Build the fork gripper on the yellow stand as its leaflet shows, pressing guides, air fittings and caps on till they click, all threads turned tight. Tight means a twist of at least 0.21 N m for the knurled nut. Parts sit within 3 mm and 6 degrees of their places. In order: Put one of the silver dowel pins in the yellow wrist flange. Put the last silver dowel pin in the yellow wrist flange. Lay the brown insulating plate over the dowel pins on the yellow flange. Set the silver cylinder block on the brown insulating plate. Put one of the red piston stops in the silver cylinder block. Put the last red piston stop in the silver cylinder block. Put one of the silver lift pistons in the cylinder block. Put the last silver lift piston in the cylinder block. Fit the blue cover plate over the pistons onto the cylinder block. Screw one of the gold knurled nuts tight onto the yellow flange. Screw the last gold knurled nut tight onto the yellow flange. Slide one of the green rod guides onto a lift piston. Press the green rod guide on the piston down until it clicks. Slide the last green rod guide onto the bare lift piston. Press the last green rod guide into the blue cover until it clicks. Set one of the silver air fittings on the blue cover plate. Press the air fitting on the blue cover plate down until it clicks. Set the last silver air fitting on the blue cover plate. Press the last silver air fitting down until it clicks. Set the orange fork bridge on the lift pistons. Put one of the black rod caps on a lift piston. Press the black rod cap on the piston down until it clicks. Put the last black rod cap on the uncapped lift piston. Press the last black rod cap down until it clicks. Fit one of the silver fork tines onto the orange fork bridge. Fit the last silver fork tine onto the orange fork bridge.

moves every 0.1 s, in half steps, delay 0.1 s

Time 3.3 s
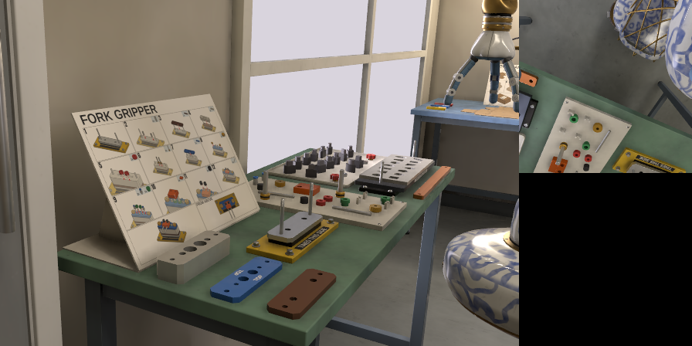C514 R619534559500600499446500416142t500418647i571541647m429541647e658468487

hold
B503497500
B512489500
B523480500
B532472500
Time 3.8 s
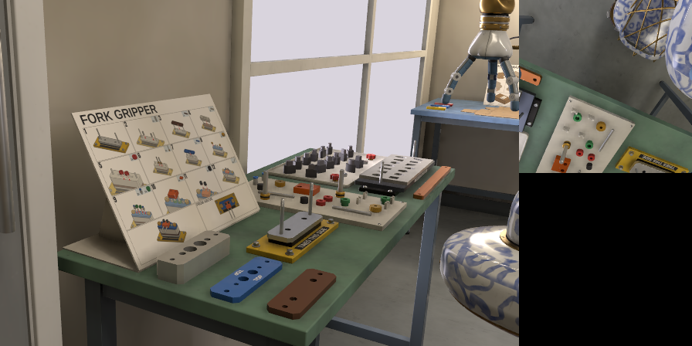C514 R618534563500600500446500416142t500418647i571541647m429541647e657468490

B537468501
B539466501
B536468500
B530474500
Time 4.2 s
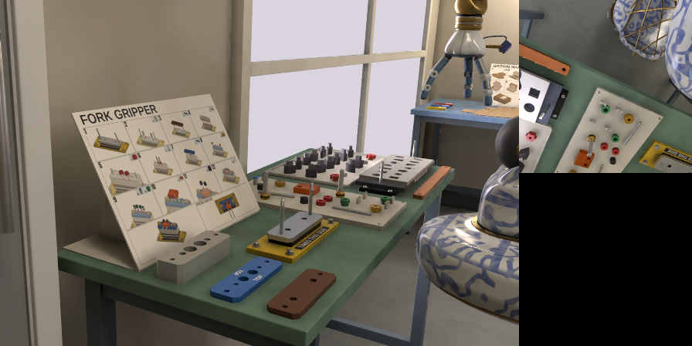C514 R612534584500600499447500416142t500418647i571541647m429541647e652468510

B521482500
B510491500
hold
hold
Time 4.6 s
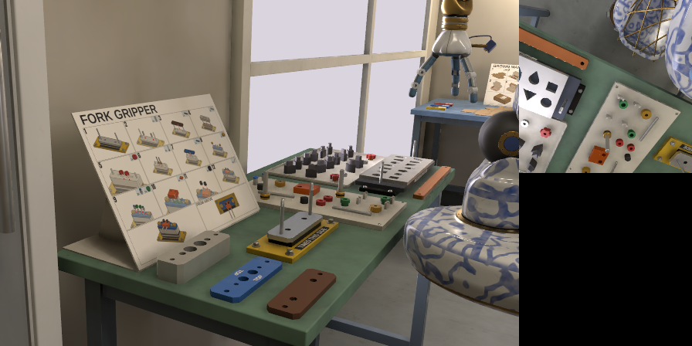C514 R609534593501600499447499416142t500418647i571541647m429541647e648468522

hold
hold
hold
R484492501t500502500i498499500m502499500
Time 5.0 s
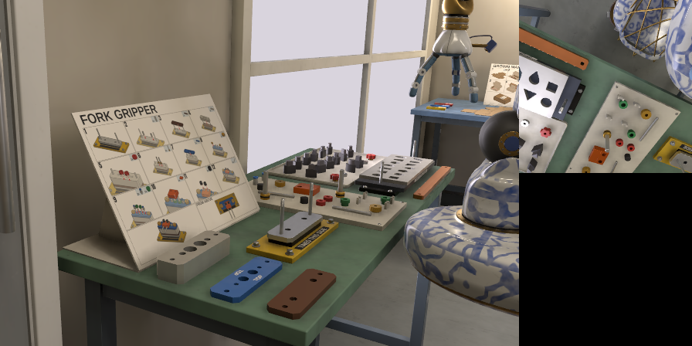C514 R609534593500600499447500416142t500418647i571541647m429541647e648468522

R464488502t500508500i493496500m507496500
R438506501500502500500t500512500i490494500m510494500
R416528500t500511500i491495500m509495500
R402540501500502500500t500508500i491495500m509495500
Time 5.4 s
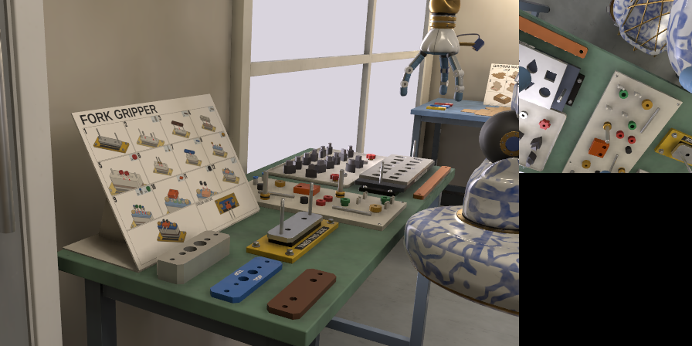C514 R599534593501600499446500416127t500428647i562536647m438536647e644466524

R400542501500504502500t500506500i491495500m509495500
R400540501t500505500i491495500m509495500
R402540501500502502500t500505500i491495500m509495500
R400542503502504502500t500507500i491495500m509495500
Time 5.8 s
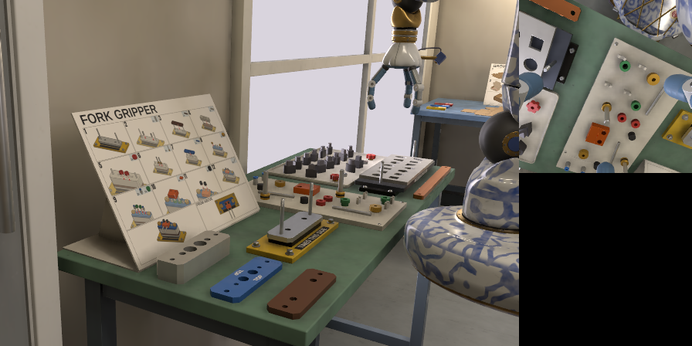C514 R578543593501600499444500417106t500437647i552530647m448530647e627463529

R400542503t500508500i491494500m509494500
R400540501500502502500t500508500i490494500m510494500
R400540501500502502500t500508500i490494500m510494500
R400542501t500508500i490494500m510494500
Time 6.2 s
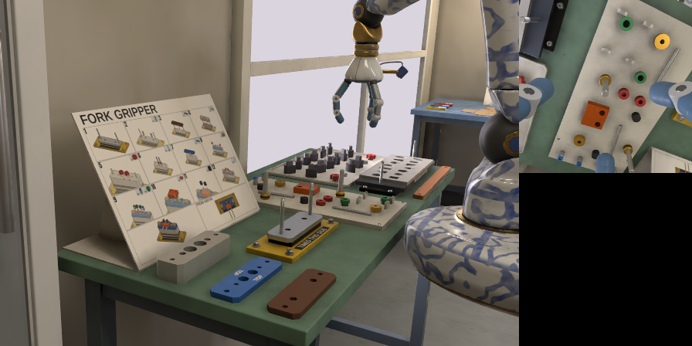C514 R556553594502600499442500418082t500446647i541523647m459523647e606464533

R400540503502504504500t500508500i489494500m511494500
R400540503t500510500i489494500m511494500
R400542501500502502500t500512499i489494499m511494499
R400542501500504502500t500512499i489493499m512493499
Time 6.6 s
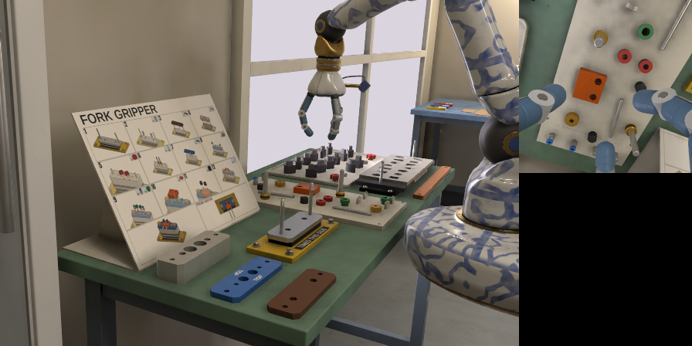C514 R534562594501600499440500420056t500457647i528516647m472516647e587471536

R400542503t500513500i495497500m505497500e423548512
R402540503t500512500i496498500m504498500e425554512
R402540501500504502500t500512500i497498500m503498500
R400542501t500503499i493496498m507496498
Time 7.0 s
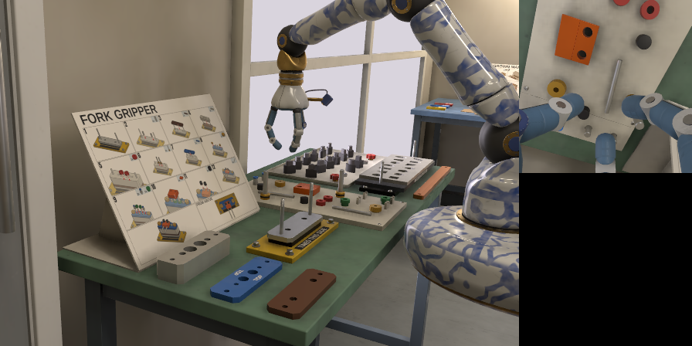C514 R513571594502600499439500421033t500473647i520512647m480512647e569482539

R400542503502502504500t500511495i481489491m519489491
R402542503502502504500t500501500i499500500m501500500
R410542503t500508498i493496497m507496497
R432548502500502502500t500498502i509505504m490505504
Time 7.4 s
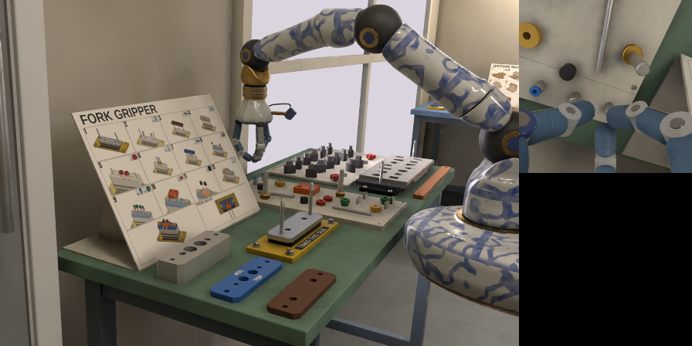C514 R492580594502600499437501422013t500480645i511506643m490506643e554498544

R458552500t500498502i507504503m493504503
R480542503
R494528502t500499501
R500512500
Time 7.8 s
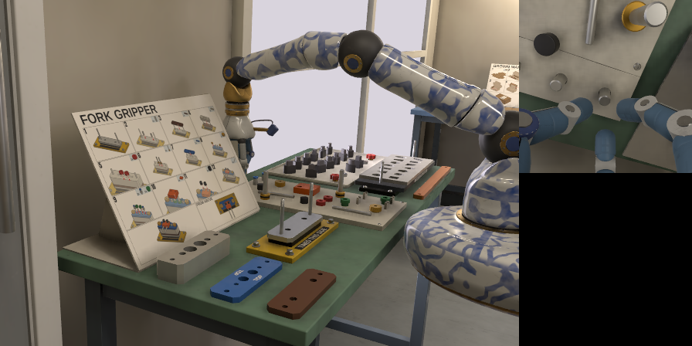C514 R484590594501600499436500423024t500479647i517510646m483510646e548510548

hold
R500500500
hold
R500502500
R500516502500502500500
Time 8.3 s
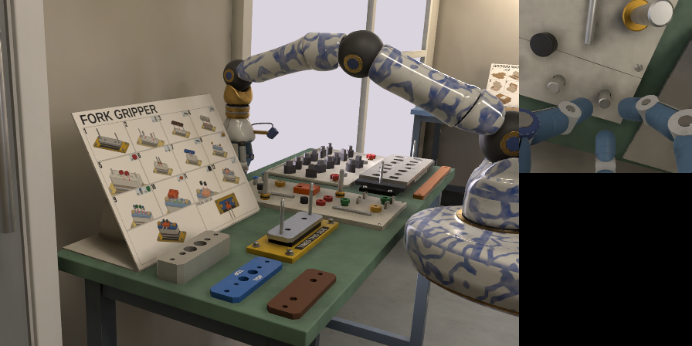C514 R484591594501600499436500423025t500479647i518510647m482510647e548510548

R502530502t500503500i498499500m502499500
R500534502t500505500i496498500m504497500
R500526502t500505500i496497500m505497500
R500516502t500505500i495497500m505497500
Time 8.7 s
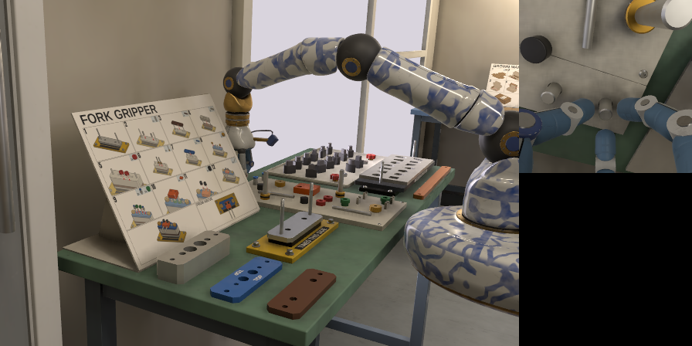C514 R484597594501600499436500424021t500482647i516510647m484509647e547512548

R500506500t500505500i495497500m505497500
Rt500505500i495497500m505497500
Rt500501500i499500500m505497500
Rt500499499m505497499
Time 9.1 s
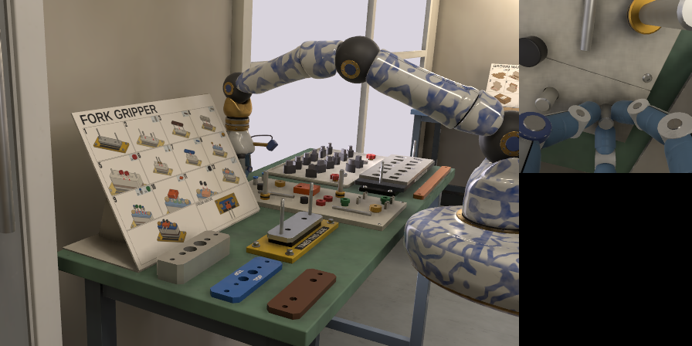C514 R484599594501600499436500424010t500487647i512507647m490506647e546513548

Rt500504498i495497497m503498498
Rt500508497i490494495m506497496
Rt500509497i489493495m506497496
Rm507496496
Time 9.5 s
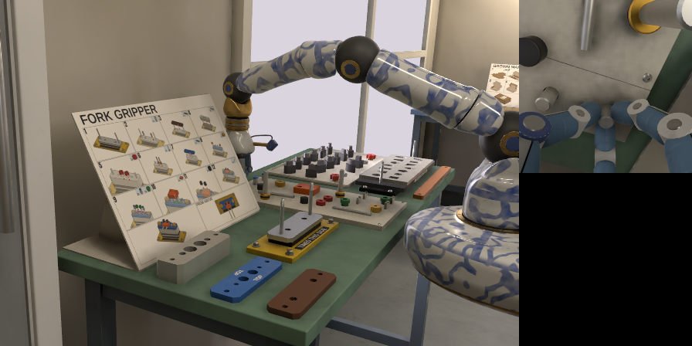C514 R484599594501600499436500424008t500487647i511507647m492505647e546513548

Ri491493495
R500496500
R500478500e500494494
R502456500e506484492
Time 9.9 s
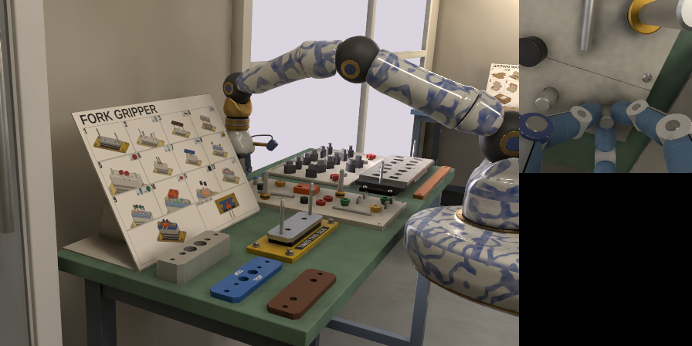C514 R484599595501600499436500424007t500488647i511507647m492505647e547513548

R510434495e513468489
R520418491
R541418478500502500500i491492494
R560430467t500509496i490491494m508496495
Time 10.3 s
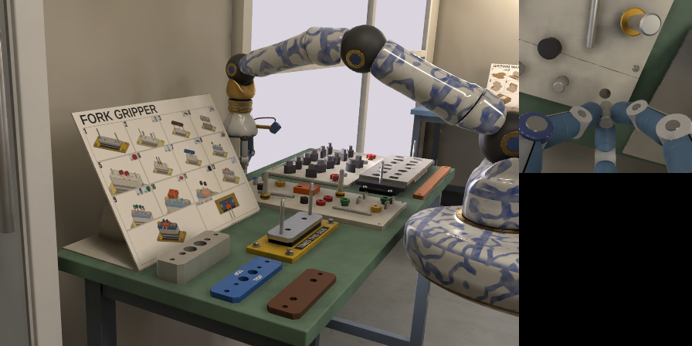C514 R486585594500600500436500424007t500488647i511507647m492505646e549506546

R576452458498502498500i489490493m510495494
R586474451498504498500t500510495
R587490443
R583496433500502498500e563440449
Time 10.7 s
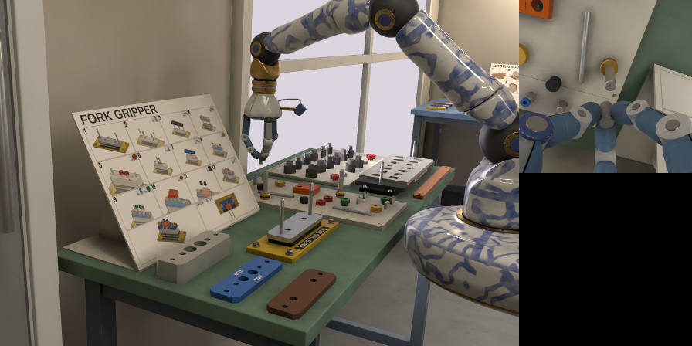C514 R501574585500600499434499425006t500488647i511507647m492504646e562487536

R568496422500504498500
R549496411
R531498402498502496500
R513498397498504496500
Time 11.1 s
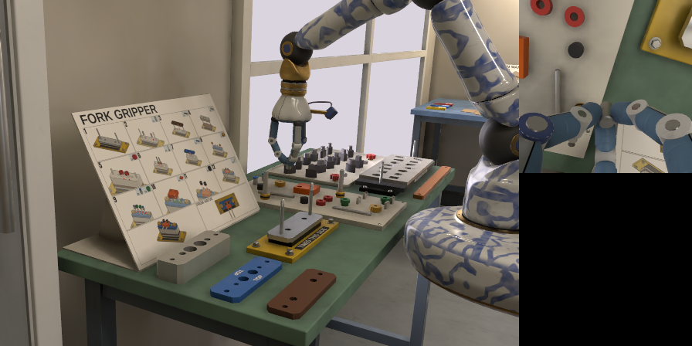C514 R516573569499600500432499426006t500488647i511507647m492504646e577475526

R494498396
R484498397500502500500
R482498395498502500500t500508496i490490494m507496496e510496463
R482498395498504500500t500507496i492492494m505497497
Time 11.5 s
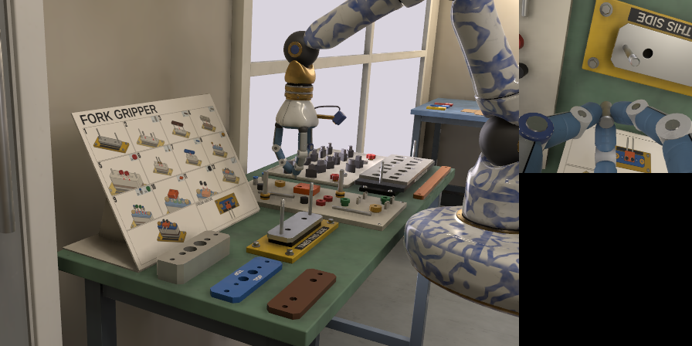C514 R516573546500600500431500428006t500488647i511507647m492505646e583472519

R483504399
R483512407t500508496i491491494
R486528427498502500500t500509496i490491494m507496496
R491542448t500508497i491492495m505497498
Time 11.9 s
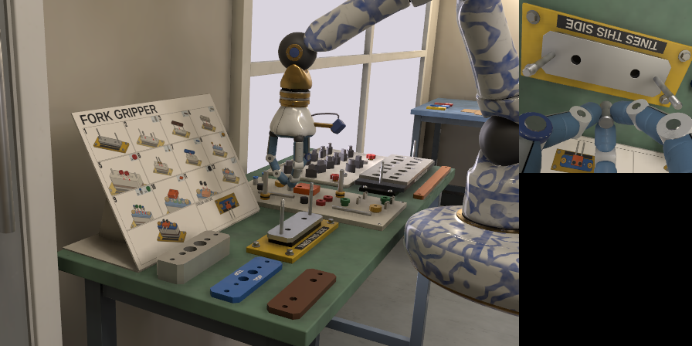C514 R513574524500600500429500429007t500488647i511506647m492505646e584472511

R494552470t500509496i490491494m506496497
R497552484i489490493m507496496
R498542494t501510495i488489492m509495495
R500528500
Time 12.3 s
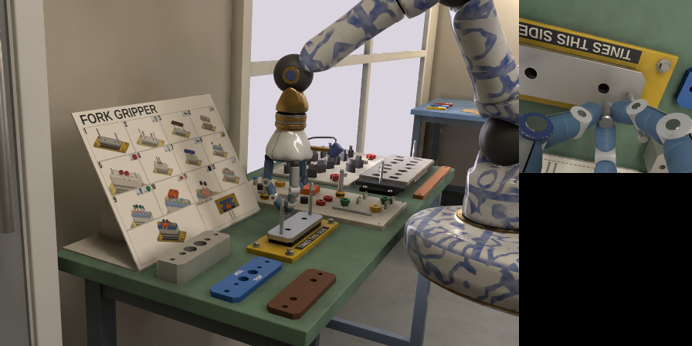C514 R512585516500600500429500430007t500488647i512506647m492504646e578476507

R502514502500500500500t501509496i490491494m506496497
Rt501507497i491492495m504497498
hold
R500498500t501508496i491492494m504497497
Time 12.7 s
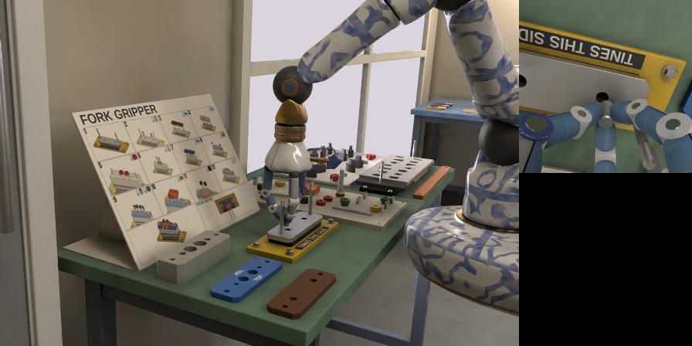C514 R512589516501600500429500430007t500488647i512506647m492504647e576477507

hold
hold
R500502502500500498500
R504504504500500496500
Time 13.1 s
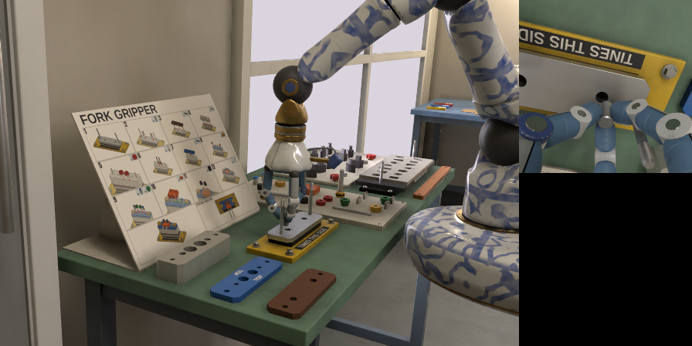C514 R512589516500600500429500430007t500488647i511506647m492504646e577477507

R504508502500500496500
R504510502e493508490
R502510500500500498500e493508490
R500510500t501508496i490491494
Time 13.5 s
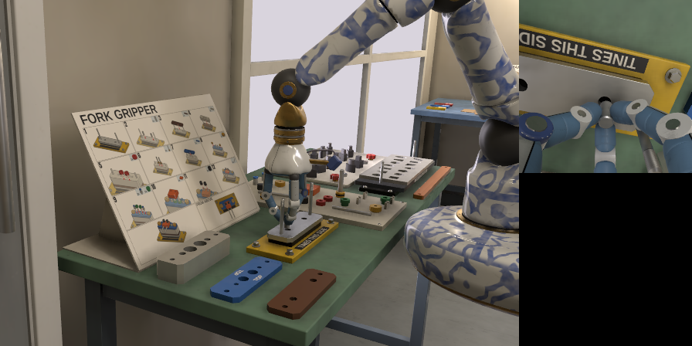C514 R513590517503600499429502430007t500488647i511506647m492504646e575478506

R500510502t501509496
R500512500t501509496i489491493m505496497
R500496500t501509496i489490493m506496497
Rt501509495
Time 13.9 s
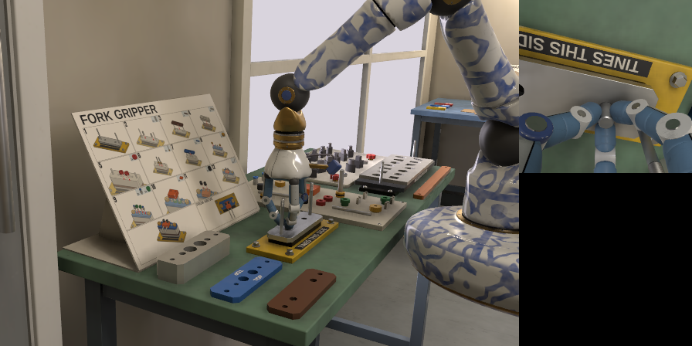C514 R513593517504600499429502430007t500488647i511506647m492504646e574479505

R500494500t501510495
Rt501510496i490491494
hold
hold
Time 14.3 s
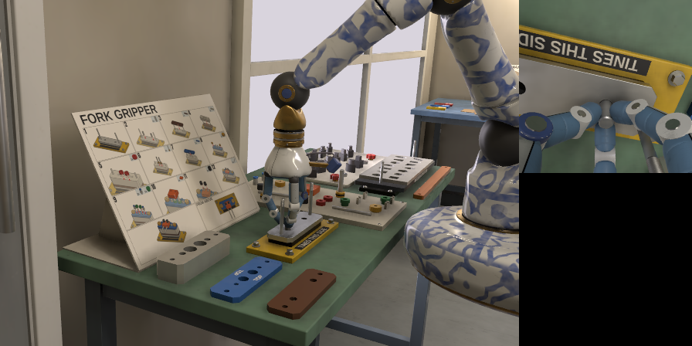C514 R513591517503600499429502430007t500488647i511506647m492504646e574479506

R500498500t501509495i489490493
R500496500
R500496500500500502500
R500504500500500504500
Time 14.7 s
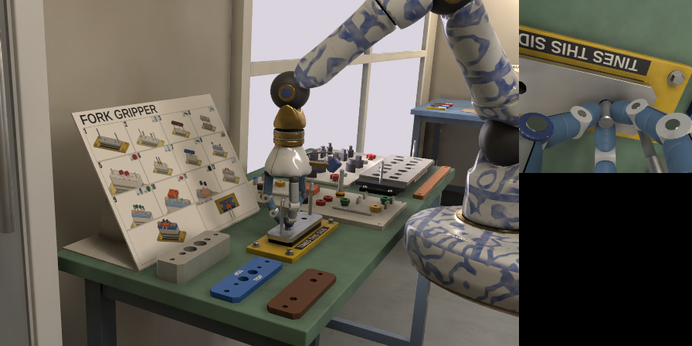C514 R513591517503600499429502430007t500488647i511506647m492504646e575479506

R502510500500500504500
R500510500
R500510500
hold
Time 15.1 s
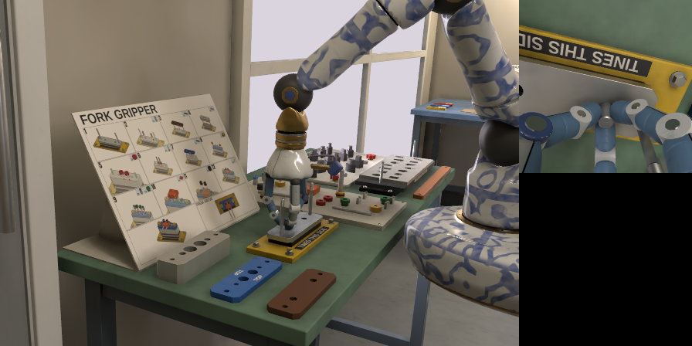C514 R513592517501600500429501430007t500488647i512506647m492504646e575478506

hold
Rt501510495
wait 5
Rt501507497i492493496m504497498
R500498500t500502499i498498499m501499499
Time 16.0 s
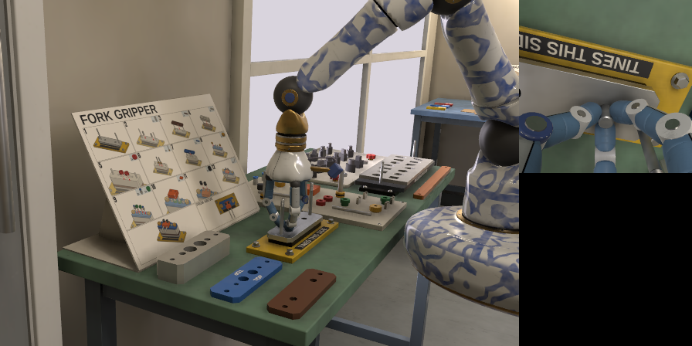C514 R513593517501600500429501430007t500488647i511506647m492504646e574479506

Rt500499500i501500500m499500500
Rt500499500i501501500m499501500
Rt500498500i501501500m498501500
Rt500498500i502501500m498502500
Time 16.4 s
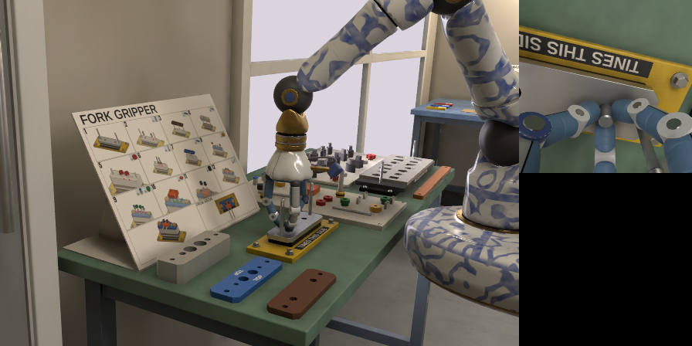C514 R513593517501600500429500430010t500486647i513507648m491505647e574479506

Rt500495499i504502499m494504500
Rt500497499i503502499
Ri501501499
R500496502
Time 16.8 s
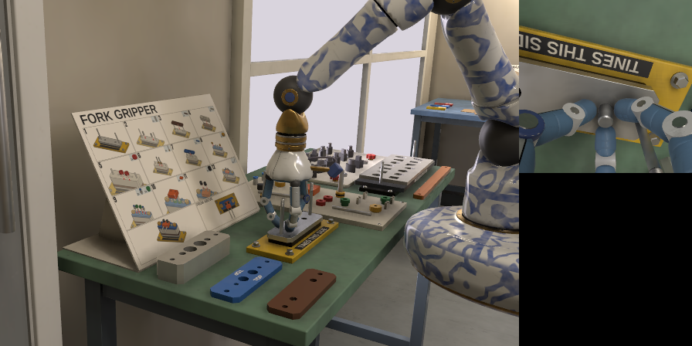C514 R513593517501600500429500430018t500482646i516509647m486508646e574479506

R500478504
R500456508t500498500i502501500m498501500
R503440528
R503436556500502500500i501501500
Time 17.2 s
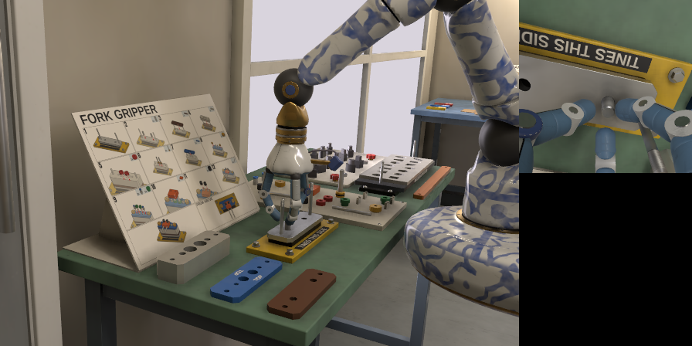C514 R513588518501600500429500430021t500481646i516509647m484509647e577477507

R504456582
R505482598500504500500
R504496606500506500500
R504502606
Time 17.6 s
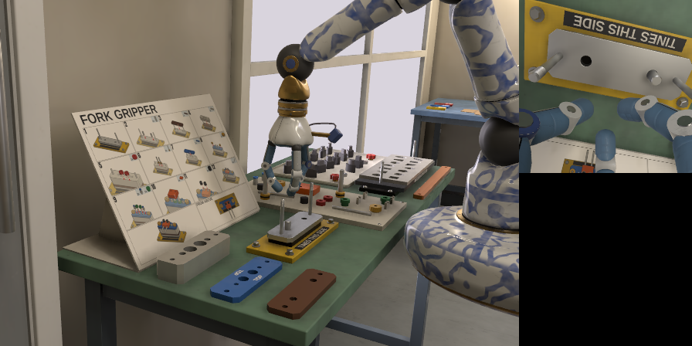C514 R513579534500600499427500431024t500480646i517510647m483510647e580474514

R506504608502504498500e474514529
R506504608502506498500e472516530
R506502604502506500500e474516535
R506502606e474518541
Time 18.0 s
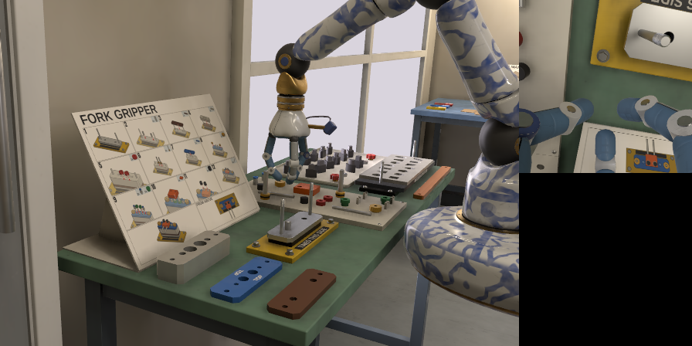C514 R514580557501600499425500434024t500480646i517510647m483510647e574476522

R504504606502504502500e472522546
R502504606500506500500e471526550
R489502603500506500500e463536552
R469504598502506500500
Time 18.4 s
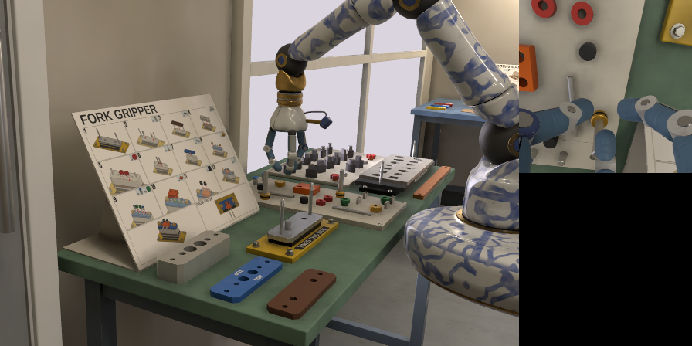C514 R514580581501600499422500437024t500480646i517510647m483510647e568481532

R446504583
R426504568502504502500
R421512554502506502500
R426524542
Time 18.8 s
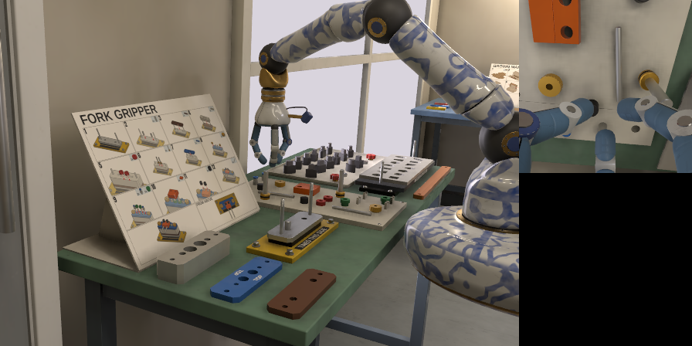C514 R503581600502600499420501440024t500480646i517510647m483510647e557495545

R445538527
R469548514
R486542505
R496530502
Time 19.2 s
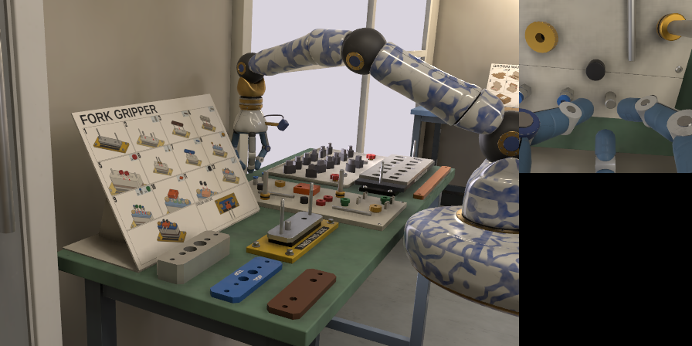C514 R492589606502600499419501441024t500480646i517510647m483510647e550510554

R498516500
R498504498
hold
hold
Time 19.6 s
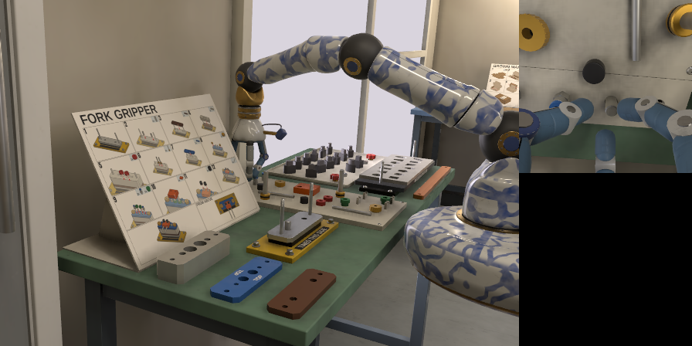C514 R491593606501600499419501441024t500480646i517510647m483510647e549512554

R496510498
R494520494498502502500t500502500i498499500m503499500
R494524496t500504500i496497500m504498500
R498520498t500504500m504497500
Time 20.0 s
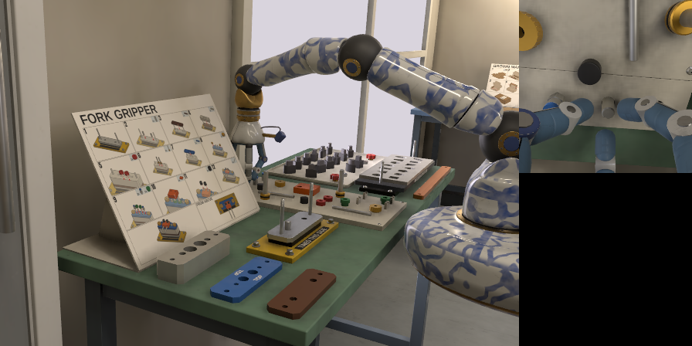C514 R490595606501600499419500442023t500480646i517510647m483510647e549512554

R500512500t500504500i496497500m505497500
R500506500t500504500i495498500m505497500
Rt500504500i495498500m505497500
Rt500504501i495497500m505497500
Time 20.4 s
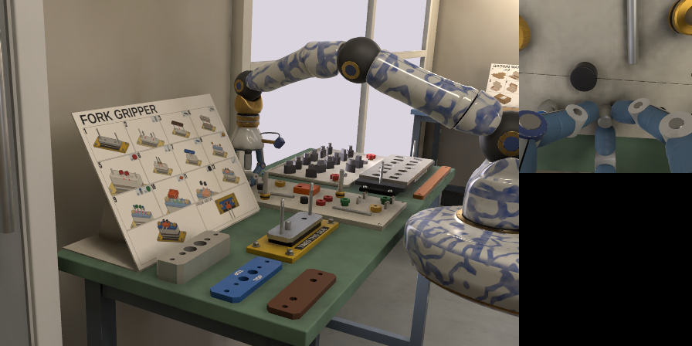C514 R490599605500600498419499442012t500486646i512507647m489506647e548514554

Rt500501500i497498499m502499499
Rt500504498i493496496m506497496
Rt500507495i489494493m510494493
Rt500509495i488493493m511494493
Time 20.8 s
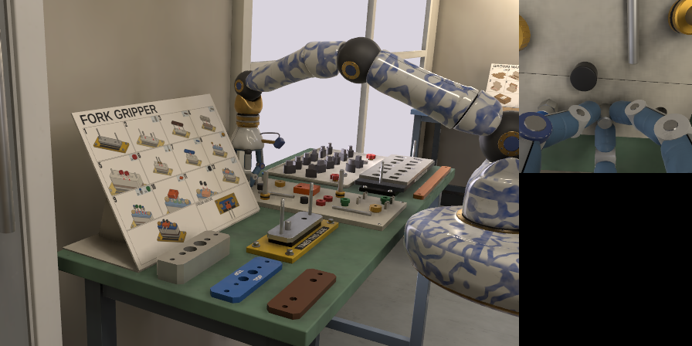C514 R490599605500600498419499442008t500487647i511506648m490505647e548514554

Ri489494493
Rt500507497i491495495m509496495
R500494500t500505497i493495495m507497496
R502476500
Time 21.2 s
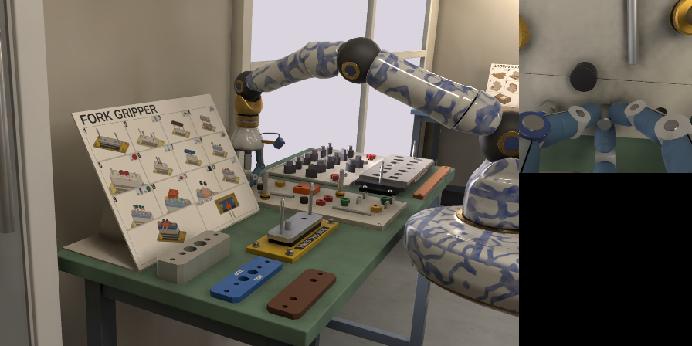C514 R490599605500600498419499442007t500487646i510506647m491505646e548514554

R502454498e503484490
R507430486
R514416469
R525422445500504500500
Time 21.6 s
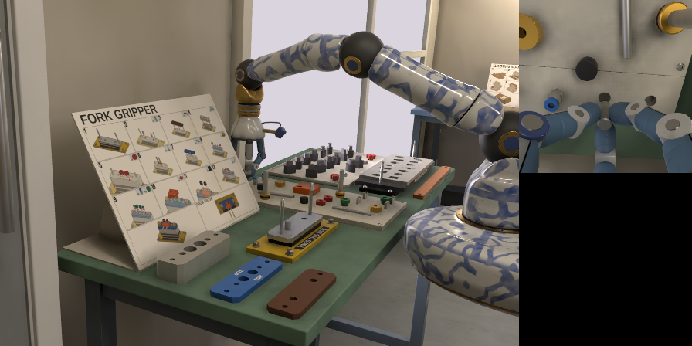C514 R490589604500600499419499442007t500487646i510506646m491505646e550509552

R532438424500508498500t500507497i491495495m509496495
R537452410500510498500t500508497i490494495m510495495
R541462404498510498500t500508496i490493494
R543468402498510498500
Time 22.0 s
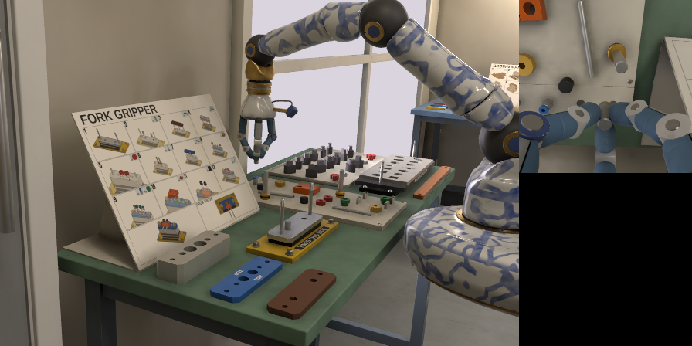C514 R497575589500600499416499446007t500487646i510506646m491505646e558492539

R543468402498510498500e554444433
R543468402498510498500
R543468402500510498500
R543472402500510498500
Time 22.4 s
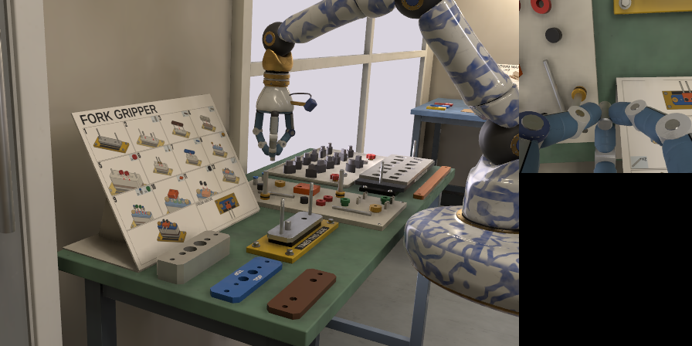C514 R506568568499600499412499452007t500487646i510506646m491505646e570479525

R543478400498510498500
R539496404498510498500
R535516412498510498500
R528534432
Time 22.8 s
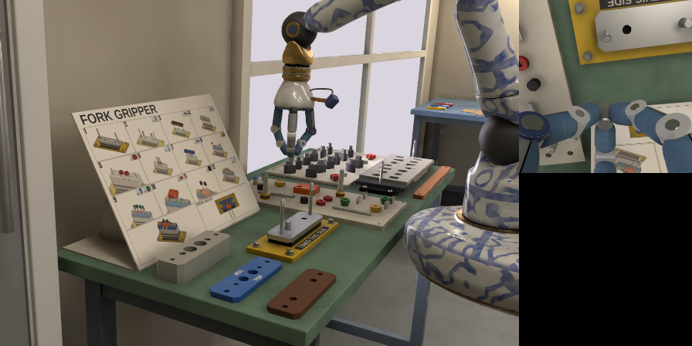C514 R516564547499600499409499459007t500487646i510506646m491505646e586470518

R520546453
R512556469
R509560477e477512481
R505562488
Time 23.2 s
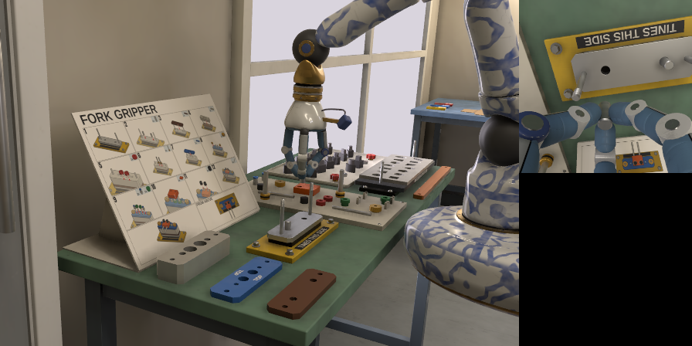C514 R521573536500600499408499461007t500487646i510506646m491505646e588470515

R502560494
R500546498
R502530500
R502514500
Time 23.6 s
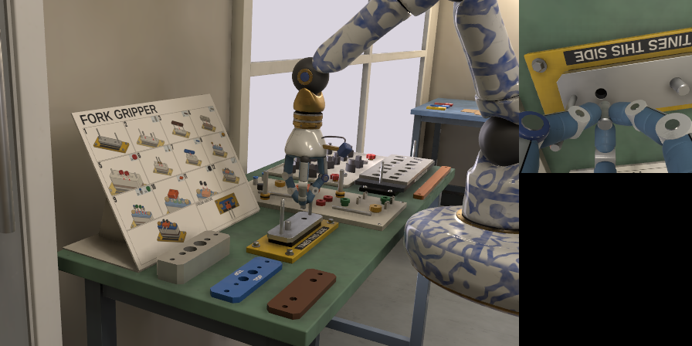C514 R521586534500600499408500461007t500487646i510506646m491505646e582473512

Rt500505498i493495496m506496496
R500500500
hold
hold
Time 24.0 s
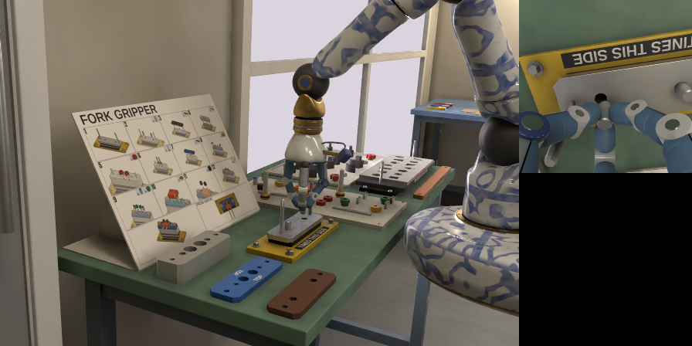C514 R522588534500600498408499461007t500487646i510506646m491505646e581473512

R504502502502500502500
R508506502506500502500
R506508500506500502500
R502508500
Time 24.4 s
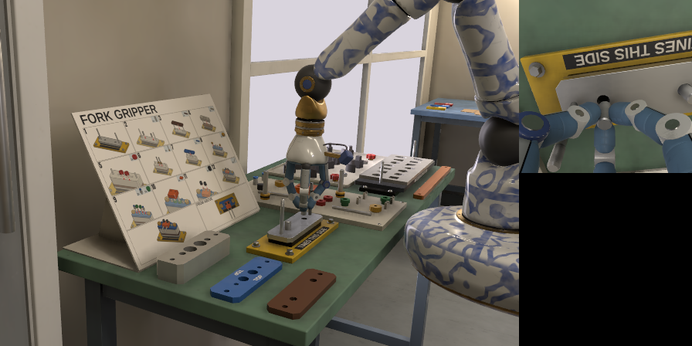C514 R522589534499600501408500461007t500487646i510506646m491504646e581473512

R500510500
R500512500
R500512500
R500510500
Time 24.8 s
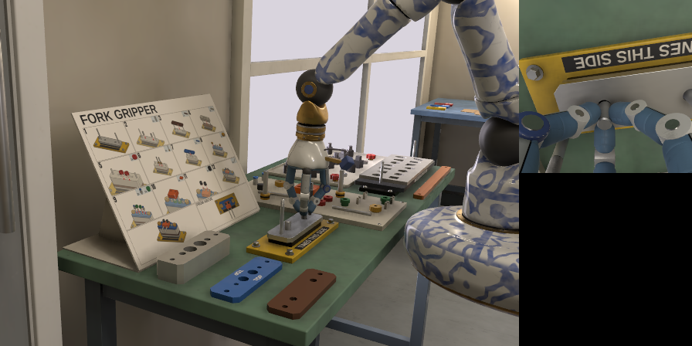C514 R523591534499600502408499461007t500487646i510506646m491504646e580474511

R500510500
R500506500t500506497m507497497
R500502500
hold
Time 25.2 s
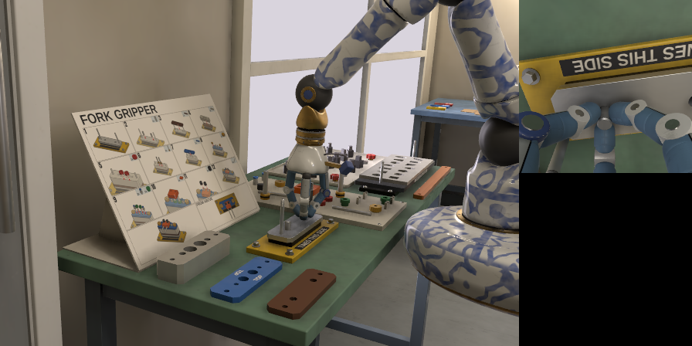C514 R523593534499600502408500461007t500487646i510506646m491505646e579475511

hold
R500498500t500503499i496496498m504498498
Rt500501500i499499500m501500500
Rt500499500i501500500m499500500
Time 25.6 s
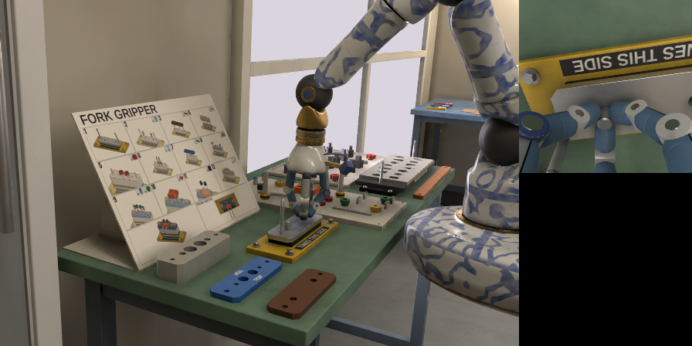C514 R523593534499600502408500461008t500487646i511506647m491505646e579475511

Rt500499500i501501500m499501500
Rt500498499i502501499m498501499
Rt500497499i502501499m498501499
Ri503502500m497502500
R500494500t500498500m496503500
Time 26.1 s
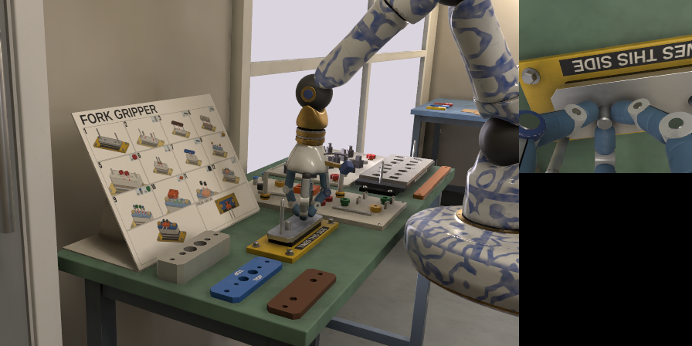C514 R523593534499600502408500461013t500484646i513507646m489506646e579474511

R500474498t500499501
R499452490500502500500t500497501i503502500m495503500
R498436468500510500500t500492501i508505500m492505501
R493432440498518500500t500487500i512507500m488507500
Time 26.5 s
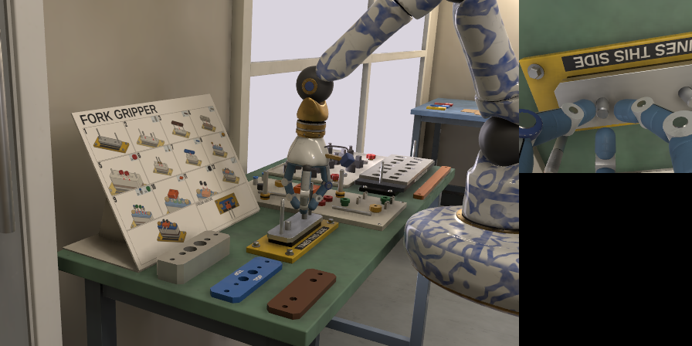C514 R522587533498600502408499462020t500482646i515509647m485509646e583472511

R487452415498530498500t500484500i515509500m485509500
R485478399498540498500t500482500i516509500m484509500e510506455
R484490389498546498500t500482500i517510500m484509500
R486492387498546498500t500483500i516509500m484509500
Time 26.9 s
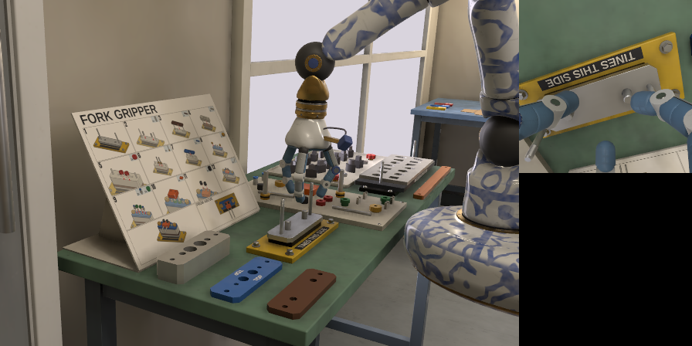C514 R520577516499600501402499483055t500464647i530518647m469518646e589471506

R486494391496546500500
R484496391496544500500
R484498391498544500500
R486504393498544498500e493530440
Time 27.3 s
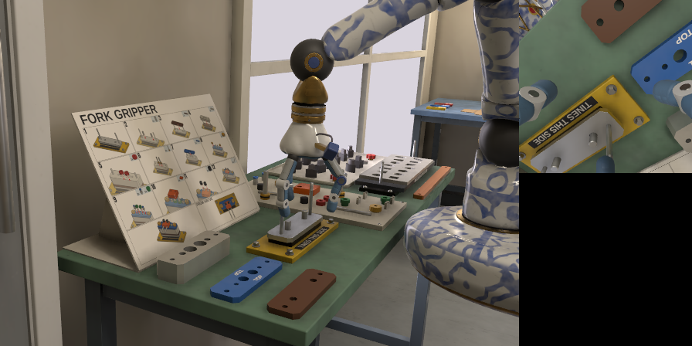C514 R517576491500600501402500518089t500447647i545526647m454526647e589474495

R489518404496540498500e489534443
R490534420496532500500
R491548444498518502500
R494558464
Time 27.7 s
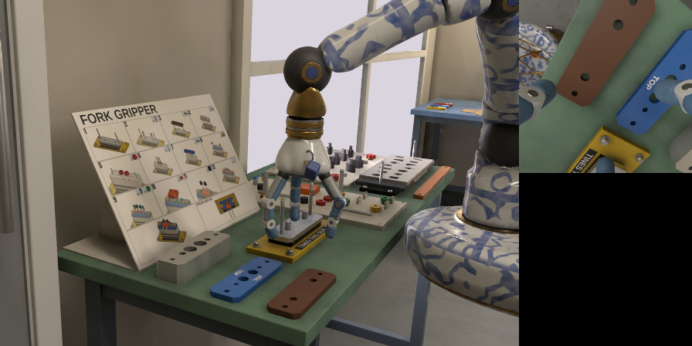C514 R515580470501600500411501546090t500447647i546526647m454527646e587482483

R495562480
R497560490498500500500
R500546496
R500530500
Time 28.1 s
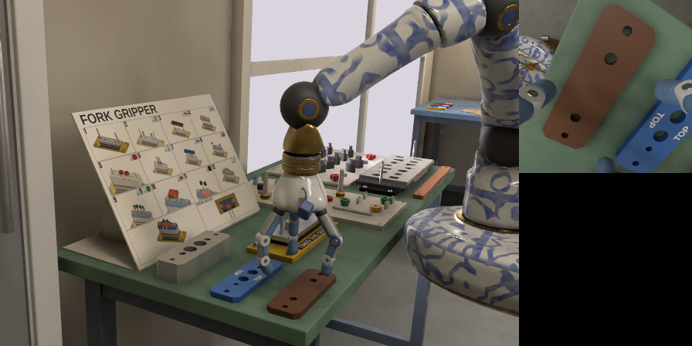C514 R514593465501600500412501548090t500447647i546526647m454527646e582488477

R500516502
hold
hold
hold
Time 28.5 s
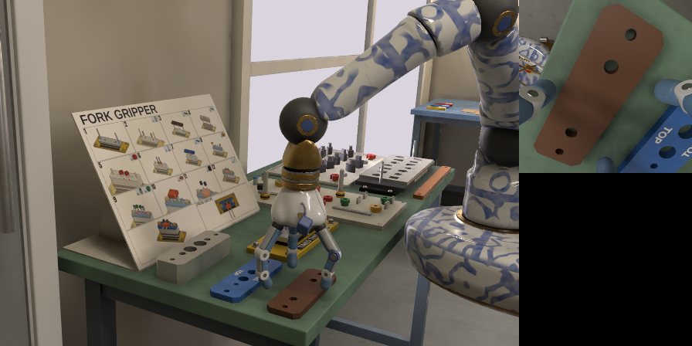C514 R514597465501600499412501548090t500447647i546526647m454527646e581490476

R502510502
R506520502502500500500t500503500i498499500m503499500
R504522502t500505500i496498500m505497500
R502520500t500505500
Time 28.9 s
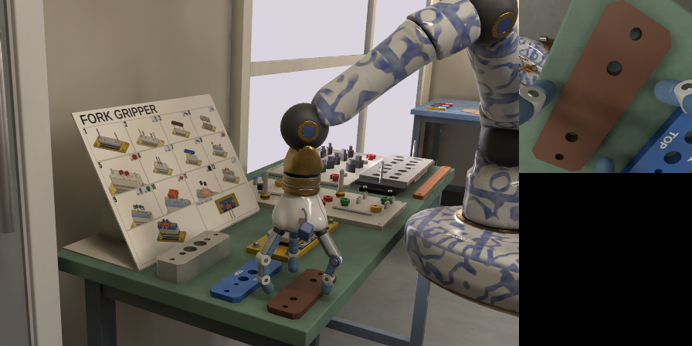C514 R515600465501600500412501548088t500448647i545526647m455526646e580490476

R500512500t500505500i496498500m504497500
R500504500t500500499i496497500m504497500
R500502500t500499500i496497500m504498500
Ri496498500m504498500
Ri496498500m504498500
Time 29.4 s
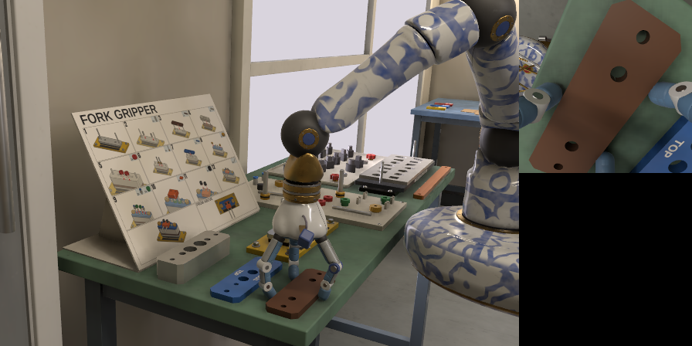C514 R515602465501600500412501548078t500451647i541523647m460523646e580491475

Ri496498500m504498500
Ri496498500m504498500
Ri496498500m504498500
Ri496498500m504498500
Ri496497500m504497500
Ri496497500m504497500
Ri496497500m500499500
Ri496497500m499500500
Ri496497500
Ri496497500
Ri496497500
Ri495497500
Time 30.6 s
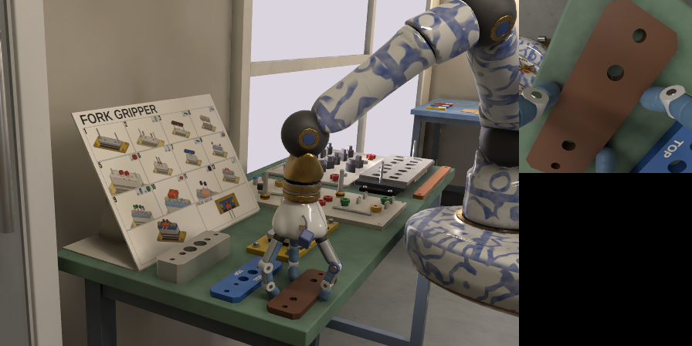C514 R515602465501600500412500548071t500450647i534520647m465520647e580491475

hold
hold
Ri495497500
hold
hold
Ri495496500
hold
hold
Ri494496499
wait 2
Ri513507499m492505500
R500500502t500497500i520510499m488507500
Ri522511499m487508500
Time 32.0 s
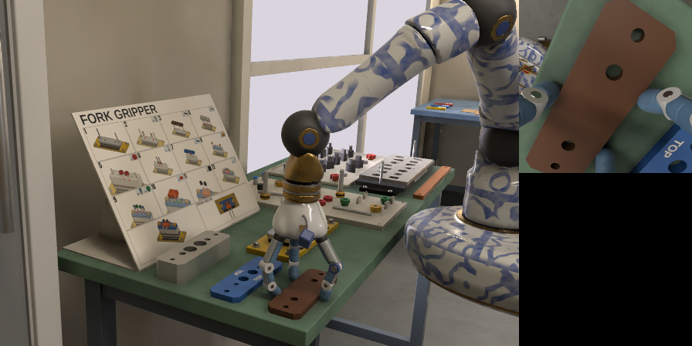C514 R515602465501600500412501548075t500450647i535521647m462522647e580491475

R500500500i513507499m490506500
Ri500501500
Ri495498501m499501500
R500496500m503498500
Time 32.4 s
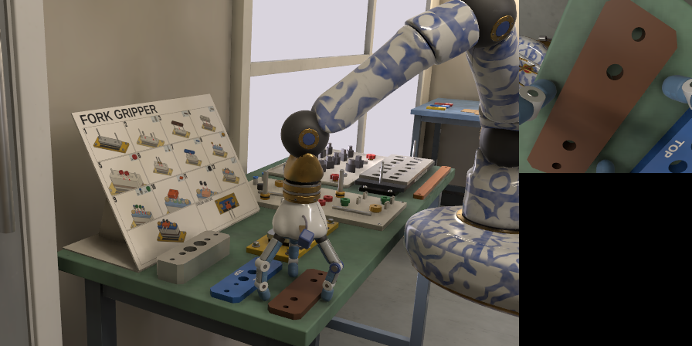C514 R515602465501600500412501548097t500447647i550529646m450529647e580491475

R500484500i497498500
R500472500m503498500e512490499
R500470502e514490501
R500476502
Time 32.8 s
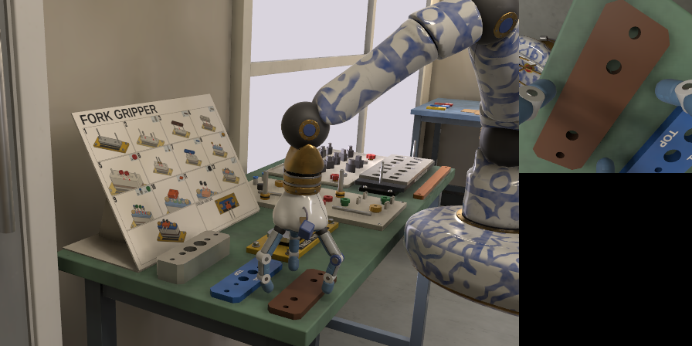C514 R515598465501600500412501548091t500447647i546527647m453527647e581490475

R500492500
R500506498
R500508500
hold
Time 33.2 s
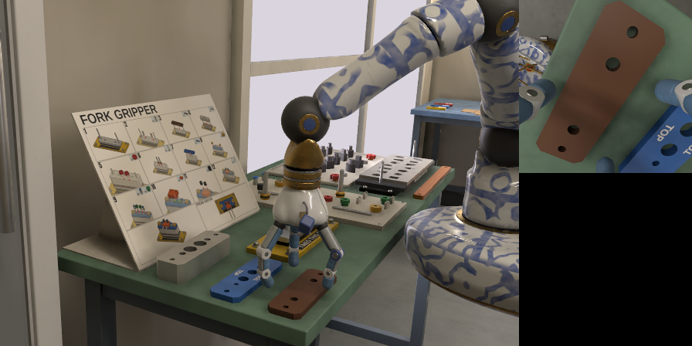C514 R515597465501600500412501548091t500447647i546527647m453527647e582490476

hold
hold
R502512500
R502522498t500501500i498499500m502499500
R502522498t500503500i496497500m504498500
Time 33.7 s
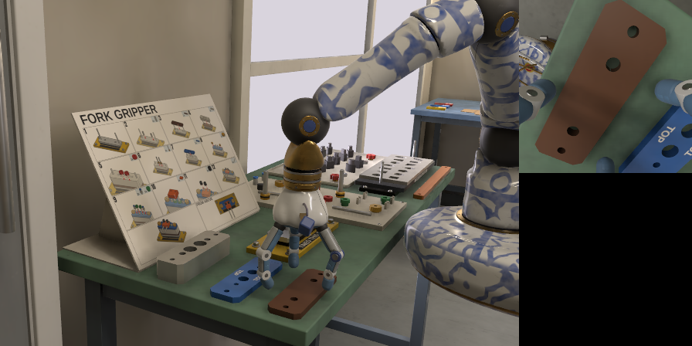C514 R515598465501600500412501548091t500447647i546527647m453527647e581490476

R500518500t500504500i496497500m504498500
R500512502t500504500i496497500m504498500
R500506500t500505500i496498500m504497500
R500502500500498500500t500505500i495498500m504498500
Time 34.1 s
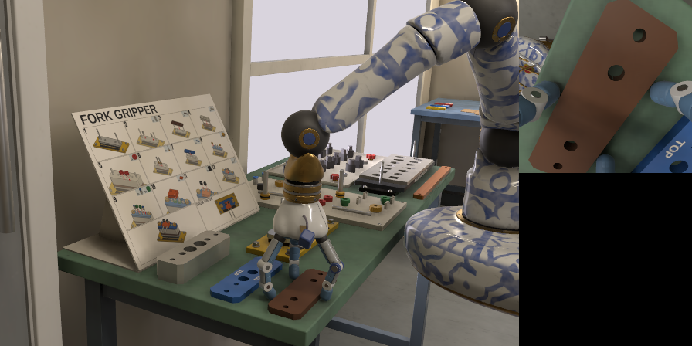C514 R515602465501600500412501548083t500450647i543524646m457525647e580492475

Rt500500499m504498500
Rt500498500i496498500m504498500
Ri496498500m504498500
Ri496498500m504498500
Ri496498500m504498500
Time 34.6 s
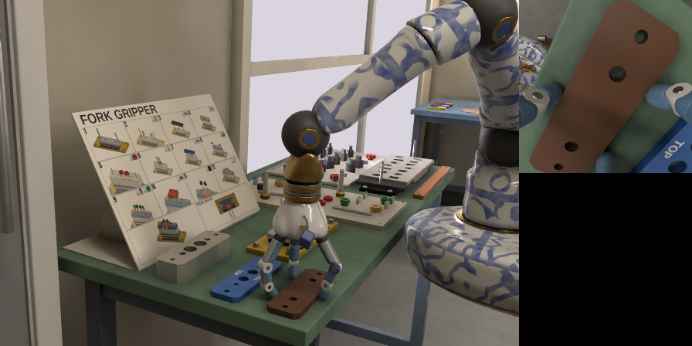C514 R515602465501600500412500548077t500451647i539522646m460523647e580492475

Ri496497500m504498500
Ri496497500m504497500
Ri496497500m504497500
Ri499500500m504497500
Rm504497500
Ri501500500m504497500
Rm504497500
Rm504497500
Rm505497500
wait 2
Rm505497500
hold
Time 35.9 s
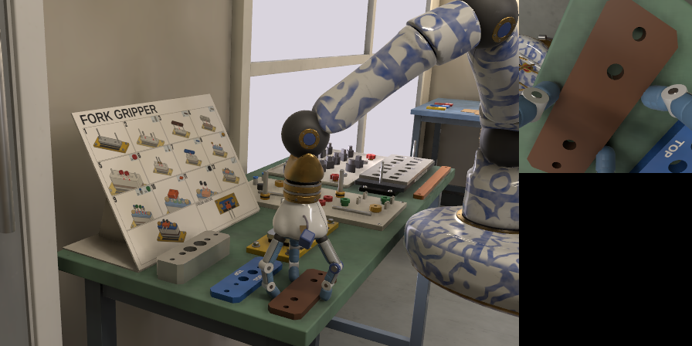C514 R515602465501600501412500548071t500450647i536521647m467520647e580492475

hold
Rm505497500
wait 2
Rm505496499
hold
Rm502498499
Rt500504499i495498499m505497498
Rt500508499i491495498m509494497
Rt500509499i490494498m510493497
R500498500t500510499i492494499m509492498
R500478502i495495499
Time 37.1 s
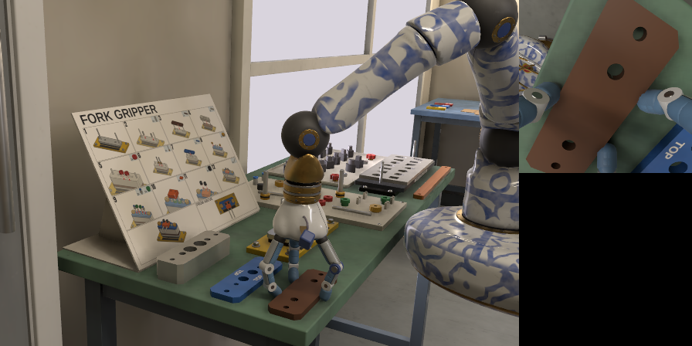C514 R515602465501600501412501548064t500451646i531519645m471519646e580492475

R500454506i498495499
R503430516m506491498
R502416530
R501418552i498495499m504490498
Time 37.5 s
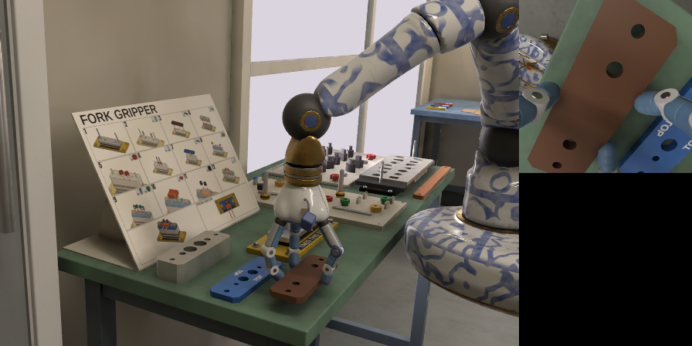C514 R515593466501600500412501547062t500451646i530518646m473518646e583487478

R500430572e520464539
R501450588
R503466596502502500500
R501474600
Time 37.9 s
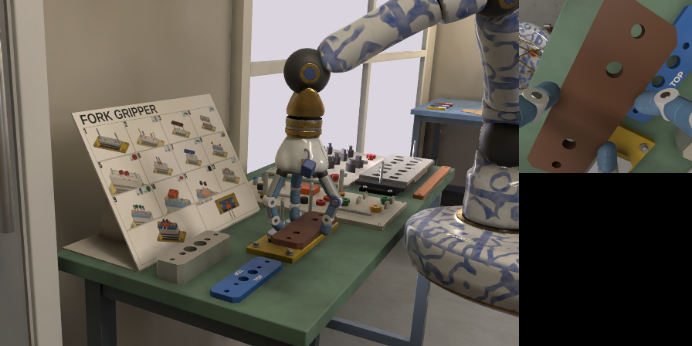C514 R515578481500600500412501547062t500450646i530518646m472518646e587479487

R501478600
R501478602i499495500m503490498
R501478602
R501478600
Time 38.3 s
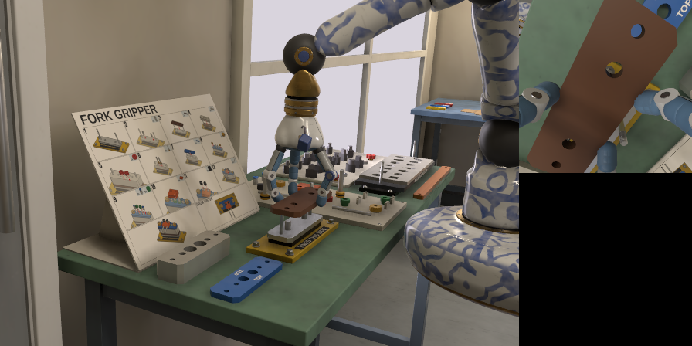C514 R515573503500600500412500548062t500450647i530518646m472518646e588474497

R501482596e491496525
R502492582i500494499
R501506560
R500516534
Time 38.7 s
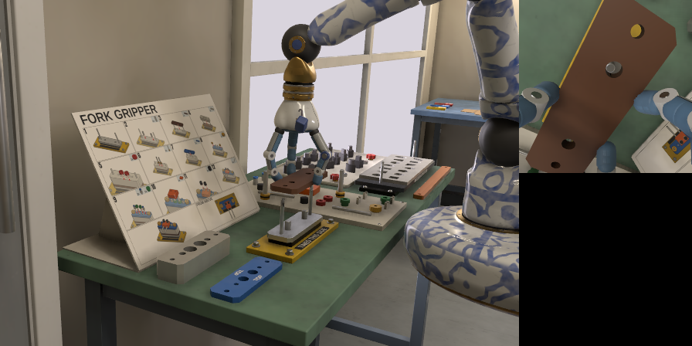C514 R515570523500600500412500548062t500450647i530517646m472517646e586473504

R501518512
R500512500502500500500
hold
hold
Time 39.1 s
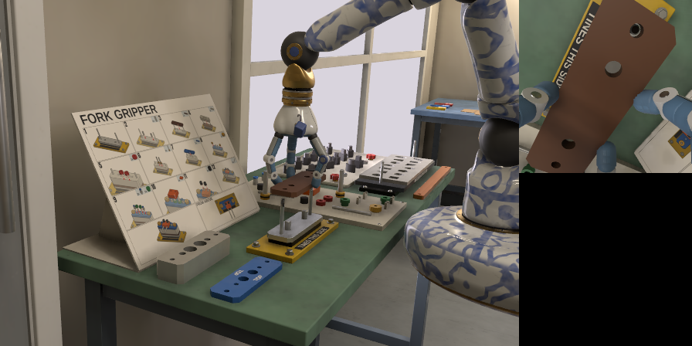C514 R515573527501600501412500548062t500450647i530517646m472517646e584474504

hold
R500500500
R498506500498502500500
R498510500498504500500
R498510500
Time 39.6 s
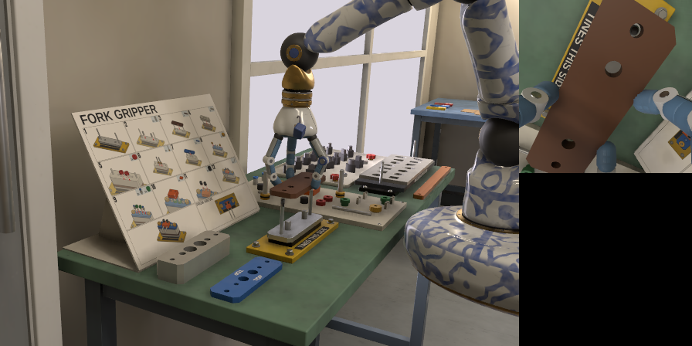C514 R515574527500600500413500549062t500450647i530517646m472517646e583474504

R500510500
R500510500
R500510500
R500506500
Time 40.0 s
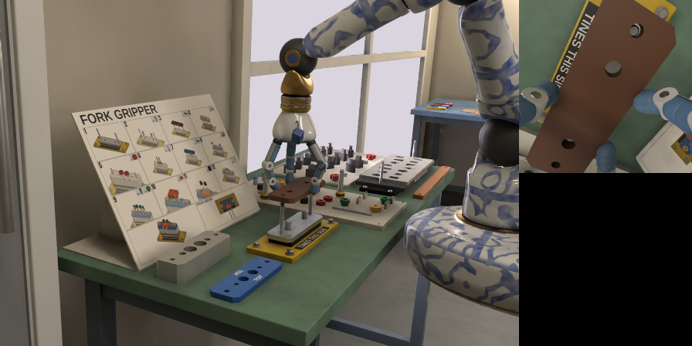C514 R514576527500600500413500550062t500450647i530517646m472517646e582475504

hold
hold
R502516500
R502534500
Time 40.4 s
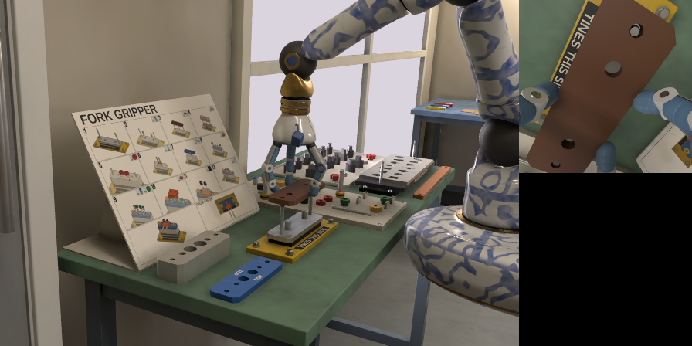C514 R514577527500600500413500549062t500450647i530517646m472517646e582475504

R500542500
R500542500
R500534500
R500524500
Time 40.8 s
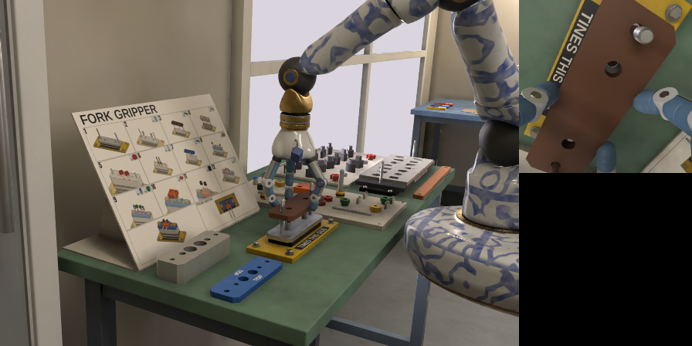C514 R515586527501600500413501550062t500450647i530517646m472517646e577478503

R500518500
R500518500
R500518500
R500516500
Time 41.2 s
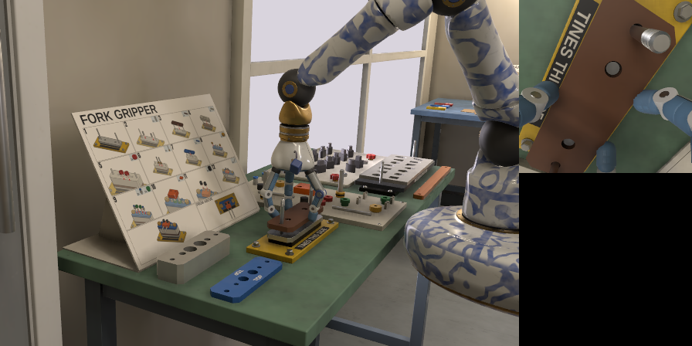C514 R515591527501600500413500550062t500450647i530517646m472517646e575479502

R500508500
hold
hold
Rt500505500i500498500m502496499
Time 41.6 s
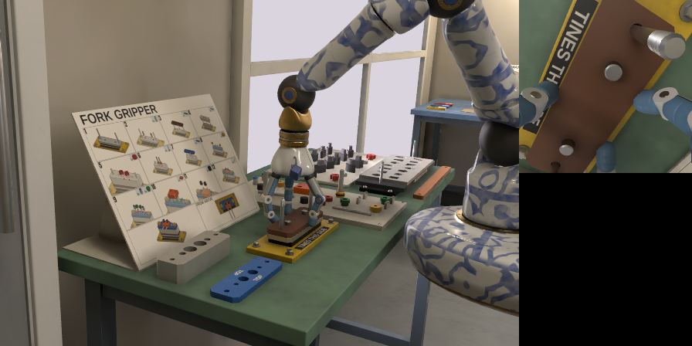C514 R515593528500600500413500550062t500450647i530517646m472517646e574480502

Rt500499500i500499500m501500500
R500496500i501500500m499500500
Rt500499500i502501500m498501500
Rt500499500i503501500m497501500
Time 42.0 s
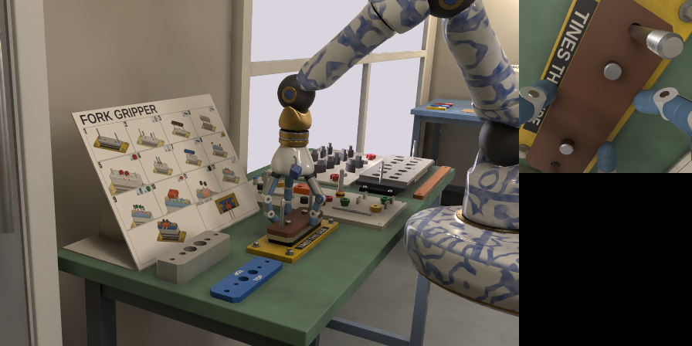C514 R515593528500600500413500550065t500448647i530517646m472518646e574480502

Rt500498500i503502500m497501500
Rt500492500i511507500m488506500
Rt500491500i514509500m484508500
Rt500495500m486507500
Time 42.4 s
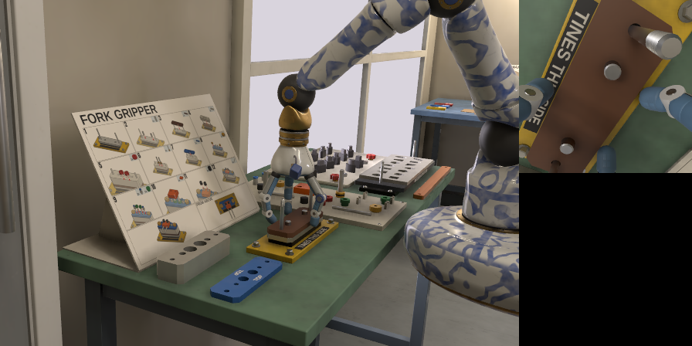C514 R515593528500600500413500550079t500442647i537521646m464522647e574480502

Rt500501500i507504500
R500496500t500503500
R500474498t500504500
R496450496t500505500e524486497
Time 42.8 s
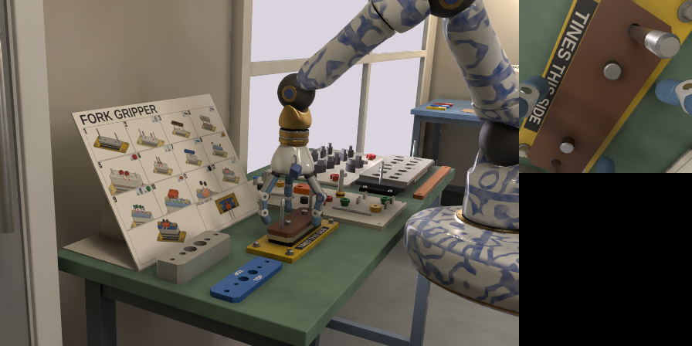C514 R515592527501600500413501550095t500441647i547527646m454527647e574480502

R483428487t500505500i496498500m504498500e526486495
R467418474t500507500i491495500m509495500e518492493
R444432459t500501500i499499500m501499500
R425456444500498498500i503502500m497502500
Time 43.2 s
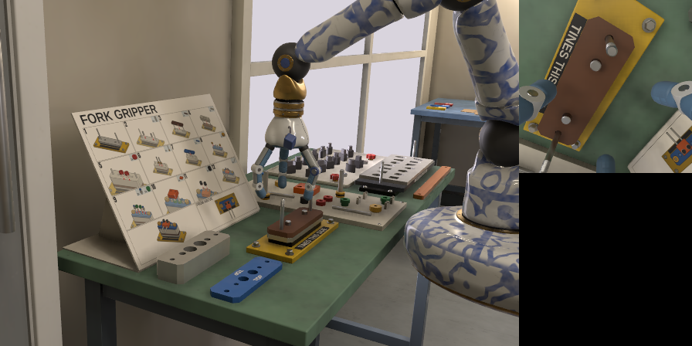C514 R509576523500600500413500550083t500448647i542524646m459524647e579477502

R414482434i505503500m495503500
R412498435500498500500
R410506435
R410508433498498502500
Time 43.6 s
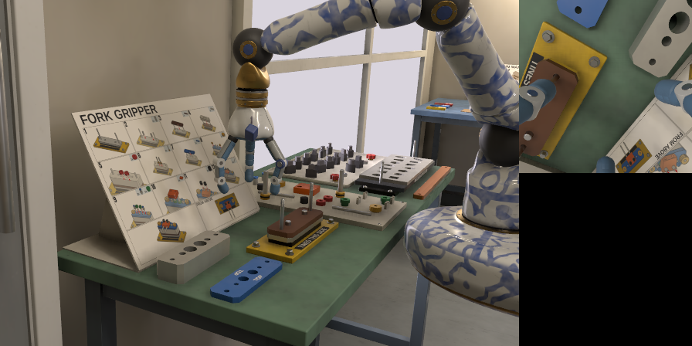C514 R491573509502600501412501548090t500447647i546527646m454527647e569486497

R410512433498496502500
R414518436
R433534449
R452550465
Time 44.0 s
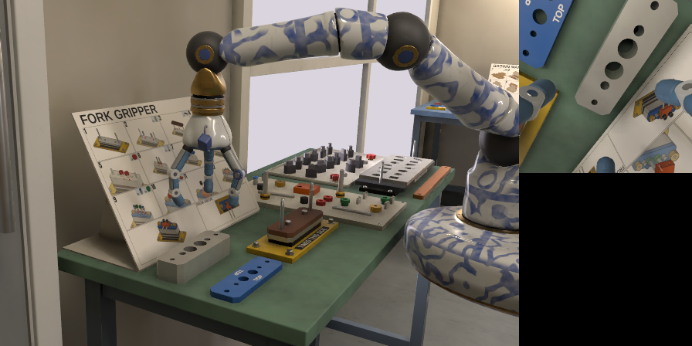C514 R473576495502600501412501547091t500446647i546527646m454527647e554503495

R471558478
R483560489
R492548496e491526490
R496534500
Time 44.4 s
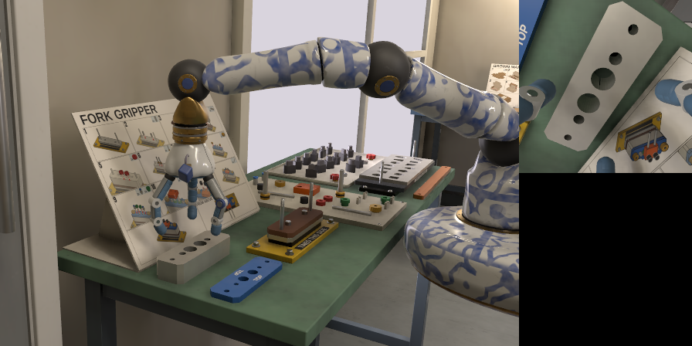C514 R467588491501600500412501547091t500446647i546527646m454527647e547515496

R500516498
hold
R500500500
hold
R500502502
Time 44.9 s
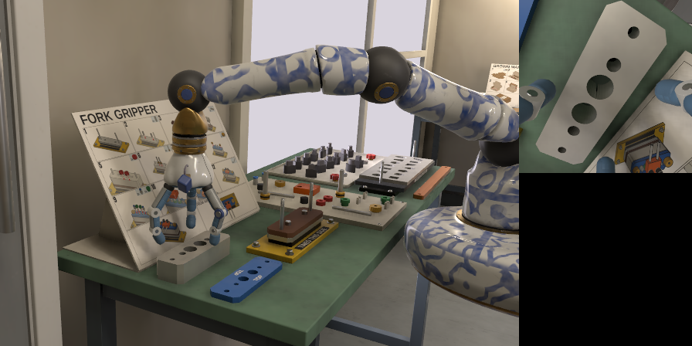C514 R467591491501600500412501547091t500446647i546527646m454527647e547517494

R502514500
R502526500
R500528500
R500524500500498500500t500503500i497498500m502498500
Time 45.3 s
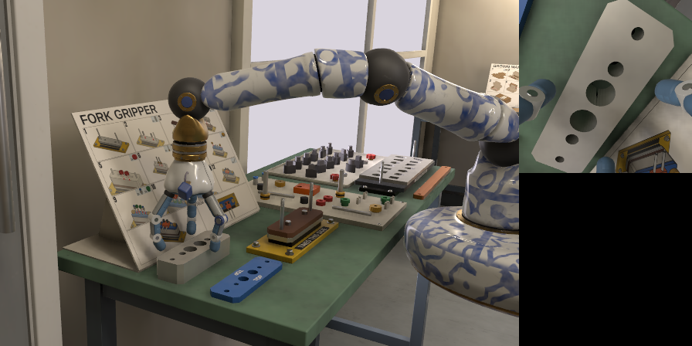C514 R467595491501600500412501547091t500446647i546527646m454527647e547517494

R500520500t500505500i496497500m504497500
R500518500500500500500t500505500i496497500
R500514500t500505500i496497500m504498500
Rt500500499i496498500m504498500
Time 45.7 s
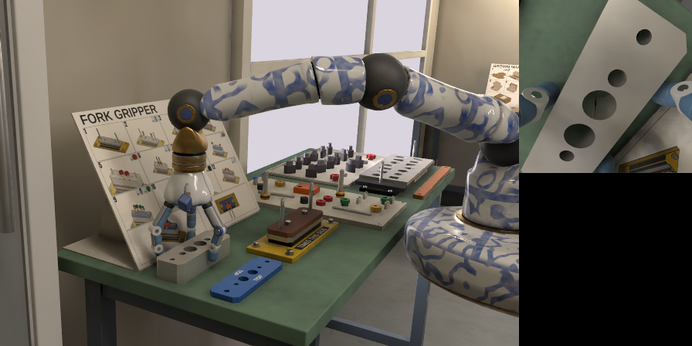C514 R467599491501600500411501546082t500451647i543524646m457524647e546519494

Rt500499500i495498500m504498500
Rt500499500i496498500m504498500
Ri496498500m504498500
R500500500i496497500m504498500
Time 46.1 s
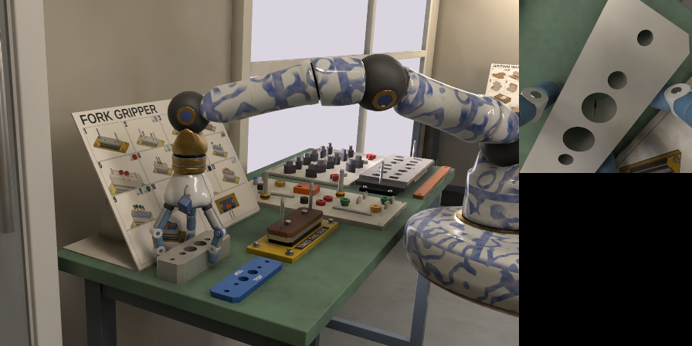C514 R467600491501600500411501546076t500450647i538522647m462522647e546520493

Ri496498500m504497500
Ri496497500m504497500
Ri496497500m504497500
Ri496497500m499500500
Ri496497500m499500500
Ri496497500
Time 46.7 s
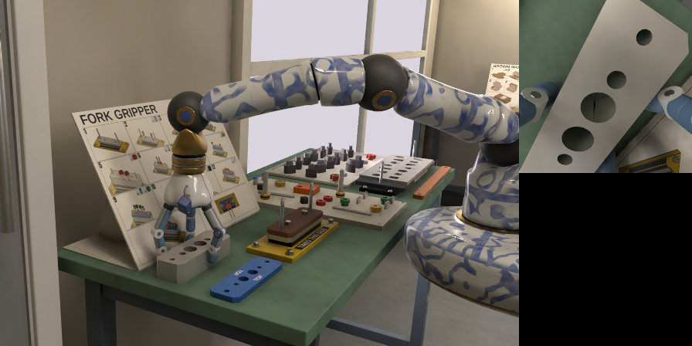C514 R467600491501600500411501547070t500450647i532520647m465520647e546520494

Ri495497500
Ri495496500
Ri498498499
Rt500510499i489492496m512493497
Rt500520497i478485490m523486492
Rt500527494i471480485m530482487
Rt500527493i478481487m521483489
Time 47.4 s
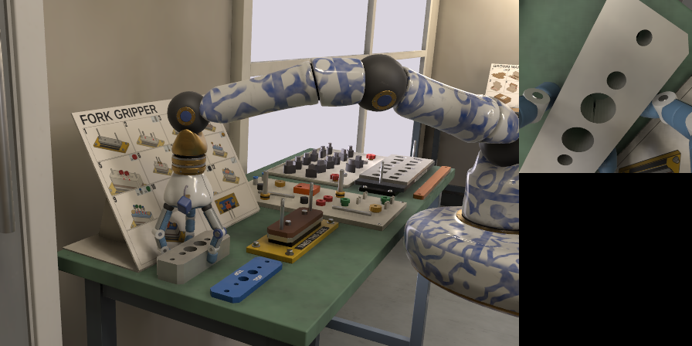C514 R467600491501600500412501547058t500452646i524519645m473519645e546520494

Rt500532492i484479490m514482492
Rt500530492i491479492m507482494
Ri491478492m507481494
Ri492477492m506480494
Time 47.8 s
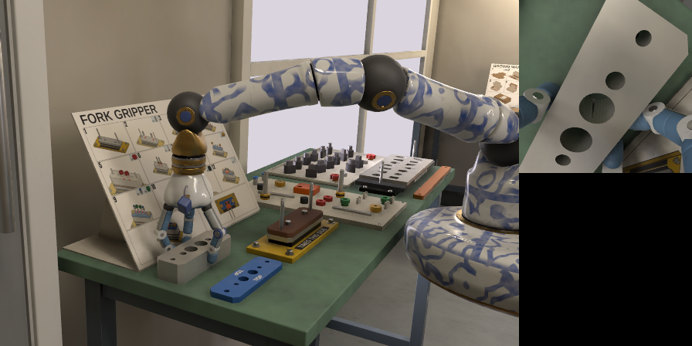C514 R467600491501600500411501546047t500452646i514517643m484517643e546520494

hold
R502494500i494476492m505480494
R502478500
R504454502i495476492m504480494
R513426509i496476493m503480495
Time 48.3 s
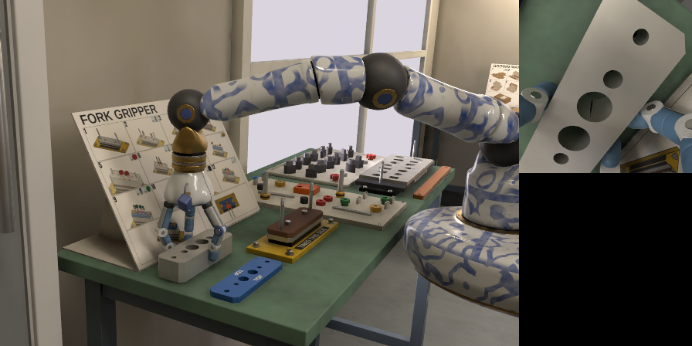C514 R467598491501600500411501546047t500450646i515515643m483515643e546519494

R523406517
R540410530i497476493m501480495
R552424543
R565444551500502498500i498477493m500480495e552426499
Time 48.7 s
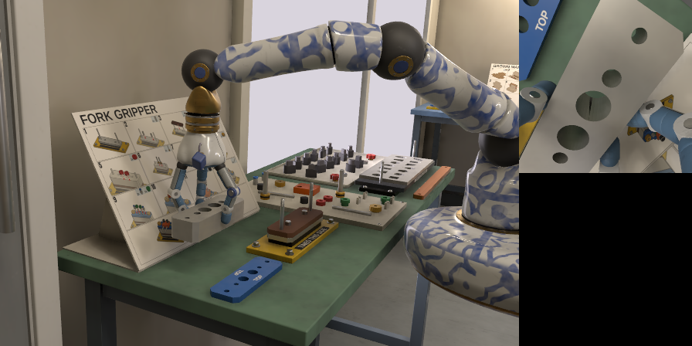C514 R473580496500600500411500546047t500449646i515514644m483514644e552506494

R573458556
R577468558
R579472560
R577474560
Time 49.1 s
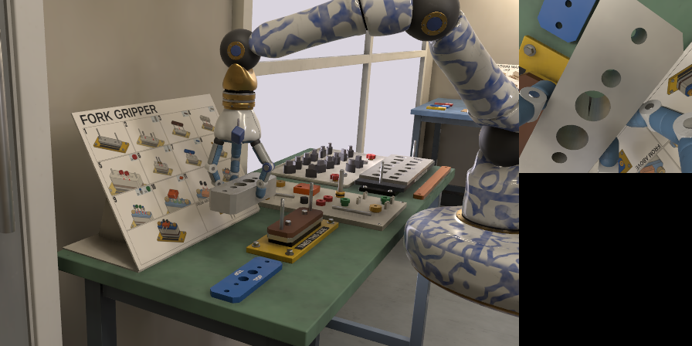C514 R489573508500600500412500547047t500448646i515514644m482514644e565490495

R577474560500502496500
R577474560
R575476558e551460525
R563490547
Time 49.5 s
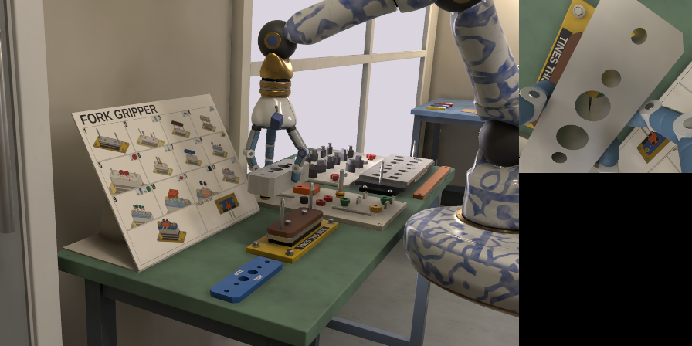C514 R506568521500600499412501547047t500448646i515514644m482514644e578477502

R544504536
R523512521
R506514508
R500508500
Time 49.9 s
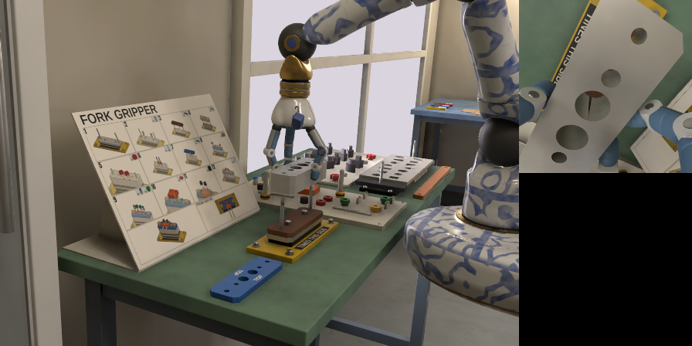C514 R514570528501600499412501548047t500448646i515514644m482513644e584473505

R500500500
hold
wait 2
R500498498
R500504496500498500500
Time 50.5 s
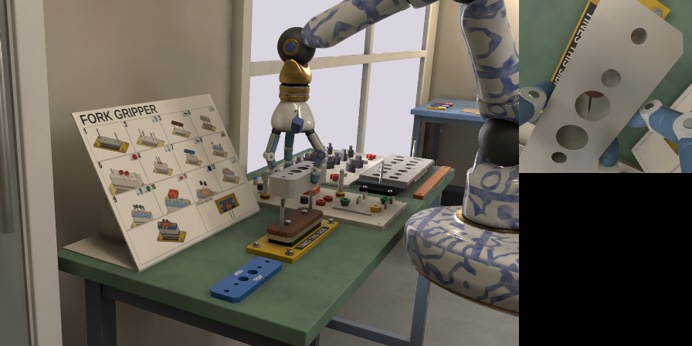C514 R514571528501600500412501548047t500448646i515514644m482513644e583474505

R500506496
R502506500
R502506502
R500494500
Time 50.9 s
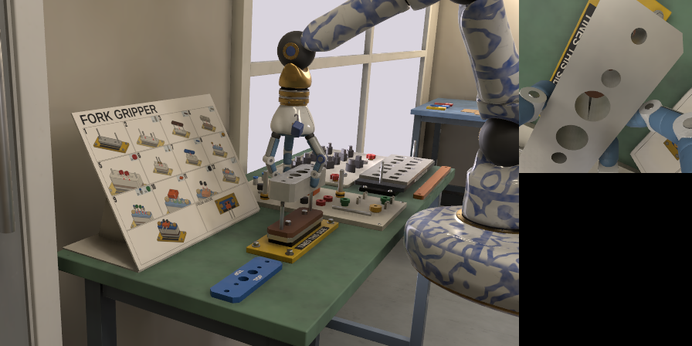C514 R514573527501600500412501547047t500448646i515514644m482513644e583474505

hold
hold
hold
hold
Ri499478494m499481496
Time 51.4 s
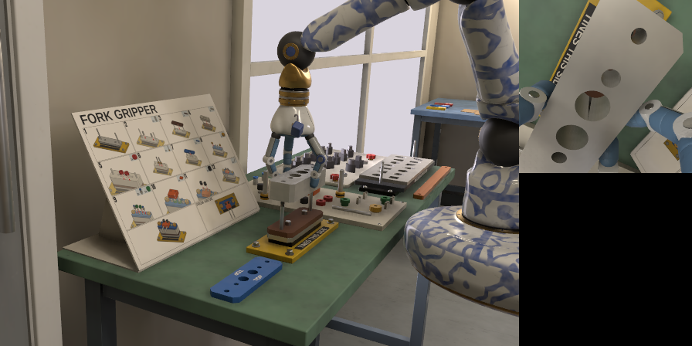C514 R514573527501600500412501547047t500448646i515514644m482513644e583474505

hold
R502492500
R502490500
R502494500
R500502500
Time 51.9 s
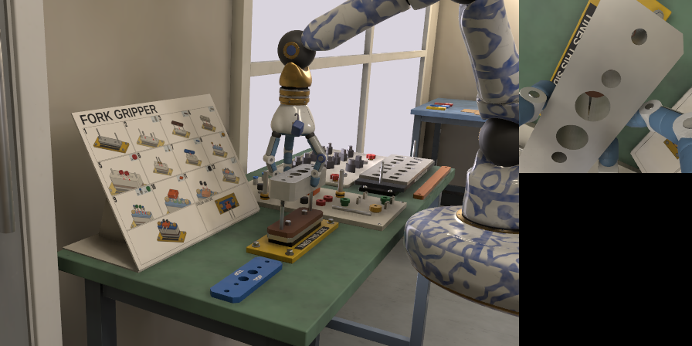C514 R514572527501600500412501547047t500448646i515514644m482514644e583474505

R500506500
R500506500
R502502500
hold
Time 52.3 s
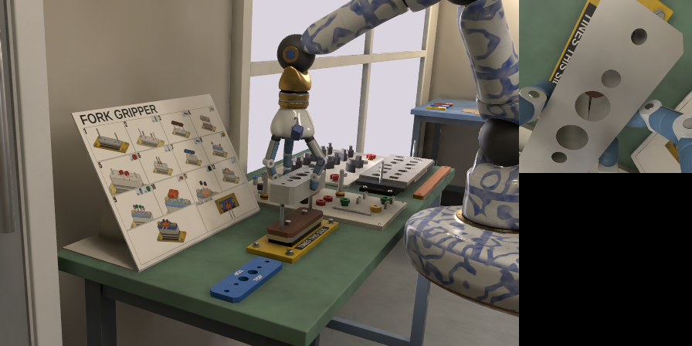C514 R514575527501600500412501547047t500448646i515514644m482513644e582474504

hold
hold
hold
R500512500
R500528500
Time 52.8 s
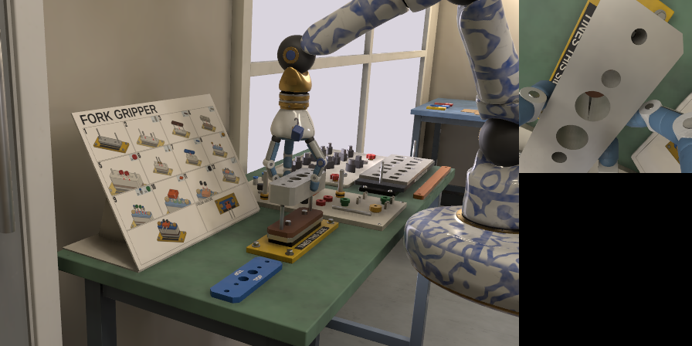C514 R514575527501600500412501547047t500448646i515514644m482514644e582474504

R500536500
R502536500
R502530500
R500522500
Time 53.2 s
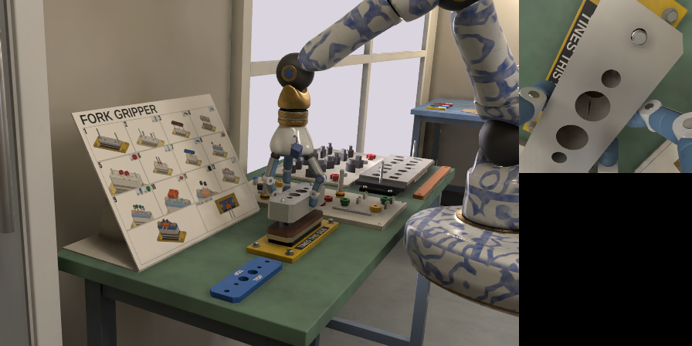C514 R514584527501600500412501547047t500448646i515514644m482514644e578477503

R502516500
R502512500
R500504500
hold
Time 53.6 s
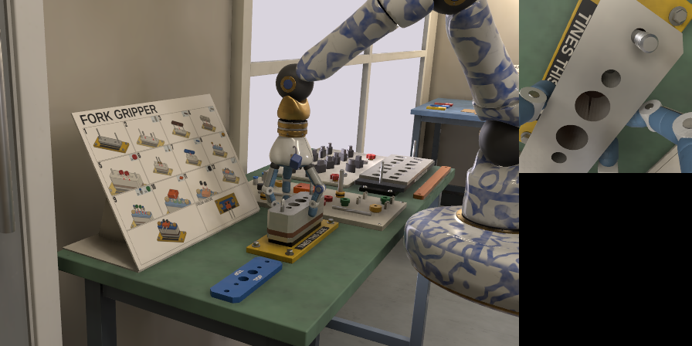C514 R514588527501600500412501547047t500448646i515514644m482513644e576479503

hold
R502500500500500500500t500528496i499483496m500486497
Rt500514501i514491503m487493503
Rt500494505i535509508m467510508
Rt500478502i550525504m456522505
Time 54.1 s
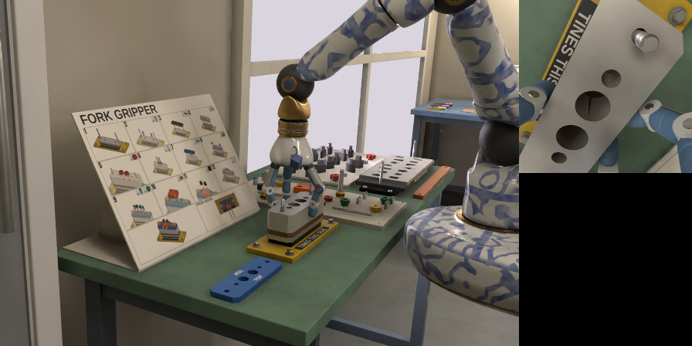C514 R514588527501600500412500547048t500448647i515514645m481514645e576478503

R500502500t500472499i544525499
Rt500479496i527518494m476518495
R500500500t500490497m486510495
Rt500496499
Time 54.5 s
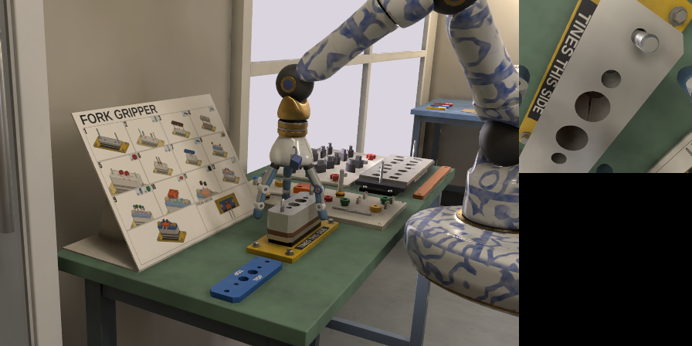C514 R514588527501600500412501547135t500422648i566538649m438535650e576479503

hold
Rt500499500
hold
R500492500
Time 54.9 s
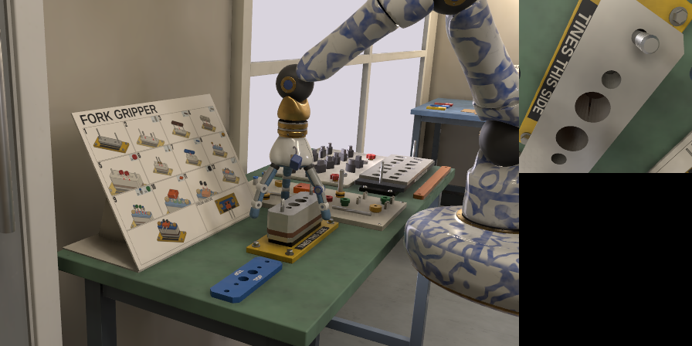C514 R514588527501600500412501547142t500417647i571541646m430541646e576479503

R502482502t500501500i499500500m501500500
R504470506t500507500i494497500m506497500
R507464514t500512500i490494500m510494500
R513468527t500511499i490494500m510494500
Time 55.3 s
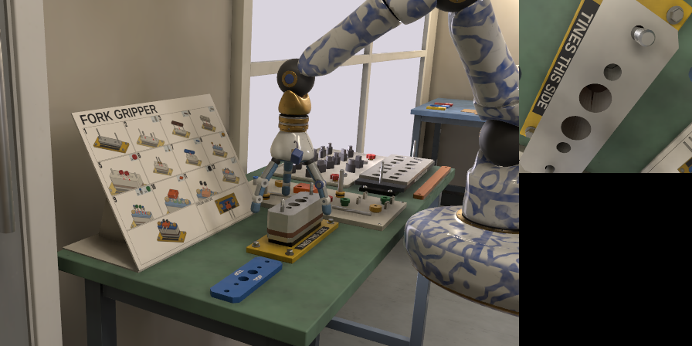C514 R514585528501600500412501547142t500420647i569540647m432540647e578477504

R520478543500498498500t500509500i490494500m510494500e513488513
R525490555t500506500i490494500m510494500
R527502557502498500500t500505500i490494500m510494500
R527508557502496500500t500505500i490494500m510494500
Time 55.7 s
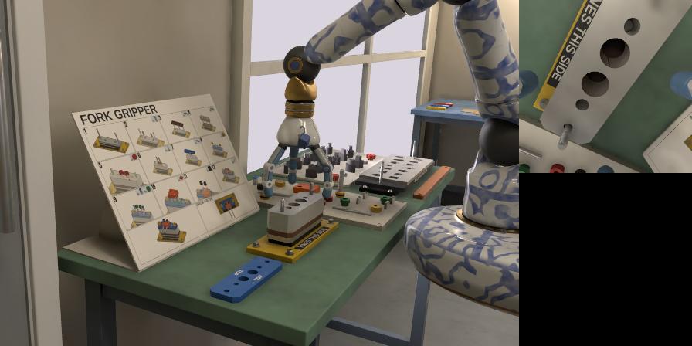C514 R518580536501600500411501546114t500433647i556532647m445532647e581474508

R527508557t500507500i490494500m510494500
R527508559500498500500t500508500i490494500m510494500
R527508559500498500500t500509500i490494497m510494497
R527508557500498500500t500509500i490494493m510494493
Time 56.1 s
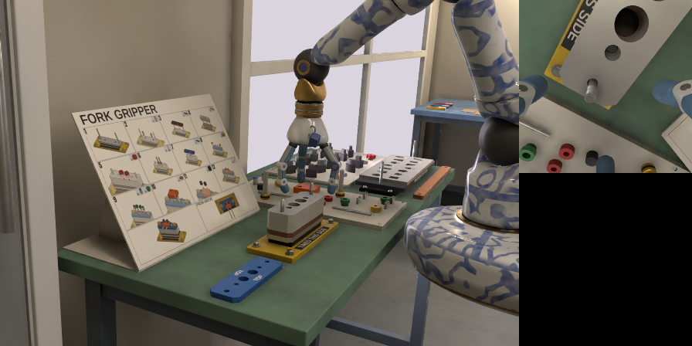C514 R524582549501600500410501544090t500441647i543525647m457525647e581473513

R529508557t500509500i490494490m510494489
R529508559502498500500t500509500i489494489m511494489
R527508557502496500500t500511495i490494493m510494493e489506519
R525510555t500512490i492496496m508496496
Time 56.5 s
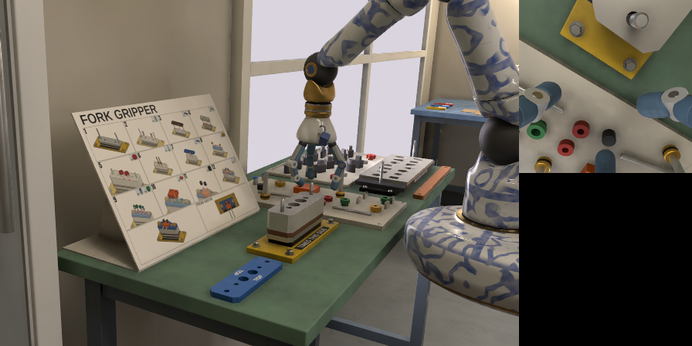C514 R530584562501600500409501543061t500452647i530517637m471517636e580473519

R525514553t500512487i498499499m502499499
R523520547500498500500t500511490i497499499m502499499
R516524533t500509495
R511530523t500505500i499499500
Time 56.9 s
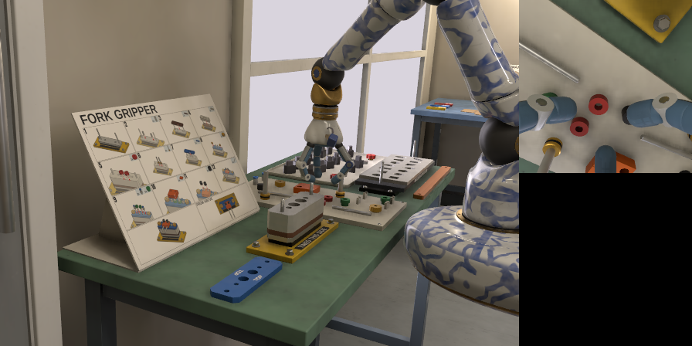C514 R535587573501600499409501541041t500468634i523514633m477513633e577475524

R507534516t500500502i492495496m509495496
R504532508t500494502i500499500m501500500
R502524502t500501499
R500518502t500504498i503502502m496502502
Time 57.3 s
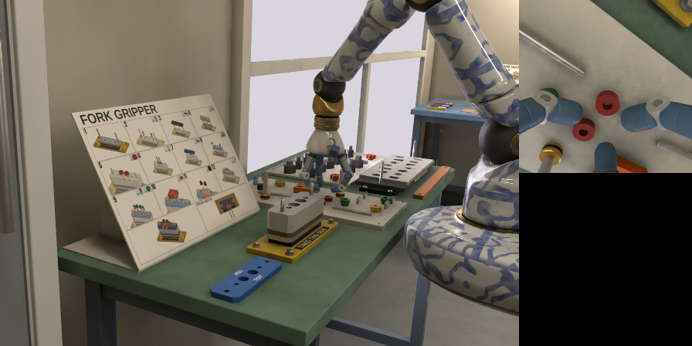C514 R537594577501600499409501541032t500471635i518511631m482511631e573477527

R500514500
R500510500
hold
R500500500
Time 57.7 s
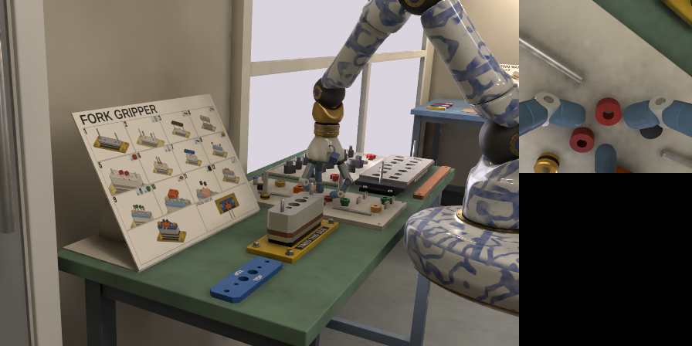C514 R537597577501600500409501541034t500474633i521512633m478513632e571479528

hold
hold
R498504500
R496510498t500501500i499500500
R498514498t500506500i495497500m504498500
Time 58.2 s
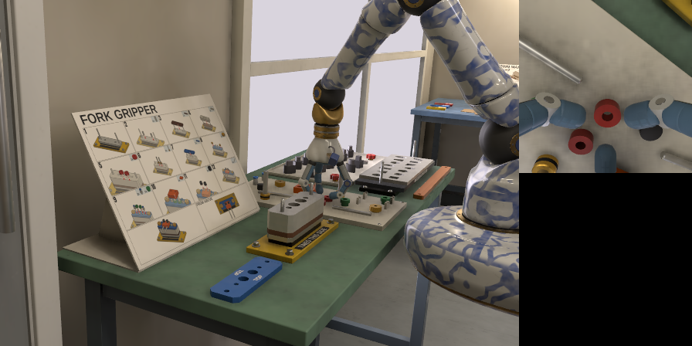C514 R537598577501600500409501541034t500475633i521512633m478513632e570479528

R500514500
R500512500i495497500m504497500
Rt500503500i495497500m504497500
R500502500t500503500i495497500m504497500
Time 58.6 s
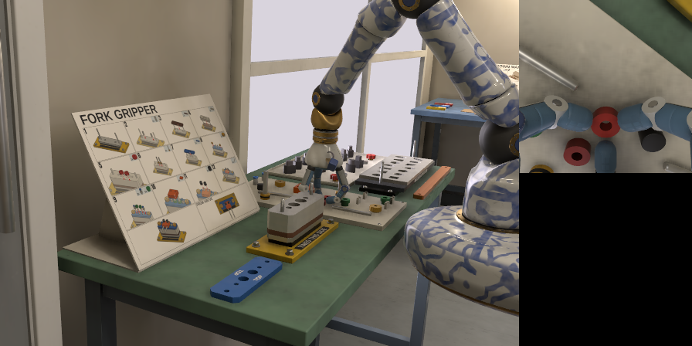C514 R536601577501600500409501541023t500480633i516509633m482510633e569480529

R500500500t500503500i495497500m504498500
Rt500504500i498499500m505498500
Rt500501498i497498497m503499498
Rt500502497i495497495m505497496
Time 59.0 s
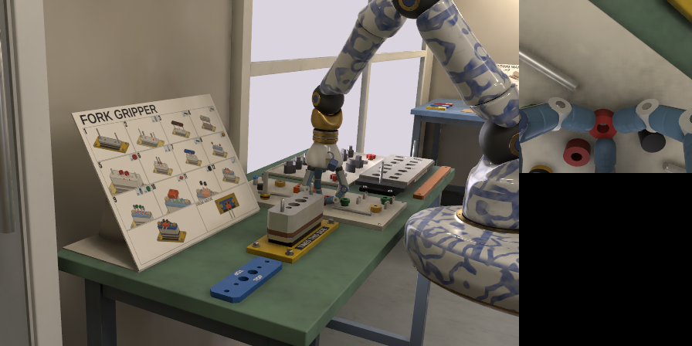C514 R536601577501600500409501541017t500483634i513508634m485509634e569480529

Ri495497496
hold
Ri496498498m504498497
hold
Rt500503498
hold
R500486500m504497497
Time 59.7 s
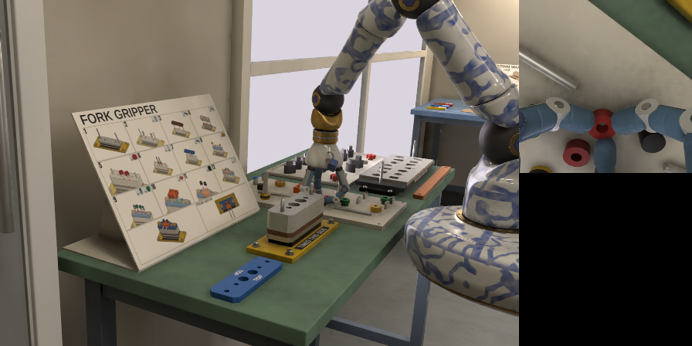C514 R536601577501600500409501541017t500482632i513507632m485508632e569480529

R500464498t500504498
R495440488i495498497m505497497e531478474
R493420476
R484418457500488498500
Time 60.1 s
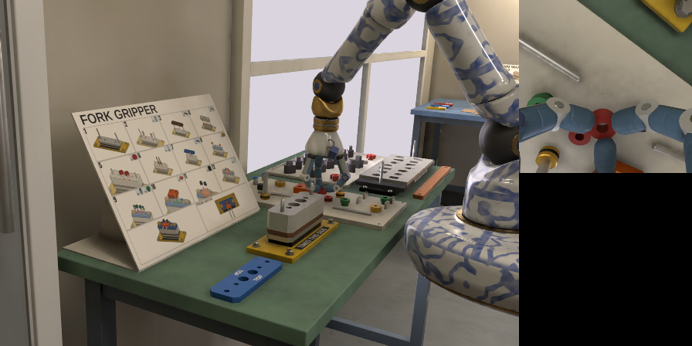C514 R536591575500600500409500541017t500482632i513507632m485508632e573477526

R477428437500472498500
R470448420500462498500
R465466410498456500500
R461476406498452500500
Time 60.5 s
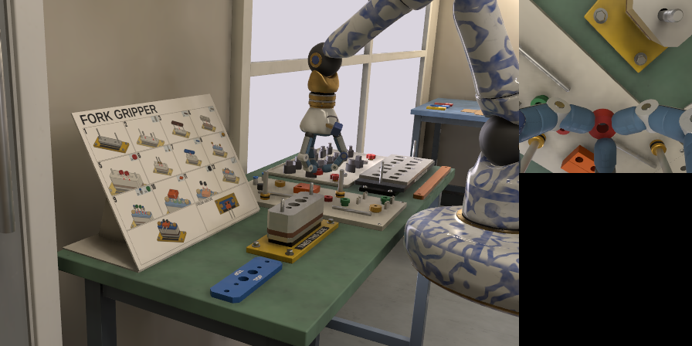C514 R530577560501600500402501520017t500482632i513507632m485509632e585471520

R461480404500454500500
R463484402500454500500t500503499i496498498m504496497e507500474
R463484404498454500500t500502499i497498498m503496497
R465490410498456500500
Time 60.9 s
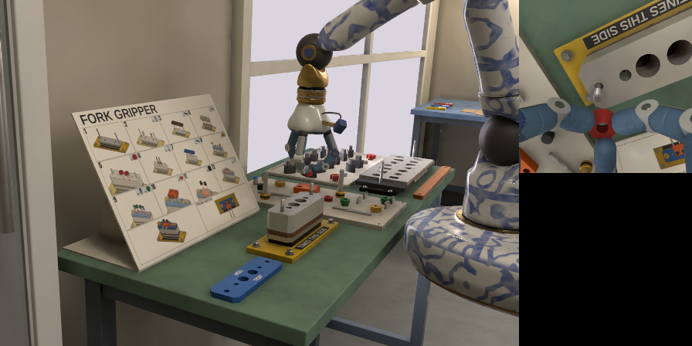C514 R522573539501600501401501484017t500482632i512507632m485508632e588469516

R468500418498460500500t500503498m504497497
R475520435498472500500
R486540463498488500500i498499499m503498498
R493542484m504497497
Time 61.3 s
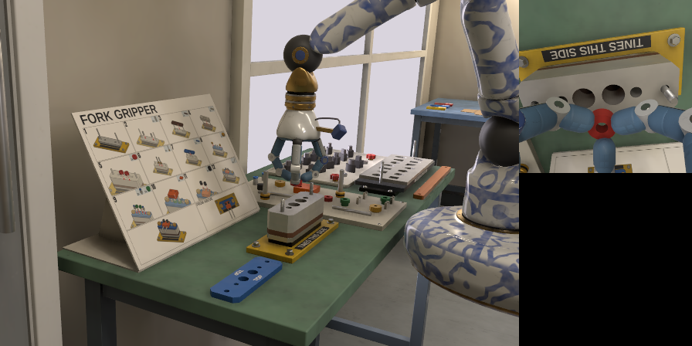C514 R516576523501600500408501460017t500481633i512507632m485508632e586471511

R498534494i497498498
R500520500
Ri498499499m503497498
hold
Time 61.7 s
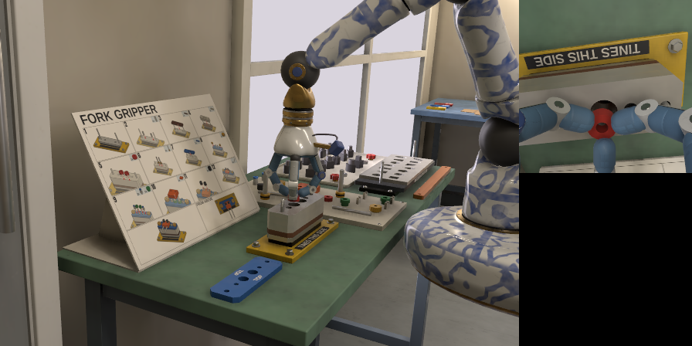C514 R516582522501600499408501460017t500482633i512507632m485508632e582473509

hold
hold
R502502498498500498500
R502504496494498496500
R500508496494498496500
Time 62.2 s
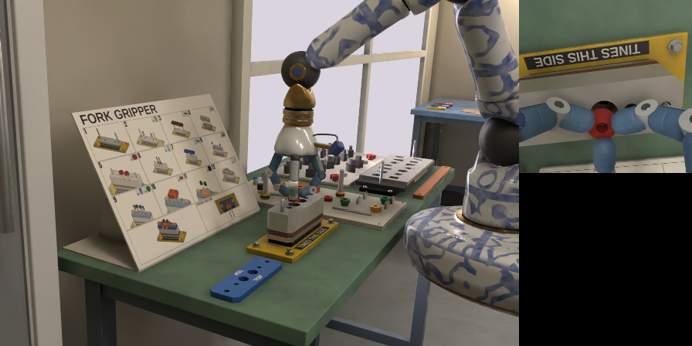C514 R516582521501600499408501460017t500482632i512507632m485508632e582474509

R500510500
R502512500
R502512500
R500508500
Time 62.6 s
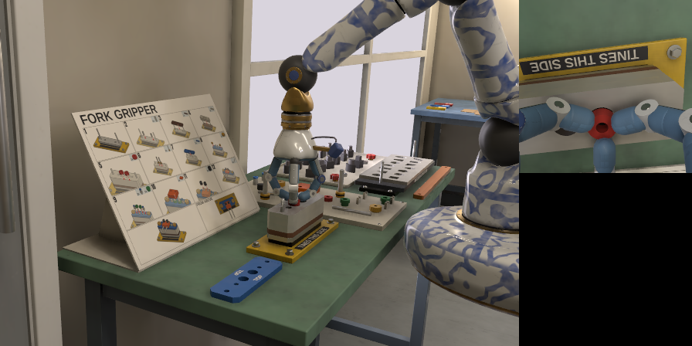C514 R516584521503600496409501459017t500482632i512507632m485508632e580475510

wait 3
R500498500t500501499i499499499m501499499
Rt500499500i501500500m499500500
R500498500i501501500m499501500
Rt500498500i502501500m498501500
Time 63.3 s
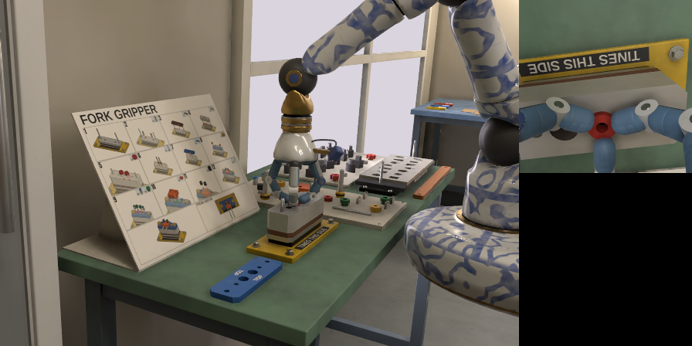C514 R516585521503600496409501459017t500481632i512507632m485508632e579475510

Rt500495500i507504500m495503500
Rt500496500m496503500
Rt500498500i505503500
R500496500
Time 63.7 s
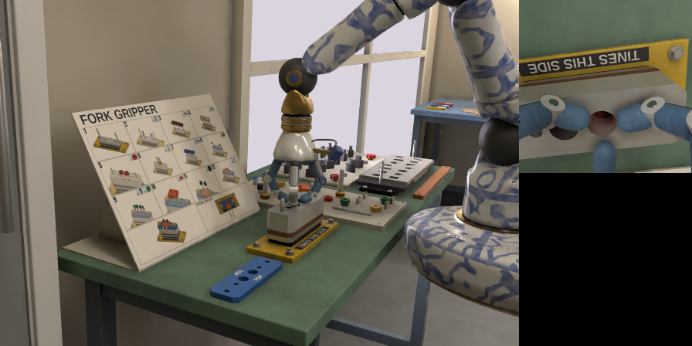C514 R516585521503600496409501459027t500477632i518510632m481510632e579475510

R502478502
R504458508t500498500i502502500m498501500
R514446529500490500500
R521446551500476500500e535480522
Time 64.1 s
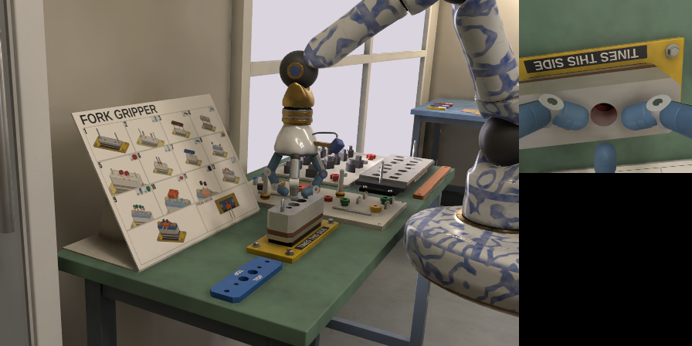C514 R516580522503600496409501459030t500477632i520511632m480511632e582473511

R530470573500458502500
R537500584502442502500
R537516592502434502500
R537520592502434502500
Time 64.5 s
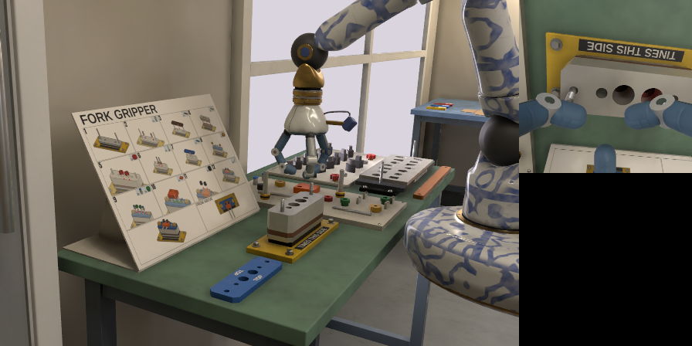C514 R522574536502600496425499434034t500475632i521513633m478512632e588469518

R539522590502434500500
R539522590502434502500
R539522590502434502500
R537520590504434502500
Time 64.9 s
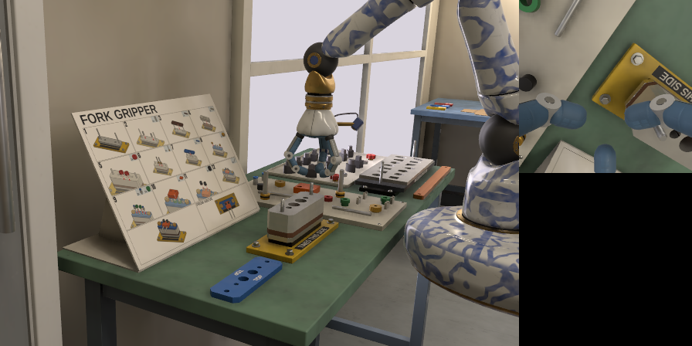C514 R530579556502600497467498406034t500475632i521513633m478512632e588469526

R537522590504434500500
R539524588504436500500e486510535
R532530576502444502500e482512533
R525540559502456500500
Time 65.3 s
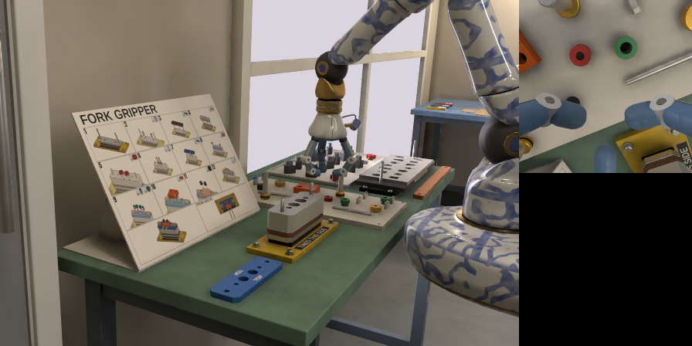C514 R538584576502600499516499401034t500475632i521513633m478512632e586471534

R516548539502476500500
R507548520
R502538508e487512523
R502526502502500500500e497506518
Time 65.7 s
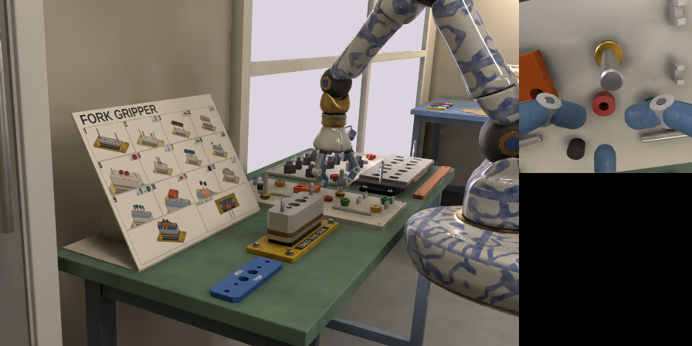C514 R542594585501600499536499407034t500475632i521513633m478512632e580475541

R502512500
R500504498
hold
hold
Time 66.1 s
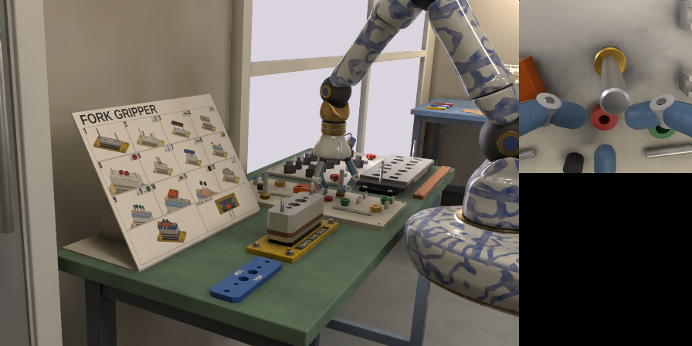C514 R542597586502600500536499407034t500475632i521513633m478512632e579476543

R498506498500500502500
R496512496t500504500i498498500m502499500
R498514498t500506500i496497500m504498500e499504514
R498512500e501504516
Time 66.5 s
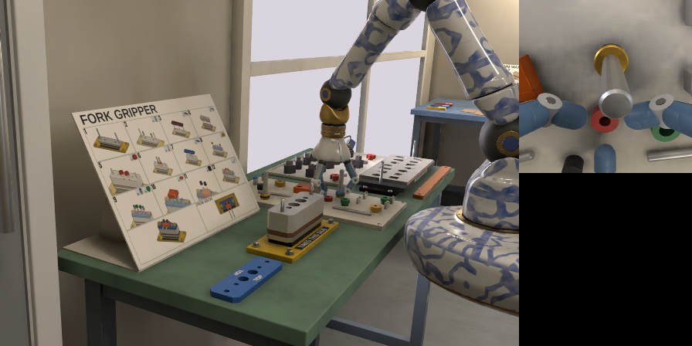C514 R542599585501600500536499407031t500477633i521512633m479512632e579476544

R500508502t500504500i496498500m504498500e501504512
R500504500t500503500i496498500m504498500e502502508
Rt500503500i496498500m504498500
R500500500t500503500i496497500m504498500
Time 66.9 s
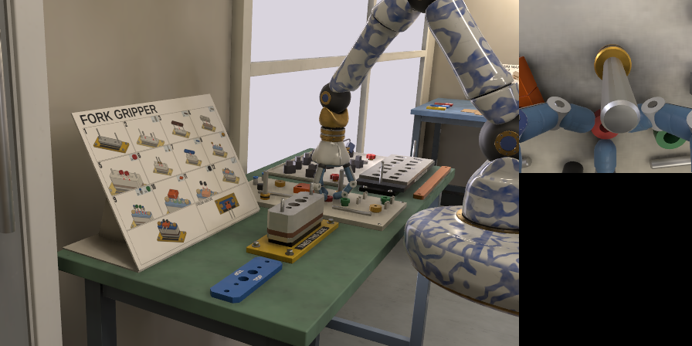C514 R542601585501600500536500407020t500482633i516509633m484509632e579477546

Rt500504500i496497500m504498500
Rt500500499i498499499m501499499
Rt500502498i496498497m504498497
Rt500502497i495497496
Ri496498497
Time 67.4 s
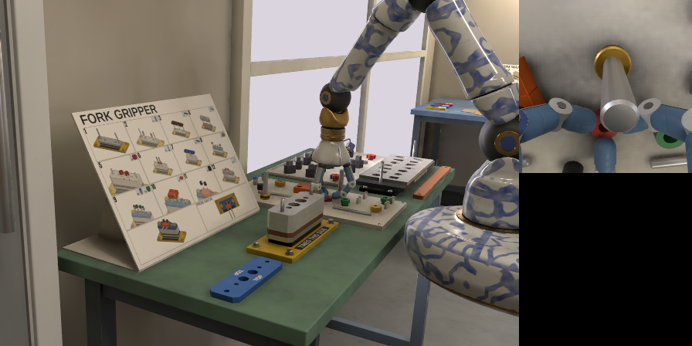C514 R542601585501600500536500407017t500483632i514508632m485508632e579477546

Rt500503498m505498497
Rm505497497
Ri495498497
R500496498t500502499i497499498m503498498
R498478494
R495458484500506500500
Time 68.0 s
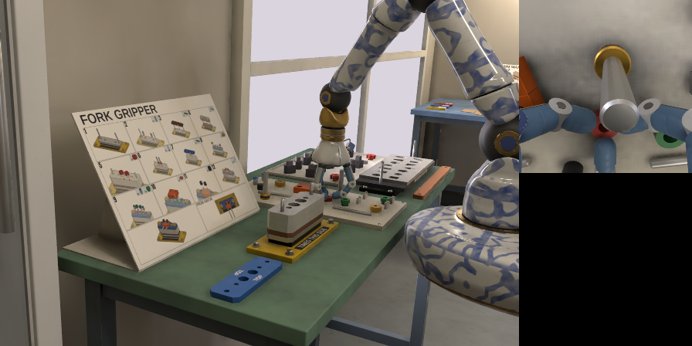C514 R542601585501600500536500407017t500483632i514508632m485508632e579477546

R484448459500530500500
R472448433498556500500
R468450418498568500500t500503498i497498498m504498497
R465454414498570500500i496497498m505497497
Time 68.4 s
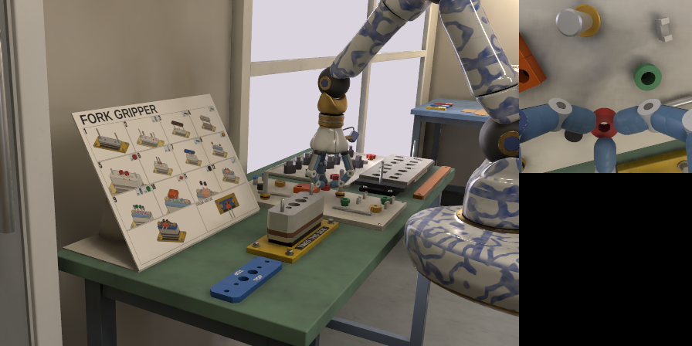C514 R538590576500600500514500401017t500483632i514508632m485508632e584472538

R465454412498572500500
R465454412498572498500
R465454412498572498500
R463456414498572500500
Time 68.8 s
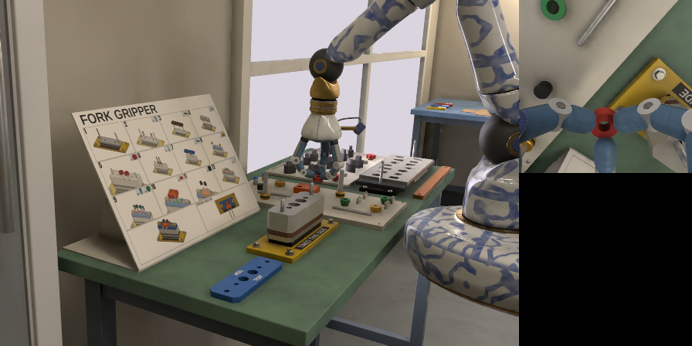C514 R531580557501600500461500408017t500483632i514508633m486508632e590469528

R463456412498572500500
R465462414498568500500
R470488424498554500500e490506468
R475516439498538500500
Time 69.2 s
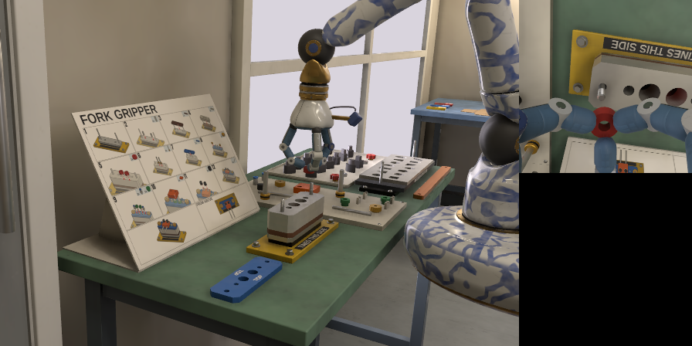C514 R523571538501600500420501441017t500483632i514507633m486508632e592468522

R482538461500520500500
R491550482
R498542494
R500528500
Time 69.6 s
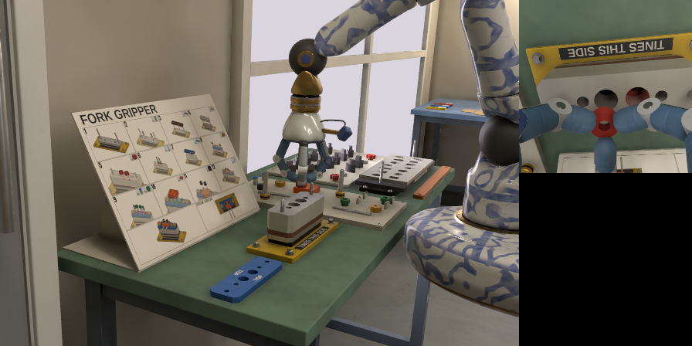C514 R520578528502600500410502456017t500483632i514507633m486508632e586470517

R502514500
hold
hold
hold
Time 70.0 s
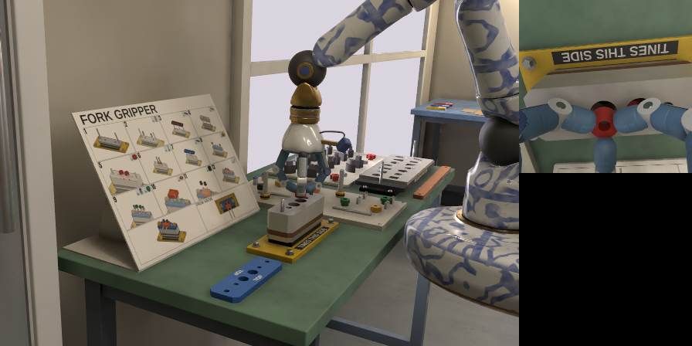C514 R520582528501600500410501456017t500483632i514507633m486508632e584471516

R500500502498500500500
R500504502494500498500i495498496m503496497
R500508502492500498500
R500510500494500498500
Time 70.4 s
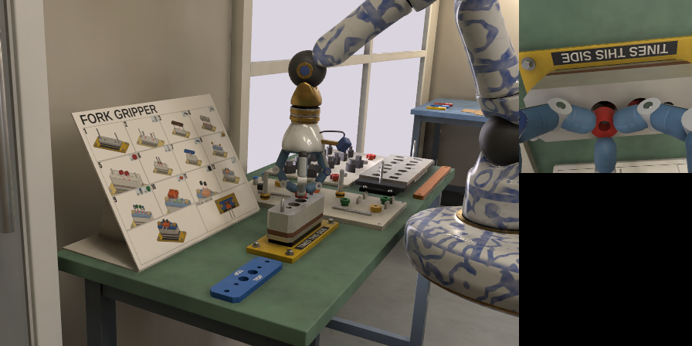C514 R520582528502600498410501456017t500483632i514508633m486508632e584471517

R502512500
R502512500
R500510500t500503499i498498499m503498499
hold
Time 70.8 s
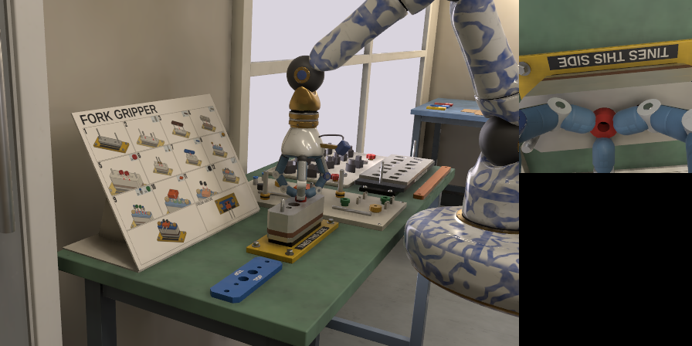C514 R520585528502600495410500456017t500482632i513508632m485507632e582472517

hold
hold
Rt500502499m502499499
R500498500t500501499i499500499m501500499
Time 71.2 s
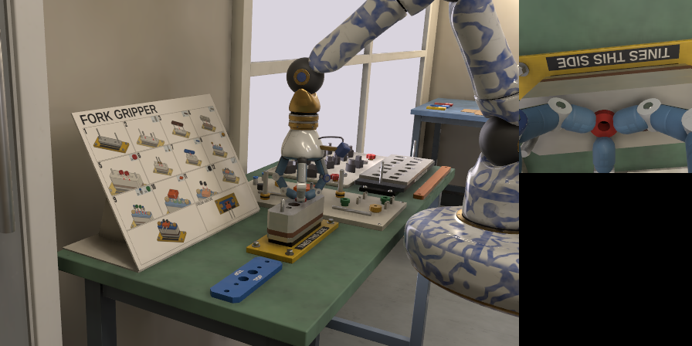C514 R520585528502600495410500456017t500483633i514508632m485507632e582472517

Rt500499500i501500500m499500500
Rt500498500i501501500m499501500
Rt500497500i502501500m498501500
Rt500495500i505503500m495503500
Ri505503500m496503500
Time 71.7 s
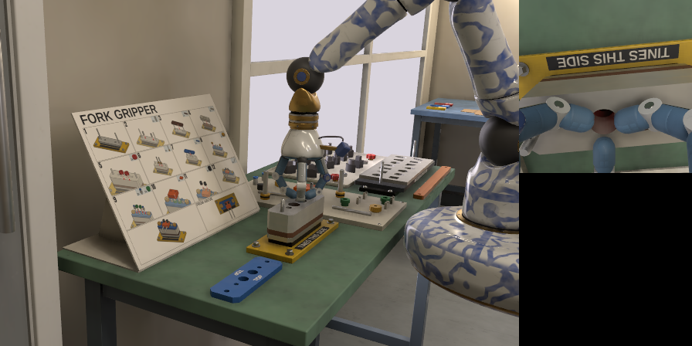C514 R520585528502600495410500456020t500481633i515508632m484508632e582472517

hold
R500494502m499502500
R500476504
R499460514t500503500i498499500m502499500
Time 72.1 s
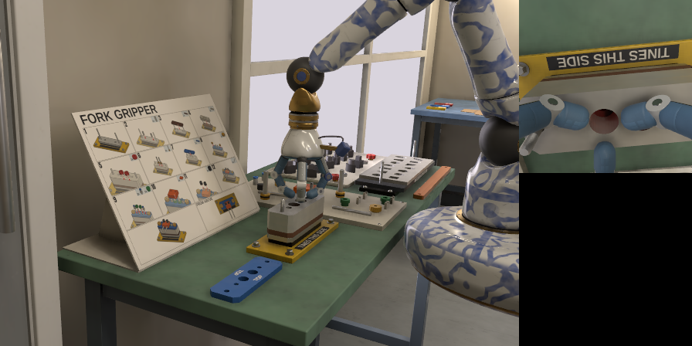C514 R520585528502600495410500456029t500477633i520511632m480511632e582472517

R490456541t500504498i496498498m504498498
R480464569502500500500t500503500i498499500m502499500
R475482585t500503498i496498498m504498498
R473498592502500500500t500506497i493496496m507496496
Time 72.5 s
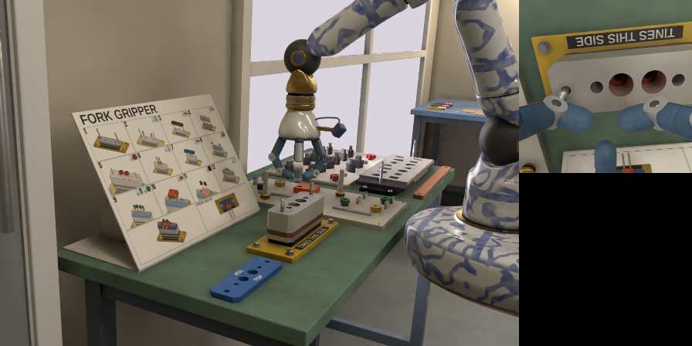C514 R517576537502600495410500456023t500480632i517510631m483510632e584471520

R473504596504500502500t500501500i499499500m501499500
R473504598504500502500t500497502i503502502m497501502
R473504598504500502500
R473504596m497502502
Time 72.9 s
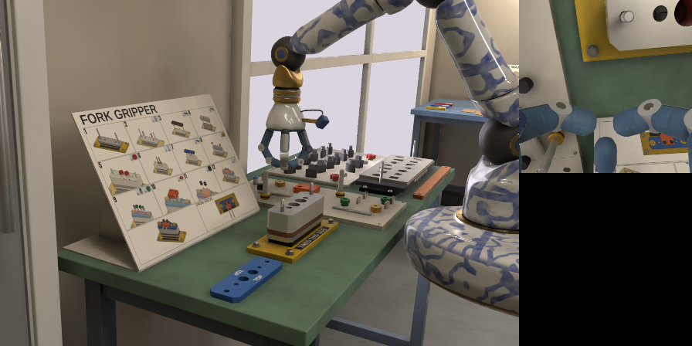C514 R511576557502600497410500456018t500482631i515508631m485508631e575476527

R475504593504500502500m499501501e460532534
R477506589
R480514571504502502500
R487522551
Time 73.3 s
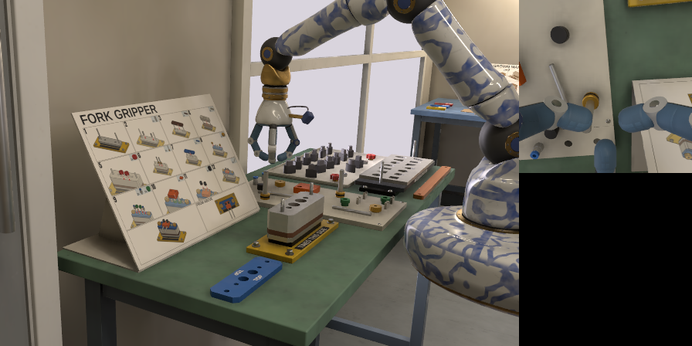C514 R505577578502600498410501456024t500480632i517510632m483510633e566483535

R493524524
R496520508
R500512500
hold
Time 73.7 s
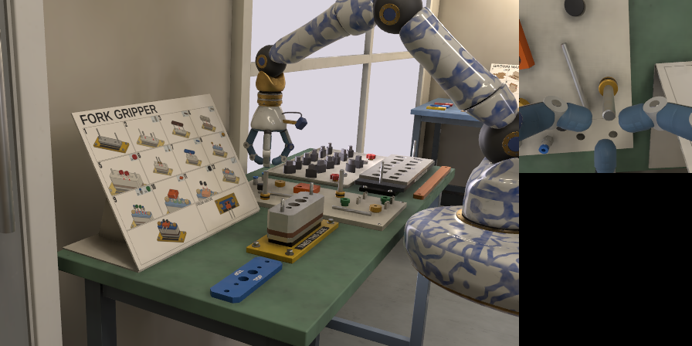C514 R503582585501600499410501456024t500480633i517510632m483510633e562488539

hold
R500500500
R498512498
R496526496t500503500i498499501m503499500
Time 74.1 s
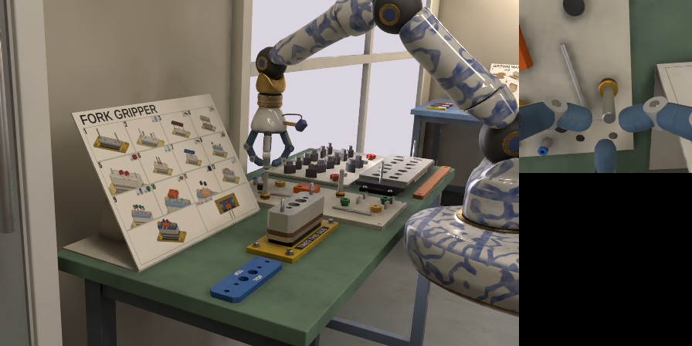C514 R503583585501600500410501457024t500480633i517510632m483510633e562488539

R496530498t500505500i496498501m504498500
R498526500t500505500m504497500
R500514500t500504500i495497500m504497500
R500506500t500504500i495497500m504497500
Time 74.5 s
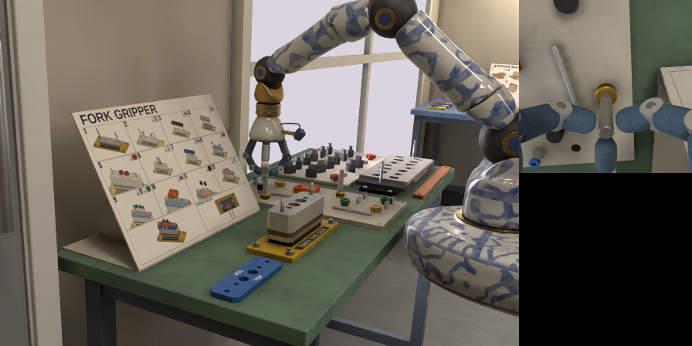C514 R502589585501600500410501457017t500484633i515509633m486508633e560490540

Rt500504500i495497500m505498500
Rt500504500i495497500m505498500
Rt500500499i498499498m502499498
Rt500502498i495497496m504497496
R500500500t500504496i493496493m507496494
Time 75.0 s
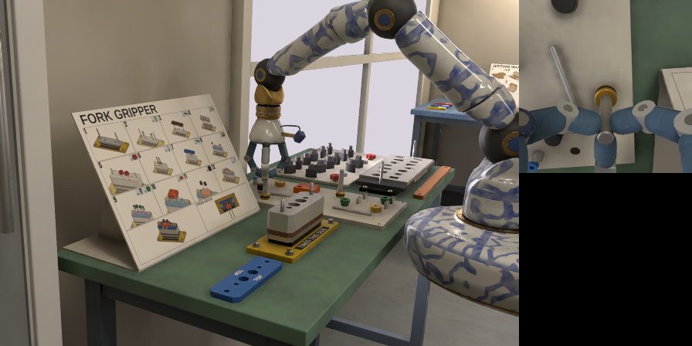C514 R502589585501600500410501457008t500488633i511506634m490506634e560490540

hold
Rt500503498i495497496m505498497
Ri496498497
R500496498
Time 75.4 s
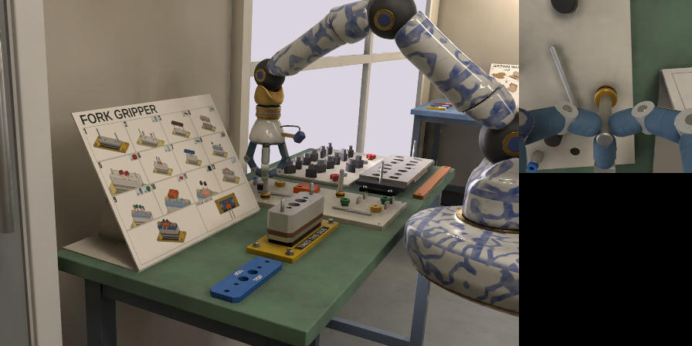C514 R502590585501600500410501457007t500488632i510506632m490505632e560490540

R503480488m504498497
R506464472498498500500
R513458441
R518460417500500500500
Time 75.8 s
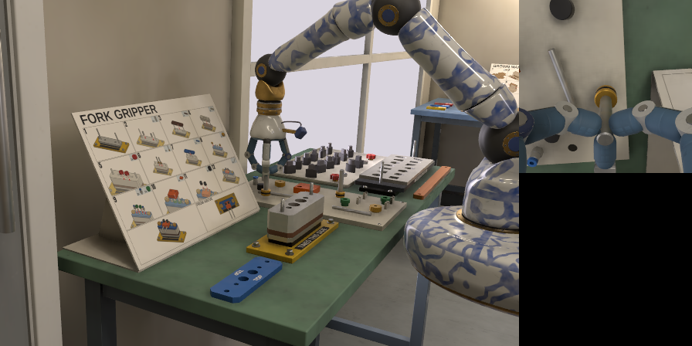C514 R503586582501600499410500456008t500488632i510506632m490505632e562487538

R519462403i494497496m505497496
R519464401t500504498i493496496m506497496e543462448
R521462401e545466451
R521462401498498498500e548470459
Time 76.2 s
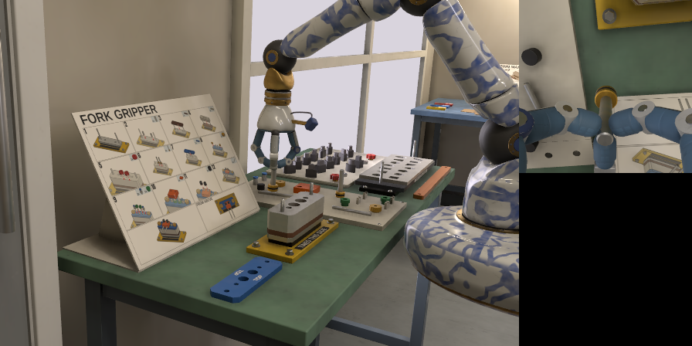C514 R507577562500600500410500456007t500488632i510506632m490505632e572478527

R521462401
R519462401t500504497
R519462399
R519468403
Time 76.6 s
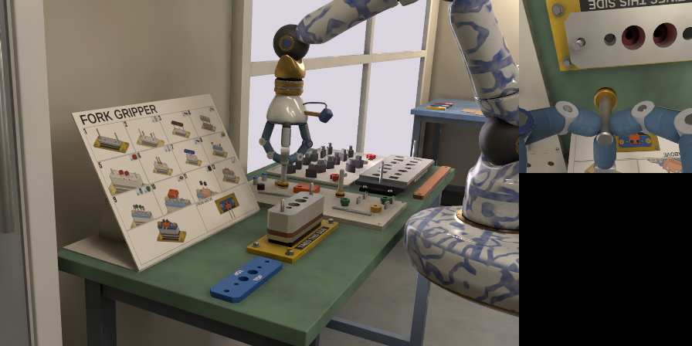C514 R512569540500600500411500455007t500488632i510506632m490505632e583472520

R516490423
R511514445498498500500
R504524472
R501522490
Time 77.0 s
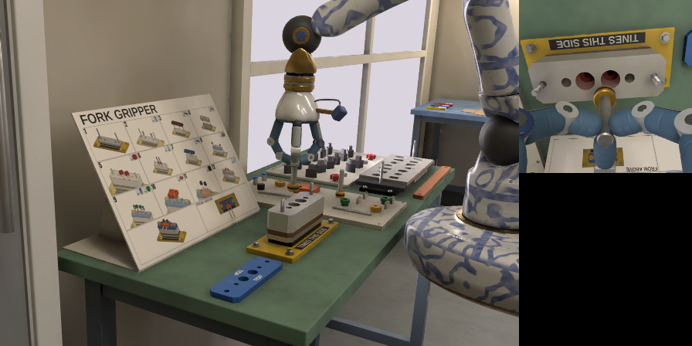C514 R515567523500600500411500455007t500488632i510506632m490505632e589469516

R500514500
hold
hold
hold
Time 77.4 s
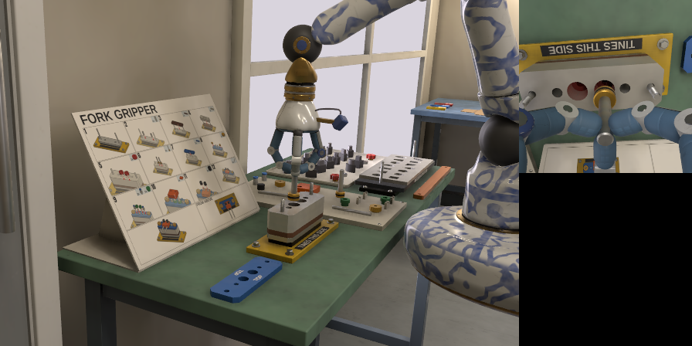C514 R516570522501600499411500454007t500488632i510506632m490505632e588470516

R502502500
R504506500498500498500
R504508500
R500510500
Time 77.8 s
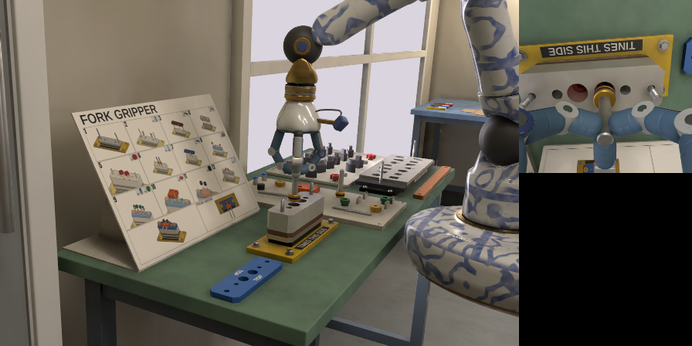C514 R516571521501600499411500454007t500488632i510506632m490505632e588470516

R500510500
R500510500
R502510500
R502510500
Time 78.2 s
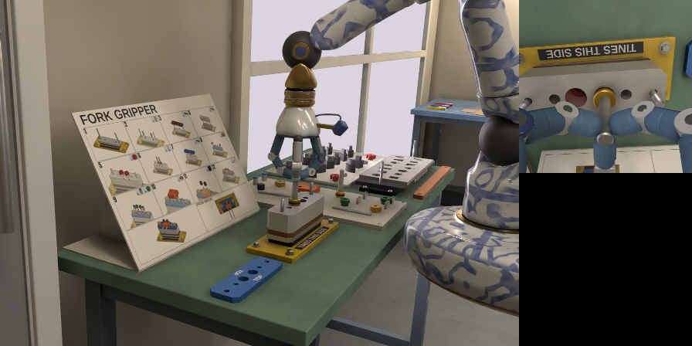C514 R516573521501600498411500454007t500488632i510506632m490505632e586470515

R500510502
R500510502
R500512500
R500510500
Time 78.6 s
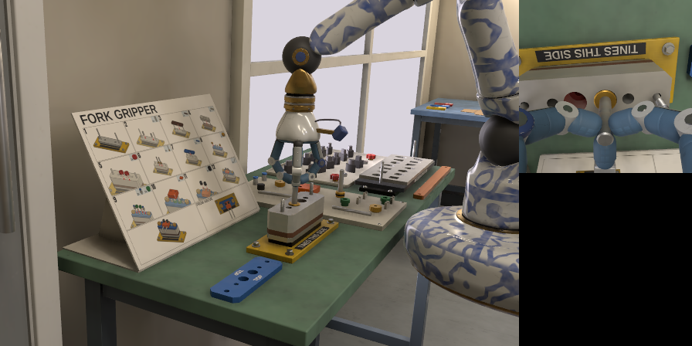C514 R516576522501600498411501454007t500488632i510506633m490505632e585471515

R500510500
R500510500
R500510498
hold
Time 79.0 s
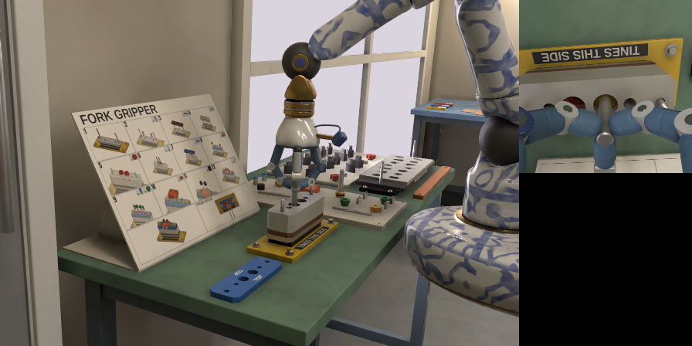C514 R516578522501600498411501454007t500488632i510506633m490505632e584471515

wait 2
Rt500502499i496498497m504498498
Rt500501500i499500500m501500500
Rt500499500i501500500m499500500
Rt500498500i501501500m499501500
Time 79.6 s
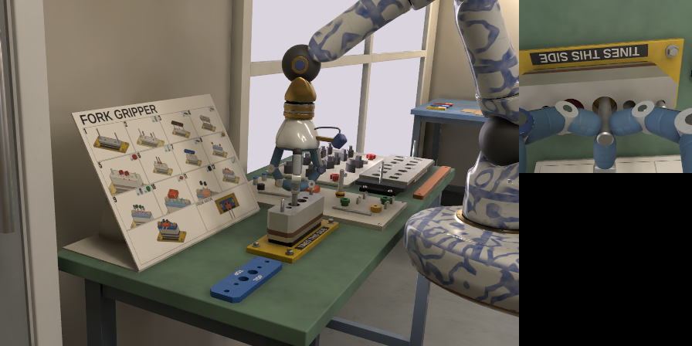C514 R516579521501600498411500454008t500488632i511506633m489506633e584472515

Rt500497499i502501499m498501499
Ri502501499m498501499
Rt500497500i503502500m497502500
Rt500498500
R500496502i503501500
R500478502t500499501m499501500
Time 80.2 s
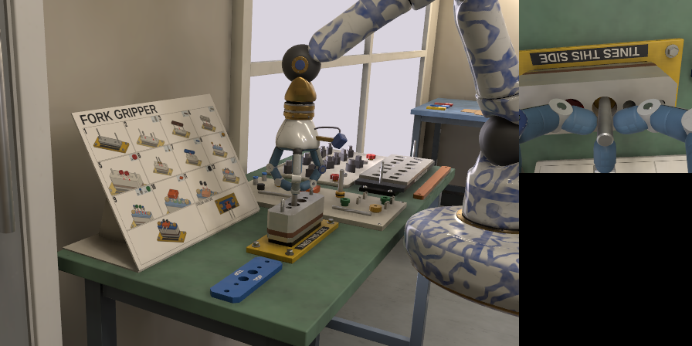C514 R516579521501600498411500454017t500483632i514508633m486508632e584472515

R502462506t500497501i503501500m497502500
R513458527500498500500
R527466553500496500500
R536484574500496500500
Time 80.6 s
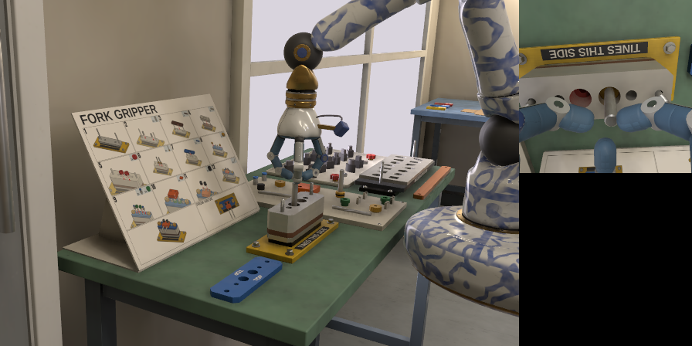C514 R517572524501600498411500454022t500481632i517509633m484509632e588470517

R543502588502494500500
R545510592502492500500
R545510592502494500500
R545508594502494498500
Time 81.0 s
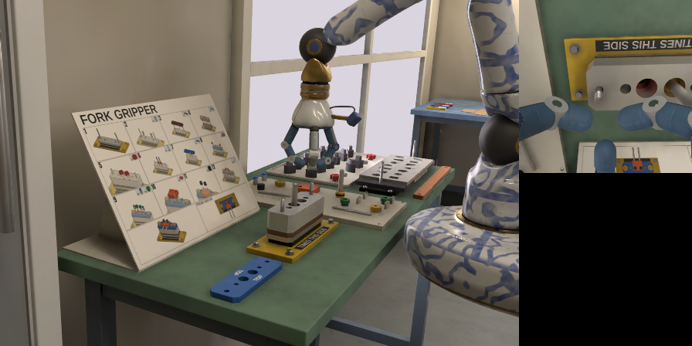C514 R526571542501600498414500450024t500480632i517510633m483510632e593467523

R545510592502492498500e501500516
R545510592502492500500e497500516
R545510592502494500500e495502520
R545510594502494500500
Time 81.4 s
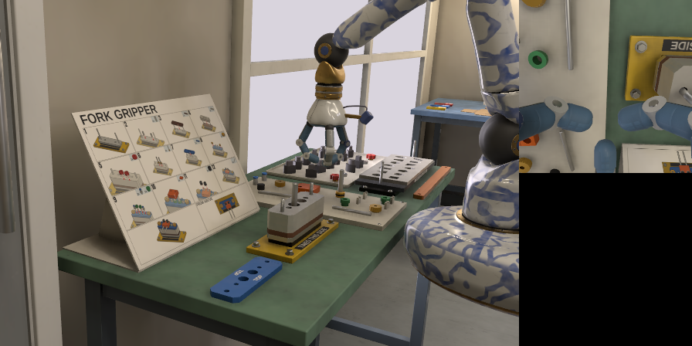C514 R536573562501600499417500445024t500480632i517510633m483510632e594467527

R545508592502494500500
R545508592502492498500
R543510588502492498500
R536518572
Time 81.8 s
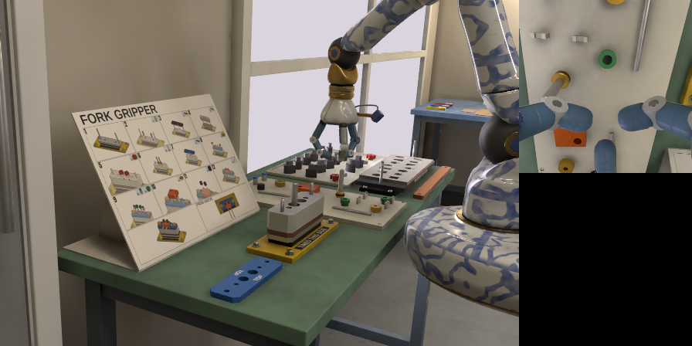C514 R545576583501600499420500441024t500480632i517510633m483510632e592468534

R527524553502498500500
R513526527
R505524510
R500512500
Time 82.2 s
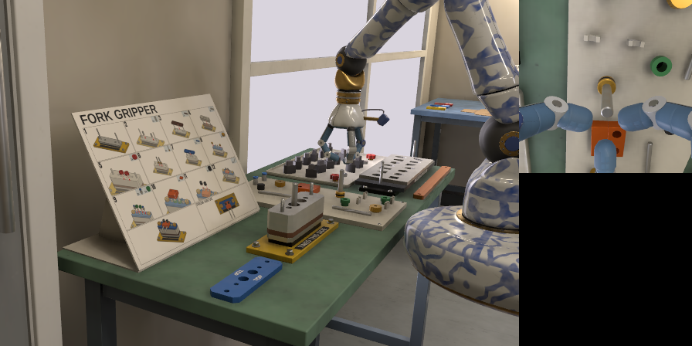C514 R551580595501600499421500439024t500480632i517510633m483510632e587471540

hold
R500500498
hold
R500502500
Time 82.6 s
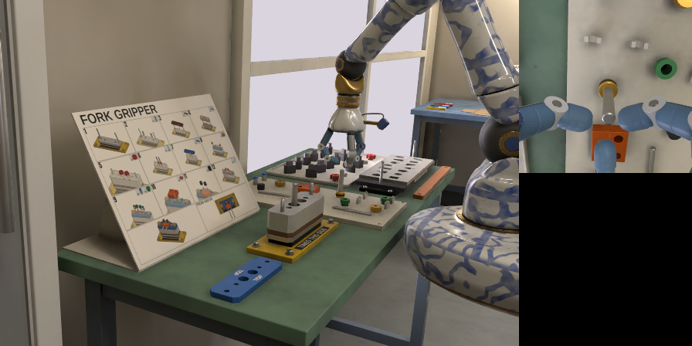C514 R551582595501600499421500439024t500480632i517510633m483510632e587471540

R498514498
R494528498t500504500i497499500m502499500
R496530498t500506500i495498500m504498500
R500524500500498502500
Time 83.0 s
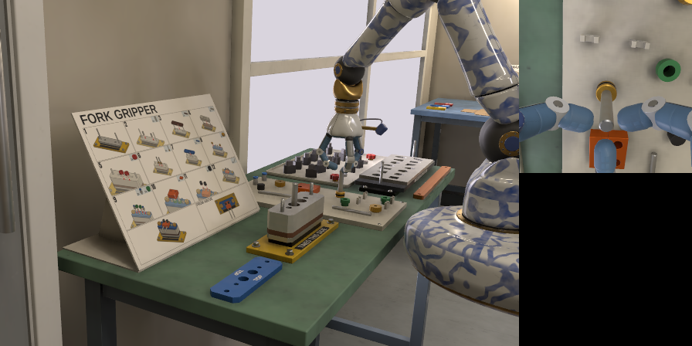C514 R550586595501600499421501439021t500482633i516509633m483509632e585472541

R500514500t500504500i495497500m504498500
R500506500500500500500t500504500i496497500m504498500
Rt500504500i496497500m504498500
Rt500502500i499500500m504498500
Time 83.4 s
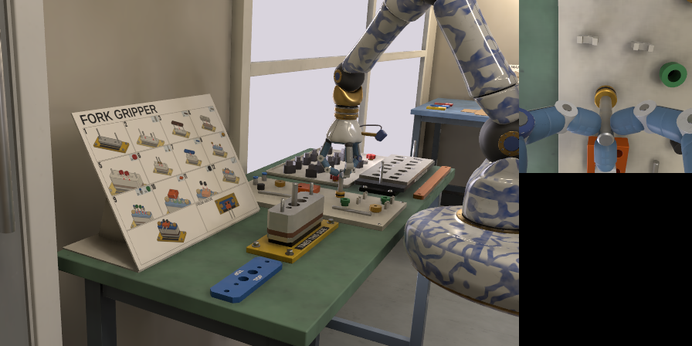C514 R550589594501600499421500438010t500488633i511506633m488507633e583473542

Rt500500499i498499498m501499499
Rt500502498i495497496m503498497
Rt500503497i494496495m504497496
hold
Ri495497497
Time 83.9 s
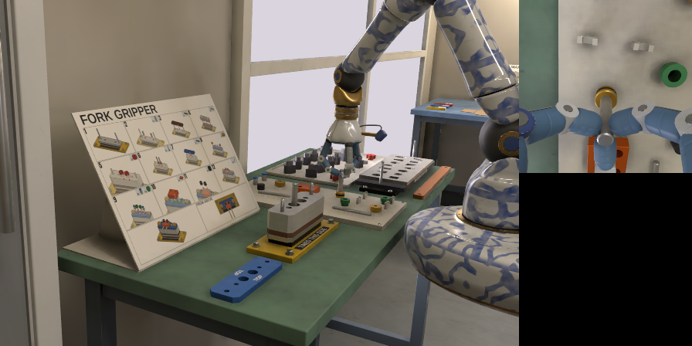C514 R550589594501600499421500438008t500488632i510506632m489506632e583473542

hold
R498496498
R495480490
R491464478500498500500
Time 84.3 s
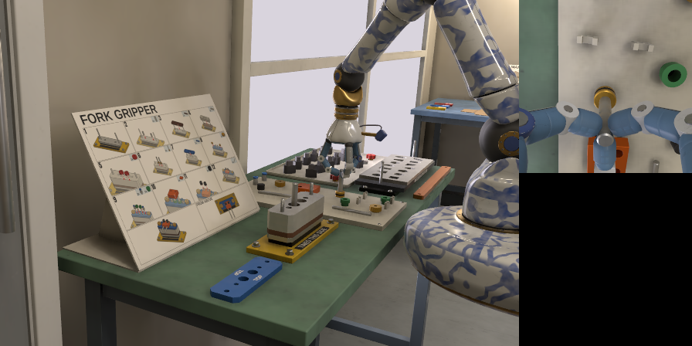C514 R550589594501600499421500438008t500488632i510505632m489506632e583473542

R477458453500496500500
R464458430500494500500e528482456
R459458416500494500500t500504498i495497496m506498497e530482456
R459458414498494500500i494496496m506497496e532484464
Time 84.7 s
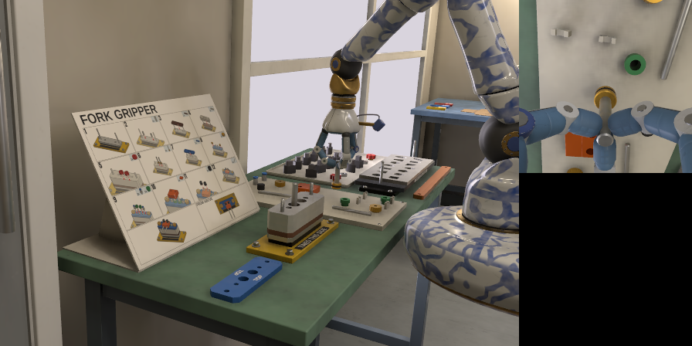C514 R545581585501600500423500436008t500488632i510505632m489506632e589470535

R459458414498494500500m507497496
R459458414498494500500
R459458414498494500500t500504497m506497496
R459458414498494500500
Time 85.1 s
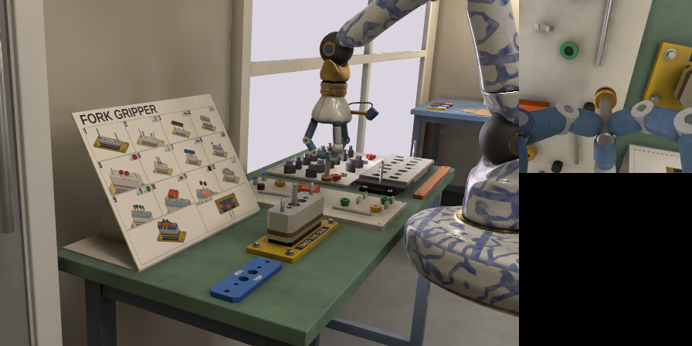C514 R537571566501600500426500433007t500488632i510505632m489506632e596467528

R457458414498494500500
R459458414498494500500
R459460414498494500500
R459468416498494500500
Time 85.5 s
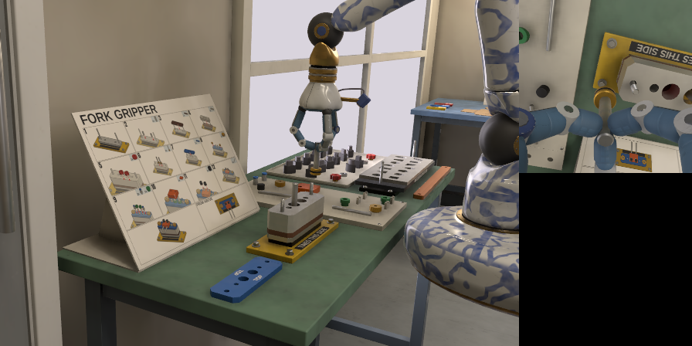C514 R528562547501600500429500429007t500489632i510505632m489506632e599466525

R464494430498494500500
R471520445
R482540465
R493548482
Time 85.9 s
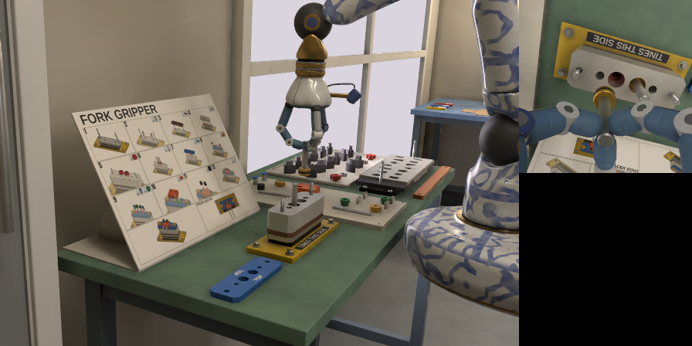C514 R521561531501600499432500427007t500489632i510505632m489506632e595467521

R498542494
R500528500
R500512502
R502502502
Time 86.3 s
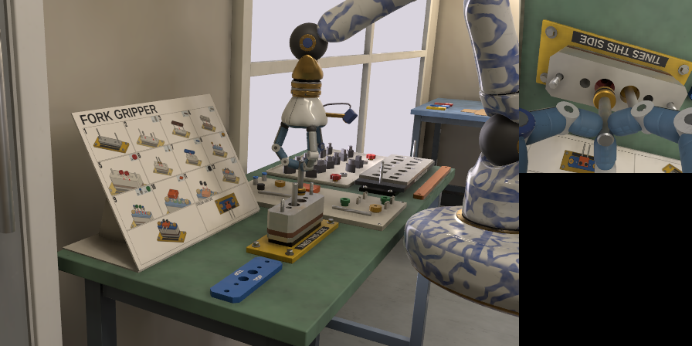C514 R519569528501600499432500427007t500489632i510505632m489506632e591468520

hold
hold
R500500500
R502504498
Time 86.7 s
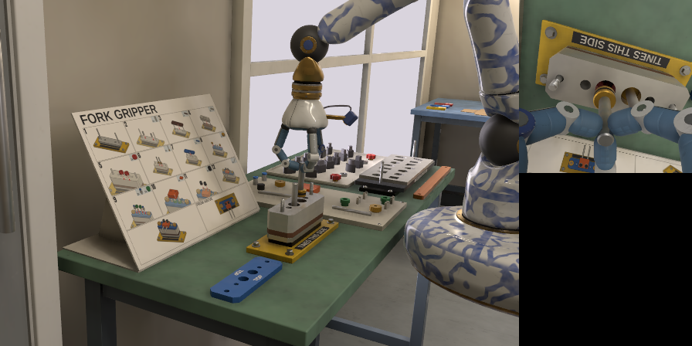C514 R520570529501600499432500427007t500489632i510505632m489506632e591468520

R504506498498500500500
R504508500
R502510500
R500510500e491502490
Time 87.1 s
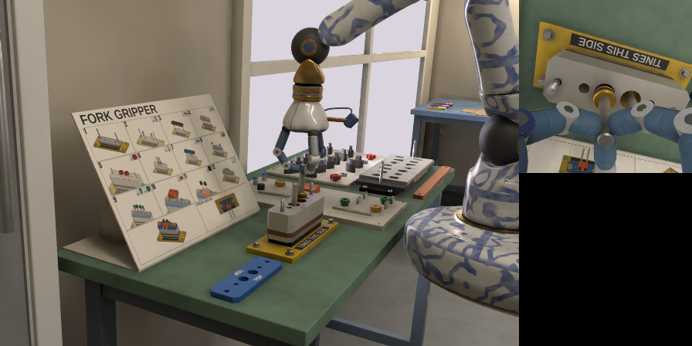C514 R520571528501600498432499427007t500489632i510505632m489506632e590468520

R500510500e491502490
R500510500e494504496
R500510500
R500510500
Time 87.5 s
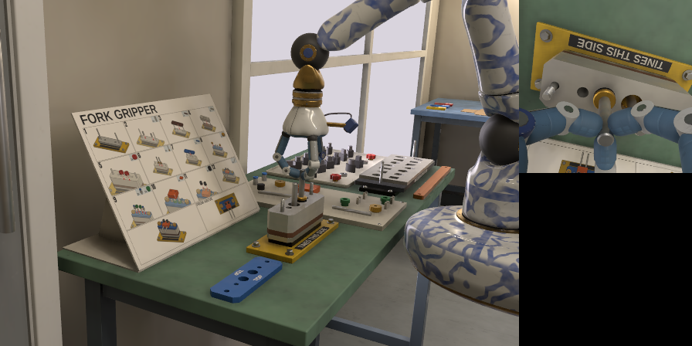C514 R520574528501600498432499427007t500489632i510505632m489506632e589469519

R500510500
R500510500
R502508500
R500508500
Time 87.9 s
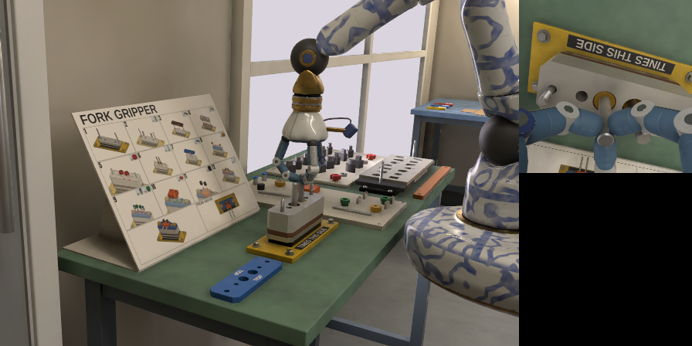C514 R520576528501600498432499427007t500489632i510505632m489506632e588469518

R500510500
R500512500
hold
hold
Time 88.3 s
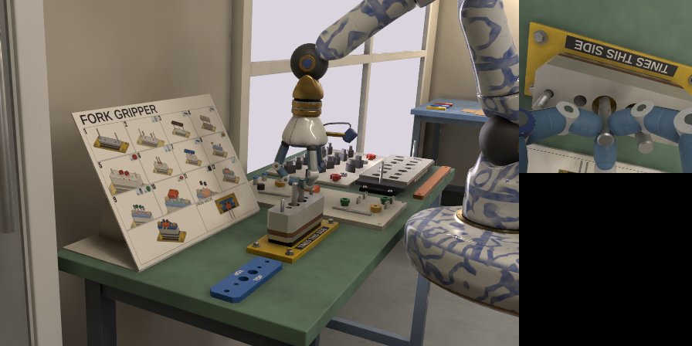C514 R520579528501600498432499427007t500489632i510505632m489506632e587470518

Rt500504498m505497496
Rt500502499i497498498m502499498
Rt500499500i501500500m500500501
Rm499500500
Rt500498500i502501500m499501500
Rt500498500i502501500m498501500
Rt500496500i503502500m497502500
hold
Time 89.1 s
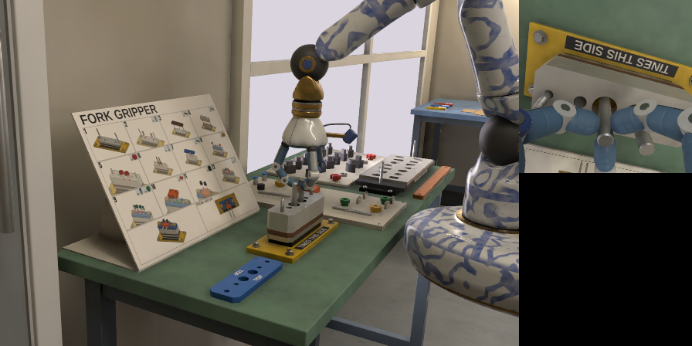C514 R520579528501600498432499427013t500486632i512506633m487507632e587470518

Ri503502500
Rt500499500
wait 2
R500496500
R500482500t500499501
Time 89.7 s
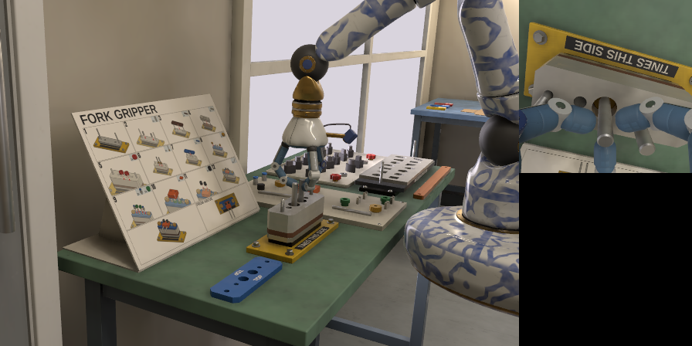C514 R520579528501600498432499427019t500483632i516508633m485508632e587470518

R500468496
R491460480
R480456461
R473462443502500498500
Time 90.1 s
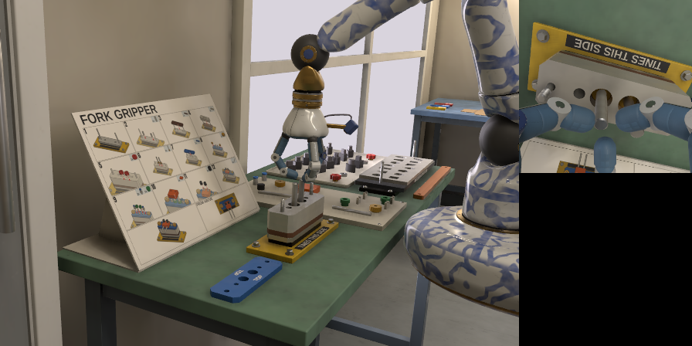C514 R519573526500600498432499427019t500482633i516508633m485508632e589469518

R466468430
R464472428
R469480436500500502500
R480498455
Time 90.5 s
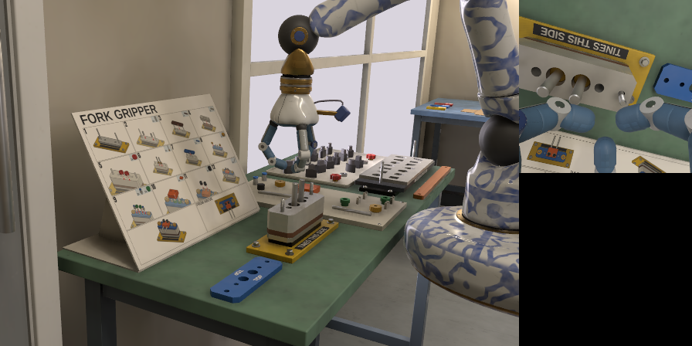C514 R513565512502600500432501427019t500482633i516508633m485508632e587470514

R489514475500500500500
R495514490
hold
hold
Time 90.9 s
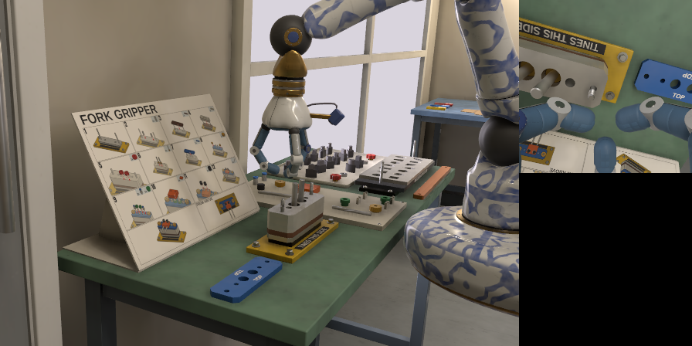C514 R510567506501600500432501427019t500482633i516508633m485508632e584472512

hold
Ri500501500m499501501
Rt500493506i506504506m493504507
Rt500476513i523514515m476514515
Rt500452515i540523515m460523515
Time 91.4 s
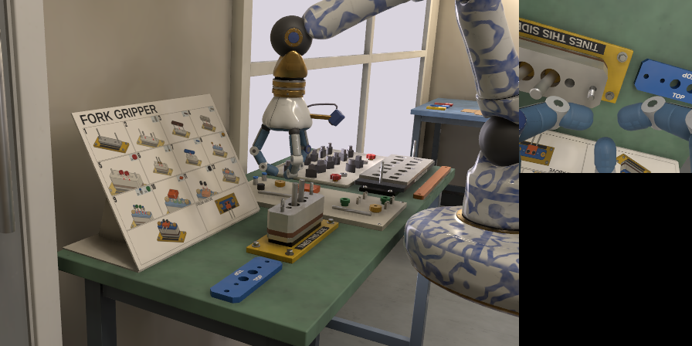C514 R510567506501600500432501427028t500478637i519511636m481511637e584472512

Rt500449508i546527507m454527507
Ri532518500m468519500
Rt500481497i518511497m482511497
hold
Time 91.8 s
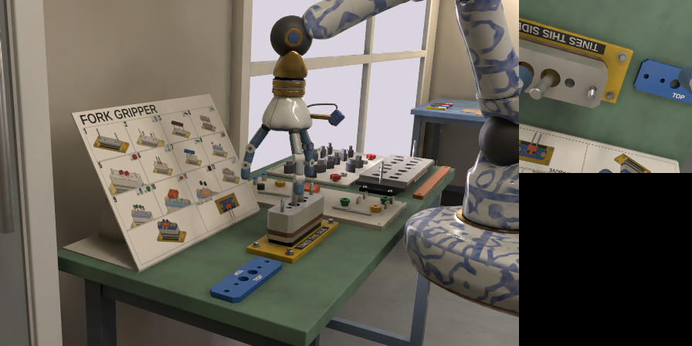C514 R510567506501600500432501427136t500424648i566538648m434538648e584472512

hold
hold
R493498488500512500500t500505500i498499500m502499500
R485500473500526500500t500513500i493496500m507496500
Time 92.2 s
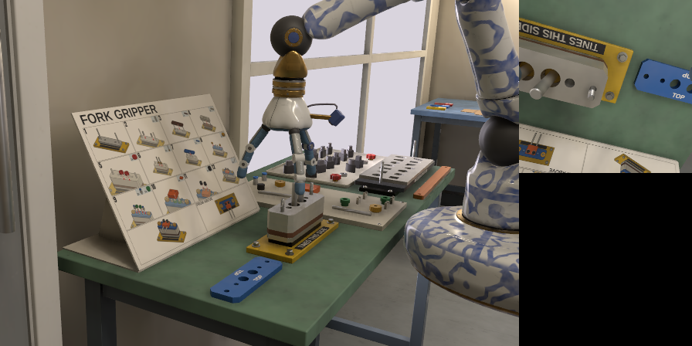C514 R510566505501600500431501428142t500419647i570541647m430541647e584472512

R472526455500550500500i491494500m509494500
R465554442500574500500t500509499i491495499m509495499e457534448
R460568434500584502500t500506499i491495499m508495499e453544438
R460568432500586502500i491495500m509495500e455552438
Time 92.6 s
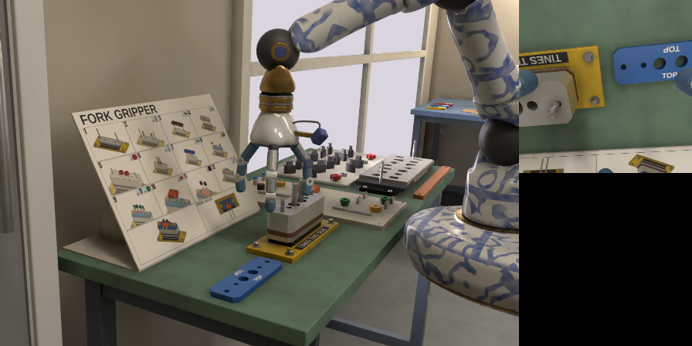C514 R503574495502600500407502464120t500433647i559534647m440534647e578477505

R460570432498588502500t500504500i490494500m510494500
R460568434498584502500t500506500i491495500m510494500
R465560442500574502500t500507500i496498500m504498500
R471552453500560502500t500508500i497498500m503498500
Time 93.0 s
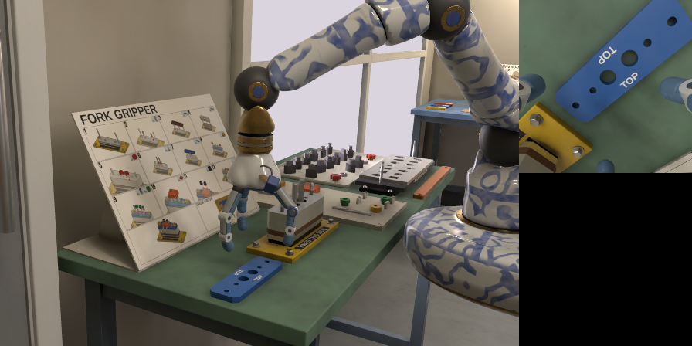C514 R495589480502600500404502527099t500439646i548528647m452528647e568489491

R485540475498534502500t500500501i494496500m506497500
R495528490498512502500t500511500i478487497m522488497
R500514498t500501500i500499500m500500499
R500504500t500502499i506503500m494503500
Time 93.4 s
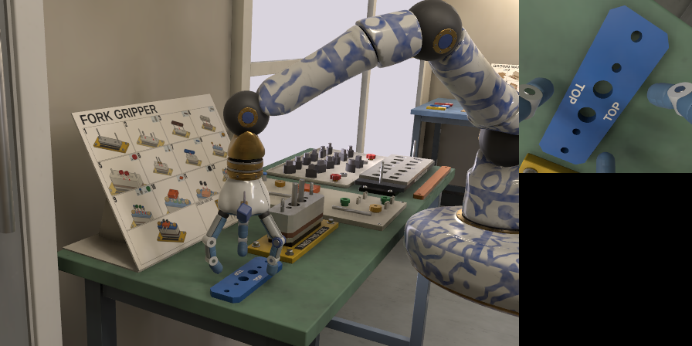C514 R492597475502600500412501548074t500448647i536521646m464521646e564498486

Rt500498500
hold
R500500500
R500510502
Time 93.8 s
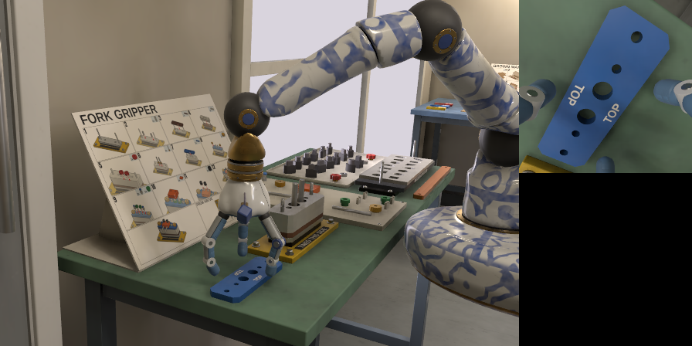C514 R492597475501600500412501548090t500447647i546526646m454526646e564498486

R498520504t500503500i497499500m503499500
R498522504t500505500i495498500m505497500
R500520502t500505500
R502512500t500505500i496497500m504497500
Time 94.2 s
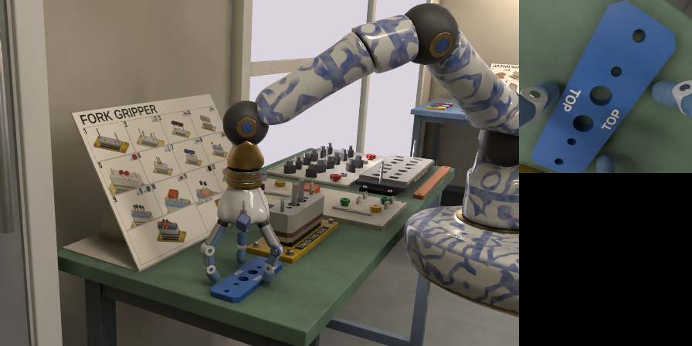C514 R492601476501600500412501548084t500450647i543525646m457525646e562499485

R500506500t500505500i496497500m504497500
Rt500499500i496497500m504498500
Rt500499500i496498500m504498500
Ri496498500m505498500
Ri496498500
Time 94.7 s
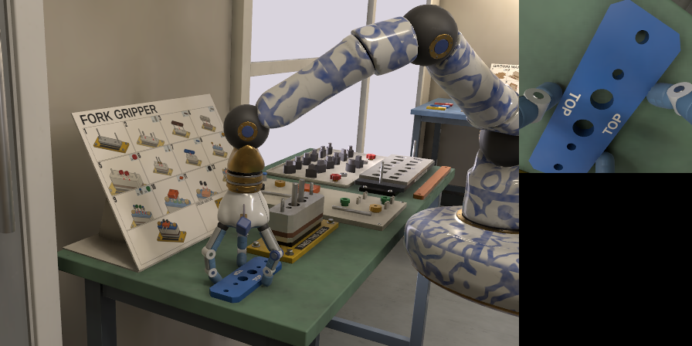C514 R492602476501600500412501548077t500452647i540523646m460523646e562500485

Ri496498500m504498500
Ri496498500m500500501
hold
Ri496497500
Rt500501500i499499500m501499500
Rt500505499i495497499m506496499
Rt500509499i491494498m511494498
Rt500510499i489493498m512493498
Rm509494498
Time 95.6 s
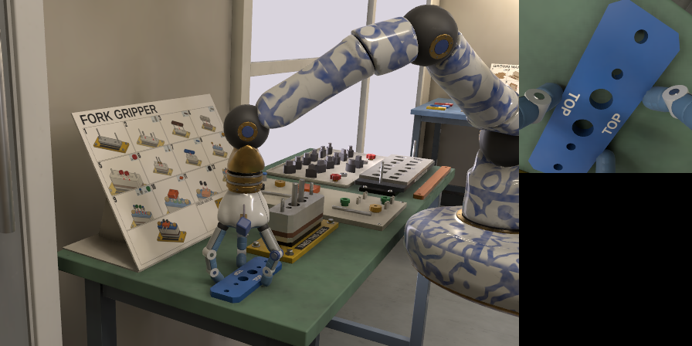C514 R492602476501600500412501548071t500453646i535521646m464522646e562500485

Rt500512498i492492498m507492498
Rm505492499
Ri494491498
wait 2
R502480500i495490499m504491499
R502454502
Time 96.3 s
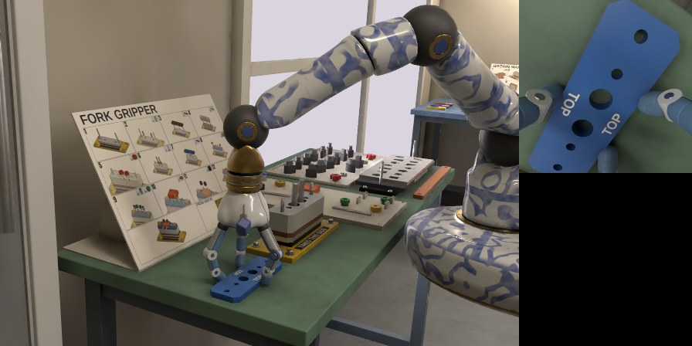C514 R492602476501600500412501548065t500453646i531520646m469521646e562500485

R505428510
R509410518e531458512
R516406531i496490498m503491499
R522412545
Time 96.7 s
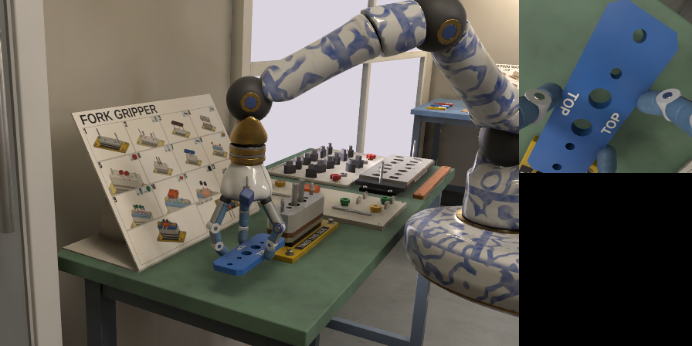C514 R493589478501600500412501548065t500453646i531520646m468520646e567493488

R527426563
R534440574
R538454582i497490498m502492499
R541466588
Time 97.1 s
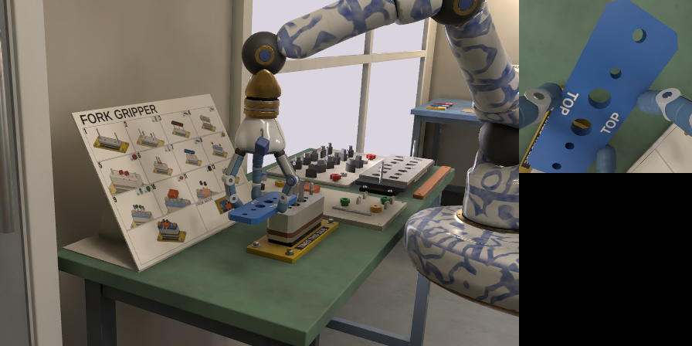C514 R498572490500600500412500548065t500452646i531519646m468519647e575482495

R541476592
R543482592
R543482592e532476534
R541484588
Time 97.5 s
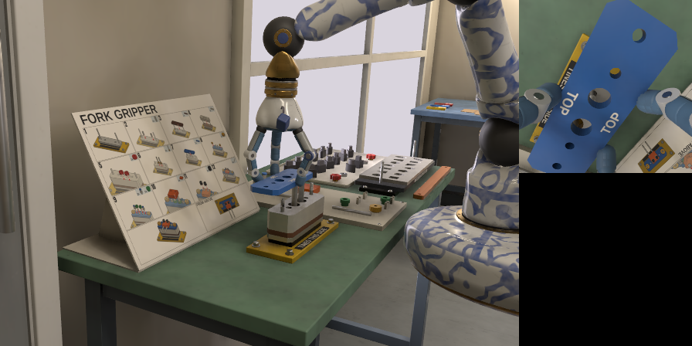C514 R507567510500600499412501548065t500452646i531519646m468519647e583474505

R534496572
R525510555
R514518529
R505520510
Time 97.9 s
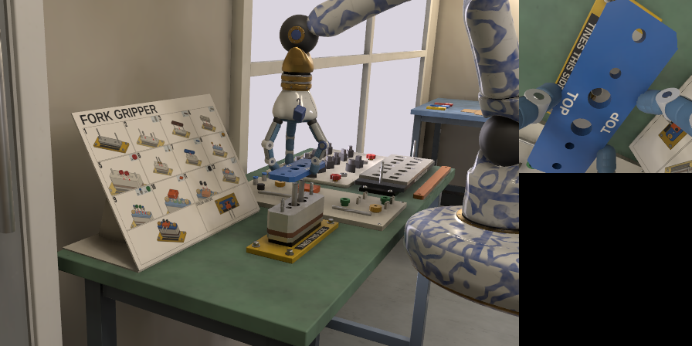C514 R514566526500600499412501548065t500452646i531519646m468519647e588470511

hold
Ri497491498m502491498
R500498500
hold
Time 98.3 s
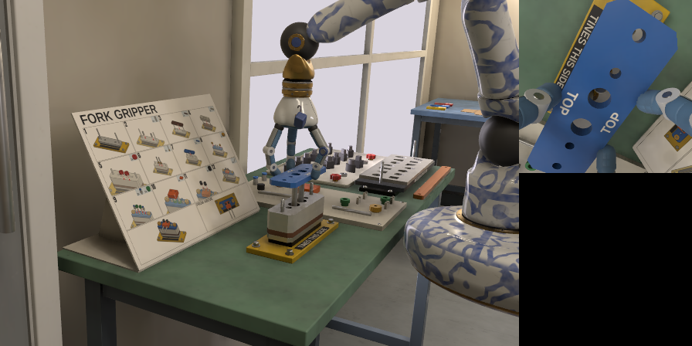C514 R515569527501600500412501548065t500452646i531519646m468519647e587471511

R500500500
R500504498
R500508496
R500508498
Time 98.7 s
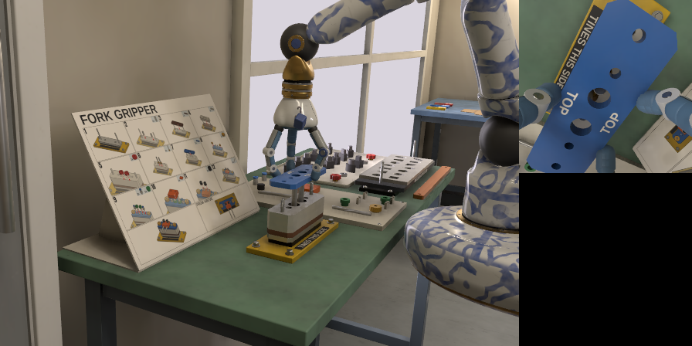C514 R515570527501600500412501548065t500452646i531519646m468519646e586471511

R500508500
R500510500
R502510500
R502508500
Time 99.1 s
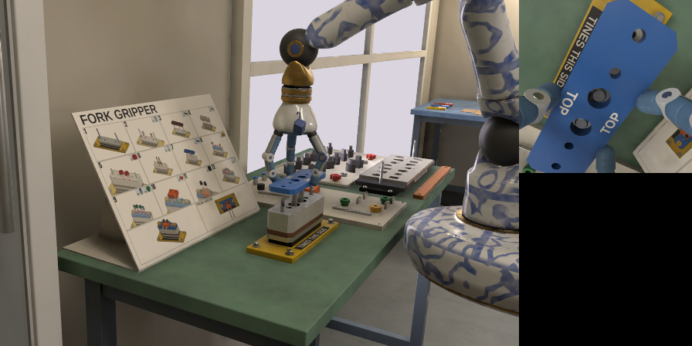C514 R515572526501600500412501548065t500452646i531519646m468519646e585472511

R500508502502500502500
R500510502
R500510500500500500500
R500508500
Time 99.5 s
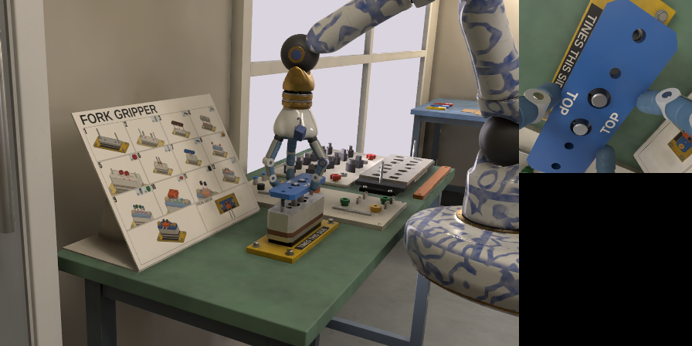C514 R515575527500600501412500548065t500452646i531519646m468519646e585472510

R500508500
R502510500
R500510500
R500508500
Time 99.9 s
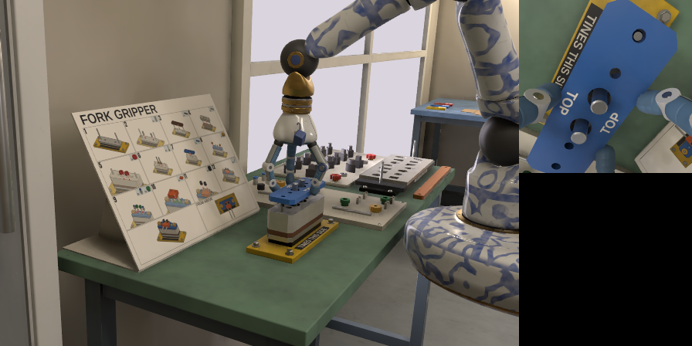C514 R515577527500600501412500548065t500452646i531519646m468519646e583473510

R500508500
R500510500
R500510500
R500508500
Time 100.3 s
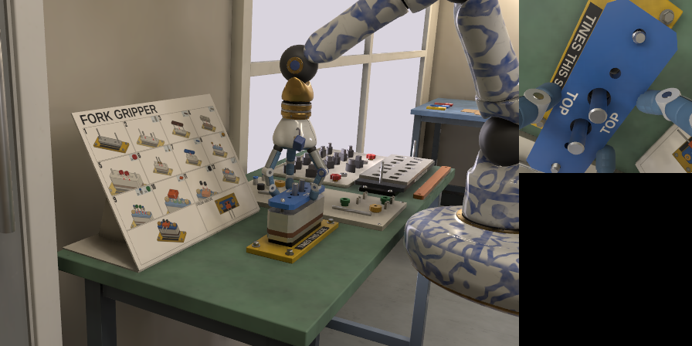C514 R515580527500600501412500548065t500452646i531519646m468519646e582473510

R500508500
R500510500
R502508500
hold
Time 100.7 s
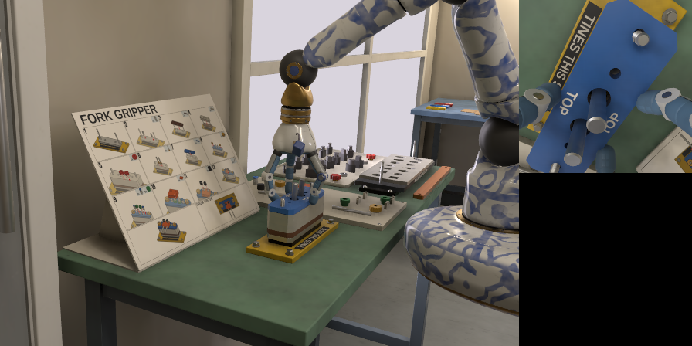C514 R515582527500600501412500548065t500452646i531519646m468519646e581474509

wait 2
Rt500510499i497494499m502495499
R500498500t500503500i499498500m500498500
R500496500t500499500i501500500m499500500
R500496500t500499500i501500500m499500500
Rt500499500i502501500m498501500
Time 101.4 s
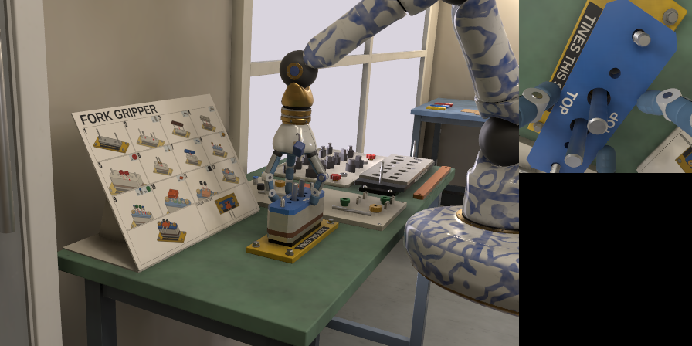C514 R515582527500600501412500548067t500450647i531520646m467520646e581474509

Rt500498500i503501500m497501500
Rt500495500i508503500m493503500
Rt500490500i515507500m487507500
Rt500494500
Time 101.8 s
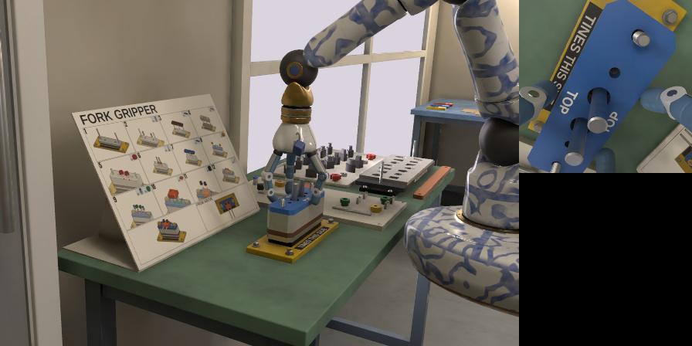C514 R515581527500600501412500548077t500446647i536522647m462522647e581474509

Rt500498500i508504500
R500494500t500503500
R502472502t500504500
R508450506t500505500i497498500m503498500
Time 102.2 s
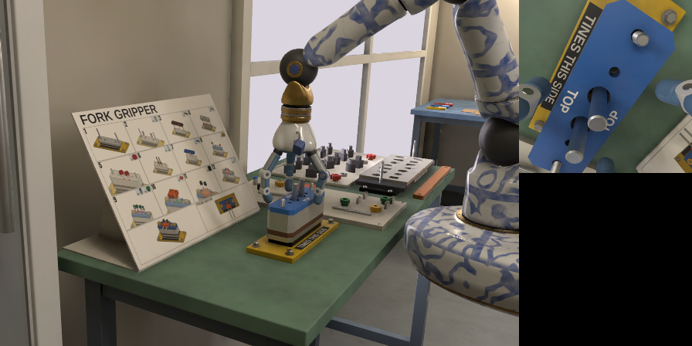C514 R515580527501600501412500548094t500443647i546527647m453527646e581474509

R525430517500494500500t500509500i492495500m508495500
R542430532500480500500t500511500i490494500m510494500
R565460549500454498500t500511500i490494500m510494500
R579498560500428498500t500512500i490494500m510494500
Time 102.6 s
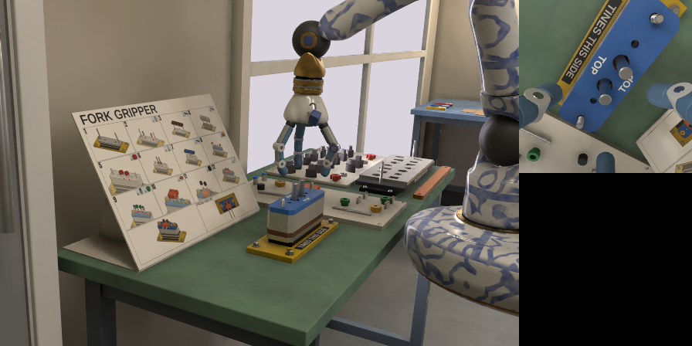C514 R522567532499600500407499537075t500454647i539522647m461523647e592468515

R584522564500418498500t500512500i490494500m510494500
R583532562502416498500t500512500i489494500m510494500
R581538562502416498500t500504499i495497499m505497499
R583540562502416498500t500515495i481489493m519489493
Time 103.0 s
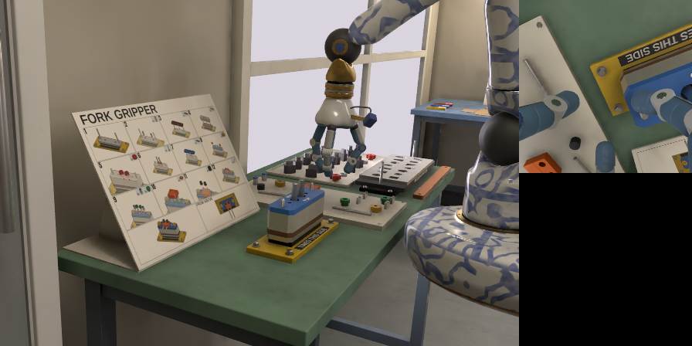C514 R539572545500600500403500477047t500468647i527516647m472516647e604464524

R583538562502416498500t500504500i497498500m503498500
R583538562502416498500t500508498i491495497m509495497
R581538560502418498500t500516494i481489490m518490491
R575540556502424498500t500497501i505503502m496503502
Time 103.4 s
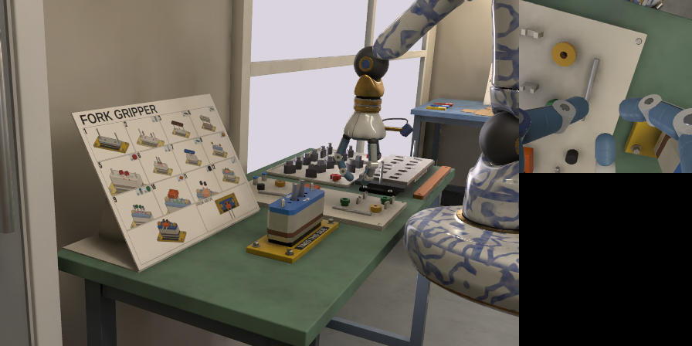C514 R557580559500600499436499423026t500477644i517510644m482510644e610464528

R554546541502444498500
R531550526502468498500
R515542513t500496502e448510497
R506530504m498501501
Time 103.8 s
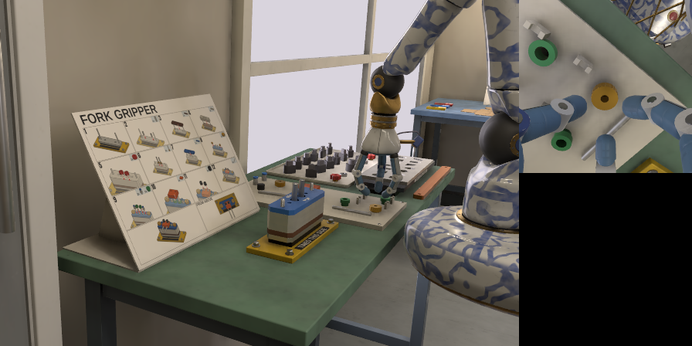C514 R568590567501600499467499406036t500473646i522513646m478513646e605464530

R500514500502500500500
hold
hold
R500502500
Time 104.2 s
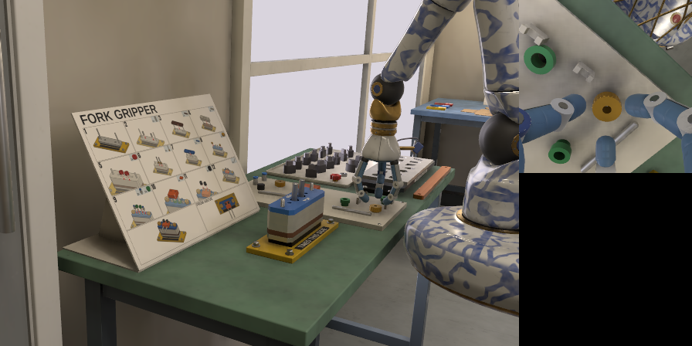C514 R568593567501600500467500406038t500473647i523514646m477514647e600465529

R498510500
R498520498t500503500i498499500m503498500
R498522500t500506500i496498500m505497500
R500520500
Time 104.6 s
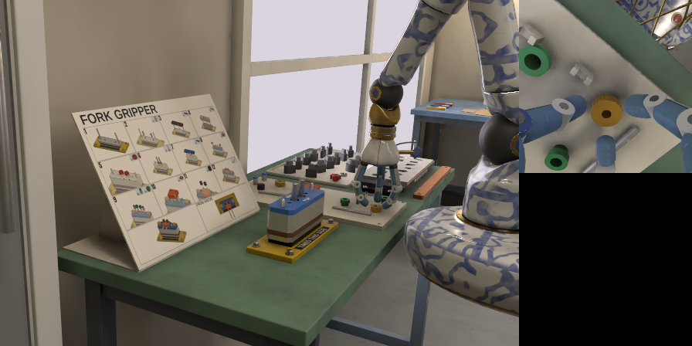C514 R568596567501600500467500406035t500475647i523513647m478513647e597466529

R500512500t500506500i496498500m505497500
R500504500t500506500i496497500m505497500
Rt500506500i496497500m505497500
Rt500501500i499500500m501499500
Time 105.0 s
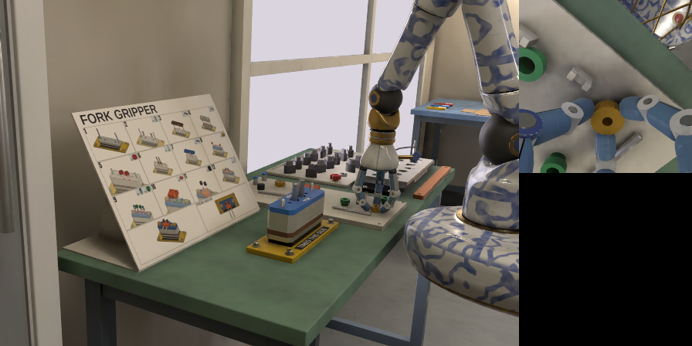C514 R568598567501600500467500406023t500482647i518511647m483510648e594467530

Rt500504498i495497498m505497497
Rt500507496i491495495m510494494
Rt500510495i489493494m512493493
R500500500
Rt500506498i493496497m507496497
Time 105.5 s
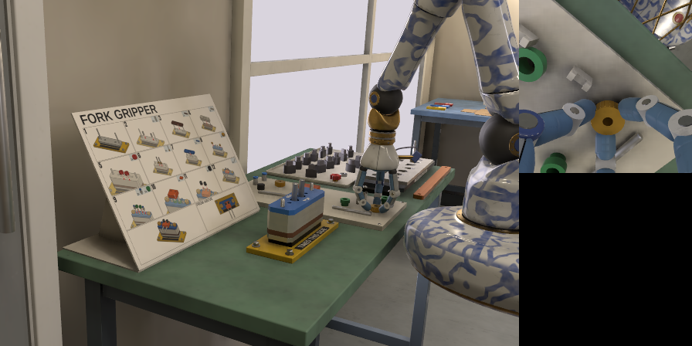C514 R568598567501600500467500406021t500482647i518510646m484509646e594467530

hold
R500496498500498500500
R494480492500494500500t500506497
R483464485500486500500
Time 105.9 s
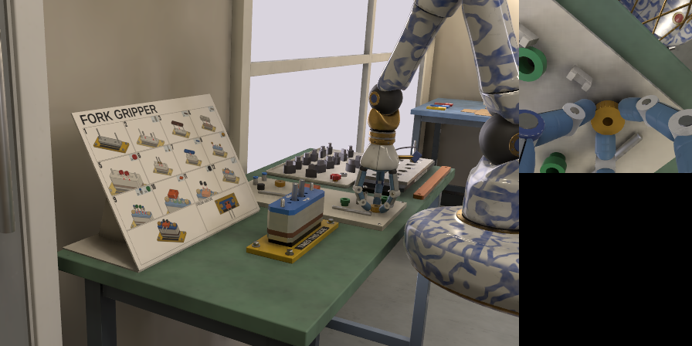C514 R567598567501600500468500405022t500482647i518510646m484509647e594467530

R464458466500468500500
R445458447498450500500i492495496m508496496
R435456437498440500500t500507497i491494496m510495496
R432456436500438500500t500508497i490494495m511495495
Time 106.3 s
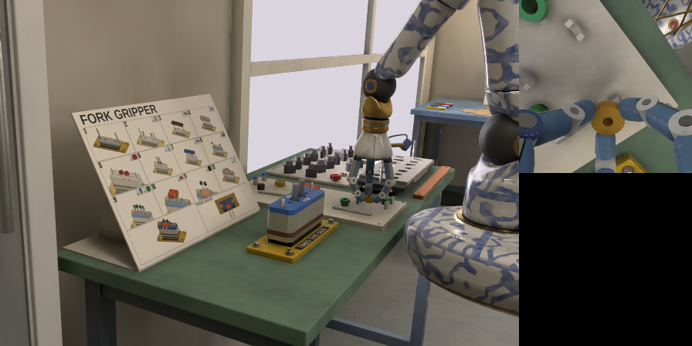C514 R560589559501600500491500400022t500482646i518511646m484509647e602465527

R432456434500438500500t500508496
R432456434498438500500i489494494
R432456436498438500500m511494495
R432456436498438502500
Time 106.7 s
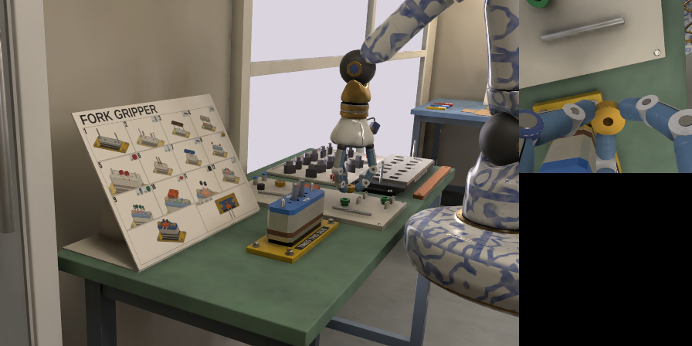C514 R545580545501600500537500407021t500483646i518510646m485509647e604464525

R432456436498438502500
R432458436498438500500
R432458436498438500500
R432456436498438502500e467510474
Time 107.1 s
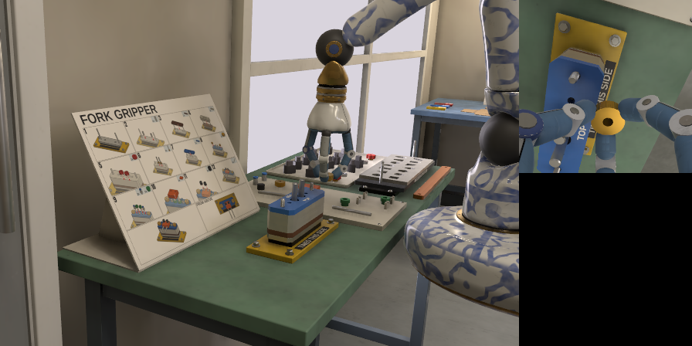C514 R530570531501600500576499435021t500483646i518510646m484509647e600466521

R432458436498438502500
R434466435500442502500
R443492447500456500500
R456520458500470500500
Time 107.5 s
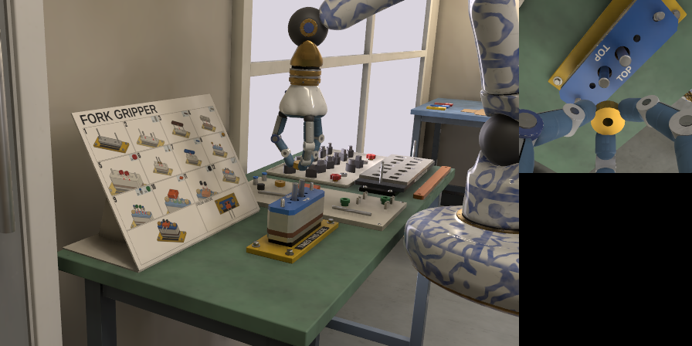C514 R516562516501600500597499476021t500483646i518510646m484509647e591468516

R473540475498486502500e466516498
R487548489498496502500
R496542498
R500530498
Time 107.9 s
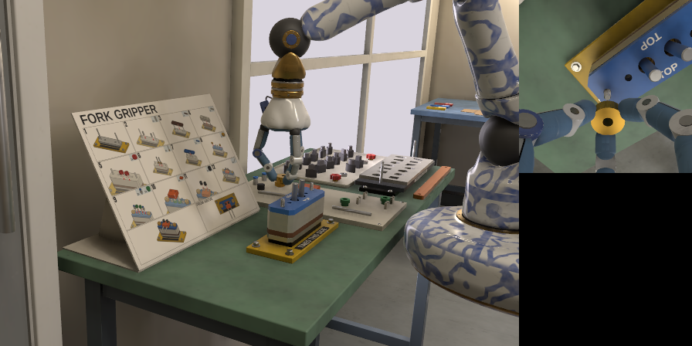C514 R509569510501600500600499490021t500483646i518510646m484509647e583472514

hold
R502502502t500507497i491495496m510496495
R500500502t500505498i493495497m508497496
hold
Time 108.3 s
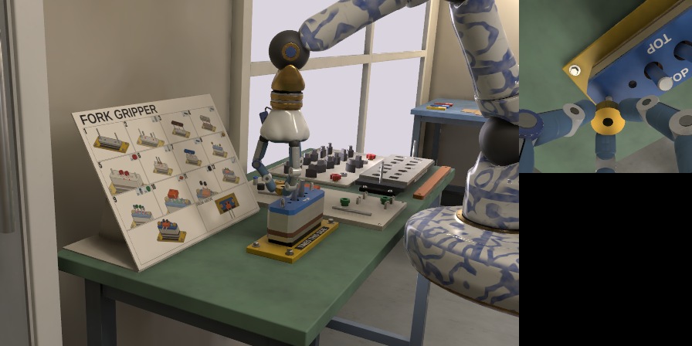C514 R509573509501600499600499490021t500483646i518510646m484509647e582473513

R500500500
R502504500i492496497
R504508498498500498500e495500510
R502508498
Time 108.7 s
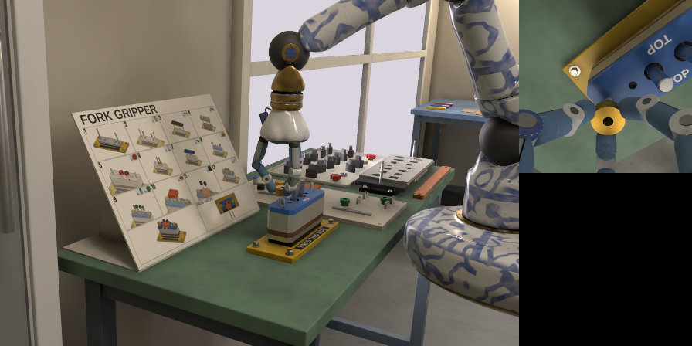C514 R509573510501600499599499490022t500482646i518510646m485510646e581473513

R500510500498500498500
R500512500
R500510500
R500510500
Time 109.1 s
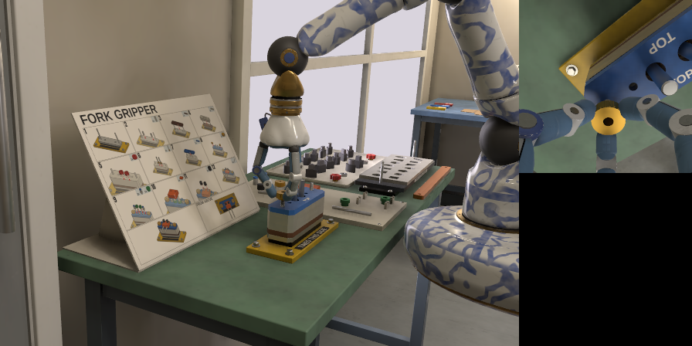C514 R509576509502600498599498490022t500482646i518510646m485510646e580474515

R500510500
R500510500
hold
R500498500i490496496m507495497
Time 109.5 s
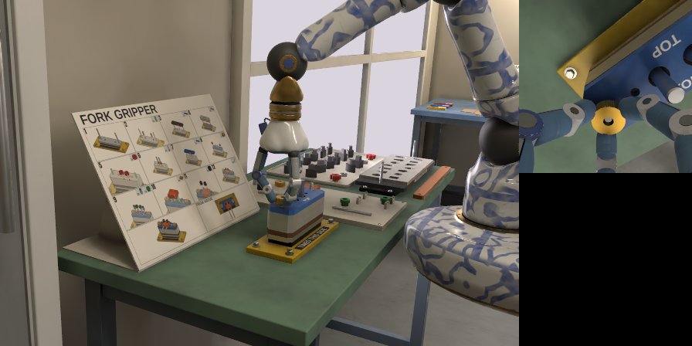C514 R509578509502600498599498490022t500482646i519510646m485510646e579474514

Rt500506498i490495496m508495497
Rm508495496
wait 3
R502500500500524500500t500505498i491496496m507496497
R500500500500552500500
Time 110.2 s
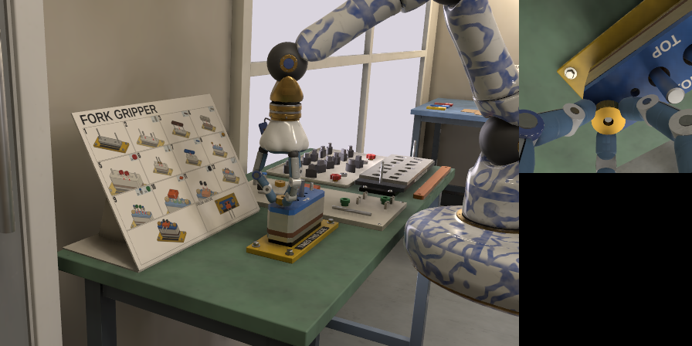C514 R509578509502600498599498488022t500482646i518510646m485510646e579474514

R500500500498578500500
R500500502498600502500t501506498i489496496m508495496
R502500500498610500500t501507497i488495495m509494495
R502500500498612500500t501508496i487495494m510493494e505500478
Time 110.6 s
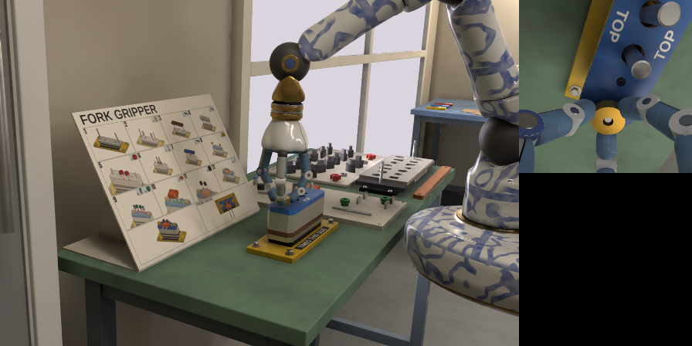C514 R509578510500600497572498430022t500482647i518510646m485509647e580474513

R502500500498610500500m510494495
R502500500498610500500
R502500500498612500500i489495495m511496495
R502500500498612498500e504506470
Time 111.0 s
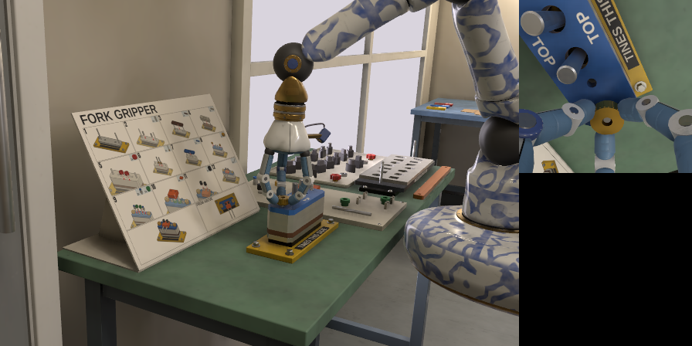C514 R510578510498600498496498400021t500482646i517510646m484508646e581474509

R502500500498612498500
R504500498500612500500
R504500498500610500500
R504500498498610500500e500510464
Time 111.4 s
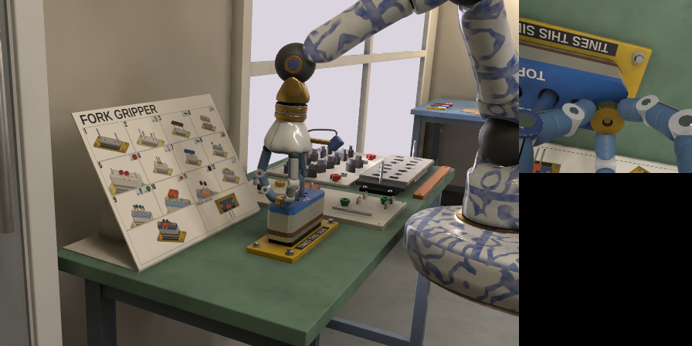C514 R510578510497600500422498438021t500482646i517510646m484509647e582475503

R502500498498612500500
R502500496498610500500
R502502496498610500500
R502502496498612500500e498522456
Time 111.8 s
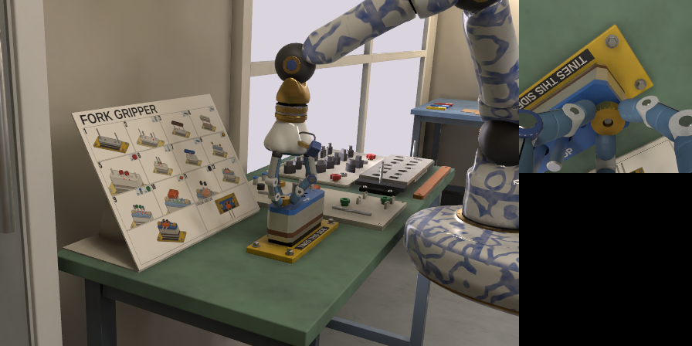C514 R510578510498600502401498517021t500483646i517511646m484510647e583477495

R502500496498612500500
R502500496500610498500t501507498m512493494
R500502496500610498500
R500502496498610500500e492532458
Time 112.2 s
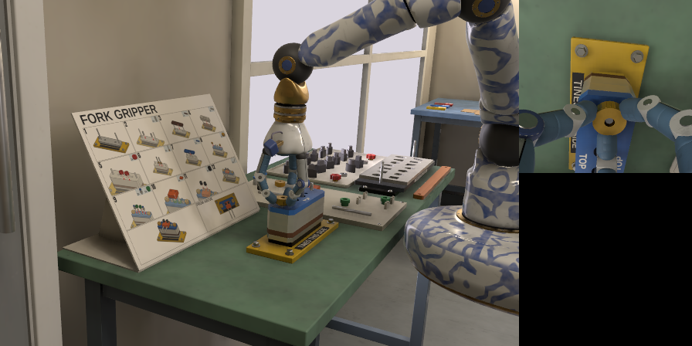C514 R510578510500600503448498585021t500484646i518511646m485510647e582482486

R500502496498610500500
R500502498500612500500
R500502498500612500500
R500502498498610500500e488538467
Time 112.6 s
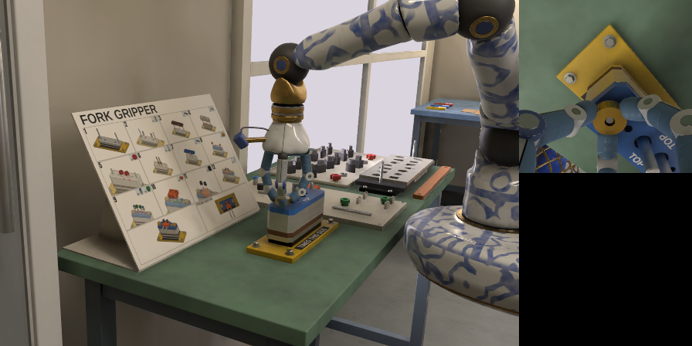C514 R510578509502600502530498596021t500484646i519511646m486511646e580489478

R500502498498610498500t501506497i487494494m509492494
R500502498498612498500
R500502500498612500500
R502502500498604500500e491534474
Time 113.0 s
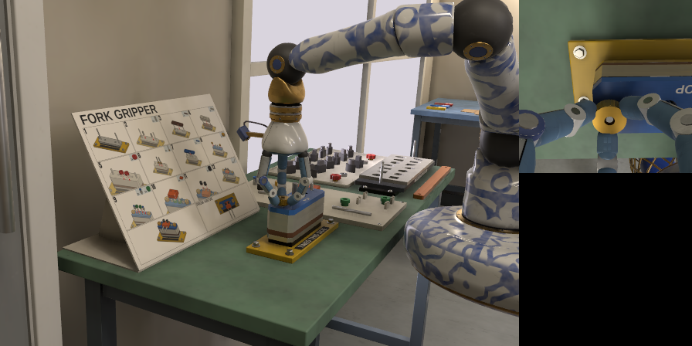C514 R509578509502600499591499541021t500483646i519510646m486510646e578496472

R502502498500564498500t501507497i486496495m508494496
R502502498500522498500
hold
hold
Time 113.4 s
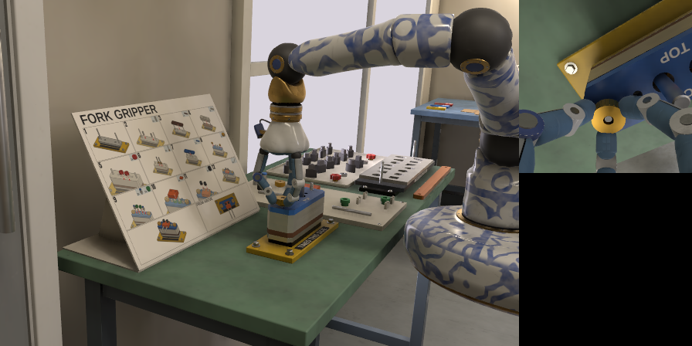C514 R509578509501600499600499502021t500482647i519510646m486509646e577501468

R502496498500486498500t501504498i493498497m504497498
R502490498500468498500t500500499i500499500m501500500
R502490500500434500500t500499500i501500500m499501500
R502490500500402500500t500498500i501500499
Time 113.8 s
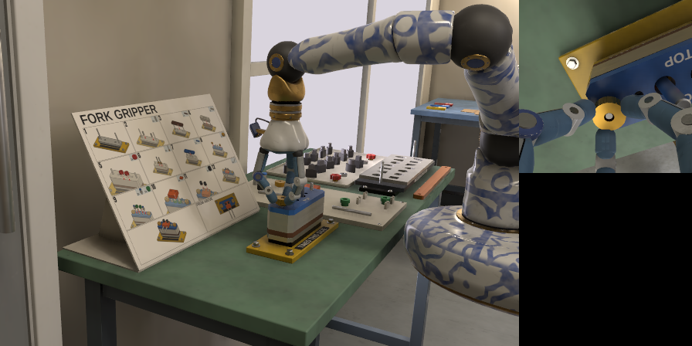C514 R509577509502600499598498520023t500482646i521511647m486508646e577500469

R500494502500386500500t500497500i501500499m498502500e507466528
R498498502500384500500t500497500i502500499m497502500
R500498502502386500500t500495500i502501500m495503500
R500498502502386500500i501501500m495502500
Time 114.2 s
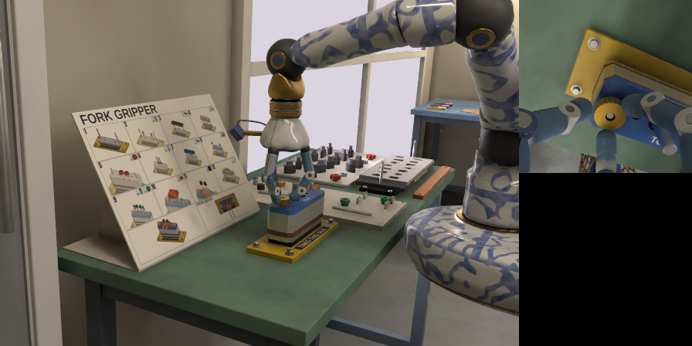C514 R509576509503600501550498587028t500478646i523511646m483511646e579492475

R500498500502384500500i499500500e510470532
R500498500500386500500i499500500
R502500502500386500500
R500500502500386500500e510472536
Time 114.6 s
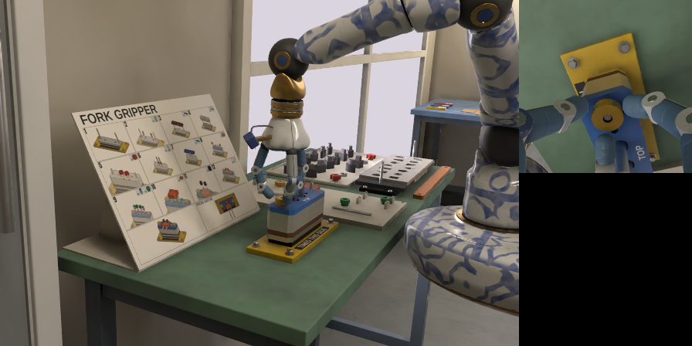C514 R510576509501600503465498594033t500475646i522512646m479512646e581485483

R500498500502386500500
R500498500502386500500
R500498502500386500500
R500498502500386500500e504482536
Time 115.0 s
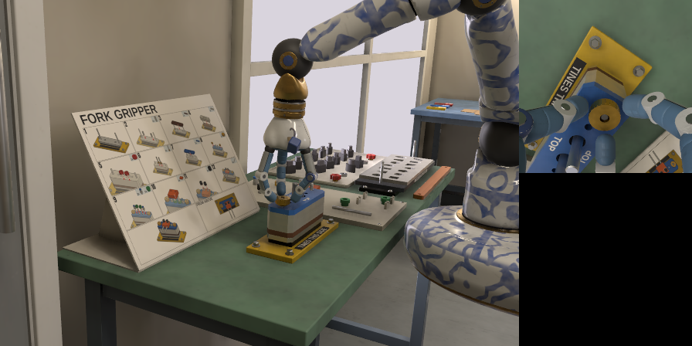C514 R510576509499600503406498533033t500475646i522512646m479512646e583479491

R500498502500386500500
R500500500502386500500
R500500502502386500500
R500498500500384500500e500492530
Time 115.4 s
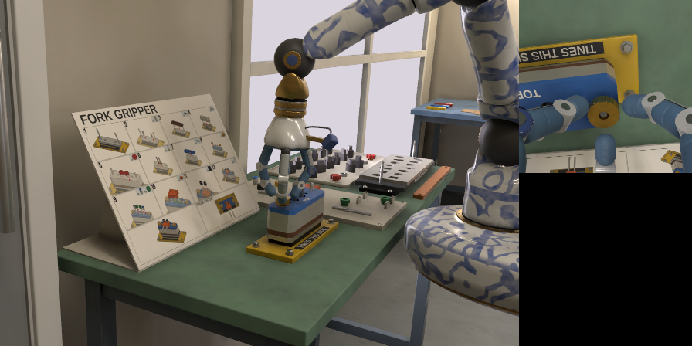C514 R509576510497600501414498449033t500475646i522512646m479512646e583475500

R500498502500386500500
R500498502502386500500
R500500502502386500500
R500500500502386500500e495498520
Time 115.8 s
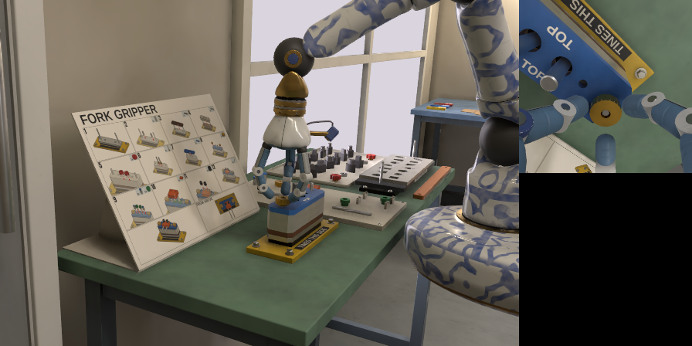C514 R509576510498600498485498401033t500475646i522512646m479512646e583473507

R500498500502386500500
R500498500502384500500
R500502502500386500500
R500504500500390500500e493502512
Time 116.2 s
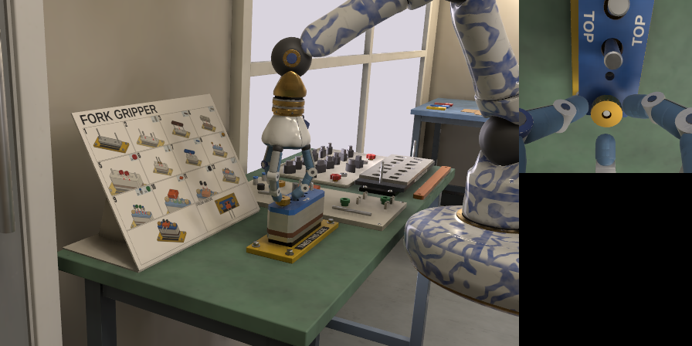C514 R510576510500600497566498425033t500475646i522512646m479512646e581473511

R500506500502412500500
R500506500502438500500
R500506502500450500500
R500506500500450500500e492502530
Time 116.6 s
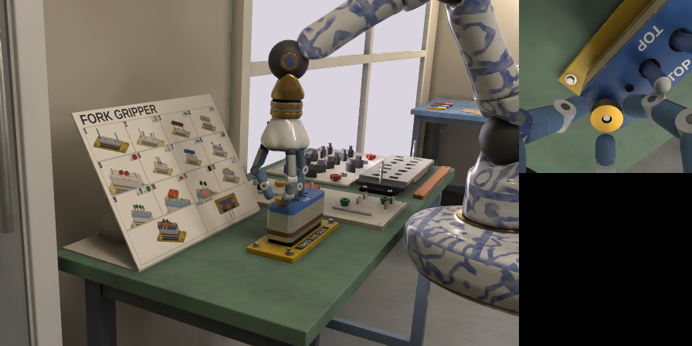C514 R510577510502600498597498477033t500475646i522512646m479512646e580474514

R500504500500462500500t500505500i496499500m503498500e493500548
R500500502500488500500
R500498502500514500500t500505500i497498500
R500500498500538500500t500505500i497498500m504498500
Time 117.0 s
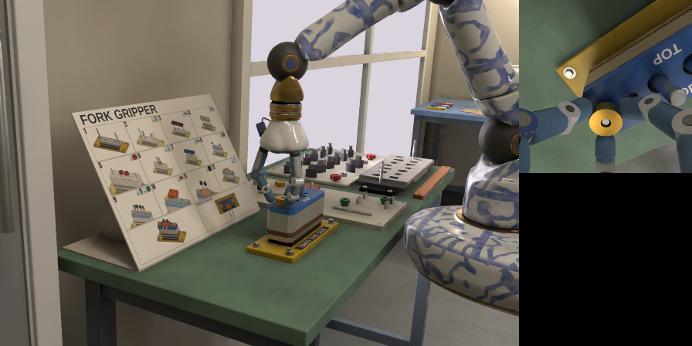C514 R510578510502600498600498496027t500479646i519511646m481511646e578474520

R500500500498562500500t500505500i497498500
R502500502498588500500t500501500i500501500m499500500
R502500500498606500500t500502498i495499498m504497498
R500500498500612500500t500506497i491497496m508494496
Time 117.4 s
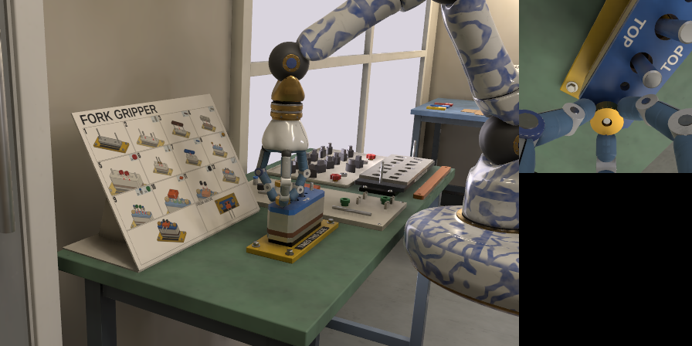C514 R510578510501600497583498445025t500481647i519510647m482511647e579473519

R500500500500612500500t500509496i489495495m511492495
R500500500498612502500m509493495
R500498500498612502500
R500498500498612500500m508493495e505502474
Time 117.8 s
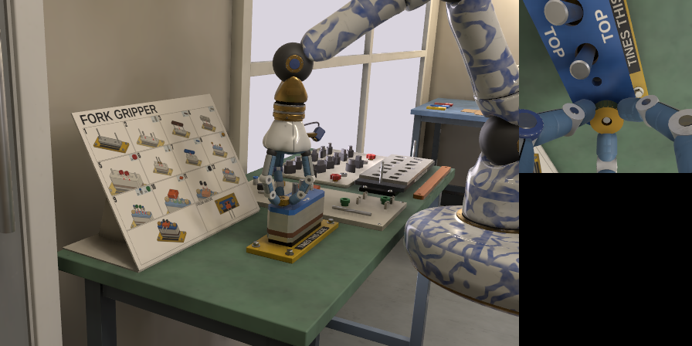C514 R510578510498600498513498401022t500482646i517510646m484511646e581473516

R500500498498614500500m508492495
R500498498498612500500
R498498500498612500500
R498500500498612500500
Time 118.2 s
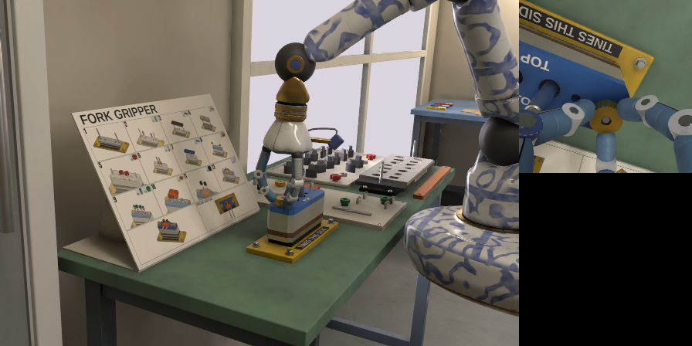C514 R510578510497600499433498426022t500482646i517510646m484510646e582473511

R498500498498612500500e500506468
R498498498500612500500
R498500500500612500500
R498500500498612500500
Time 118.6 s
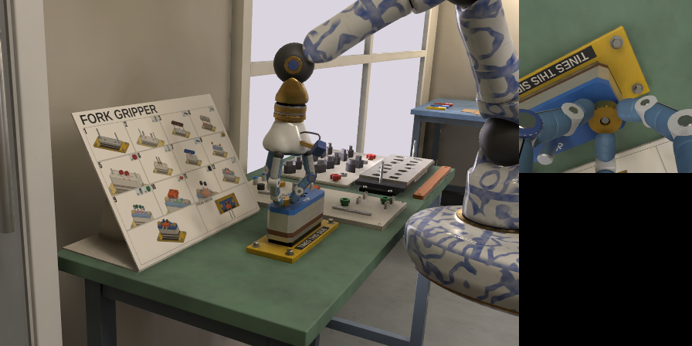C514 R510578510498600502400498502022t500481647i517509646m483509646e582474504

R498500500498612500500
R500500500500612500500e498514464
R500500500500612502500
R498500500500612502500
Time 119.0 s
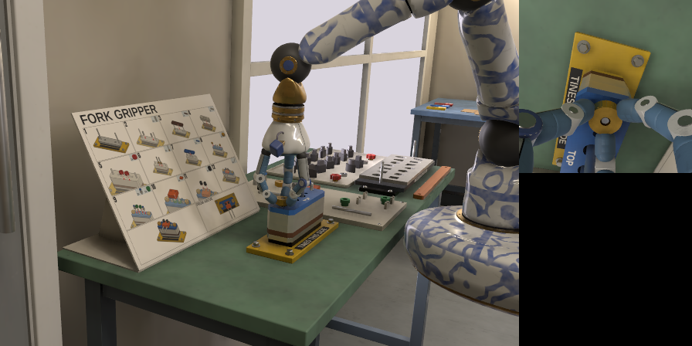C514 R510578510500600503436498577022t500482646i516510646m483510646e581477498

R500500500498612500500
R500500500498612500500i492494496e494520464
R500500500500612500500
R500500500500612500500
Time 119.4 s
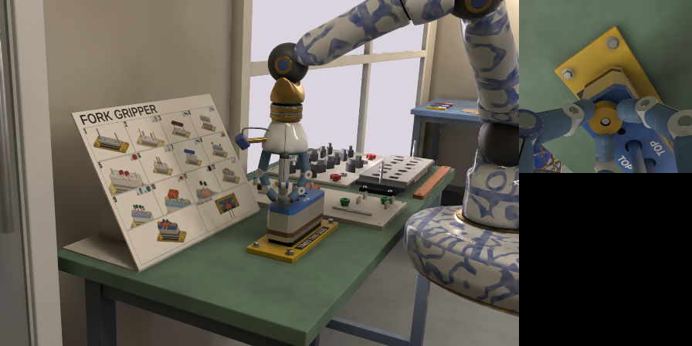C514 R510578510502600502516498599022t500482646i516510646m483510646e580481491

R500500500498612500500
R500500500500610500500e494526464
R500500500500610500500
R500500500500612500500
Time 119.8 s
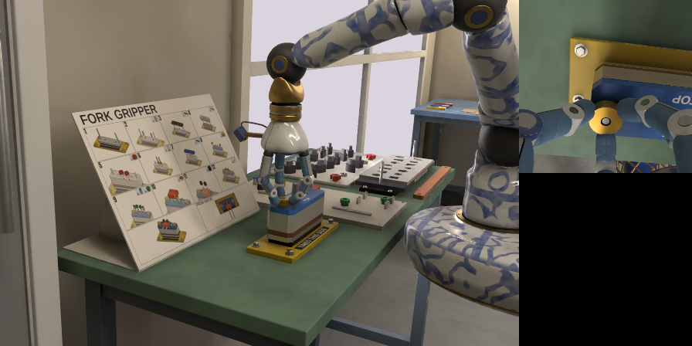C514 R510578510503600500585498553022t500482646i517510646m483510646e579486483

R500500500498592500500
R500500500500546500500m507492496
hold
Rt500507497i492495497m505493497
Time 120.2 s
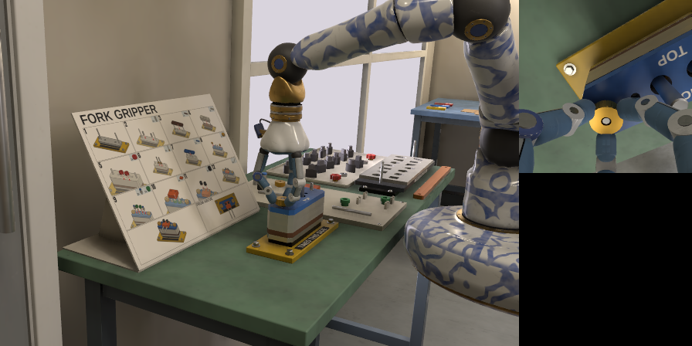C514 R509578510502600498600498503022t500482646i517509646m483510646e579489478

Rt500506497i494496497m504494497
R500498500500494500500t500503499i497498499m502497499
R500492500500484500500t500501500i499500500m501500500e502498502
R500488500500458500500t500499500i501500500m500501500e503490510
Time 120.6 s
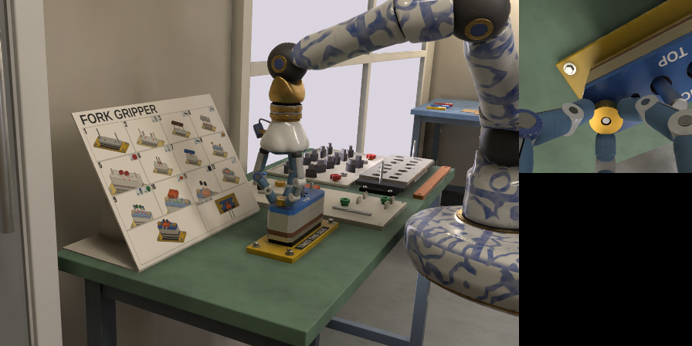C514 R509578510502600499600498507023t500481647i518510646m483510646e579489479

R500488500500420500500t500499500i501500500m499501500e505478524
R500492500500394500500t500498499i502500499m498501499e506472532
R500496500502388500500t500497500i503501500m497501500e506474534
R500498500502386500500t500495500i502502500m497501500
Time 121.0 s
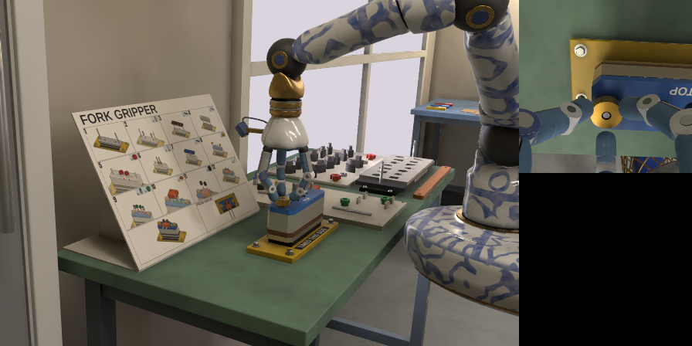C514 R509576510503600500576498565026t500479646i519510646m482511646e580485483

R500498500500386500500
R500498502500386500500i501501500m498501501
R500500500502386500500e506482530
R500500500502386500500
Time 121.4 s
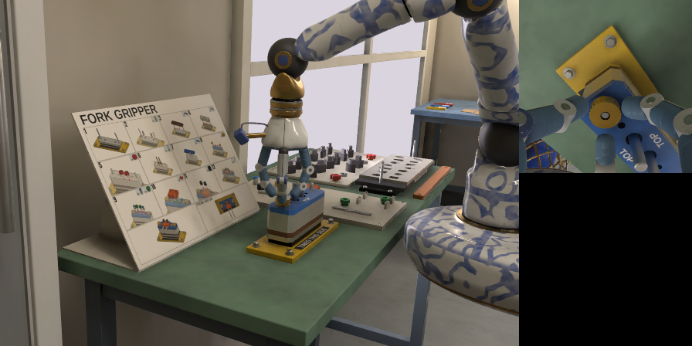C514 R509576510502600502499498600033t500475647i521512646m479512646e581480491

R502498500500386500500
R502498502500386500500
R500500500502386500500e505488528
R500500500502386500500
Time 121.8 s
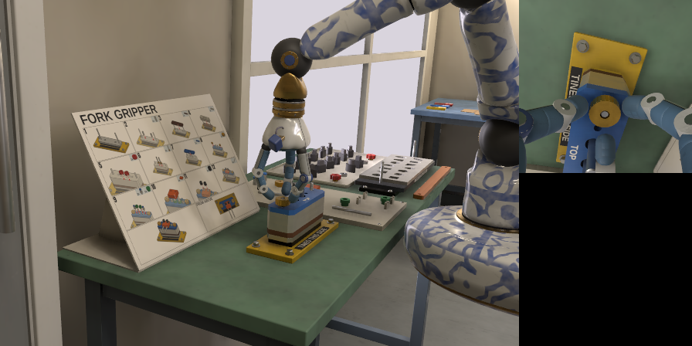C514 R510576510499600503423498564034t500475647i521512646m479512647e582476499

R500498500500384500500
R500498502500384500500
R500500500502386500500
R500500500502386500500e499496520
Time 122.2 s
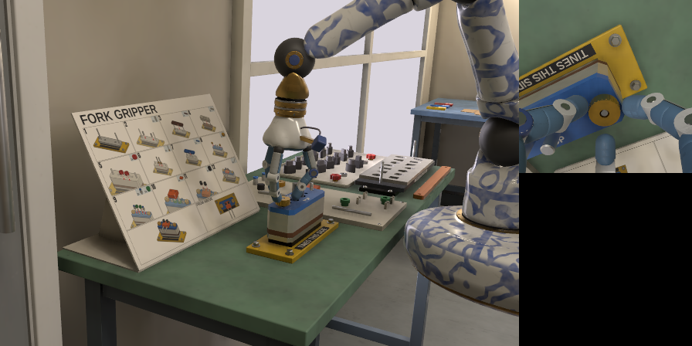C514 R510576510497600501402497481034t500475647i521512646m479512647e583474506

R500498502502386500500
R500500502502386500500
R500500500502386498500
R500500500502386498500
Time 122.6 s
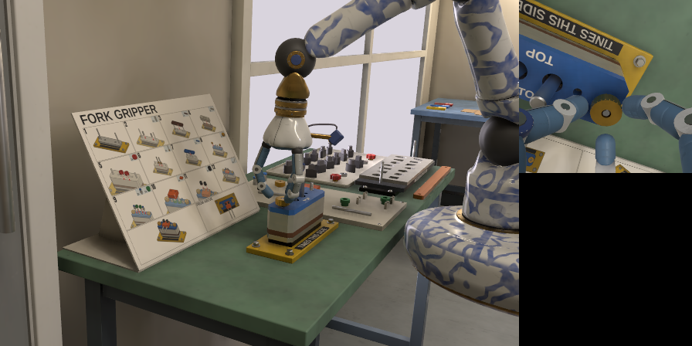C514 R510576510497600499452498412034t500475647i521512646m479512647e583473511

R500500500500386500500
R500498502500386500500e497500516
R500498500502384500500
R500502498502386500500
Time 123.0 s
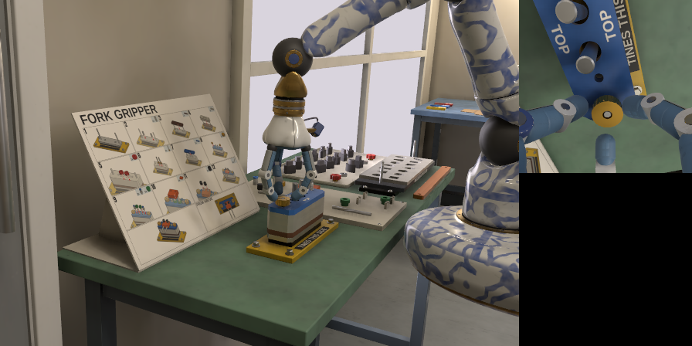C514 R510576510499600497536498407034t500475647i521512646m479512647e581473515

R500504502502386500500
R500506502502386500500
R500510500502386500500
R500510500500410500500t500505500i496498500m504498500
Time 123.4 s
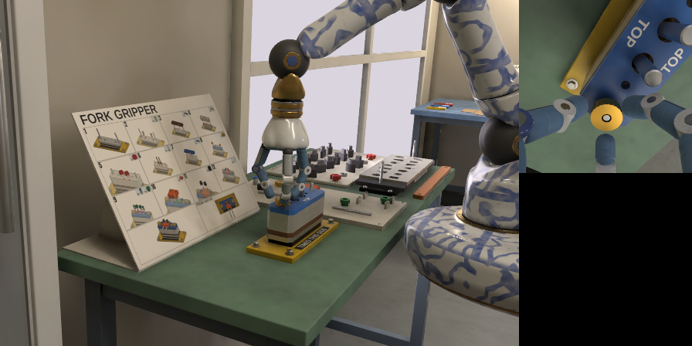C514 R510577510501600498595498468034t500475647i521512646m479512647e580473519

R500506500
R500502500500506500500t500505500m505497500
R500500500500536500500t500505500i496498500m500500499
R500498500500562500500t500505500i496498500m499500500
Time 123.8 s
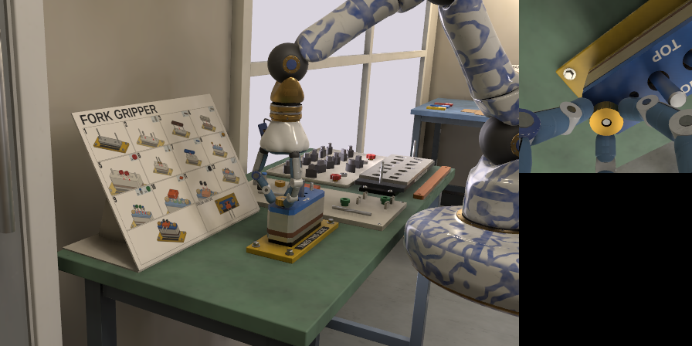C514 R510578510502600498599498489025t500480647i518510646m482511647e578474521

R502498500498590500500t500501500i499500500m502499500
R502500500498606500500t500504498i495498498m507496498e507496478
R502500500498612500500t500507496i490496495m511494495
R500500498498612500500t500508496i487495494m512492494
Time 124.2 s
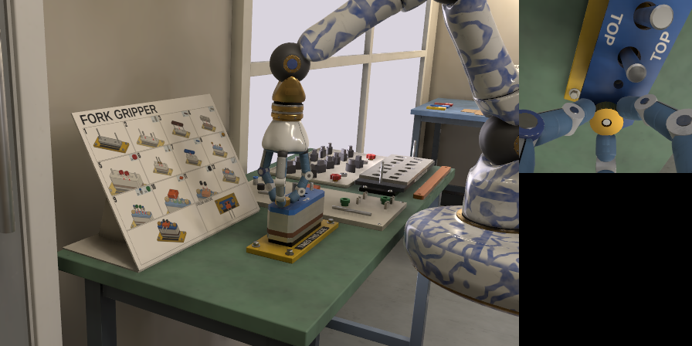C514 R510578510500600497569498428023t500482647i518509647m483511647e579473518

R500500498498612500500t500508496m510493495
R500498498500612500500
R498498498500612500500i487497494
R498500498498612500500e505502474
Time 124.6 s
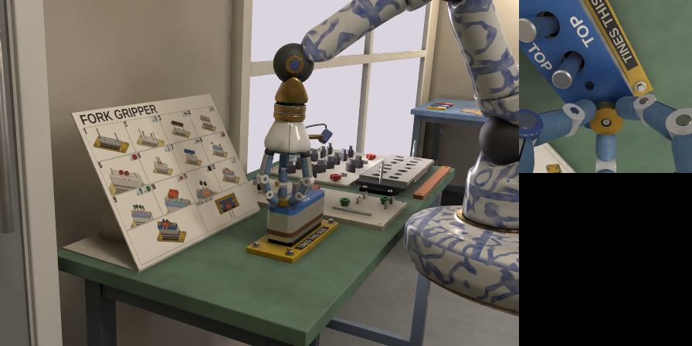C514 R510578510498600498491498400022t500482646i518508646m483510646e581473514

R498498498498612502500
R498498498500612500500
R496500500498612500500
R496498500498612500500e500506470
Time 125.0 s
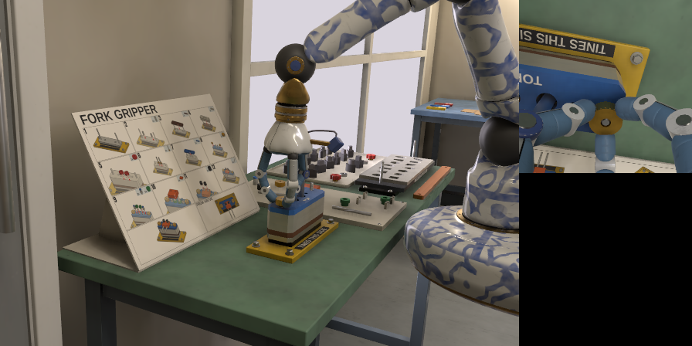C514 R510578510498600500419498442022t500482646i517508646m483510646e582473509

R498498500500612500500
R498500500500612500500
R498498500500612502500
R498500500500612502500
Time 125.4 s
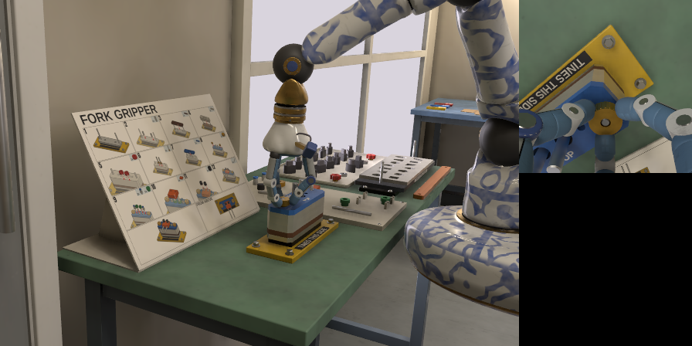C514 R510578510499600502403498523022t500482646i517508646m483509646e582475503

R498500502498612500500e496514464
R498498502498612500500i488498495
R498500502500612500500
R500500502500612500500
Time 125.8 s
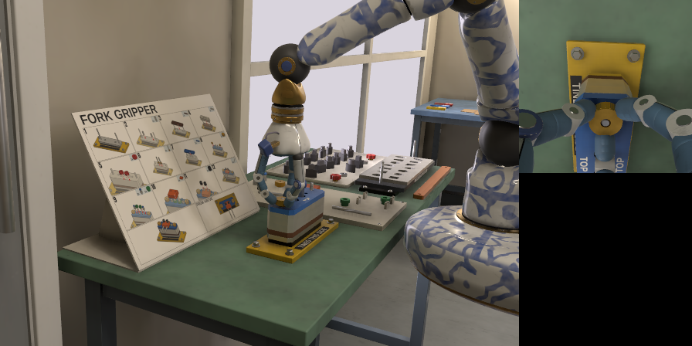C514 R510578510501600503454498589022t500482646i517509646m483509646e581478496

R500500502500612500500
R502500502500612500500e496522464
R502500502500612500500
R502500500498612500500
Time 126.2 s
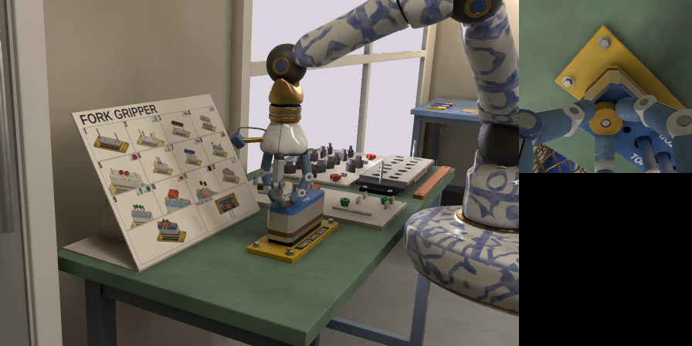C514 R509579510503600501536498593022t500482646i517509646m483510646e579482488

R502500500498612500500e496524464
R502500500500612500500
R502500500500612500500
R504500500500590500500
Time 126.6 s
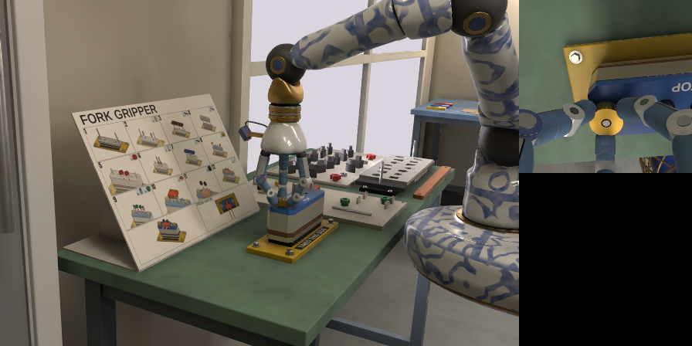C514 R509578510502600499594498533022t500482646i517509646m483510646e578487481

R502500498500546500500
hold
hold
R502494498500486498500t500506497i490498496m508495496
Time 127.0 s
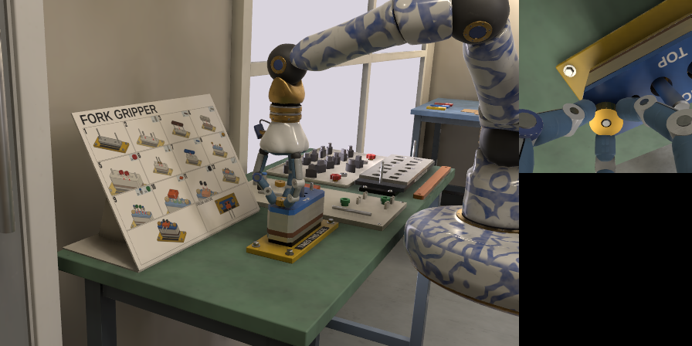C514 R509578510502600498600498503022t500482646i517509646m483510646e578490478

R502488498500468498500t500502499i496499499m503498499
R502486498500434500500t500499500i501500500m500501500
R502486498500400502500m499501500e509474526
R502494500500386500500t500499500i502500500m498502500
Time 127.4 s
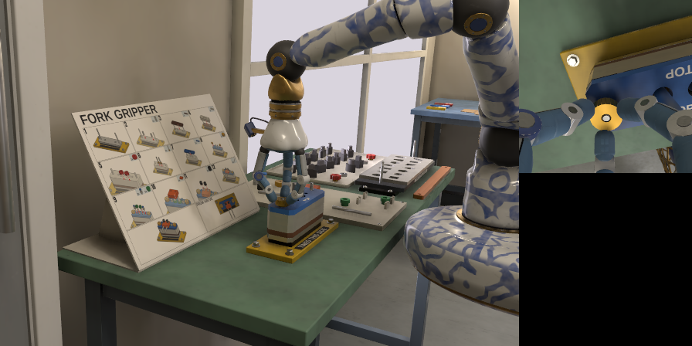C514 R510577510503600499593498538023t500481646i517509646m483509646e579488480

R500498500502384500500t500495500i504502500m496503500
R500498500502384500500t500495500i504503500
R500498500500384500500t500496500
R500500500500384500500
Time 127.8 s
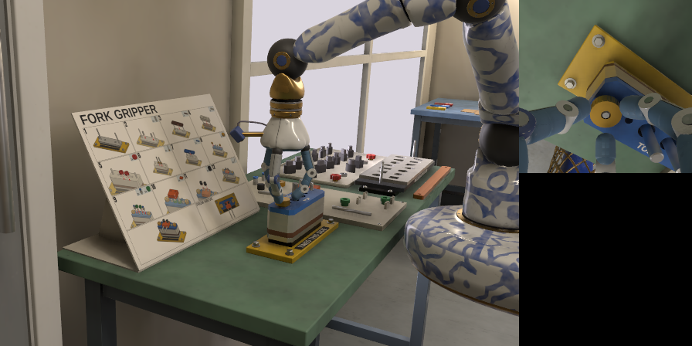C514 R510576510502600502530498596031t500477646i521511646m479512646e580482487

R500500502502386500500e508484530
R500498500502386500500t500499500
R500498500500386500500
R500500500500386500500
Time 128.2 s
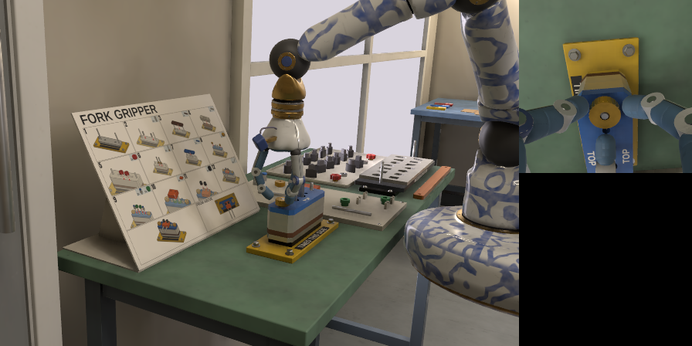C514 R510576510500600503445498583033t500475646i522512646m479513646e582478495

R500500500500386500500e503488528
R500498500502386500500
R502498502502386500500
R500500502500386500500
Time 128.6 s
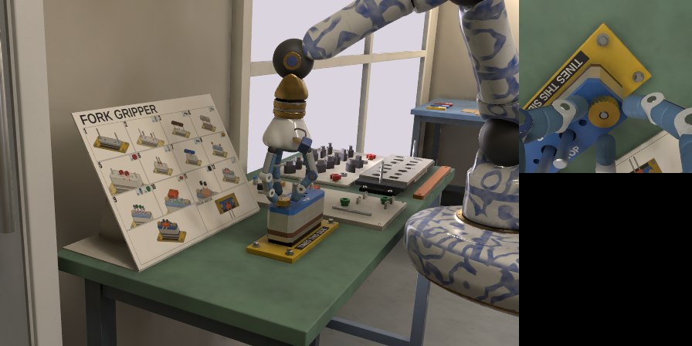C514 R510576510498600502401498512034t500475646i522512646m479513646e583475502

R500500500500386500500
R500500500502386500500
R500498502502386500500e499496518
R500500502502384500500
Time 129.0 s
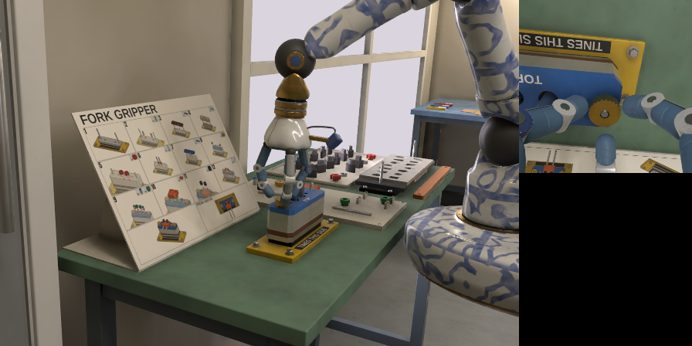C514 R510576510497600500427498431034t500475646i522512646m479513646e583473509

R500500500502384500500
R500500500502386500500
R500498500502386500500
R500498500502384498500
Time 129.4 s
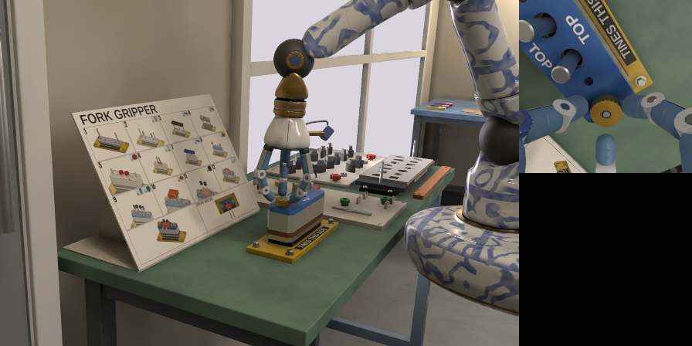C514 R510576510498600498506498400034t500475646i522512646m479513646e582473514

R500500502502386498500
R500504502500386500500e493502512
R500506500500386500500
R500510500502386500500
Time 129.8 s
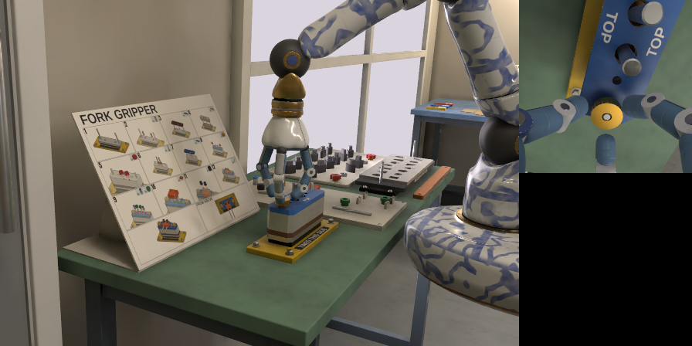C514 R510577510501600497581498441034t500475646i522512646m479513646e580473518

R500512500502394500500t500502500i498499500m502499500
R500506500500438500500t500504500i496498500m504497500
R500500500500488500500t500504500
R500500500500526500500t500504500i496498500m504497500
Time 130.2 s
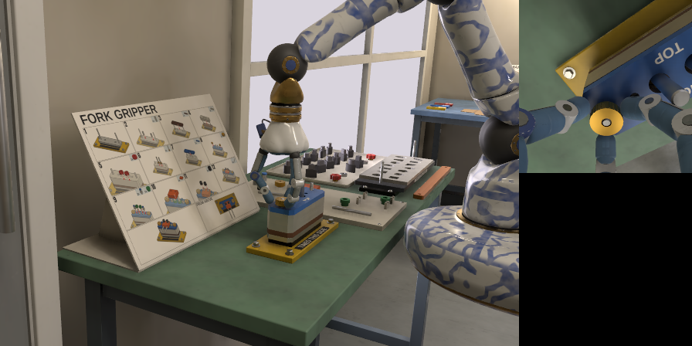C514 R510578510502600498600498497028t500478646i519511646m481511647e578474521

R500500500498552502500t500504500i496498500m501500500
R500500500498580502500t500504500i501500500m500500499
R500500502498602500500t500504500
R500500500498610500500t500502499i495498498m505496498
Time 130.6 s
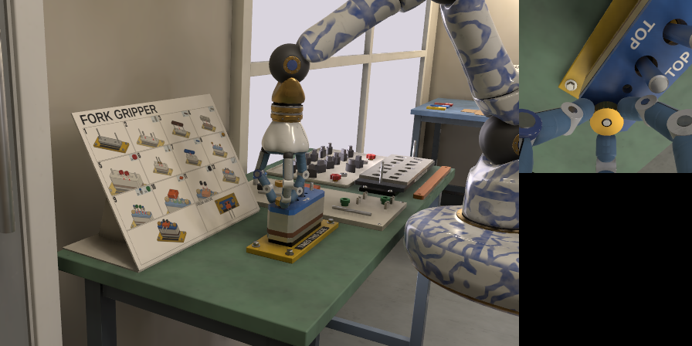C514 R510579510501600497587498451025t500481647i518510647m482511647e579473519

R502498500500612500500t500505497i489495496m509494497
R502498498498612500500t500507496i485494494m512492495e507500476
R500500498498612500500
R500500500498612500500i486496494m511495495
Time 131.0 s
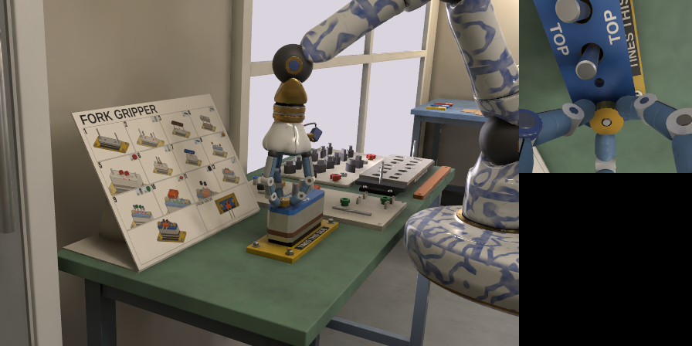C514 R510579510498600497521498402022t500482646i518508647m483509646e580473515

R498498500498612500500
R498498498498612500500i486497494
R498500498500612500500e502504470
R498500498500612500500
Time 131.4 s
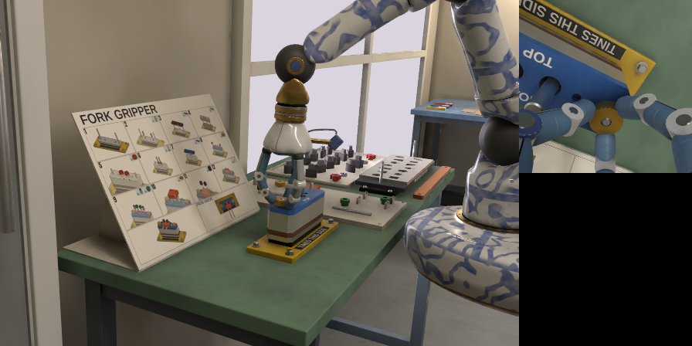C514 R510579510497600499440498420022t500482646i518508646m483509646e581473511

R498498498498612500500
R498498500498612500500
R498500500498612500500e498510468
R498500500500612500500
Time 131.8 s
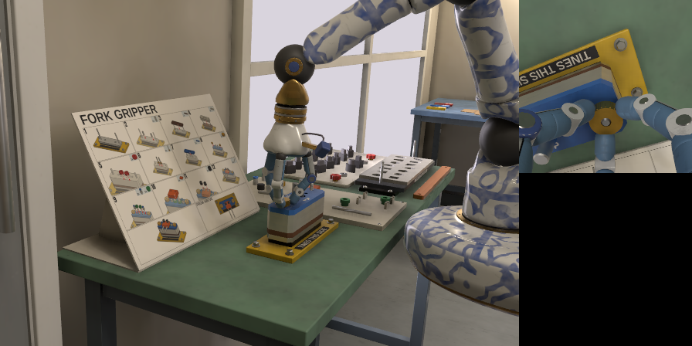C514 R510579510498600501400498493022t500482646i518508646m483509646e582474505

R498500500500612500500
R498500500498612500500
R498500500498612502500e496514464
R498500500500612500500
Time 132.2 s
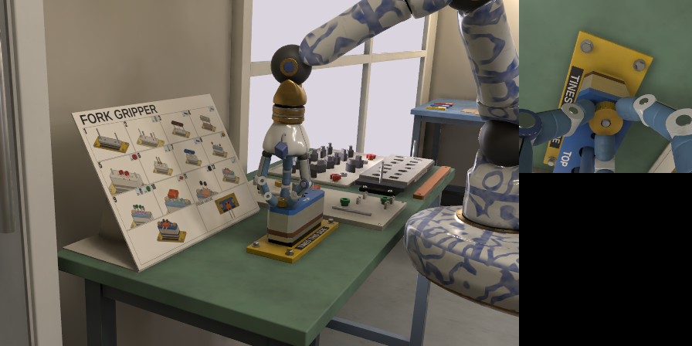C514 R510579510500600502429498571022t500482646i517508646m483509646e581477499

R498500500500612500500
R500500502500612500500i487498494m513495494
R500500502500612500500
R500500502500612500500e494524464
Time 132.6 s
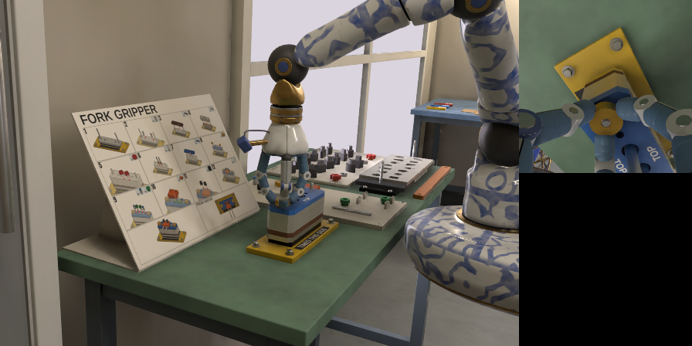C514 R510579510502600502507498600022t500482646i517509646m483509646e580481491

R502500502498612500500
R502500500498614500500
R502500500500612500500e496526462
R502500500500610500500
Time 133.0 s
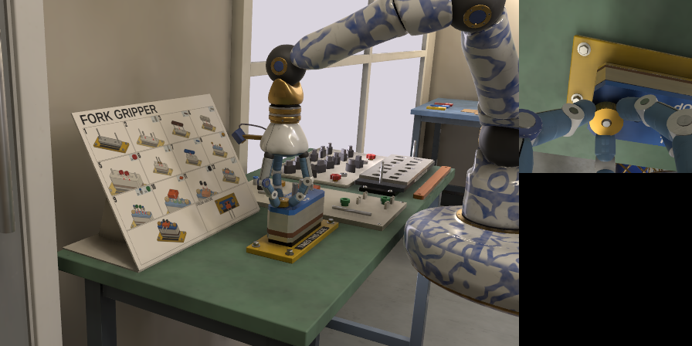C514 R509579510503600499580498560022t500482646i517509646m483510646e579485484

R502500500500604500500
R502500500500566500500
hold
hold
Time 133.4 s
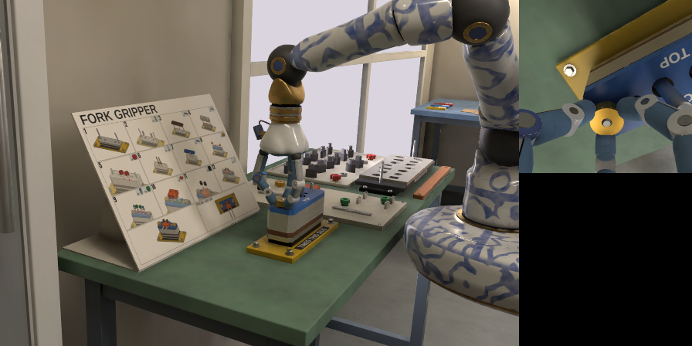C514 R509579510502600498600498503022t500482646i518509646m484510646e578490478

hold
R502494500500488498500t500503499i493499498m506498498
R502488500500470498500t500499500i499500500m501500500
R502486498500434500500i501500500m499501500
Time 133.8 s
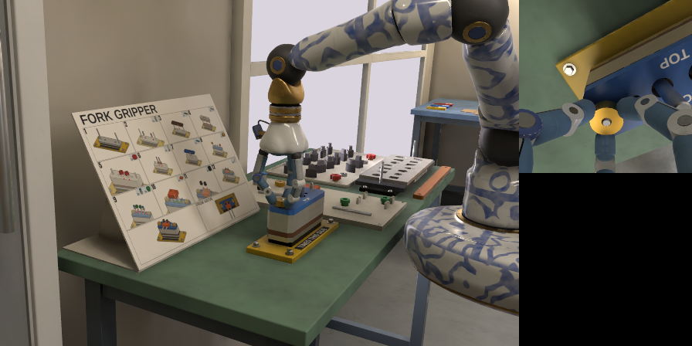C514 R509578510503600499600498509023t500482646i518510647m483509646e578490478

R502488500500402502500t500499500i502500500e509474526
R502494500500388500500t500499500i502501500m497501500
R500498500502386500500t500496500i503502500m496502500
R500500500502386500500t500495500i502502500
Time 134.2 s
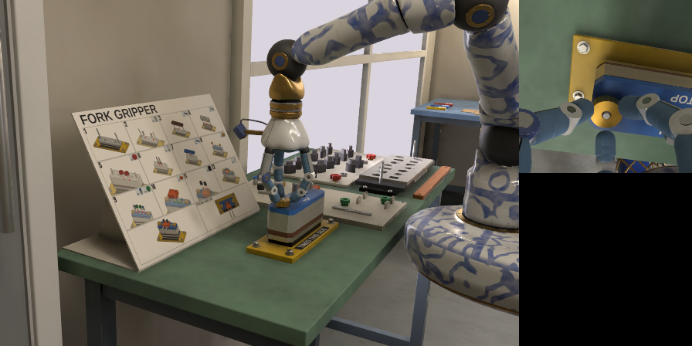C514 R510577510503600500568498573026t500480646i520510647m482510646e580485483

R500500500500388500500
R498498500500388500500i501501500e506482532
R500498502502386500500
R502500500502386500500
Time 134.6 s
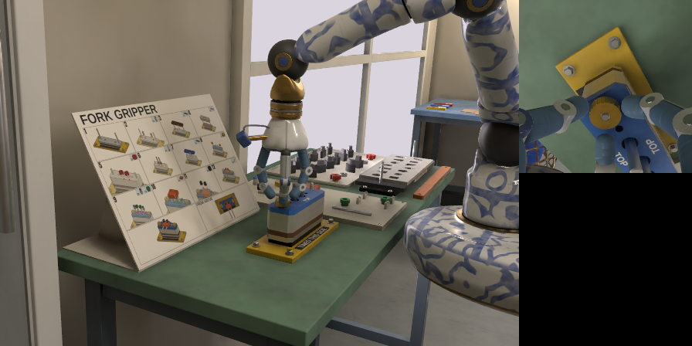C514 R510577510502600502488498599033t500475646i521512647m479512646e581480491

R500498500500388500500
R500498500500388500500
R500500502500388500500e505488528
R500500502500386500500
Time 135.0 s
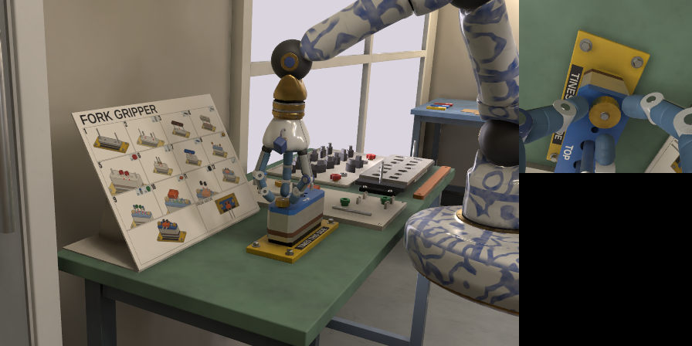C514 R510577510499600503417498556033t500475646i522512647m479512646e582476499

R500498500502386500500
R500498500502386500500
R500500500502386500500
R500500502500388500500
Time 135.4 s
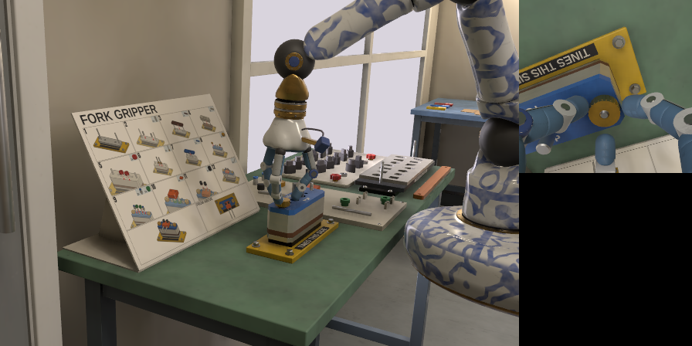C514 R510577510497600501404498472033t500475646i522512647m479512646e583474505

R500500502500388500500
R500500500502386500500e497496518
R500500500502386500500
R500498500502388500500
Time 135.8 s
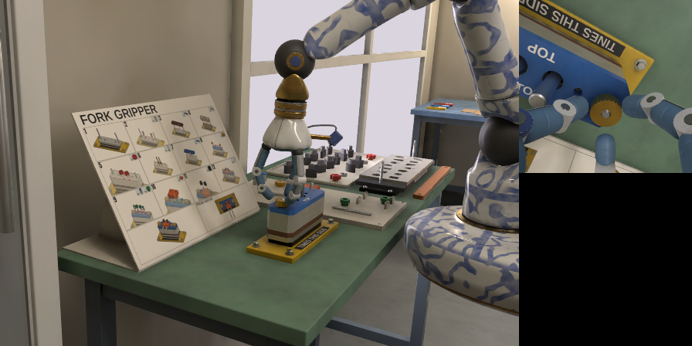C514 R510577510497600499459498409033t500475646i522512647m479512646e582473511

R500500502502388500500
R500502500502386500500
R500506500502386500500e491504513
R500510502502388500500
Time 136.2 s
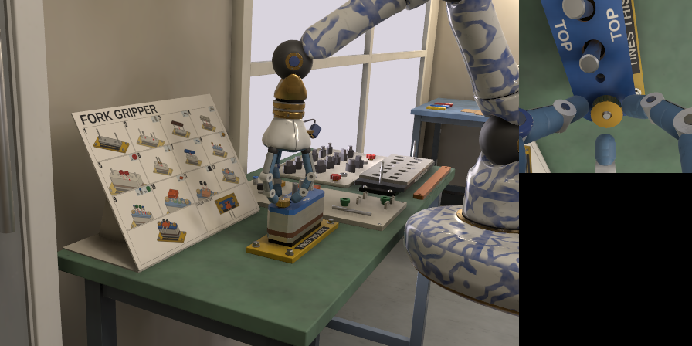C514 R509577510499600497543498410033t500475646i522512647m479512646e581473516

R500510500502396500500t500502500i497499500m502499500
R500506500500438500500t500504500i495498500m504498500
hold
R500500500500500500500t500504500i495497500m504498500
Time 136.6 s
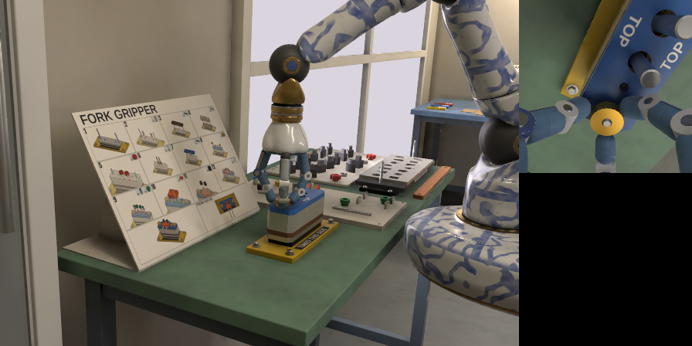C514 R510579510501600497586498449027t500478646i519511647m481511646e579474518

Rt500504501i499500500m504498501
Rt500504500m499500500
Rt500504498i493496497m506496497
R500500500500504500500t500512494i481489490m517490490
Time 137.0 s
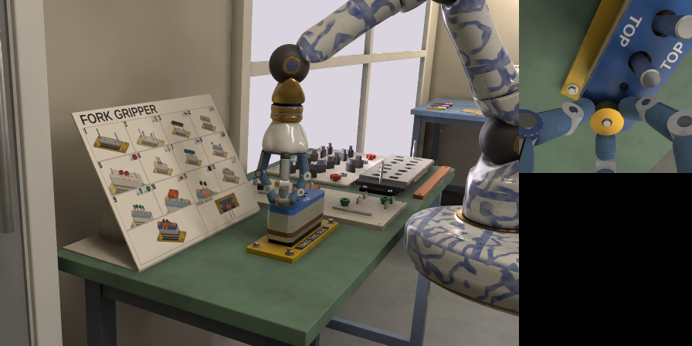C514 R510579510501600497586498449024t500481647i518511647m482510647e579474518

R500500500500520500500t500517491i474485484m525486485
R500498500500540500500t500517491m524486485
R500498500498564500500t500518490i473486483m525485483
R500498500498582500500i472487482
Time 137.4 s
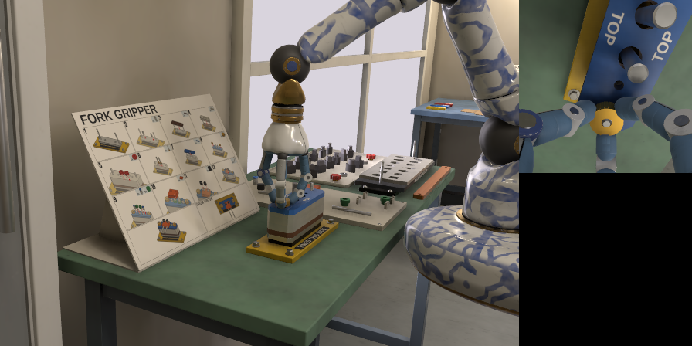C514 R510579510500600497573498431020t500483646i517508646m484510646e579474518

R500498500500588500500t500521488i469486479m527483480
R500498498500590500500t500523486i466485476m530481477e507500478
R500498498498590502500m529481477
R500498498498590502500i466486476
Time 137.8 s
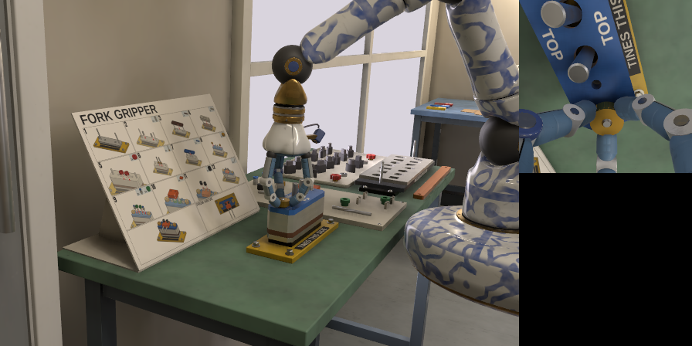C514 R510579510499600498514498401019t500483645i517507646m485510646e580473514

R498498498498590500500
R498498498498590500500
R498498498500590500500e503502476
R498498498500588500500
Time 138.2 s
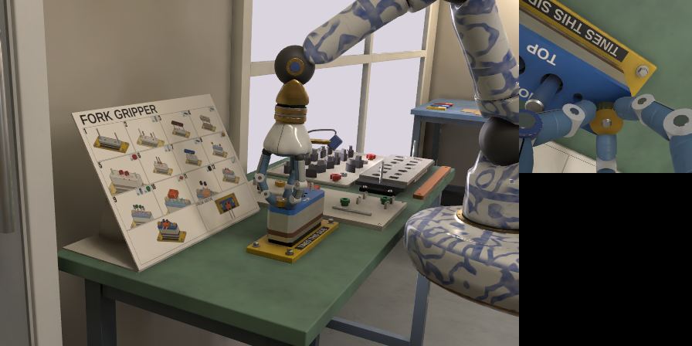C514 R510579510497600499448498415019t500483645i517507646m485510646e581473511

R498498498498576500500i466487476m529481477
R498498500498564502500
R496498500500560502500
R496498500500558500500i466488476e499506478
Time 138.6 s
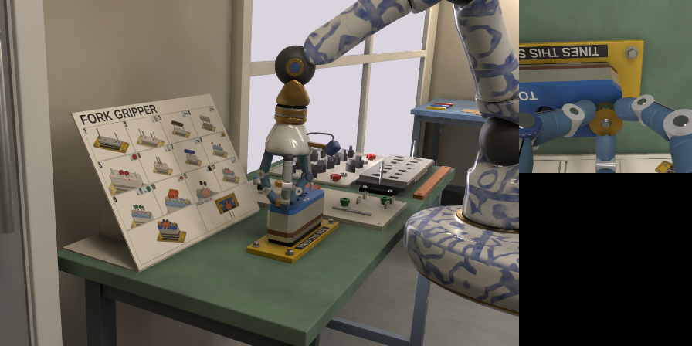C514 R510579510497600500411498455019t500483645i516507646m484509646e582474507

R496498500500558500500
R496498500500558500500
R498498502500560500500i469490479m528483479
R498498502500558502500
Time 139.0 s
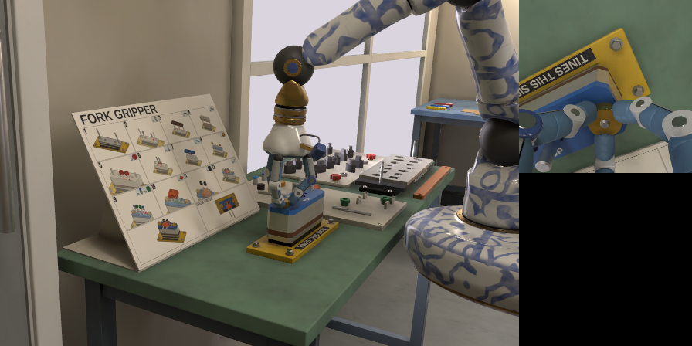C514 R510579510498600502400498498016t500484645i514507645m485508645e581475503

R498498502500558502500
R498498502500558500500
R498498502500558500500
R498498504498558500500e499508480
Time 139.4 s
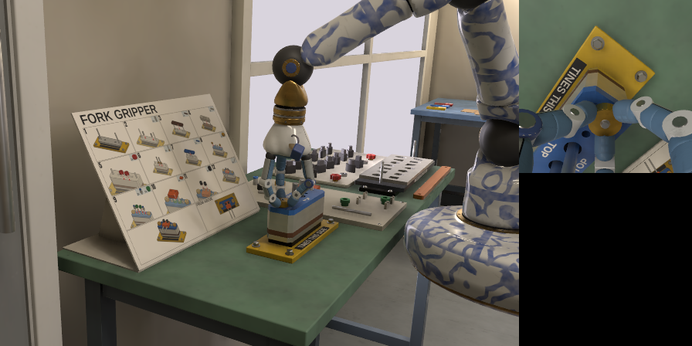C514 R510579509499600503409498542018t500483645i514507646m483509646e581476500

R498498504498560500500t500522487m531481477
R500500504500560500500
R500500502500558500500
R500498502500558500500i467491478
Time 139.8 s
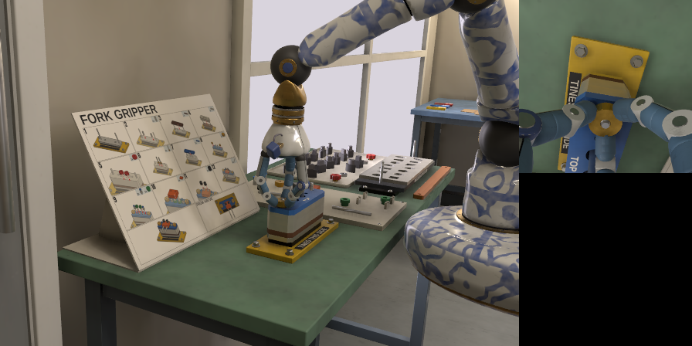C514 R510579510500600503436498577019t500483645i515507646m484510646e581478496

R500498502500560500500
R500500502500560500500
R500500502498558500500i465493478m529478476
R500498502498556500500e497512478
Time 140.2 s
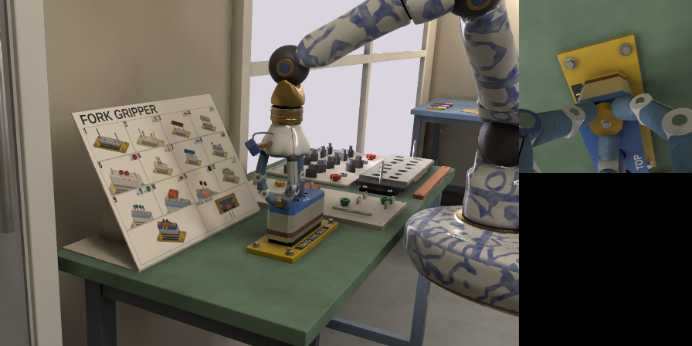C514 R510579510501600503476498597019t500484645i516505646m485513646e580480492

R500498502500542500500t500521488i464496477m528474475
R502500502500528500500
R502500502500522500500i463497478m526472476
R502498502500522500500
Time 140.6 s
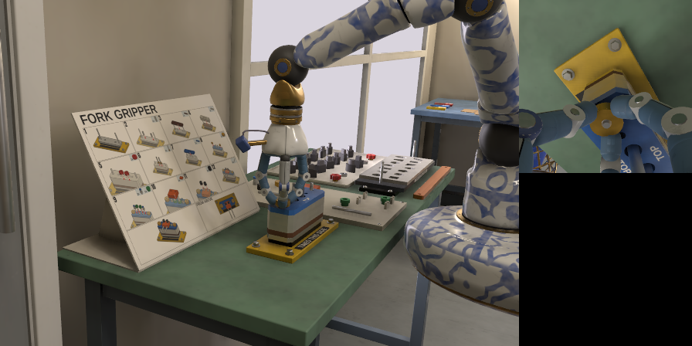C514 R509579510502600502504498600019t500484645i517504646m486514646e580482489

R500500500500496500500i463499478m525471476
R500500500500486500500
Ri463500478m525471476
hold
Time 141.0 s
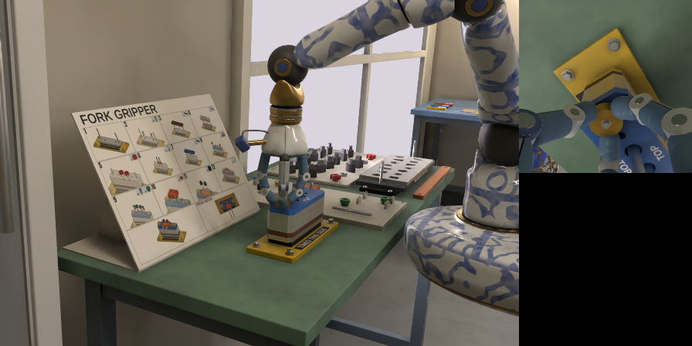C514 R509579510502600502503498600019t500484645i516505646m485513646e580482489

Rt501520489i463500478m525470476
Rt500514493i473495485m520480485
R502498500t500503499i493500498m505495498
Rt500499500i500501500m500501500
Rt500499500i501501500m499500500
Rt500498500i500502500m498500500
Rt500498499i501502499m498500499
Rt500496499i502503499m496501499
Rt500498500m497501500
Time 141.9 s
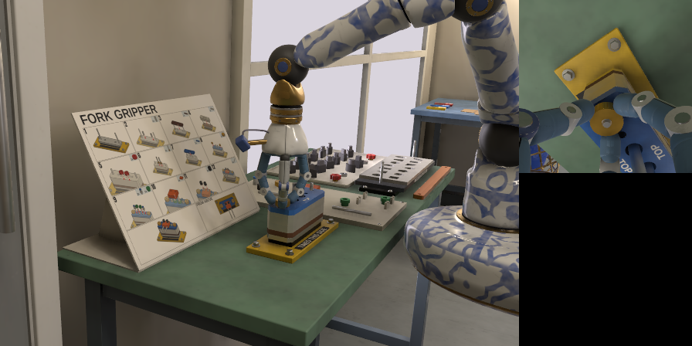C514 R509579510502600502503498600025t500481645i520505646m483515646e580482489

R500492502i501502500
R500474502i502503501m499500501
R500456506500498500500t500497501i503504501m497499500
R503442522500492500500t500496501i502504501
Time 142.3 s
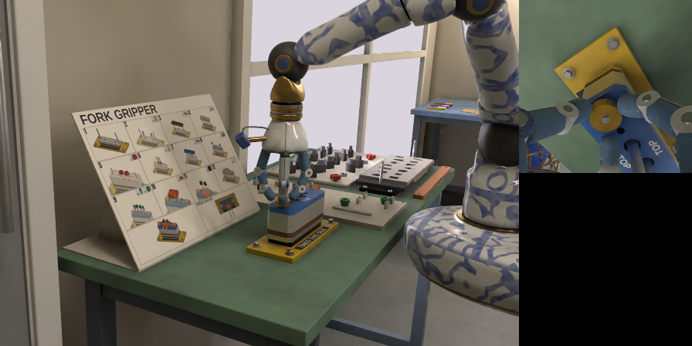C514 R509576510501600502503498600030t500478645i521508646m480516646e581481489

R504446546500482500500t500496501i501503500m497499500
R504476578500460498500t500497501i501502500m498499500
R505506598500442498500
R506520606500438498500
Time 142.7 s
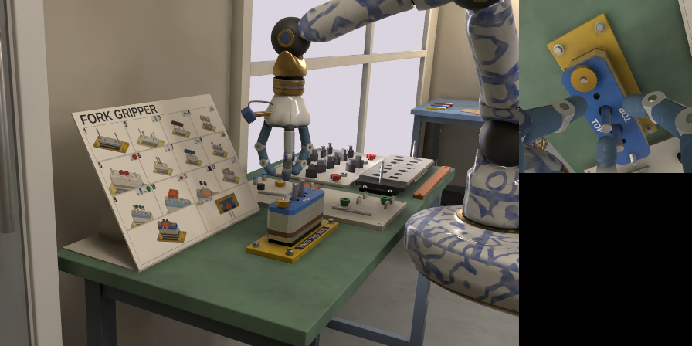C514 R510567520501600502486499599036t500474646i523512646m477514646e583476497

R508522608500438498500i500501500e473502548
R508524608500436500500e471506548
R506524606500436500500
R506522606500436500500
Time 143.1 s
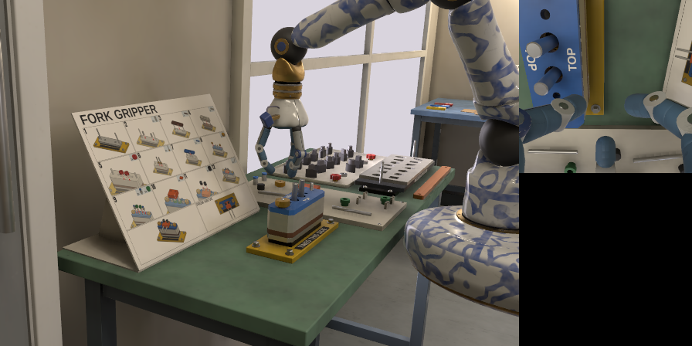C514 R511572543502600501442500582038t500473647i523513647m477514646e577476508

R508522606500436500500
R508522606500436500500
R508522606500436500500
R508524606500436500500
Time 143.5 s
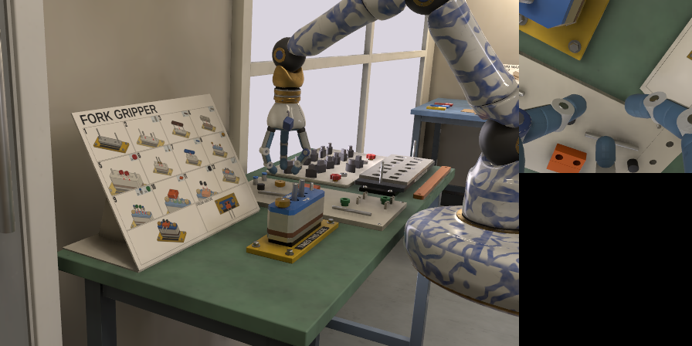C514 R512577566501600500411501545038t500473647i523513647m477514646e570479522

R508522606500436500500
R508522604502436500500
R508524604502436500500e480532567
R506522606500436500500e482538571
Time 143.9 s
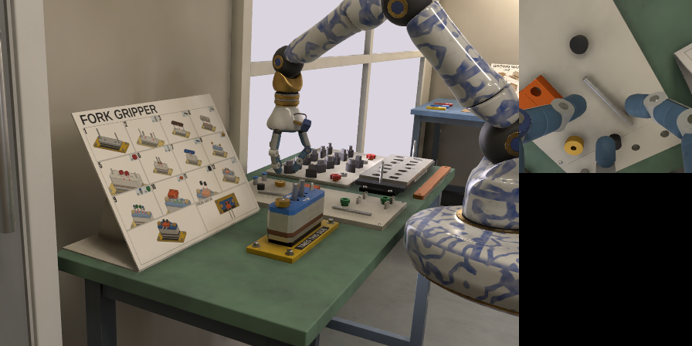C514 R514582590502600500400502498038t500473647i523513647m477514646e565485537

R505524600500440502500
R506530582500450502500
R505532558502466500500
R502530530502484500500
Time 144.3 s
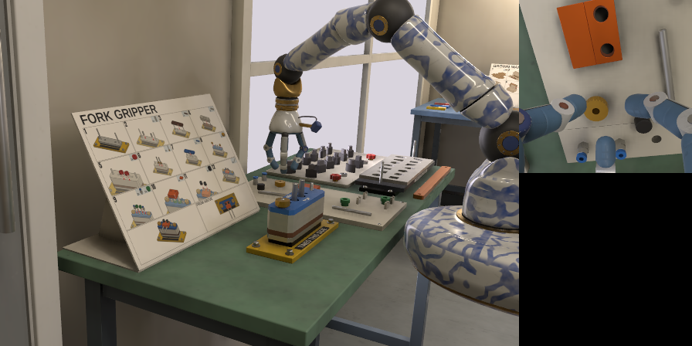C514 R515588611501600499411501455038t500473647i523513647m477514646e562493553

R498524508
hold
R500502498
hold
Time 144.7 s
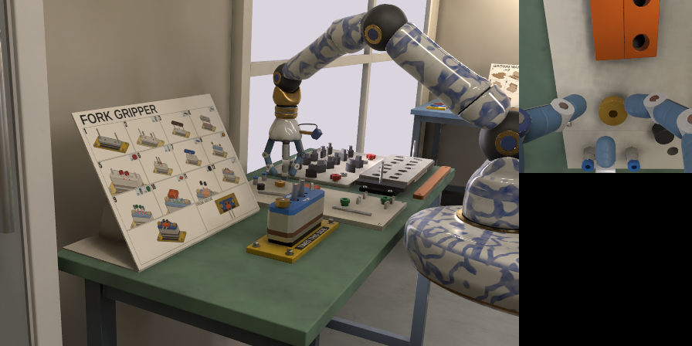C514 R515593614501600500414501449038t500473647i523513647m477514646e561497557

hold
R492492498500498502500
R486486497498496502500
R490496497
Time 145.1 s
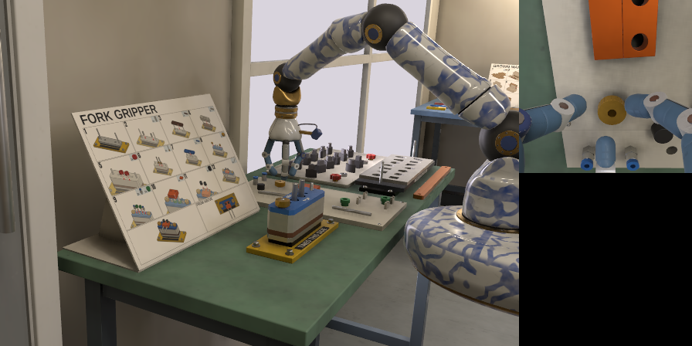C514 R514593614501600500414501449038t500473647i523513647m477514646e561496556

R496510498
R500510500
hold
hold
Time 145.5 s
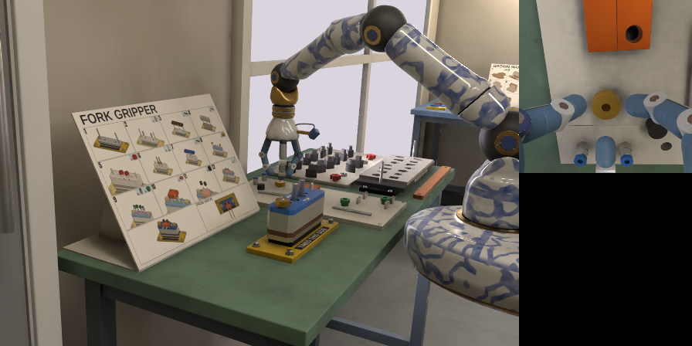C514 R513593614500600499415500448038t500473647i523513647m477514646e560497557

hold
R500510498
R500522498t500503500i498499500m502499500
R500524500t500505500i496498500m504498500
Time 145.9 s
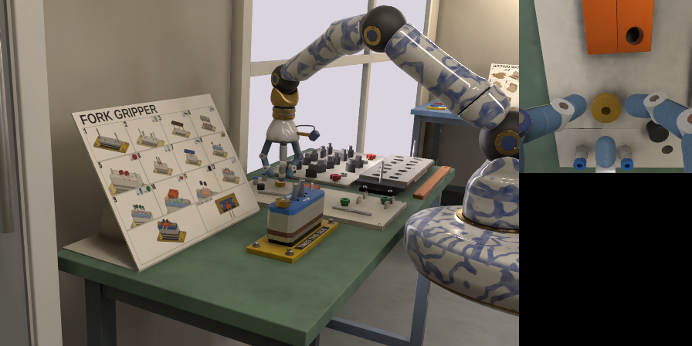C514 R513595614500600499415500448038t500473647i523513647m477514646e560497557

R500518502t500505500
R500512500t500505500i496498500m504498500
Rt500505500i496497500m504498500
Rt500505500i496497500m504498500
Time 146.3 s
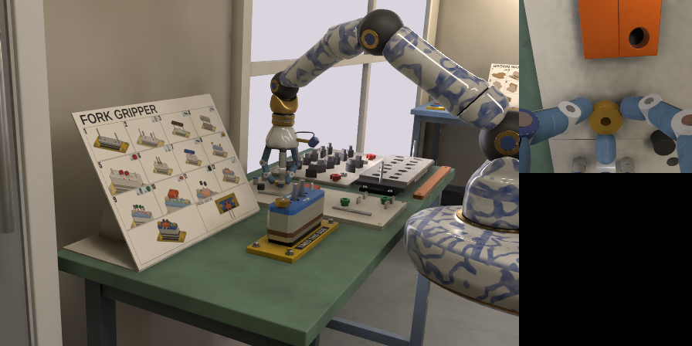C514 R513599614501600499415500448027t500479647i519511647m481511646e559499558

Rt500503500i496497500m504497500
Rt500502499i497499499m502498499
Rt500506497i493496496m506496496
Rt500509495i489494494m510494494
Rm511494494
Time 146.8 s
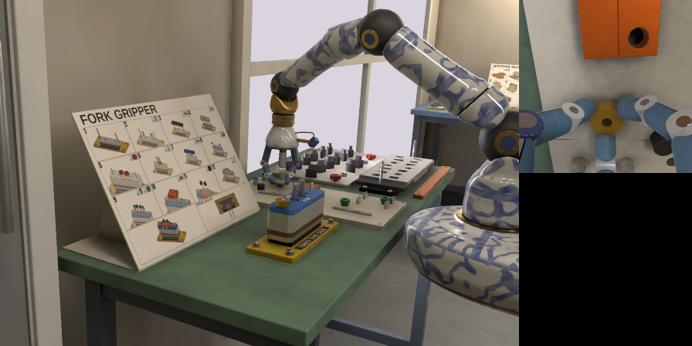C514 R513599614500600499415500448023t500482647i517510647m482510647e559499558

hold
hold
R502478494500498500500t500508497m510493495
R503456482500490500500
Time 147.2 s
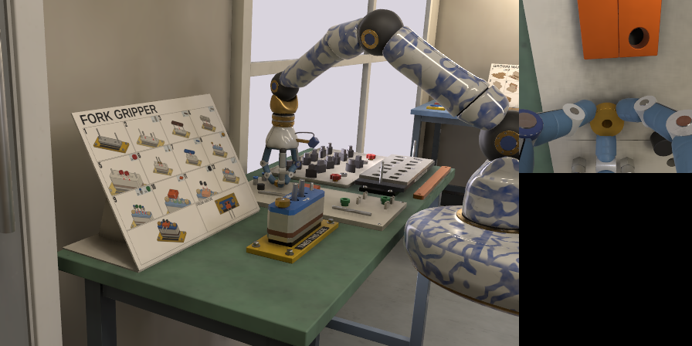C514 R513599614500600499415500448021t500483646i517509646m483510646e559499558

R509450451500462500500
R514456421500432500500e533440452
R515460407500418500500
R517464401500414498500
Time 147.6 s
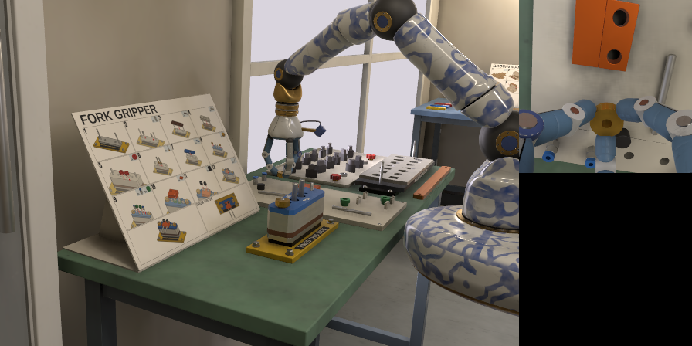C514 R514589604500600499433499426021t500482646i516509646m483510646e565489551

R517466401500412498500
R517466399498412498500
R517466399498412498500
R517466399500412498500
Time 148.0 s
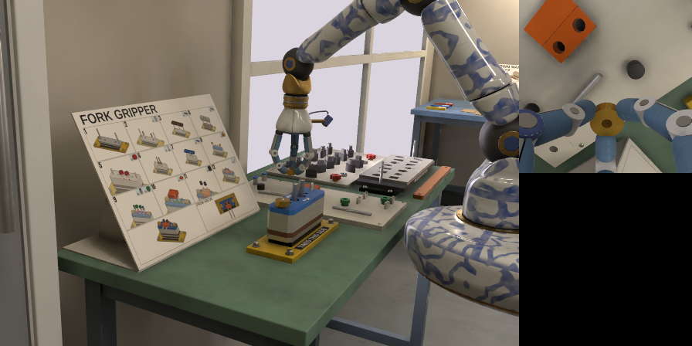C514 R518582582500600500493500400021t500482646i516509646m483510646e576477542

R517466399500412498500
R515466399498412498500
R515466401498414498500
R515468403498416500500
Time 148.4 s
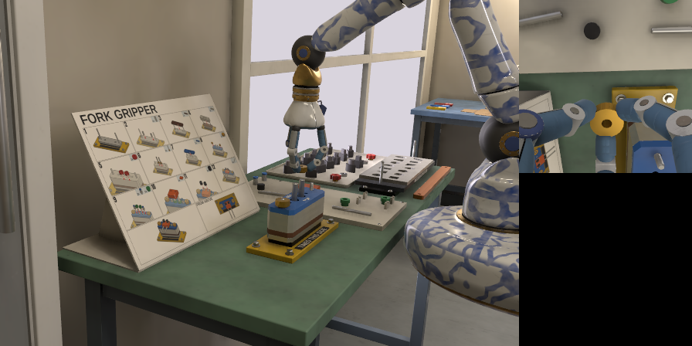C514 R522574560500600500556500417021t500482646i516509646m483510646e588470535

R515480415498428500500
R513496435498448498500
R504510464498472498500
R499518488
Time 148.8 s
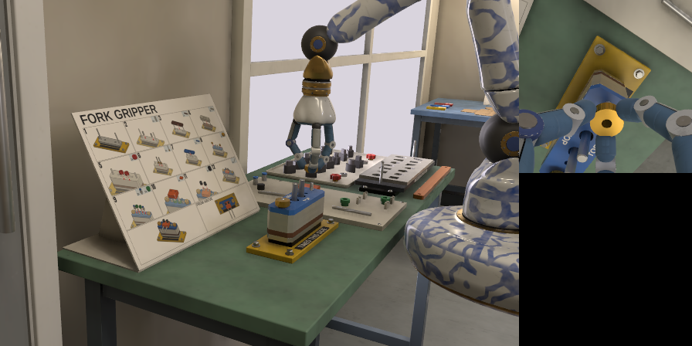C514 R526570542500600500591499458021t500482646i516509646m483510646e596467530

R500514498
hold
hold
hold
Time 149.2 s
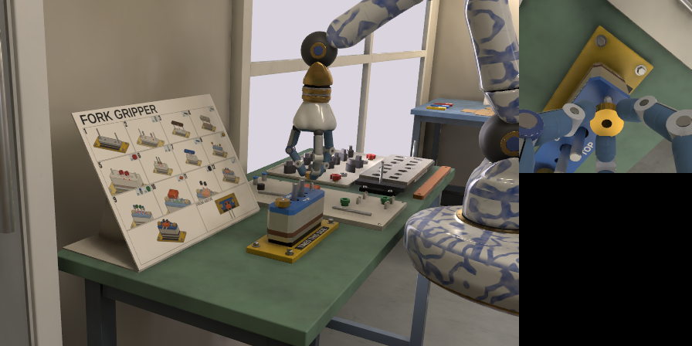C514 R526573540501600499592499461021t500482646i516509646m483510646e594467530

R500500502
R502504502502500500500
R504508502502500502500
R502510500
R500510500
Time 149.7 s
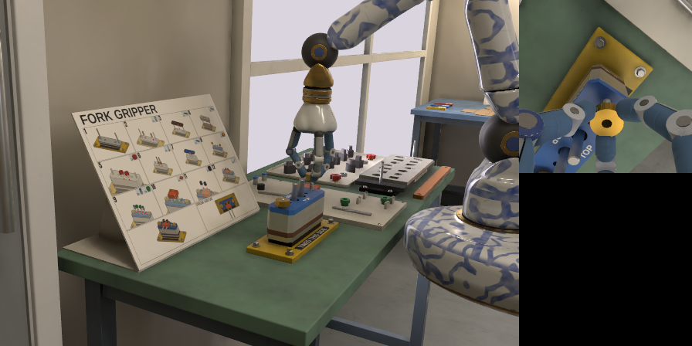C514 R526574540500600500592500461021t500482646i516509646m483510646e594467530

R500510500i489496495
R500510500
R500510500
R500510500
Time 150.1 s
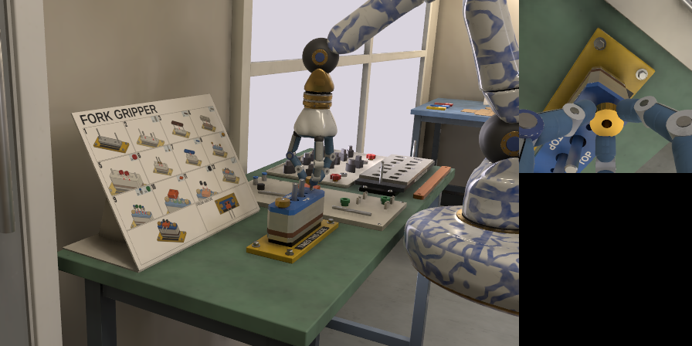C514 R526576541500600500592500461021t500482646i516510646m483510646e593467530

R502508500
hold
R500498500
hold
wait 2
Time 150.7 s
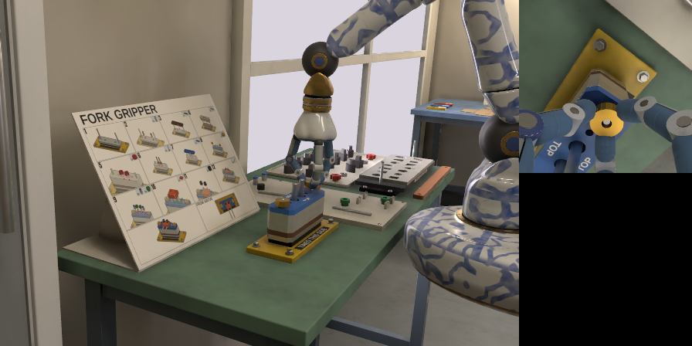C514 R526578541500600500592500461021t500482646i516510646m483510646e592468530

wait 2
R502498498500524500500
R502498498500550500500i490495495m511495495
R502498500500578500500
R502498500498600500500
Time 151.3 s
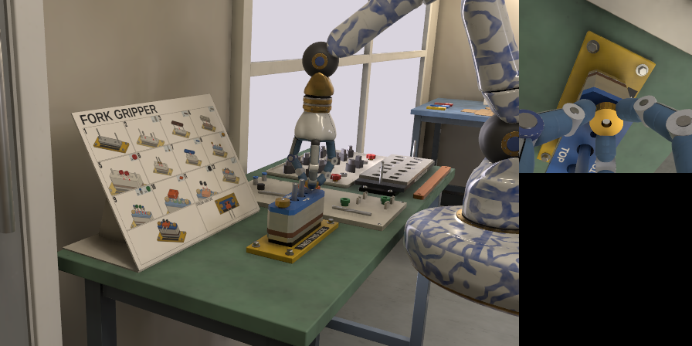C514 R526578541500600500579500439021t500482646i516509646m483510646e592468530

R502500500498610500500
R504500500498612500500
R504498500498612500500
R502498498498612500500
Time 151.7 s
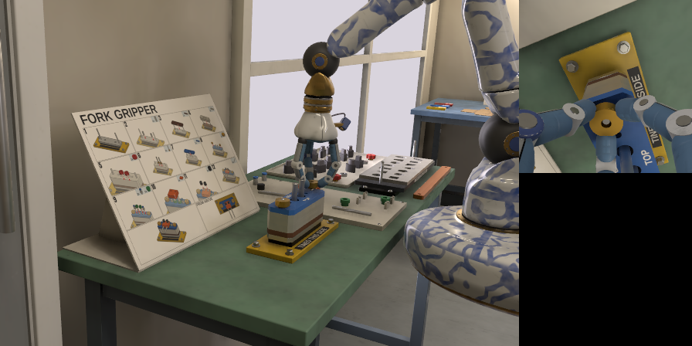C514 R527578541500600499508499400021t500482646i516509646m483510646e592468529

R502498498500610500500
R502498498500610500500i490497495m510493495
R502500498498612502500
R502500498498612502500
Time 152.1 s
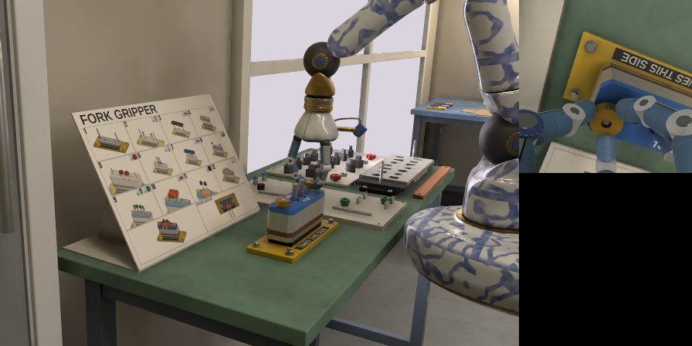C514 R527578540500600500431500428021t500483646i516509646m483510646e592468527

R502498498498610500500e499500484
R500498498498612500500
R500498496498610500500
R500500498498610502500
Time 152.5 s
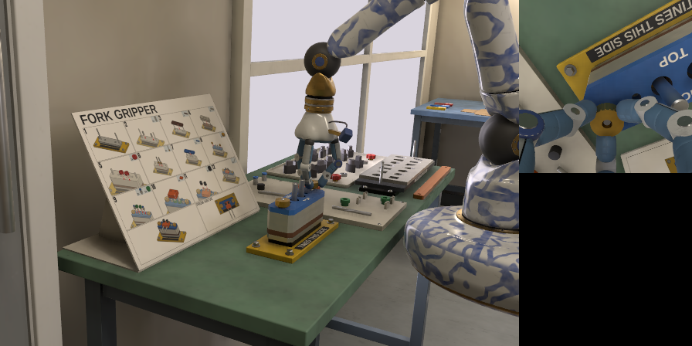C514 R527578540500600500400500505021t500483646i516510646m483511646e592468524

R500500498500612502500
R500498498498612500500
R500498498498612500500
R500500498498612500500
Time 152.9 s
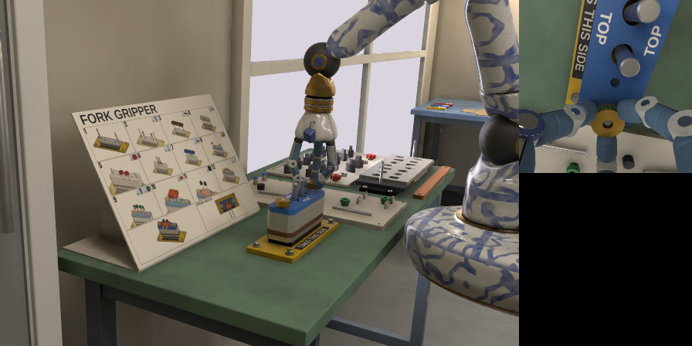C514 R527578540500600500437500578021t500483646i517510646m483511646e592468522

R500500500498610502500
R500498500500610502500e495502480
R500498500500612500500i488496496m510491495
R500500500498612500500
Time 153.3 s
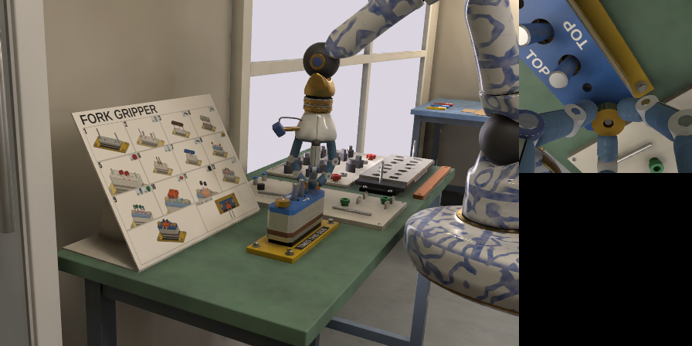C514 R526578540500600501517499599021t500484646i517510646m484512646e591468519

R500500502498610500500
R500500500500612500500
R502500500500612500500
R502500500498610500500
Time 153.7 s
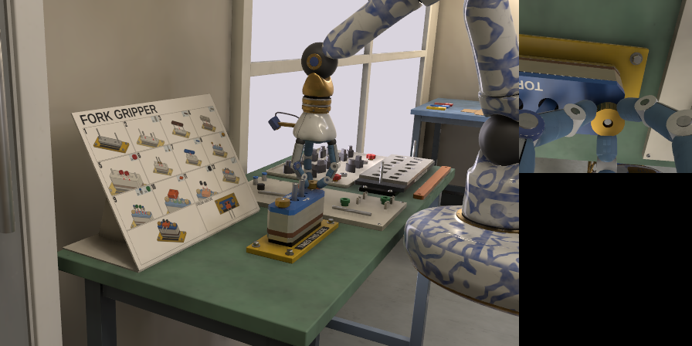C514 R526578540500600500585499552021t500483646i517510647m484511646e589469515

R502500500498610500500e493508472
R502500500500604500500
R502500498500564500500
R502500498500522500500
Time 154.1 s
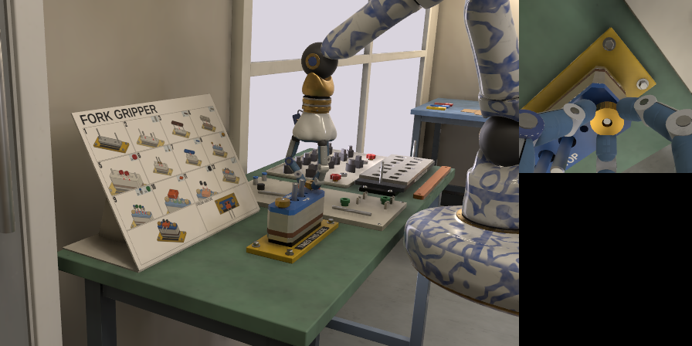C514 R526578541500600500597500478021t500482646i517509647m484510646e587471510

R502500498
hold
R502500498500496500500t500506497i491498496m507494496
R502494498500486500500t500502499i497500499m502498499
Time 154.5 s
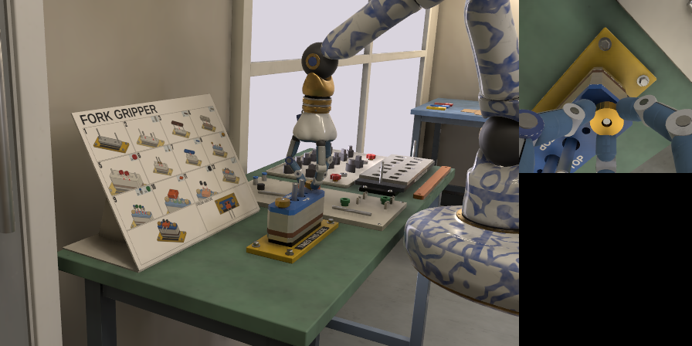C514 R526578541500600500596500473021t500482647i517509647m484510646e587471509

R502490498500470500500t500499500i501500500m500501500
R502488498500434500500i501501500m499501500
R502488500500402500500t500499500i501501500m499502500
R500494502502388498500t500498500i502501500m497502500
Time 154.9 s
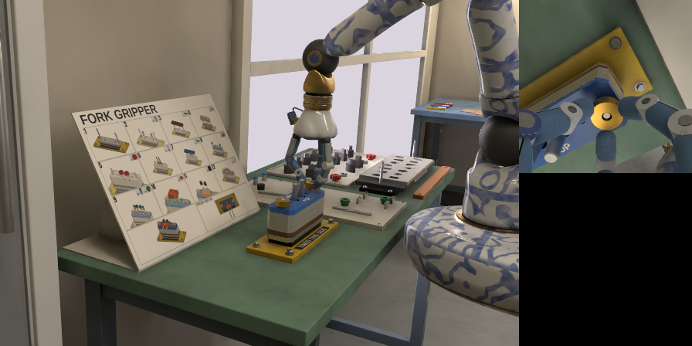C514 R526576540500600500600500510024t500480647i519510647m483511646e589470512

R500498502502384500500t500495500i503502500m496502500
R500498500500384500500
R500498500500386500500
R500500500502386500500i501501500
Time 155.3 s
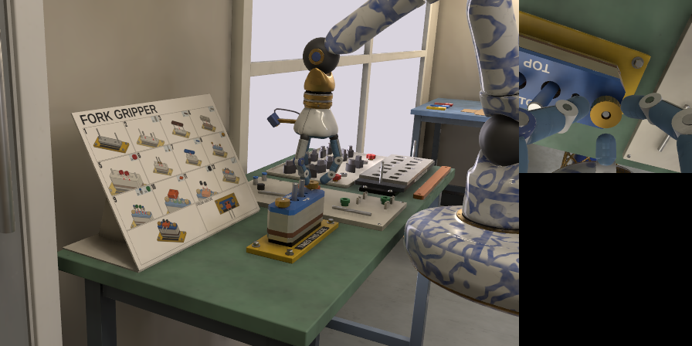C514 R526575540500600500556500583032t500476647i521512647m479513646e591468517

R500500502502384500500
R500498502502386500500
R500498500502386498500
R502500500500384498500
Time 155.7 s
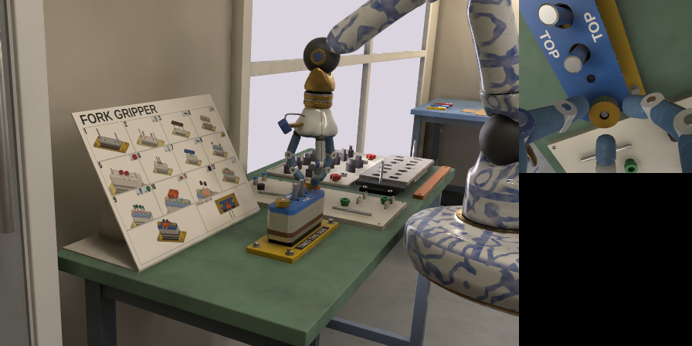C514 R526575540499600501472499596033t500476647i522512647m479513646e592468520

R500500500500386500500
R500498500502386500500
R500498500502386500500
R500500500502386498500
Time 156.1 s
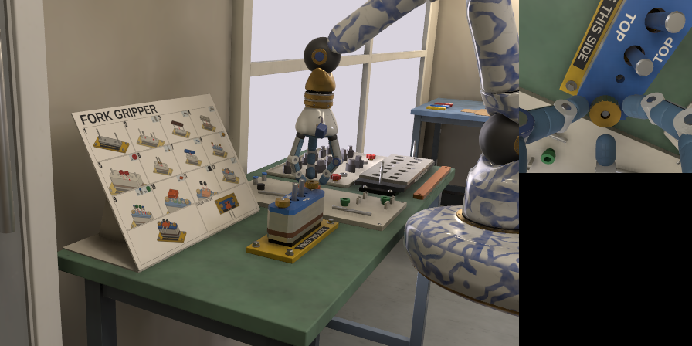C514 R526575540499600501408499540033t500475647i522512647m479513646e593467523

R500500502502386498500
R500498500500384498500
R500498500500384500500
R500500500502386500500
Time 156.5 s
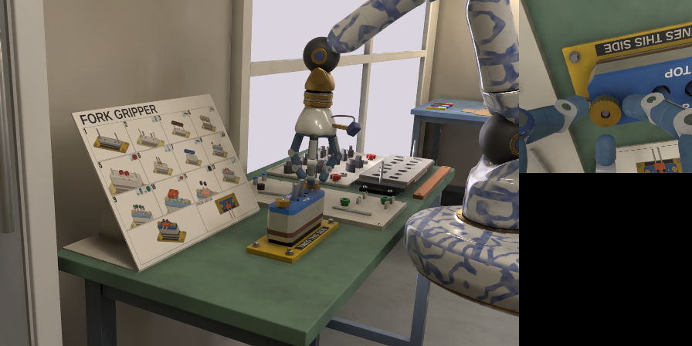C514 R526575540500600500411500455033t500475647i522512647m479513646e593467525

R502500500502386500500e500500500
R500498500502386498500
R500498500502386498500
R500500502502384500500
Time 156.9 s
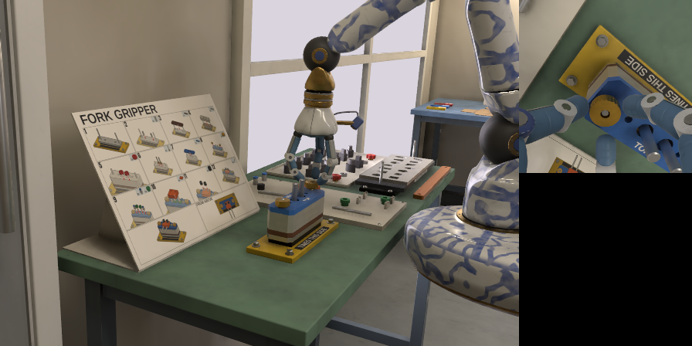C514 R526575540500600500477500403033t500476647i522512647m479513646e593467526

R500500500502384500500
R502502500502386498500
R502506500502386498500
R500508500500386500500
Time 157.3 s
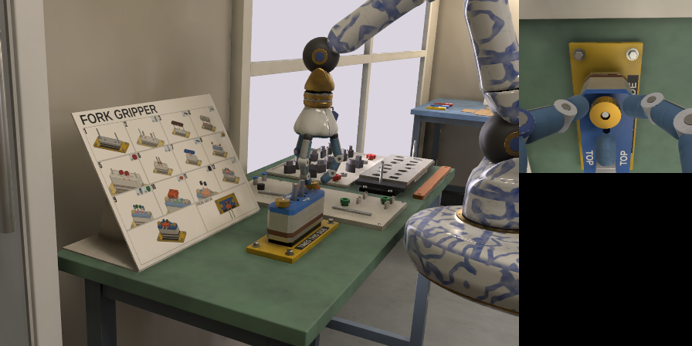C514 R527576540501600500560500420033t500475647i522512647m479513646e593467528

R500510500500394500500t500503500i497498500m501499501
R500506500500438500500t500506500i495497500m503498501
R500502500500488500500m504498500
R500500500500528500500t500506500i495497500m505497500
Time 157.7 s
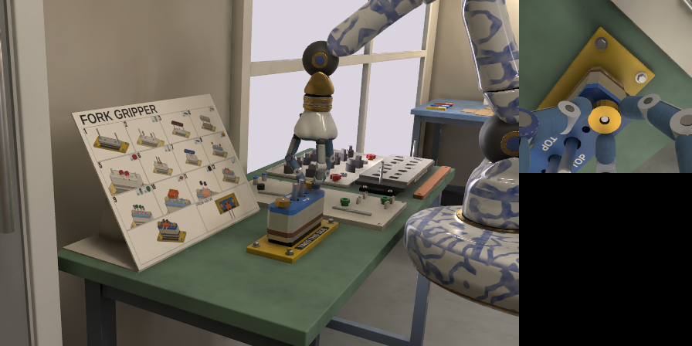C514 R527577540500600500595499468027t500479647i519511647m480512647e593467530

R500500500500552500500t500500499i495497500m505497500
R500500500500578502500t500502499i498499499m501499499
R500500500498602502500t500505498i494498497m504496497
R500500500498612500500t500509497i490496495m508493495
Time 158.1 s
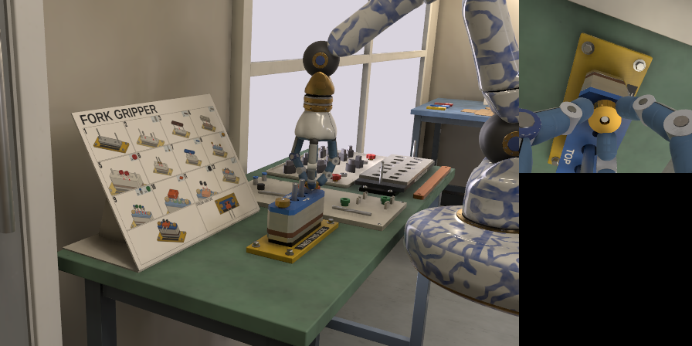C514 R527577540500600500570500428024t500480647i518509648m483511647e593467529

R500500500498612500500t500511495i487494493m511491494
R500500500498612500500t500510496
R500498500498612500500i488494494e497500484
R500498500500612500500
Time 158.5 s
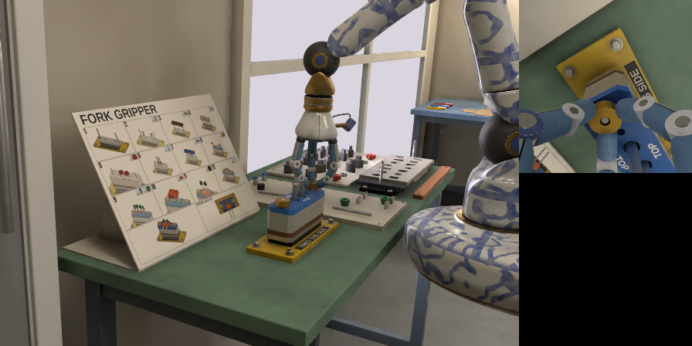C514 R527577540500600499491499400022t500482646i516509647m483511646e592467528

R500500500500612500500
R500500500498612502500
R500498500498614502500
R500498502498612500500
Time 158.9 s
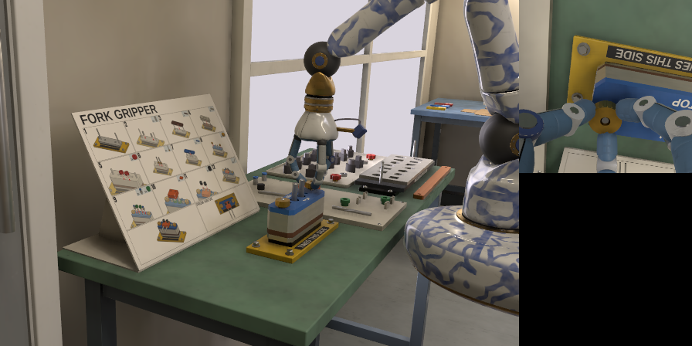C514 R527577540499600500419499441022t500482647i516509647m484511646e592467525

R500500502498612500500
R500500502498612500500
R500500502498612500500t500509496m509490494
R500500502500612500500
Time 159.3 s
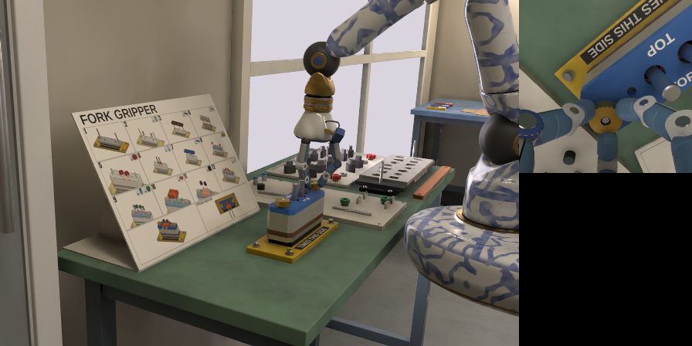C514 R526578540500600500403500523021t500482647i517509647m484511646e592468523

R500498502500612502500e499502482
R502498500498612502500
R502500500498614500500
R502500502498612500500
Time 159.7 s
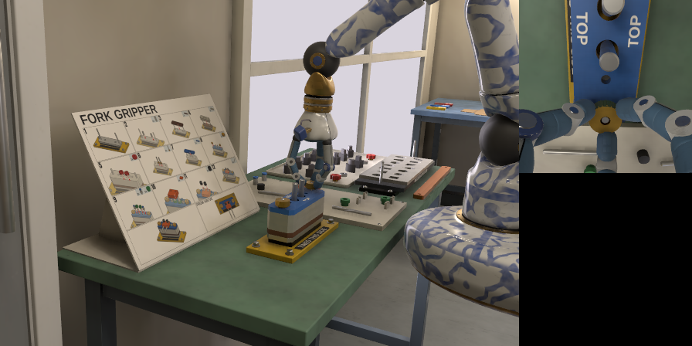C514 R526578540500600500454500589022t500482647i517509647m484511646e591468520

R502500500500610500500
R502500500500612500500m508490495
R502500500500612500500
R502500500500614500500e495504476
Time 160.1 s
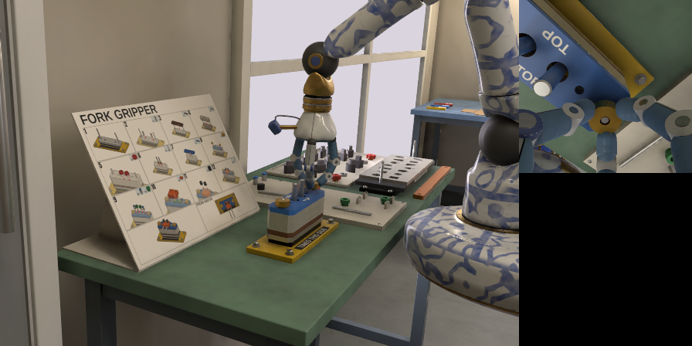C514 R526578541500600500536500593021t500482647i517509647m484510646e590469517

R502500500498614500500
R502500498498612500500
R502500498500612500500
R502500498500612500500e492508466
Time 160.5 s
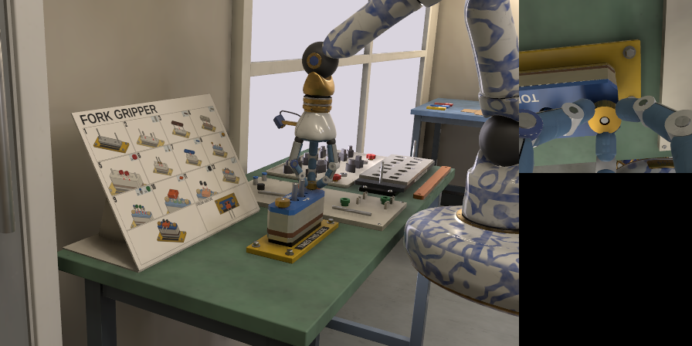C514 R526578541500600500594500533022t500481647i516509647m484510646e589470513

R502500498500604500500
R502500498500564500500
hold
hold
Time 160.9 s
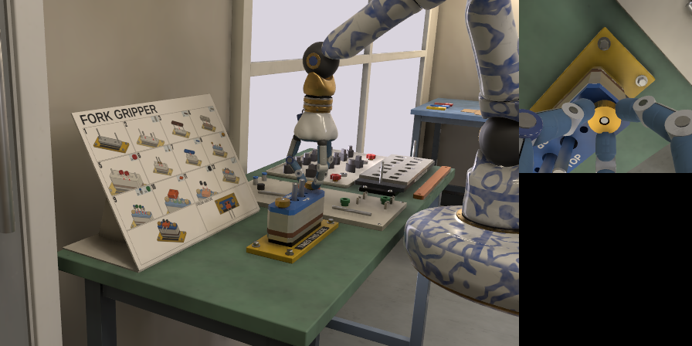C514 R527578541500600500596500474021t500481647i516509646m483510646e587471507

R500500498
R500498498t500507497i491496496m506493497
R500494498500488500500t500502499i497499499m502498499
R500490498500470500500t500499500i501500500m499500500
R500488498500434500500t500499500i501500500m499501500
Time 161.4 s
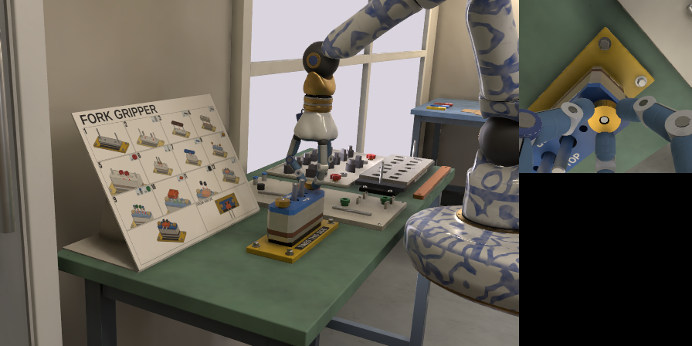C514 R527577541500600500598500480023t500480647i517510647m483510647e587471507

R500490500500400498500t500498500i501500500m498501500
R500494502502388498500t500497500i502501500m497502500
R500498500502386500500t500495500i504503500m496502500
R502498500500386500500m497502500
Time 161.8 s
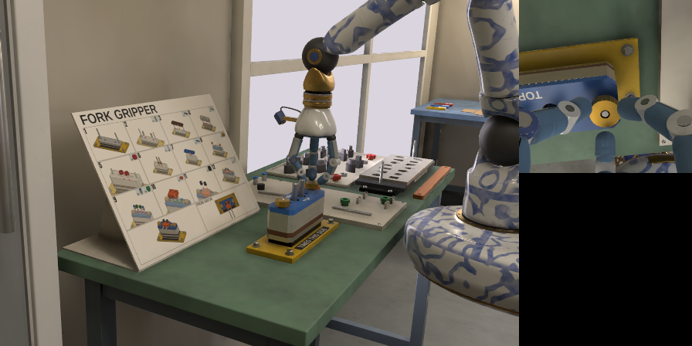C514 R526575540501600501586499551027t500478647i518510647m481511646e590469513

R500500500500384500500t500498500
R500500500500384500500
R500500500502386500500
R500500502502386500500
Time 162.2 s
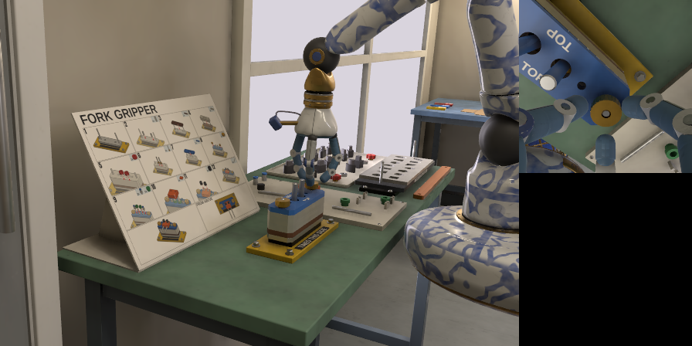C514 R527575540500600501516499599034t500475647i521512647m478512646e591468517

R500498500500386500500
R500498500500386500500
R500500500502384498500
R500500500502384498500
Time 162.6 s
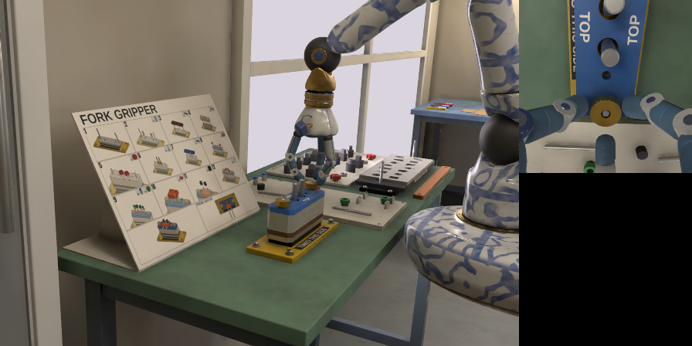C514 R527575540499600500435499576034t500475647i521512647m478513646e593467521

R500500500500386500500
R502500502500386500500
R500498500502386500500e500500502
R498498500502384500500
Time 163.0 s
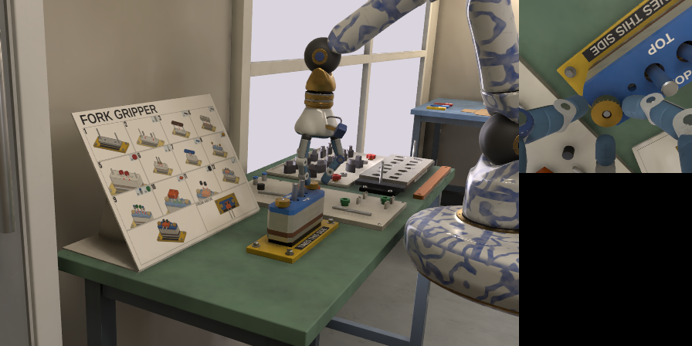C514 R527575541499600500400499498034t500475647i521512647m478513646e593467524

R500500500502386500500
R500500502502386498500
R500500500502386498500
R500500500502384500500
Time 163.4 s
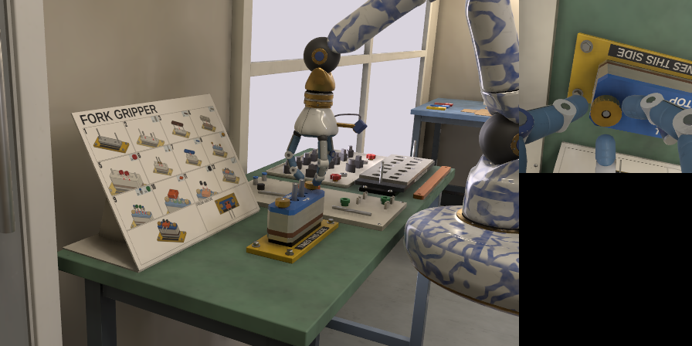C514 R526575541500600500438500422034t500475647i521512647m478513646e593467525

R502498500502384500500
R500498500502386500500
R500500500502386498500
R500504500502384498500
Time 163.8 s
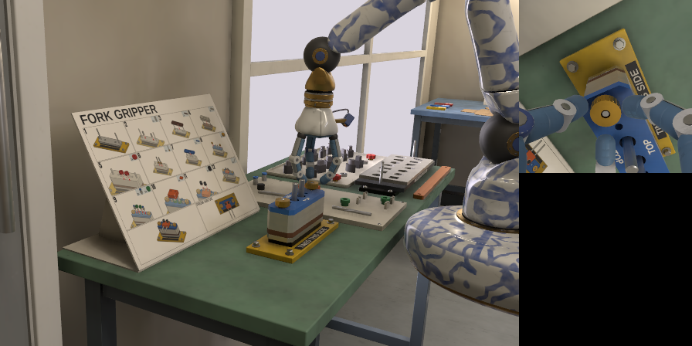C514 R526575540500600500520500402034t500475647i521512647m478513646e594467527

R500506500500384500500
R500510500500386500500
R500510502502394500500t500504500i497498500m502499501
R500506502502438500500t500506500i495497500m504498500
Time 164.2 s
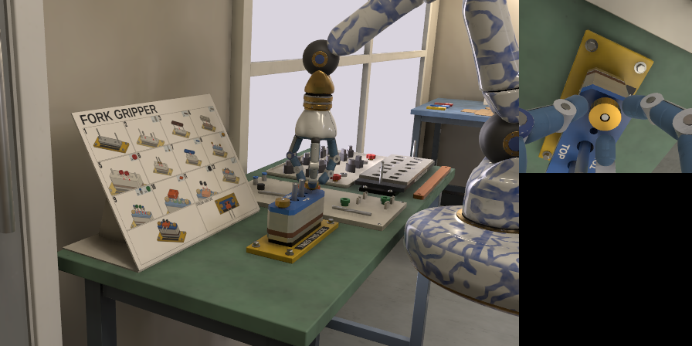C514 R527577540500600500588500452034t500475647i521512647m478513646e593467529

R502502500500490500500t500506500
R500500498500528500500t500506500i495497500m505497500
R500500500500552500500t500501500i495497500m504497500
R500500500498578500500t500503499i497499499m502498499
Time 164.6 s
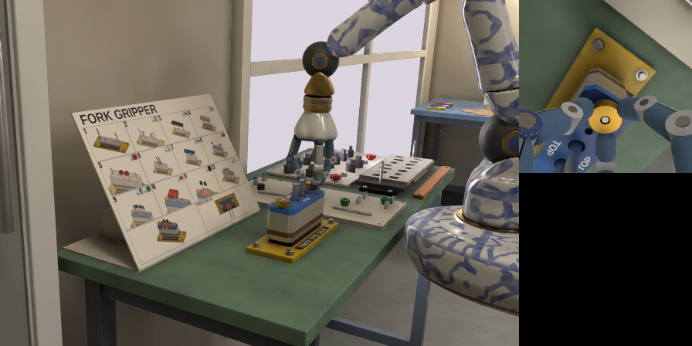C514 R526577540500600500589500454024t500481648i517509648m482511647e592468530

R502500500498600500500t500506497i493497496m505496497e497500486
R500502500498610500500t500510496i489495494m510494495
R500500500500612502500t500511495i488494493m511493494
R500500500500614502500i488494494
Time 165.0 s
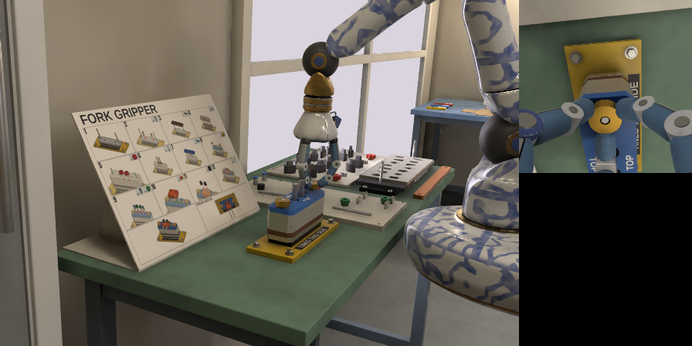C514 R527578540500600500534500406022t500481647i516509647m483510647e592468527

R500500500498612500500t500509496
R500498500498612500500
R500498500498612500500
R500500500498612500500
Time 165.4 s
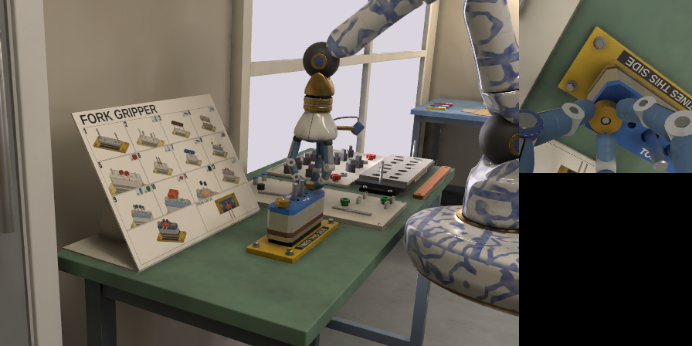C514 R527578540500600500451500413022t500482647i516509647m483510646e592468526

R500500500498612500500
R500498500498612502500e499502484
R500500500500612502500
R500500500500612500500
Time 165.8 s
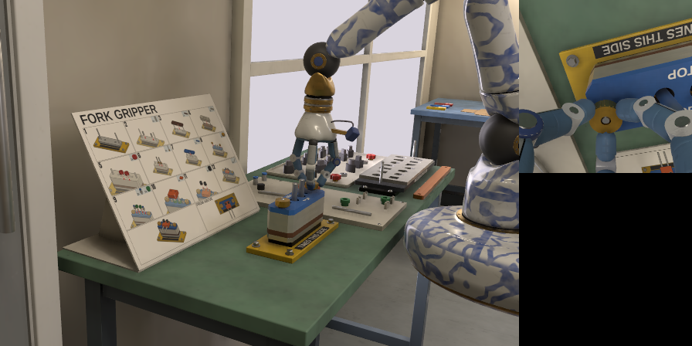C514 R527578540499600500402499480022t500482647i516509647m483510646e591468523

R500500500498612500500
R500500500498612502500
R500500500498612502500
R500500500498614500500
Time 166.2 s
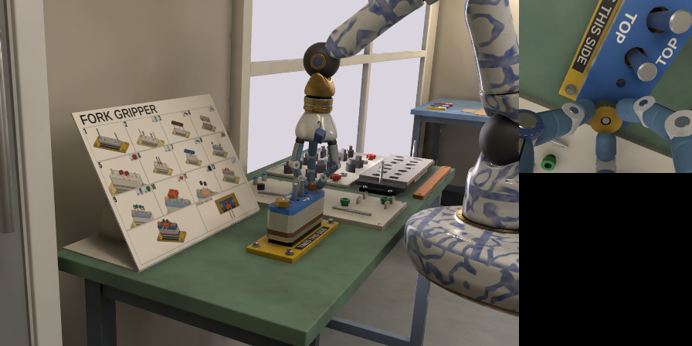C514 R526578540499600500421499561022t500482647i516509647m483510646e591468521

R500500500498612500500e495502480
R502500500500612500500
R502500500500612500500
R500500500500612500500
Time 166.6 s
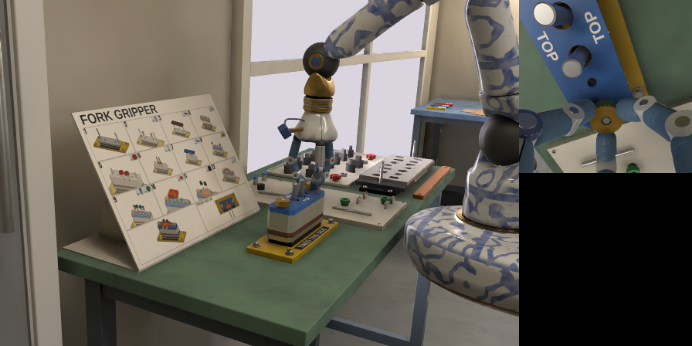C514 R526578540500600500494500600022t500482647i517509647m483511646e590469517

R502500500500612500500
R502500500498612500500
R502500500498612500500e493508472
R502500500500612500500
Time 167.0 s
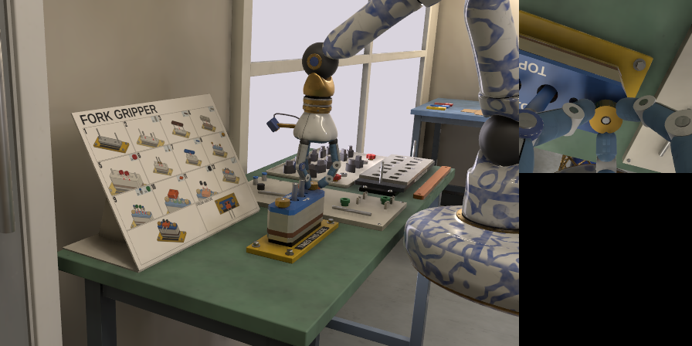C514 R526578540500600500572500570022t500481647i517509647m484510646e589470513

R502500500500612500500
R502500500500612500500
R502500500500604500500
R502500500500564500500
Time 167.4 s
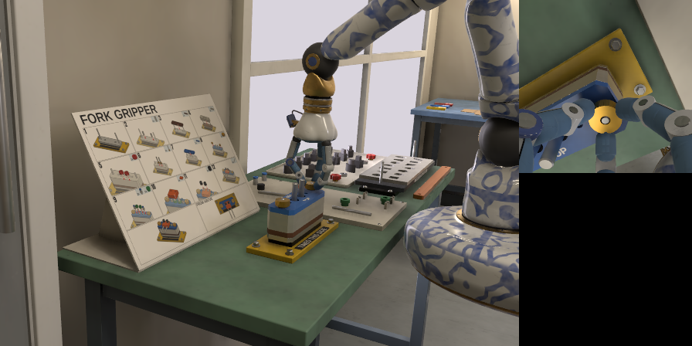C514 R526578541500600500600500492022t500481647i516509647m483510646e587472507

hold
hold
R502500500500500500500
hold
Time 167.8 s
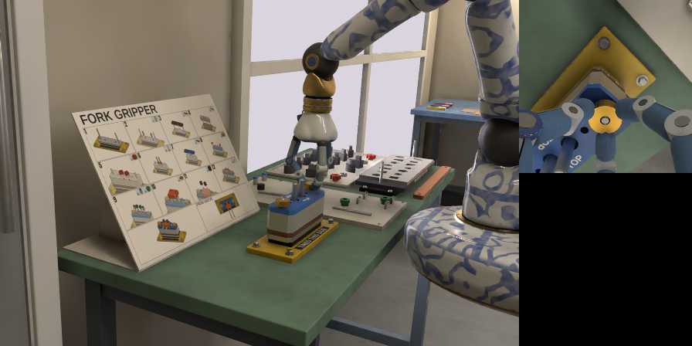C514 R526578541500600500596500473022t500481647i516509647m483510646e586473504

R502498500500496500500t500507497i490496496m507496497
R502494500500486498500t500502499i497499499m503499499
R502490500500470498500t500499500i501500500m499500500
R500488500500434500500t500499500i501500500m499501500
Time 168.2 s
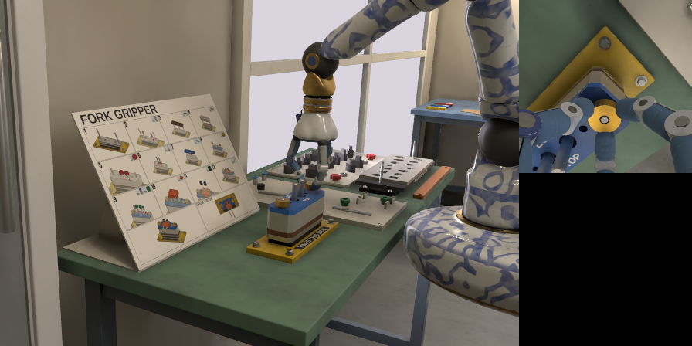C514 R527577541501600500598500480023t500480647i516509647m483510646e586473504

R500490500500402500500t500499500i502500500m498501500
R500494500500386500500t500497500i503502500m497502500
R500498500502384500500t500495500i505503500m496502500
R500500500502386500500m497502500
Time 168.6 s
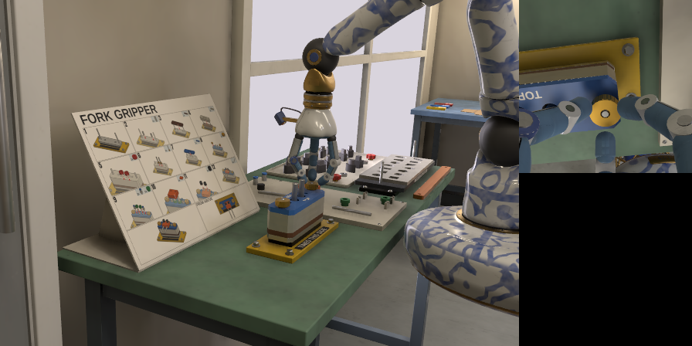C514 R526576540500600500586500551028t500478647i519510647m481511646e589470511

R500500500500386500500t500498500i502502500
R500498500500386500500
R500498500502386500500e505496512
R500500500502386500500
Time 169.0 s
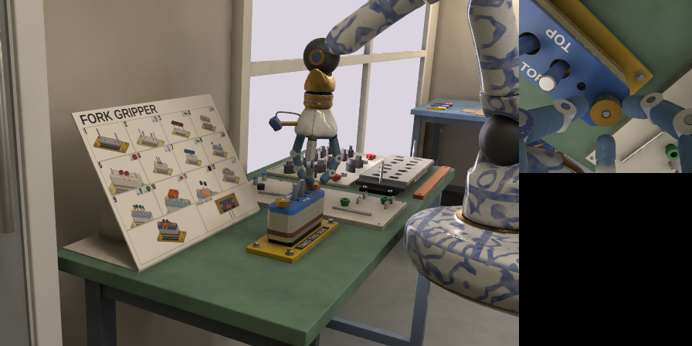C514 R527576540500600501516499599034t500475647i521512647m478513646e591468516

R500500500500384500500
R500498502500386498500
R500498502502386498500
R500500500502384500500
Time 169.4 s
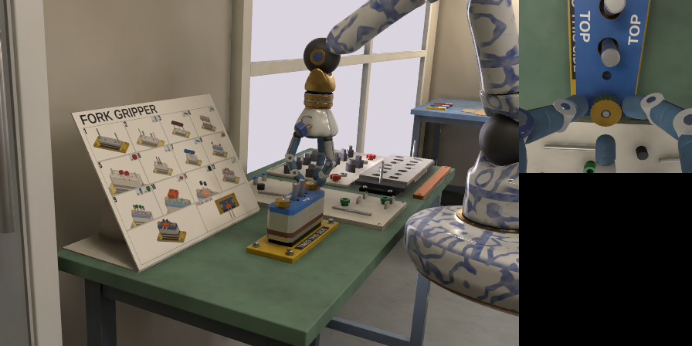C514 R526576540500600500434500576034t500475647i521512647m478513646e592468519

R500500500500386500500
R500500500500386500500
R500500500502384500500
R500500500502386500500
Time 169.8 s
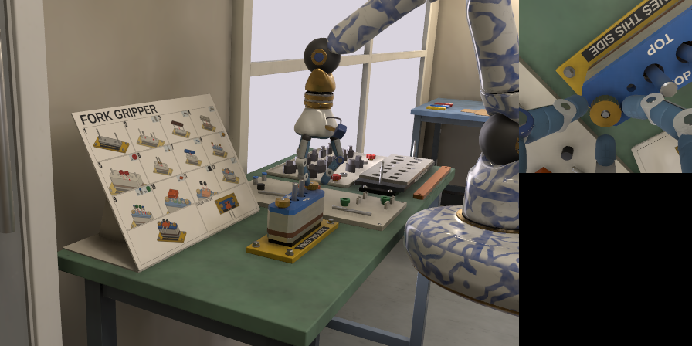C514 R527576540499600500400499498034t500475647i521512647m478513646e593467522

R500498500502386498500
R500498500502386498500
R500500500502386500500
R500500502502386500500
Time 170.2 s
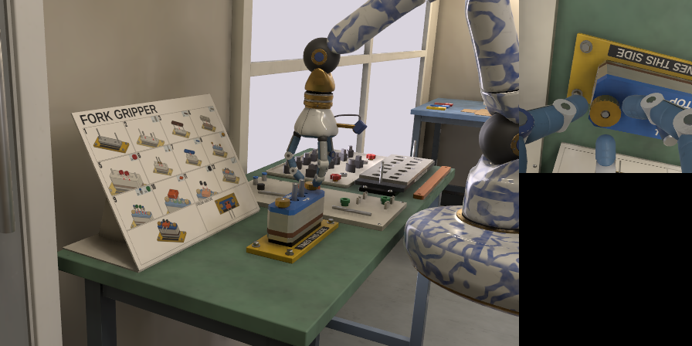C514 R527576540500600500438500422034t500475647i521512647m478513646e593467525

R500500500502386498500e500500502
R500500500500384498500
R500500500500384500500
R500502502502386500500
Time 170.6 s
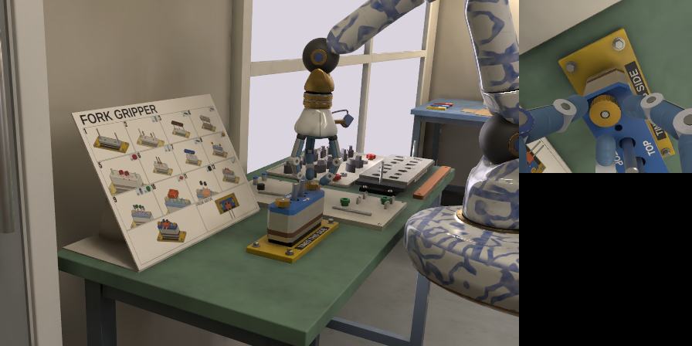C514 R526576540500600499520499402034t500475647i521512647m478513646e593467526

R502506500502386500500
R500510500502384500500
R500510500502394500500t500504499i497498499m502499500
R500506500500440500500t500506499i495497499m504498500
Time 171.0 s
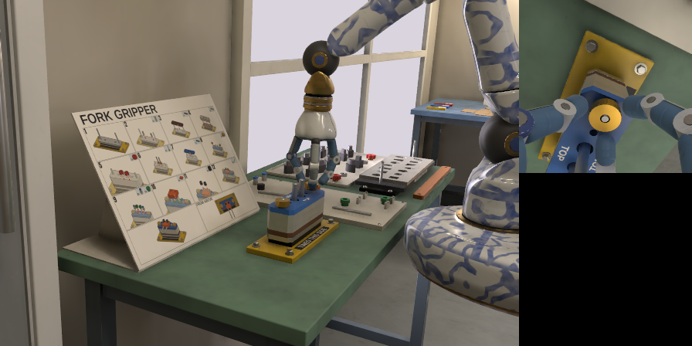C514 R526577541500600500588500453034t500475647i521512647m478513646e593467528

R500502500500490500500t500506500i495497500
R500500500500526500500t500505500i496498500m504498500
R500500500500550500500t500499500i496498500m504497500
R502500500498578500500i500500499m504497500
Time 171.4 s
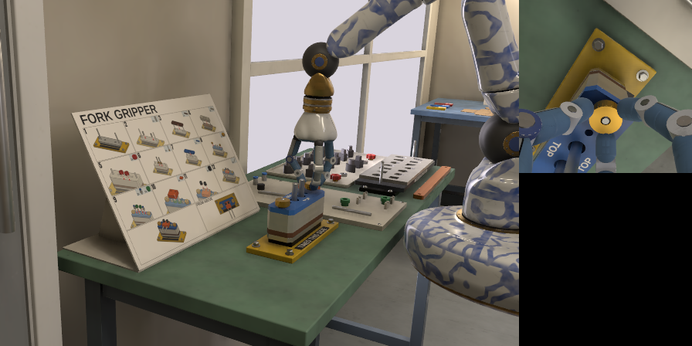C514 R526578540500600500589500455024t500480647i517510647m482511647e592468529

R502500500498602500500t500504498i496498498m503498498
R500500500500612500500t500509497i492496496m506496496
R498500500500612500500t500511496i488494495m510493494
R500500500498612502500m510492495
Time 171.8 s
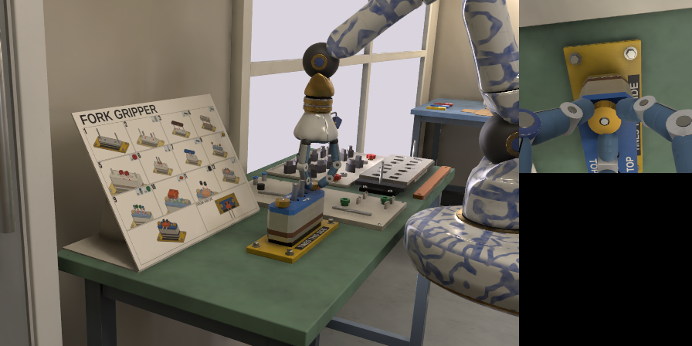C514 R527578540500600500533500406022t500481646i516509646m484512646e592468528

R500498500498612502500m509491495
R500498500498612500500
R498500502498612500500
R500500502498612500500e497502484
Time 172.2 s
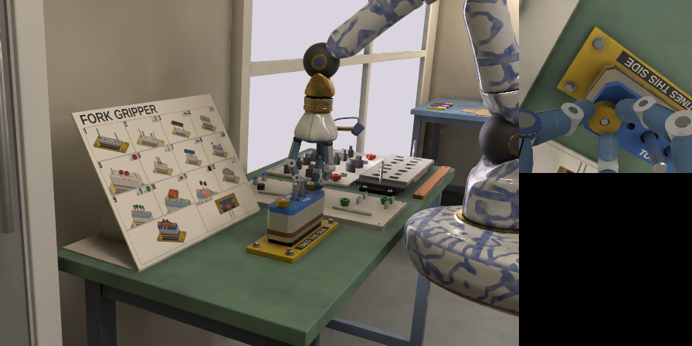C514 R527578540500600500451500413021t500481646i516509646m484512646e592468526

R500500502500612500500
R500500500500612500500
R500500502498612502500
R500500502498614502500
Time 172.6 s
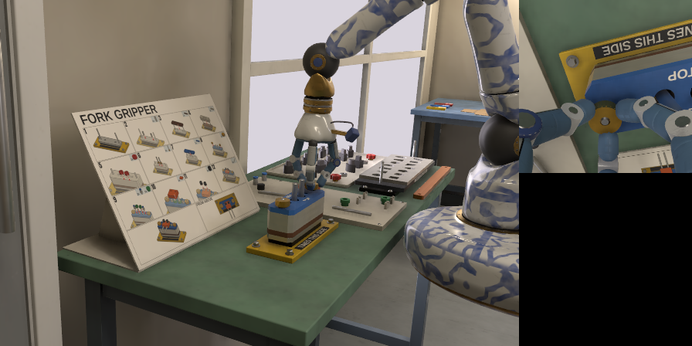C514 R526578540500600500402500480021t500482646i516509646m485512646e591468523

R500500502498612500500
R502500502500612500500
R502500502500612500500e497500480
R502500500498612500500i488494494m507491495
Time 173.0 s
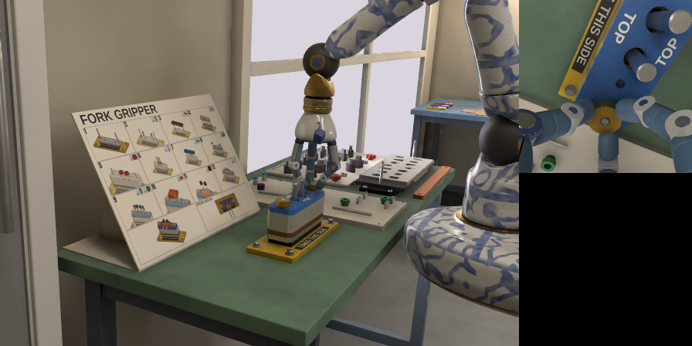C514 R526578540500600500421499561021t500482646i516509646m485512646e591468521

R502500500498612500500
R502500500500612500500
R502500500500614500500
R504500500500612500500
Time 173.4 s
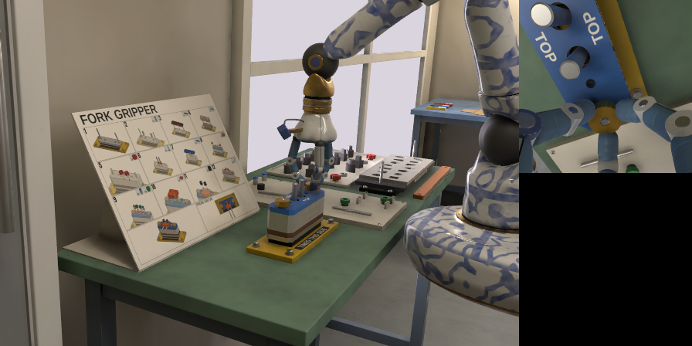C514 R526578540500600500494500600021t500482646i516509646m485512646e589469517

R504500500498612500500e495506474
R502500498498612500500
R502500498500612500500
R502500498500612500500
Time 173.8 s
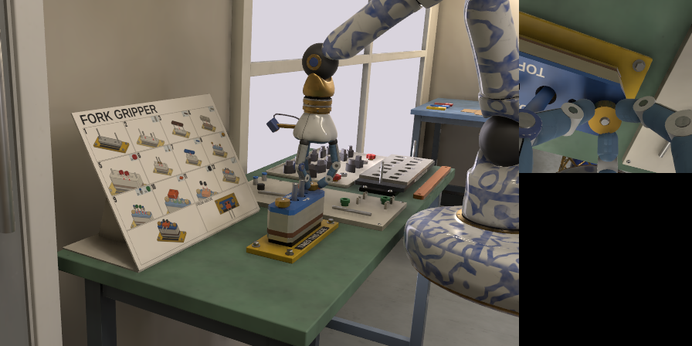C514 R526578541500600500572500570021t500481646i516509646m485511646e588470512

R502500498498612500500
R502500498498612500500
R502500498500604500500
R502500496500564498500
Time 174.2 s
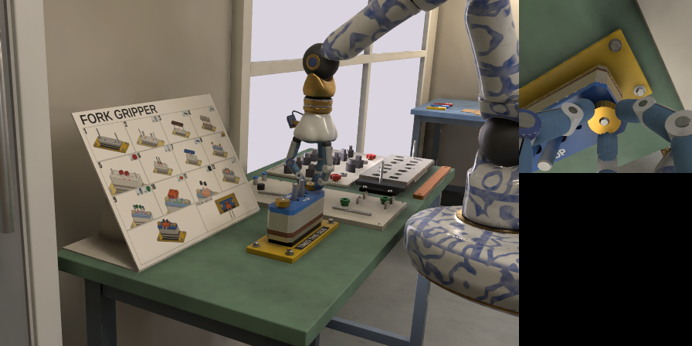C514 R526578541500600500600500492021t500481646i515509646m484511646e586472506

R500500498500522498500
R500500498t500510496m506492496
hold
R500500498498496500500t500508497i492495496m505494497
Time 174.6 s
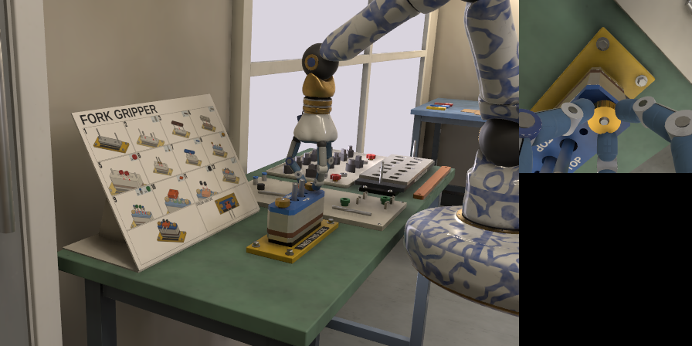C514 R527578541501600500596500473021t500481646i516509646m484511646e585473503

R500494498498486500500t500503499i497498499m502498499
R500488498500470500500t500499500i501500500m500501500
R500488498502436500500t500499500i501500500m499501500
R502492498500404500500t500498500i502500500m498501500
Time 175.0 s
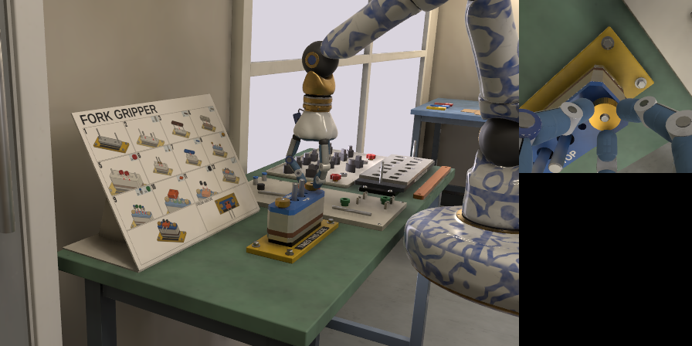C514 R526577540500600500600500490022t500480647i516510646m484511646e586472505

R500496500500388500500t500497500i502501500m497502500
R500498502502386500500t500496500i504503500m496501500e509492524
R500498500502388500500
R500500500500388500500t500498500i503502500m497500501
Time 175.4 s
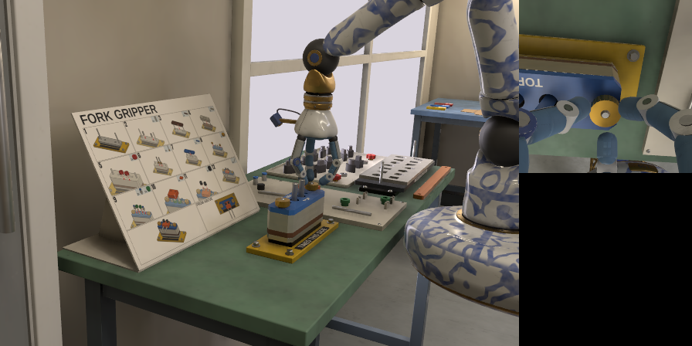C514 R527576540500600501574499567030t500477647i519511646m481513646e589470511

R500500502500386500500
R500498500502386500500
R500498500502388500500
R500500500500386500500
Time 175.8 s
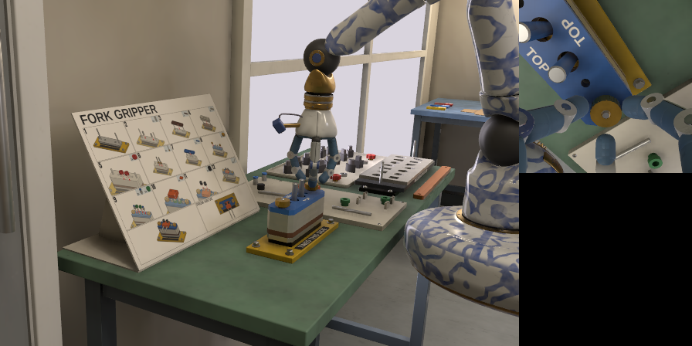C514 R526576540500600501497499600033t500475647i521512646m478513647e591468516

R500500502500386498500
R500498500502386498500
R500498500502388500500
R500500500500388500500
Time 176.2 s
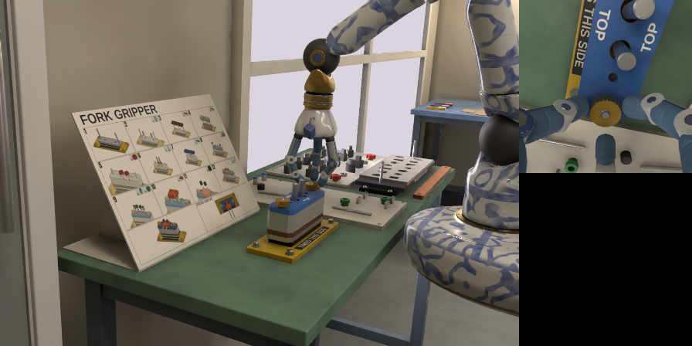C514 R526576540500600501422499562033t500475647i521512646m478513647e592468520

R500500502500386500500
R500500502502386500500
R500500500502386500500
R500500500502388498500e498500502
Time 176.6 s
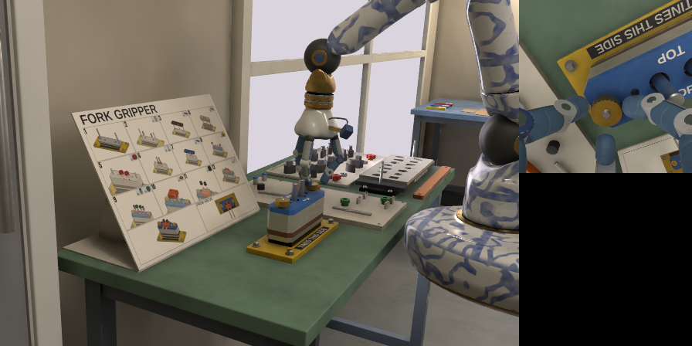C514 R527576540499600500402499480033t500475647i521512646m478513647e593467523

R500500500502388498500
R500500500502386500500
R500498500500386500500
R500498500502386498500
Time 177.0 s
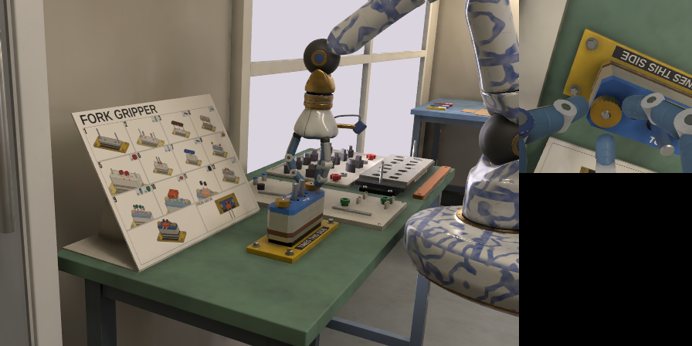C514 R527576541500600500451500413033t500475647i521512646m478513647e593467524

R500502500502386500500
R500506500500388500500
R500510500502388500500
R500512500502396500500t500503500i498499500m503498500
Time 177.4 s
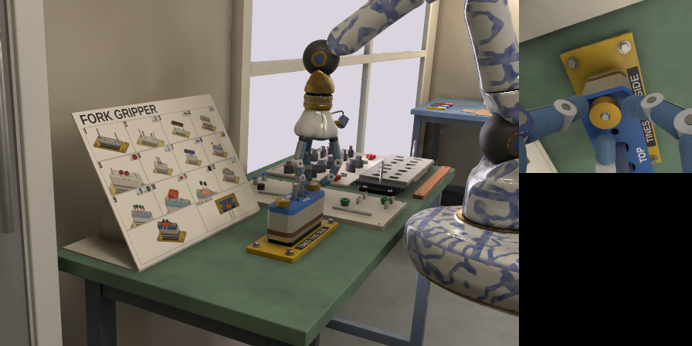C514 R526577540500600499535499406033t500475647i521512646m478513647e592467527

R502506500500438500500t500505500i496498500m505497500
R500502502500482500500t500505500
R500500500t500505500i496498500m505497500
Rt500505500i496497500m501499500
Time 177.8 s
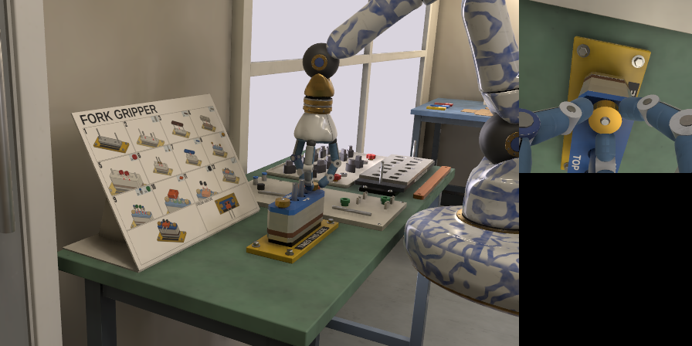C514 R526578540500600500567500426025t500480647i518511647m482510647e592468528

Rt500502499i499499499m502499499
Rt500511494i487493493m514492492
R500500500500504500500t500519489i477487485m525486484
R500500500500520500500t500519490m524486485
R500498500500540500500
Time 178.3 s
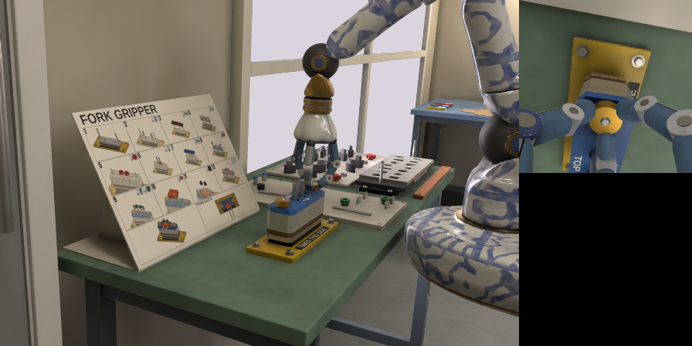C514 R526578540500600500564500423021t500482646i516509646m484510646e592468528

R500498500500562500500i478489487
R500498500498580500500
R500498500498590500500t500519490i476489485m524484484e499500486
R500498500500590500500t500521488i473487483m526482481
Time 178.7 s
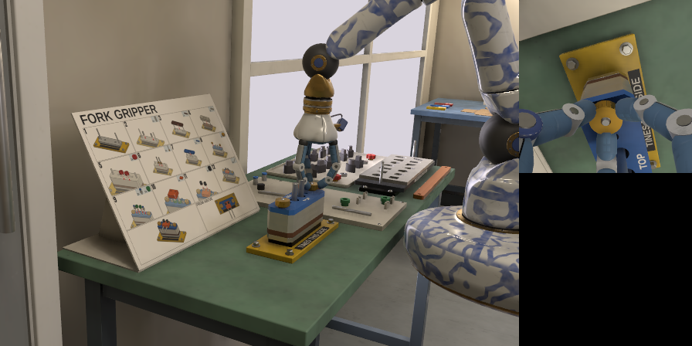C514 R526578541500600499519499402020t500483646i517508646m485510646e592468527

R500498498500590500500t500523487i471486480m529481478
R500498500498590502500t500524486i469485479m530480477
R500498500498590502500
R500498500498590500500
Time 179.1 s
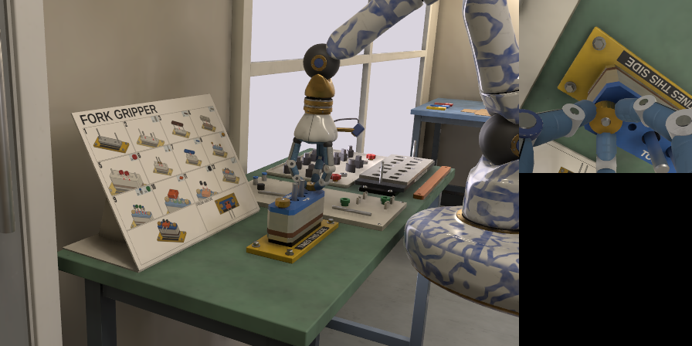C514 R527579540499600500452499412018t500484645i515508645m485509646e591468525

R500500500498590500500i472488481
R500504502500588500500t500517490i474487481m527484480
R500506502500576498500t500519489i473486480m528484479
R500506502498564498500
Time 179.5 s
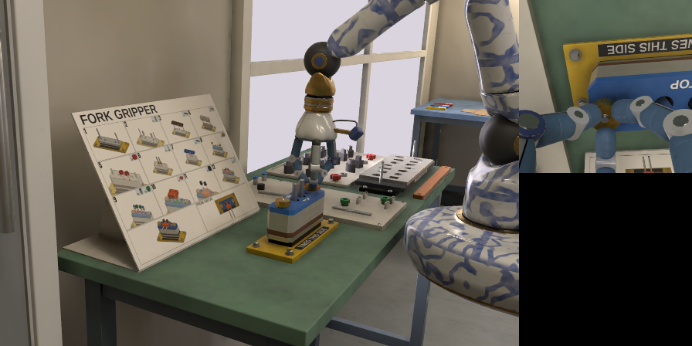C514 R526578540499600500408499461013t500487644i515506645m487508645e592468523

R502506502498560500500e493502488
R502506500500558500500
R502506500500558500500
R502506500498558500500
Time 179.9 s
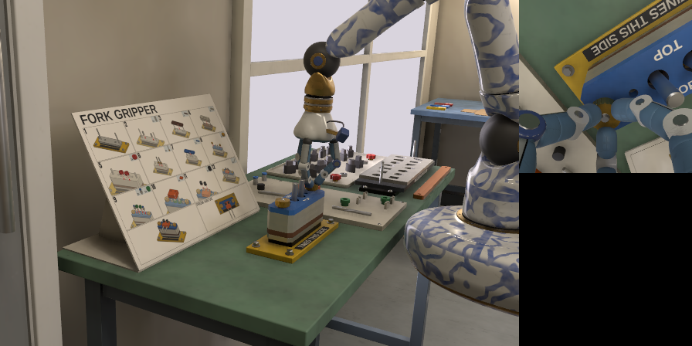C514 R526578540499600500400499506013t500487644i515505645m488508645e591468521

R502506500498558500500
R502506500500558498500
R502506498500558498500
R502506498500558500500
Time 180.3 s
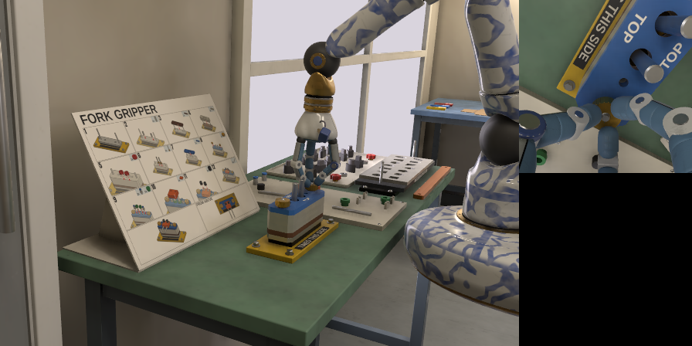C514 R526578541499600500413499548013t500488644i517504645m489510645e591468520

R500506498498560500500
R500506498498560500500
R500506498500558500500
R500506498500556500500
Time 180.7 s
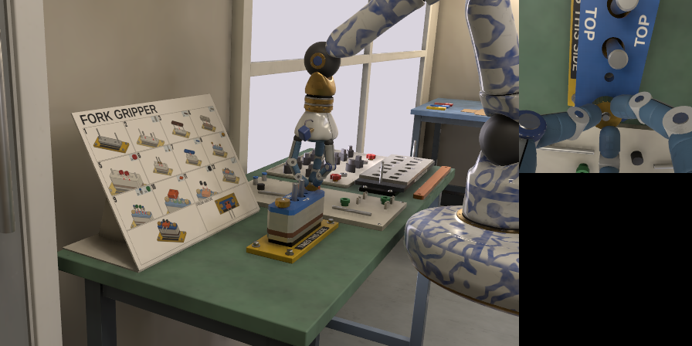C514 R527578541499600500442499581014t500488644i517503645m490511645e591468519

R498506498500544500500e491504484
R498506498500528500500
R498500500500490500500
Ri467490478
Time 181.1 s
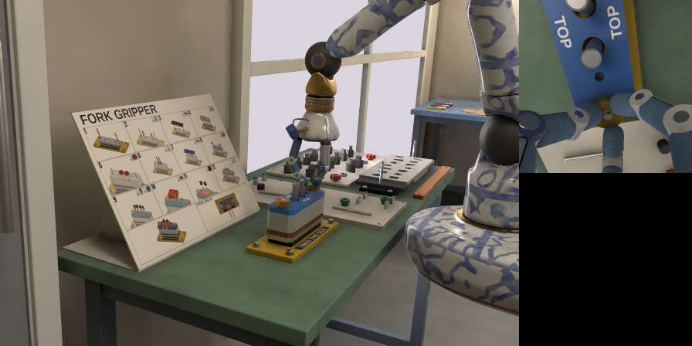C514 R527577541499600500464499593015t500488644i519502645m492512645e590468517

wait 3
Rt500518489i471488480m523482480
R500498500t500508495i481493489m513489489
Rt500495501i497502499m497498499
Rt500488502i505507501m488503501
Rt500486503i506509502m486504502
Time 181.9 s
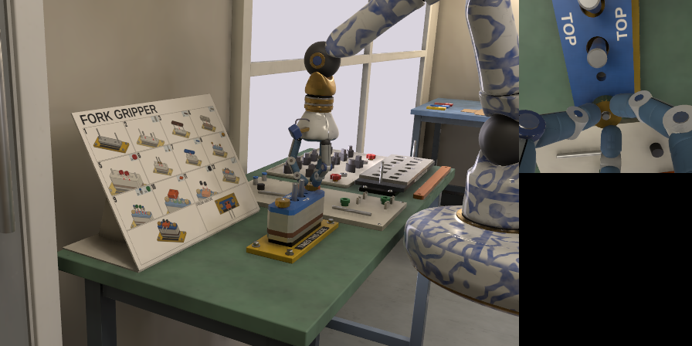C514 R527577541499600500457499590015t500486644i518502645m491511644e590468517

R500500500t500488503i507510502m488503503
R498502500t500496501i502506501m495500501
R498506498500500498500t500501500i500502500
R498508498i499500500m501499500
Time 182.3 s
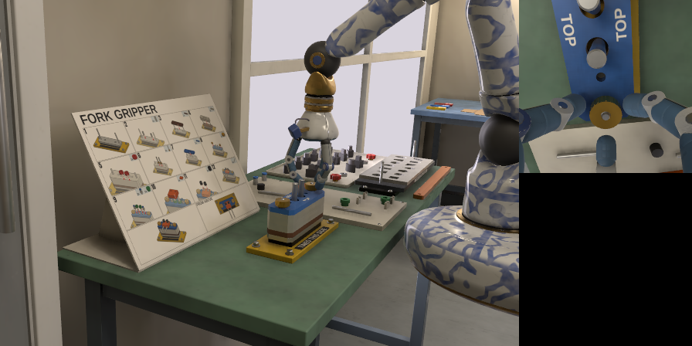C514 R527577541499600500458499591038t500472647i523513647m477513647e590468517

R498508500500500498500
R500506500
hold
R500500500
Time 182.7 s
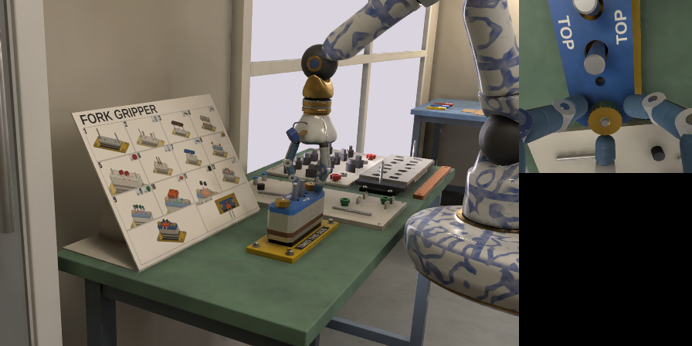C514 R526579541501600500458500591035t500474647i522513647m478513647e588469516

Rt500503500i497499500m503499500
Rt500505500i495497500m505498500
Rt500505500m505497500
Rt500505500i495497500m505497500
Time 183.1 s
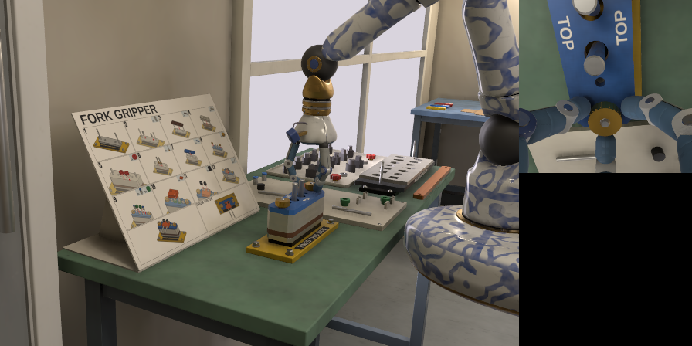C514 R526579541501600500458500591028t500478647i519511647m481511647e588469516

Rt500505500i495497500m502498500
Rt500501500i495497500m500500499
Rt500510495i488493493m513492493
Rt500518491i479488486m523486486
Rt500519489i477487484m525485484
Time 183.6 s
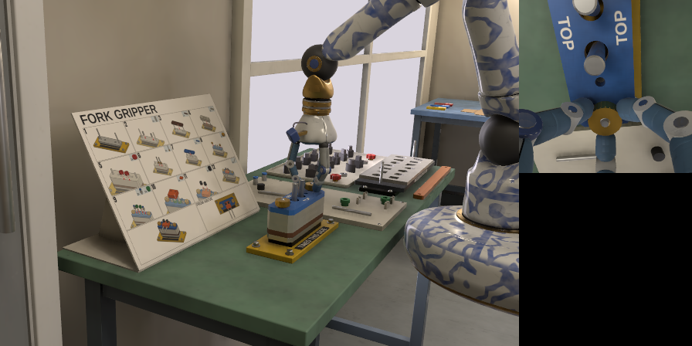C514 R526579541501600500457500591023t500481647i516509647m483510647e588469516

R500500500500504500500t500519490m523486485
R500498500500506500500i478487486
R500498500t500521489i476485483m525483483
Rt500523487i473484480m527481480
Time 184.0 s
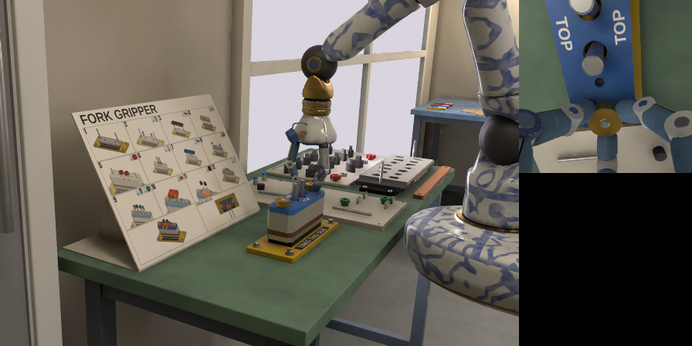C514 R526579541501600500459500591020t500482646i515509646m485511646e588469516

Rt500525485i470483477m529480477
hold
hold
Rm529479477
hold
R500496500
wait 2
R500496500498516500500m528478478
R500496500498532500500
R500496500500538500500
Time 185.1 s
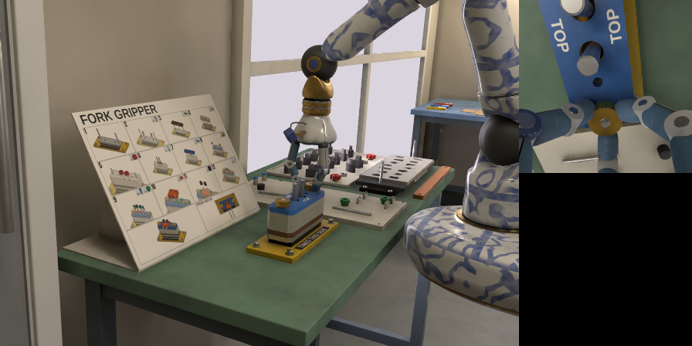C514 R526579541501600499467501594020t500482646i516508646m486511646e588469516

R498496498500538500500
R498496498500538500500i467486476m526477478
R496496500500538502500i465487476m525478479
R496498500500538502500
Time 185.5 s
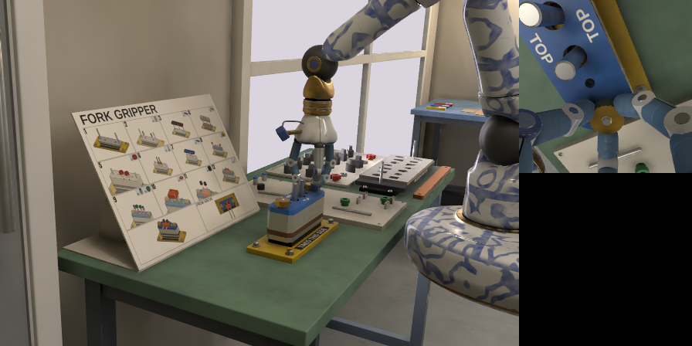C514 R527579541501600499494501600020t500482646i519505646m488510645e588470515

R496498500500536500500i463490476m523478480
R496496500500528500500m523476479
R500496500500520500500t500522488i467495480m522475481
R500498500500514500500t500524486i465494477m524473478
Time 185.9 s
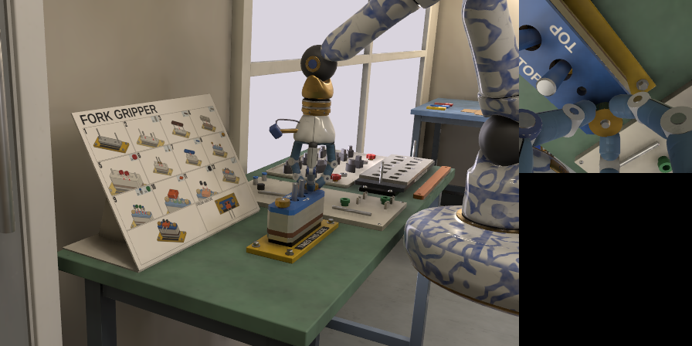C514 R526579540501600499517500599019t500483645i517502646m487513646e587470514

R500498500500512500500i465495477m524472477
R502496500500514502500i464496477m523471477
R502498500500516502500t501524486i464497477m523470477
R502498500500524500500
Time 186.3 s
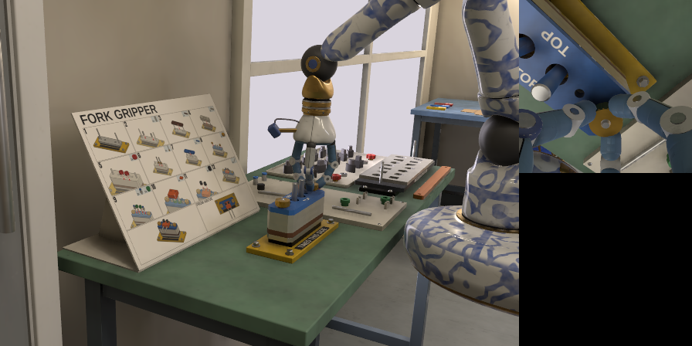C514 R526579540501600500526500597019t500483645i517502645m487513646e587470513

R500496500500532500500t501524486i463499477m522468477
R502496502498528500500
R502498502498518500500t501523486i463502477m520465476
R502498500500514500500
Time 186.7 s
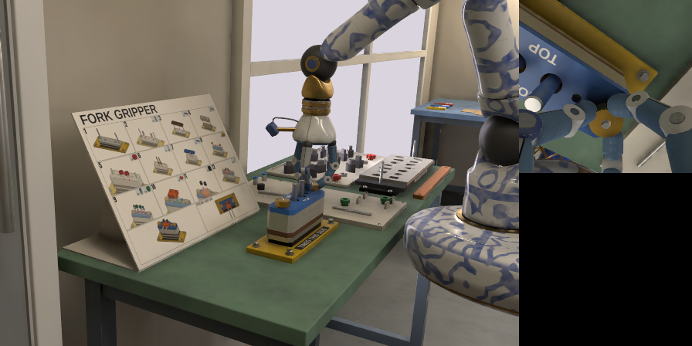C514 R526579540501600499543501590019t500483645i517501645m488515646e587470512

R502498500500496500500t501524486i463504478m519464476
Rt501523486i462505478m519463476
Rt501523487i462505478m519463476
Rt502523487i462506478
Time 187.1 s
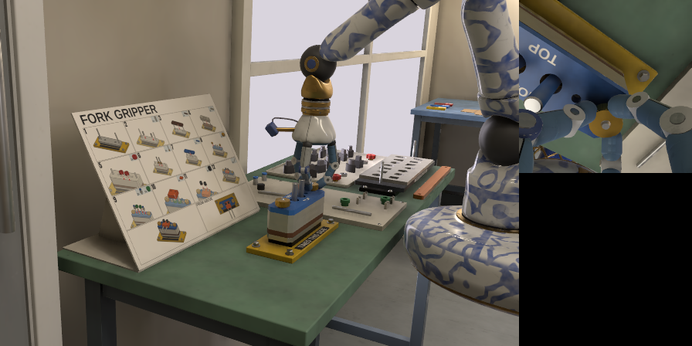C514 R526579540501600499541501591019t500483645i516502645m487514646e587470513

Rt502523487
Rt501515493i474499487m518477485
Rt500503499i495501499m502495499
R502496500t500499500i500501500m499500500
Rt500499499i501502499m498500500
Rt500499499i500502499m497500500
Rt500498500i501502500
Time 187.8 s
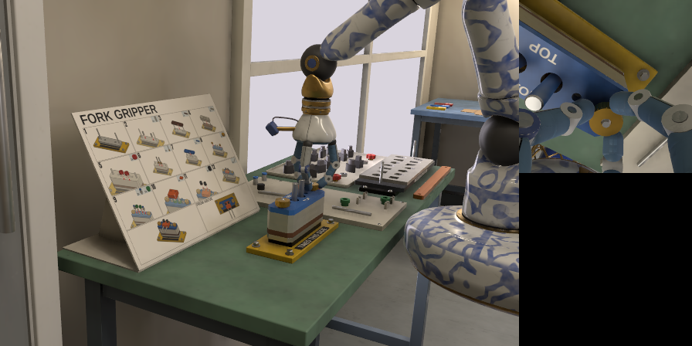C514 R526579540501600499542501591024t500481646i519502646m486516646e587470513

Rt500495500i504506500m494500500
Rt500494501i505508501m494499500
Rt500496501i503509501m495498501
R500498500i500506501
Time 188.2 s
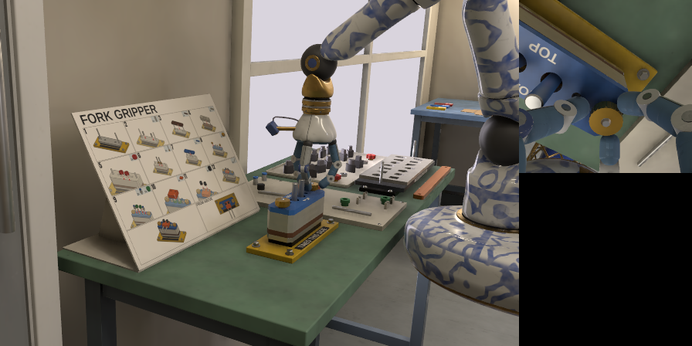C514 R526579540501600499542501591033t500475646i523508646m480515646e587470513

R500482500m498498500
R502464504m500498500
R515462519500490500500i499500500m500499500
R528472539500478500500
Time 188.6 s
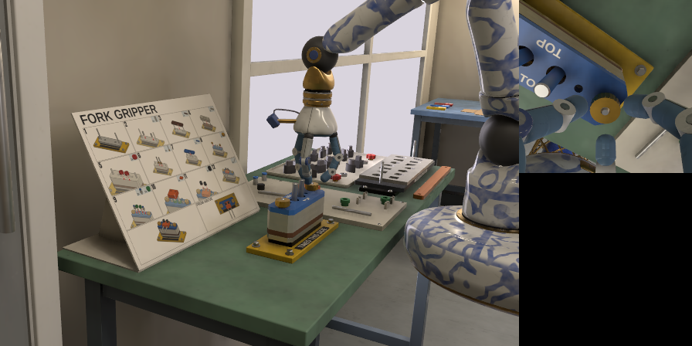C514 R527574541501600499541501591035t500475647i523513647m478513647e590469514

R543500558500464500500
R554528571502450500500
R556540579502444500500
R558540579502444500500
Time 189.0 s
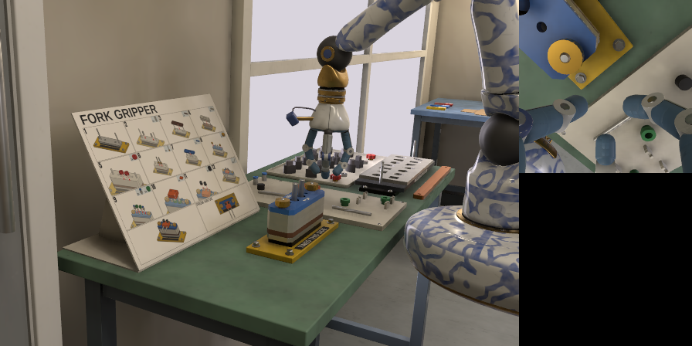C514 R536576555500600499511501599034t500475647i522513647m478513647e594467520

R558540579502444500500
R556540577502444500500
R545542564502454500500
R535542546502466500500
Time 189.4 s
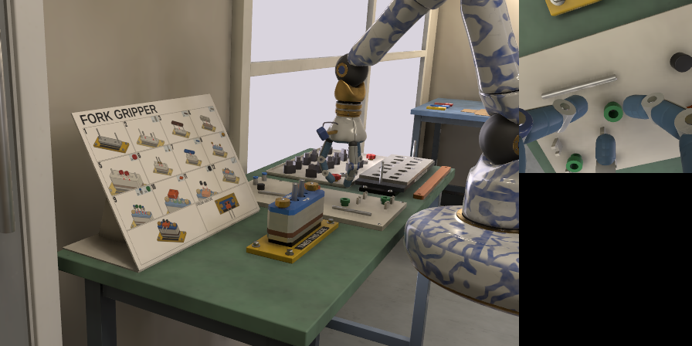C514 R549585572500600499470501596034t500475647i522513647m478513647e591468527

R519536525502482500500
R507528510502494500500
R500514500
R500504500
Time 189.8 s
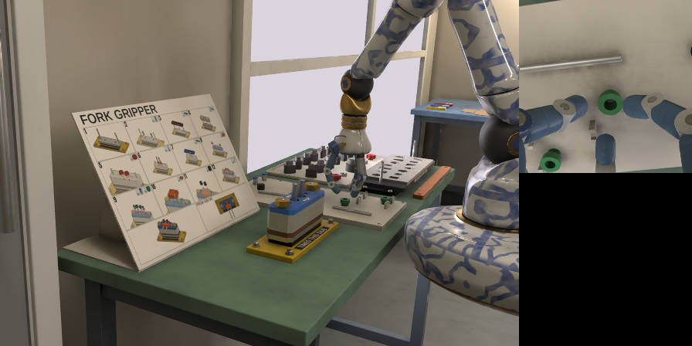C514 R552592576500600499459501591034t500475647i522513647m478513647e586470531

hold
hold
R494508498500498498500
R492518498t500503500i498499500m503498500
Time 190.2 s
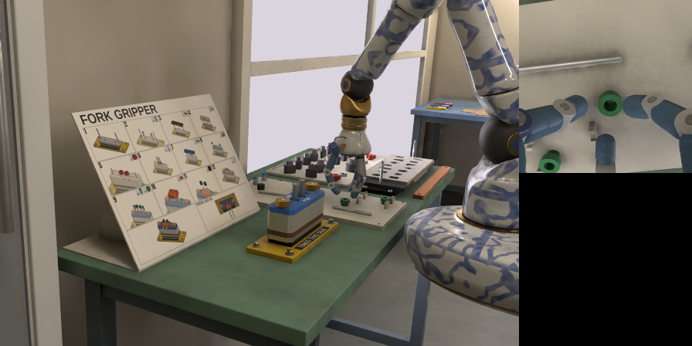C514 R552592576500600500459500591034t500475647i522513647m478513647e586470531

R494522500500498500500t500505500i496498500m505497500
R498520500t500505500i496498500
R500512500t500505500i496497500m505497500
Rt500505500i496497500m505497500
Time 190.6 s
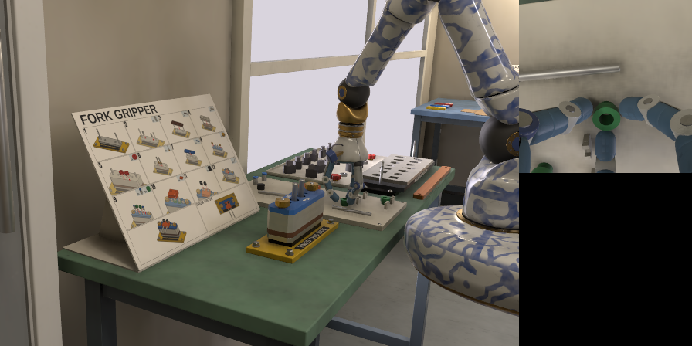C514 R551597576501600500458501591025t500480647i519511647m483510647e582472532

R500500500t500505500i496497500m505497500
R500500500t500501500i499500500m502499499
Rt500504498i495497497m506497497
Rt500507496i490495495m510494494
Rt500509496i488494494m512493494
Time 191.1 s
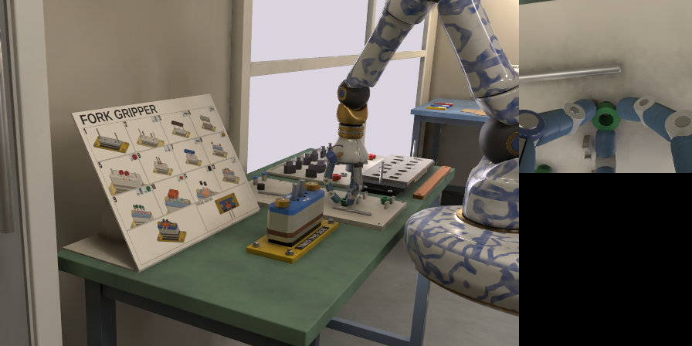C514 R551597576501600500458501591020t500482647i517509647m485509647e581473533

Rt500508496
Rm511493494
Ri490494495
R500496500
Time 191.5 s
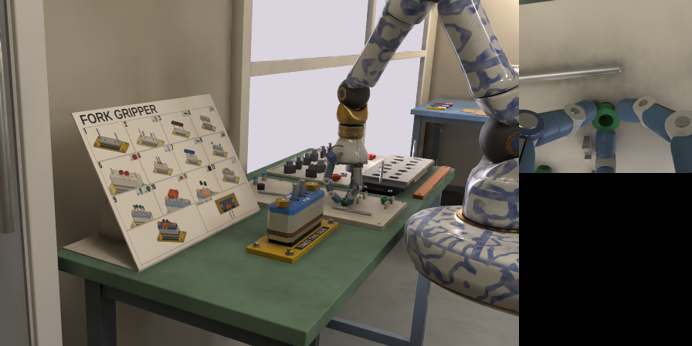C514 R551597576501600500458501591018t500483646i516509646m486508647e581473533

R500478498
R498456494
R489434481500496500500
R476424465500490500500
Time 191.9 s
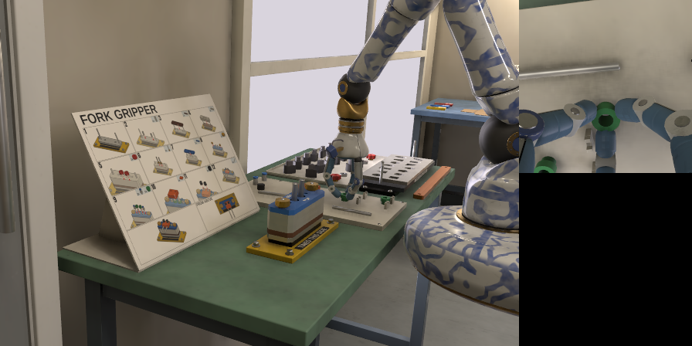C514 R551592576501600500458500591018t500483646i516508646m486508647e585470531

R463434446500480498500
R454450430500470498500
R448460421498466500500
R447466417498464500500
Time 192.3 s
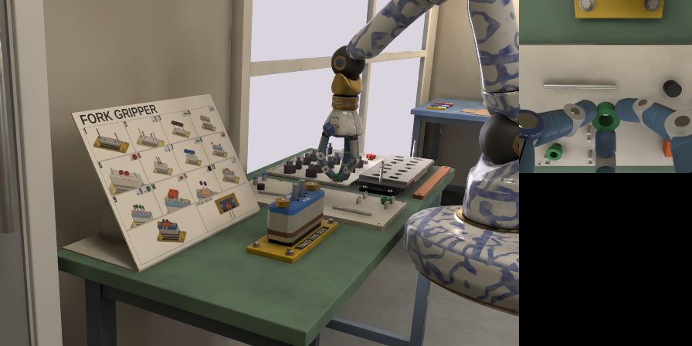C514 R543578564501600500445500584018t500483646i516508646m486508647e596466526

R445468417498464500500
R445470417498466500500
R445470417498466500500e487504475
R445470417500464500500i489495495
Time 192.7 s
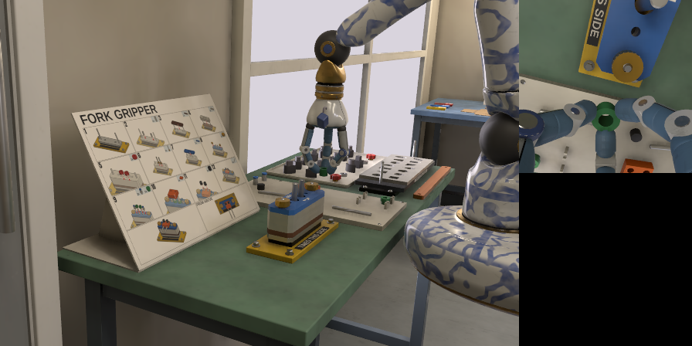C514 R532571546501600500425501566018t500483646i516508646m486508647e597466523

R445470417500464500500
R450472421498468500500
R456484434498474500500
R467500452498480500500
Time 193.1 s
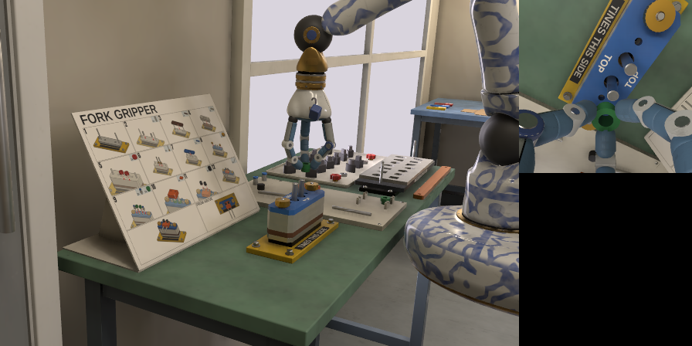C514 R520564528501600500410501544018t500483646i516509646m486508647e593467517

R483514473
R495520490
R500512500500500502500
hold
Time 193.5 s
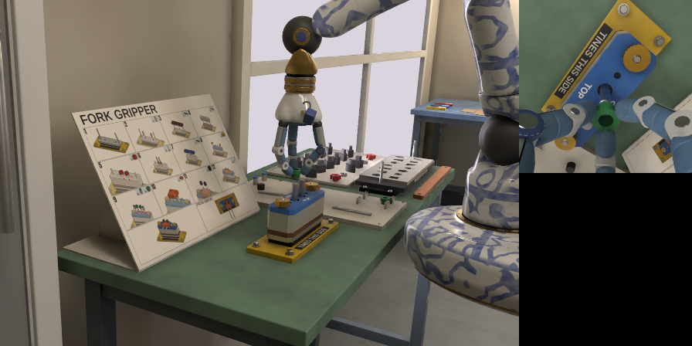C514 R516567521502600500407502536018t500483646i516509646m486508647e589469515

hold
hold
R502504502
R502508502500498500500
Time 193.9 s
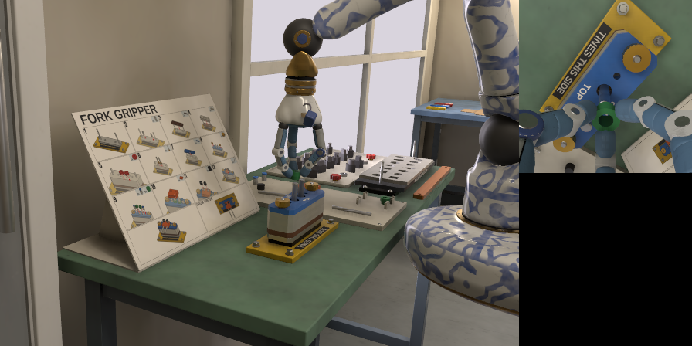C514 R516567521501600500407501536018t500483646i516509646m486508647e589469515

R502510502
R500512500
R500512500
R500510500
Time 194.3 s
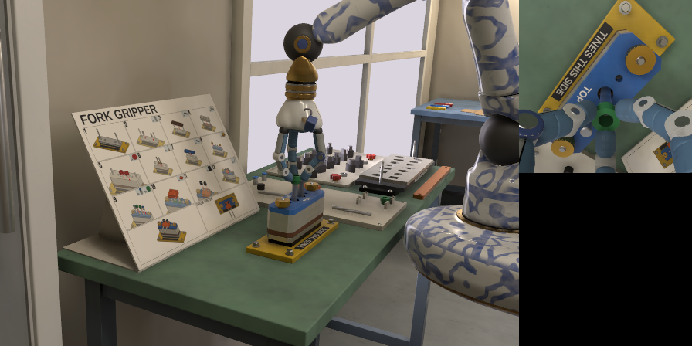C514 R516570521501600500406501535018t500483646i516509646m486508647e588469514

R500510500
R500510500
R500510500
R502510500
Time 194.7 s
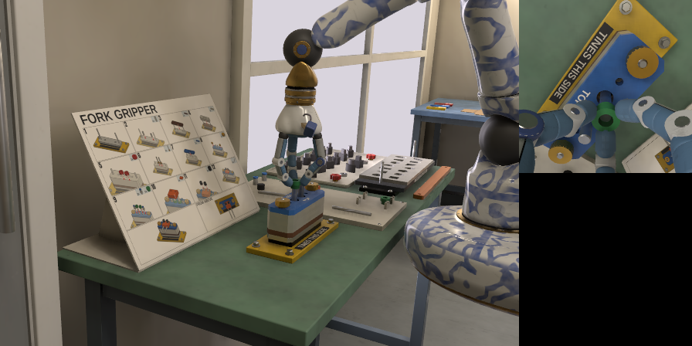C514 R516572521501600500406501535018t500483646i516509646m486508647e587470514

R502512500
R500512500
R500510500
R500510500
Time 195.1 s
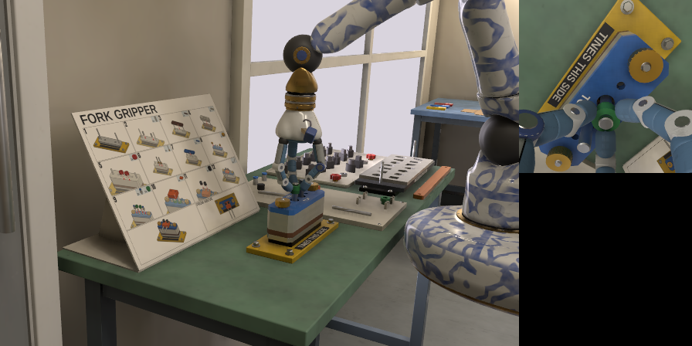C514 R516575521501600500406501535018t500483646i516509646m486508647e586470514

R500510500
R500510500
R500510500
R500512500
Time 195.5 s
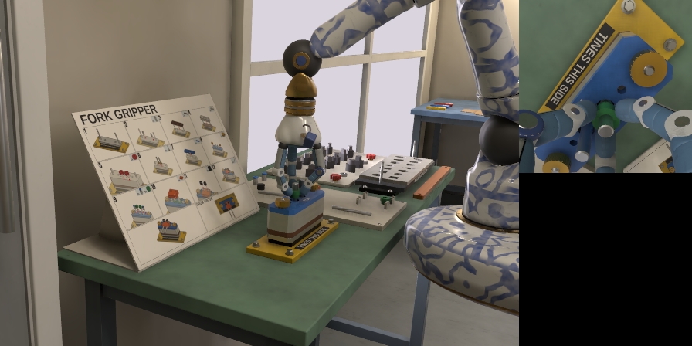C514 R516577521501600500406501535018t500483646i516509646m486508647e585471514

R500512500
R500510500
R500498500
R500496500
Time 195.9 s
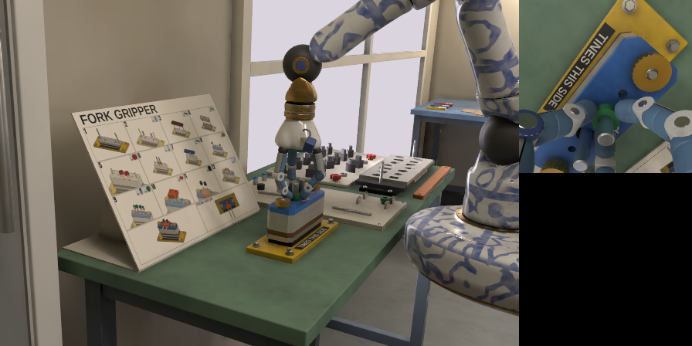C514 R516579521501600500406501535018t500483646i515509646m485508647e584471513

hold
hold
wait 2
Rt500506498i493496497m509495496
Rt500502499i497499499m503498499
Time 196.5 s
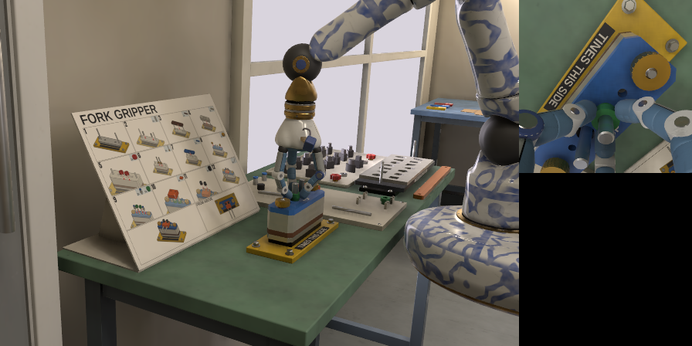C514 R516578521501600500406501535018t500483646i515509646m485508647e584471513

Rt500499500i501500500m499500500
Rt500499500i501501500m499501500
Rt500498500i502501500m499501500
Rt500498500m498501500
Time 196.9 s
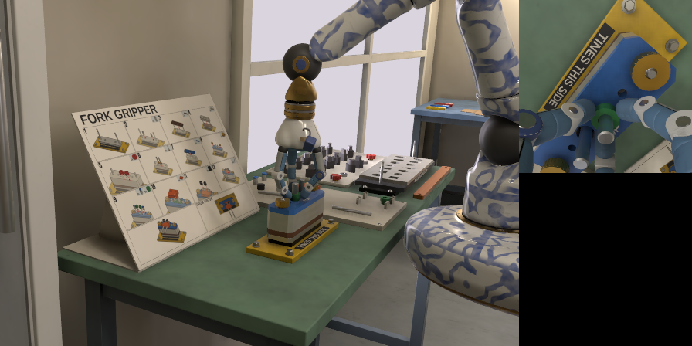C514 R516578521501600500406501535021t500481647i517510647m484509647e584471513

Ri502501500
Ri501500500m497502500
Rt500499500i501500500
Rt500499500m499501499
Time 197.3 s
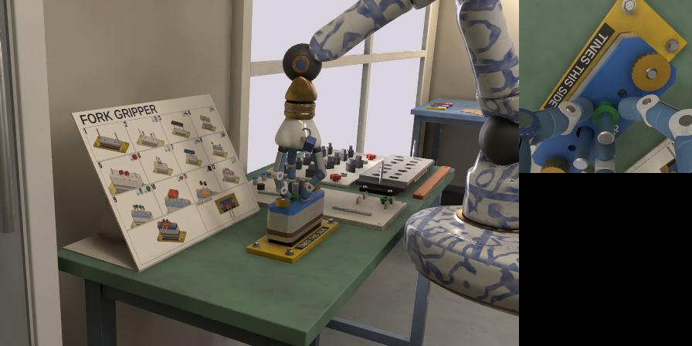C514 R516578521501600500406501535026t500479647i519510647m481511647e584471513

R500498500i500501500
R500490500t500499500
R500482502
R500486502
hold
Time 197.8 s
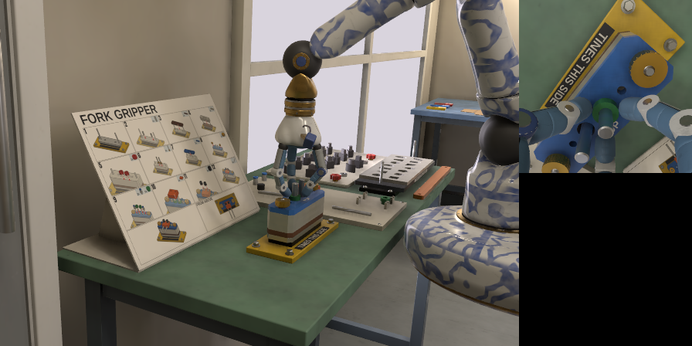C514 R516577521501600500406501535027t500478647i518511647m481511646e585471514

hold
Rt500503500i498498500m502499500
Rt500505500i496497500m504498500
Rt500505500i496497500
Rt500505500i495497500m504498500
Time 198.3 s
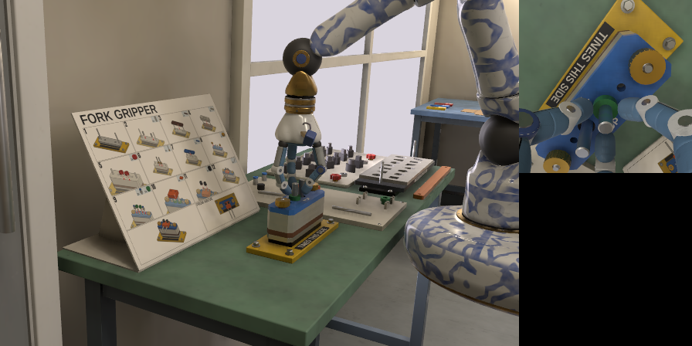C514 R516576522501600500406501535023t500481647i517510647m482510646e585471514

Rt500505500i495497500m504498500
Rt500505500i495497500m504498500
Rt500505500i495497500m504498500
Rt500503500i499500500m504498500
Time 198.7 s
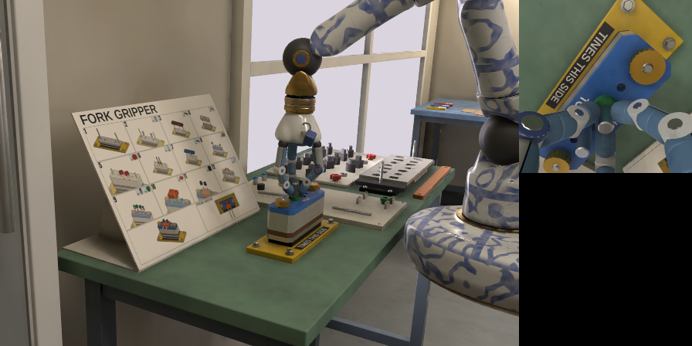C514 R516576522501600500406501535012t500487647i512507647m487508646e585471514

Rt500499500i500500499m504497500
Rt500503498i495497497m503498498
Rm502499498
R500506500
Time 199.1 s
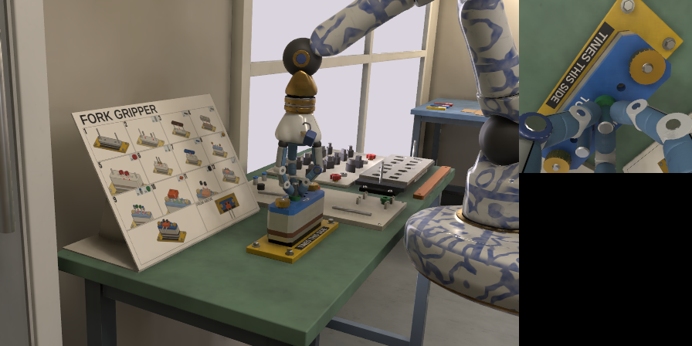C514 R516576522501600500406501535009t500487647i511506647m489506647e585471514

R500514500
R500518500i496497499
R500520500
R500522502i498499500
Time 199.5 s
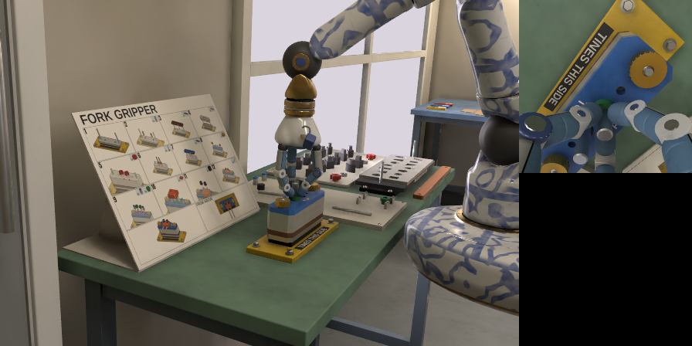C514 R516577521501600500406501535008t500488647i510505646m488507646e584471514

R502526502500500498500i497498499
R502526502
R502524502t500502499i498499500m502499499
R500514502t500501500i499499500m501499500
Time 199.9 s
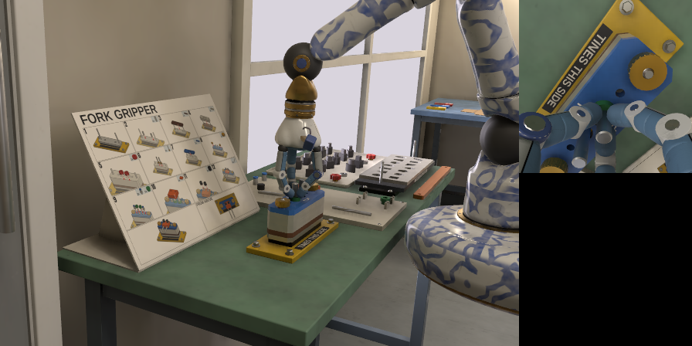C514 R516578521500600499406500535008t500488646i509505645m488507646e584471514

R502506504t500499500i500500501m499500500
R502498504t500498500i501501500
R502494502t500498500i502501500m498501500
Rt500498500i502501500m497502500
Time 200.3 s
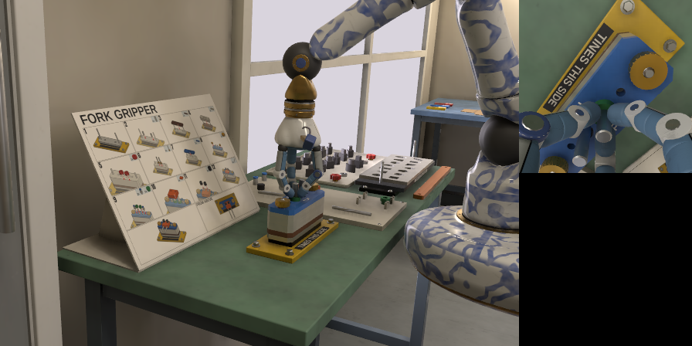C514 R516578521501600500406501535010t500486646i510505646m487507646e584471514

Rt500497500i503502500m497502500
Rt500497500m498501500
hold
R500496500i502501500
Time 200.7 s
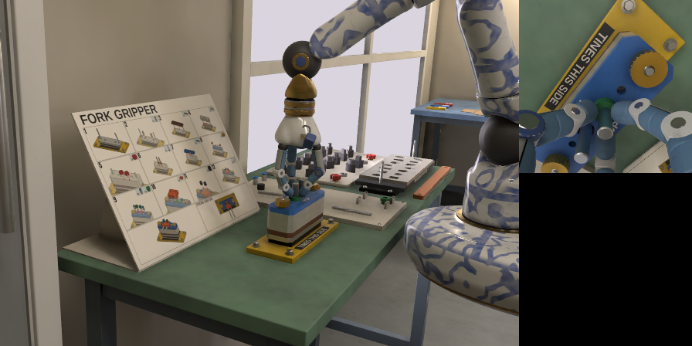C514 R516577521501600500406501535017t500483646i513507646m484509646e585471514

R500480500t500499500i502501501
R502460502t500497500i504503501m498502500
R508444508t500493500i507504501m494504500
R517442517500496500500
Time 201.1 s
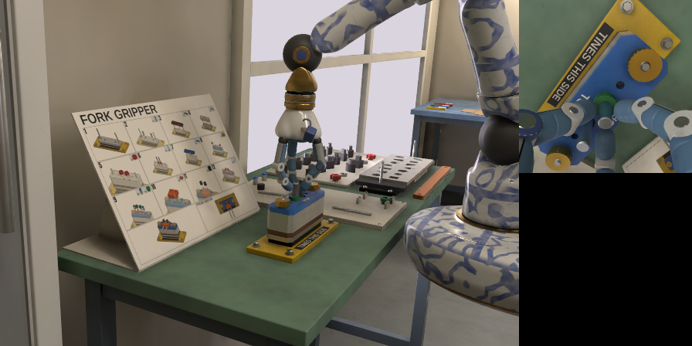C514 R516573522501600500406501535020t500481646i515509646m484509646e587470515

R540466540500476500500
R561498563500456498500i502501500
R572518572500446498500
R572526572500446498500
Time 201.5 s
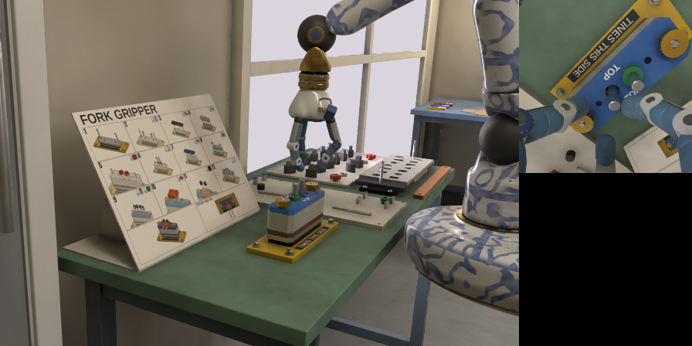C514 R525566530501600500402501518033t500475646i521512647m478513646e597466520

R572528570502446500500
R572530572502446500500
R572530572502446498500
R572530570502446498500
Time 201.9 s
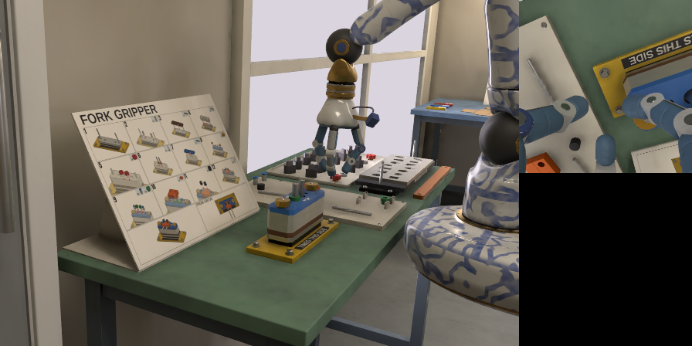C514 R540572546500600499403500477034t500475646i521512647m478513646e605464526

R572528570502446498500
R572528572502446498500
R572530572502444498500
R572530572502446498500
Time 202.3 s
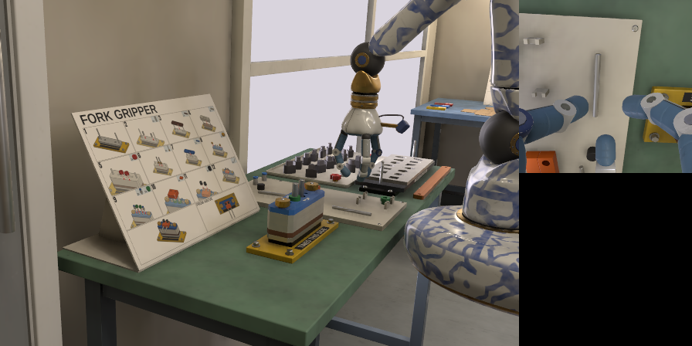C514 R556578562501600499420500439034t500475646i522512647m478513646e609463529

R572530572502446500500
R570530570502448500500
R557532559502458498500
R542536542502470498500
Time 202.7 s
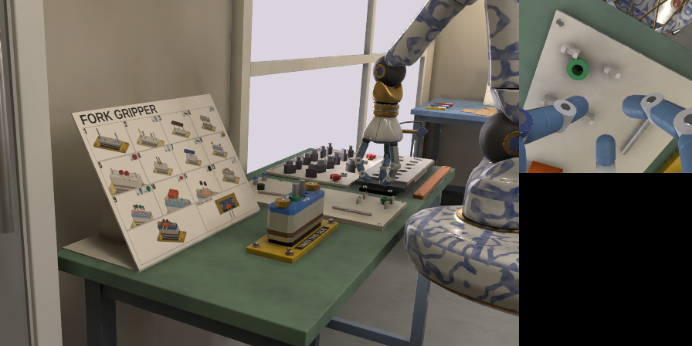C514 R571584577500600499451499413034t500475646i522512647m478513646e607464532

R521534523502484498500
R507526510
R500514502e480506501
hold
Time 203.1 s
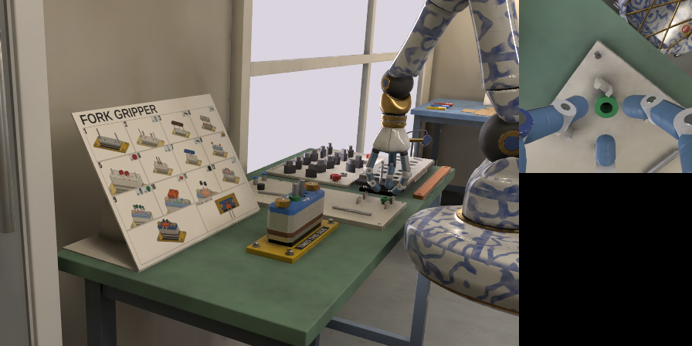C514 R577591583501600499464500407034t500475646i522512647m478513646e600466537

hold
hold
hold
hold
R498510500
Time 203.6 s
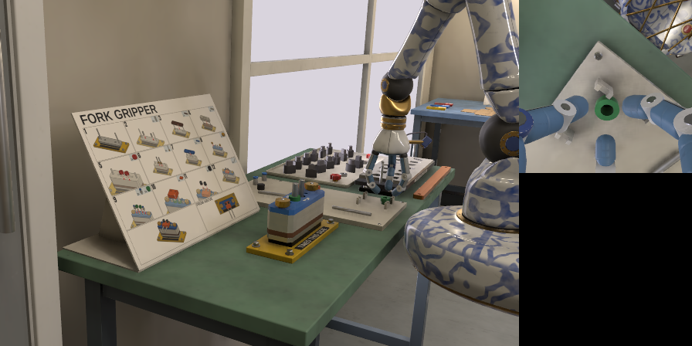C514 R577592583501600500464500407034t500475646i522512647m478513646e599466536

R496520498t500502500i497499500m502499500
R496522498t500504500i495498500m504498500
R498518498t500504500i496498500
R500512500t500504500i496497500m504498500
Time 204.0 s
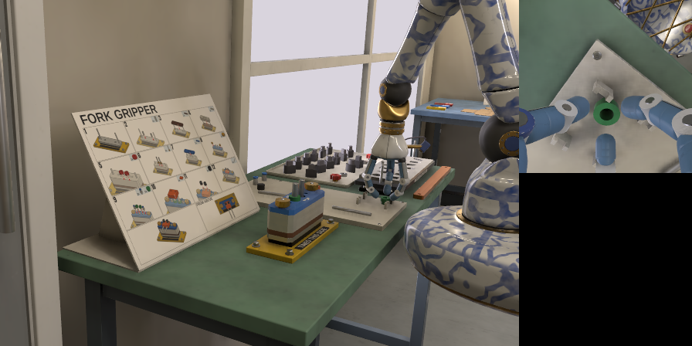C514 R576595583501600500464500407030t500477646i519512647m480512646e596468538

R500506500t500504500i496497500m504498500
Rt500504500i496497500m504498500
Rt500504500i495497500m504497500
Rt500501499i497498498m502498499
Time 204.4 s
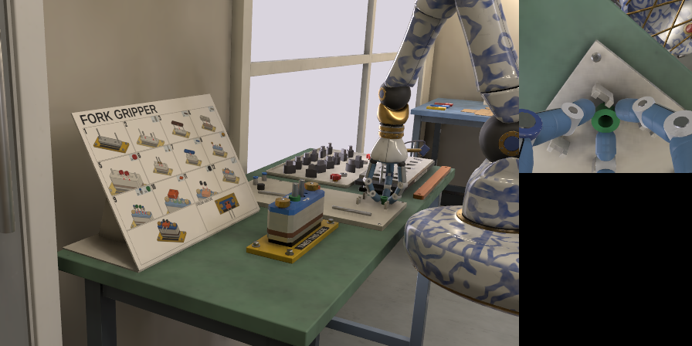C514 R576597583501600500464500407020t500482647i515509647m484510647e594468539

Rt500505498i493496496m506496497
Rt500508496i489494493m510494494
Rt500509496m511495494
hold
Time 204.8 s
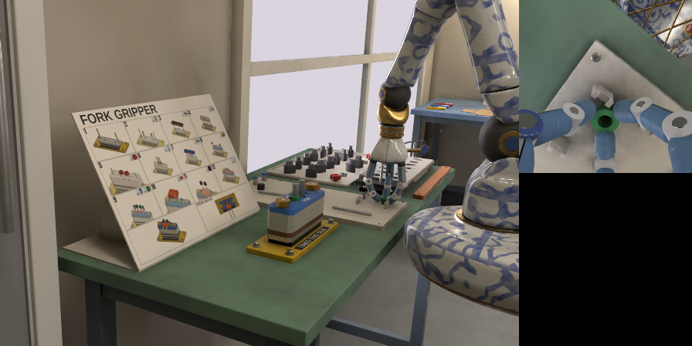C514 R576597583501600500464500407018t500482646i514508646m485508646e594468539

hold
R492480492
R479460479498502502500
R456456458498506502500
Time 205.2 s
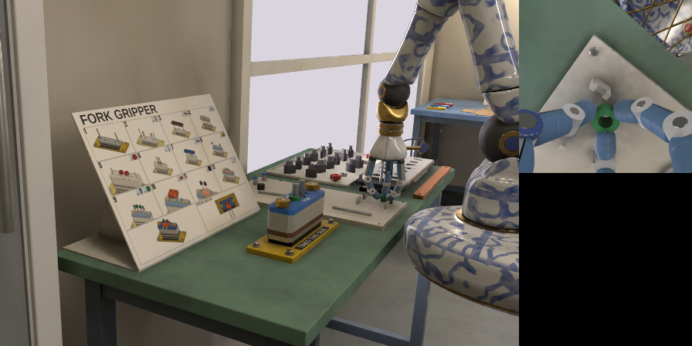C514 R575594581501600500464500407018t500483646i514508646m485509646e596467537

R435458441500510500500
R426460432500510498500
R426458430498510500500
R424458430498510500500
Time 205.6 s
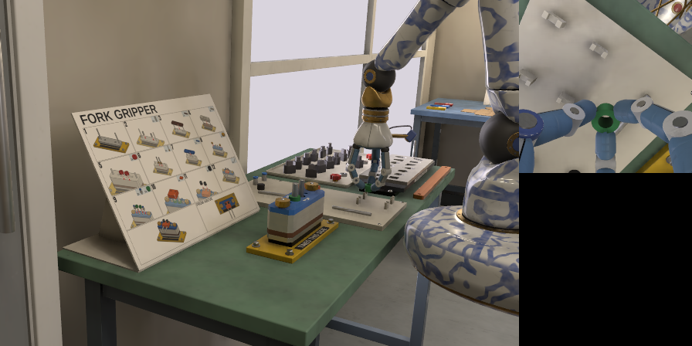C514 R561585568501600500458501409018t500483646i514508646m485509646e603465531

R424458430498510500500
R424458430498512502500
R424458430498512502500
R424460428498510500500
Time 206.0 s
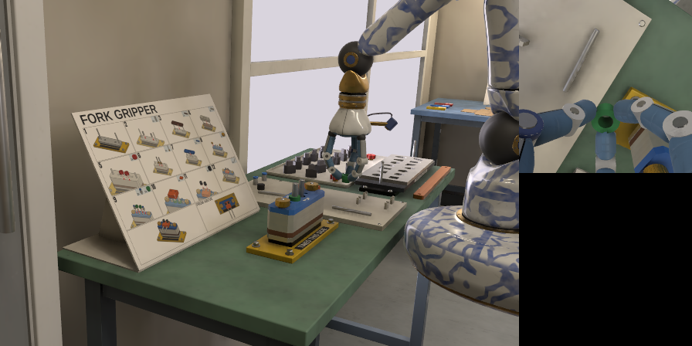C514 R545576553501600500450501413018t500483646i514508646m485509646e605464527

R424460428498510500500
R424458430498510502500
R426460432498510502500e464508472
R435474439498508500500
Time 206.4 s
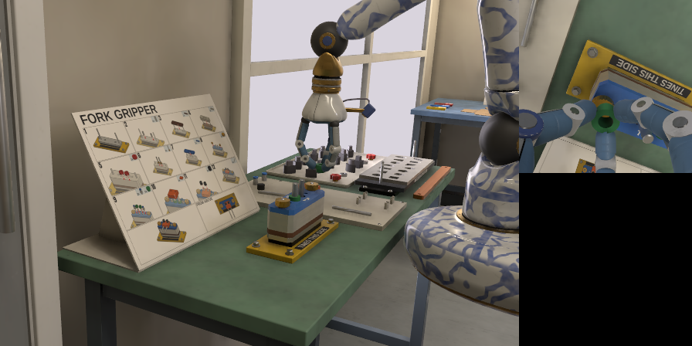C514 R528567537501600500443501418018t500483646i514508646m485509646e600465523

R447490451498506500500
R471506474
R492518492
R500514500
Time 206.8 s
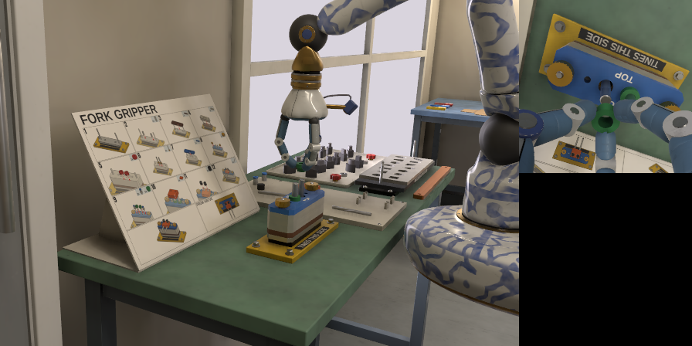C514 R519566528502600500440501420018t500483646i514508646m485509646e592468518

hold
R500500502
hold
hold
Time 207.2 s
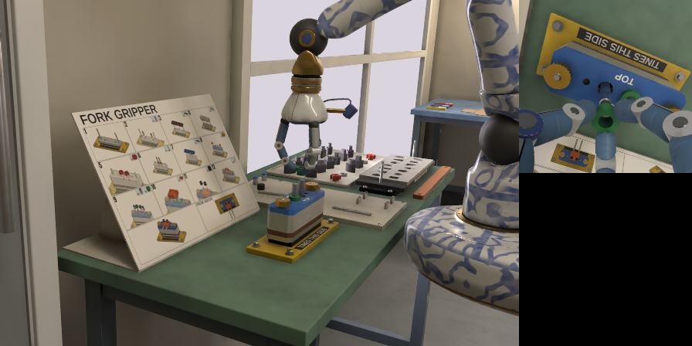C514 R519567529501600499440500420018t500483646i514508646m485509646e591468518

hold
R502502500502500500500
R504506498504500498500
R504508498
R502510498
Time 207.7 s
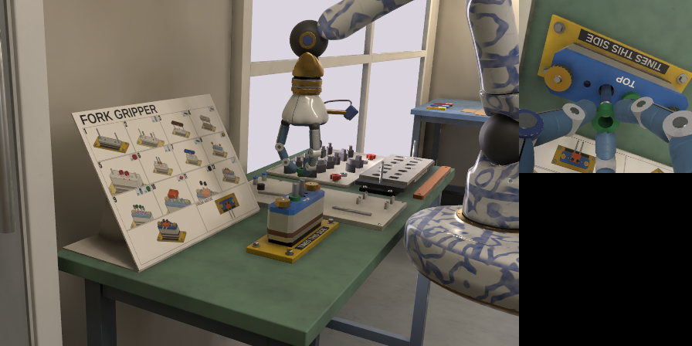C514 R520568528502600501440502420018t500483646i514508646m485509646e591468518

R500510500
R500510500
R500512500
R500512500
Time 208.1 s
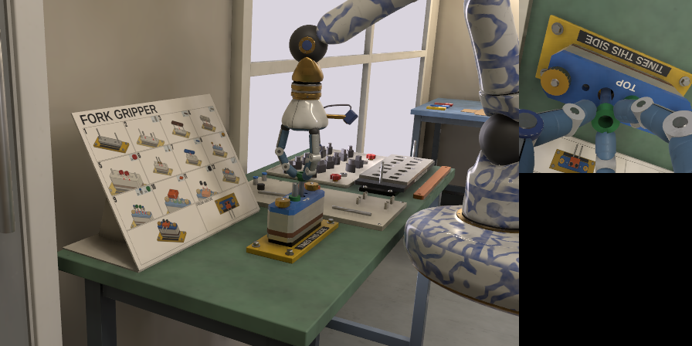C514 R520570528502600501440502420018t500483646i514508646m485509646e590468517

R500510500
R502510500
R502510500
R500510500
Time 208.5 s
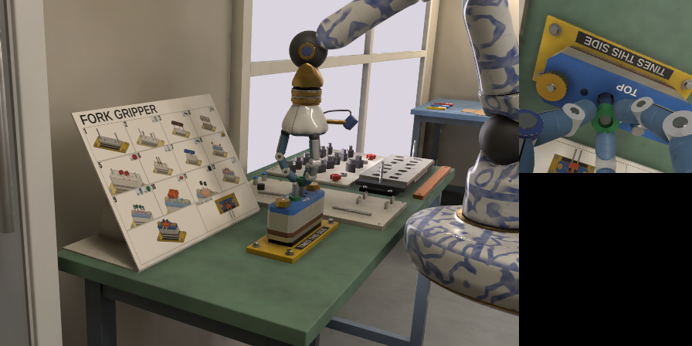C514 R520573528502600501440502420018t500483646i514508646m485509646e589469517

R500512500
R500512500
R500510500
R500510500
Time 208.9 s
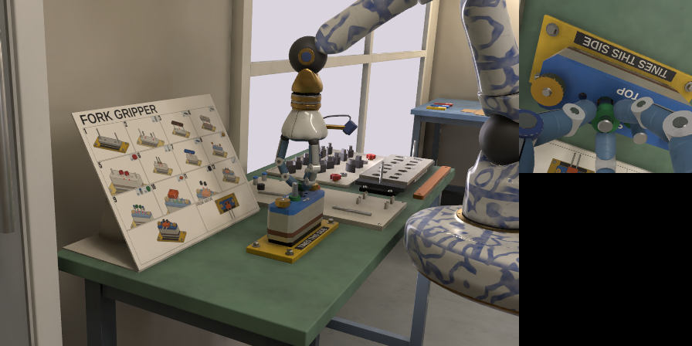C514 R520575528502600501440502420018t500483646i514508646m485509646e588469517

R500510500
R500510500
R500510500
R500512500
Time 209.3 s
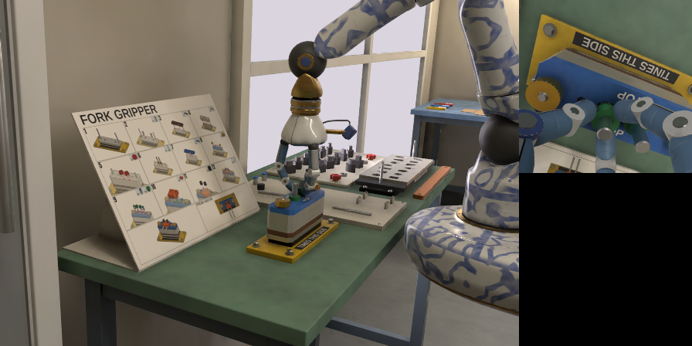C514 R520578528502600501440502420018t500483646i514508646m485509646e586470516

hold
R500500500
hold
R500498500
hold
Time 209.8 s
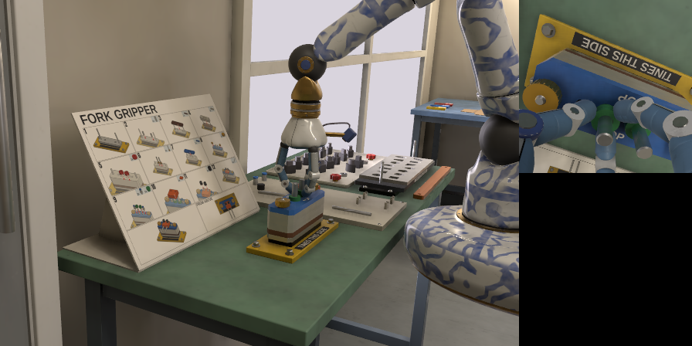C514 R520579528502600501440502420018t500483646i514508646m485509646e586470516

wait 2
Ri491495496m508496496
Rt500503498i496498498m504498498
Rt500499500i501500500m499500500
Ri501500500m499500500
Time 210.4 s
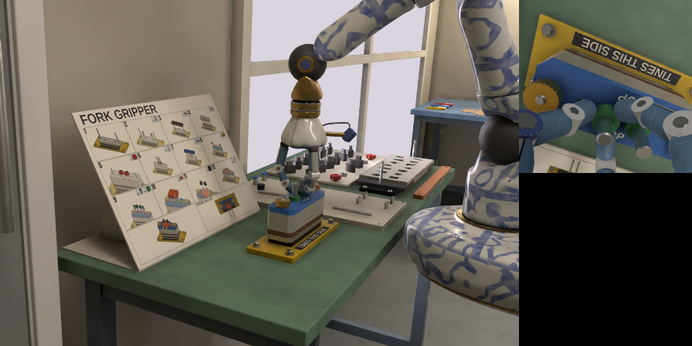C514 R520579528502600501440502420019t500482646i515508646m485509646e586470516

Rt500498500i501501500m499501500
Rt500498500i501501500m499501500
Rm499501500
Ri501501500
Rt500499500i502501500
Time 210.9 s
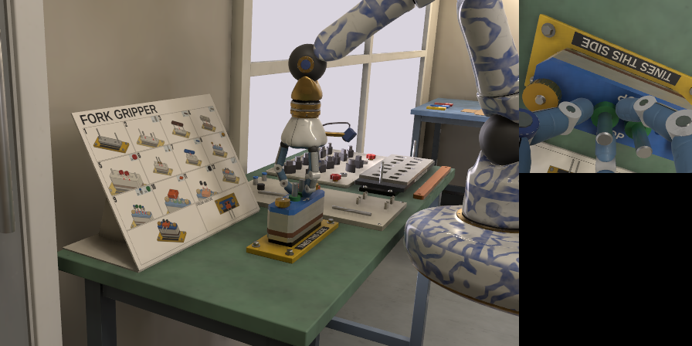C514 R520579528502600501440502420024t500479646i517509647m483510646e586470516

R500492500i502501500m499500500
R500482500498500502500t500501500i499500500
R500482502t500504500i496498500m503498500
R502492502498500502500
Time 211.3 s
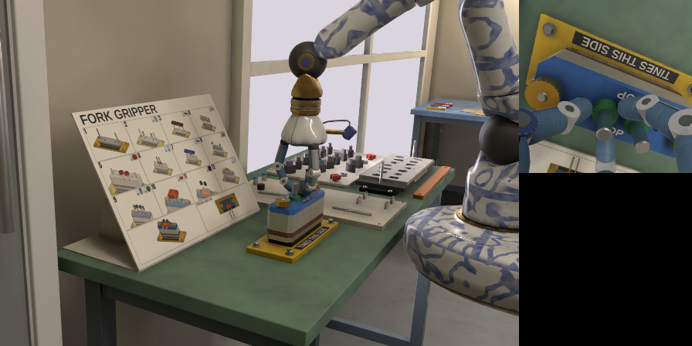C514 R520577528502600500440501420026t500479646i518510647m482510646e587470517

Rt500504500i496498500
R500500500t500504500i496498500m504498500
Rt500504500i496498500
Rt500504500i495497500m504498500
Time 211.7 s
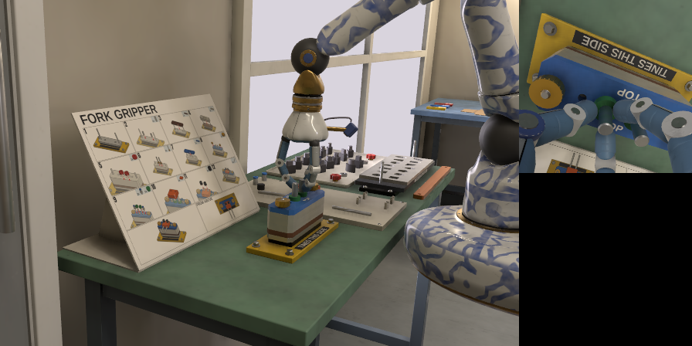C514 R520576528501600500440500420016t500484646i514508647m485508646e588469517

Rt500504500i495497500m504498500
Rt500504500i495497499m504498500
Rt500501499i497498498m502499499
Ri496498497
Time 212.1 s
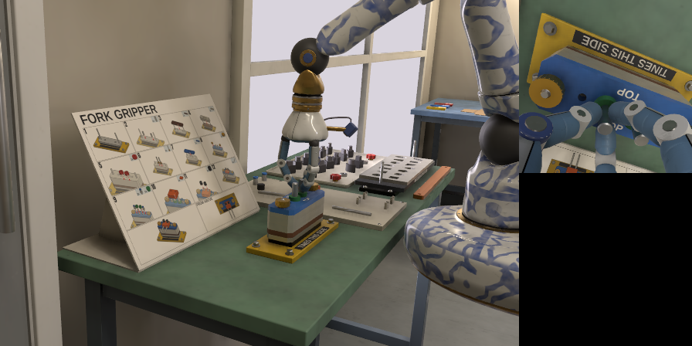C514 R520576528501600500440500420009t500488647i510506648m489507647e588469517

R500504500t500501499
R500510500t500502499i497499498
R500516500i498499499m502499499
R500518500
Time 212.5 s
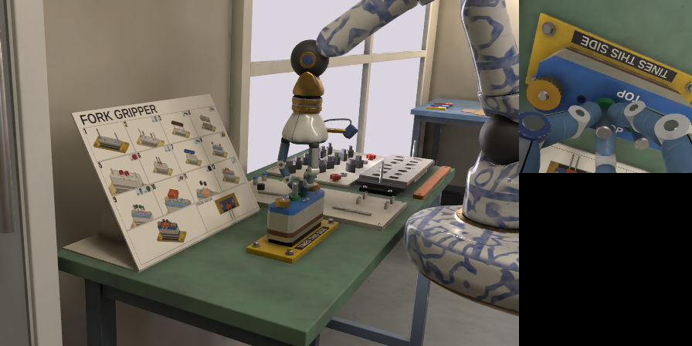C514 R520577528501600500440500420009t500487646i509505646m488507646e587469517

R500520502
R500524502
R500526502
hold
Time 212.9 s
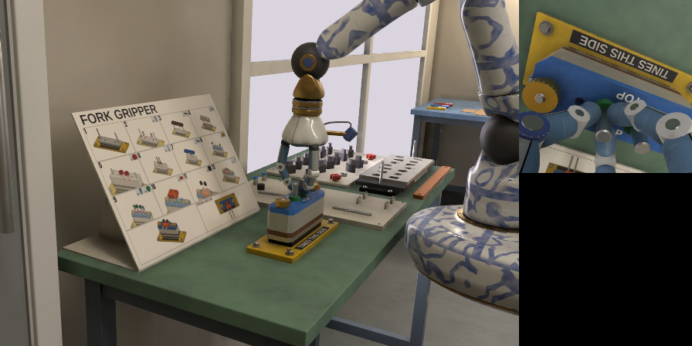C514 R520578528500600499440499420008t500487646i510505645m489506645e587470517

R500516502t500501500i499500500m501500500
R500506502t500499500i500500501m500500501
R500500502i501500500m499500500
R500494502t500498500i502501500m498501500
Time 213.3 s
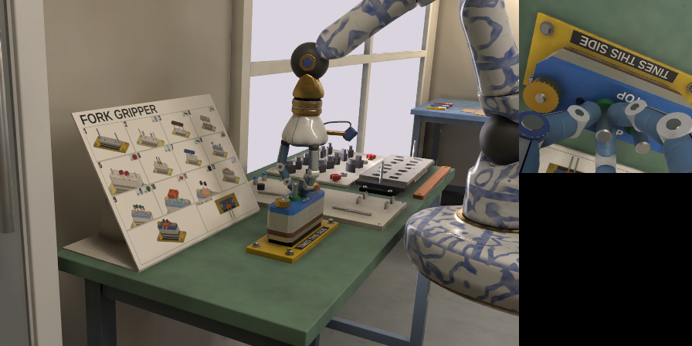C514 R520578528500600499440500420009t500486646i510505645m489507645e587470517

R500494502t500497500i502501500m497501500
R500496500i502501500m497501500
Rm499500500
Rt500499500i502501500
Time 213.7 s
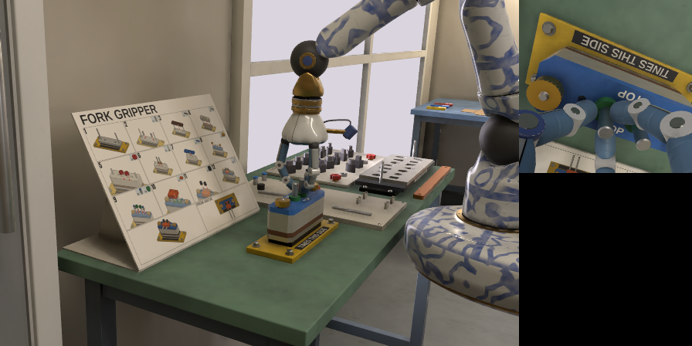C514 R520577528501600500440500420015t500483646i513506646m486508645e587470517

R500498500t500499500i502502500m499501500
R500486500t500499500i502502501m499501501
R500466502t500498500i503502501m498502501
R499454512500502500500t500497500i503502501m497502501
R494452530500504500500
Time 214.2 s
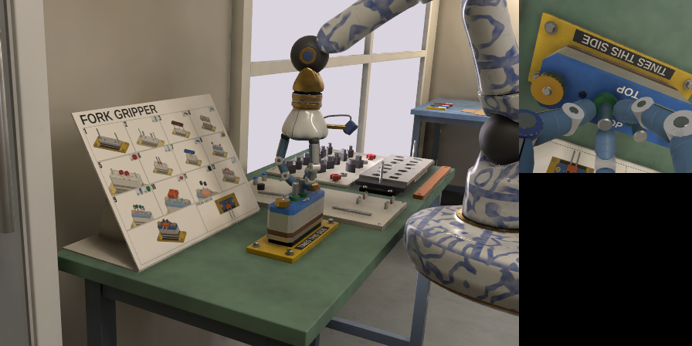C514 R520573529501600500440500420019t500482646i515508646m485509646e589469518

R487474559500508498500
R481502585500512498500i501501500
R475520599502516500500
R475524599502516500500
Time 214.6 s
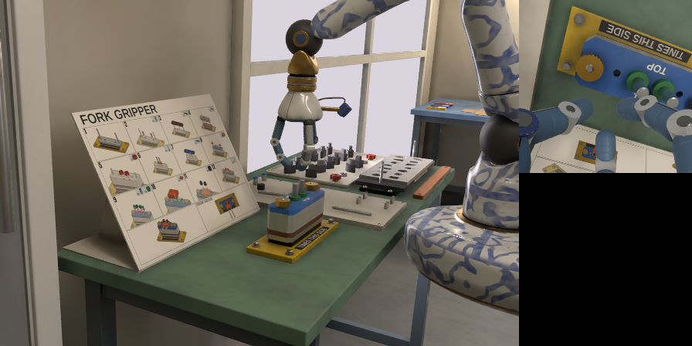C514 R517568540501600499436500423024t500479646i517510647m483510647e587469521

R475524601502516500500
R475524601500516502500e445532527
R475524601500516502500
R475522601502516502500
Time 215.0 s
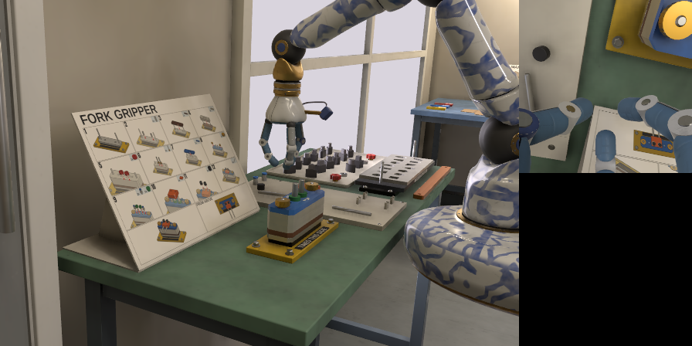C514 R511573563502600499427500432025t500479646i518510647m483510647e575476527

R475524601502516502500
R475524599502516502500
R473524600502516502500
R475522599502516502500
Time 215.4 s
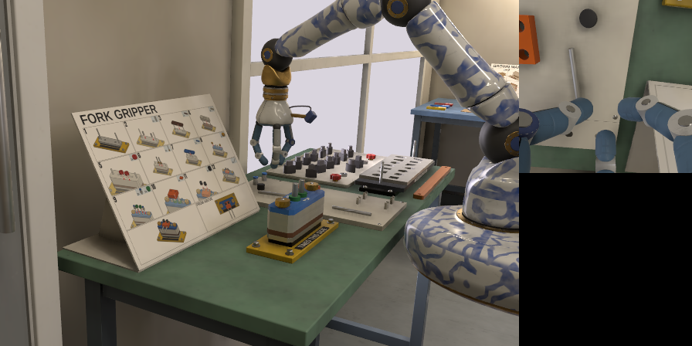C514 R505578585501600499419501441025t500479646i518510647m483510647e563486537

R475522601502516502500
R475524599502516502500
R479528585500514502500
R484532567500512502500
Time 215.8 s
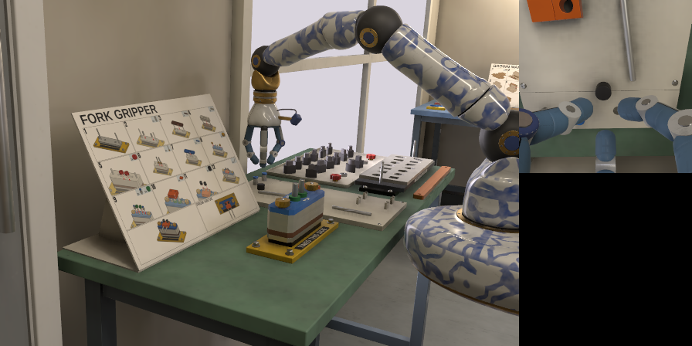C514 R500584607501600500413501451025t500479646i518510647m483510647e555500552

R488532541
R493528514502502502500
R498516502
hold
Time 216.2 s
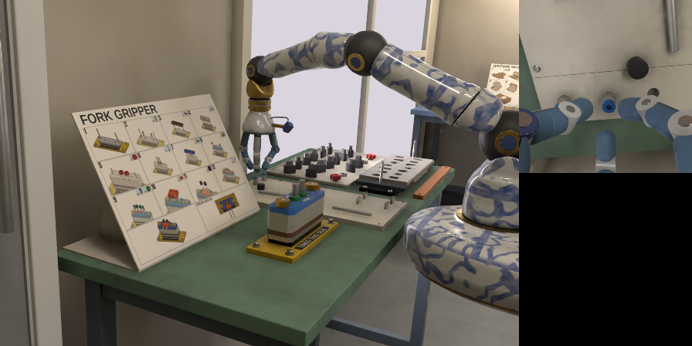C514 R497590617501600499410501456025t500479646i518510647m483510647e553510560

hold
hold
R496510498
R494520498498500500500t500502500i498499500m502499500
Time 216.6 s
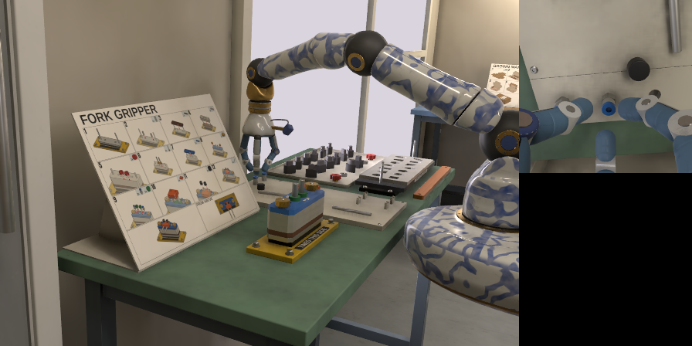C514 R497591616500600500410500456025t500479646i518510647m483510647e553510560

R496522498t500504500i496497500m504497500
R500518500t500504500
R500512500t500504500i496497500m504497500
R500506500t500504500i495498500m505498500
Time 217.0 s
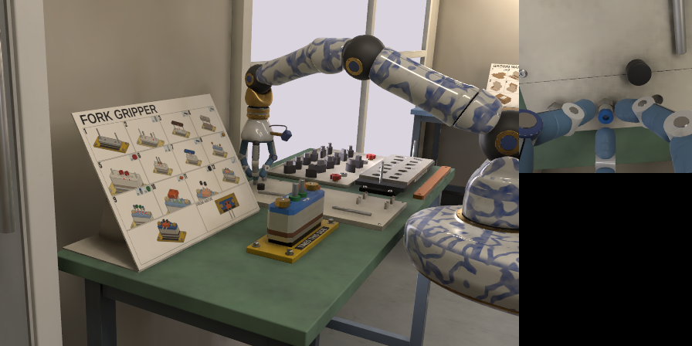C514 R496596616501600499410500456018t500483646i515508647m485508647e552513561

Rt500504500i495498500m505498500
Rt500504500i495498500m505497500
Ri499500499m500500499
Rt500503499i495497497m505497497
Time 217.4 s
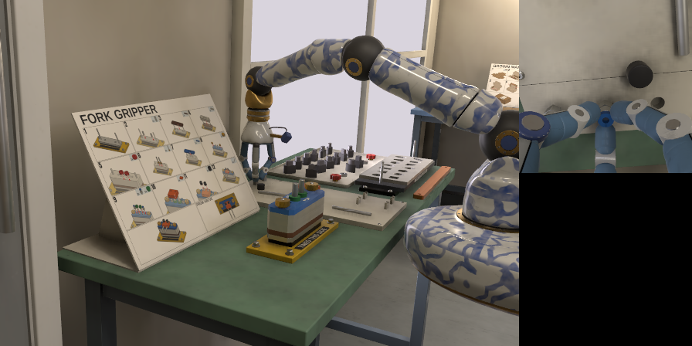C514 R496596616500600499410500456010t500487647i512507648m489506648e552513561

Rt500506497i490494494m510495494
Rt500508496i487493493m513493493
hold
Rt500507496m511495494
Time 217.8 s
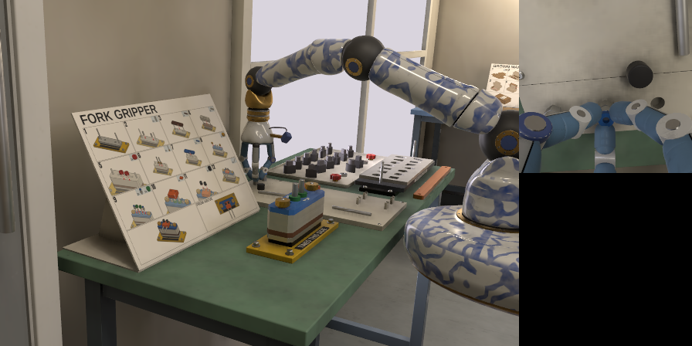C514 R496596616500600499410500456008t500488646i511506647m490505646e552513561

R500496500i488493493
R500478500m511496494
R502460494500502500500
R506448470500504500500e504460466
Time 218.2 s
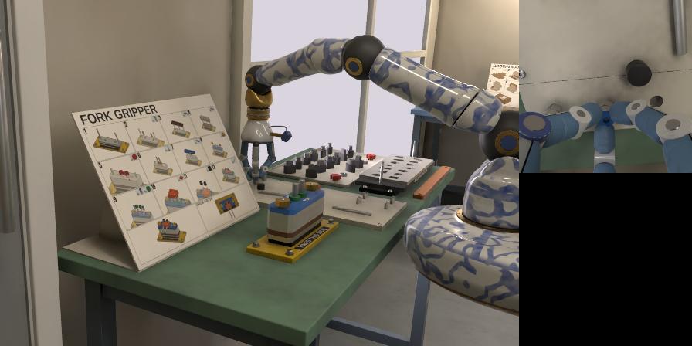C514 R496594616500600499410500456008t500488646i511506647m490505646e552512561

R509446441500506500500
R512454417500510500500
R515464407500512500500
R515468403498512498500
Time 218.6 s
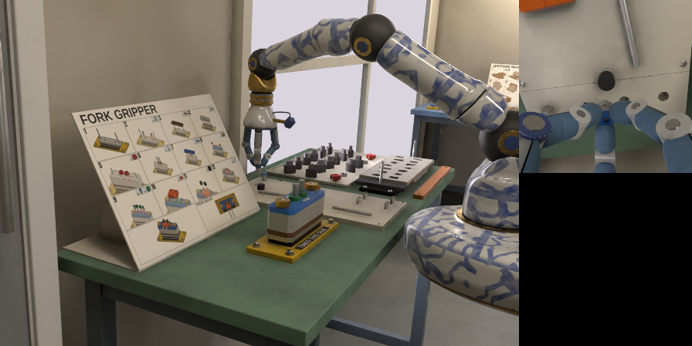C514 R498584605500600499408500461008t500488646i511506647m490505646e555500550

R515468401498512498500
R515470401500512498500
R515468401498514498500
R515468403498514498500m511497495
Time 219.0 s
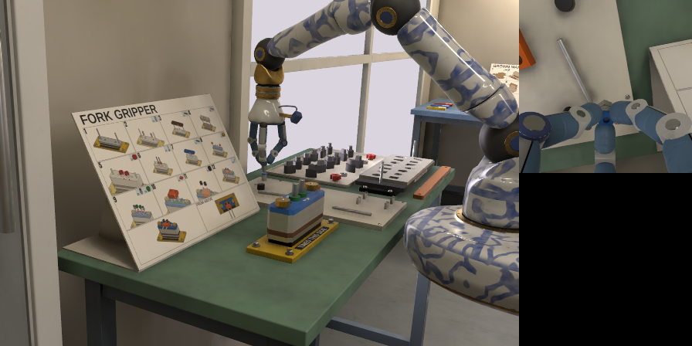C514 R502577583500600500405500469008t500488646i511506647m490505646e562487535

R515470403498512498500
R515470401498512498500e539468446
R513468401498512500500
R513468401500512500500
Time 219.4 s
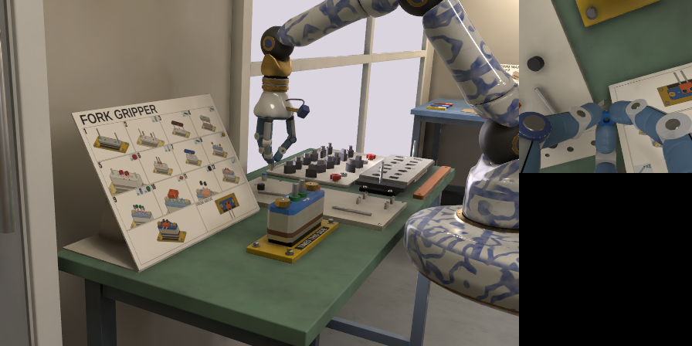C514 R505570562500600499402500479008t500488646i511506647m490506646e571478523

R515470403500512498500
R515470403498512498500
R515470403498512498500
R515472403498512498500
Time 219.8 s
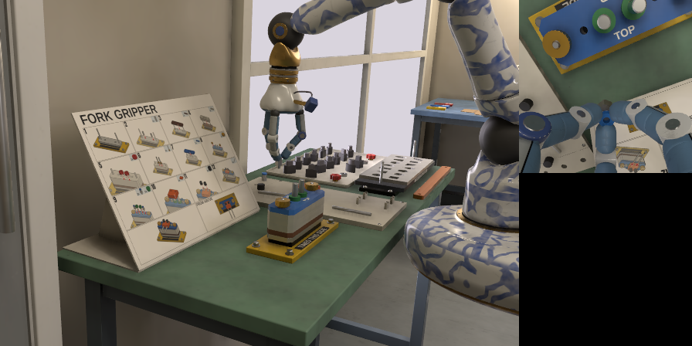C514 R508563540500600500401500488008t500488646i511506647m490506646e581472515

R513482407498512500500
R512506423498508500500
R509528441498506498500
R504544466
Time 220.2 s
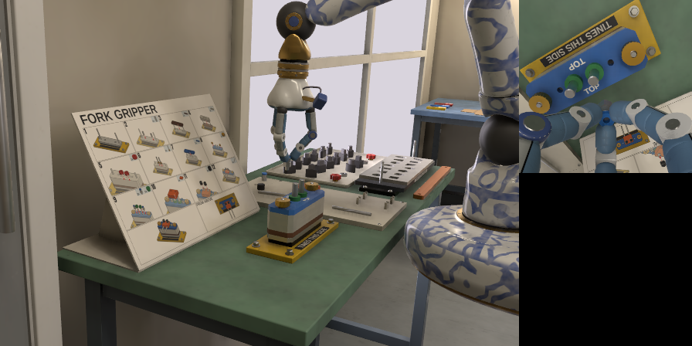C514 R512560521500600499400500496008t500488646i511506647m490506646e588470511

R501550484i487494493e485512481
R500540494
R500528498
R502514502
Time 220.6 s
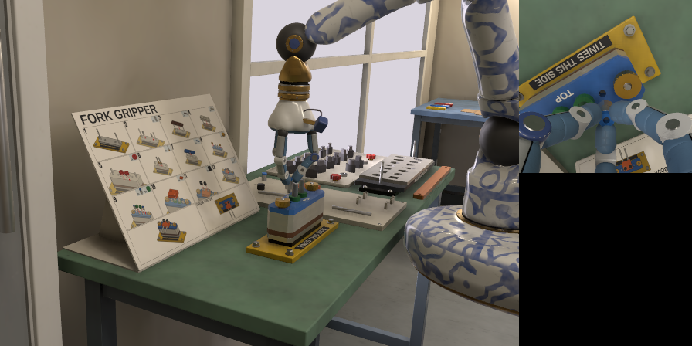C514 R512570516501600499400501498008t500488646i511506647m490506646e585472507

hold
hold
hold
R500500500
R504504502496500502500
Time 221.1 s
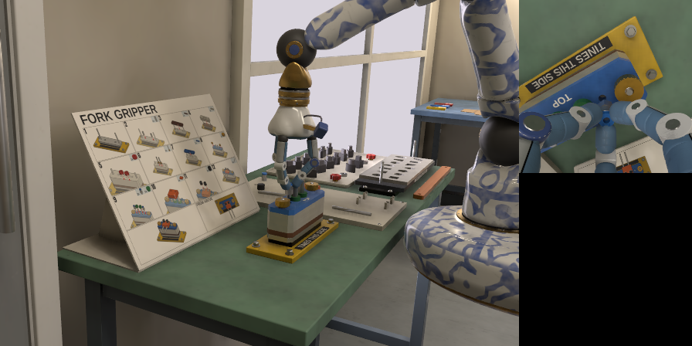C514 R513572516501600499400501498008t500488646i511506647m490506646e585472507

R506508504494500502500
R504508504
R500508502498500500500
R500510500
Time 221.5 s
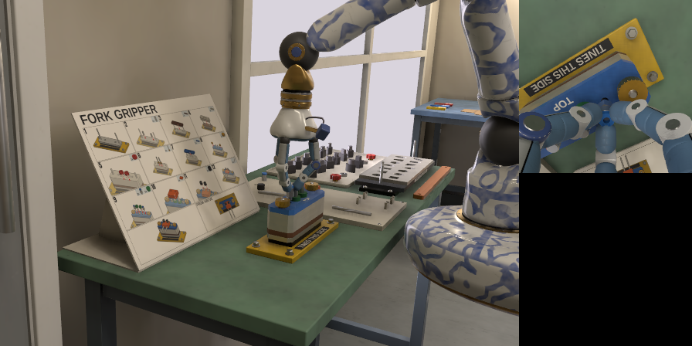C514 R514573516500600496400500498008t500488646i511506647m490506646e585472508

R500510500
R500510500
R500508500
R500498500
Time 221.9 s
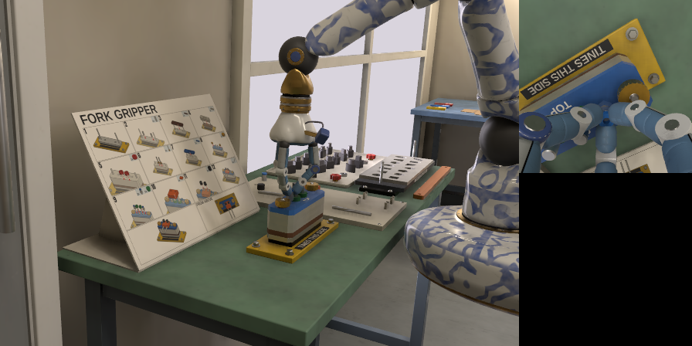C514 R513575516500600496400500498006t500489645i510506646m492506646e584472508

R500494500t501506497i486494492
hold
hold
hold
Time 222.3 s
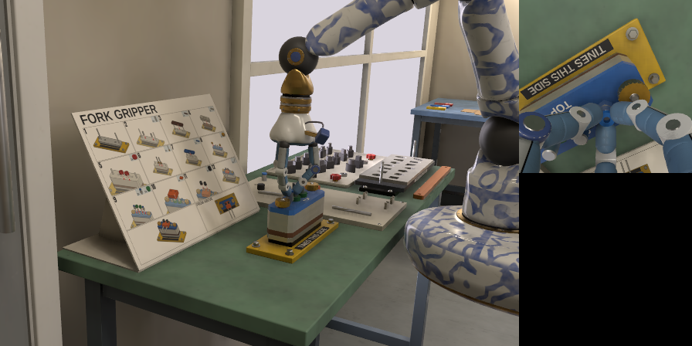C514 R513575516500600496400500498008t500488646i511507647m491506646e584472508

hold
hold
R500496500
hold
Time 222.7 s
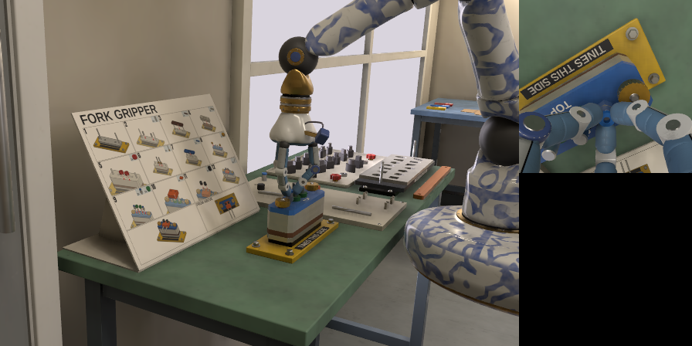C514 R513575516500600496400500498008t500488646i511507647m491506646e584472508

R502498502498500500500
R502502502
R500506502498500500500
R500508500
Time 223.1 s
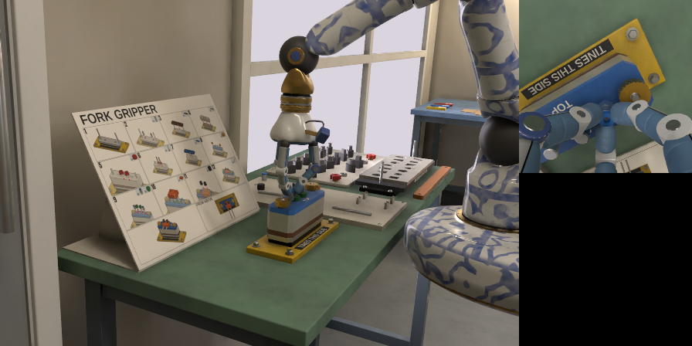C514 R514575517500600495400499498008t500489646i511507647m491506647e584472509

Rt501506497i487492492
hold
hold
Rt500503498i492496496m506498497
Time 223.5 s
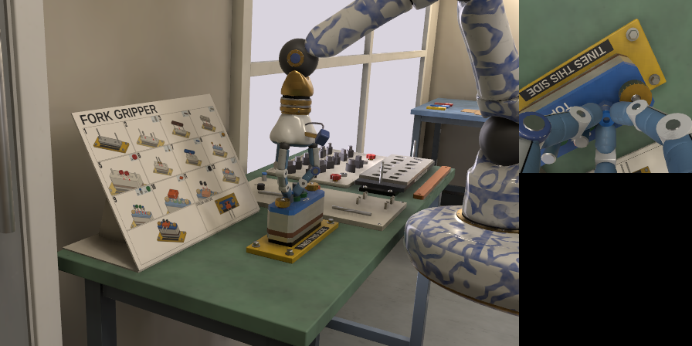C514 R514576517500600494400499498008t500488646i511507647m491506647e584472509

Rt500501500i499500500m501500500
Rt500499500i500501500m499500500
Rt500499500i501501500m499501500
R500500500t500498499i501501499m498501499
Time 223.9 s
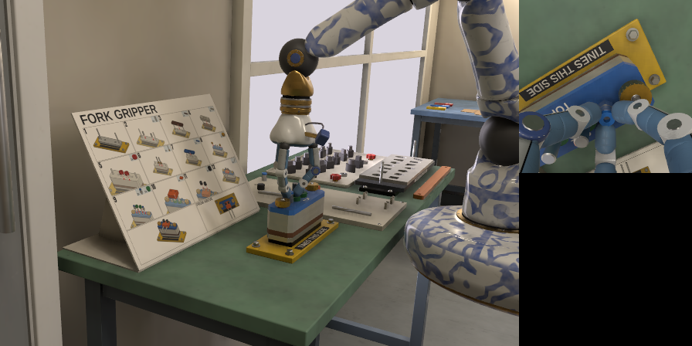C514 R514576517500600494400500498011t500487646i512508648m489506647e584472509

Rt500497499i502501499
Rt500498500m498501500
Ri502501500m497502500
R500494500502500500500
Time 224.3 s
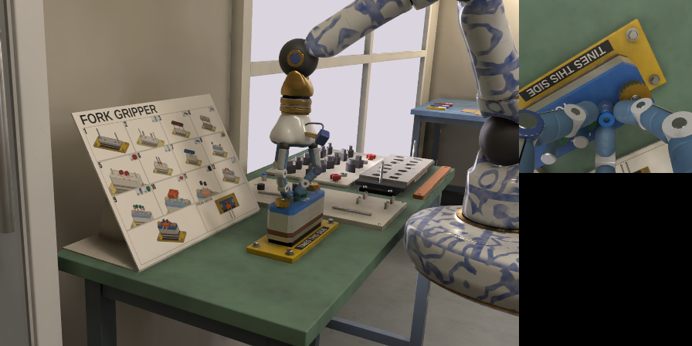C514 R514576516500600494400500498015t500484645i514509647m487507646e584472509

R500484498508500498500t500499501
R498482498512500497500
R498490498i500499500
hold
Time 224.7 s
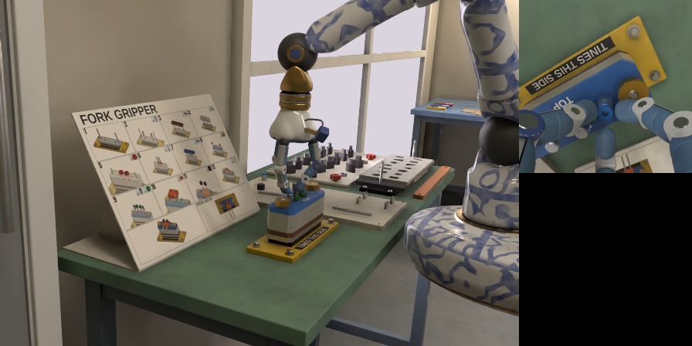C514 R513573516501600500400501498018t500483646i515509647m485509646e584472507

hold
Rt500505500i495497500m504498500
hold
Rt500505500i495497500m504498500
Rt500504500i496498500m504497500
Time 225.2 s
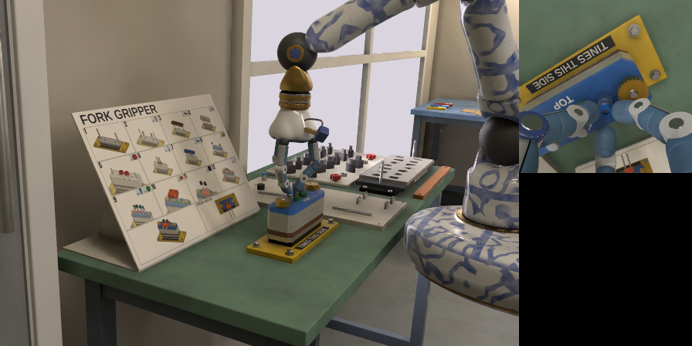C514 R513573516501600500400501498012t500487647i512507647m487508646e584472507

Rt500502499i496498498m503498499
Rt500508496i489494494m510494495
Rt500501499i498499499m501500499
R500504500t500504498i494497497m506497497
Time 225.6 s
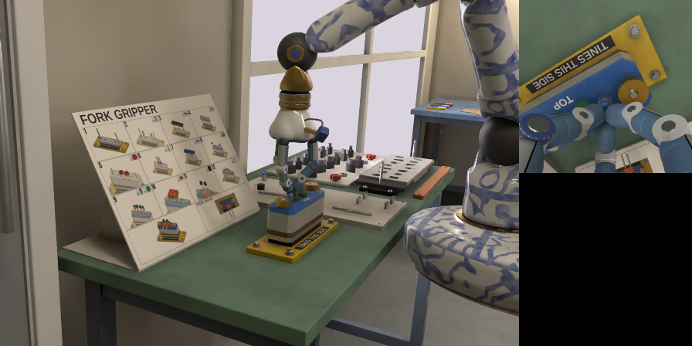C514 R513573516501600500400501498001t500491645i506504645m492504645e584472507

R500508500t500501500i498499499m502499499
R500514500m502499499
R502518500
R502522502t500503499i497499499m503499498
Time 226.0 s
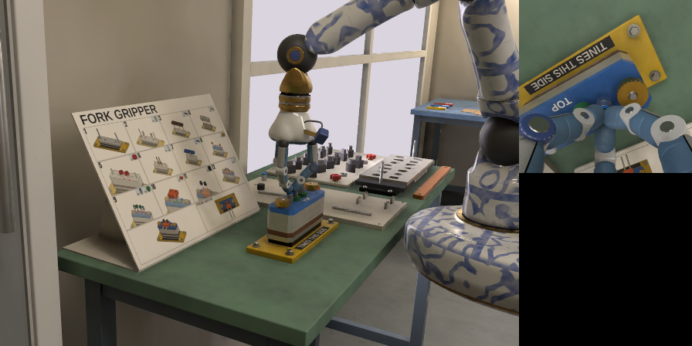C514 R513574516500600500400500498000t500491646i506503644m492504645e584473507

R500524502t500506497i492495496m508496495
Rt500510495i487492493m514492492
R500518502i488493494m513493493
R502508502t500504498i495497498m507496496
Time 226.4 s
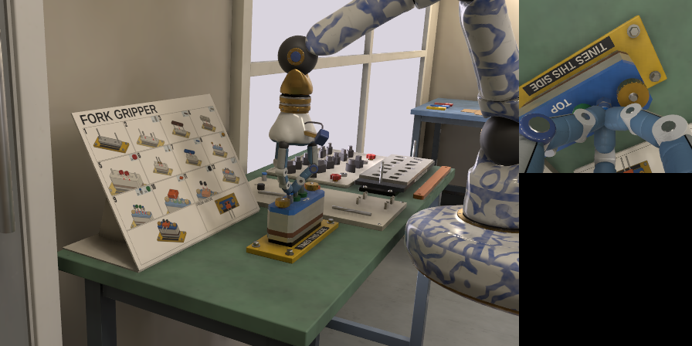C514 R513575516500600500400500498000t500493645i505503643m492504645e584473507

R502500502t500498501i503501502m500501500
R502494502t500495502i506503503m497502502
R500492500
R500494500
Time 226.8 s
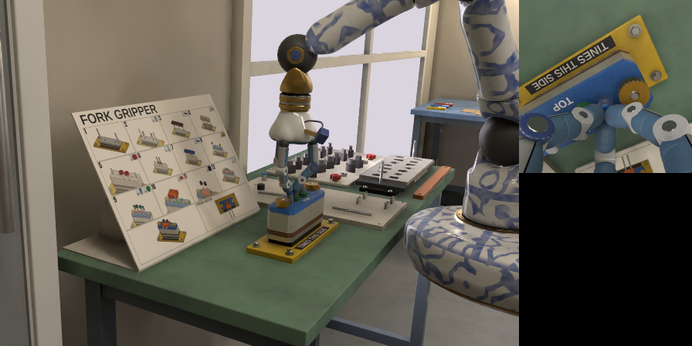C514 R513574516501600500400501498004t500489646i508505646m491505646e584473507

Rm499501500
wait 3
R500500500
R500502500
hold
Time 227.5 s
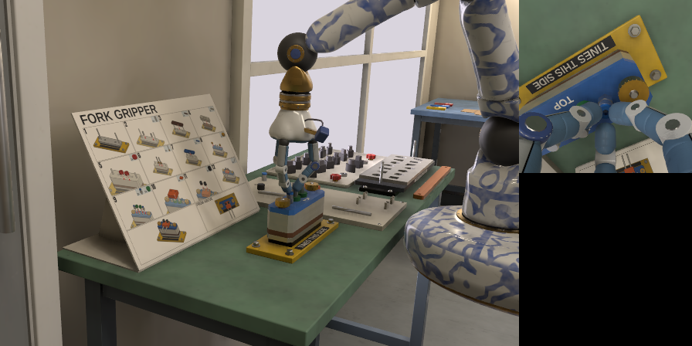C514 R513574516501600500400501498008t500488647i510506647m490506646e584472507

hold
hold
R500476506
R499456516t500497500i502501500m498501500
R499460548500494500500t500492500i507504500m493504500
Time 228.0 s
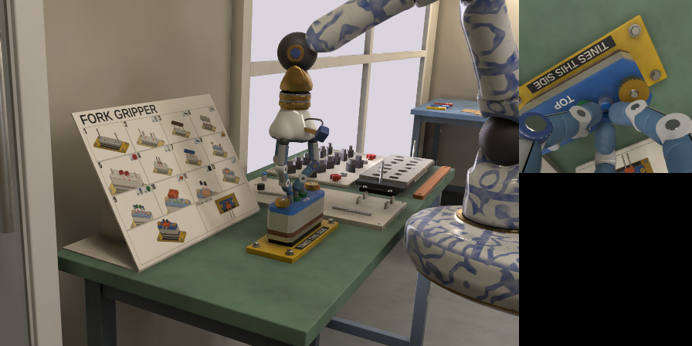C514 R513572517501600500400501498008t500488647i511506647m490506646e585472508

R494480580500490500500
R491500599500488500500t500495500
R492514605502486498500
R492520607502486498500e459518524
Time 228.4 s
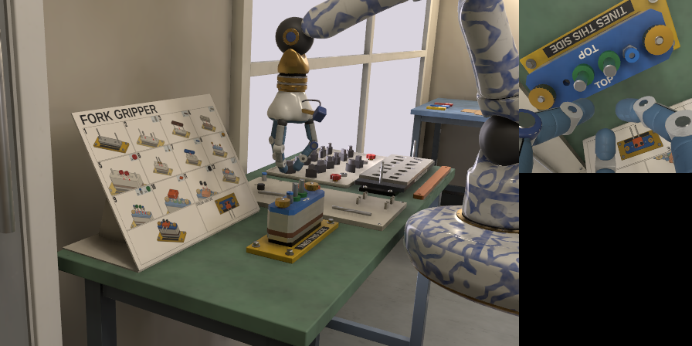C514 R512567532501600500400501491023t500480647i517509647m483510646e584471513

R492520607500486500500e459520526
R494520604500486502500
R492520607502486502500
R492520607502486500500
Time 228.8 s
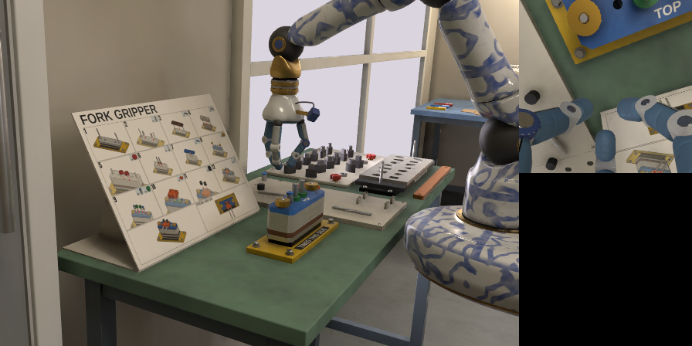C514 R510571555501600499402501480024t500480647i517510647m483510647e575476520

R492520605502486500500
R492520605502486502500
R492520605502486502500
R492520605502486500500
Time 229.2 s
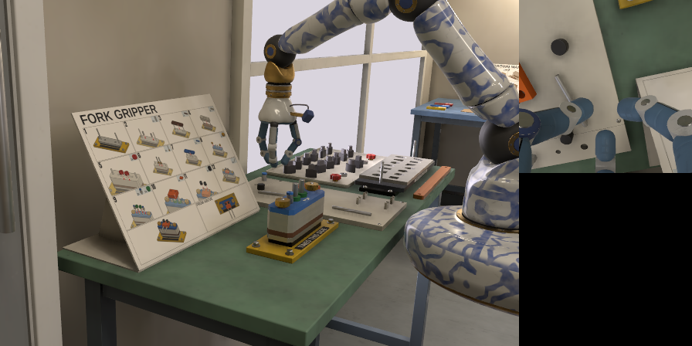C514 R508576579501600499405501470024t500480647i517510647m483510647e566483532

R492520605502486500500
R492520605502488502500
R492520605500488502500e476558569
R492520605500486502500
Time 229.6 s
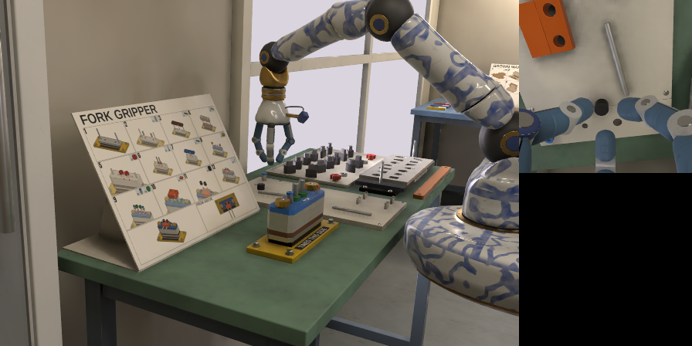C514 R505581602502600500408501460024t500480647i517510647m483510647e559493547

R491522601502486502500
R493526587502488502500
R493530564502492502500
R494530534
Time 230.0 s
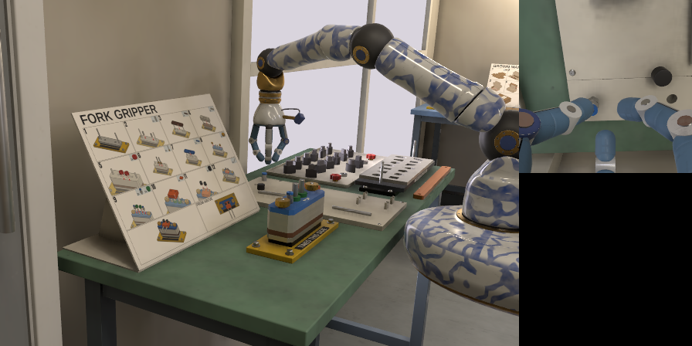C514 R504586623501600499413501451024t500480647i517510647m483510647e556508563

R497524510
R498514500
hold
hold
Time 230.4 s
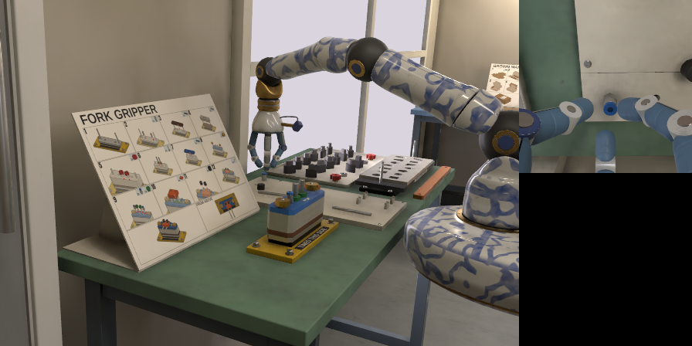C514 R503591628501600500414501450024t500480647i517510647m483510647e555514567

hold
R496508498
R494520496498500500500t500503500i498499500m502499500
R496522496t500505500i496498500m504498500
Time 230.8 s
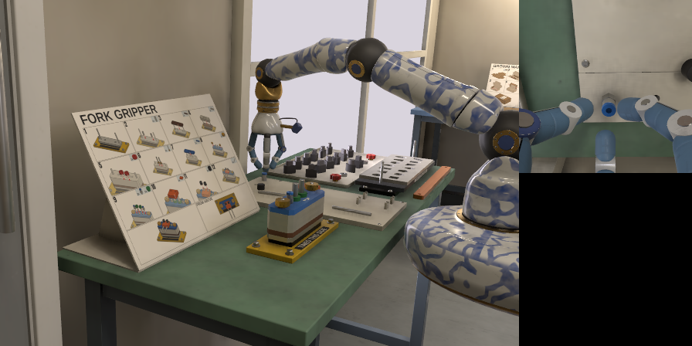C514 R502593627501600500414500450024t500480647i517510647m483510647e555514567

R498520500t500505500i496498500
R500512500t500505500i495497500m504497500
R500506500t500505500i495497500m504497500
Rt500505500i495497500m504497500
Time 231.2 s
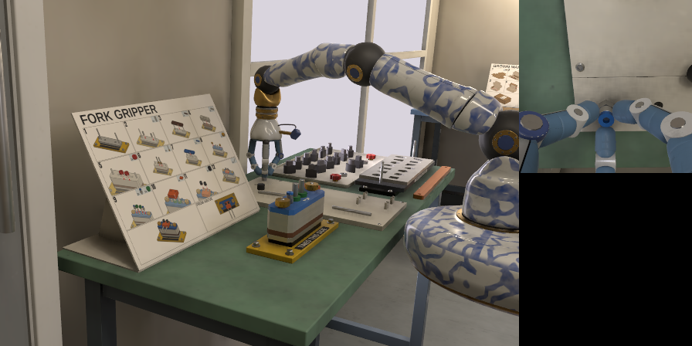C514 R502596627501600499414500450013t500486647i513507647m487507647e554516568

Ri499500500m505498500
Rt500503498i496498498m504498498
Rt500506496i492495495m508496495
Rt500508495i489493493m509495493
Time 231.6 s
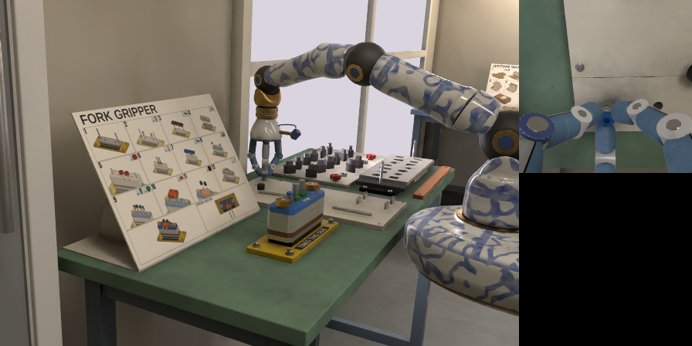C514 R502596627501600499414500450009t500488647i512507647m489506647e554516568

Rt500506497i491494495m507496496
Ri491495495
hold
R500496500m508497496
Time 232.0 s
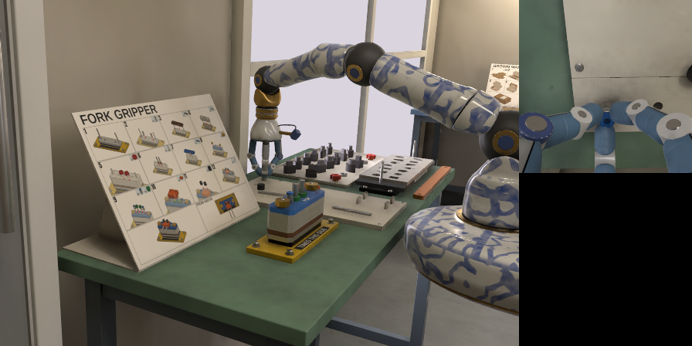C514 R502597627501600499414500450008t500489646i511507647m489506646e554516568

R500478498i491494495
R503458488500498500500
R510456457500494500500t500506497i490494494m508496496
R516462425500488500500
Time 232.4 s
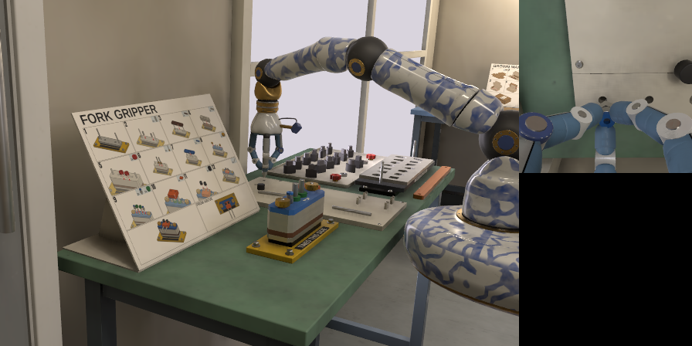C514 R502591625500600499414500449008t500489646i511506647m489506646e555513567

R519466407500484500500t500507497i489494494m509496496
R521470401498482498500t500508496i488493493m510495494e520424423
R521472397498482498500e524432425
R521472397500482498500
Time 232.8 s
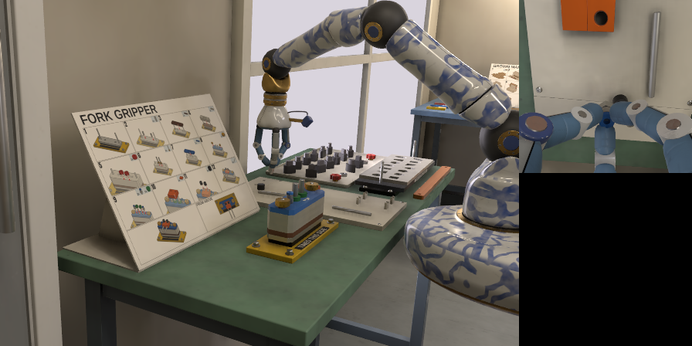C514 R507584605500600499421500439008t500489646i511506647m489506646e559495551

R521472397500482498500m510496495
R521472399498484498500
R519472399498484498500
R519472399498482498500
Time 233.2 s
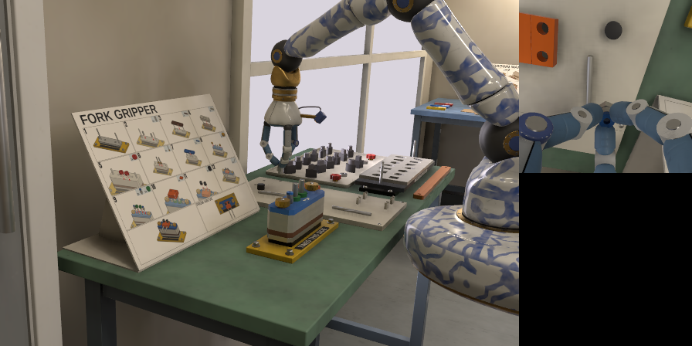C514 R512578583500600500429500429008t500489646i511506647m490506646e568482537

R521472397498482498500
R521472397498482498500
R521472397500482498500
R519472399500484500500
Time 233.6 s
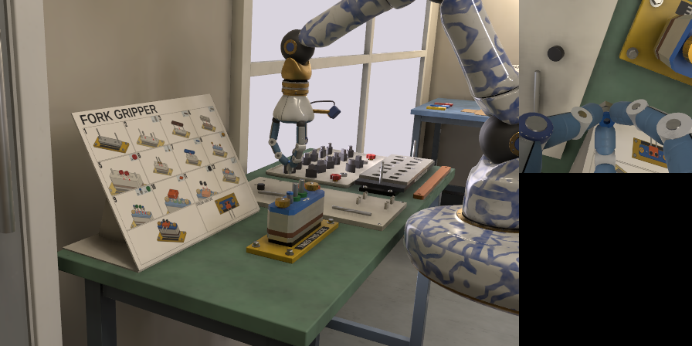C514 R516572560500600500440500420008t500489646i511506647m490506646e580473528

R519472399498484500500
R519476403498484498500
R516498423498488498500
R509520447498492498500
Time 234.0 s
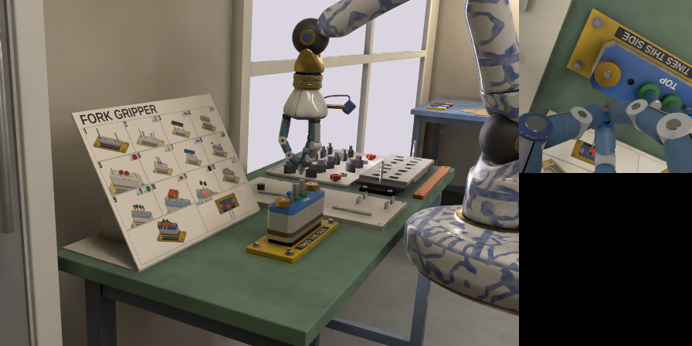C514 R521566539500600500450500413008t500489646i511506647m490506646e591467523

R505528474
R502524492
R500514500
hold
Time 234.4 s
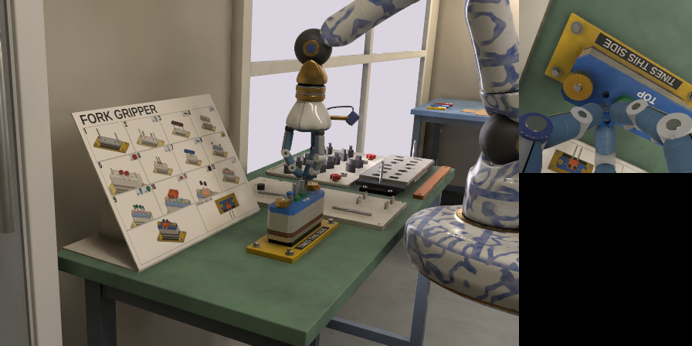C514 R522572534501600499452500412008t500489646i511506647m490506646e591468521

R500500500
hold
Rm510497496
R502502500498500498500
R504506500496498496500
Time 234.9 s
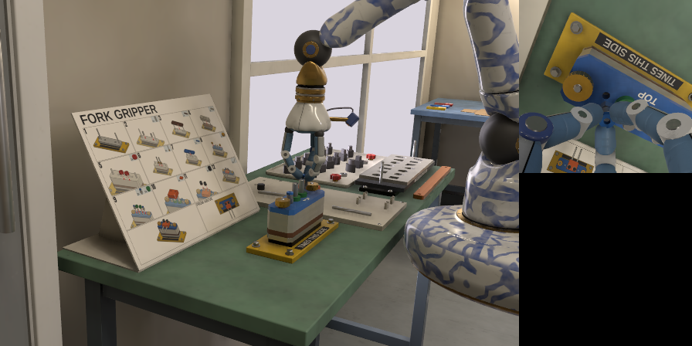C514 R522572534501600499452499412008t500489646i511506647m490506646e591468521

R504510502
R502510502
R500510500
R500510500
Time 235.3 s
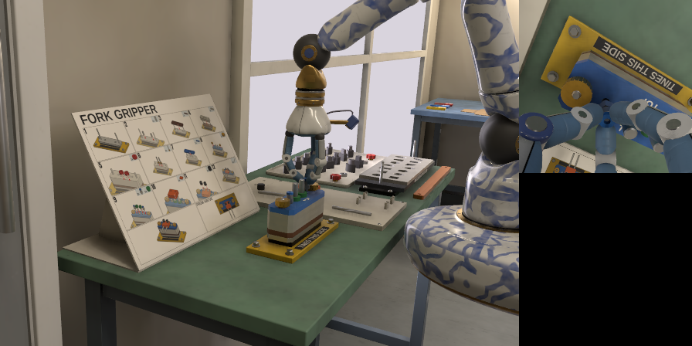C514 R523574534503600497453499412008t500489646i511506647m490506646e589468521

R500510500e493504490
R500510500i490494494m509494494
R500506500
Ri489494494
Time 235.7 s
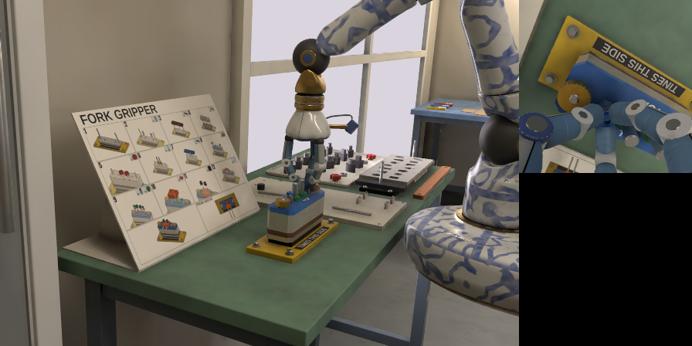C514 R523576534503600497453499412006t500490646i511506646m490505646e588469520

Rm509496495
hold
Rt500506497i491495495m508497496
Rt500502499i497498499m503499499
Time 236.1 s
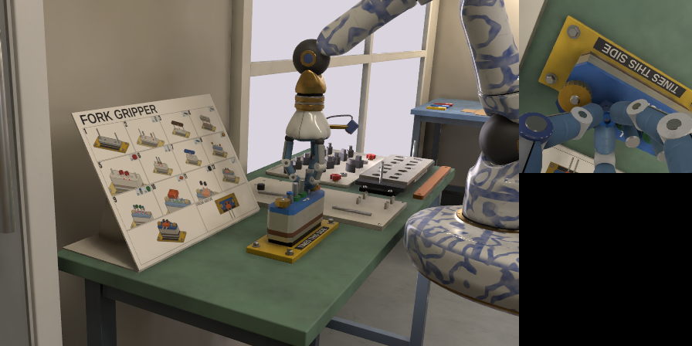C514 R523576534503600497453499412007t500489646i511507647m490505646e588469520

Rt500499500i501500500m499500500
Rt500499500i501500500m499500500
Rt500498500i501501500m498501500
Rt500498500i502501500
Rt500497500m498501500
Rt500498500
Rt500498500
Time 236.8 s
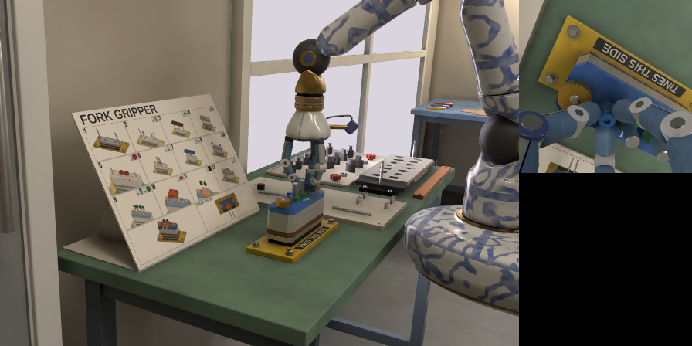C514 R523577534503600497453499412013t500486646i514508647m487506646e588469520

Rt500498500
R500498500
R500488500502500502500
R502478498506500504500
R502482498m500501500
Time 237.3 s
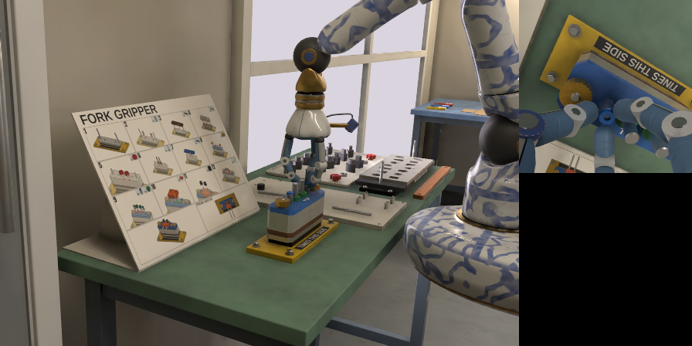C514 R523575534502600499453499412016t500484646i515508647m486507646e589469520

Rt500499501m499501500
hold
Rt500501501i497498500m502499501
Rt500505500i495497499m504498500
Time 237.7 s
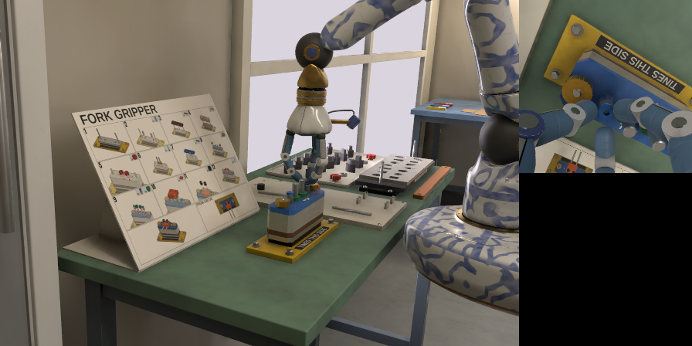C514 R523573534501600500453500412017t500483647i515508647m486508646e591468520

Ri495497500m505498500
Rt500505500i496498500m505498500
Rt500506497i492496495m509495495
Rt500502500i498499500m502499500
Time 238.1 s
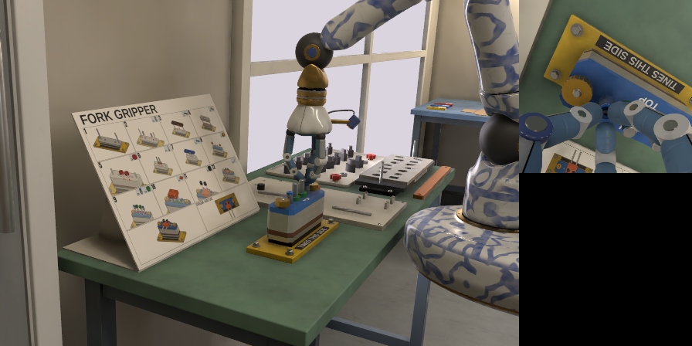C514 R523573534501600500453500412005t500489647i509505647m491505647e591468520

Rt500504498i493496497m506496497
R500502500t500505498i493496497m507496497
R500506500t500500501i501501501m499501501
R500512500t500499501
R500516500
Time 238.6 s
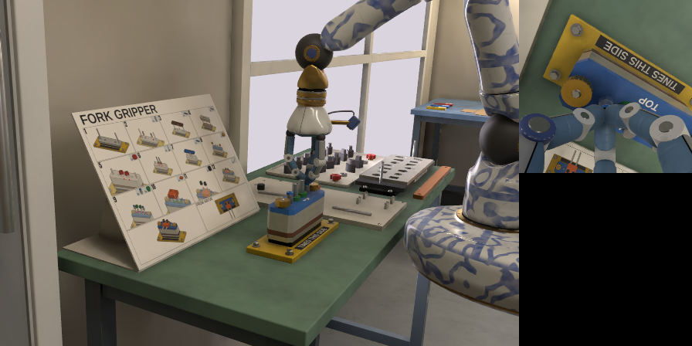C514 R523574534501600500453500412000t500491646i506503646m494503646e590468520

R500522500i502502501
R500526502m498502502
R500524502i502503502
Rt500498500i505506503m494505503
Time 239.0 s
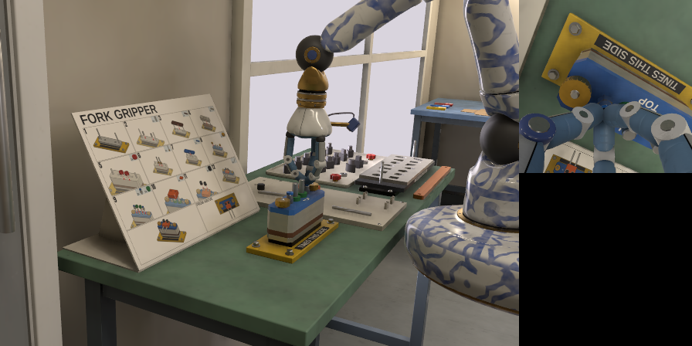C514 R523575534500600500453500412000t500490647i507502644m494502645e590468520

R502514502t500497500i506507504m493506504
R502504502m492507504
R502498500i507507505m491507505
R500494498i508507505m491507504
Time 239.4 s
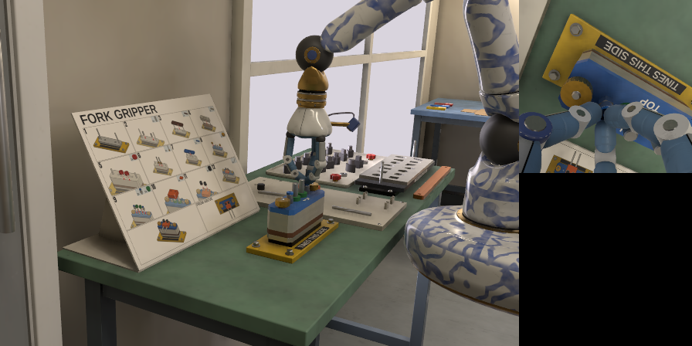C514 R523574534501600500453500412004t500487647i507504644m493504645e590468520

R500494498t500501500i508507504m499500500
Ri500499500m503497499
Ri497496498m504497498
Rm503498499
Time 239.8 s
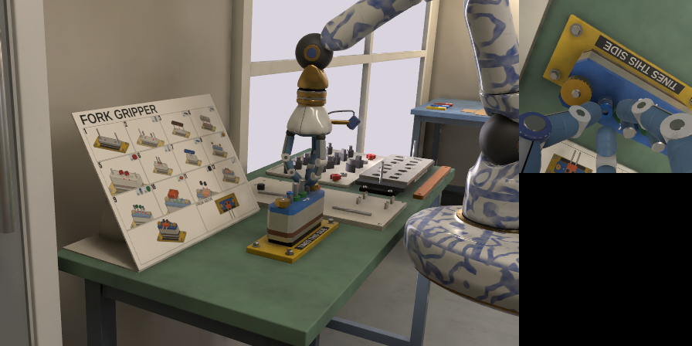C514 R523574534501600500453500412015t500487647i515510649m486508648e591468520

R500496504t500497500i500499498m499500499
R503480512t500492500i506503499m494503500
R503470526t500487500i511506500m489506500
R507486558500498500500t500484500i514508500m485508500
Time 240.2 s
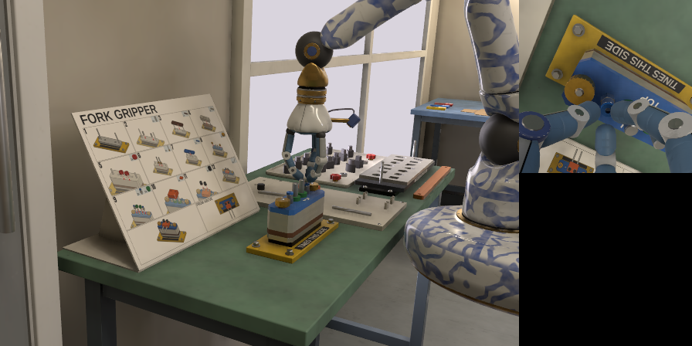C514 R523572535501600500453500412014t500485647i513507646m487507647e592468521

R509512590t500483500i516509500m484509500
R512528604500498500500t500482500i516510500m483510500
R512530604500498500500t500485500i514509500m486509500
R514530603502496500500
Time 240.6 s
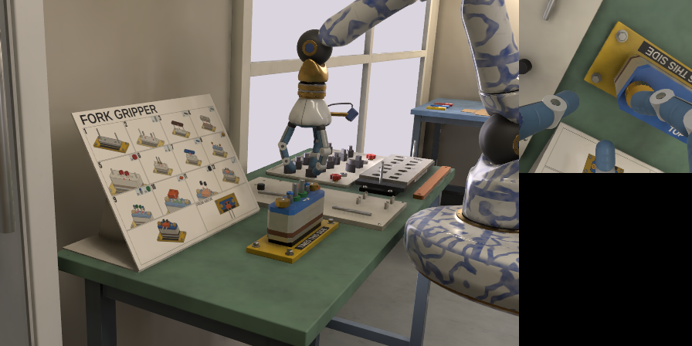C514 R524573552501600499454500411055t500464647i530517647m470517647e589468525

R512532606i505503500m495503500
R512530606502498500500
R514530603502498500500e460528540
R514530603502498500500t500499500e460530544
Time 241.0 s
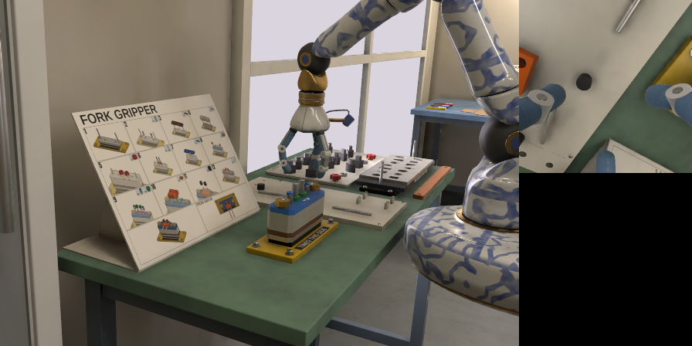C514 R527580575501600499456500410075t500455647i539523647m461523647e581473533

R511532602502498500500e465532552
R509534588502498500500e471532550
R507536564e476530539
R504532534e483520523
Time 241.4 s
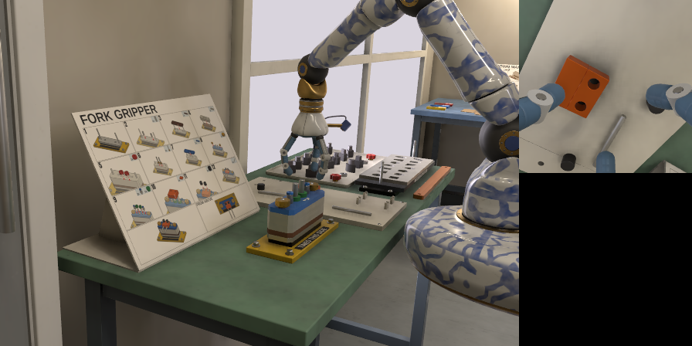C514 R529587596502600499457500410076t500454647i539523647m460523647e573480544

R501526510
R500514500
hold
hold
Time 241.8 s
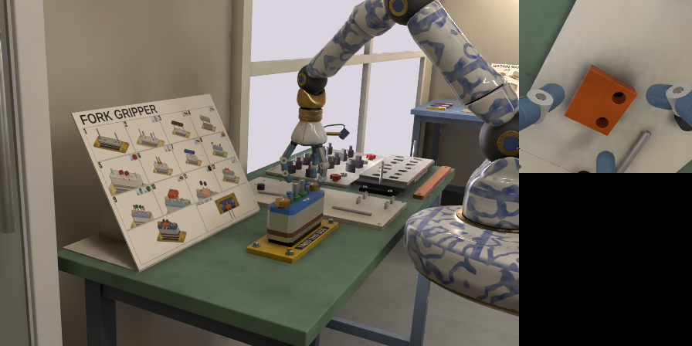C514 R529592601501600500458500409076t500454647i539523647m460523647e570483548

R500500500
R500502500
R498512498
R496522498498500502500t500503500i498498500m502498500
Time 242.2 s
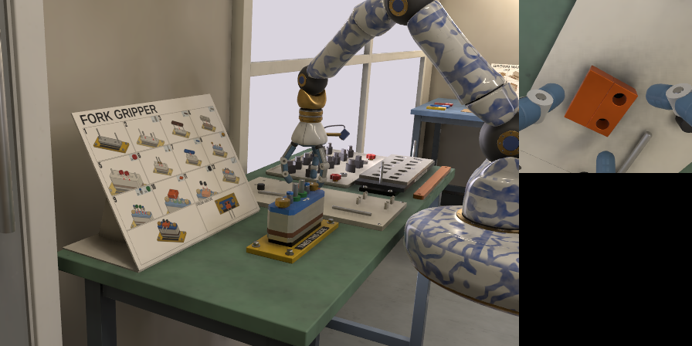C514 R529593601501600500457500410076t500454647i539523647m460523647e570483548

R496526500t500505500i496497500m504497500
R500522500t500505500m504497500
R500514498t500505500i496497500m505498500
Rt500506500i496497500m505498500
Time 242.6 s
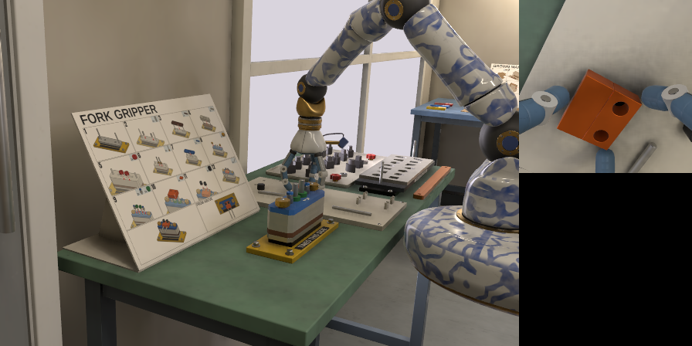C514 R529598600501600499457499410067t500459647i536521647m464521647e568485549

R500500500t500506500i495498500m505497500
Rt500501500i499500500m501499500
Rt500504499i495497499m505497499
Rt500508497i490494497m510494497
Rt500509498i489493497m511493497
R500500500t500508498m511494497
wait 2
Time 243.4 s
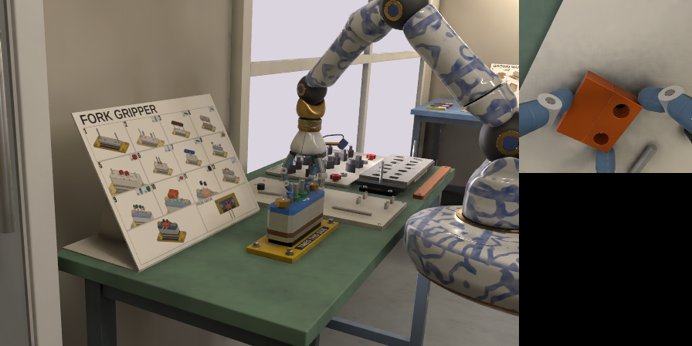C514 R529599600500600499457499410061t500462647i534519646m467519647e568486550

hold
R499480490500504500500
R497462476500512500500
R493458450500530500500
R490460426500546500500
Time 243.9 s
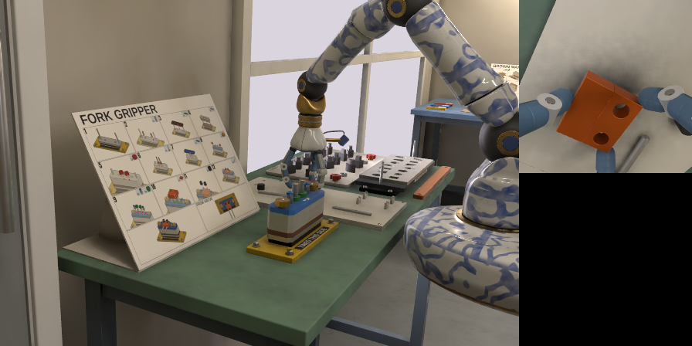C514 R528595598500600499454499411061t500462647i534519646m467519647e570483547

R487458413500554500500
R487458409500556498500e520474431
R485458409498558498500e523478435
R485458409498558500500e527478442
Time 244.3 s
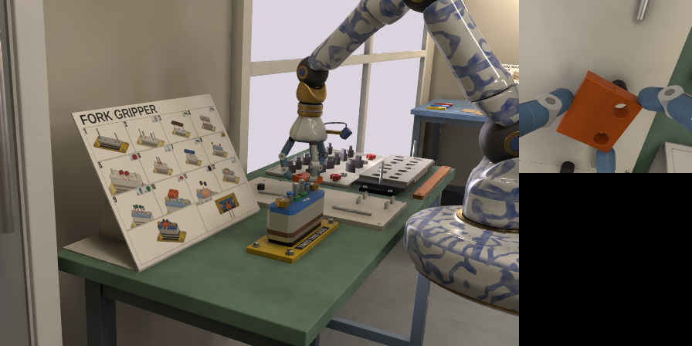C514 R526586580500600500424500435061t500462647i534519646m467519647e575476533

R487458411498558500500
R487458411498558500500
R487460409498558498500
R487458409498556498500
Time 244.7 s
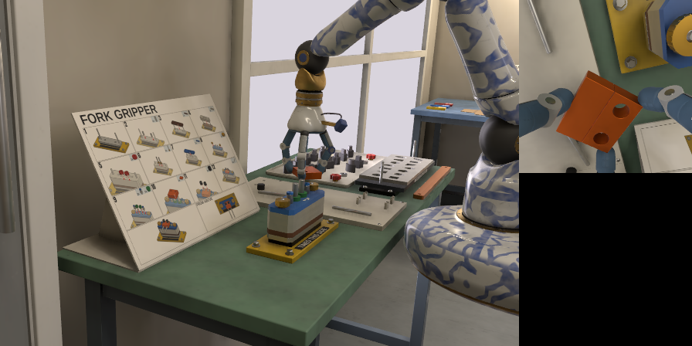C514 R523576560500600500403500475061t500462647i534519646m467519647e582472522

R485458411498556500500
R485458411498558500500
R487458411498558500500
R487464415498554500500e518498471
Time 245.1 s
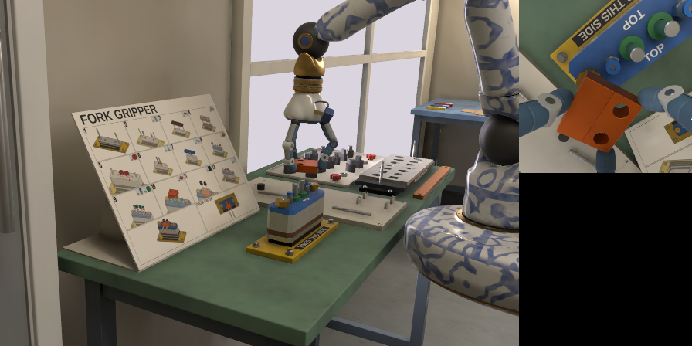C514 R521567540500600500402500518061t500462647i534519646m467519647e590469515

R490490432498538498500
R494516454500522498500
R497524478500510500500
R500522494
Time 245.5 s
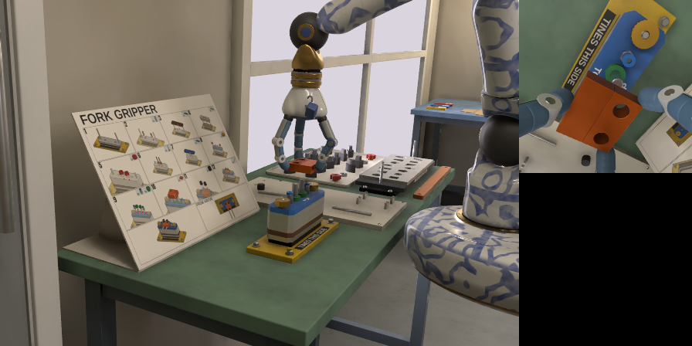C514 R519565525501600500411501546061t500462647i534519646m467519647e591469509

R500512500
hold
R500500500
hold
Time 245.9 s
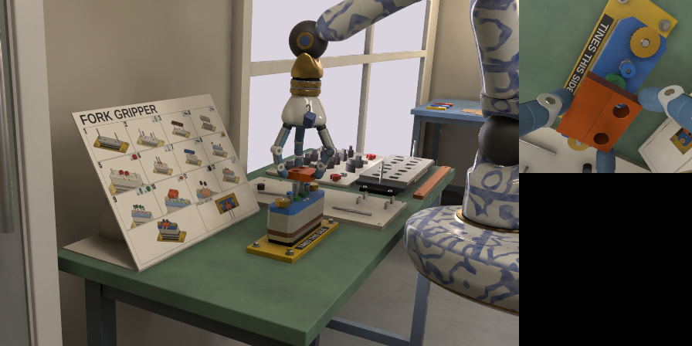C514 R519568524501600500412501547061t500462647i534519646m467519647e590470508

hold
R502502502500502500500
R504506502
R504510500502500498500
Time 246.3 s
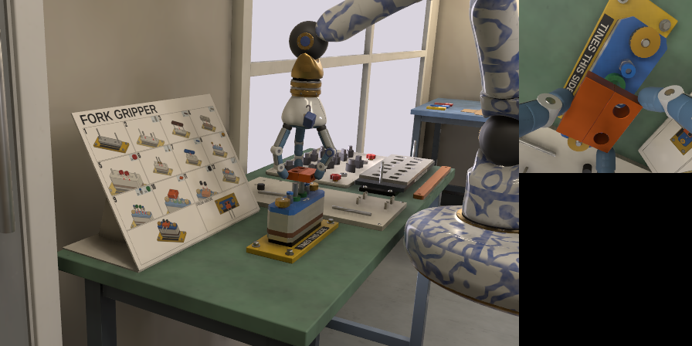C514 R519568525500600500412501548061t500462647i534519646m467519647e590470508

R502510500
R500510500500500500500
R502510500
R502510500
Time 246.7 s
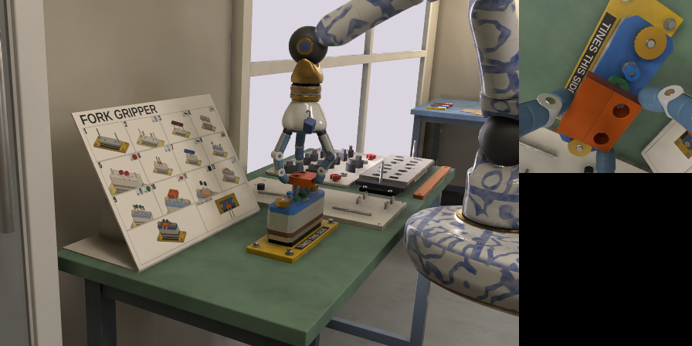C514 R519571525501600500412501548061t500462647i534519646m467519647e589470508

R500508500
R500508502
R500510500
R500510500i489495497
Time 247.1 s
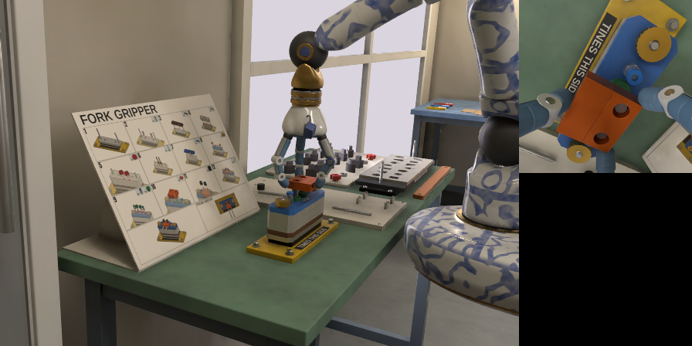C514 R519573525501600500412501548061t500462647i534519646m467519647e588471507

R500510500
R500510500
R500510500
R502510500
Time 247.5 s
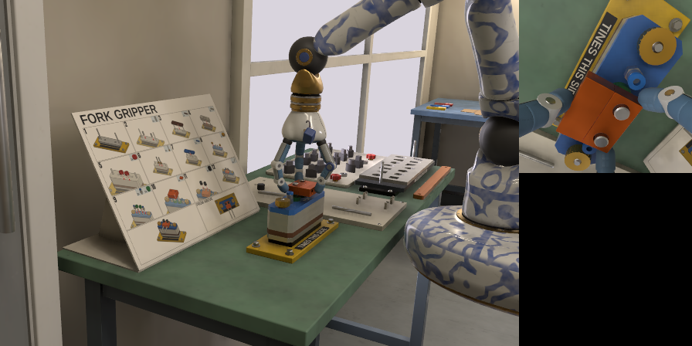C514 R519575525501600500412501548061t500462647i534519646m467519647e587471507

R502506500
R500502500
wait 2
Rt500505499i493496499m507497499
R500498500t500501500i498499500m502499500
R500496500t500499500i501500500m499500500
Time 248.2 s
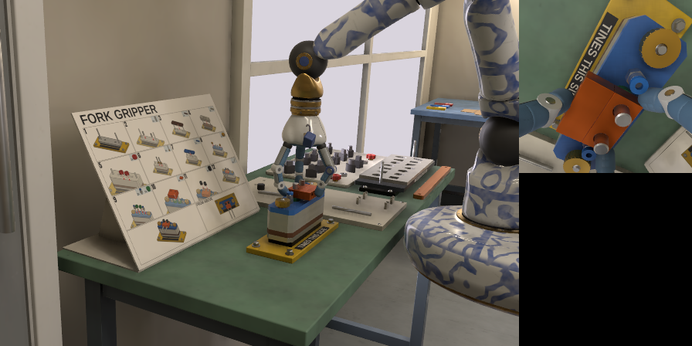C514 R519577525501600500412501548061t500462647i534519646m467519647e586472506

Rt500499500i501501500m499501500
Rt500498500i502501500m499501500
Rt500498500i502501500m498501500
Rt500495500i504502500m496502500
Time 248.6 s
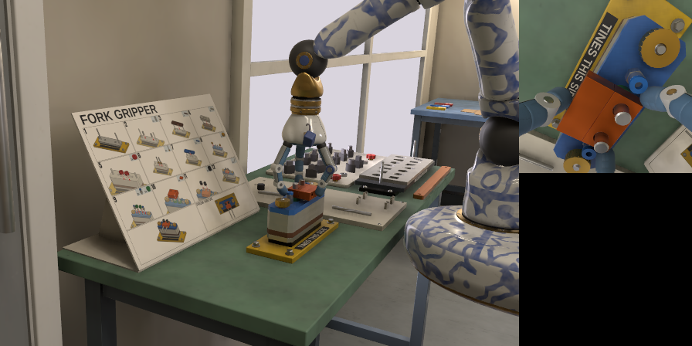C514 R519577525501600500412501548065t500460647i535520647m465520647e586472507

Ri503502500
hold
R500496502
R500478502
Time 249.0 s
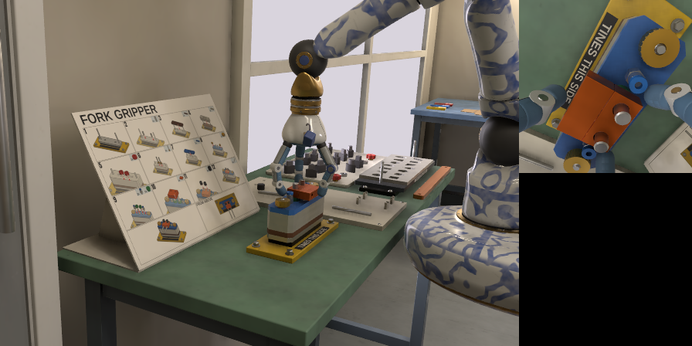C514 R519577525501600500412501548073t500456647i538522647m462522647e586472507

R502460508t500503500i498499500m503499500
R508466538500496500500t500509500i493496500m508496500
R512484573500490500500t500512500i490494500m511494500
R513506593500486500500t500512500i490494500m511493500
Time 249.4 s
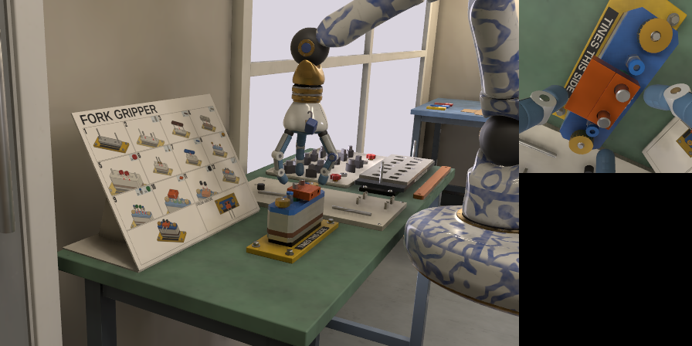C514 R520570528501600500412500547068t500459647i537521647m464521647e589470509

R515520601500486500500t500513500i489494500m511493500e473508521
R516526603500486500500t500506500i490494500m505497500
R518528603502484500500t500506500i495497500m506497500
R518528605502484500500t500502499i499499499m502499499
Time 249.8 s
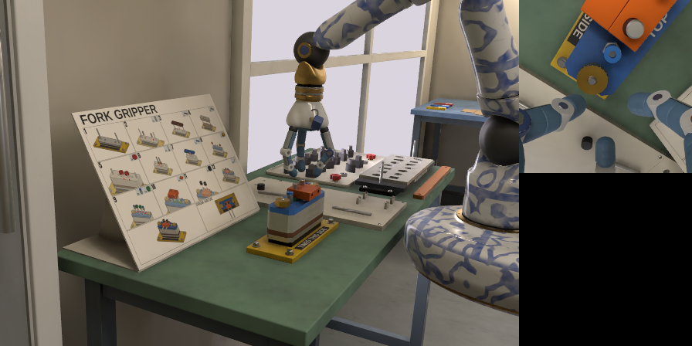C514 R523574550501600499407501537038t500474647i524514647m476514647e585471515

R516526603502484500500t500506498i495497498m508496497
R513532591502486500500t500501500i498499500m502499500
R512542577502488500500
R509550552m498501501
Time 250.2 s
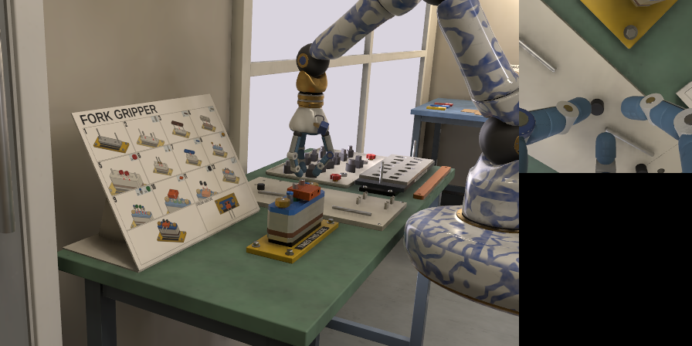C514 R526580572501600499403501526028t500478646i520511646m482511646e576475524

R503552528
R503542510
R500528502
R500514500
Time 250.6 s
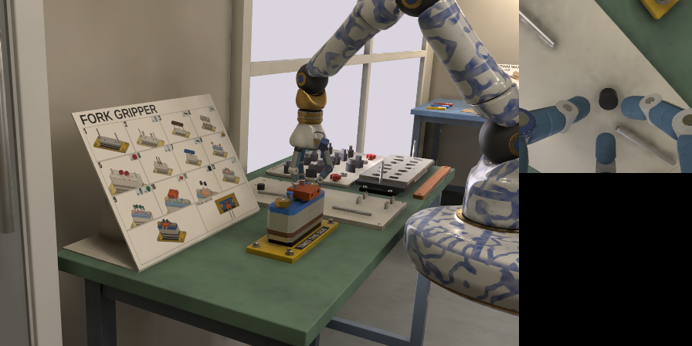C514 R527591579501600500403501523031t500477647i520512647m480512647e569480530

hold
hold
hold
hold
R500510498
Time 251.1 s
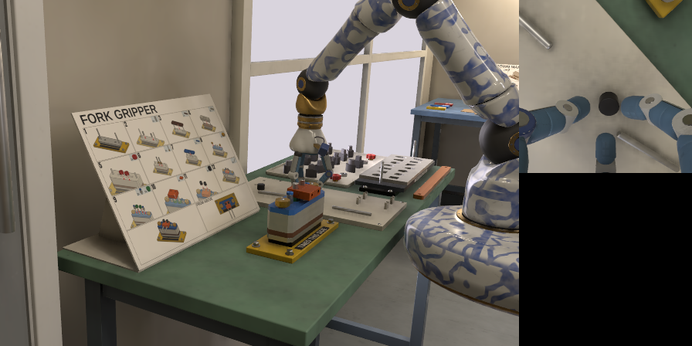C514 R527593579501600500403501523031t500477647i520512647m480512647e569480530

R498522496498500500500t500503500i498499500m502498500e484512501
R498524498t500505500i496498500m504497500e484514501
R500520500t500505500i496497500
R500512500t500505500i496497500m504498500
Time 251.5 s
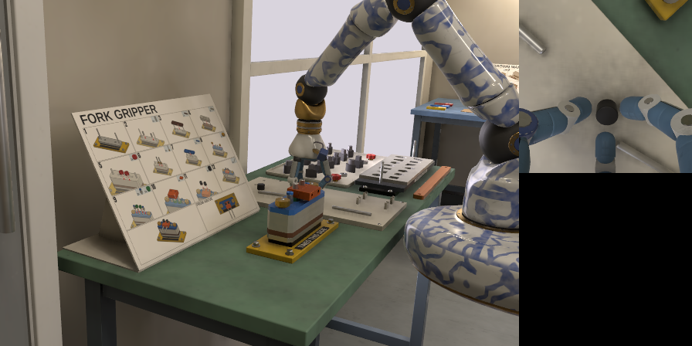C514 R527597579501600499403501523027t500479647i519511647m481511647e566482530

R500506500t500505500i496497500m505498500
Rt500505500i495498500m505498500
Rt500501500i498499500m501500500
Rt500503498i495498497m504497497
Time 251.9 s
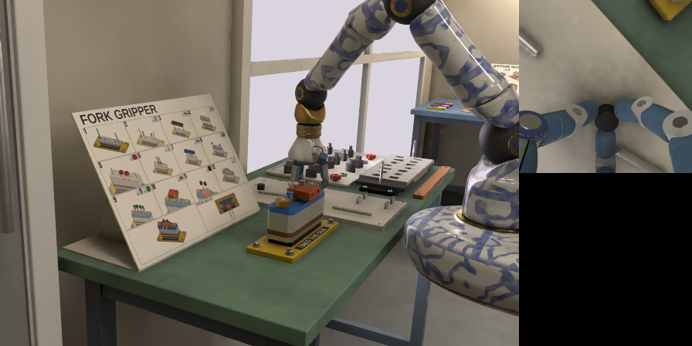C514 R527598579501600499403501523017t500485647i515508647m485509647e565483530

Rt500506497i491495495m508495495
Rt500509495i489493493m512493493
Ri490494494m511494494
Rt500508496
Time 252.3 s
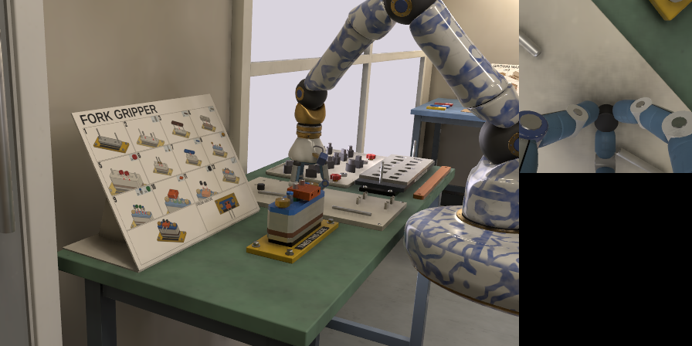C514 R527599579501600499403501523015t500485646i514508646m486508646e565483530

Ri490495495
R500496500
R500476498
R500452492500498500500
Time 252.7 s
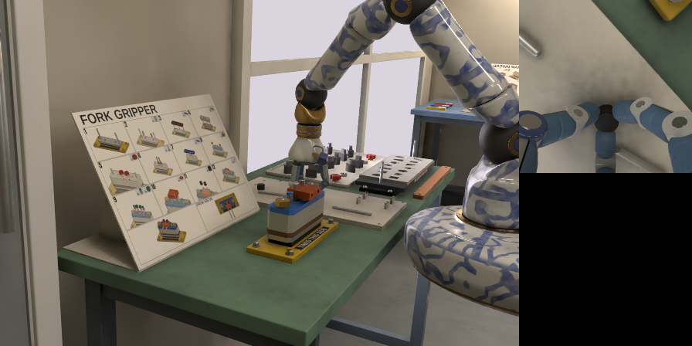C514 R527598579501600499403501523015t500486646i514507646m486508646e566483530

R497430474
R492420454500496500500
R486430431500492500500
R483448413500488498500
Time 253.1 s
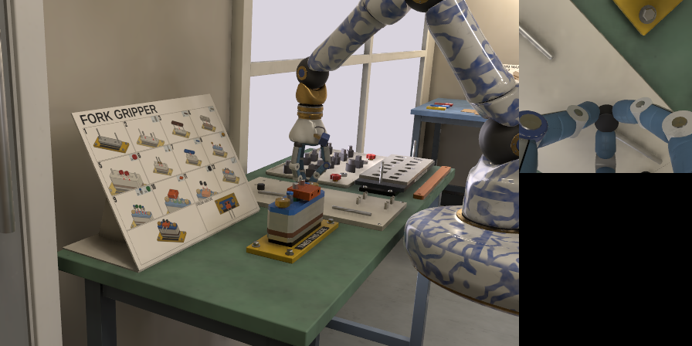C514 R526584573500600500402500521015t500486646i514507646m486508646e574476526

R481458401498486498500e538480462
R481462399498486500500e534484464
R481464399500486500500
R479464399500486500500
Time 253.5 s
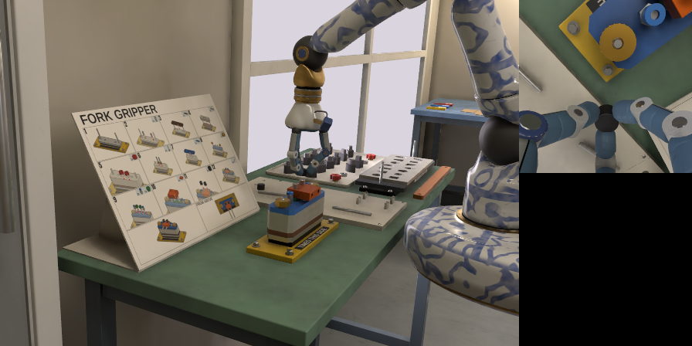C514 R522574553500600500401500511015t500486646i514507646m486508646e584471518

R481464401498486500500
R481468403498488500500
R483478415498490498500
R486494433498492498500
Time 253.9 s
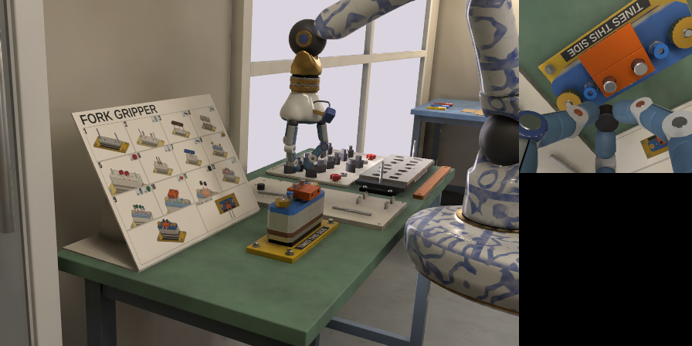C514 R518566531500600500400500501015t500486646i514507646m486508646e590469513

R492510462
R497518488498498500500
R500514500
hold
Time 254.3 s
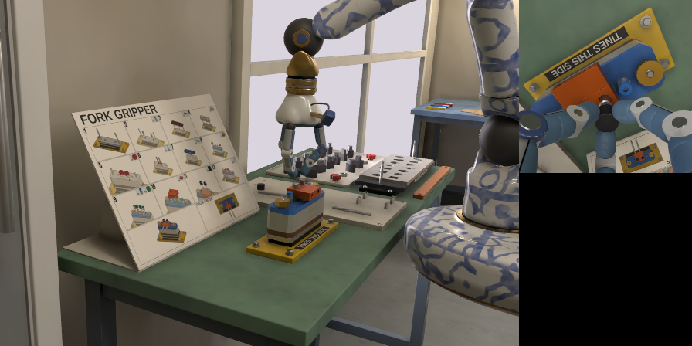C514 R516567521501600500400501498015t500486646i514507646m486508646e589470510

hold
hold
R500502500
R502506500500500498500
R502510502
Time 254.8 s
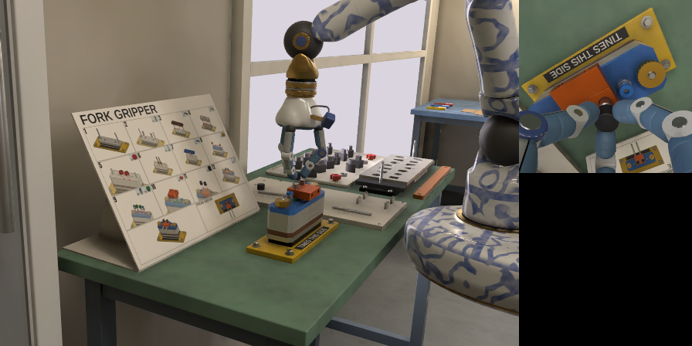C514 R516568521501600499400501497015t500486646i514507646m486508646e588470510

R500512502
R500510500i489496495m511493494
R500510500
R500510500
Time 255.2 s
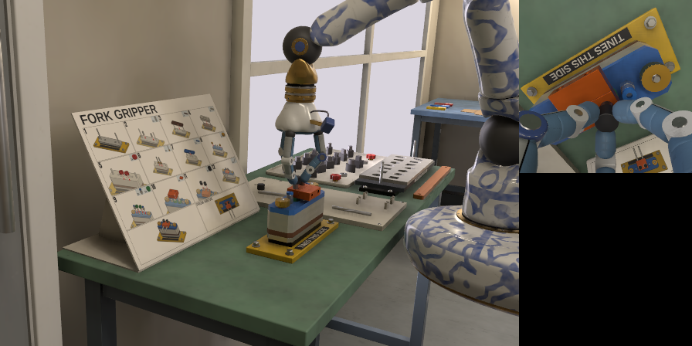C514 R517571522502600499400502497015t500486646i514508646m486508646e587471510

R502508500
hold
hold
Rt500507497i490495495m511494494
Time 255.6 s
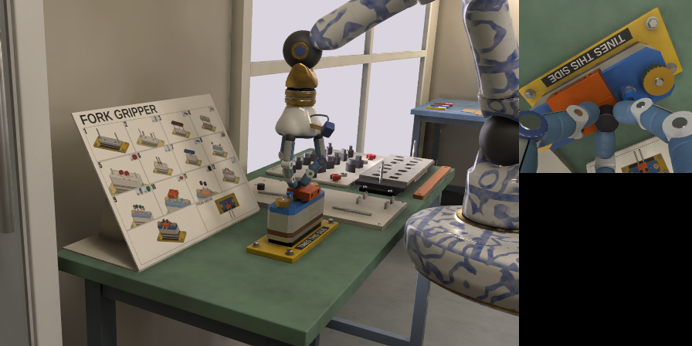C514 R517572522502600499400502497015t500486646i513508646m486508646e587471510

R500500500t500503499i495498498m505497498
Rt500499500i500500501m500500501
Ri501501500m499500500
Rt500499500i501501500m499501500
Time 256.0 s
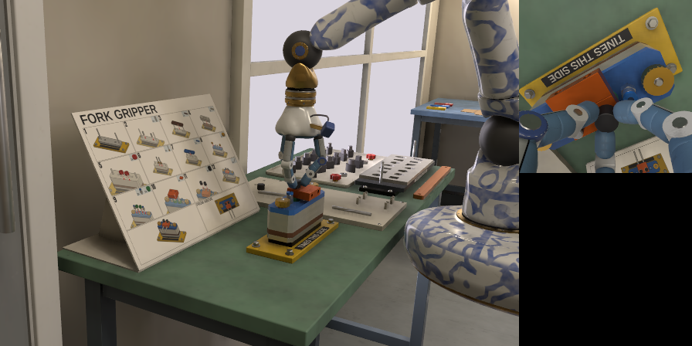C514 R517572522502600499400502497016t500485646i514508646m485508647e586471510

Rt500498499i502501499m498501499
hold
Rt500498500
Rt500498500
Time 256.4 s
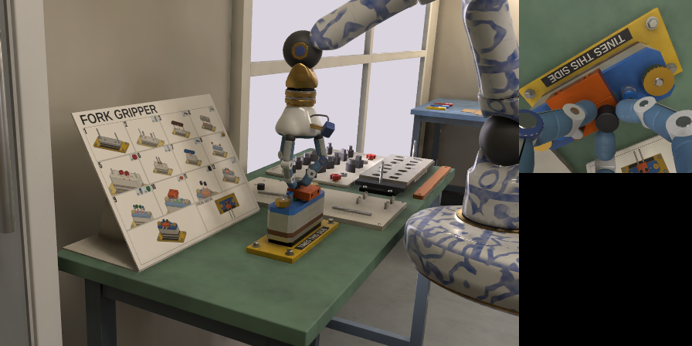C514 R517573522502600499400502497021t500483646i516510646m483509646e586471510

R500490500t500498501
R498478500502500502500i501500501m500501501
R498478500t500503501i497498501m503498501
Rt500504500m504498500
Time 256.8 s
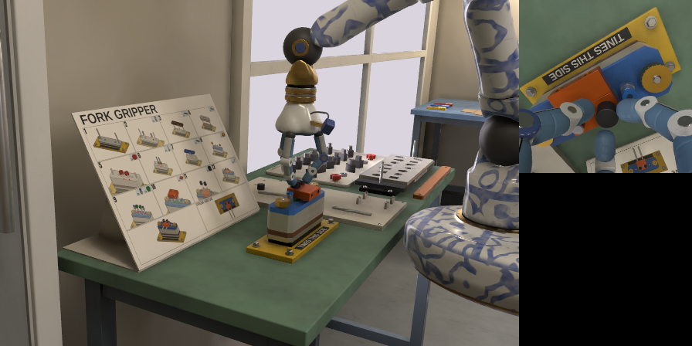C514 R516570522501600500400501497023t500481646i517510646m483510646e588470510

Rt500505500i496497500m505497500
Rt500505500i495497500m505497500
Rt500505500i495497500m505498500
Rt500503500i497499500m503499500
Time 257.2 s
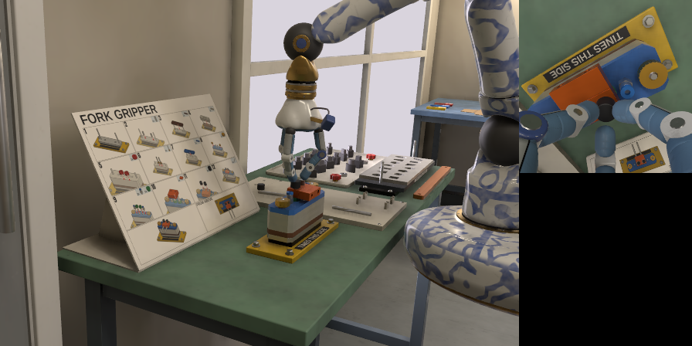C514 R516569522501600500400501497013t500486647i513507647m487507647e588470510

R500498500t500507496i490494494m510494494
Rt500502500i498499500m502499500
R500502500t500505498i493496496m507496496
R500506500m505497497
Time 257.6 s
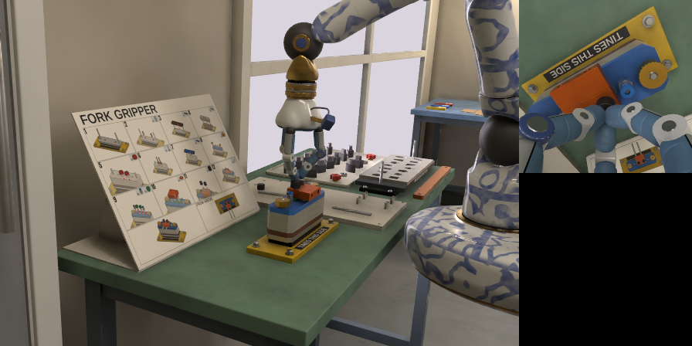C514 R516569522501600500400501497000t500491645i507504645m493504645e588470510

R500510500t500499501i501501501m499501501
R500514500
R500518500i501501501m499501501
R500524500t500503498i497498498m503498498
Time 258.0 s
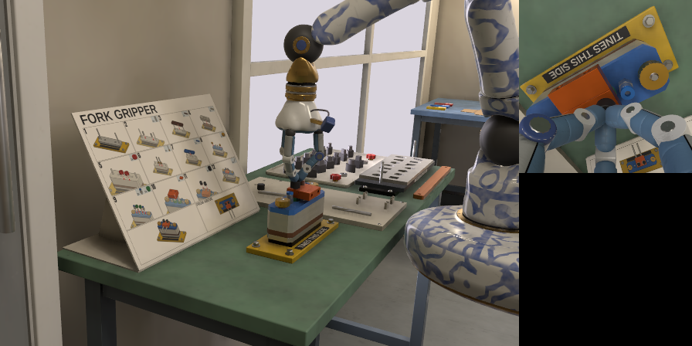C514 R516570522501600500400501497000t500492646i507504645m493504645e588470510

R502524500t500506497i494497497m506497497
Ri493496497m507496497
R500516500t500505498i494497498m505497498
R500506500t500501499i499499500m501500500
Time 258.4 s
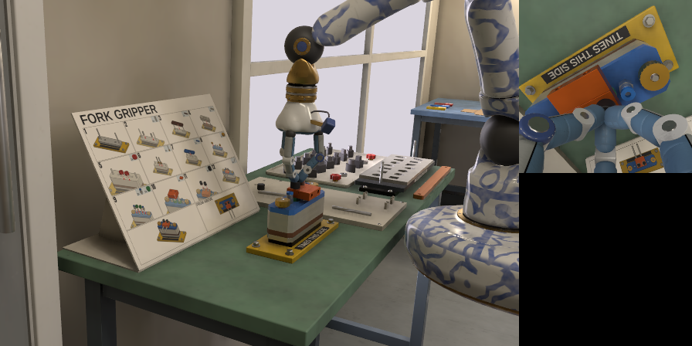C514 R516570522500600500400500497000t500491646i506503644m494503644e587470510

R500498500t500497501i503502502m496502502
R502494500500500500500t500496501i505503502m495503502
R502492500t500497501i504503502
hold
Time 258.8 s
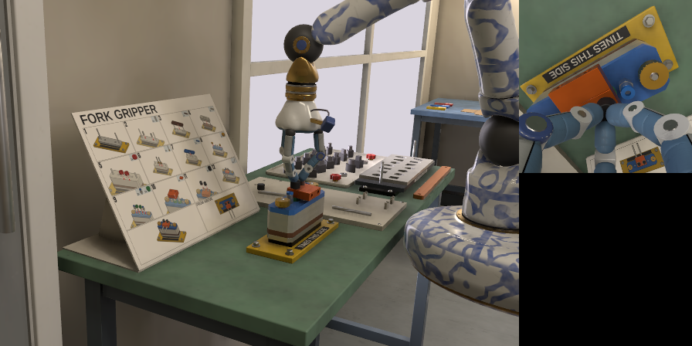C514 R516570522501600500400501497006t500488646i509505646m490505646e588470511

hold
R498498502t500499500
R497490514500498500500t500494500i506503500m495503500e500500498
R496484530500494500500t500489500i510506500m491506500e498500502
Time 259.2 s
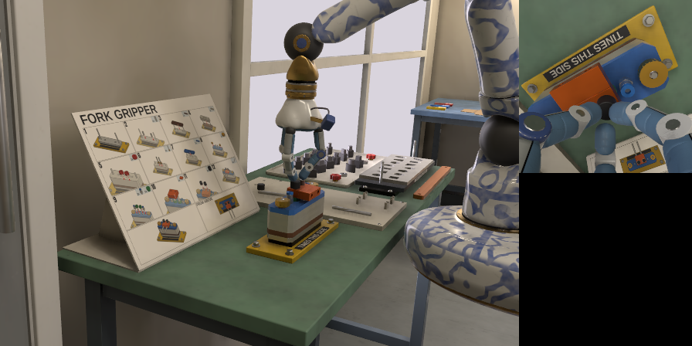C514 R516569522501600500400501497009t500487647i511506647m489506646e588470511

R491496559500488500500
R487514585500482500500
R483524595500480500500i502501500
R483526597502480500500
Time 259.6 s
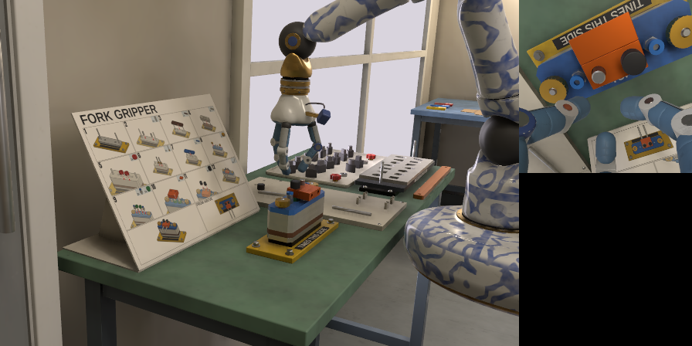C514 R514569537501600499401501487030t500477647i520512647m481512646e585471513

R483526599502480500500
R483526599500478500500
R483524597500478502500
R483524599502478502500
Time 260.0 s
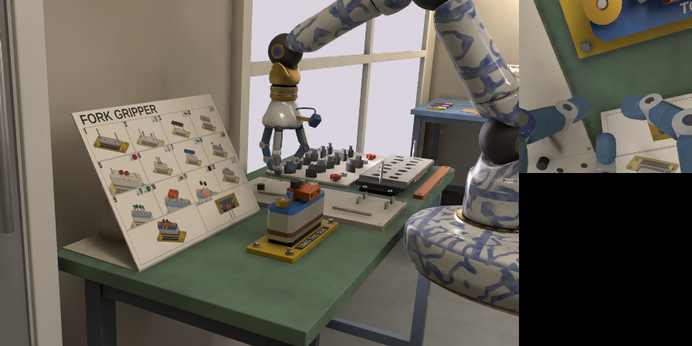C514 R509575558502600499404501471031t500476647i520512647m480512646e574476520

R485526599502480502500
R483526599502480500500e459538548
R483524599502478500500e459544552
R483526597502478502500
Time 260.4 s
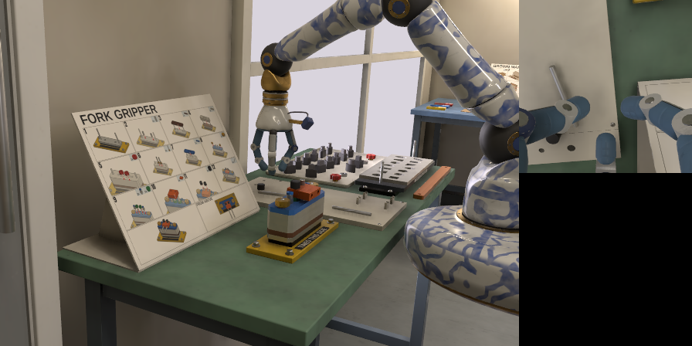C514 R506581580502600499410501456031t500476647i520512647m480512646e564484532

R483526597502480502500
R483524593502480502500
R486530577502484502500
R491534555502490502500
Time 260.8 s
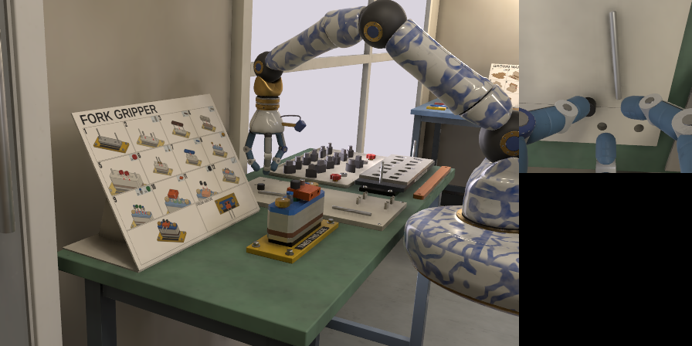C514 R502587600501600499418501442031t500476647i520512647m480512646e557495546

R494530528500494502500
R496522508
R500512500
R500504498502500500500
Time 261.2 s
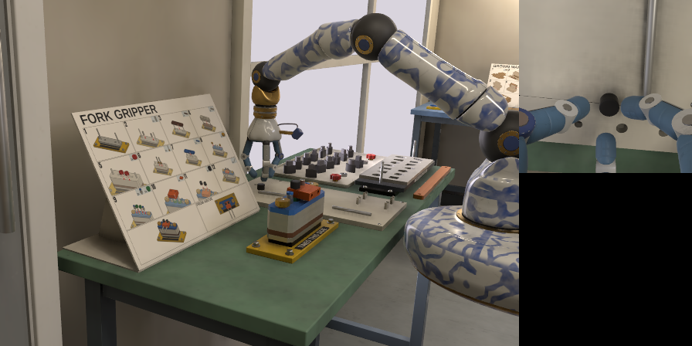C514 R501593606501600499421500439031t500476647i520512647m480512646e555501552

hold
hold
R498512498
R496522496498500500500t500503500i498499500m502498500
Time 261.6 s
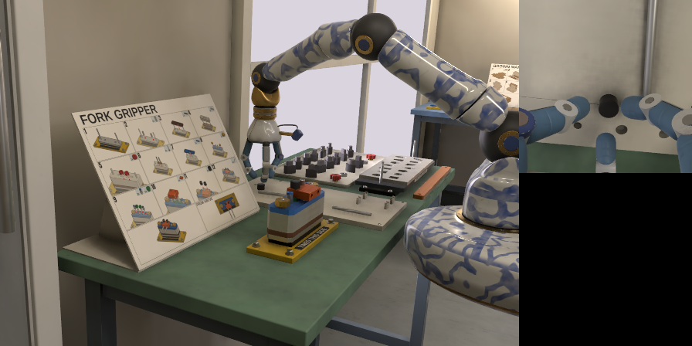C514 R501593606501600500421501439031t500476647i520512647m480512646e554501552

R496524498t500505500i496498500m504497500
R498520500t500505500
R500514500t500505500i496497500m504498500
Rt500505500i496497500m504498500
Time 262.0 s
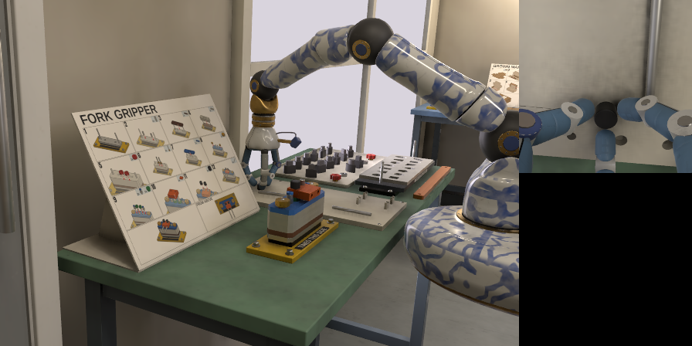C514 R500598605501600499421500439022t500481647i517510647m483510646e553504553

Rt500505500i496497500m504498500
Rt500503500i498499500m502499500
R500500500t500503498i495498497m504497497
Rt500506496i491495495m508495495
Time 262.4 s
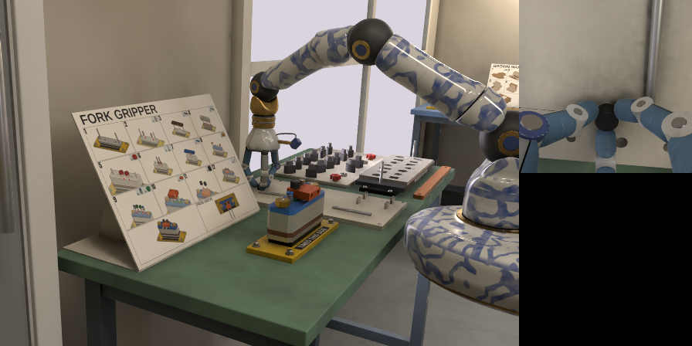C514 R500599605501600499421500439017t500485647i515508647m485509647e553504553

Rt500508495i488493493m511493493
Ri490494494m511494494
Rm510494495
hold
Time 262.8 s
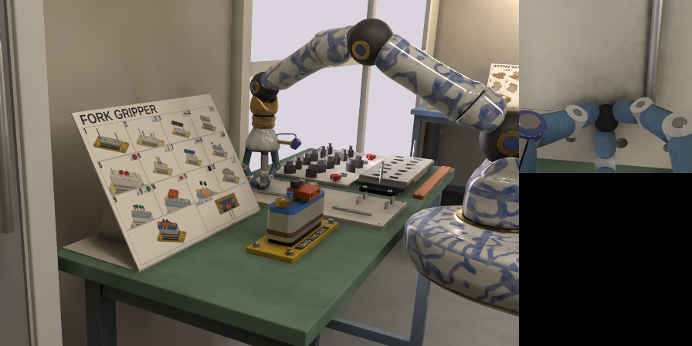C514 R500599605501600499421500439015t500485646i514508646m486508646e553504553

R500496498
R502478494
R505460486
R512454457500494500500e516456461
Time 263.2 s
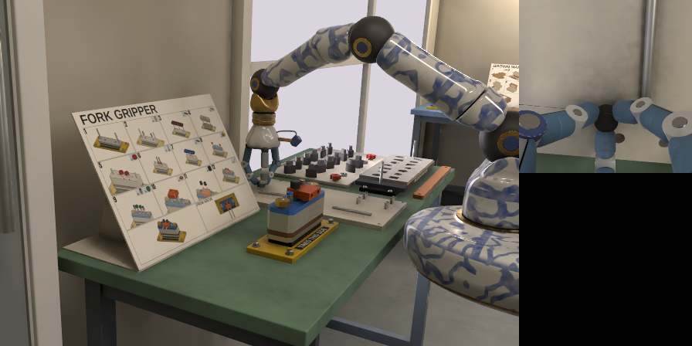C514 R500596604501600499421500439015t500485646i514508646m486508646e554503552

R516456431500488500500
R519458415500486500500
R523462411500486500500
R523464407498486498500
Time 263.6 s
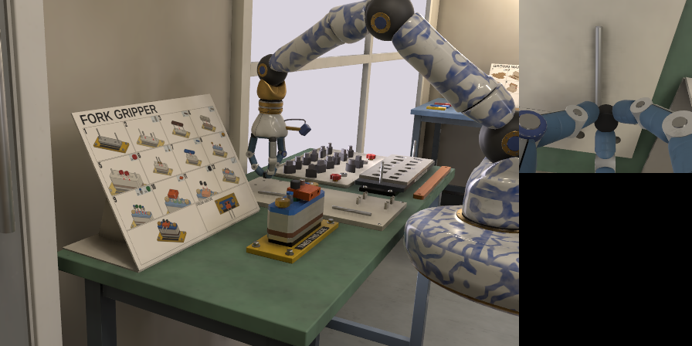C514 R504586589500600500426500433015t500485646i514508646m486508646e559491542

R521464407498484498500
R521464407500484498500
R523464407500486498500
R523464407498486498500
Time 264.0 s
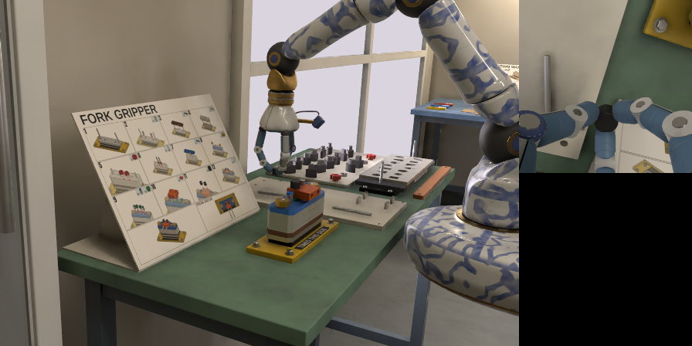C514 R509578569500600500434500425015t500485646i514508646m486508646e569480531

R523464407498484498500
R523464407498484498500
R521464407498486498500
R521464407500486498500
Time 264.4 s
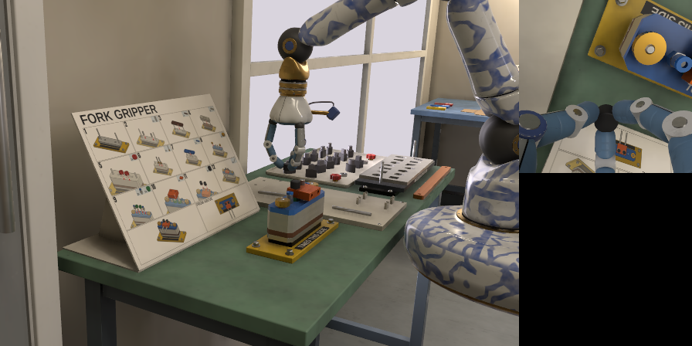C514 R514570549500600499443500418015t500485646i514508646m486508646e582472524

R521468411500486498500
R518482425498488500500
R513498445498492500500
R506512470e501500486
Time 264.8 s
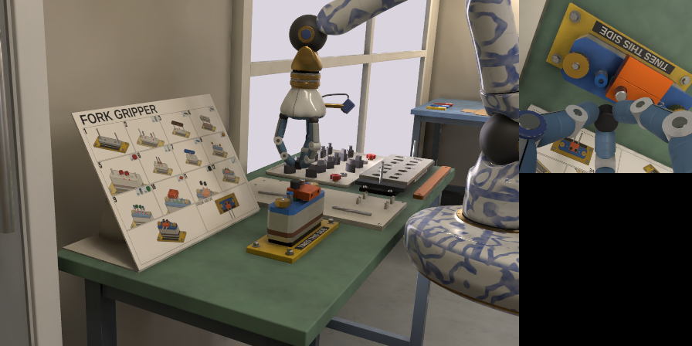C514 R519565531500600500451500413015t500485646i514508646m486508646e592468520

R501518490
R500512498
hold
hold
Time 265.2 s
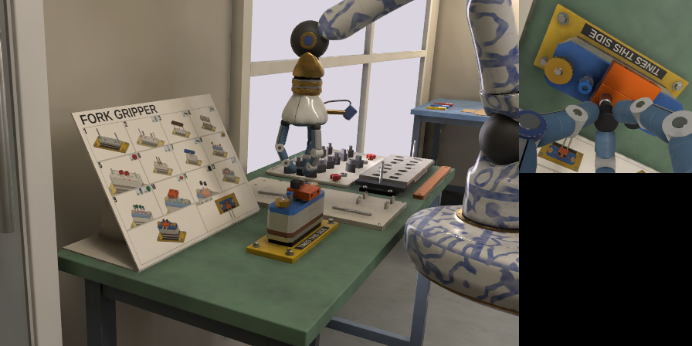C514 R519568528500600499452500412015t500485646i514508646m486508646e591468518

hold
R500502502500498498500
R504506502498498496500
R504508502
R502510502
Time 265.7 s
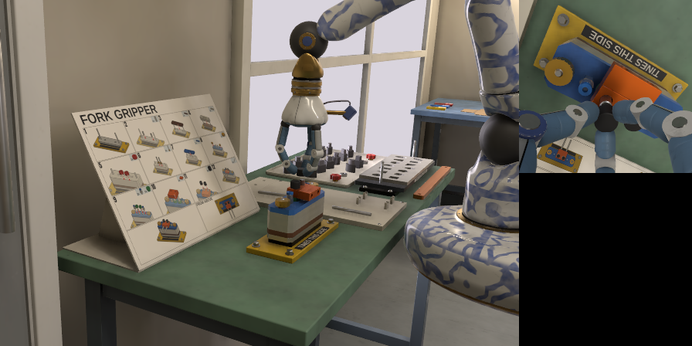C514 R520568529502600499453500412015t500485646i514508646m486508646e591468518

R502510500
R500512498
R500512500
R500510500
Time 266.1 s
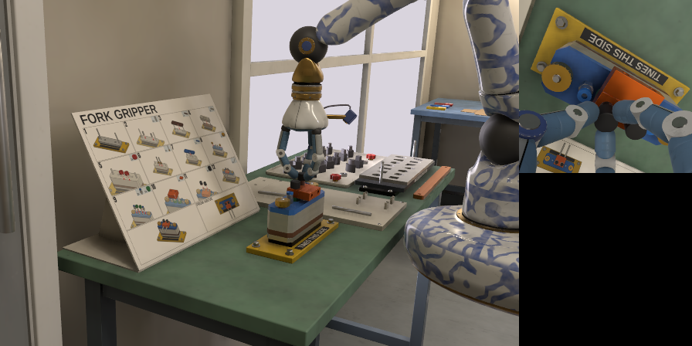C514 R520571529502600498453500412015t500485646i514508646m486508646e589468518

R500506500
hold
hold
R500500500
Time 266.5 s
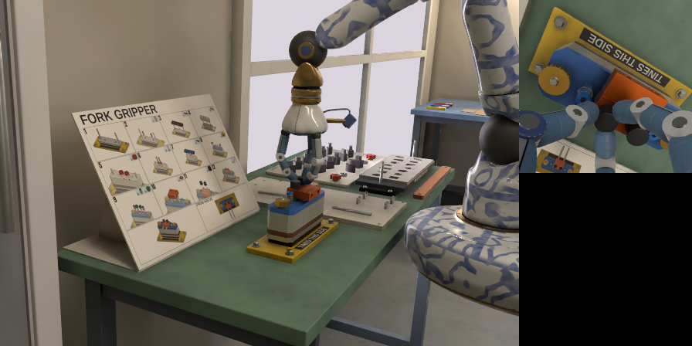C514 R520572529502600498453500412015t500485646i514508646m486508646e589469518

hold
Rt500504499i495498498m506497498
Rt500501500i500500501m501500500
Rt500499500i501500500m499500500
Rt500498499i501501499m499501499
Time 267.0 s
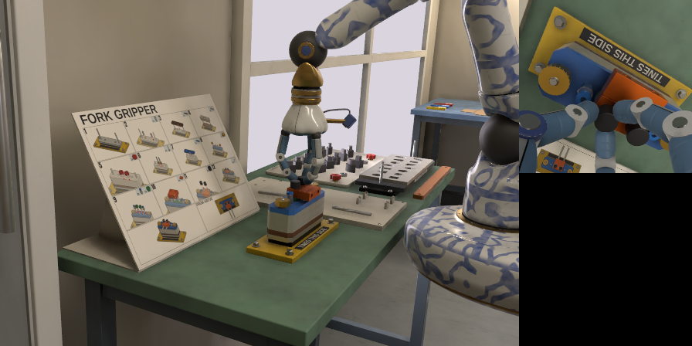C514 R520572529502600498453500412016t500485646i514508646m486508646e589469518

Rt500498499i502501499m498501499
hold
Rt500499500
Rt500498501m499500501
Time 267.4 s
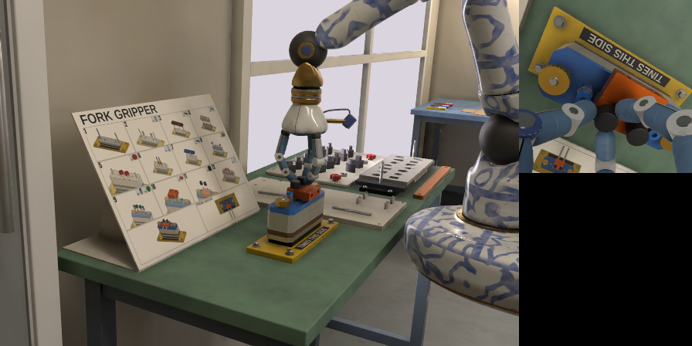C514 R520573529502600498453500412020t500482645i516509646m484509646e589469518

R500492500t500498501i501501501m499500501
R500478498502500502500t500498501
R500476498504500504500t500504500i497498500m504498500
Ri496498500m504498500
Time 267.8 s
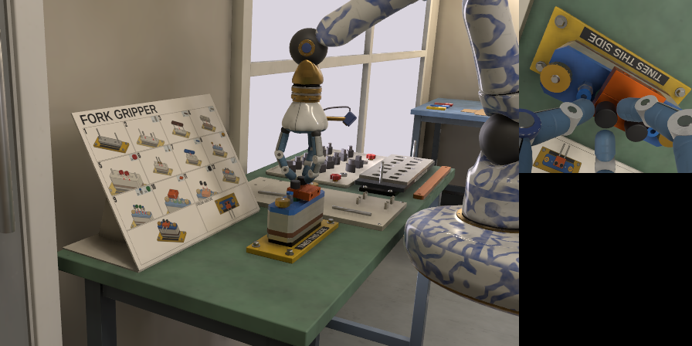C514 R520570528502600499453500412024t500481646i517510646m482510646e590468518

R500498500500500500500t500505500i496498500m504498500
Rt500504500i496498500m504498500
Rt500504500i496498500m504498500
Rt500504500i496498500m504498500
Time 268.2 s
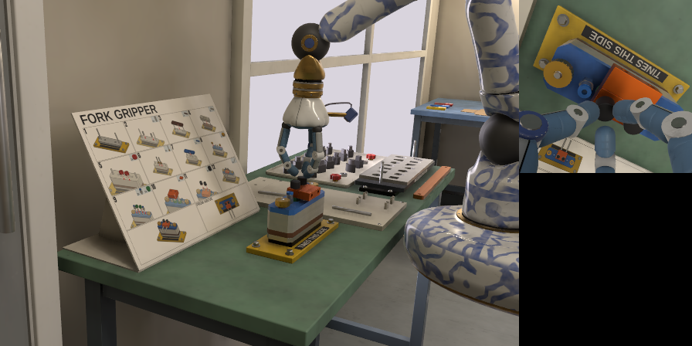C514 R520569528501600500453500412014t500486646i513508647m487507647e591468518

Rt500501500i499499500m501499500
Rt500506497i491495495m509495495
Rt500501500i498499500m502499500
Rt500504498i495497497m506497497
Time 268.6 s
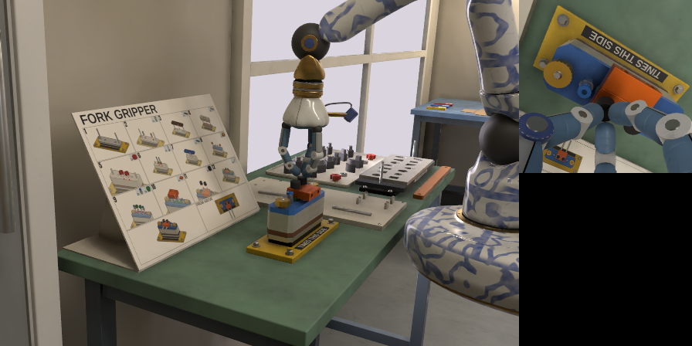C514 R520569528501600500453500412004t500490646i509505646m491505646e591468518

Rt500504498i495497497m505497497
Rt500499501i501500501m499501501
R500502500t500501500i499499500m502499500
R500504500t500501500
R500510500t500506497i491495495m509495495
R500514500t500499501i501501501m499501501
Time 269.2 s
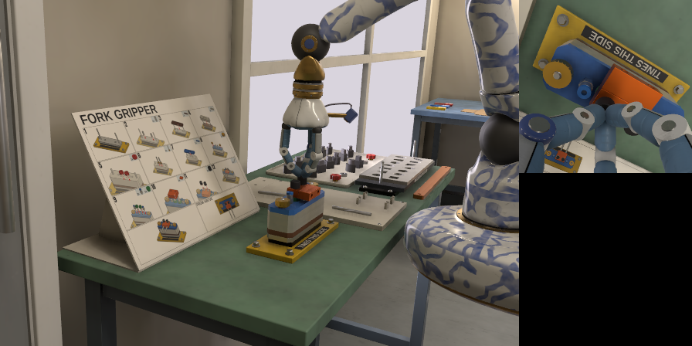C514 R520569528501600500453500412001t500491646i508504646m493504646e591468518

R500518500m498501501
R500524500m497502502
R500524500i502502502
Rm496502503
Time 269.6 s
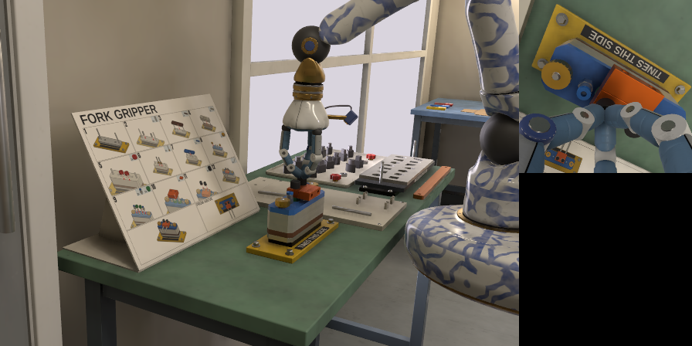C514 R520570528500600500453500412000t500491646i507503645m494503645e590468518

R500518500t500496501i506504503m493504503
R500510500t500495501i506505503m492505503
R500502500t500494502i507505504m491505504
R500494500i508506504m491506504
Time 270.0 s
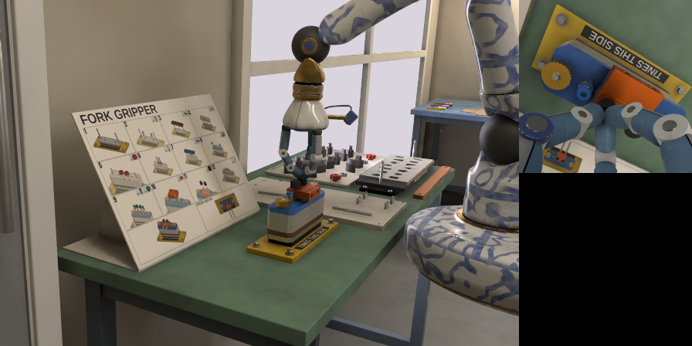C514 R520570528500600500453500412003t500488646i507504645m493504645e591468518

R500494500t500499500i508505504m491505504
Rt500502499i504503502m498501501
Ri499499499m503498499
Ri497497498
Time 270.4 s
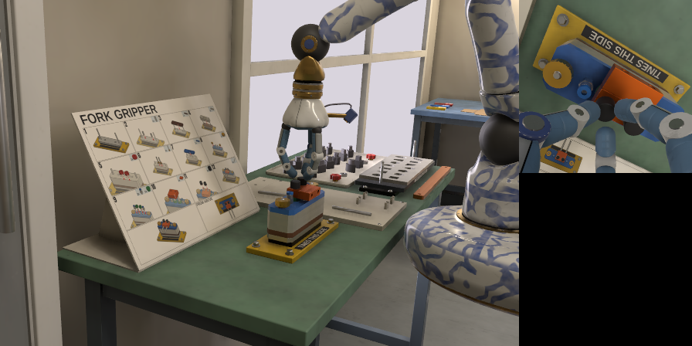C514 R520569528501600500453500412016t500487647i515509649m485509648e591468519

Ri497497498m503498498
R506492504m502499499
R515478509
R533476522i499500500
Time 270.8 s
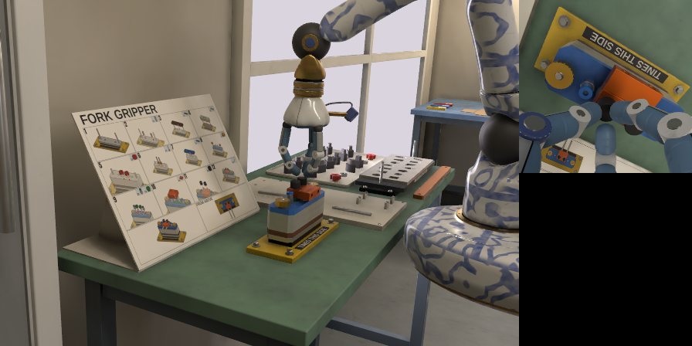C514 R521568529501600500453500412010t500487647i512506647m489507647e592468519

R558488539
R573498548
R575500550
R560508539
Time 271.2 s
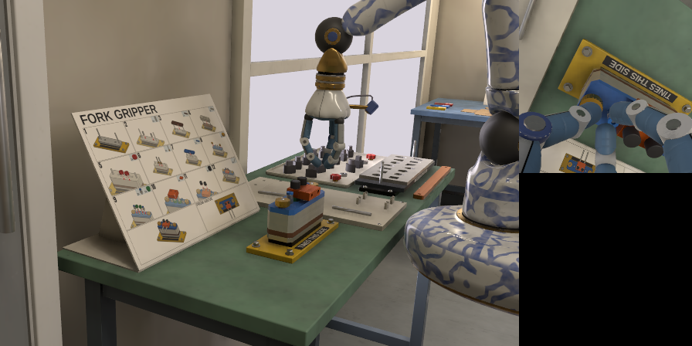C514 R533566538500600500453500412009t500487647i511506647m489507647e603464523

R537522524
R517522511
R506512504
hold
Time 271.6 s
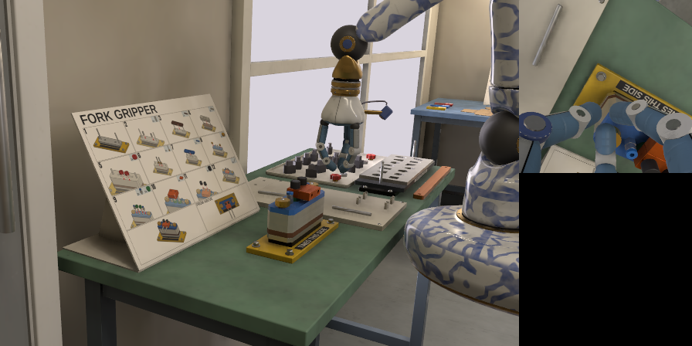C514 R541569542500600500453500412009t500487647i511506647m489506647e608463526

hold
hold
Rt500497501i503502501m497502501
Rt500480506i517510506m483510506
Rt500458506i539522506m461522506
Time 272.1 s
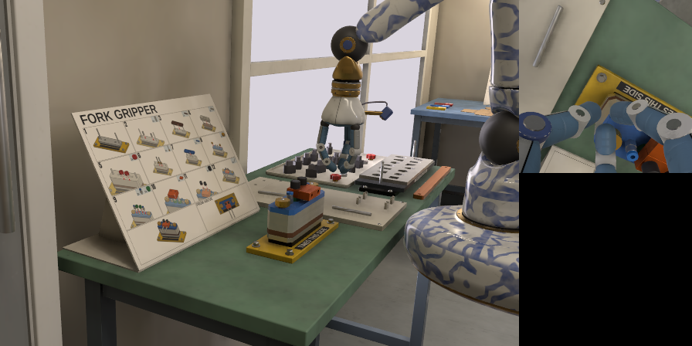C514 R541569542501600500453500412013t500485647i512507647m488507647e608463526

Rt500444501i551529500m449529500
Rt500451494i544525494m456525494
hold
hold
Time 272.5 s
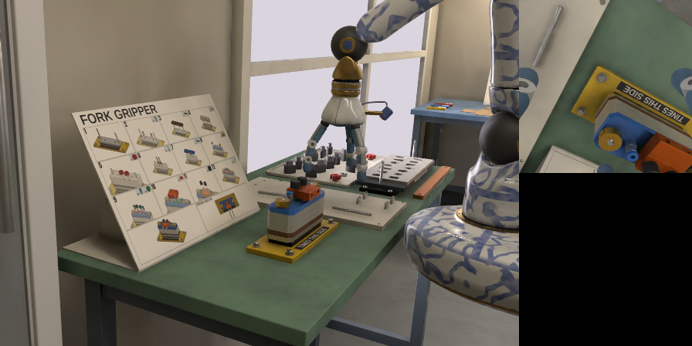C514 R541569542501600500453500412132t500425649i564537650m436537650e608463526

hold
hold
hold
hold
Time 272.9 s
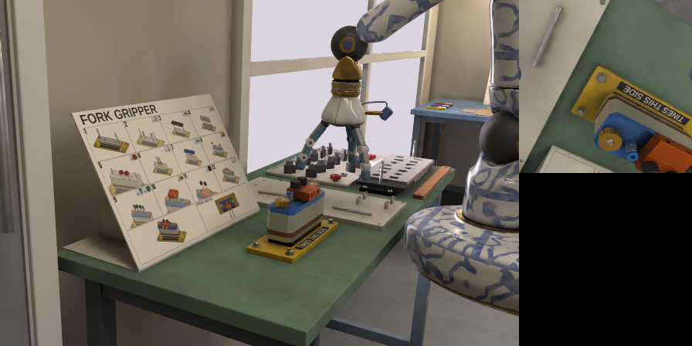C514 R541569542501600500453500412142t500418647i571541647m429541647e608463526

R500492502
R500488502t500504500i497499500m502499500
R504494506t500509500i493496500m507496500
R511502511t500512500i490494500m510494500
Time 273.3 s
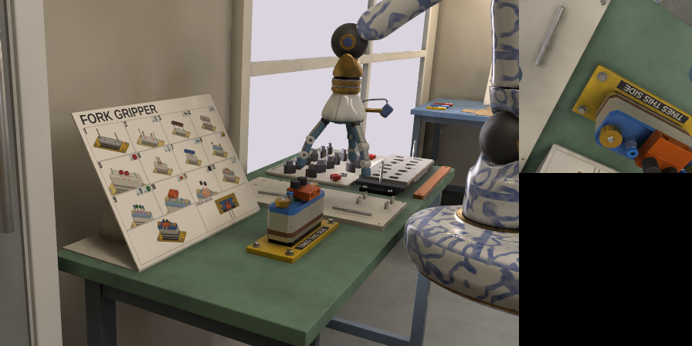C514 R541568543501600500453500412142t500421647i569540647m431540647e609463526

R513512515t500511500i490494500m510494500
R513522517t500508500i491495500m509495500
R515530517t500505500i490495500m510495500
R517530517t500504500i490495500m510495500
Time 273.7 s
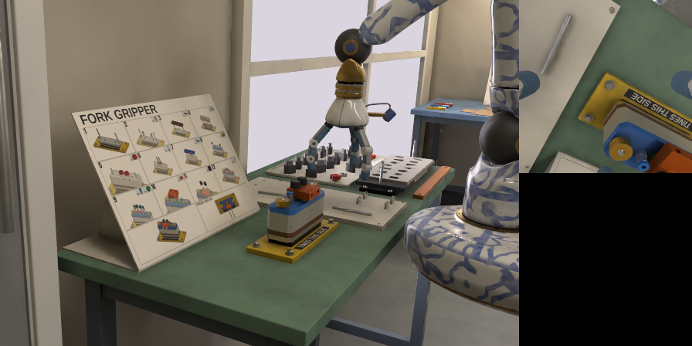C514 R544571546501600500453500412115t500434647i557533647m443533647e609463526

R519532519t500505500i490494500m510494500
R517532519t500507500i490494500m510494500
R517532519t500508500i490494500m510494500
R517532521t500509500i490494497m510494497
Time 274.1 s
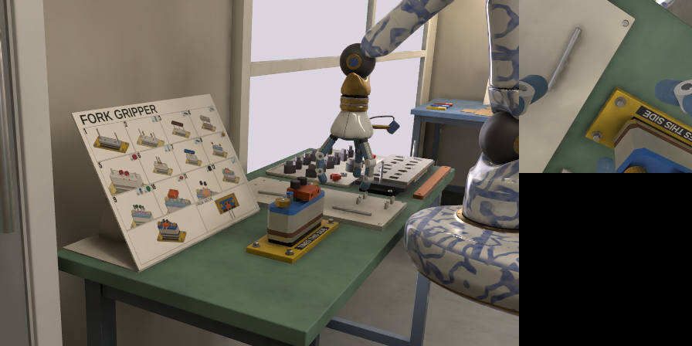C514 R547579550501600500453500412092t500441647i544526647m455526647e606464526

R519532521t500509500i490494492m510494493
R517532521500502500500t500508500i490494489m510494489
R517532519t500509499i490494489m510494489
R517532519t500511493i490494493m510494492
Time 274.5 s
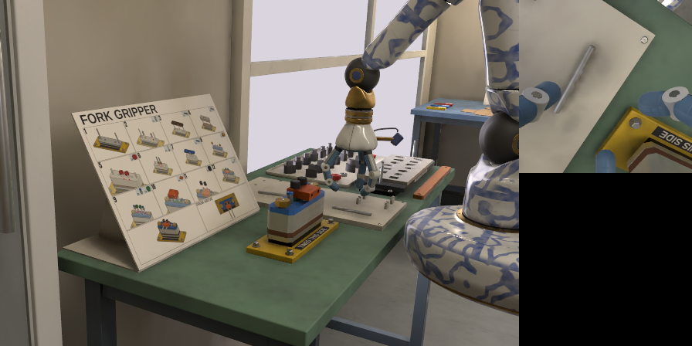C514 R551586555501600499452500412064t500452647i531518638m469518638e602465527

R517530517t500512489i491495496m509495496
R515526517502500500500t500512488i494497499m508495499
R513524515t500511492i495497500m505497500
R513522513t500508496i496497500m504497500
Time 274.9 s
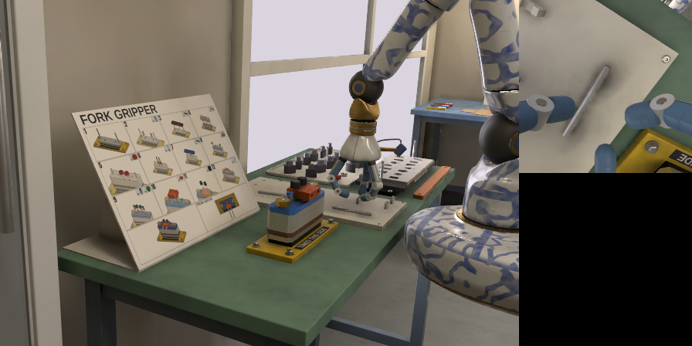C514 R555592559501600500452500412038t500467635i521512633m479512633e597466528

R509518510t500506499
R504514504t500505500m502499500
R500512502t500505500
R500510500t500502500i499500500
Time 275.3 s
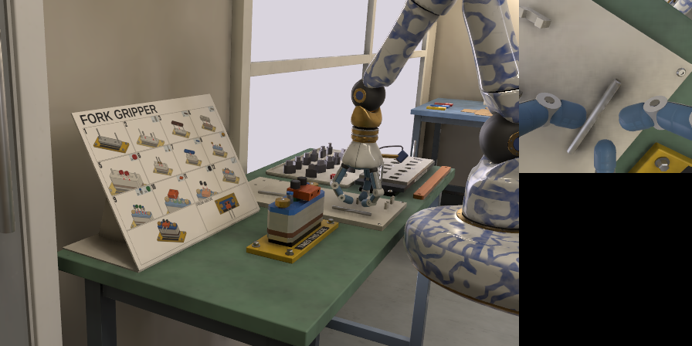C514 R556596560501600500452500412027t500476633i518510633m482510633e593467530

R500508500t500503499i496498498m504498498e488504495
R500508500t500502500i499500500m500500499
Rt500502499i497499499m502499499
Rt500501500i502501501m498501501
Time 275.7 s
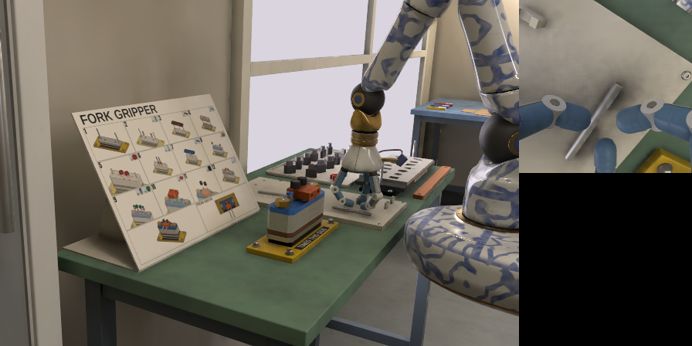C514 R556598560501600500452500412022t500479632i516509632m484509632e590468529

hold
Ri502501501
hold
R500508500
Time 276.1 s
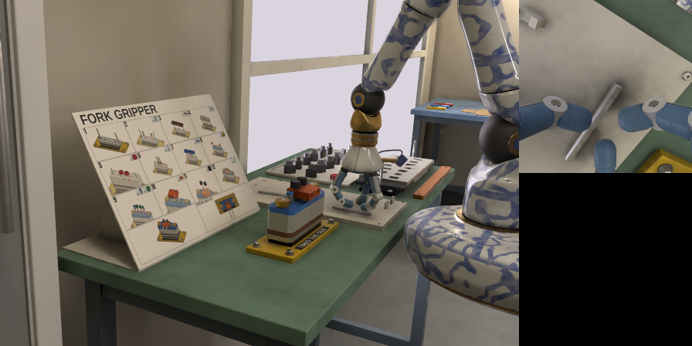C514 R556598560501600500452500412024t500480632i517510633m483510632e590468529

R500516500t500503500i498499500m502499500
R500518500t500505500i496497500m504498500
R500516500t500505500i496497500
R500510500t500504500i495497500m504498500
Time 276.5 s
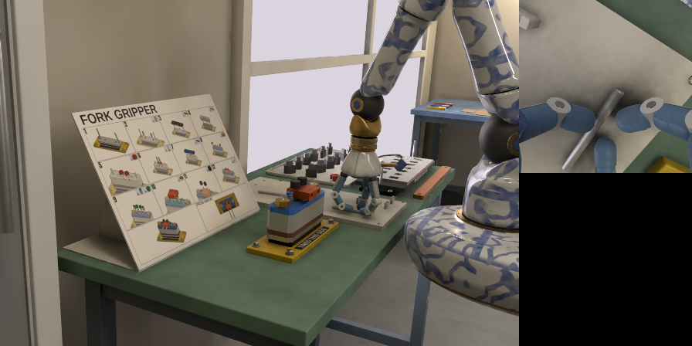C514 R556601560501600500452500412018t500483632i515508633m485509633e588469530

R500504502t500504500i495498500m504497500
Rt500504500i495498500m504497500
R500500500t500499500i495497500m504497500
Ri495497500m505497500
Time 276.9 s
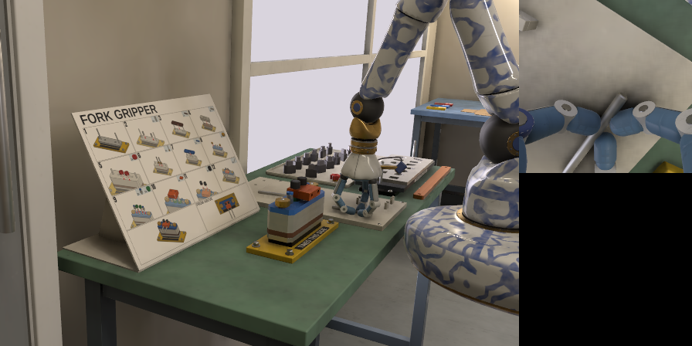C514 R556602560501600500452500412009t500487633i510507633m489506633e586470531

Ri495496500m505497500
Ri496497499m505497499
Rt500502499i499498498m502499498
Rt500504498i496497496m504498496
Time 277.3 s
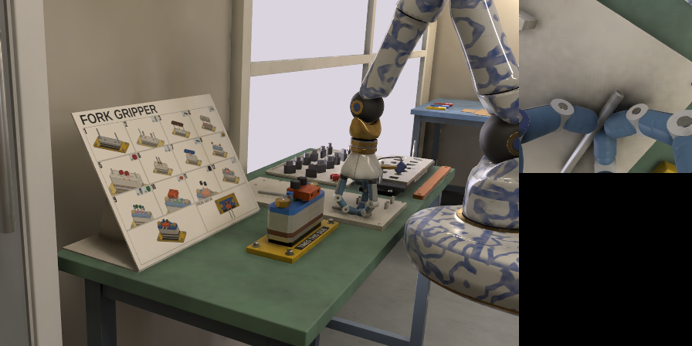C514 R556602560501600500452500412005t500484633i506504634m493504634e586470530

hold
Rt500504498i495497496m505498496
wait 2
R500480498
R500456494
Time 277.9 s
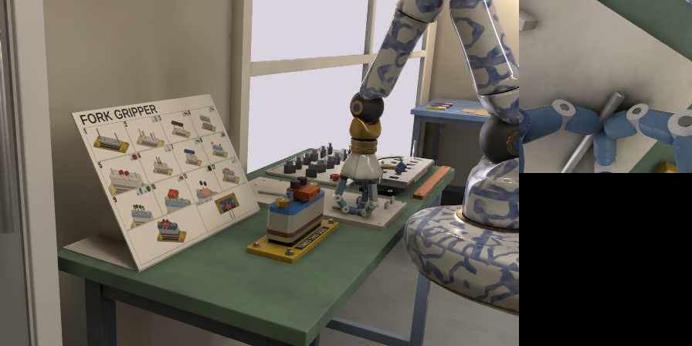C514 R556602560501600500452500412004t500485632i506504633m493504633e586470530

R495436480498500500500
R488426465494500502500
R483432445490500507500
R478446427486500509500
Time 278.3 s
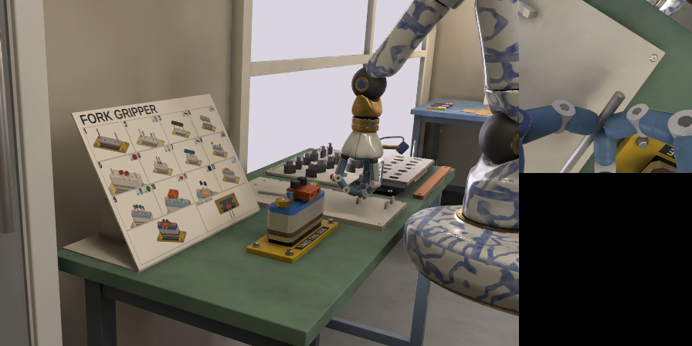C514 R554588555499600497452497413004t500485632i506504633m493504633e600465528

R474458417484500509500
R471466411483498511500
R471468409483498513500
R471468409483500513500
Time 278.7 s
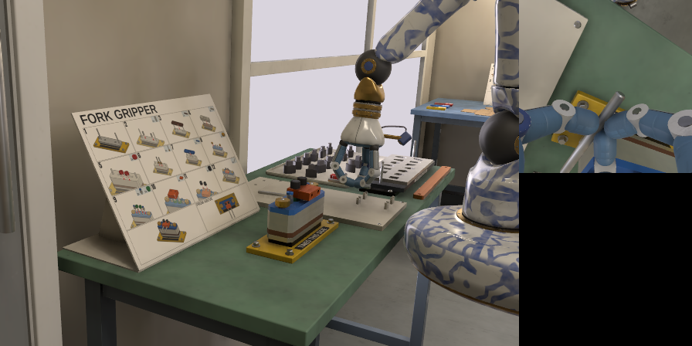C514 R549579536491599487453484413004t500485632i506504633m493504633e612463527

R473468409483498511500
R473470411483498511500
R474482417483498511500
R476496425485500511500
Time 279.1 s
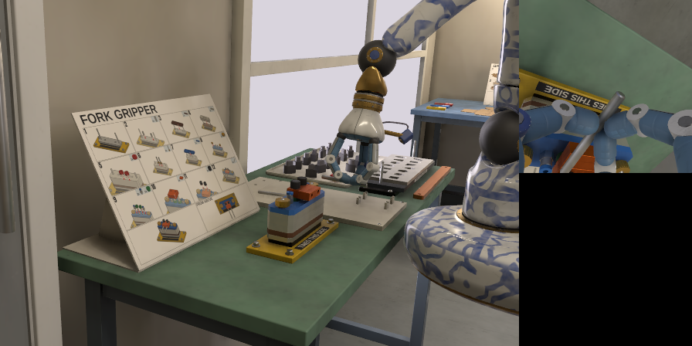C514 R543573517483596476455471415004t500485632i506504633m493504633e618463527

R481520447490500507500
R491538472
R497538488
R500526498
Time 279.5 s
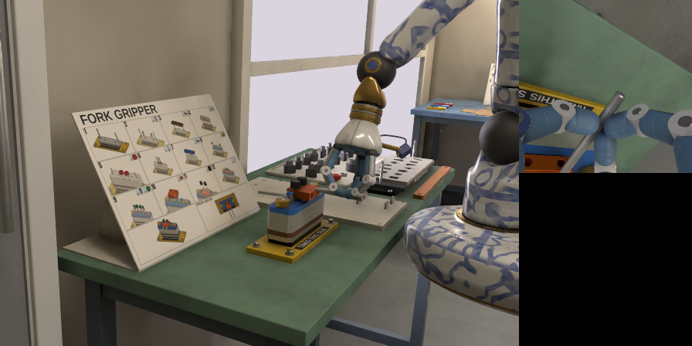C514 R540578507481594471456465417004t500486632i506504633m493504633e613463525

R500512502
hold
hold
hold
R498500500
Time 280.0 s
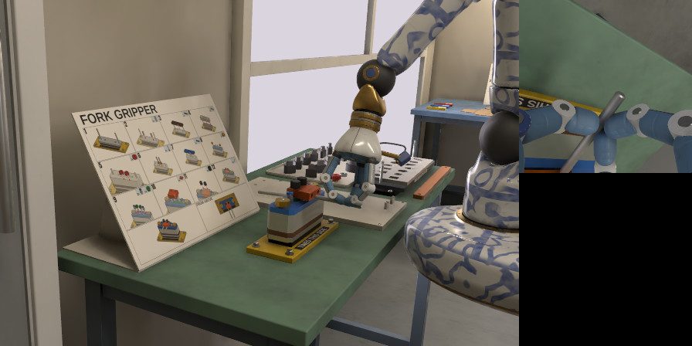C514 R540580507480594471456465417004t500486632i506504633m493504633e609463524

R494500502502498502500
R492500504504496504500
R490500507
R490500507
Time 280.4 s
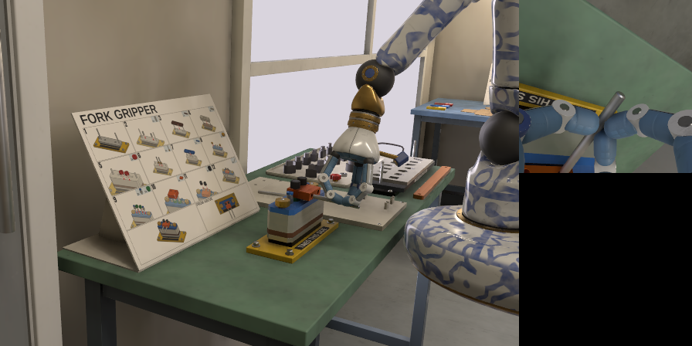C514 R538580508479594472458466416004t500486632i506504633m493504633e609463524

R490498507
R490498505
R490500505
R490500507
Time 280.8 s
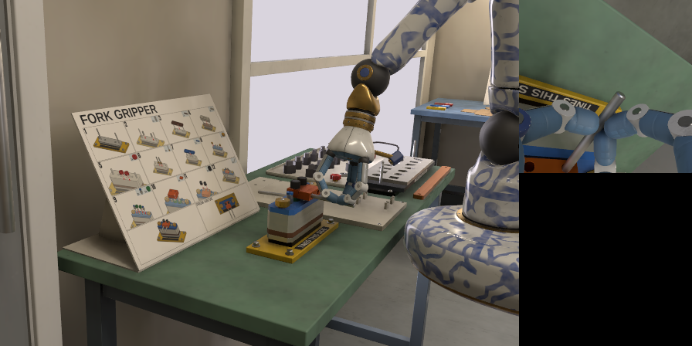C514 R536580509479594472458466416004t500485632i506504633m493504633e607464523

R490498507
R490498507
R490500507
R492500504
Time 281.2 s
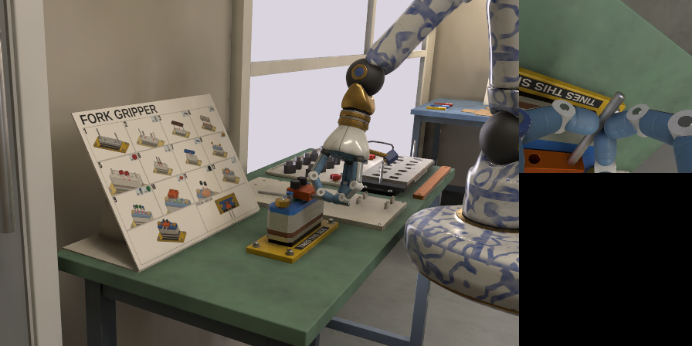C514 R534580510479594472458466416004t500486632i506504633m493504633e605464523

hold
R500498500
hold
hold
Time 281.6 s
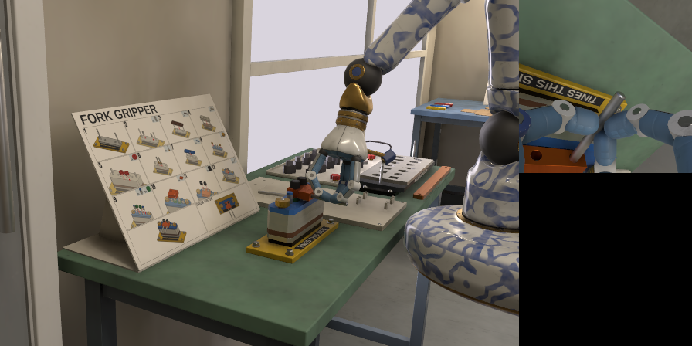C514 R533580510479594472458466416004t500485632i506504633m493504633e604464523

R498500502
R496500502
hold
hold
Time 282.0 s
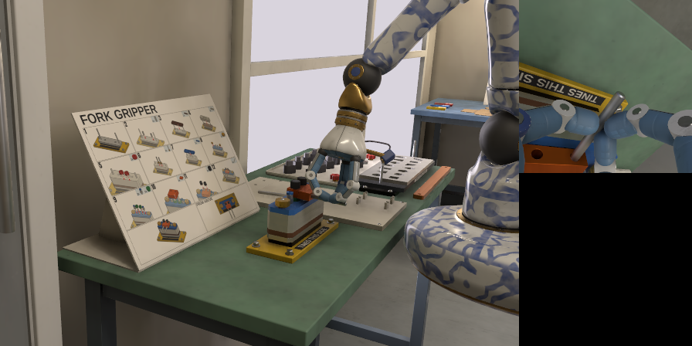C514 R533580511479594472458466416004t500486632i506504633m493504633e604464523

Rt500502499i499499498m502499498
Rt500499500i504502499m497502499
Rt500498500i508504500m493504500
Rt500498500i509504500m493504500
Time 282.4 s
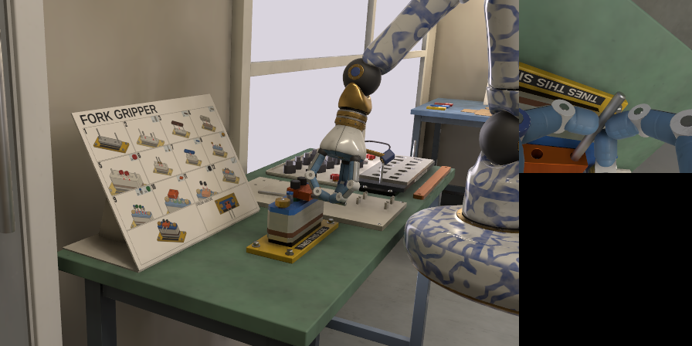C514 R533580511479594472458466416007t500485632i508505632m492505632e604464523

Ri506503501
hold
hold
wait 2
R500480502
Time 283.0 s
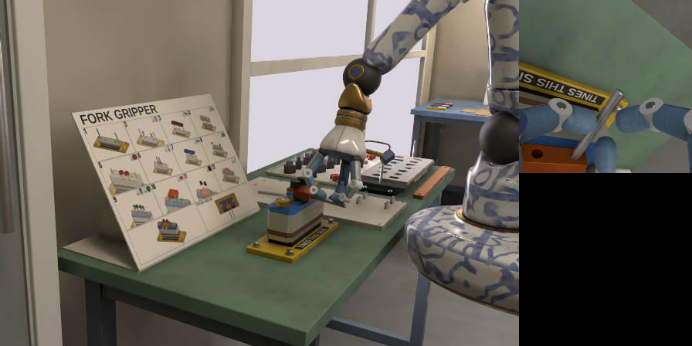C514 R533580511479594472458466416018t500483632i515509633m485508632e604464523

R500458504
R499440512
R494434528t500497500i502501500m497501500
R487458557506498496500
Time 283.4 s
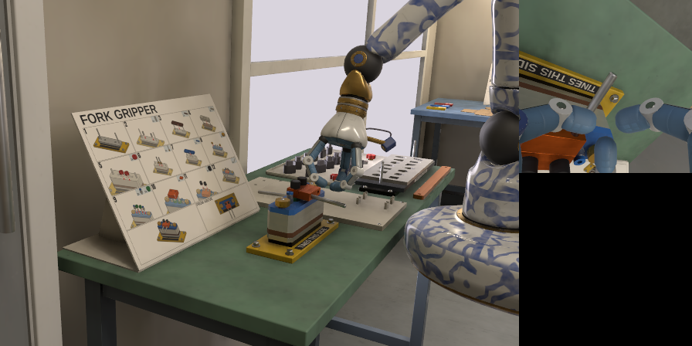C514 R532572512479594472458465416018t500483632i515509633m485509632e610463525

R480492581510496493500
R477518591512496493500
R479532593512496493500
R479536593512496491500e426518494
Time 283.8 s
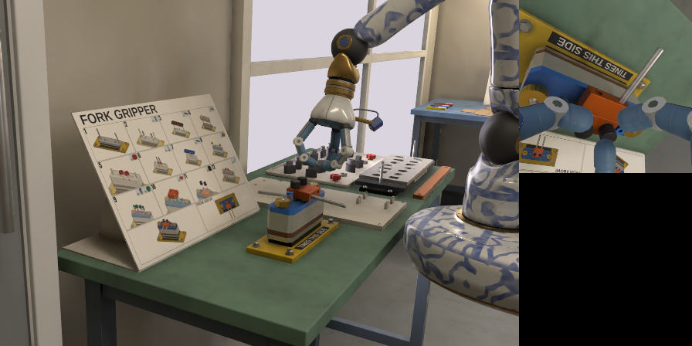C514 R528568528483596477459471413023t500480632i517510633m483509632e606464525

R477538591512496491500e424522496
R477538589512496493500e426526504
R479536593514496493500e426528510
R479536591514496493500
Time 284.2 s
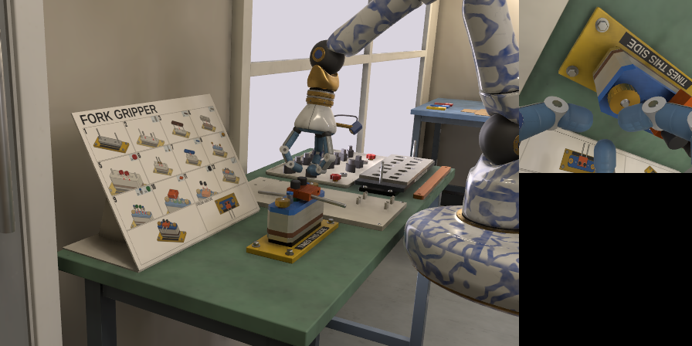C514 R523577548489598483461480410023t500480632i517510633m483510632e589469525

R479538591512496493500
R477536591512496493500
R477536591512496493500
R479536591512496493500
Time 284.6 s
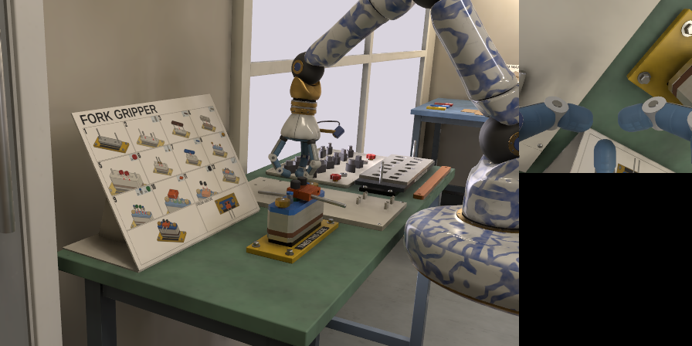C514 R519584568495599491463490408023t500480632i517510633m483510632e574476530

R479538587512496493500
R482540569510496495500
R488540547508498498500
R495532524e476526507
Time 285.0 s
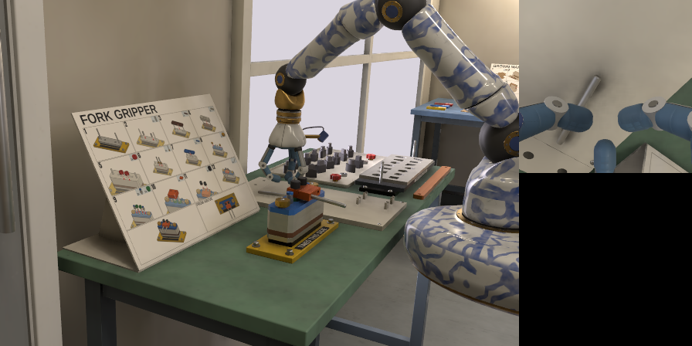C514 R514593586501600498466498406023t500480632i517510633m483510632e562487538

R498524508
R498512500
hold
hold
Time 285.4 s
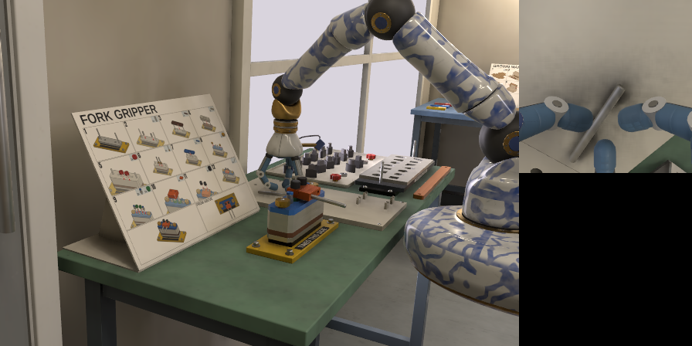C514 R514598590501600500466500406023t500480632i517510633m483510632e559491539

R500500500
R500502500
R498510496
R498516494498500500500t500503500i497498500m502499500
R498518496t500506500i495497500m504498500
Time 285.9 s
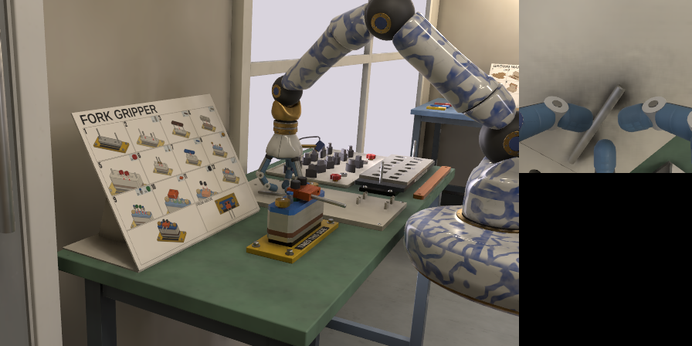C514 R513599589501600500466500406023t500480632i517510633m483510632e559491539

R500516500m504498500
R500510500t500504500i495497500m504498500
R500506500t500504500i495497500m504498500
Rt500499500m504498500
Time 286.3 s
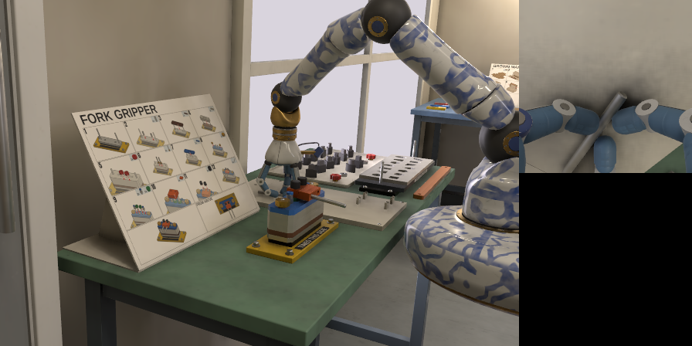C514 R513603589501600499466499406013t500486632i512507633m486508632e557493540

Ri495497499m504498500
Ri495497499m504498500
Ri495497500m504498500
Ri496497500m504497500
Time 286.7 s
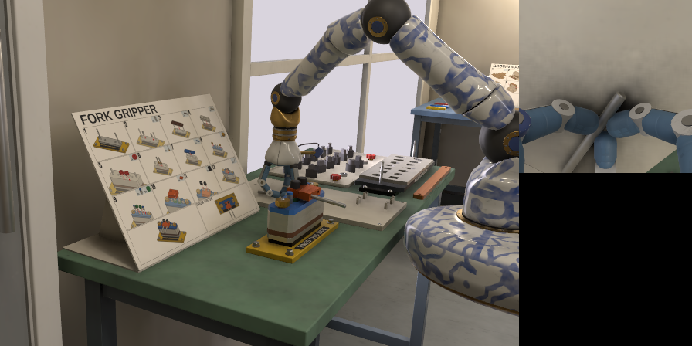C514 R513603589501600499466499406007t500485632i507505633m491505633e557493540

Rm504497500
Rt500501499i498498498m502499498
Rt500504498i496497496m504498496
Ri495497495m505498495
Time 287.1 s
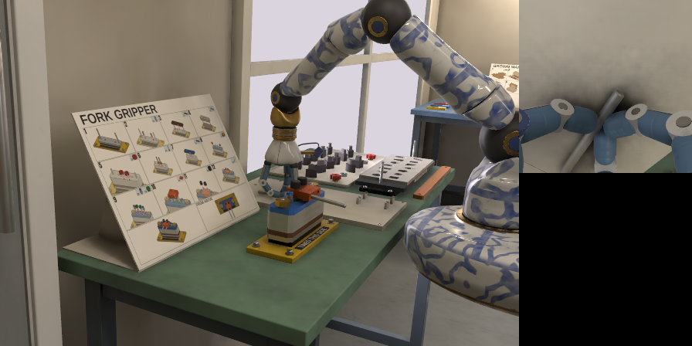C514 R513603589501600499466499406005t500484633i506504634m492504634e557493540

hold
hold
R502478498m505497497
R505454490
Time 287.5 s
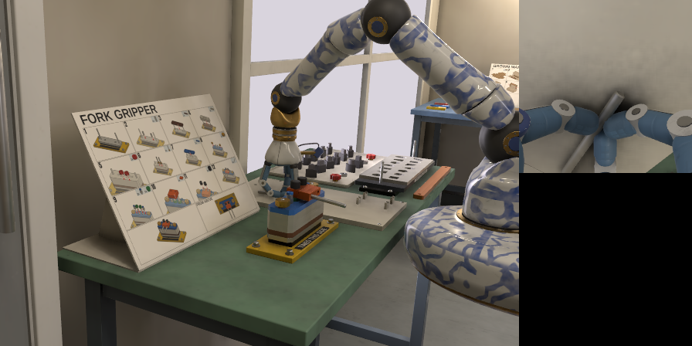C514 R513603589501600499466499406004t500485632i506504633m492504633e557493540

R514440467496502502500
R523438445494504504500
R530448426490504507500
R533458412488504507500e562448463
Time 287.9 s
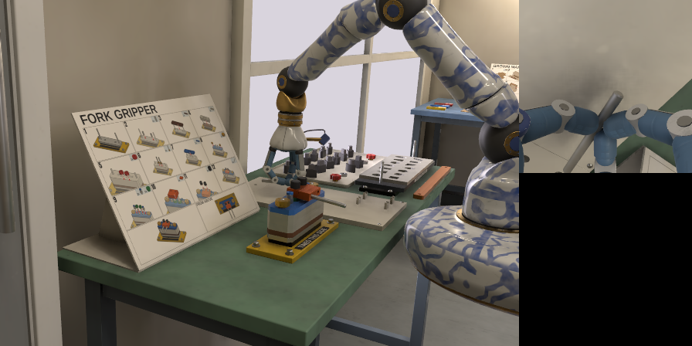C514 R516591582499600497465497406004t500485632i506504633m492504633e565484536

R535464408488506507500e566452462
R537464408486506507500e571454470
R537464410486506507500
R535464408486506507500
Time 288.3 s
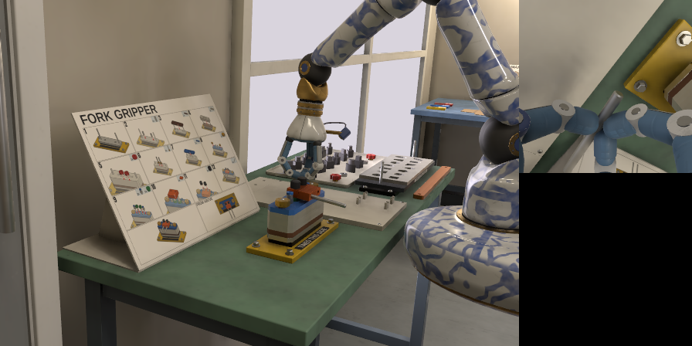C514 R524583563493599489462487409004t500485632i506504633m493504633e580473528

R537466406486504507500
R537466408486504507500
R535464408486506507500
R535464408486506505500
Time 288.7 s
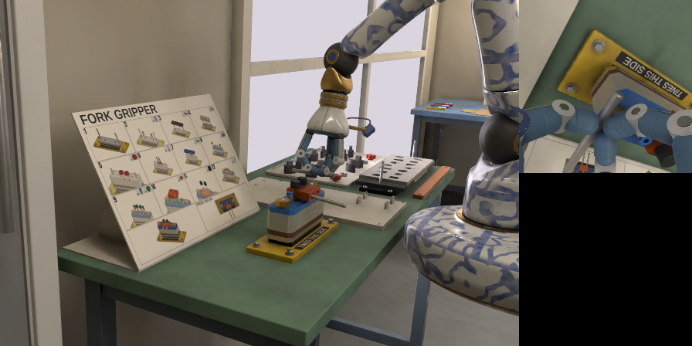C514 R532575542486597481459477412004t500485632i506504633m493504633e599465526

R537468408486504505500
R535474410486504505500
R530498424488504505500
R523524441492502502500
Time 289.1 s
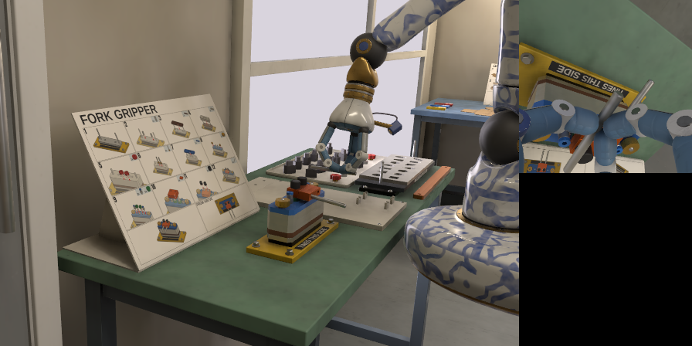C514 R539568522481594473456468416004t500485632i506504633m493504633e618463528

R512542463
R507550482
R502542494498500500500
R500528498
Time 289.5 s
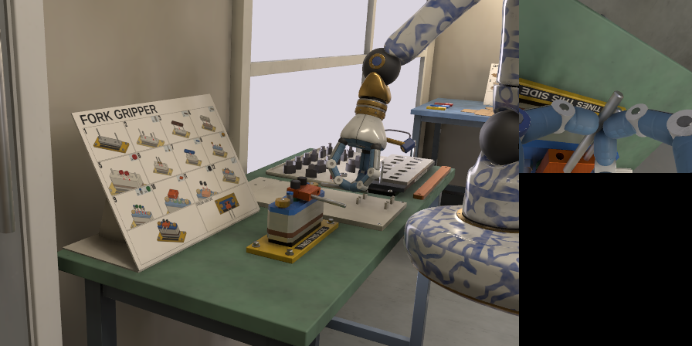C514 R543577514480593471456465417004t500485632i506504633m493504633e616463527

R502514500
hold
hold
hold
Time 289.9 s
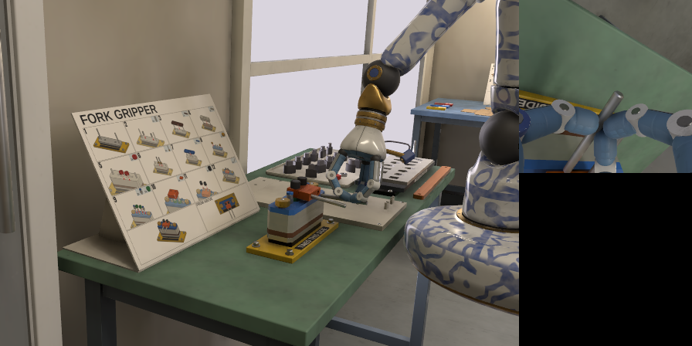C514 R543580513480593470456464418004t500485632i506504633m493504633e612463526

R498500502502502504500
R496500504507504510500
R494500506509506510500
R494500506504504506500
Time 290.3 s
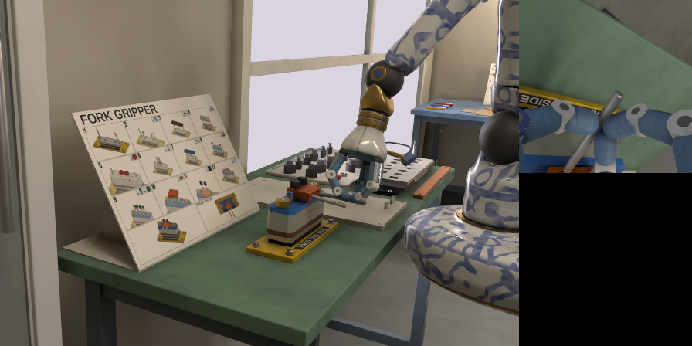C514 R542581514475593473456465418004t500485632i506504633m493504633e614463526

R490500507
R490500507
R490498507
R490498507
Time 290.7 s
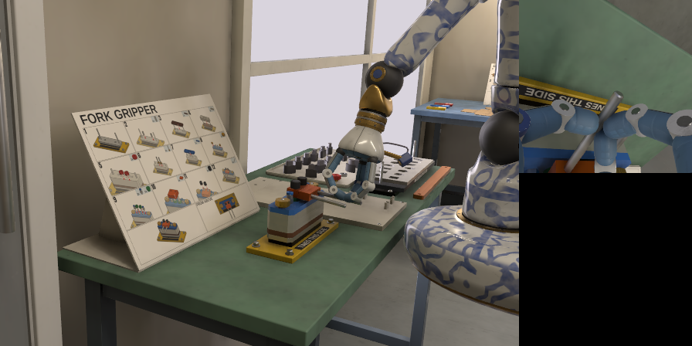C514 R540581516473593475455465418004t500485632i506504633m493504633e613463526

R490498507
R490498505
R490498505
R490500507
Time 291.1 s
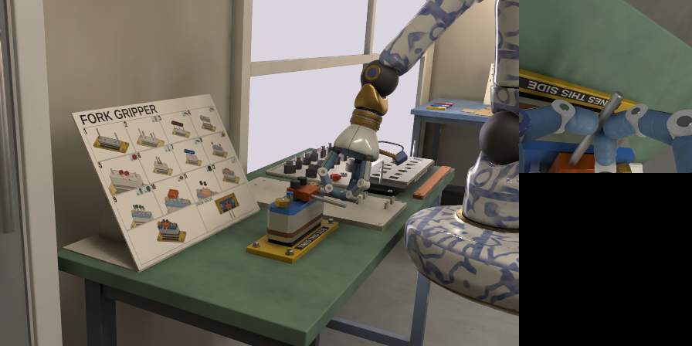C514 R538580517473593475455465418004t500485632i506504633m493504633e611463526

R492500504
hold
hold
hold
R496498502
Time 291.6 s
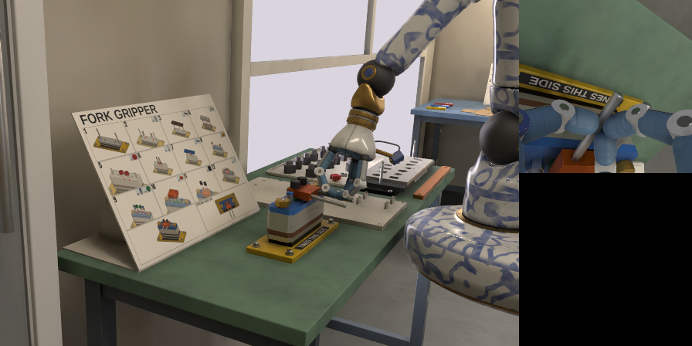C514 R537580517473593475455465418004t500485632i506504633m493504633e610463525

R494498504
hold
R498500500
Rt500502499i498499498m502499498
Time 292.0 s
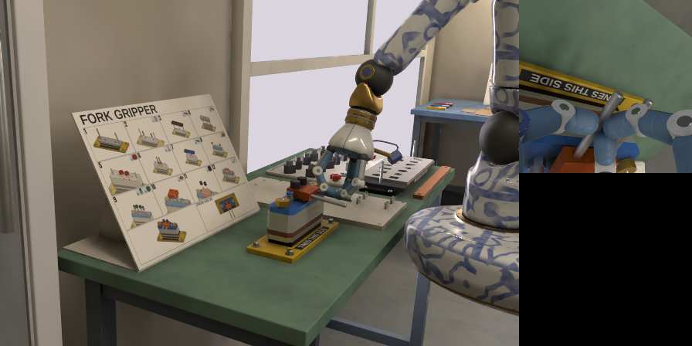C514 R536580518473593475455465418004t500485632i506504633m493504633e609463525

R500500500t500499500i504502499m497502499
Rt500498501i508505500m493504500
Ri509505500m493504500
hold
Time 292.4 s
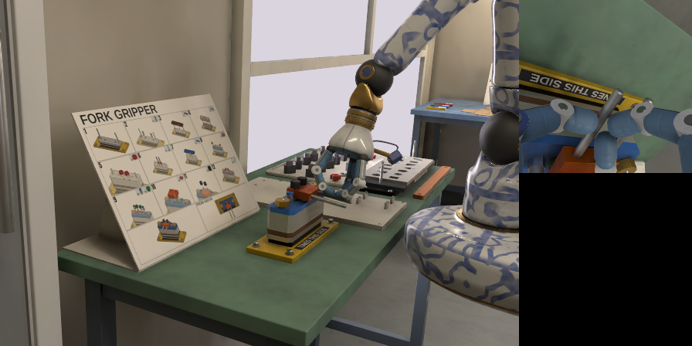C514 R536580518473593475455465418012t500484633i511507632m489507632e609463525

Rt500499500i503501500
hold
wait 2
R502484500
R504468498
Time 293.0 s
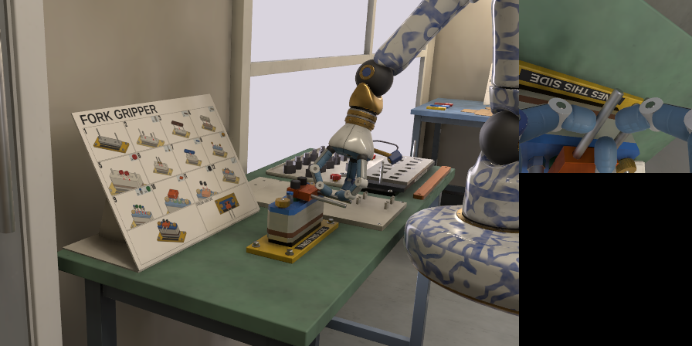C514 R536580518473593475455465418018t500483633i515508632m485509632e609463525

R510458495
R512454493502502498500t500497500i502501500m498501500
R514458493502508494500t500492500i507504500m493504500
R514468491503514488500t500487500i511507500m488507500
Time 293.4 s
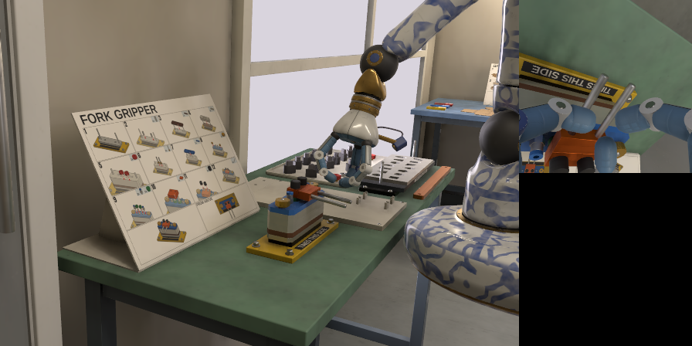C514 R538572517473593475455465418019t500482633i515509632m485509632e618463527

R514476491505522484500t500488501i511507501m488507501
R514478491507526480500t500492501
R515478489509528479500m496502501
R513480489509530479500i502501501
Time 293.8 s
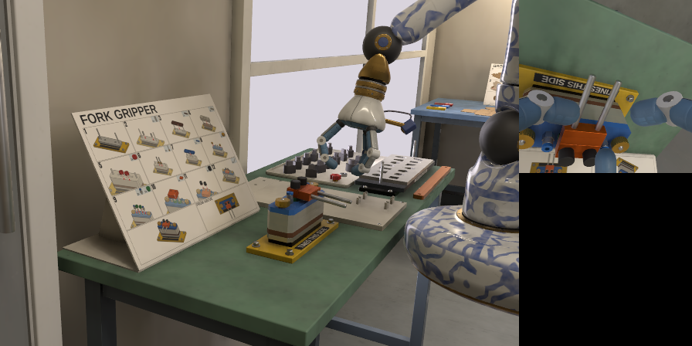C514 R541566515481597483439475425046t500468634i527516633m473516633e623463527

R515480489509530479500
R515480489511530481500
R515482489513530483500
R513484489511526483500
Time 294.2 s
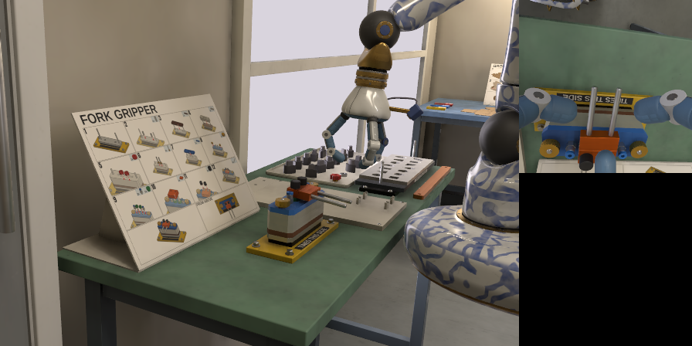C514 R545561513493600494421490439049t500467634i528517634m472516634e623463526

R508490494505516490500
R502496498502506496500
hold
hold
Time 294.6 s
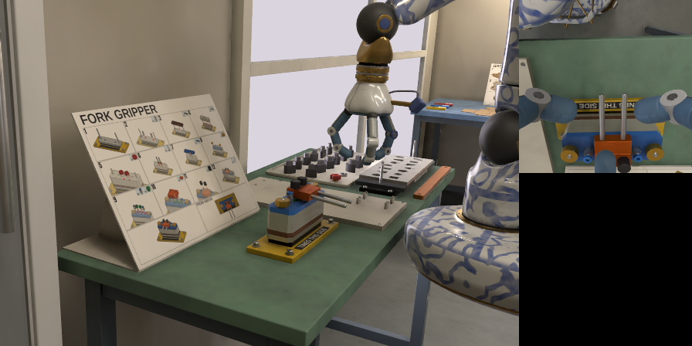C514 R547559512500600500413500450050t500467634i528517634m472516634e621463525

hold
hold
hold
hold
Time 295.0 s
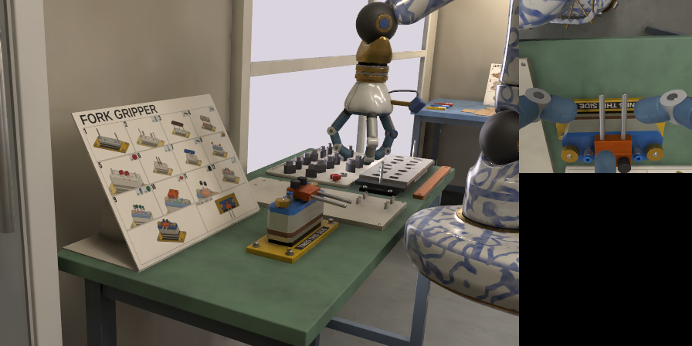C514 R547559512500600500414500450050t500467634i528517634m472516634e621463525

hold
hold
hold
hold
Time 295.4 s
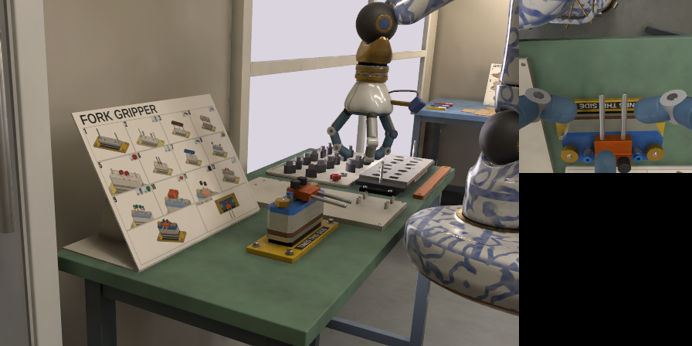C514 R547559512500600500414500450050t500467634i528517634m472516634e621463525

done
